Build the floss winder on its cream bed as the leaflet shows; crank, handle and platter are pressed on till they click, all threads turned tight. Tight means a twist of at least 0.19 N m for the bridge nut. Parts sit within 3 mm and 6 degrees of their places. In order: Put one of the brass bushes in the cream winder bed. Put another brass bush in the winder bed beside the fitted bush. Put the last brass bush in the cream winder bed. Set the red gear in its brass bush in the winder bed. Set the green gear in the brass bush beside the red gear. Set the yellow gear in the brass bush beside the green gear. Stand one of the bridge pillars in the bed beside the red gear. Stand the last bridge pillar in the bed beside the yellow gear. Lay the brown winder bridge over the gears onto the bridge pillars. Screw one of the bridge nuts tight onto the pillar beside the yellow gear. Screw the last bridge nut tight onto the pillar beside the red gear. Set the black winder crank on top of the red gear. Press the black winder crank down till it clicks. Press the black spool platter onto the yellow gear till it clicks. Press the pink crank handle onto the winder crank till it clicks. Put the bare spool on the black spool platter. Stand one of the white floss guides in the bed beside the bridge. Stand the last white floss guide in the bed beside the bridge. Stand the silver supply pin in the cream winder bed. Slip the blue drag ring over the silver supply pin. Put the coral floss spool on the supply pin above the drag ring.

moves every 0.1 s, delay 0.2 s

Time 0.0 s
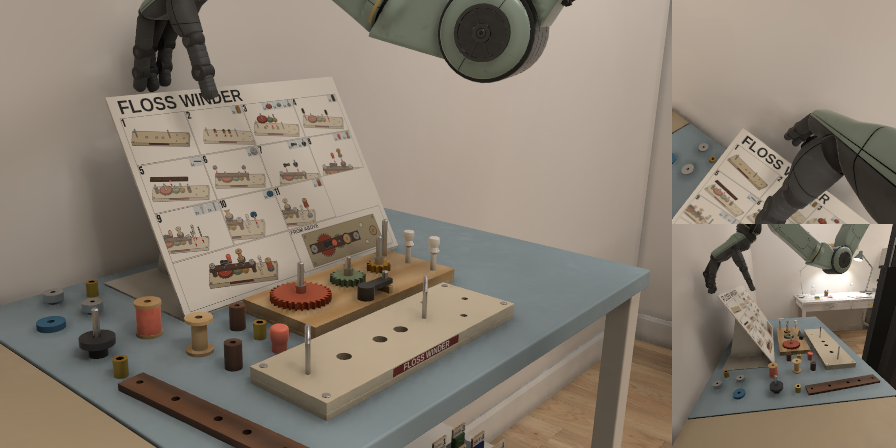C516 R450521510500600500425500566115t519487648i527625649m505626650r484626645e545502459

hold
R497493496
R493483490500501500500
R487480481501504501500
R481484473501507502500
R477490469501508502500
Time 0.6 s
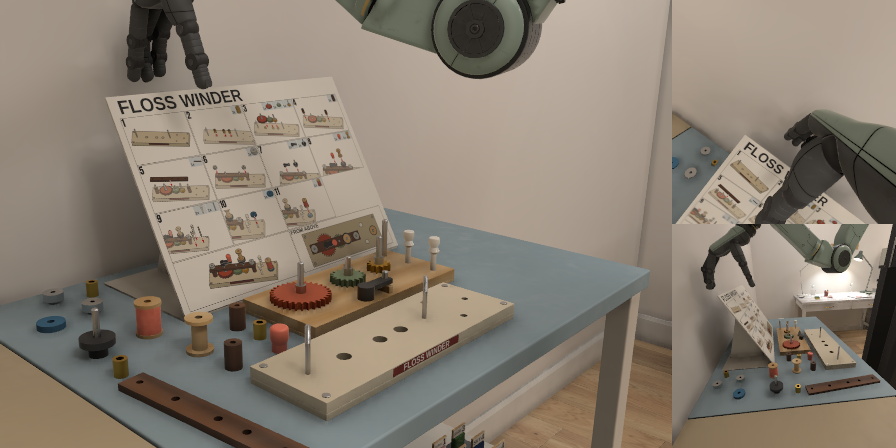C516 R448516507500600500426500567115t519487648i527625649m505626650r484626645e543501459

R476495469502508502500
R483498478501505501500
R493500491
hold
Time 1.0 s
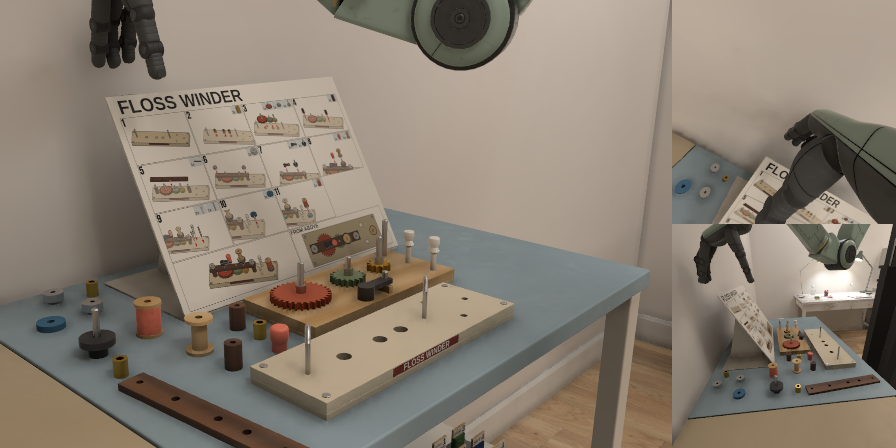C516 R438512494497600503434496575115t519487648i527625649m505626650r484626645e536498453

R501499501500500501500
hold
R500500499
hold
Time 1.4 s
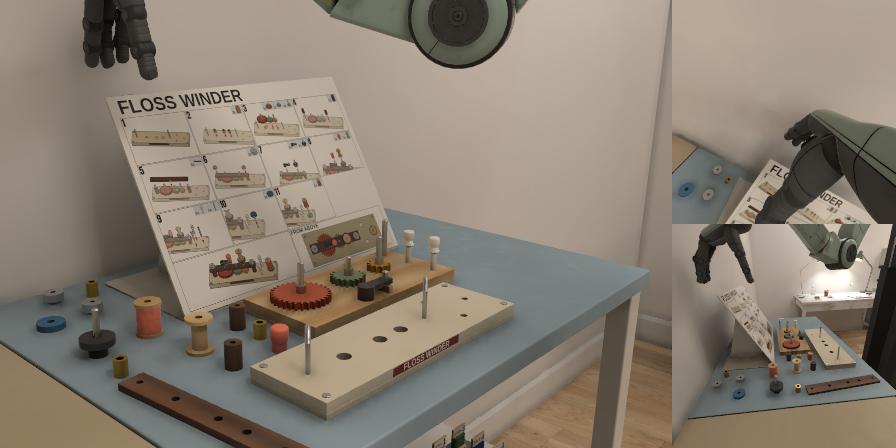C516 R437512493496600503435496576115t519487648i527625649m505626650r484626645e535498452

Ri501500500m501500500r500488501
Ri502500500m502500500r500451492
Ri503500500m502500500r501430465
Rm502500500r503442438
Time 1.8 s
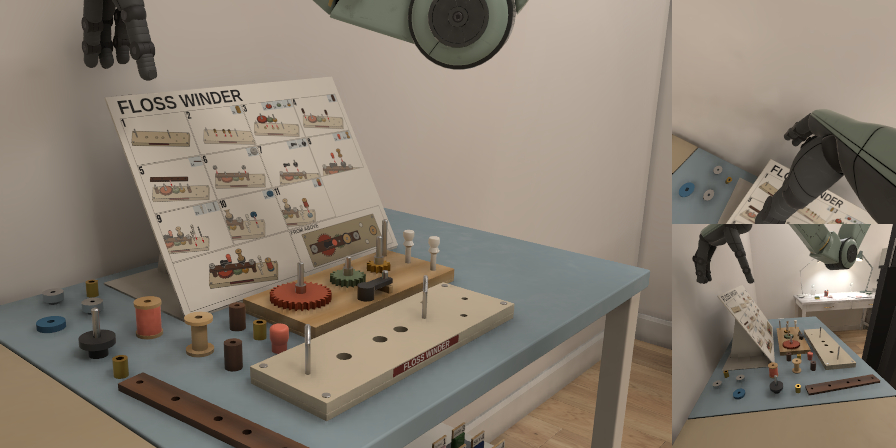C516 R437512492496600503435495576115t519487648i528625649m506626650r484617646e535498452

Rr502474446
hold
hold
R498500498500502500500i500499500
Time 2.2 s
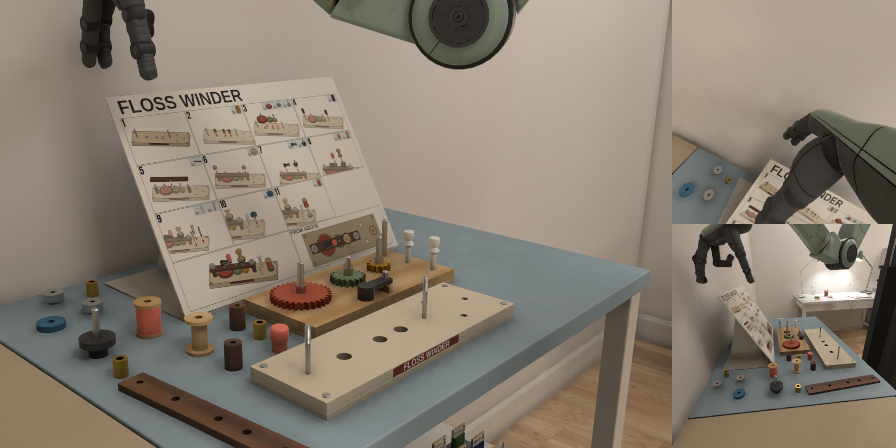C516 R437512492496600503435495576115t520487647i530625649m508626650r486548584e535498452

R486500487500512500500t500504501i500494501m500496500
R473501475500523499500t500507501i500491501m500493500
R469504472500525499500t500509501i500489500m500490500
R472507475501522500500t500510500i500490500m500490500
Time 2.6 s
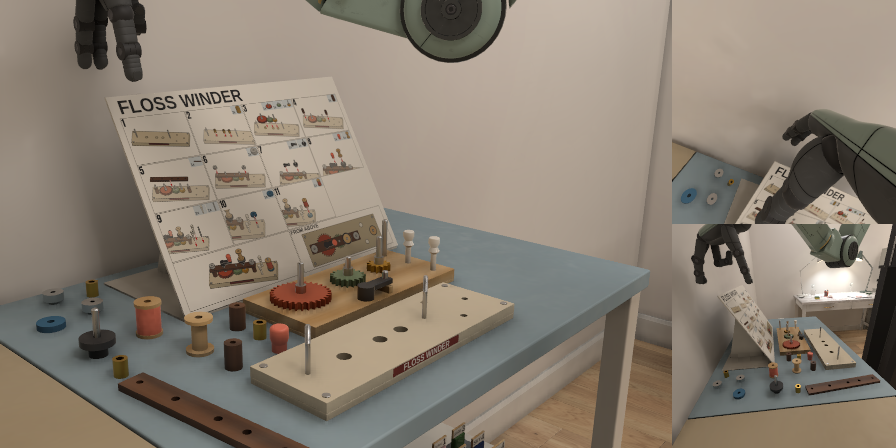C516 R433513489497600503446496584113t520489648i530620650m508623650r487548580e533496450

R477508480501520500500t500510500i500490500m500489500
R483511486500517500500t500511500i500490500m500489500
R488516492500515501500t500510500i500489500m500489500
R490520493500515501500t500511500i500490500m500490500
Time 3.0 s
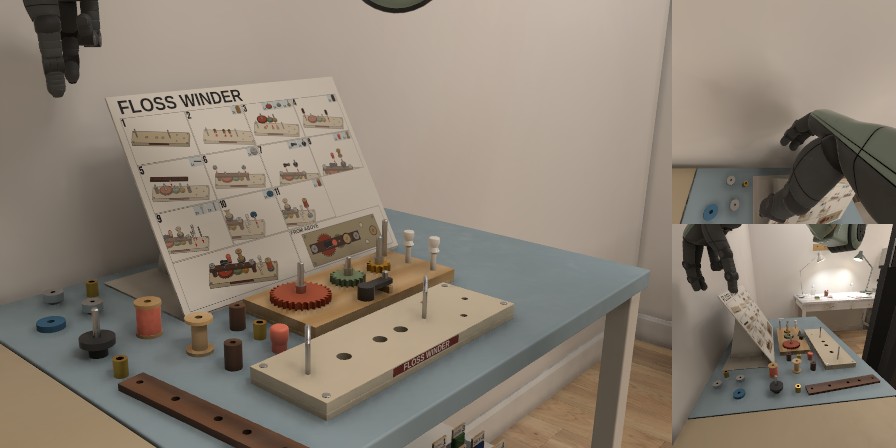C516 R421516479499600504477496597086t520502649i530606650m508609650r487548580e518484443

R491517494500513500500t500511500i500490500m500490500
R495509497500507500500t500510500i500489500m500489500
Rt500510500i500489500m500489500
Rt500509500i500489500m500489500
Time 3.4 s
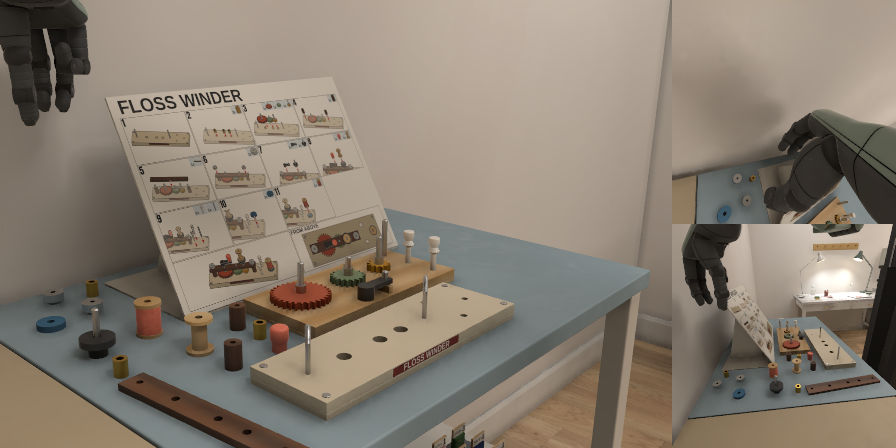C516 R417524476499600504497496600059t520516649i530593650m508596650r487548580e509474440

Rt500509500i500495500m500489500
Rt500510500i500495500m500495500
Rt500503500m500496500
R500501500t500504500m500498500
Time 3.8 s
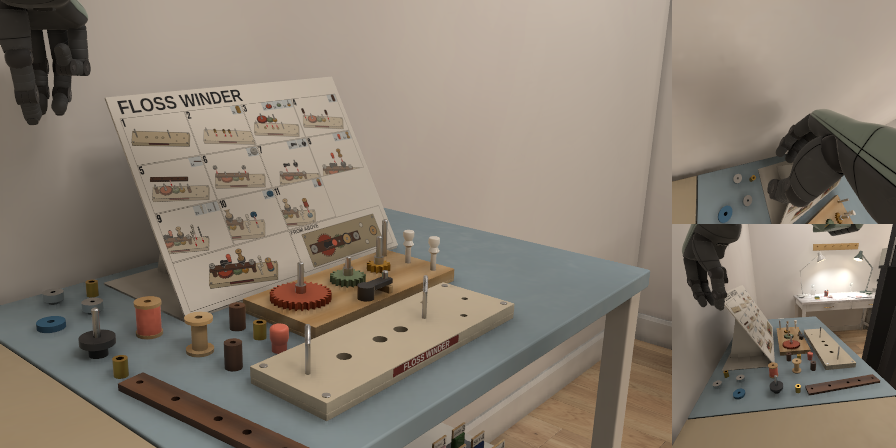C516 R417524476499600504498496600035t520527649i530582650m508582650r487548580e509473440

R500505500t500503499i500498499m500497499r500500499e500505500
R500511500t501513497i500493498m500494498r500500497e500512500
R500516500t500501500i501500500m500499500r500501500e500518500
R500521500t500505499i500498500m500498500r500500499e500521500
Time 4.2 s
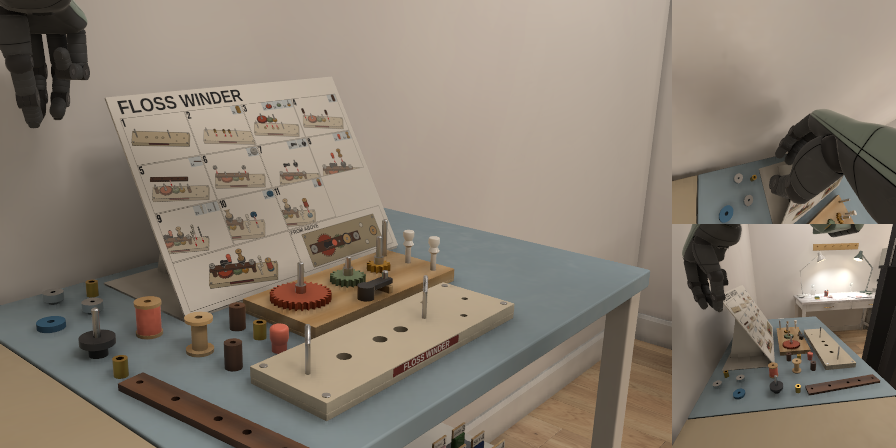C516 R417526476499600504497496600026t520533648i530578650m508578649r487548580e509474440

R500526500t499495501i500504501m500503501r500500501e501522500
R500527500e501521500
R500523500e500520500
R500519500e500520500
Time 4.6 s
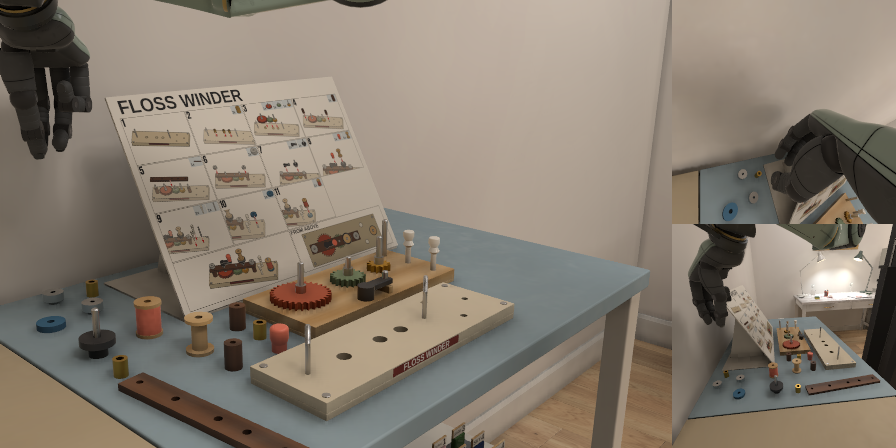C516 R417536476499600504497496600022t520536648i531577650m508577649r487548579e509483440

R500518500e500521500
R500520500e500522500
R500521500e500522500
R500521500e500522500
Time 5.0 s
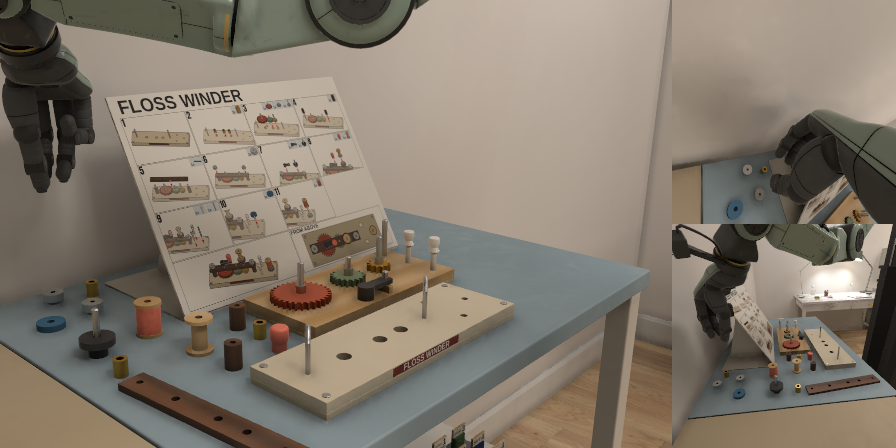C516 R417545476499600504497496600026t519534648i531579650m508579650r487548579e509492440

R500521500e500522500
R501522500e501522500
R501520500e501521500
R500519500e500520500
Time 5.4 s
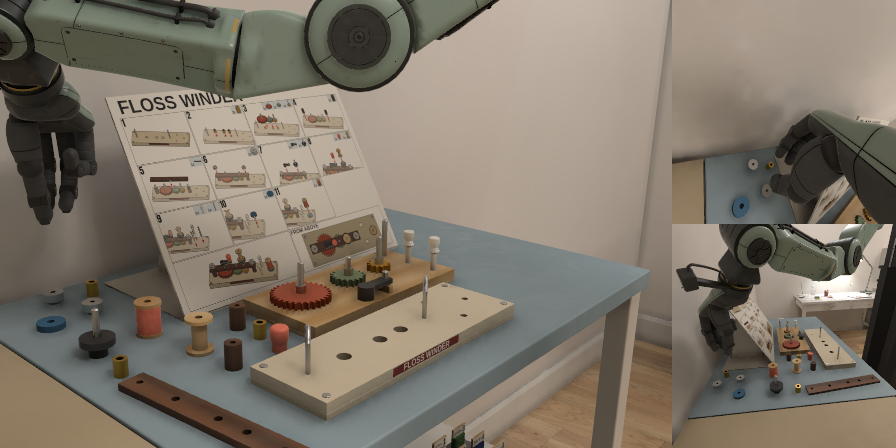C516 R417555476499600504497496600026t519534648i531579650m508579650r487548579e509502440

R500518500e500520500
R500515500e500520500
R500509500e500513500
hold
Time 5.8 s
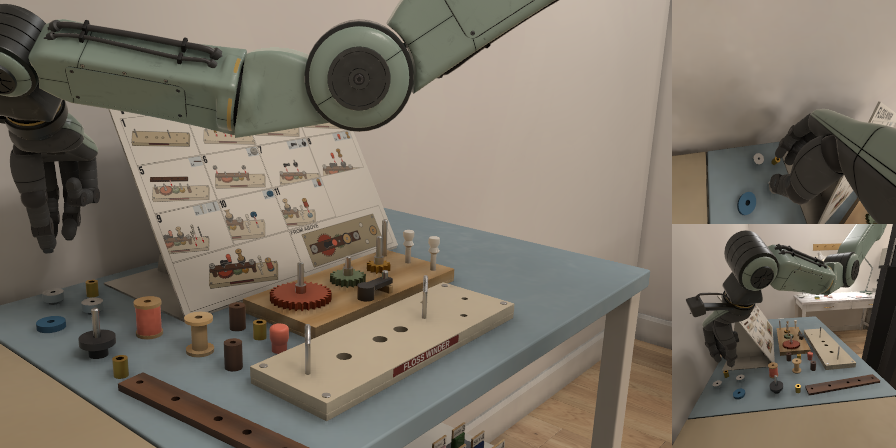C516 R417564476499600504497496600026t519534648i531579650m508579650r487548579e509511440

hold
hold
hold
R503505512
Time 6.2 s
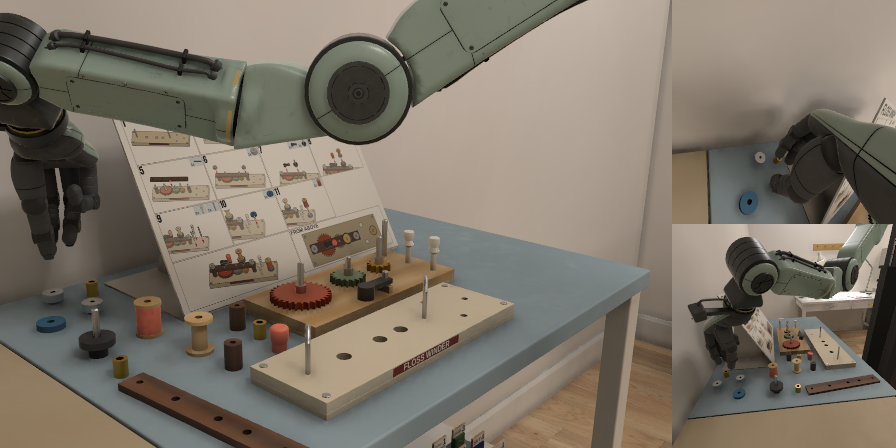C516 R417565476499600504497496600026t519534648i531579650m508579650r487548579e509515440

R507510524
R510515533
R510517535
R508519526
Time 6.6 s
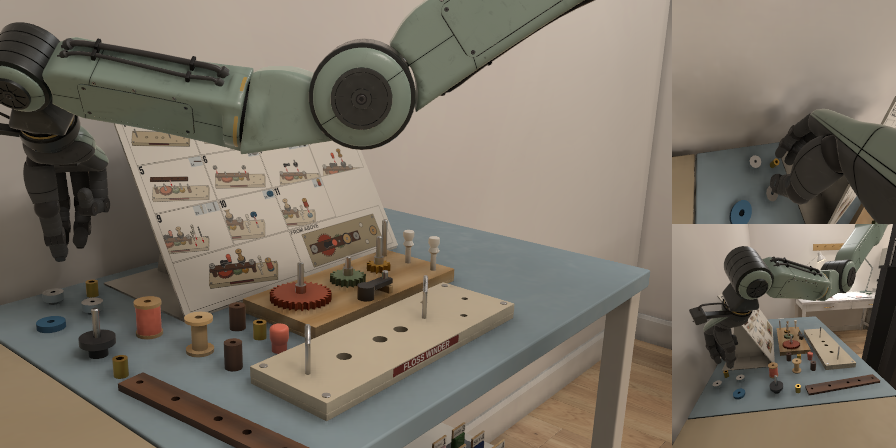C516 R420569485499600504497496600026t519534648i531579650m508579650r487548579e511517444

R504518513
R501511505
hold
hold
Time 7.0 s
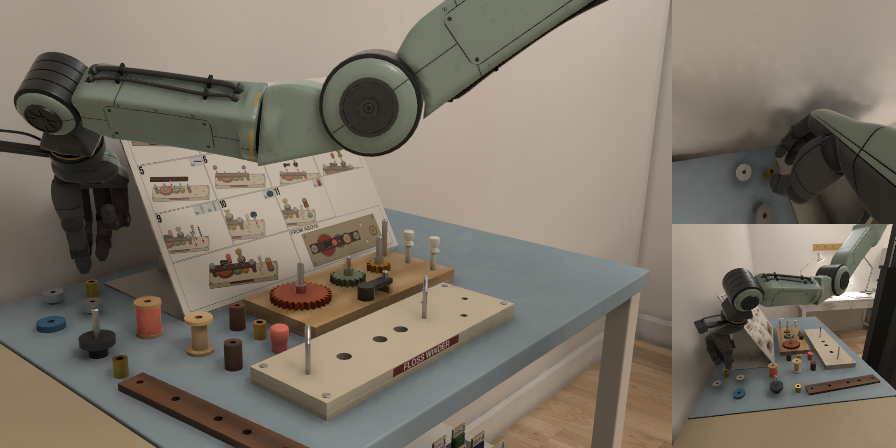C516 R422576492499600504497496600026t519534648i531579650m508579650r487548579e513519448

hold
R499509500t500501500i500498500m500499500
R499518500t500504500i500495500m500495500
R500518501
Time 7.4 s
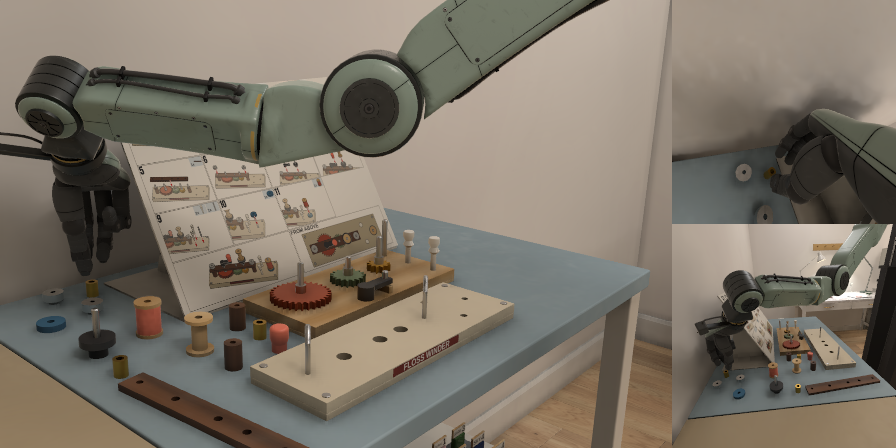C516 R422576493499600504497496600026t519534648i531579650m508579650r487548579e513519448

R500512501t500504500i500495500m500495500
R500507500t500503500i500495500m500495500
R500503500t500503500i500495500m500495500
R500501500t500503500i500495500m500495500
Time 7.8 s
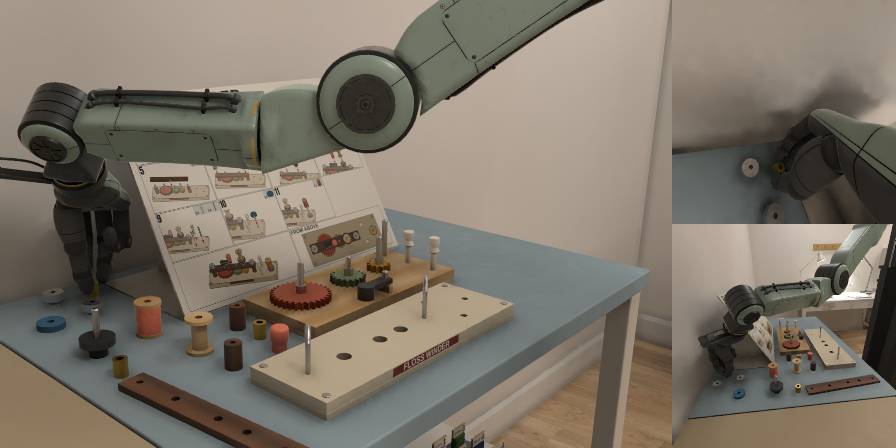C516 R422583493499600504497496600016t520538648i531573650m508573650r487548579e512518448

Rt500503500i500495500m500495500
Rt500499500i500494500m500499500
Rt500502499i500498499m500499499
Rt501508498i499497498m500497498r500500498
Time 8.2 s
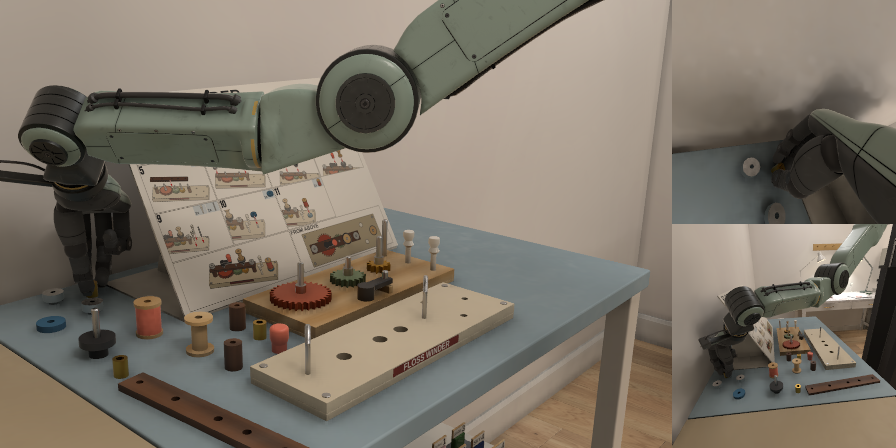C516 R422584493499600504497496600008t520540649i531567651m508568650r487548579e512518448

Rt501511497m500496498r500500496
hold
Ri499496499m500495498r500500496
R500499500r500500497
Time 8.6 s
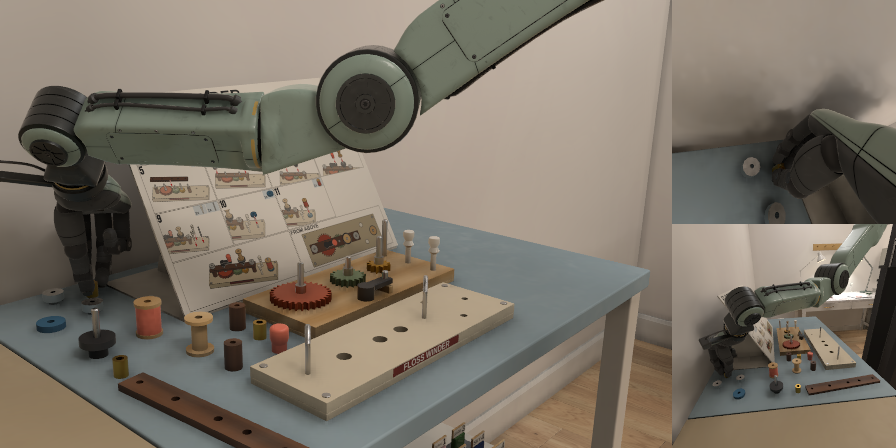C516 R422584493499600504497496600006t520542648i531567650m508568650r487548576e512518448

R500492500r500500497
R500484498500499500500t499508498r500501497
R502475490500497500500t499509498i499495498r500501497
R504469480500494500500r500501497
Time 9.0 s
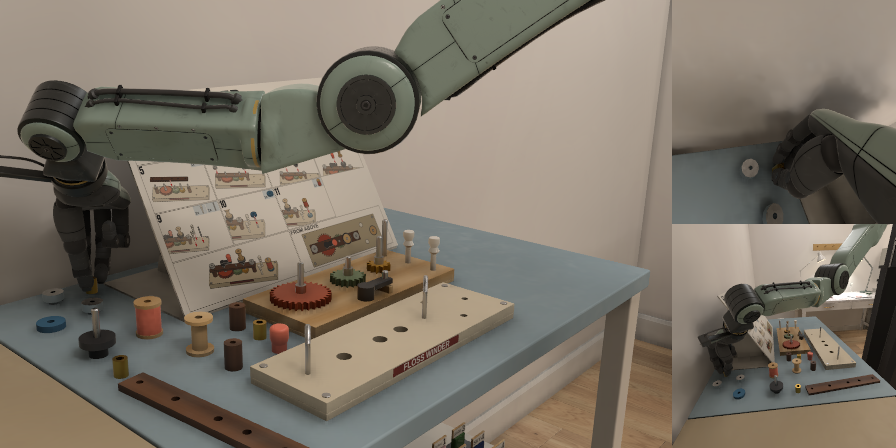C516 R422581493499600504497496600005t521542648i531566650m508567649r487548572e512518448

R506470470500492500500t499510497m499495498r500501497
R507474464500490500500t500511496i499495498m499494497
R507479462500490499500t500512496r499502499
R507483466500491499500i499494498r499502499
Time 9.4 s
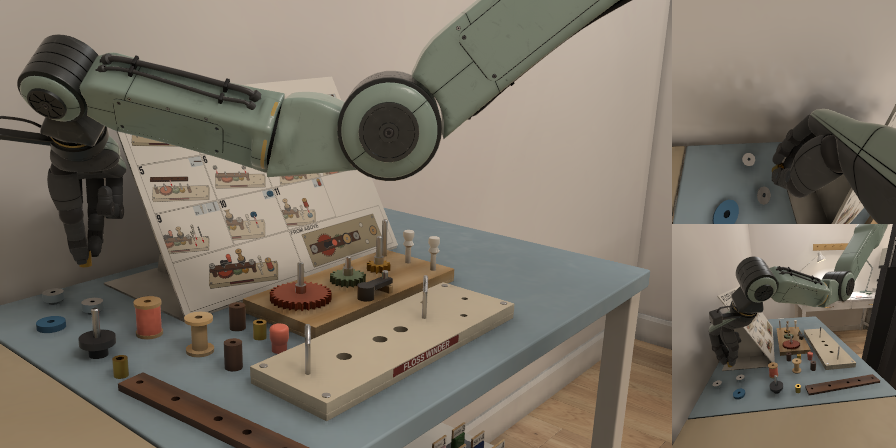C516 R423569483498600504487496599005t520542648i531566650m508567649r487550568e517524444

R505490479t499511497
R502497493500498499500
hold
hold
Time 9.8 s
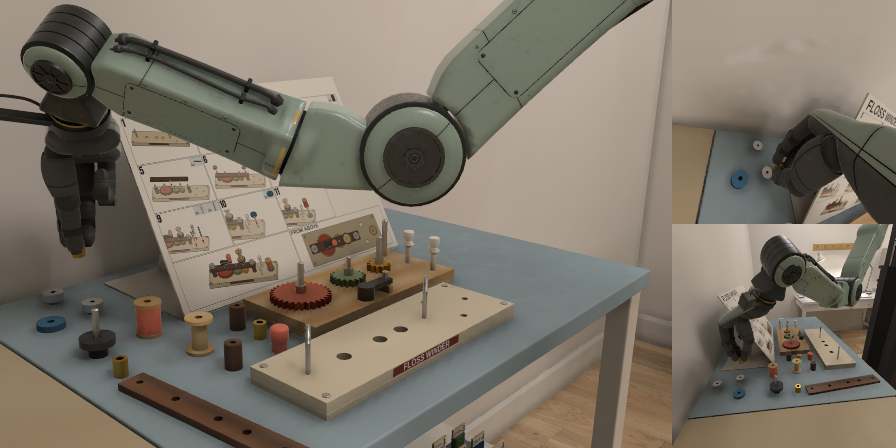C516 R426562471498600505477495597004t520543648i531566650m508567649r486552567e522529438

B499500500
B492500500
B480500500
B467500499
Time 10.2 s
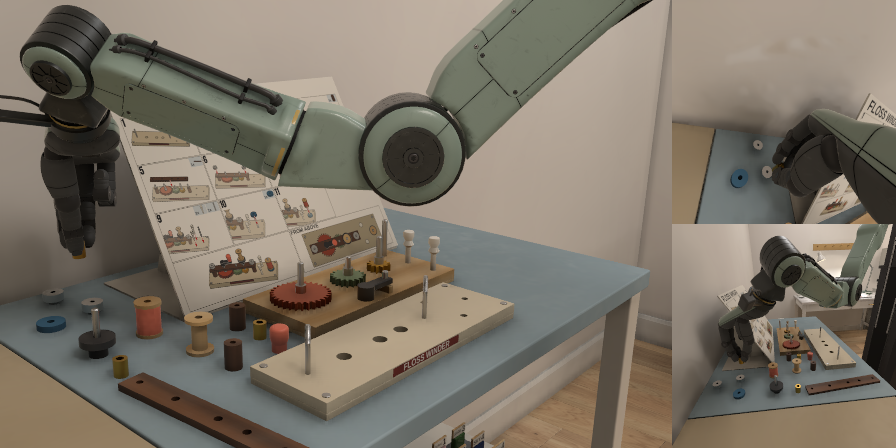C516 R426563471498600504476495597004t520543648i531566650m508567649r486552567e521529438

B457500499
B453500499
B453500499
R499501500 B458500499
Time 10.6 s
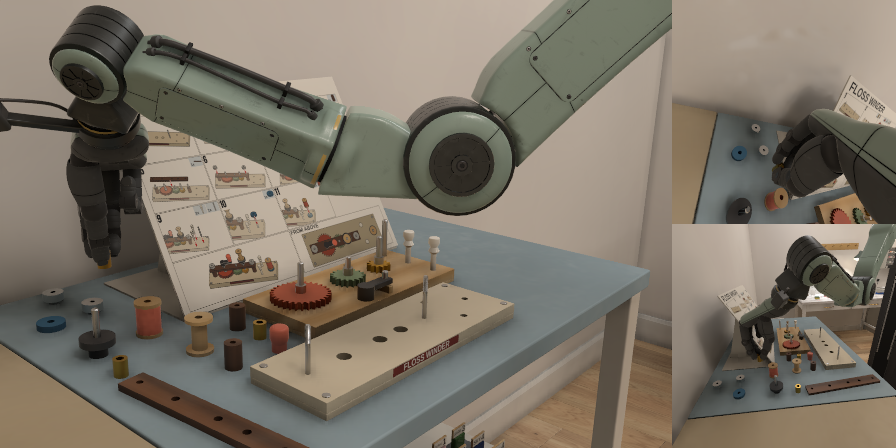C516 R440562459498600504477495597004t520543648i531566650m508567649r486552567e536529426

B468500500
B481500500
hold
hold
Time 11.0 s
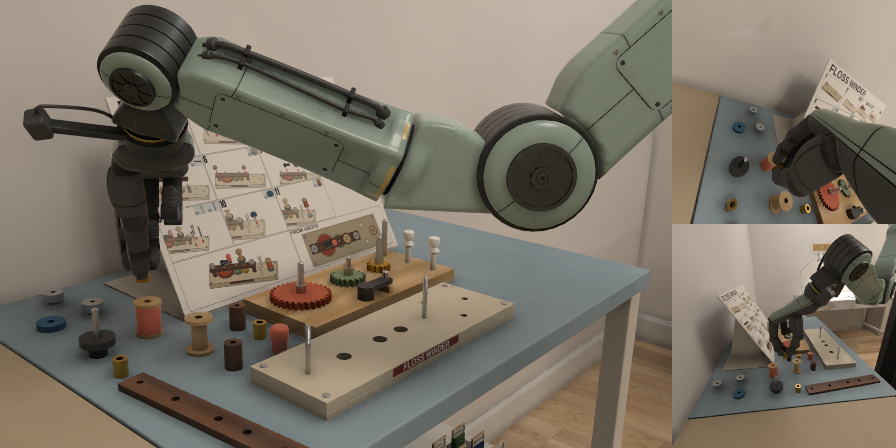C516 R451562449498600505477495597004t520543648i531566650m508567649r486552567e545529417

hold
hold
hold
hold
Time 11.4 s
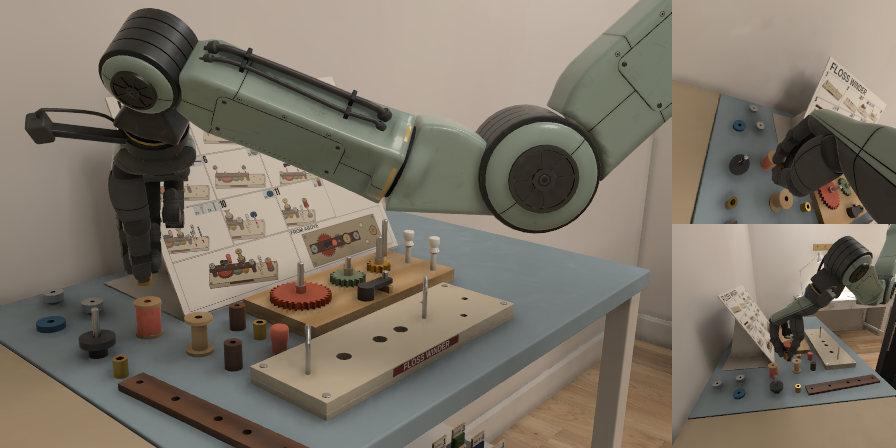C516 R451563450498600504477496597004t520543648i531566650m508567649r486552567e546529416

hold
R508502499499497500500
R520503496497494499500
R532504494495491498500t498511496m500495498
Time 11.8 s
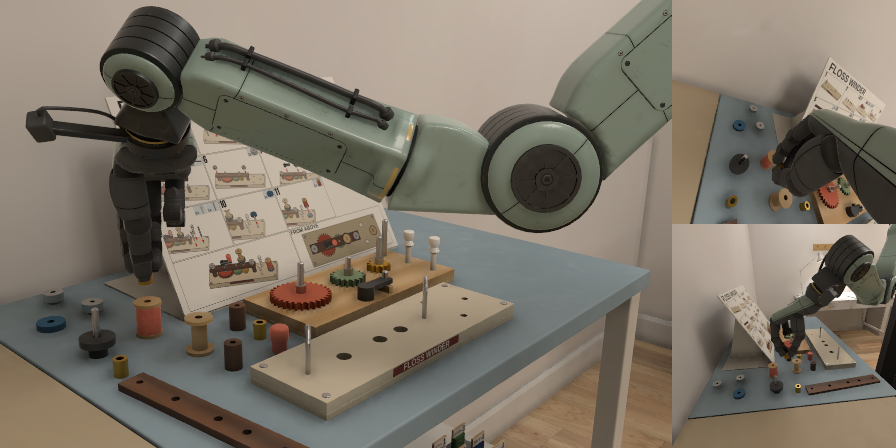C516 R451563449498600504476496597004t520543648i531566650m508567649r486552567e546529416

R540505493494489498500
R545508492494487498500
R548509491494485497500
R549508490493485496500
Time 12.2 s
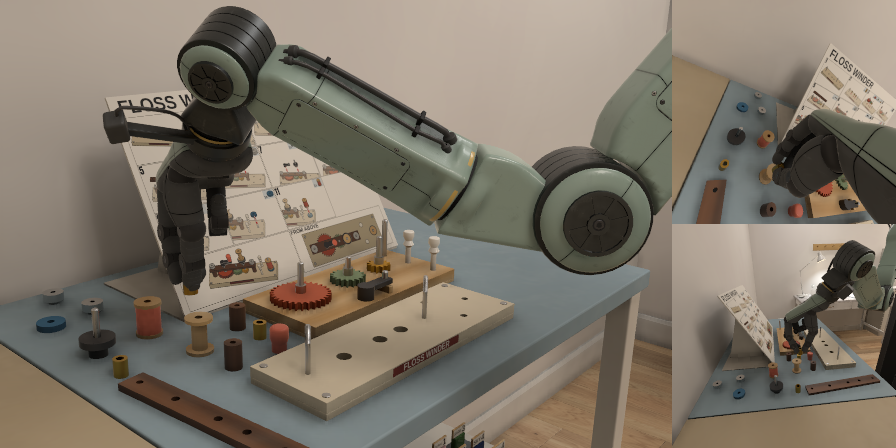C516 R466565446500600497462503592004t520543648i531566650m508567650r486552567e559539417

R549508490493485495500
R549509491494485494500
R548511491494486494500
R540513491494487495500
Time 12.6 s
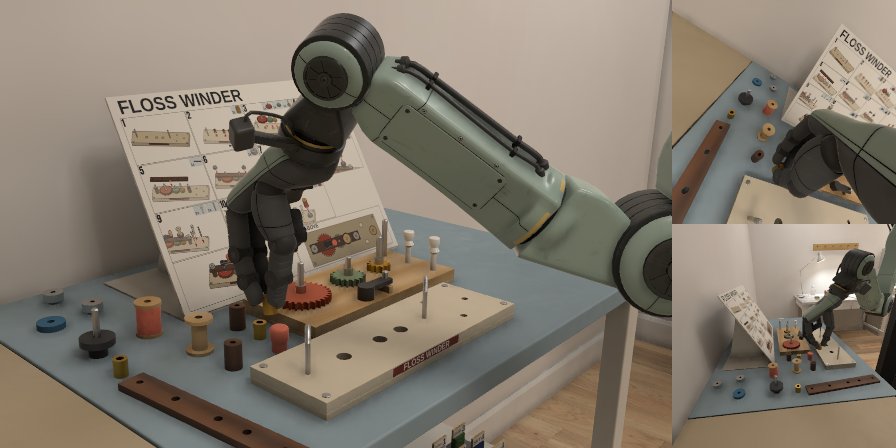C516 R491569441509599488440515578004t519543648i531566650m508567650r486552567e582551419

R531516493495489495500
R518515496497493497500
R506512499
hold
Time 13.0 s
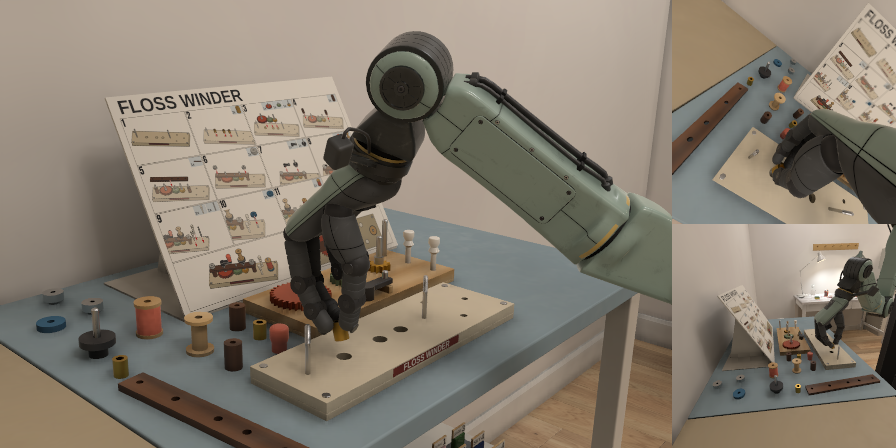C516 R505575438516597483430523567004t519543648i531566650m508567650r486552567e593554418

R499502500500500499500
hold
hold
R500502502499501502500
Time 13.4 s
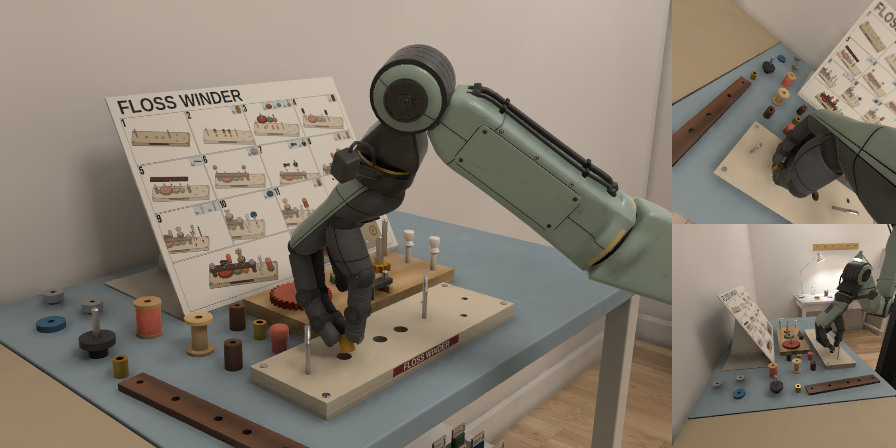C516 R506577438517597483429524566004t519543648i531566650m508567650r486552567e595555418

R499504503499501504500
R500505502499500503500
R500505501
R499504501
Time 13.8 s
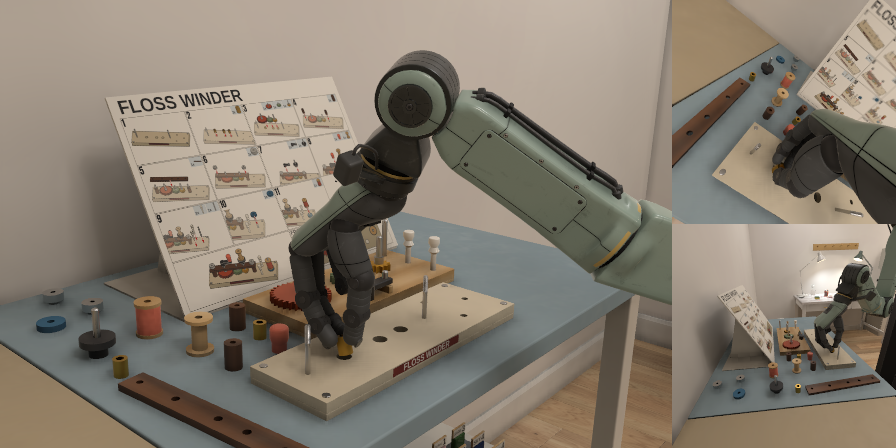C516 R505578438514597482429522566004t519543648i531566650m508567650r486552567e597555418

R498503501501500501500
R501501499506500506500
R505501496510500512500
R506501495512500514500
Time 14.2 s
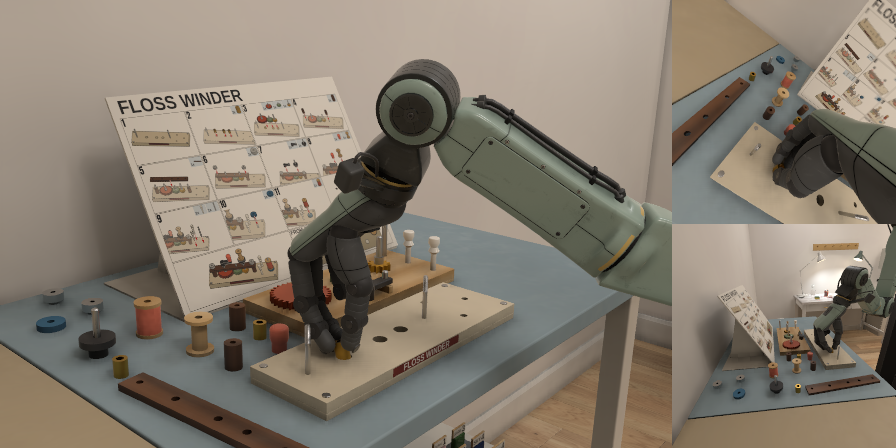C516 R505580439512598483428520567004t519543648i531565650m508567650r486552567e598555418

R506501495512500513500t501511496i498495498m500494497
R503500497507500508500
R501500499502500503500
hold
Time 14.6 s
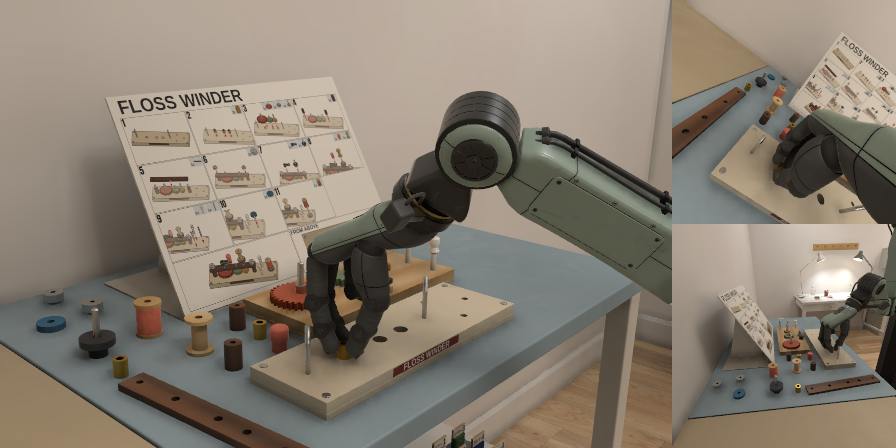C516 R506580437493600501427494568004t520543648i531566650m508567649r486552567e615557415

hold
R500501500t500508497i499496498m500496498
Rt500503499i500498499m500498499
R500501500t500499500i500501500m500501500
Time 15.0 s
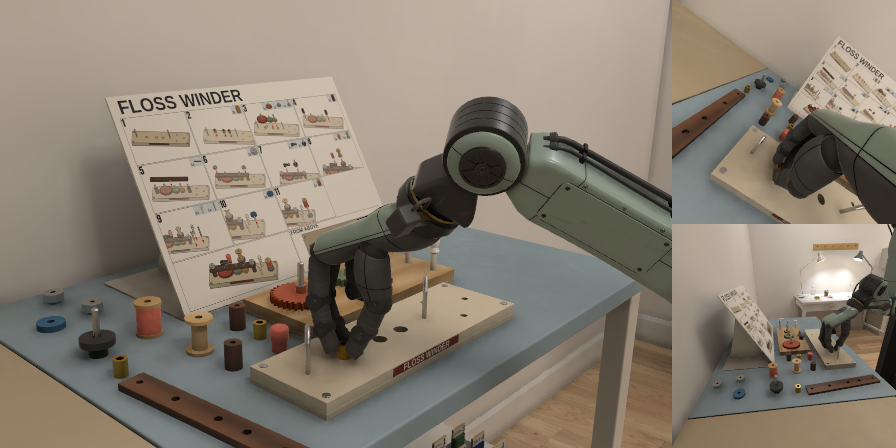C516 R506580437492600501427493568004t520543647i530566650m508567649r486552567e616557415

hold
Ri500501500m500501500
R500499500t500499500i500501500m500501500
R500496500t500497500i500503500m500503500
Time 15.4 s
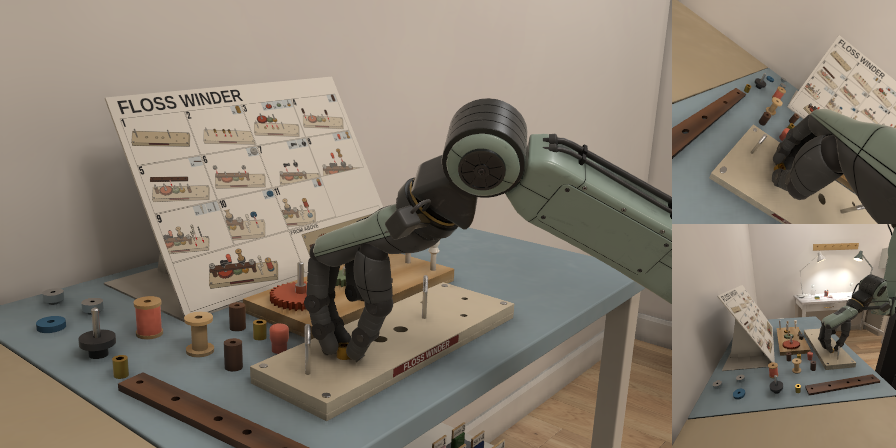C516 R506581437492600501427494568008t520541648i531568650m508569650r486552567e616557415

R499491500500499500500t500492500i500510500m500509500r500498503
R492486500500494500500t500492501i500510500m500509500r501497507
R483484500501488500500t500495501r501497508
R470487499501481499500t500499500r500499507
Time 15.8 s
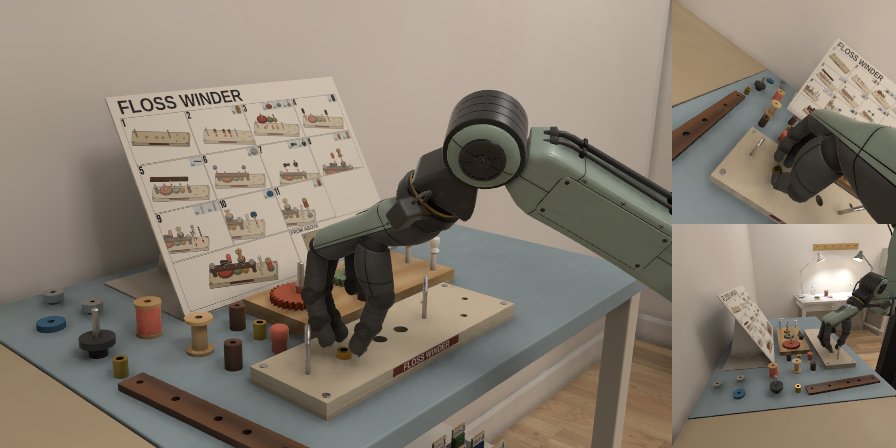C516 R505577437492600501424493565023t520534648i531576650m508577650r486550571e614557415

R459492499500476499500t500501500r500500505
R454495499500475499500r500500504
R454497499500474500500
R454497498500474500500
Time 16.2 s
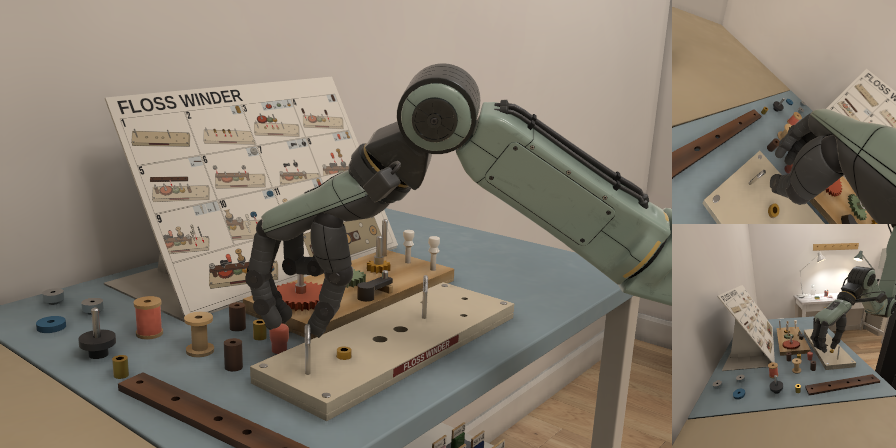C516 R491573437494600500409494540026t520533648i531579650m508579650r487549578e603556417

R455497499500474500500
R455498499500474501500
R455499499500475501500
R457499498500476501500
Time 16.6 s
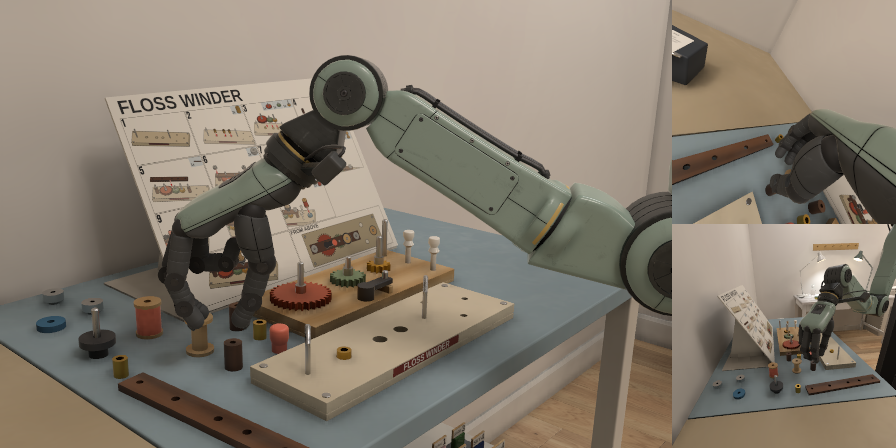C516 R471572436496600498400496501026t520534648i531579650m508579650r487549580e583551423

R461500498500478501500
R468506498500481501500
R477513499500485501500
R487512500500491501500
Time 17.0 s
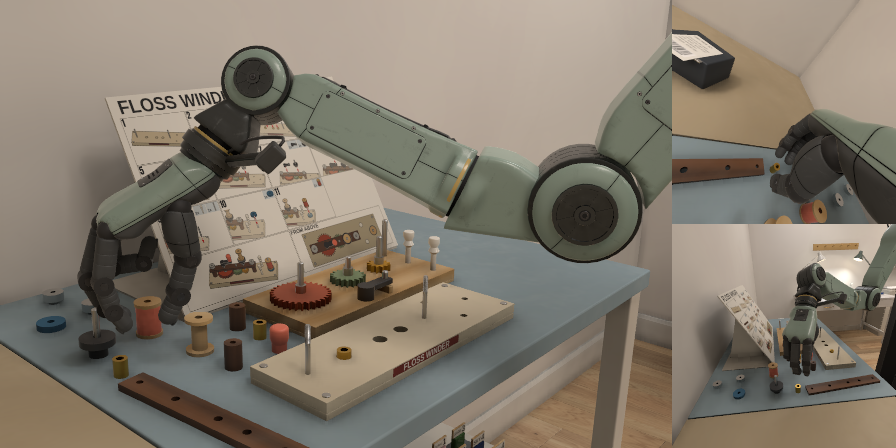C516 R452572436497600497406496466026t520534648i531579650m508579650r487549580e563540430

hold
hold
R500500499500500500500
hold
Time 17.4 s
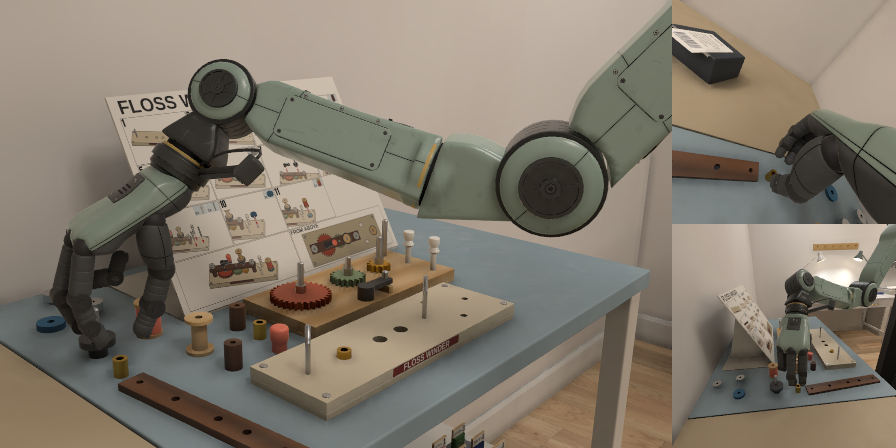C516 R447576436497600497411496455026t520534648i531579650m508579650r487549580e556535432

R500503500t500501500i500499500m500498500
R499511502t500504500i500496500m500495500
R499518502
R499517501t500504500i500496500m500495500
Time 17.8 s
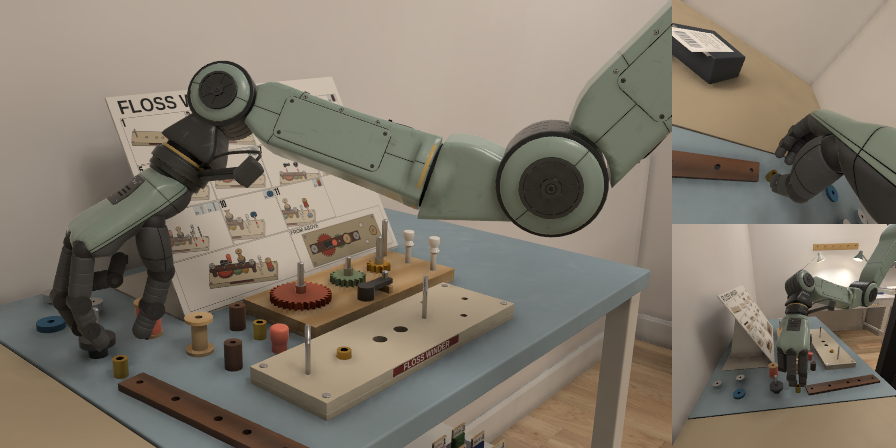C516 R447577436497600497411496455024t520534648i531578650m508578650r487549580e556535432

R500513501t500503500i500496500m500495500
R500507500t500503500i500496500m500495500
R500503500t500503500i500495500m500495500
R500501500t500504500i500495500m500495500
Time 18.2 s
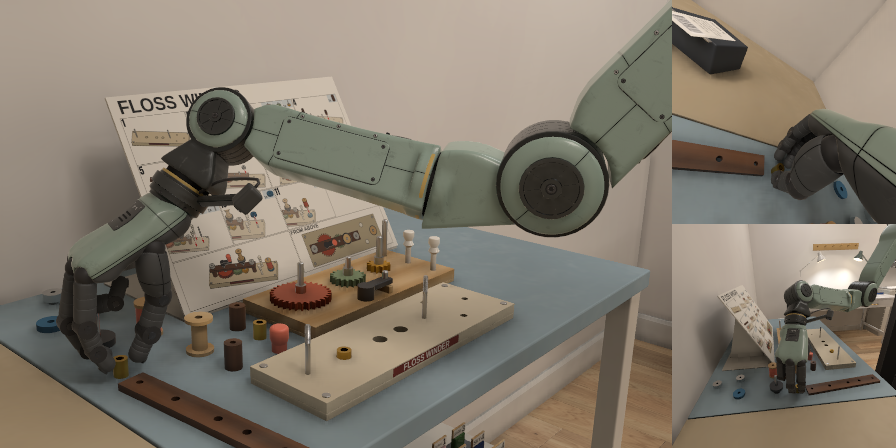C516 R447584436497600497411496455013t520539648i531573650m508571650r487549580e556535432

Ri500495500m500499500
Rt499500500i500499500m500499500
Rt500505498i499498499m500497498r500500499
Rt501510497i499496498m500495498r500500496
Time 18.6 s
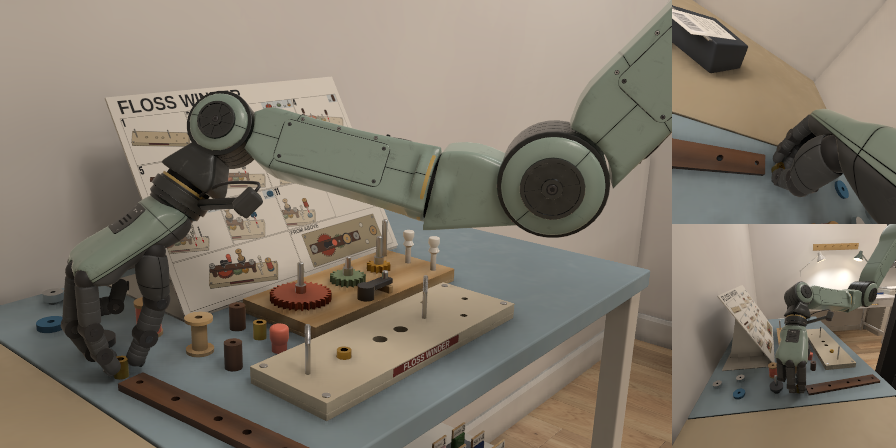C516 R447584436497600497411496455007t520541649i531568650m508568650r487549580e556535432

hold
Rm499495498r500500496
Ri499495499r500500497
R500497500t501509497r500500497
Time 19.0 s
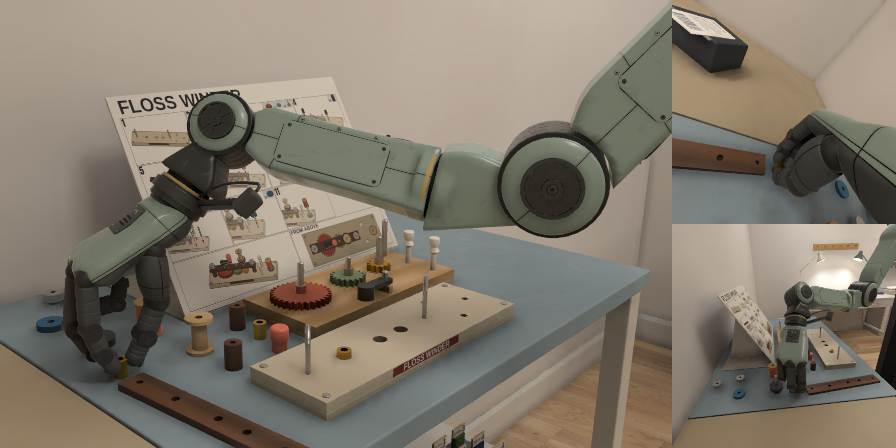C516 R447584436497600497411496455005t520543648i531568650m508566650r487549575e556535432

R501489500501502500500i499495498r500501497
R504481501501506499500t501510497r500501497
R515479502501511497500i499495498r500501497
R526479504501516496500t501511497i498494498m500495498r500501497
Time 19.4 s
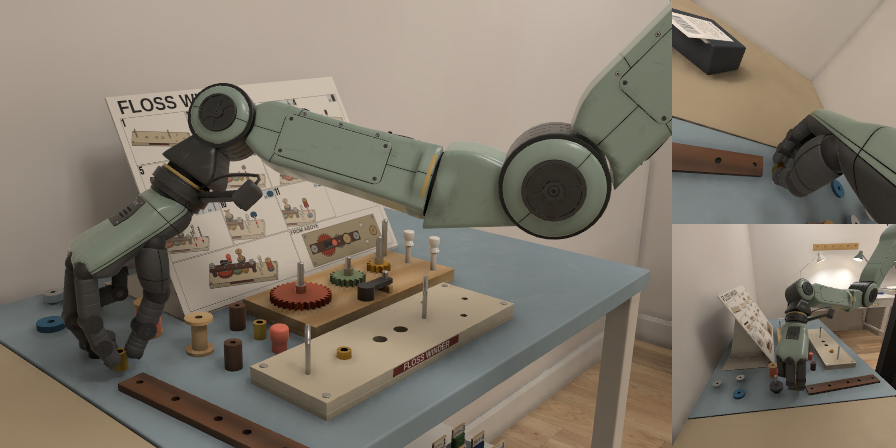C516 R447581436497600498410496458004t520543648i531568650m507566649r487549572e556535432

R534484506501519495500t501512497i498493498r500501497
R541491508501521495500r500501498
R546497508501522494500m500494497r500501499
R547499508500522493500
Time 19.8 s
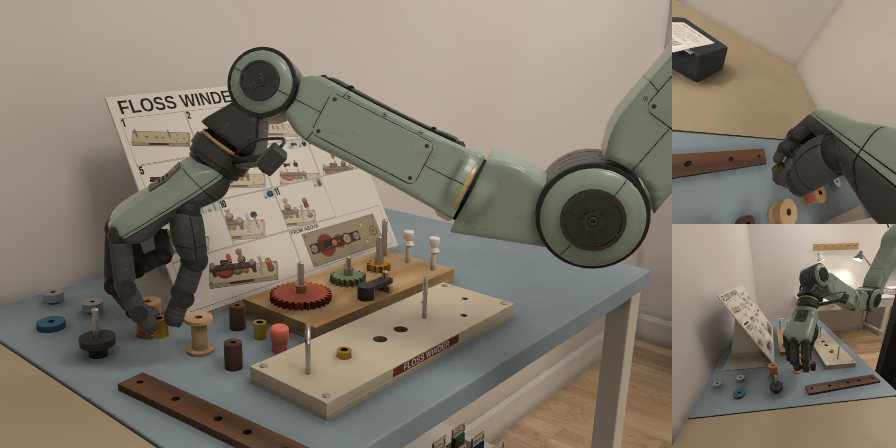C516 R460573439502600499402502482004t520544648i531568650m508566650r487551568e564541429

R547500509500522493500
R547500510500522493500
R546500509499522494500
R547500509499523494500
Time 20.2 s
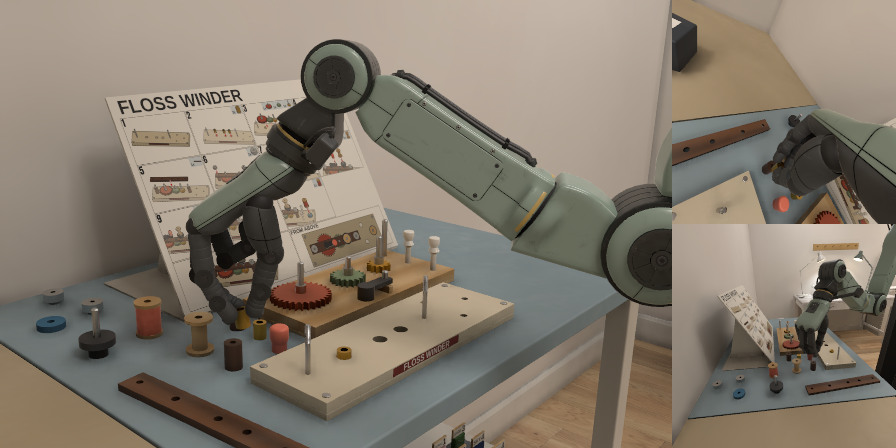C516 R481572442509600497402510516004t520543648i531568650m508566649r487551567e579549425

R547501510498523493500
R547502510497522493500
R543505510498520494500
R536509508498518495500
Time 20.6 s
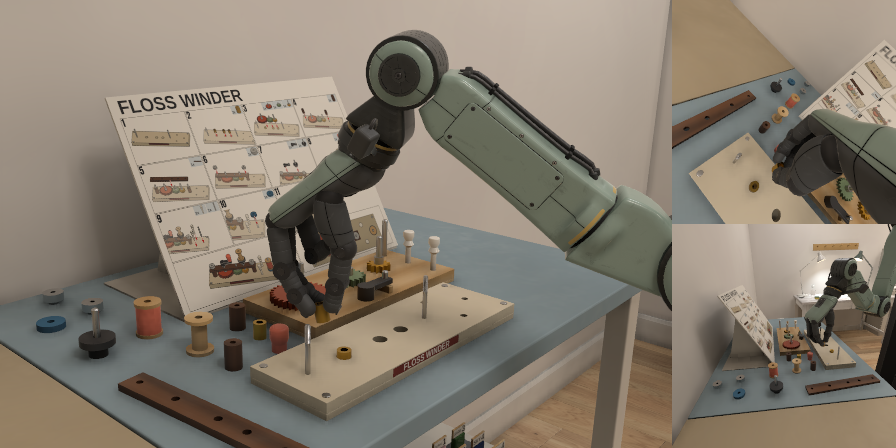C516 R502572446514598489414518549004t520543648i531568650m508566649r487551567e592554422

R524511505498513496500
R510511502
R502509500
R500504500500500499500
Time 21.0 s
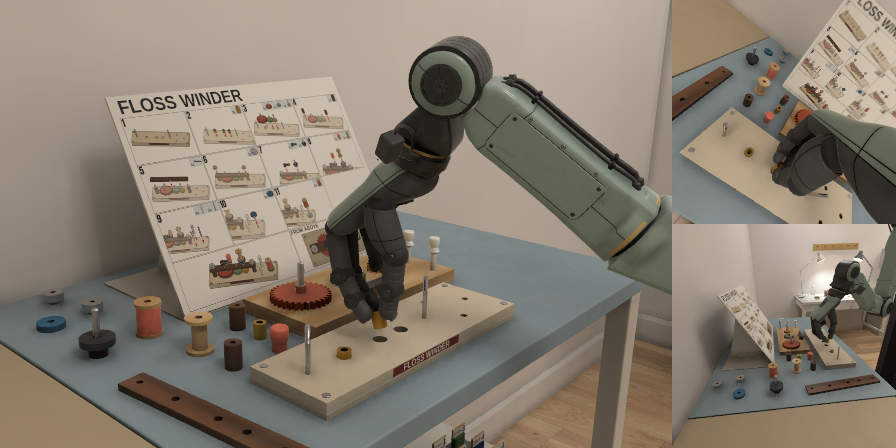C516 R516575449516597483429524566004t520543648i531568650m508566649r487551567e601556419

hold
hold
hold
R499502502500500501500
R499504504499500502500
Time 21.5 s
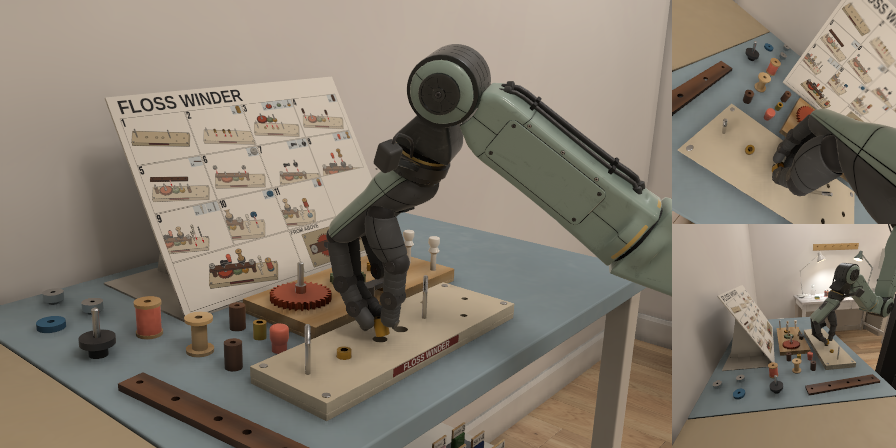C516 R516577449517597483429524566004t520543648i531568650m508566649r487551567e602556419

R500505503t501512496m500495498
R500505501
R499504501
R499502501501500501500
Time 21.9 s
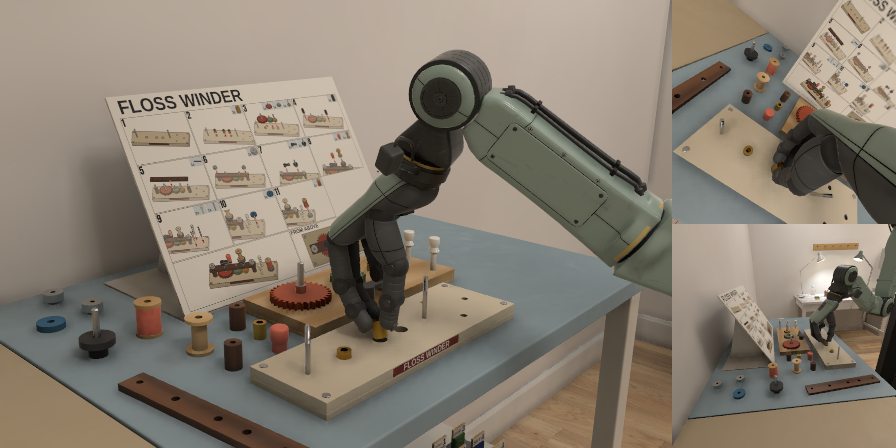C516 R516579450516597482429524566004t520543648i531568650m508566649r487551567e603556419

R502501498506500506500
R505501496511501512500
R506501495513500514500
R505501495512500513500
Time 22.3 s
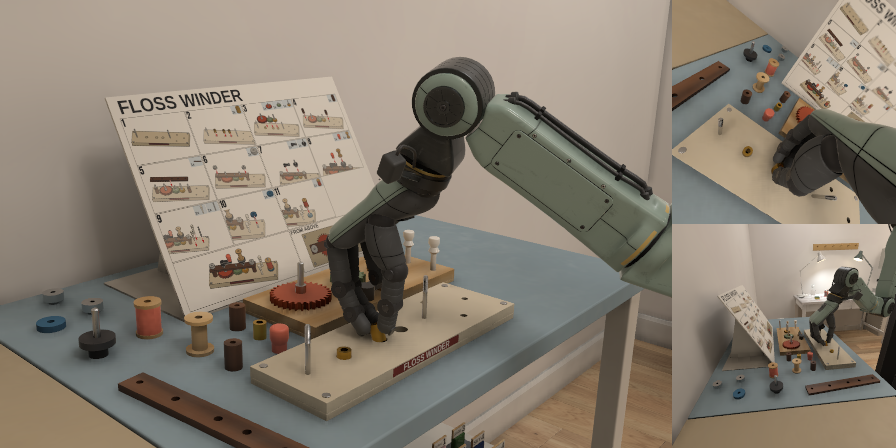C516 R515580450512598485428519567004t520543648i530568650m508566650r487551567e607556418

R503501497507500508500
R501501499502500503500
hold
hold
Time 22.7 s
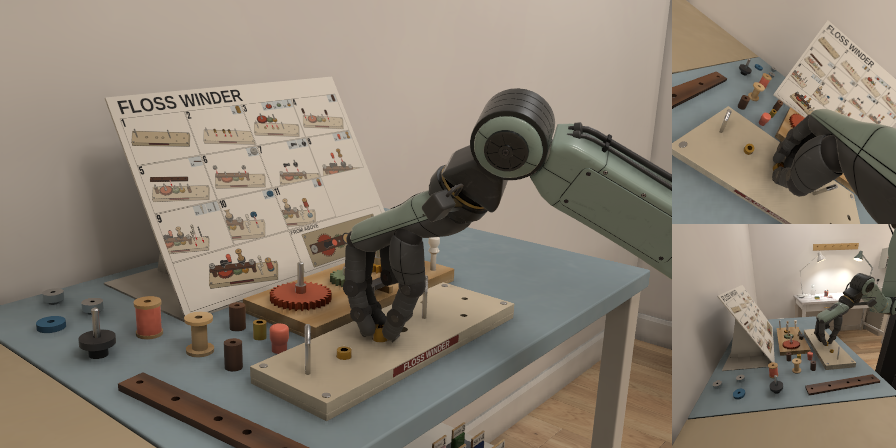C516 R517580449495600502427495568004t520543648i531568650m508566650r487551567e623557413

Rt501509497i499495498m500496498
R501501500t500503499i500498499m500499499
Rt500499500i500501500m500501500
hold
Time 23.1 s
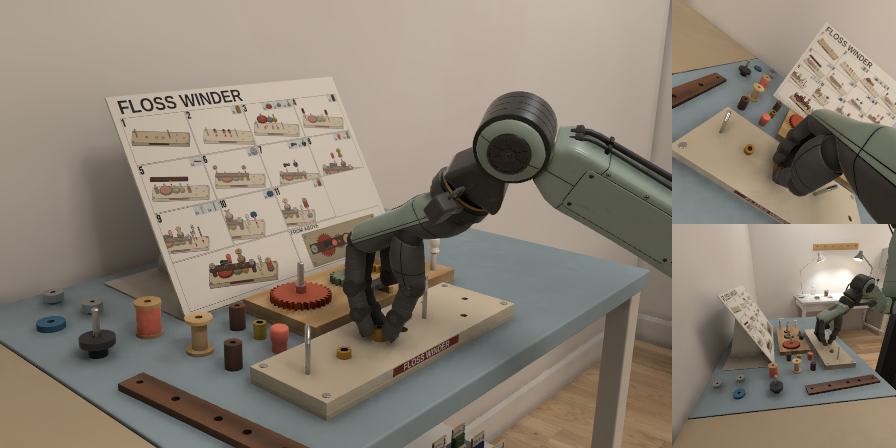C516 R517580449494600502427495568005t520543648i531568650m508566650r487551567e623557413

Rt500499500m500501500
R500499500t500499500i500501500m500501500
R500496500t500497500i500503500m500503500
R499492500500499500500t500493500i500508500m500509500r500499503
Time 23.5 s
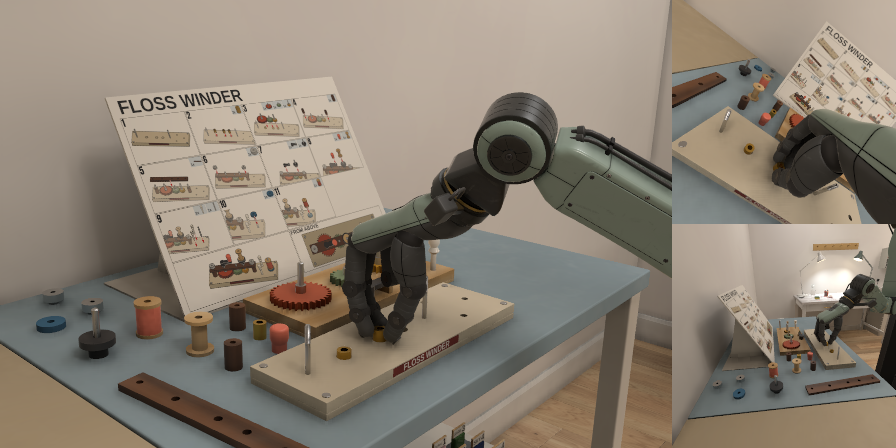C516 R517581449494600502427495568008t520542648i531570650m508568650r487551567e623557413

R494487501500492500500t500492500i500509500m500511500r500497507
R487484504500484500500t500495500i500506500m500507500r500497508
R479487507500477499500r500499507
R472491510500472499500r500500505
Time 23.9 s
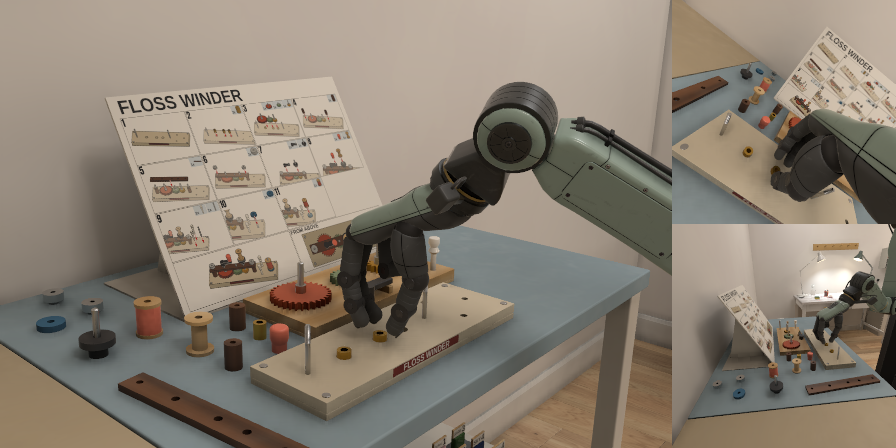C516 R516577449494600501424495564022t520535649i531577650m508576650r487550571e621557413

R468494511500470500500
R468496511500470500500r500500502
R468497511500470500500
R468498510500470501500
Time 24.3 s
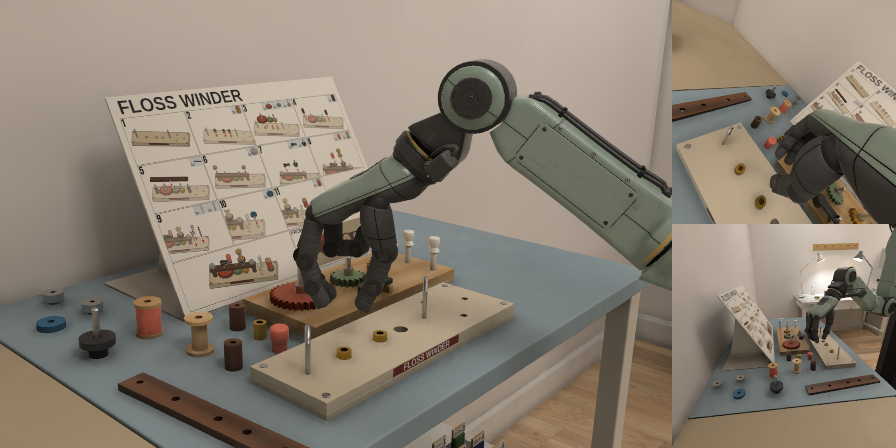C516 R504573453495600499404496529026t520533648i531579650m508579650r487548579e607556419

R467499510500470501500
R469502510500470500500
R476508508500475500500
R484512505500483501500
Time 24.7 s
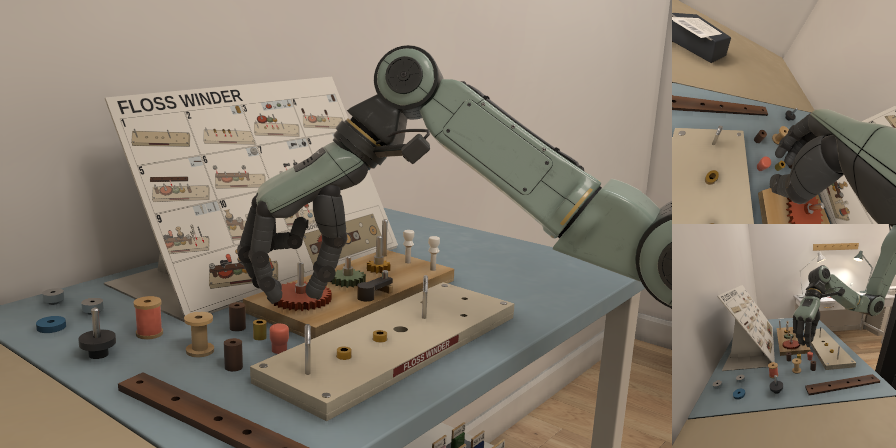C516 R488572458496600498403496476026t520533649i531579650m508579650r487549580e584550434

R492509502500491501500
hold
hold
R500510501t500501500i500497500m500498500
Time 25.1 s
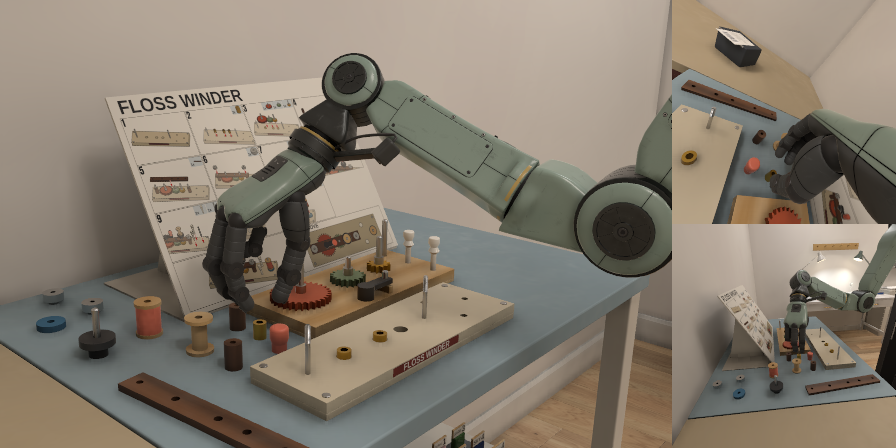C516 R482576460496600497411495455026t520533649i531579650m508579650r487549580e579547438

R499519502t500505500i500494500m500495500
R499518502i500494500m500495500
R500513500t500504500i500494500m500495500
R500507500t500504500i500494500m500495500
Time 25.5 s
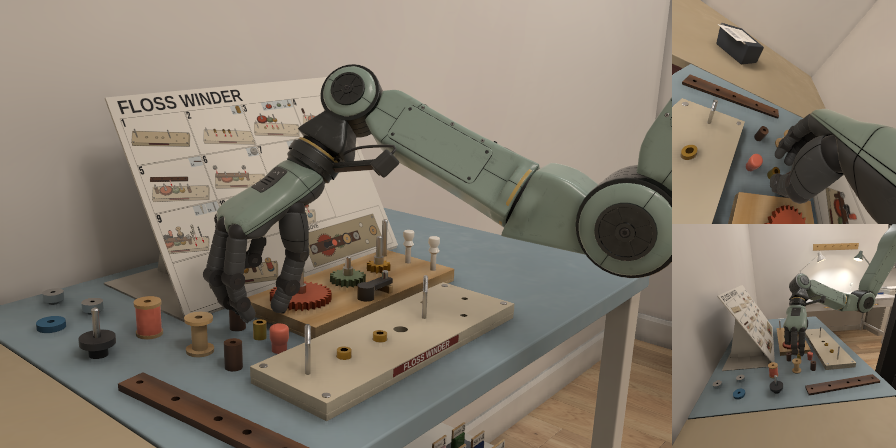C516 R482580460496600497411495455022t520535649i531576650m508576650r487549580e579547437

R500503500t500504500i500494500m500495500
Rt500504500i500493500m500495500
Rt500504500i500493500m500495500
Rt500502499i499497499m500499499
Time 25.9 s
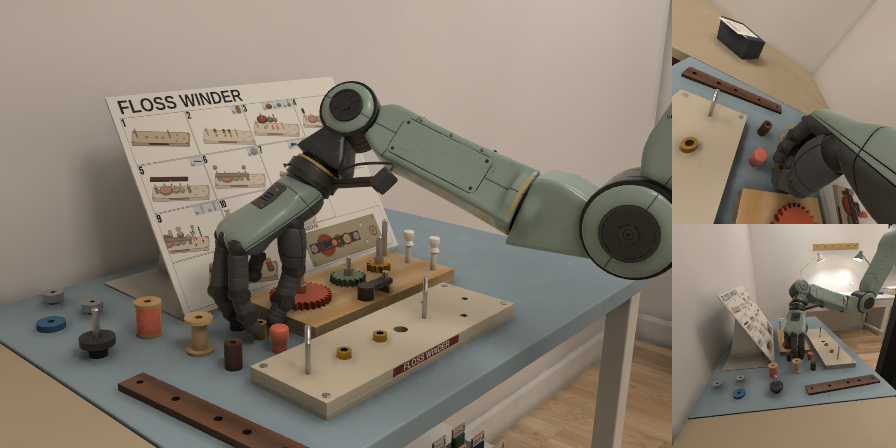C516 R482584460496600497411495455010t520540649i531569650m508570650r487549580e580548437

Rt501508498i499496498m500498498r500500498
Rt501513496i498495497m499496497r500500496
R500500500t502514495i498494497m499494497
Rt502514496i498492497m499493498r500500496
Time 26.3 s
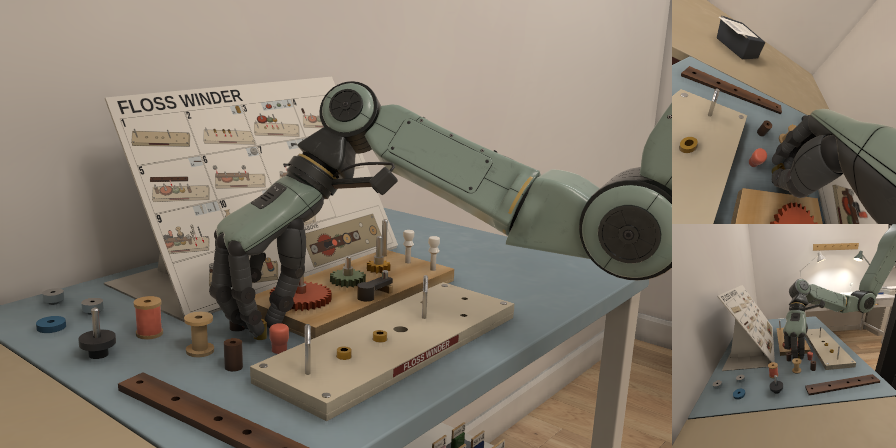C516 R482584460496600497411495455006t519541649i531565651m508568650r487549579e580548437

Rr500500497
R500498500r500500497
R502490500501502499500r500501497
R506482500501506498500
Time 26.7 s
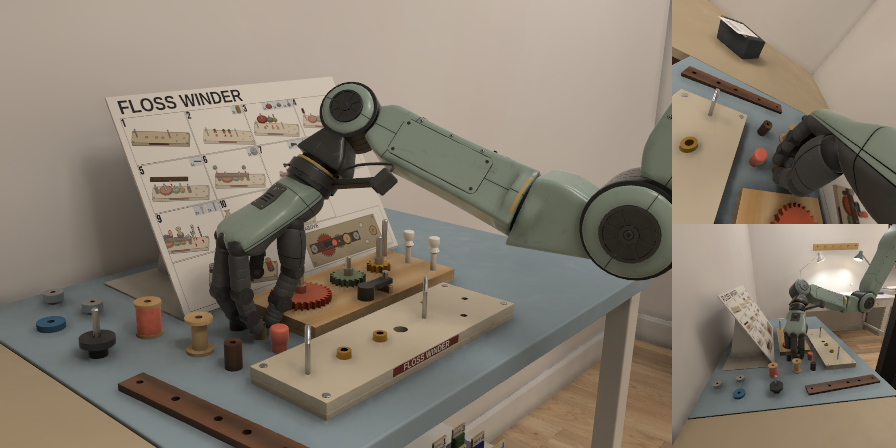C516 R482584460496600497411495455004t519543648i531566650m507567650r487549574e580548437

R517481499501511496500m500494497r500501497
R529484499502515494500
R535488498502516493500r500501497
R536491498502517492500
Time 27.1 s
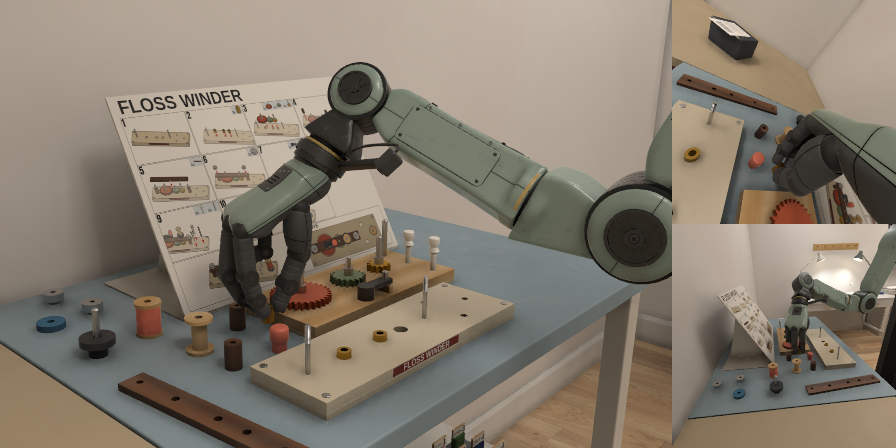C516 R485578460499600499407499464004t519543648i531566650m508567650r487550571e582549435

R536494497501517492500
R537496495501517492500
R537497494500517492500
R536498493500517492500
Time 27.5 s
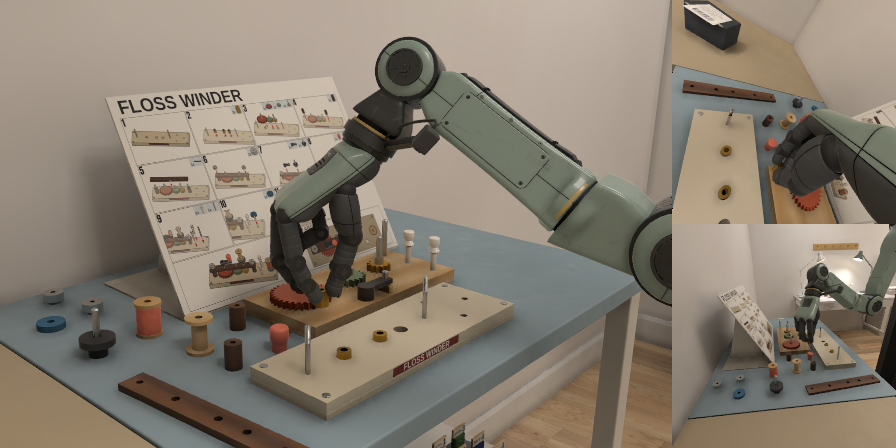C516 R502573459509600500401509489004t519543648i531566650m508567650r487551568e592553429

R533504493499516492500
R527510494499514492500
R516512497500508495500
R505510499500503498500
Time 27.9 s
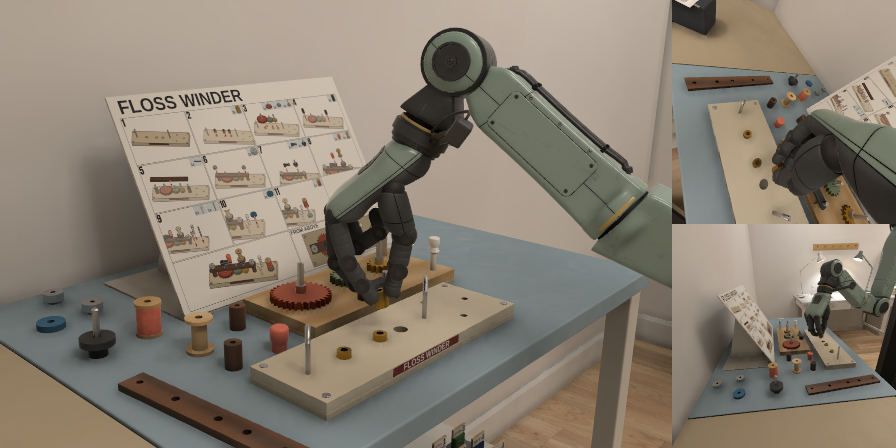C516 R518573456519598496403520515004t519543648i531566650m508567650r487551568e601555423

R500506500
R500502500
hold
hold
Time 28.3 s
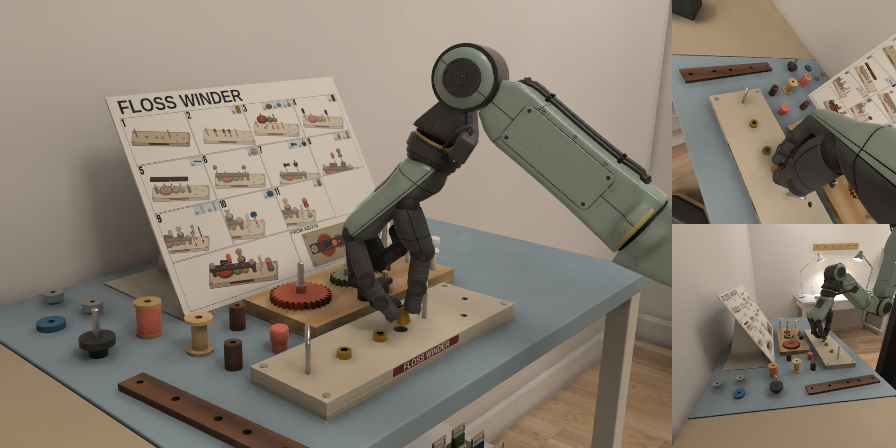C516 R522577455523597494406524522004t519543648i531566650m508567650r487551568e604556421

R499502500505499501500
R499505501510499502500
R500506500508499501500
R500505500
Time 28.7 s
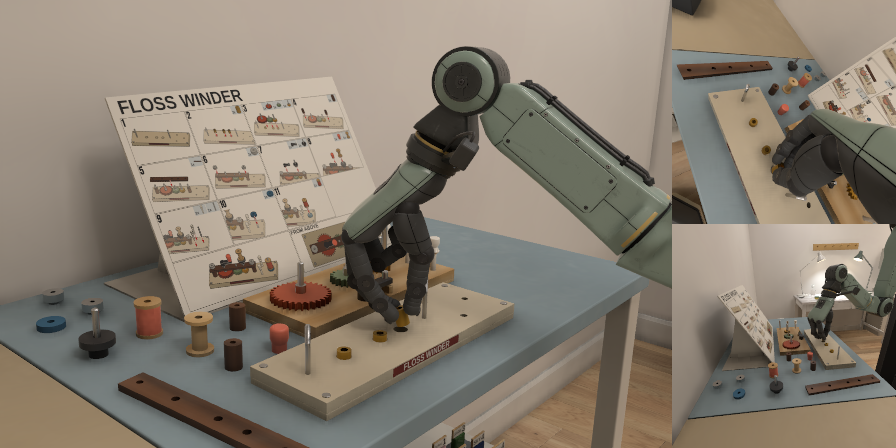C516 R522578456522598501405521523004t519543648i531566650m508567650r487551568e607556420

R498503500
R498502501500500502500
R502502500501500508500
R506502499503500515500
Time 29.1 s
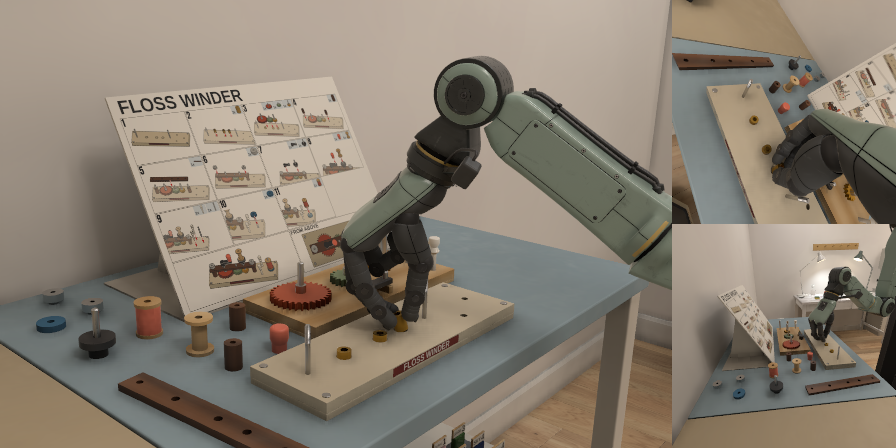C516 R521579456521598504405519523004t520543648i531565650m508566650r487551568e608556419

R507503499505500518500
R508503499505500517500
R505503500502500511500
hold
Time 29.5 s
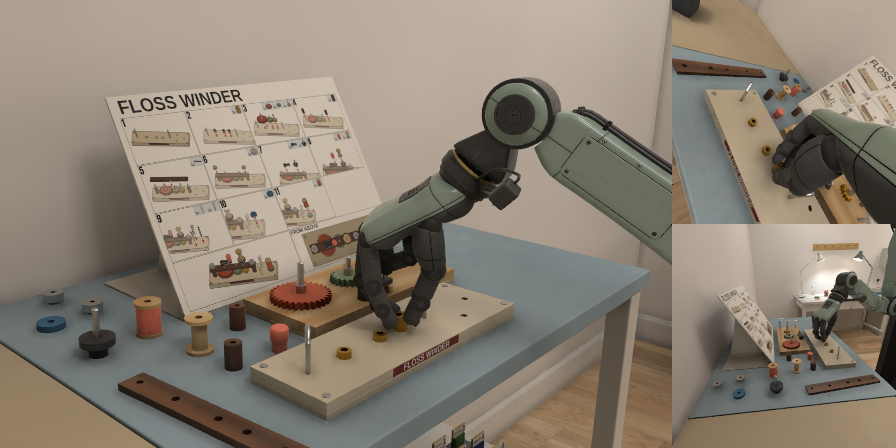C516 R522580455500600509403498524004t520543648i531565650m508566650r487551568e620557413

hold
hold
R499501500499500495500
R498500500498500489500
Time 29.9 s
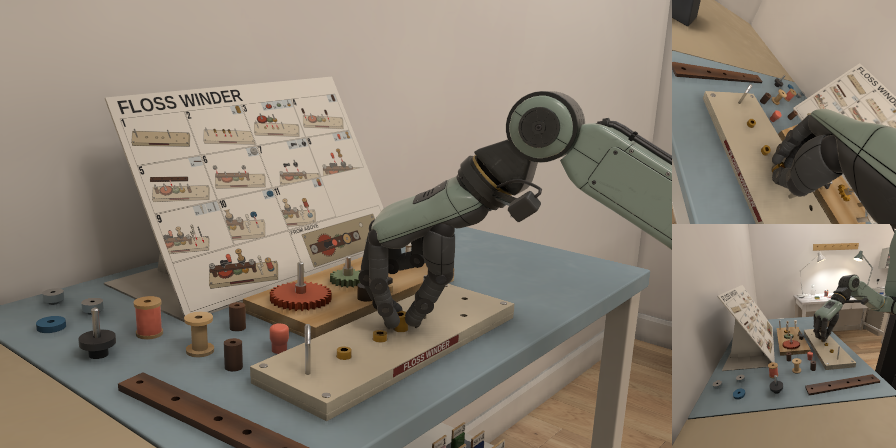C516 R523580455494599510403491524004t520543648i531566650m508566649r487551568e627556409

R496498501497500487500
R496497501497500488500
R497495500497500488500
R498495500497500489500
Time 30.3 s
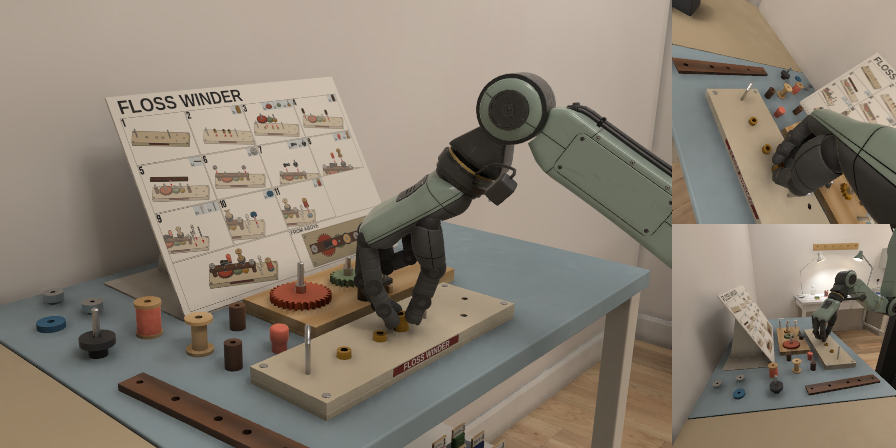C516 R522579455509599507403507524004t519543648i531566650m508566650r487551568e619557414

R498497500498500493500
hold
hold
hold
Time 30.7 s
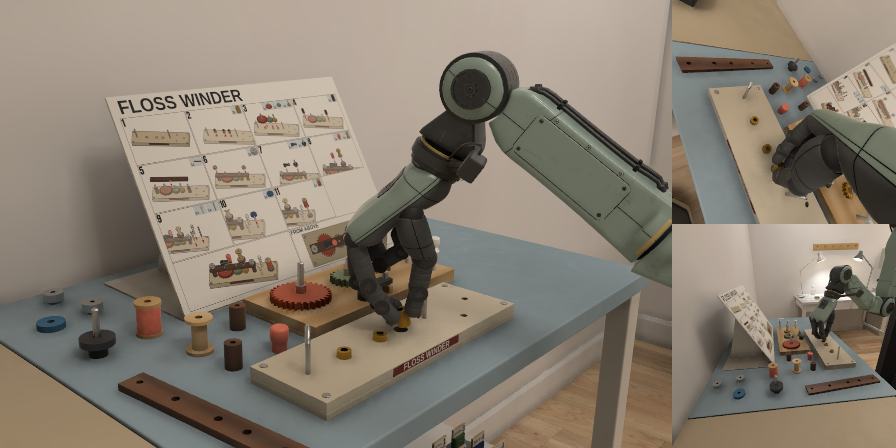C516 R522578455522598503405520523004t519543648i531566650m508566650r487551568e608556419

R499502501500500501500
R498504503499500502500t502513496i498491497r500501500
R499505502
R500504501
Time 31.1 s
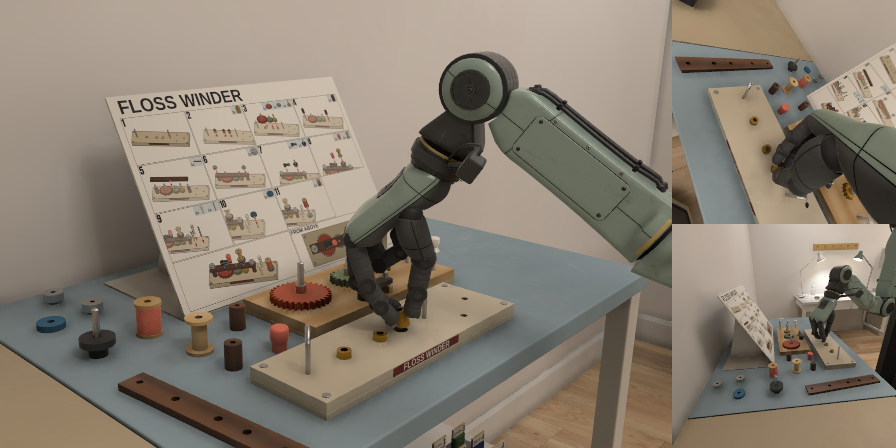C516 R522578456521598503405519523004t519543648i531566650m508566650r487551568e608556419

R499503501
R498503501501500501500
R501503500502500508500
R505503500503500515500
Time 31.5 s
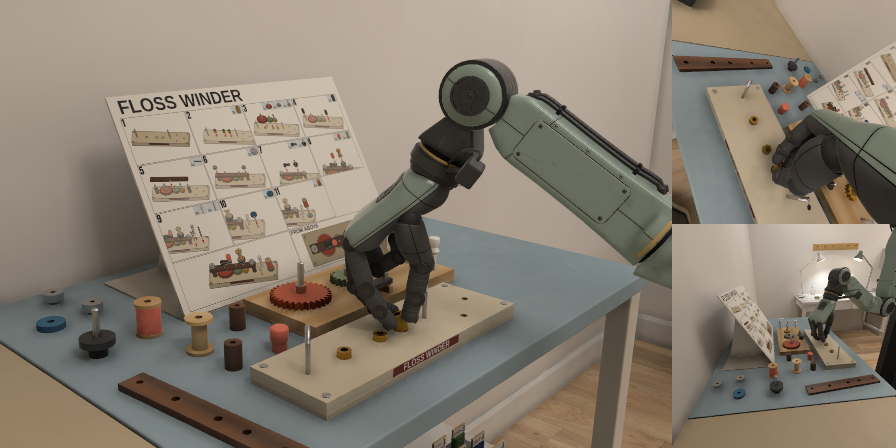C516 R521580456520598503404518523004t520543648i531565650m508566649r487552568e609556419

R508503500504500518500
R508504499505500517500
R505504500503501511500
hold
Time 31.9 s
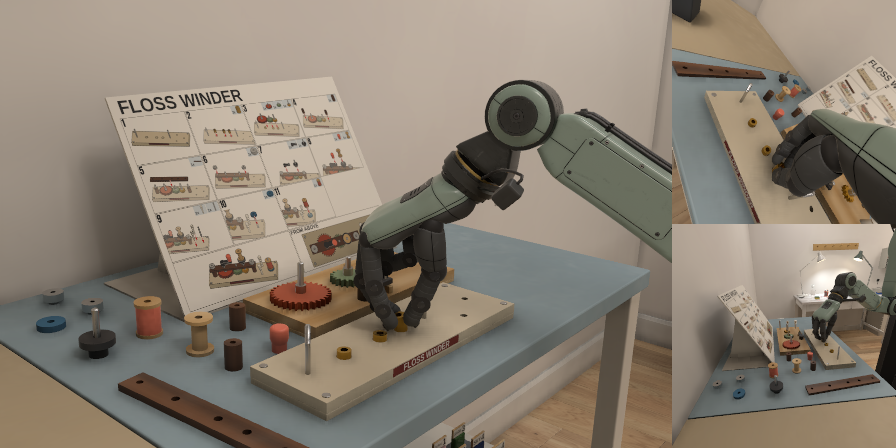C516 R522580455498600508403497523003t520543649i531565650m508566649r487552568e621557412

hold
hold
R499502501499500495500
R498500501498500489500i497490496m500496499
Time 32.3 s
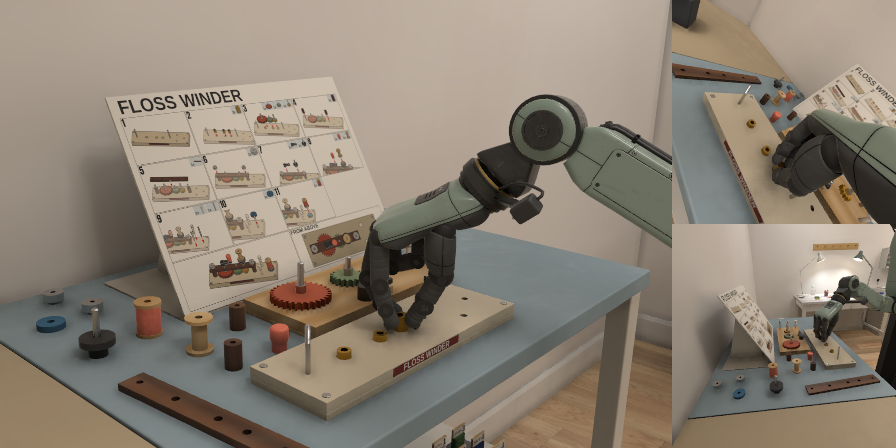C516 R523580455492599509403490524003t520543648i531565651m508566649r487552568e628556408

R497498501497500487500
R497497501497500488500
R497496500497500488500
R497495500497500488500
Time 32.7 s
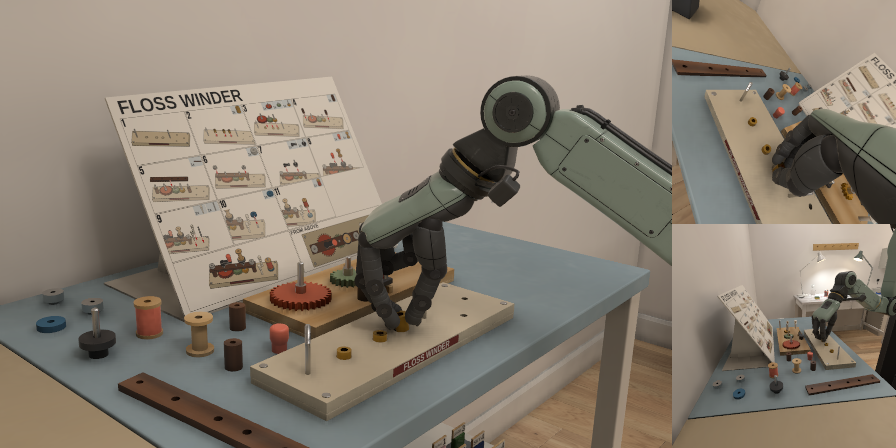C516 R522579456507600506403505524004t519543648i531565650m508566650r487552568e620557413

R498496500
hold
R500499500500500499500
hold
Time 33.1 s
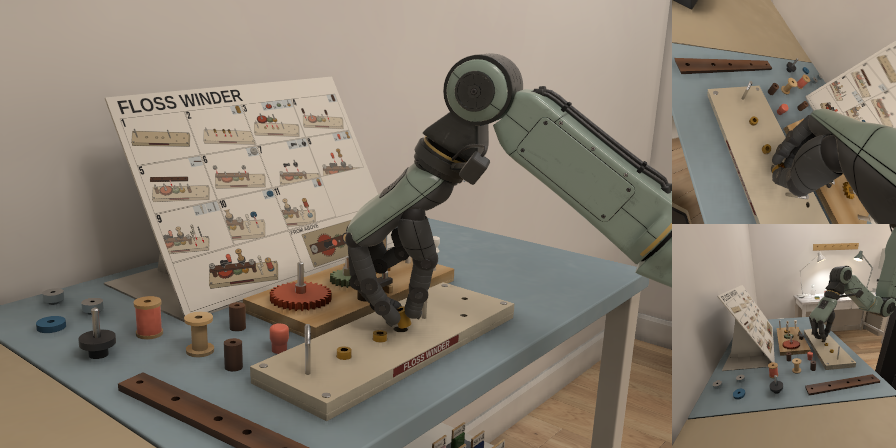C516 R522578455519598503405518524004t519543648i531565650m508566650r487552568e609557418

hold
R499502501502500502500
R499503502503500503500
R500504501502499502500
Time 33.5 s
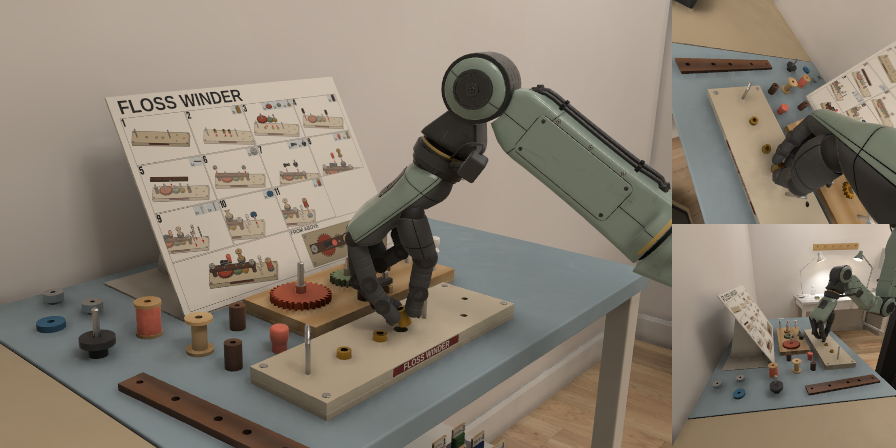C516 R522578456520598503405518524004t519543648i531565650m508566650r487552568e609557419

R500505500501500501500
R498504501
R498503501501500501500
R501503500502500508500
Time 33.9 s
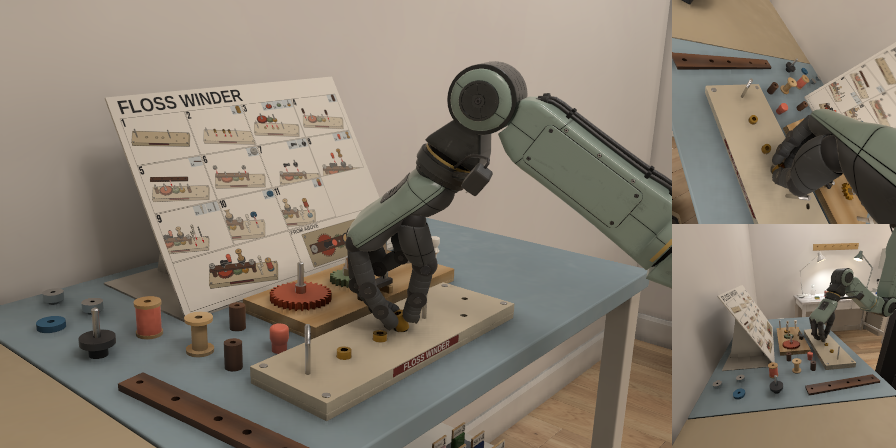C516 R522580456517598506404515524004t519543649i531565650m508566650r487552568e611557417

R505503500503500515500
R507504500504500518500
R507504500505500518500
R504504500503500511500
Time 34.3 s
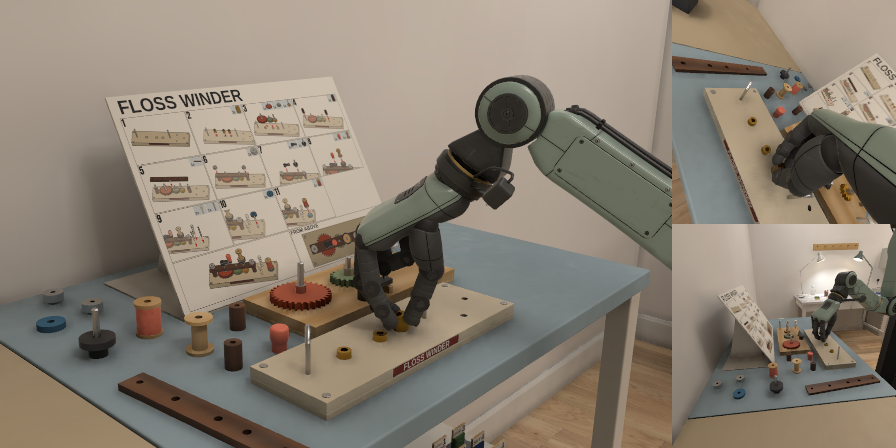C516 R522580456503600509403500524004t519542649i531565650m508565650r487552568e619557413

hold
hold
hold
R499502501499500495500
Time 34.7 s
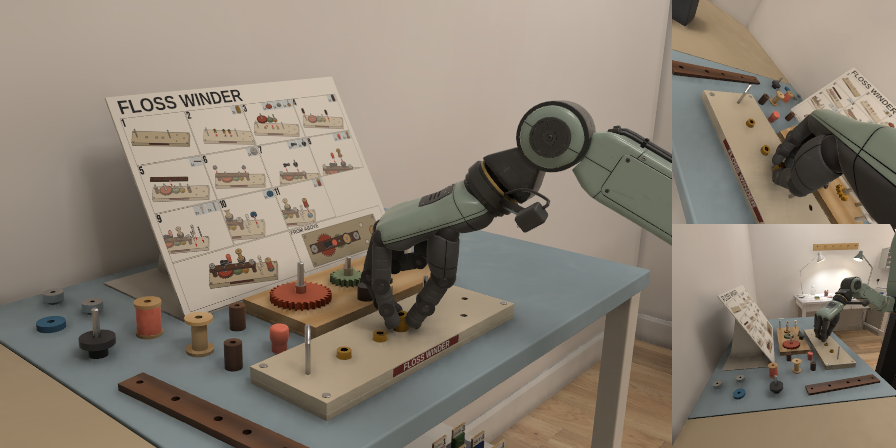C516 R523580456489599513404487524004t519543648i531565650m508566650r487552568e630556407

R497500501498500490500
R496499501497500488500
R497497501497500487500
R497496500497500487500
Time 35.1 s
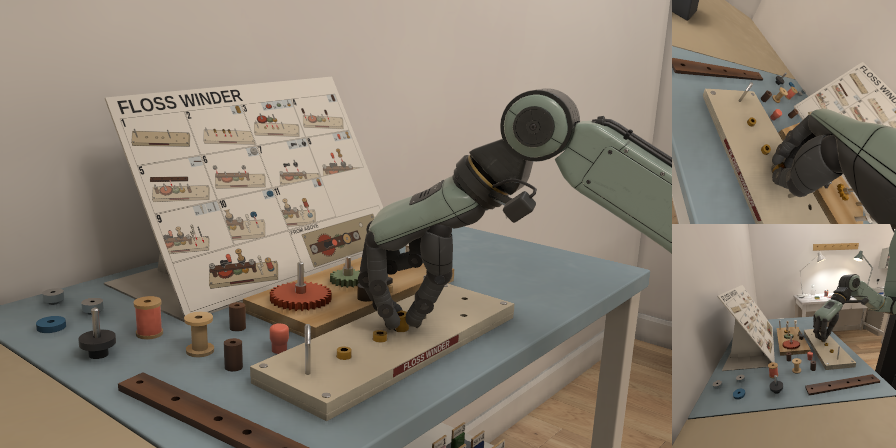C516 R523580456499599511403496524004t519543648i531565650m508566650r487552568e626556410

R497495500497500489500
R498496500498500493500
hold
hold
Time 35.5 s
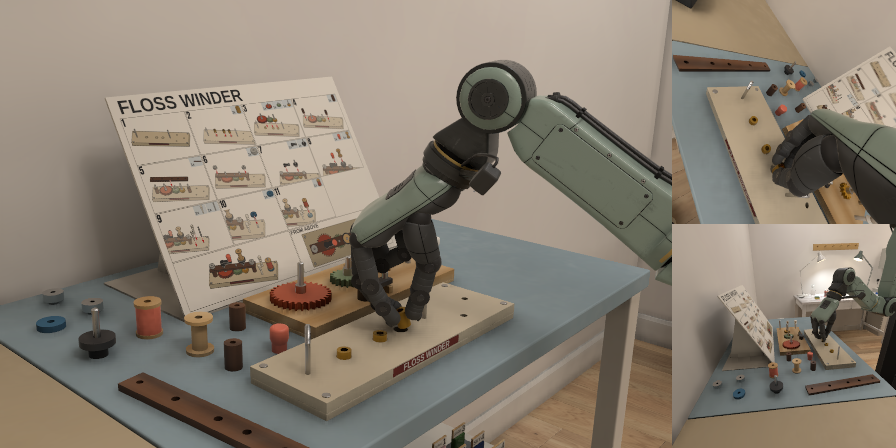C516 R522578456516599507404514524004t519543648i531565650m508566650r487552568e613557416

hold
R499502502501500502500
R498503503502500503500
R499504501502500502500
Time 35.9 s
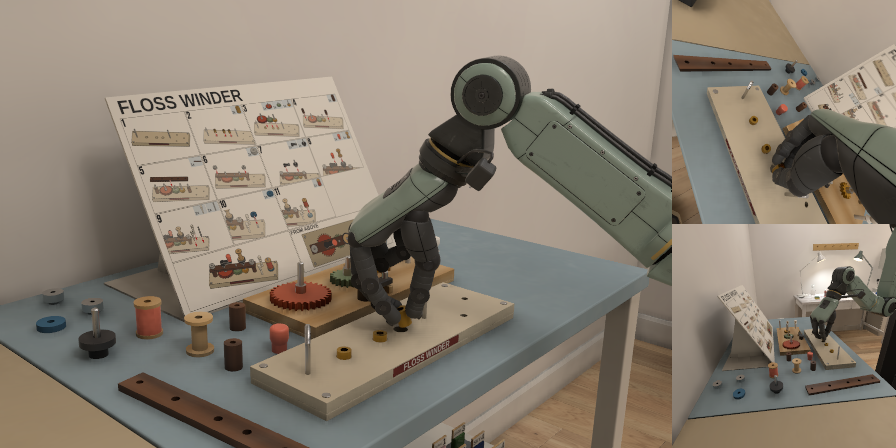C516 R522578456517598507404515524004t519543648i531565650m508566650r487552568e611557417

R500504500
R499504500
R498505501500500502500
R501505500502500508500
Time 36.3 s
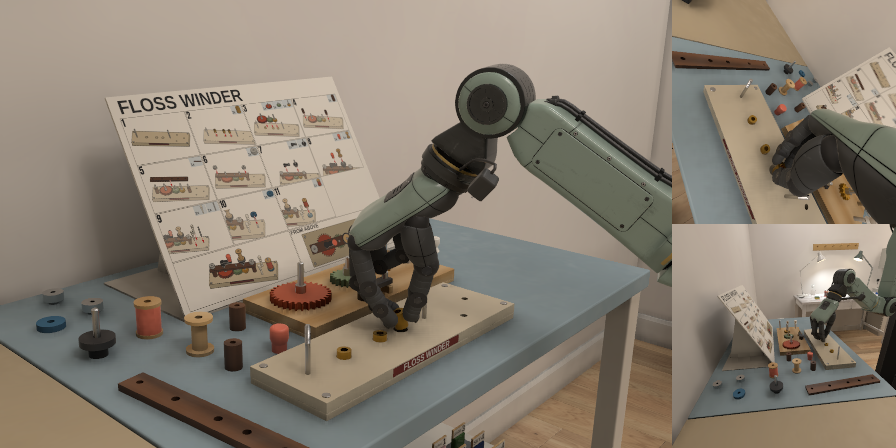C516 R522579456514599509404512524004t519542649i531564650m508566650r487552568e613557416

R505505499503500514500t503515495i498493497m500497498
R507505499504500518500
R506505499504500518500
R503505500503500511500
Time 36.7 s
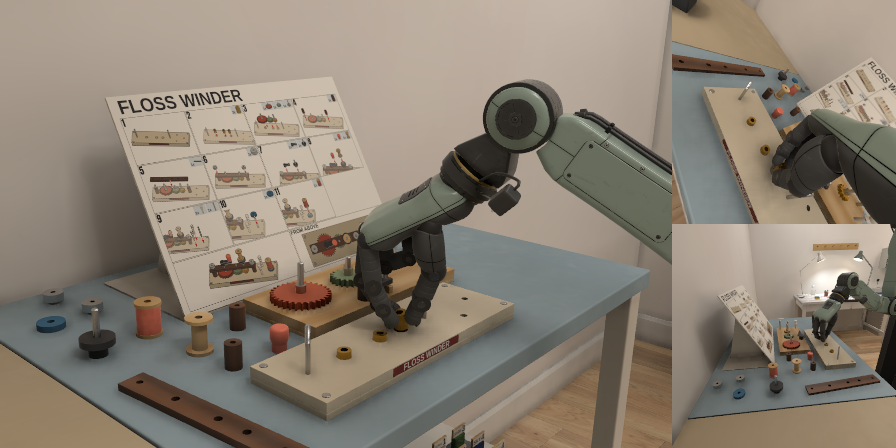C516 R522580456499599512403496524004t519541649i530563650m508565649r487552568e621557412

R501504501
hold
hold
R498502501499500495500
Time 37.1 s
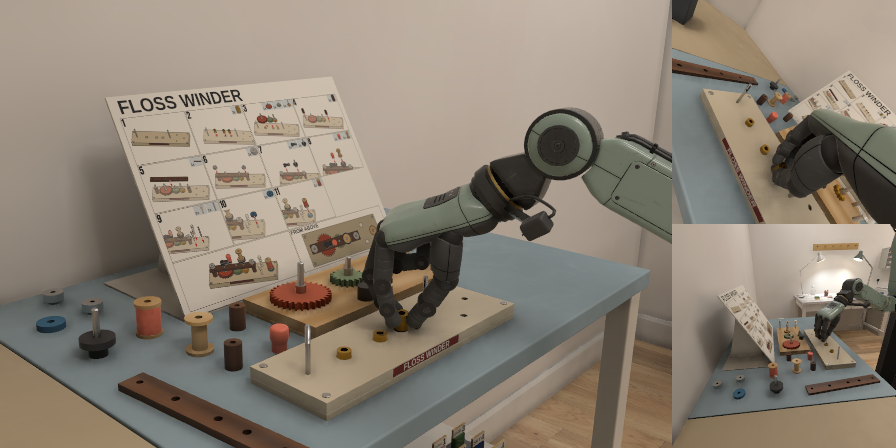C516 R523580456486598516404483524004t519542648i530564650m508566649r487552568e633555406

R497500500497500490500
R496499500497500487500
R497497500497500487500
R497496500497500488500
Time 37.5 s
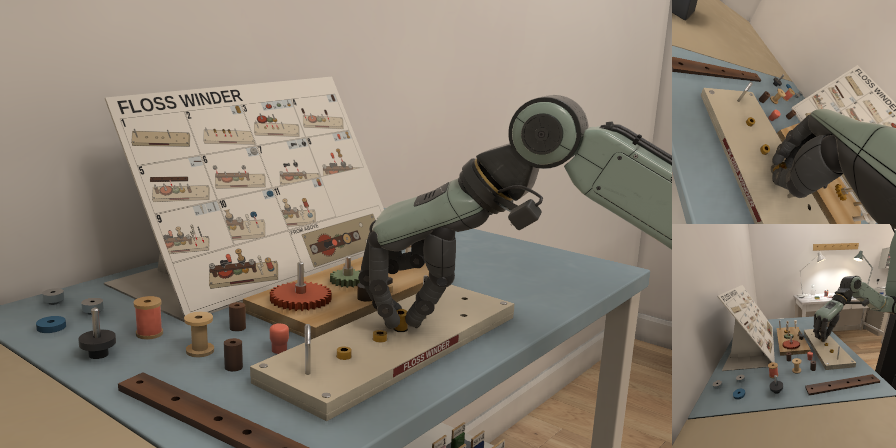C516 R523580456495599513403492524004t519542648i530565650m508566649r487552568e628556408

R497495500497500489500
R498496500498500492500
hold
hold
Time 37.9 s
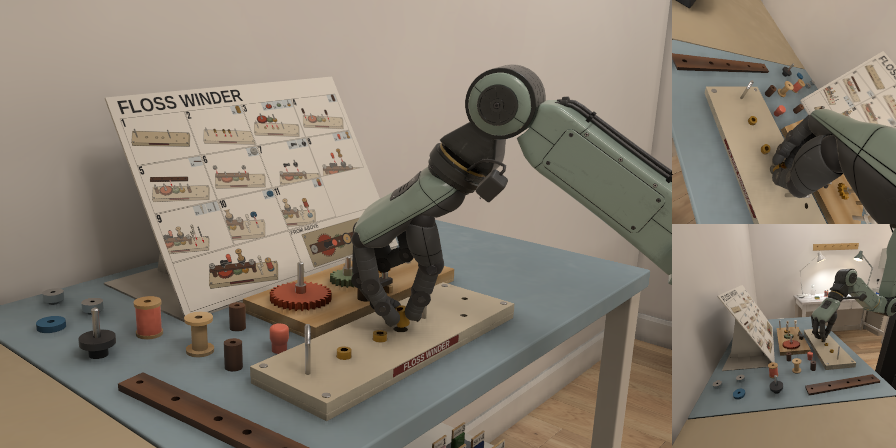C516 R522578456513599509404510524004t519542648i530565650m508567649r487552568e616557415

hold
R500500501494501501500
R500501502489501502500
R499501503487502502500
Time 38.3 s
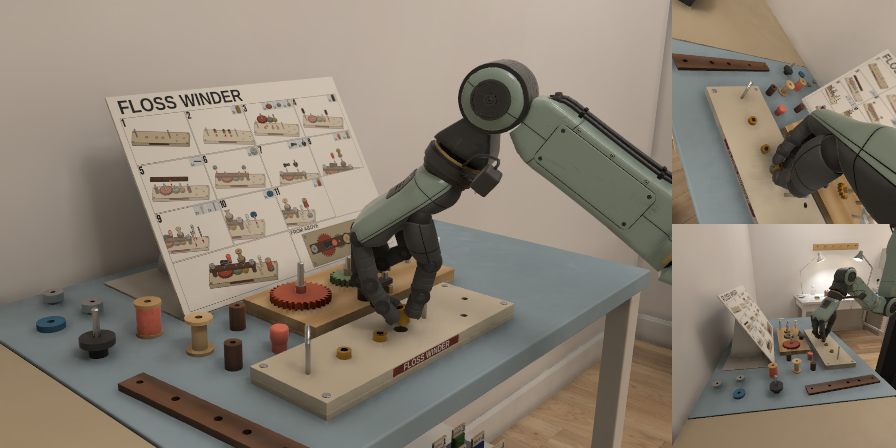C516 R522578456514599505404512524004t519542648i530565650m508567649r487552568e613557416

R499501503488502502500
R500501501493501501500
R500502500
R500503500
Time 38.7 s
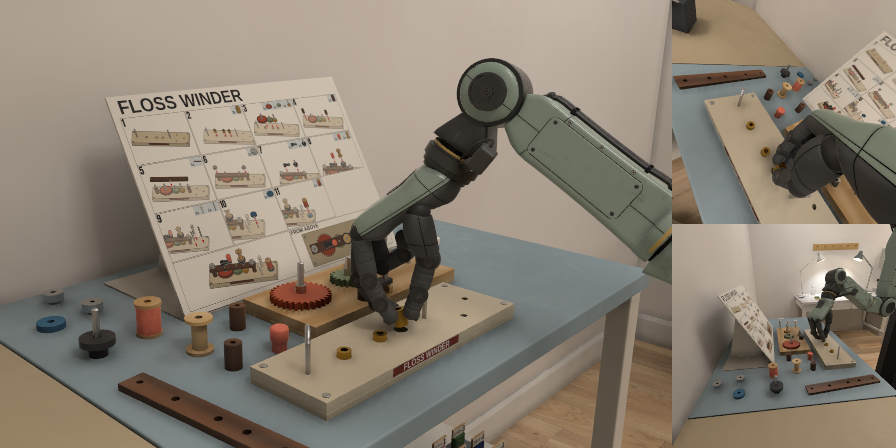C516 R522579456511599489404513524004t519542648i530565650m508567649r487552568e611557418

R500504500
R499504500
R498502500500500502500
R501501499502500507500
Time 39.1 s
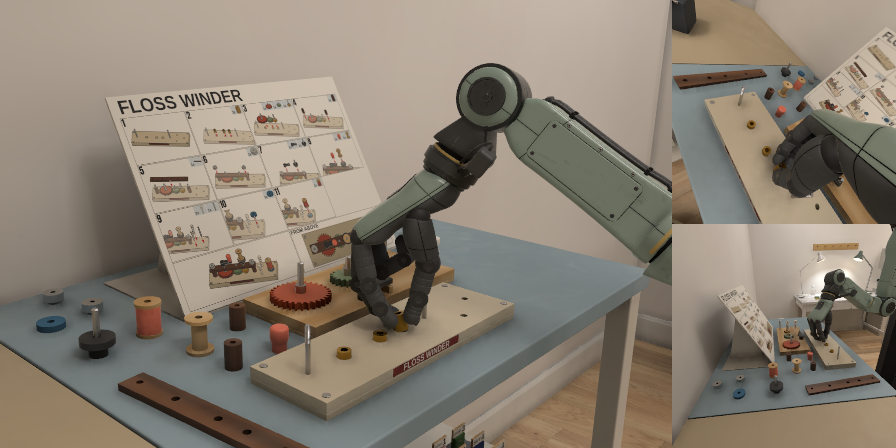C516 R522580456511599489404513524004t519542648i530565650m508567649r487552568e611557418

R504501499503500512500
R505500499503500513500
R504500499503500511500
R502501499502500507500
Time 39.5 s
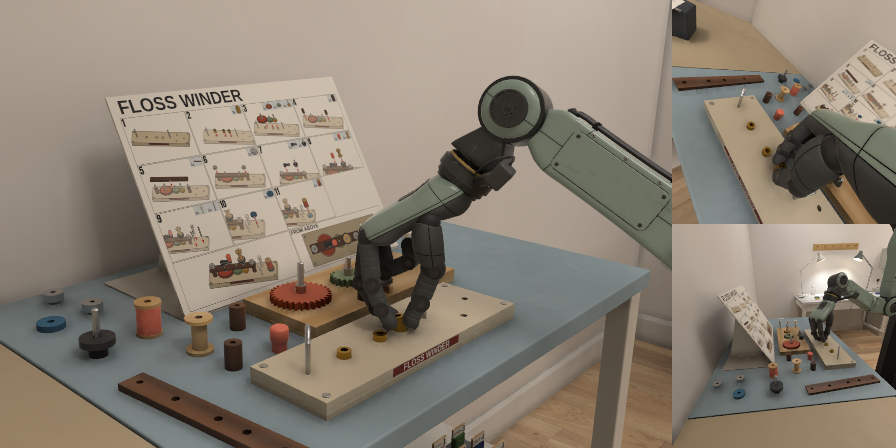C516 R522581456499600492403501524004t519542648i530565650m508567649r487552568e617557414

R501501500
hold
hold
Rt502511497i499494498m500496499
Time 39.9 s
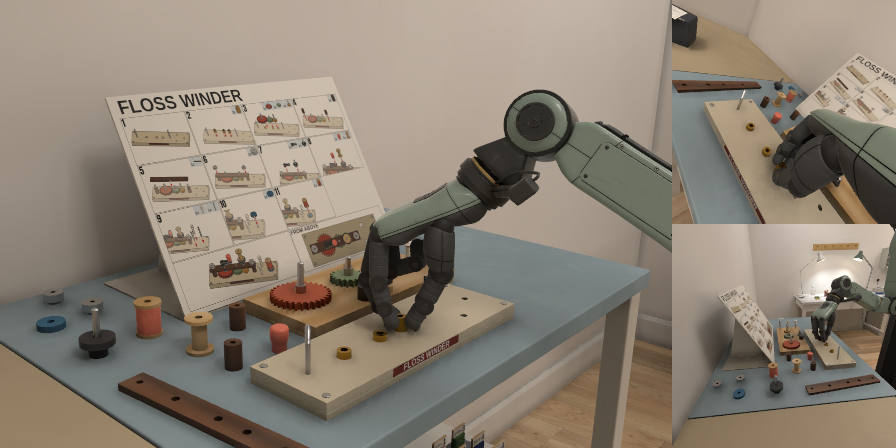C516 R522581456490599494403492524004t519542648i530565650m508567649r487552568e624556409

Rt501504499i500498499m500499499
R500501500t500499500i500501500m500500499
Rm500501500
Rt500499500m500501500
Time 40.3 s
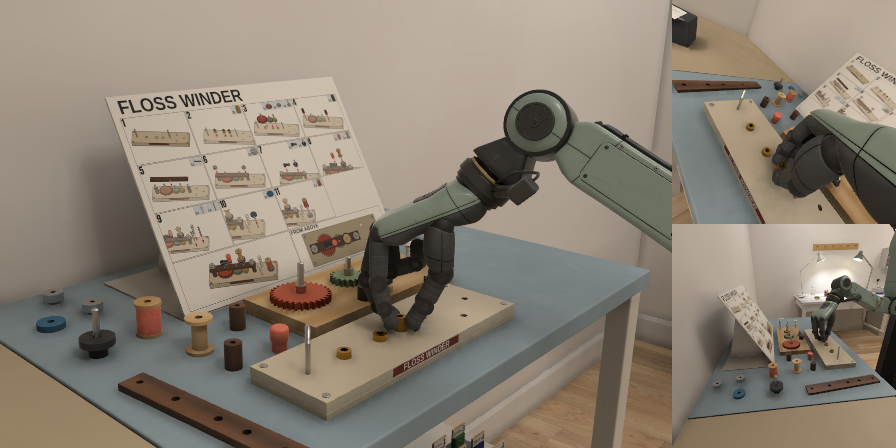C516 R522581456490599494403492524006t519542648i531566650m508567649r487552568e624556409

Rt500499500i499500500m500501500
Rt500496500i499503500m500503500
Rt500492500i500508499m500508500r500499503
Rt500491501i500510499m500508500r500499506
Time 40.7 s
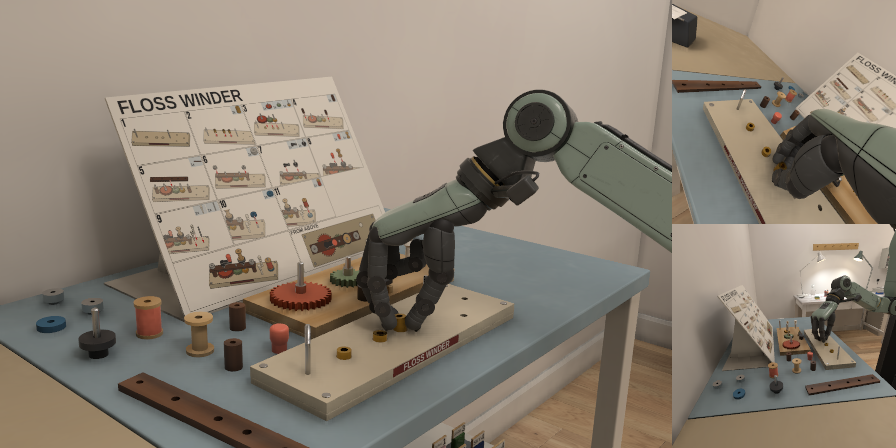C516 R522581456491599494403492524008t519541648i530567650m508569650r487552568e624556409

Rt500492501i500506500m500504500r500499506
Rt500493501r500499506
Ri500499500r500499505
Rr500498505
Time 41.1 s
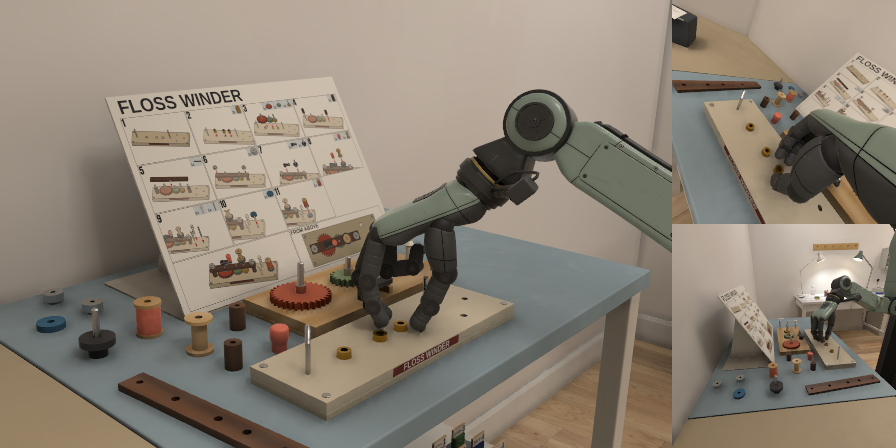C516 R522581456491599494403492524022t520535648i530577650m508576650r487550575e624557410

Rr500499503
hold
R500499500t499496501
R500497500
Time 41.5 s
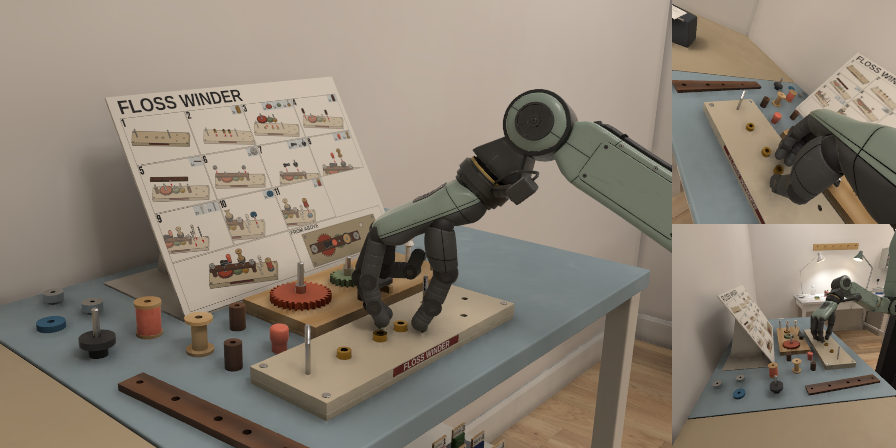C516 R522581456491599494403492524023t520533648i530576650m508576650r487548579e624557410

R500493500t500499501
R500491500t500504500
R500494500t500506499
R500498500
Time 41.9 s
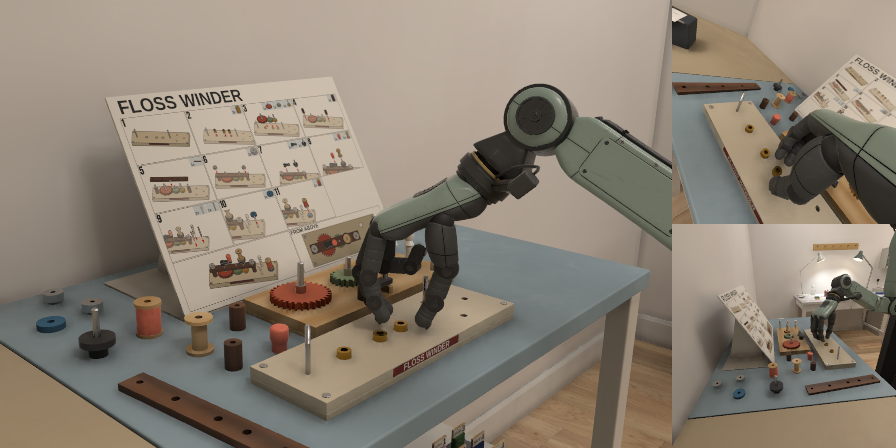C516 R523579456490599494403492524026t519530649i530576650m508576650r487548579e623557410

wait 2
Rt500500501i500503501m500499500
Rt500489503i499515504m499492495
Rt500472503i497532503m499478473
Rt500460500i493539499m499480455
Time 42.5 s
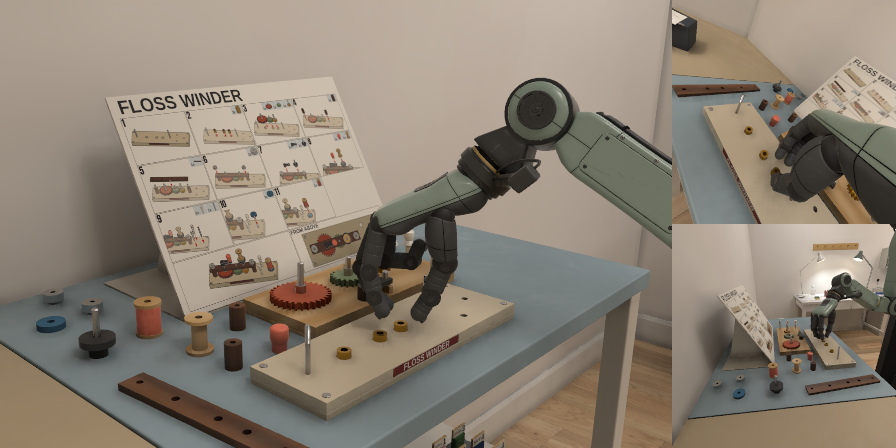C516 R523578456490599494403492524022t519535649i530578650m508575649r487548579e623557410

Rt500464496i494532495m501490454
Ri493517495m501497473
hold
Rm501499494
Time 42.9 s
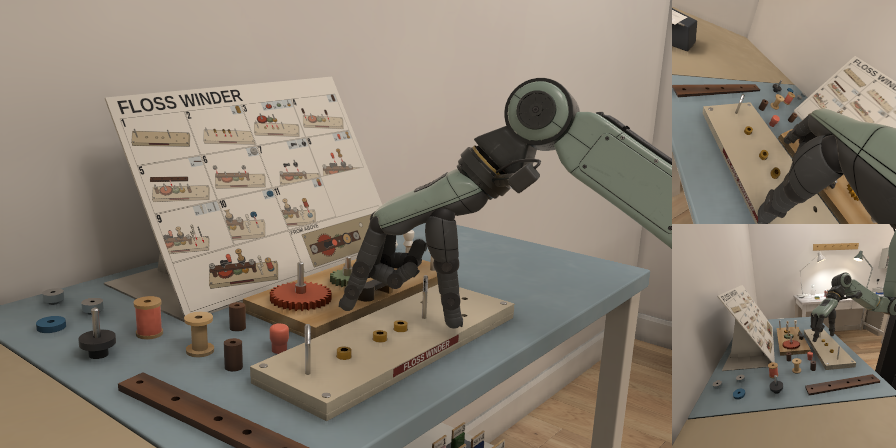C516 R523578456490599494403492524075t519492649i524620650m507553598r487548579e623557410

hold
R499499501500501500500t500505501i499500500m500501497
R493491505500505499500t500509501i499496500
R485483511501509499500t500511501i499493500
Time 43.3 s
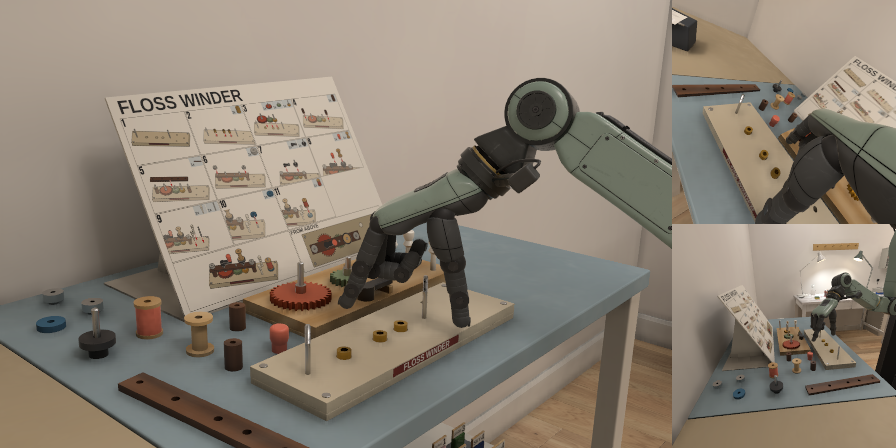C516 R523578456491599494403492525079t519488647i520620650m508552590r487548579e623557410

R477481517502512499500t500511500i500491500
R470481523502515498500t500511500i500491500
R467483525502516498500t500511500i500490500
R466485526502516498500t500511500i500490500
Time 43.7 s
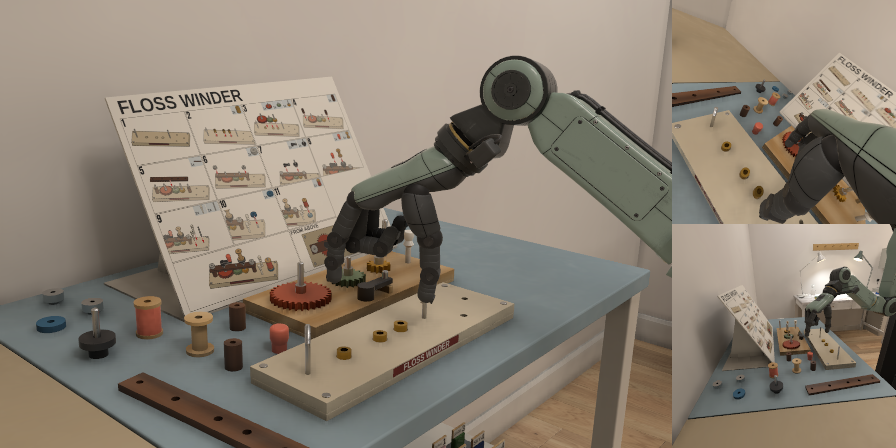C516 R513570463492600497409494542058t519503649i519609650m508553589r487548579e611557418

R466487526503515498500t500511500i500490500
R467489525503515498500t500510500i500490500
R474498519502512499500t500510500i500489500
R483507513501508499500t500509500i500489500
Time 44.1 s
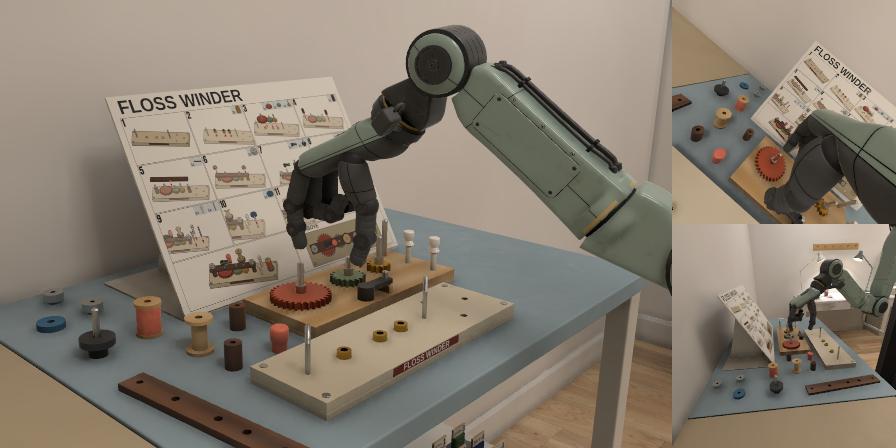C516 R500564474495600501420495560041t519515649i519598650m508553590r487549579e597555425

R493507506501504500500t500509500i500489500
R498502502t500509500i500494500
Rt500504500i501493500
Rt500503500
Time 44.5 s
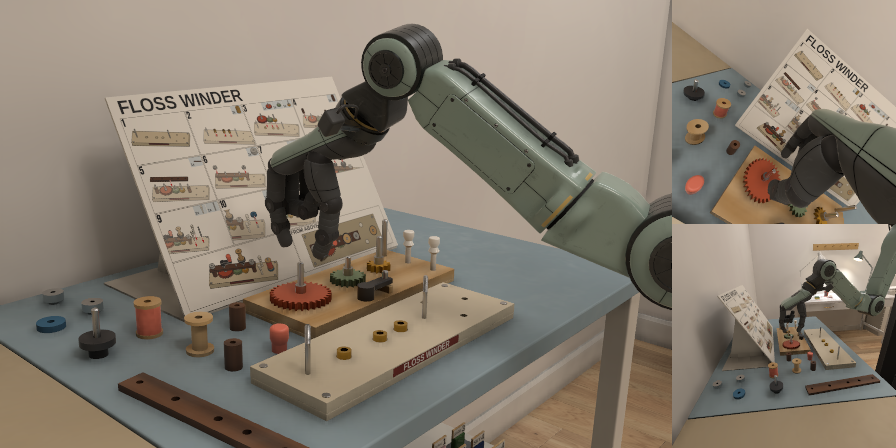C516 R493566479496600503427495568022t519527649i520585650m508553589r487549579e588552428

Rt500500499i500497499
R500502500t501500500i500498500
R500511501t500503500i500495500
R499521502
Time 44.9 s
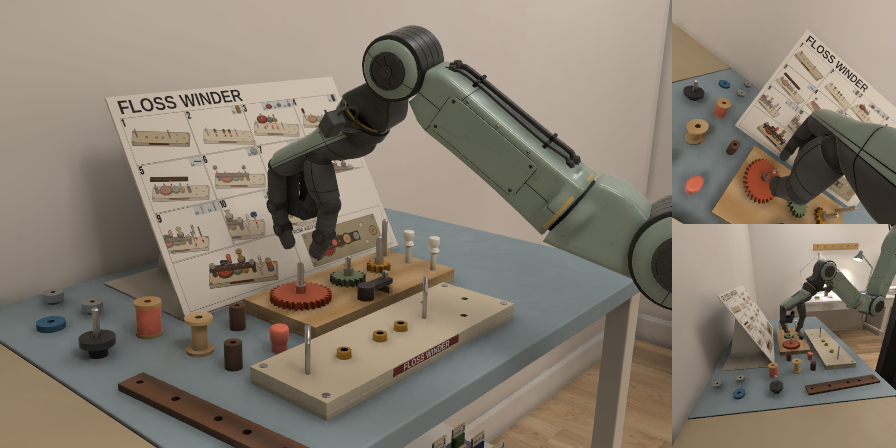C516 R493566479496600503427495568016t519530648i520579650m508553589r487549579e589552428

R499522501t500505500i501494500
R500518500t500505500i501494500
R500511500t500504500i501494500
R500505500t500504500i501494500
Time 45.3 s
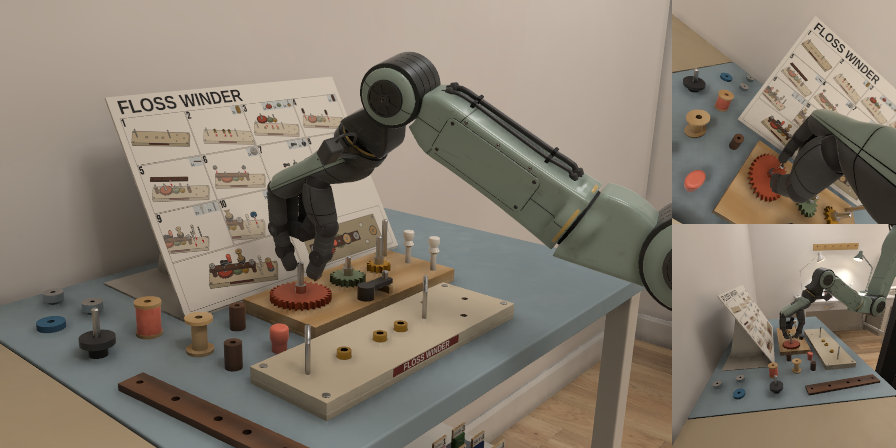C516 R493574479496600503427495568009t520535649i521573650m508553589r487549579e591553427

Rt500504500i501494500
Rt500504500i501494500
Rt500504500i500499499
Rt500505500
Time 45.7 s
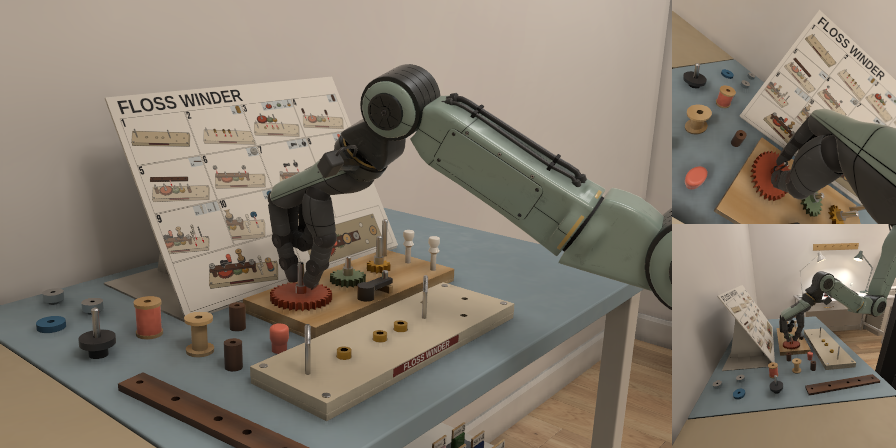C516 R493576479496600503427495568001t520540649i522567651m508553589r487549579e592553426

Rt500505500
Rt500504498i501491498m500500499
Rt501508497i502485496m500500496r500500497
Rt501513495i503480493r500500496
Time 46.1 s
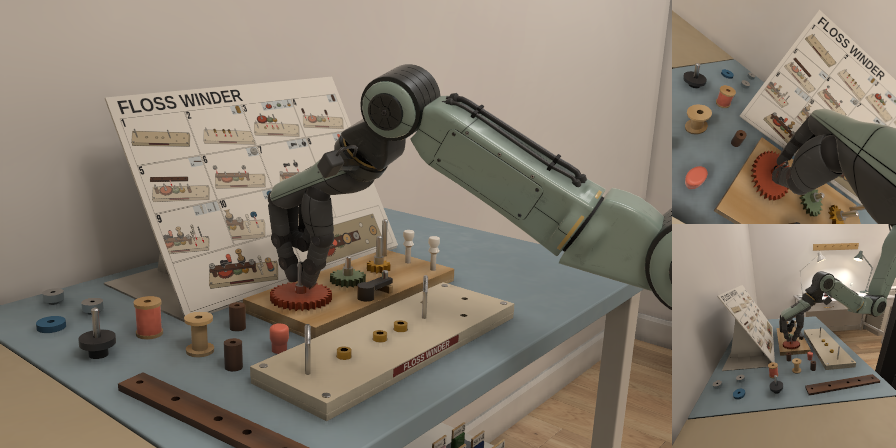C516 R493576479496600503427495568000t520544649i522568650m508553589r487549579e592553426

Ri503483494m500500496
Rm500500496r500500497
R501499500t502514495m500500496r500500497
R500491500m500500496r500500497
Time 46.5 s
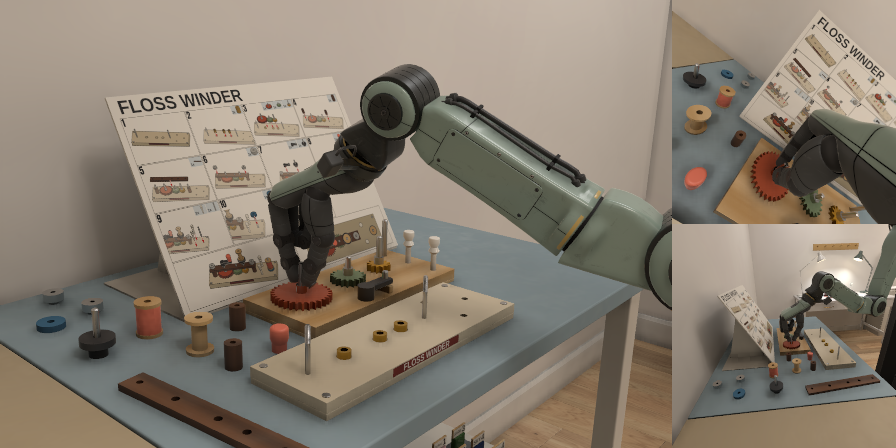C516 R493576479496600503427495568000t519543648i522564650m508553585r487549576e592553426

R501481498m500500496r500501497
R505476483499500499500m500500496r500501497
R510478465498500497500
R514484455497501496500m500501497r500501497
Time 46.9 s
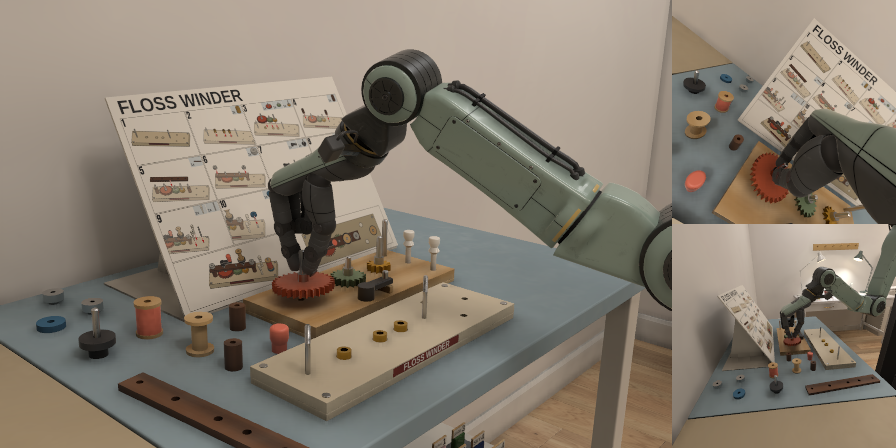C516 R493571478496600503427495568000t519543648i522564650m508553579r487549572e591553427

R515491450496500496500
R515495448496500496500
R515498450496500495500t502515495r500501499
R514502455496500495500
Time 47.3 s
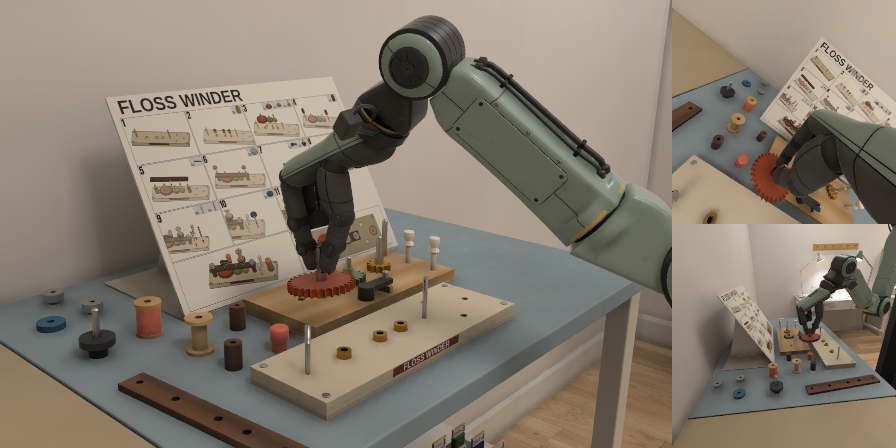C516 R499565458501600499427501568000t519543648i522564650m508554576r487550568e593554422

R511507463497500496500
R506510478
R502510493498499499500
R501507499
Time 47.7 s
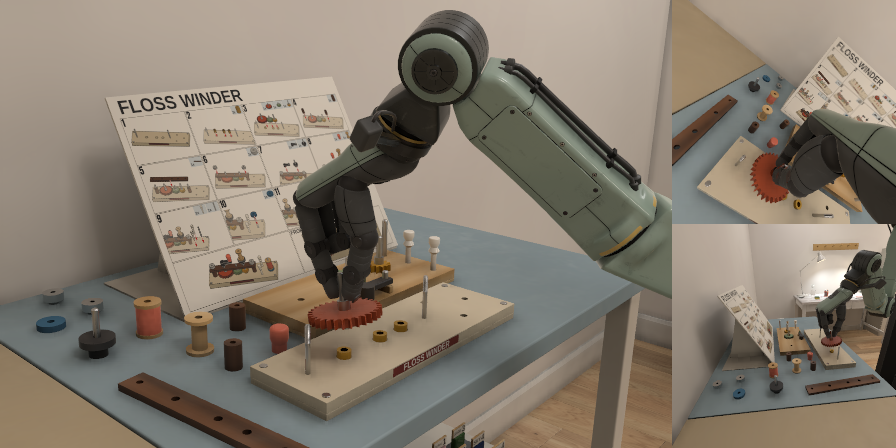C516 R505566439506600496428507569000t519543648i522564650m508554576r487551568e597555417

hold
R500500500
hold
hold
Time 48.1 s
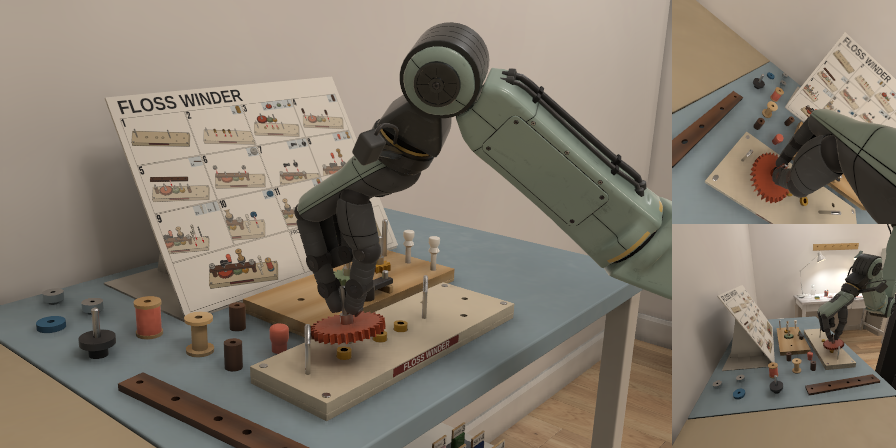C516 R505569439506600494427509568000t519543648i522564650m508554576r487551568e599555417

R499502502501500502500
R498505502502500504500
R498506501502500504500
R499505500
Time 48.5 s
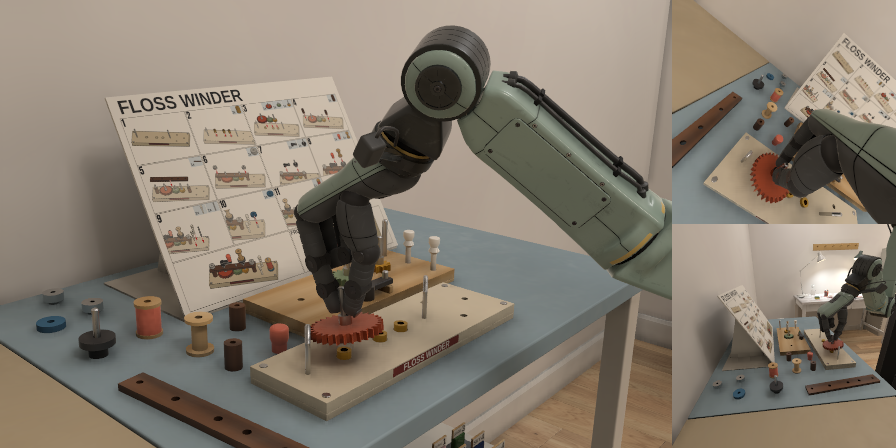C516 R505570439504600495427507568000t519543648i522564650m508554576r487551568e600555417

R500503500
R499501501
R499501501
R500502500
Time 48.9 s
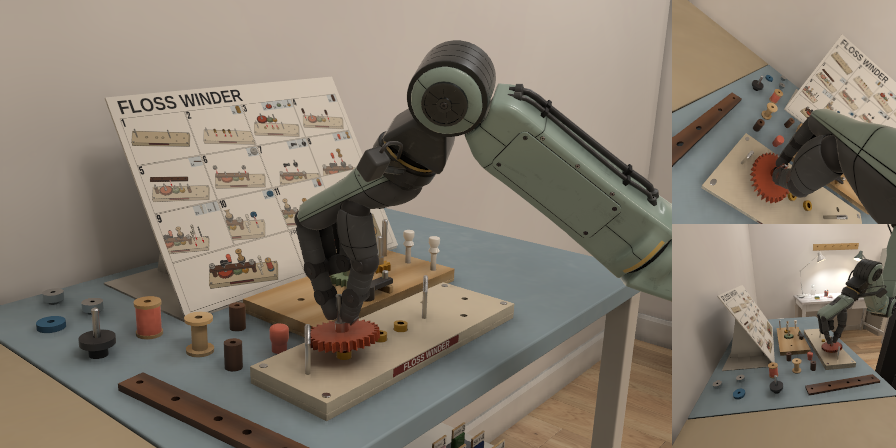C516 R504571439502600496427504568000t519543648i522564650m508554576r487551568e603556416

hold
hold
hold
R504504497506500505500
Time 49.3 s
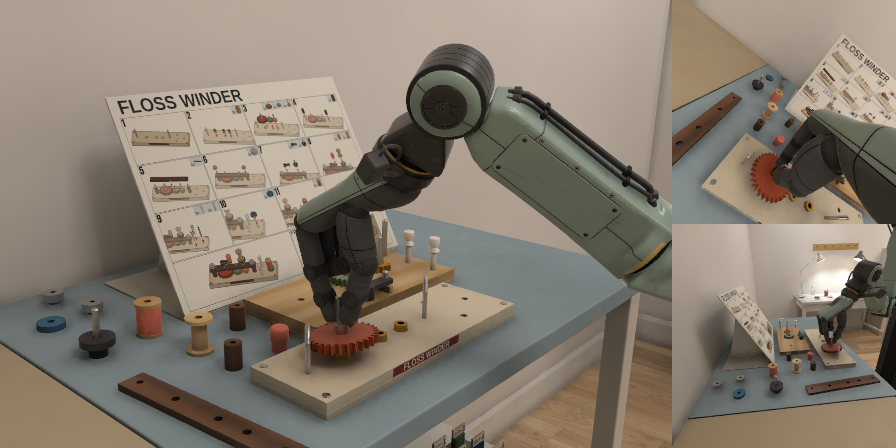C516 R504572440502600496427504568000t519543648i522564650m508554576r487551568e603556416

R507506494510500510500
R506504495507500508500t503515495i502485494
R502501498
hold
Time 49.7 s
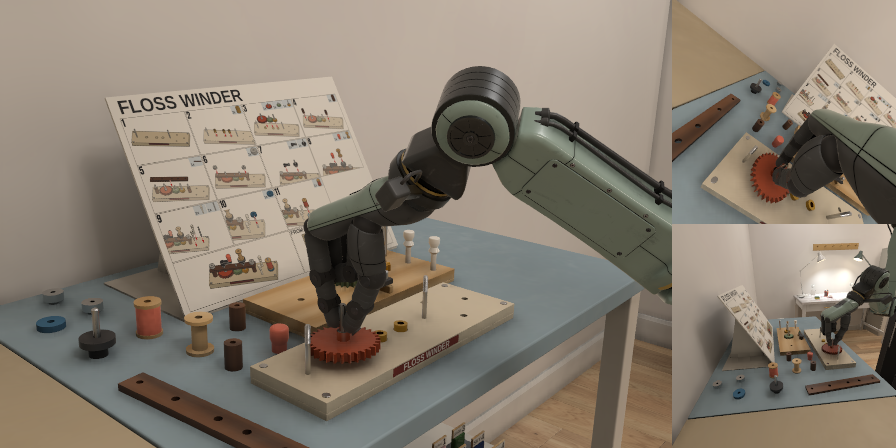C516 R506574438493600505427491568000t519543648i522564650m508554576r487551568e610557415

hold
hold
Rt502508498i501492498
R501500500t500501500i500499500
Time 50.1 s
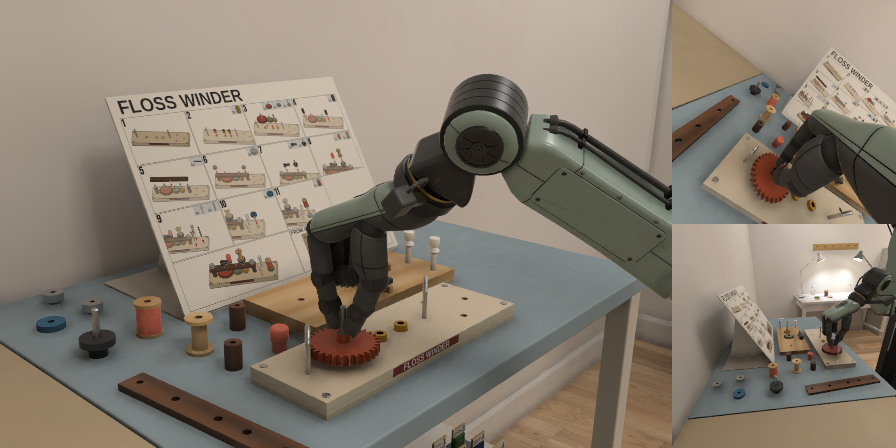C516 R505574438492599506427490568000t519543648i522564650m508554576r487551568e613557415

R500501500t500499500i500500499
hold
Rt500500499i500501500
Rt500499500i500501500
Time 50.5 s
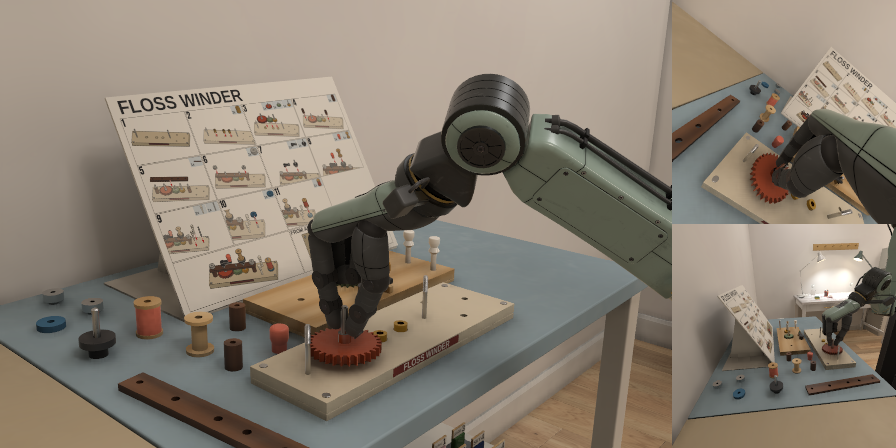C516 R506574438492599506427490568000t519541649i522565650m508554576r487551568e613557415

R500496500t500496500i499504500
R500491500t500491500i498511499m500499506r500498505
R500482500t500490500i498513500m500499505r500497508
R500475503t501494500m500499509r500497508
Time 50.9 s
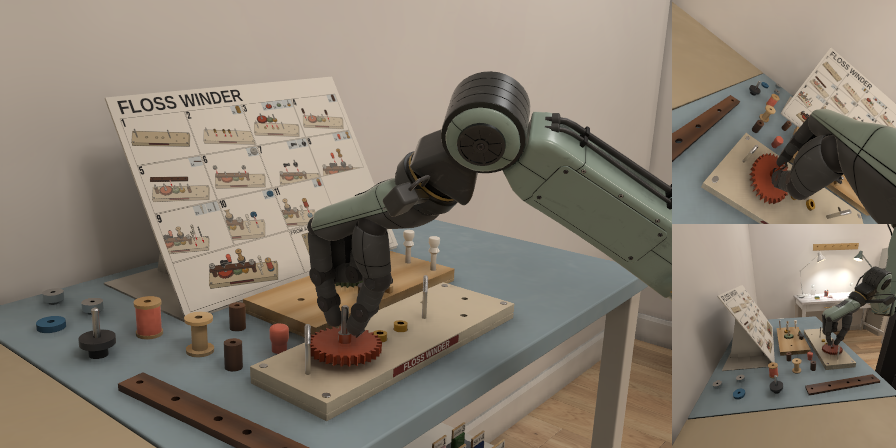C516 R506573438492599506427490568003t519538648i522568650m508554576r487551568e613557415

R501476518t500499500m500500505r500499506
R501482534499500499500t500502500i500501500m500501505r500500504
R502490545m500500503
R503497549500500499500m500500503
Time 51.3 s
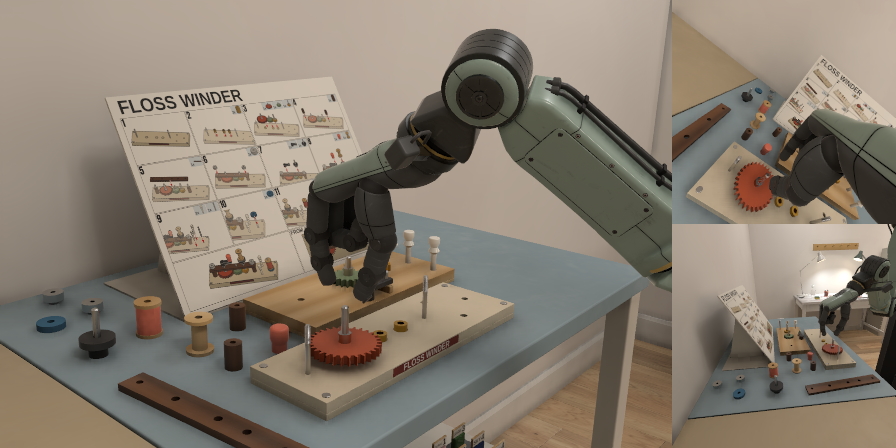C516 R506563444492600506427490568016t519531648i520580650m508552585r487548577e608557415

R502500549500500499500m500500502r500500501
R502501549500501499500m500500502
R502502549500501499500
R503503549
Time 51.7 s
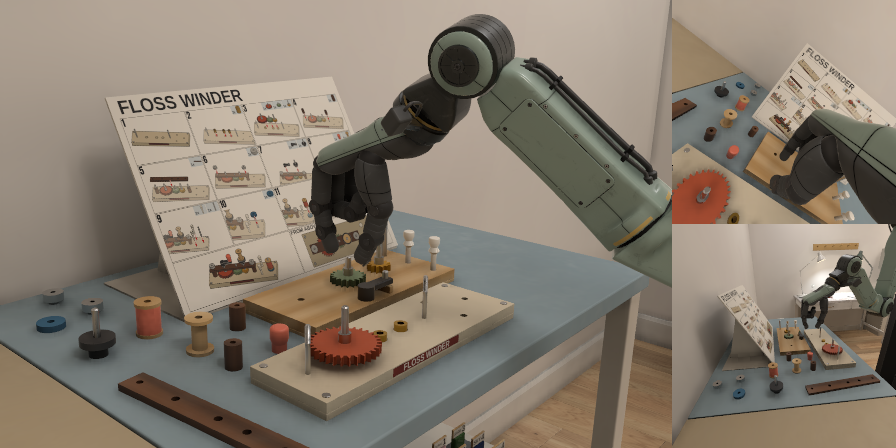C516 R507562465494600504427493568014t519533648i520579650m508553588r487548579e603556419

R503504549500500499500
R502506547
R502511535
R501515520501501500500
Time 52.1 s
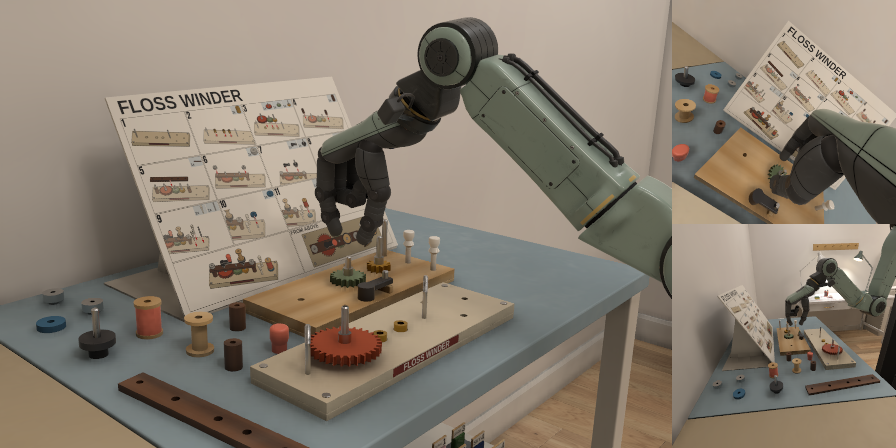C516 R508564487496600503427495568014t519533648i520579650m508552589r487548580e597554427

R500511508
hold
hold
hold
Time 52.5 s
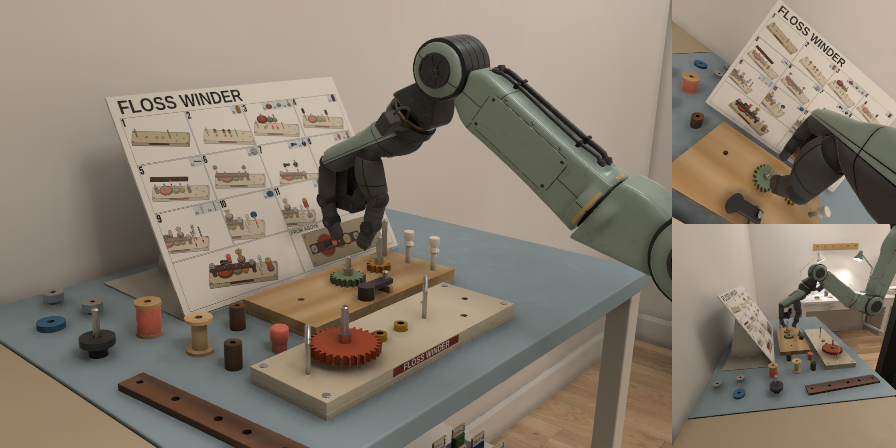C516 R509568495496600503427495568014t519533648i520579650m508552589r487548580e596554430

R499509501t500501500i500498500
R499518502t500504500i500495500
R500518501i500495500
R500513500500500500500t500504500i501494500
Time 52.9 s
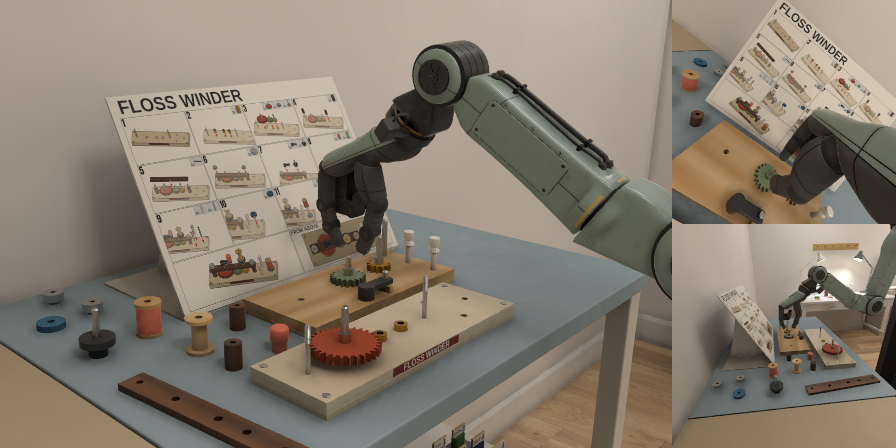C516 R508571495496600504427495568013t519533648i521579650m508552589r487548580e597554430

R500507500t500503500i501494500
R500504500t500503500i501494500
Rt500503500i501494500
Rt500503500i501494500
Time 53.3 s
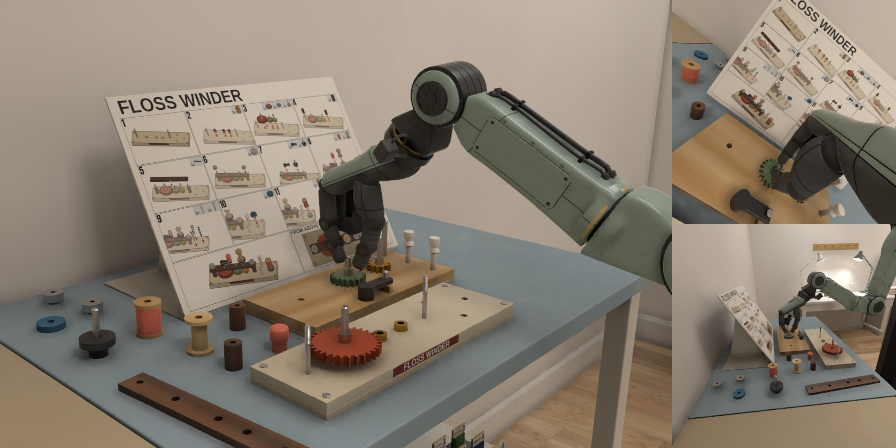C516 R508576496496600503427495568004t520538648i522571650m508552589r487548580e599554428

Rt500504500i501494500
Rt500504500i500499499
Rt500504500i500501499
Rt500504499i501491497r500500499
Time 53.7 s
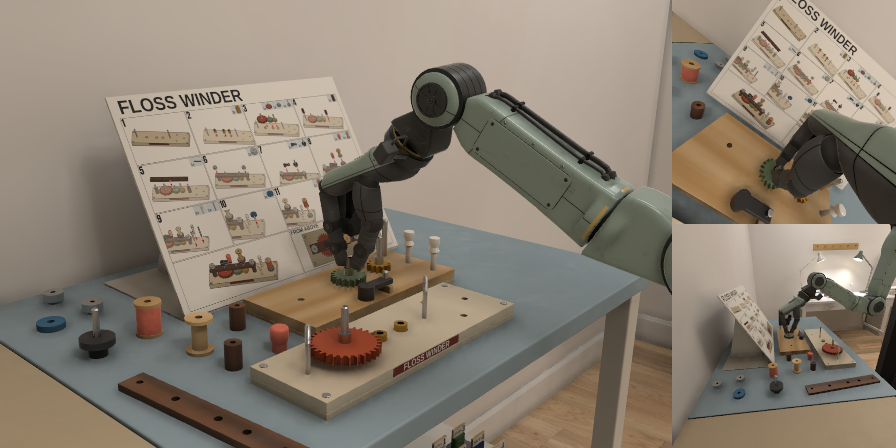C516 R508576496496600503427495568000t520542649i522566651m508552589r487548580e599554428

Rt501509497i502487496m500500496r500500497
Rt502515495i503483494r500500496
R500500499t502517494i502486494m500500496r500500496
R500492499m500500496r500500497
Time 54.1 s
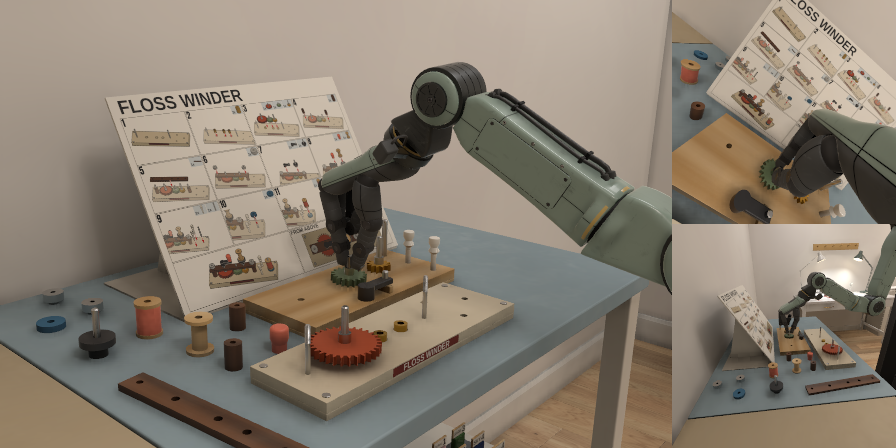C516 R508576496496600504427494568000t519541649i523562650m508552587r487548578e599554428

R501484497t502516495m500500496r500500497
R504478486499499501500i502489496m500500496r500501497
R507477472497498503500
R509484461496498504500m500500496r500501497
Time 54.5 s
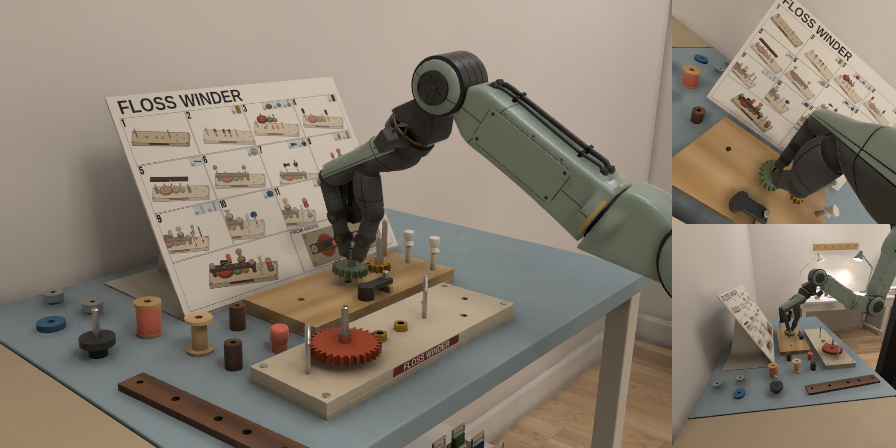C516 R509571494496600503427495568000t519539649i523560650m508553582r487548573e598554429

R511491455495497504500
R511495453495497504500m500501497r500501497
R511497452495497504500
R511498452495497504500
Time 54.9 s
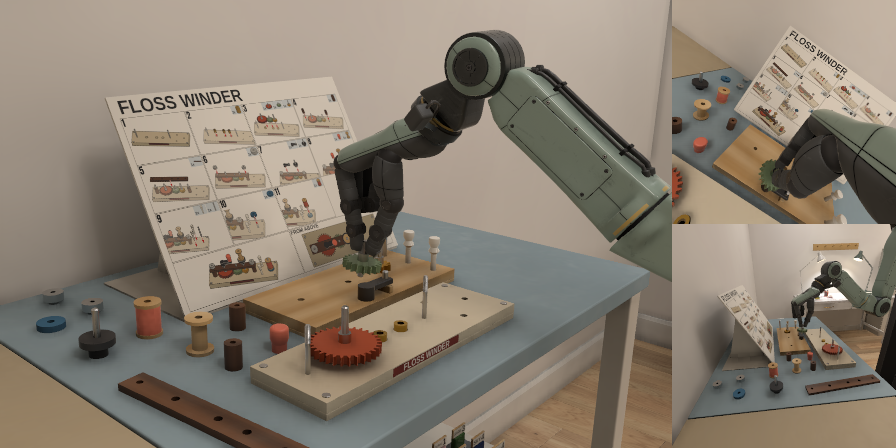C516 R513565476489599498425493566000t519540649i523560650m508553578r487550570e604556423

R511500454495497504500t504518494i502490496m500501499r500502499
R509505462495498503500
R507509473496498503500
R503510486
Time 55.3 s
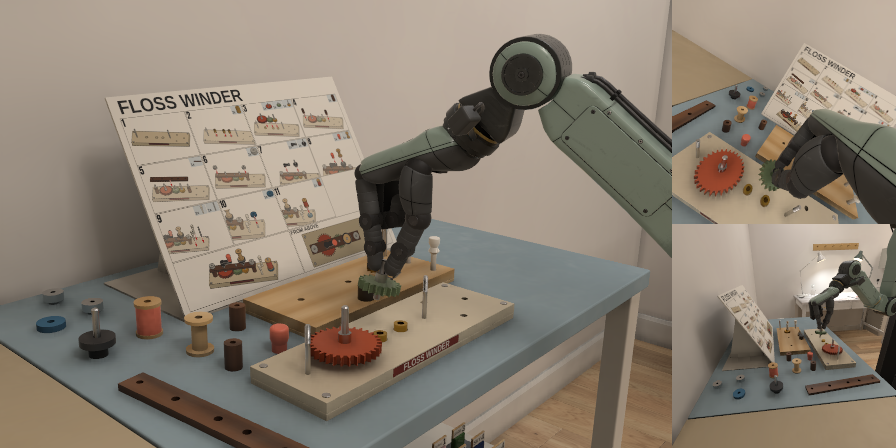C516 R517565456483598491423493563000t519540649i523560650m508554576r487551568e617557414

R501509496
R500505499
hold
R500500500
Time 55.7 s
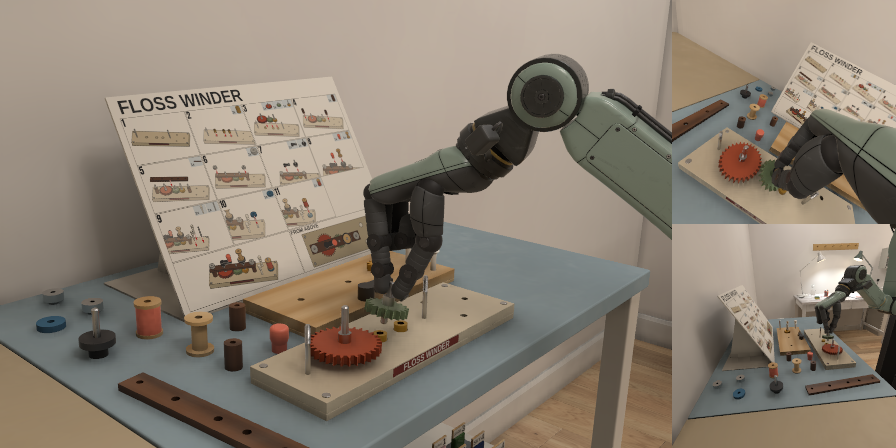C516 R518569450482598488422493563000t519540649i524560650m508554576r487552568e624557411

hold
R499500501499501499500
R497503502497505497500
R495506504496508495500
R496507503498506496500
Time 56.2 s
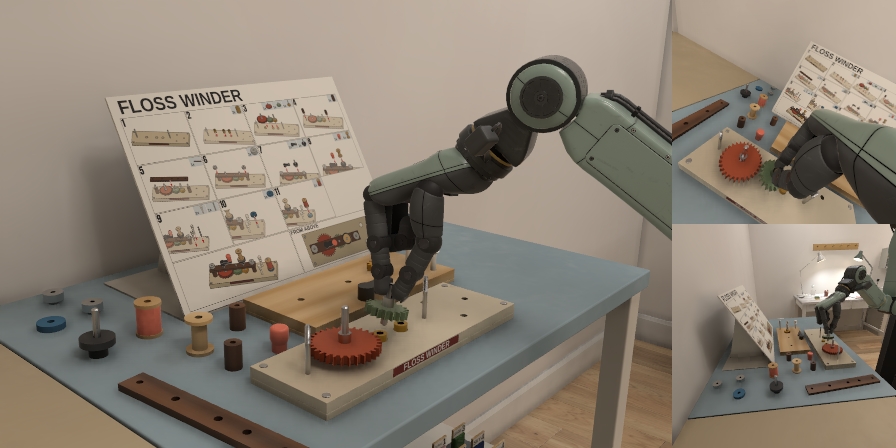C516 R518569450482598488423494563000t519540649i524560650m508554576r487552568e624557411

R499505501t505518494i500491496
R501503500
R502502501
R501502501
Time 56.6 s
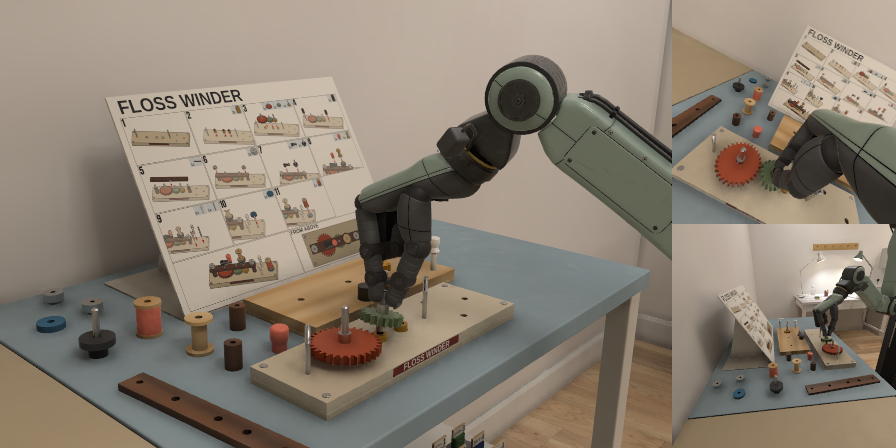C516 R517572451486598486428500569000t519540649i523560650m508554576r487552568e620557413

R500502501
R500501500
hold
hold
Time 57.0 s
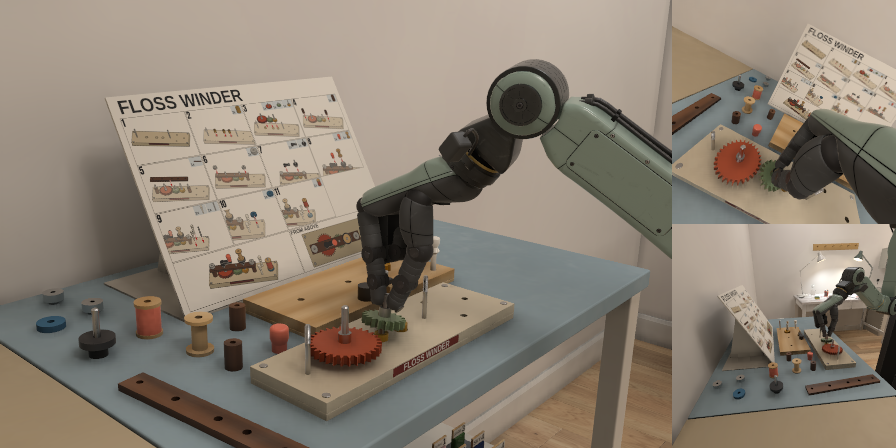C516 R517572452486598486428500569000t519540649i523560650m508554576r487552568e621557413

hold
R500500500500496500500
R500500500500493501500
R500501501500495501500
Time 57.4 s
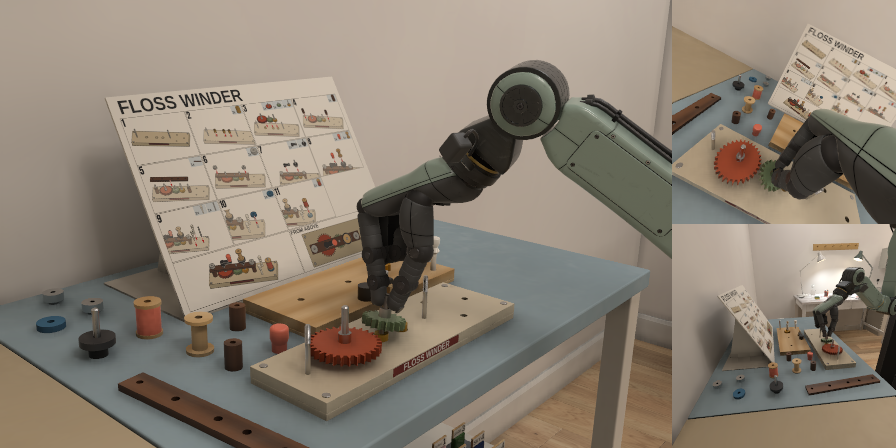C516 R517572452486598486428499569000t519540649i523560650m508554576r487552568e621557413

R500503500
R499503499501500499500
R499503498502500498500t505519494i501492497
R497503497505500495500
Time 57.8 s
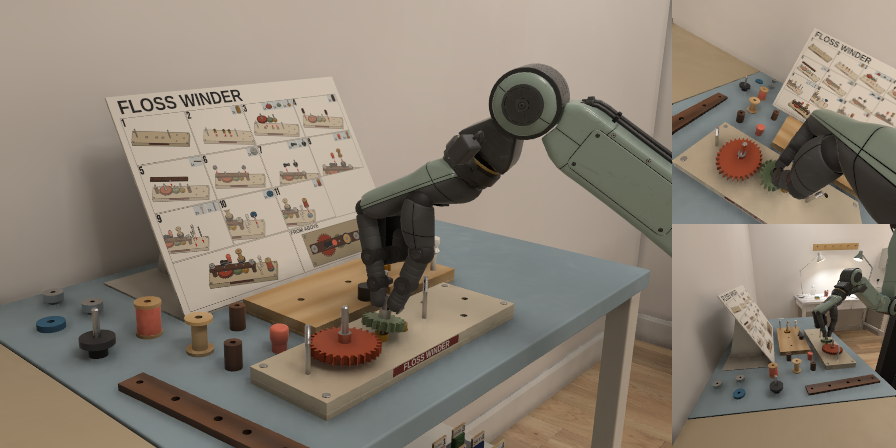C516 R517573452486598485423499564000t519540649i523560650m508554576r487552568e621557412

R495502495508500492500
R494502494509500492500
R495500495508500493500
R497499497505500496500
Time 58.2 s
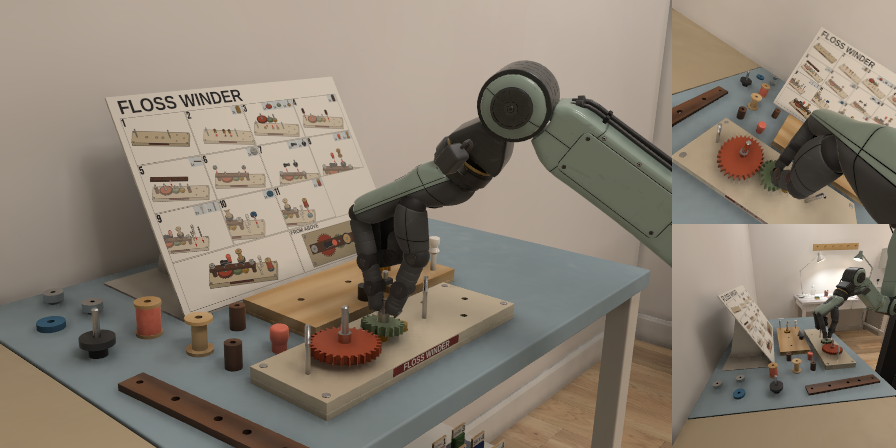C516 R516574451493599492423500564000t520540649i523561650m508554576r487552568e618557414

hold
hold
hold
R500500500t502510498i500496499
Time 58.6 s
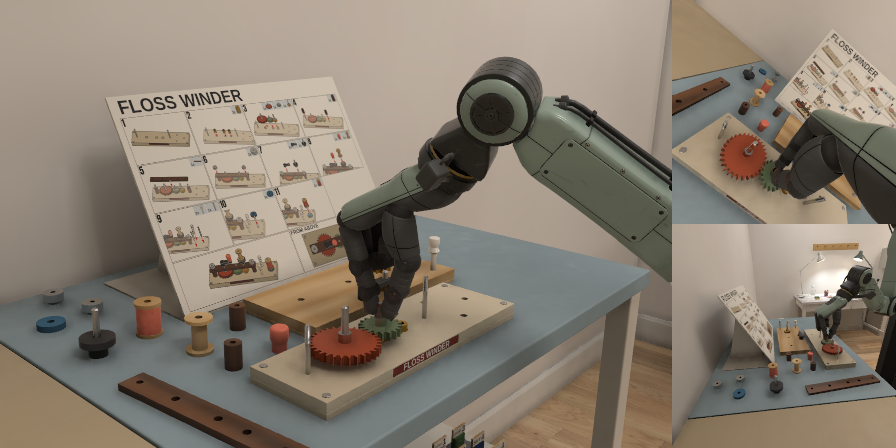C516 R515574449500600500423499564000t520540649i523561650m508554576r487552568e615557415

R500501500500500499500t499500500i500501500
Rt500499500
Rt500499500
Rt501500500i500502501
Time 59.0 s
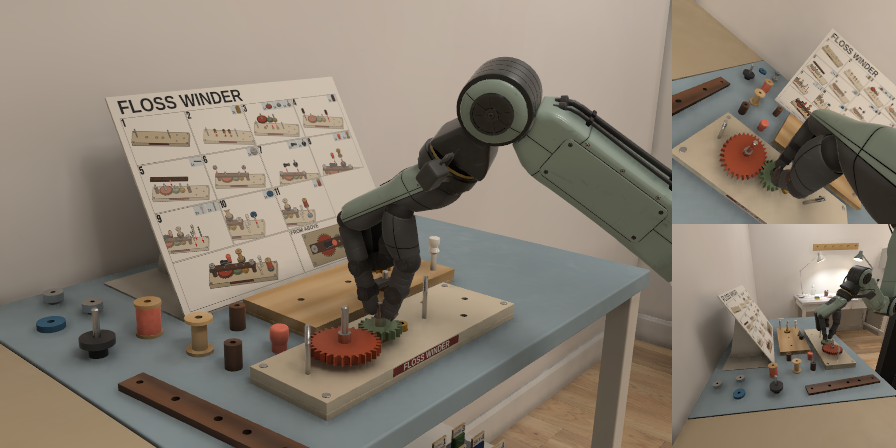C516 R515574450500600500423500564000t520539649i522562650m508554576r487552568e615557415

hold
R500496500t501497499i499508502m500500501r500500501
R500489501t500493499i497516501m500499506r500498505
R501481507t500490499i497523500m500500507r500499506
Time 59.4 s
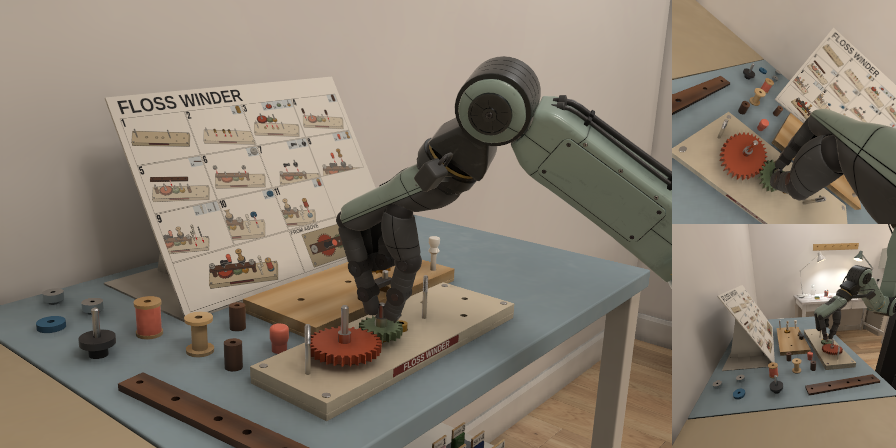C516 R515574450500600500423500564002t520536649i523561650m508554576r487552568e615557415

R502476516500501501500i498513498m500500507r500499506
R502481532t500497500i500505499m500501504r500499506
R503488547501501501500t499501501i500499500r500498505
R504493554501502501500t499503501m500500503r500498504
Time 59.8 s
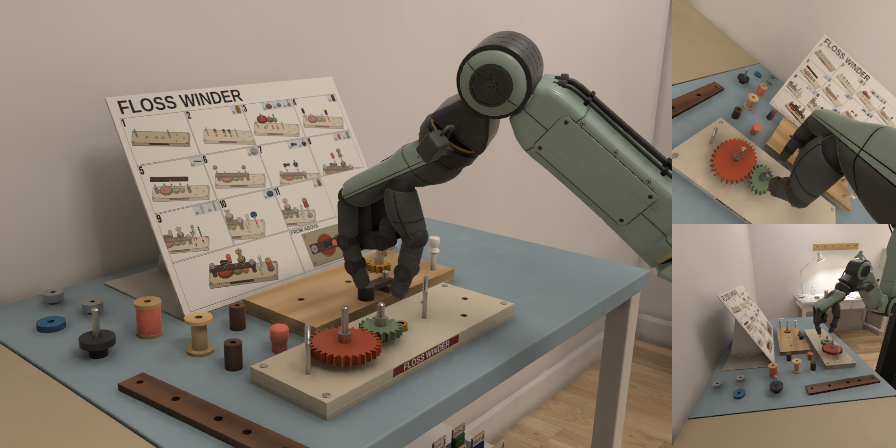C516 R516567453499600500424499564021t520527648i520581650m508554583r487551574e611557416

R505496555501502501500t500503500i500499500r500499502
R505497554502502501500t500503500
R504496554t500503500m500499502
R504498554502502501500t500503500
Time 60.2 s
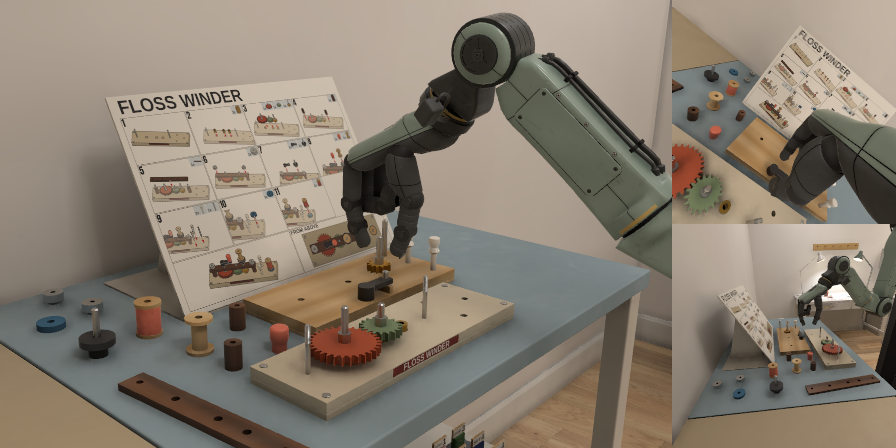C516 R517563476498600501425498566019t519529649i520580650m508554587r487548579e604556422

R504501553
R503508541502502501500m500499501
R502513526
R501509511
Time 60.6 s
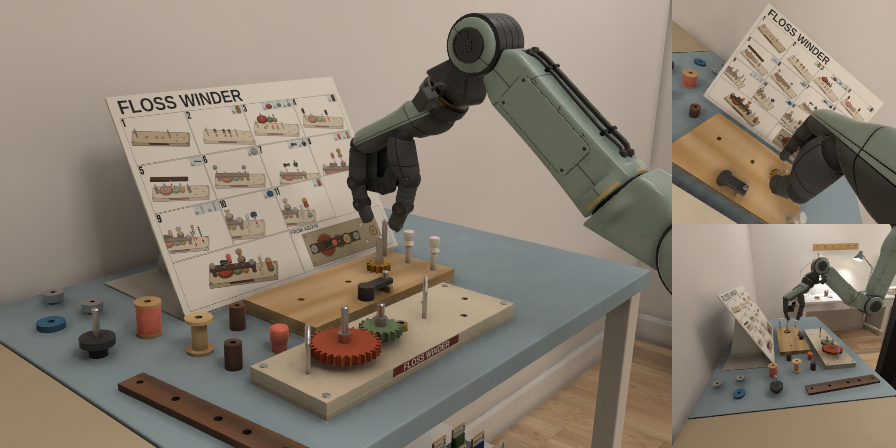C516 R519562500497600502426496567015t520532649i520580650m508553588r487548579e598554432

hold
R500501499
hold
R500500500
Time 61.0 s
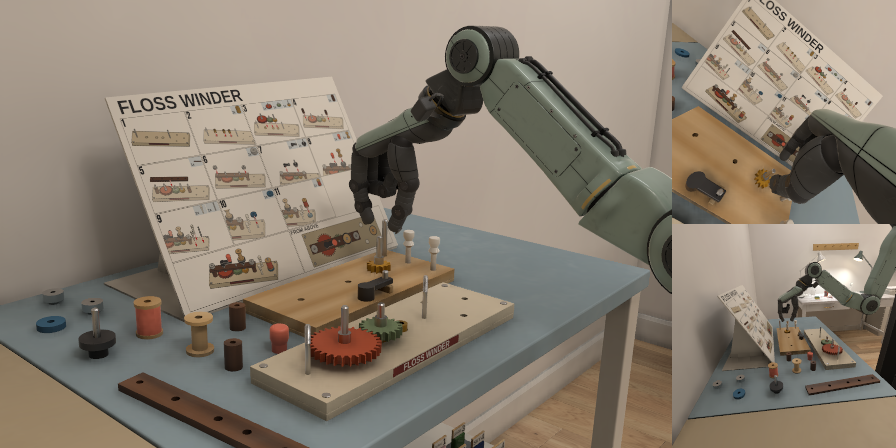C516 R520566507496600503427495568014t520533649i520580650m508552589r487548579e598553434

hold
R499506500t500504500i500496500
R499518501t500505500i501494500
R499523501t500505500i501494500
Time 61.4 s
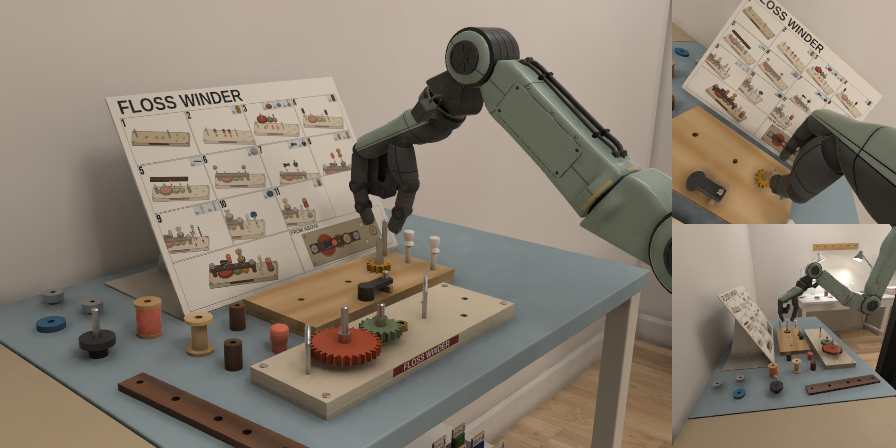C516 R520566507496600504427495568014t520533649i520580650m508552589r487548579e598553434

R499520501t500505500i501494500
R500513500t500504500i500494500
R500507500t500504500i501494500
R500503500t500505500i501494500
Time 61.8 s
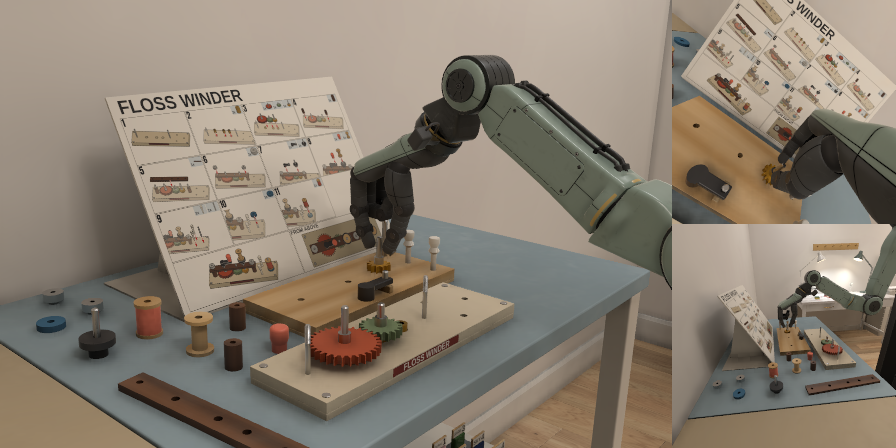C516 R519575507497600503427495568004t520539649i522572651m508552589r487548579e600554432

Rt500505500i501494500
Rt500502500i500496500
Rt500505498i501493497
Rt501511496i502488495m500500497r500500497
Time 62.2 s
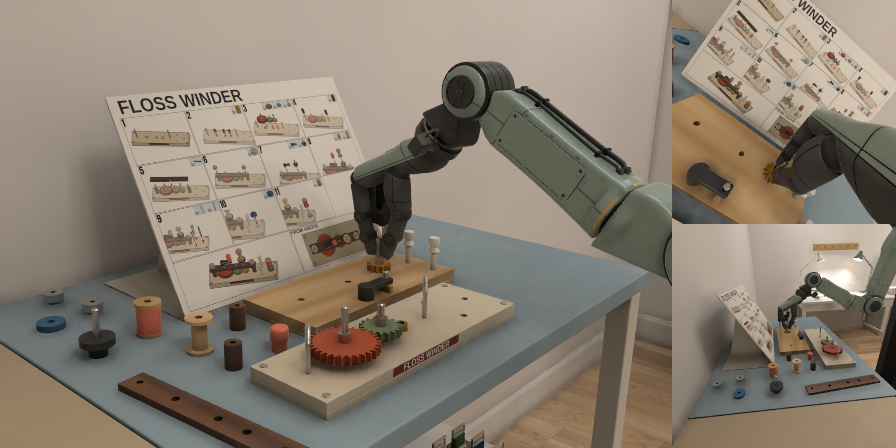C516 R519576508496600504427495568000t520543649i522567651m508552589r487548579e601554431

Rt502516494i503484493m500500496r500500496
Ri502485494m500500496
Rt502513496i502487495m500500496r500500497
Rt501508498i501492497m500500496r500500497
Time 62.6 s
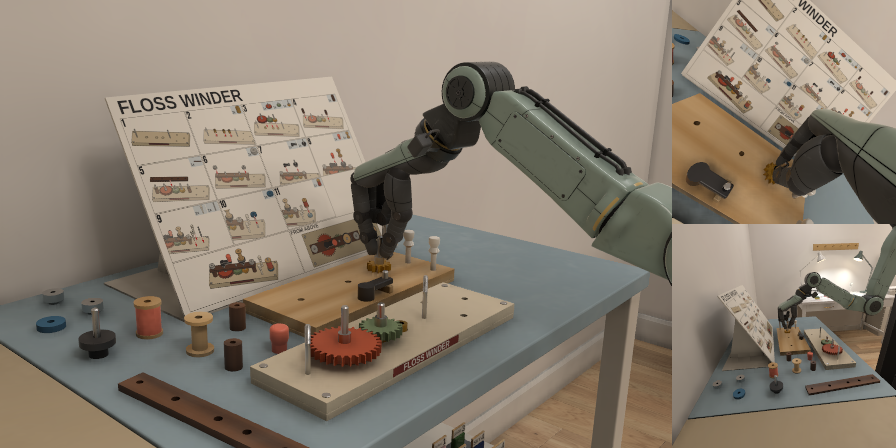C516 R519576507496600504427495568000t519544648i523565650m508552586r487548576e601554431

R500495500t501506498i501493498m500500496r500500497
R500485500m500500496r500501497
R501475493499500501500m500500496r500501497
R503468480497499503500m500501497r500501497
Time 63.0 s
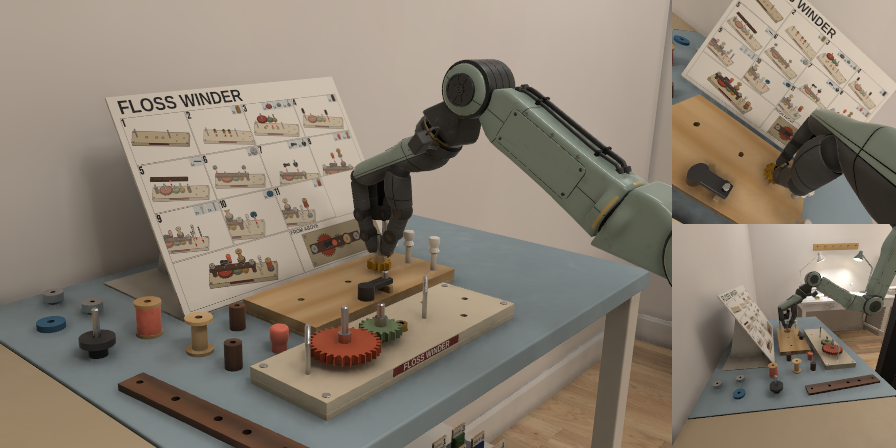C516 R519575507496600504427495568000t519544648i522566650m508552581r487548573e601554431

R504473465496499503500t502508498i501492497m500501498r500501498
R506486454496499503500t502510498i502491497m500501498r500501498
R506496448495498504500t502511497i502489496r500502498
R506500447495498504500t502513496i502488496
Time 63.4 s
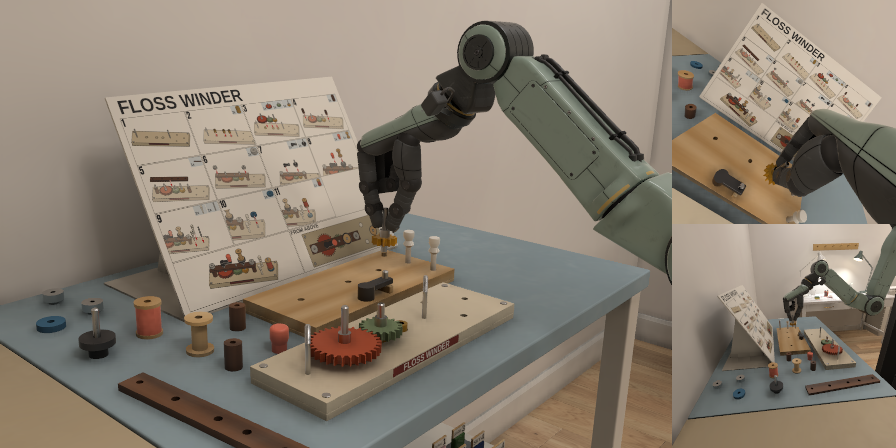C516 R521563496492600500427494568000t519543648i522565650m508553577r487550569e601555430

R506502447495499504500t502514496i502486495
R506503447495499504500t502515495i502485494
R506506452495498504500t503515495
R505511460495498503500
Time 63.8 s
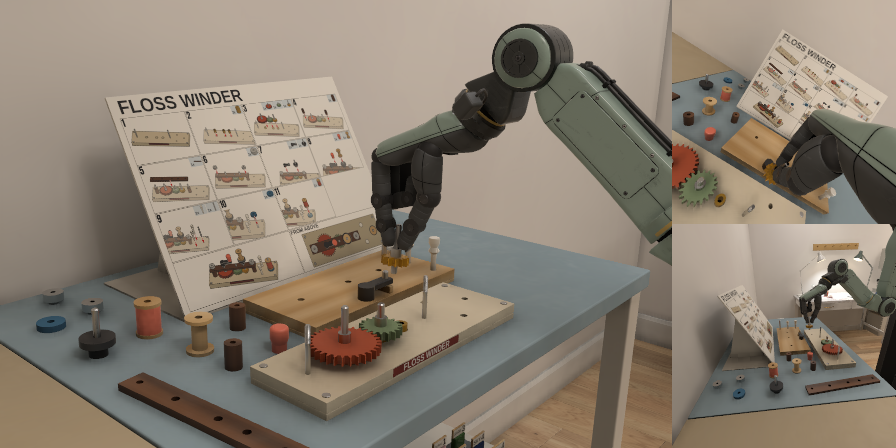C516 R523563473486599494426493567000t519544648i522565650m508554576r487552567e612557418

R504513473496499502500
R502512488
R500508497t503513496i502487495
Rt502508498i501492498
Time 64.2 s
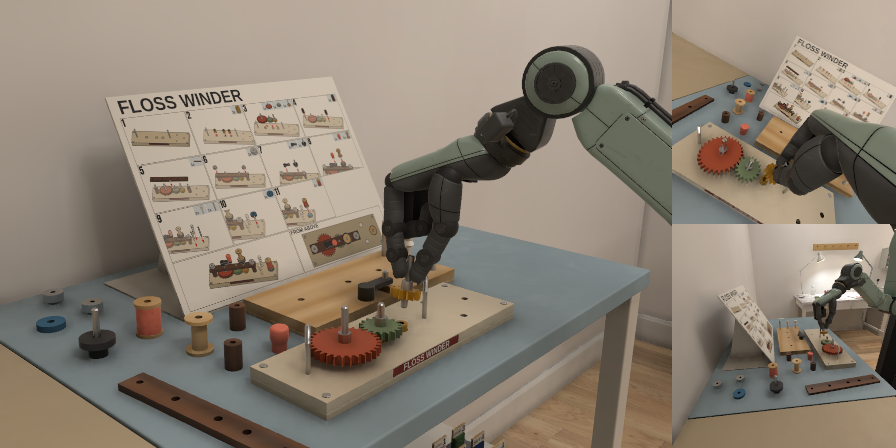C516 R525567457482598489425494566000t519544648i522565650m508554576r487552567e625556410

Rt502506498i501493498
hold
Rr500500501
R499502501500496500500m500500501
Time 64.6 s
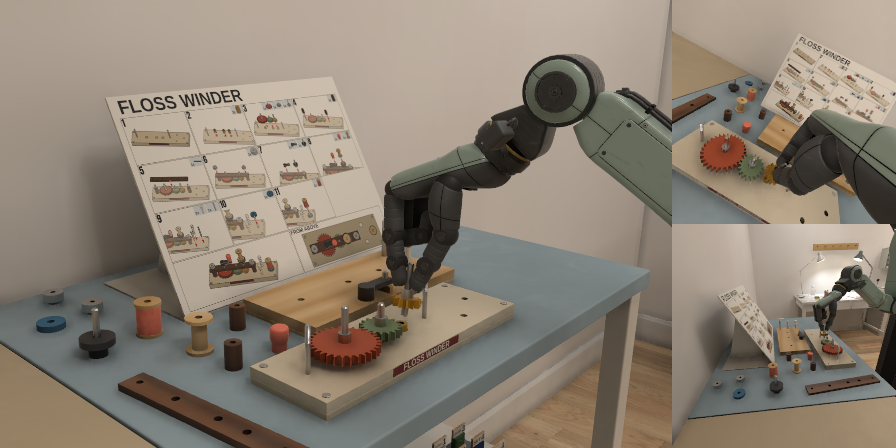C516 R525569457482598488425494566000t519544649i522566651m508554576r487552567e626556409

R497505503500489501500
R496506503500488501500
R498505501t502509498i501492497
R501504500t503511497i502490496m500500499r500500499
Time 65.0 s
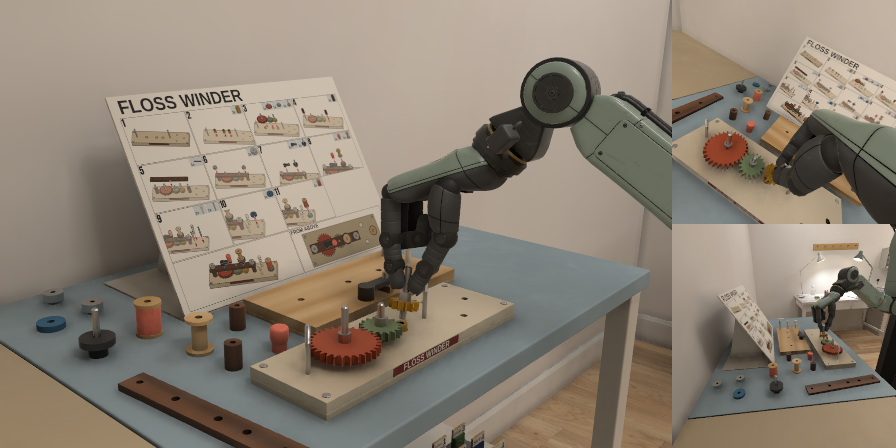C516 R524570458483598486419494558000t519543648i522565651m508554577r487552568e625556409

R502503500t502509497i501492497
R501502501t502507498i501493498
R500502501
Rm500500501r500500501
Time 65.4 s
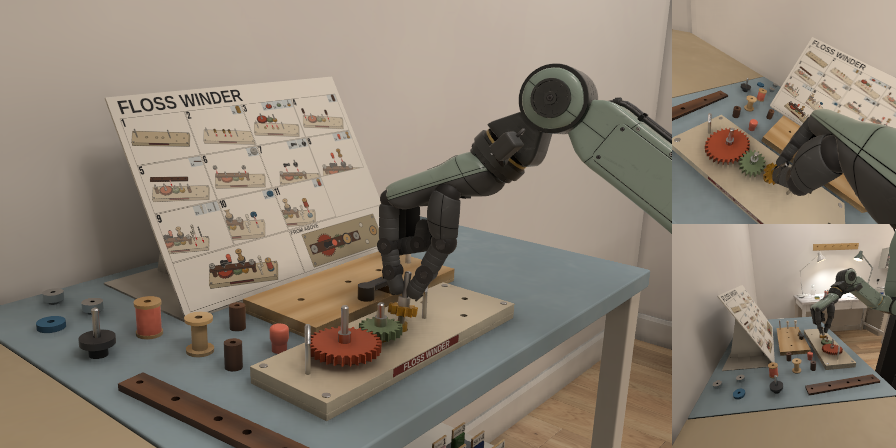C516 R524572458483598486417494556000t520544648i522566650m508554576r487552567e625556409

R500500500500499500500
hold
R500500500
hold
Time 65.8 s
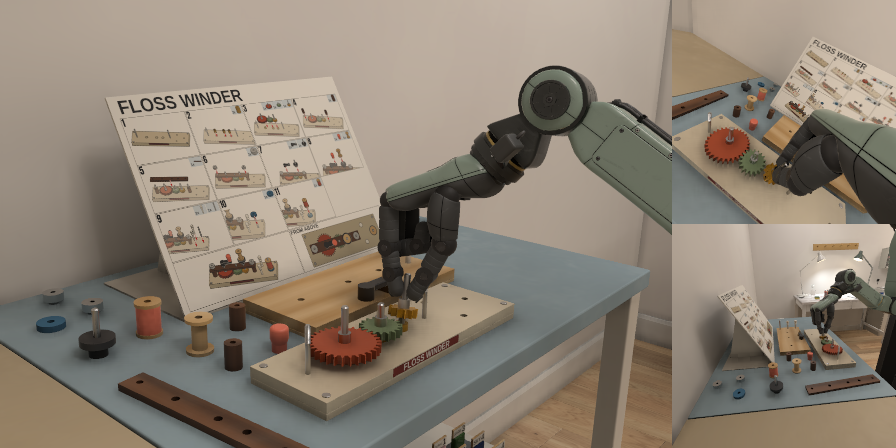C516 R524572458483597486417494555000t520544648i522566651m508554577r487552568e625556409

R501500499501499501500
R502500498504496503500
R502500499504495503500
R501501500502497502500
R500503499
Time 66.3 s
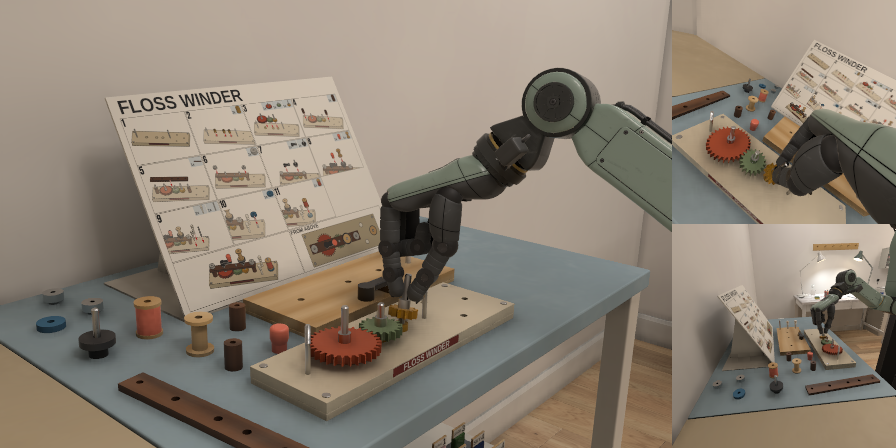C516 R524572458481598488415490552000t520544648i522566651m508554577r487552568e626556408

R499503499501500499500
R498503497504500496500t502508498i501492497
R496503495507500493500t502509498i502490497m500500499
R495503494509500492500t502511497i502489496r500500499
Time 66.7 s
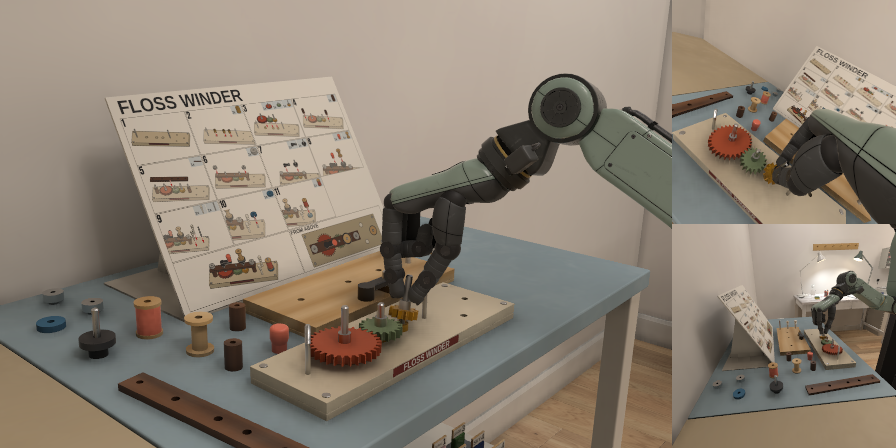C516 R524573458480598490414488550000t520544648i522566651m508554577r487552568e628556407

R494502495509500492500t502512496i502487495
R496500497506500494500t502514496i502486495
R498499498t502515495i502485494
Rt502513496i502487496
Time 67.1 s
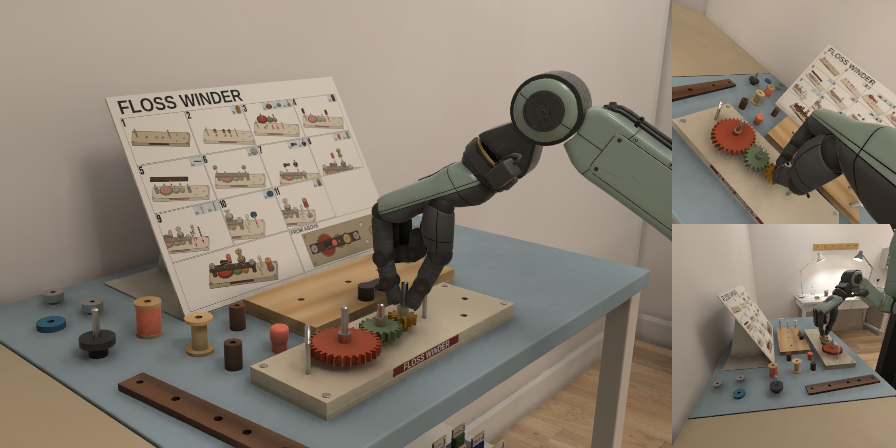C516 R523574456492600502413492548000t520544649i522565650m508554576r487552568e626556410

R500500500500500500500t502508497i502491497
Rt502506498i501493498
Rt501503499i501496499
R500501500t500501500i499500500
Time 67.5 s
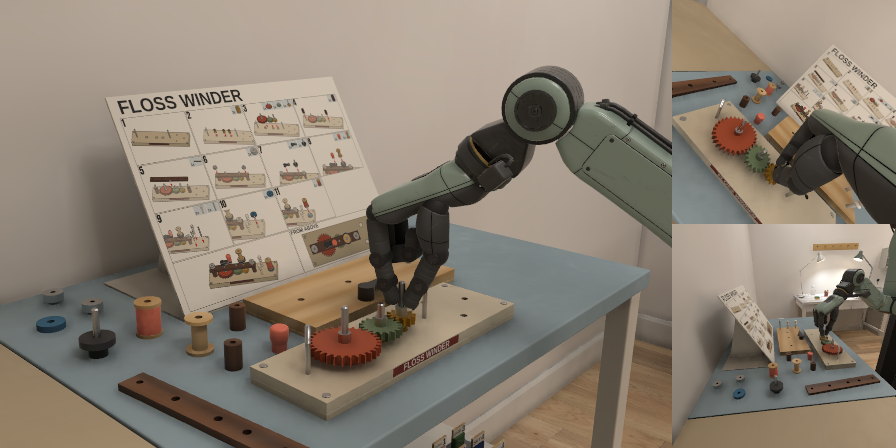C516 R522574456494600504413493549000t520544649i522565651m508554576r487552567e625556411

Rt499500500i500501500
hold
Rt500499500i500501500
hold
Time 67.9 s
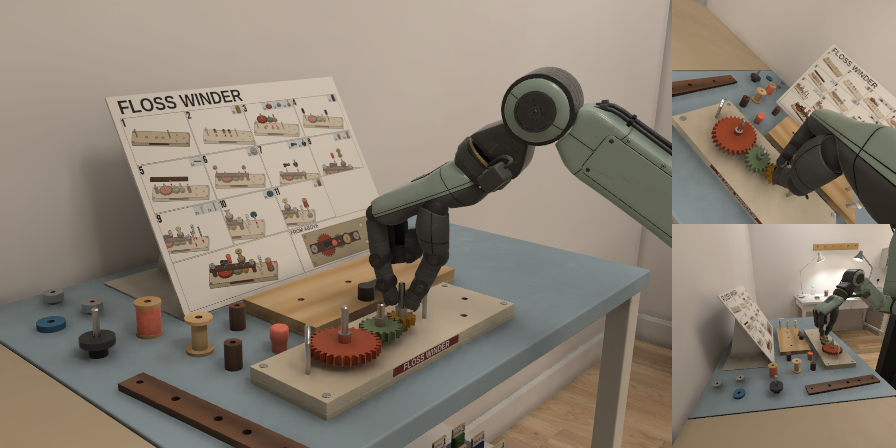C516 R522574456494600504413493548000t519542649i522567651m508554576r487552567e625556411

R500498500t501495500i499505499m500500501r500500501
R500493500t501494500i499508499m500500502r500498505
R500485500t500496500m500499508r500497508
R500476500m500499506r500497508
R500478500t500501500i500501500m500497506r500499506
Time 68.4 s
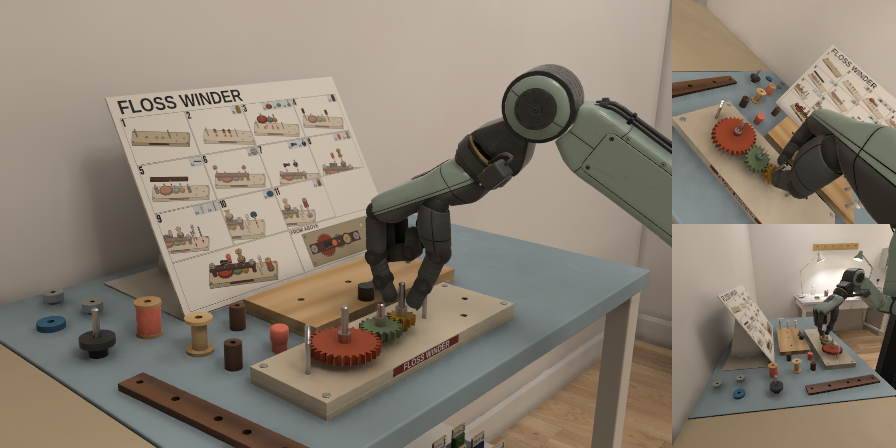C516 R522573456494600504413493548005t520538649i521571650m508554577r487551569e624557411

R500490500m500498505r500500504
R500498500t500501500
hold
Rm499501502r500500501
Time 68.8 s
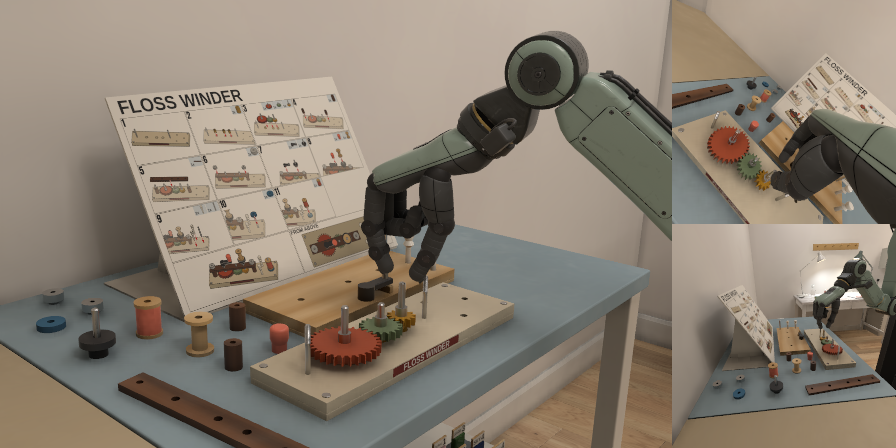C516 R522565456494600504413493548006t520537649i521575650m509550585r487548578e620557413

Rt500499500i500502501
Rt499488502i500514503m499502514
Rt499470503i502530503m498513538
Rt500459500i506540499m498545555
Rt501463496i509533496m501569543
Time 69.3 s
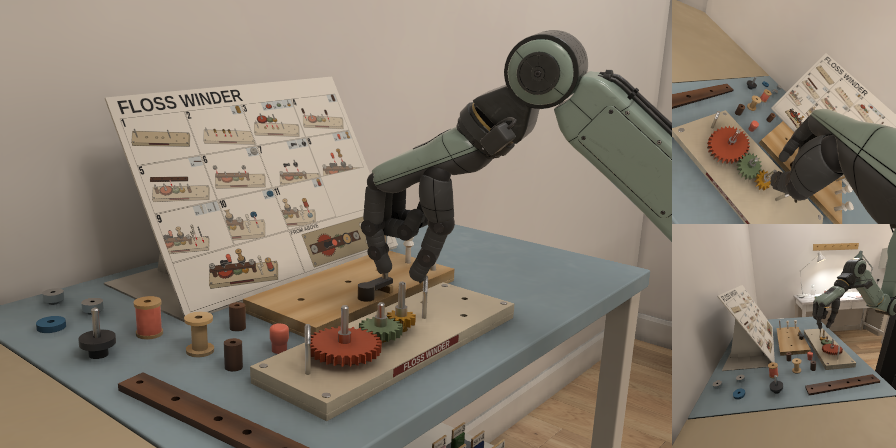C516 R522565456494600504413493548012t519535649i521580652m508551592r487548580e620557413

Ri507519496m502551520
Rm502530502
Rm501512500
hold
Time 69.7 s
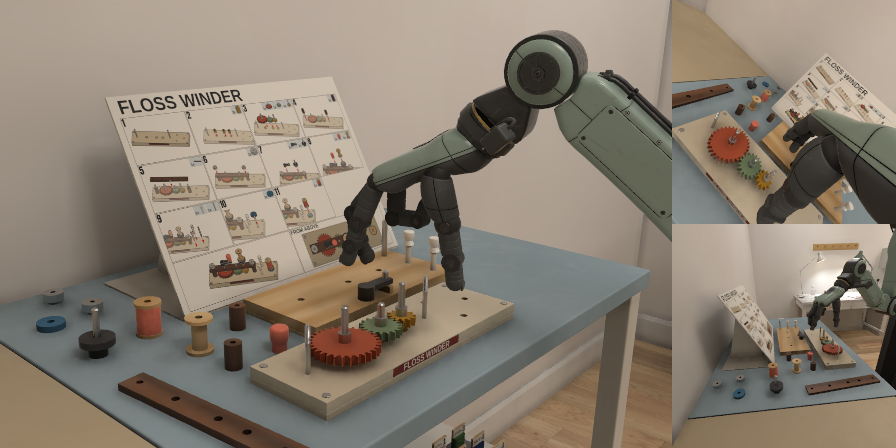C516 R522565456494600504413493548109t520490648i529623650m507614650r487548580e620557413

Rt500504501i501499500m500498500
R491500497500496500500t500509501i501496501m500493500
R479500493500490500500t500512501i500493501m500490500
R471500491500486499500t500512500i500491500m500490500
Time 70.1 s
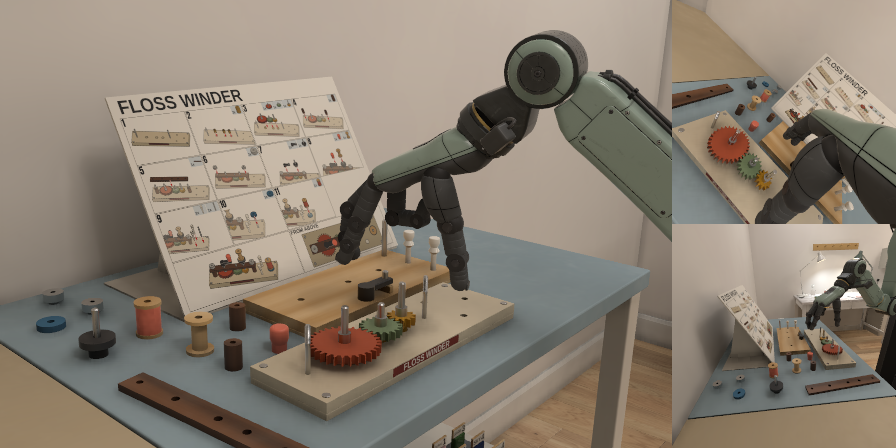C516 R522565456494600504413493548115t520488648i530625649m508624650r487548580e620557413

R466500489499485499500t500511500i500490500m500489500
R465500489499484500500t500510500i500491500m500489500
R466500489499484500500t500510500i500490500m500489500
R466500489499484500500t500511500i500490500m500489500
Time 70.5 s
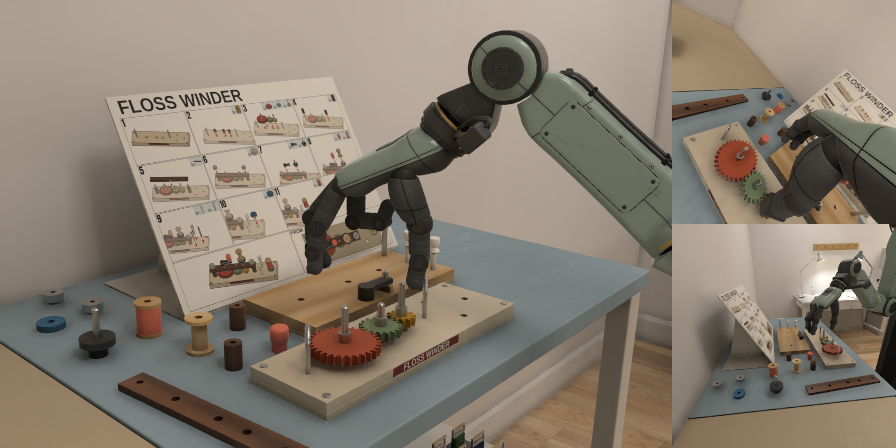C516 R510565452495600503405494531089t520504649i531613650m508611650r487549580e610557417

R466500489499484500500t500511500i500490500m500490500
R466501488499484500500t500510500i500490500m500490500
R465502488499483501500t500509500i500489500m500489500
R467506489500484501500t500508500i500489500m500489500
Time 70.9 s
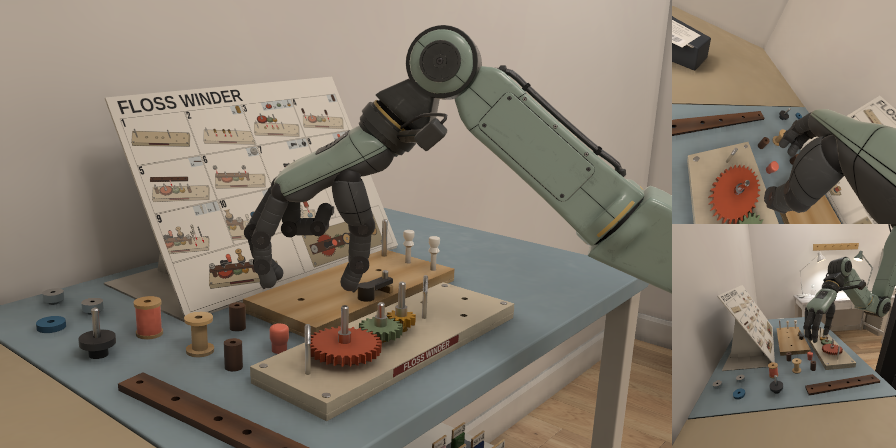C516 R495565447495600500400495507063t520517649i531601650m508597650r487549580e596555423

R469511490500484500500t500509500i500489500m500494500
R476517492499486500500i500494500m500495500
R486521496499490501500t500502500i500494500m500496500
R495516499500495501500t500499500i500498500m500499500
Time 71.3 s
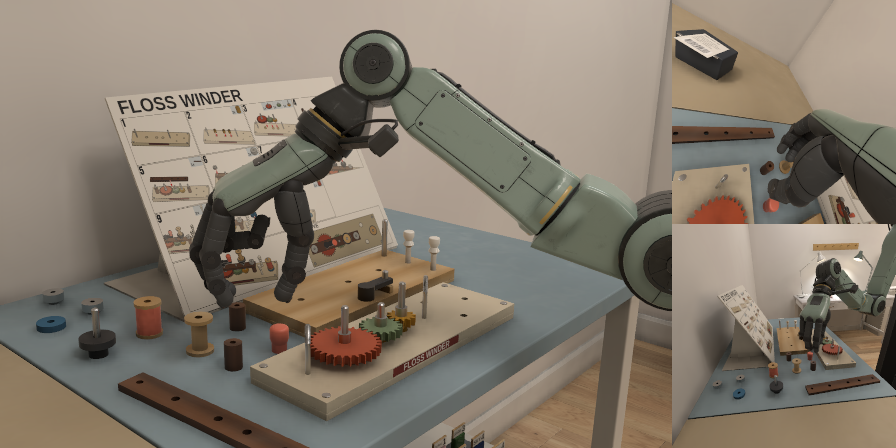C516 R480568442496600499402496481038t520528649i531587650m508584650r487549580e583551427

R500506500500498501500t500504499i500496499m500498499r500500499
Rt500501500i500498500m500499500r500499500
R501501500t500503500i500498500m500498500r500500499
Rt500507498i499496499m500496499r500500497
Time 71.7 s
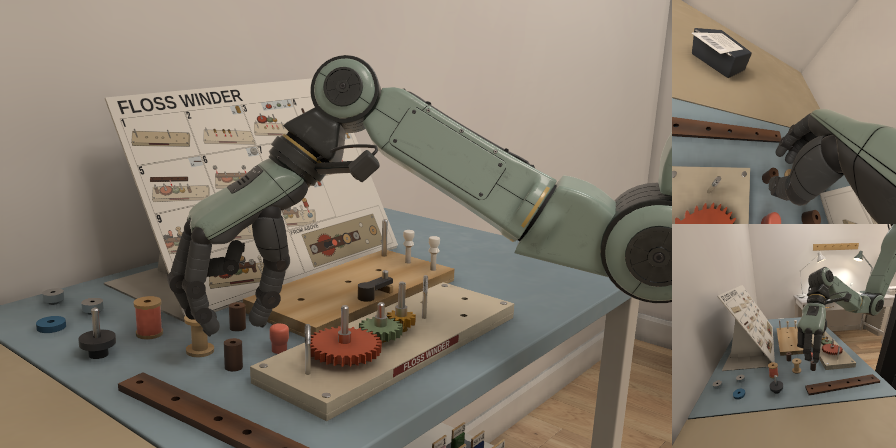C516 R476574441496600498404496471031t520531649i531581650m508581650r487549580e581550428

Rt499500500i500501500m501500500r500500501
R500502500t500500501i500498500m500499500
R499511501t500500502i501497501m500497501r500500502
R498518502t500504500
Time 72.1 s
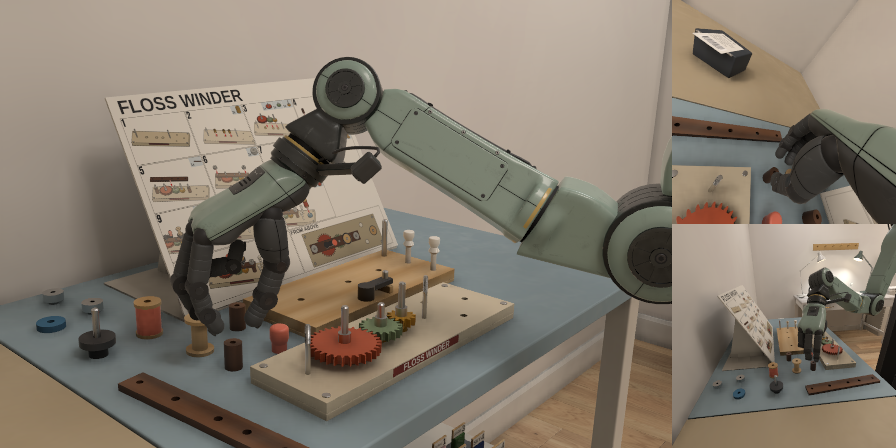C516 R477575441496600498404495471023t520536647i530578649m508578649r487548578e582550428

R499516502t500506500i500495500m500495500
R500511501t500506500i500494500m500495500
R500507500i500494500m500495500
Ri500494500m500495500
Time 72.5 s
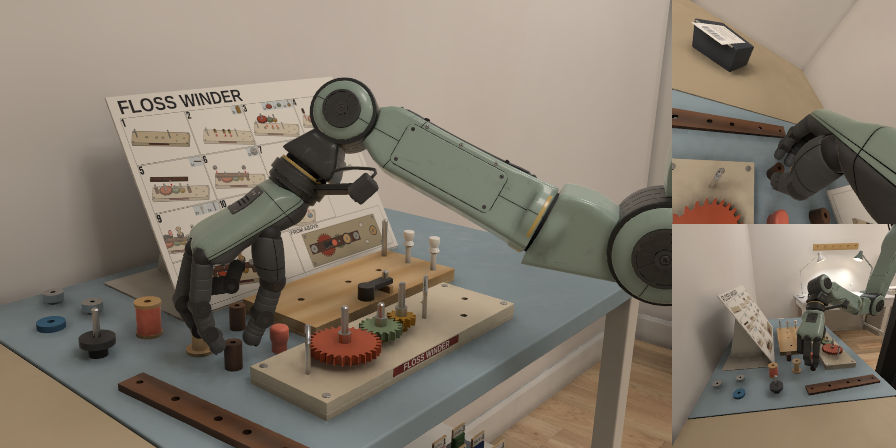C516 R476581441496600498404496471018t520538649i531575650m508575650r487548580e583550427

Rt500503499i499498499m500499499
Rt501510497i499497498m500498498r500500498
Rt501516495i499495497m500495497r500500496
Rt501516494i499492497m500493497
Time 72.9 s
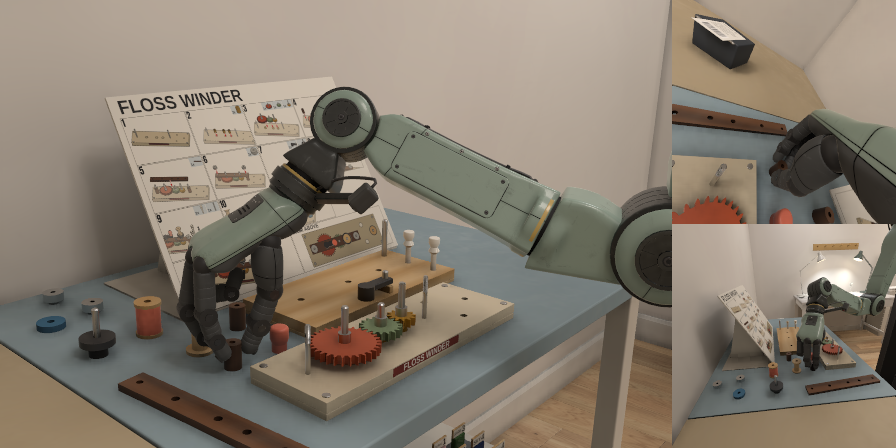C516 R476582441496600498404495471011t520540649i531569651m508570650r487548580e583551427

Rt501515495r500500496
Rt501514496i498492498m499493497r500500497
Rr500500497
Rr500501497
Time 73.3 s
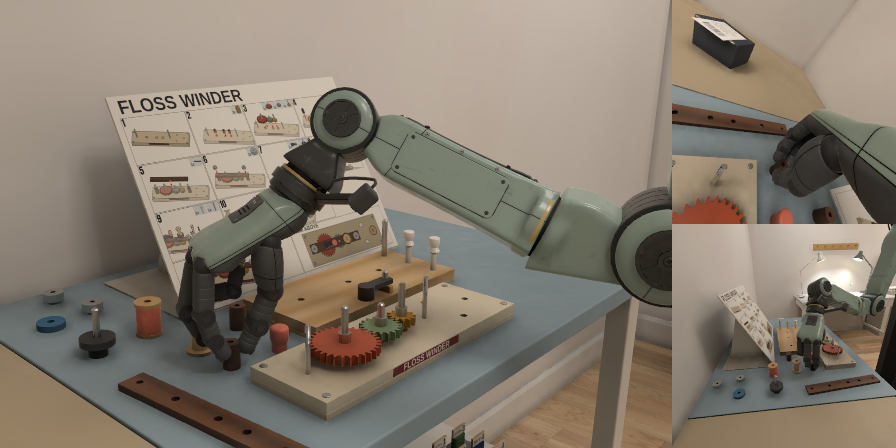C516 R476582441496600498404495471008t520543648i532570650m509571649r487548576e583551427

R500498500500501500500
R501491499500503500500r500501497
R504482497500508500500
R512475492500517500500r500501497
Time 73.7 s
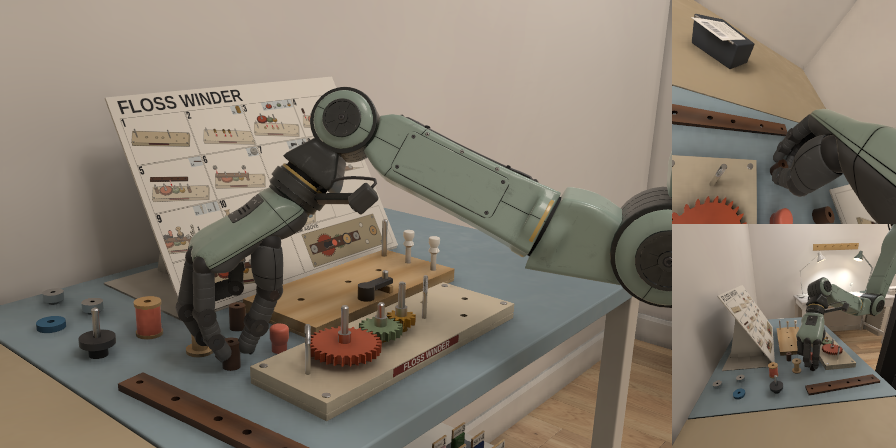C516 R476582441496600498404495472008t520543649i531570650m508571649r487549572e583551427

R520472487500525500500
R524472484500529500500
R525473483500530499500r500502499
R526475483500529499500
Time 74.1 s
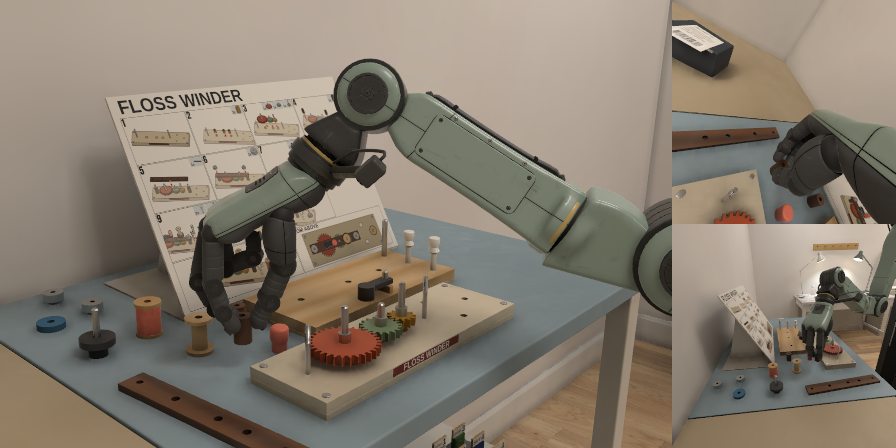C516 R481572438495600499400495496008t520543649i531570650m508571649r487550568e589553423

R526479483500528499500
R523487485500524499500
R518495488500518499500
R509503494500510499500
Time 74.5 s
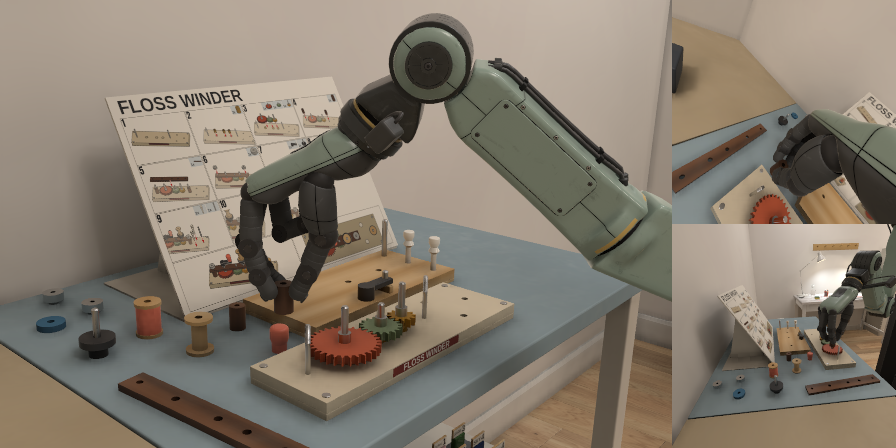C516 R494560430495600501410495544008t520543649i531570650m508571649r487552567e596555415

R502507499
hold
R500502500
hold
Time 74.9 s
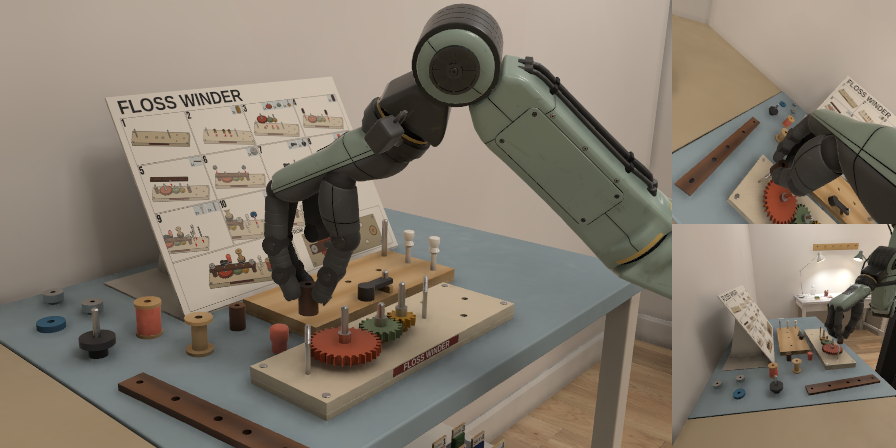C516 R497561427495600501417495555008t520543649i531570650m508571649r487552567e598555414

hold
R500503500500500501500
R500506500500500502500
R500506500500500502500
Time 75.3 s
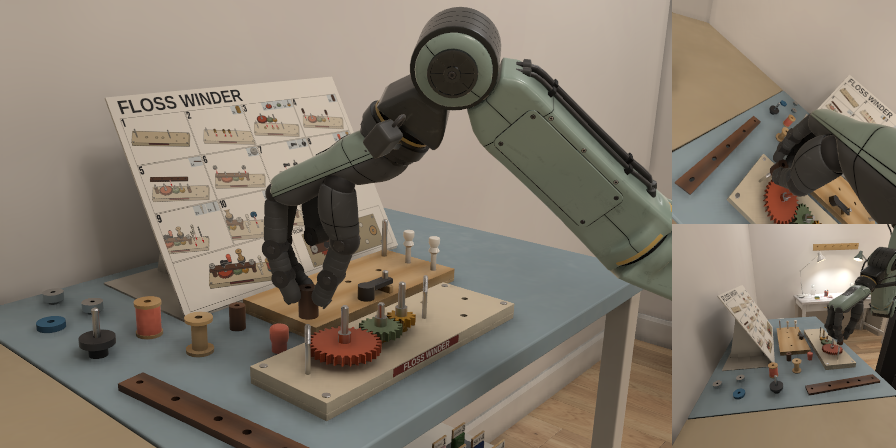C516 R497562427496600501417496555008t520543649i531570650m508571649r487552567e598555414

R500504500
R500504500
R500505500
hold
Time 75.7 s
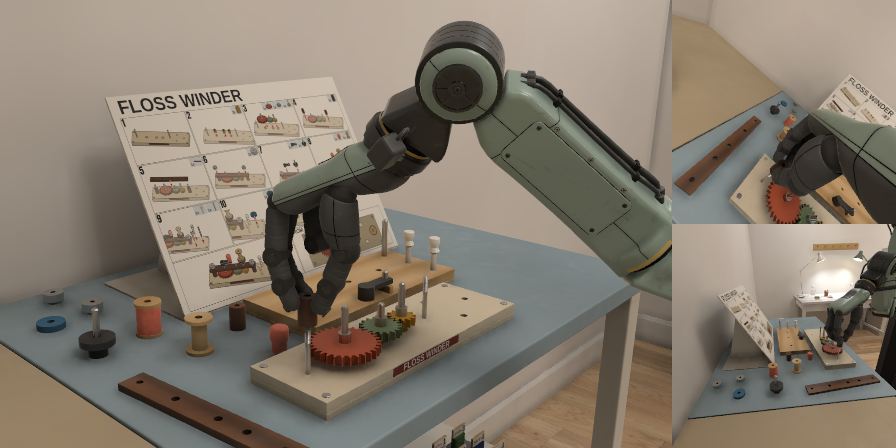C516 R497564427493600501417494555008t520543649i531570650m508571649r487552567e601556414

hold
hold
R500510501
R500520501
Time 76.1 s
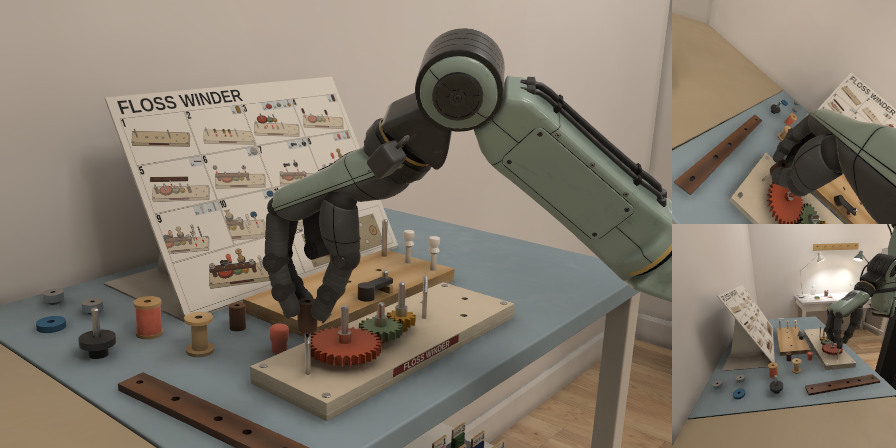C516 R497565427493600501417494555008t520543649i531570650m508571649r487552567e601556414

R500522500
R500520500
R500516500
R501512500
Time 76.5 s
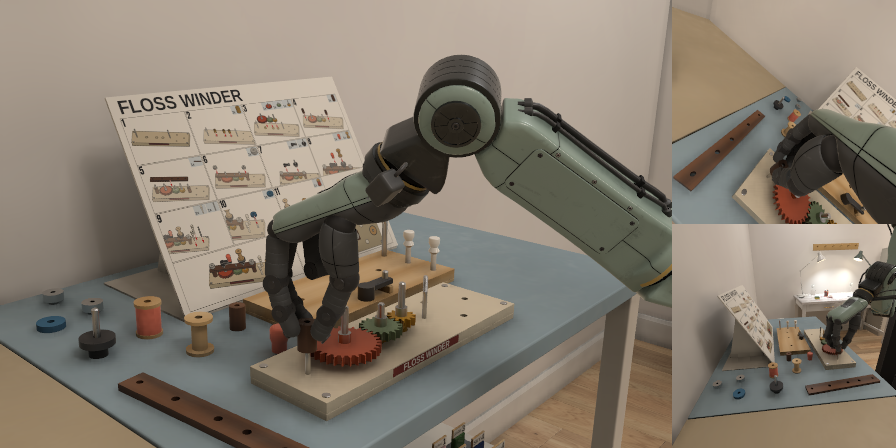C516 R497573427494600501417494555008t520543649i531569650m508571649r487552567e606556415

R501507500
hold
Rt500513496i498492497
hold
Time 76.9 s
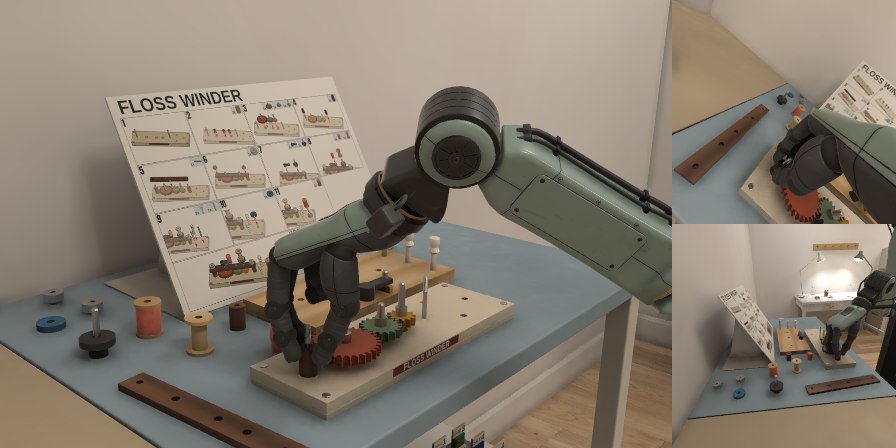C516 R497578427494600501417494555008t520543649i531569650m508571649r487552567e608557415

Rt500510497i499494498m500495498
R500500500t500504499i500498499m500498499
Rt501500500i500501500m500501500
R500501500t501499500
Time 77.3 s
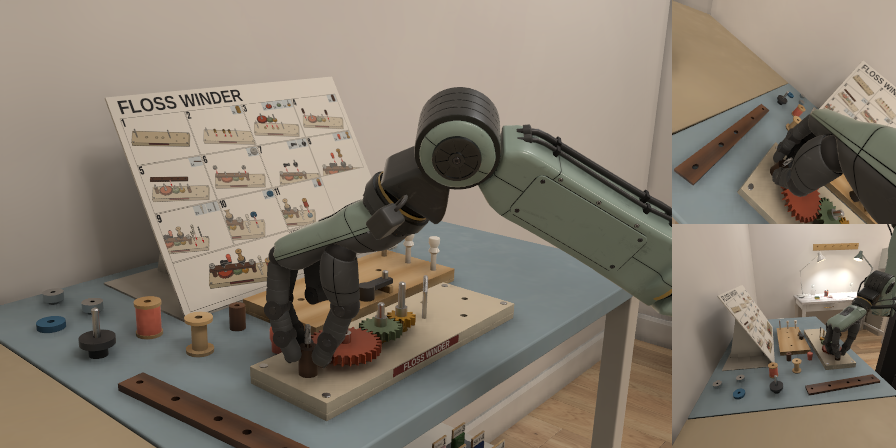C516 R497578427493600501417494555008t519543649i531569650m508571649r487552567e608557415

Ri500501500m500501500
Rt500499500i500501500m500501500
R500499500t500497500i500503500m500503500
R500496500t500493500i500508500m500507500r500498503
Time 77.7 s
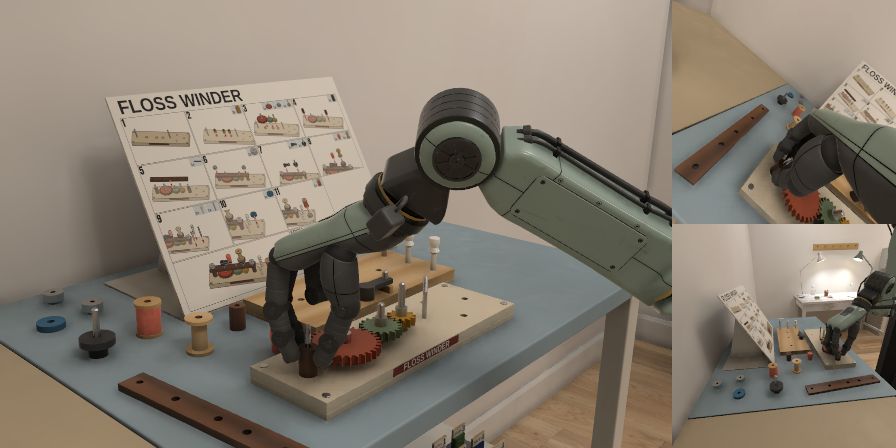C516 R497578427493600501417494555012t520541649i531571650m508573650r487552567e608557415

R500490500t500492500i499509500m500508500r500497507
R500481500i499506500m500505500r500497508
R499473502i500502500m501501500r500499507
R492473513500502499500r500500505
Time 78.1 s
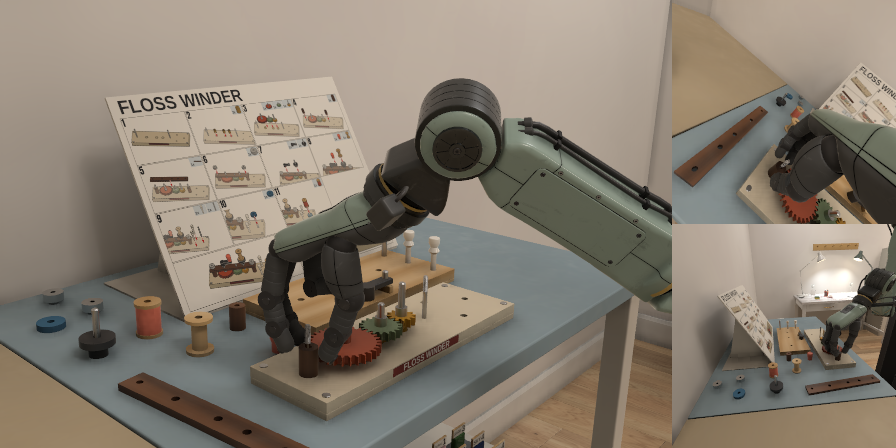C516 R497573427493600501417494555029t519533649i531580650m508581650r487549574e606556415

R484478526500504499500
R478491535500504499500r500500502
R475502541500505499500
R475506544501505499500
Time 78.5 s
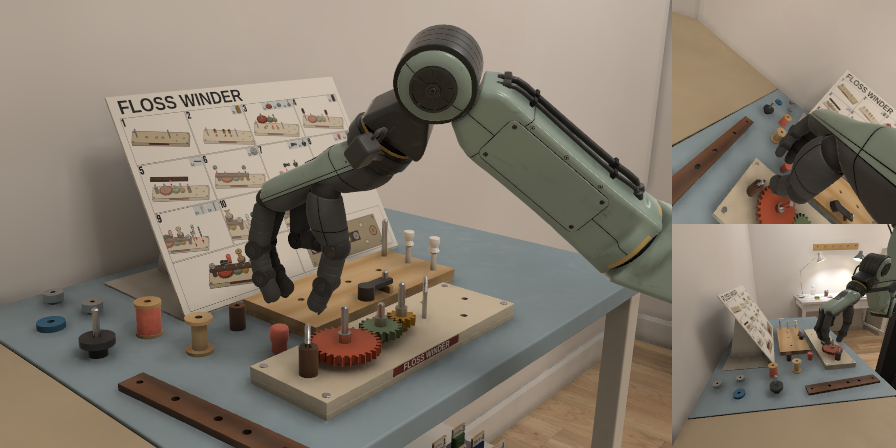C516 R492564435494600501419494558029t519532649i531580650m509580650r487549579e597555416

R475508543501505500500
R475510543501506500500
R476512541501506500500
R482516530500504500500
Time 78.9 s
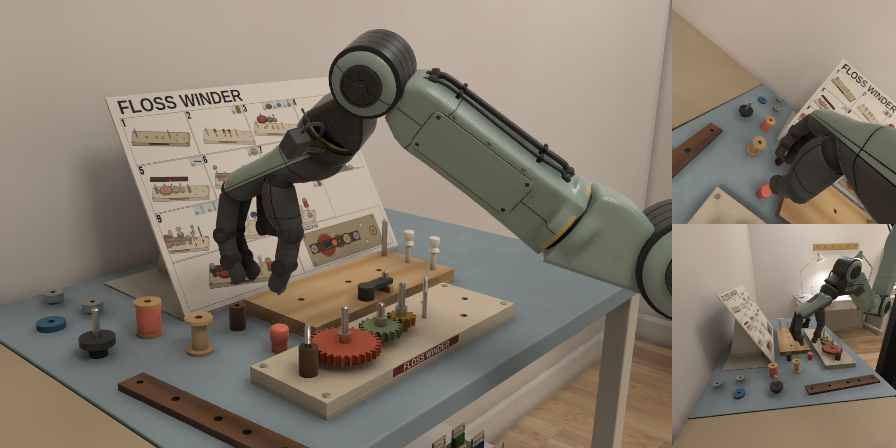C516 R481567454496600502423496564029t519532649i531580650m509580650r487549579e586552421

R489518518500503501500
R495512508
hold
hold
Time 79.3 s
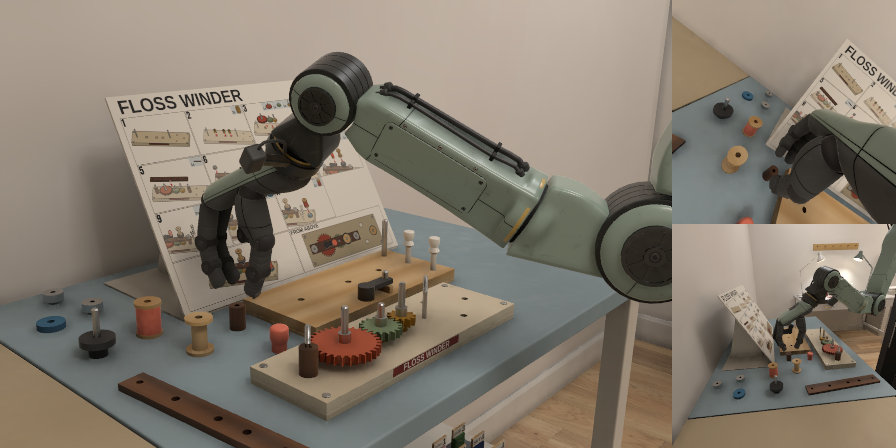C516 R475574466497600501427497569029t519532649i531580650m509580650r487549579e578549426

hold
R499510501t500502500i500497500m500499500
R499518502t500506500i500494500m500495500
R500518501i500494500
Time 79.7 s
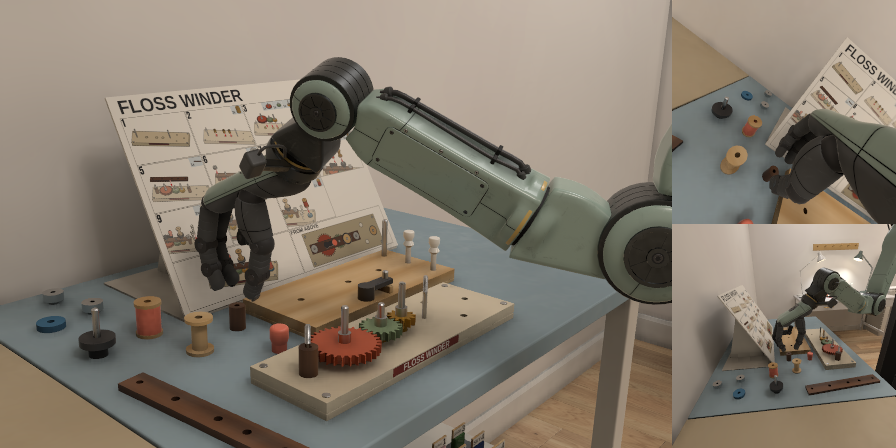C516 R474575466496600502427496569029t519532649i531580650m509580650r487549579e579549426

R500513500t500505500i500494500m500495500
R500508499t500505500i500494500m500495500
R500504500t500505500i500494500m500495500
Rt500505500i500494500m500495500
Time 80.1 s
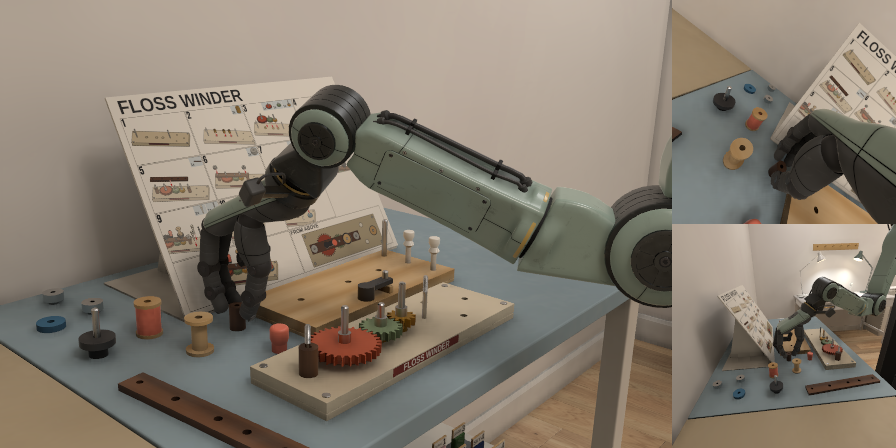C516 R474582467496600502427496569016t520538649i531573650m509574650r487549579e581550425

Rt500503499i499498499m500499500
Rt501509497i499496498m499497498r500500498
Rt501514495i498494497m499495497r500500496
Rt501515495i498492497m499494497
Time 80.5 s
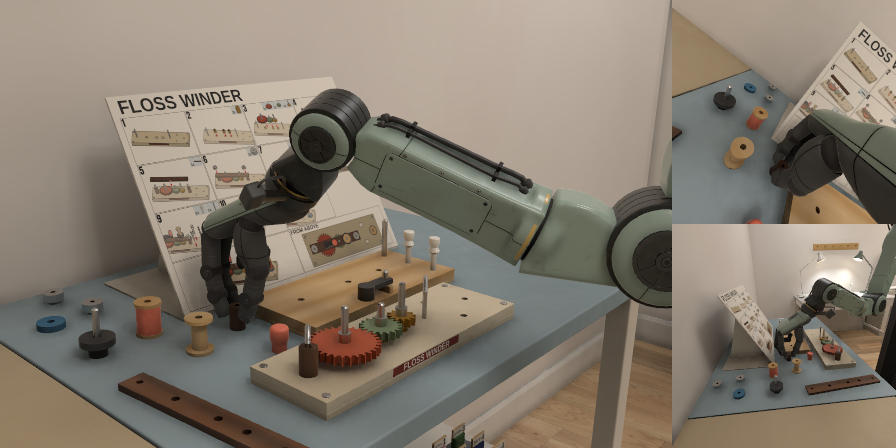C516 R474582467496600502427496569010t520541649i531569650m508572650r487549579e581550425

Rt501515495i498491497m500493497r500500497
Rr500500497
Rr500500497
R500498500r500501497
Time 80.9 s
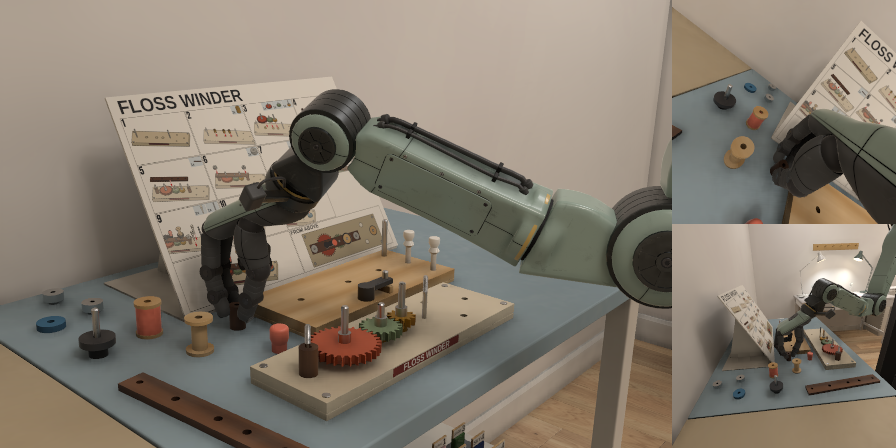C516 R474583467496600502427496569008t519543648i531569650m508571649r487549575e581550425

R501492500r500501497
R505484499
R519479499r500501497
R534477498
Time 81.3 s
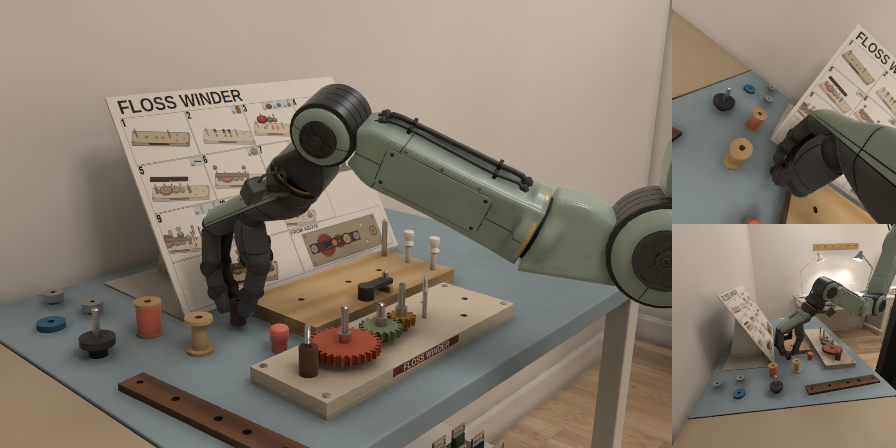C516 R475579467496600502427496569008t519542648i531569650m508571649r487550570e581550425

R542479497
R545482497r500501499
R546483498500500499500
R546484498
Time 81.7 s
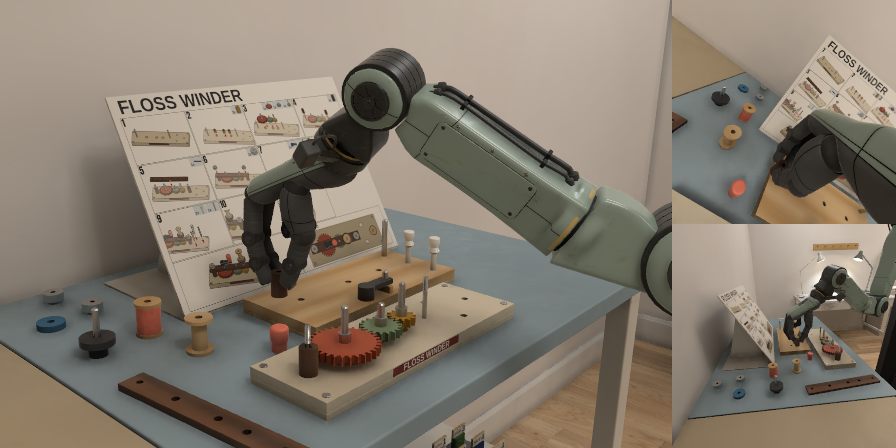C516 R490571466495600502427495569008t519542648i531569650m508571649r487551568e589553424

R547485498
R547485497
R547485497
R545487498
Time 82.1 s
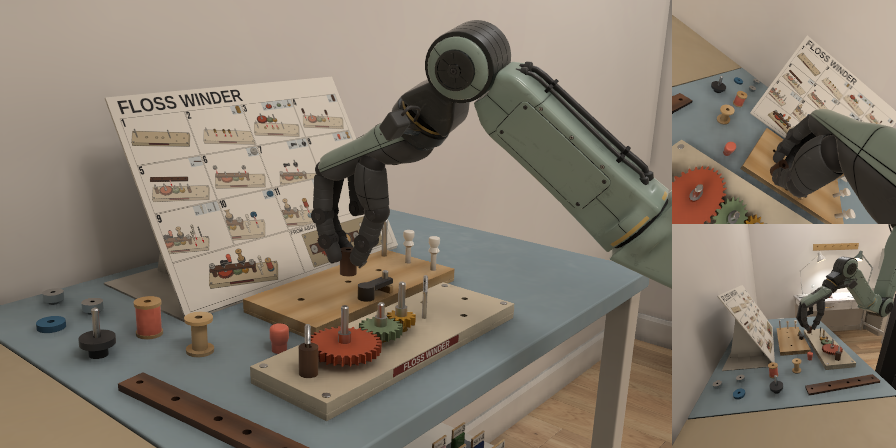C516 R510563464495600502427495568008t519542648i531569650m508571649r487552568e603556420

R538494498
R529502498
R516507499
R505508501
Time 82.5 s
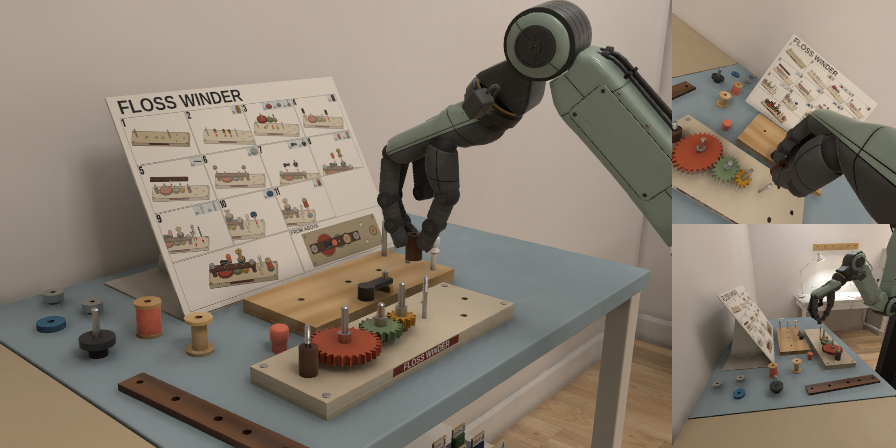C516 R528559463495600502427495568008t519542648i531569650m508571649r487552568e615557415

R500505501500500499500
R500502500
hold
hold
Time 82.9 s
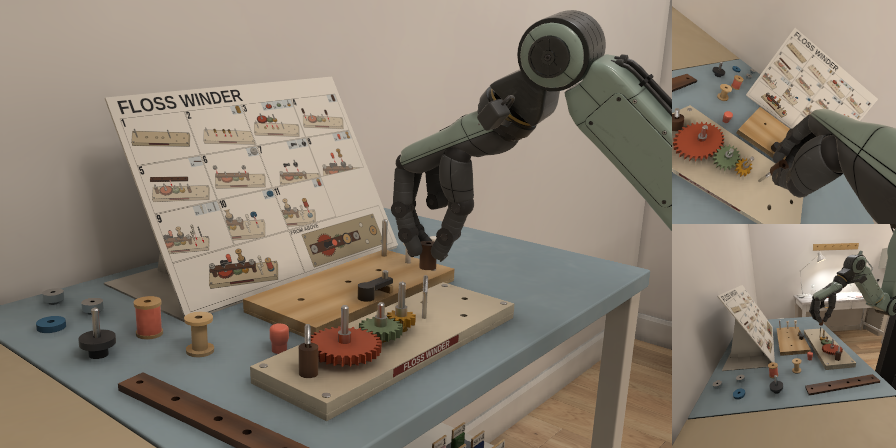C516 R531562463496600502427496568008t519542648i531569650m508571649r487552568e620557413

R499503500501500500500
R499506500
R499506500
R500504500500500501500
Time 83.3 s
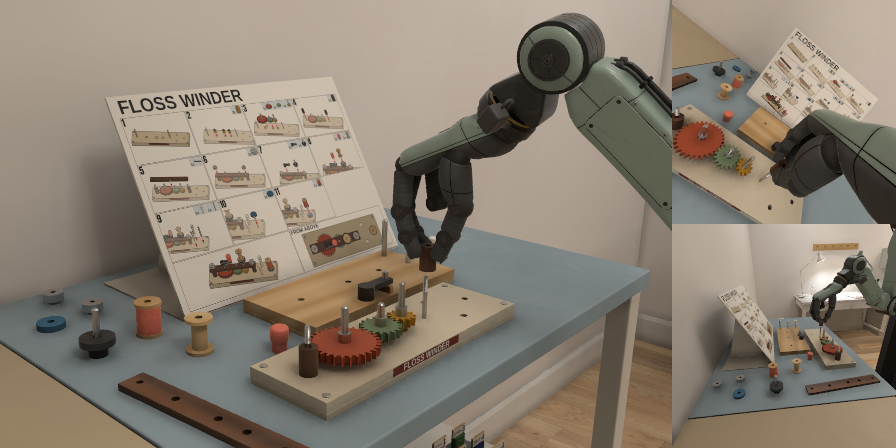C516 R531563463497600503427495568008t519542648i531569650m508571649r487552568e620557413

R500504500
R500505500
hold
hold
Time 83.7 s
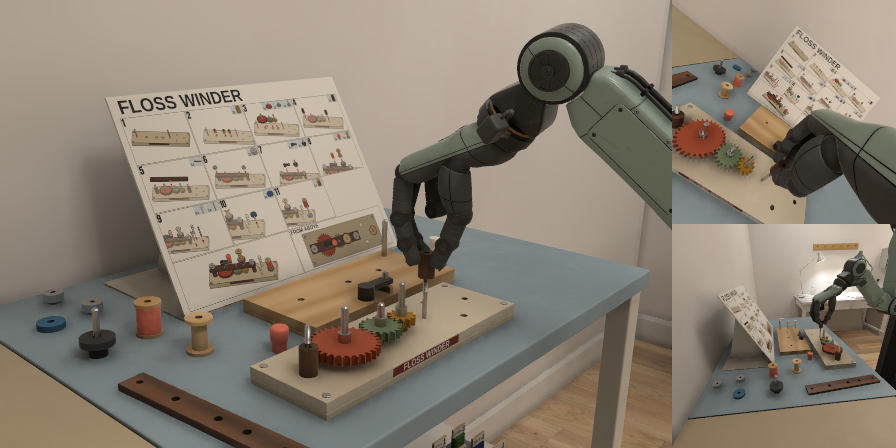C516 R531565463496600503427495568008t519542648i531569650m508571649r487552568e622557412

hold
R500510500
R500520500
R500522500
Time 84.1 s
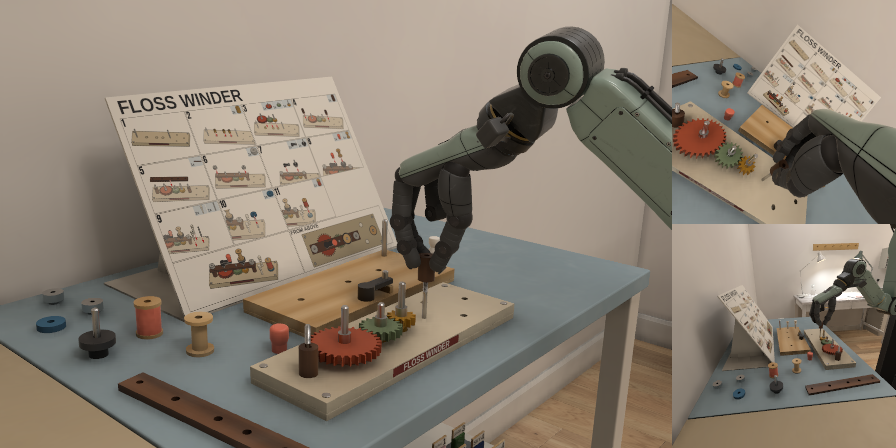C516 R531566463496600503427495568008t519542648i531569650m508571649r487552568e623557412

R500519500
R500516500
R500512500
R501507500
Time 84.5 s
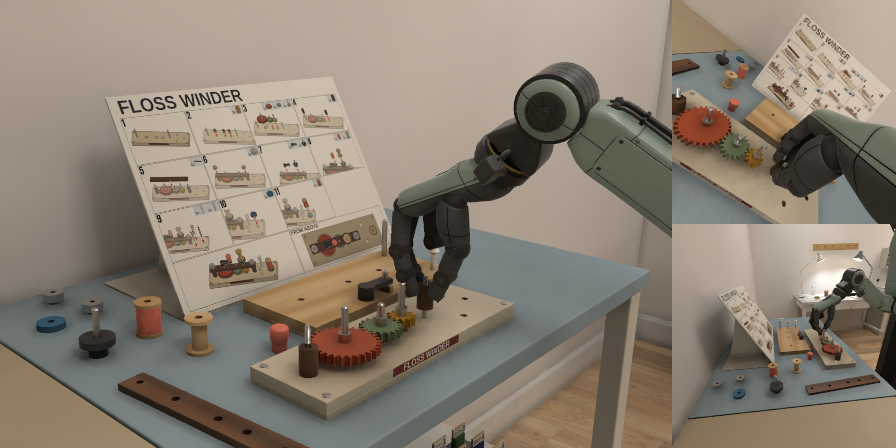C516 R531575463496600503427495568008t519542648i531569650m508571649r487552568e627556409

hold
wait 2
Rt500507498i499496499m500496499
R500501500t500501500i500499500m500499500
Rt500499500i500501500m500501500
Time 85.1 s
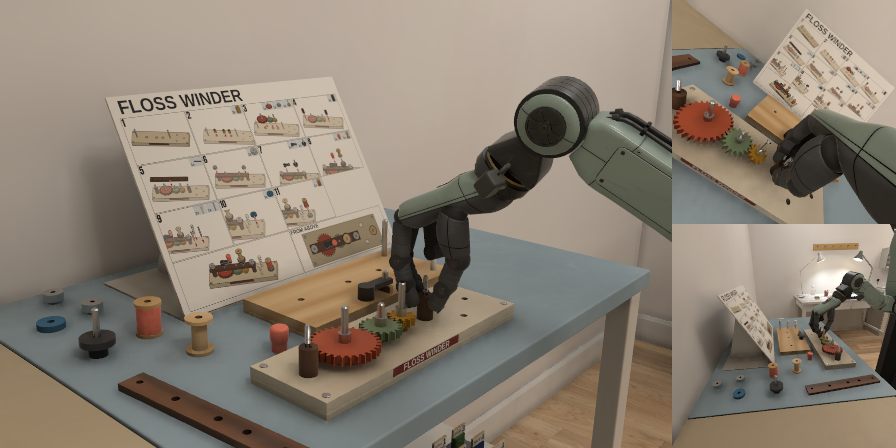C516 R531578463496600503427495568008t519542648i531569650m508571649r487552568e629556408

hold
Rt500499500i500501500m500501500
R499500500i500501500m500501500
R500497500t500495500i500505500m500505500r500500501
R500493500t500493499i499508499m500507499r500498505
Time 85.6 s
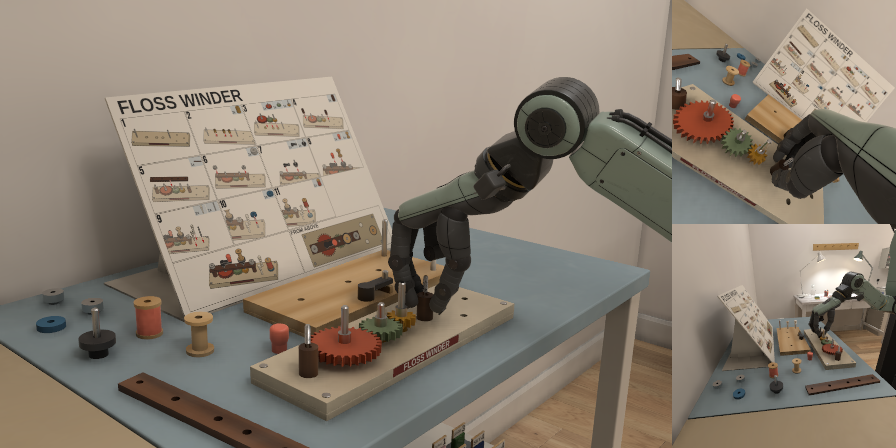C516 R531578463496600503427495568013t519540649i531571650m508573650r487552568e629556408

R500489500t500495500i500506500m500505500r500499506
R500485500t500498500i500503500m500501500r500499506
R500479500r500499506
R500475500r500498505
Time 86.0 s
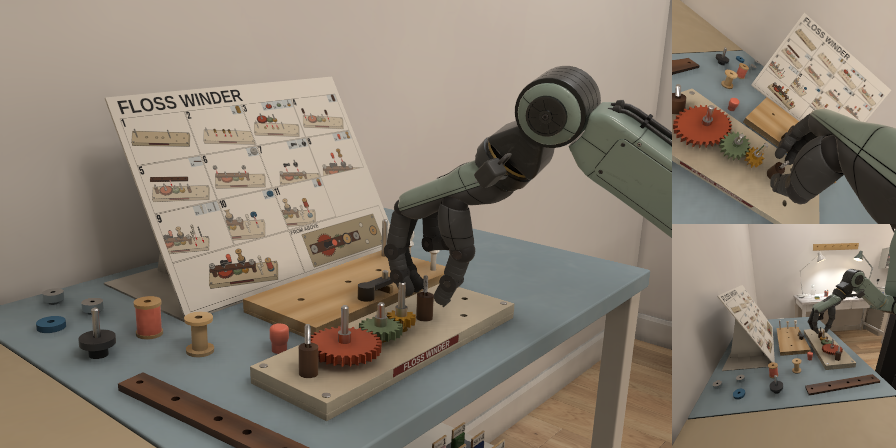C516 R531573463495600503427494568026t519534648i531578650m508579649r487550574e627556409

R500483500m500499500r500499504
R500494500
hold
hold
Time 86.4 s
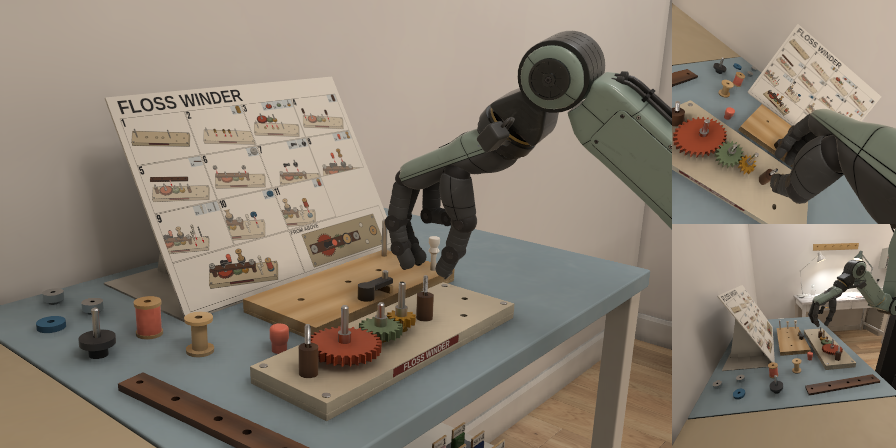C516 R531566463495600503427495568025t519534648i531578650m508578649r487548579e623557411

Rt500499501i499502501m500499500
Rt500489503i498514503m499492495
Rt500473502i495530502m498476472
Rt500461499i491539498m500475452
Rt501465496i492531495m500487454
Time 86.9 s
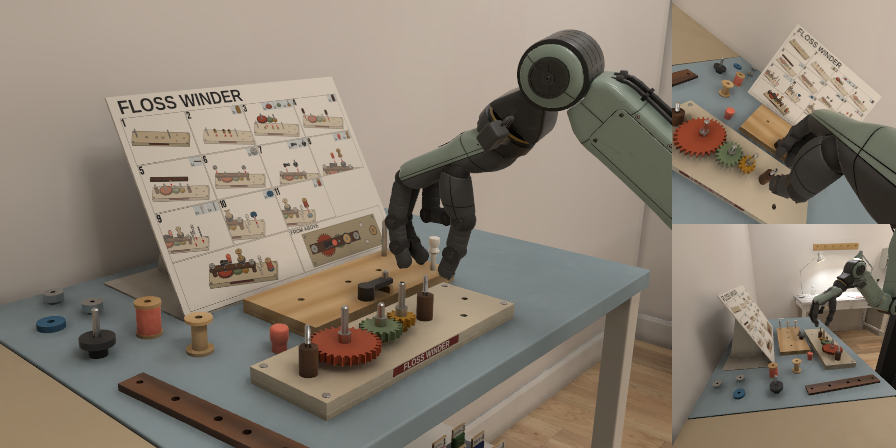C516 R531566463496600503427495568038t519522651i529594653m507565639r487549580e623557411

Rm501500473
Ri497505498m501501489
Rm501500495
hold
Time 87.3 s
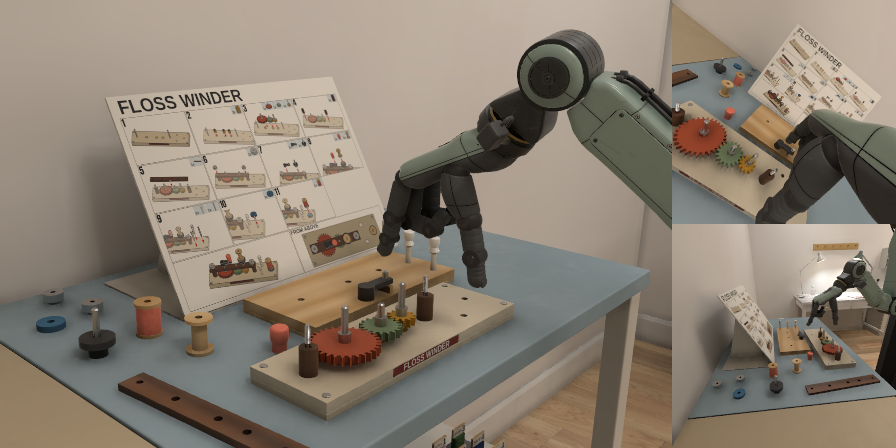C516 R531566463496600503427495568079t520488648i521620650m507553593r487549580e623557411

R500499500
R500494500e500494500
R500486500e500485500
R500479500e499480500
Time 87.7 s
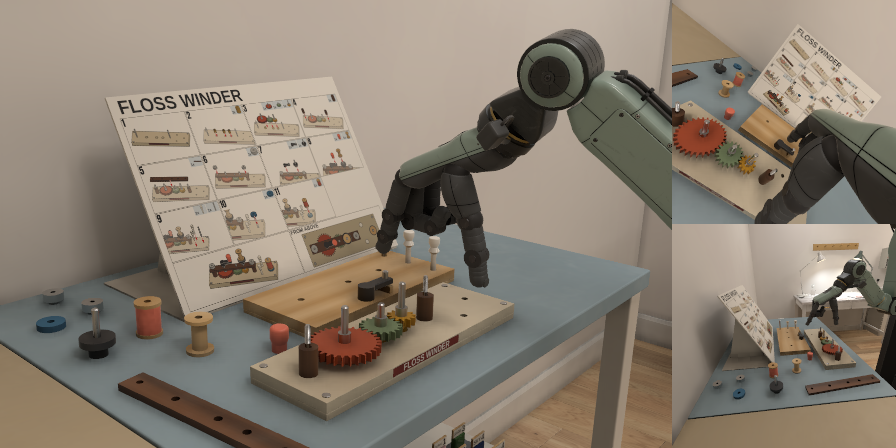C516 R531566463496600503427495568082t520487647i519625648m508552590r487549580e623557411

R500475500e497480502
R500477500e498480501
R500479500e499480501
R500480500e500480500
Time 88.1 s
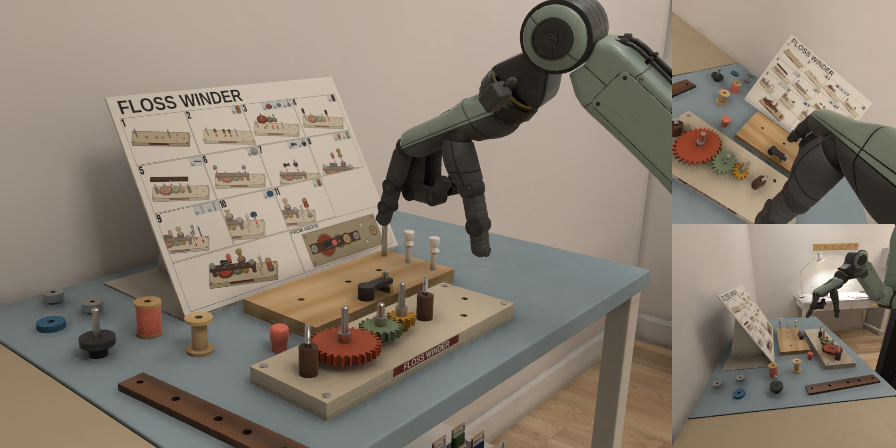C516 R531554463495600503427494568082t520487647i519625648m508552590r487549580e622547412

R500483500e502480499
R500491500e505483498
hold
hold
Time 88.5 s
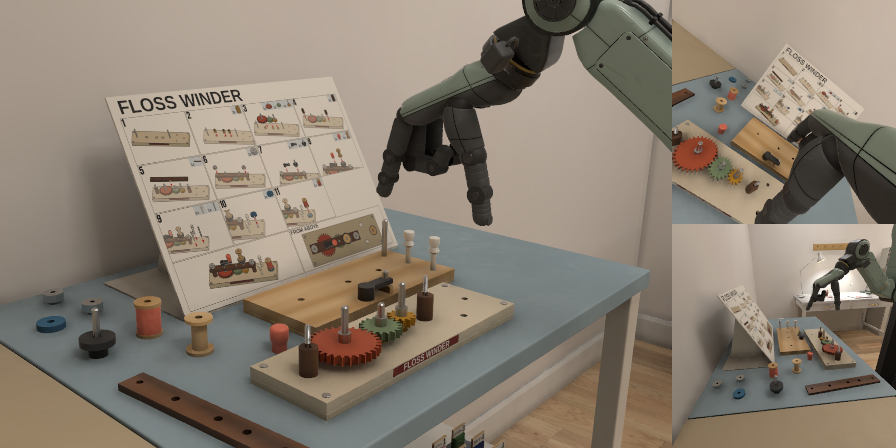C516 R531548463496600503427495568082t520487647i519625648m508552590r487549580e622540412

R500499500
hold
hold
hold
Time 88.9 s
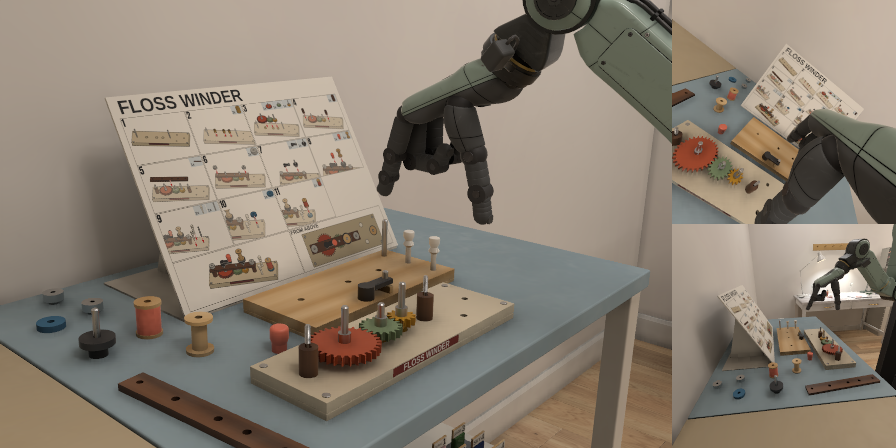C516 R531548463496600503427495568082t520487647i519625648m508552590r487549580e623538411

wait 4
R486505493500507500500t499509501i500496501
R472510486499515499500t499512501i500493501
R464513481499520499500t500514501i500491501
R460514479499522500500t500511500i500493499
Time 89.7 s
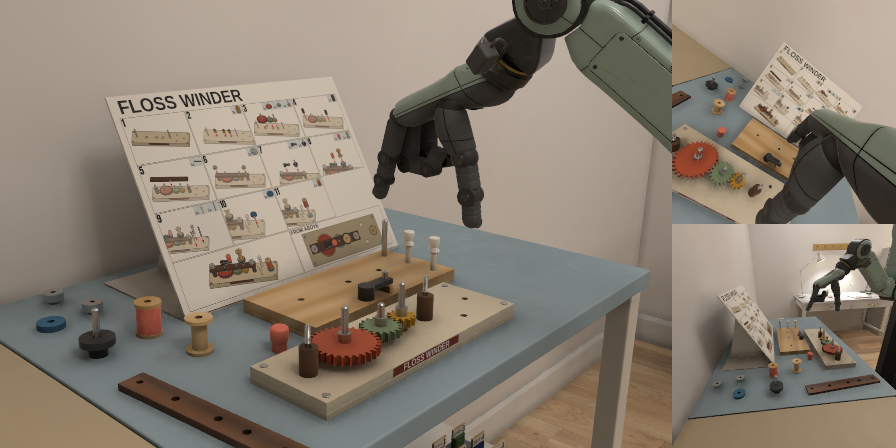C516 R527549461496600503433495574075t519492648i519620650m508552590r487549580e622538412

R458514478499522500500t500511500i500497498
R458514478499522499500t500509498i500498498
R458514478499522500500t500510492i500497499
R458514478498522500500t502511484i500493500
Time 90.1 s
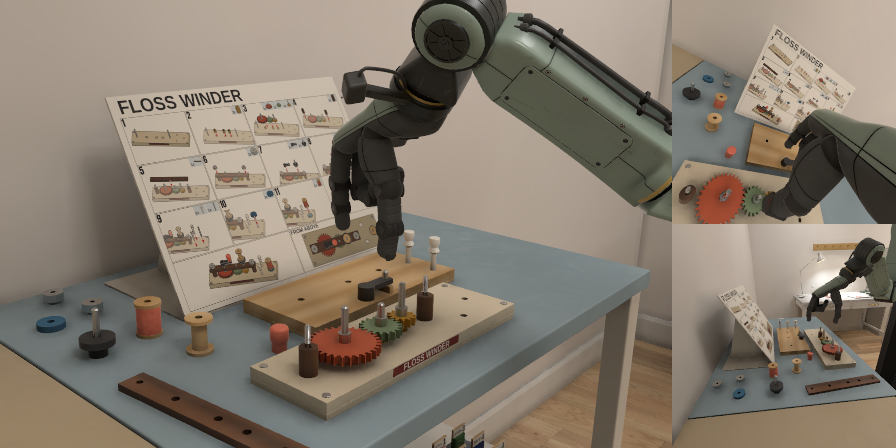C516 R509555452498600503461497592054t519508648i519609650m508552590r487549580e606538416

R461513480498521500500t502510483i500490495
R464512482499520500500t501505490i500489490
R467511482499519501500t501504495i502491485
R469511481498517501500i503492486
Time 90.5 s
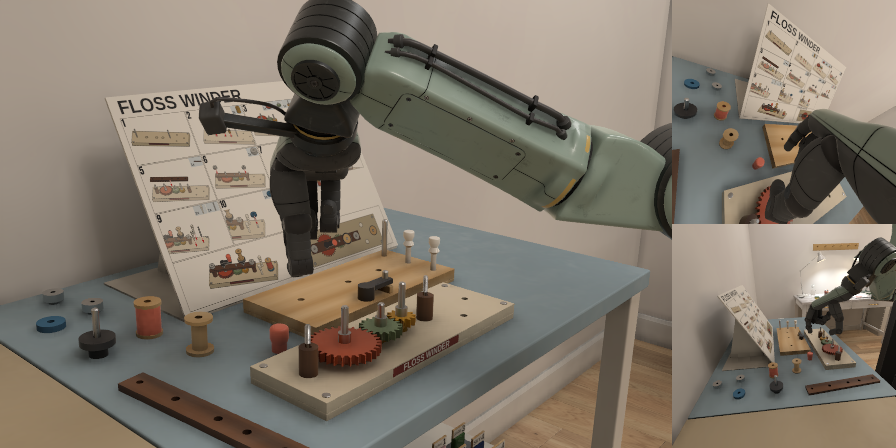C516 R491562443499600502494498600035t521522631i519599647m508552590r487549580e582532414

R471512481498516501500t501503498i500500501
R476512479499516501500t500498501i499503503
R482513476499516500500t500499500i501497496
R485514473498516500500t499499503i500497497
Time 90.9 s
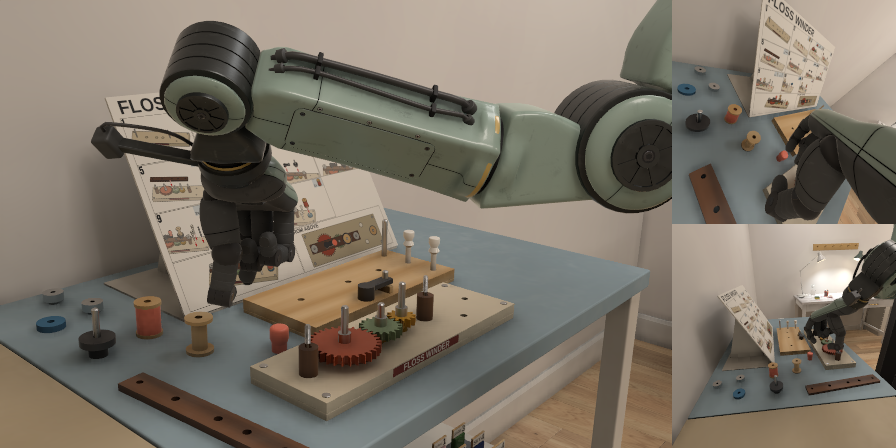C516 R477567434499600500521500598028t522525628i521592637m508552590r487549580e563523411

R492517469499518501500t500504501i501494498m500500497r500500497
R499520463499520501500t500499499i500501498m499500500r500499500
R503523469498518501500t500498500i500503500m500500501r500500501
R503523481498513501500t500501500i500500499m500501500r500501500
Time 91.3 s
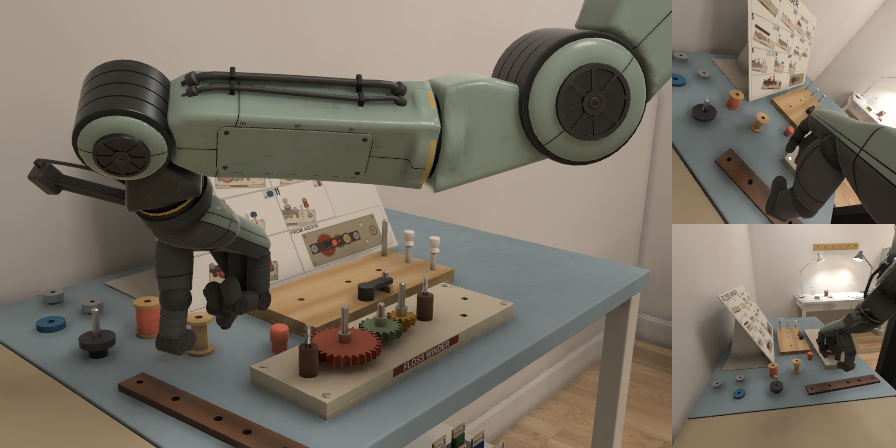C516 R472575421498600500547501588025t522525630i522588634m508552588r487549578e549512405

R502516492499507501500t500506498i501494498m500500496r500500497
Rt500508497i501491497r500500496
R500500500499500500500t500498499i500502498m500500502r500500502
Rt500497501i500502500
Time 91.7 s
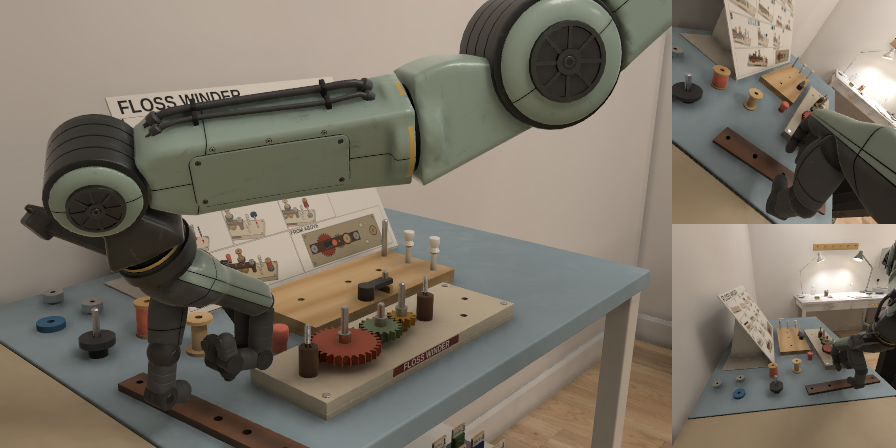C516 R473583413497600500561502579022t522528628i522586631m508553586r487549577e542504401

Rt500495501i499504500r500500503
R499508500i500501500
R498516501
R499517502
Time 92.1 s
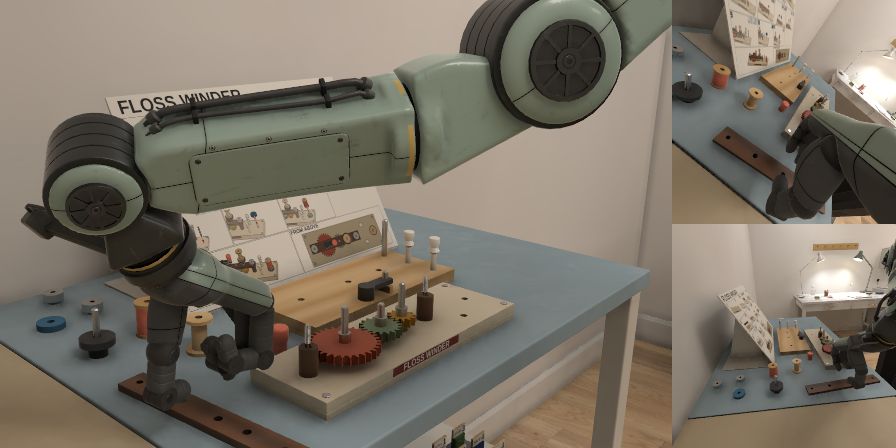C516 R473583413497600499561503579025t522525629i522587630m508553589r487549580e542504401

R499513501
R500508500
hold
hold
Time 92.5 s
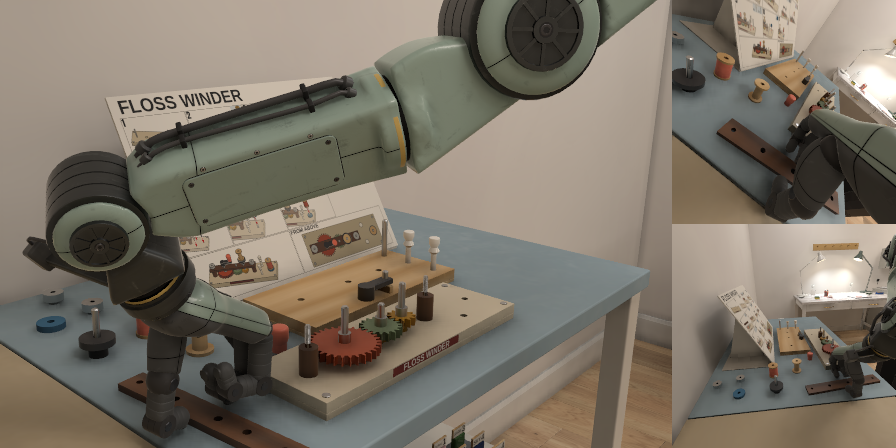C516 R473590414497600499561502579026t522525629i522588630m508553589r487549580e537499401

R500500500t500501500i500499500
R500502500t500504500i500496500
Rt500505500i500495500
Ri500495500
Rt500503500i500495500
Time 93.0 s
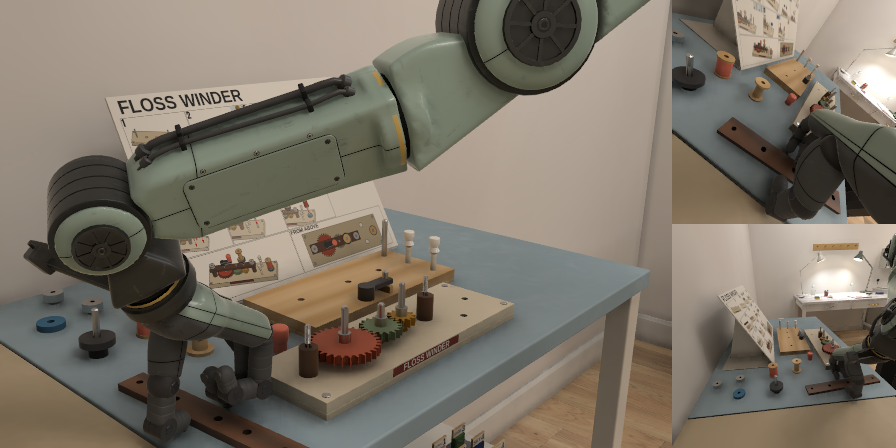C516 R473591414497600499561503579024t522526629i522586630m508553589r487549580e536498401

Ri500495500
Rt500502500i500495500
Rt500503500i500495500
Rt500501499i500497499
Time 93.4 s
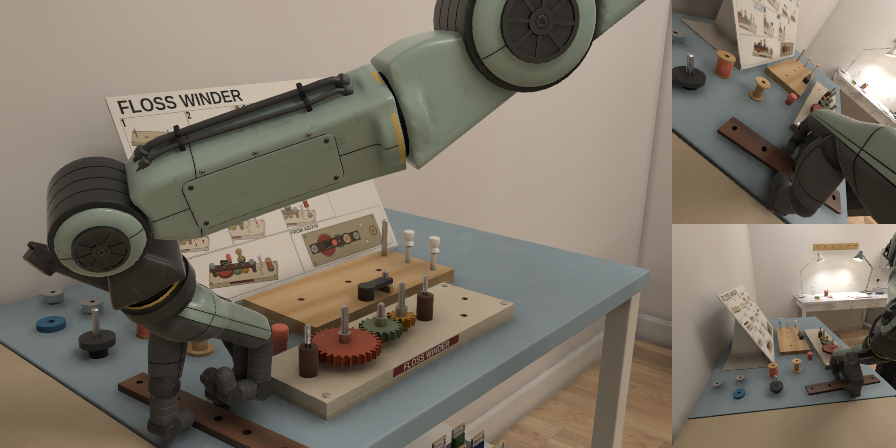C516 R473591414497600499561503579017t522531629i523580630m508553589r487549580e536498401

Rt501508497i502492496m500500497r500500497
Rt502515494i503486492m500500496r500500496
Rt502517493i503484492m500500496
Rt502518492i503482491m500500496r500500497
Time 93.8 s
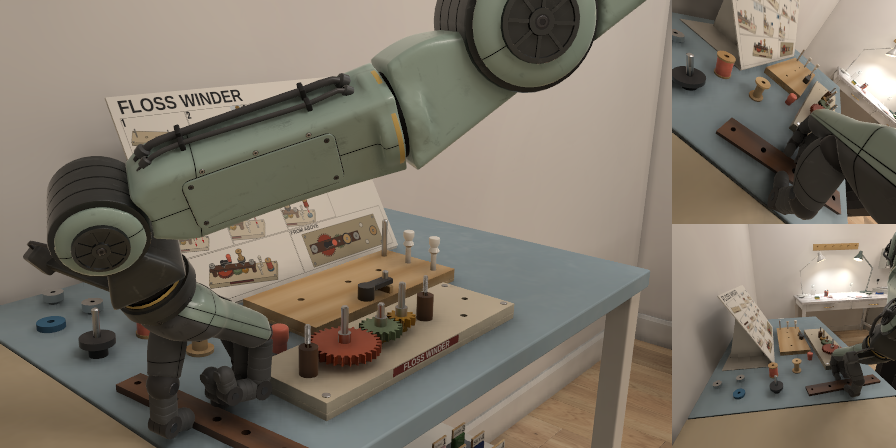C516 R473591414497600499561503579014t522531628i523578630m508553589r487549579e536498401

Rm500500496r500500497
Rm500500496r500500497
Rt502518492i503481491m500500496r500501497
R500500501m500500496r500501497
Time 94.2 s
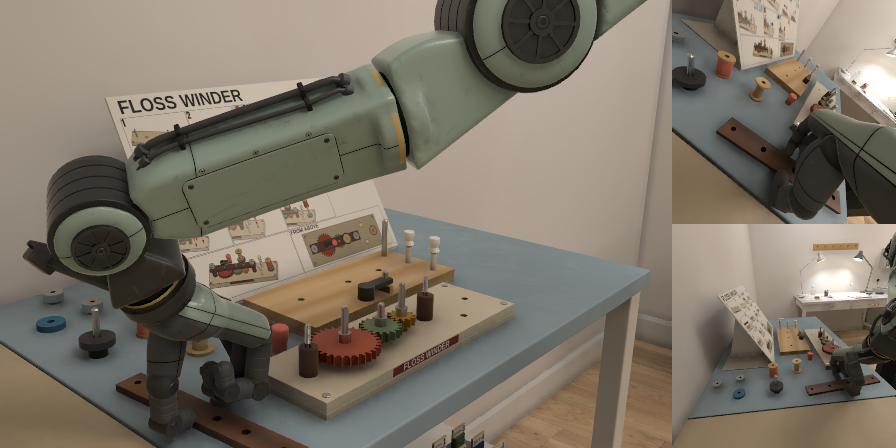C516 R473591414497600499561503579014t522533629i524578631m508553583r487549574e536498401

R500494501500498500500
R501487501500496500500m500501497r500501497
R502484501500495500500
R503484502500492500500
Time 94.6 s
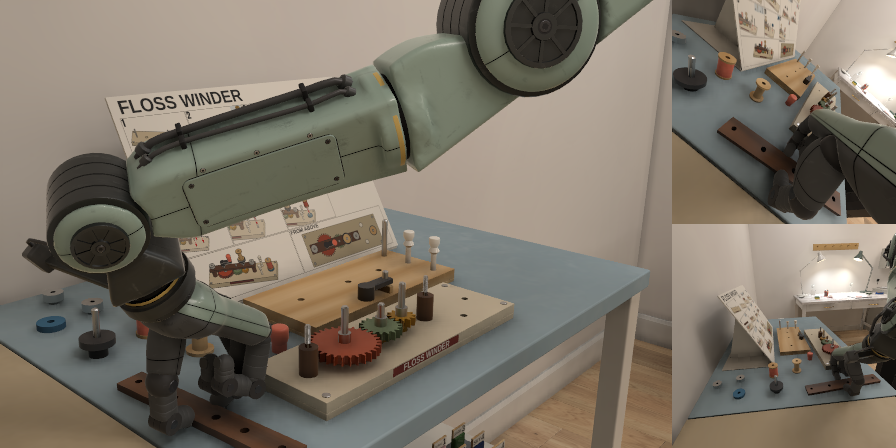C516 R472590414497600499560503580014t523532629i523578631m508553578r487550571e538500401

R505484503500489500500r500501499
R506484504500488500500
R506483504501488500500
R506483505501488500500
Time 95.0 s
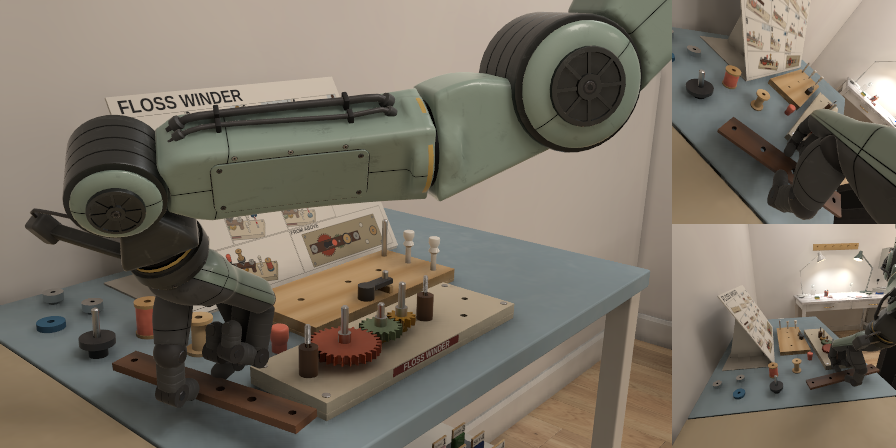C516 R474582415497600498548503588014t523532630i523577631m508554576r487551568e550513402

R510484507500487500500
R515485511500484500500
R518486514500482500500
R519487515500482500500
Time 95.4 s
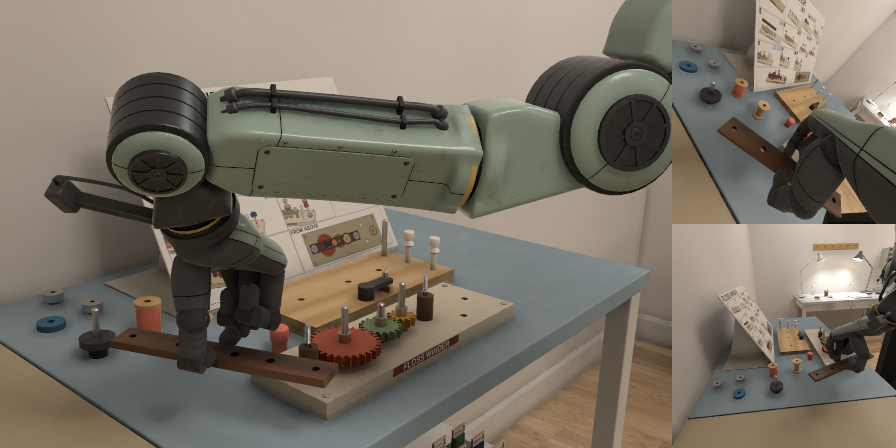C516 R477575417497600498533503594014t523532630i523577631m508554576r487551568e557519404

R522488518501480500500
R525490520501478500500
R528491522501477500500
R531490524500475500500
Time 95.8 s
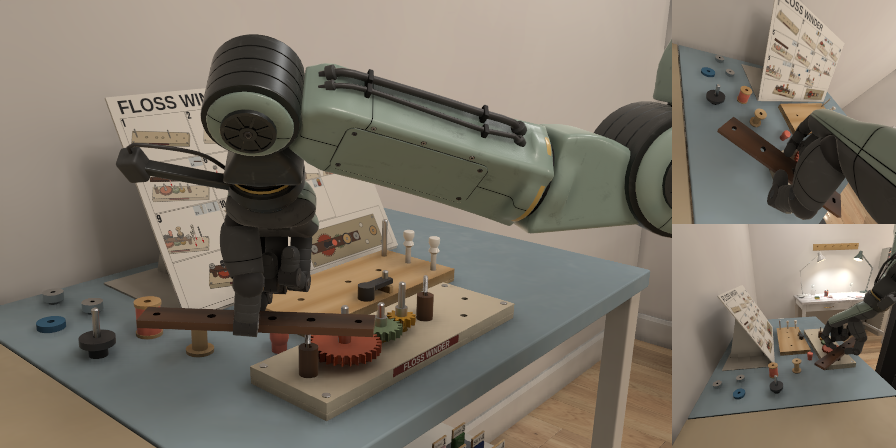C516 R486569424498600497504503600014t523532630i523577631m508554576r487551568e573528408

R533490526500473500500
R535492527501472500500
R535494527501471500500
R530503523500473500500
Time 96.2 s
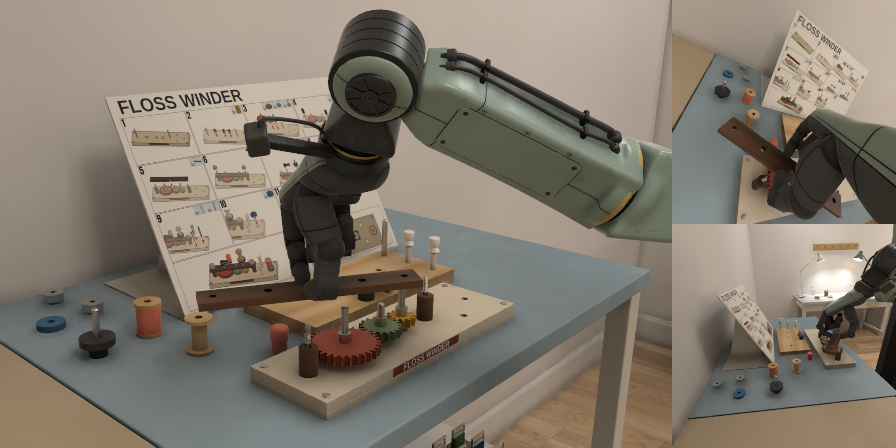C516 R501564435500600496461503592014t523532630i523577631m508554576r487551568e601537415

R524513518500476500500
R513516510501485500500
R504513503
R500507500500499500500
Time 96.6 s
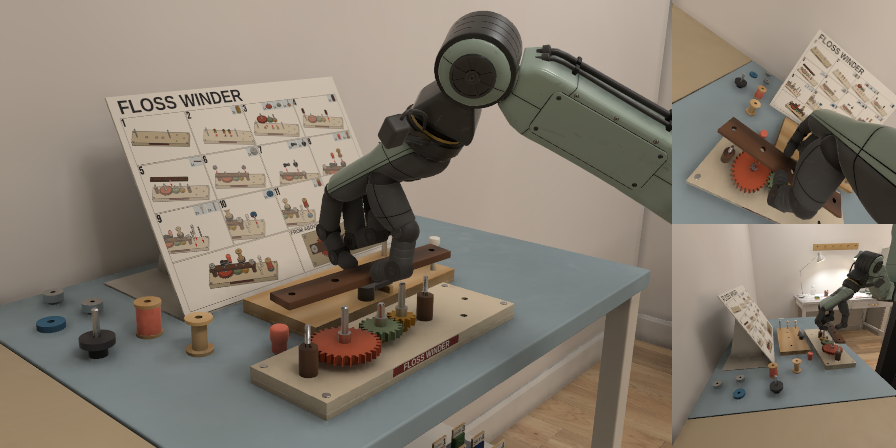C516 R513566444501600496430503572014t523532630i523577631m508554576r487551568e616538415

Rt500519491
hold
hold
R499501502498498500500
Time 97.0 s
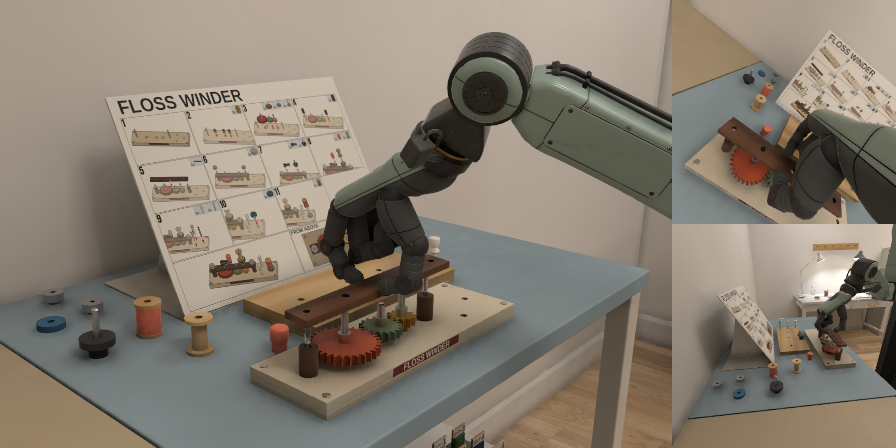C516 R514569445501600497427503568014t523532630i523577631m508554576r487551568e618538414

R498503504495496499500
R499503503
R500503502
R500504500
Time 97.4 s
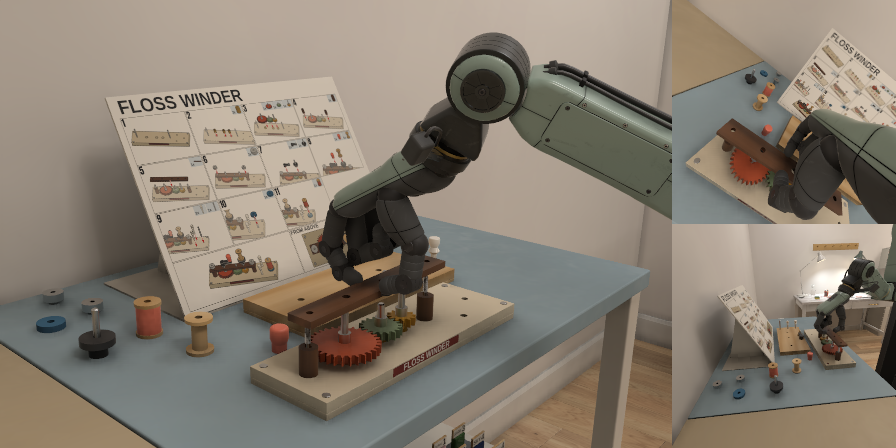C516 R513570446502600493425506566014t522532630i523578631m508554576r487551568e617538414

R500504499
R500503500
hold
hold
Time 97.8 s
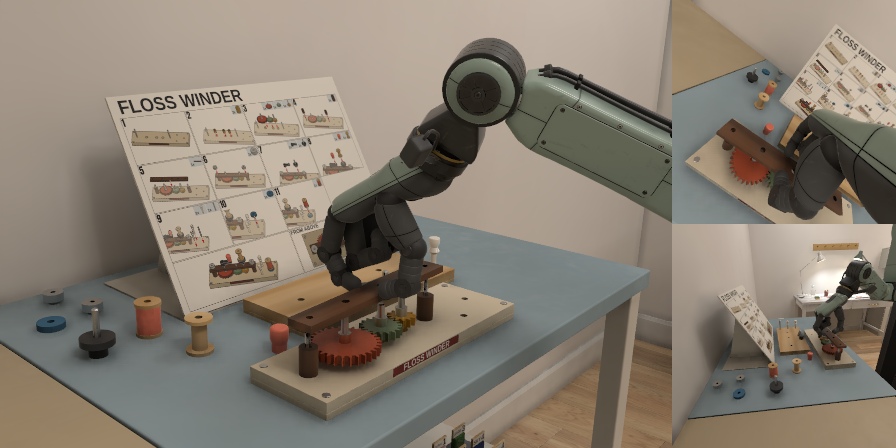C516 R513572446502600492425507565014t522532630i523578631m508554576r487551568e617538414

hold
R500510500
R500519500
R501516500
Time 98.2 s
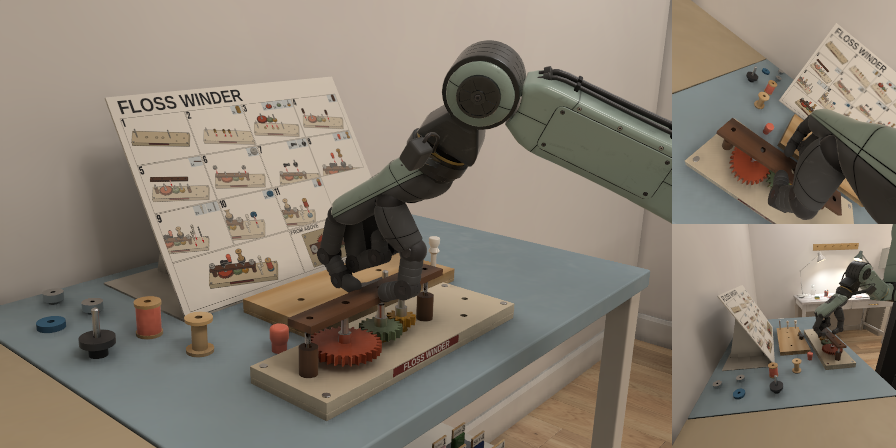C516 R513572446502600492425507565014t522532630i523578631m508554576r487551568e618538414

hold
R500500500
hold
Rt500514493i503486493
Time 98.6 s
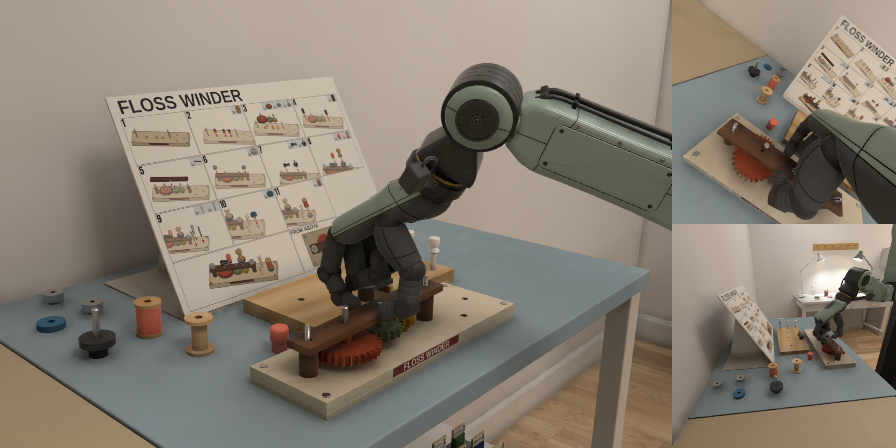C516 R513577446502600492425507565014t523532630i523578631m508554576r487551568e619538414

R500501500t500505498i501495498
Rt500499500i500501500
hold
Rt500498500
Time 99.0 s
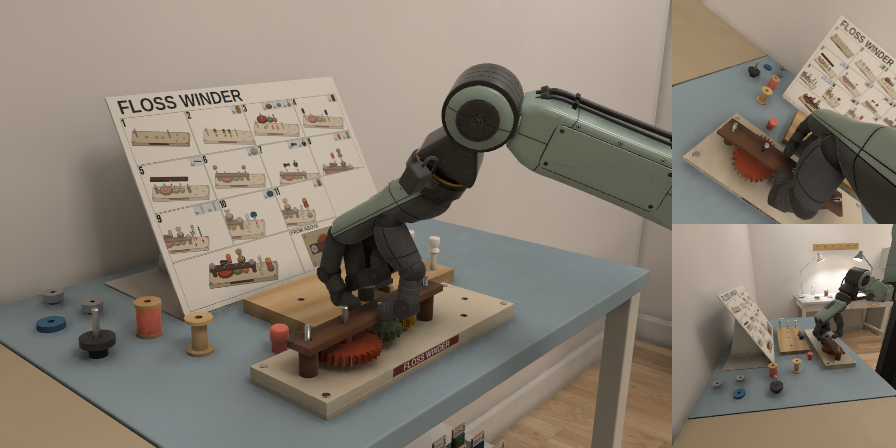C516 R513578446502600492425507565014t523532630i523578631m508554576r487551568e619538414

Ri500501500
Rt500497500i499503500
R500496500t500494500i499508500m500499504r500499503
R500491500t500496499m500500507r500498507
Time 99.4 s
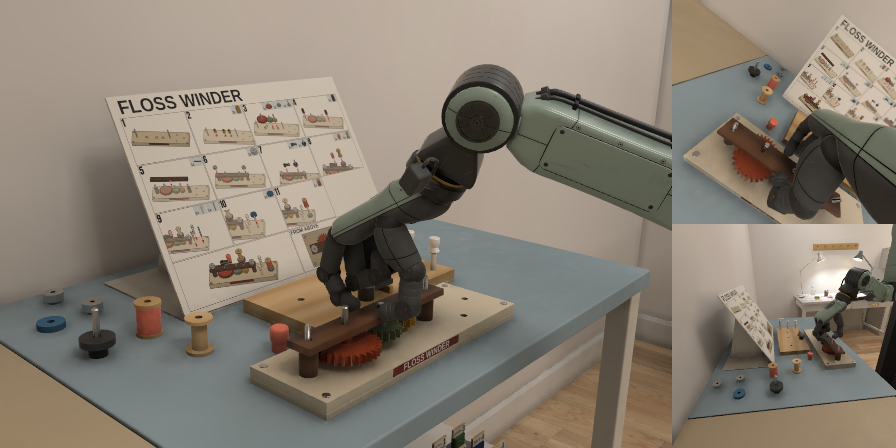C516 R513578446502600493425507565017t523531630i523579631m508554576r487551568e619538414

R500484500i500504499m500500507r500497508
R500480500m500500507r500499507
R500487500t500501500m500499506r500500505
R500496500m500499505r500500503
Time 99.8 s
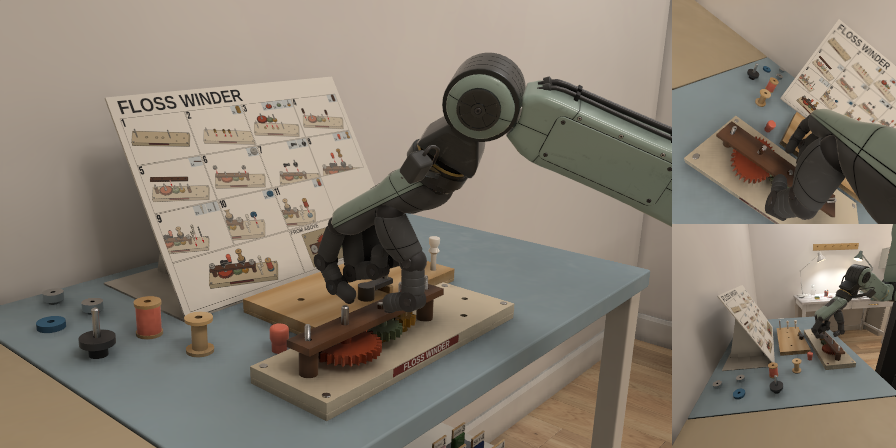C516 R513574446502600493425506565025t523526629i522586631m508553583r487549574e618538414

hold
hold
Rt500499501i500501502m500500501
Rt500494510i500509512m499501514
Rt501480519i502524519m498517541
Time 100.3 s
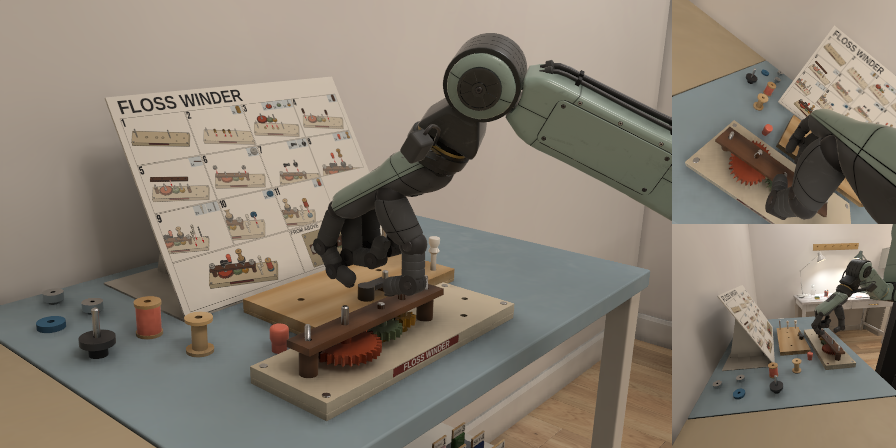C516 R513570446502600493425506565024t523526629i523587631m508552589r487548579e617538414

Rt501468517i504532515m499544554
Rt500470508i508526505m501568541
Rt496483500m502547518
Rt496492498m502529502
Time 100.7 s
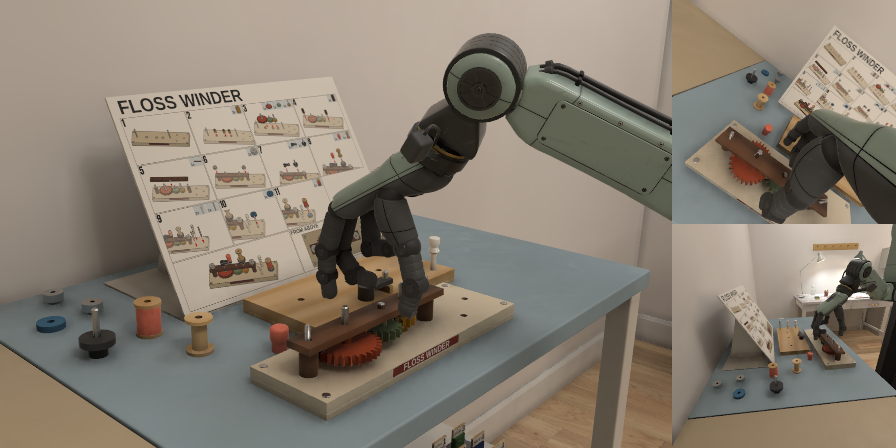C516 R513570446502600492425507565081t523500649i525618651m506582642r487548579e617538414

Rm501512499
hold
hold
R500497500t500508501i500497500m500495500
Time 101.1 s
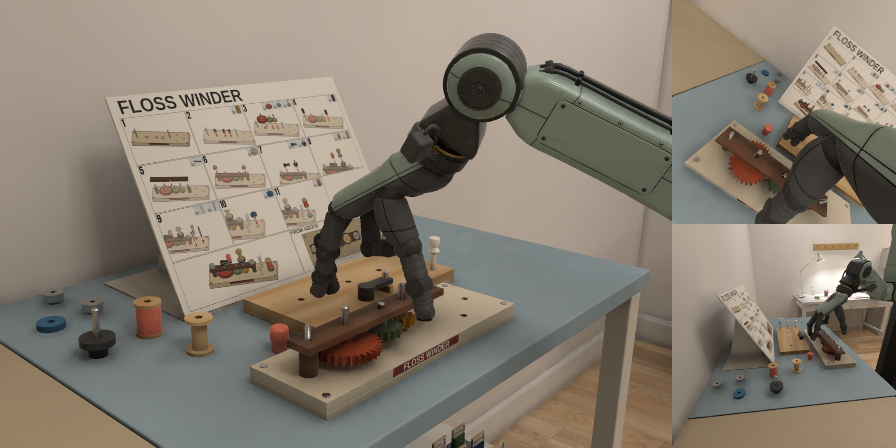C516 R513570446502600493425507565115t520487647i530624650m508624650r487548579e617538414

R500493500t500512501i500493500m500491500
R500486500t500513501i501492500m500488500
R500478500t500511500i501492499m500489500
R500468500t500511500i500492499m500489500
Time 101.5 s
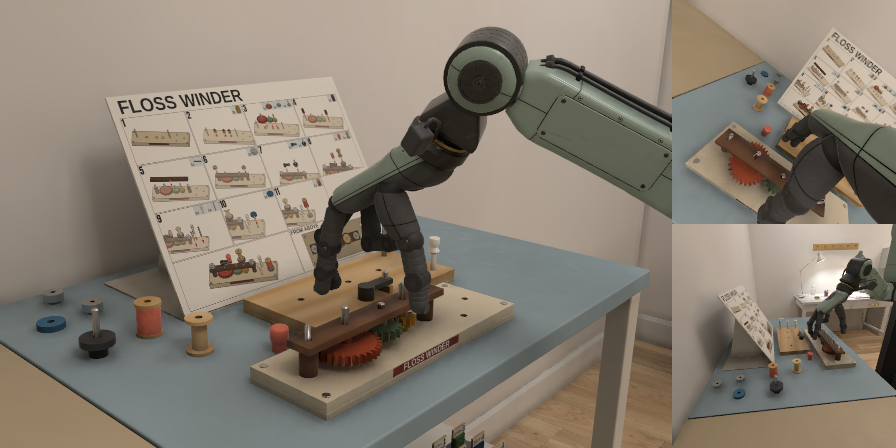C516 R513567446502600493425506565098t520499649i530616651m508617650r487548579e616538415

R499459500t500511500i500491500m500490500
R499457500t500511500i500490500m500490500
R500461500t500511500i500490500m500489500
R500476500t500510500i500489500m500489500
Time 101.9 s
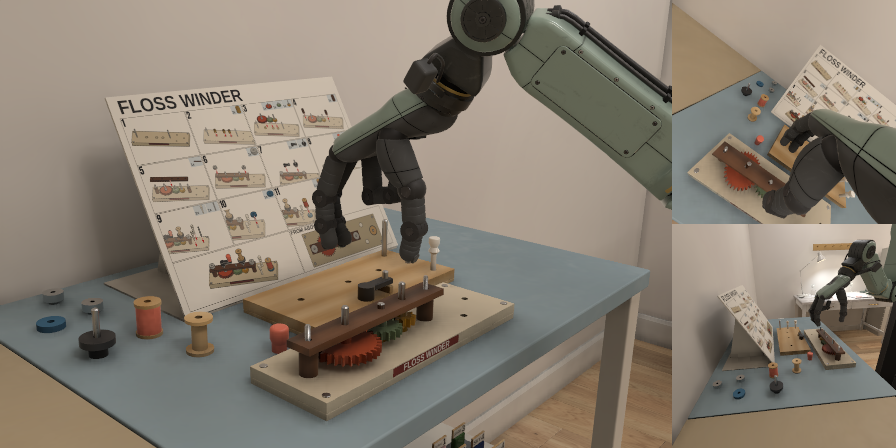C516 R513550446502600493425506565072t520512649i531604650m508603650r487548579e608538417

R500492500t500509500i500490500m500489500
Rt500508500i500489500m500489500
Rt500507500i500489500m500495500
Rt500502500i500495500m500495500
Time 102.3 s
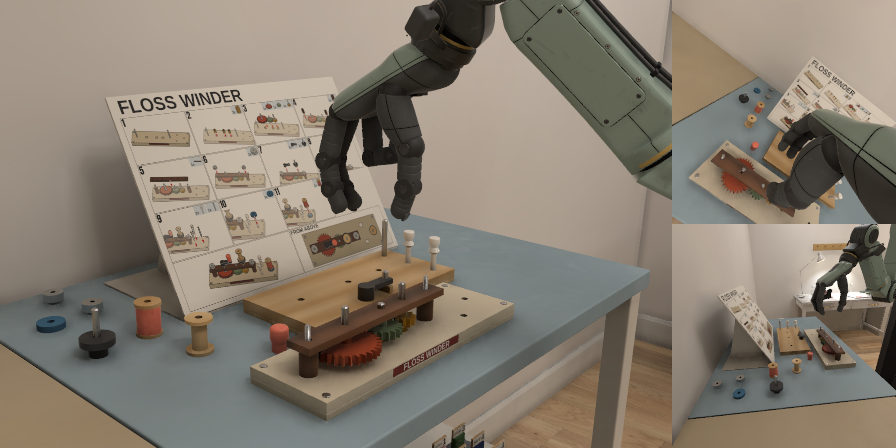C516 R513544446502600493425506565049t520523649i531592650m508590650r487548579e604538418

Rt500502500i500496500 B505500500
Rt500503499i500497499 B516500500
Rt500499500i500499500m500500501 B530500500
Rt500499500m499500500 B541500500
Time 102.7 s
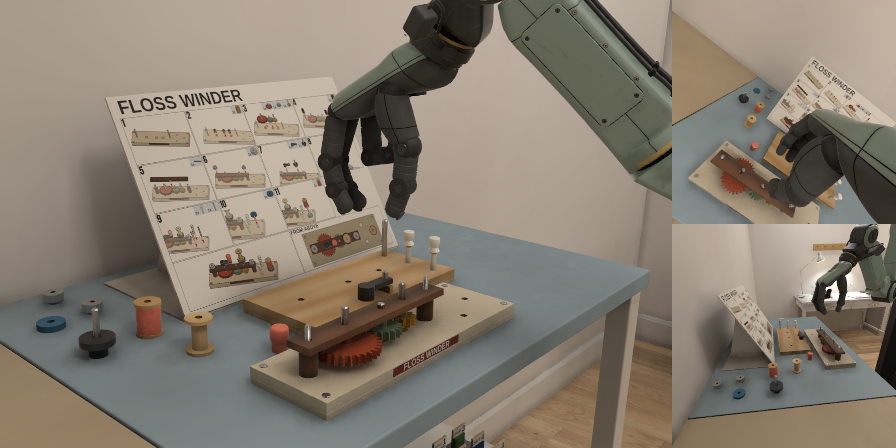C516 R512544447502600493425506565037t520527649i531584650m508584650r487548579e604538418

Rt501510498i499495499m500495498r500500499 B547500500
Rt500501500i500499500m500499500r500500501 B547500500
Ri500502500r500500501 B543500500
Rt499496501i501503501 B534500500
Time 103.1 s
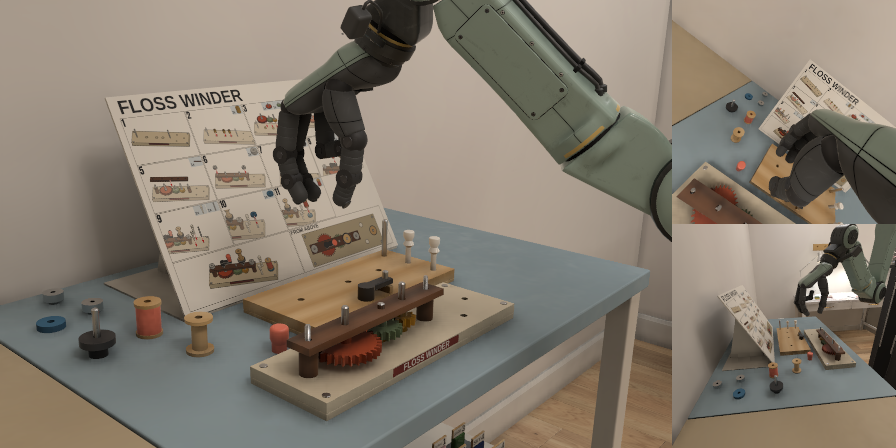C516 R498545460502600492425507565029t520533648i530580649m508581649r487548579e591538429

Ri500501500m500501500 B522500500
hold
hold
hold
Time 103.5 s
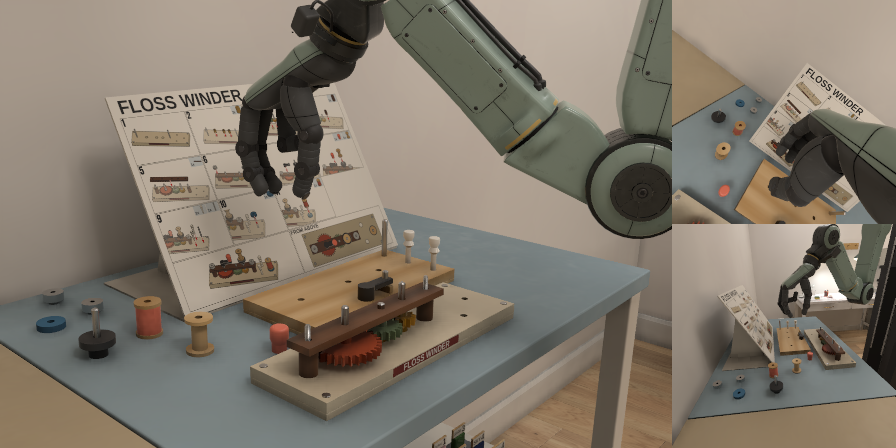C516 R488545469503600492425507565035t519529648i531583650m508583650r487548580e580538439

hold
hold
hold
hold
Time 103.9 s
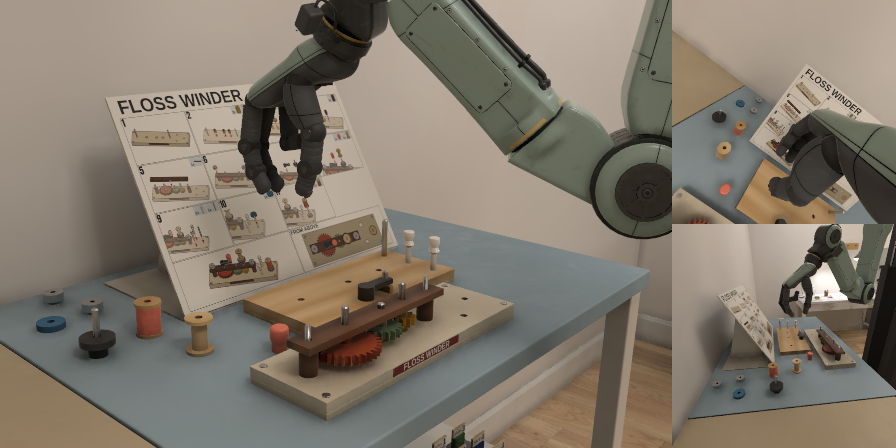C516 R489544468502600493425506565035t519529648i531583650m508583650r487548580e580538440

hold
hold
R500506500e500505500
R499514501e500514500
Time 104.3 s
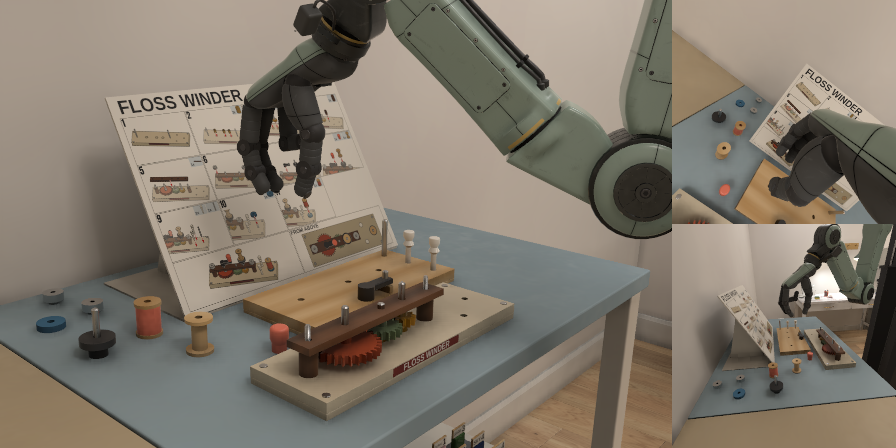C516 R489544468502600493425506565035t519529648i531583650m508583650r487548580e580538440

R500521500e501520500
R500525500e503521499
R500524500e503520499
R500520500e501520500
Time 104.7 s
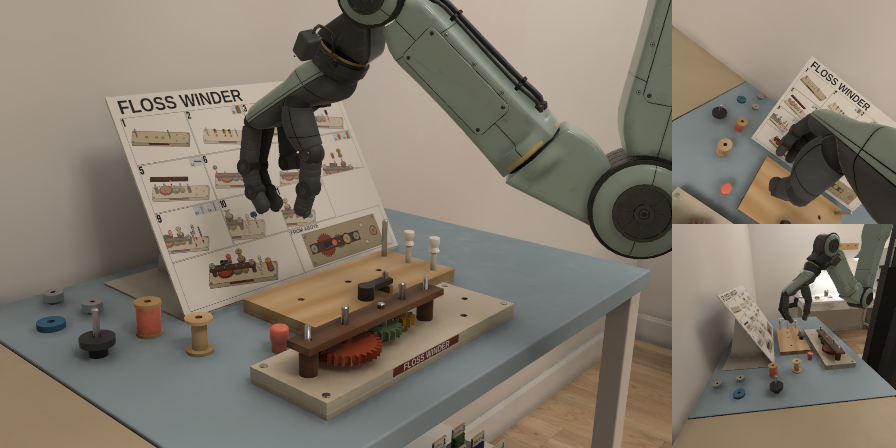C516 R489552468502600492425507565035t519529648i531583650m508583650r487548580e580543439

R500519500e500520500
R500517500e498520500
R500511500e495518501
hold
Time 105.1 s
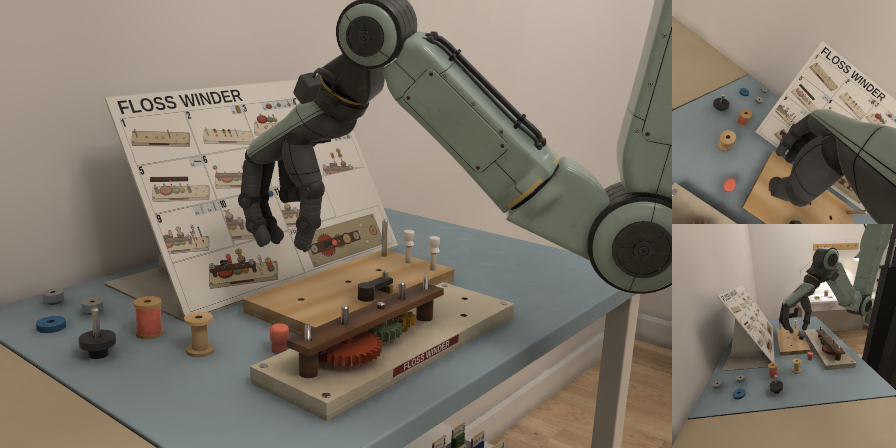C516 R489561468502600492425507565035t519529648i531583650m508583650r487548580e581552439

hold
hold
hold
hold
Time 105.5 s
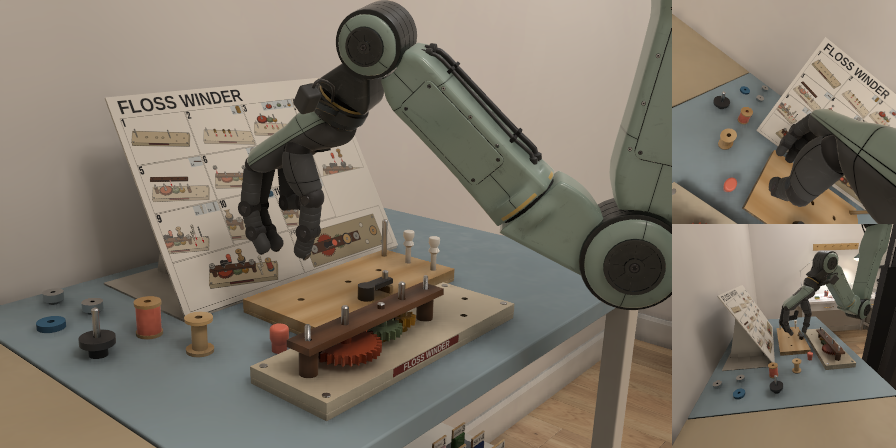C516 R489563468502600493425506565035t519529648i531583650m508583650r487548580e579556440

R485502495500503500500
R470504489501506501500
R459504486502508501500
R454505484502509501500
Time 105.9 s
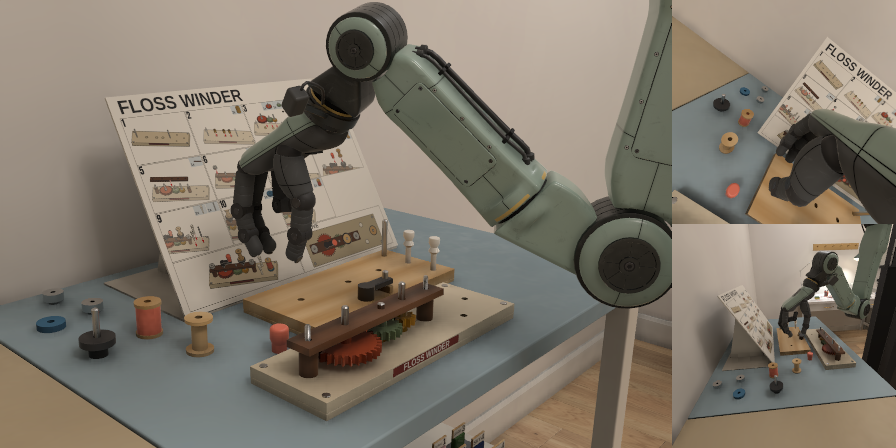C516 R484563466502600493427506568035t519529648i530583650m508583650r487548580e578556440

R453504483502510501500
R453504484502510501500
R452505488501509501500
R451505493501510501500
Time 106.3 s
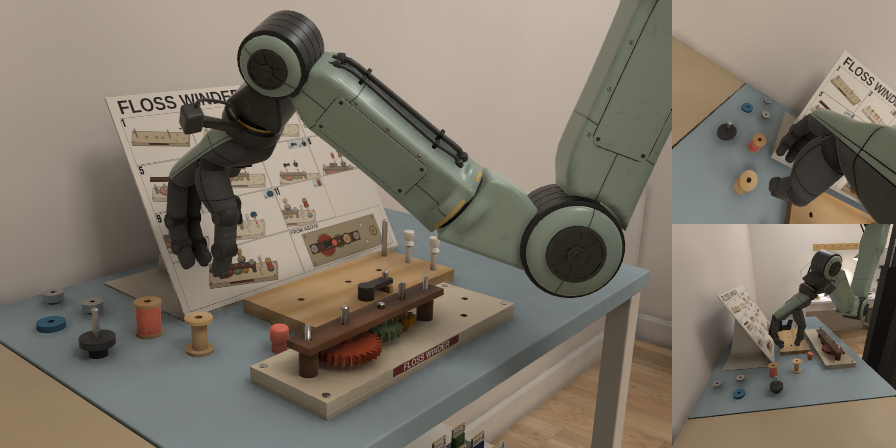C516 R464566460500600496437504578035t519529648i530583650m508583650r487548580e562553438

R451505503502510502500
R453505513502509502500
R457505524502510501500
R461505531502510501500
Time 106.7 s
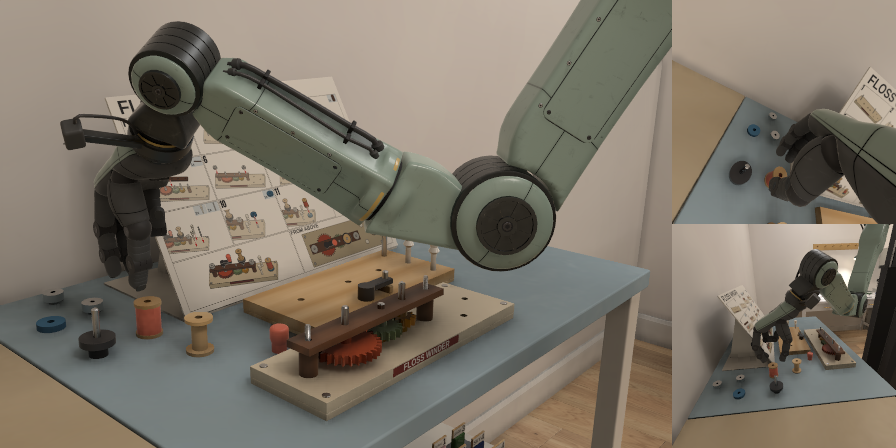C516 R442568459499600498450501586035t519529648i530583650m508583650r487548580e543545436

R464505533502509502500
R467504534502509502500
R472504531502508501500
R476505527502507501500
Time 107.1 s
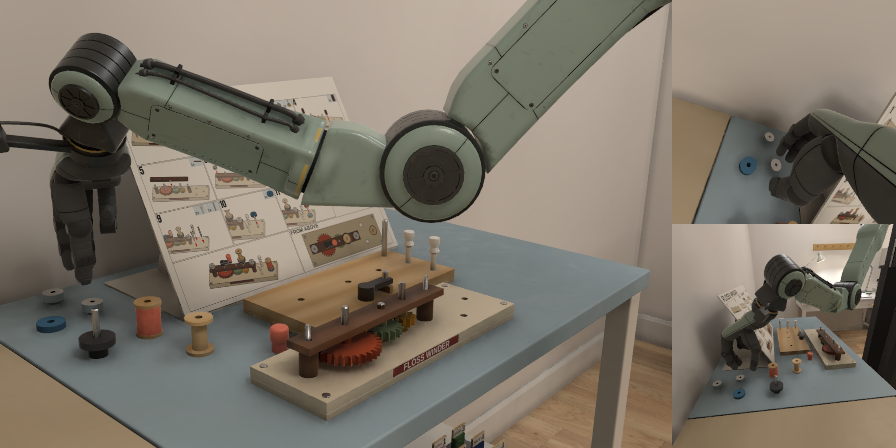C516 R423571474499600501465499594035t519529648i530583650m508583650r487548580e523530441

R477506524502506501500
R481510521501506501500
R486515516501505501500
R492513510501503501500
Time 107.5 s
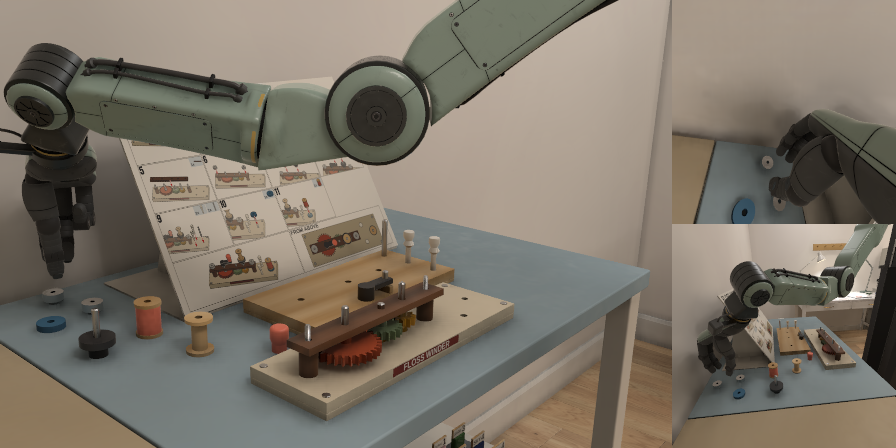C516 R414573483499600503473497596035t519529648i530583650m508583650r487548580e514520444

hold
hold
hold
hold
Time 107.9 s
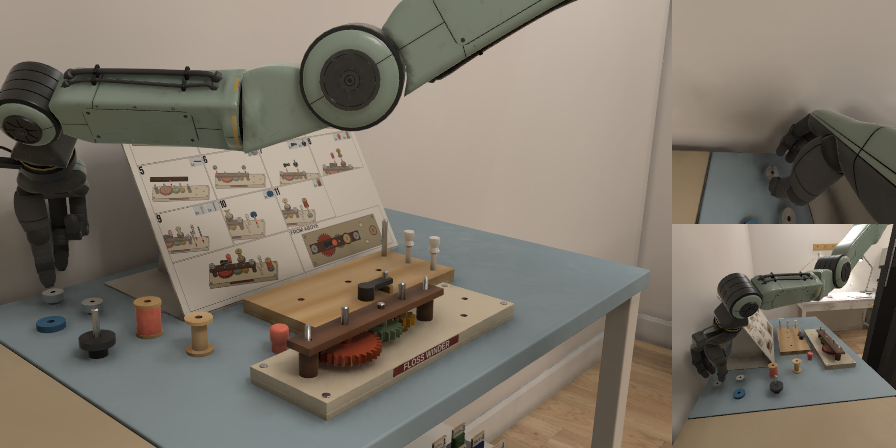C516 R411577486499600504477496597035t519529648i530583650m508583650r487548580e508512446

hold
R499510501t500502500i500498500m500497500
R499519502500500501500t500505500i500496500m500495500
R499518502i500496500m500495500
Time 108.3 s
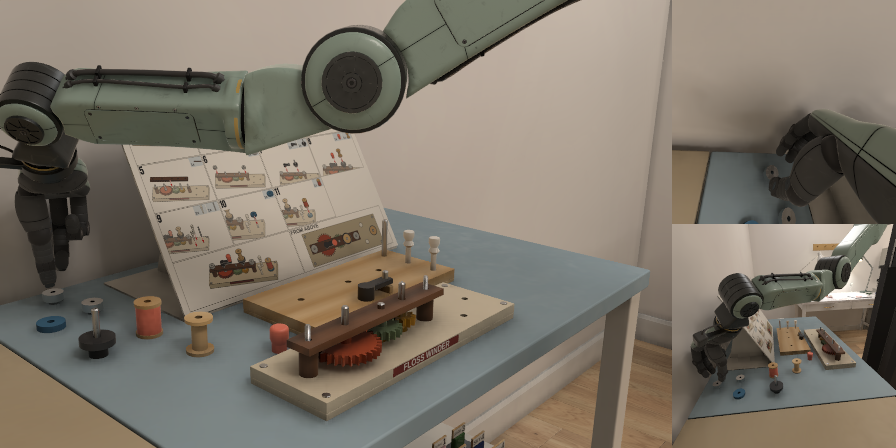C516 R411578487499600504477496597034t519529648i530583650m508583650r487548580e508513446

R500513501t500504500i500496500m500495500
R500507500t500504500i500496500m500495500
R500503500i500496500m500495500
Rt500499500i500496500m500498500
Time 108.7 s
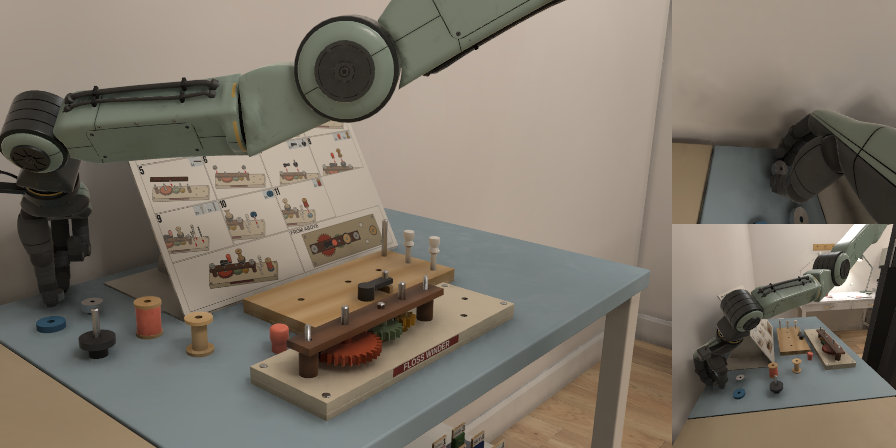C516 R411585487498600504477496597024t520534649i530578650m508577650r487548580e507510446

R500501500i500496500m500500499
Ri500496500
Ri500495500
Rt500504500i500499500m500499500
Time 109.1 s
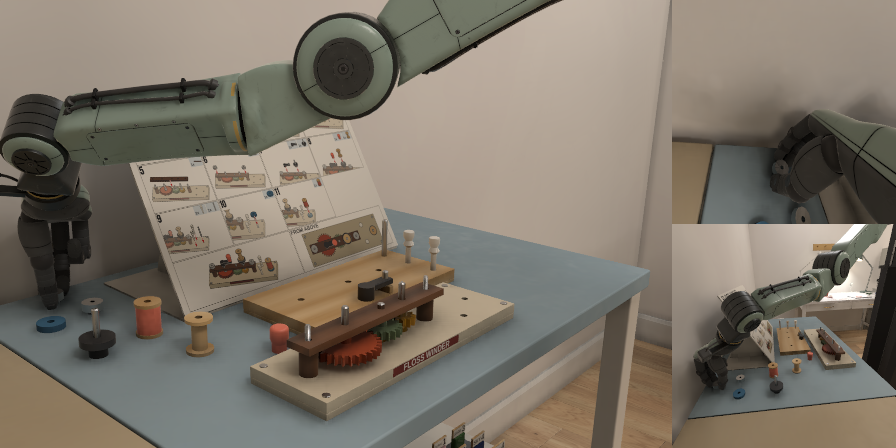C516 R411586487498600504477496597021t519534649i531573650m508575650r487548580e506510447

Rt501510498i499498499m500496499r500500497
Rt501512497i499497498m500495498r500500496
Rt501509498m500496499
Ri499495498m500495498r500500496
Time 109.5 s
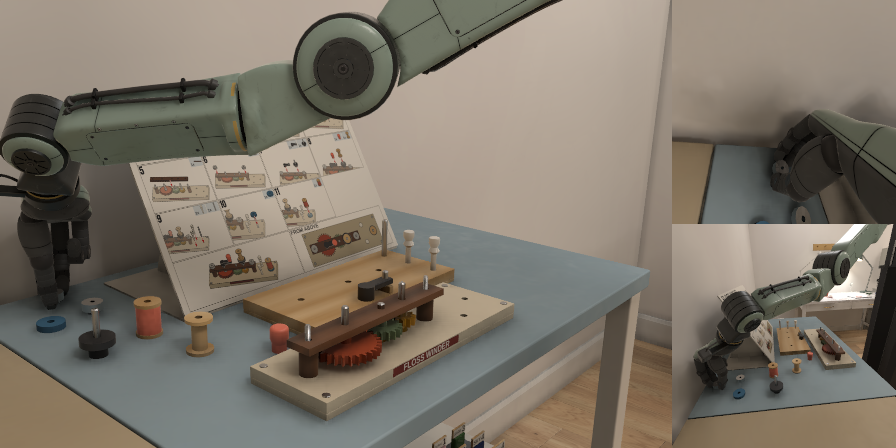C516 R411586487498600504477496597018t520536649i530572650m508575649r487549578e506510447

R500497500t501509498
R500494500r500500497
R500489500i500496499r500501497
R500484500
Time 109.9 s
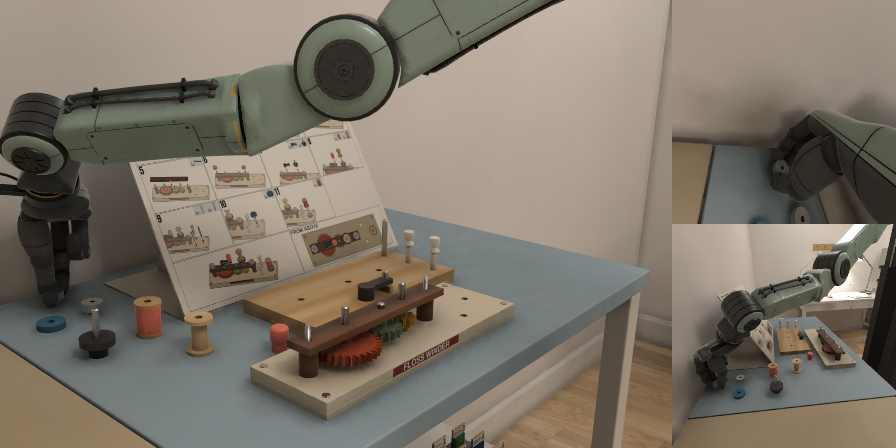C516 R411585487498600504477496597018t520536649i530572649m508574649r487549574e506510446

R500476500r500501497
R500472500
R501481500t500510497r500501497
Rt501512496i499495498m499494498
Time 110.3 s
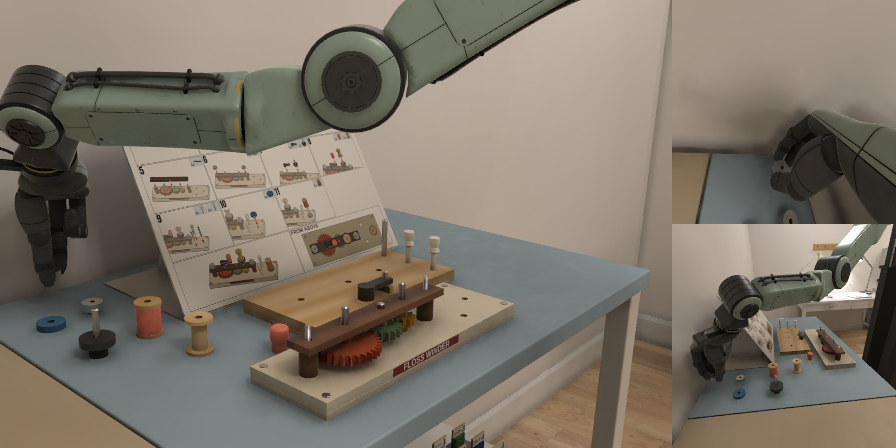C516 R410576487498600504477495597018t520536649i531572650m508574649r487550570e508513446

Rt501510497m499495498r500501498
Rt500508498i499496499r500501499
hold
R500499500m500496499 B492500500
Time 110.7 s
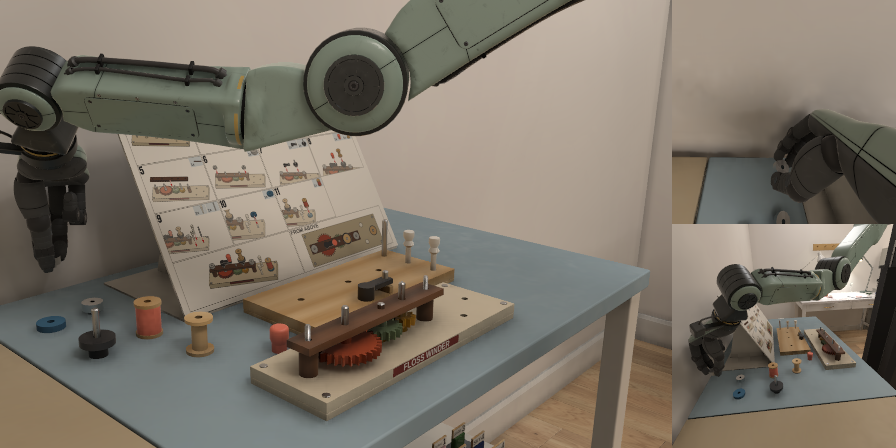C516 R411573487498600504477496597017t520537648i531572649m508574649r487551567e509513446

B479500500
B466500500
B457500500
B453500500
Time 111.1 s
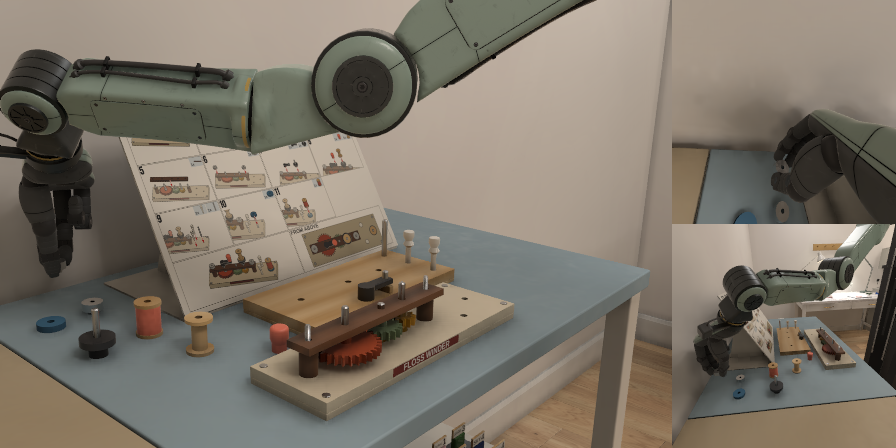C516 R415574484498600504477496597017t519537648i531572650m507574650r487551567e512513443

B454500500
B461500500
B471500500
B485500500
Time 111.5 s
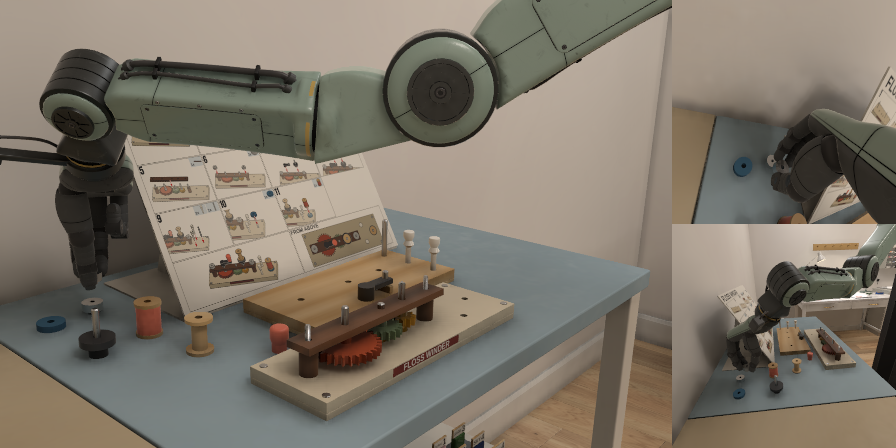C516 R431573469498600504477495597017t519536648i531572650m507574650r487551567e527513430

hold
hold
hold
hold
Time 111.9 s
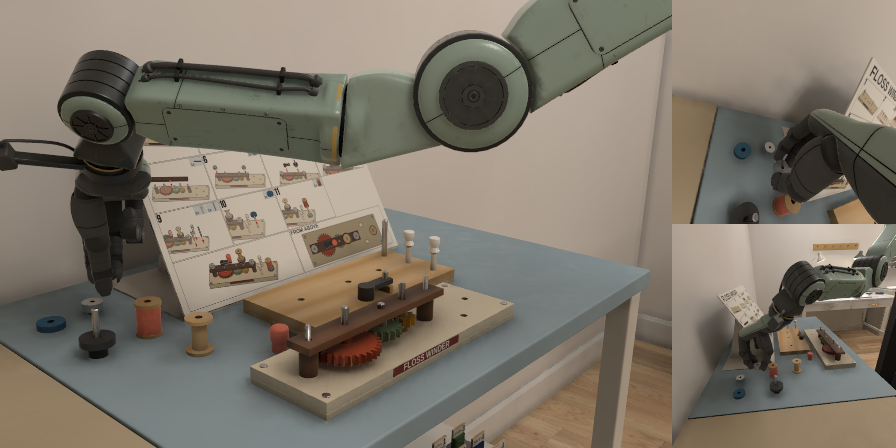C516 R435573466498600504477495597017t519536648i531572650m507574650r487551567e533513425

hold
hold
hold
hold
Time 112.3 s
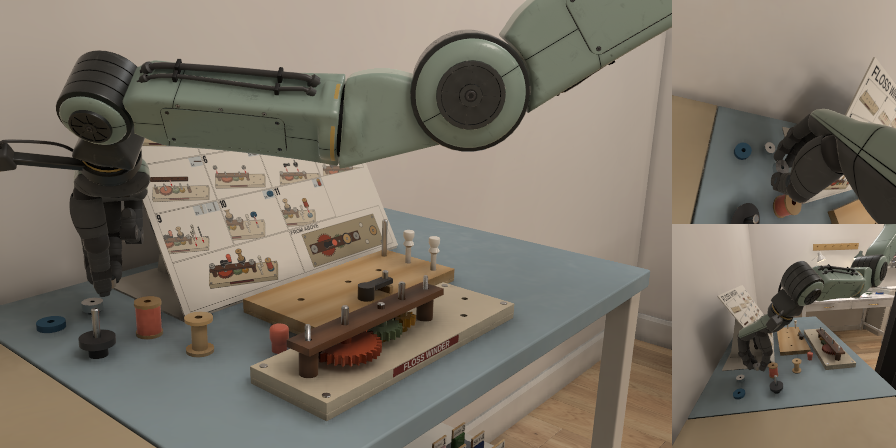C516 R435573466498600504477495597017t519536648i531572650m507574650r487551567e532513425

hold
R502497500
R506490500500498500500
R512483500500496500500
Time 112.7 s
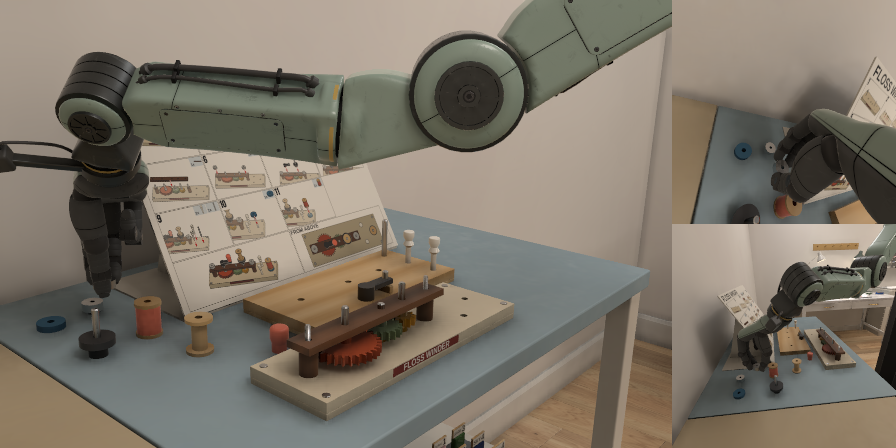C516 R434573466498600504477496597017t519536648i531572650m507574650r487551567e532513425

R517481500500495500500t501509498m500495498
R524486500500495500500t501510497i499494498
R529491499500495500500t502512497m500494497
R532494499500495499500t502513497i498493498m500493497
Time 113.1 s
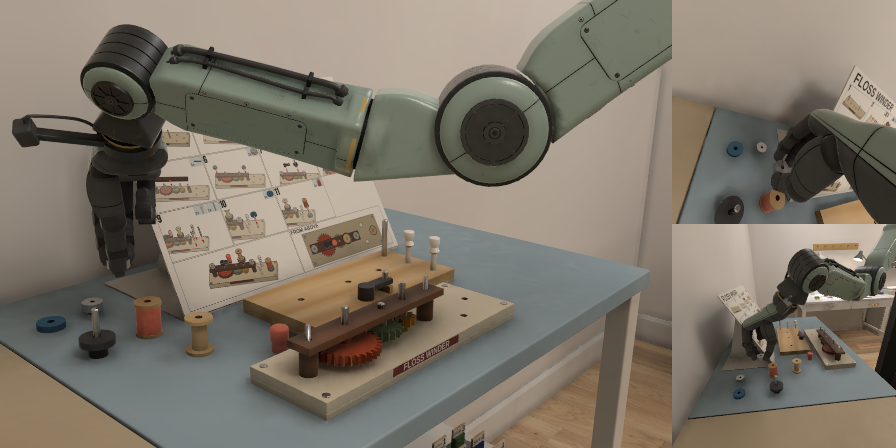C516 R440566466497600504471495596017t519537648i531572650m508574649r487551567e538521425

R535495499500495499500
R540497499499494499500
R545499499499493499500
R549499499500492499500
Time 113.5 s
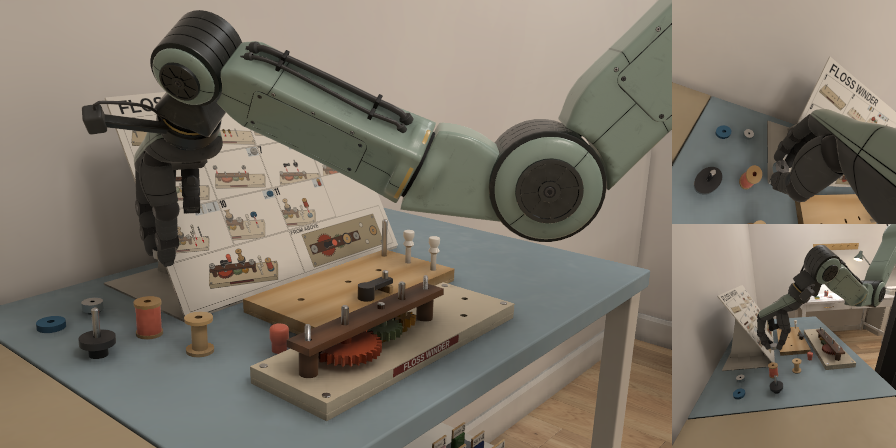C516 R458563465497600504462495592017t520537648i530572650m508574649r487551567e555537425

R551498499500491499500
R553498499500491499500
R554499499500492499500
R554499499499492499500
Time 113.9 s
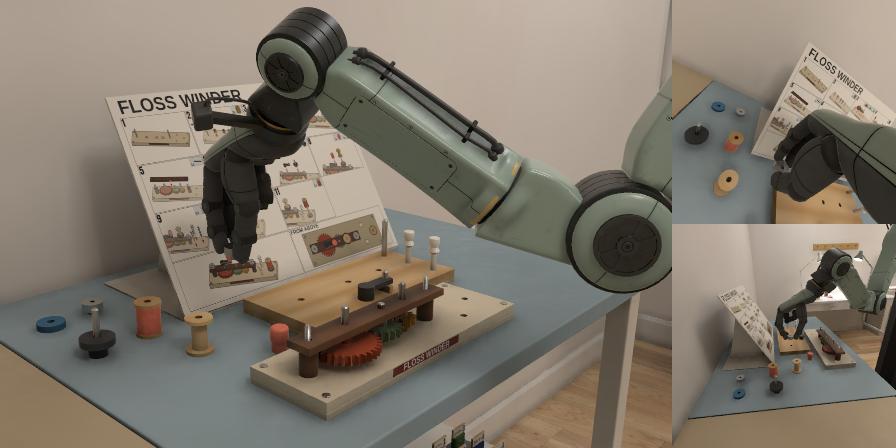C516 R480562465496600504450495586017t520537648i530572650m508574649r487551567e575548424

R555498499499491499500t501514497
R554498499500491499500
R554498499500491499500
R555499499500491499500
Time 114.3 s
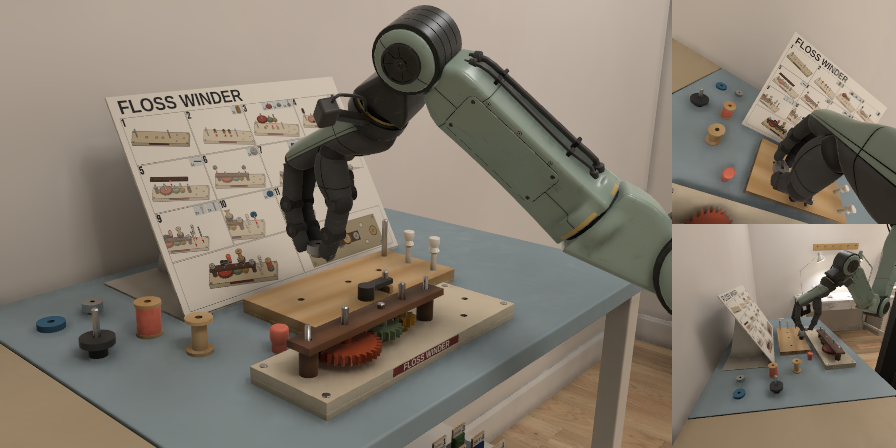C516 R501561464495600503440495580017t520537649i530572650m508574649r487551567e591554422

R552501499499492499500
R545506499499493499500
R533510499500494499500
R517512499
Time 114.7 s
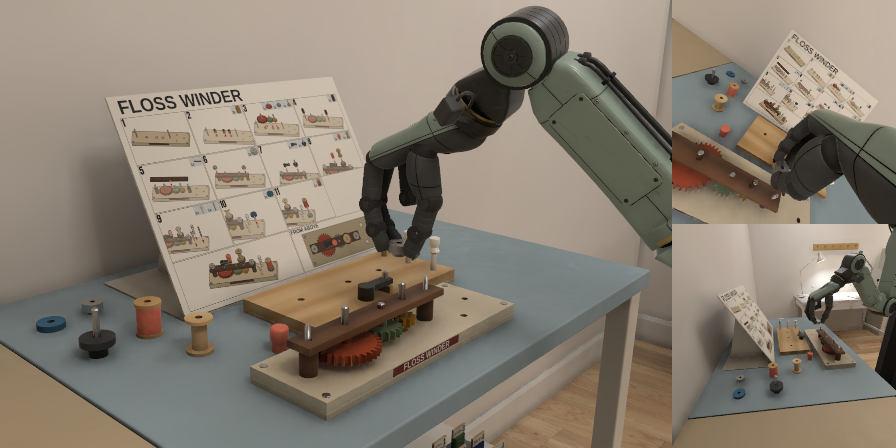C516 R524561463495600502430495572017t520537649i530572650m508574649r487551567e612557417

R505510500t500514496
R500506501500500499500
Rt500513496m500494498
Rt501509497i500495498m500496499
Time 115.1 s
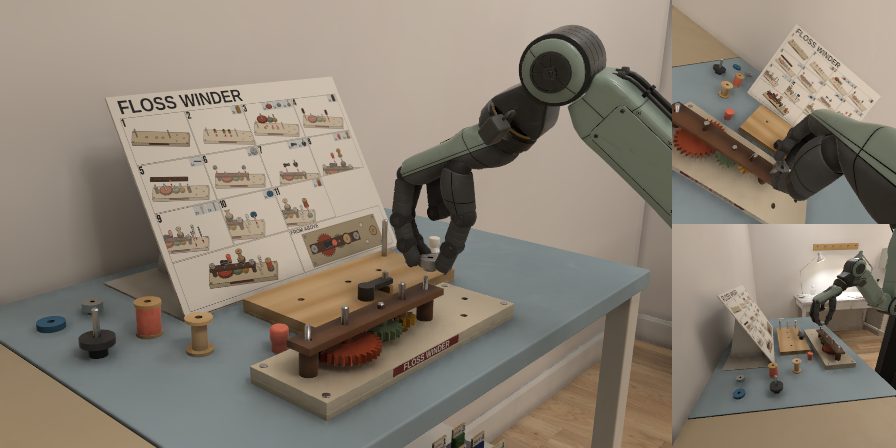C516 R531565463496600502427495569017t519537649i530572650m508574649r487551567e623557412

hold
Rm500495498
R498501501498500500500
R497502502497500500500
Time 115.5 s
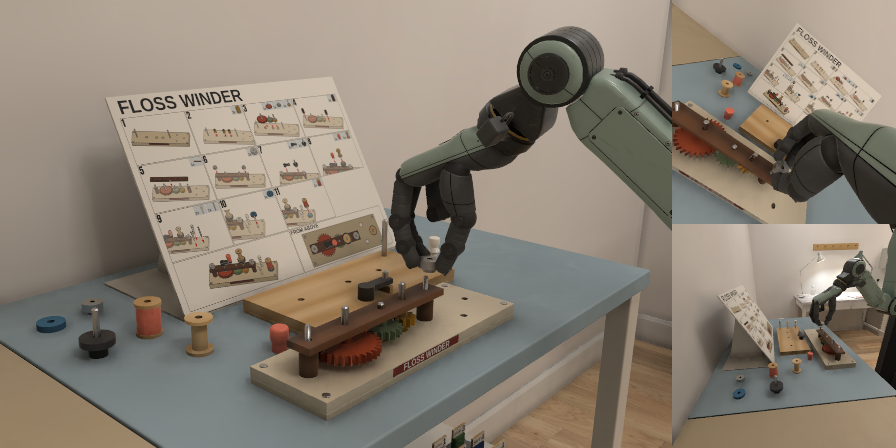C516 R531565463496600502427496569017t519537648i531571649m508574650r487551567e622557412

R498503502
R500504501499500501500
R501505500
R501504499500500500500
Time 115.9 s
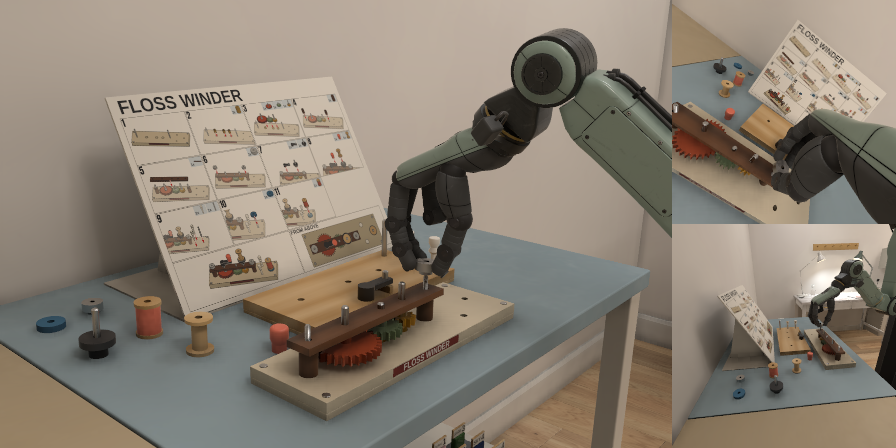C516 R530567464496600499427497569017t519536648i531571649m508574649r487551567e621557413

R500502500
hold
R500500500
hold
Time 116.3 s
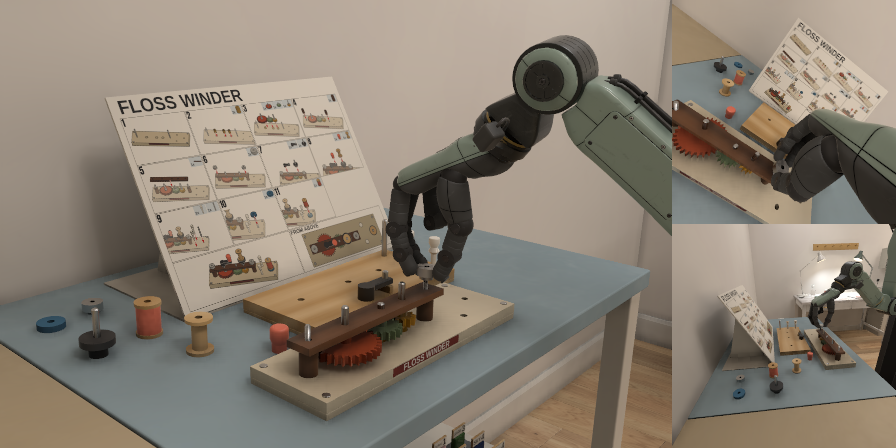C516 R530568464496600499427497569017t519537648i531571649m508574649r487551567e622557412

R500501500t501506499i499497499m500497499
R500504500t500501500i500499500m500499500
R500506500t500499500i500501500m500501500
R500504500
R500502500i500501500m500501500
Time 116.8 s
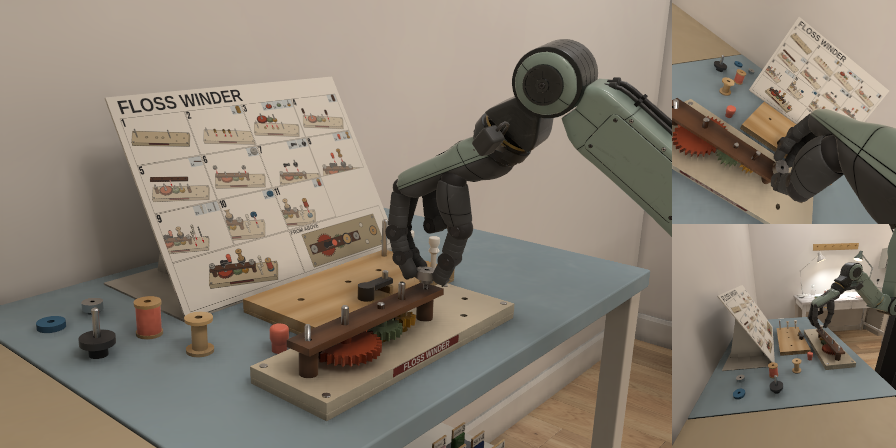C516 R530569464496600499427497569018t519535649i531572650m508574650r487551567e623557411

Rt500499500i500501500m500501500
R500500500500500499500t500496500i500504500m500504500
R500501500501500497500t500494500i500509500m500506500r500498504
R499501497501500496500t501496500r500499506
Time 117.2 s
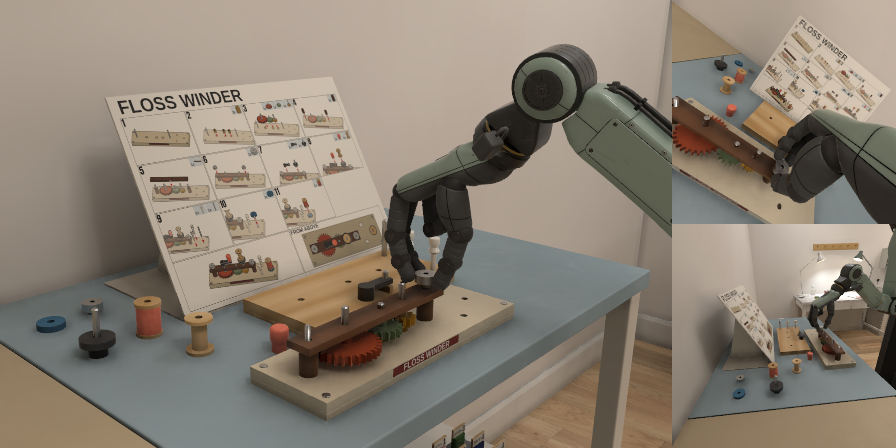C516 R530570464496600499427498569021t519534648i531574650m508576650r487551567e623557411

R499501487t501499500r500499508
R501500483i499501500r500499507
R508500494r500499506
R513500507m501494499
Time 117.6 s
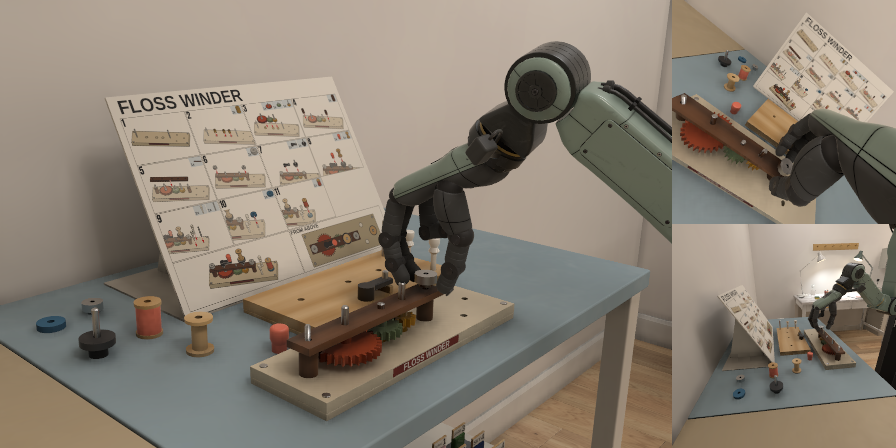C516 R530571461500600500427500569034t519530649i531582650m508585650r487550575e623557412

R515501513m500491498
R510501517m500490498
R493501524i499493499
R479500523i499492499m500501500
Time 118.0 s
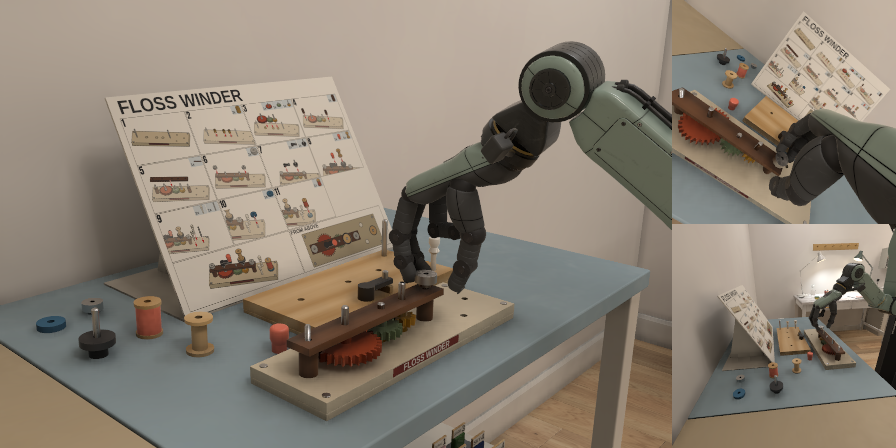C516 R534570463499600500427499568035t519530649i532588651m508582650r487549579e625557410

R481499504i500498500
R487500487
R484499484t506505500i500501500
R485499485t511508500i500501500
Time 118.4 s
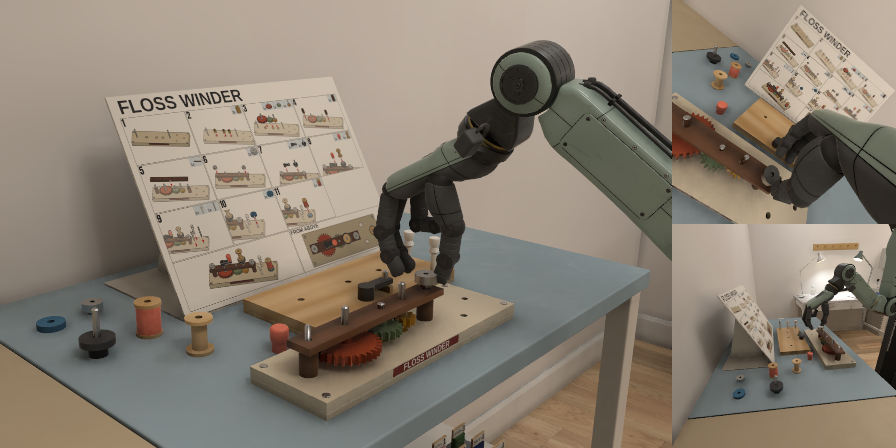C516 R528571469500600500427500569035t512526648i531580650m508581650r487549579e617557414

R502500480t512513499
R520501480t507513498
R525500493t501503500
R520499507t497498500
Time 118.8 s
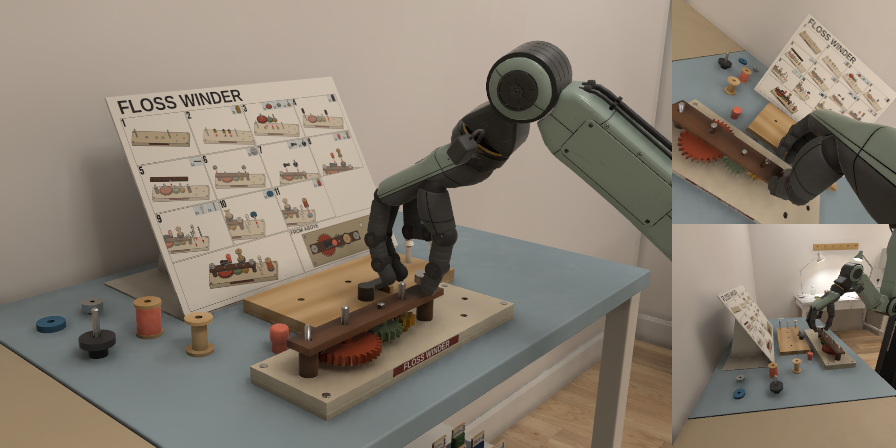C516 R527571461500600500427500569030t522532648i531581650m508581650r487549579e619557414

R516501514t496497501m499492498
R509501518m499490498
R492501524t499499500i498493499m500495499
R479500522i498493499m501500500
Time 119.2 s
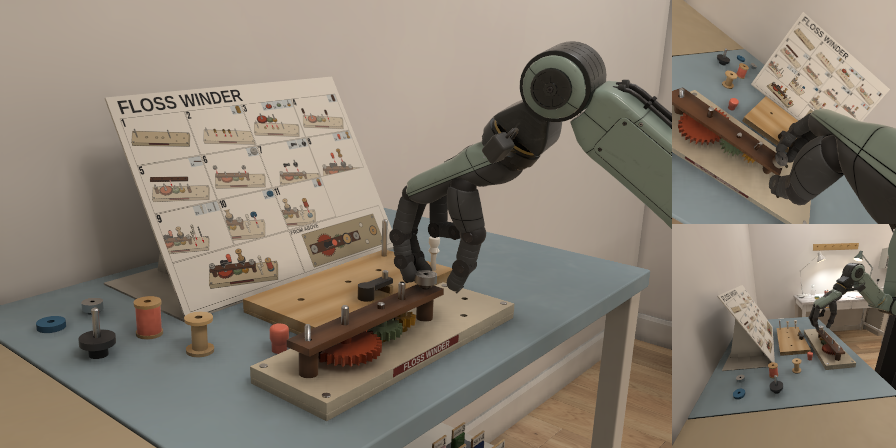C516 R534570464499600500427499568035t520531649i532588651m508582650r487549579e625556410

R481500504i500498500m500502500
R487500488i501500500
R484499484t506504500
R485500485t511507500i500501500
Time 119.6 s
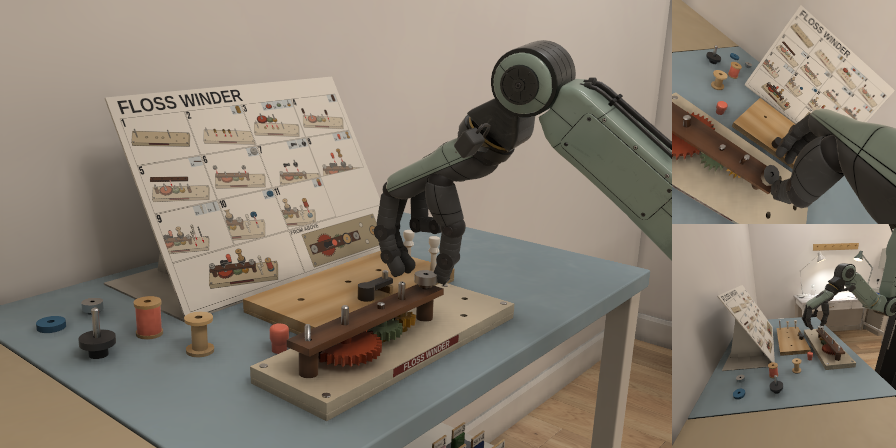C516 R528571469500600500427500569035t512527648i530581650m508581650r487549579e617557414

R502500480t513512500
R519500479t507513499
R524499492t501504499
R520500507t497499500
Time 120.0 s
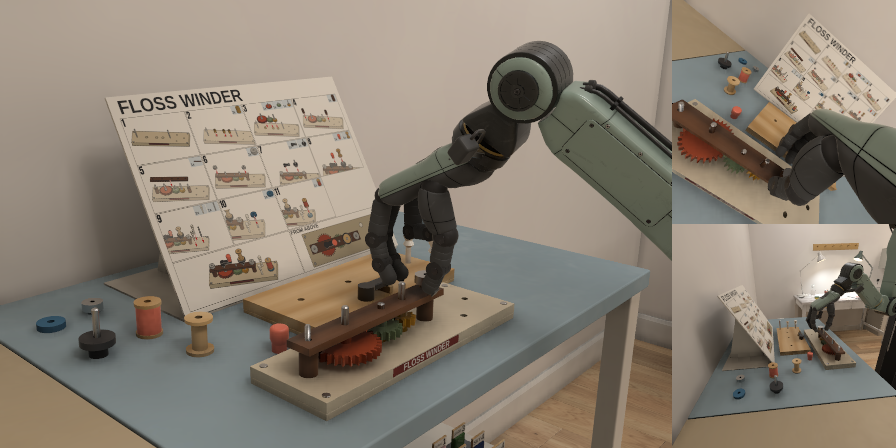C516 R527571461500600500427500569031t522531649i531581650m508582650r487549579e619557414

R516502515m500492498
R509502518t498497501m500490498
R492501524i498493499
R479500523t499499500i498493499m500499500
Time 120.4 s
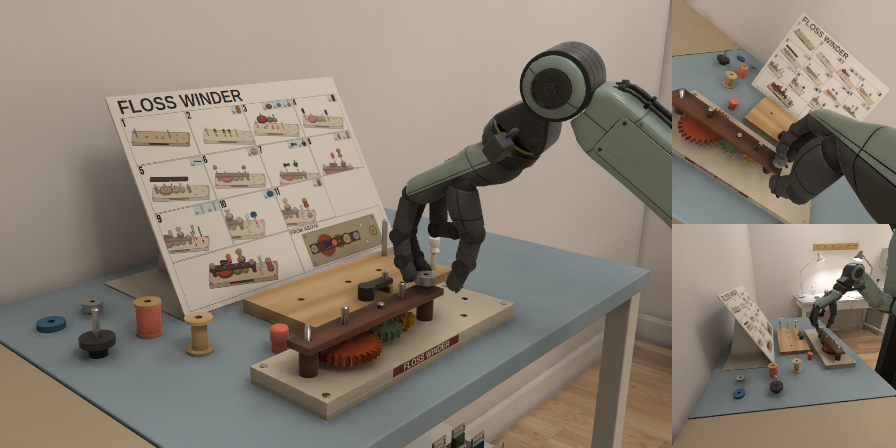C516 R534570464499600500427499568034t520532649i532588651m508583650r487549579e625556410

R481500504i500498500m500502501
R487500487i500501500m500502500
R485499484t506505499
R485499485t511507500i500501500
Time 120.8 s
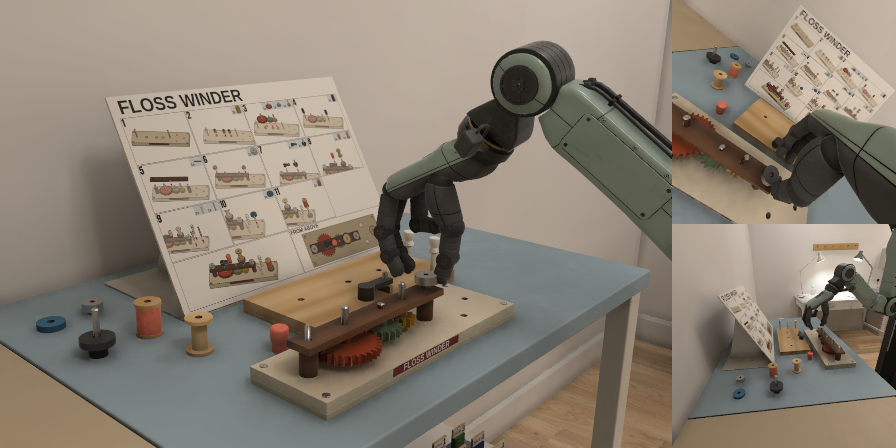C516 R528571469500600500427500569035t512526649i530581650m508581650r487549579e617557414

R501500480t513513499
R519500479500500500500t508513498
R524499492t501503500
R520499508t497498501
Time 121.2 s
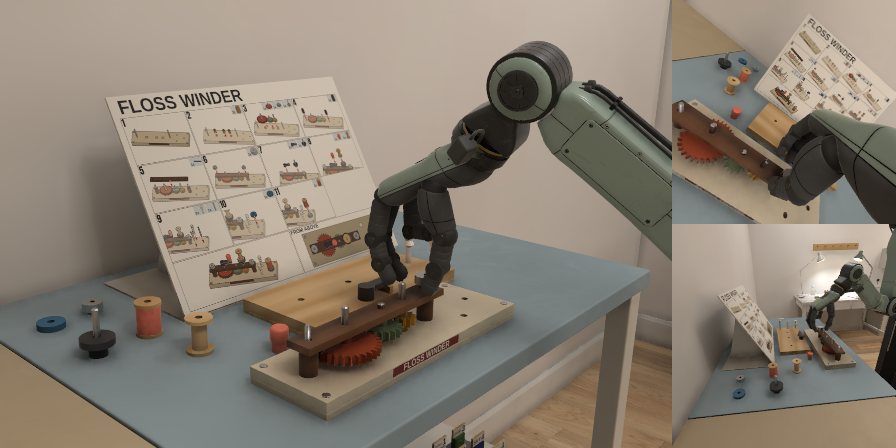C516 R527571461500600500427500569031t522532648i530582650m508582649r487549579e619557414

R517501515t496497501m499492498
R509502518m499490498
R492502524i498493499
R479500522i499492499m500500501
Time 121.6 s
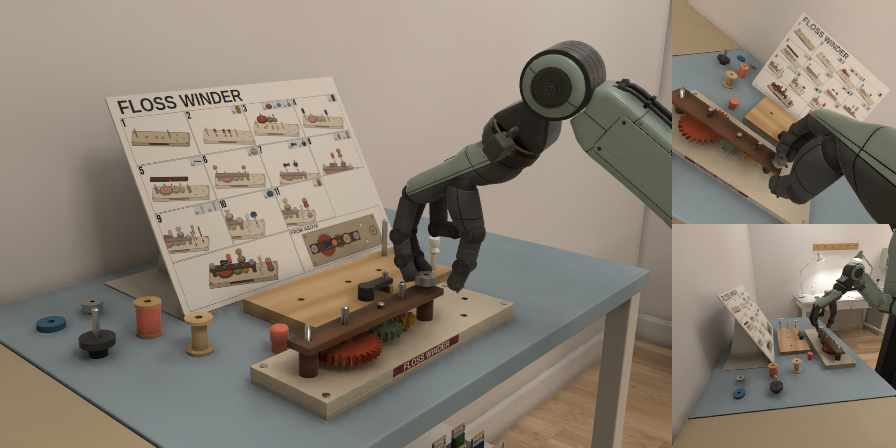C516 R534570464499600500427499568035t520531649i532588651m508582650r487549579e625557410

R481499504i500498500
R487500487m500502500
R484500484i500501500
R481500489t511507500i500501500
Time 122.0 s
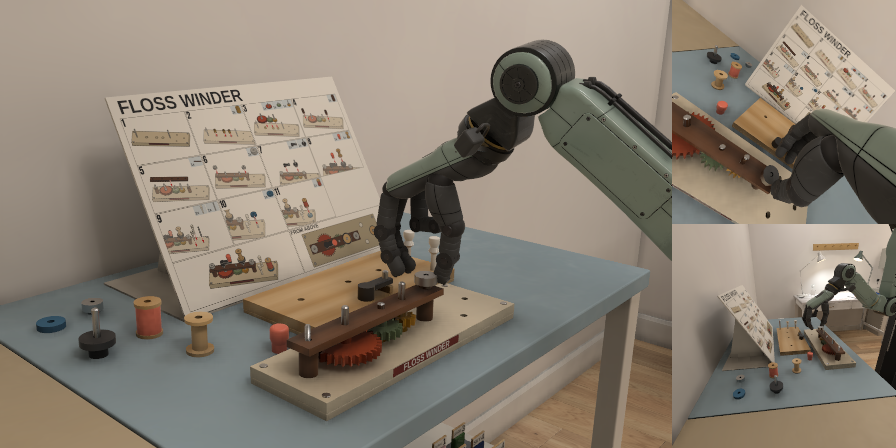C516 R528571469501600500427501568035t512527649i531580650m508581650r487549579e617557414

R485500496t513512499
R493500500t508516498
Rt503512498
R501499500t498502500
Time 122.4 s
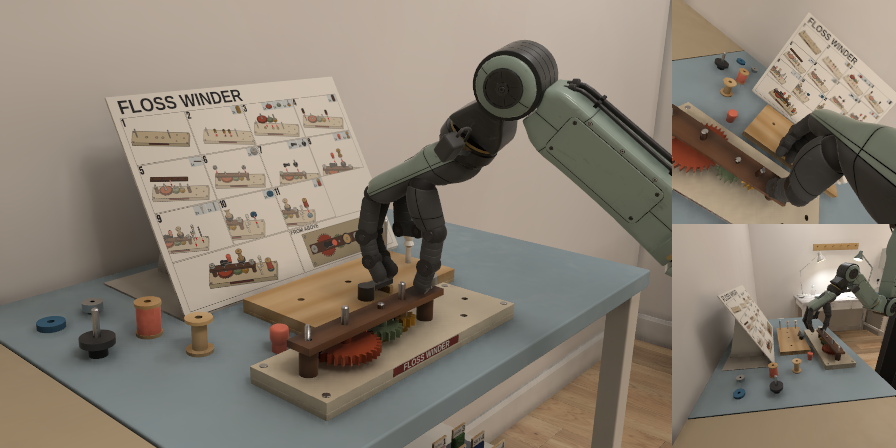C516 R523571465500600500427500568033t523529649i531581650m508582650r487549579e615557416

Rt496497501
Rt496495501
R510501491t496495500
R524500479
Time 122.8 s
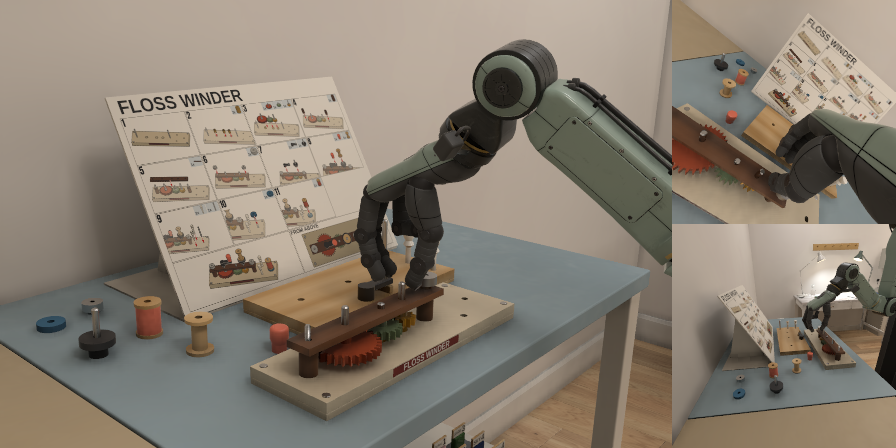C516 R523570465500600500427500568028t522534648i531581650m508582650r487549579e615557416

R528500484t496496500
R521499501t500499500
R516501512t501501500m500493498
R514502516m499489498
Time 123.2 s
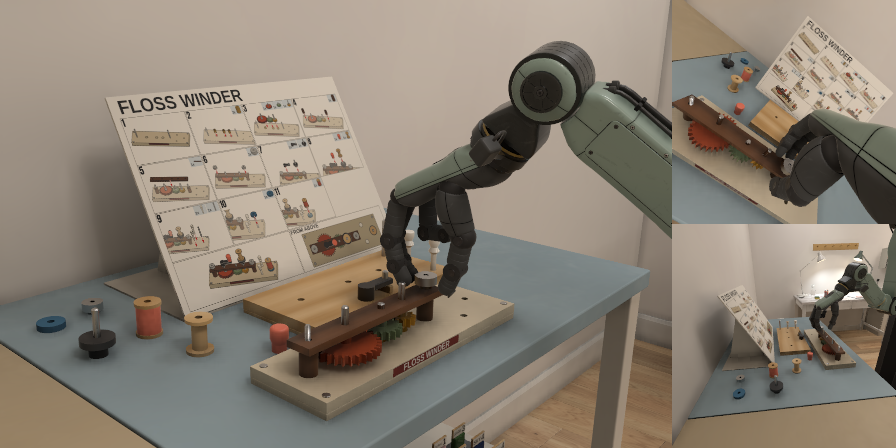C516 R531570459499600501427499568037t518529648i531581650m509590652r487549579e624557412

R502501521m500491498
R484501526i498493499m500498500
R479500515i499496499m500501500
R485500494i500499500m500502500
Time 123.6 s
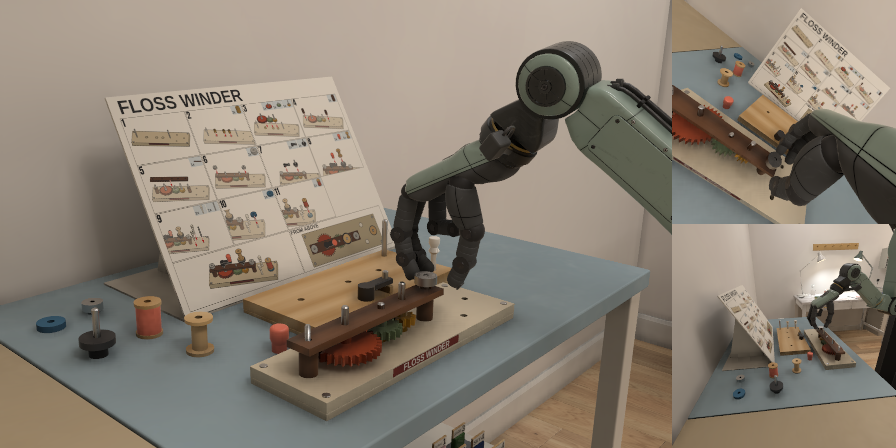C516 R533570467500600500427500568031t519530648i531583650m508579649r487549579e623557411

R486500484m500502500
R482500486t508505500i500501500
R492500483t511510500
R512500477t510515499
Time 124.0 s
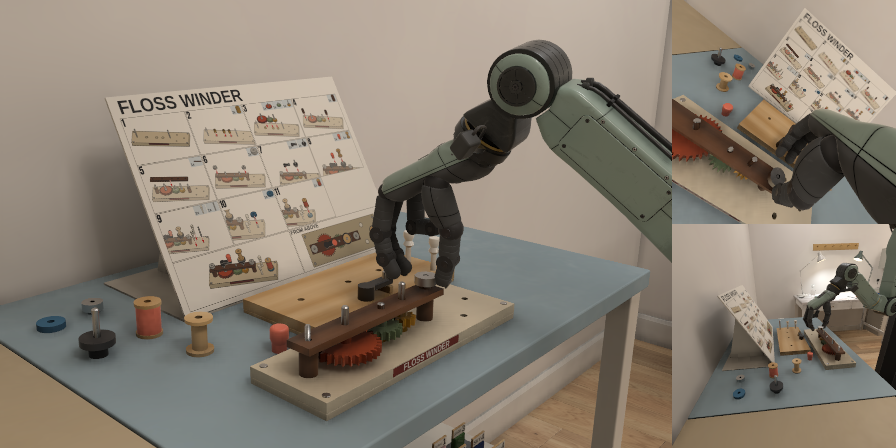C516 R527571466501600500427501568041t512521649i531581650m508581649r487549579e617557415

R523500485t504509499
R522499501t499500500
R518500512t497497500
R515501516m499490498
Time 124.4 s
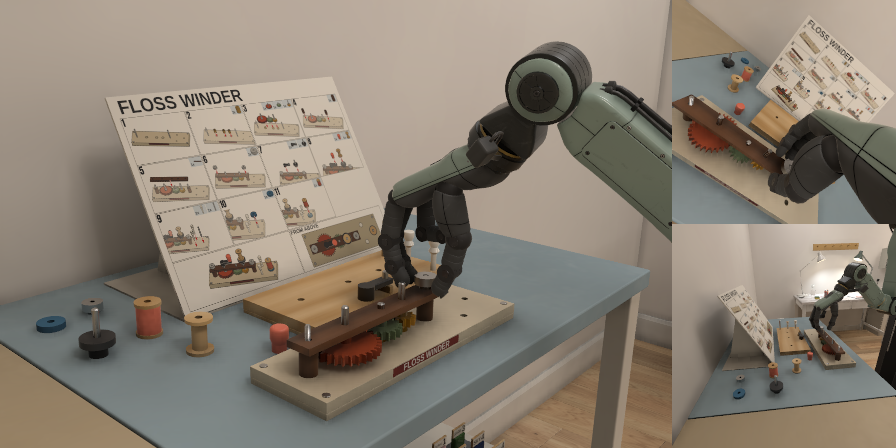C516 R531570460499600500427499568032t523534648i530582650m509589651r487549579e623557412

R501501521t498498500m500492498
R484501526i499492499m500498500
R479500514m500501500
R485500494i500499500
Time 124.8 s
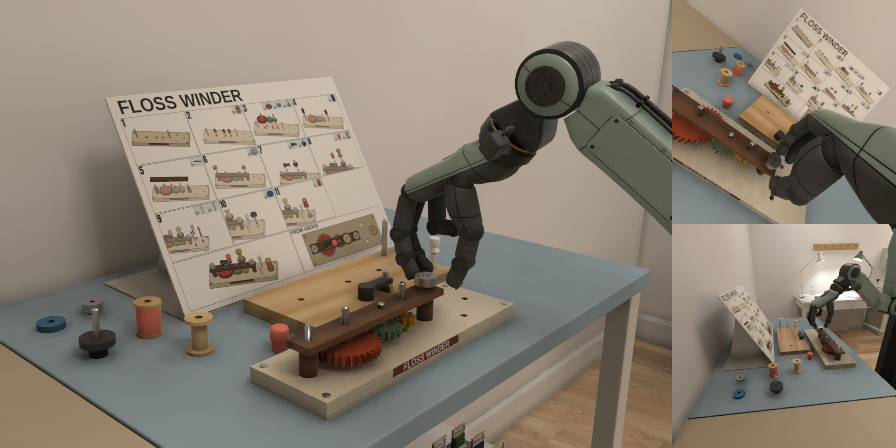C516 R533571468500600500427500568031t520531648i531583650m508580649r487549579e623557411

R486500484i500501500
R482500485t508505500
R492499483t512510500
R512500477t511515499
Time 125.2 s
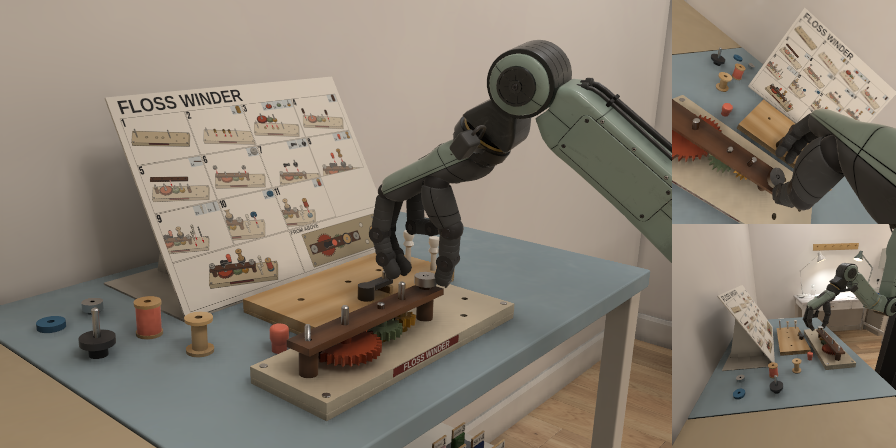C516 R527571466501600500427501568041t511521649i531581650m508581649r487549579e617557415

R524500484t505510499
R523499501t499501500
R518500512t497497500
R514501515t497496500m499490498
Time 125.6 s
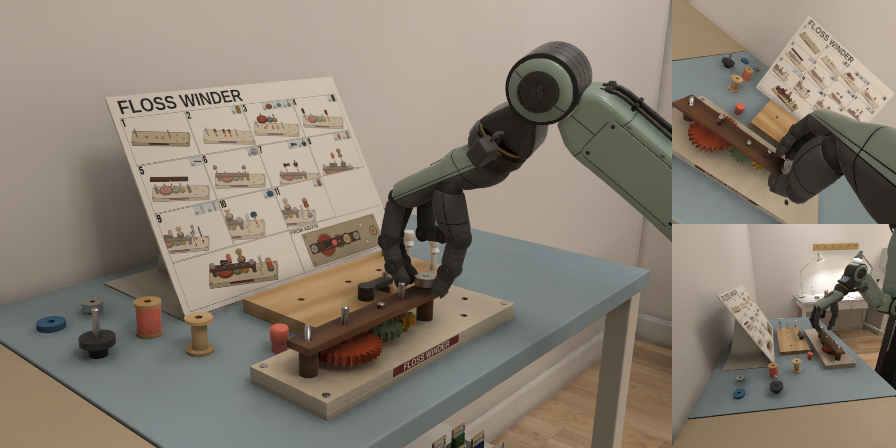C516 R531570460499600500427499568032t523534648i531582650m509589651r487549579e623557412

R501502521t498498500m500492498
R484501526i498492499m500498499
R479500514m500501500
R486500494i500499500m500502501
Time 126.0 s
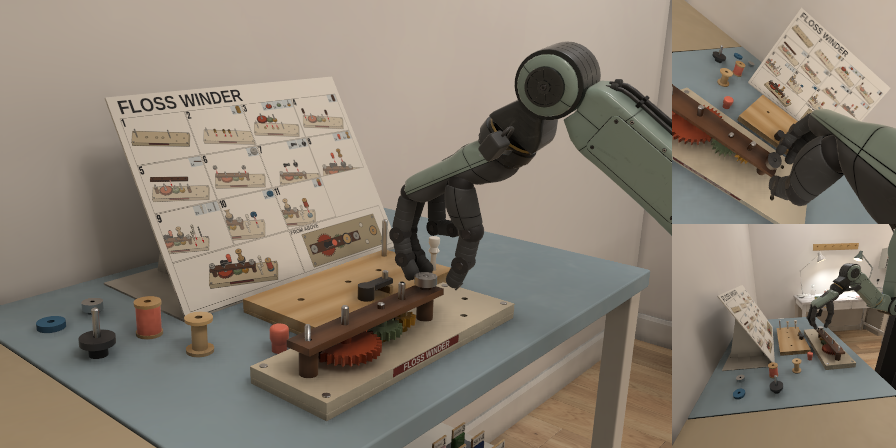C516 R533571468500600500427500568031t520531648i531583650m508580649r487549579e623557411

R487500485i500501500
R482500485t508505500
R492499482t512509500
R512500477t511515499
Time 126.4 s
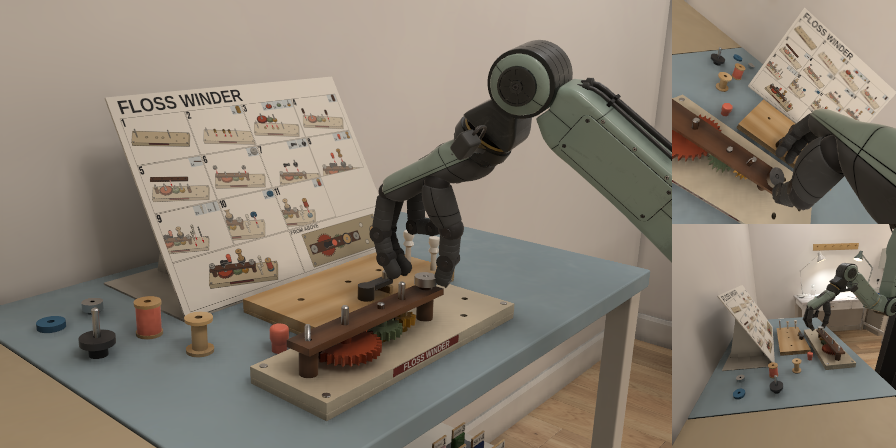C516 R527571466501600500427501568041t511521649i531581650m508582650r487549579e617557415

R523500485
R522499501t499500500
R518500512t497497500
R514501515m499491497
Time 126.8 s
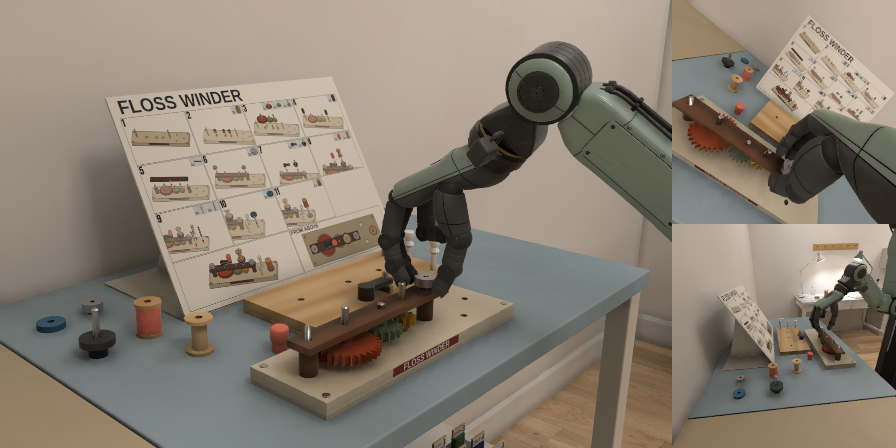C516 R531570460499600500427499568032t523534648i530582650m509589652r487549579e623557412

R501501521t498498500m500492497
R484501526i498492499m500498499
R479500514m500501501
R486500493i500499500
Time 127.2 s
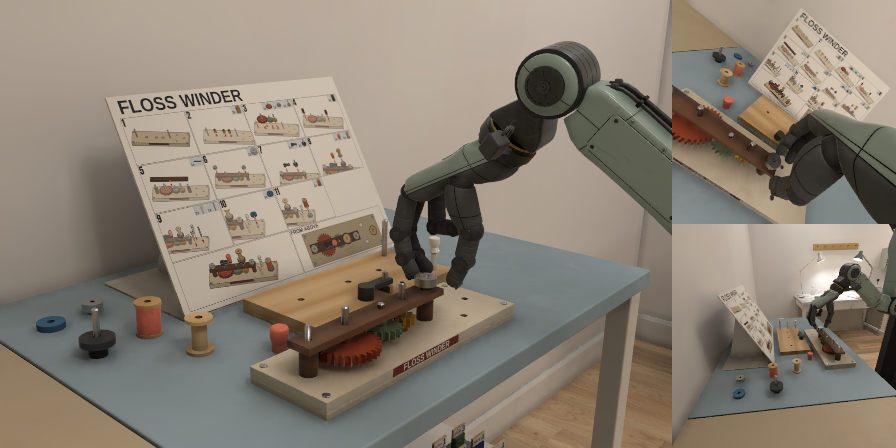C516 R533571468500600500427500568031t520531648i531583650m508580649r487549579e623557411

R487500484t503504500i501501500
R482500485t508505500
R492500483t511510500
R512500478t510515499
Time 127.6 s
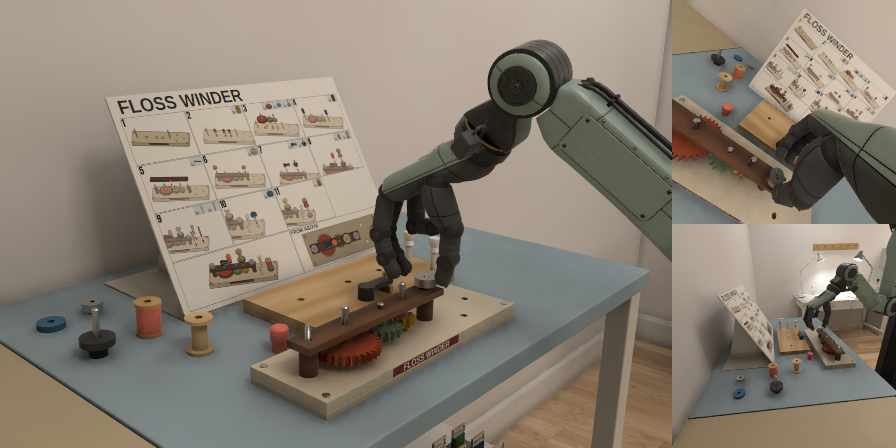C516 R527571466501600500427501568041t512521649i531581650m508581650r487549579e617557415

R523500485t504508499
R522499500t499500500
R518500512t497497500
R515501515m499491497
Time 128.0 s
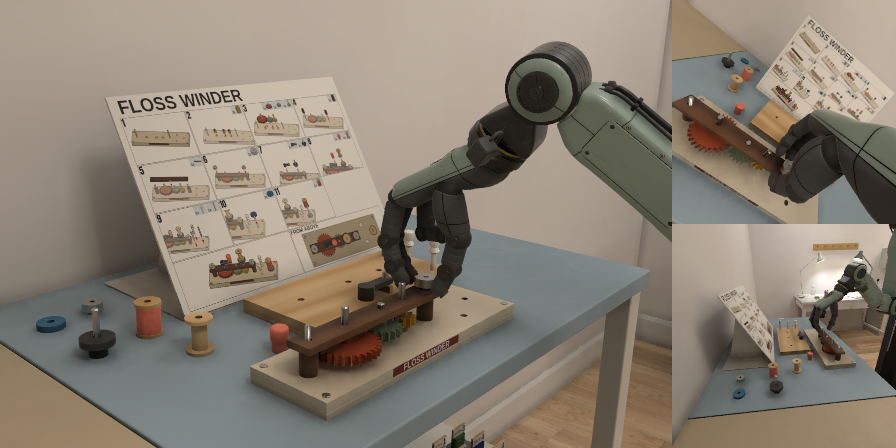C516 R531570460499600500427499568032t523534648i531581650m509588652r487549579e623557412

R506502512t498498500i498496500m499491497
R493501507i497492499m500498499
R489500503i498492499m500501500
Ri499495499m500502501
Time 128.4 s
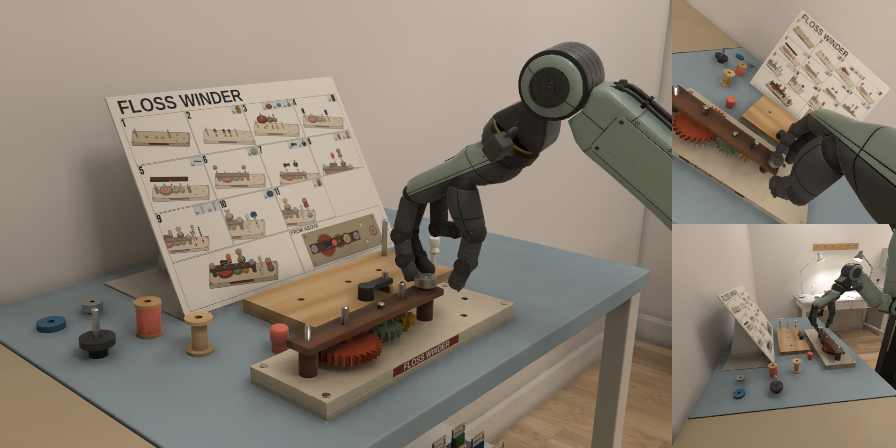C516 R534571465500600500427500568033t520531648i532586651m508580649r487549579e624557410

Ri501500500
hold
Ri500502500
R497500509
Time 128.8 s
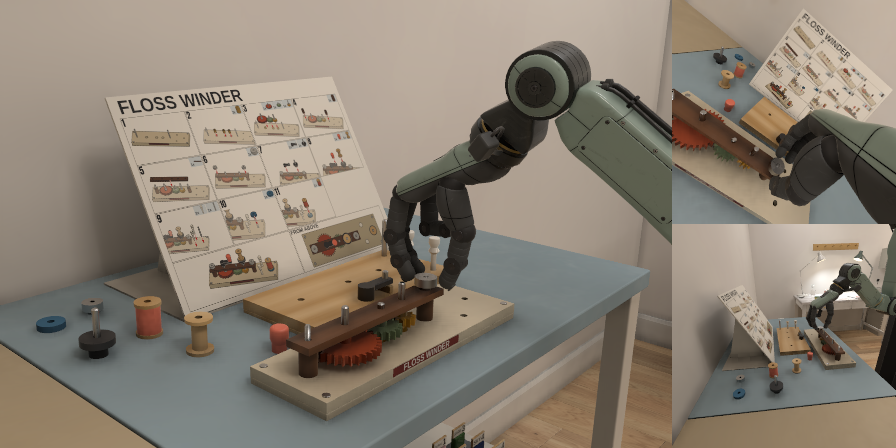C516 R531571465500600500427500568031t519530648i531580650m508582650r487549579e622557412

R491500519i500501500
R490500511
R491500493t501504500
R487500485t504506500
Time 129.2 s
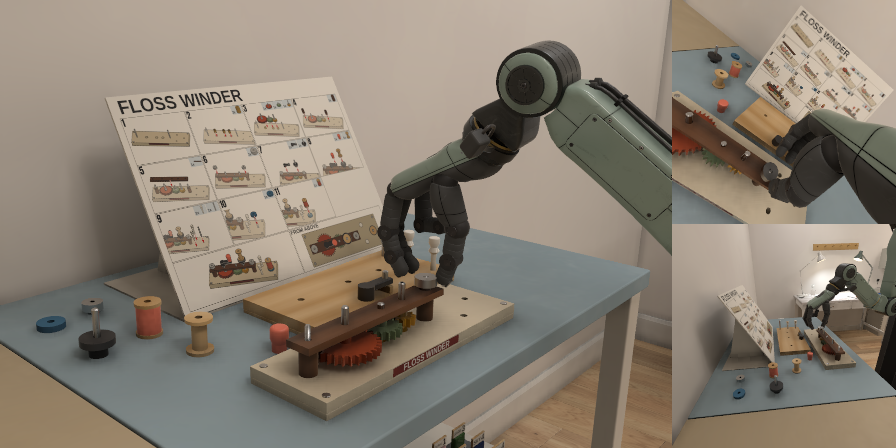C516 R529571470500600500427500568036t516526649i531581650m508582650r487549579e617557414

R481500486t509506500
R491500481t514509500
R510499474t518515500
R522500483t510512498
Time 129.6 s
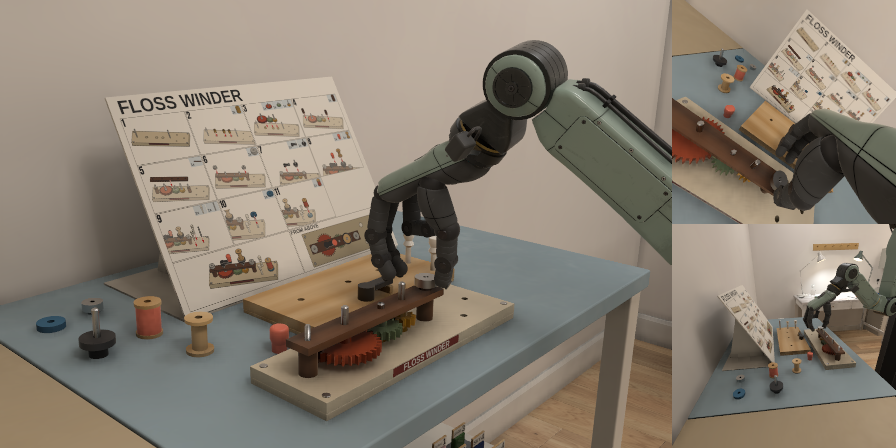C516 R526571465501600500427500568043t510520649i531582650m508582650r487549579e616557415

R522499501t500501500
R518500513t496497500
R515502516t495495500m499489497
R502502522t497497500m500490497
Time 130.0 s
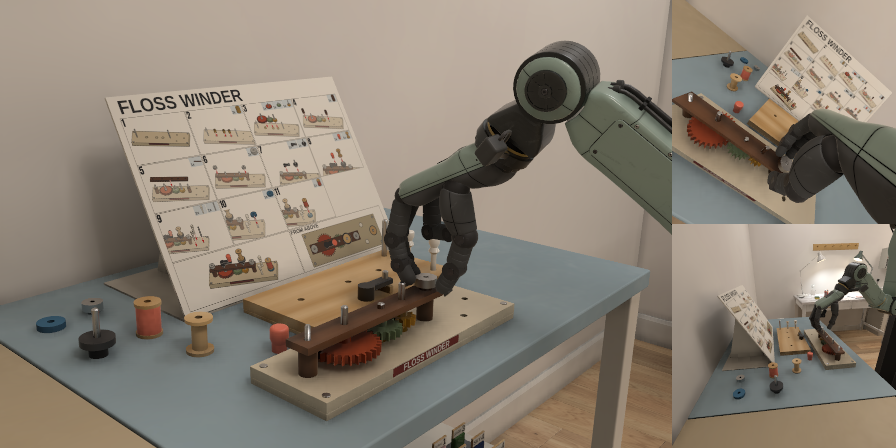C516 R532570461499600500427499568032t524534648i531582650m508590652r487549579e624557411

R484501527i497492499m500497499
R480500515m500501501
R486500494i500499500m500502501
R486499484t503504500
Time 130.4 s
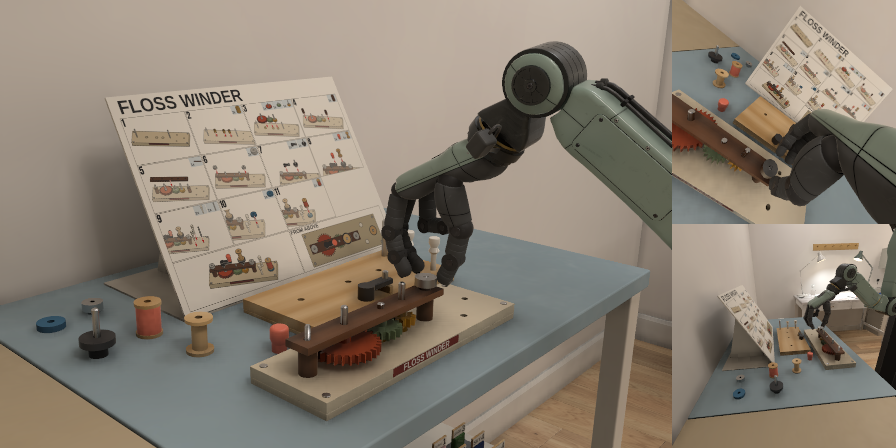C516 R530571470500600500427500568033t518528649i530581650m508580649r487549579e620557413

R481499485t509505500i501501500
R491499487500496501500t516508501i500501500
R509500490500491501500t517515500
R517501496500483500500t509514499
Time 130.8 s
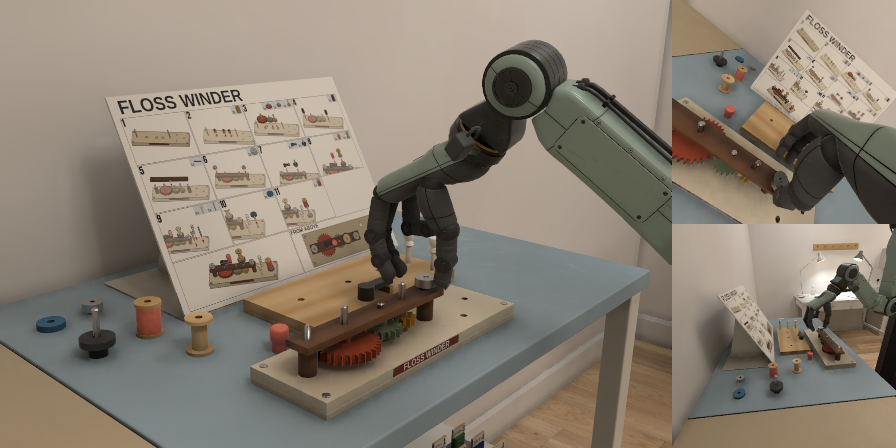C516 R525571465500600500426500567043t512519649i531581650m508581650r487549579e616557415

R513501501499474500500t503507499
R506501503499469500500t497499500
R501502502500466500500t494496500
R500501500500469500500t495495500
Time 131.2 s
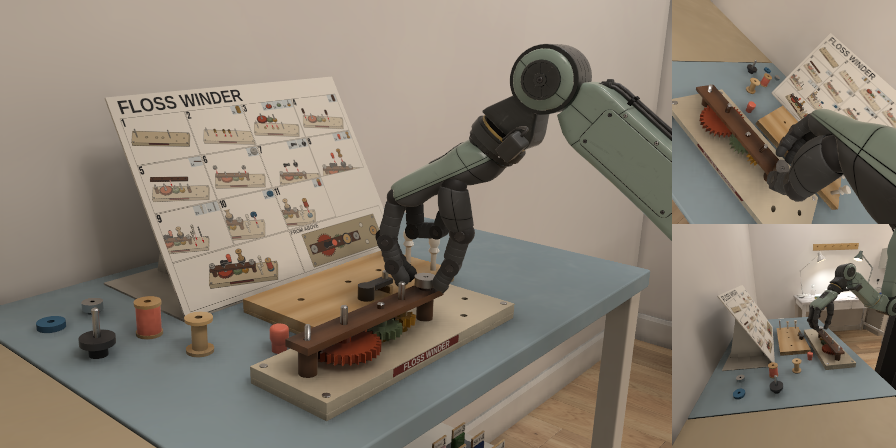C516 R531571463500600500409500541027t525536648i531582650m508581650r487549579e620557412

R501499500499482500500
R501499500499494500500
hold
hold
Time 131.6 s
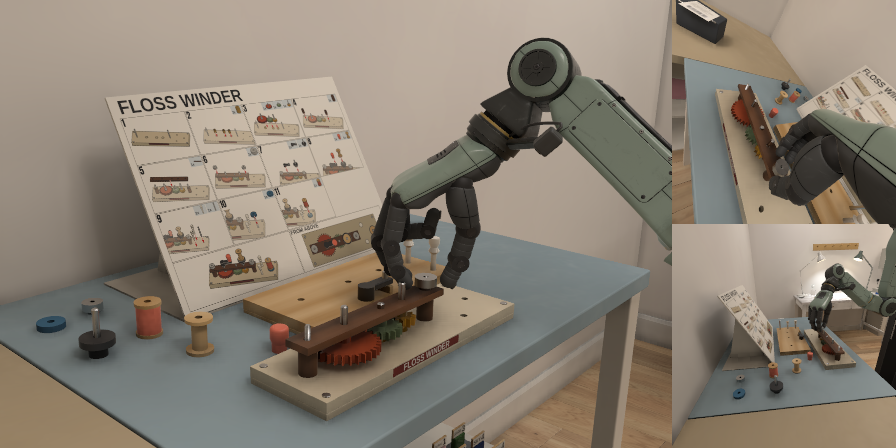C516 R531571464500600500400500505032t520530648i531582650m508581650r487549579e615557416

Rt500502500i500499500m500498500
Rt500505500i500496500m500495500
Rm500495500
R500500500t500504500i500496500m500495500
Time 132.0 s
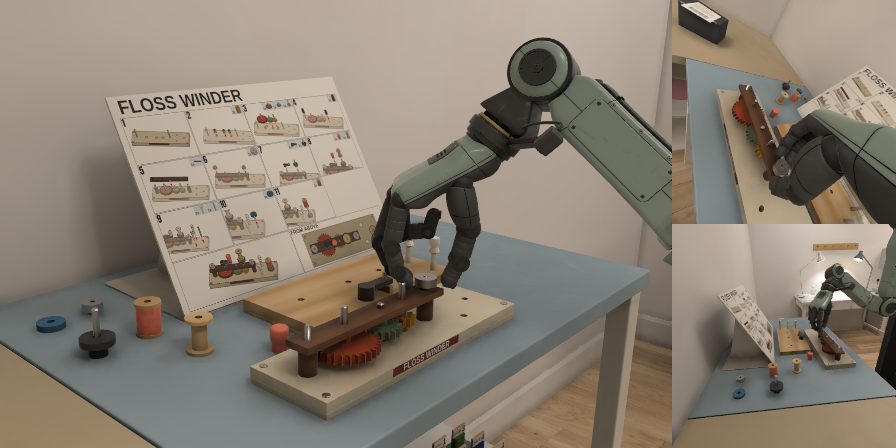C516 R531571464500600500400500505030t520531648i531581650m508580650r487549579e615557416

Rt500503500i500496500m500495500
Rt499503500i500496500m500500499
Rt499499500i500496500m500501499
Ri500495500
Rt501509498i499497499m500495499
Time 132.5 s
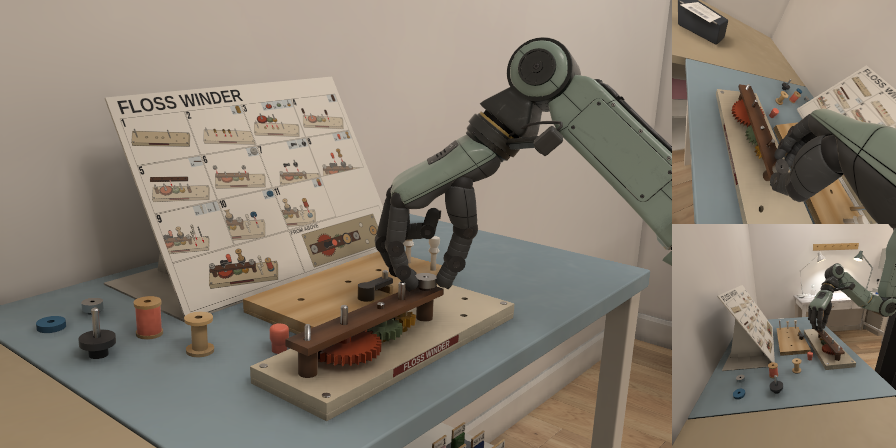C516 R530571464500600500400500506020t520536649i531575650m508576650r487549579e615557416

Rt502525492i498490496m499488496r500500497
R500500500500502500500t502525492i498489496m499488496
R500500500500512500500t503527490i498487495m500487494r500500496
R500500500500521500500t503529489i498486495m500486494r500500497
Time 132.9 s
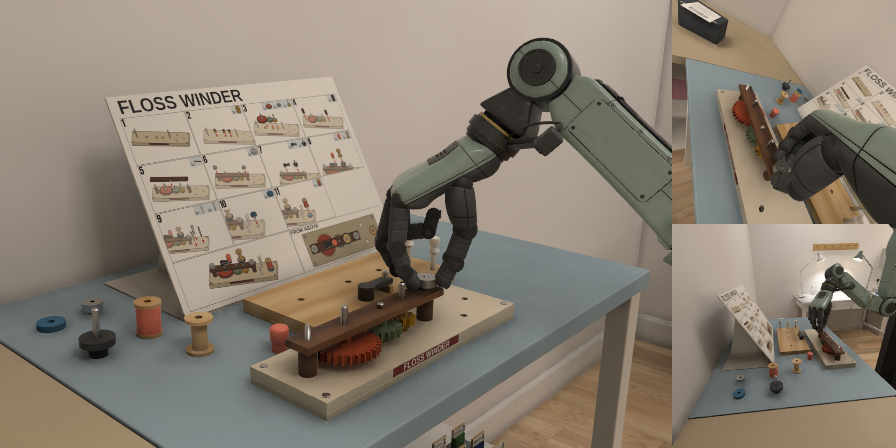C516 R531571464500600500400500506016t520538648i530573650m508575649r487549578e615557416

R500500500501524500500t504530489i498486495r500500497
R500499500501524500500t505529489r500500497
R500499501500524500500t507528489r500501497
R500499501500524500500
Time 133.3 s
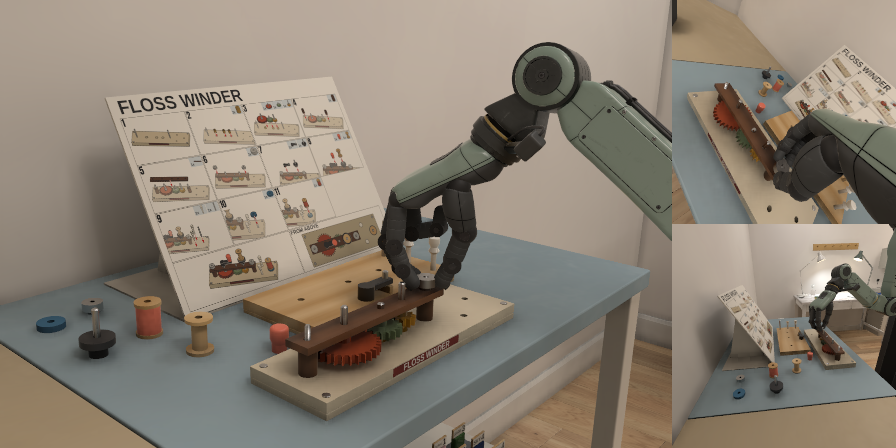C516 R531571463500600500407500536014t516539648i531571649m508574649r487549573e619557413

R500499501501524500500t511532487i496486494m499483492r500501497
R500499501501524500500t512536485i496484494m499481491r500501497
R500499501500524500500t513539482i496482493m499479490
R500499501500525500500r499501498
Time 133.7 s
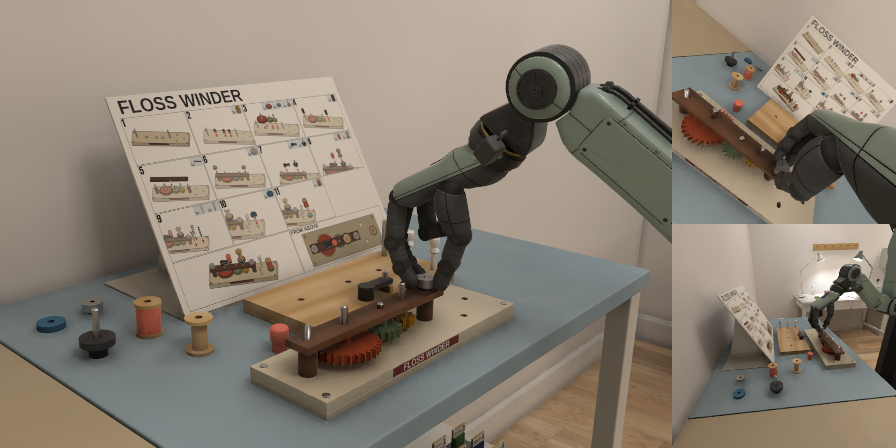C516 R530571463500600500426500567014t514540647i531571649m508575649r487550570e622557412

R501499501500525500500t514540482
R501499501500525500500t516539482r500501499
R501499501500525499500
R501499501500523499500t518540482m498478489
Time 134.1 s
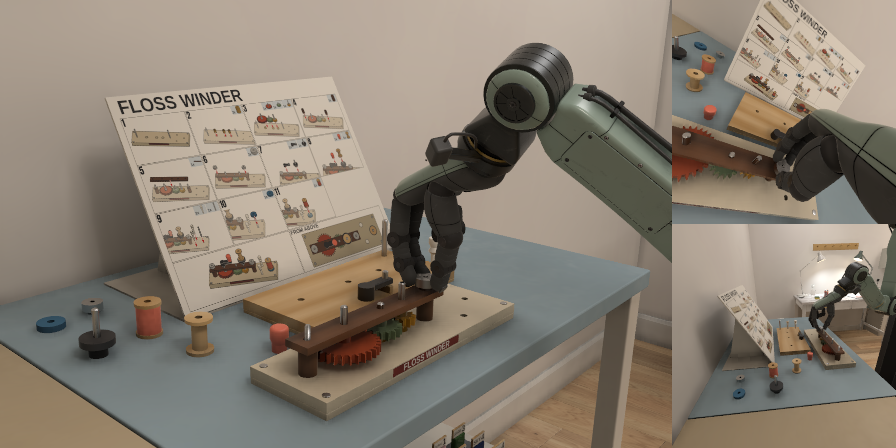C516 R530571463499600500459499591013t512540647i532569649m509575650r486552567e618557415

R502499501499514499500
R502499501t520540481
hold
hold
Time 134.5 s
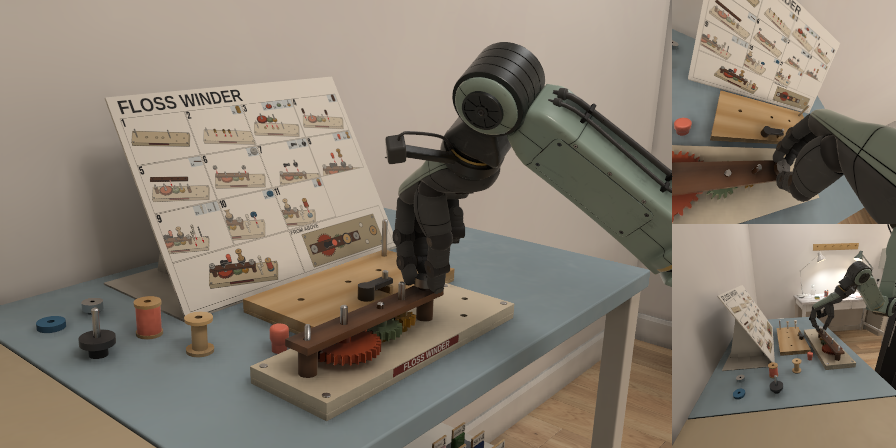C516 R530571463499600500479500598012t511540647i532569649m509576650r486552567e613557416

Rt516529489i496489495m498483492
Rt505509498i499497499m499495498
Rt500499500i500501500m501500500
Rm501500500
R502499501t501500500i500501500m500500499
Rt501500500m500501500
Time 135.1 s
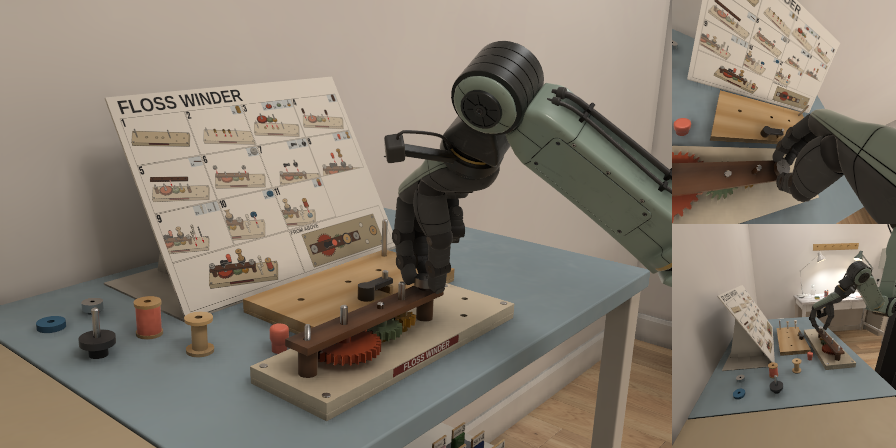C516 R530571463499600500479500598016t510538647i533570649m510577650r486552567e613557416

Rt501498500i499502500m500503500
R501500500t504493500i499507499m500506500r500498504
R501497500t507490501i499512500m499508500r500499506
R499492499t506493501i498510500m499505500r500499506
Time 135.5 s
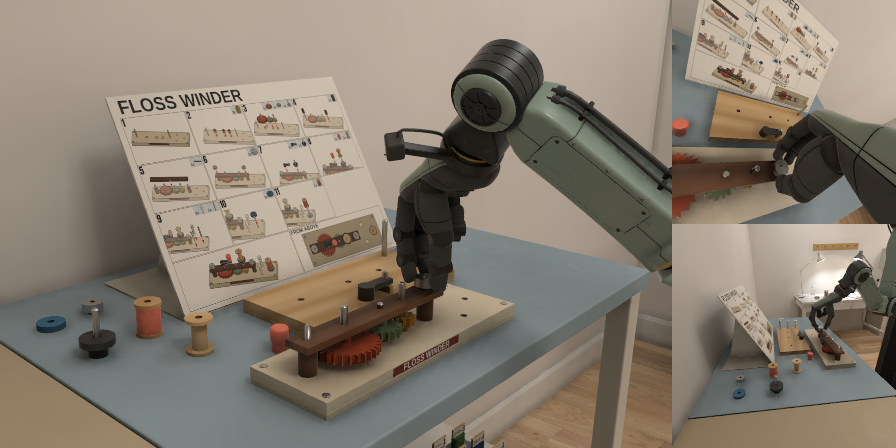C516 R530571464500600500480500598021t511536648i533574650m510579650r486552567e613557416

R493484498500499500500t504498501i499504501m499501500r500499507
R484479497501497500500m499498500
R468486494501495500500r500498505
R454496491500493500500m500499500
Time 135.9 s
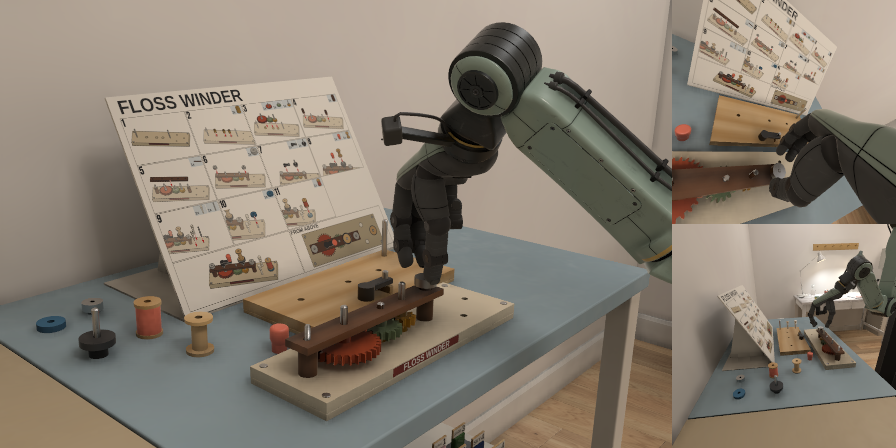C516 R528566463500600500478500598037t518528649i531584650m508585650r487550576e610557417

R449502490500492500500
R448504490500492500500
R448504490500492501500
R448504489500491502500
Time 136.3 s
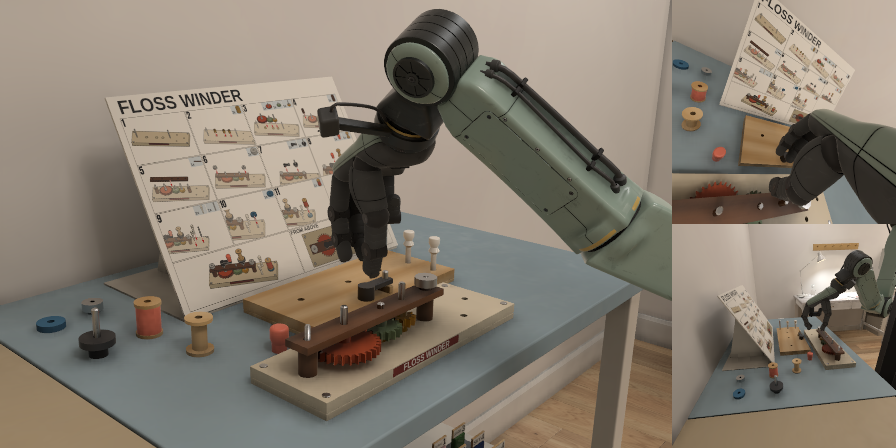C516 R508564459500600501468499595035t519529649i531583650m508583650r487548580e595555419

R448505490501491502500
R448506490501492501500
R448505490500492501500
R448505491500492502500
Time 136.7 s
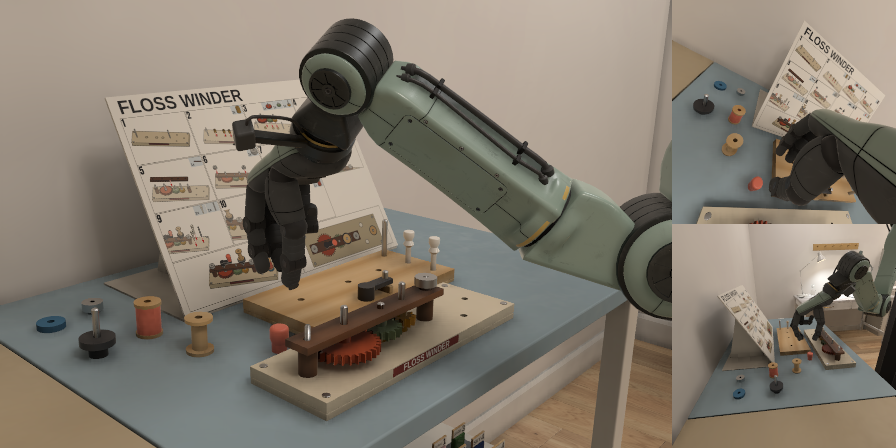C516 R485566455500600502456498590035t519529649i531583650m508583650r487548580e580550420

R448505496500492502500
R448505502500492502500
R450505513500492502500
R453505522500492502500
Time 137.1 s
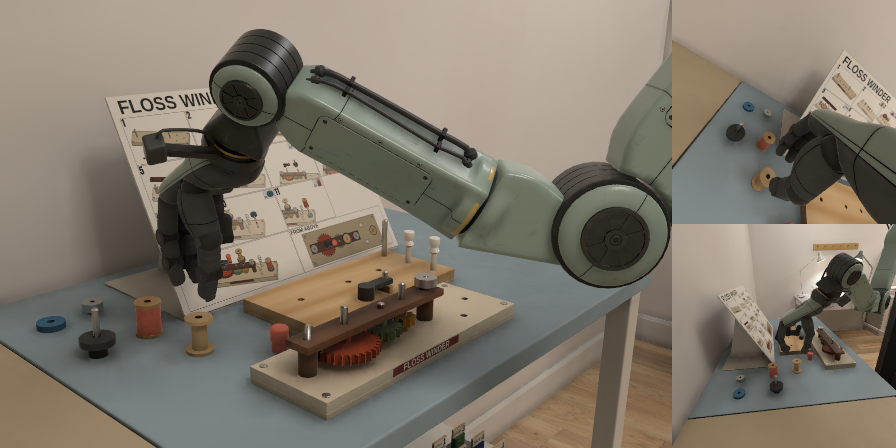C516 R462568452500600502446498584035t519529649i531583650m508583650r487548580e564543420

R458505530500492503500
R462504535501492503500
R466505536501492502500
R469506534500493502500
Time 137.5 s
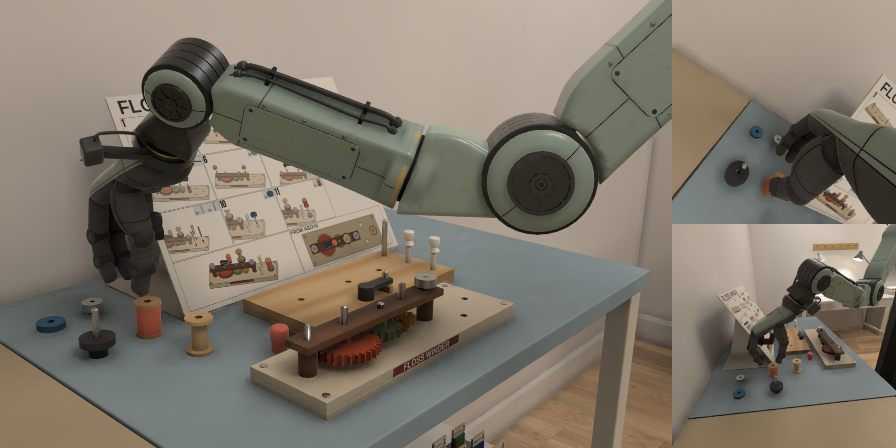C516 R441571463499600502436498577035t519529649i531583650m508583650r487548580e550532426

R475511528500494502500
R482516521500495502500
R490514513
R497506505
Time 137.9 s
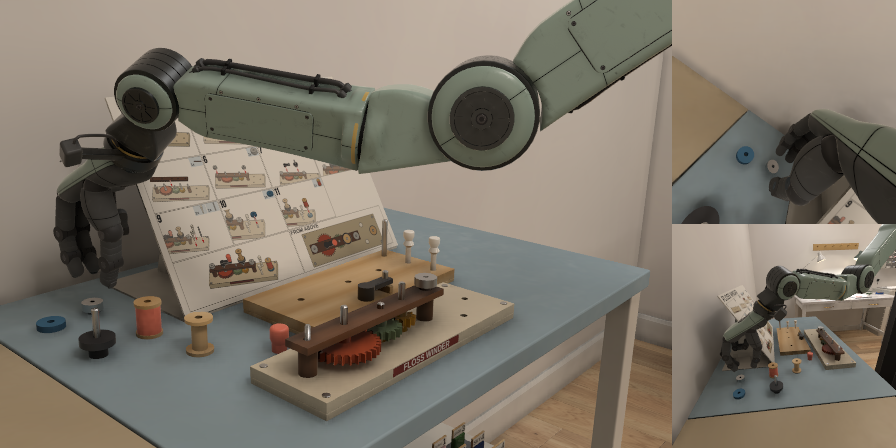C516 R429575476498600502428497570035t519529649i531583650m508583650r487548580e539519435

R500501501501500502500
hold
Rt501501500i500499500
R500507501t501505500i500496500m500496500
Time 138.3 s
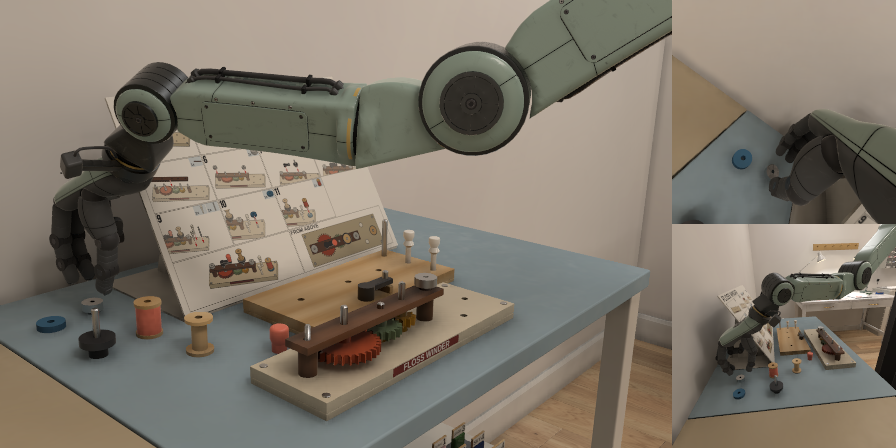C516 R427577478496600502427496569035t519529649i531583650m508583650r487548580e537516437

R499516502t500506500i500495500m500495500
R499518502t500505500i500494500m500495500
R499514501t500505500i500494500m500495500
R500509500t500505500i500494500m500495500
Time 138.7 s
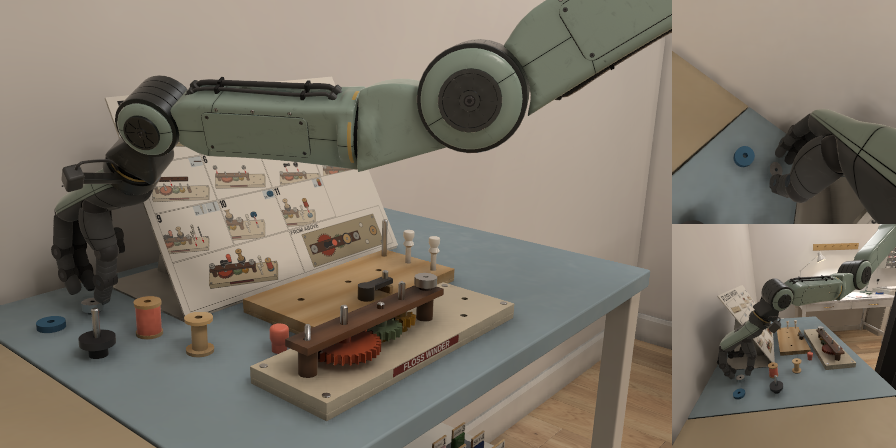C516 R427582479496600502427496569026t519534649i531579650m508579650r487548580e537516437

R500505500t500502500i499494500m500495500
Rt500503499i499498499m500499499
Rt501509497i499496498m500497498r500501498
Rt501516495i499494497m500495497r500500496
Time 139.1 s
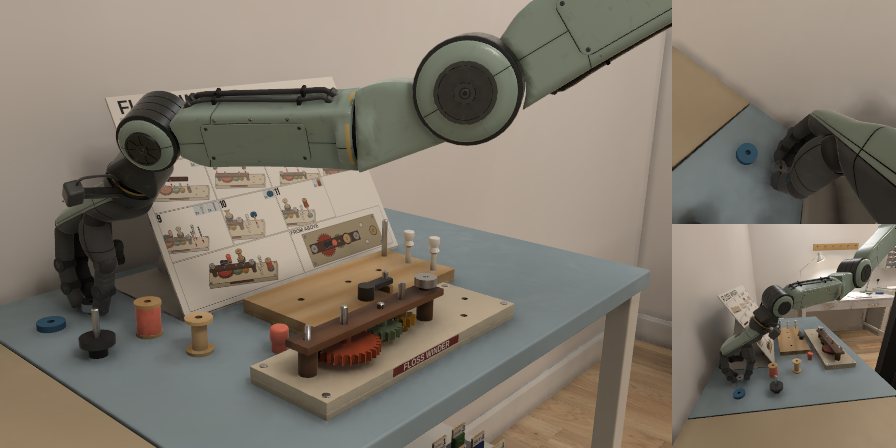C516 R426585479496600503427495569019t519536649i531573651m508575650r487548580e535514437

Rt501516495i499493498m500493498
Rr500500496
Rr500500497
Rt502514496m499493497r500500497
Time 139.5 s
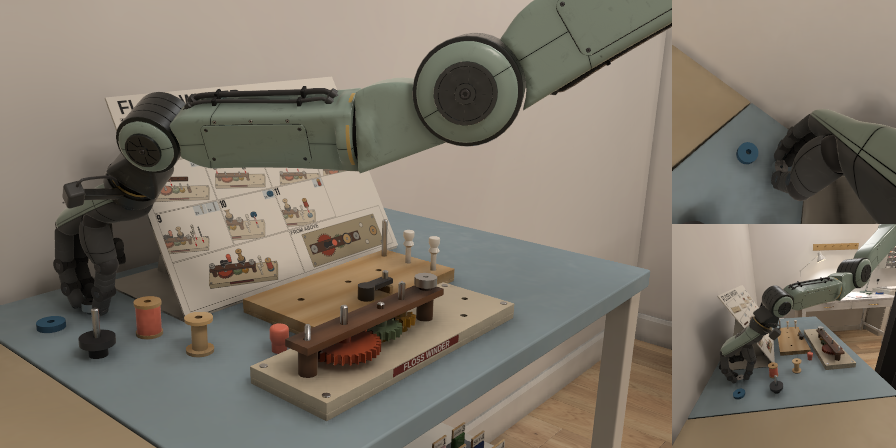C516 R426585479496600502427495569017t519539648i531573650m508575650r487548576e536514437

Rr500501497
hold
R500498500r500501497
R500491500e500492500
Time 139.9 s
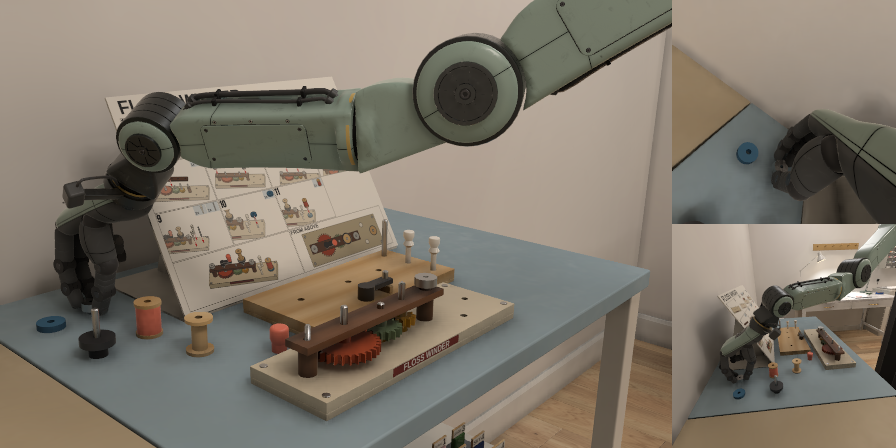C516 R426585479496600502427495569016t519539648i531574650m507575649r487549572e536514437

R500482500r500501497e500483500
R500475500e500479500
R501475500e501480500
R500478500r500501499e500480500
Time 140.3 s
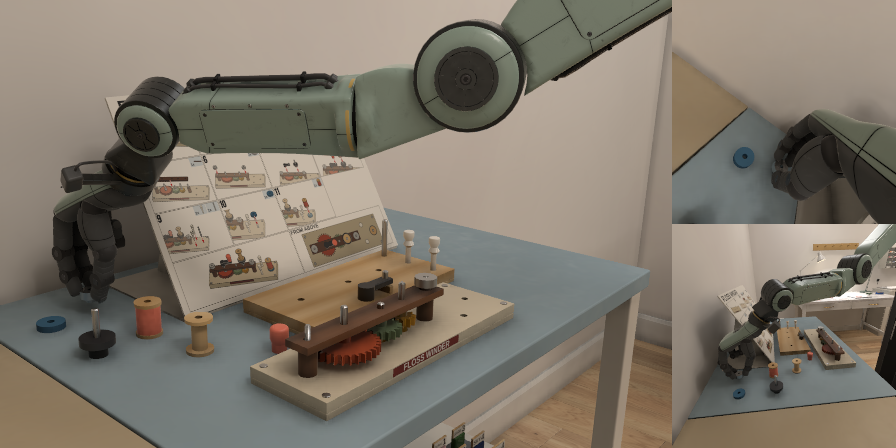C516 R426580479496600502427495569016t519539648i531574650m507575649r486550568e536511437

R500483500e499480500
R500490500e499481501
hold
hold
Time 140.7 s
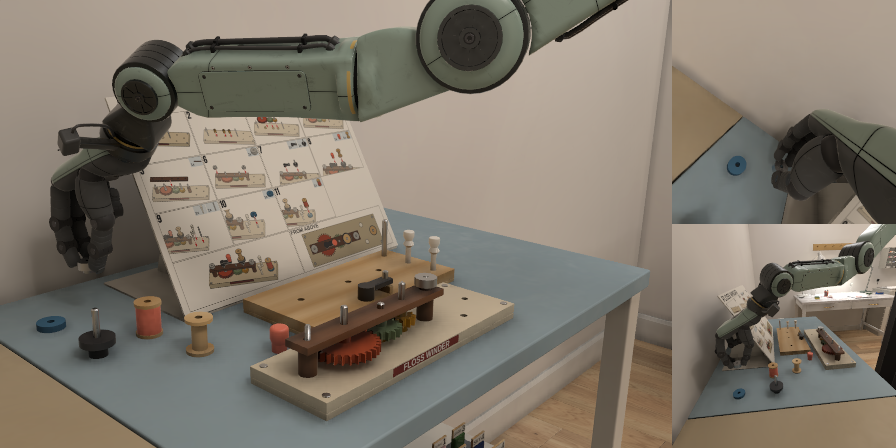C516 R426571479496600502427495569016t519539648i531574650m507575649r486551567e536502437

hold
hold
R500499500
R504498497
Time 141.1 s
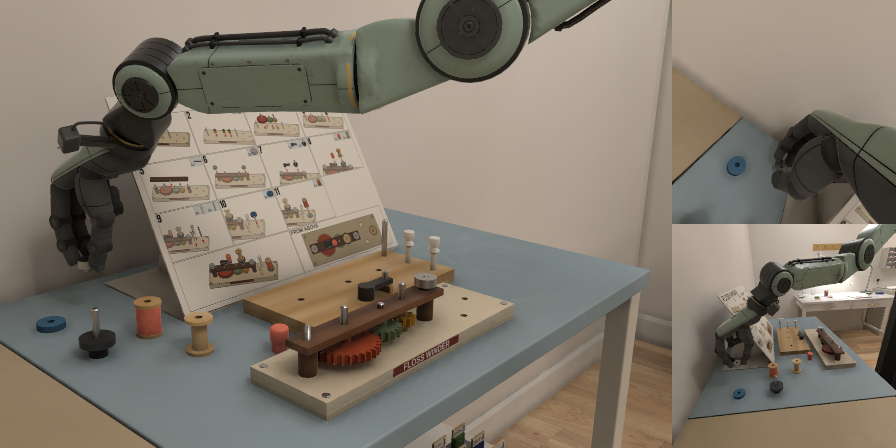C516 R426571479496600502427495569016t519539648i531574650m507575649r486551567e536500437

R510497492
R516497486
R520496482
R523495481
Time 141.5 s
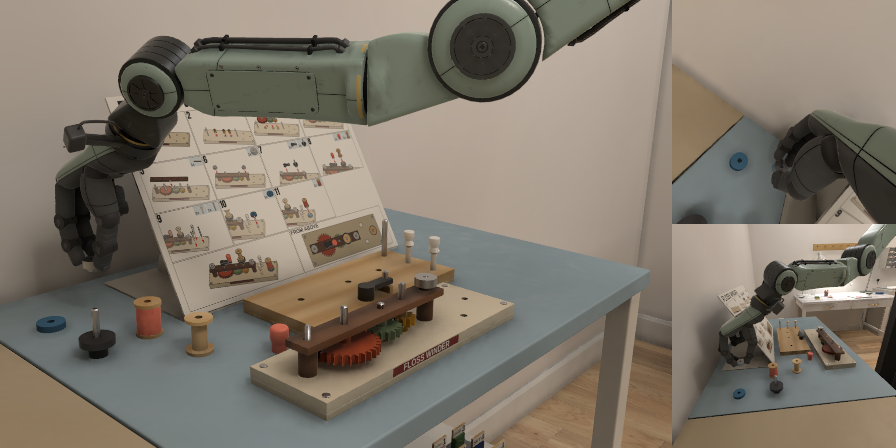C516 R429570476496600502427495569016t519539648i531574650m507575649r486551567e539504436

R526495479
R530495476
R532494473
R535493471
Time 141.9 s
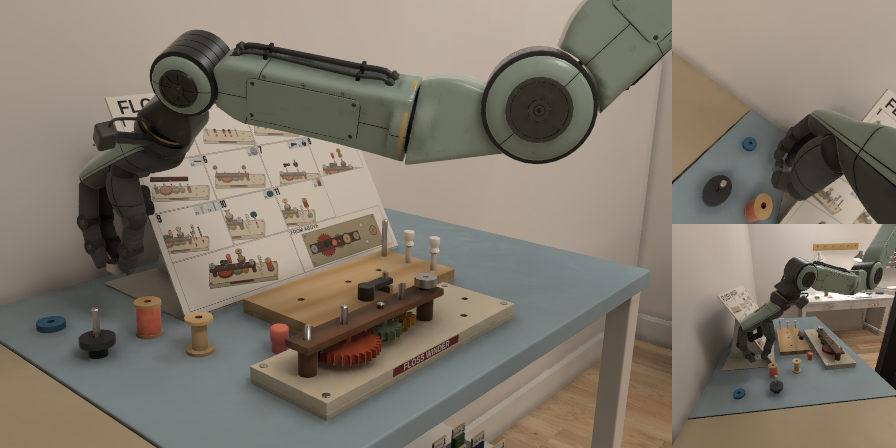C516 R440568467495600503427495569016t519539648i531574650m507575649r486551567e550517430

R537493469
R538493469t501513496i498492497
R539493470
R540494471
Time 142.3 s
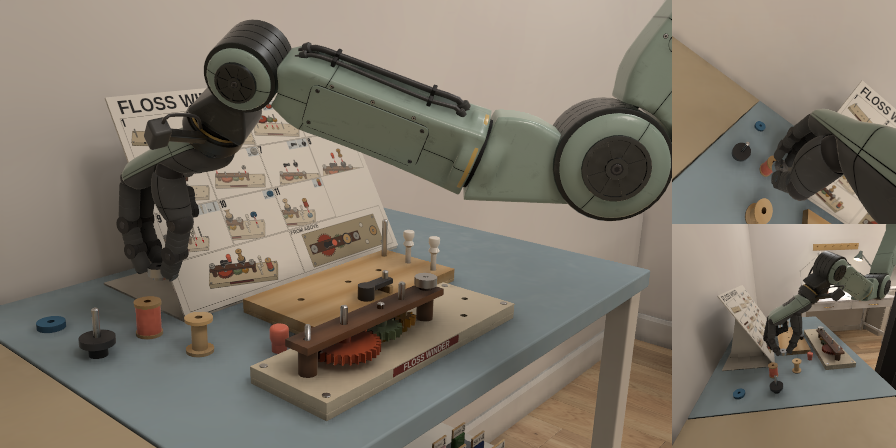C516 R458564452495600503427494569016t519539648i531574650m507575649r486551567e569530422

R540495472
R541495473
R542496474
R543497475
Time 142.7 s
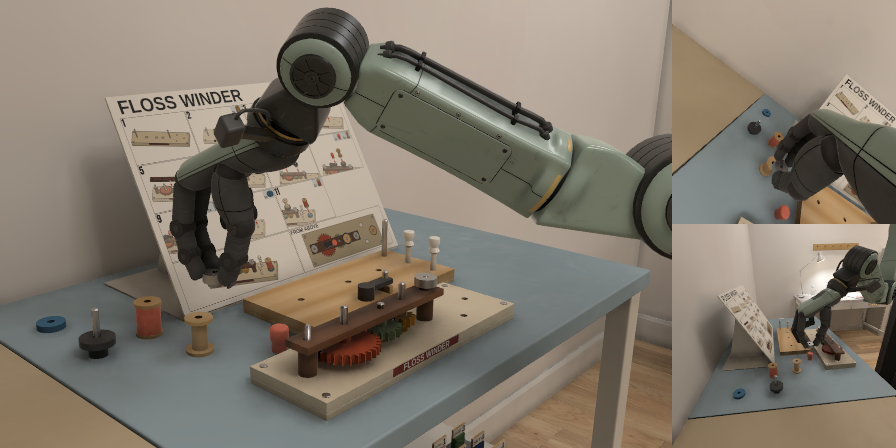C516 R474562441495600503427494569016t519539648i531573649m507575649r486551567e580536418

R541499476
R533504481
R524509486
R512510493
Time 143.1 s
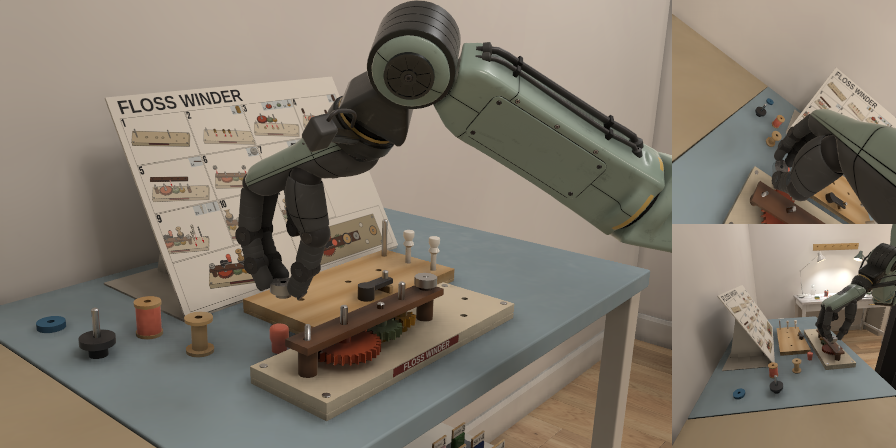C516 R492560430495600503427494569016t519539648i531573649m507575649r486551567e597540415

R503509498
R500505500
hold
hold
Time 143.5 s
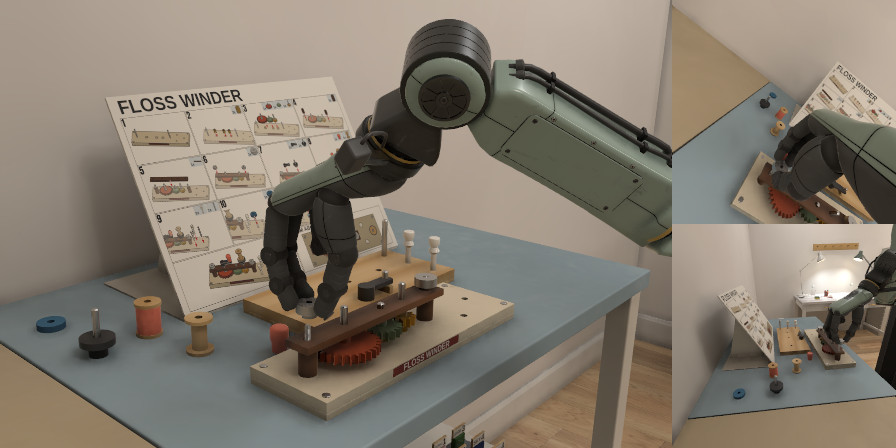C516 R497565427496600503427495569016t519539648i531573649m507575649r486551567e604541414

R499502500
R499504501499500499500
R499504501
R500504500
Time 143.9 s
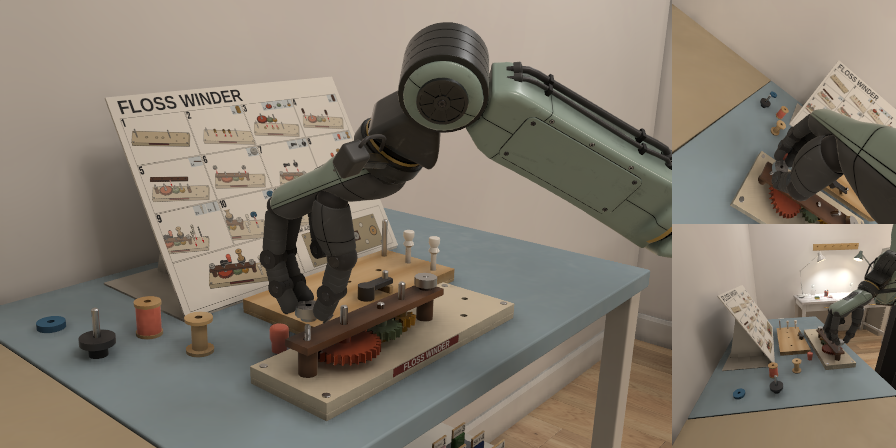C516 R497565427496600502427496569016t519539648i531573649m507575649r486551567e604541414

R500504500
R500504500
R500503500
hold
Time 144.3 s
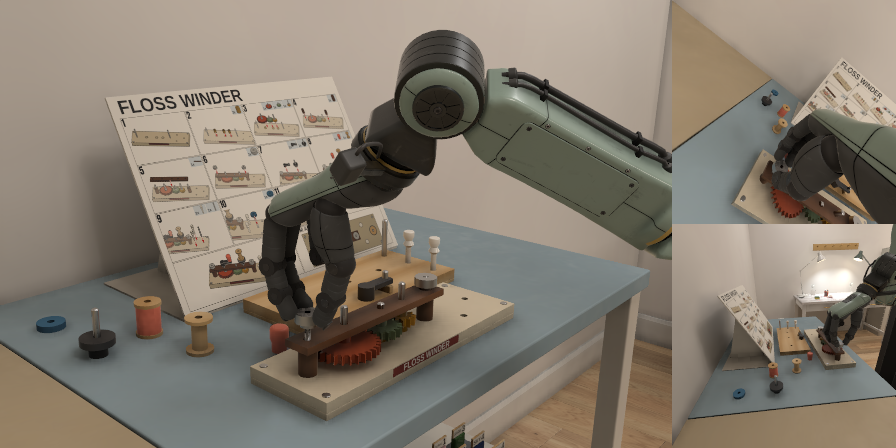C516 R497567428497600502427497569016t519539648i531573649m507575649r486551567e604541415

hold
hold
R500503500t501507498i499496499m500497499
R500506500t500501500i500499500m500499500
R500505500t500499500i500501500m500501500
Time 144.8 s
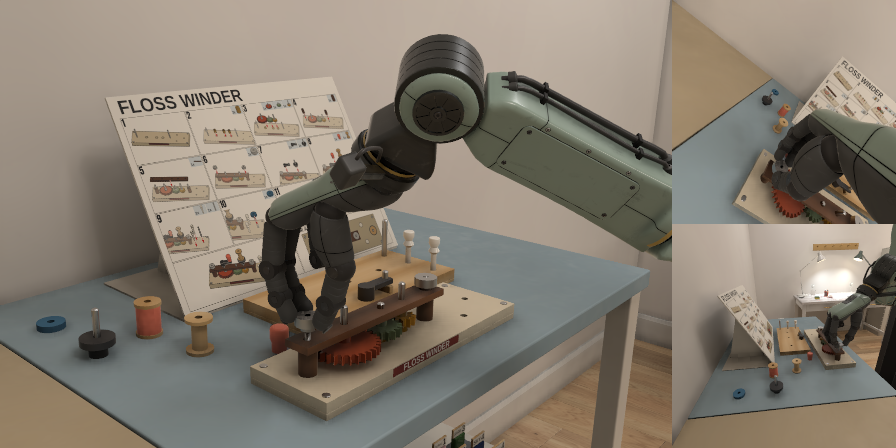C516 R497568427497600502427497569016t519538648i531573649m507575649r486551567e604542415

R500502500
Rt500499500i500501500m500501500
R500501500i500501500m500502500
R499502501499500498500t500495500i500506500m500506500r500500501
R498503500498500497500t501495500i500507500m500507500r500498506
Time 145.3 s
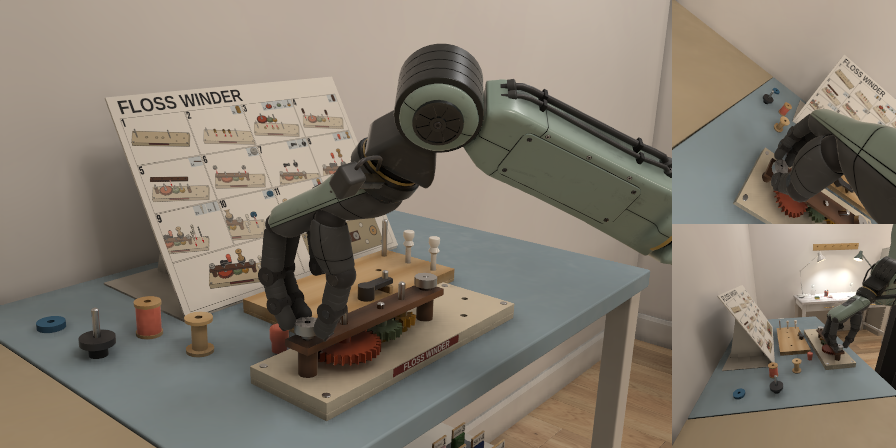C516 R497570427497600502427497569020t518536648i531575650m507576649r486551567e605542415

R498502490m501504500r500497508
R500501482500500499500i500502500m501500500r500497508
R506500491r500499506
R512500505r500500504
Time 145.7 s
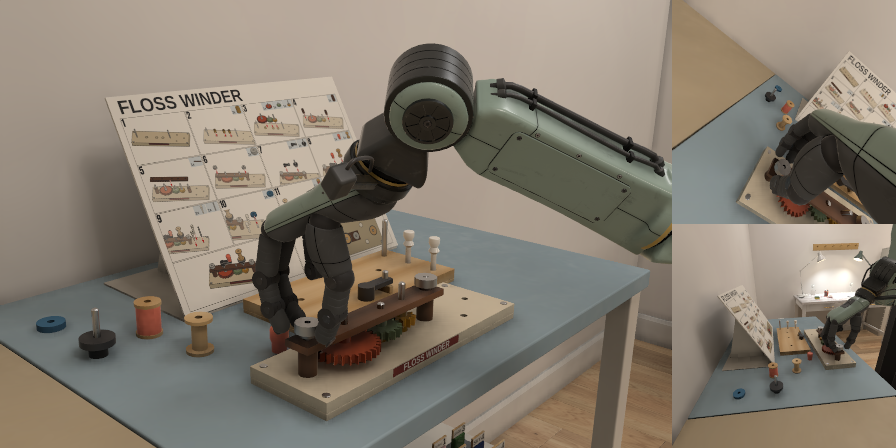C516 R496571426499600500427500569031t519532648i531582650m508583649r487549573e603541414

R516501513m500492498
R513501517m499490498
R497500523i498495499m499492498r500500501
R480500524i498492499m500499500
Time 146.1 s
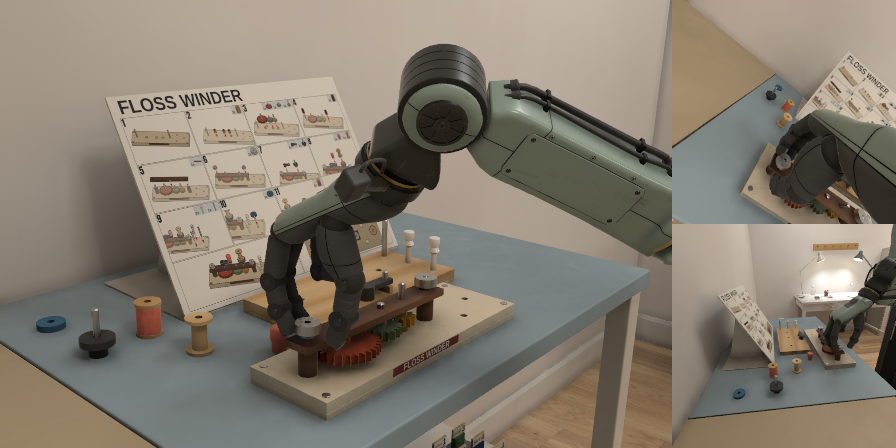C516 R499571426499600500427500568036t519531648i532586650m509586651r487548579e606542415

R479500508i499497500m500502501
R487500489i500500501m500503501
R485499484t505504500i500501500
R483500486t511505501
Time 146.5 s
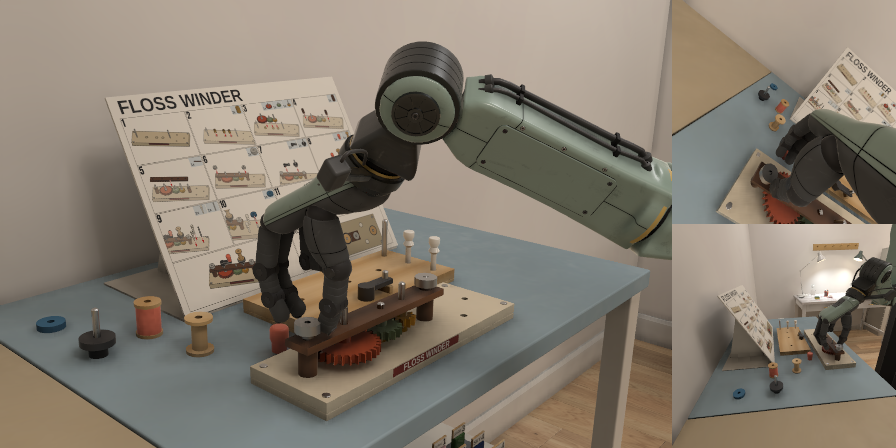C516 R495571434501600500427501569034t515527649i530580650m508580649r486548580e601541415

R497500480t514512500
R517500477t510515499
R524500490t502506499
R521499506t497499500
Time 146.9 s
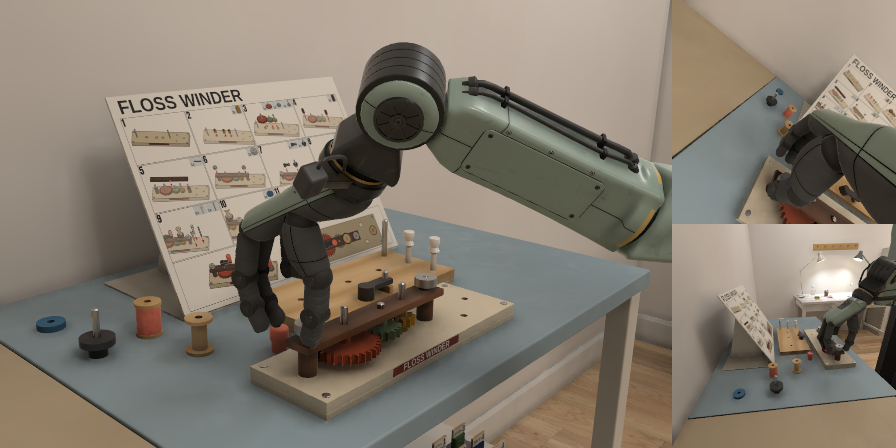C516 R491571426500600500427500569034t520528649i530581650m508582650r486548580e598541414

R518500514t496497500m500494498
R512501517i500499500m500491497
R496502523i499493499m500494498
R480501524i499492499m500499500
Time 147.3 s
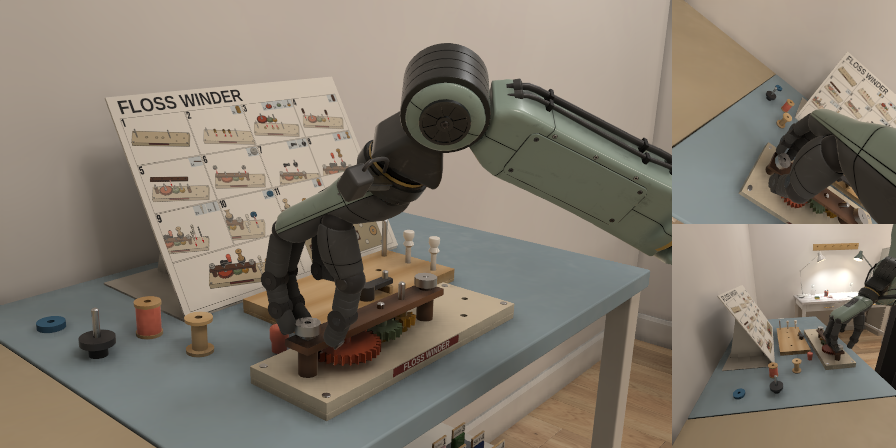C516 R500570426499600500427499568035t521532649i532587651m508585651r486548580e606542415

R480500508i500497500m500501501
R487500489i500501500m500502501
R485499484
R482499485t510506500
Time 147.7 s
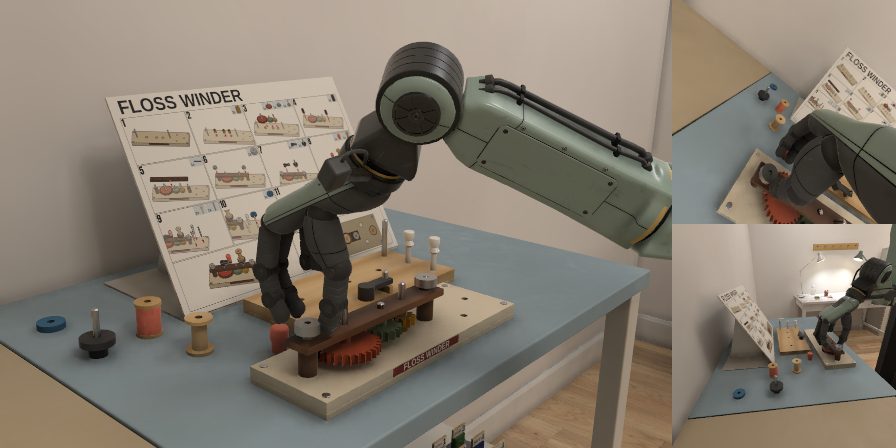C516 R495571434501600500427501569034t515527649i531580650m508581649r486548580e601541415

R497500480t513512500
R517500478t509515499
R525500490t502505499
R521499505t498499500
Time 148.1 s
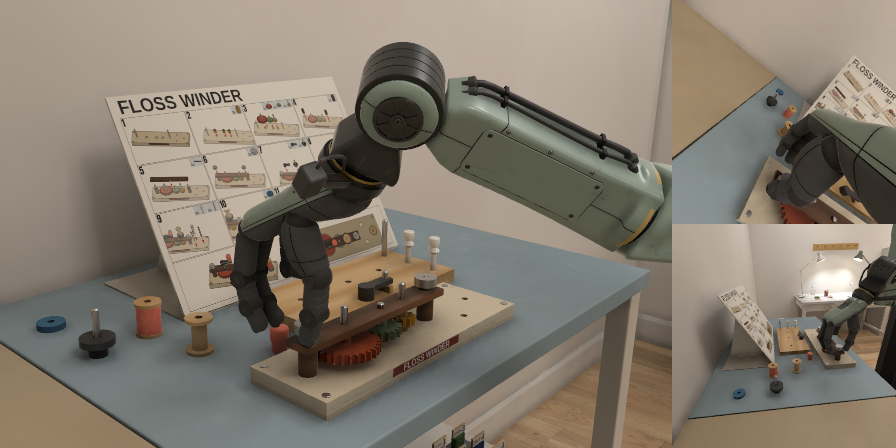C516 R491571426500600500427500569034t520529649i531582650m508582650r486548580e598541414

R517501514t496497500m499494498
R511501517m499490497
R496502523i498494499m499493498
R481501525i498492499m500499500
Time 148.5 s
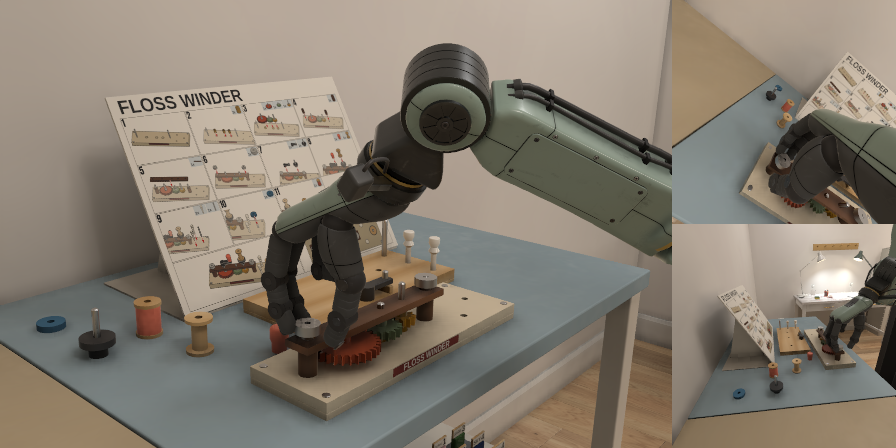C516 R500570426499600500427499568035t521532649i532587651m508585651r486548580e606542415

R480499508i499497500
R486500489i501500500m500502501
R485500484t505503500i501501500
R483499485t511505500
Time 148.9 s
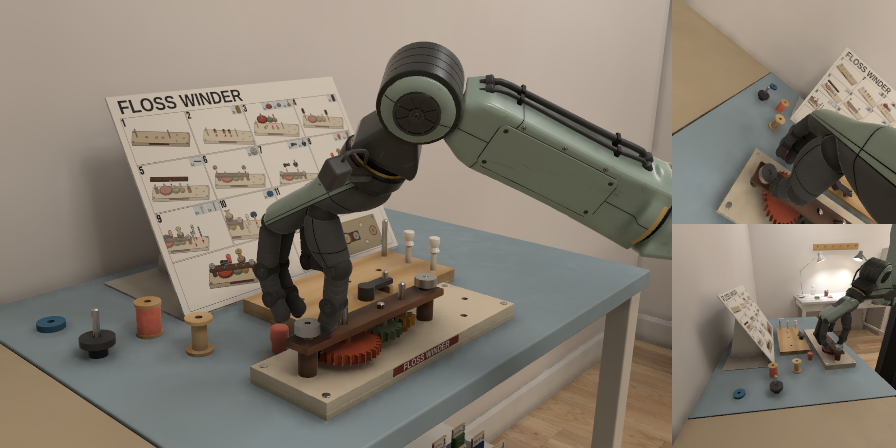C516 R495571434501600500427501569033t515528649i530580650m508580649r486548580e601541415

R497499480t514511500
R516500477t510515499
R524500489t502505499
R521499505t498499500
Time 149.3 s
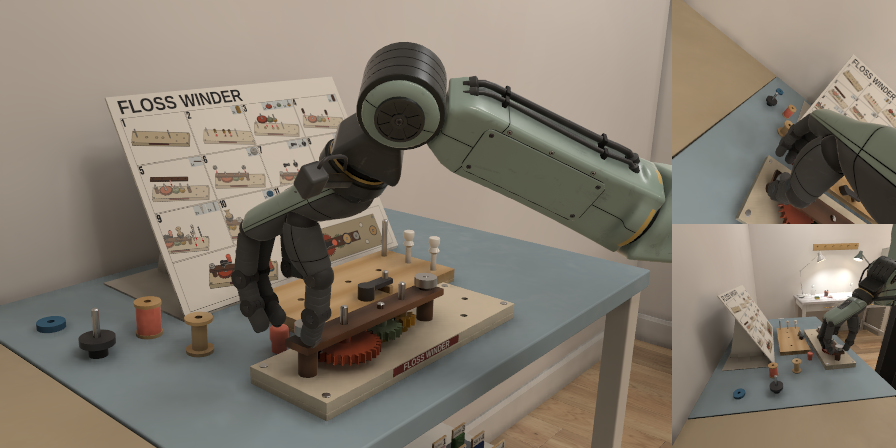C516 R492571426500600500427500569034t520528649i531581650m508581650r486548580e598541414

R517501514t496497500
R511501517m500490497
R496502523i498494499m500493497
R481501525i497493499m500499499
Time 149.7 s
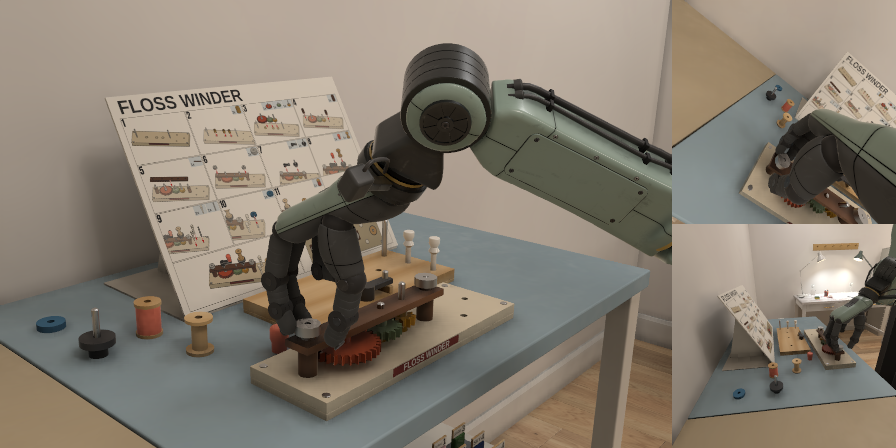C516 R500570426499600500427499568035t521532648i533587651m508585651r486548580e606542415

R480500508i499497500m500502501
R486500489i500500501
R485499484i501501500
R480499488t511505501
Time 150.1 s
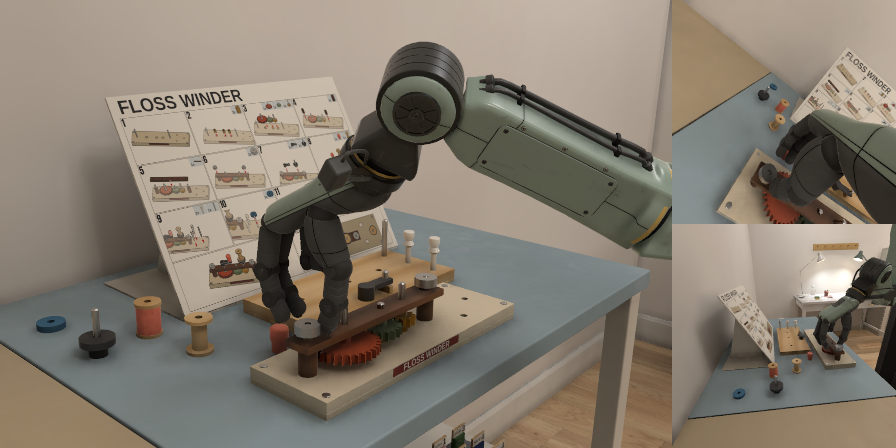C516 R495571434501600500427501569034t515527648i530581650m508581649r486548580e601541415

R483499493t513511500
Rt510517499
Rt504513498
Rt498501500
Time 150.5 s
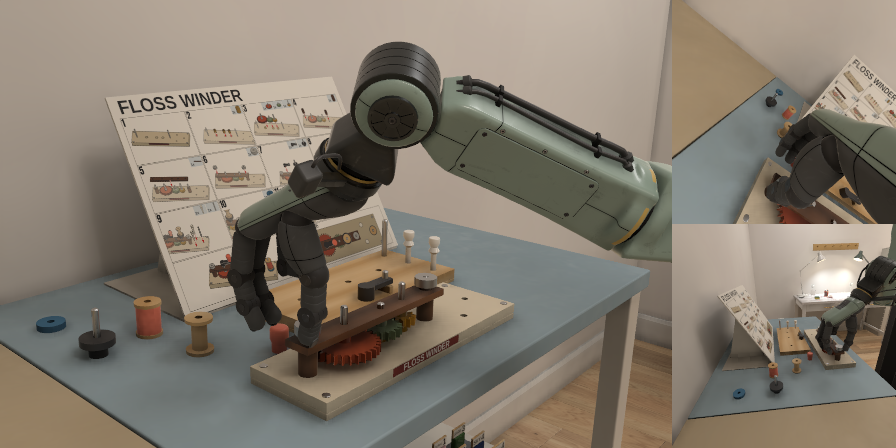C516 R489570428500600500427500568038t521524650i531581650m508582650r486548580e596540414

Rt496497500
Rt495495500
R507501493t496496500
R521501481t496496500
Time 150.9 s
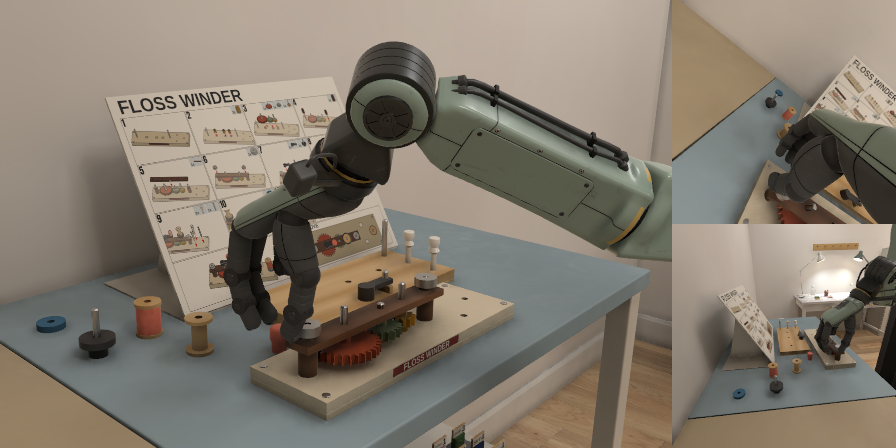C516 R489570429500600500427500569028t523534648i531581650m508582650r486548580e595540415

R527500483
R522499498t500499500
R517501510t501501500
R515502515m499490497
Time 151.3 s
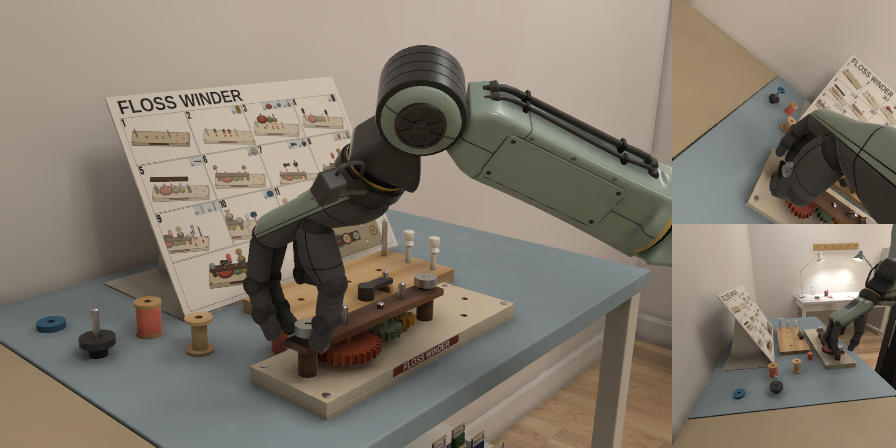C516 R496570423499600500427499569035t518529648i531582650m508586651r486548580e602541414

R505501520m499491497
R488501527i498493499m500497499
R478500518i498494499m500501500
R483500497i499499500m500502501
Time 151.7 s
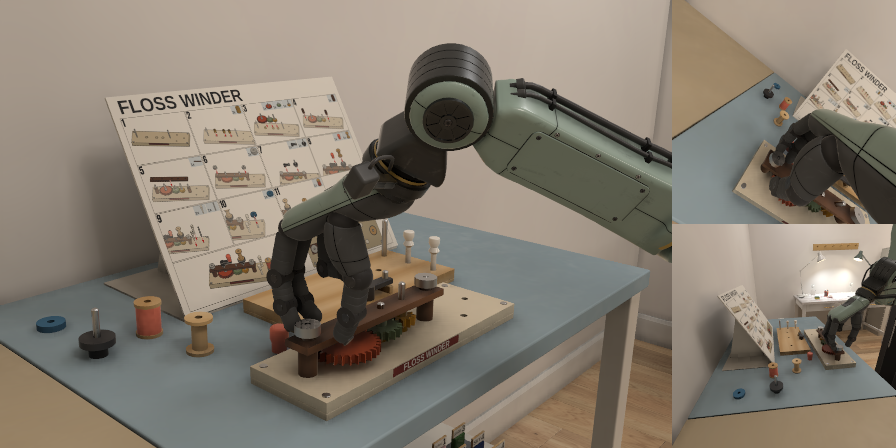C516 R500571429500600500427500568033t519530648i532585650m508580649r486548580e607542415

R486500485i500501500
R482499485t507504500
R488499484t512509500
R507500477t512514500
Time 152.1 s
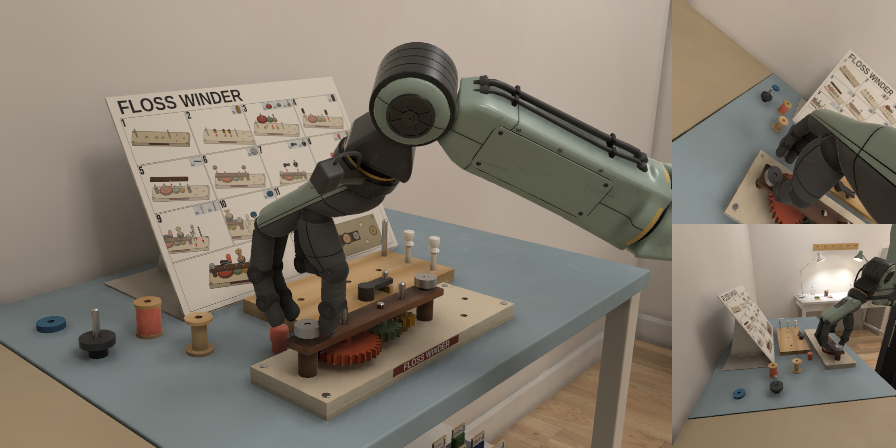C516 R494571431501600500427501568038t510524648i530581650m508582650r486548580e600541415

R522500482t506511499
R523499499t499501500
R519500511t497498500m500497499
R516501515t496497500m500491498
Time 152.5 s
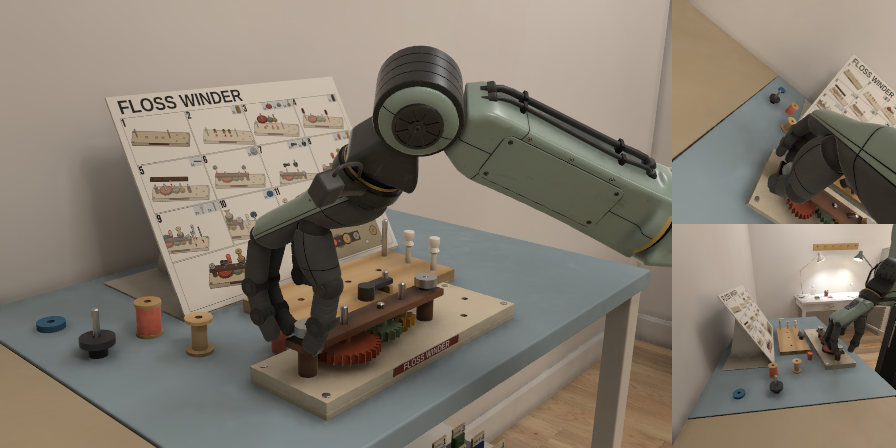C516 R495571423500600500427500569031t523533649i531582650m508585651r486548580e602541414

R504501519t498498500m500492498
R486502526i498492499m500497499
R478500518i499494499m500501500
R484500498i500499500
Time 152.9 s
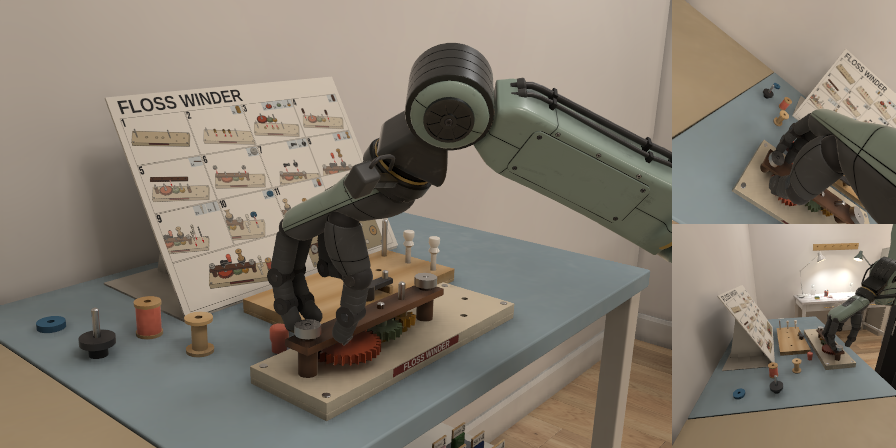C516 R500571429500600500427500568033t520531648i531585650m508581650r486548580e607542415

R487499485
R482499485t507505500
R488500484t511509500i500501500
R507500477t511514499
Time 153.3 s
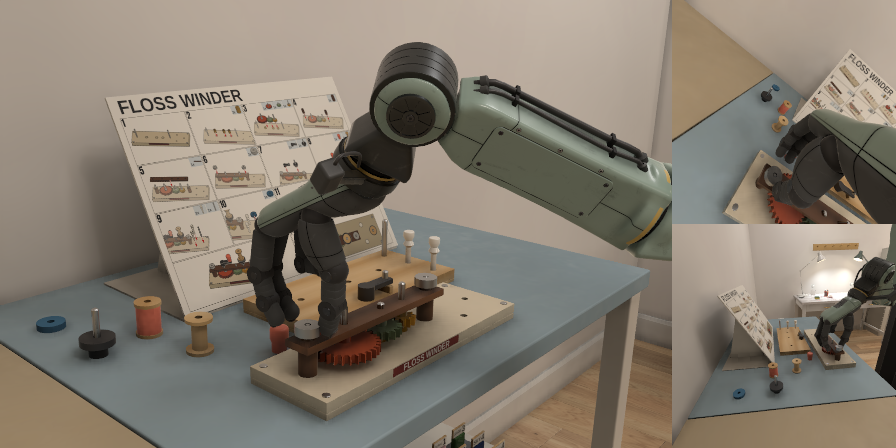C516 R494571431501600500427501568038t511524649i531581650m508582650r486548580e600541415

R522500482t506511498
R523499499t499501500
R519500511t497498500
R516501515t496497501m499491498
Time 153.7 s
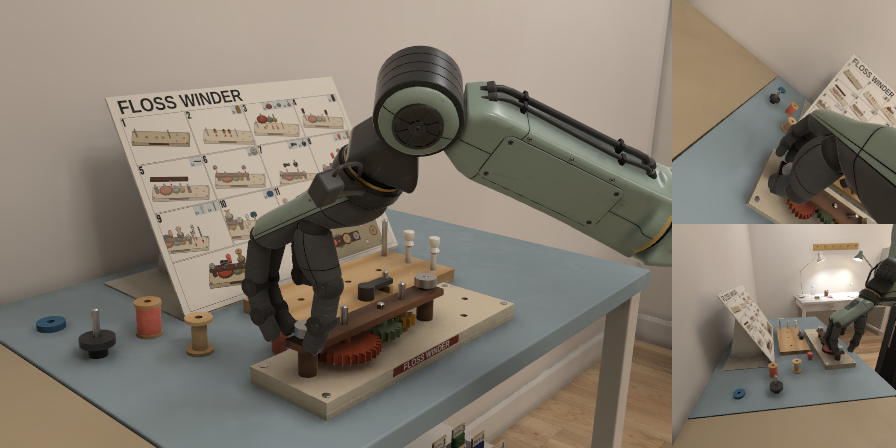C516 R495571423500600500427500569030t523533648i531582650m509585650r486548580e602541414

R504501520m499491498
R487502526t499499500i498492499m500497499
R479500517m500501500
R484500497i500499500
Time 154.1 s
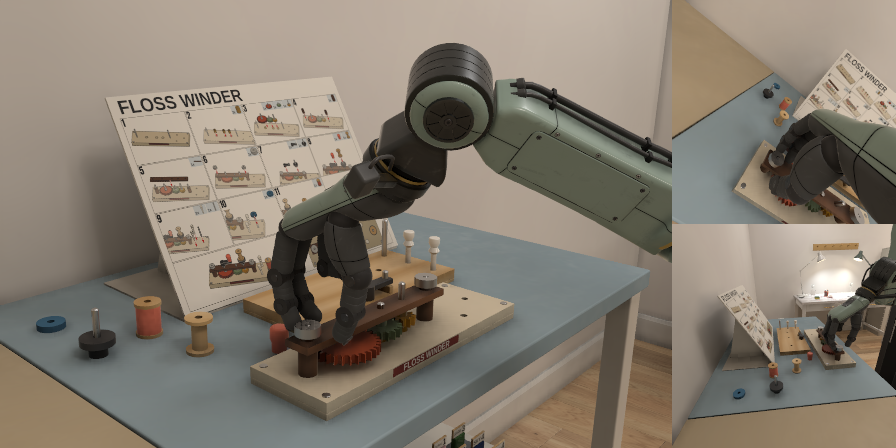C516 R500571430500600500427500568033t519531649i531585650m508581650r486548580e607542415

R486499486t502502500
R481499486t507504500
R488499483t511508500i500501500
R508500477t512515499
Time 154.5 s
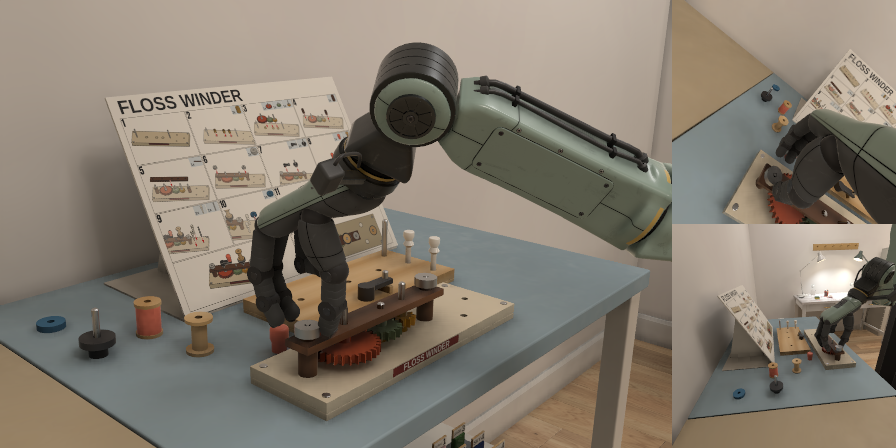C516 R493571431501600500427501568040t510521649i531581650m508581650r486548580e598541415

R522501482t506511499
R523499498t500501500
R519499511t497498500
R516501516m499491498
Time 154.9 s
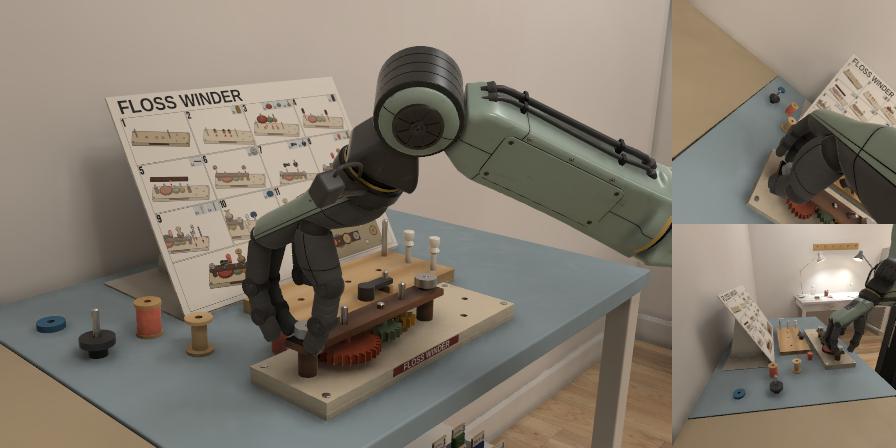C516 R495571423500600500427500569031t523533648i531582650m508585650r486548580e602541414

R504501520t498498500m500491498
R486502526i498492499m500497499
R478500517m500501500
R484500497i500499500
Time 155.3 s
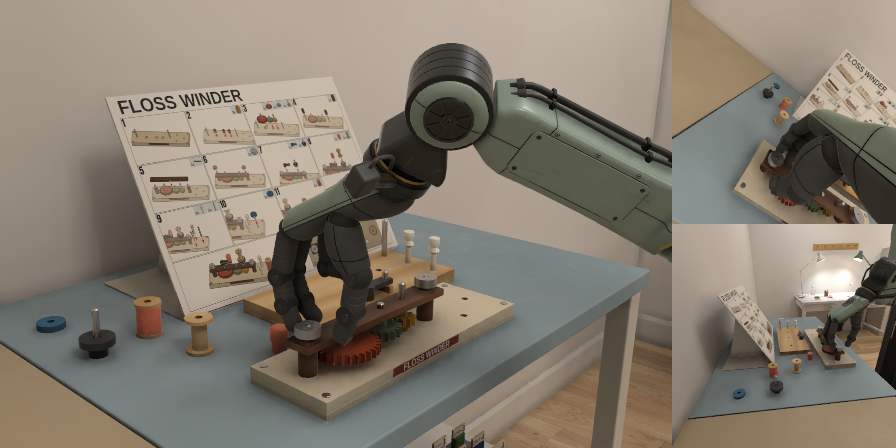C516 R500571430500600500427500568033t520531648i531585650m508581650r486548580e607542415

R487499485t502503500
R482499485t507505500
R488499484t511509500i500501500
R508500477t511515499
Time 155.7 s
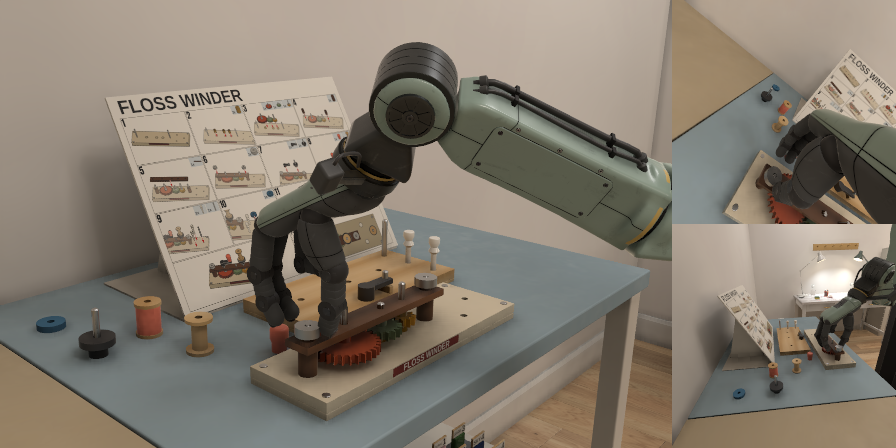C516 R494571431501600500427501568038t511523649i530581650m508581650r486548580e600541415

R522501482t506512498
R523499498t499501500
R519499511t497497500
R516501516m499491498
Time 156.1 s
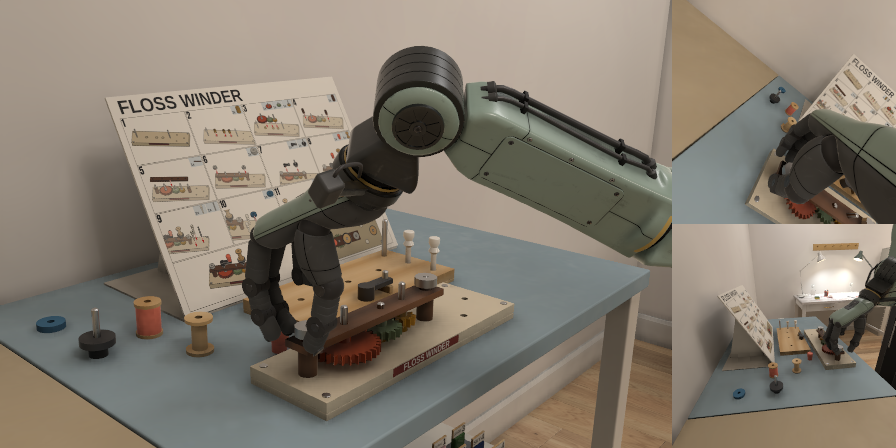C516 R496571423499600500427499568031t523535648i530582650m509588651r486548580e604541414

R507501513m500491498
R495502508t499499500i498492499m500497499
R489500503i499491499m500501500
R493500501i499494499
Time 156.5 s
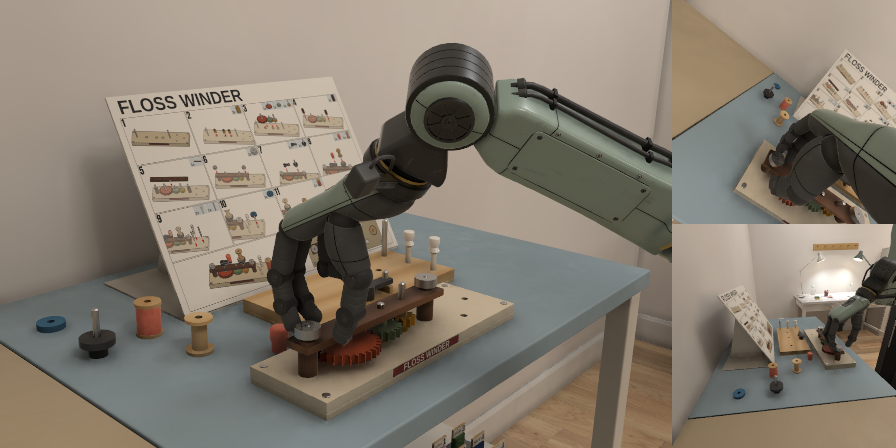C516 R500571428500600500427500568034t520531648i532588651m508581650r486548580e607542415

R497500500i500499500
Ri500502500
hold
R498500507
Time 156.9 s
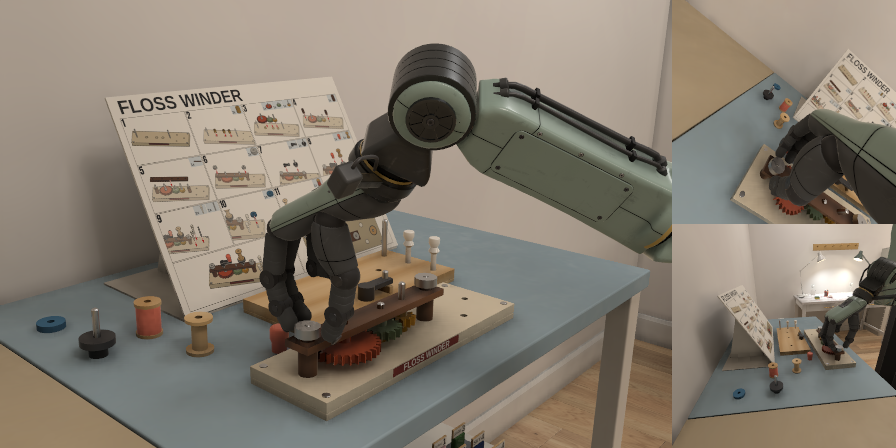C516 R497571429500600500427500569030t520531648i530579650m508582650r486548580e604541415

R492500518
R490500514
R491500497
R488499486t503507499
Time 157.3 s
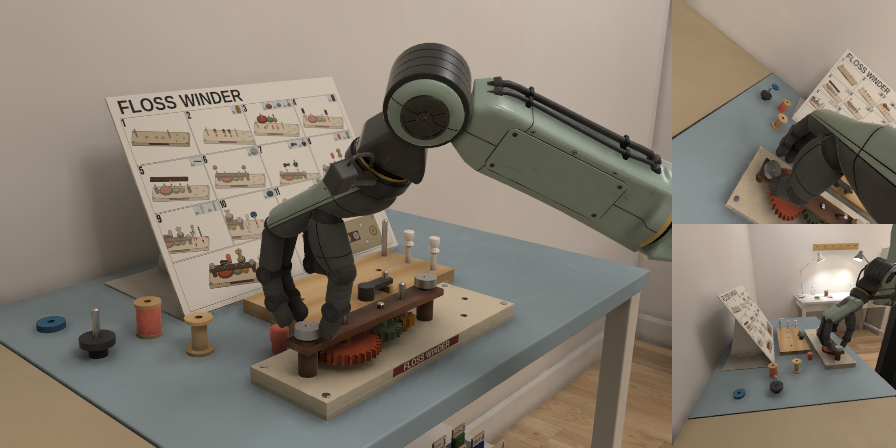C516 R496571433500600500427500569036t519527649i530581650m508582650r486548580e602541415

R481499485t507508500
R488499482t512510500
R507499475t517516500
R520500481t512515498
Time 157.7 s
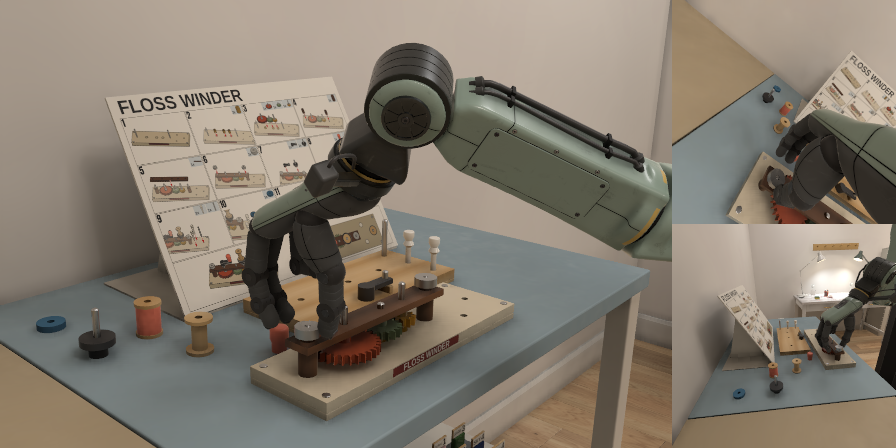C516 R492571430501600500427500568042t507520648i530581650m508582650r486548580e598541415

R522500498t501502500
R519500511t496496500
R517501516t495495501m499491498
R506501520m499490498
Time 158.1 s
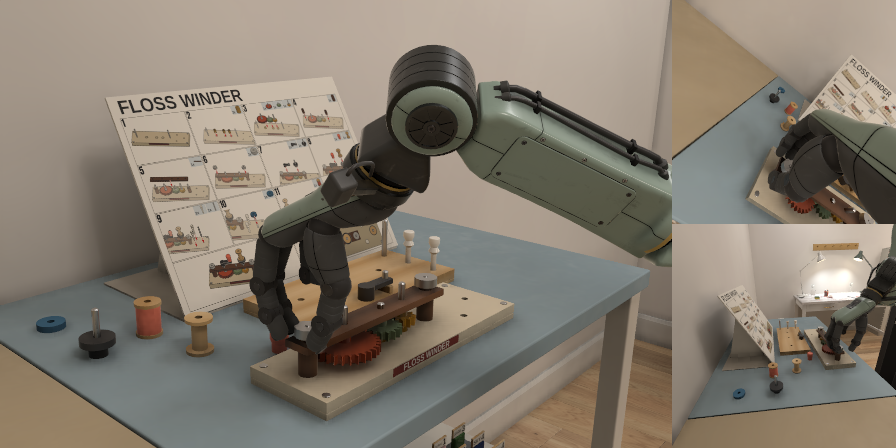C516 R497570423499600500427499568030t525536648i530581650m509590652r486548580e604541414

R487501526t499498500i498493499m500496499
R479500518m500501500
R484500498i500499500m500502500
R486500485t502504500
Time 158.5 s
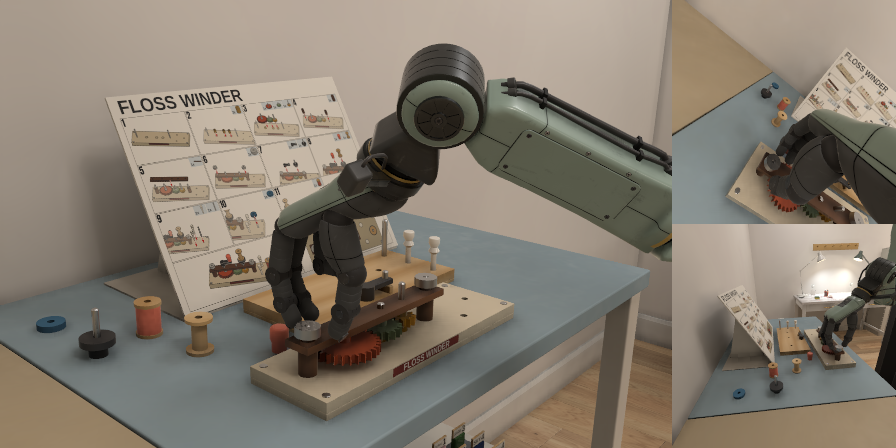C516 R498571432500600500427500568031t520531649i530582650m508580649r486548580e604542415

R481499485t507506500i500501500
R488499489500497501500t511510500
R506499490500492501500t514516499
R518500495500484500500t508516498
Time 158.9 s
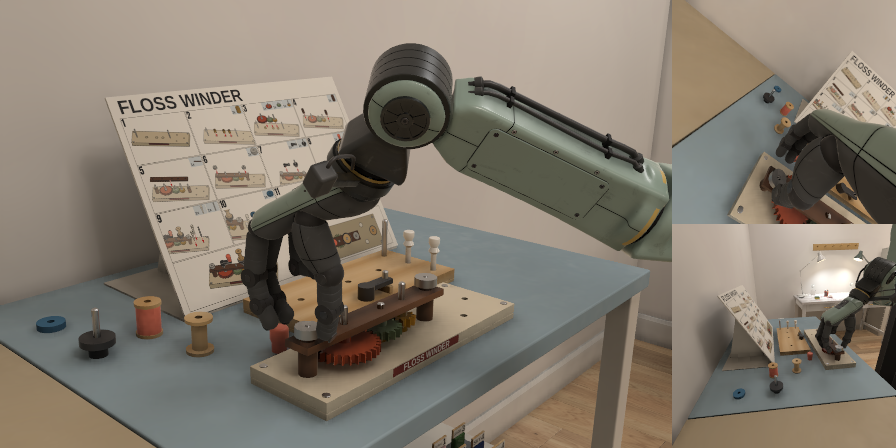C516 R492571430501600500427501568043t509519649i530581650m508582649r486548580e598541415

R515501500499475501500t504510498
R508501503499470501500t499501500
R502501502500469500500t496496501
R499501501500469500500t495495501
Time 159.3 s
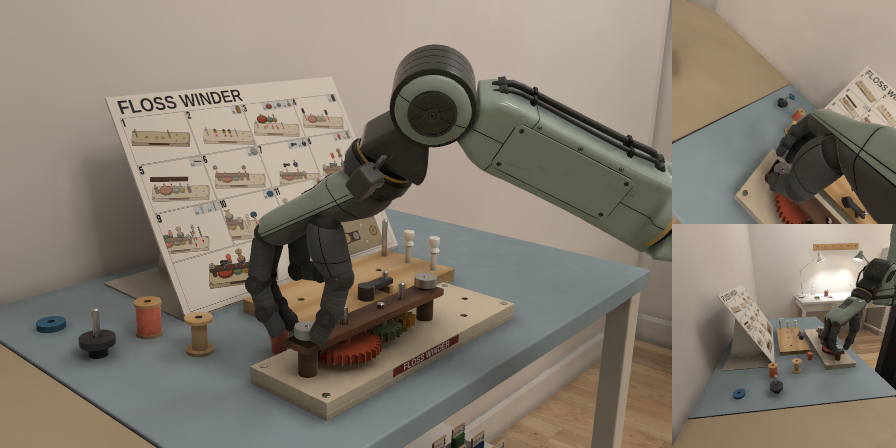C516 R496571427500600500413500548027t524536648i530582650m508582649r486548580e606542415

R499500500500477501500t497496500
R500499500500490501500
Rt499499500
hold
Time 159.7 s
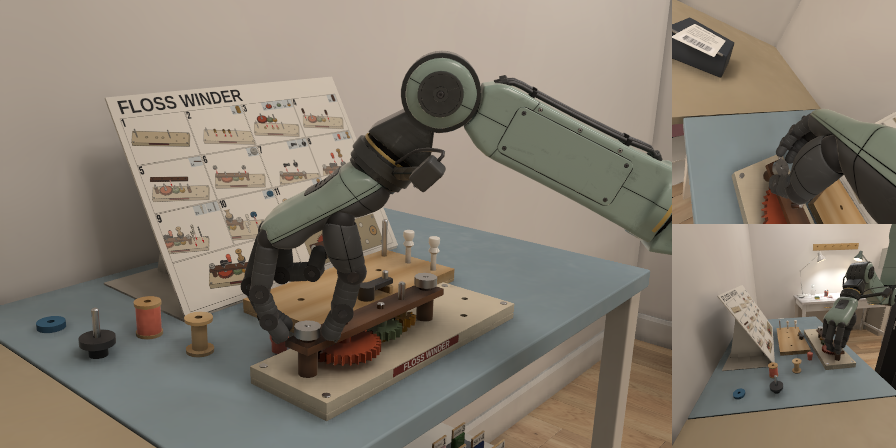C516 R496571428500600500400500507031t520532649i530582650m508582649r486548580e607542417

hold
Rt500503500i500497500m500497500
Rt500505500i500496500m500496500
Ri500496500m500496500
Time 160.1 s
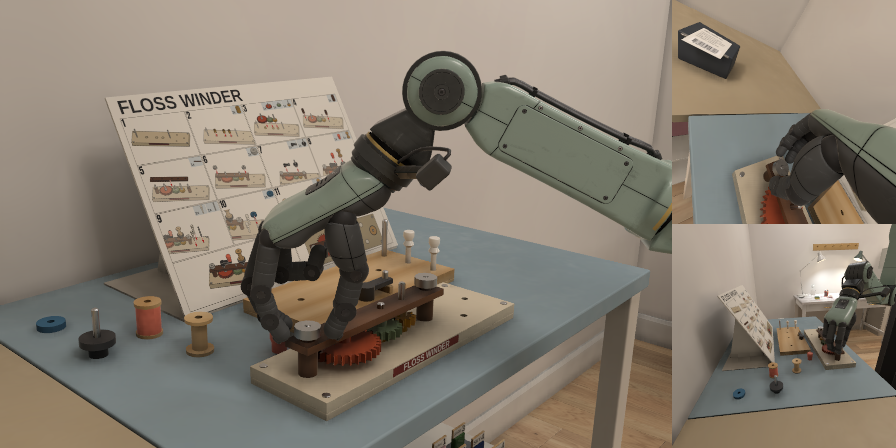C516 R496571428499600500400499506032t519531648i530582650m508582649r486548580e607542417

Rt500504500i500496500m500496500
Rt500504500i500496500m500496500
Rt500499500i500496500m500496500
Ri500496500m500499500
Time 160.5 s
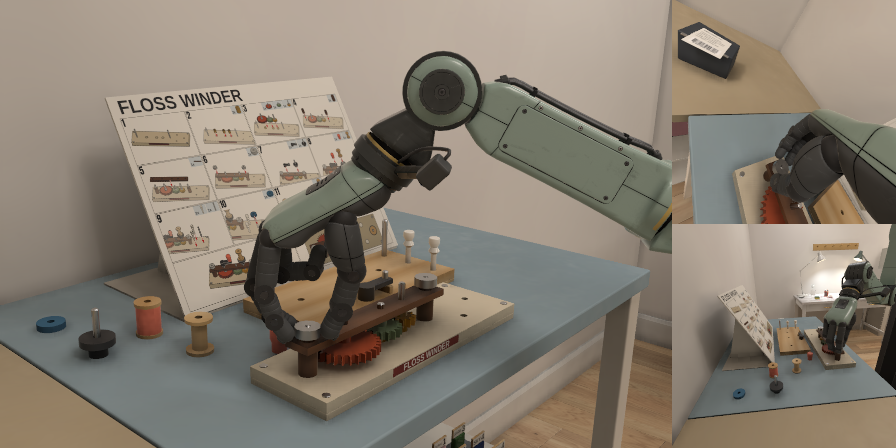C516 R496571428499600500400499506023t519535649i530577650m508577650r486548580e607542417

Ri500496500m500501500
Ri500498500
Rt502518495i499493497m500492497r500500498
Rt503530490i498487495m499486494r500500496
Rt502520494i499491497m500490496
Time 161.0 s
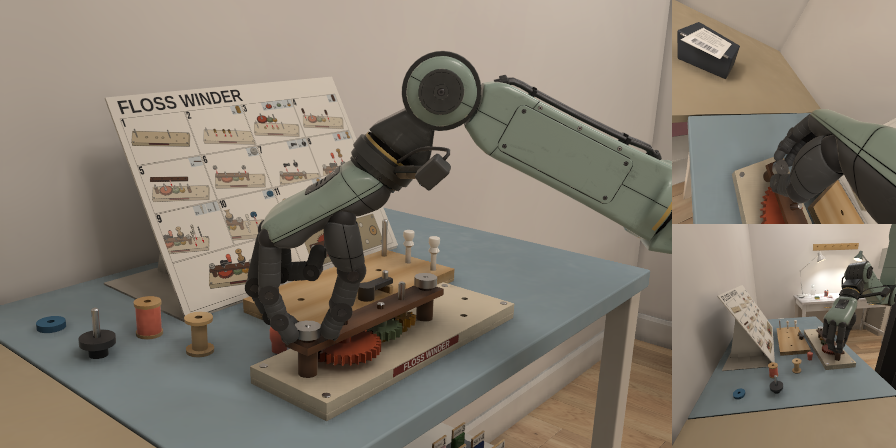C516 R496571428499600500400499506021t519534649i531572650m508576650r486548580e607542417

R500500500500506500500t502522493i498490496m500489496r500500496
R500500500500516500500t502526491i498487495m500487495r500500497
R500500500500523500500t503528490m499486494r500500497
R500500500500524500500t505530488i497486495m499485493r500501497
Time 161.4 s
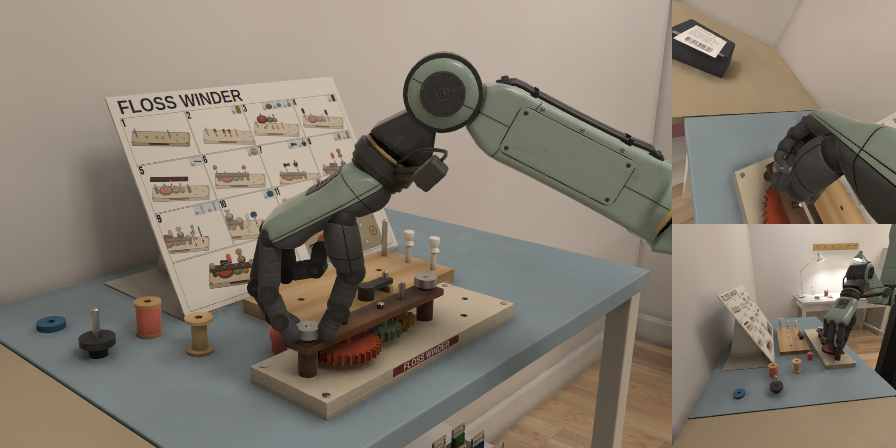C516 R496571428500600500401500513016t519537648i531571649m509574649r487548575e608542417

R500499500500524500500i497487495r500501497
R500499501500524500500t508527490i497488495r500501497
R500499501500524499500t510531488i497486494m498483492r500501497
R500499501500525499500t511535485i496484493m498481491
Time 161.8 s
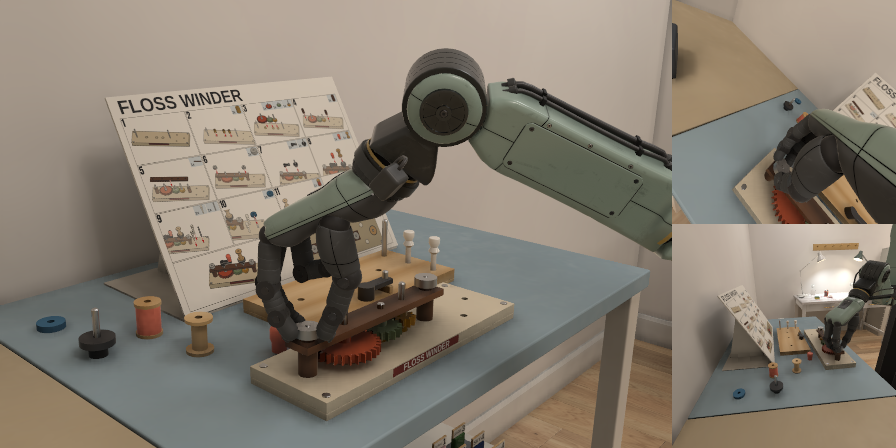C516 R497571427499600500412500548014t515539647i531570649m509574649r486549571e607542416

R500499501500525500500t512539483i496482493m498479490r500502498
R500499501500524500500m499480490
R501499501500524499500
R501499501500525499500t514538482
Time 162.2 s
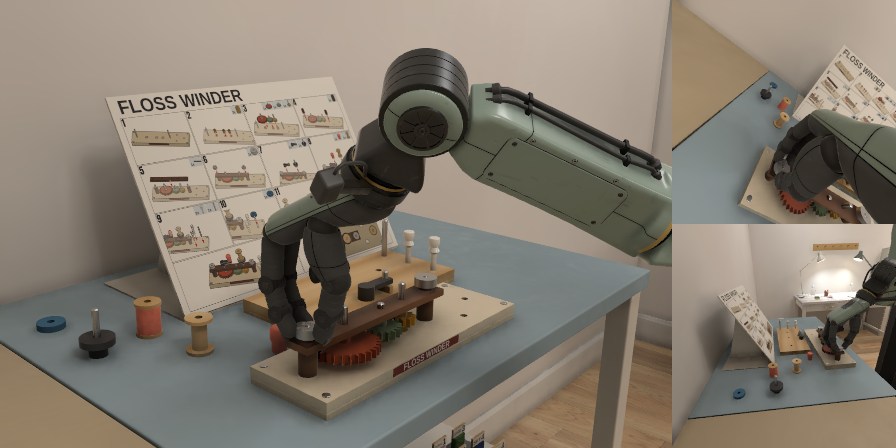C516 R496571427499600500436500577013t514539647i531570649m506573649r486551568e602541414

R501499501500525499500
R501499501500525499500t516538482
R502499502500519499500
Rt518538482i496483492
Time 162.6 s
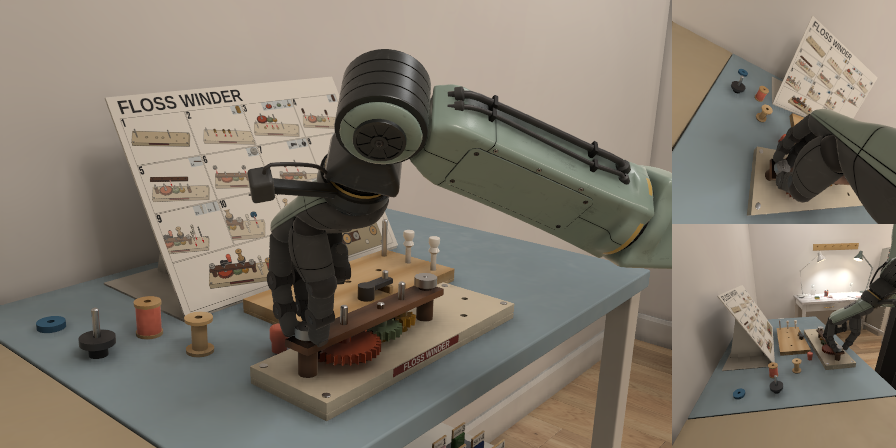C516 R496571427499600500468500595012t512540647i531569649m506574649r486552567e593540412

R502499501
hold
Rt519536484
Rt510518495i497492497m500490496
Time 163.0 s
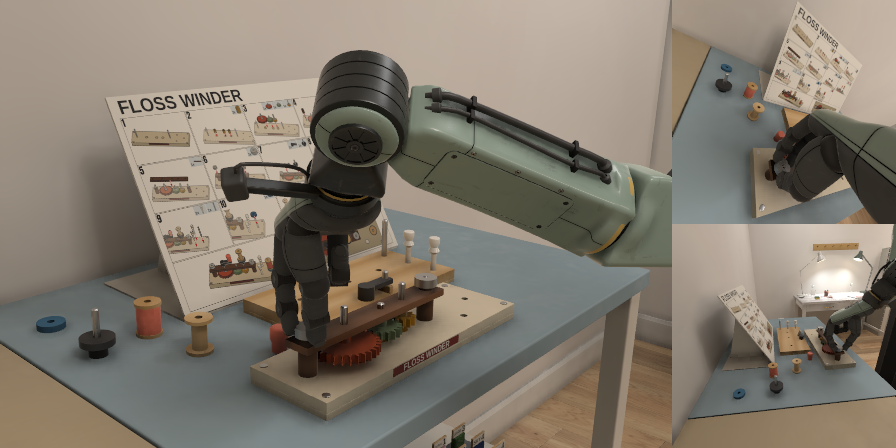C516 R496571427499600500479499598012t512540647i532569649m506574649r486552567e589538411

Rt499500500i499500500m500499500
R502498501t500499500i500501500m500501500
hold
Rt501500500i500500499m500500499
Rt501500500i500500499m500501500
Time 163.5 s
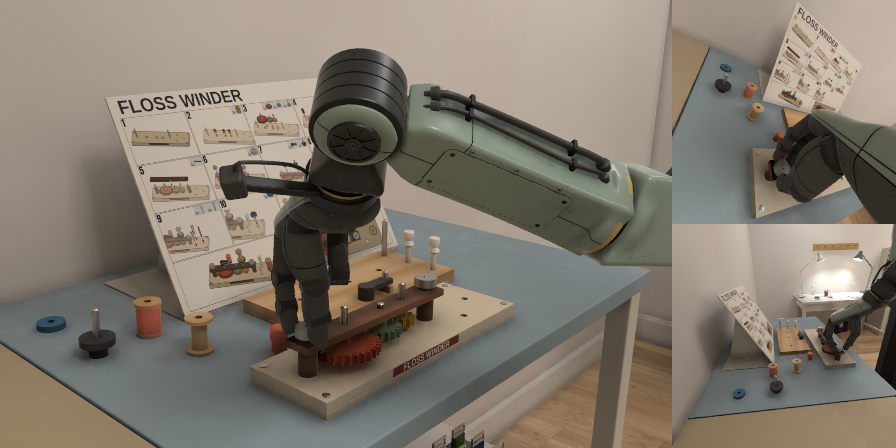C516 R496571427500600500479500598017t511538647i533571649m506576650r486552567e588538411

Rt502495500i499505500m500505500r500499501
Rt505491500i499510500m501508500r500498506
R500498500t506493501i498510501m501506500
R500495500t505497501i498506501m501502500r500499507
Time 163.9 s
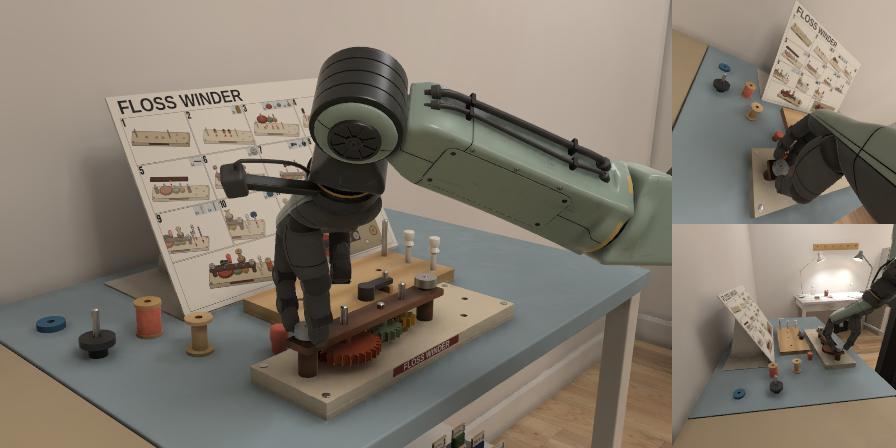C516 R496571428500600500480500598023t513535647i533575649m506579649r486551568e588538411

R501489502500499500500i499501501r500499506
R502481506500497500500m501499500r500499505
R506481517500492500500r500499503
R511487532501486500500t501500500r500500502
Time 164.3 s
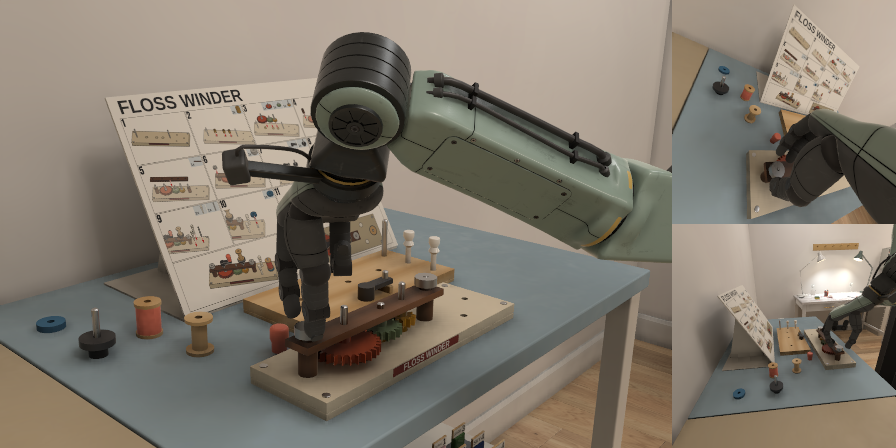C516 R497567428500600500478500598034t518530648i531583650m508583649r487549577e588538411

R515494542501484501500
R516498544501483501500
R515500544501483501500
R515501544501483501500
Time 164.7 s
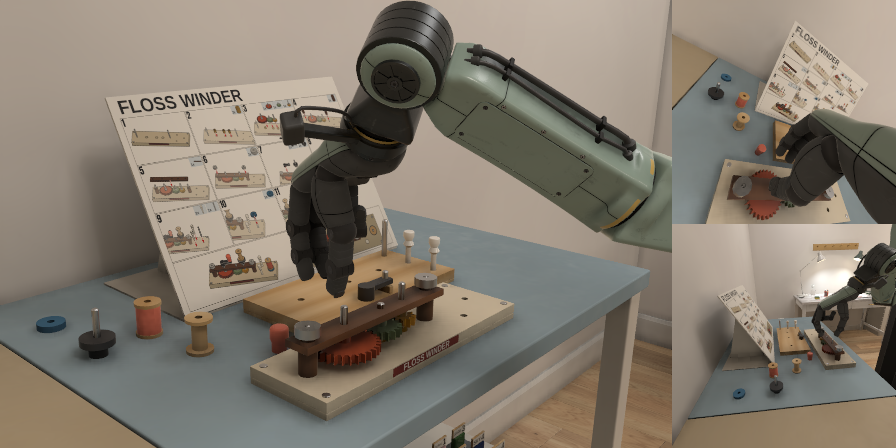C516 R502562443499600501458499591033t519530648i531582650m508582649r487549580e595540415

R515501543501484501500
R515501542501484501500
R514504542502484502500
R514510541502484502500
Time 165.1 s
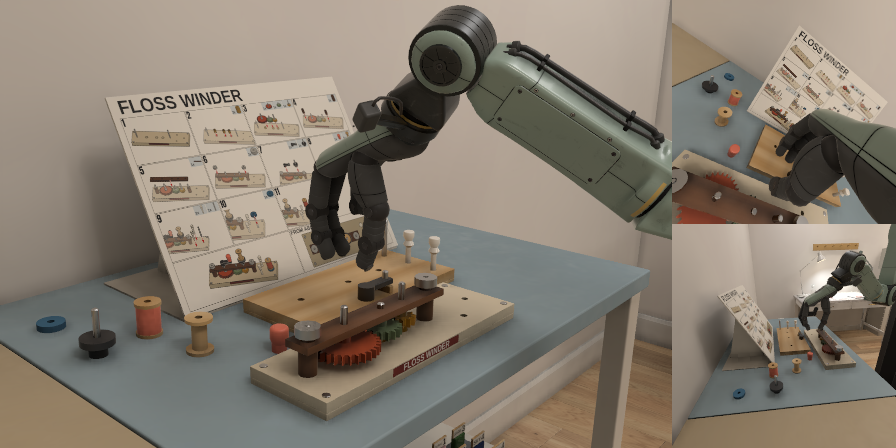C516 R508562462498600501436498577033t519530648i531582650m508582649r487549580e606542418

R512516533501486501500
R508522520501489501500
R503520509501494501500
R501510503501498500500
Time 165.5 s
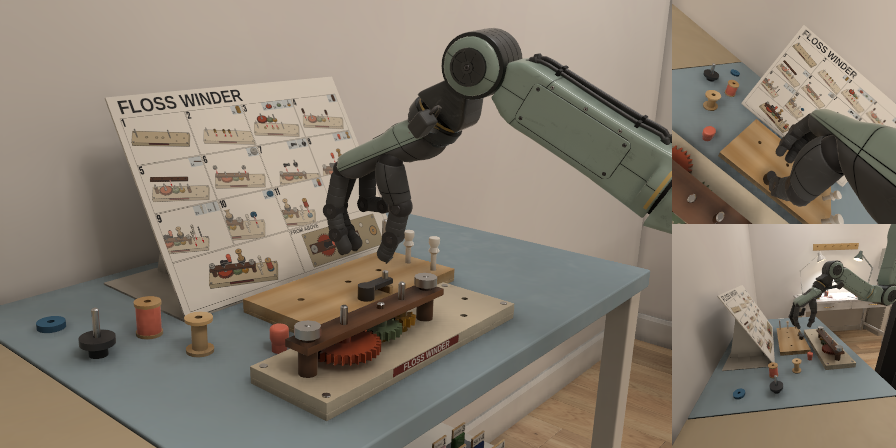C516 R514568478496600501420496560033t519530648i531582650m508582649r487549580e610542419

hold
R500500499500500500500
hold
hold
R499510501t500503500i500496499m500497500
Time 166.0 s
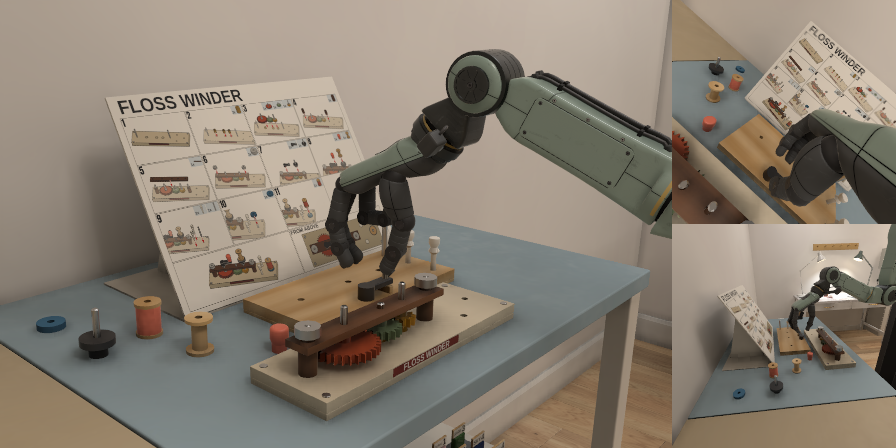C516 R514572479496600502418496557033t519530648i531582650m508582649r487549580e611542418

R498520502t500504500i500494499m500496500
R499520501t500504500i500495500m500496500
R500515500t500504500i500497500m500496500
R500509500t500503500i500496500m500496500
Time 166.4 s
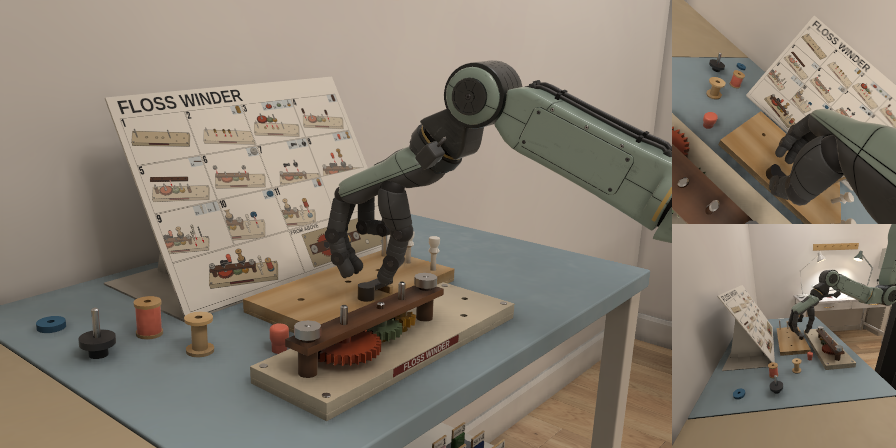C516 R514576480496600502418496557028t519532648i531579649m508580649r487549580e612542418

R500504500t500503500i500496500m500496500
R500501500t500503500i500496500m500496500
Rt500504500i500496500m500496500
Rt500504500i500496500m500496500
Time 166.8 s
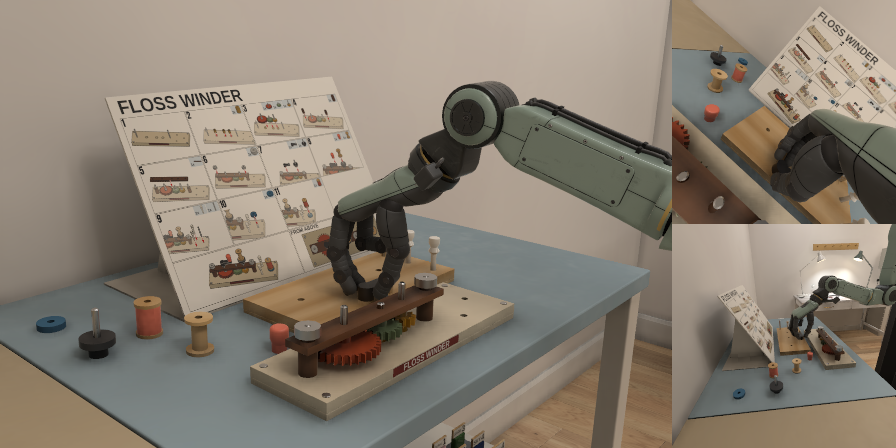C516 R514581480496600502418496557019t520536648i531574650m508575649r487549580e613542418

Rt500502500i499499500m500499500
Rt501509497i499497498m500497498r500500498
Rt502517494i498494497m499493496r500500496
Rt502518494i499492497m499492496
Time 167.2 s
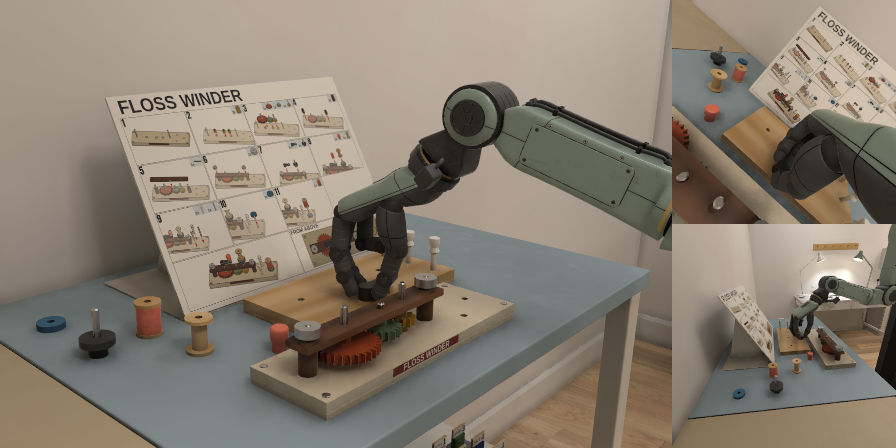C516 R514581480496600502418495557015t520537649i531571650m508572650r487549580e613542417

Rt501517495i499491498m499492497r500500496
R500498499t501516495i499491497m500492497r500500497
R500490497r500500497
R499482493r500501497
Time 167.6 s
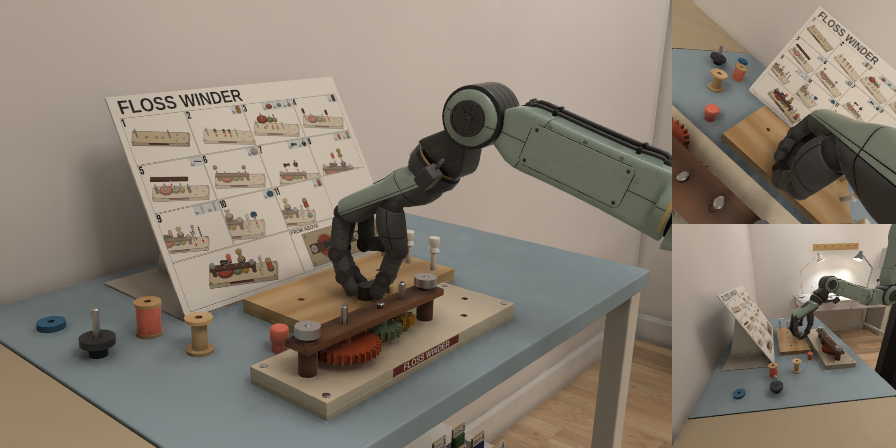C516 R514581480496600502418496557012t520540648i531571650m508572649r487549575e613542417

R496477477
R493475461r500501497
R492477452
R492480449r500501497
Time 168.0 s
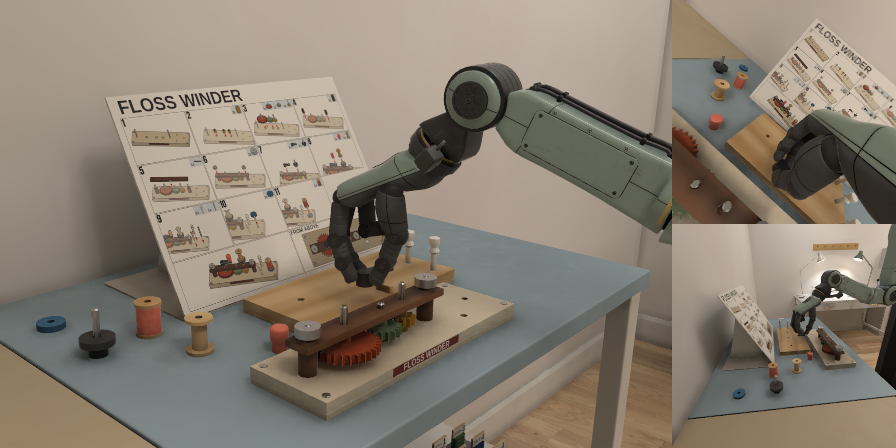C516 R513574475495600502418495557012t520540648i531571649m508572649r487550571e613542417

R491482449
R491484451
R492490455
R494497463
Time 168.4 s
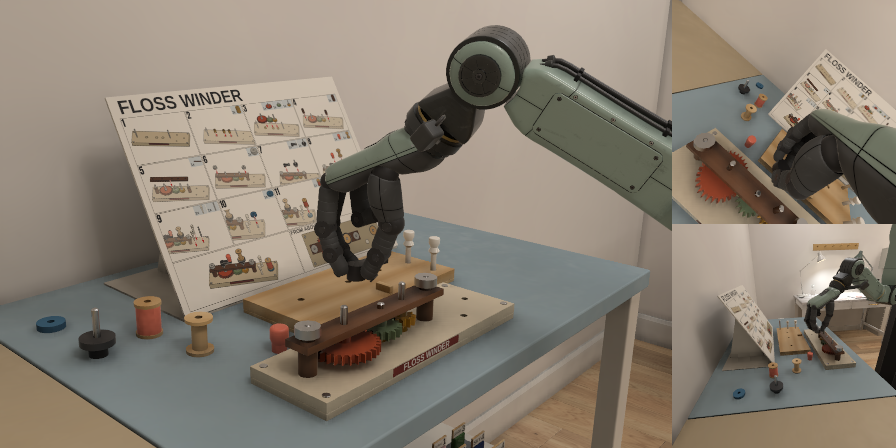C516 R509564453496600503418495557012t520540648i531571649m508572649r486551568e615542416

R496504478
R499508493499499500500
R500506500
hold
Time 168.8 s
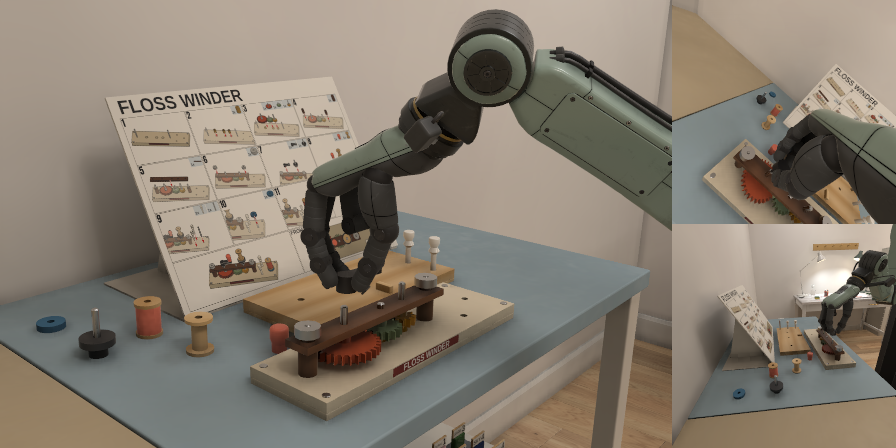C516 R507562438496600503418495557012t520540648i531571649m508572649r486551568e614542415

hold
hold
R500502500501496500500
R499504500502492501500
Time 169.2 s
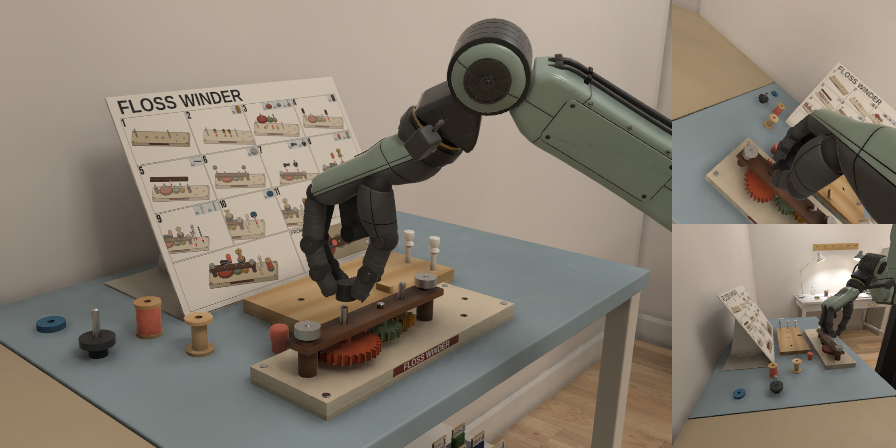C516 R507564437496600502417495556012t520540648i531571649m508572649r486551568e615542415

R500505501501494501500
R500504501
R500504500
R500505499t500515495m500491496r500501499
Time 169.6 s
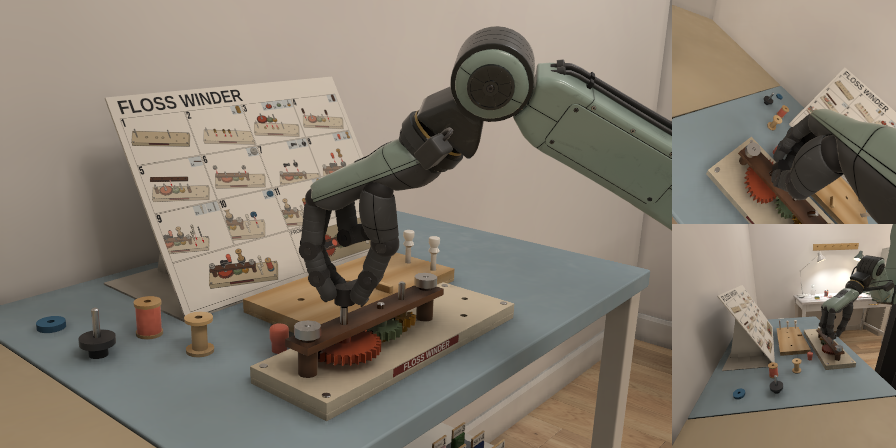C516 R506565438495600503413494550012t520540648i531571649m508572649r486551568e617542415

hold
hold
hold
R500502500t500508498i499496499m500496498
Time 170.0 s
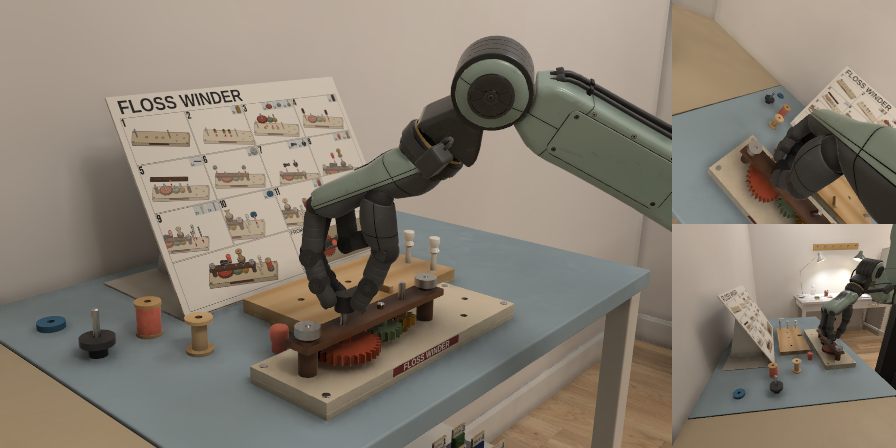C516 R506567437495600503413494550012t520540648i531571649m508572649r486552567e618542415

R500504500t500501500i500500501m500499500
R500503500t500499500i500501500m500501500
R500502500
Rt500500499i500501499m500501499
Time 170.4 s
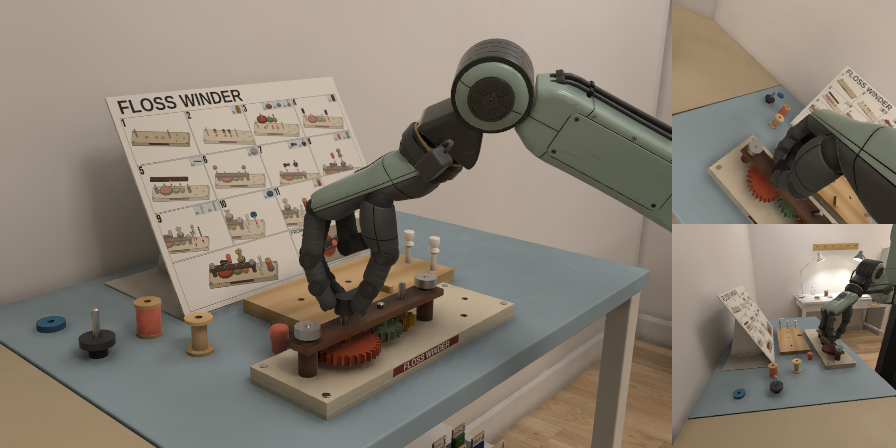C516 R506568438495600503413494550013t520539648i531571650m508573649r486552567e618542415

R500500500t500499500i500501500m500501500
R500495500t500495500i500506500m500506500r500500501
R500491500t500493500i499508500m500508500r500498506
R500491500t500495500m500506500
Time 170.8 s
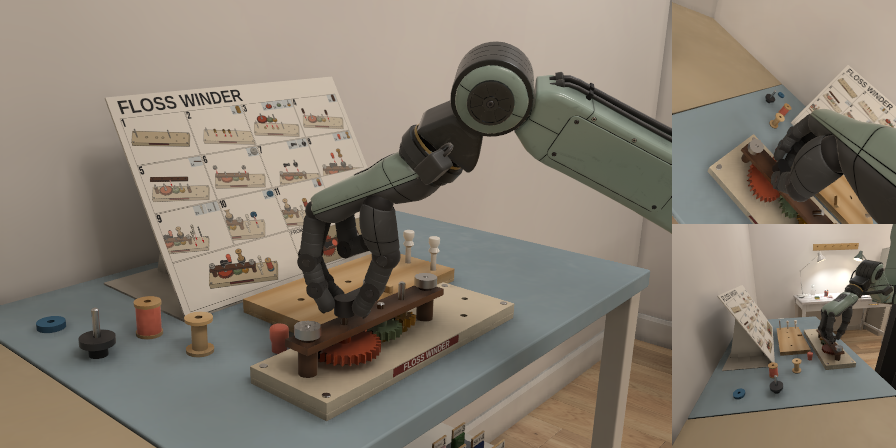C516 R506568438495600503413494550016t520538648i532573649m508574649r486552567e618542415

R499492501500500499500m500502501r500499506
R495491504499499497500r500499506
R490491507497499495500r500499506
R486495511497500496500t500500501i500500501
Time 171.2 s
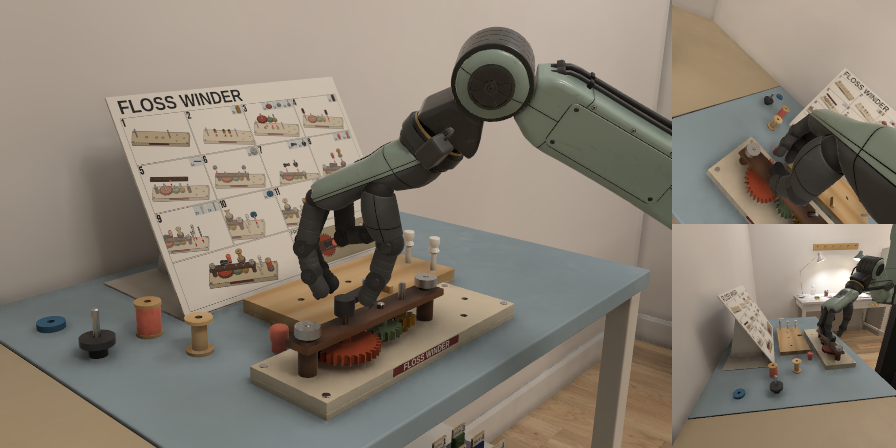C516 R506565438495600503413494550030t519532648i531581649m508581650r487550573e616542415

R484499513
R490502508r500500501
R497504502
R501506499
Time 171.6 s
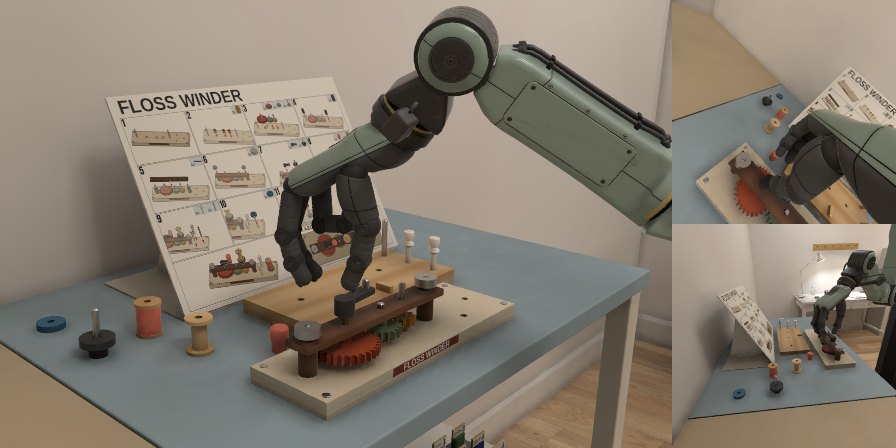C516 R501563442500600499413500549030t519531649i531581650m508581650r487549579e606542417

R501509499
R500510500
R500514500
hold
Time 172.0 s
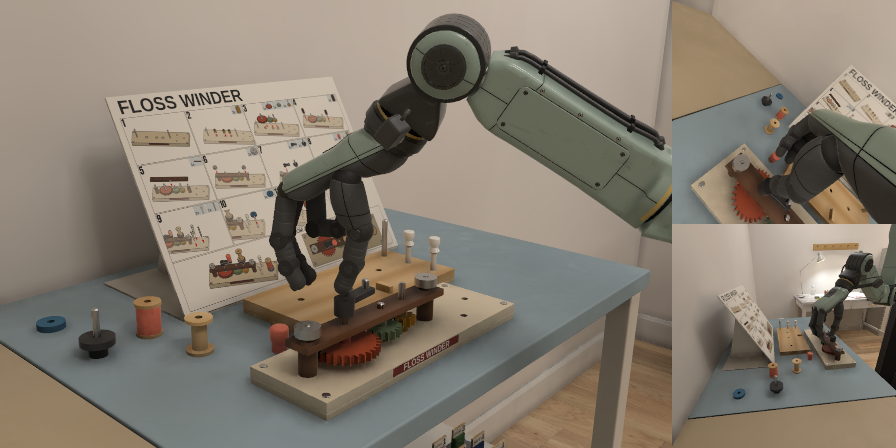C516 R500564442500600500413500549030t519532649i531581650m508581650r487549580e606542417

R501513500
Rt501498501
Rt501497501
R500509501t501495501i500501500m500501500
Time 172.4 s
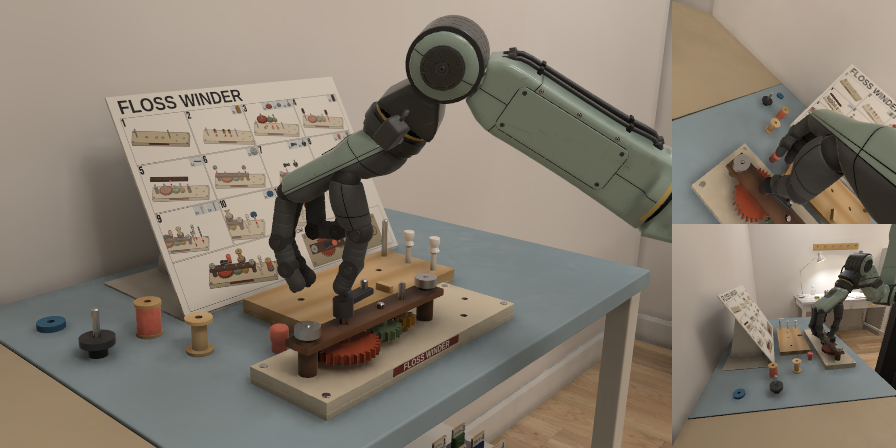C516 R500565442500600499413501549029t519533648i531581650m508581650r487549580e605542417

R498492501502501500500t501491501i500505500m500505500
R492473501502502501500t501487500i500508499m500508499
R475470501501503502500i500508500m500508500
R459482503501505501500t500496500i500505500
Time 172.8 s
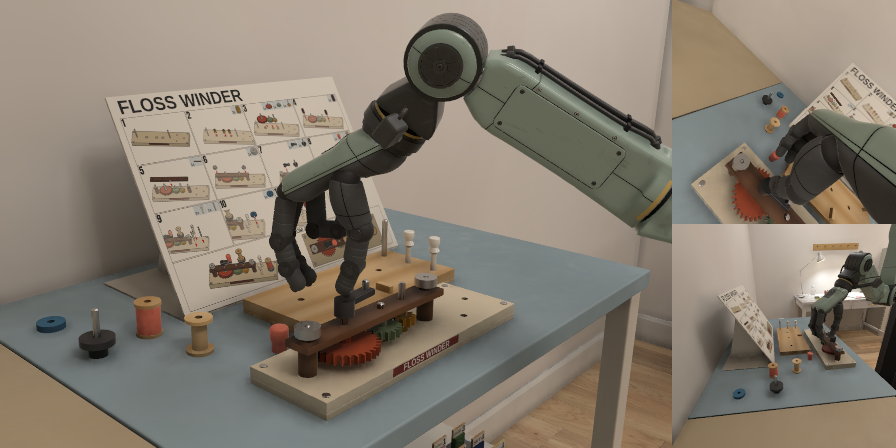C516 R499562443501600500413501550038t520527649i531584650m508584650r487549580e602541418

R450496504500506501500t499500500
R447506504500505501500
R448510504501505501500t500501500
R449509505501505502500t500501500
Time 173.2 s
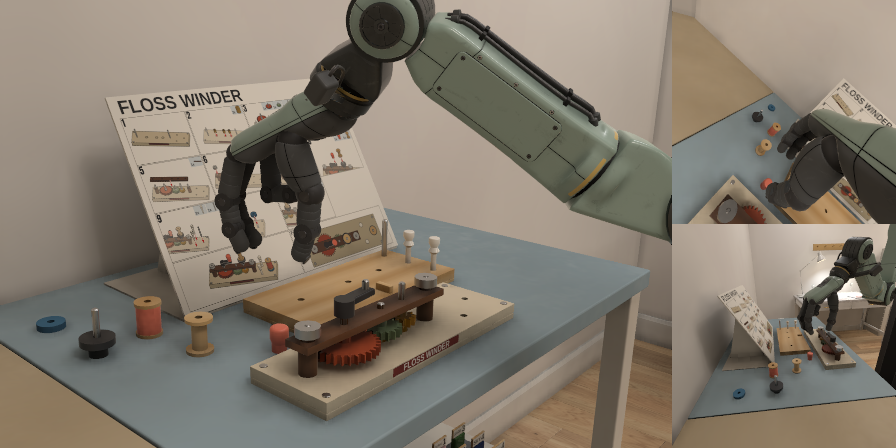C516 R484555444499600500417500556051t520520649i531590650m508590650r487549580e587538420

R449509504501505503500
R449510504501505503500
R452512504501505502500
R456512504501505502500
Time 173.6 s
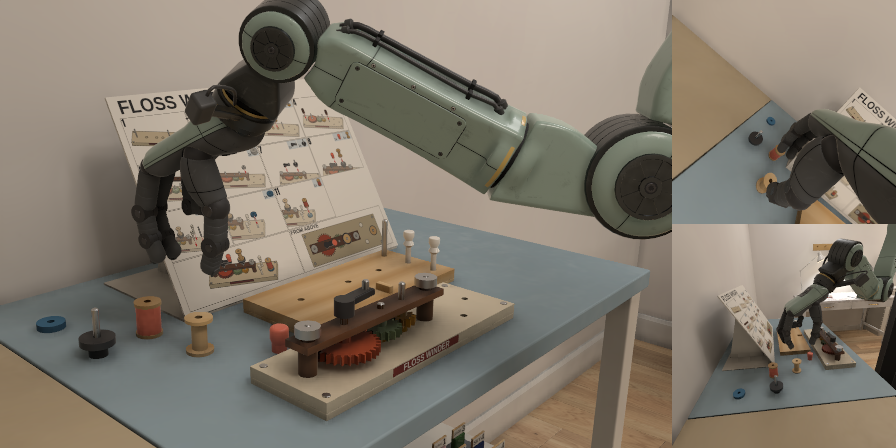C516 R461560446499600501421498562050t520521649i531591650m508591650r487549580e569531421

R464514503501504502500
R474518501501503502500
R486515501
R495507501500501502500
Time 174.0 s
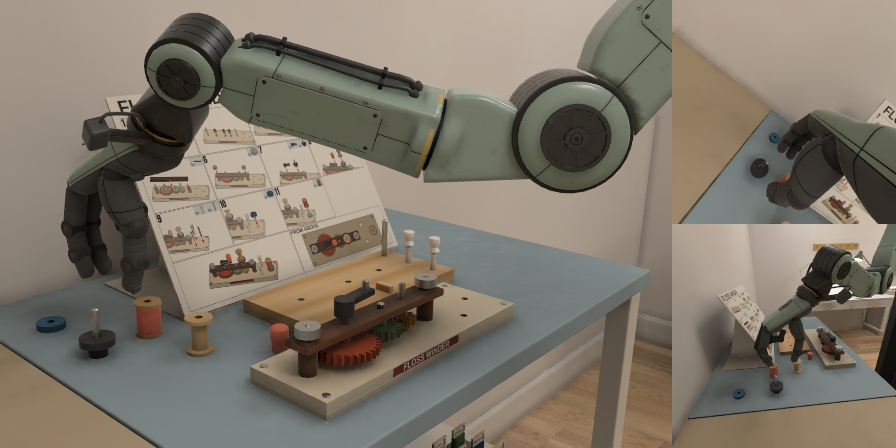C516 R441565448498600502426497567050t520522649i531591650m508591650r487549580e553520421

hold
hold
R500502500
R499517500
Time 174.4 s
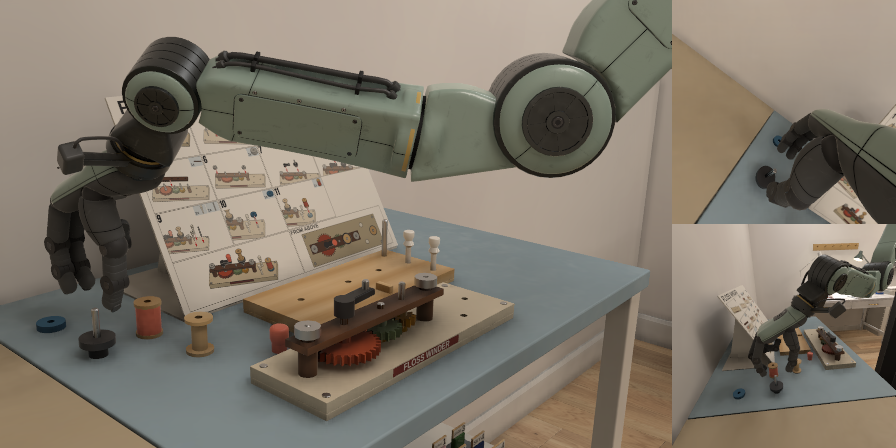C516 R437569448497600502427496569050t520522649i531591650m508591650r487549580e550518421

R499531501
R500529501
R500518500
R500508500
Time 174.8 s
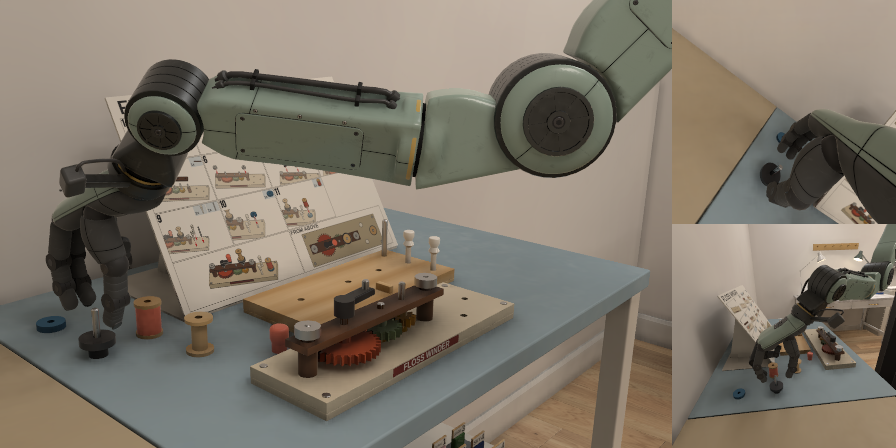C516 R437576448496600502427496569050t520522649i531591650m508591650r487549580e550518421

hold
hold
R500504500t500502500i500498500m500498500
R500508500t500505500i500495500m500494500
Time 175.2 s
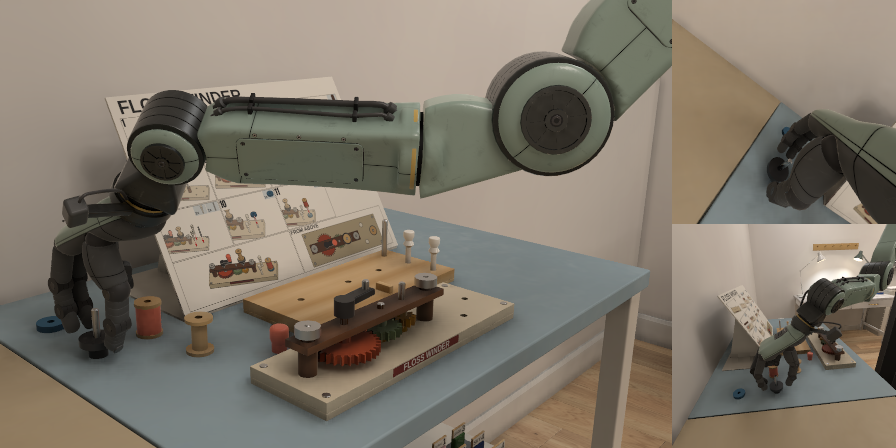C516 R437581448496600502427496569050t520522649i531591650m508591650r487549580e550518422

R500506500t500505500i500495500
R500502500t500505500i500495500m500494500
Rt500504500i500495500m500494500
Rt500504500i500495500m500494500
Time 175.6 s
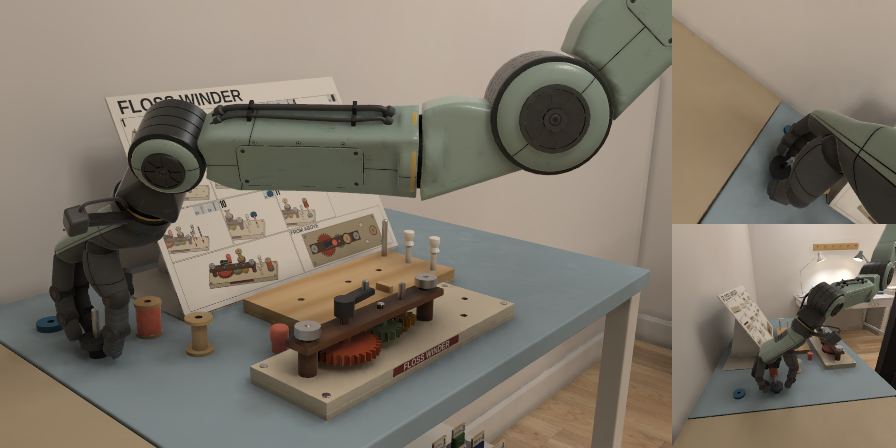C516 R437584448496600502427496569041t520525649i531586650m508586650r487549580e549518422

Rt499500500i500494500m500499500
Ri500494500
Rt500508498i500497499m500495498
Rt502519496i499494498m499490497r500500497
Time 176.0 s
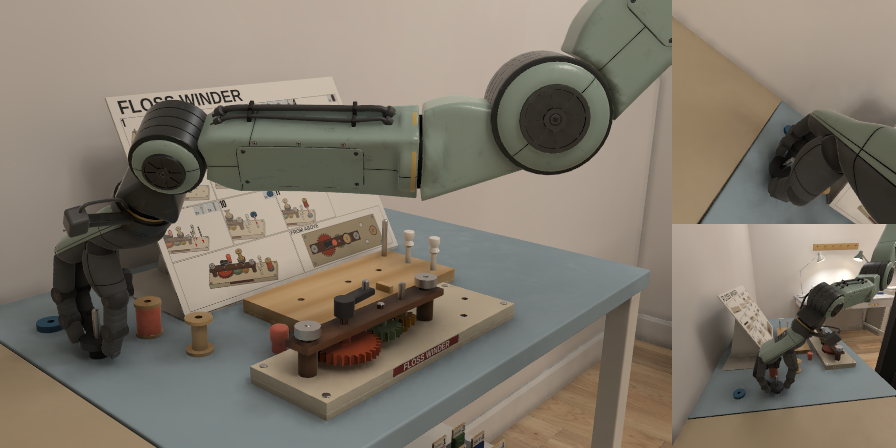C516 R437584448496600502427496569035t520527649i531581650m509581651r487549580e549518422

Rt503523494i499493497m499489496
Ri499491498r500500496
Ri499490497m500489496r500500497
Rt502521495r500500497
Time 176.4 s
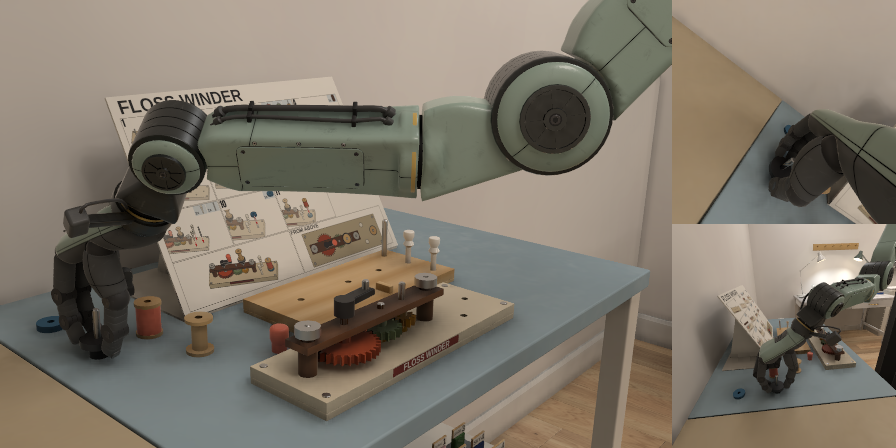C516 R437584448496600502427496569032t520529649i531580650m508580650r487549577e550518422

R500498500t501522495i498489497m500488496r500500497
R501490500t501523494r500501497
R504482500t502524494r500501497
R513478501i498489497r500501497
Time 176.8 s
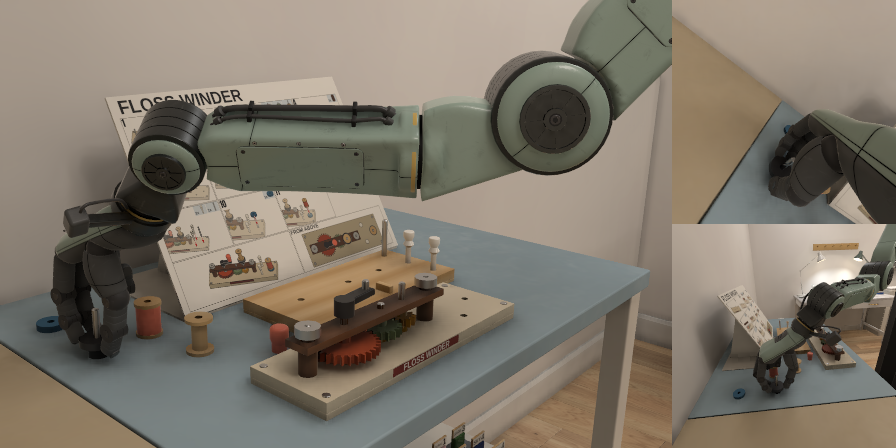C516 R437583448496600502427496569031t520529649i531580650m508580650r487549573e550518422

R523477502t502526493i498488497m499487495r500501497
R530478503t502529491i498486496m499485494
R538483504r500501498
R545488504m500486495r500501499
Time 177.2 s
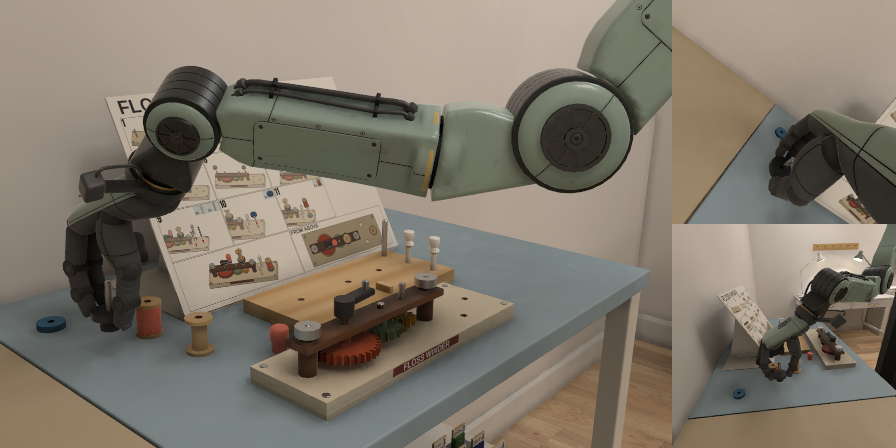C516 R442574449496600502427495569031t520529649i531580650m508580650r487550569e556523421

R549491504t502528492
R551491505
R552491505
R553491504
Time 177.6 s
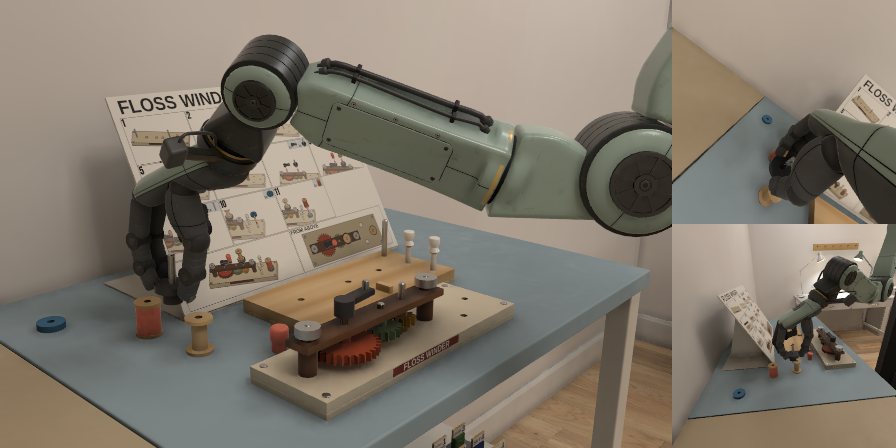C516 R461568450495600502427495569031t520530649i531580650m508580650r486551568e572532421

R552491504
R552491505
R552492505
R553492505
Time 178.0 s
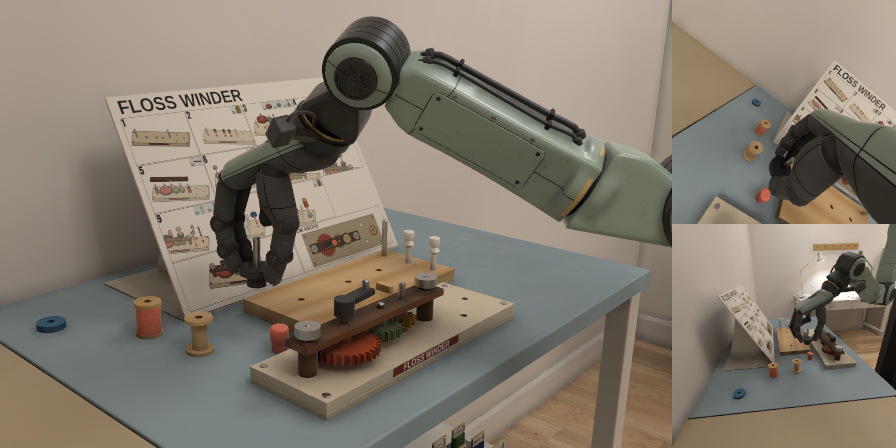C516 R485563452495600502427495569031t520530649i531580650m508580650r487551568e591539420

R553492504
R551494504
R544499504
R535504503
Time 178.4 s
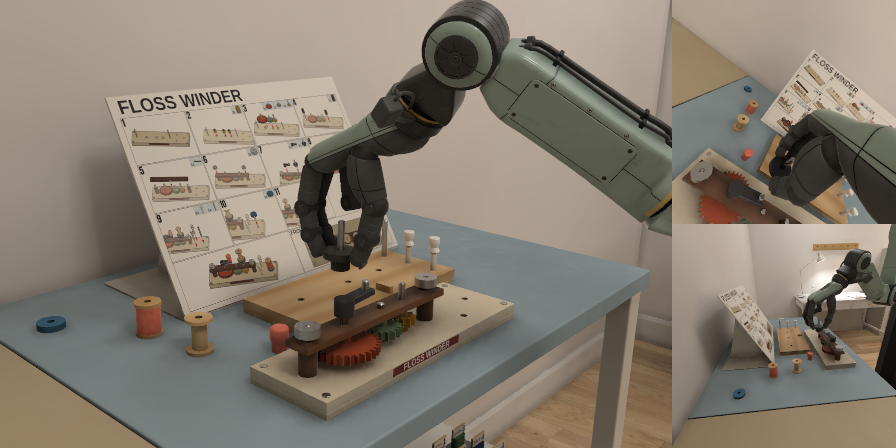C516 R508559454495600502427495569031t520530649i531580650m508580650r487551568e611542417

R520509502
R506510501
R500506500
R500502500500500499500
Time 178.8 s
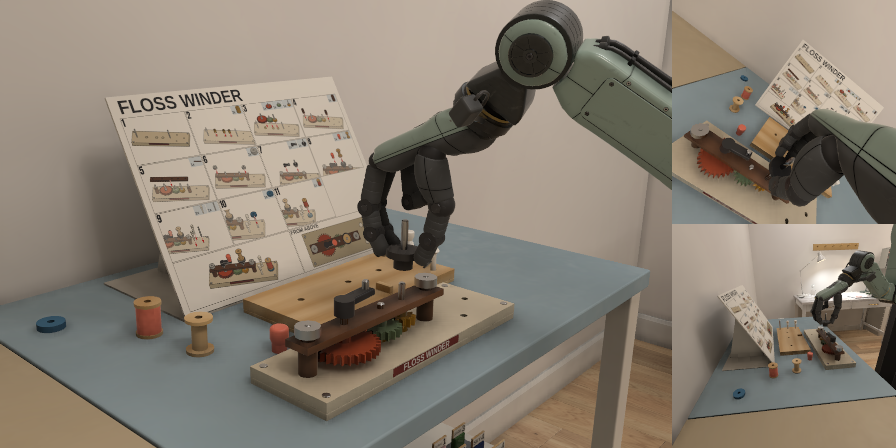C516 R523560455495600502427495569031t520530649i531580650m508580650r487551568e625542412

hold
hold
R499503501
R497505502501500499500
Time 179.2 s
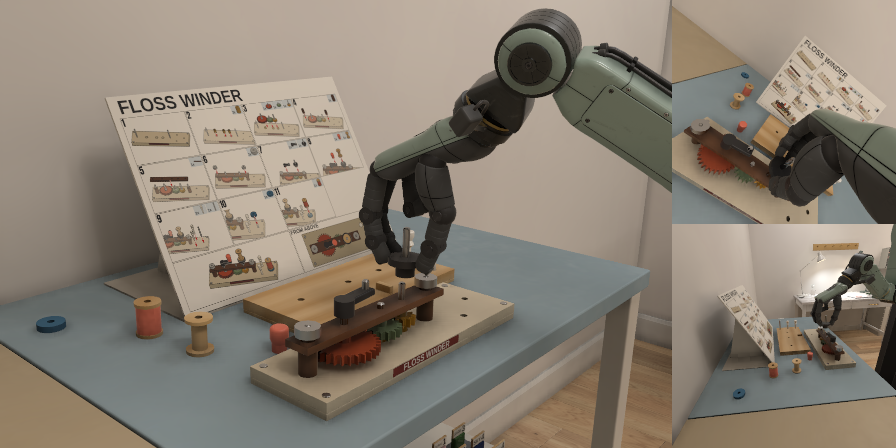C516 R523562455496600502427496569031t520530649i531580650m508580650r487551568e625542412

R498505501
R499504500
R500505500
R501505500
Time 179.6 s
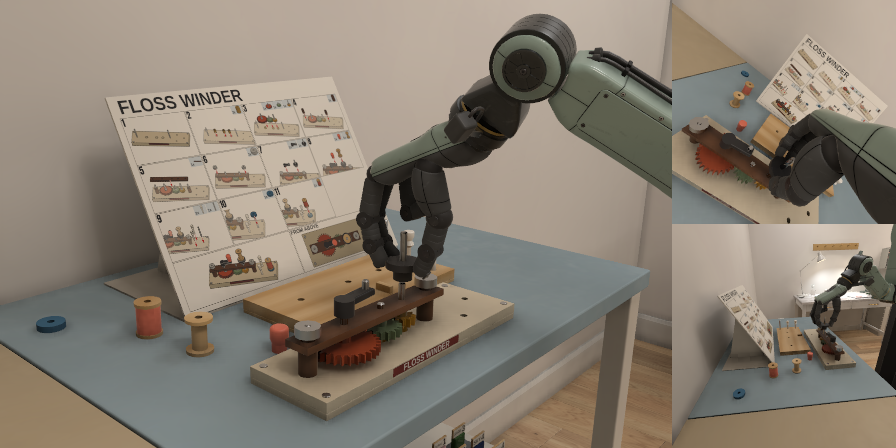C516 R523563456497600503427496569031t520530649i531580650m508580650r487551568e624542413

hold
hold
hold
R500502500
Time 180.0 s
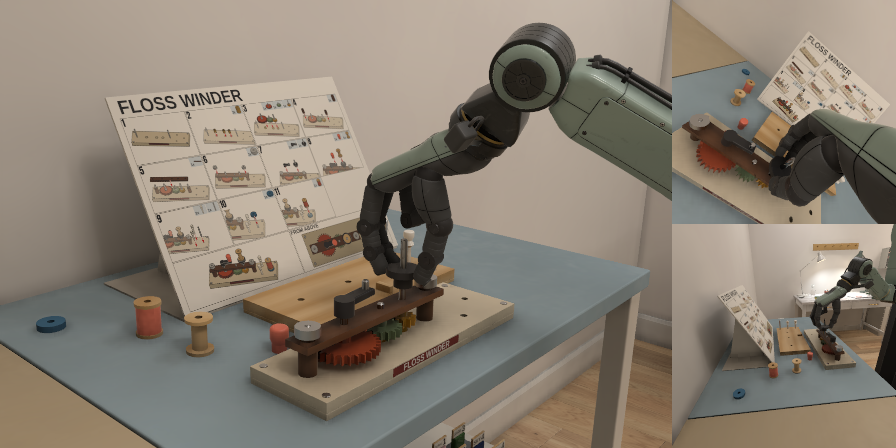C516 R523565456497600503427496569031t520530649i531580650m508580650r487551568e625542412

R500505500
R500507500
R500508500
R500509500
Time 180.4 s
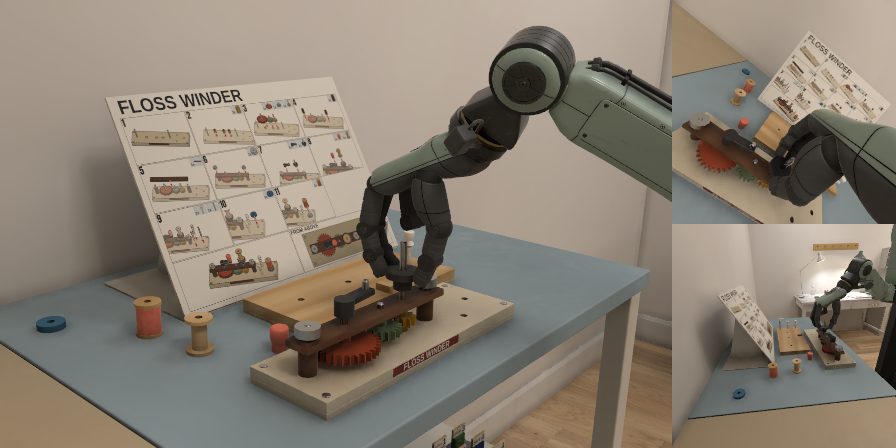C516 R523567456497600503427496568031t520530649i531580650m508580650r487551568e626542412

R500511500
hold
hold
R501505500
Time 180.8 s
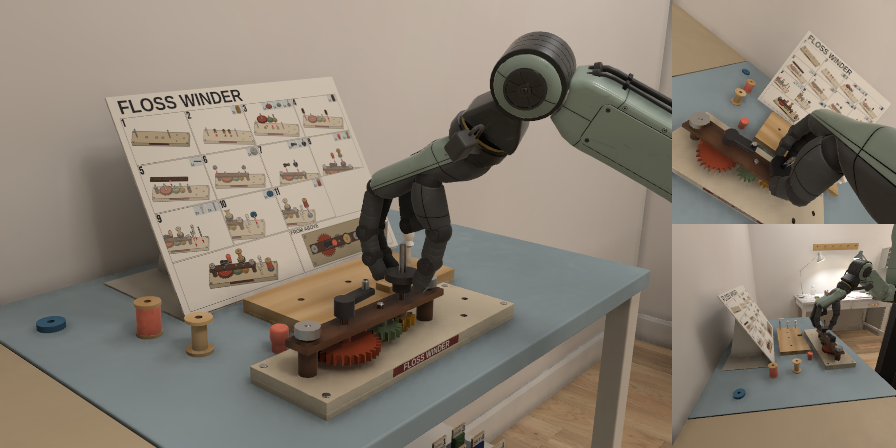C516 R522567456496600503427495568031t519530648i531579650m508580650r487551568e626542412

R501500499
R500500500
R500500500
hold
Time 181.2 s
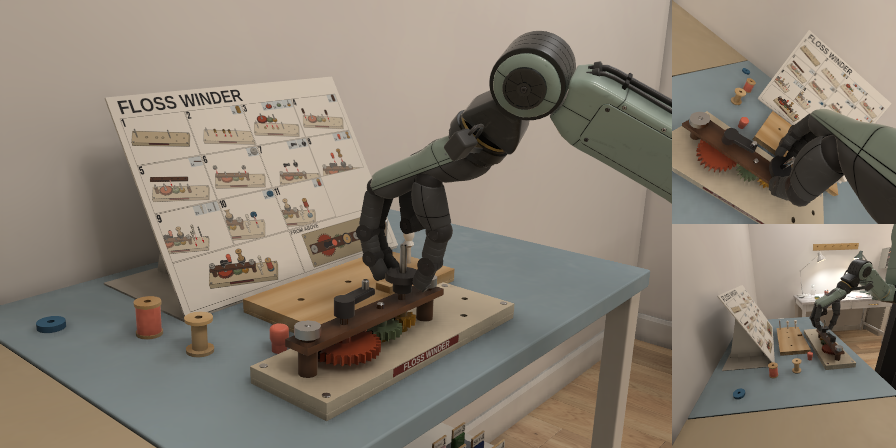C516 R523567456497600503427496569031t519530649i531580650m508580650r487551568e626542412

hold
Rt502522494i499490497m499489496
R500499500t501507499i499497499m500496499
Rt500499500i500501500m501500500
Rm500501500
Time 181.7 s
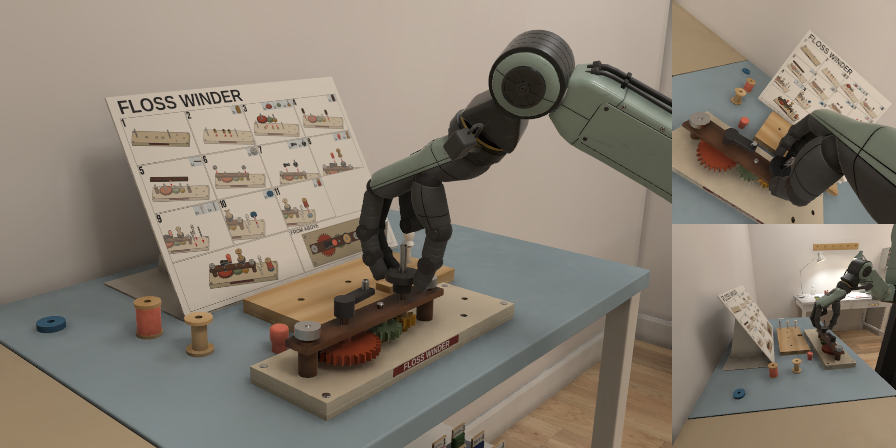C516 R523567456497600503427496569031t519530649i531580650m508580650r487551568e626542412

Ri500501500m500501500
R500499500t500500499m500501500
R500496500t500498500i500503500m500503500
R500492500t500494500i500507500m500508499r500499503
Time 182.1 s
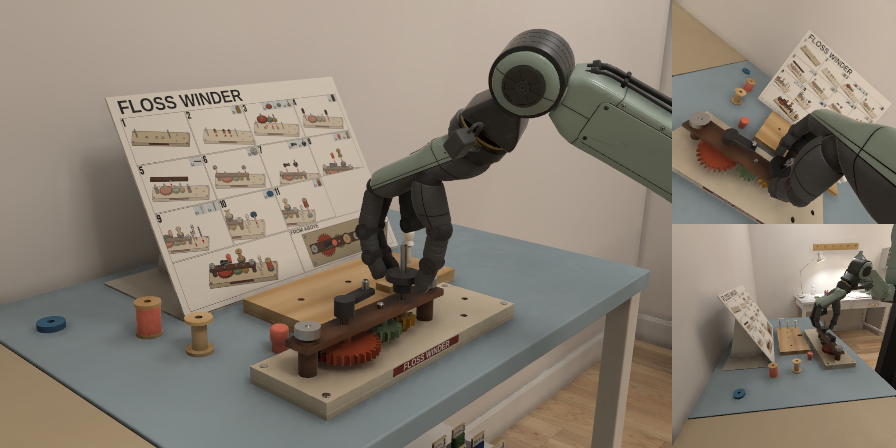C516 R523567456497600503427496569035t520527649i531582650m508582650r487551568e626542412

R500482500t500495500m500506499r500498507
R498473500500498500500t500498500r500497508
R489473498500491500500r500498507
R478480497500483500500t500501500r500499505
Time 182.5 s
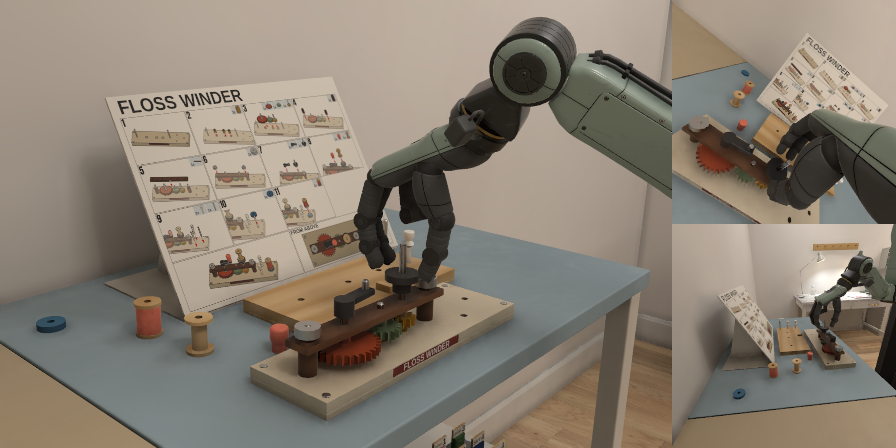C516 R523562456497600503427496569046t519523649i531588650m508589650r487550571e624542413

R467495497500475500500r500500503
R459511496499469500500
R457519495499467500500
R459521495499468501500r500500501
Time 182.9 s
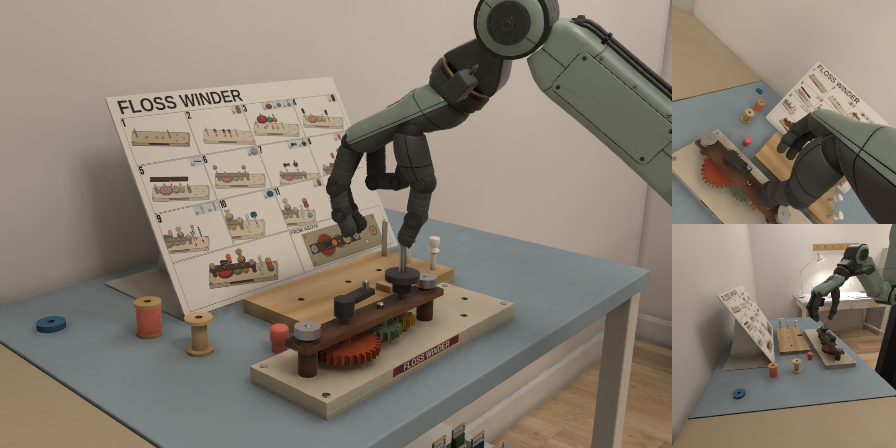C516 R514554454496600502413496548047t519523648i531589650m508589649r487548579e613542416

R462525496499468501500
R466529496499468501500
R476530498499474501500
R488527499499483502500
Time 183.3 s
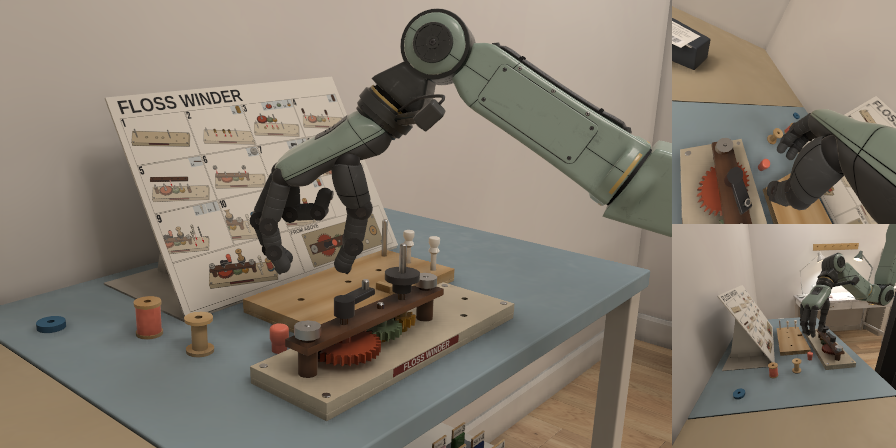C516 R495564452497600500400497500047t519523648i531589650m508589649r487548580e599540423

R496517499500491501500
R500506499500497501500
hold
hold
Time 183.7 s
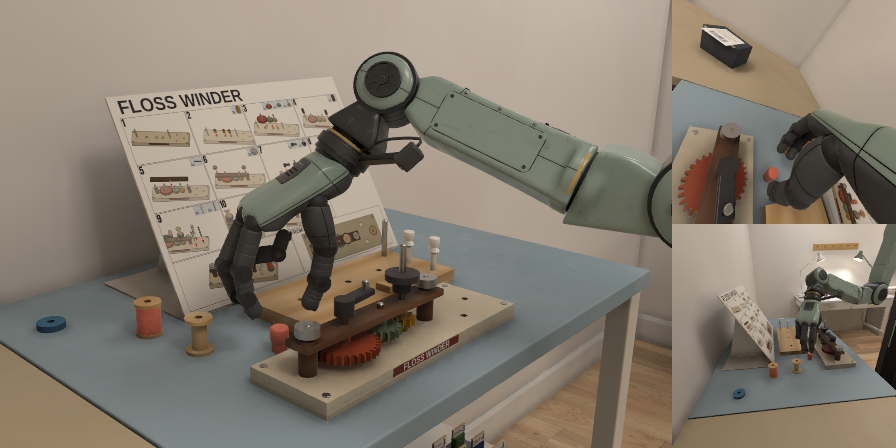C516 R488575451497600498404496471047t519523648i531589650m508589649r487548580e592539428

R499510501t500501500i500498500m500499500
R499518501t500505500i500495500m500496500
R500518501
R500513500t500504500i500495500m500496500
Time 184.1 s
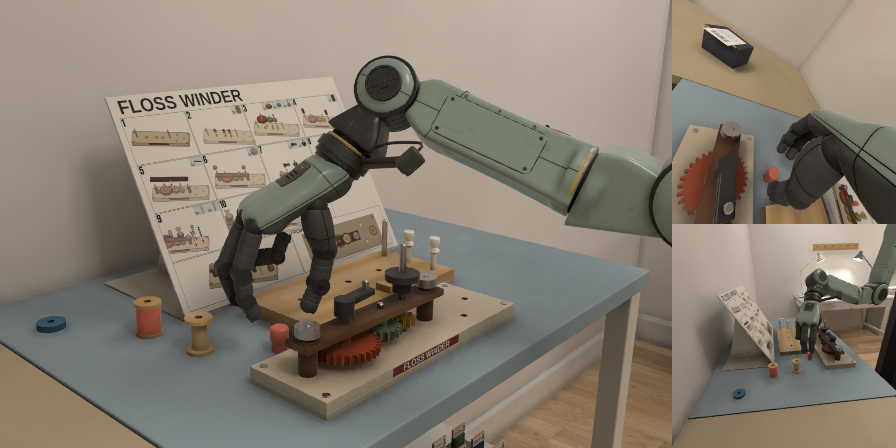C516 R488576452496600498404495471046t519523648i531589650m508589649r487548580e592539428

R500508500t500503500i500495500m500496500
R500504500t500503500i500495500m500496500
Rt500504500i500495500m500496500
Rt500504500i500495500m500496500
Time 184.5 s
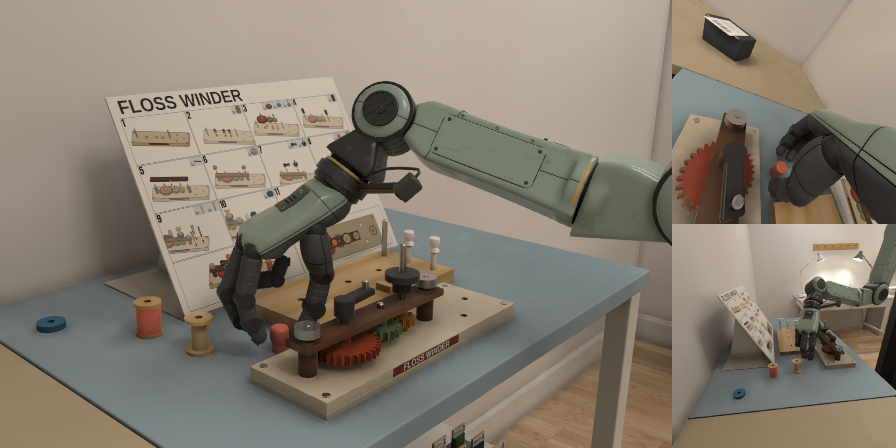C516 R488582452496600498404495471035t520528649i531582650m508584649r487548580e593539427

Rt500504500i500495500m500496500
Rt500504500i500495500m500496500
Rt500504500i500495500m500496500
Rt500504500i499495500m500496500
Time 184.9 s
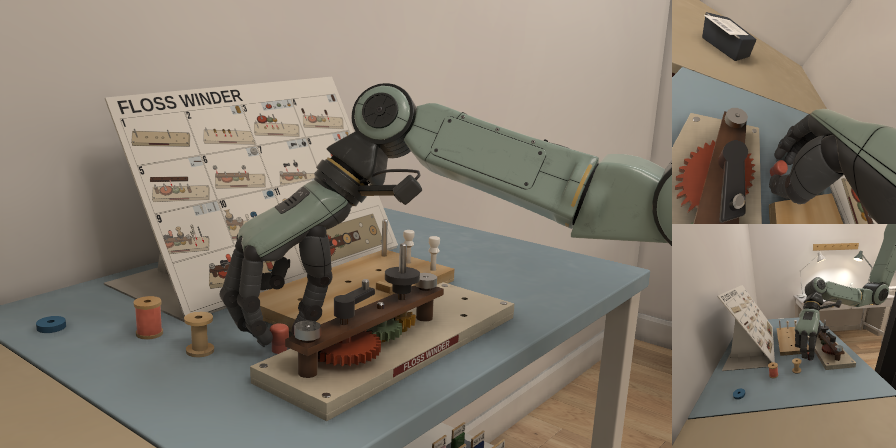C516 R488583452496600498404495471025t520533649i531575650m508578649r487548580e593539427

Rt500504500i499494500m500496500
Rt500504500i500494500m500496500
Rt500499500i500500499m500496500
Rm500499500
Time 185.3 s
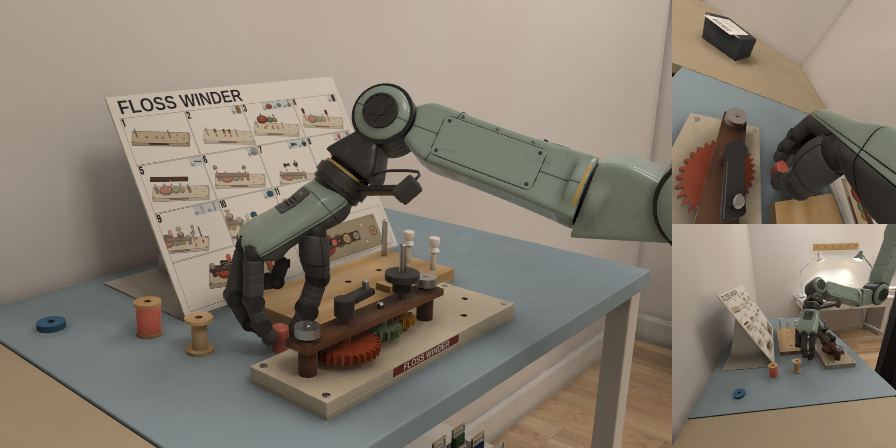C516 R488583452496600498404495471015t520537649i531570651m508573649r487548580e593539427

Rt501511497i499493498m500497499r500500498
Rt502520494i498489497m499495497r500500496
Ri498489497m499494497
Rt502518495m500493497r500500496
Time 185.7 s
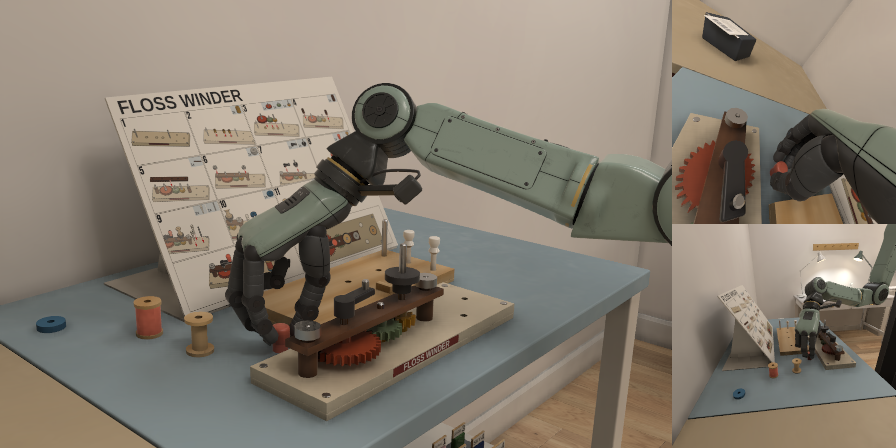C516 R488583452496600498404495471014t520537649i531569650m508571650r487548579e593539427

Ri498490497m500492497r500500497
Rr500500497
Rr500501497
hold
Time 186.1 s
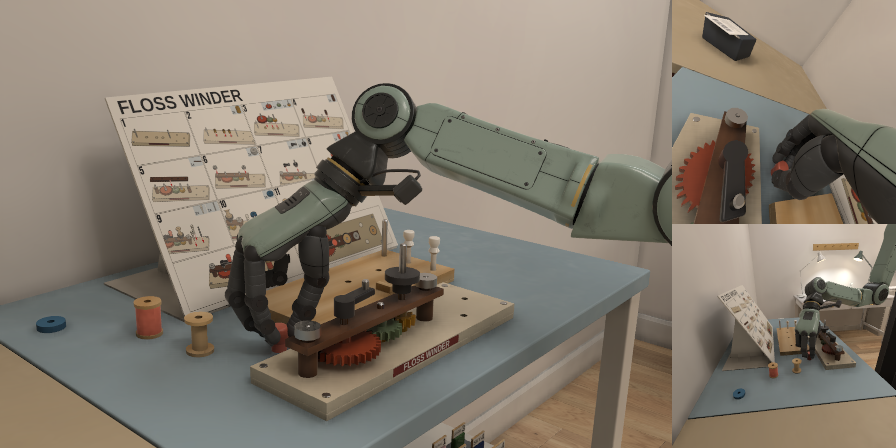C516 R488583452496600498404495471010t519540648i531567650m508572650r487548574e593539427

Rr500501497
R501499500500501500500
R502491499500504500500i497490496r500501497
R504481498500509500500
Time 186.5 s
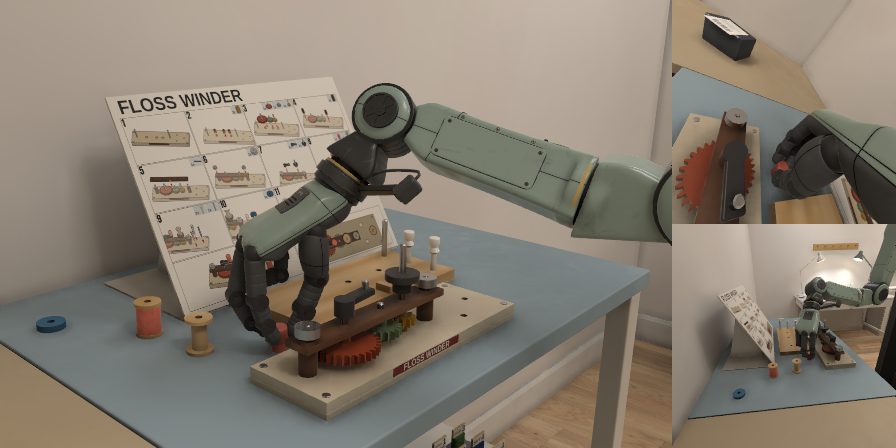C516 R488583452496600498404495471010t519540648i531567650m508571650r487549571e593539427

R512474496500518500500t502518494i497489496m500492496r500501498
R520470494500527499500t503522492i497487495m500490495r500502499
R525469493500531499500t503524491i497486494m500489494
R526470492500532500500m499489495
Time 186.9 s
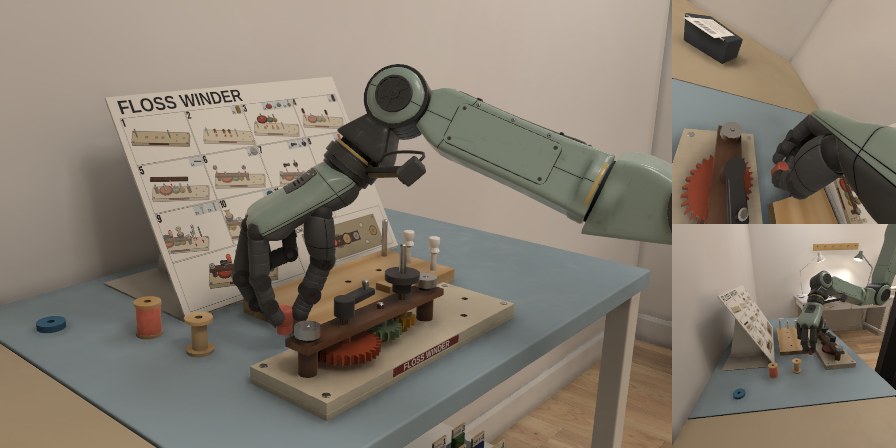C516 R490575451495600498401495487010t519540648i531567650m508571650r487550568e597540424

R527472492500532500500
R528473492500531499500
R528477492500529499500
R526483492500527499500
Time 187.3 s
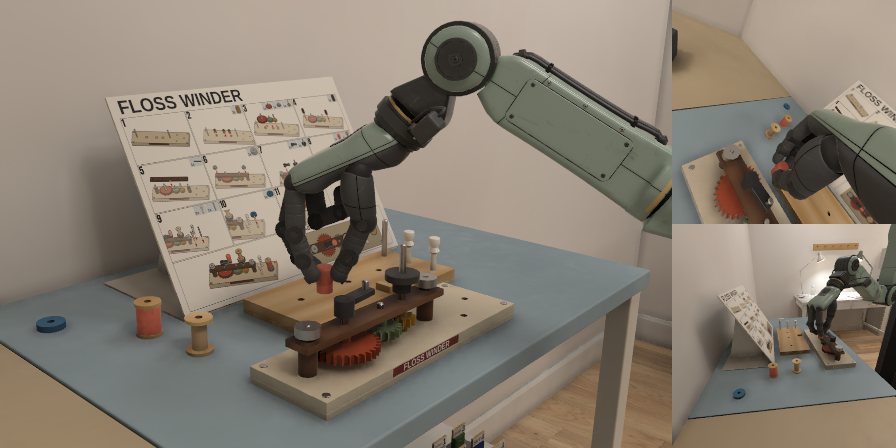C516 R502562448495600500406495535009t519540648i531566650m507571649r487552567e609542417

R518493494500519499500
R507504498500508499500
R500507500
R499504500t504518494i497490496m501490496
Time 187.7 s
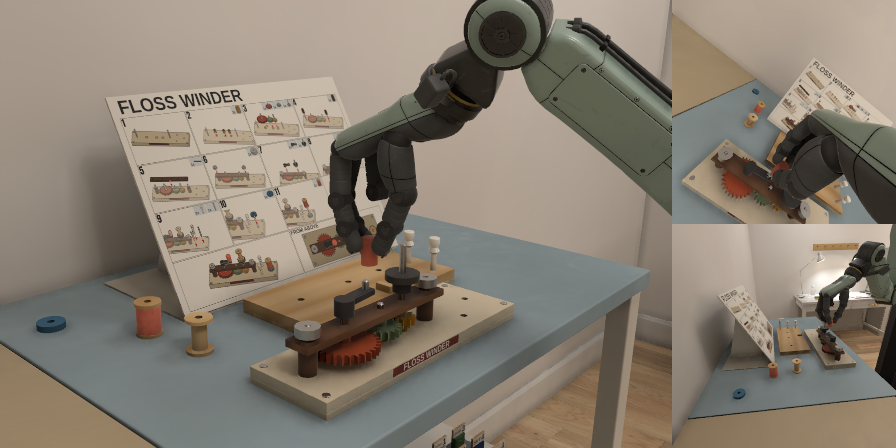C516 R513554444495600502426495567008t519541648i531565650m507572649r487552567e614542416

Rt503515496i498491497m501492497
R501500500500500499500
Rm500491496
Rt503516495
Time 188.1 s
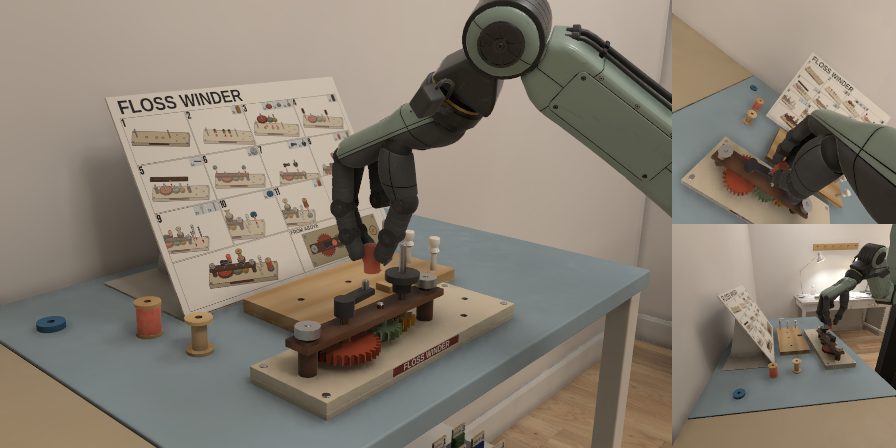C516 R513556444496600502427496569009t519540648i531566650m508572650r487552567e615542415

R497502500501500501500
R495505501502500503500
R497506501
R499505500
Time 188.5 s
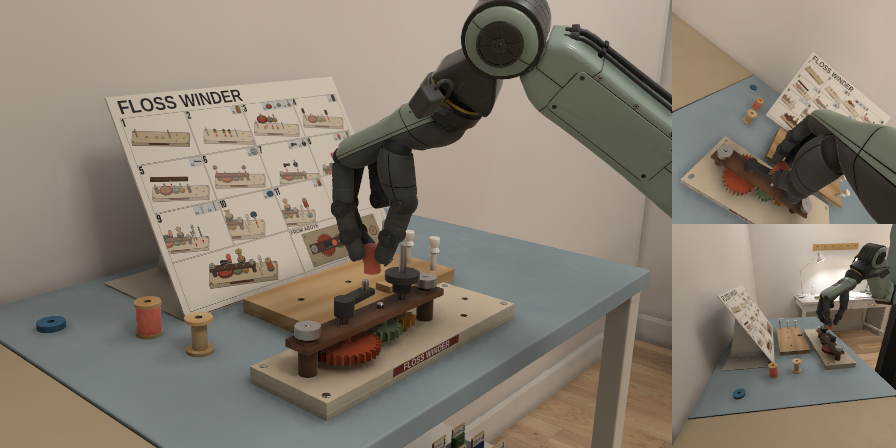C516 R513556445496600502427495569009t519540648i532565650m508572650r487552567e615542415

R500504500
R500505500
R500504500
hold
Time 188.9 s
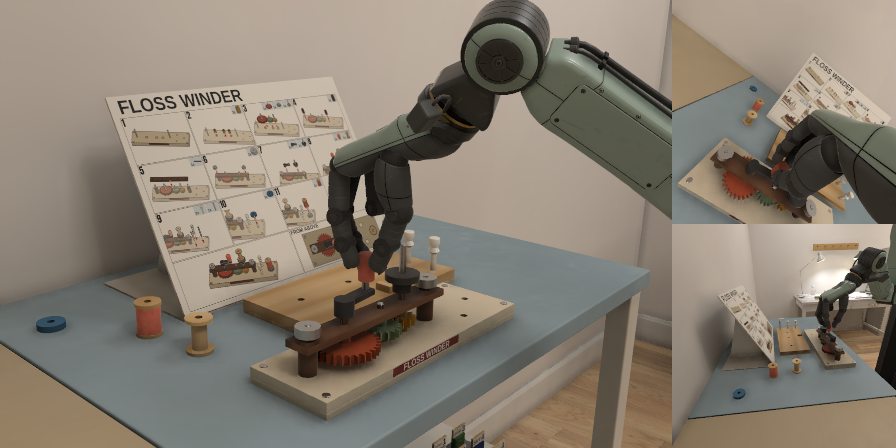C516 R512559445494600504428493569009t519540648i532565650m508572650r487552567e616542415

hold
R500502500
R500505500
R500507500t504516495i497490496
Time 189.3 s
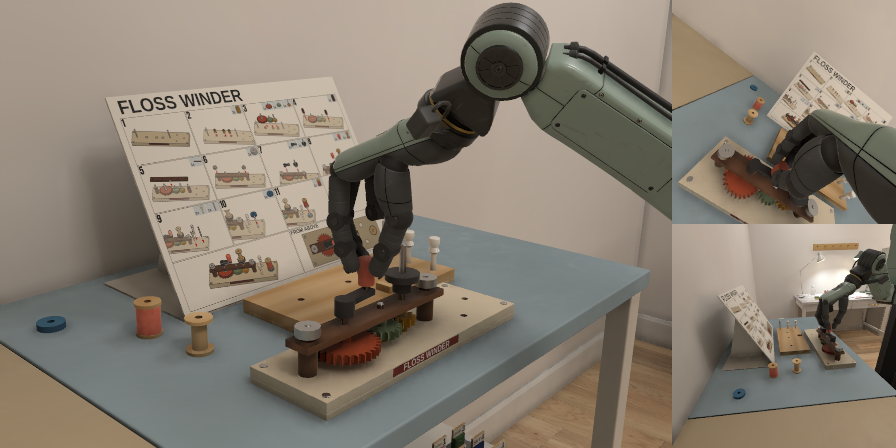C516 R512560445494600504428493569009t519540648i532565650m508572650r487552567e617542415

R500508500
R500510500t505519494i497489495m500490496
R500510499t505521493i496488495m500490495
R500510499t505524492i496487495m500489495
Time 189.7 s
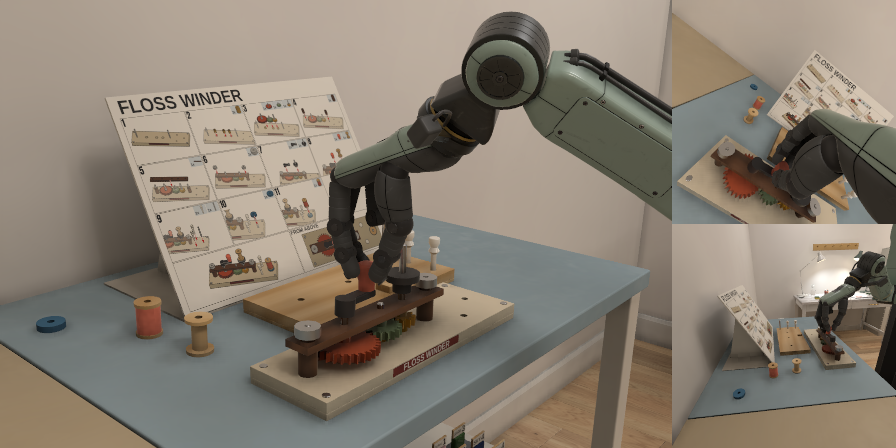C516 R512562445493600504428492569009t519540648i531565650m508571649r487552567e618542415

hold
R500503499i498489495m499488495
R501497500t501523492i498491496m499487495
R501497500
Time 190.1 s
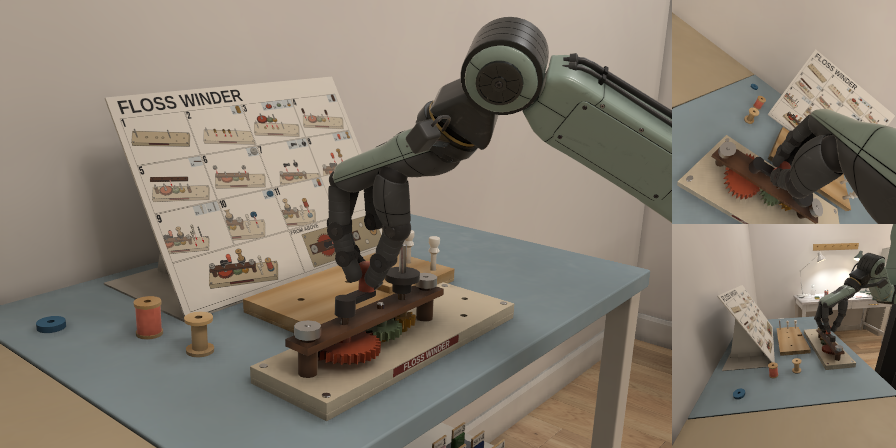C516 R511563445493600504428492569007t522541649i530562649m508572649r487552567e618542415

hold
hold
hold
R501498501t498515494i499494497m500489495
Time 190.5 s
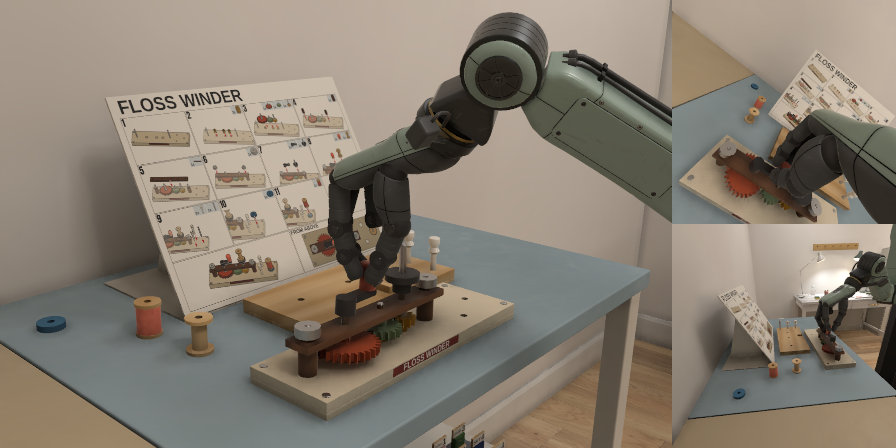C516 R511562445494600504428493569005t524543648i530561648m508573650r487552567e618542415

Rt499505498i500498499m500496498
R500497501t499499500i500501500m499500500
Rm500501500
Rt499499500i500501500m500501500
Ri500501500m500501500
R501497500t499497500i500503500m500503500
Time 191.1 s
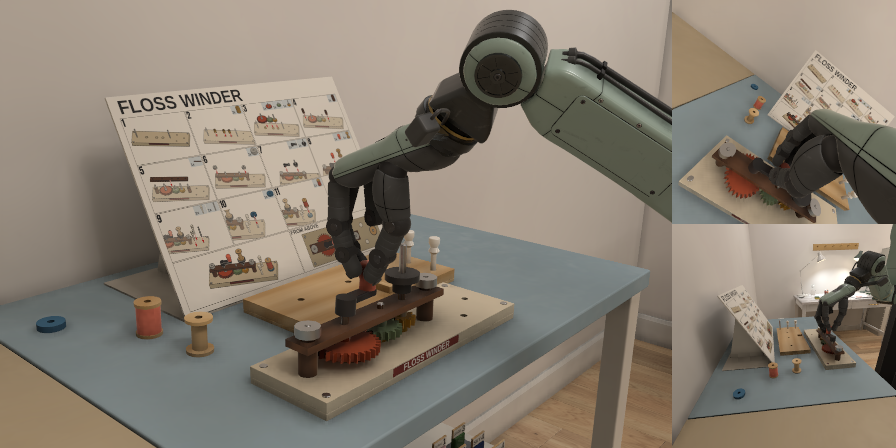C516 R511561445494600504428493569008t524541648i530563649m507574650r487552567e618542415

R500493500t498493500i500511501m500506500r500498503
R498485501t496488500i501519500m500509500r500497507
R492481501t497488500i500519501m500510500r500497508
R475490503t498493500i500512501r500499507
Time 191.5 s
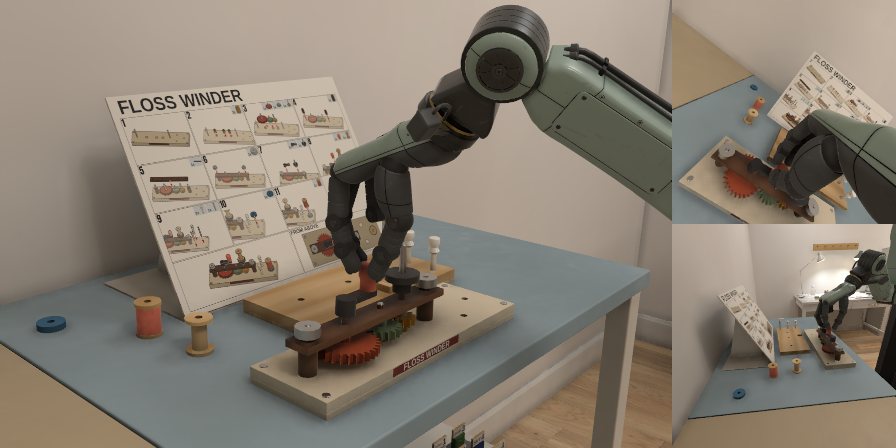C516 R512560445494600504428493569016t523537648i530567649m508578650r487552568e617542415

R459502505t499498500i500504501m501503500r500499505
R452511506500500499500m501499500
R452515505t499500500r500500502
R454516505499500500500m500499500
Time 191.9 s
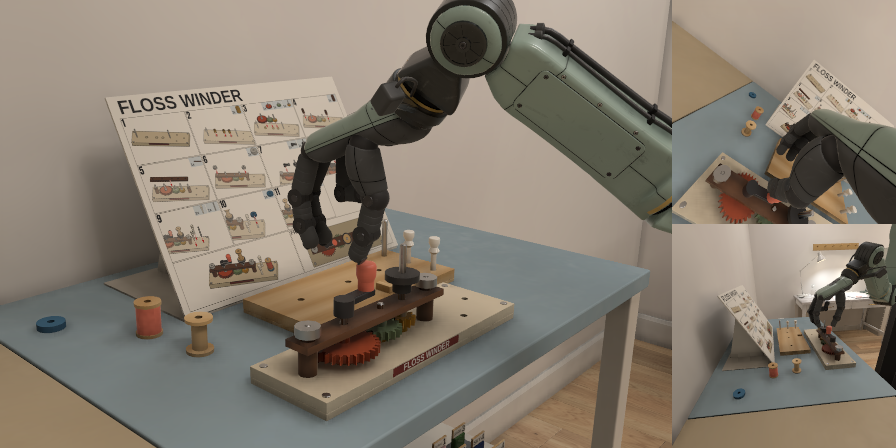C516 R501556446494600504428493569041t520527648i531586650m508587650r487549577e605542417

R455516505499500500500
R454518506
R457520505500500500500
R468522503
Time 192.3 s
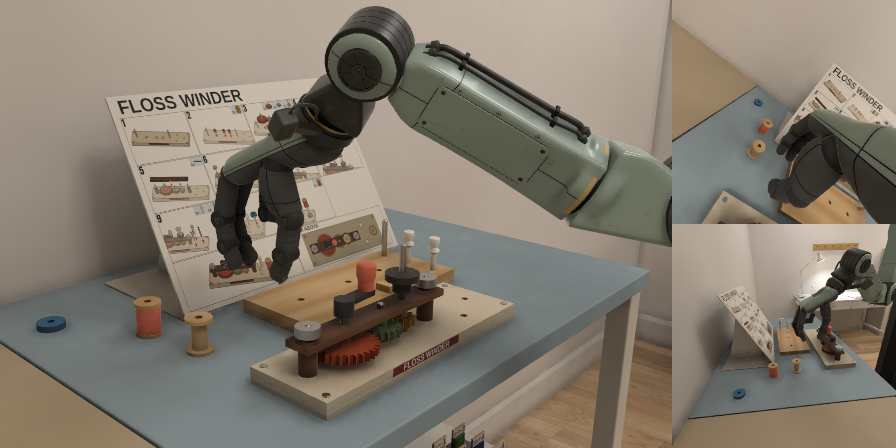C516 R480563449496600502427496569040t520527648i531586650m508586650r487549579e587538419

R482520502
R493512501
R499504500
hold
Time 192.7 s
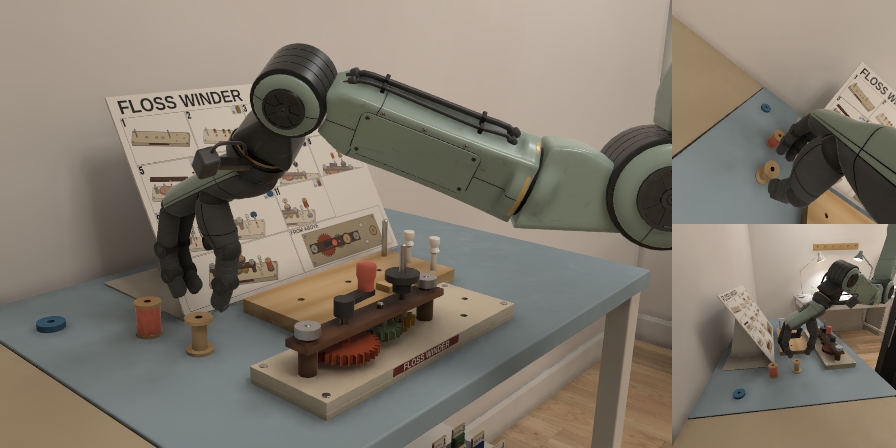C516 R466572451497600502427496569040t520527648i531586650m508586650r487549579e576534421

hold
R499513500t500501500i500497500m500498500
R499524501t500504500i500494500m500495500
R500524501i500494500m500495500
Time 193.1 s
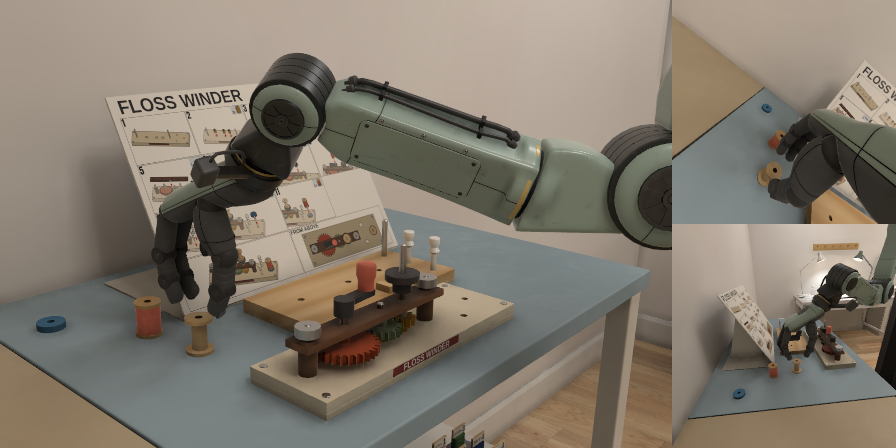C516 R466573450496600502427496569040t520527648i531586650m508586650r487549579e576534421

R500518500t500504500i500494500m500495500
R500511500t500503500i500494500m500495500
R500505500t500503500i500494500m500495500
Rt500504500i500494500m500495500
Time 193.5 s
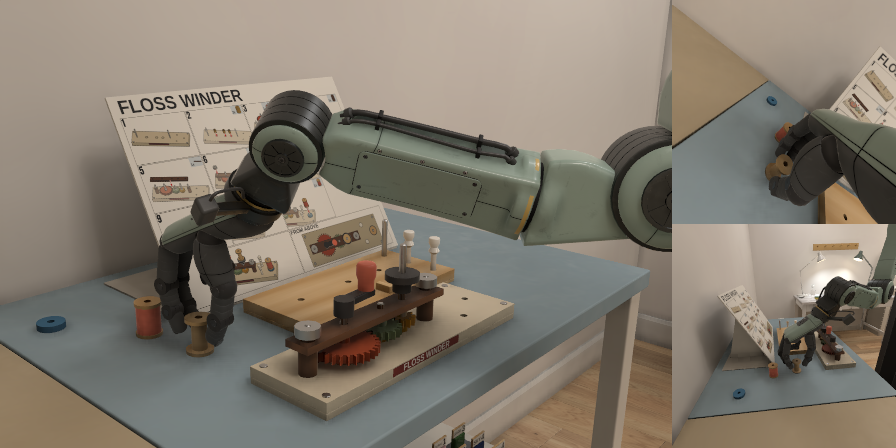C516 R465582451497600502427496569030t520531648i531579650m508580650r487549579e577535420

Rt500504500i500494500m500495500
Rt500504500i500494500m500494500
Rt500504500i500493500m500494500
Rt499504500i500493499m500494499
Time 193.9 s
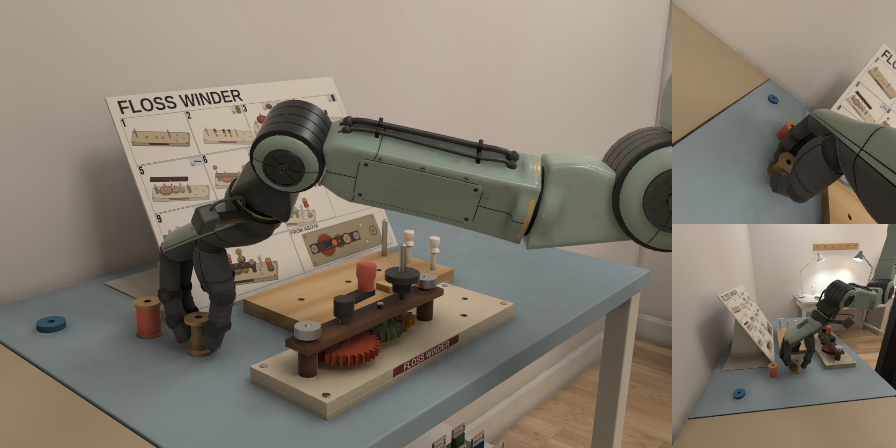C516 R465584451496600502428496569018t520535649i531571650m508574650r487549579e577535420

Rt499504500i500494499m500494499
Rt500502499i499498499m500499499
Rt501507498i499497499m499498499r500500499
Rt502512496i498495498m499496498r500500496
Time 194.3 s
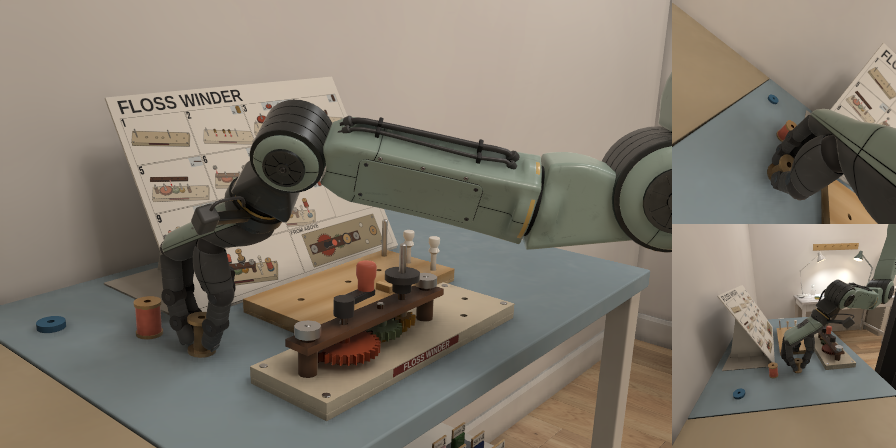C516 R465584451496600502427496569009t519537649i531564650m509567650r487549579e577535420

Rt502513497i499494498m499495498
Rt502513497i498493498m500494498r500500496
Rr500500497
R500498500i498492497r500500497
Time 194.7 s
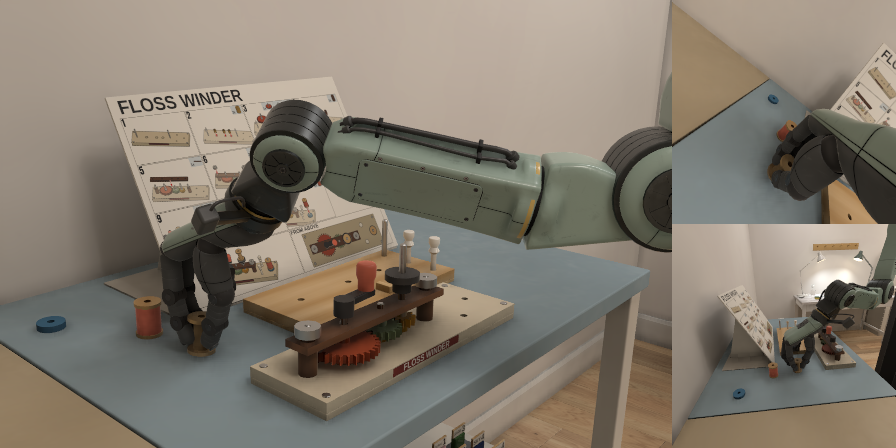C516 R465584451496600502427496569007t519539648i531564650m508567649r487549576e577535420

R502491500r500501497
R506482500
R520474502i498493497r500501497
R534470503
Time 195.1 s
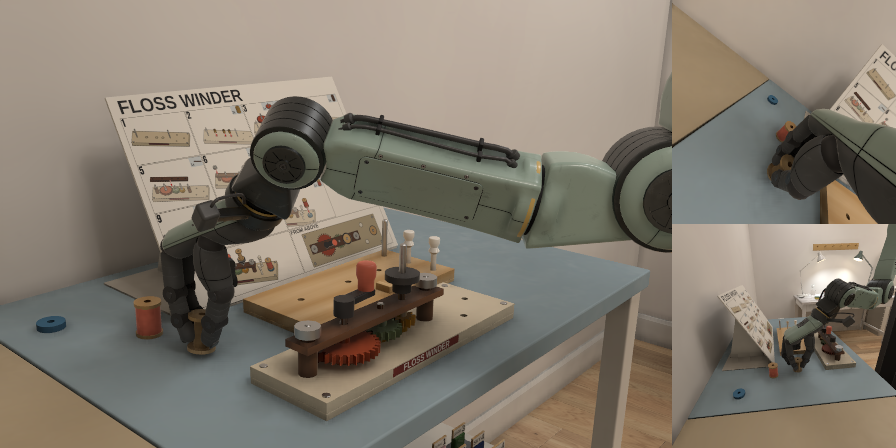C516 R466582451496600502427496569007t520539649i531564650m508566650r487549572e578535420

R542471504r500501497
R545474504
R545475504
R545475504
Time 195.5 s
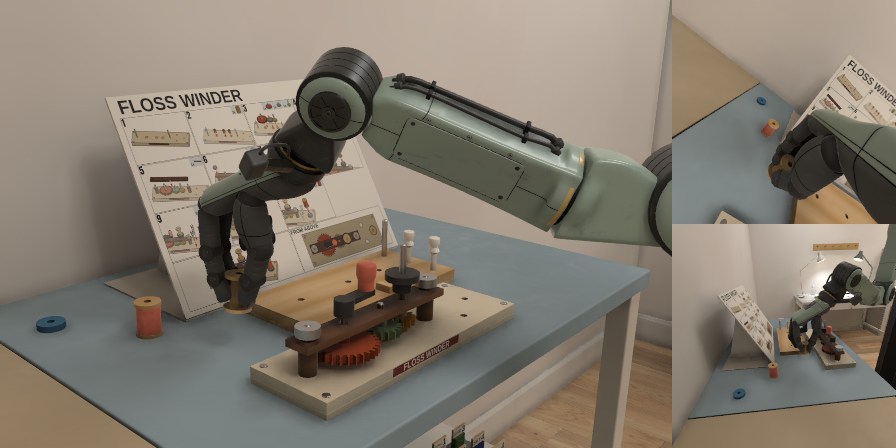C516 R478569452495600503427495569007t520539648i531564650m508566650r487550569e588538420

R546476504
R546476504
R546475504
R546477504
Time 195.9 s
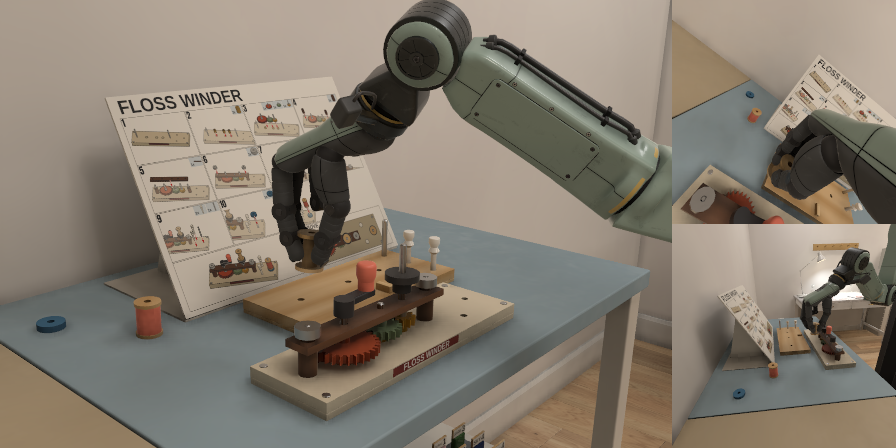C516 R499558453495600503427495569007t520539648i531564650m508566650r487551568e602541418

R541485504
R533494503
R519502502
R506507501
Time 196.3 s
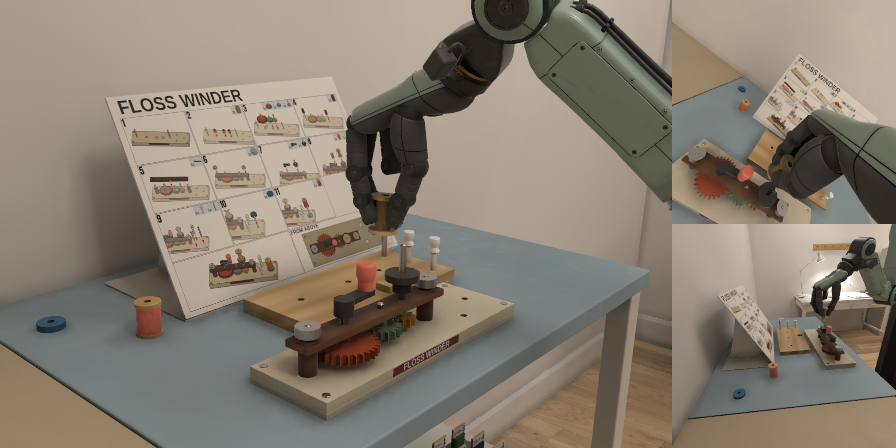C516 R518549455495600503427495569007t520539648i531564650m508566650r487551568e614542416

R500506501
hold
R500500500
hold
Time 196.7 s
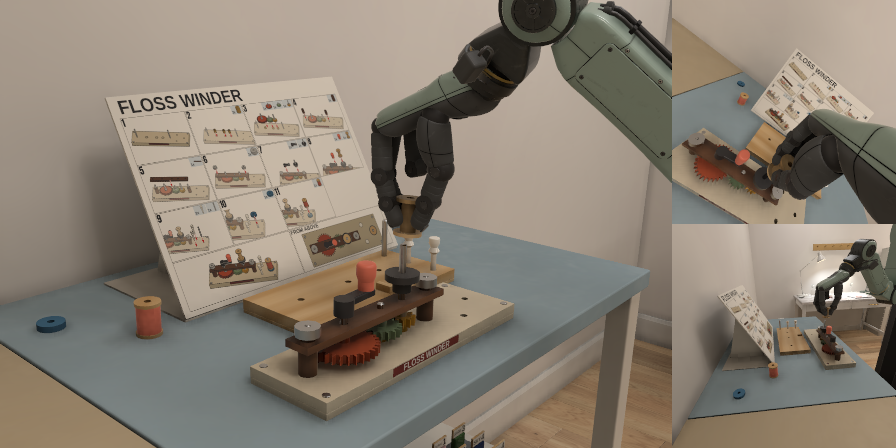C516 R523550455496600502427495569007t520539648i531564650m508566650r487551568e619542414

R499500500
R497503500503500497500
R495506499506500494500
R496505499504500495500
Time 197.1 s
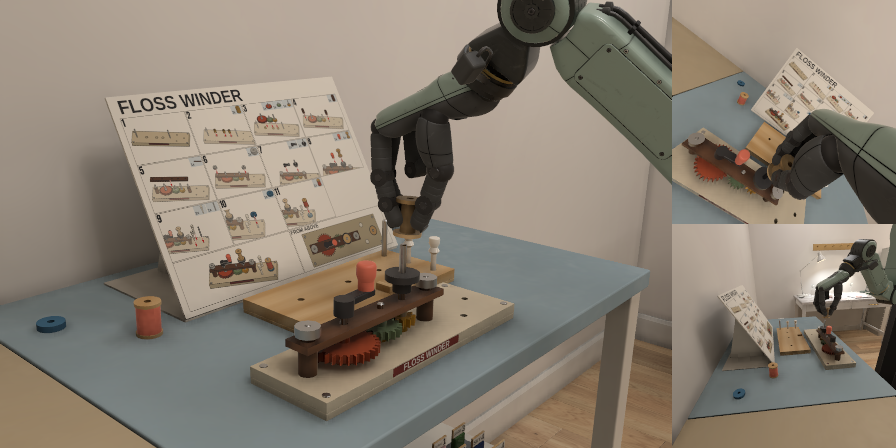C516 R523550455496600502427496569007t520539648i531564650m508566650r487551568e618542415

R498504500
R500505500
R501505500
R501503500
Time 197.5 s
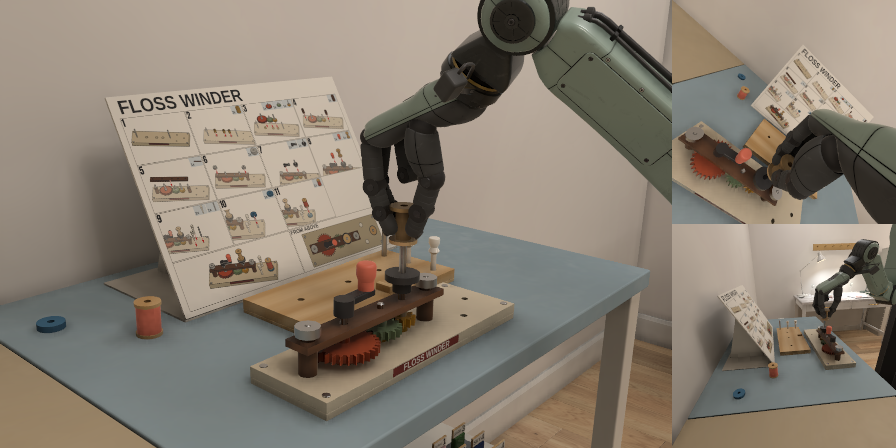C516 R522552455503600508427497569007t520539648i531564650m508566650r487551568e616542415

hold
hold
hold
R500508500
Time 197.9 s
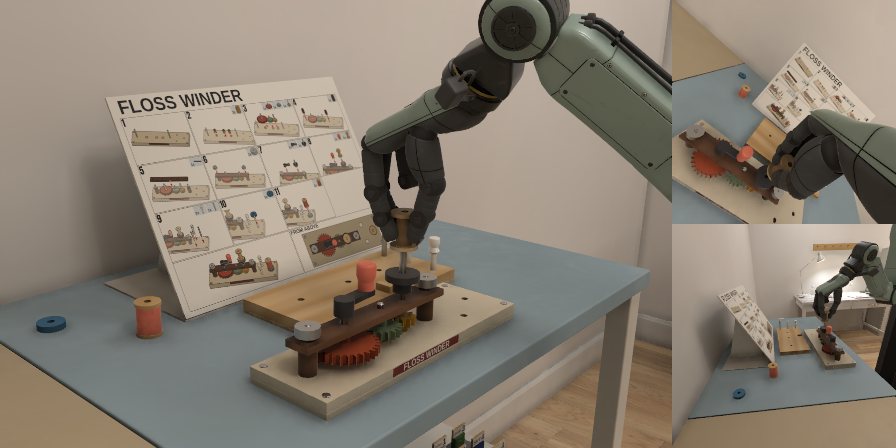C516 R522554455503600508427497569007t520539648i531564650m508566650r487551568e617542415

R500517500
R500517500
R500513500
R500507500
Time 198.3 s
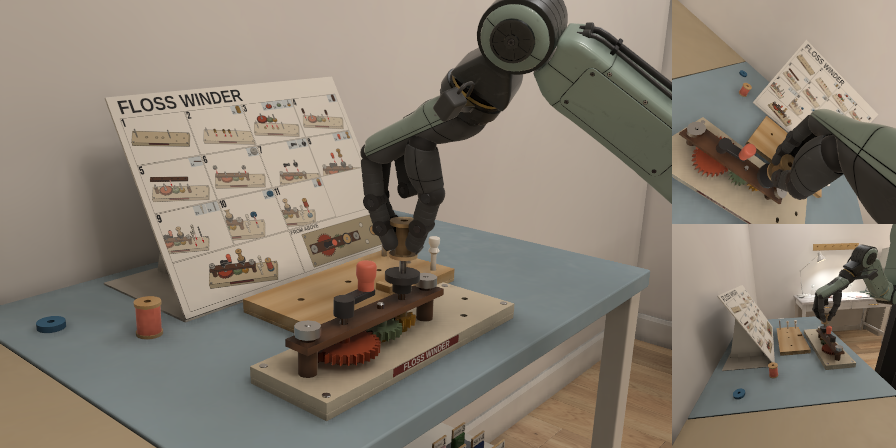C516 R522558455503600508427497569007t520539648i531564650m508566650r487551568e619542415

hold
hold
Rt501509497i499495498m500496498r500501500
R500500500t500503499i500498499m500499499
Rt500499500i500501500m500501500r500499500
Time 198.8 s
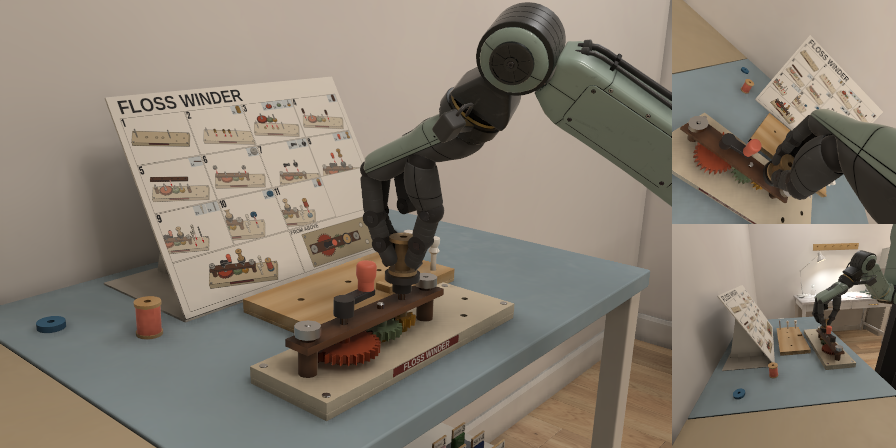C516 R522561455503600508427497569007t520539648i531564650m508566650r487551568e621542414

Rr500499500
Rt500499500i499501500m500501500
Rt500499500i500501500m500501500
Rt500497500i500503500m500503500
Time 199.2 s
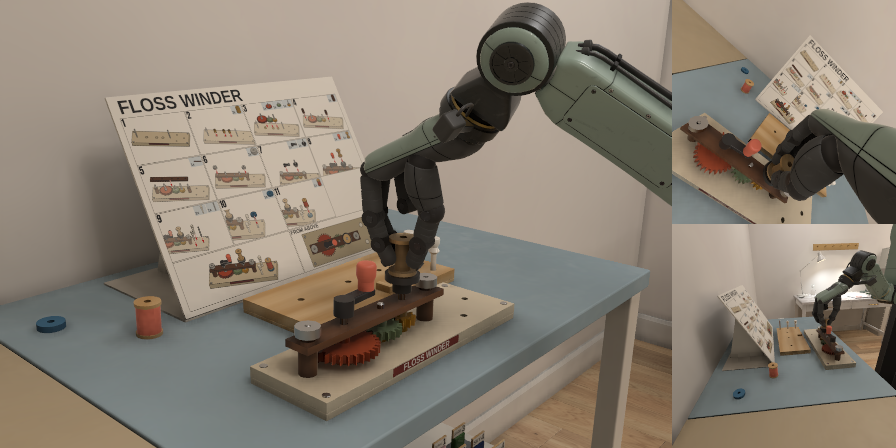C516 R522561455503600508427497569010t519538649i531566650m508568650r487550568e621542414

Rt500494500i500509500m500509500r500499503
R500496500t500492500i500514500m500511500r500499506
R500490500t500490500i500514500m500512500r500498507
R500480500i500510500m500508500r500499507
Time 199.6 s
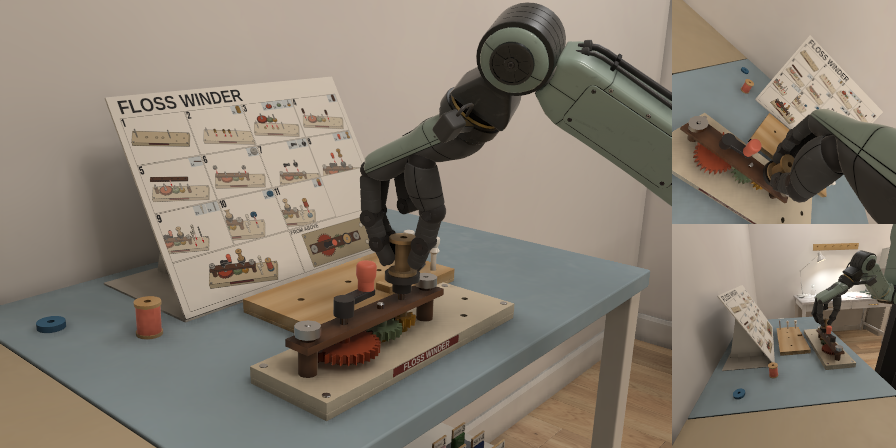C516 R522561455503600508427497569017t519534649i531569650m508572650r487550568e621542414

R501473502500499500500t500497500r500500506
R504479512500493500500t500501500r500500504
R507488523499487501500
R510493528499484501500t500502500
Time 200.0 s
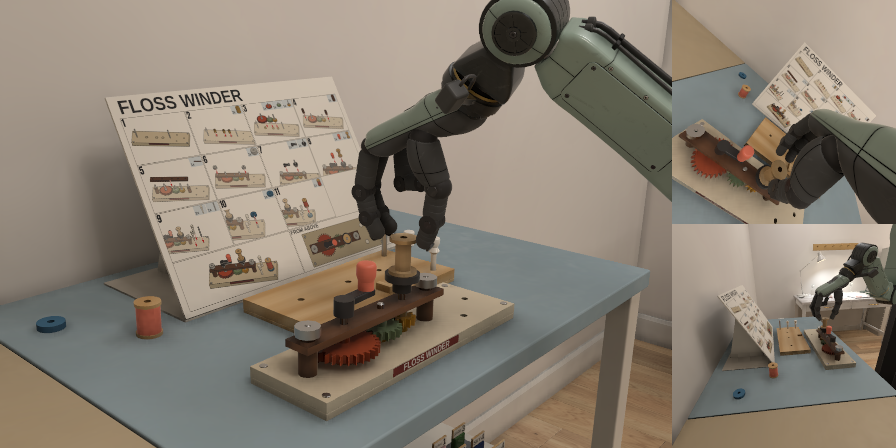C516 R522553456502600508427496568040t519525649i531584650m508584650r487548578e617542415

R511498529499484500500
R510503529499485500500
R509505530499485501500
R510505532499484501500
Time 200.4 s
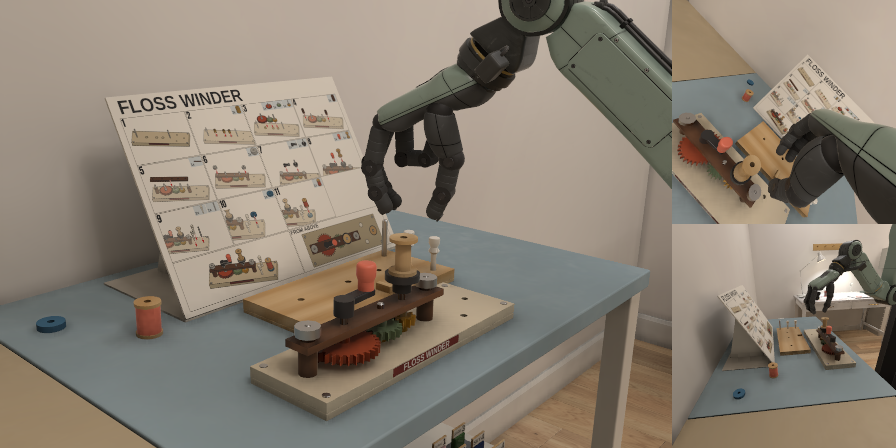C516 R526550467500600506413497550038t519527649i531585650m508584650r487548579e615542416

R511505534499483501500
R512506536499482500500
R514508541499479500500
R515509545498477500500
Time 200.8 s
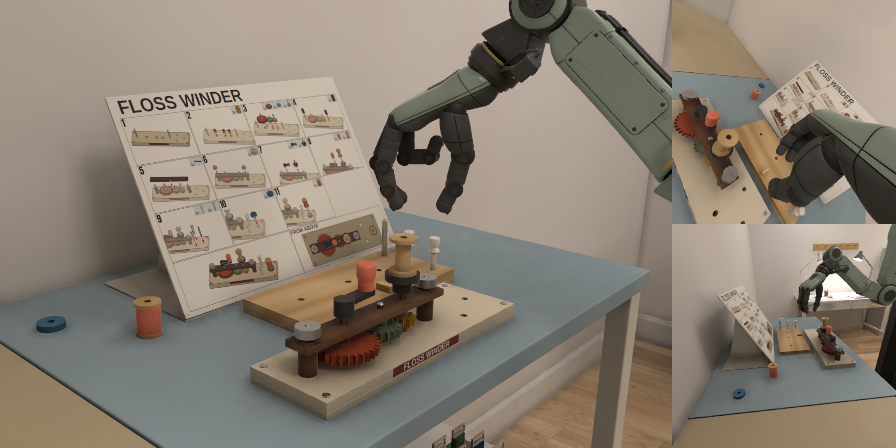C516 R530552481497600504404496526038t519527649i531585650m508584650r487548579e611542421

R514513544498476500500
R513518540499477500500
R509522527499482499500
R504523513499488499500
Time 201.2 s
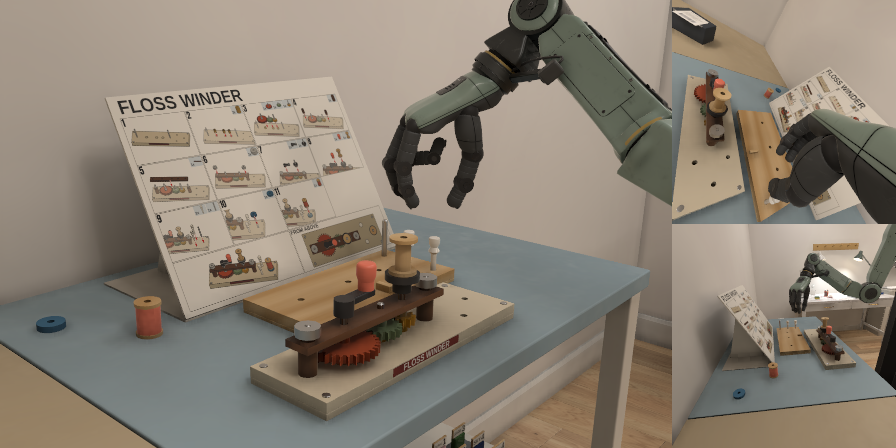C516 R537557500495600500400495491038t519527649i531585650m508584650r487548579e604539439

R501515505500494499500
R501505501501498500500
hold
hold
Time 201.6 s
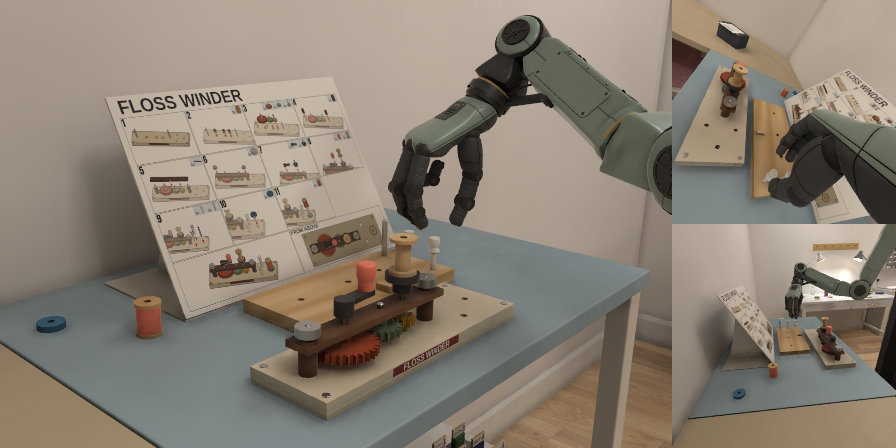C516 R539565508496600497404495471038t519527649i531585650m508584650r487548579e602536448

R498509500t500502500i500498500m500498500
R498518501t500505500i500494500m500495500
R499518501m500495500
R500513500t500504500i500494500m500495500
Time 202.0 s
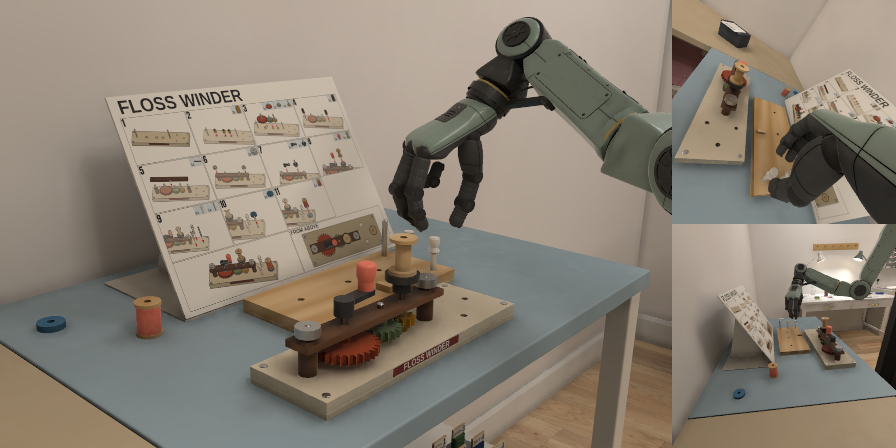C516 R539567508496600498404495471037t519528649i531584650m508584650r487548579e602536447

R500507500t500504500i500494500m500495500
R500503500t500504500i500494500m500495500
Rt500504500i500494500m500495500
Rt500504500i500494500m500495500
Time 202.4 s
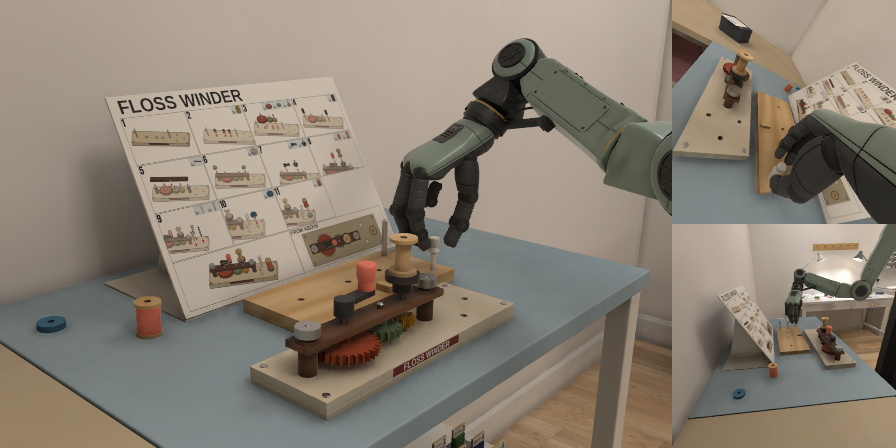C516 R539573508496600498404495471022t519534649i531575650m508576650r487548579e602536446

Rt500504500i500494500m500495500
Rt500504500i500494500m500494500
Rt500504500i500493500m500494500
Rt500501500i500496500m500499500
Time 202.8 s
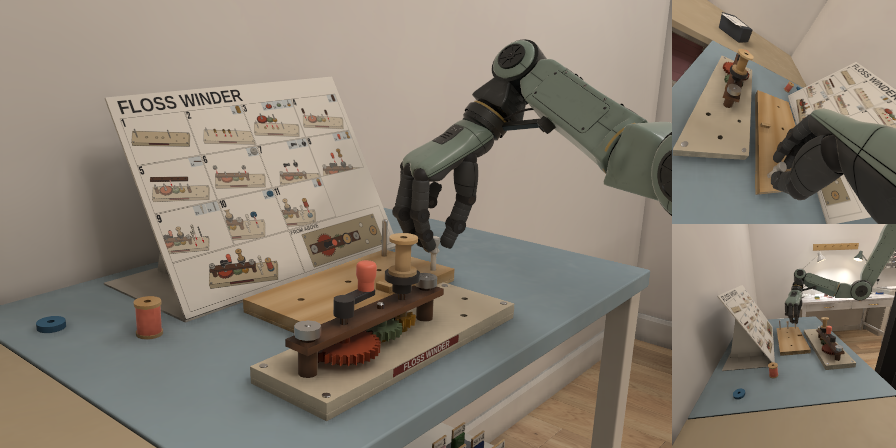C516 R539573508496600498404495471012t520539649i531569650m508571650r487548579e602536446

Rt500505498i499498498m500499498
Rt501509497i499498498m500497498r500500497
Rt501510497m500496498r500500496
Rt500506499m500497499
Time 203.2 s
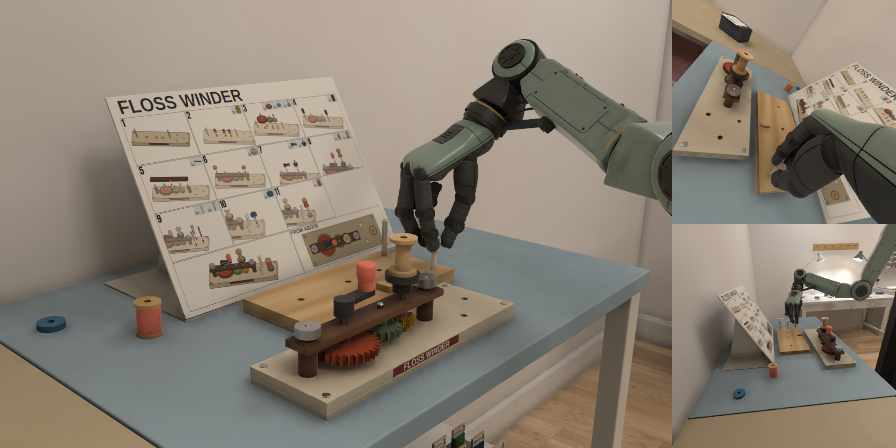C516 R539573508496600498404495471008t520539649i531564651m508568650r487548579e602536446

Rr500500497
Rr500500497
R500499500r500500497
R500492500m499496498r500501497
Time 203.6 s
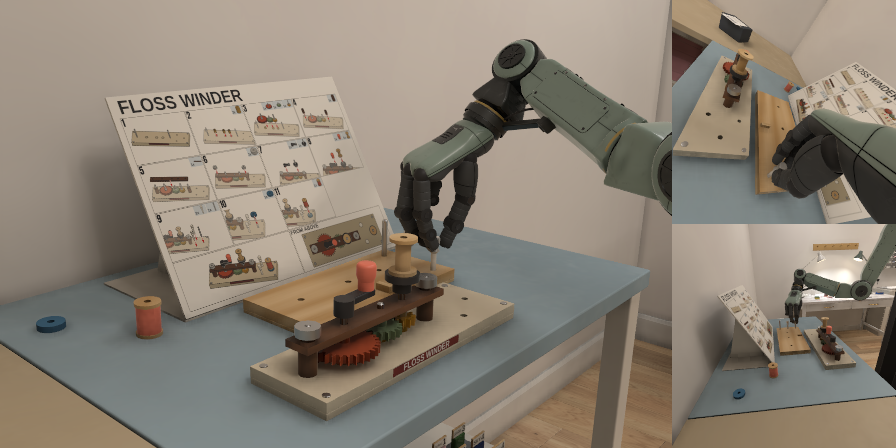C516 R539573508496600498404495471007t520541649i531565650m509568650r487548575e602536446

R499484499500502499500r500501497
R497478492501510497500
R495478483501519495500r500501498
R492483475500525494500t501507498i499497499r500501498
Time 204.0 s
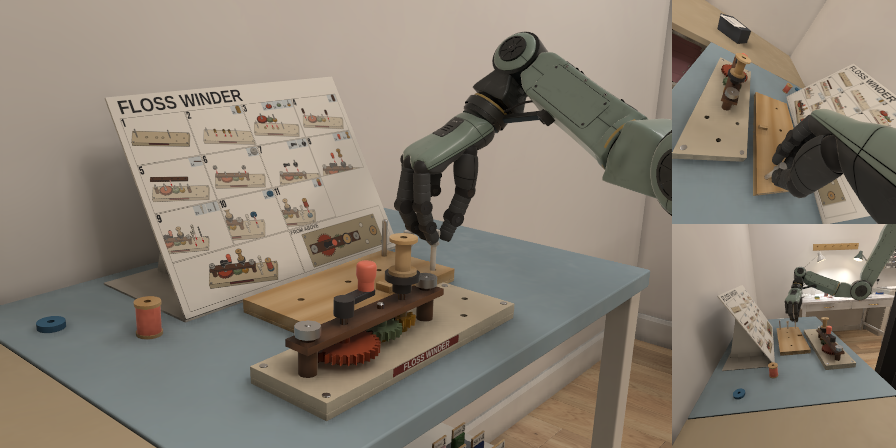C516 R539570508496600498404496472006t520541649i531565650m508568650r487549571e602536447

R490490470500528494500t501508497i499496498r500501498
R489494469500530494500t501509497m500496498r500501498
R489496469499530493500m500495498r500501499
R489497470497529493500t500508498
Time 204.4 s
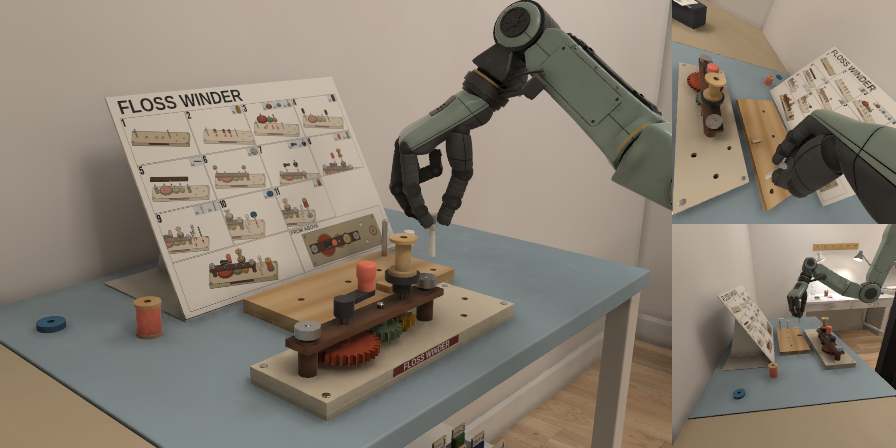C516 R536562498505600499400505508006t520541648i531565650m508568650r487550568e604540435

R490499471497528495500
R491504474497526495500
R493508480497522496500
R497510489498513498500
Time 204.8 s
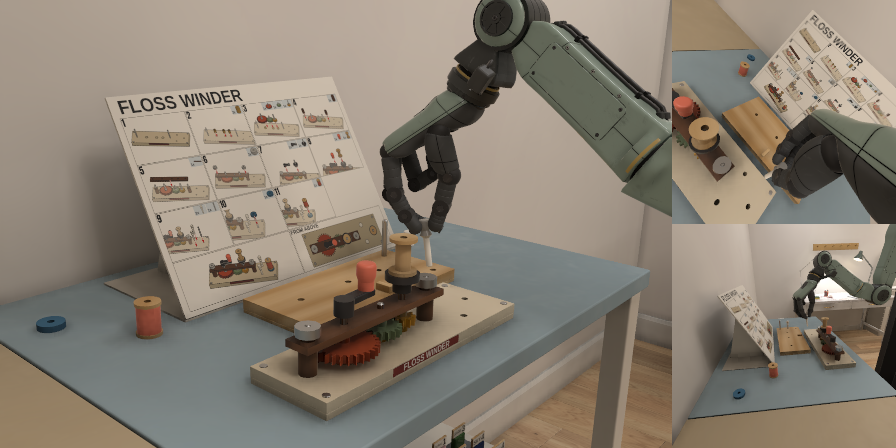C516 R532561484512599492415515551006t520542648i531565649m508568650r487551567e606541425

R499509496
R500505499499500500500
R500501500
hold
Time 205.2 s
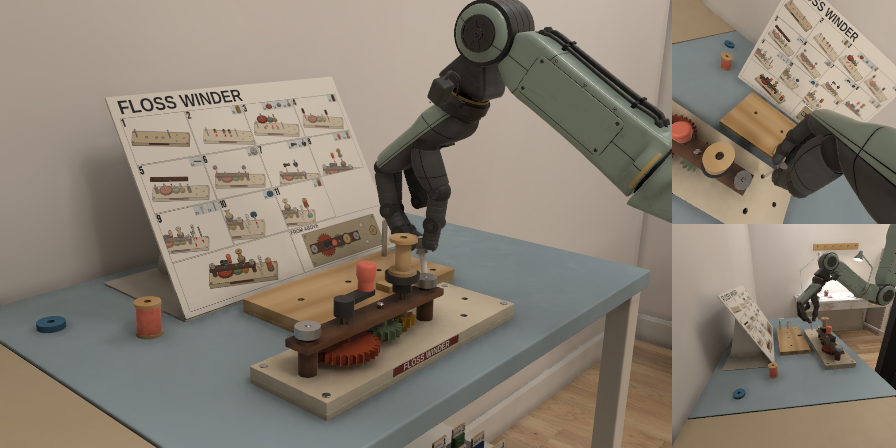C516 R530565478514598486429520567006t520542648i531565649m508568650r487551567e607542422

hold
R498506501500500499500
R497512501500500497500
R498512500
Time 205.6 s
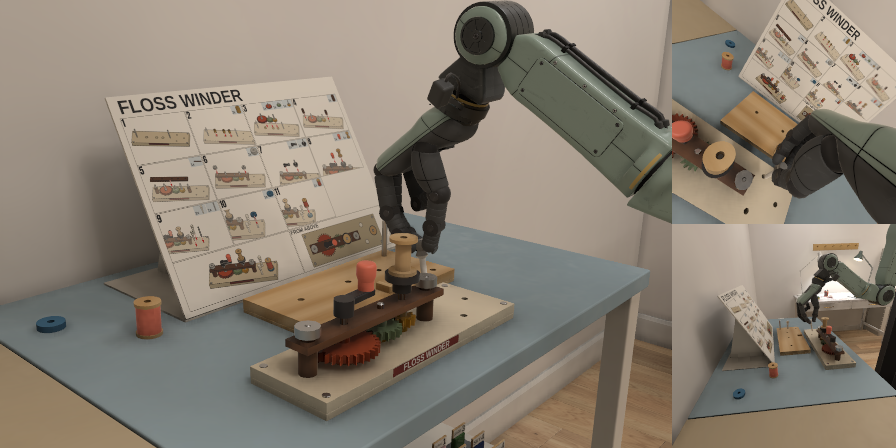C516 R530565478514598486429520567006t520542648i531565649m508568650r487551567e607542422

R499509501
R499506501
R499503501501500501500
R503501498505500505500
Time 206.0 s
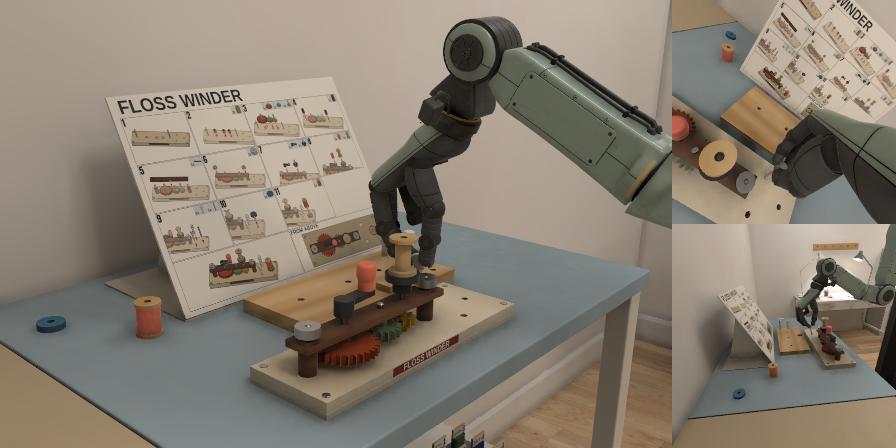C516 R529570479517597485429522567006t520542648i531565649m508568650r487551567e607542422

R507501494509500510500
R509500491511500512500
R509500491510500511500
R505501495506500507500
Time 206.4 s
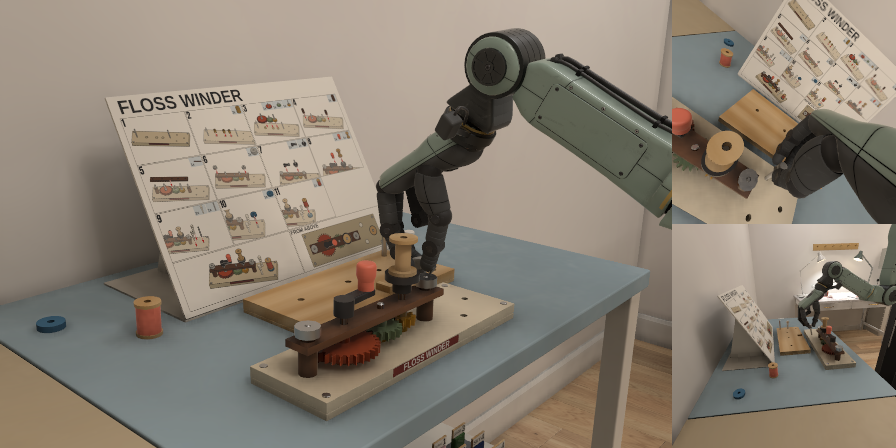C516 R530571478507600494428509569006t520542648i531565649m508568650r487551567e613542417

R501501499
hold
hold
R501503500t499506498i499497499m500496498
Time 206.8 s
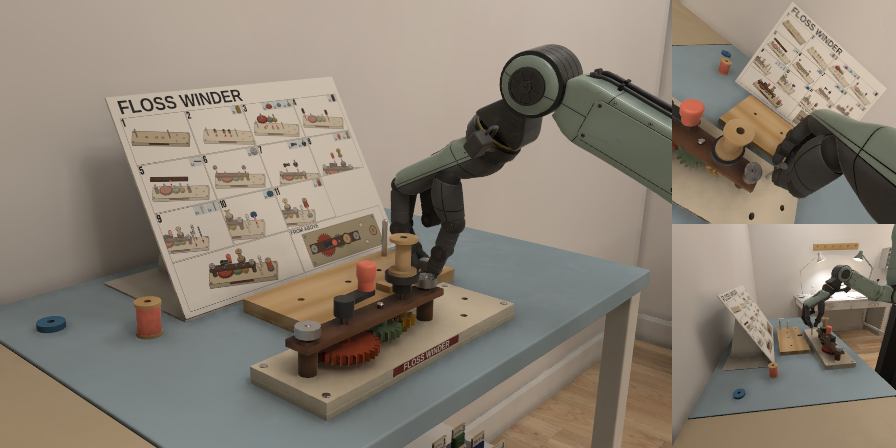C516 R531571476499600502427497569006t520542648i531565649m508568650r487551567e623542410

R501505500t500502500i500499500m500499500
R500504500t500499500i500501500m500501500
R500502500
R500501500t500499500i500501500m500501500
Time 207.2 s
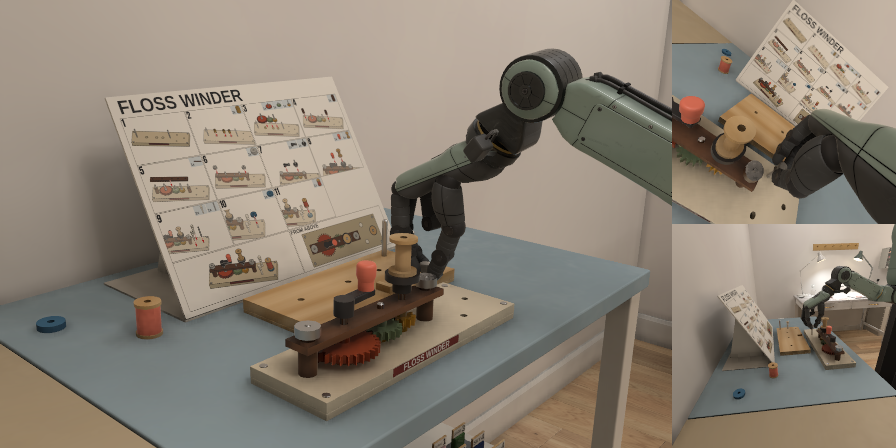C516 R532572476499600502427498569007t520541649i531565650m508568650r487551567e624542409

R500499500i500501500m500501500
R500493500t500497500i500503500m500503500
R500486501500501500500t500493500i500510500m500509500r500499503
R500481507500507500500i500510500r500498507
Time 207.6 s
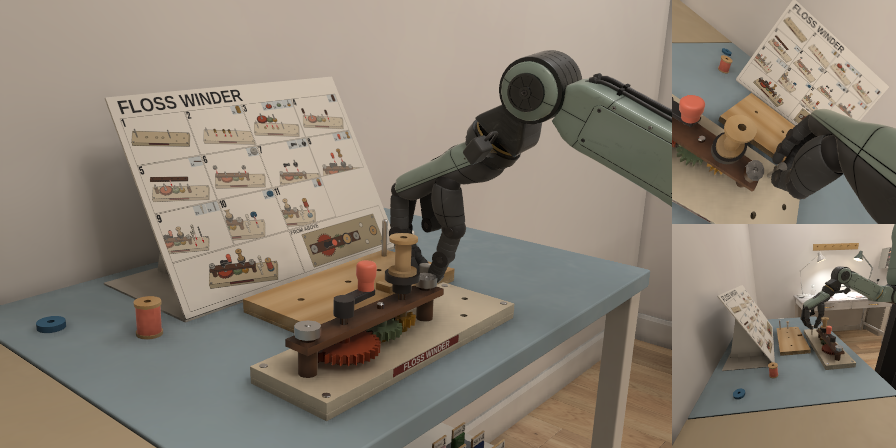C516 R532572476499600502427498569010t520539649i531567650m508570650r487551567e624542409

R499478516500515500500t500497500i500508500m500505500r500497508
R499483529500524500500r500499507
R499490540500530500500t500501500r500500505
R498495545501533500500
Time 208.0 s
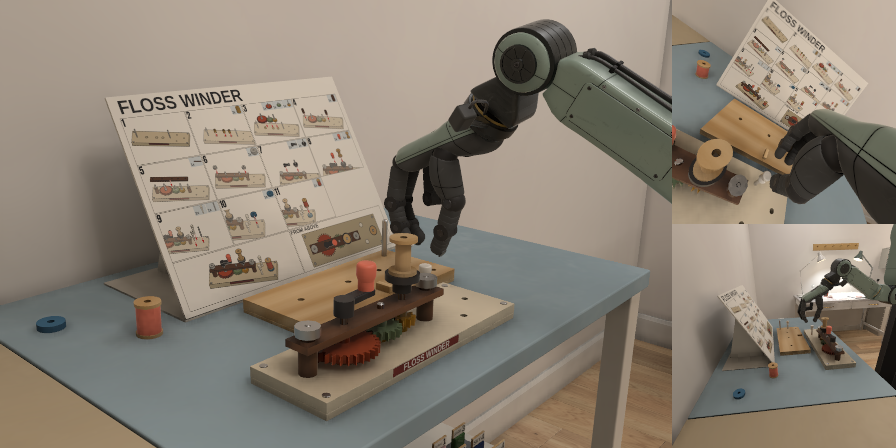C516 R532564481498600502440497580025t520533649i531577650m508578650r487548575e620542412

R498496547501534500500r500500502
R499498547501534500500
R499501544502532500500
R499507534502526500500
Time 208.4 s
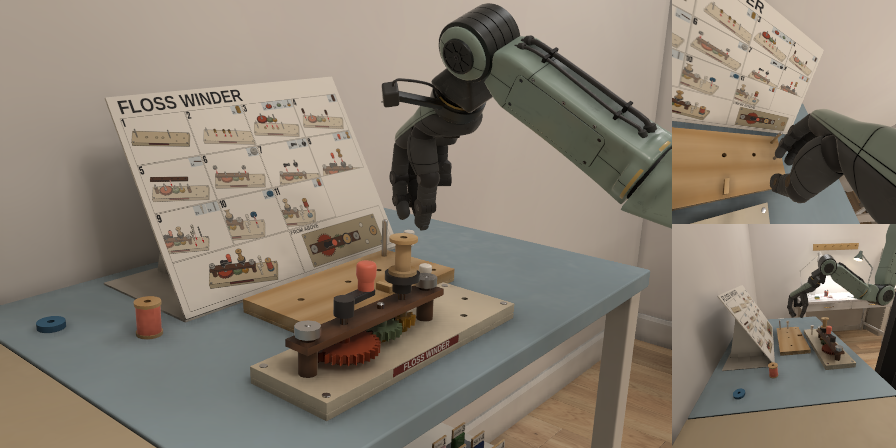C516 R531561501499600503486497599025t520534649i531578650m508578650r487549579e606541423

R499512523501520500500
R500509512501511499500
R500503504
hold
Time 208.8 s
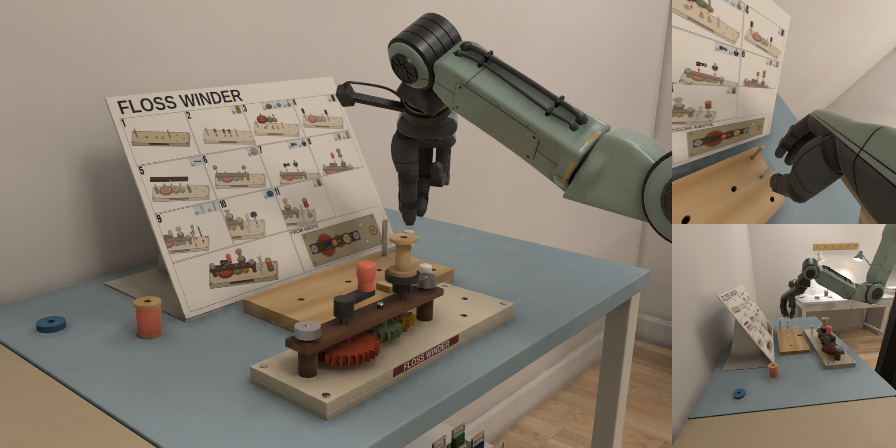C516 R531565515500600504522496597025t520534649i531578650m508578650r487549579e594538432

hold
R499510500t500503500i500498500m500496500
R498519501t500505500i500496500m500495500
R499518501m500495500
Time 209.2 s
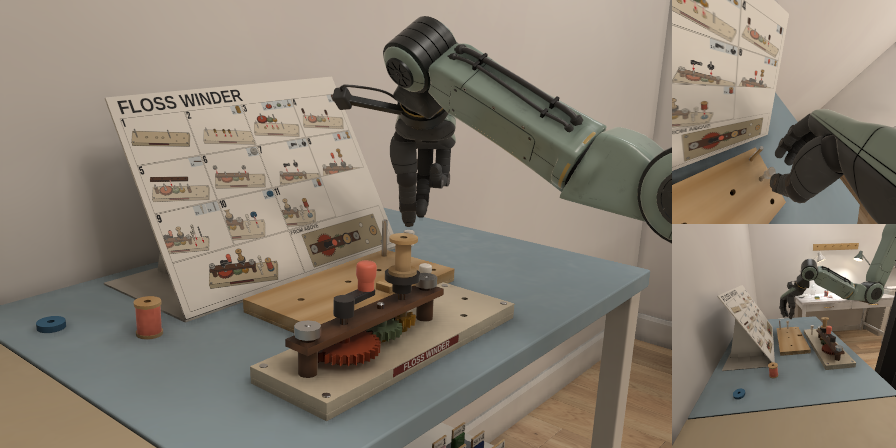C516 R531566515500600505523495597025t520534649i531578650m508578650r487549579e593538433

R500512500t500504500i500496500m500495500
R500508500t500504500i500496500m500495500
Rt500504500i500496500m500495500
R500501500t500504500i500496500m500494500
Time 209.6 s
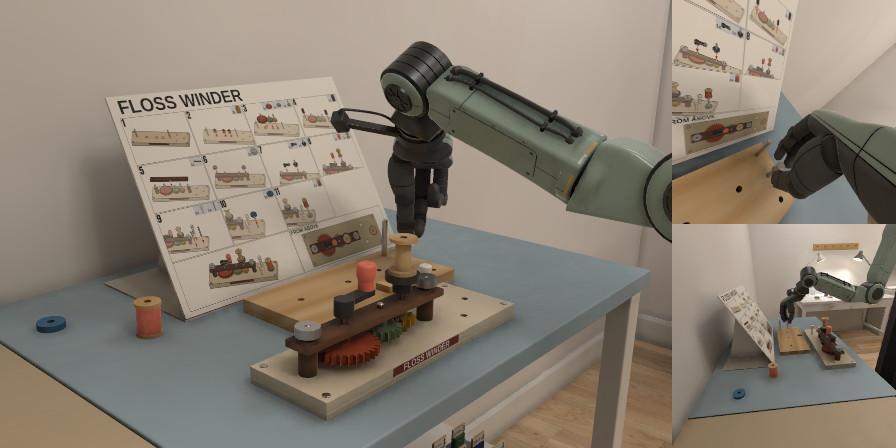C516 R531573515501600504523495597013t520540649i531573650m508571650r487549579e594538432

Rt500499500i499496500m500494500
Rt500502499i499500500m500499499
R500500500t500507498i499499499m500499498r500500498
Rt501512497i499498499m500498498r500500496
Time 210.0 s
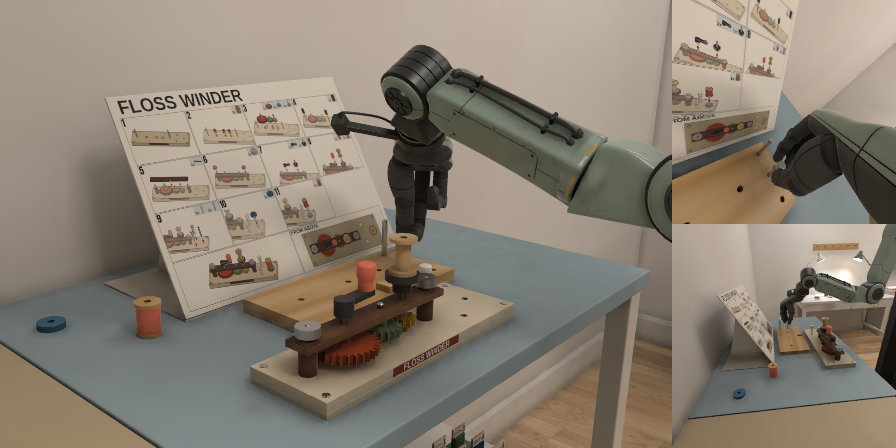C516 R530573515500600505523495597008t520540649i531569650m508566651r487549579e594538432

Ri499496499
Ri499495498m500495498r500500497
Rt500509497i499494498r500500497
R500498500r500500497
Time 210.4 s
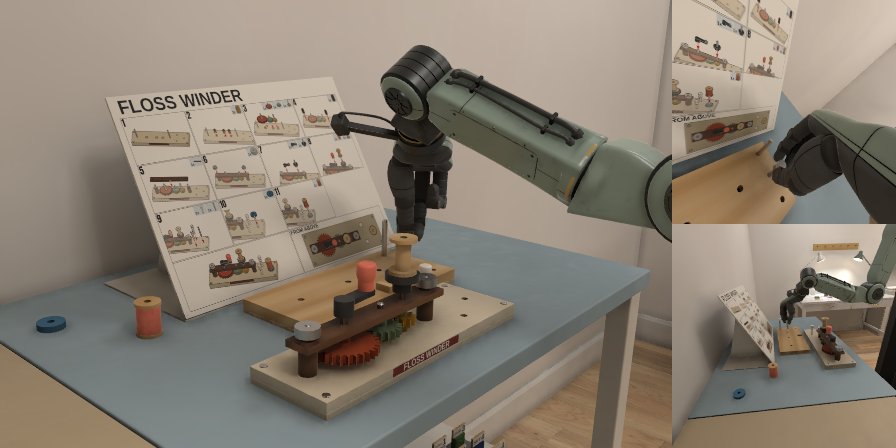C516 R530573515500600505523495597006t520544648i530571650m508567650r487549576e594539432

R500491500r500501497
R501483498499499501500r500501497
R504477486497496501500
R508477472495493500500r500501497
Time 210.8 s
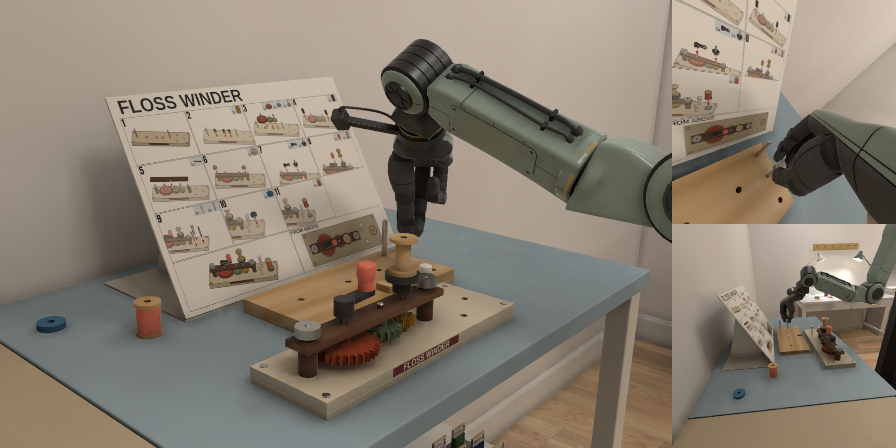C516 R530571515500600505523496597006t520543648i530570650m508567650r487549572e594538432

R511484460494491501500
R513491454493491501500
R514495453492490500500r500501498
R513497452492490500500
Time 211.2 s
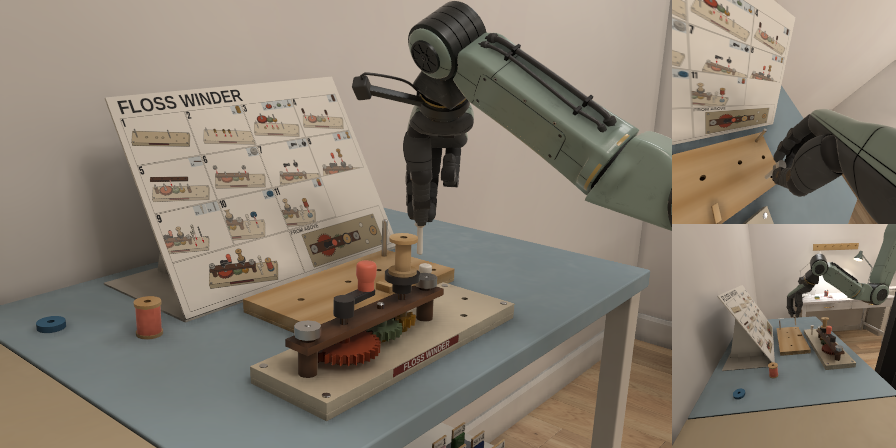C516 R534562501498600498512503599006t520543648i530570650m508567650r487551569e598540428

R513498452492490500500
R513500453492490499500
R511505461493491499500
R508509471494493499500
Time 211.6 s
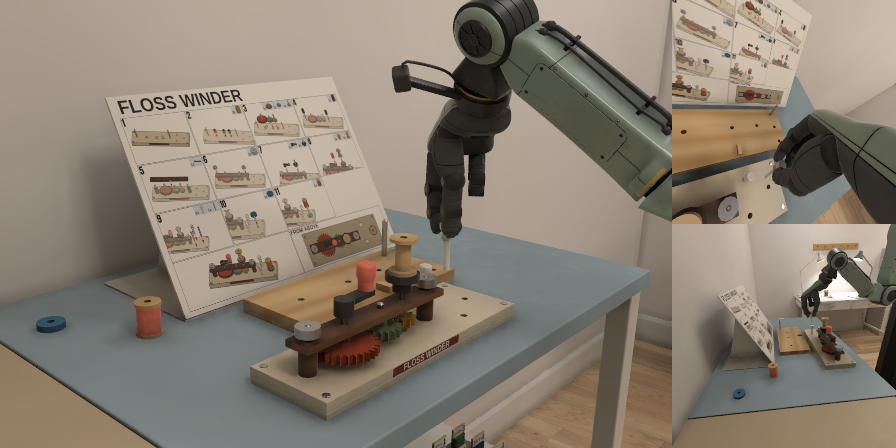C516 R540561480499599487497513599006t520543648i530570650m508567650r487551567e609542420

R504511484496496499500
R501510495
hold
R500502500499500500500
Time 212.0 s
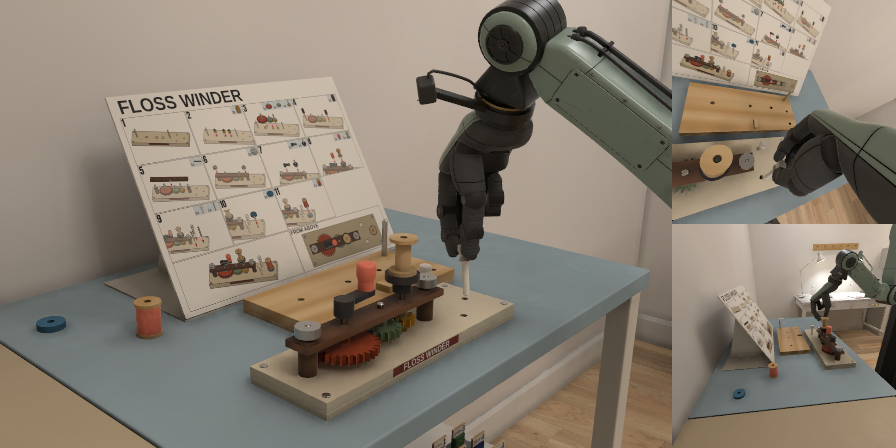C516 R543564469501598481489519597006t520543648i530570650m508567650r487551567e616542415

hold
hold
R500505500501500501500
R501511500501500503500
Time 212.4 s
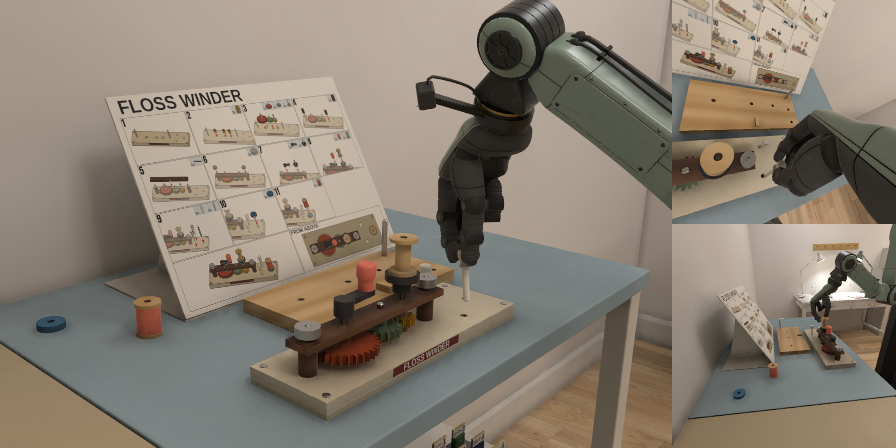C516 R543565469502598480488520597006t520543648i530570650m508567650r487551567e617542415

R501512500
R501510501
R499507502
R499503502502500500500
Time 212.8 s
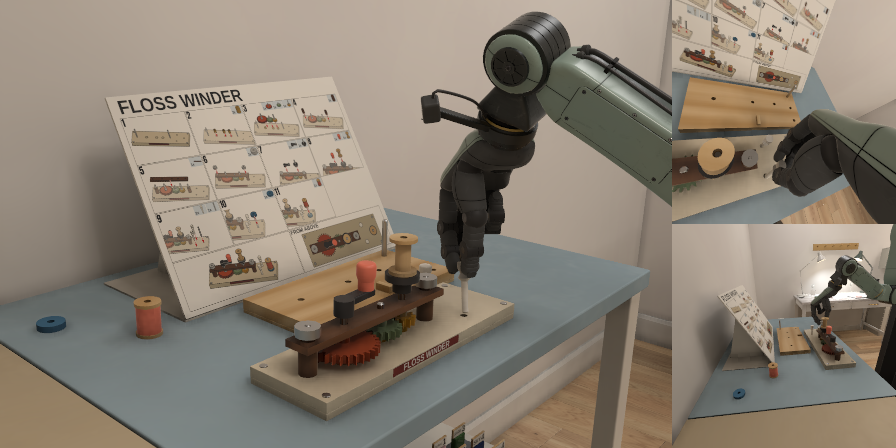C516 R543569469499598481488519597006t520543648i530570650m508567650r487551567e620542413

R500501497507500501500
R502500490513501502500
R503500487516500502500
R502501489515500502500
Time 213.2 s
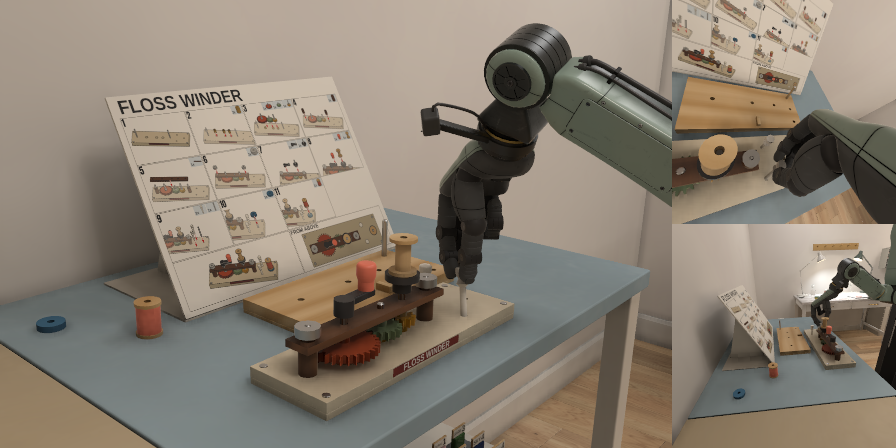C516 R543571469498599488488512599006t520544648i530570650m508567650r487551567e623542412

R500502494508500501500
hold
R500500500500500500500
hold
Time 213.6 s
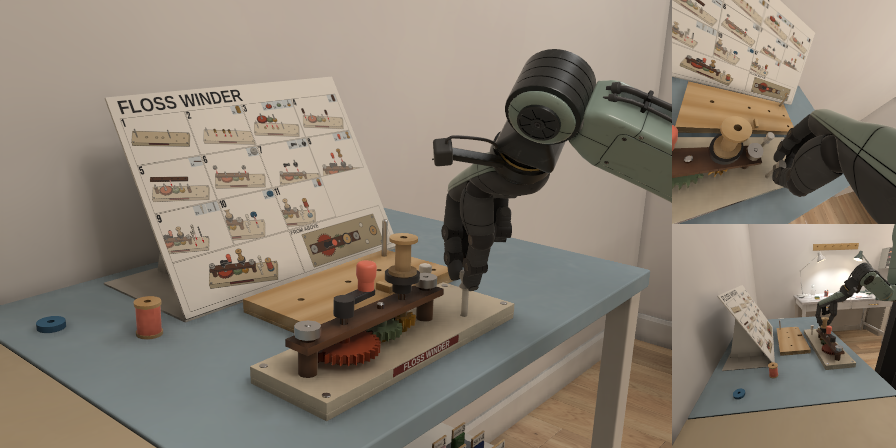C516 R543571466496600505488494599006t520544648i530570650m508567650r487551567e632541411

hold
R500503500t500506498i500496499m499496498
R500505500t500502500i500499500m500499500
R500504500t500499500i500501500m500501500
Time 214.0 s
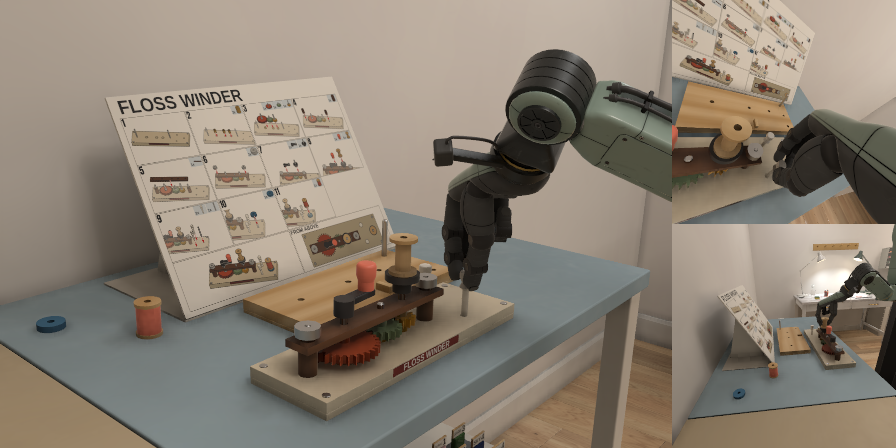C516 R543571466496600506488494599006t520544648i531570650m508567650r487551567e633541411

R500502500
R500501500i500501500m500501500
R500500500t500499500i500501500m500501500
R500495500t500497500i500503500m500504500
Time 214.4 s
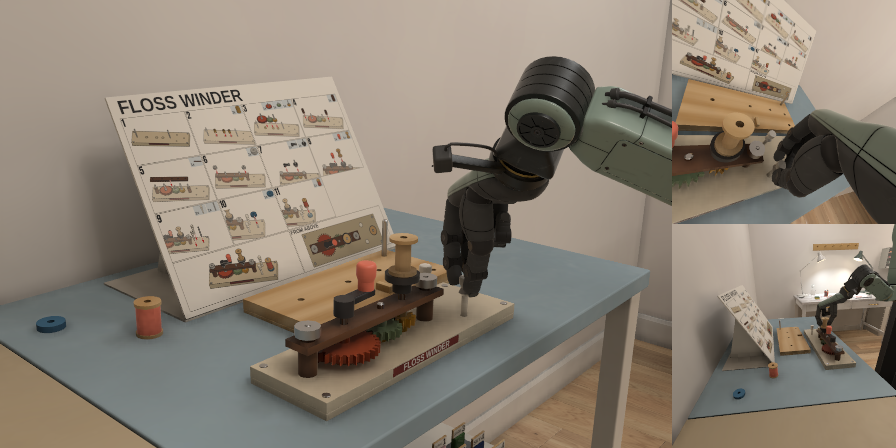C516 R543573466496600505488494599009t520542648i531572650m508568650r487551567e633541411

R500489500t500494500i499507500m500509500r500499504
R500486500i500505500r500498506
R500488500i500502500m500504500r500499506
R500493500i500499500r500499507
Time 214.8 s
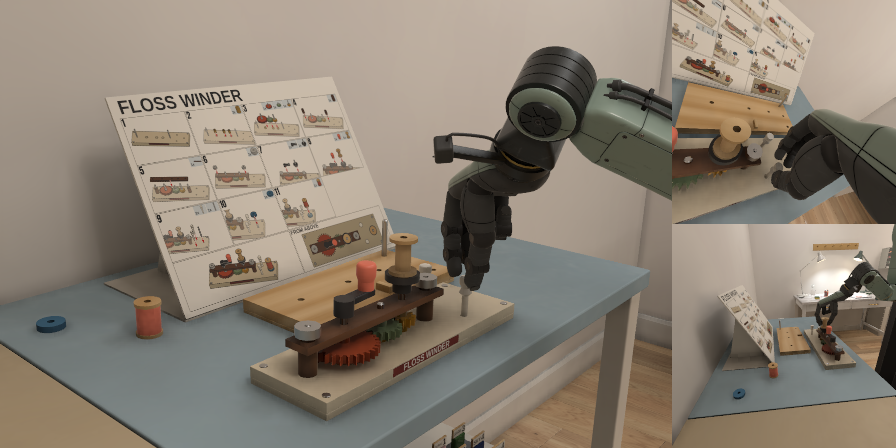C516 R543570466496600505488494599019t519538648i530577650m508575650r487551569e632541411

R500498500r500499506
Rr500499505
hold
hold
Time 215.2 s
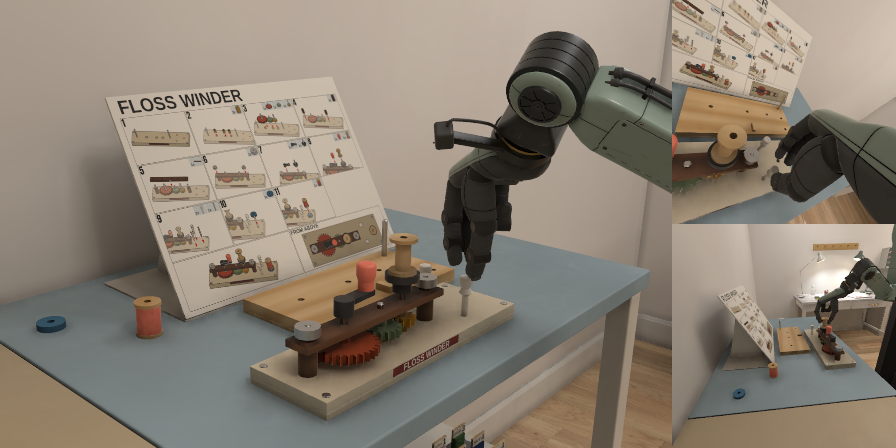C516 R543567466496600505488494599022t520536648i530577650m508577650r487549578e631541411

Rt500497501i500504501m500498499
Rt499485503i498518503m499487488
Rt500468502i497534502m498475467
Rt500460499i493538498m499479450
Rt501467496i494529495m500492458
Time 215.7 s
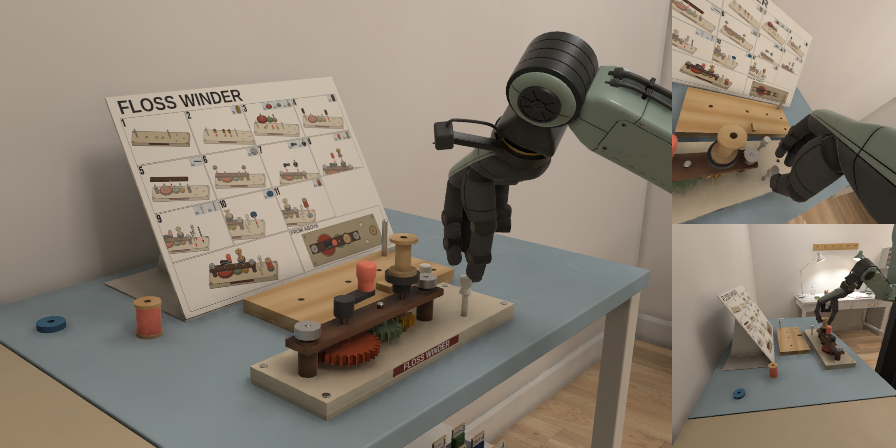C516 R543567466496600505488494599028t519531650i530584652m508572646r487549579e631541411

Ri493514496m502499479
Rm501500494
Rm501501496
hold
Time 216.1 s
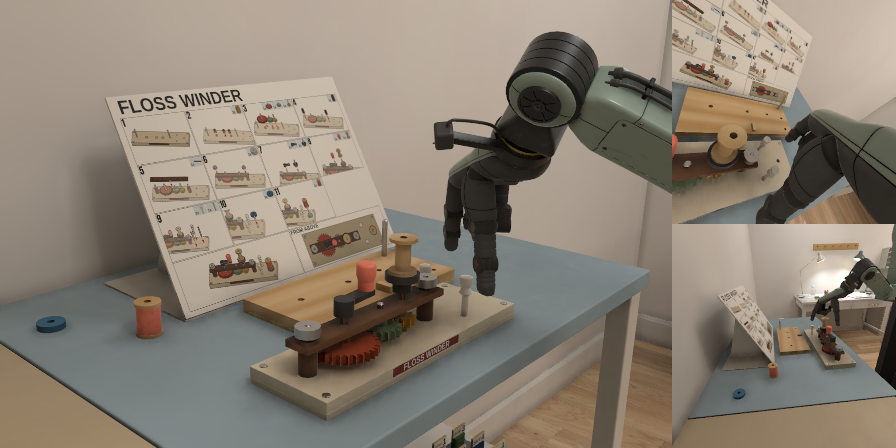C516 R543567466496600505488494599079t520489648i522624649m507552594r487549579e631541411

R499499502500499500500t500506501i500493501
R495493513500495500500t500510501i500490501
R491486526500490500500t500512501i500488501
R487487537500487499500t499511500i499490500
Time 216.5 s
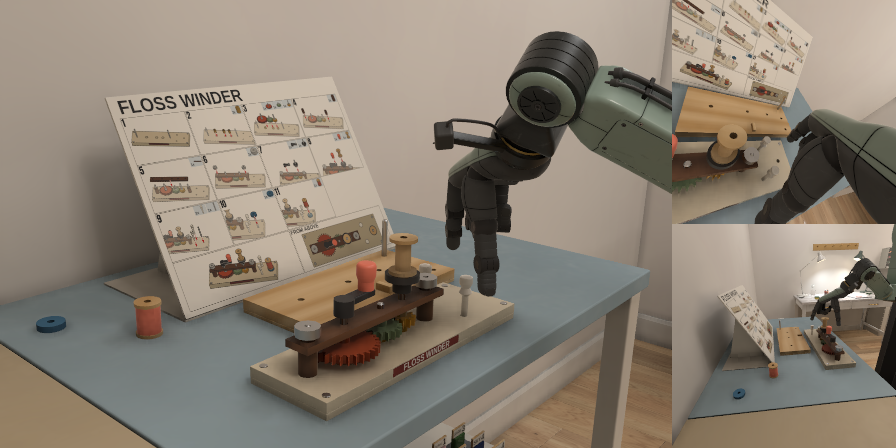C516 R543567466496600505488494599080t520489648i520622649m508553590r487549579e631541411

R484492543500485499500t499510500i499490500
R483495548501484500500t500510500i500490500
R482496551501484500500t500511500i500489500
R482497552501483500500t500511500i500489500
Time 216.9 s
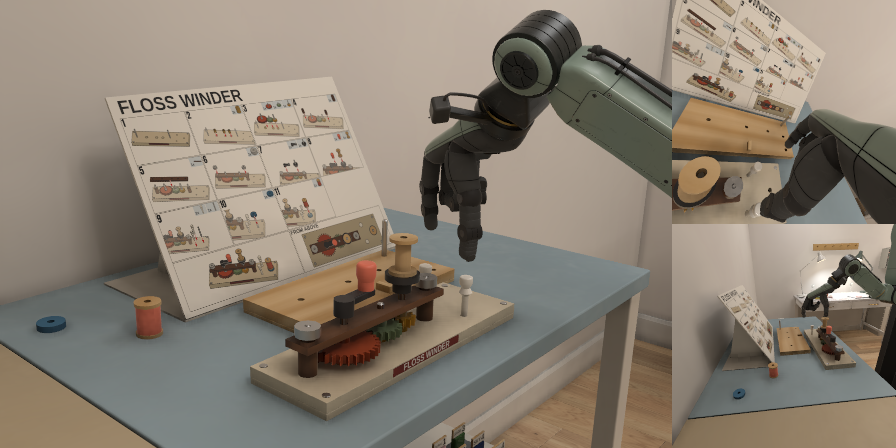C516 R538562481497600504469496595057t519504649i519607650m508553590r487549579e621542412

R482497552501483500500t500511500i500489500
R482497552501483500500t500510500i500490500
R481498551501483500500t500509500i500490500
R485505542501486500500t500509500i501490500
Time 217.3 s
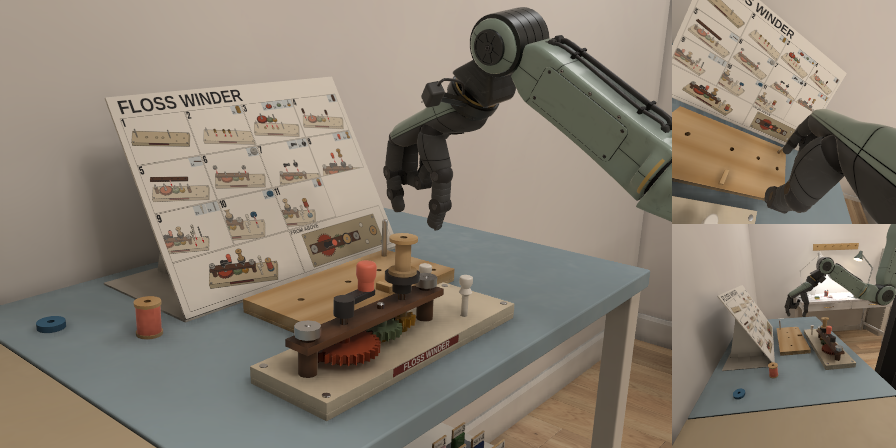C516 R530561504497600503445496584037t519517649i519593650m508553590r487549579e607541424

R490513529501490501500t500509500i500496500
R494512515501494501500t500503500i500496500
Rt500503500
Ri500498500
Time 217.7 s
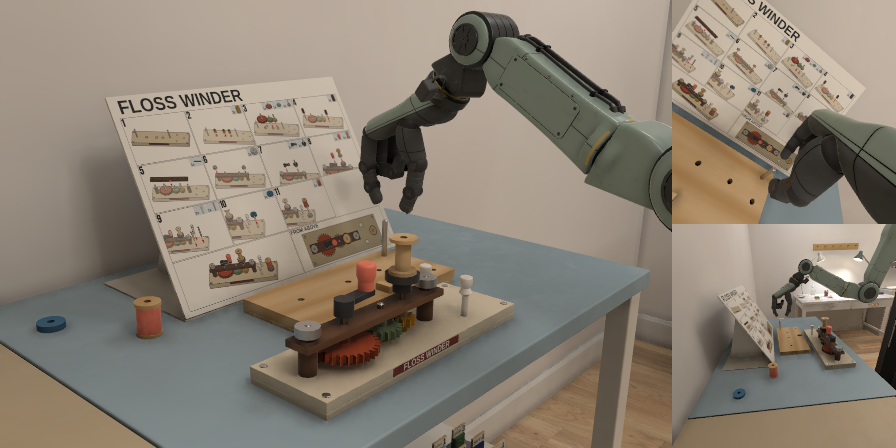C516 R524563522497600502429496570020t519529649i520582650m508553590r487549579e598538439

R500500499t501500500i500501500
Rt501500500i500501500
R499507501t500504499i500496499m500500499
R498516501t500502500i500499500m499500500
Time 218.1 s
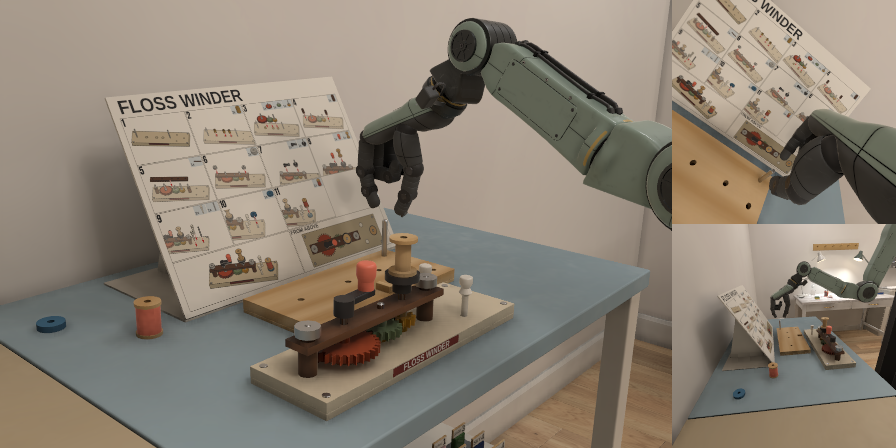C516 R523564523496600503427495568017t520531649i520581650m508553590r487549579e598538439

R498515500t500503500i500498500m500500499
Rt500506499i500495499m500500497r500500498
R500501500t500499500i500500501m500500501r500500501
Rr500500501
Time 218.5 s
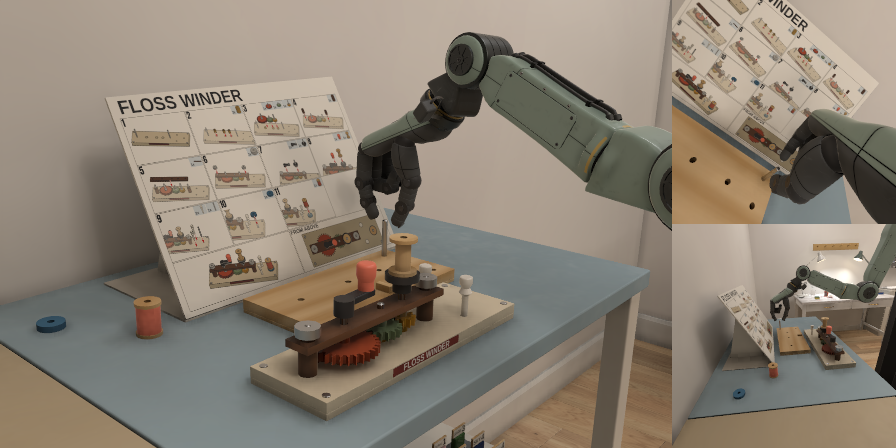C516 R522569524496600503427495568013t520534649i520579650m508553589r487549579e599538439

Rt500498501i500502501m500500502
R500504500t500503501i500496500
R500509500t500505500i501493499
R500509500t500506500i501493500
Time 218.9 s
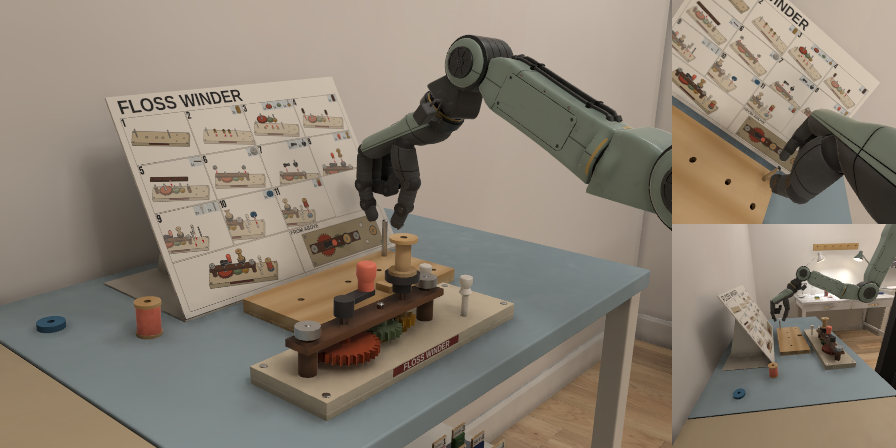C516 R522569524496600503427495569014t520533649i521580651m508553590r487549580e599538438

R500505500t500506500i501494500
Ri500495500
Rt499505500i500494500
Rt499505500i500495500
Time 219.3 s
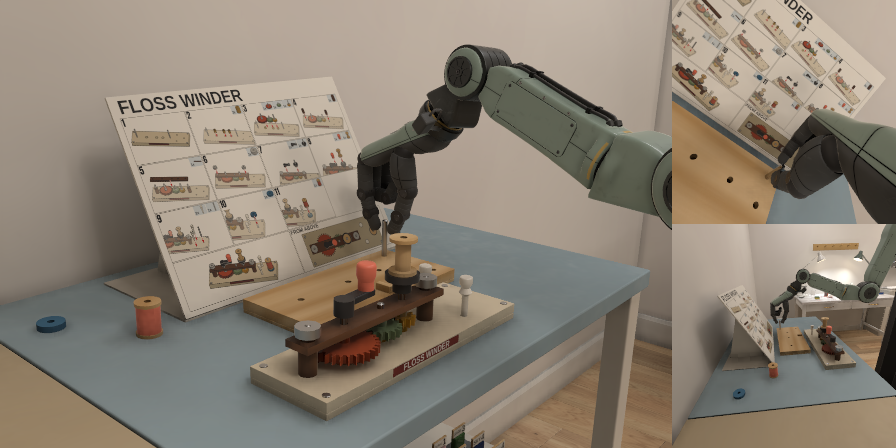C516 R522573524496600503427495569003t520540649i522572651m508553590r487549580e599538438

Rt500506500i501494500
Rt501503499i501496499
Rt501506497i501492497m500500497r500500498
Rt502510496i502489495m500499496r500500496
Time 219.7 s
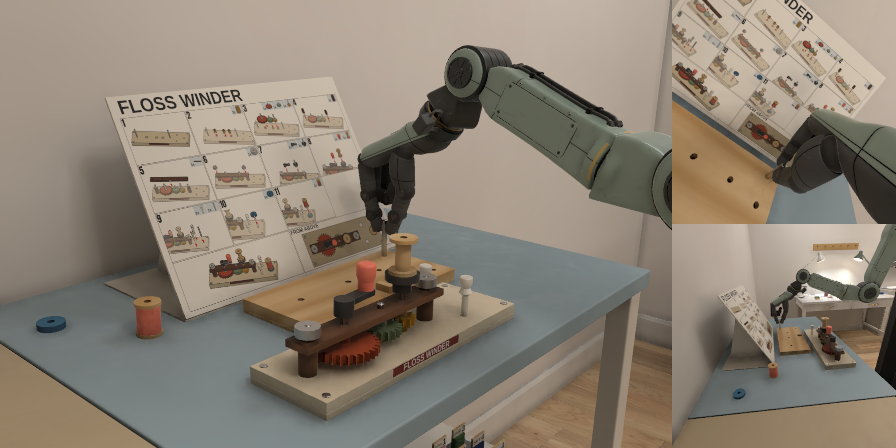C516 R522573524496600503427495569000t519544650i522568651m508553590r487549580e599538438

Rt502514495i501493496m500500496
Rm500500496r500500496
Rt501511497m500500496r500500497
Ri502489497m500500496r500500497
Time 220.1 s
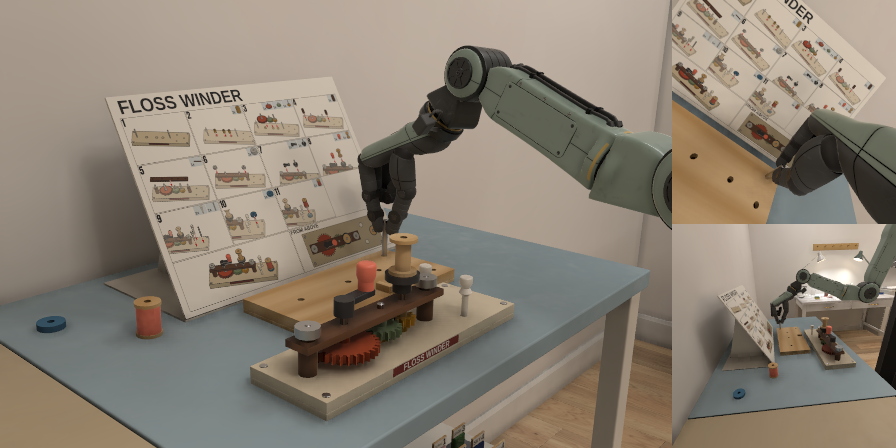C516 R522573524496600503427495569000t519544648i522566650m508552585r487549576e599538438

R500493500t501509498m500500496r500501497
R500485500
R504479491499497499500m500500496r500501497
R511476477498494497500
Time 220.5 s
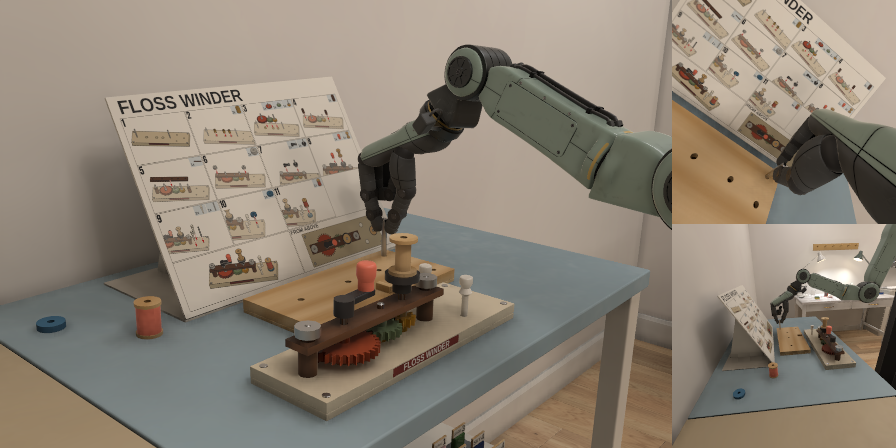C516 R522572524496600503427495569000t519545648i522567651m508553581r487549572e599538438

R516481466497492496500t502510497m500501497r500501497
R519489459496490495500
R521494456496489494500
R521496456496490494500
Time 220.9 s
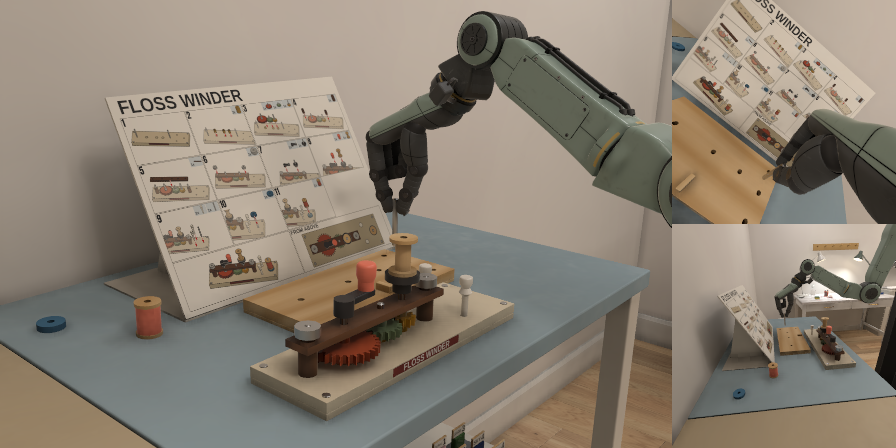C516 R527562515499600501422499563000t519545649i522566651m508553577r487550569e601539435

R521497455495490494500
R520498455495489494500
R518503461496490495500
R514508470497493495500
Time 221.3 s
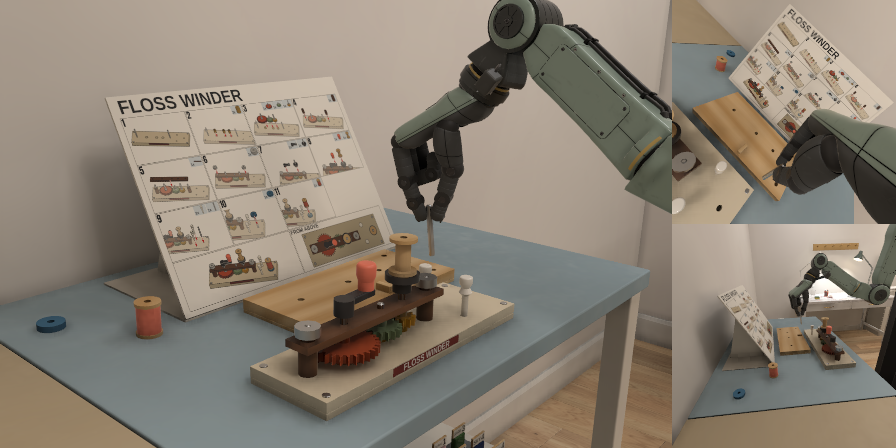C516 R536560495507600497414508550000t519545649i522566651m508554576r487551568e607541426

R508511481498496497500
R503510493
R501507499499499499500
hold
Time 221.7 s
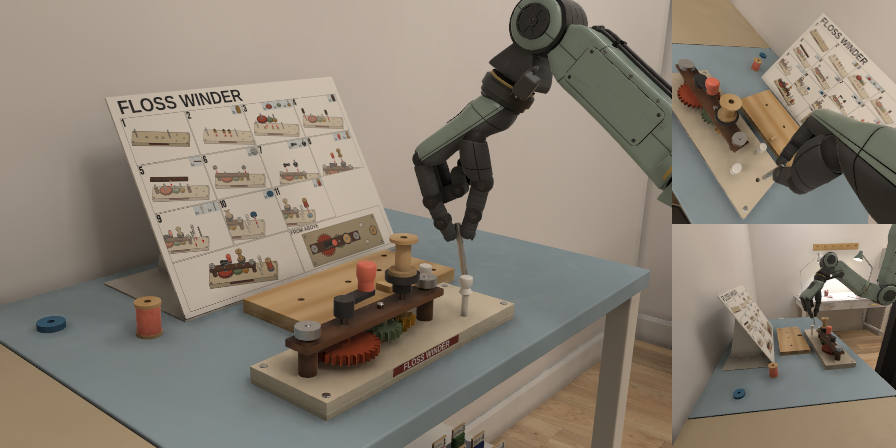C516 R542563481514599495409515540000t519545649i522566651m508554576r487551568e613542419

hold
R499505500503500500500
R498511499505500499500
R499512498504499499500
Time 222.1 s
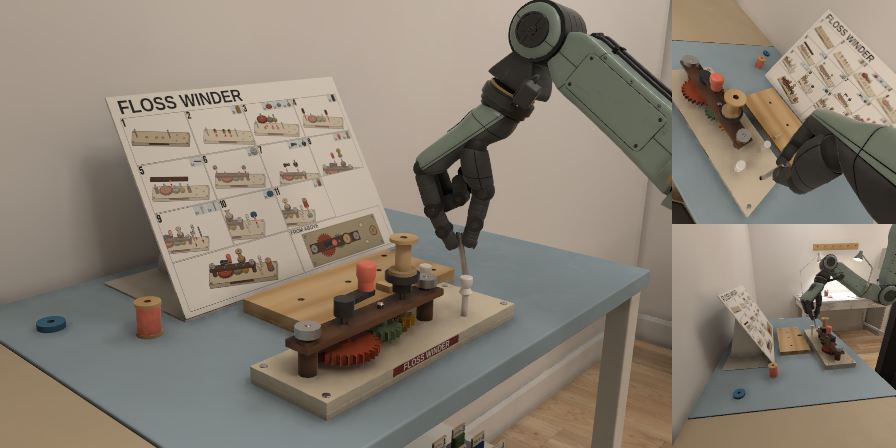C516 R543565481515599494409516539000t519545649i522566651m508554576r487551568e613542419

R500510499
R499506501
R497502502
R499500501501500502500
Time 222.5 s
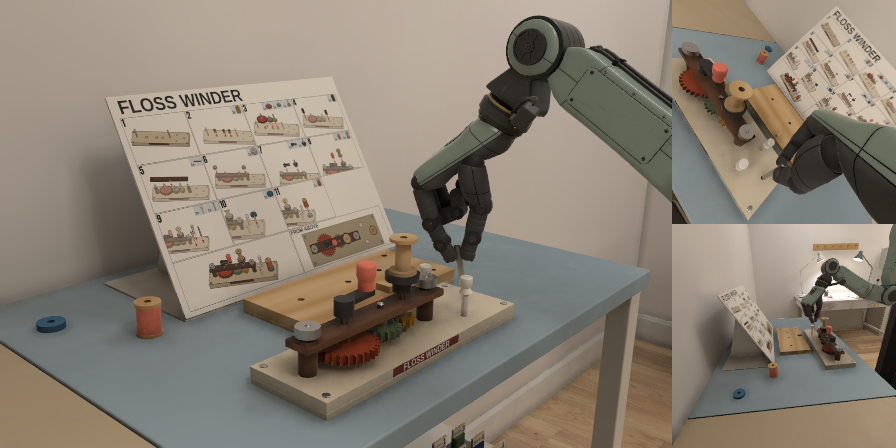C516 R542570481516599499409515539000t519545649i522566651m508554576r487551568e615542416

R503500499502500504500
R508501496503500508500
R511501495505500511500
R510501496505500511500
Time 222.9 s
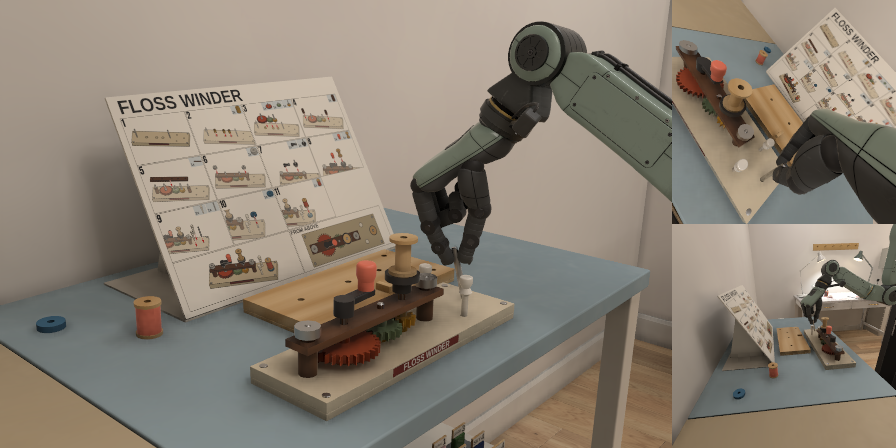C516 R542570481513599501409512539000t519545649i522566651m508554576r487551568e617542414

R506501497504500509500t503509497i501489496r500501499
hold
hold
hold
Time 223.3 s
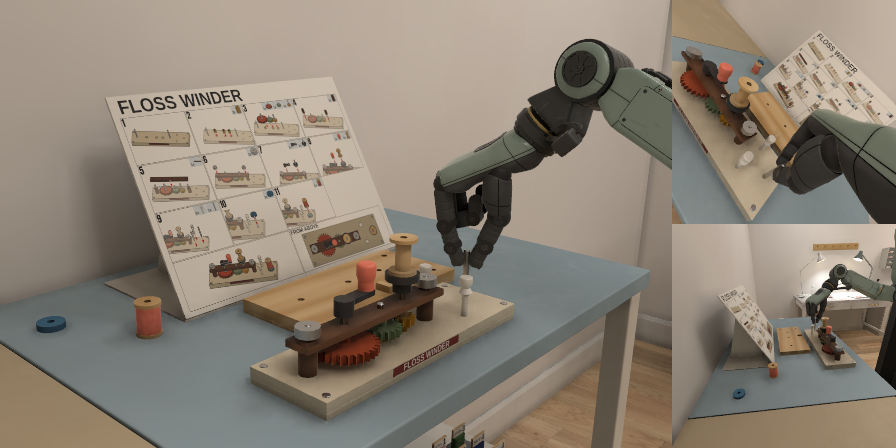C516 R545570480497600507408494539000t520544649i522566651m508554576r487551567e625541402

hold
R501502500t501508498i501493497
R501505500t500503499i500498499
R500504500t500499500i500501500
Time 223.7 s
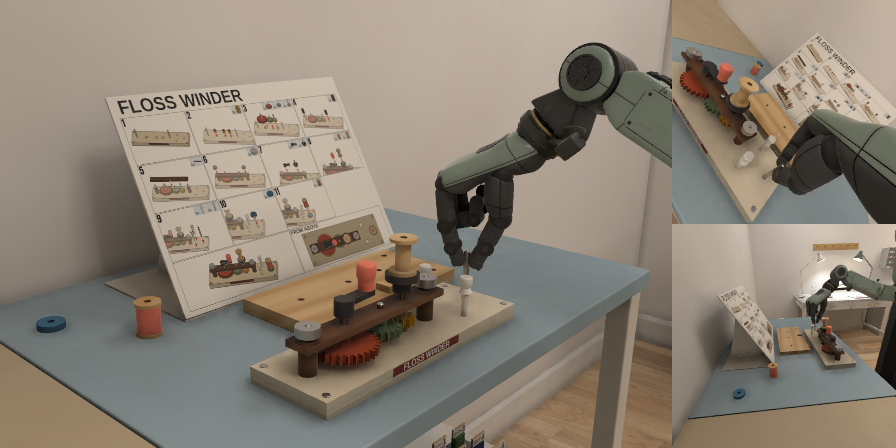C516 R545570480497600508408494539000t520544649i522566650m508554576r487552567e625541402

R499502500
Rt500499500
R500499500t500499500i500501500
R501494500t500497500i499503500
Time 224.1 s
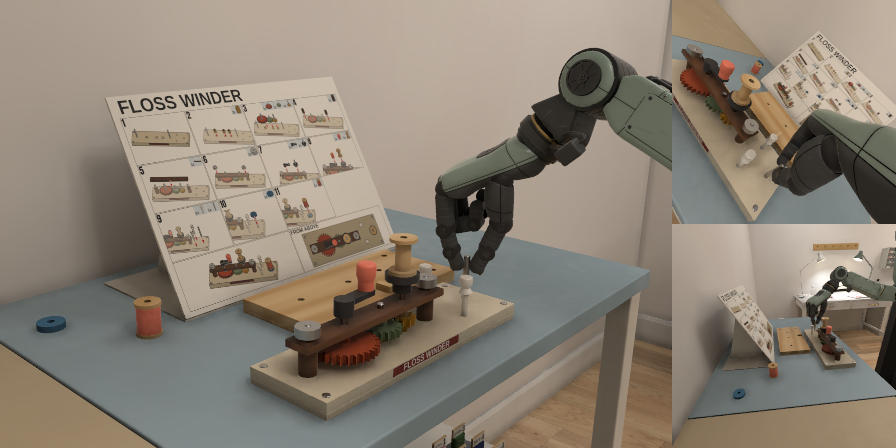C516 R545572480497600508408494539000t520543649i522568651m508554576r487552567e626541402

R501488500t500493500i499508500m500499503r500499504
R500484500t500495500i499507500m500500505r500497507
R499484500t500498500m500497507r500497508
R500490500i500501500m500499508r500498507
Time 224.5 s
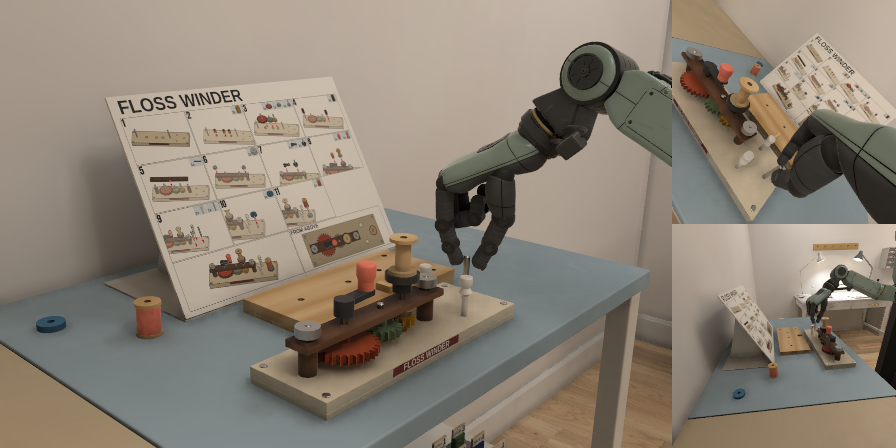C516 R545569480497600508408494539004t520539649i521571650m508553577r487551568e625541402

Rm500501505r500500505
Rm500502504r500500504
Rm500500503
Rm500500502
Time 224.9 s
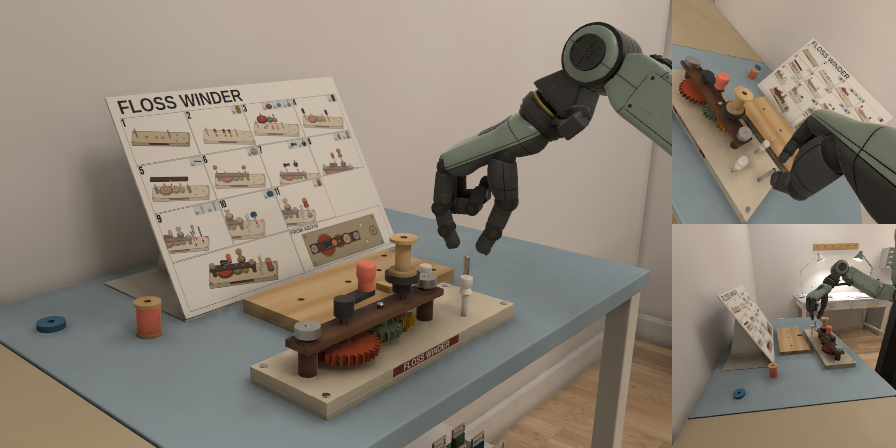C516 R545565480497600508408494539007t520537649i521575651m508552586r487548577e624541404

Rt499498501i499504501
Rt499486502i498518502
Rt499468502i498535501m500500501
Rt500458499i499540498
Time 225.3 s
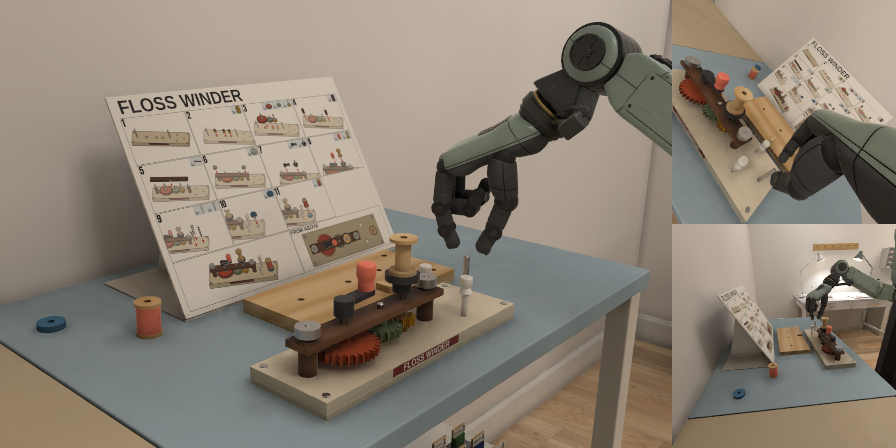C516 R545565480497600508408494539009t520536649i521576651m508553588r487548580e624541404

Rt501465496i501530495
hold
hold
Ri500502500
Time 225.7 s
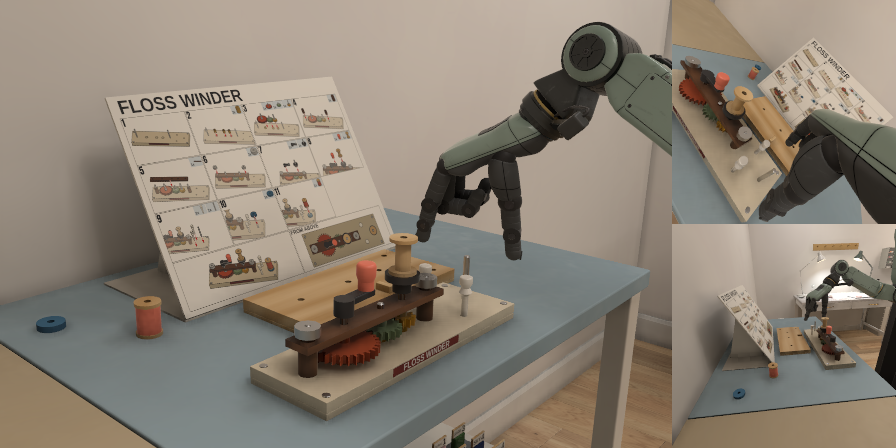C516 R545565480497600508408494539072t519494650i519619650m508553589r487548580e624541404

hold
R497499500t500507501i500491502
R482498498500501500500t500510501i500488502
R466496497499502500500t500512501i500490501
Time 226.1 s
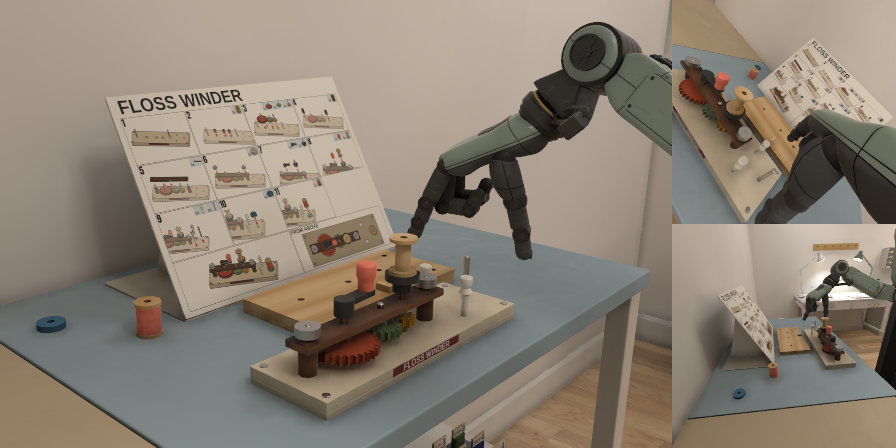C516 R545565480497600508408494539083t520487647i520626648m508553589r487548580e624541404

R455494495499502500500t500511500i500492500
R448494495499502500500t499511500i499491500
R446493494498502500500t500510500i500490500
R446493494498502500500t500509496i500490494
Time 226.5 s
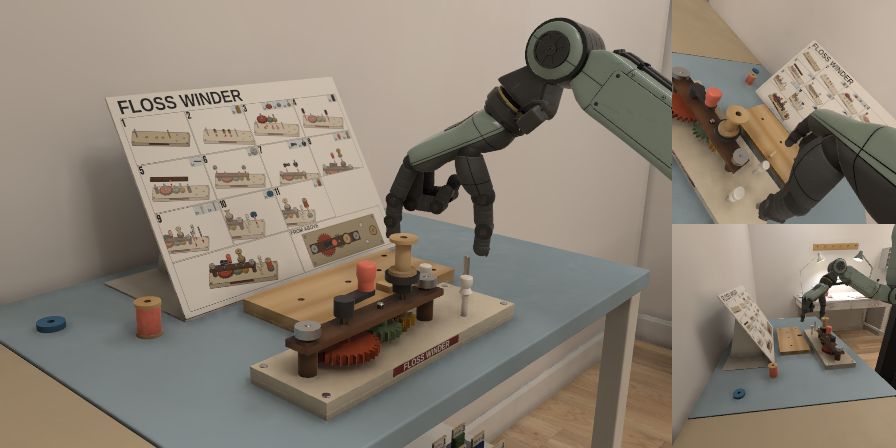C516 R532563479497600507409495541062t520501649i520611650m508553589r487548580e619542412

R446493494499502500500t501510489i501490489
R447493495499502500500t501510484i501491484
R447493495t501505489i502492486
R446493494499501500500t501505491i501497492
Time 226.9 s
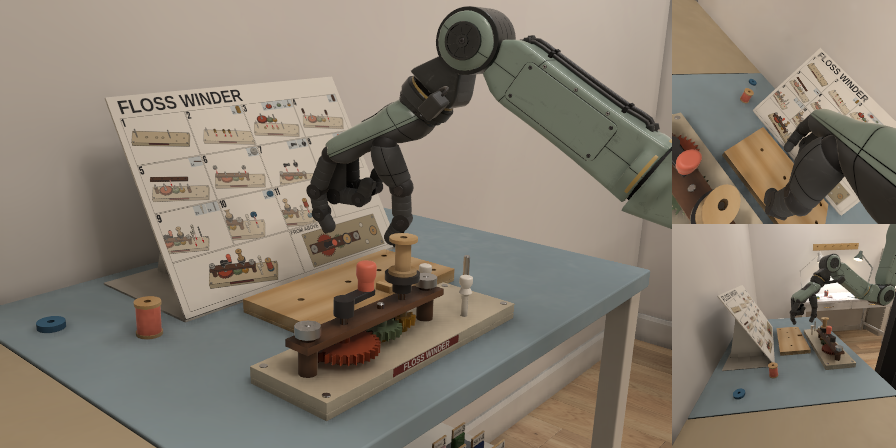C516 R508561476499600505411497545041t520515644i520596644m508553589r487548580e603541423

R446493494499502500500t501505495i500501501
R446493495499502501500t501507496i500500503m500500499r500500499
R447493495499502501500t500499499i500499498m499500500r499500500
R447493495499502500500t499497502i500500499r500500501
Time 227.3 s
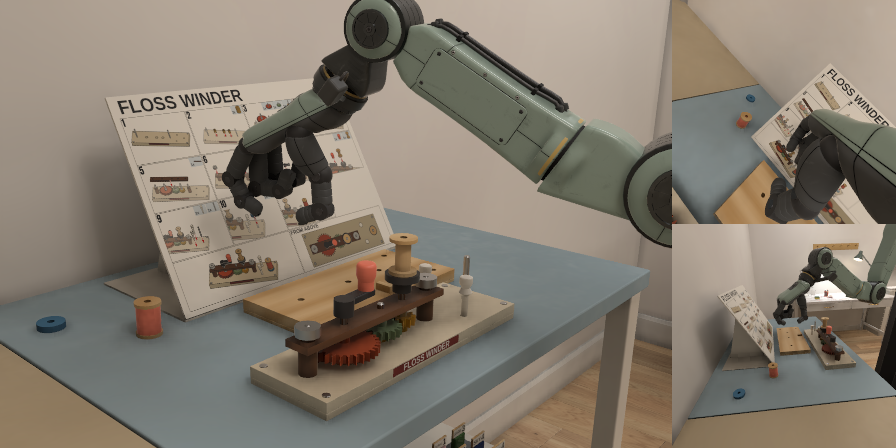C516 R484558474500600503412499547029t522523630i522590632m508553589r487548580e584536430

R446493495498502500500t499499501i500498499m500500499r500500499
R447493495499502501500t500504499i500496499m500500496r500500496
R448493496499502501500t501506498i501494498
R449494495499502501500t501500499i500502499m500500502r500500502
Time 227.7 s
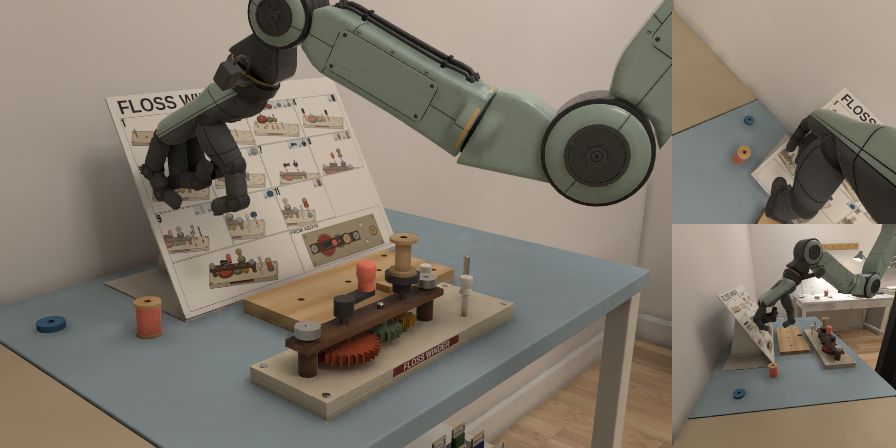C516 R460555471502600500413501550029t521523630i522590632m508553589r486548580e564526433

R455494496499502501500i500502500
R461495497
R464496498500502501500
R471500498
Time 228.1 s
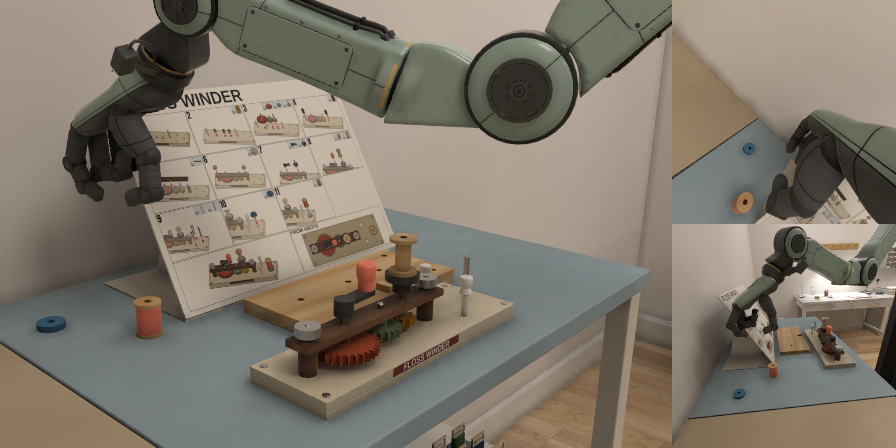C516 R437552468502600498415503552025t522526629i522588630m508552589r486548579e545511435

R477503499
R480505500499501501500
R481504500
R485503500
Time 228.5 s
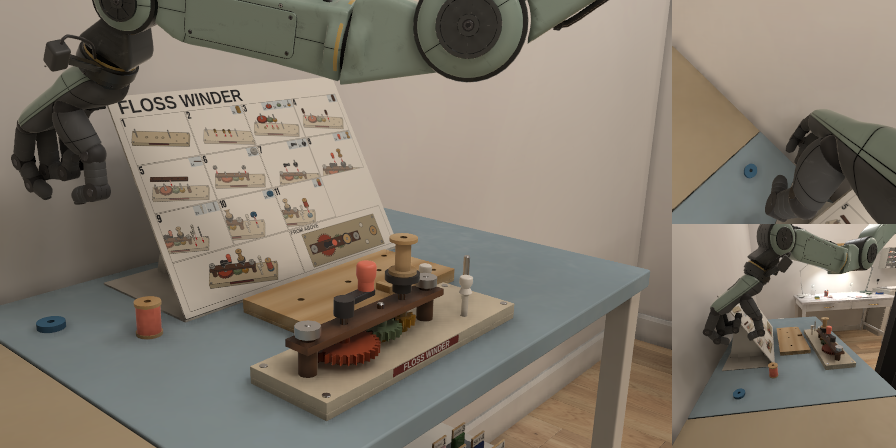C516 R424551467502600498416503554026t522525629i522588630m508553589r486548580e534498435

R493502501
hold
hold
hold
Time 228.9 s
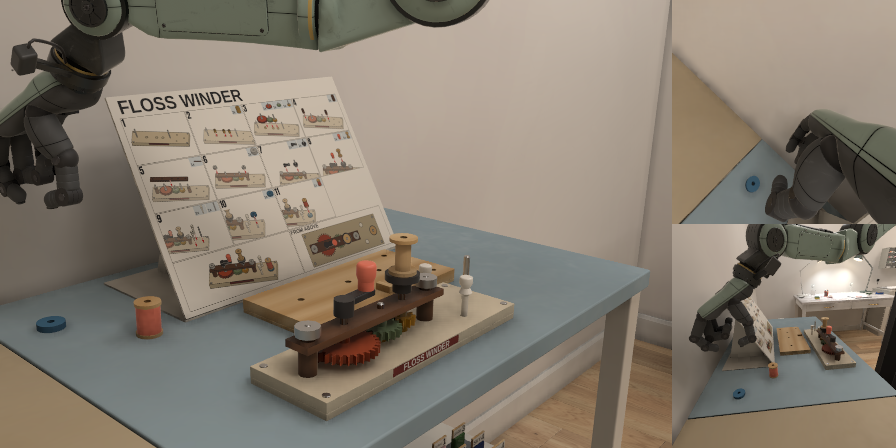C516 R417553467502600497416503555026t522525629i522588630m508553589r486548580e527487436

hold
hold
R500503500e501504500
R500510500e501511500
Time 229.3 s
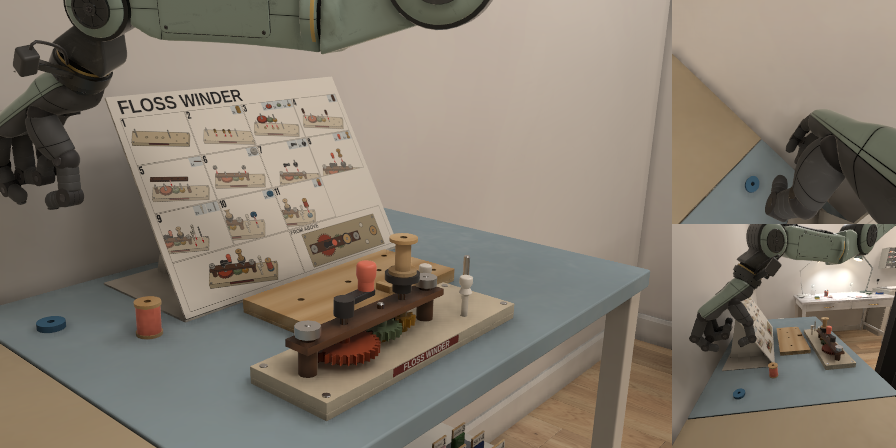C516 R417553467501600497416503555026t522525629i522588630m508553589r486548580e528488436

R500517500e501518500
R500522500e500522500
R500526500e500522500
R500527500e500521500
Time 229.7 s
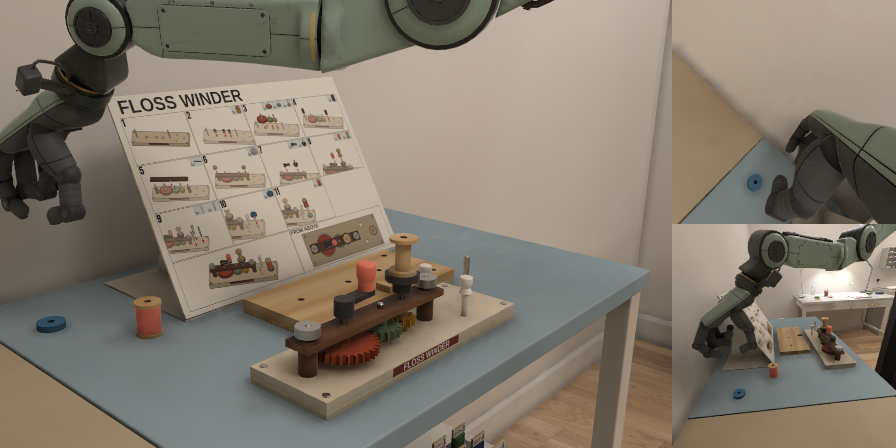C516 R417558467501600497416503555026t522525629i522588630m508553589r486548580e528492436

R500523500e500521500
R500521500e500521500
R500521500e500521500
R500522500e500522500
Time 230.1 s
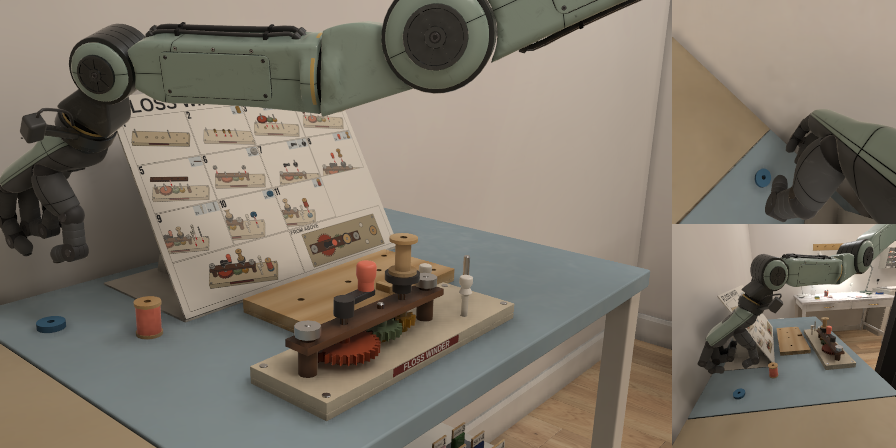C516 R417570467501600497416503555026t522525629i522588630m508553589r486548580e528502436

R500521500e501522500
R500519500e501522500
R500515500e501523500
R500509500e502515500
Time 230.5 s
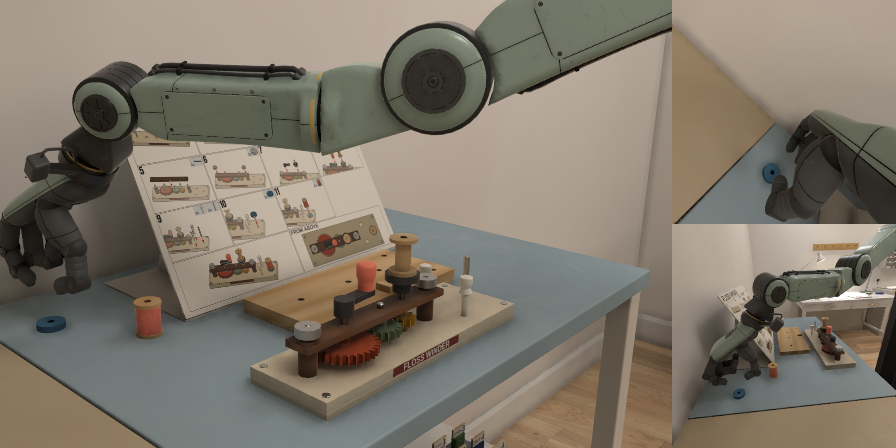C516 R417579467501600497416503555026t522525629i522588630m508553589r486548580e528511436

R500502500
hold
hold
hold
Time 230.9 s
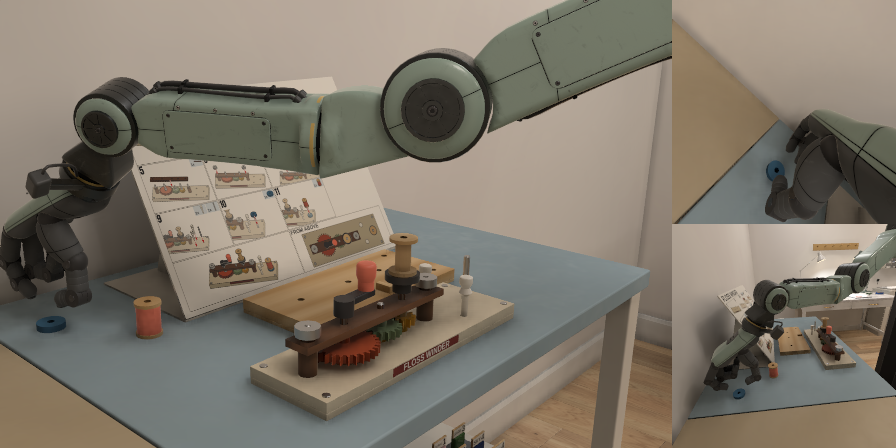C516 R417582467501600497416503555026t522525629i522588630m508553589r486548580e528518436

hold
R500510501
R499518501
R499517501
R499513500
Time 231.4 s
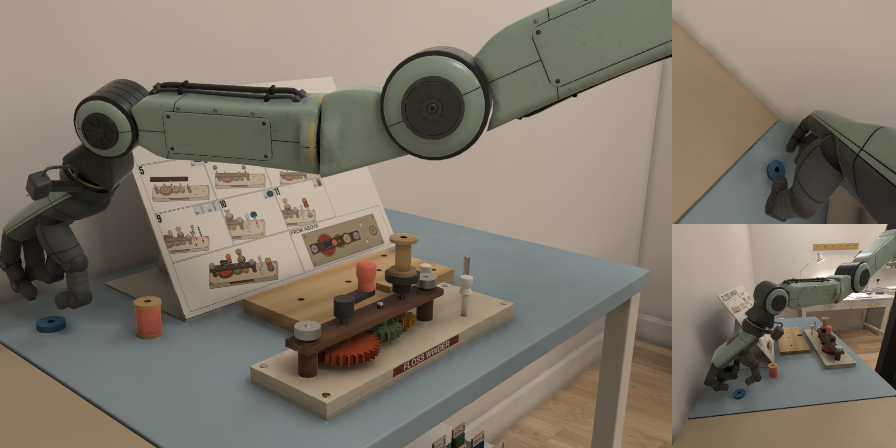C516 R417584467502600497416503555026t522525629i522588630m508553589r486548580e528517436

R500507500
hold
hold
R500501500t500502500i500498500
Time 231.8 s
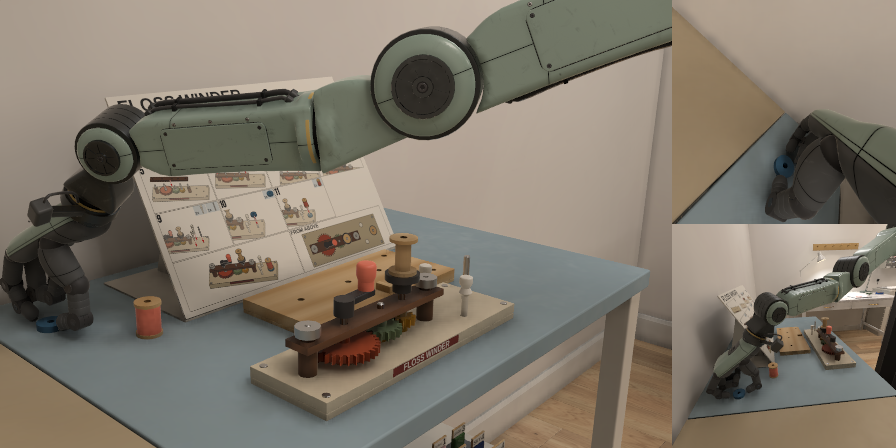C516 R417590467502600497416503555026t522525629i522588630m508553589r486548580e526513437

R500502500t500505500i500495500
hold
R500500500t500504500i501495500
Ri501495500
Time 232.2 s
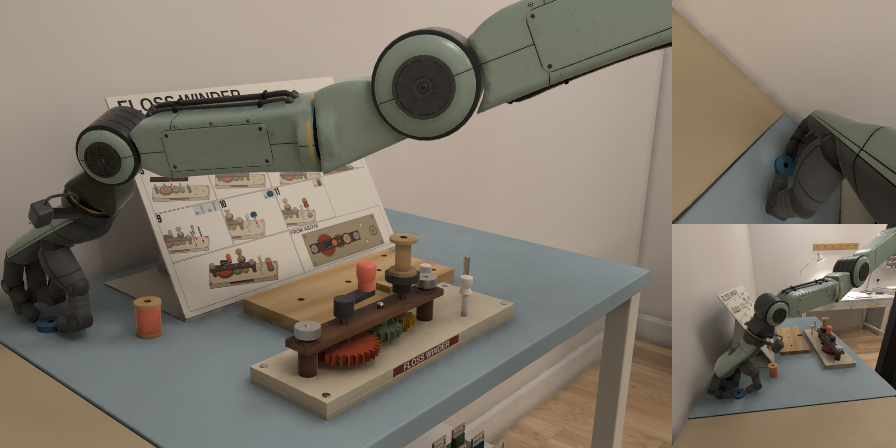C516 R417591467501600497416503555023t522527629i522586630m508553589r486548580e526513437

Rt500502500i501495500
Rt500502500i500495500
Rt500503500i500495500
Rt500500499i500499499
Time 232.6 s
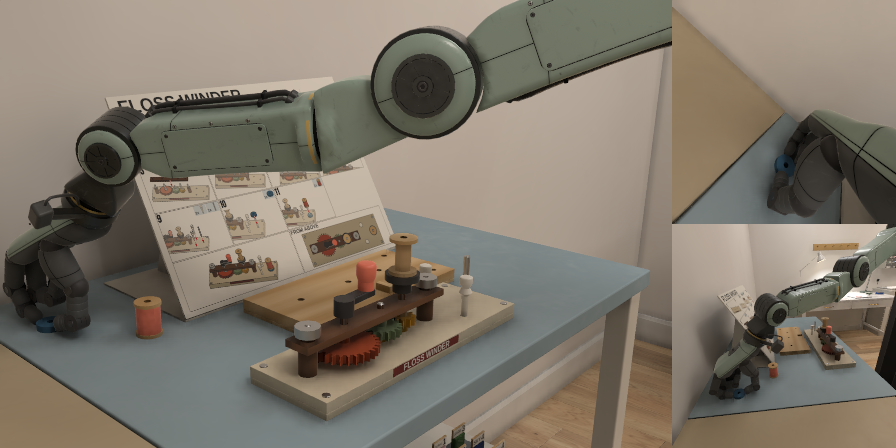C516 R417591467501600497416503555016t522531629i523579630m508553589r486548580e525513437

Rt501502499i501497498m500500498r500500498
Rt500502499m500500496r500500496
Rt500503499i500496499
Rt500503499m500500496r500500496
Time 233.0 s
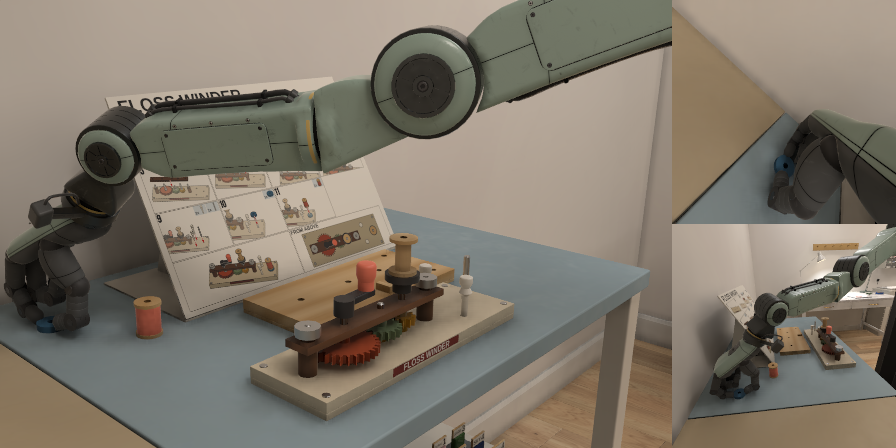C516 R417590467501600497416503555014t522532628i523578630m508553589r486548579e525513437

Rt500504499i501494498m500500496r500500497
Rm500500496r500500497
Ri501493497m500500496r500501497
Rt500505498i501492497m500500497r500501497
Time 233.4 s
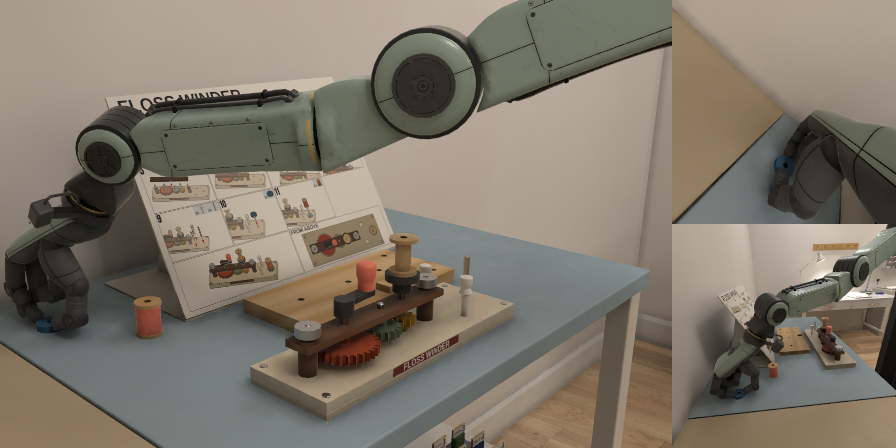C516 R417590467501600497416503555013t523533629i523578631m508553583r486548574e525513437

R500496500t500506498m500500497r500501497e501496500
R500488500e501488500
R500479500t500506497m500501497r500501498e502485500
R501477500e502484499
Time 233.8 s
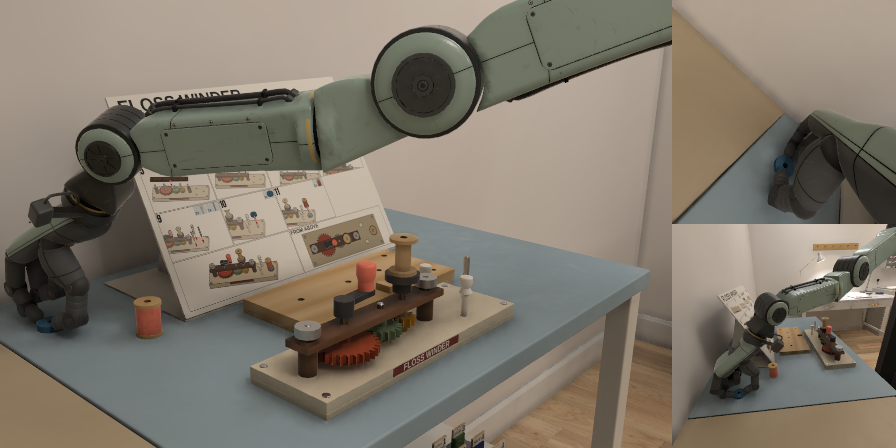C516 R417590467502600497416503555013t523533629i523578631m508553579r486550571e526512437

R501481500e500481500
R500488500r500501499e498480500
Re499489500
hold
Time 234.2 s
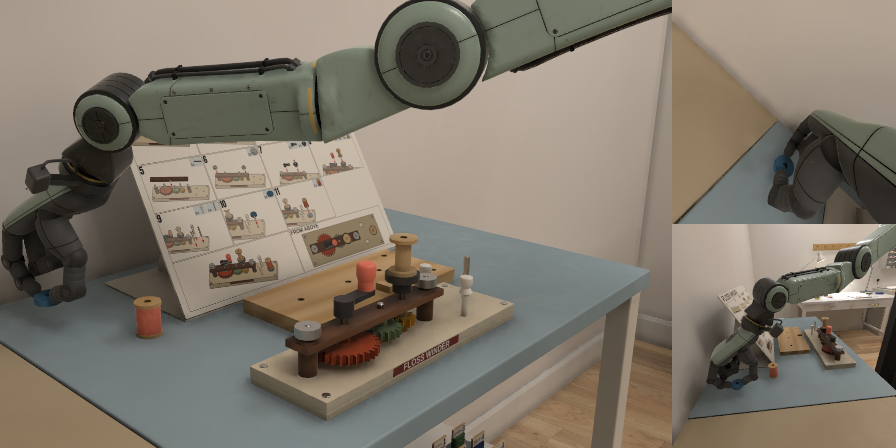C516 R417581467501600497416503555014t523533629i523578631m508554576r486550569e526505437

hold
hold
R500499500
R501498500
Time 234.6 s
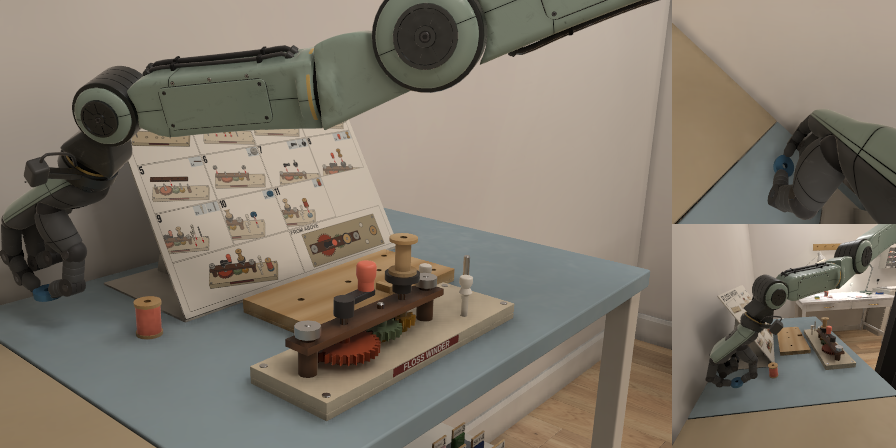C516 R417580467501600497416503555014t523533629i523578631m508554576r486551568e526502437

R505496499
R510494498500501500500
R512493498
R512493497
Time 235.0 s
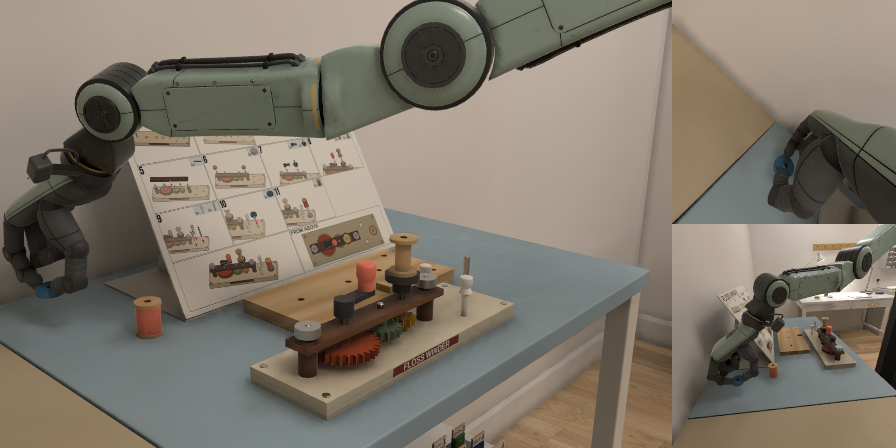C516 R418578467501600497416503555014t523533629i523578631m508554576r486551568e527506436

R512494497499500500500
R518495496499501500500
R524496496
R527496494499501499500
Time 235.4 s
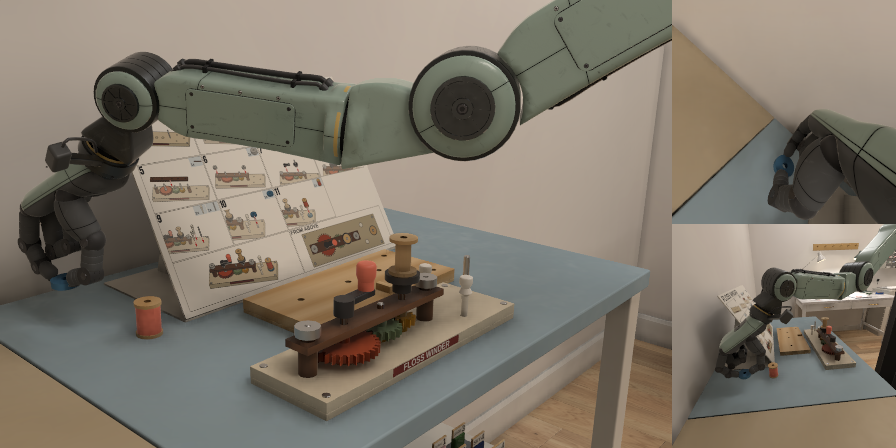C516 R424575465501600497417502556014t523533629i523578631m508554576r486551568e534517435

R530496494499501499500
R535497494499501499500
R539497493499502499500
R544496495498502499500
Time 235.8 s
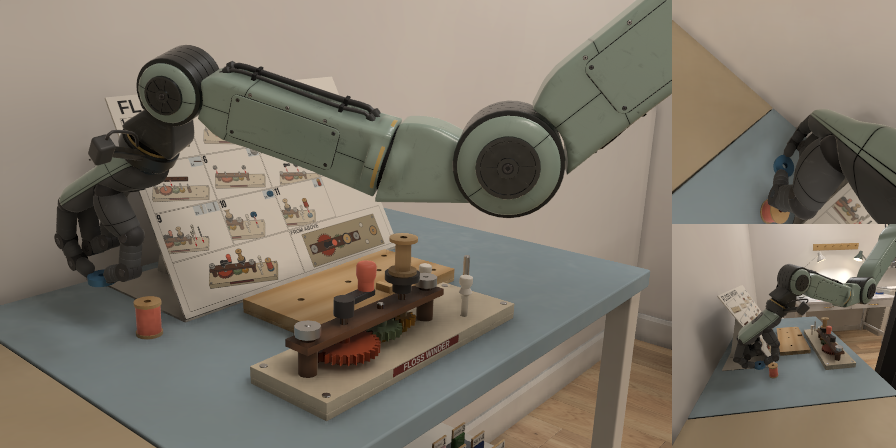C516 R437573463500600496418502557014t523533629i523578631m508554576r486551568e545530432

R550496497498502499500
R552496501t499506497i502492496
R552496504498502499500
R551496508
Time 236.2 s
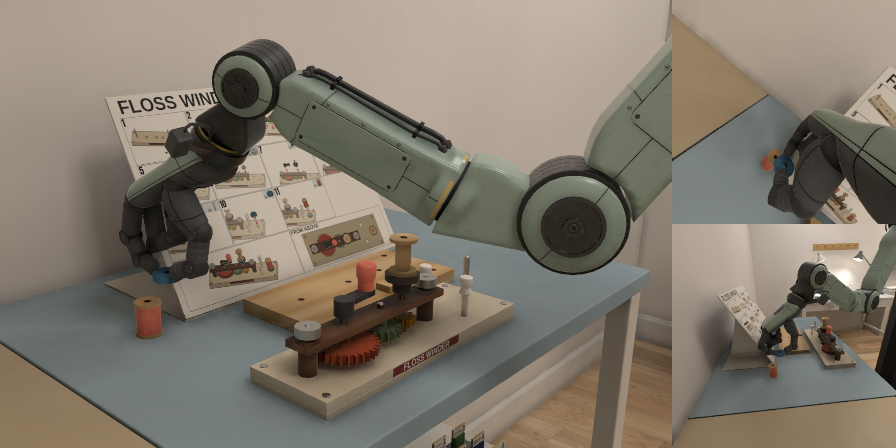C516 R458571461499600494420503559014t523533629i523578631m508554576r486551568e560543430

R551495512499502498500
R551495513498502498500
R551496513498502499500
R551496513499502499500
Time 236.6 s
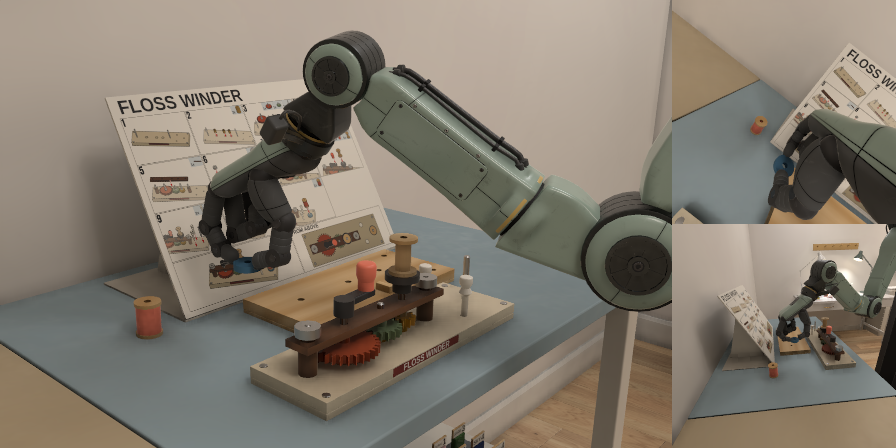C516 R481569464499600493421504562014t523533629i524578631m508554576r486551568e577552429

R551495514499502499500
R551496514498502499500
R551496514498502499500
R550496514499502499500
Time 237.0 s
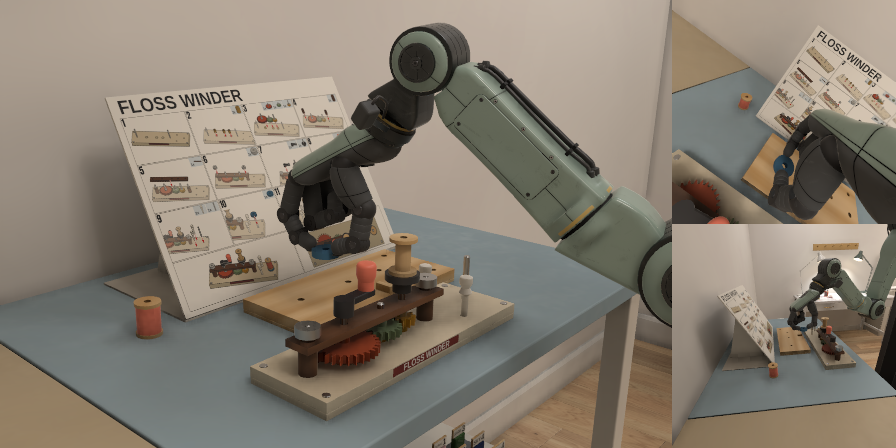C516 R503567470498600491423505564014t523533629i524578631m508554576r486551568e591557427

R550496513499502498500
R551496513499502498500
R551497514499502499500
R545501512498502499500
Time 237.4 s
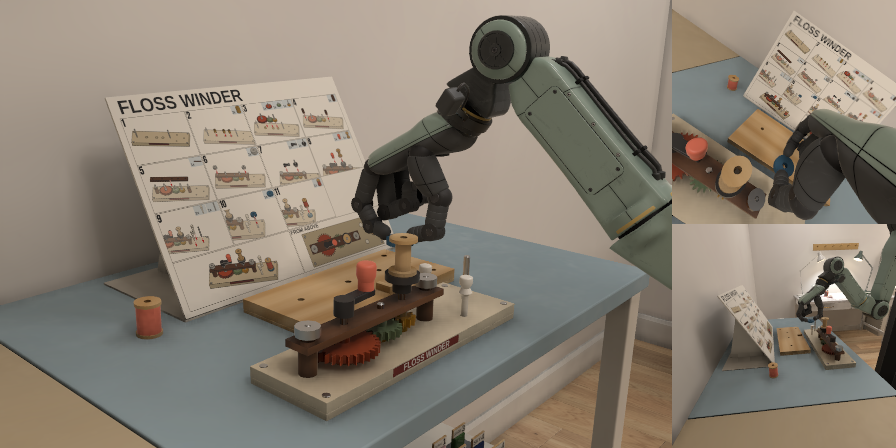C516 R526565475498599489425506566014t522533629i524578631m508554576r486551568e604560424

R537507510499502499500
R523510507
R509510503
R502508501
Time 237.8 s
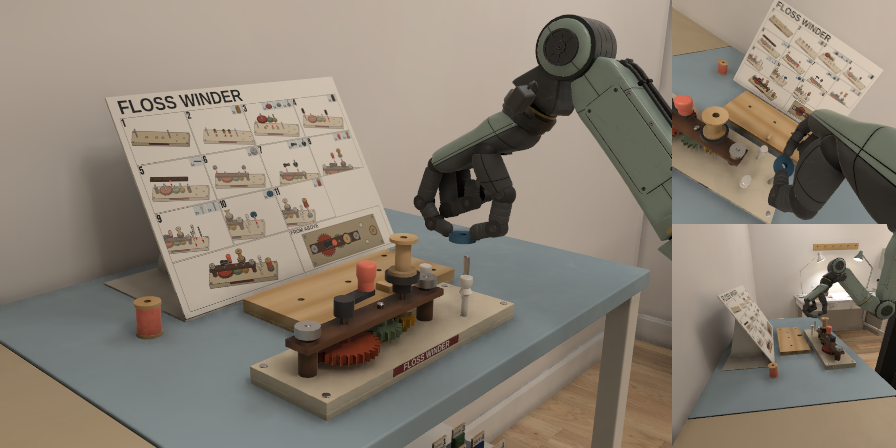C516 R544566479498599487427507568014t522533629i524578631m508554576r486551568e613561419

hold
hold
hold
R499502500501500502500
R498504500501500503500
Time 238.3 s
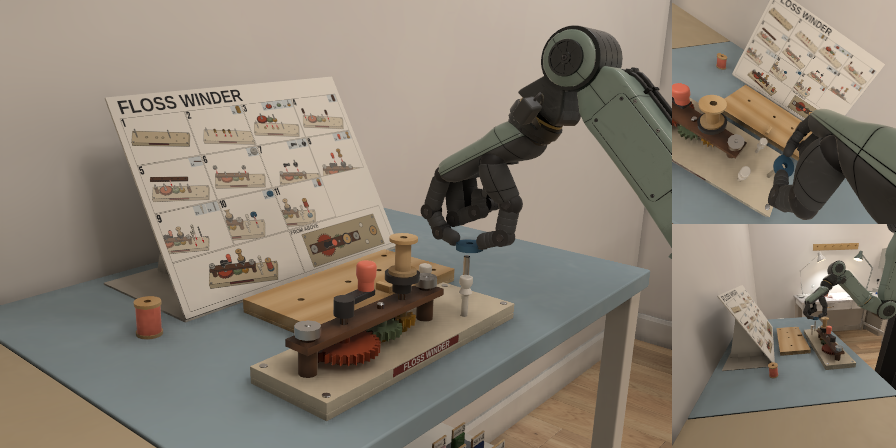C516 R546568480499599487427508568014t522533629i524578631m508554576r486551568e615561416

R499505500
R500504501
R500504500
R500505500
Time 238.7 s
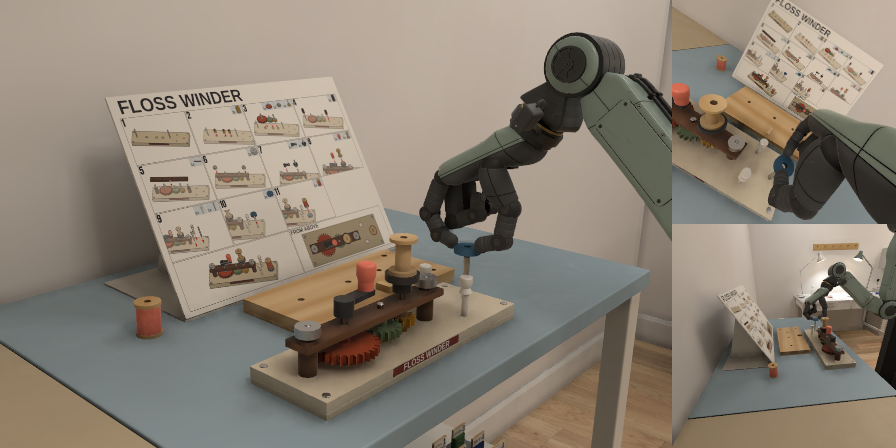C516 R545570480496599488427505568014t522533629i524578631m508554576r486551568e617561414

hold
hold
hold
R500511500499500499500
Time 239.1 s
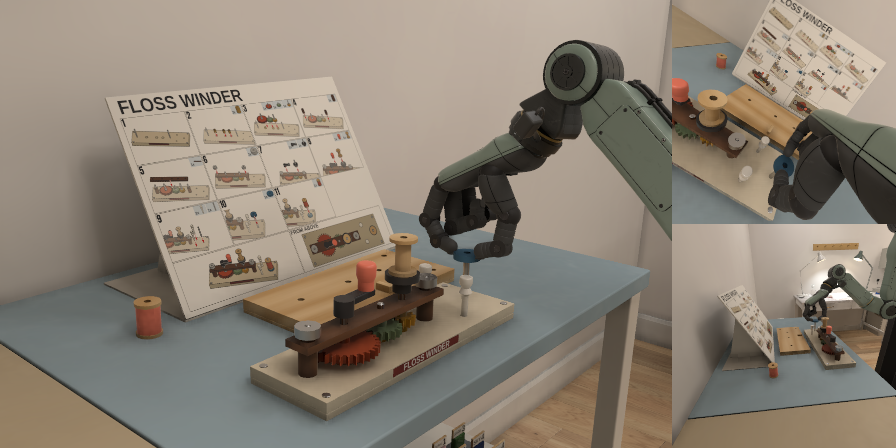C516 R545572480496599488427505568014t522533629i524578631m508554576r486551568e617561413

R500522500498500498500
R500524500
R500521500
R500516500
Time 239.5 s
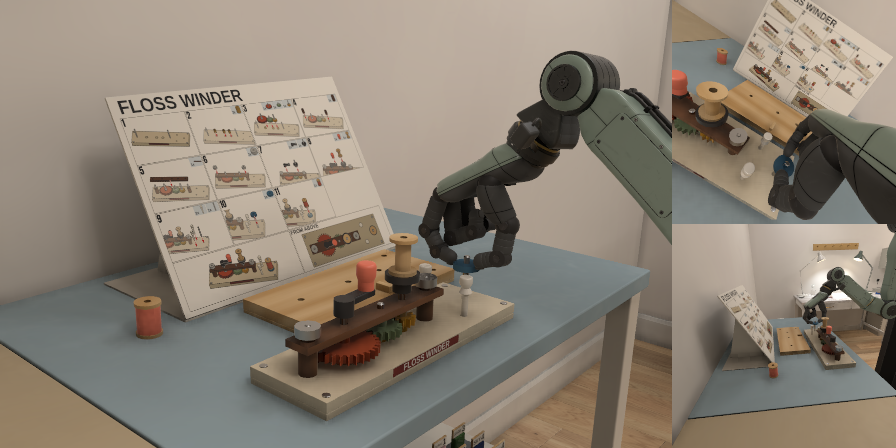C516 R545576480498599487427507568014t522533629i524578631m508554576r486551568e618561412

R500512500
R500507500
hold
hold
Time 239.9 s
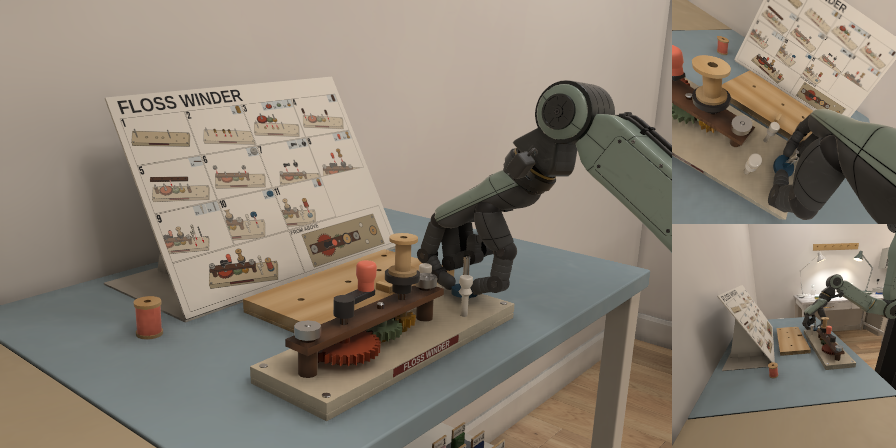C516 R545584480498599486427508568014t522533629i524578631m508554576r486551568e620561409

hold
R500500500t499503498i500496498
R500501500t500500499i500499500
Rt500499500i500501500
hold
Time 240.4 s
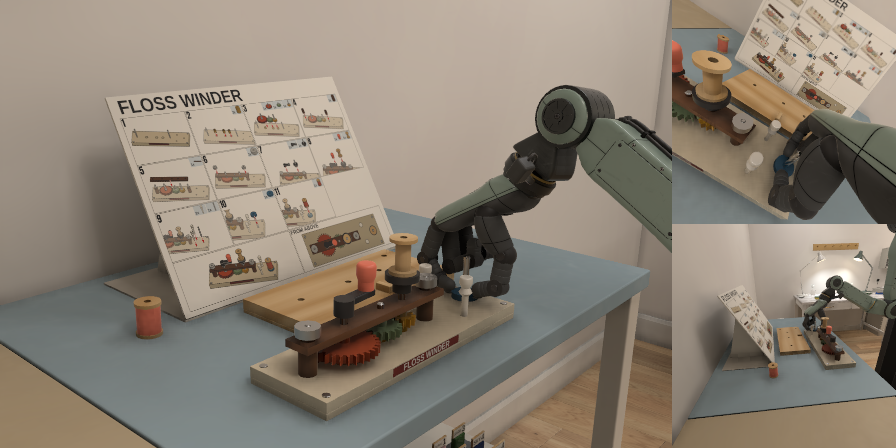C516 R545585480498599487427508568014t522533629i524578631m508554576r486551568e621561409

Rt500498501i500502500
Rt500497500i499504500m500499503r500499503
R500496500t500494500i499507500m500500507r500499506
R500492500t500496499m500500507r500499506
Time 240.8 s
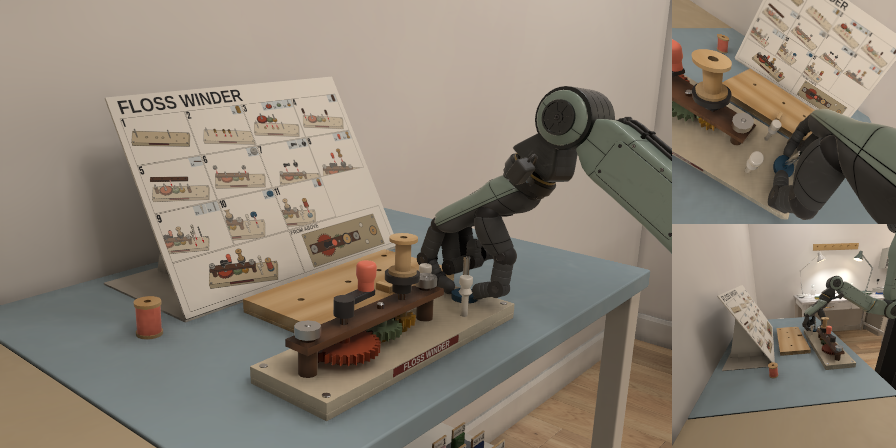C516 R545585480498599487427508568015t522532629i524579631m508554576r486551568e621561409

R500486500m500500507r500499506
R500480500m500499506r500499505
R500470500m500499505r500499505
R500466500r500499503
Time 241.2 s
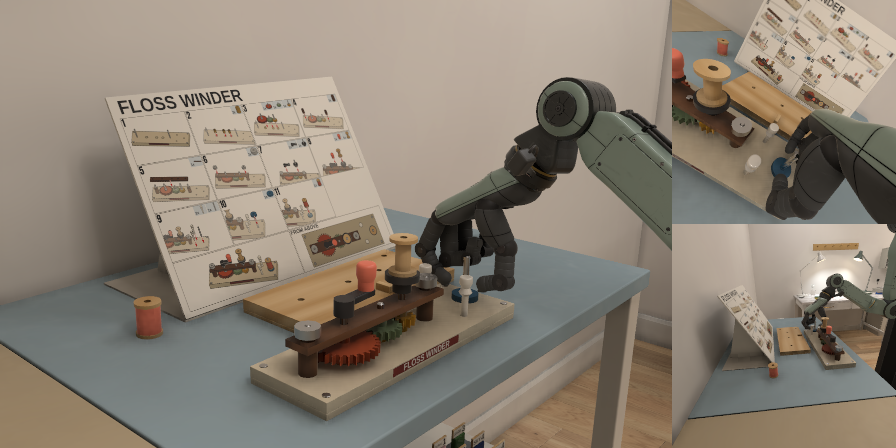C516 R545581480498599487427507568024t522527629i523586631m508553584r486550575e620561410

R500478500
R500493500m500500501
hold
R500500500
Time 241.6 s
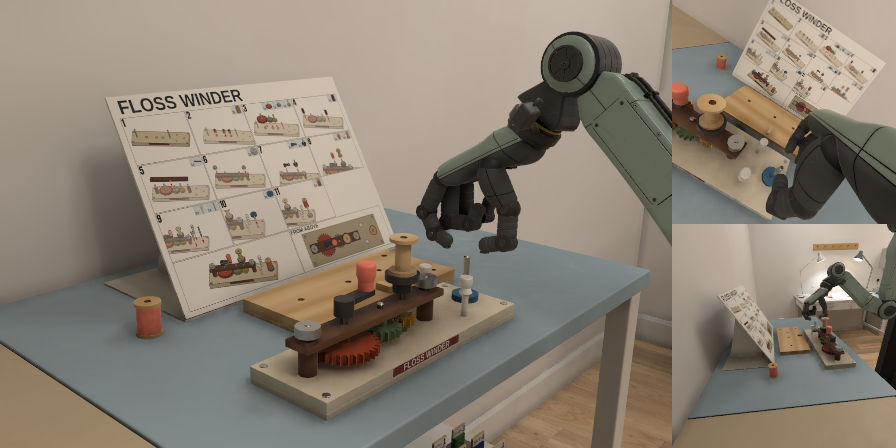C516 R545569480497599487427507568023t522527628i523586631m508552589r486548580e616561416

hold
Rt500498505i499504506m500500505
Rt500488515i501516516m499506526
Rt502473519i504530518m498534551
Rt498466513i507531510m499563551
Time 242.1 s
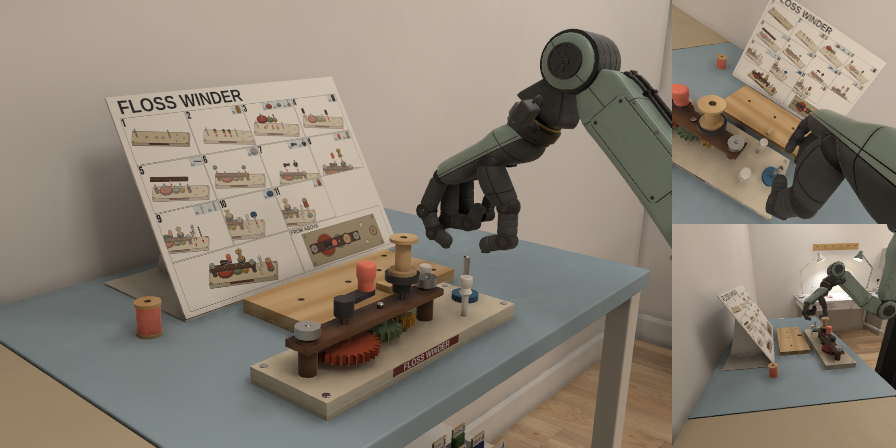C516 R545569480498599487427508568026t522525632i522589636m508552594r486548580e615561416

Rt498474504i506516502m500563529
Rt497488499i505507499m503536506
Rt499496499m502516500
hold
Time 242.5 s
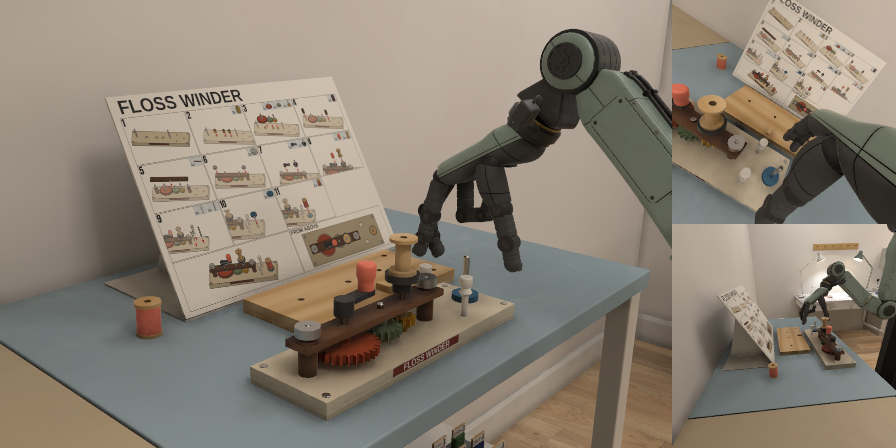C516 R545569480498599487427508568110t521489648i529621651m506616650r486548580e615561416

R500499500i500503499
R500495500e500494501
R500487500e500486500
R500480500e499481501
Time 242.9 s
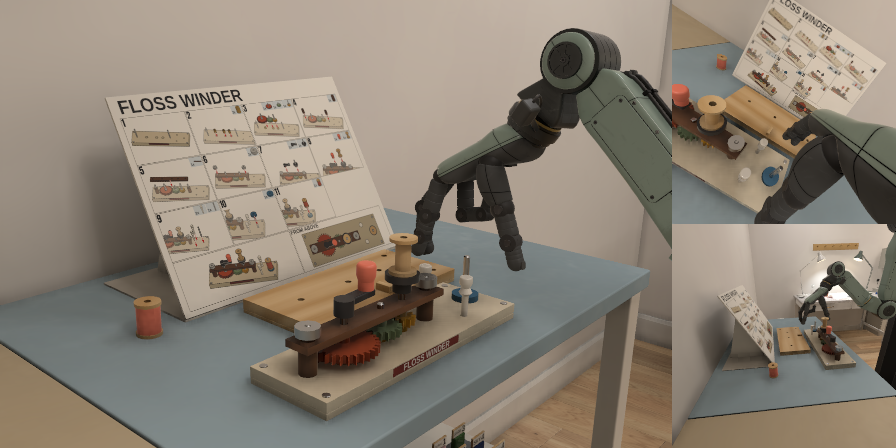C516 R545569480498599487427508568115t520487648i531624650m508625650r486548580e615561416

R500478500e499480502
R500481500e500480501
R500487500e501483498
hold
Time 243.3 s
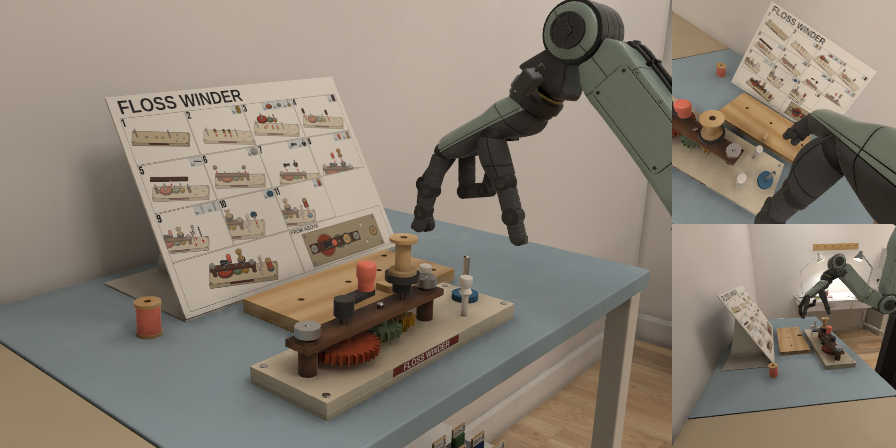C516 R545560480498599487427507568115t520487647i531624649m508625650r486548580e615554417

hold
hold
hold
R483501497501498500500t499505501i500499500
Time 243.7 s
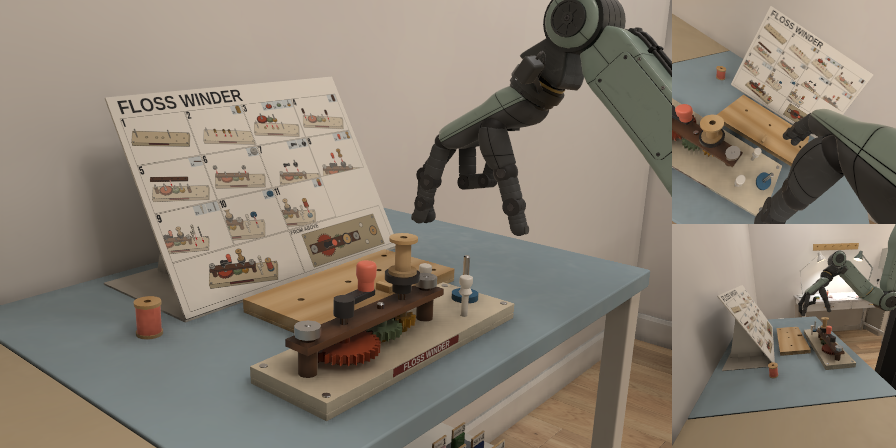C516 R545558480498599487427508568115t520487647i531624649m508625650r486548580e615549416

R465503493501496500500t499508501i500496500m500496499
R454505491502495500500t500511501i500494500m500493500
R449505490503495501500t500511500i501494499m500490500
R447505489502495501500t500511500i500494498m500490500
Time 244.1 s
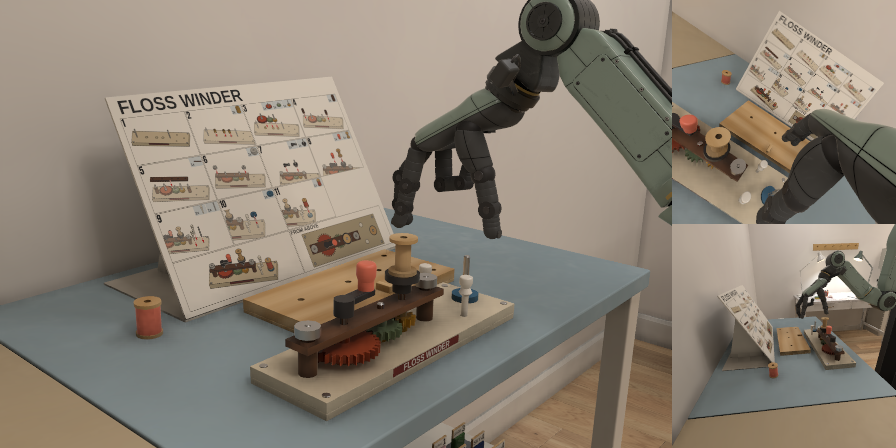C516 R535559478499599488424507565108t519493649i530618651m508623650r486548580e613549419

R447505490502495501500t500510500i500493499m500489500
R446505490503495502500t500510500i500491500m500489500
R446505489503495502500t500511500i500490500m500489500
R447505489502494502500t500511500i500490500m500490500
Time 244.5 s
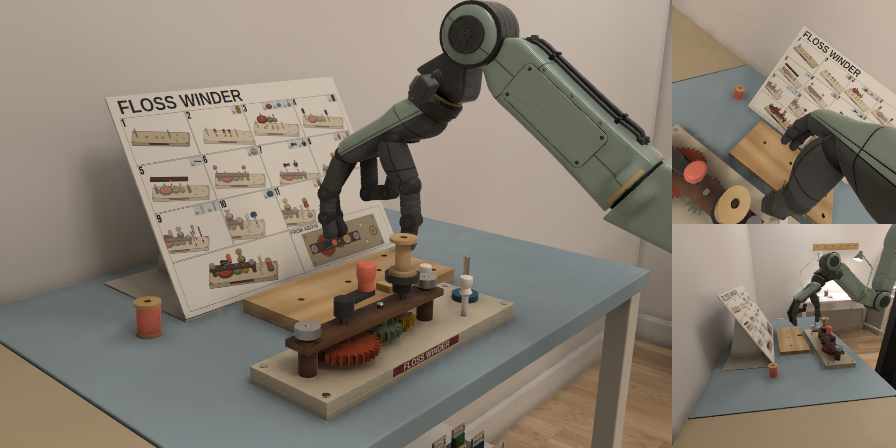C516 R508562473499600492419504558080t520509649i530608650m508608650r486548580e599548426

R447505489502494502500t500510500i500490500m500490500
R447505490502495502500t500509500i500489500m500489500
R446505490503495502500t500508500i500489500m500489500
R446505490503495503500t500499500i500499500m500499500
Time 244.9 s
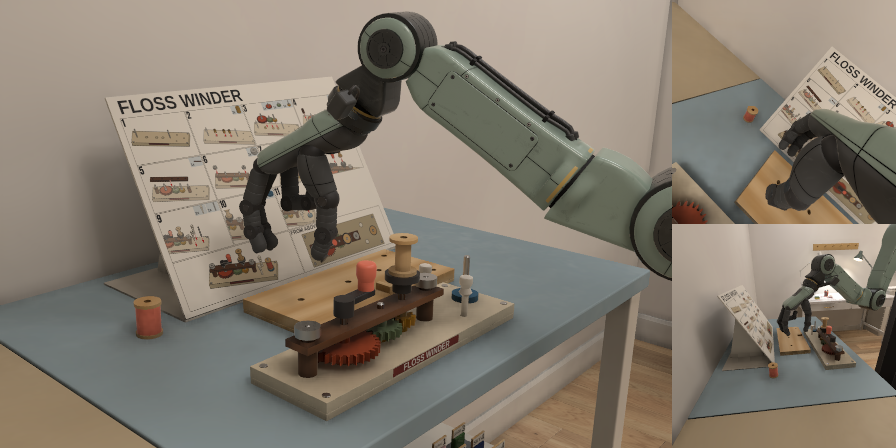C516 R488564469499600495415502552057t520520649i531596650m508596650r486548580e588545428

R447505490502495503500t500504499i500498500m500498499r500500498
R448506489502494502500t499500500i500498500m500497500r501500500
R450509490503495502500t500503500i500495500r500500501
R461514493502496503500i500499500m500499500r500500501
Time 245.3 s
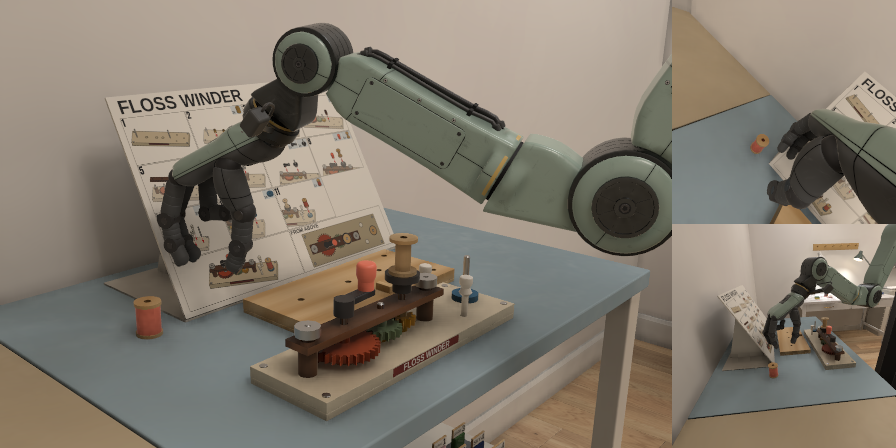C516 R464566465498600498411499545045t520525648i531590650m508590649r486548579e573539430

R476517495501497503500t501508499i500497500m500498499r500500498
R489511498t500499500i500499500m500499500r499500500
Rt500503500i500497500m500497500r500500499
Rt500497500i501500500m500500501r500500501
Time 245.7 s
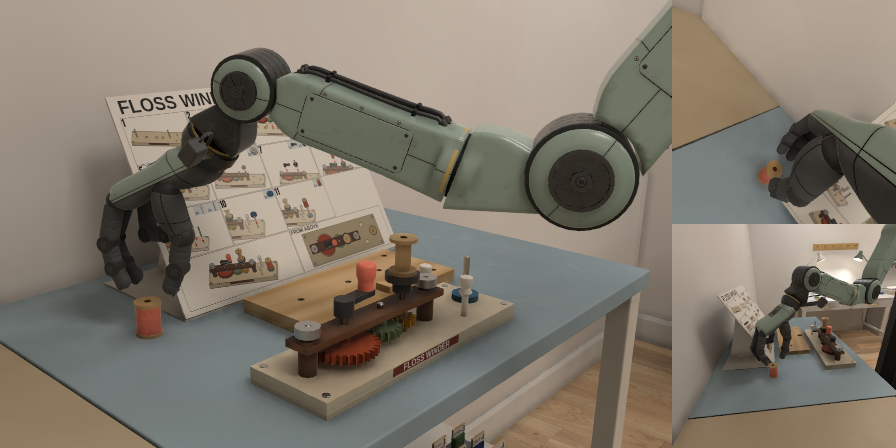C516 R449573462497600500408497540037t520530648i531586650m508586649r487548579e562533431

Rt500498500i501500500
R500502500t500500501i500499500m500499500
R499512501t500504500i499495500m500495500
R499521501t500505500
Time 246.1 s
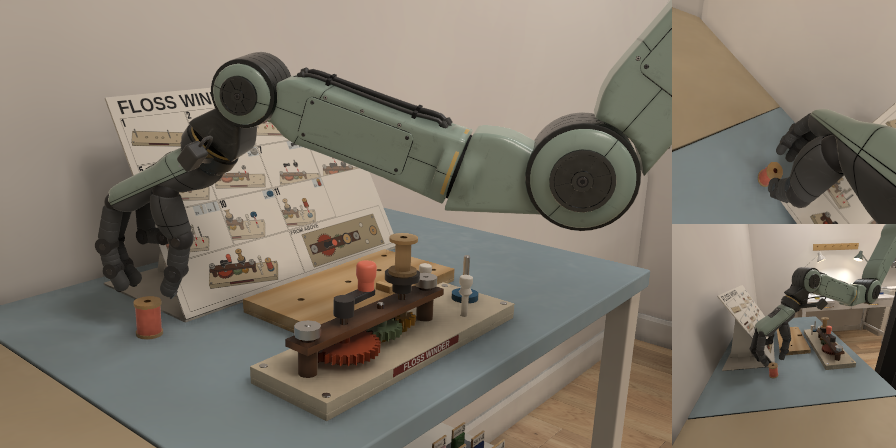C516 R449573462495600500408496540039t520527648i531585650m508585650r487548579e562533431

R499521501t500505500i500495500m500495500
R500516500t500504500i500495500m500495500
R500509500t500504500i500495500m500495500
R501504500t500504500i500495500m500495500
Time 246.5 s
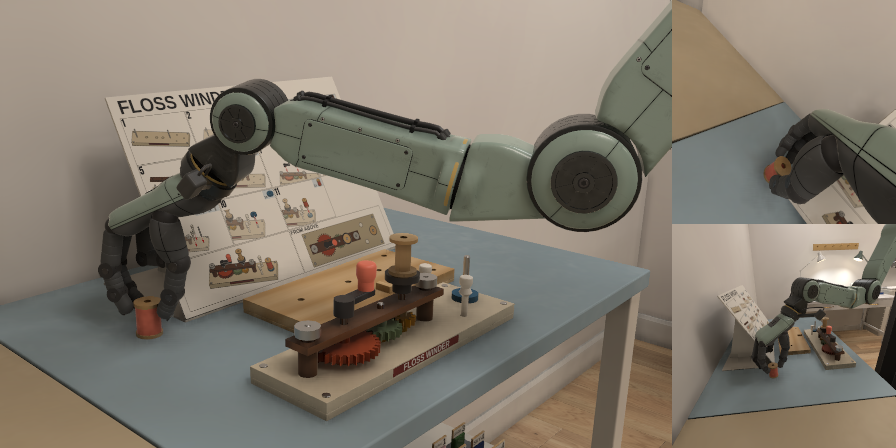C516 R448581463496600500408496540027t520533649i531579650m508579650r487548579e562533431

Rt500499500i500495500m500494500
R500501500t500502499i500499499m500499499
Rt500508498i499498499m500498498r500500498
Rt501514497i499497499m500497498r500500496
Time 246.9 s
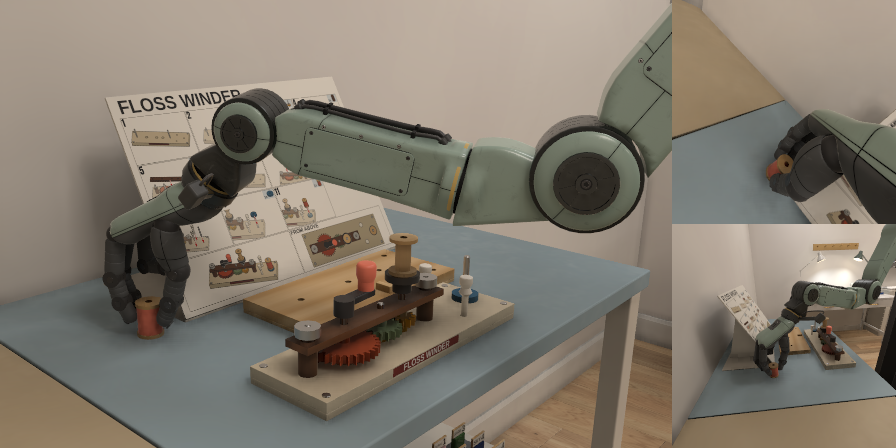C516 R448582463495600500408495540022t520533649i531574650m508574650r487548579e563533431

Rt501513497i499495499m500495498
Rt501512497i499493498m500494498r500500496
Rr500500497
Rr500500497
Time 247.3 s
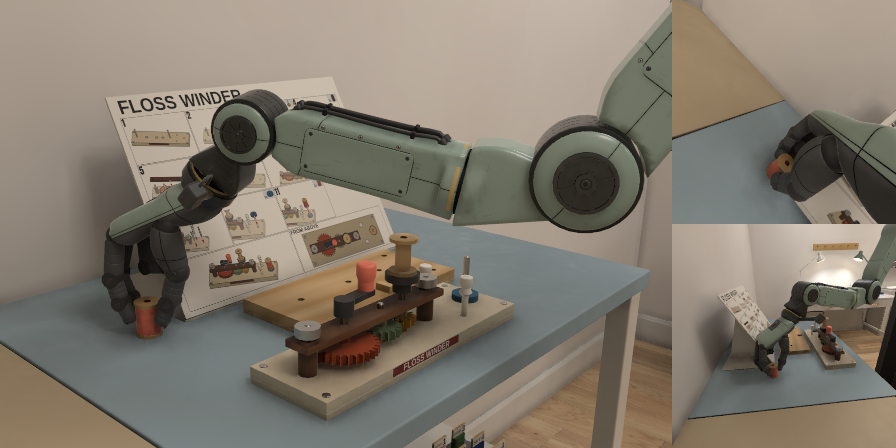C516 R448583462495600500408496540019t520537648i531575650m508575650r487548575e563533431

R500498500r500501497
R501490500
R504480501r500501497
R518474503500501499500
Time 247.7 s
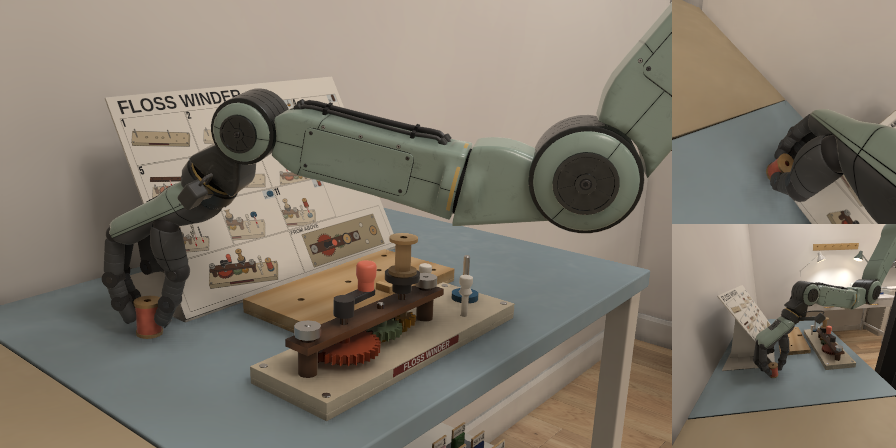C516 R448582462495600500408496540019t520536648i531575650m508575650r487549571e563533431

R533472506500502499500r500501498
R544477508500502500500
R550485509500503500500r500502498
R552490509500503499500
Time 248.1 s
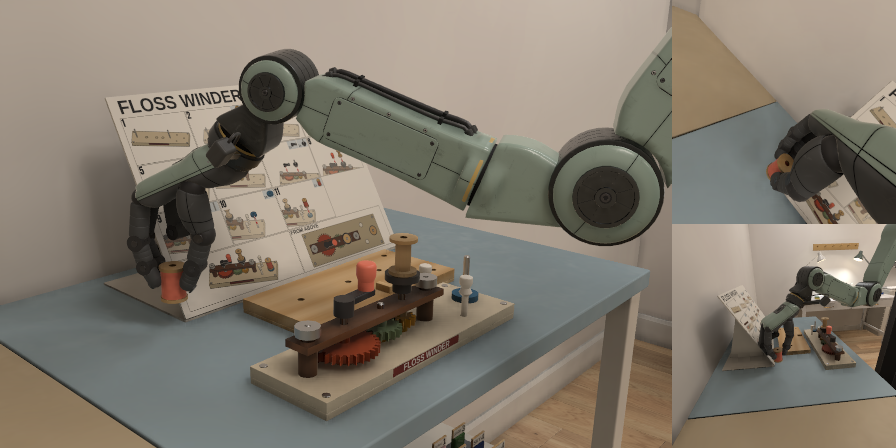C516 R458570464495600501409495542019t520536648i531575650m508575650r487550569e568536430

R551492509500502498500
R551493509500502498500
R552492510499503499500
R553492509499503499500
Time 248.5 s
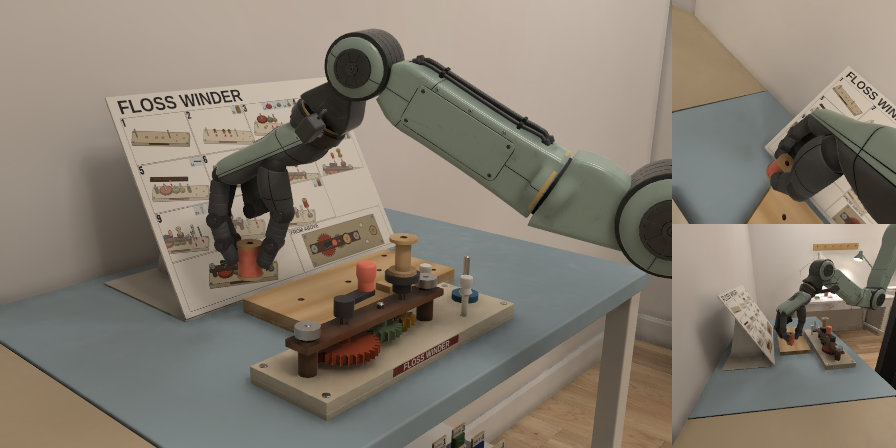C516 R481566468495600502411495545019t520536648i531575650m508575650r486552567e584544428

R553492509500502499500
R552492509500502499500
R551492509500503498500
R551493510500503498500
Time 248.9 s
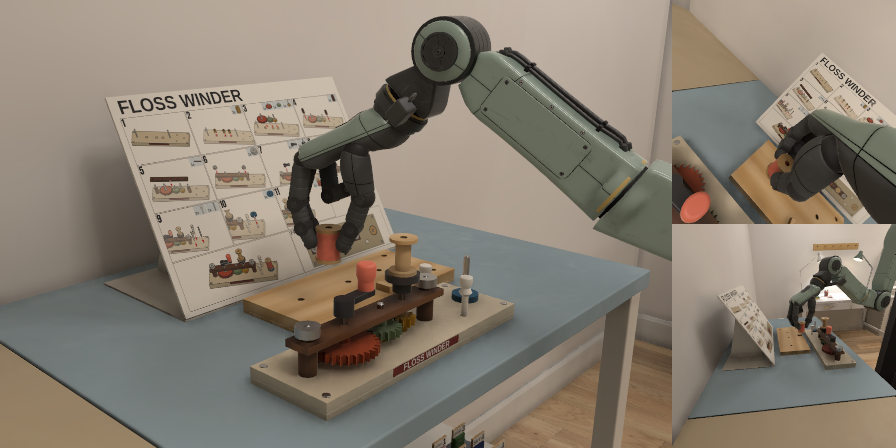C516 R505562472494600502413494549019t520536648i531575650m508575650r486552567e600548424

R552493510500502499500
R552493509499502499500
R551494509499503499500
R544500508
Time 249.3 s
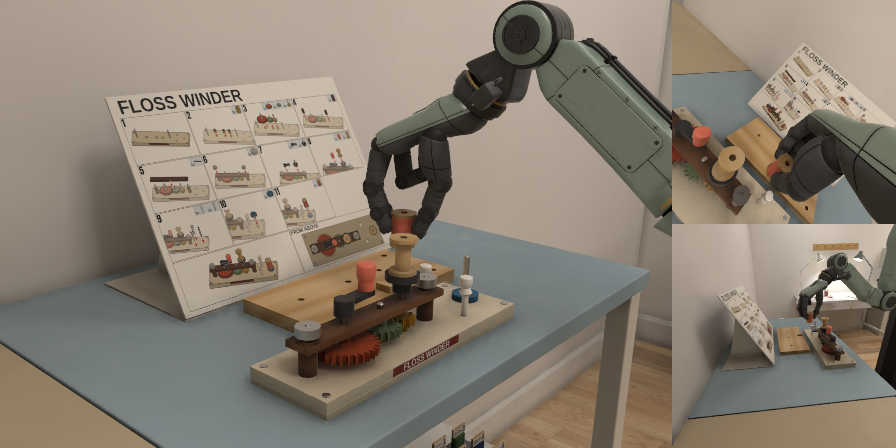C516 R528558476495600502415494552019t520536649i531575650m508575650r486552567e612549418

R535506506500502498500
R520509504
R507509502
R501506501
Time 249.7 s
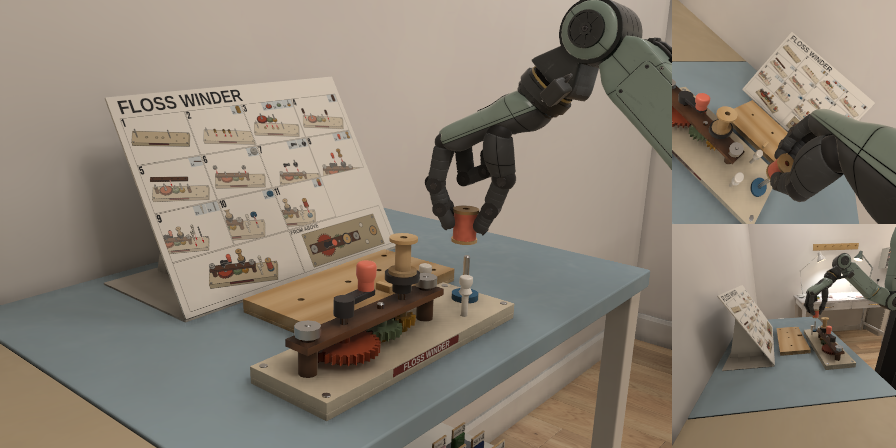C516 R545559479495600501417495555019t520536649i531575650m508575650r486552567e620549410

hold
hold
hold
R499503500
R498506501
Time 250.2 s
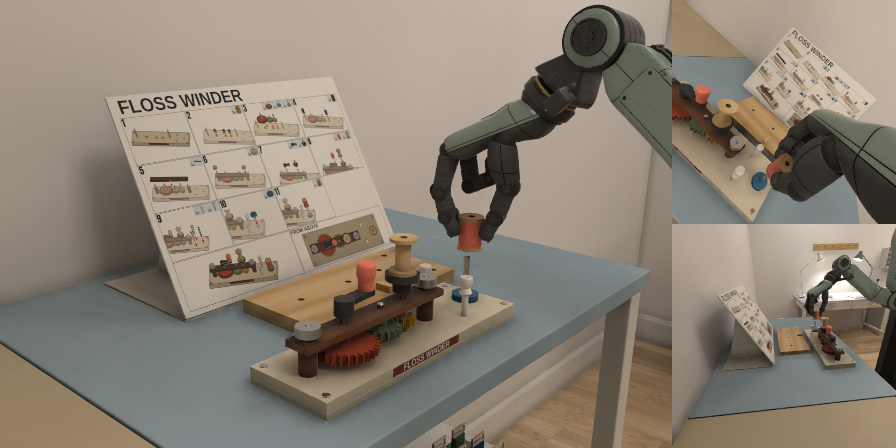C516 R546561479496600501417496555019t520536649i531575650m508575650r486552567e621549408

R498506501
R500504500
R501504500
R500505500
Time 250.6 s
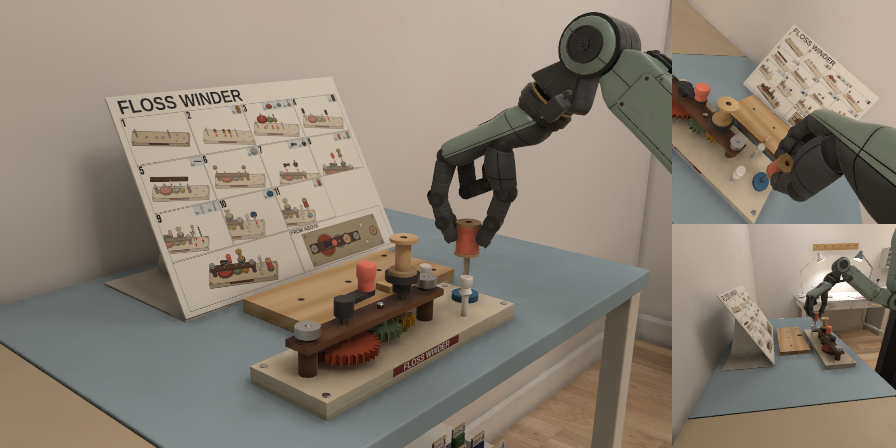C516 R545563480496600501416496555019t520536649i531575650m508575650r486552567e622549408

hold
R500501500
hold
hold
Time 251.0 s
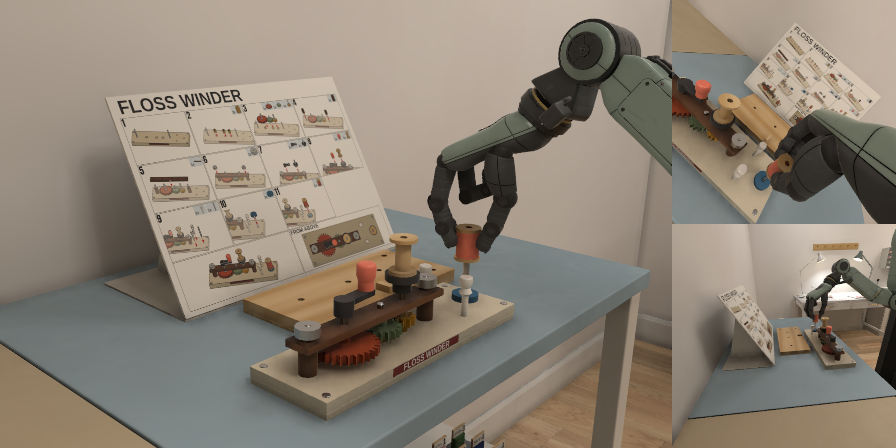C516 R545564480496600501417496555019t520536649i531575650m508575650r486552567e622549407

R500509500
R500518500
R500520500
R500518500
R500514500
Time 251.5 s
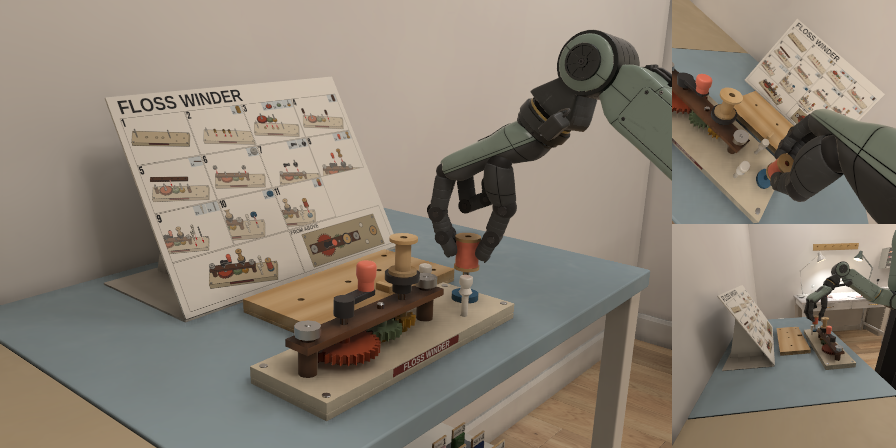C516 R545568480496600501416496555019t520536649i531575650m508575650r486552567e624549405

R500511500
R500506500
hold
hold
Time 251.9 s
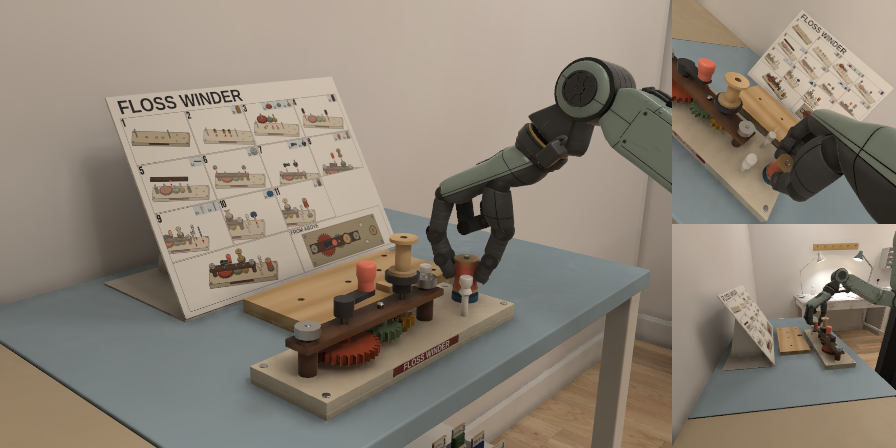C516 R545575480496600501416496555019t520536649i531575650m508575650r486552567e625548403

Rt500509498i499495499m500496499
R500501500t500503500i500498500m500499500
Rt500499500i500501500m500500499
Rm500501500
Rt500499500i500501500
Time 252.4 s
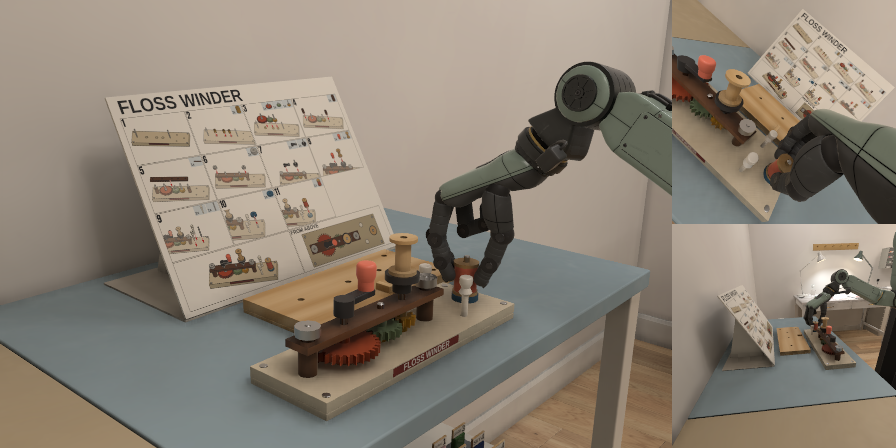C516 R545576480496600501417496555020t520535649i531575650m508575650r486552567e626548403

Ri500501500m500501500
Rt500497500i500503500m500503500
R500499500t500493500i500507500m500509500r500498504
R500496500t500491500i500510500m500511500r500497507
R500491500t500490500i500511500m500511500r500497508
R500483500r500499507
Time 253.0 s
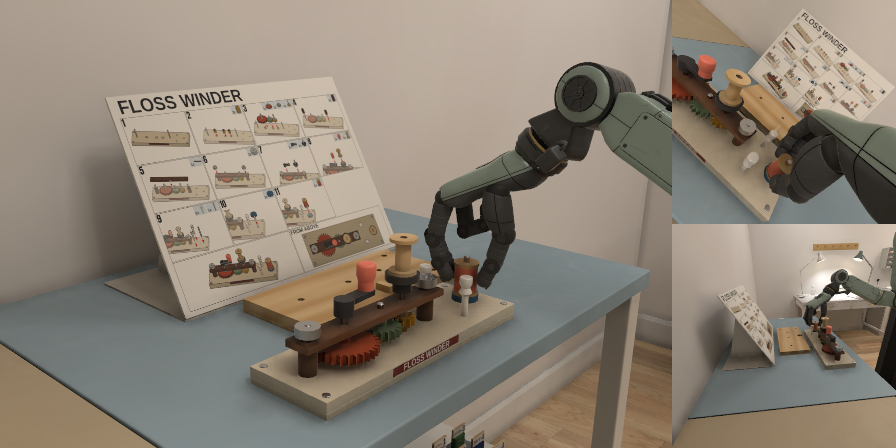C516 R545576480496600501417496555029t520531649i531580650m508580650r487551568e626548403

R500474500r500500505
R500463500t500499500r500500503
R500456500r500500502
R500458500
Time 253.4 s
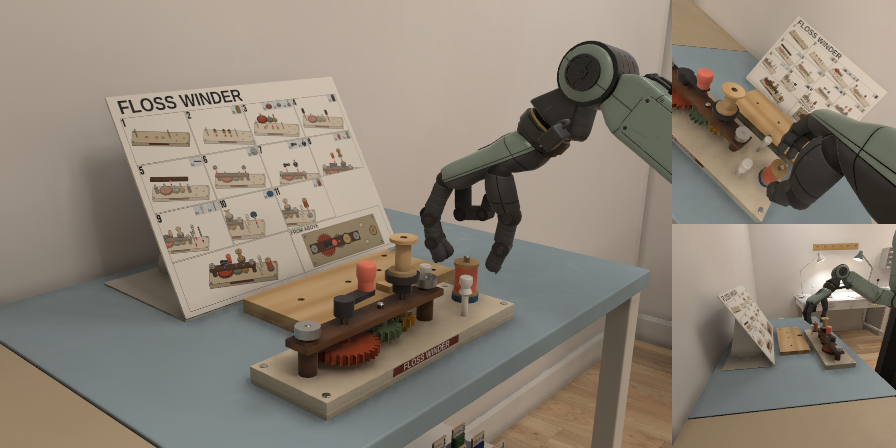C516 R545568480496600502417496555050t519522649i531590650m508591650r487549578e624549405

R500465500
R500480500
R500494500
hold
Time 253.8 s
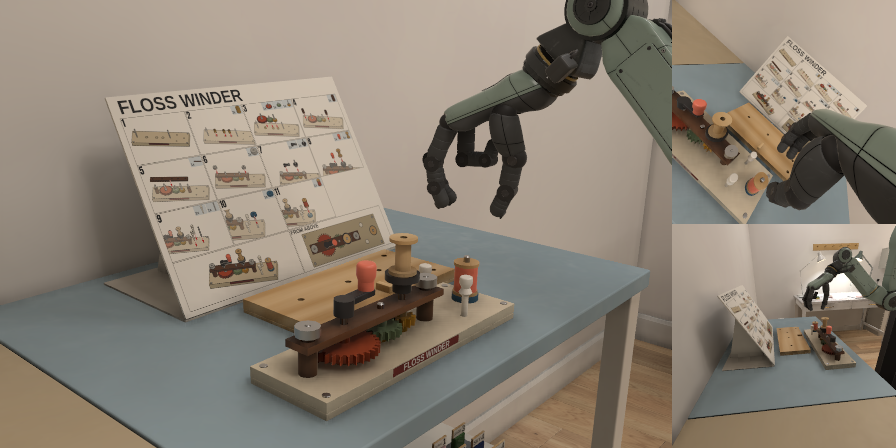C516 R546550479496600502417495555050t519521649i531591650m508591650r487549579e617550414

hold
R490501488500501500500
R479502476500503500500
R475503470500504500500
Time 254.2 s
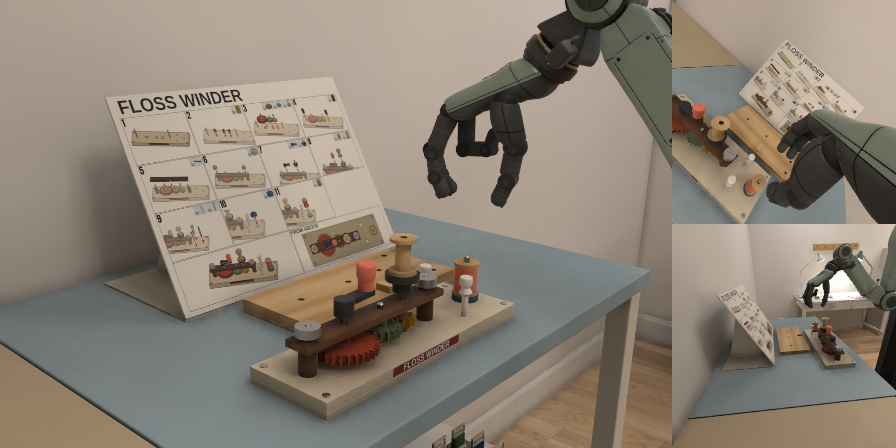C516 R546549479496600502417496555050t519521649i531591650m508591650r487549579e616550415

R474503469500504501500
R474502470500504501500
R474502470500504500500
R473503469499504500500
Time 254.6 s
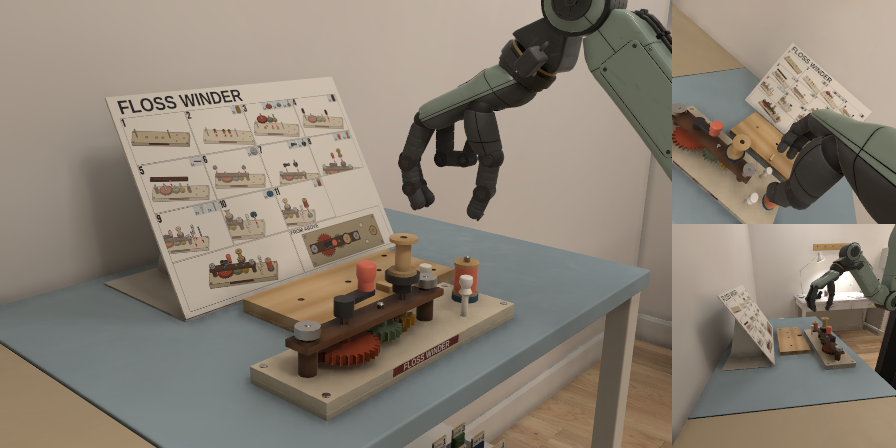C516 R535550467496600502420496560050t519521649i531591650m508591650r487549579e618550414

R472504467499503501500
R472506467500504501500
R476511471500504500500
R481519476499503500500
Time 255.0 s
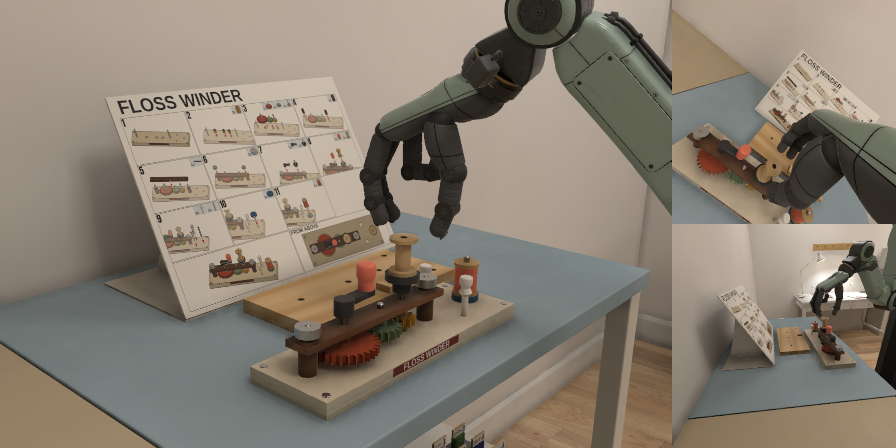C516 R523551453497600502424496565050t519521649i531591650m508591650r487549579e615550416

R488522486
R495517495
R501510499
R503504499500500501500
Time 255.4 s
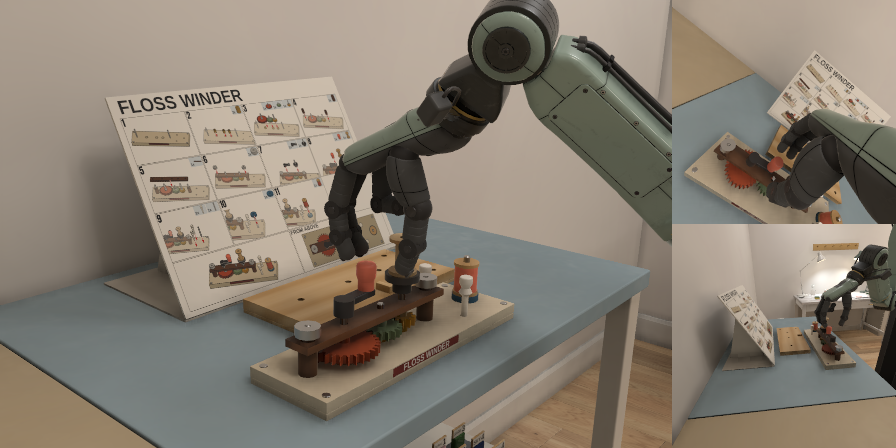C516 R514559443497600503427496568050t519521649i531591650m508591650r487549579e613550416

R503501498
R502500497
R502500498
R502500499
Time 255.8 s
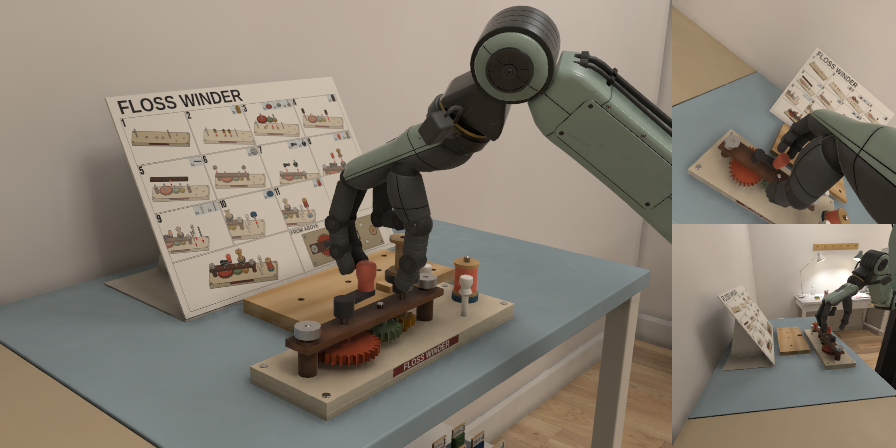C516 R515561442496600502427495568050t519521649i531591650m508591650r487549579e616550415

hold
R501499499
hold
hold
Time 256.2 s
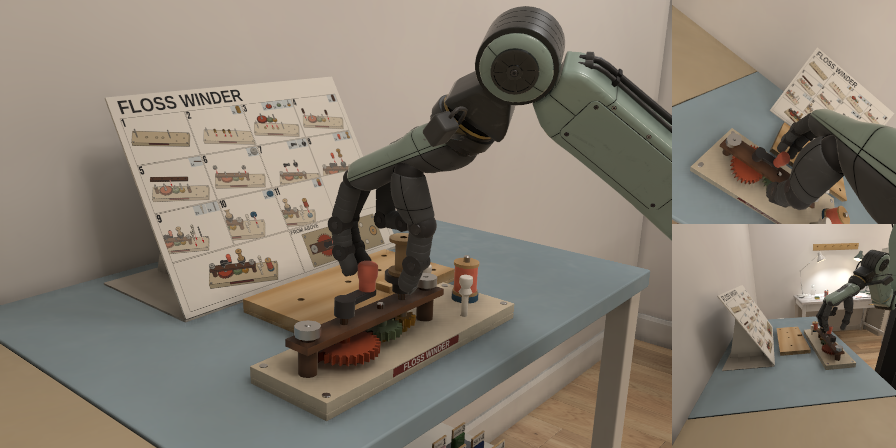C516 R516561442496600502427495568050t519521649i531591650m508591650r487549579e617550415

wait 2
R501500499
hold
R501500499
hold
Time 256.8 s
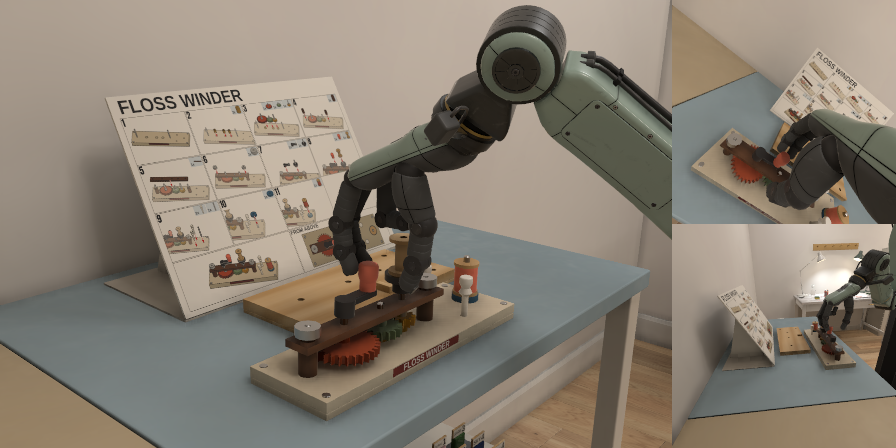C516 R516561441496600502427495568050t519521649i531591650m508591650r487549579e617550415

hold
hold
R498495502
R496488504
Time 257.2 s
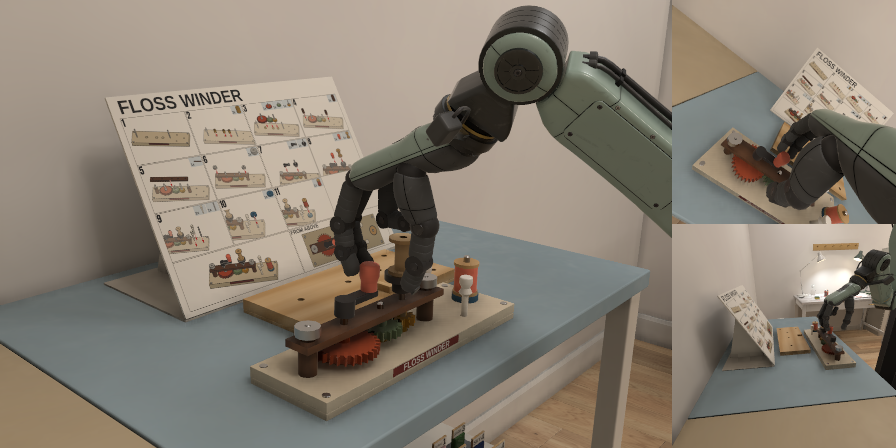C516 R516561441496600502427495568050t519521649i531591650m508591650r487549579e617550415

R496476504
R497467503
R498466502
R498471501
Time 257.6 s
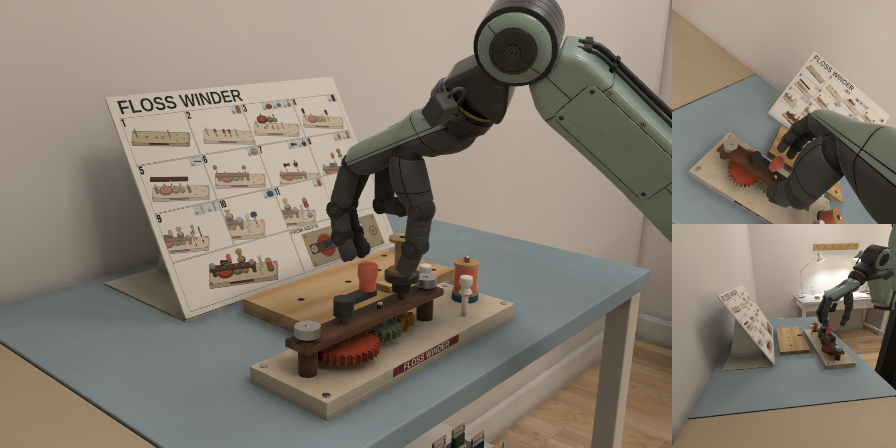C516 R515555442496600502427495568050t519521649i531591650m508591650r487549579e612549416

R499482501
hold
hold
hold
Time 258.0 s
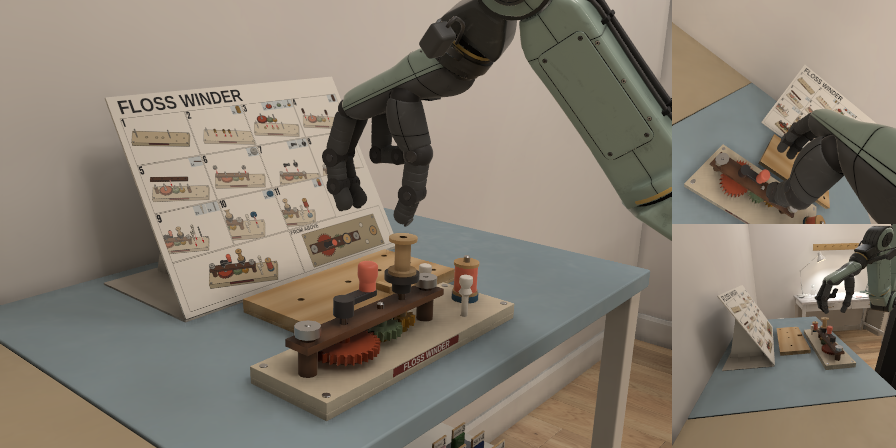C516 R514543443496600502427495568050t519521649i531591650m508591650r487549579e602549417

R486494492
R473488484
R468486481
R471487483
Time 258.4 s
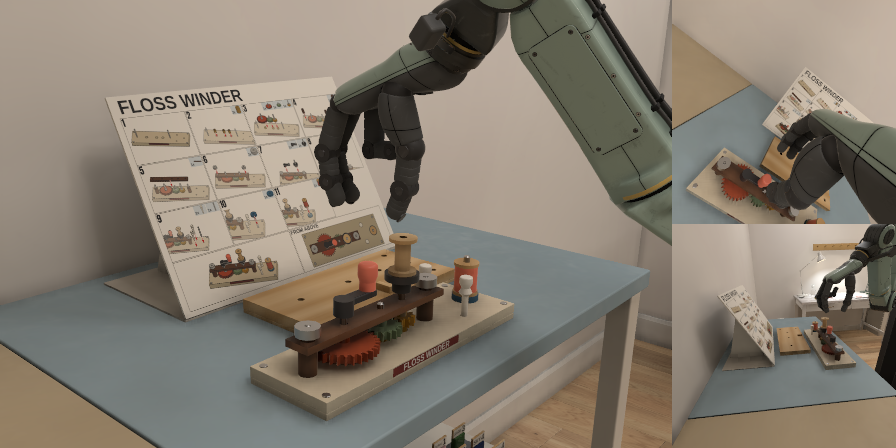C516 R510541441496600502427495568050t519521649i531591650m508591650r487549579e599548417

R483491490
hold
hold
hold
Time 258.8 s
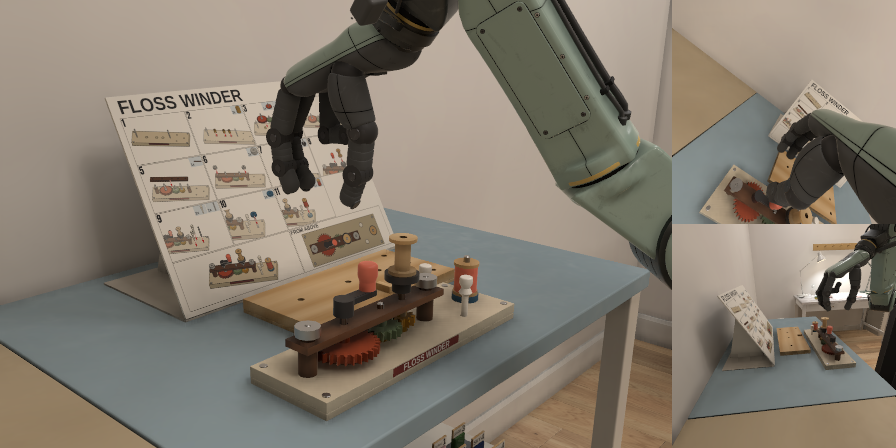C516 R500537435496600503427496568050t519521649i531591650m508591650r487549579e585545416

hold
hold
hold
hold
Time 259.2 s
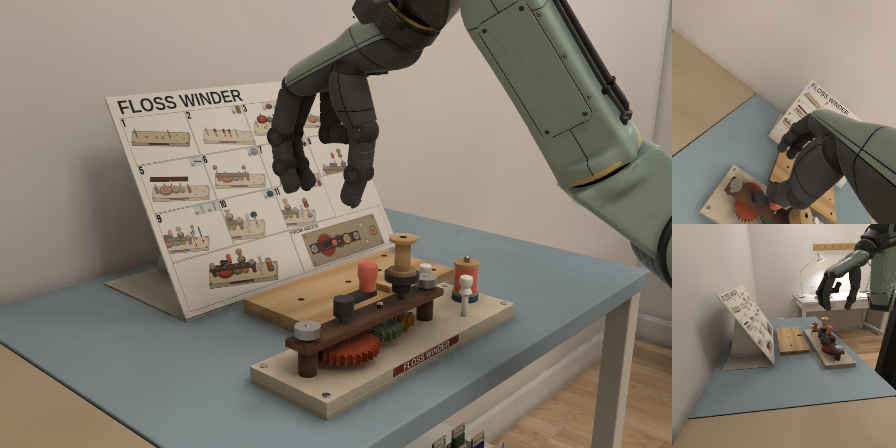C516 R500537435496600502427495568050t519521649i531591650m508591650r487549579e585545416

hold
hold
hold
hold
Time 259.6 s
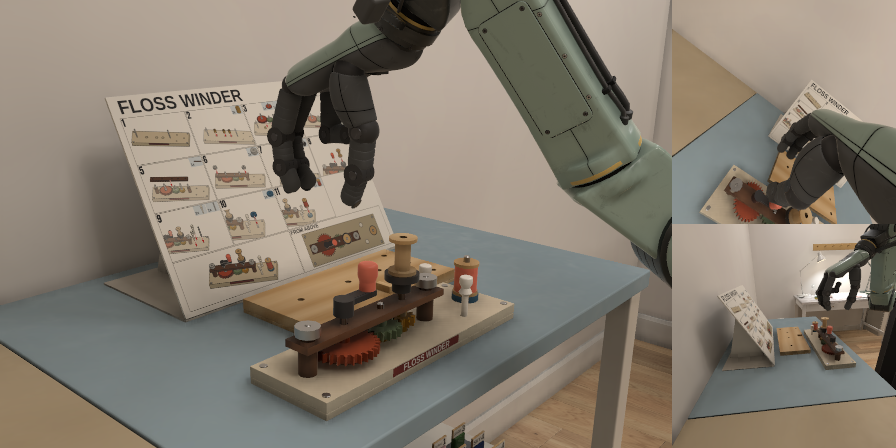C516 R500537435496600502427495568050t519521649i531591650m508591650r487549579e585545416

R500500500
hold
hold
hold
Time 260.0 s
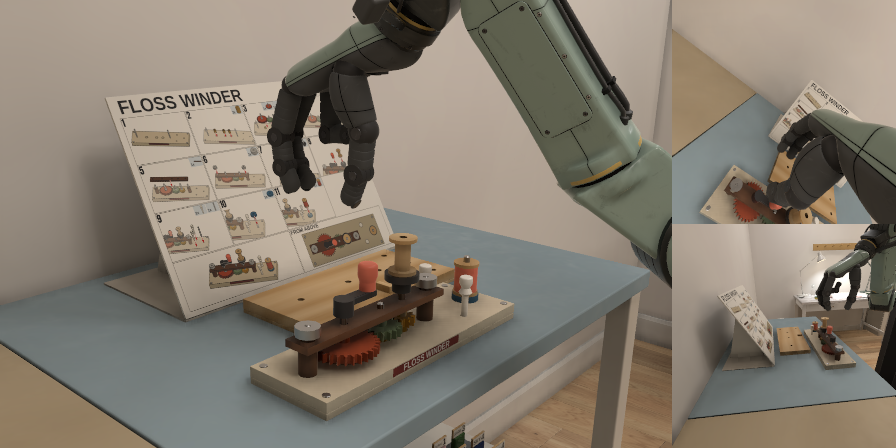C516 R500537435496600502427495568050t519521649i531591650m508591650r487549579e585545416

hold
hold
hold
hold
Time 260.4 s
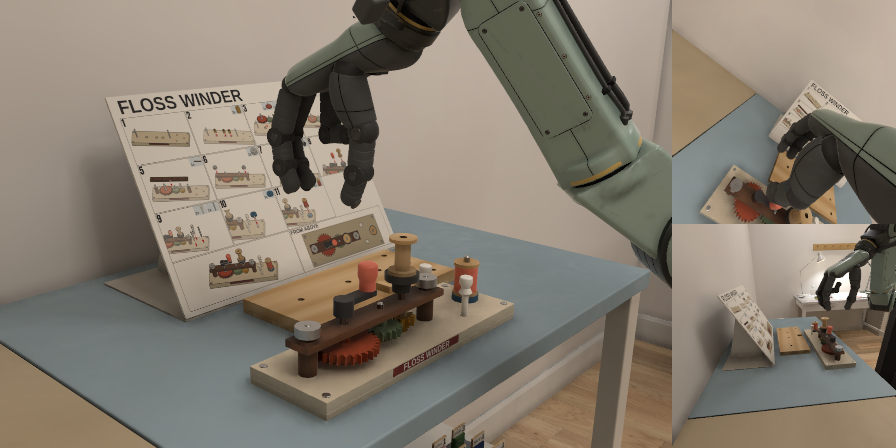C516 R500537435496600502427495568050t519521649i531591650m508591650r487549579e585545416

done
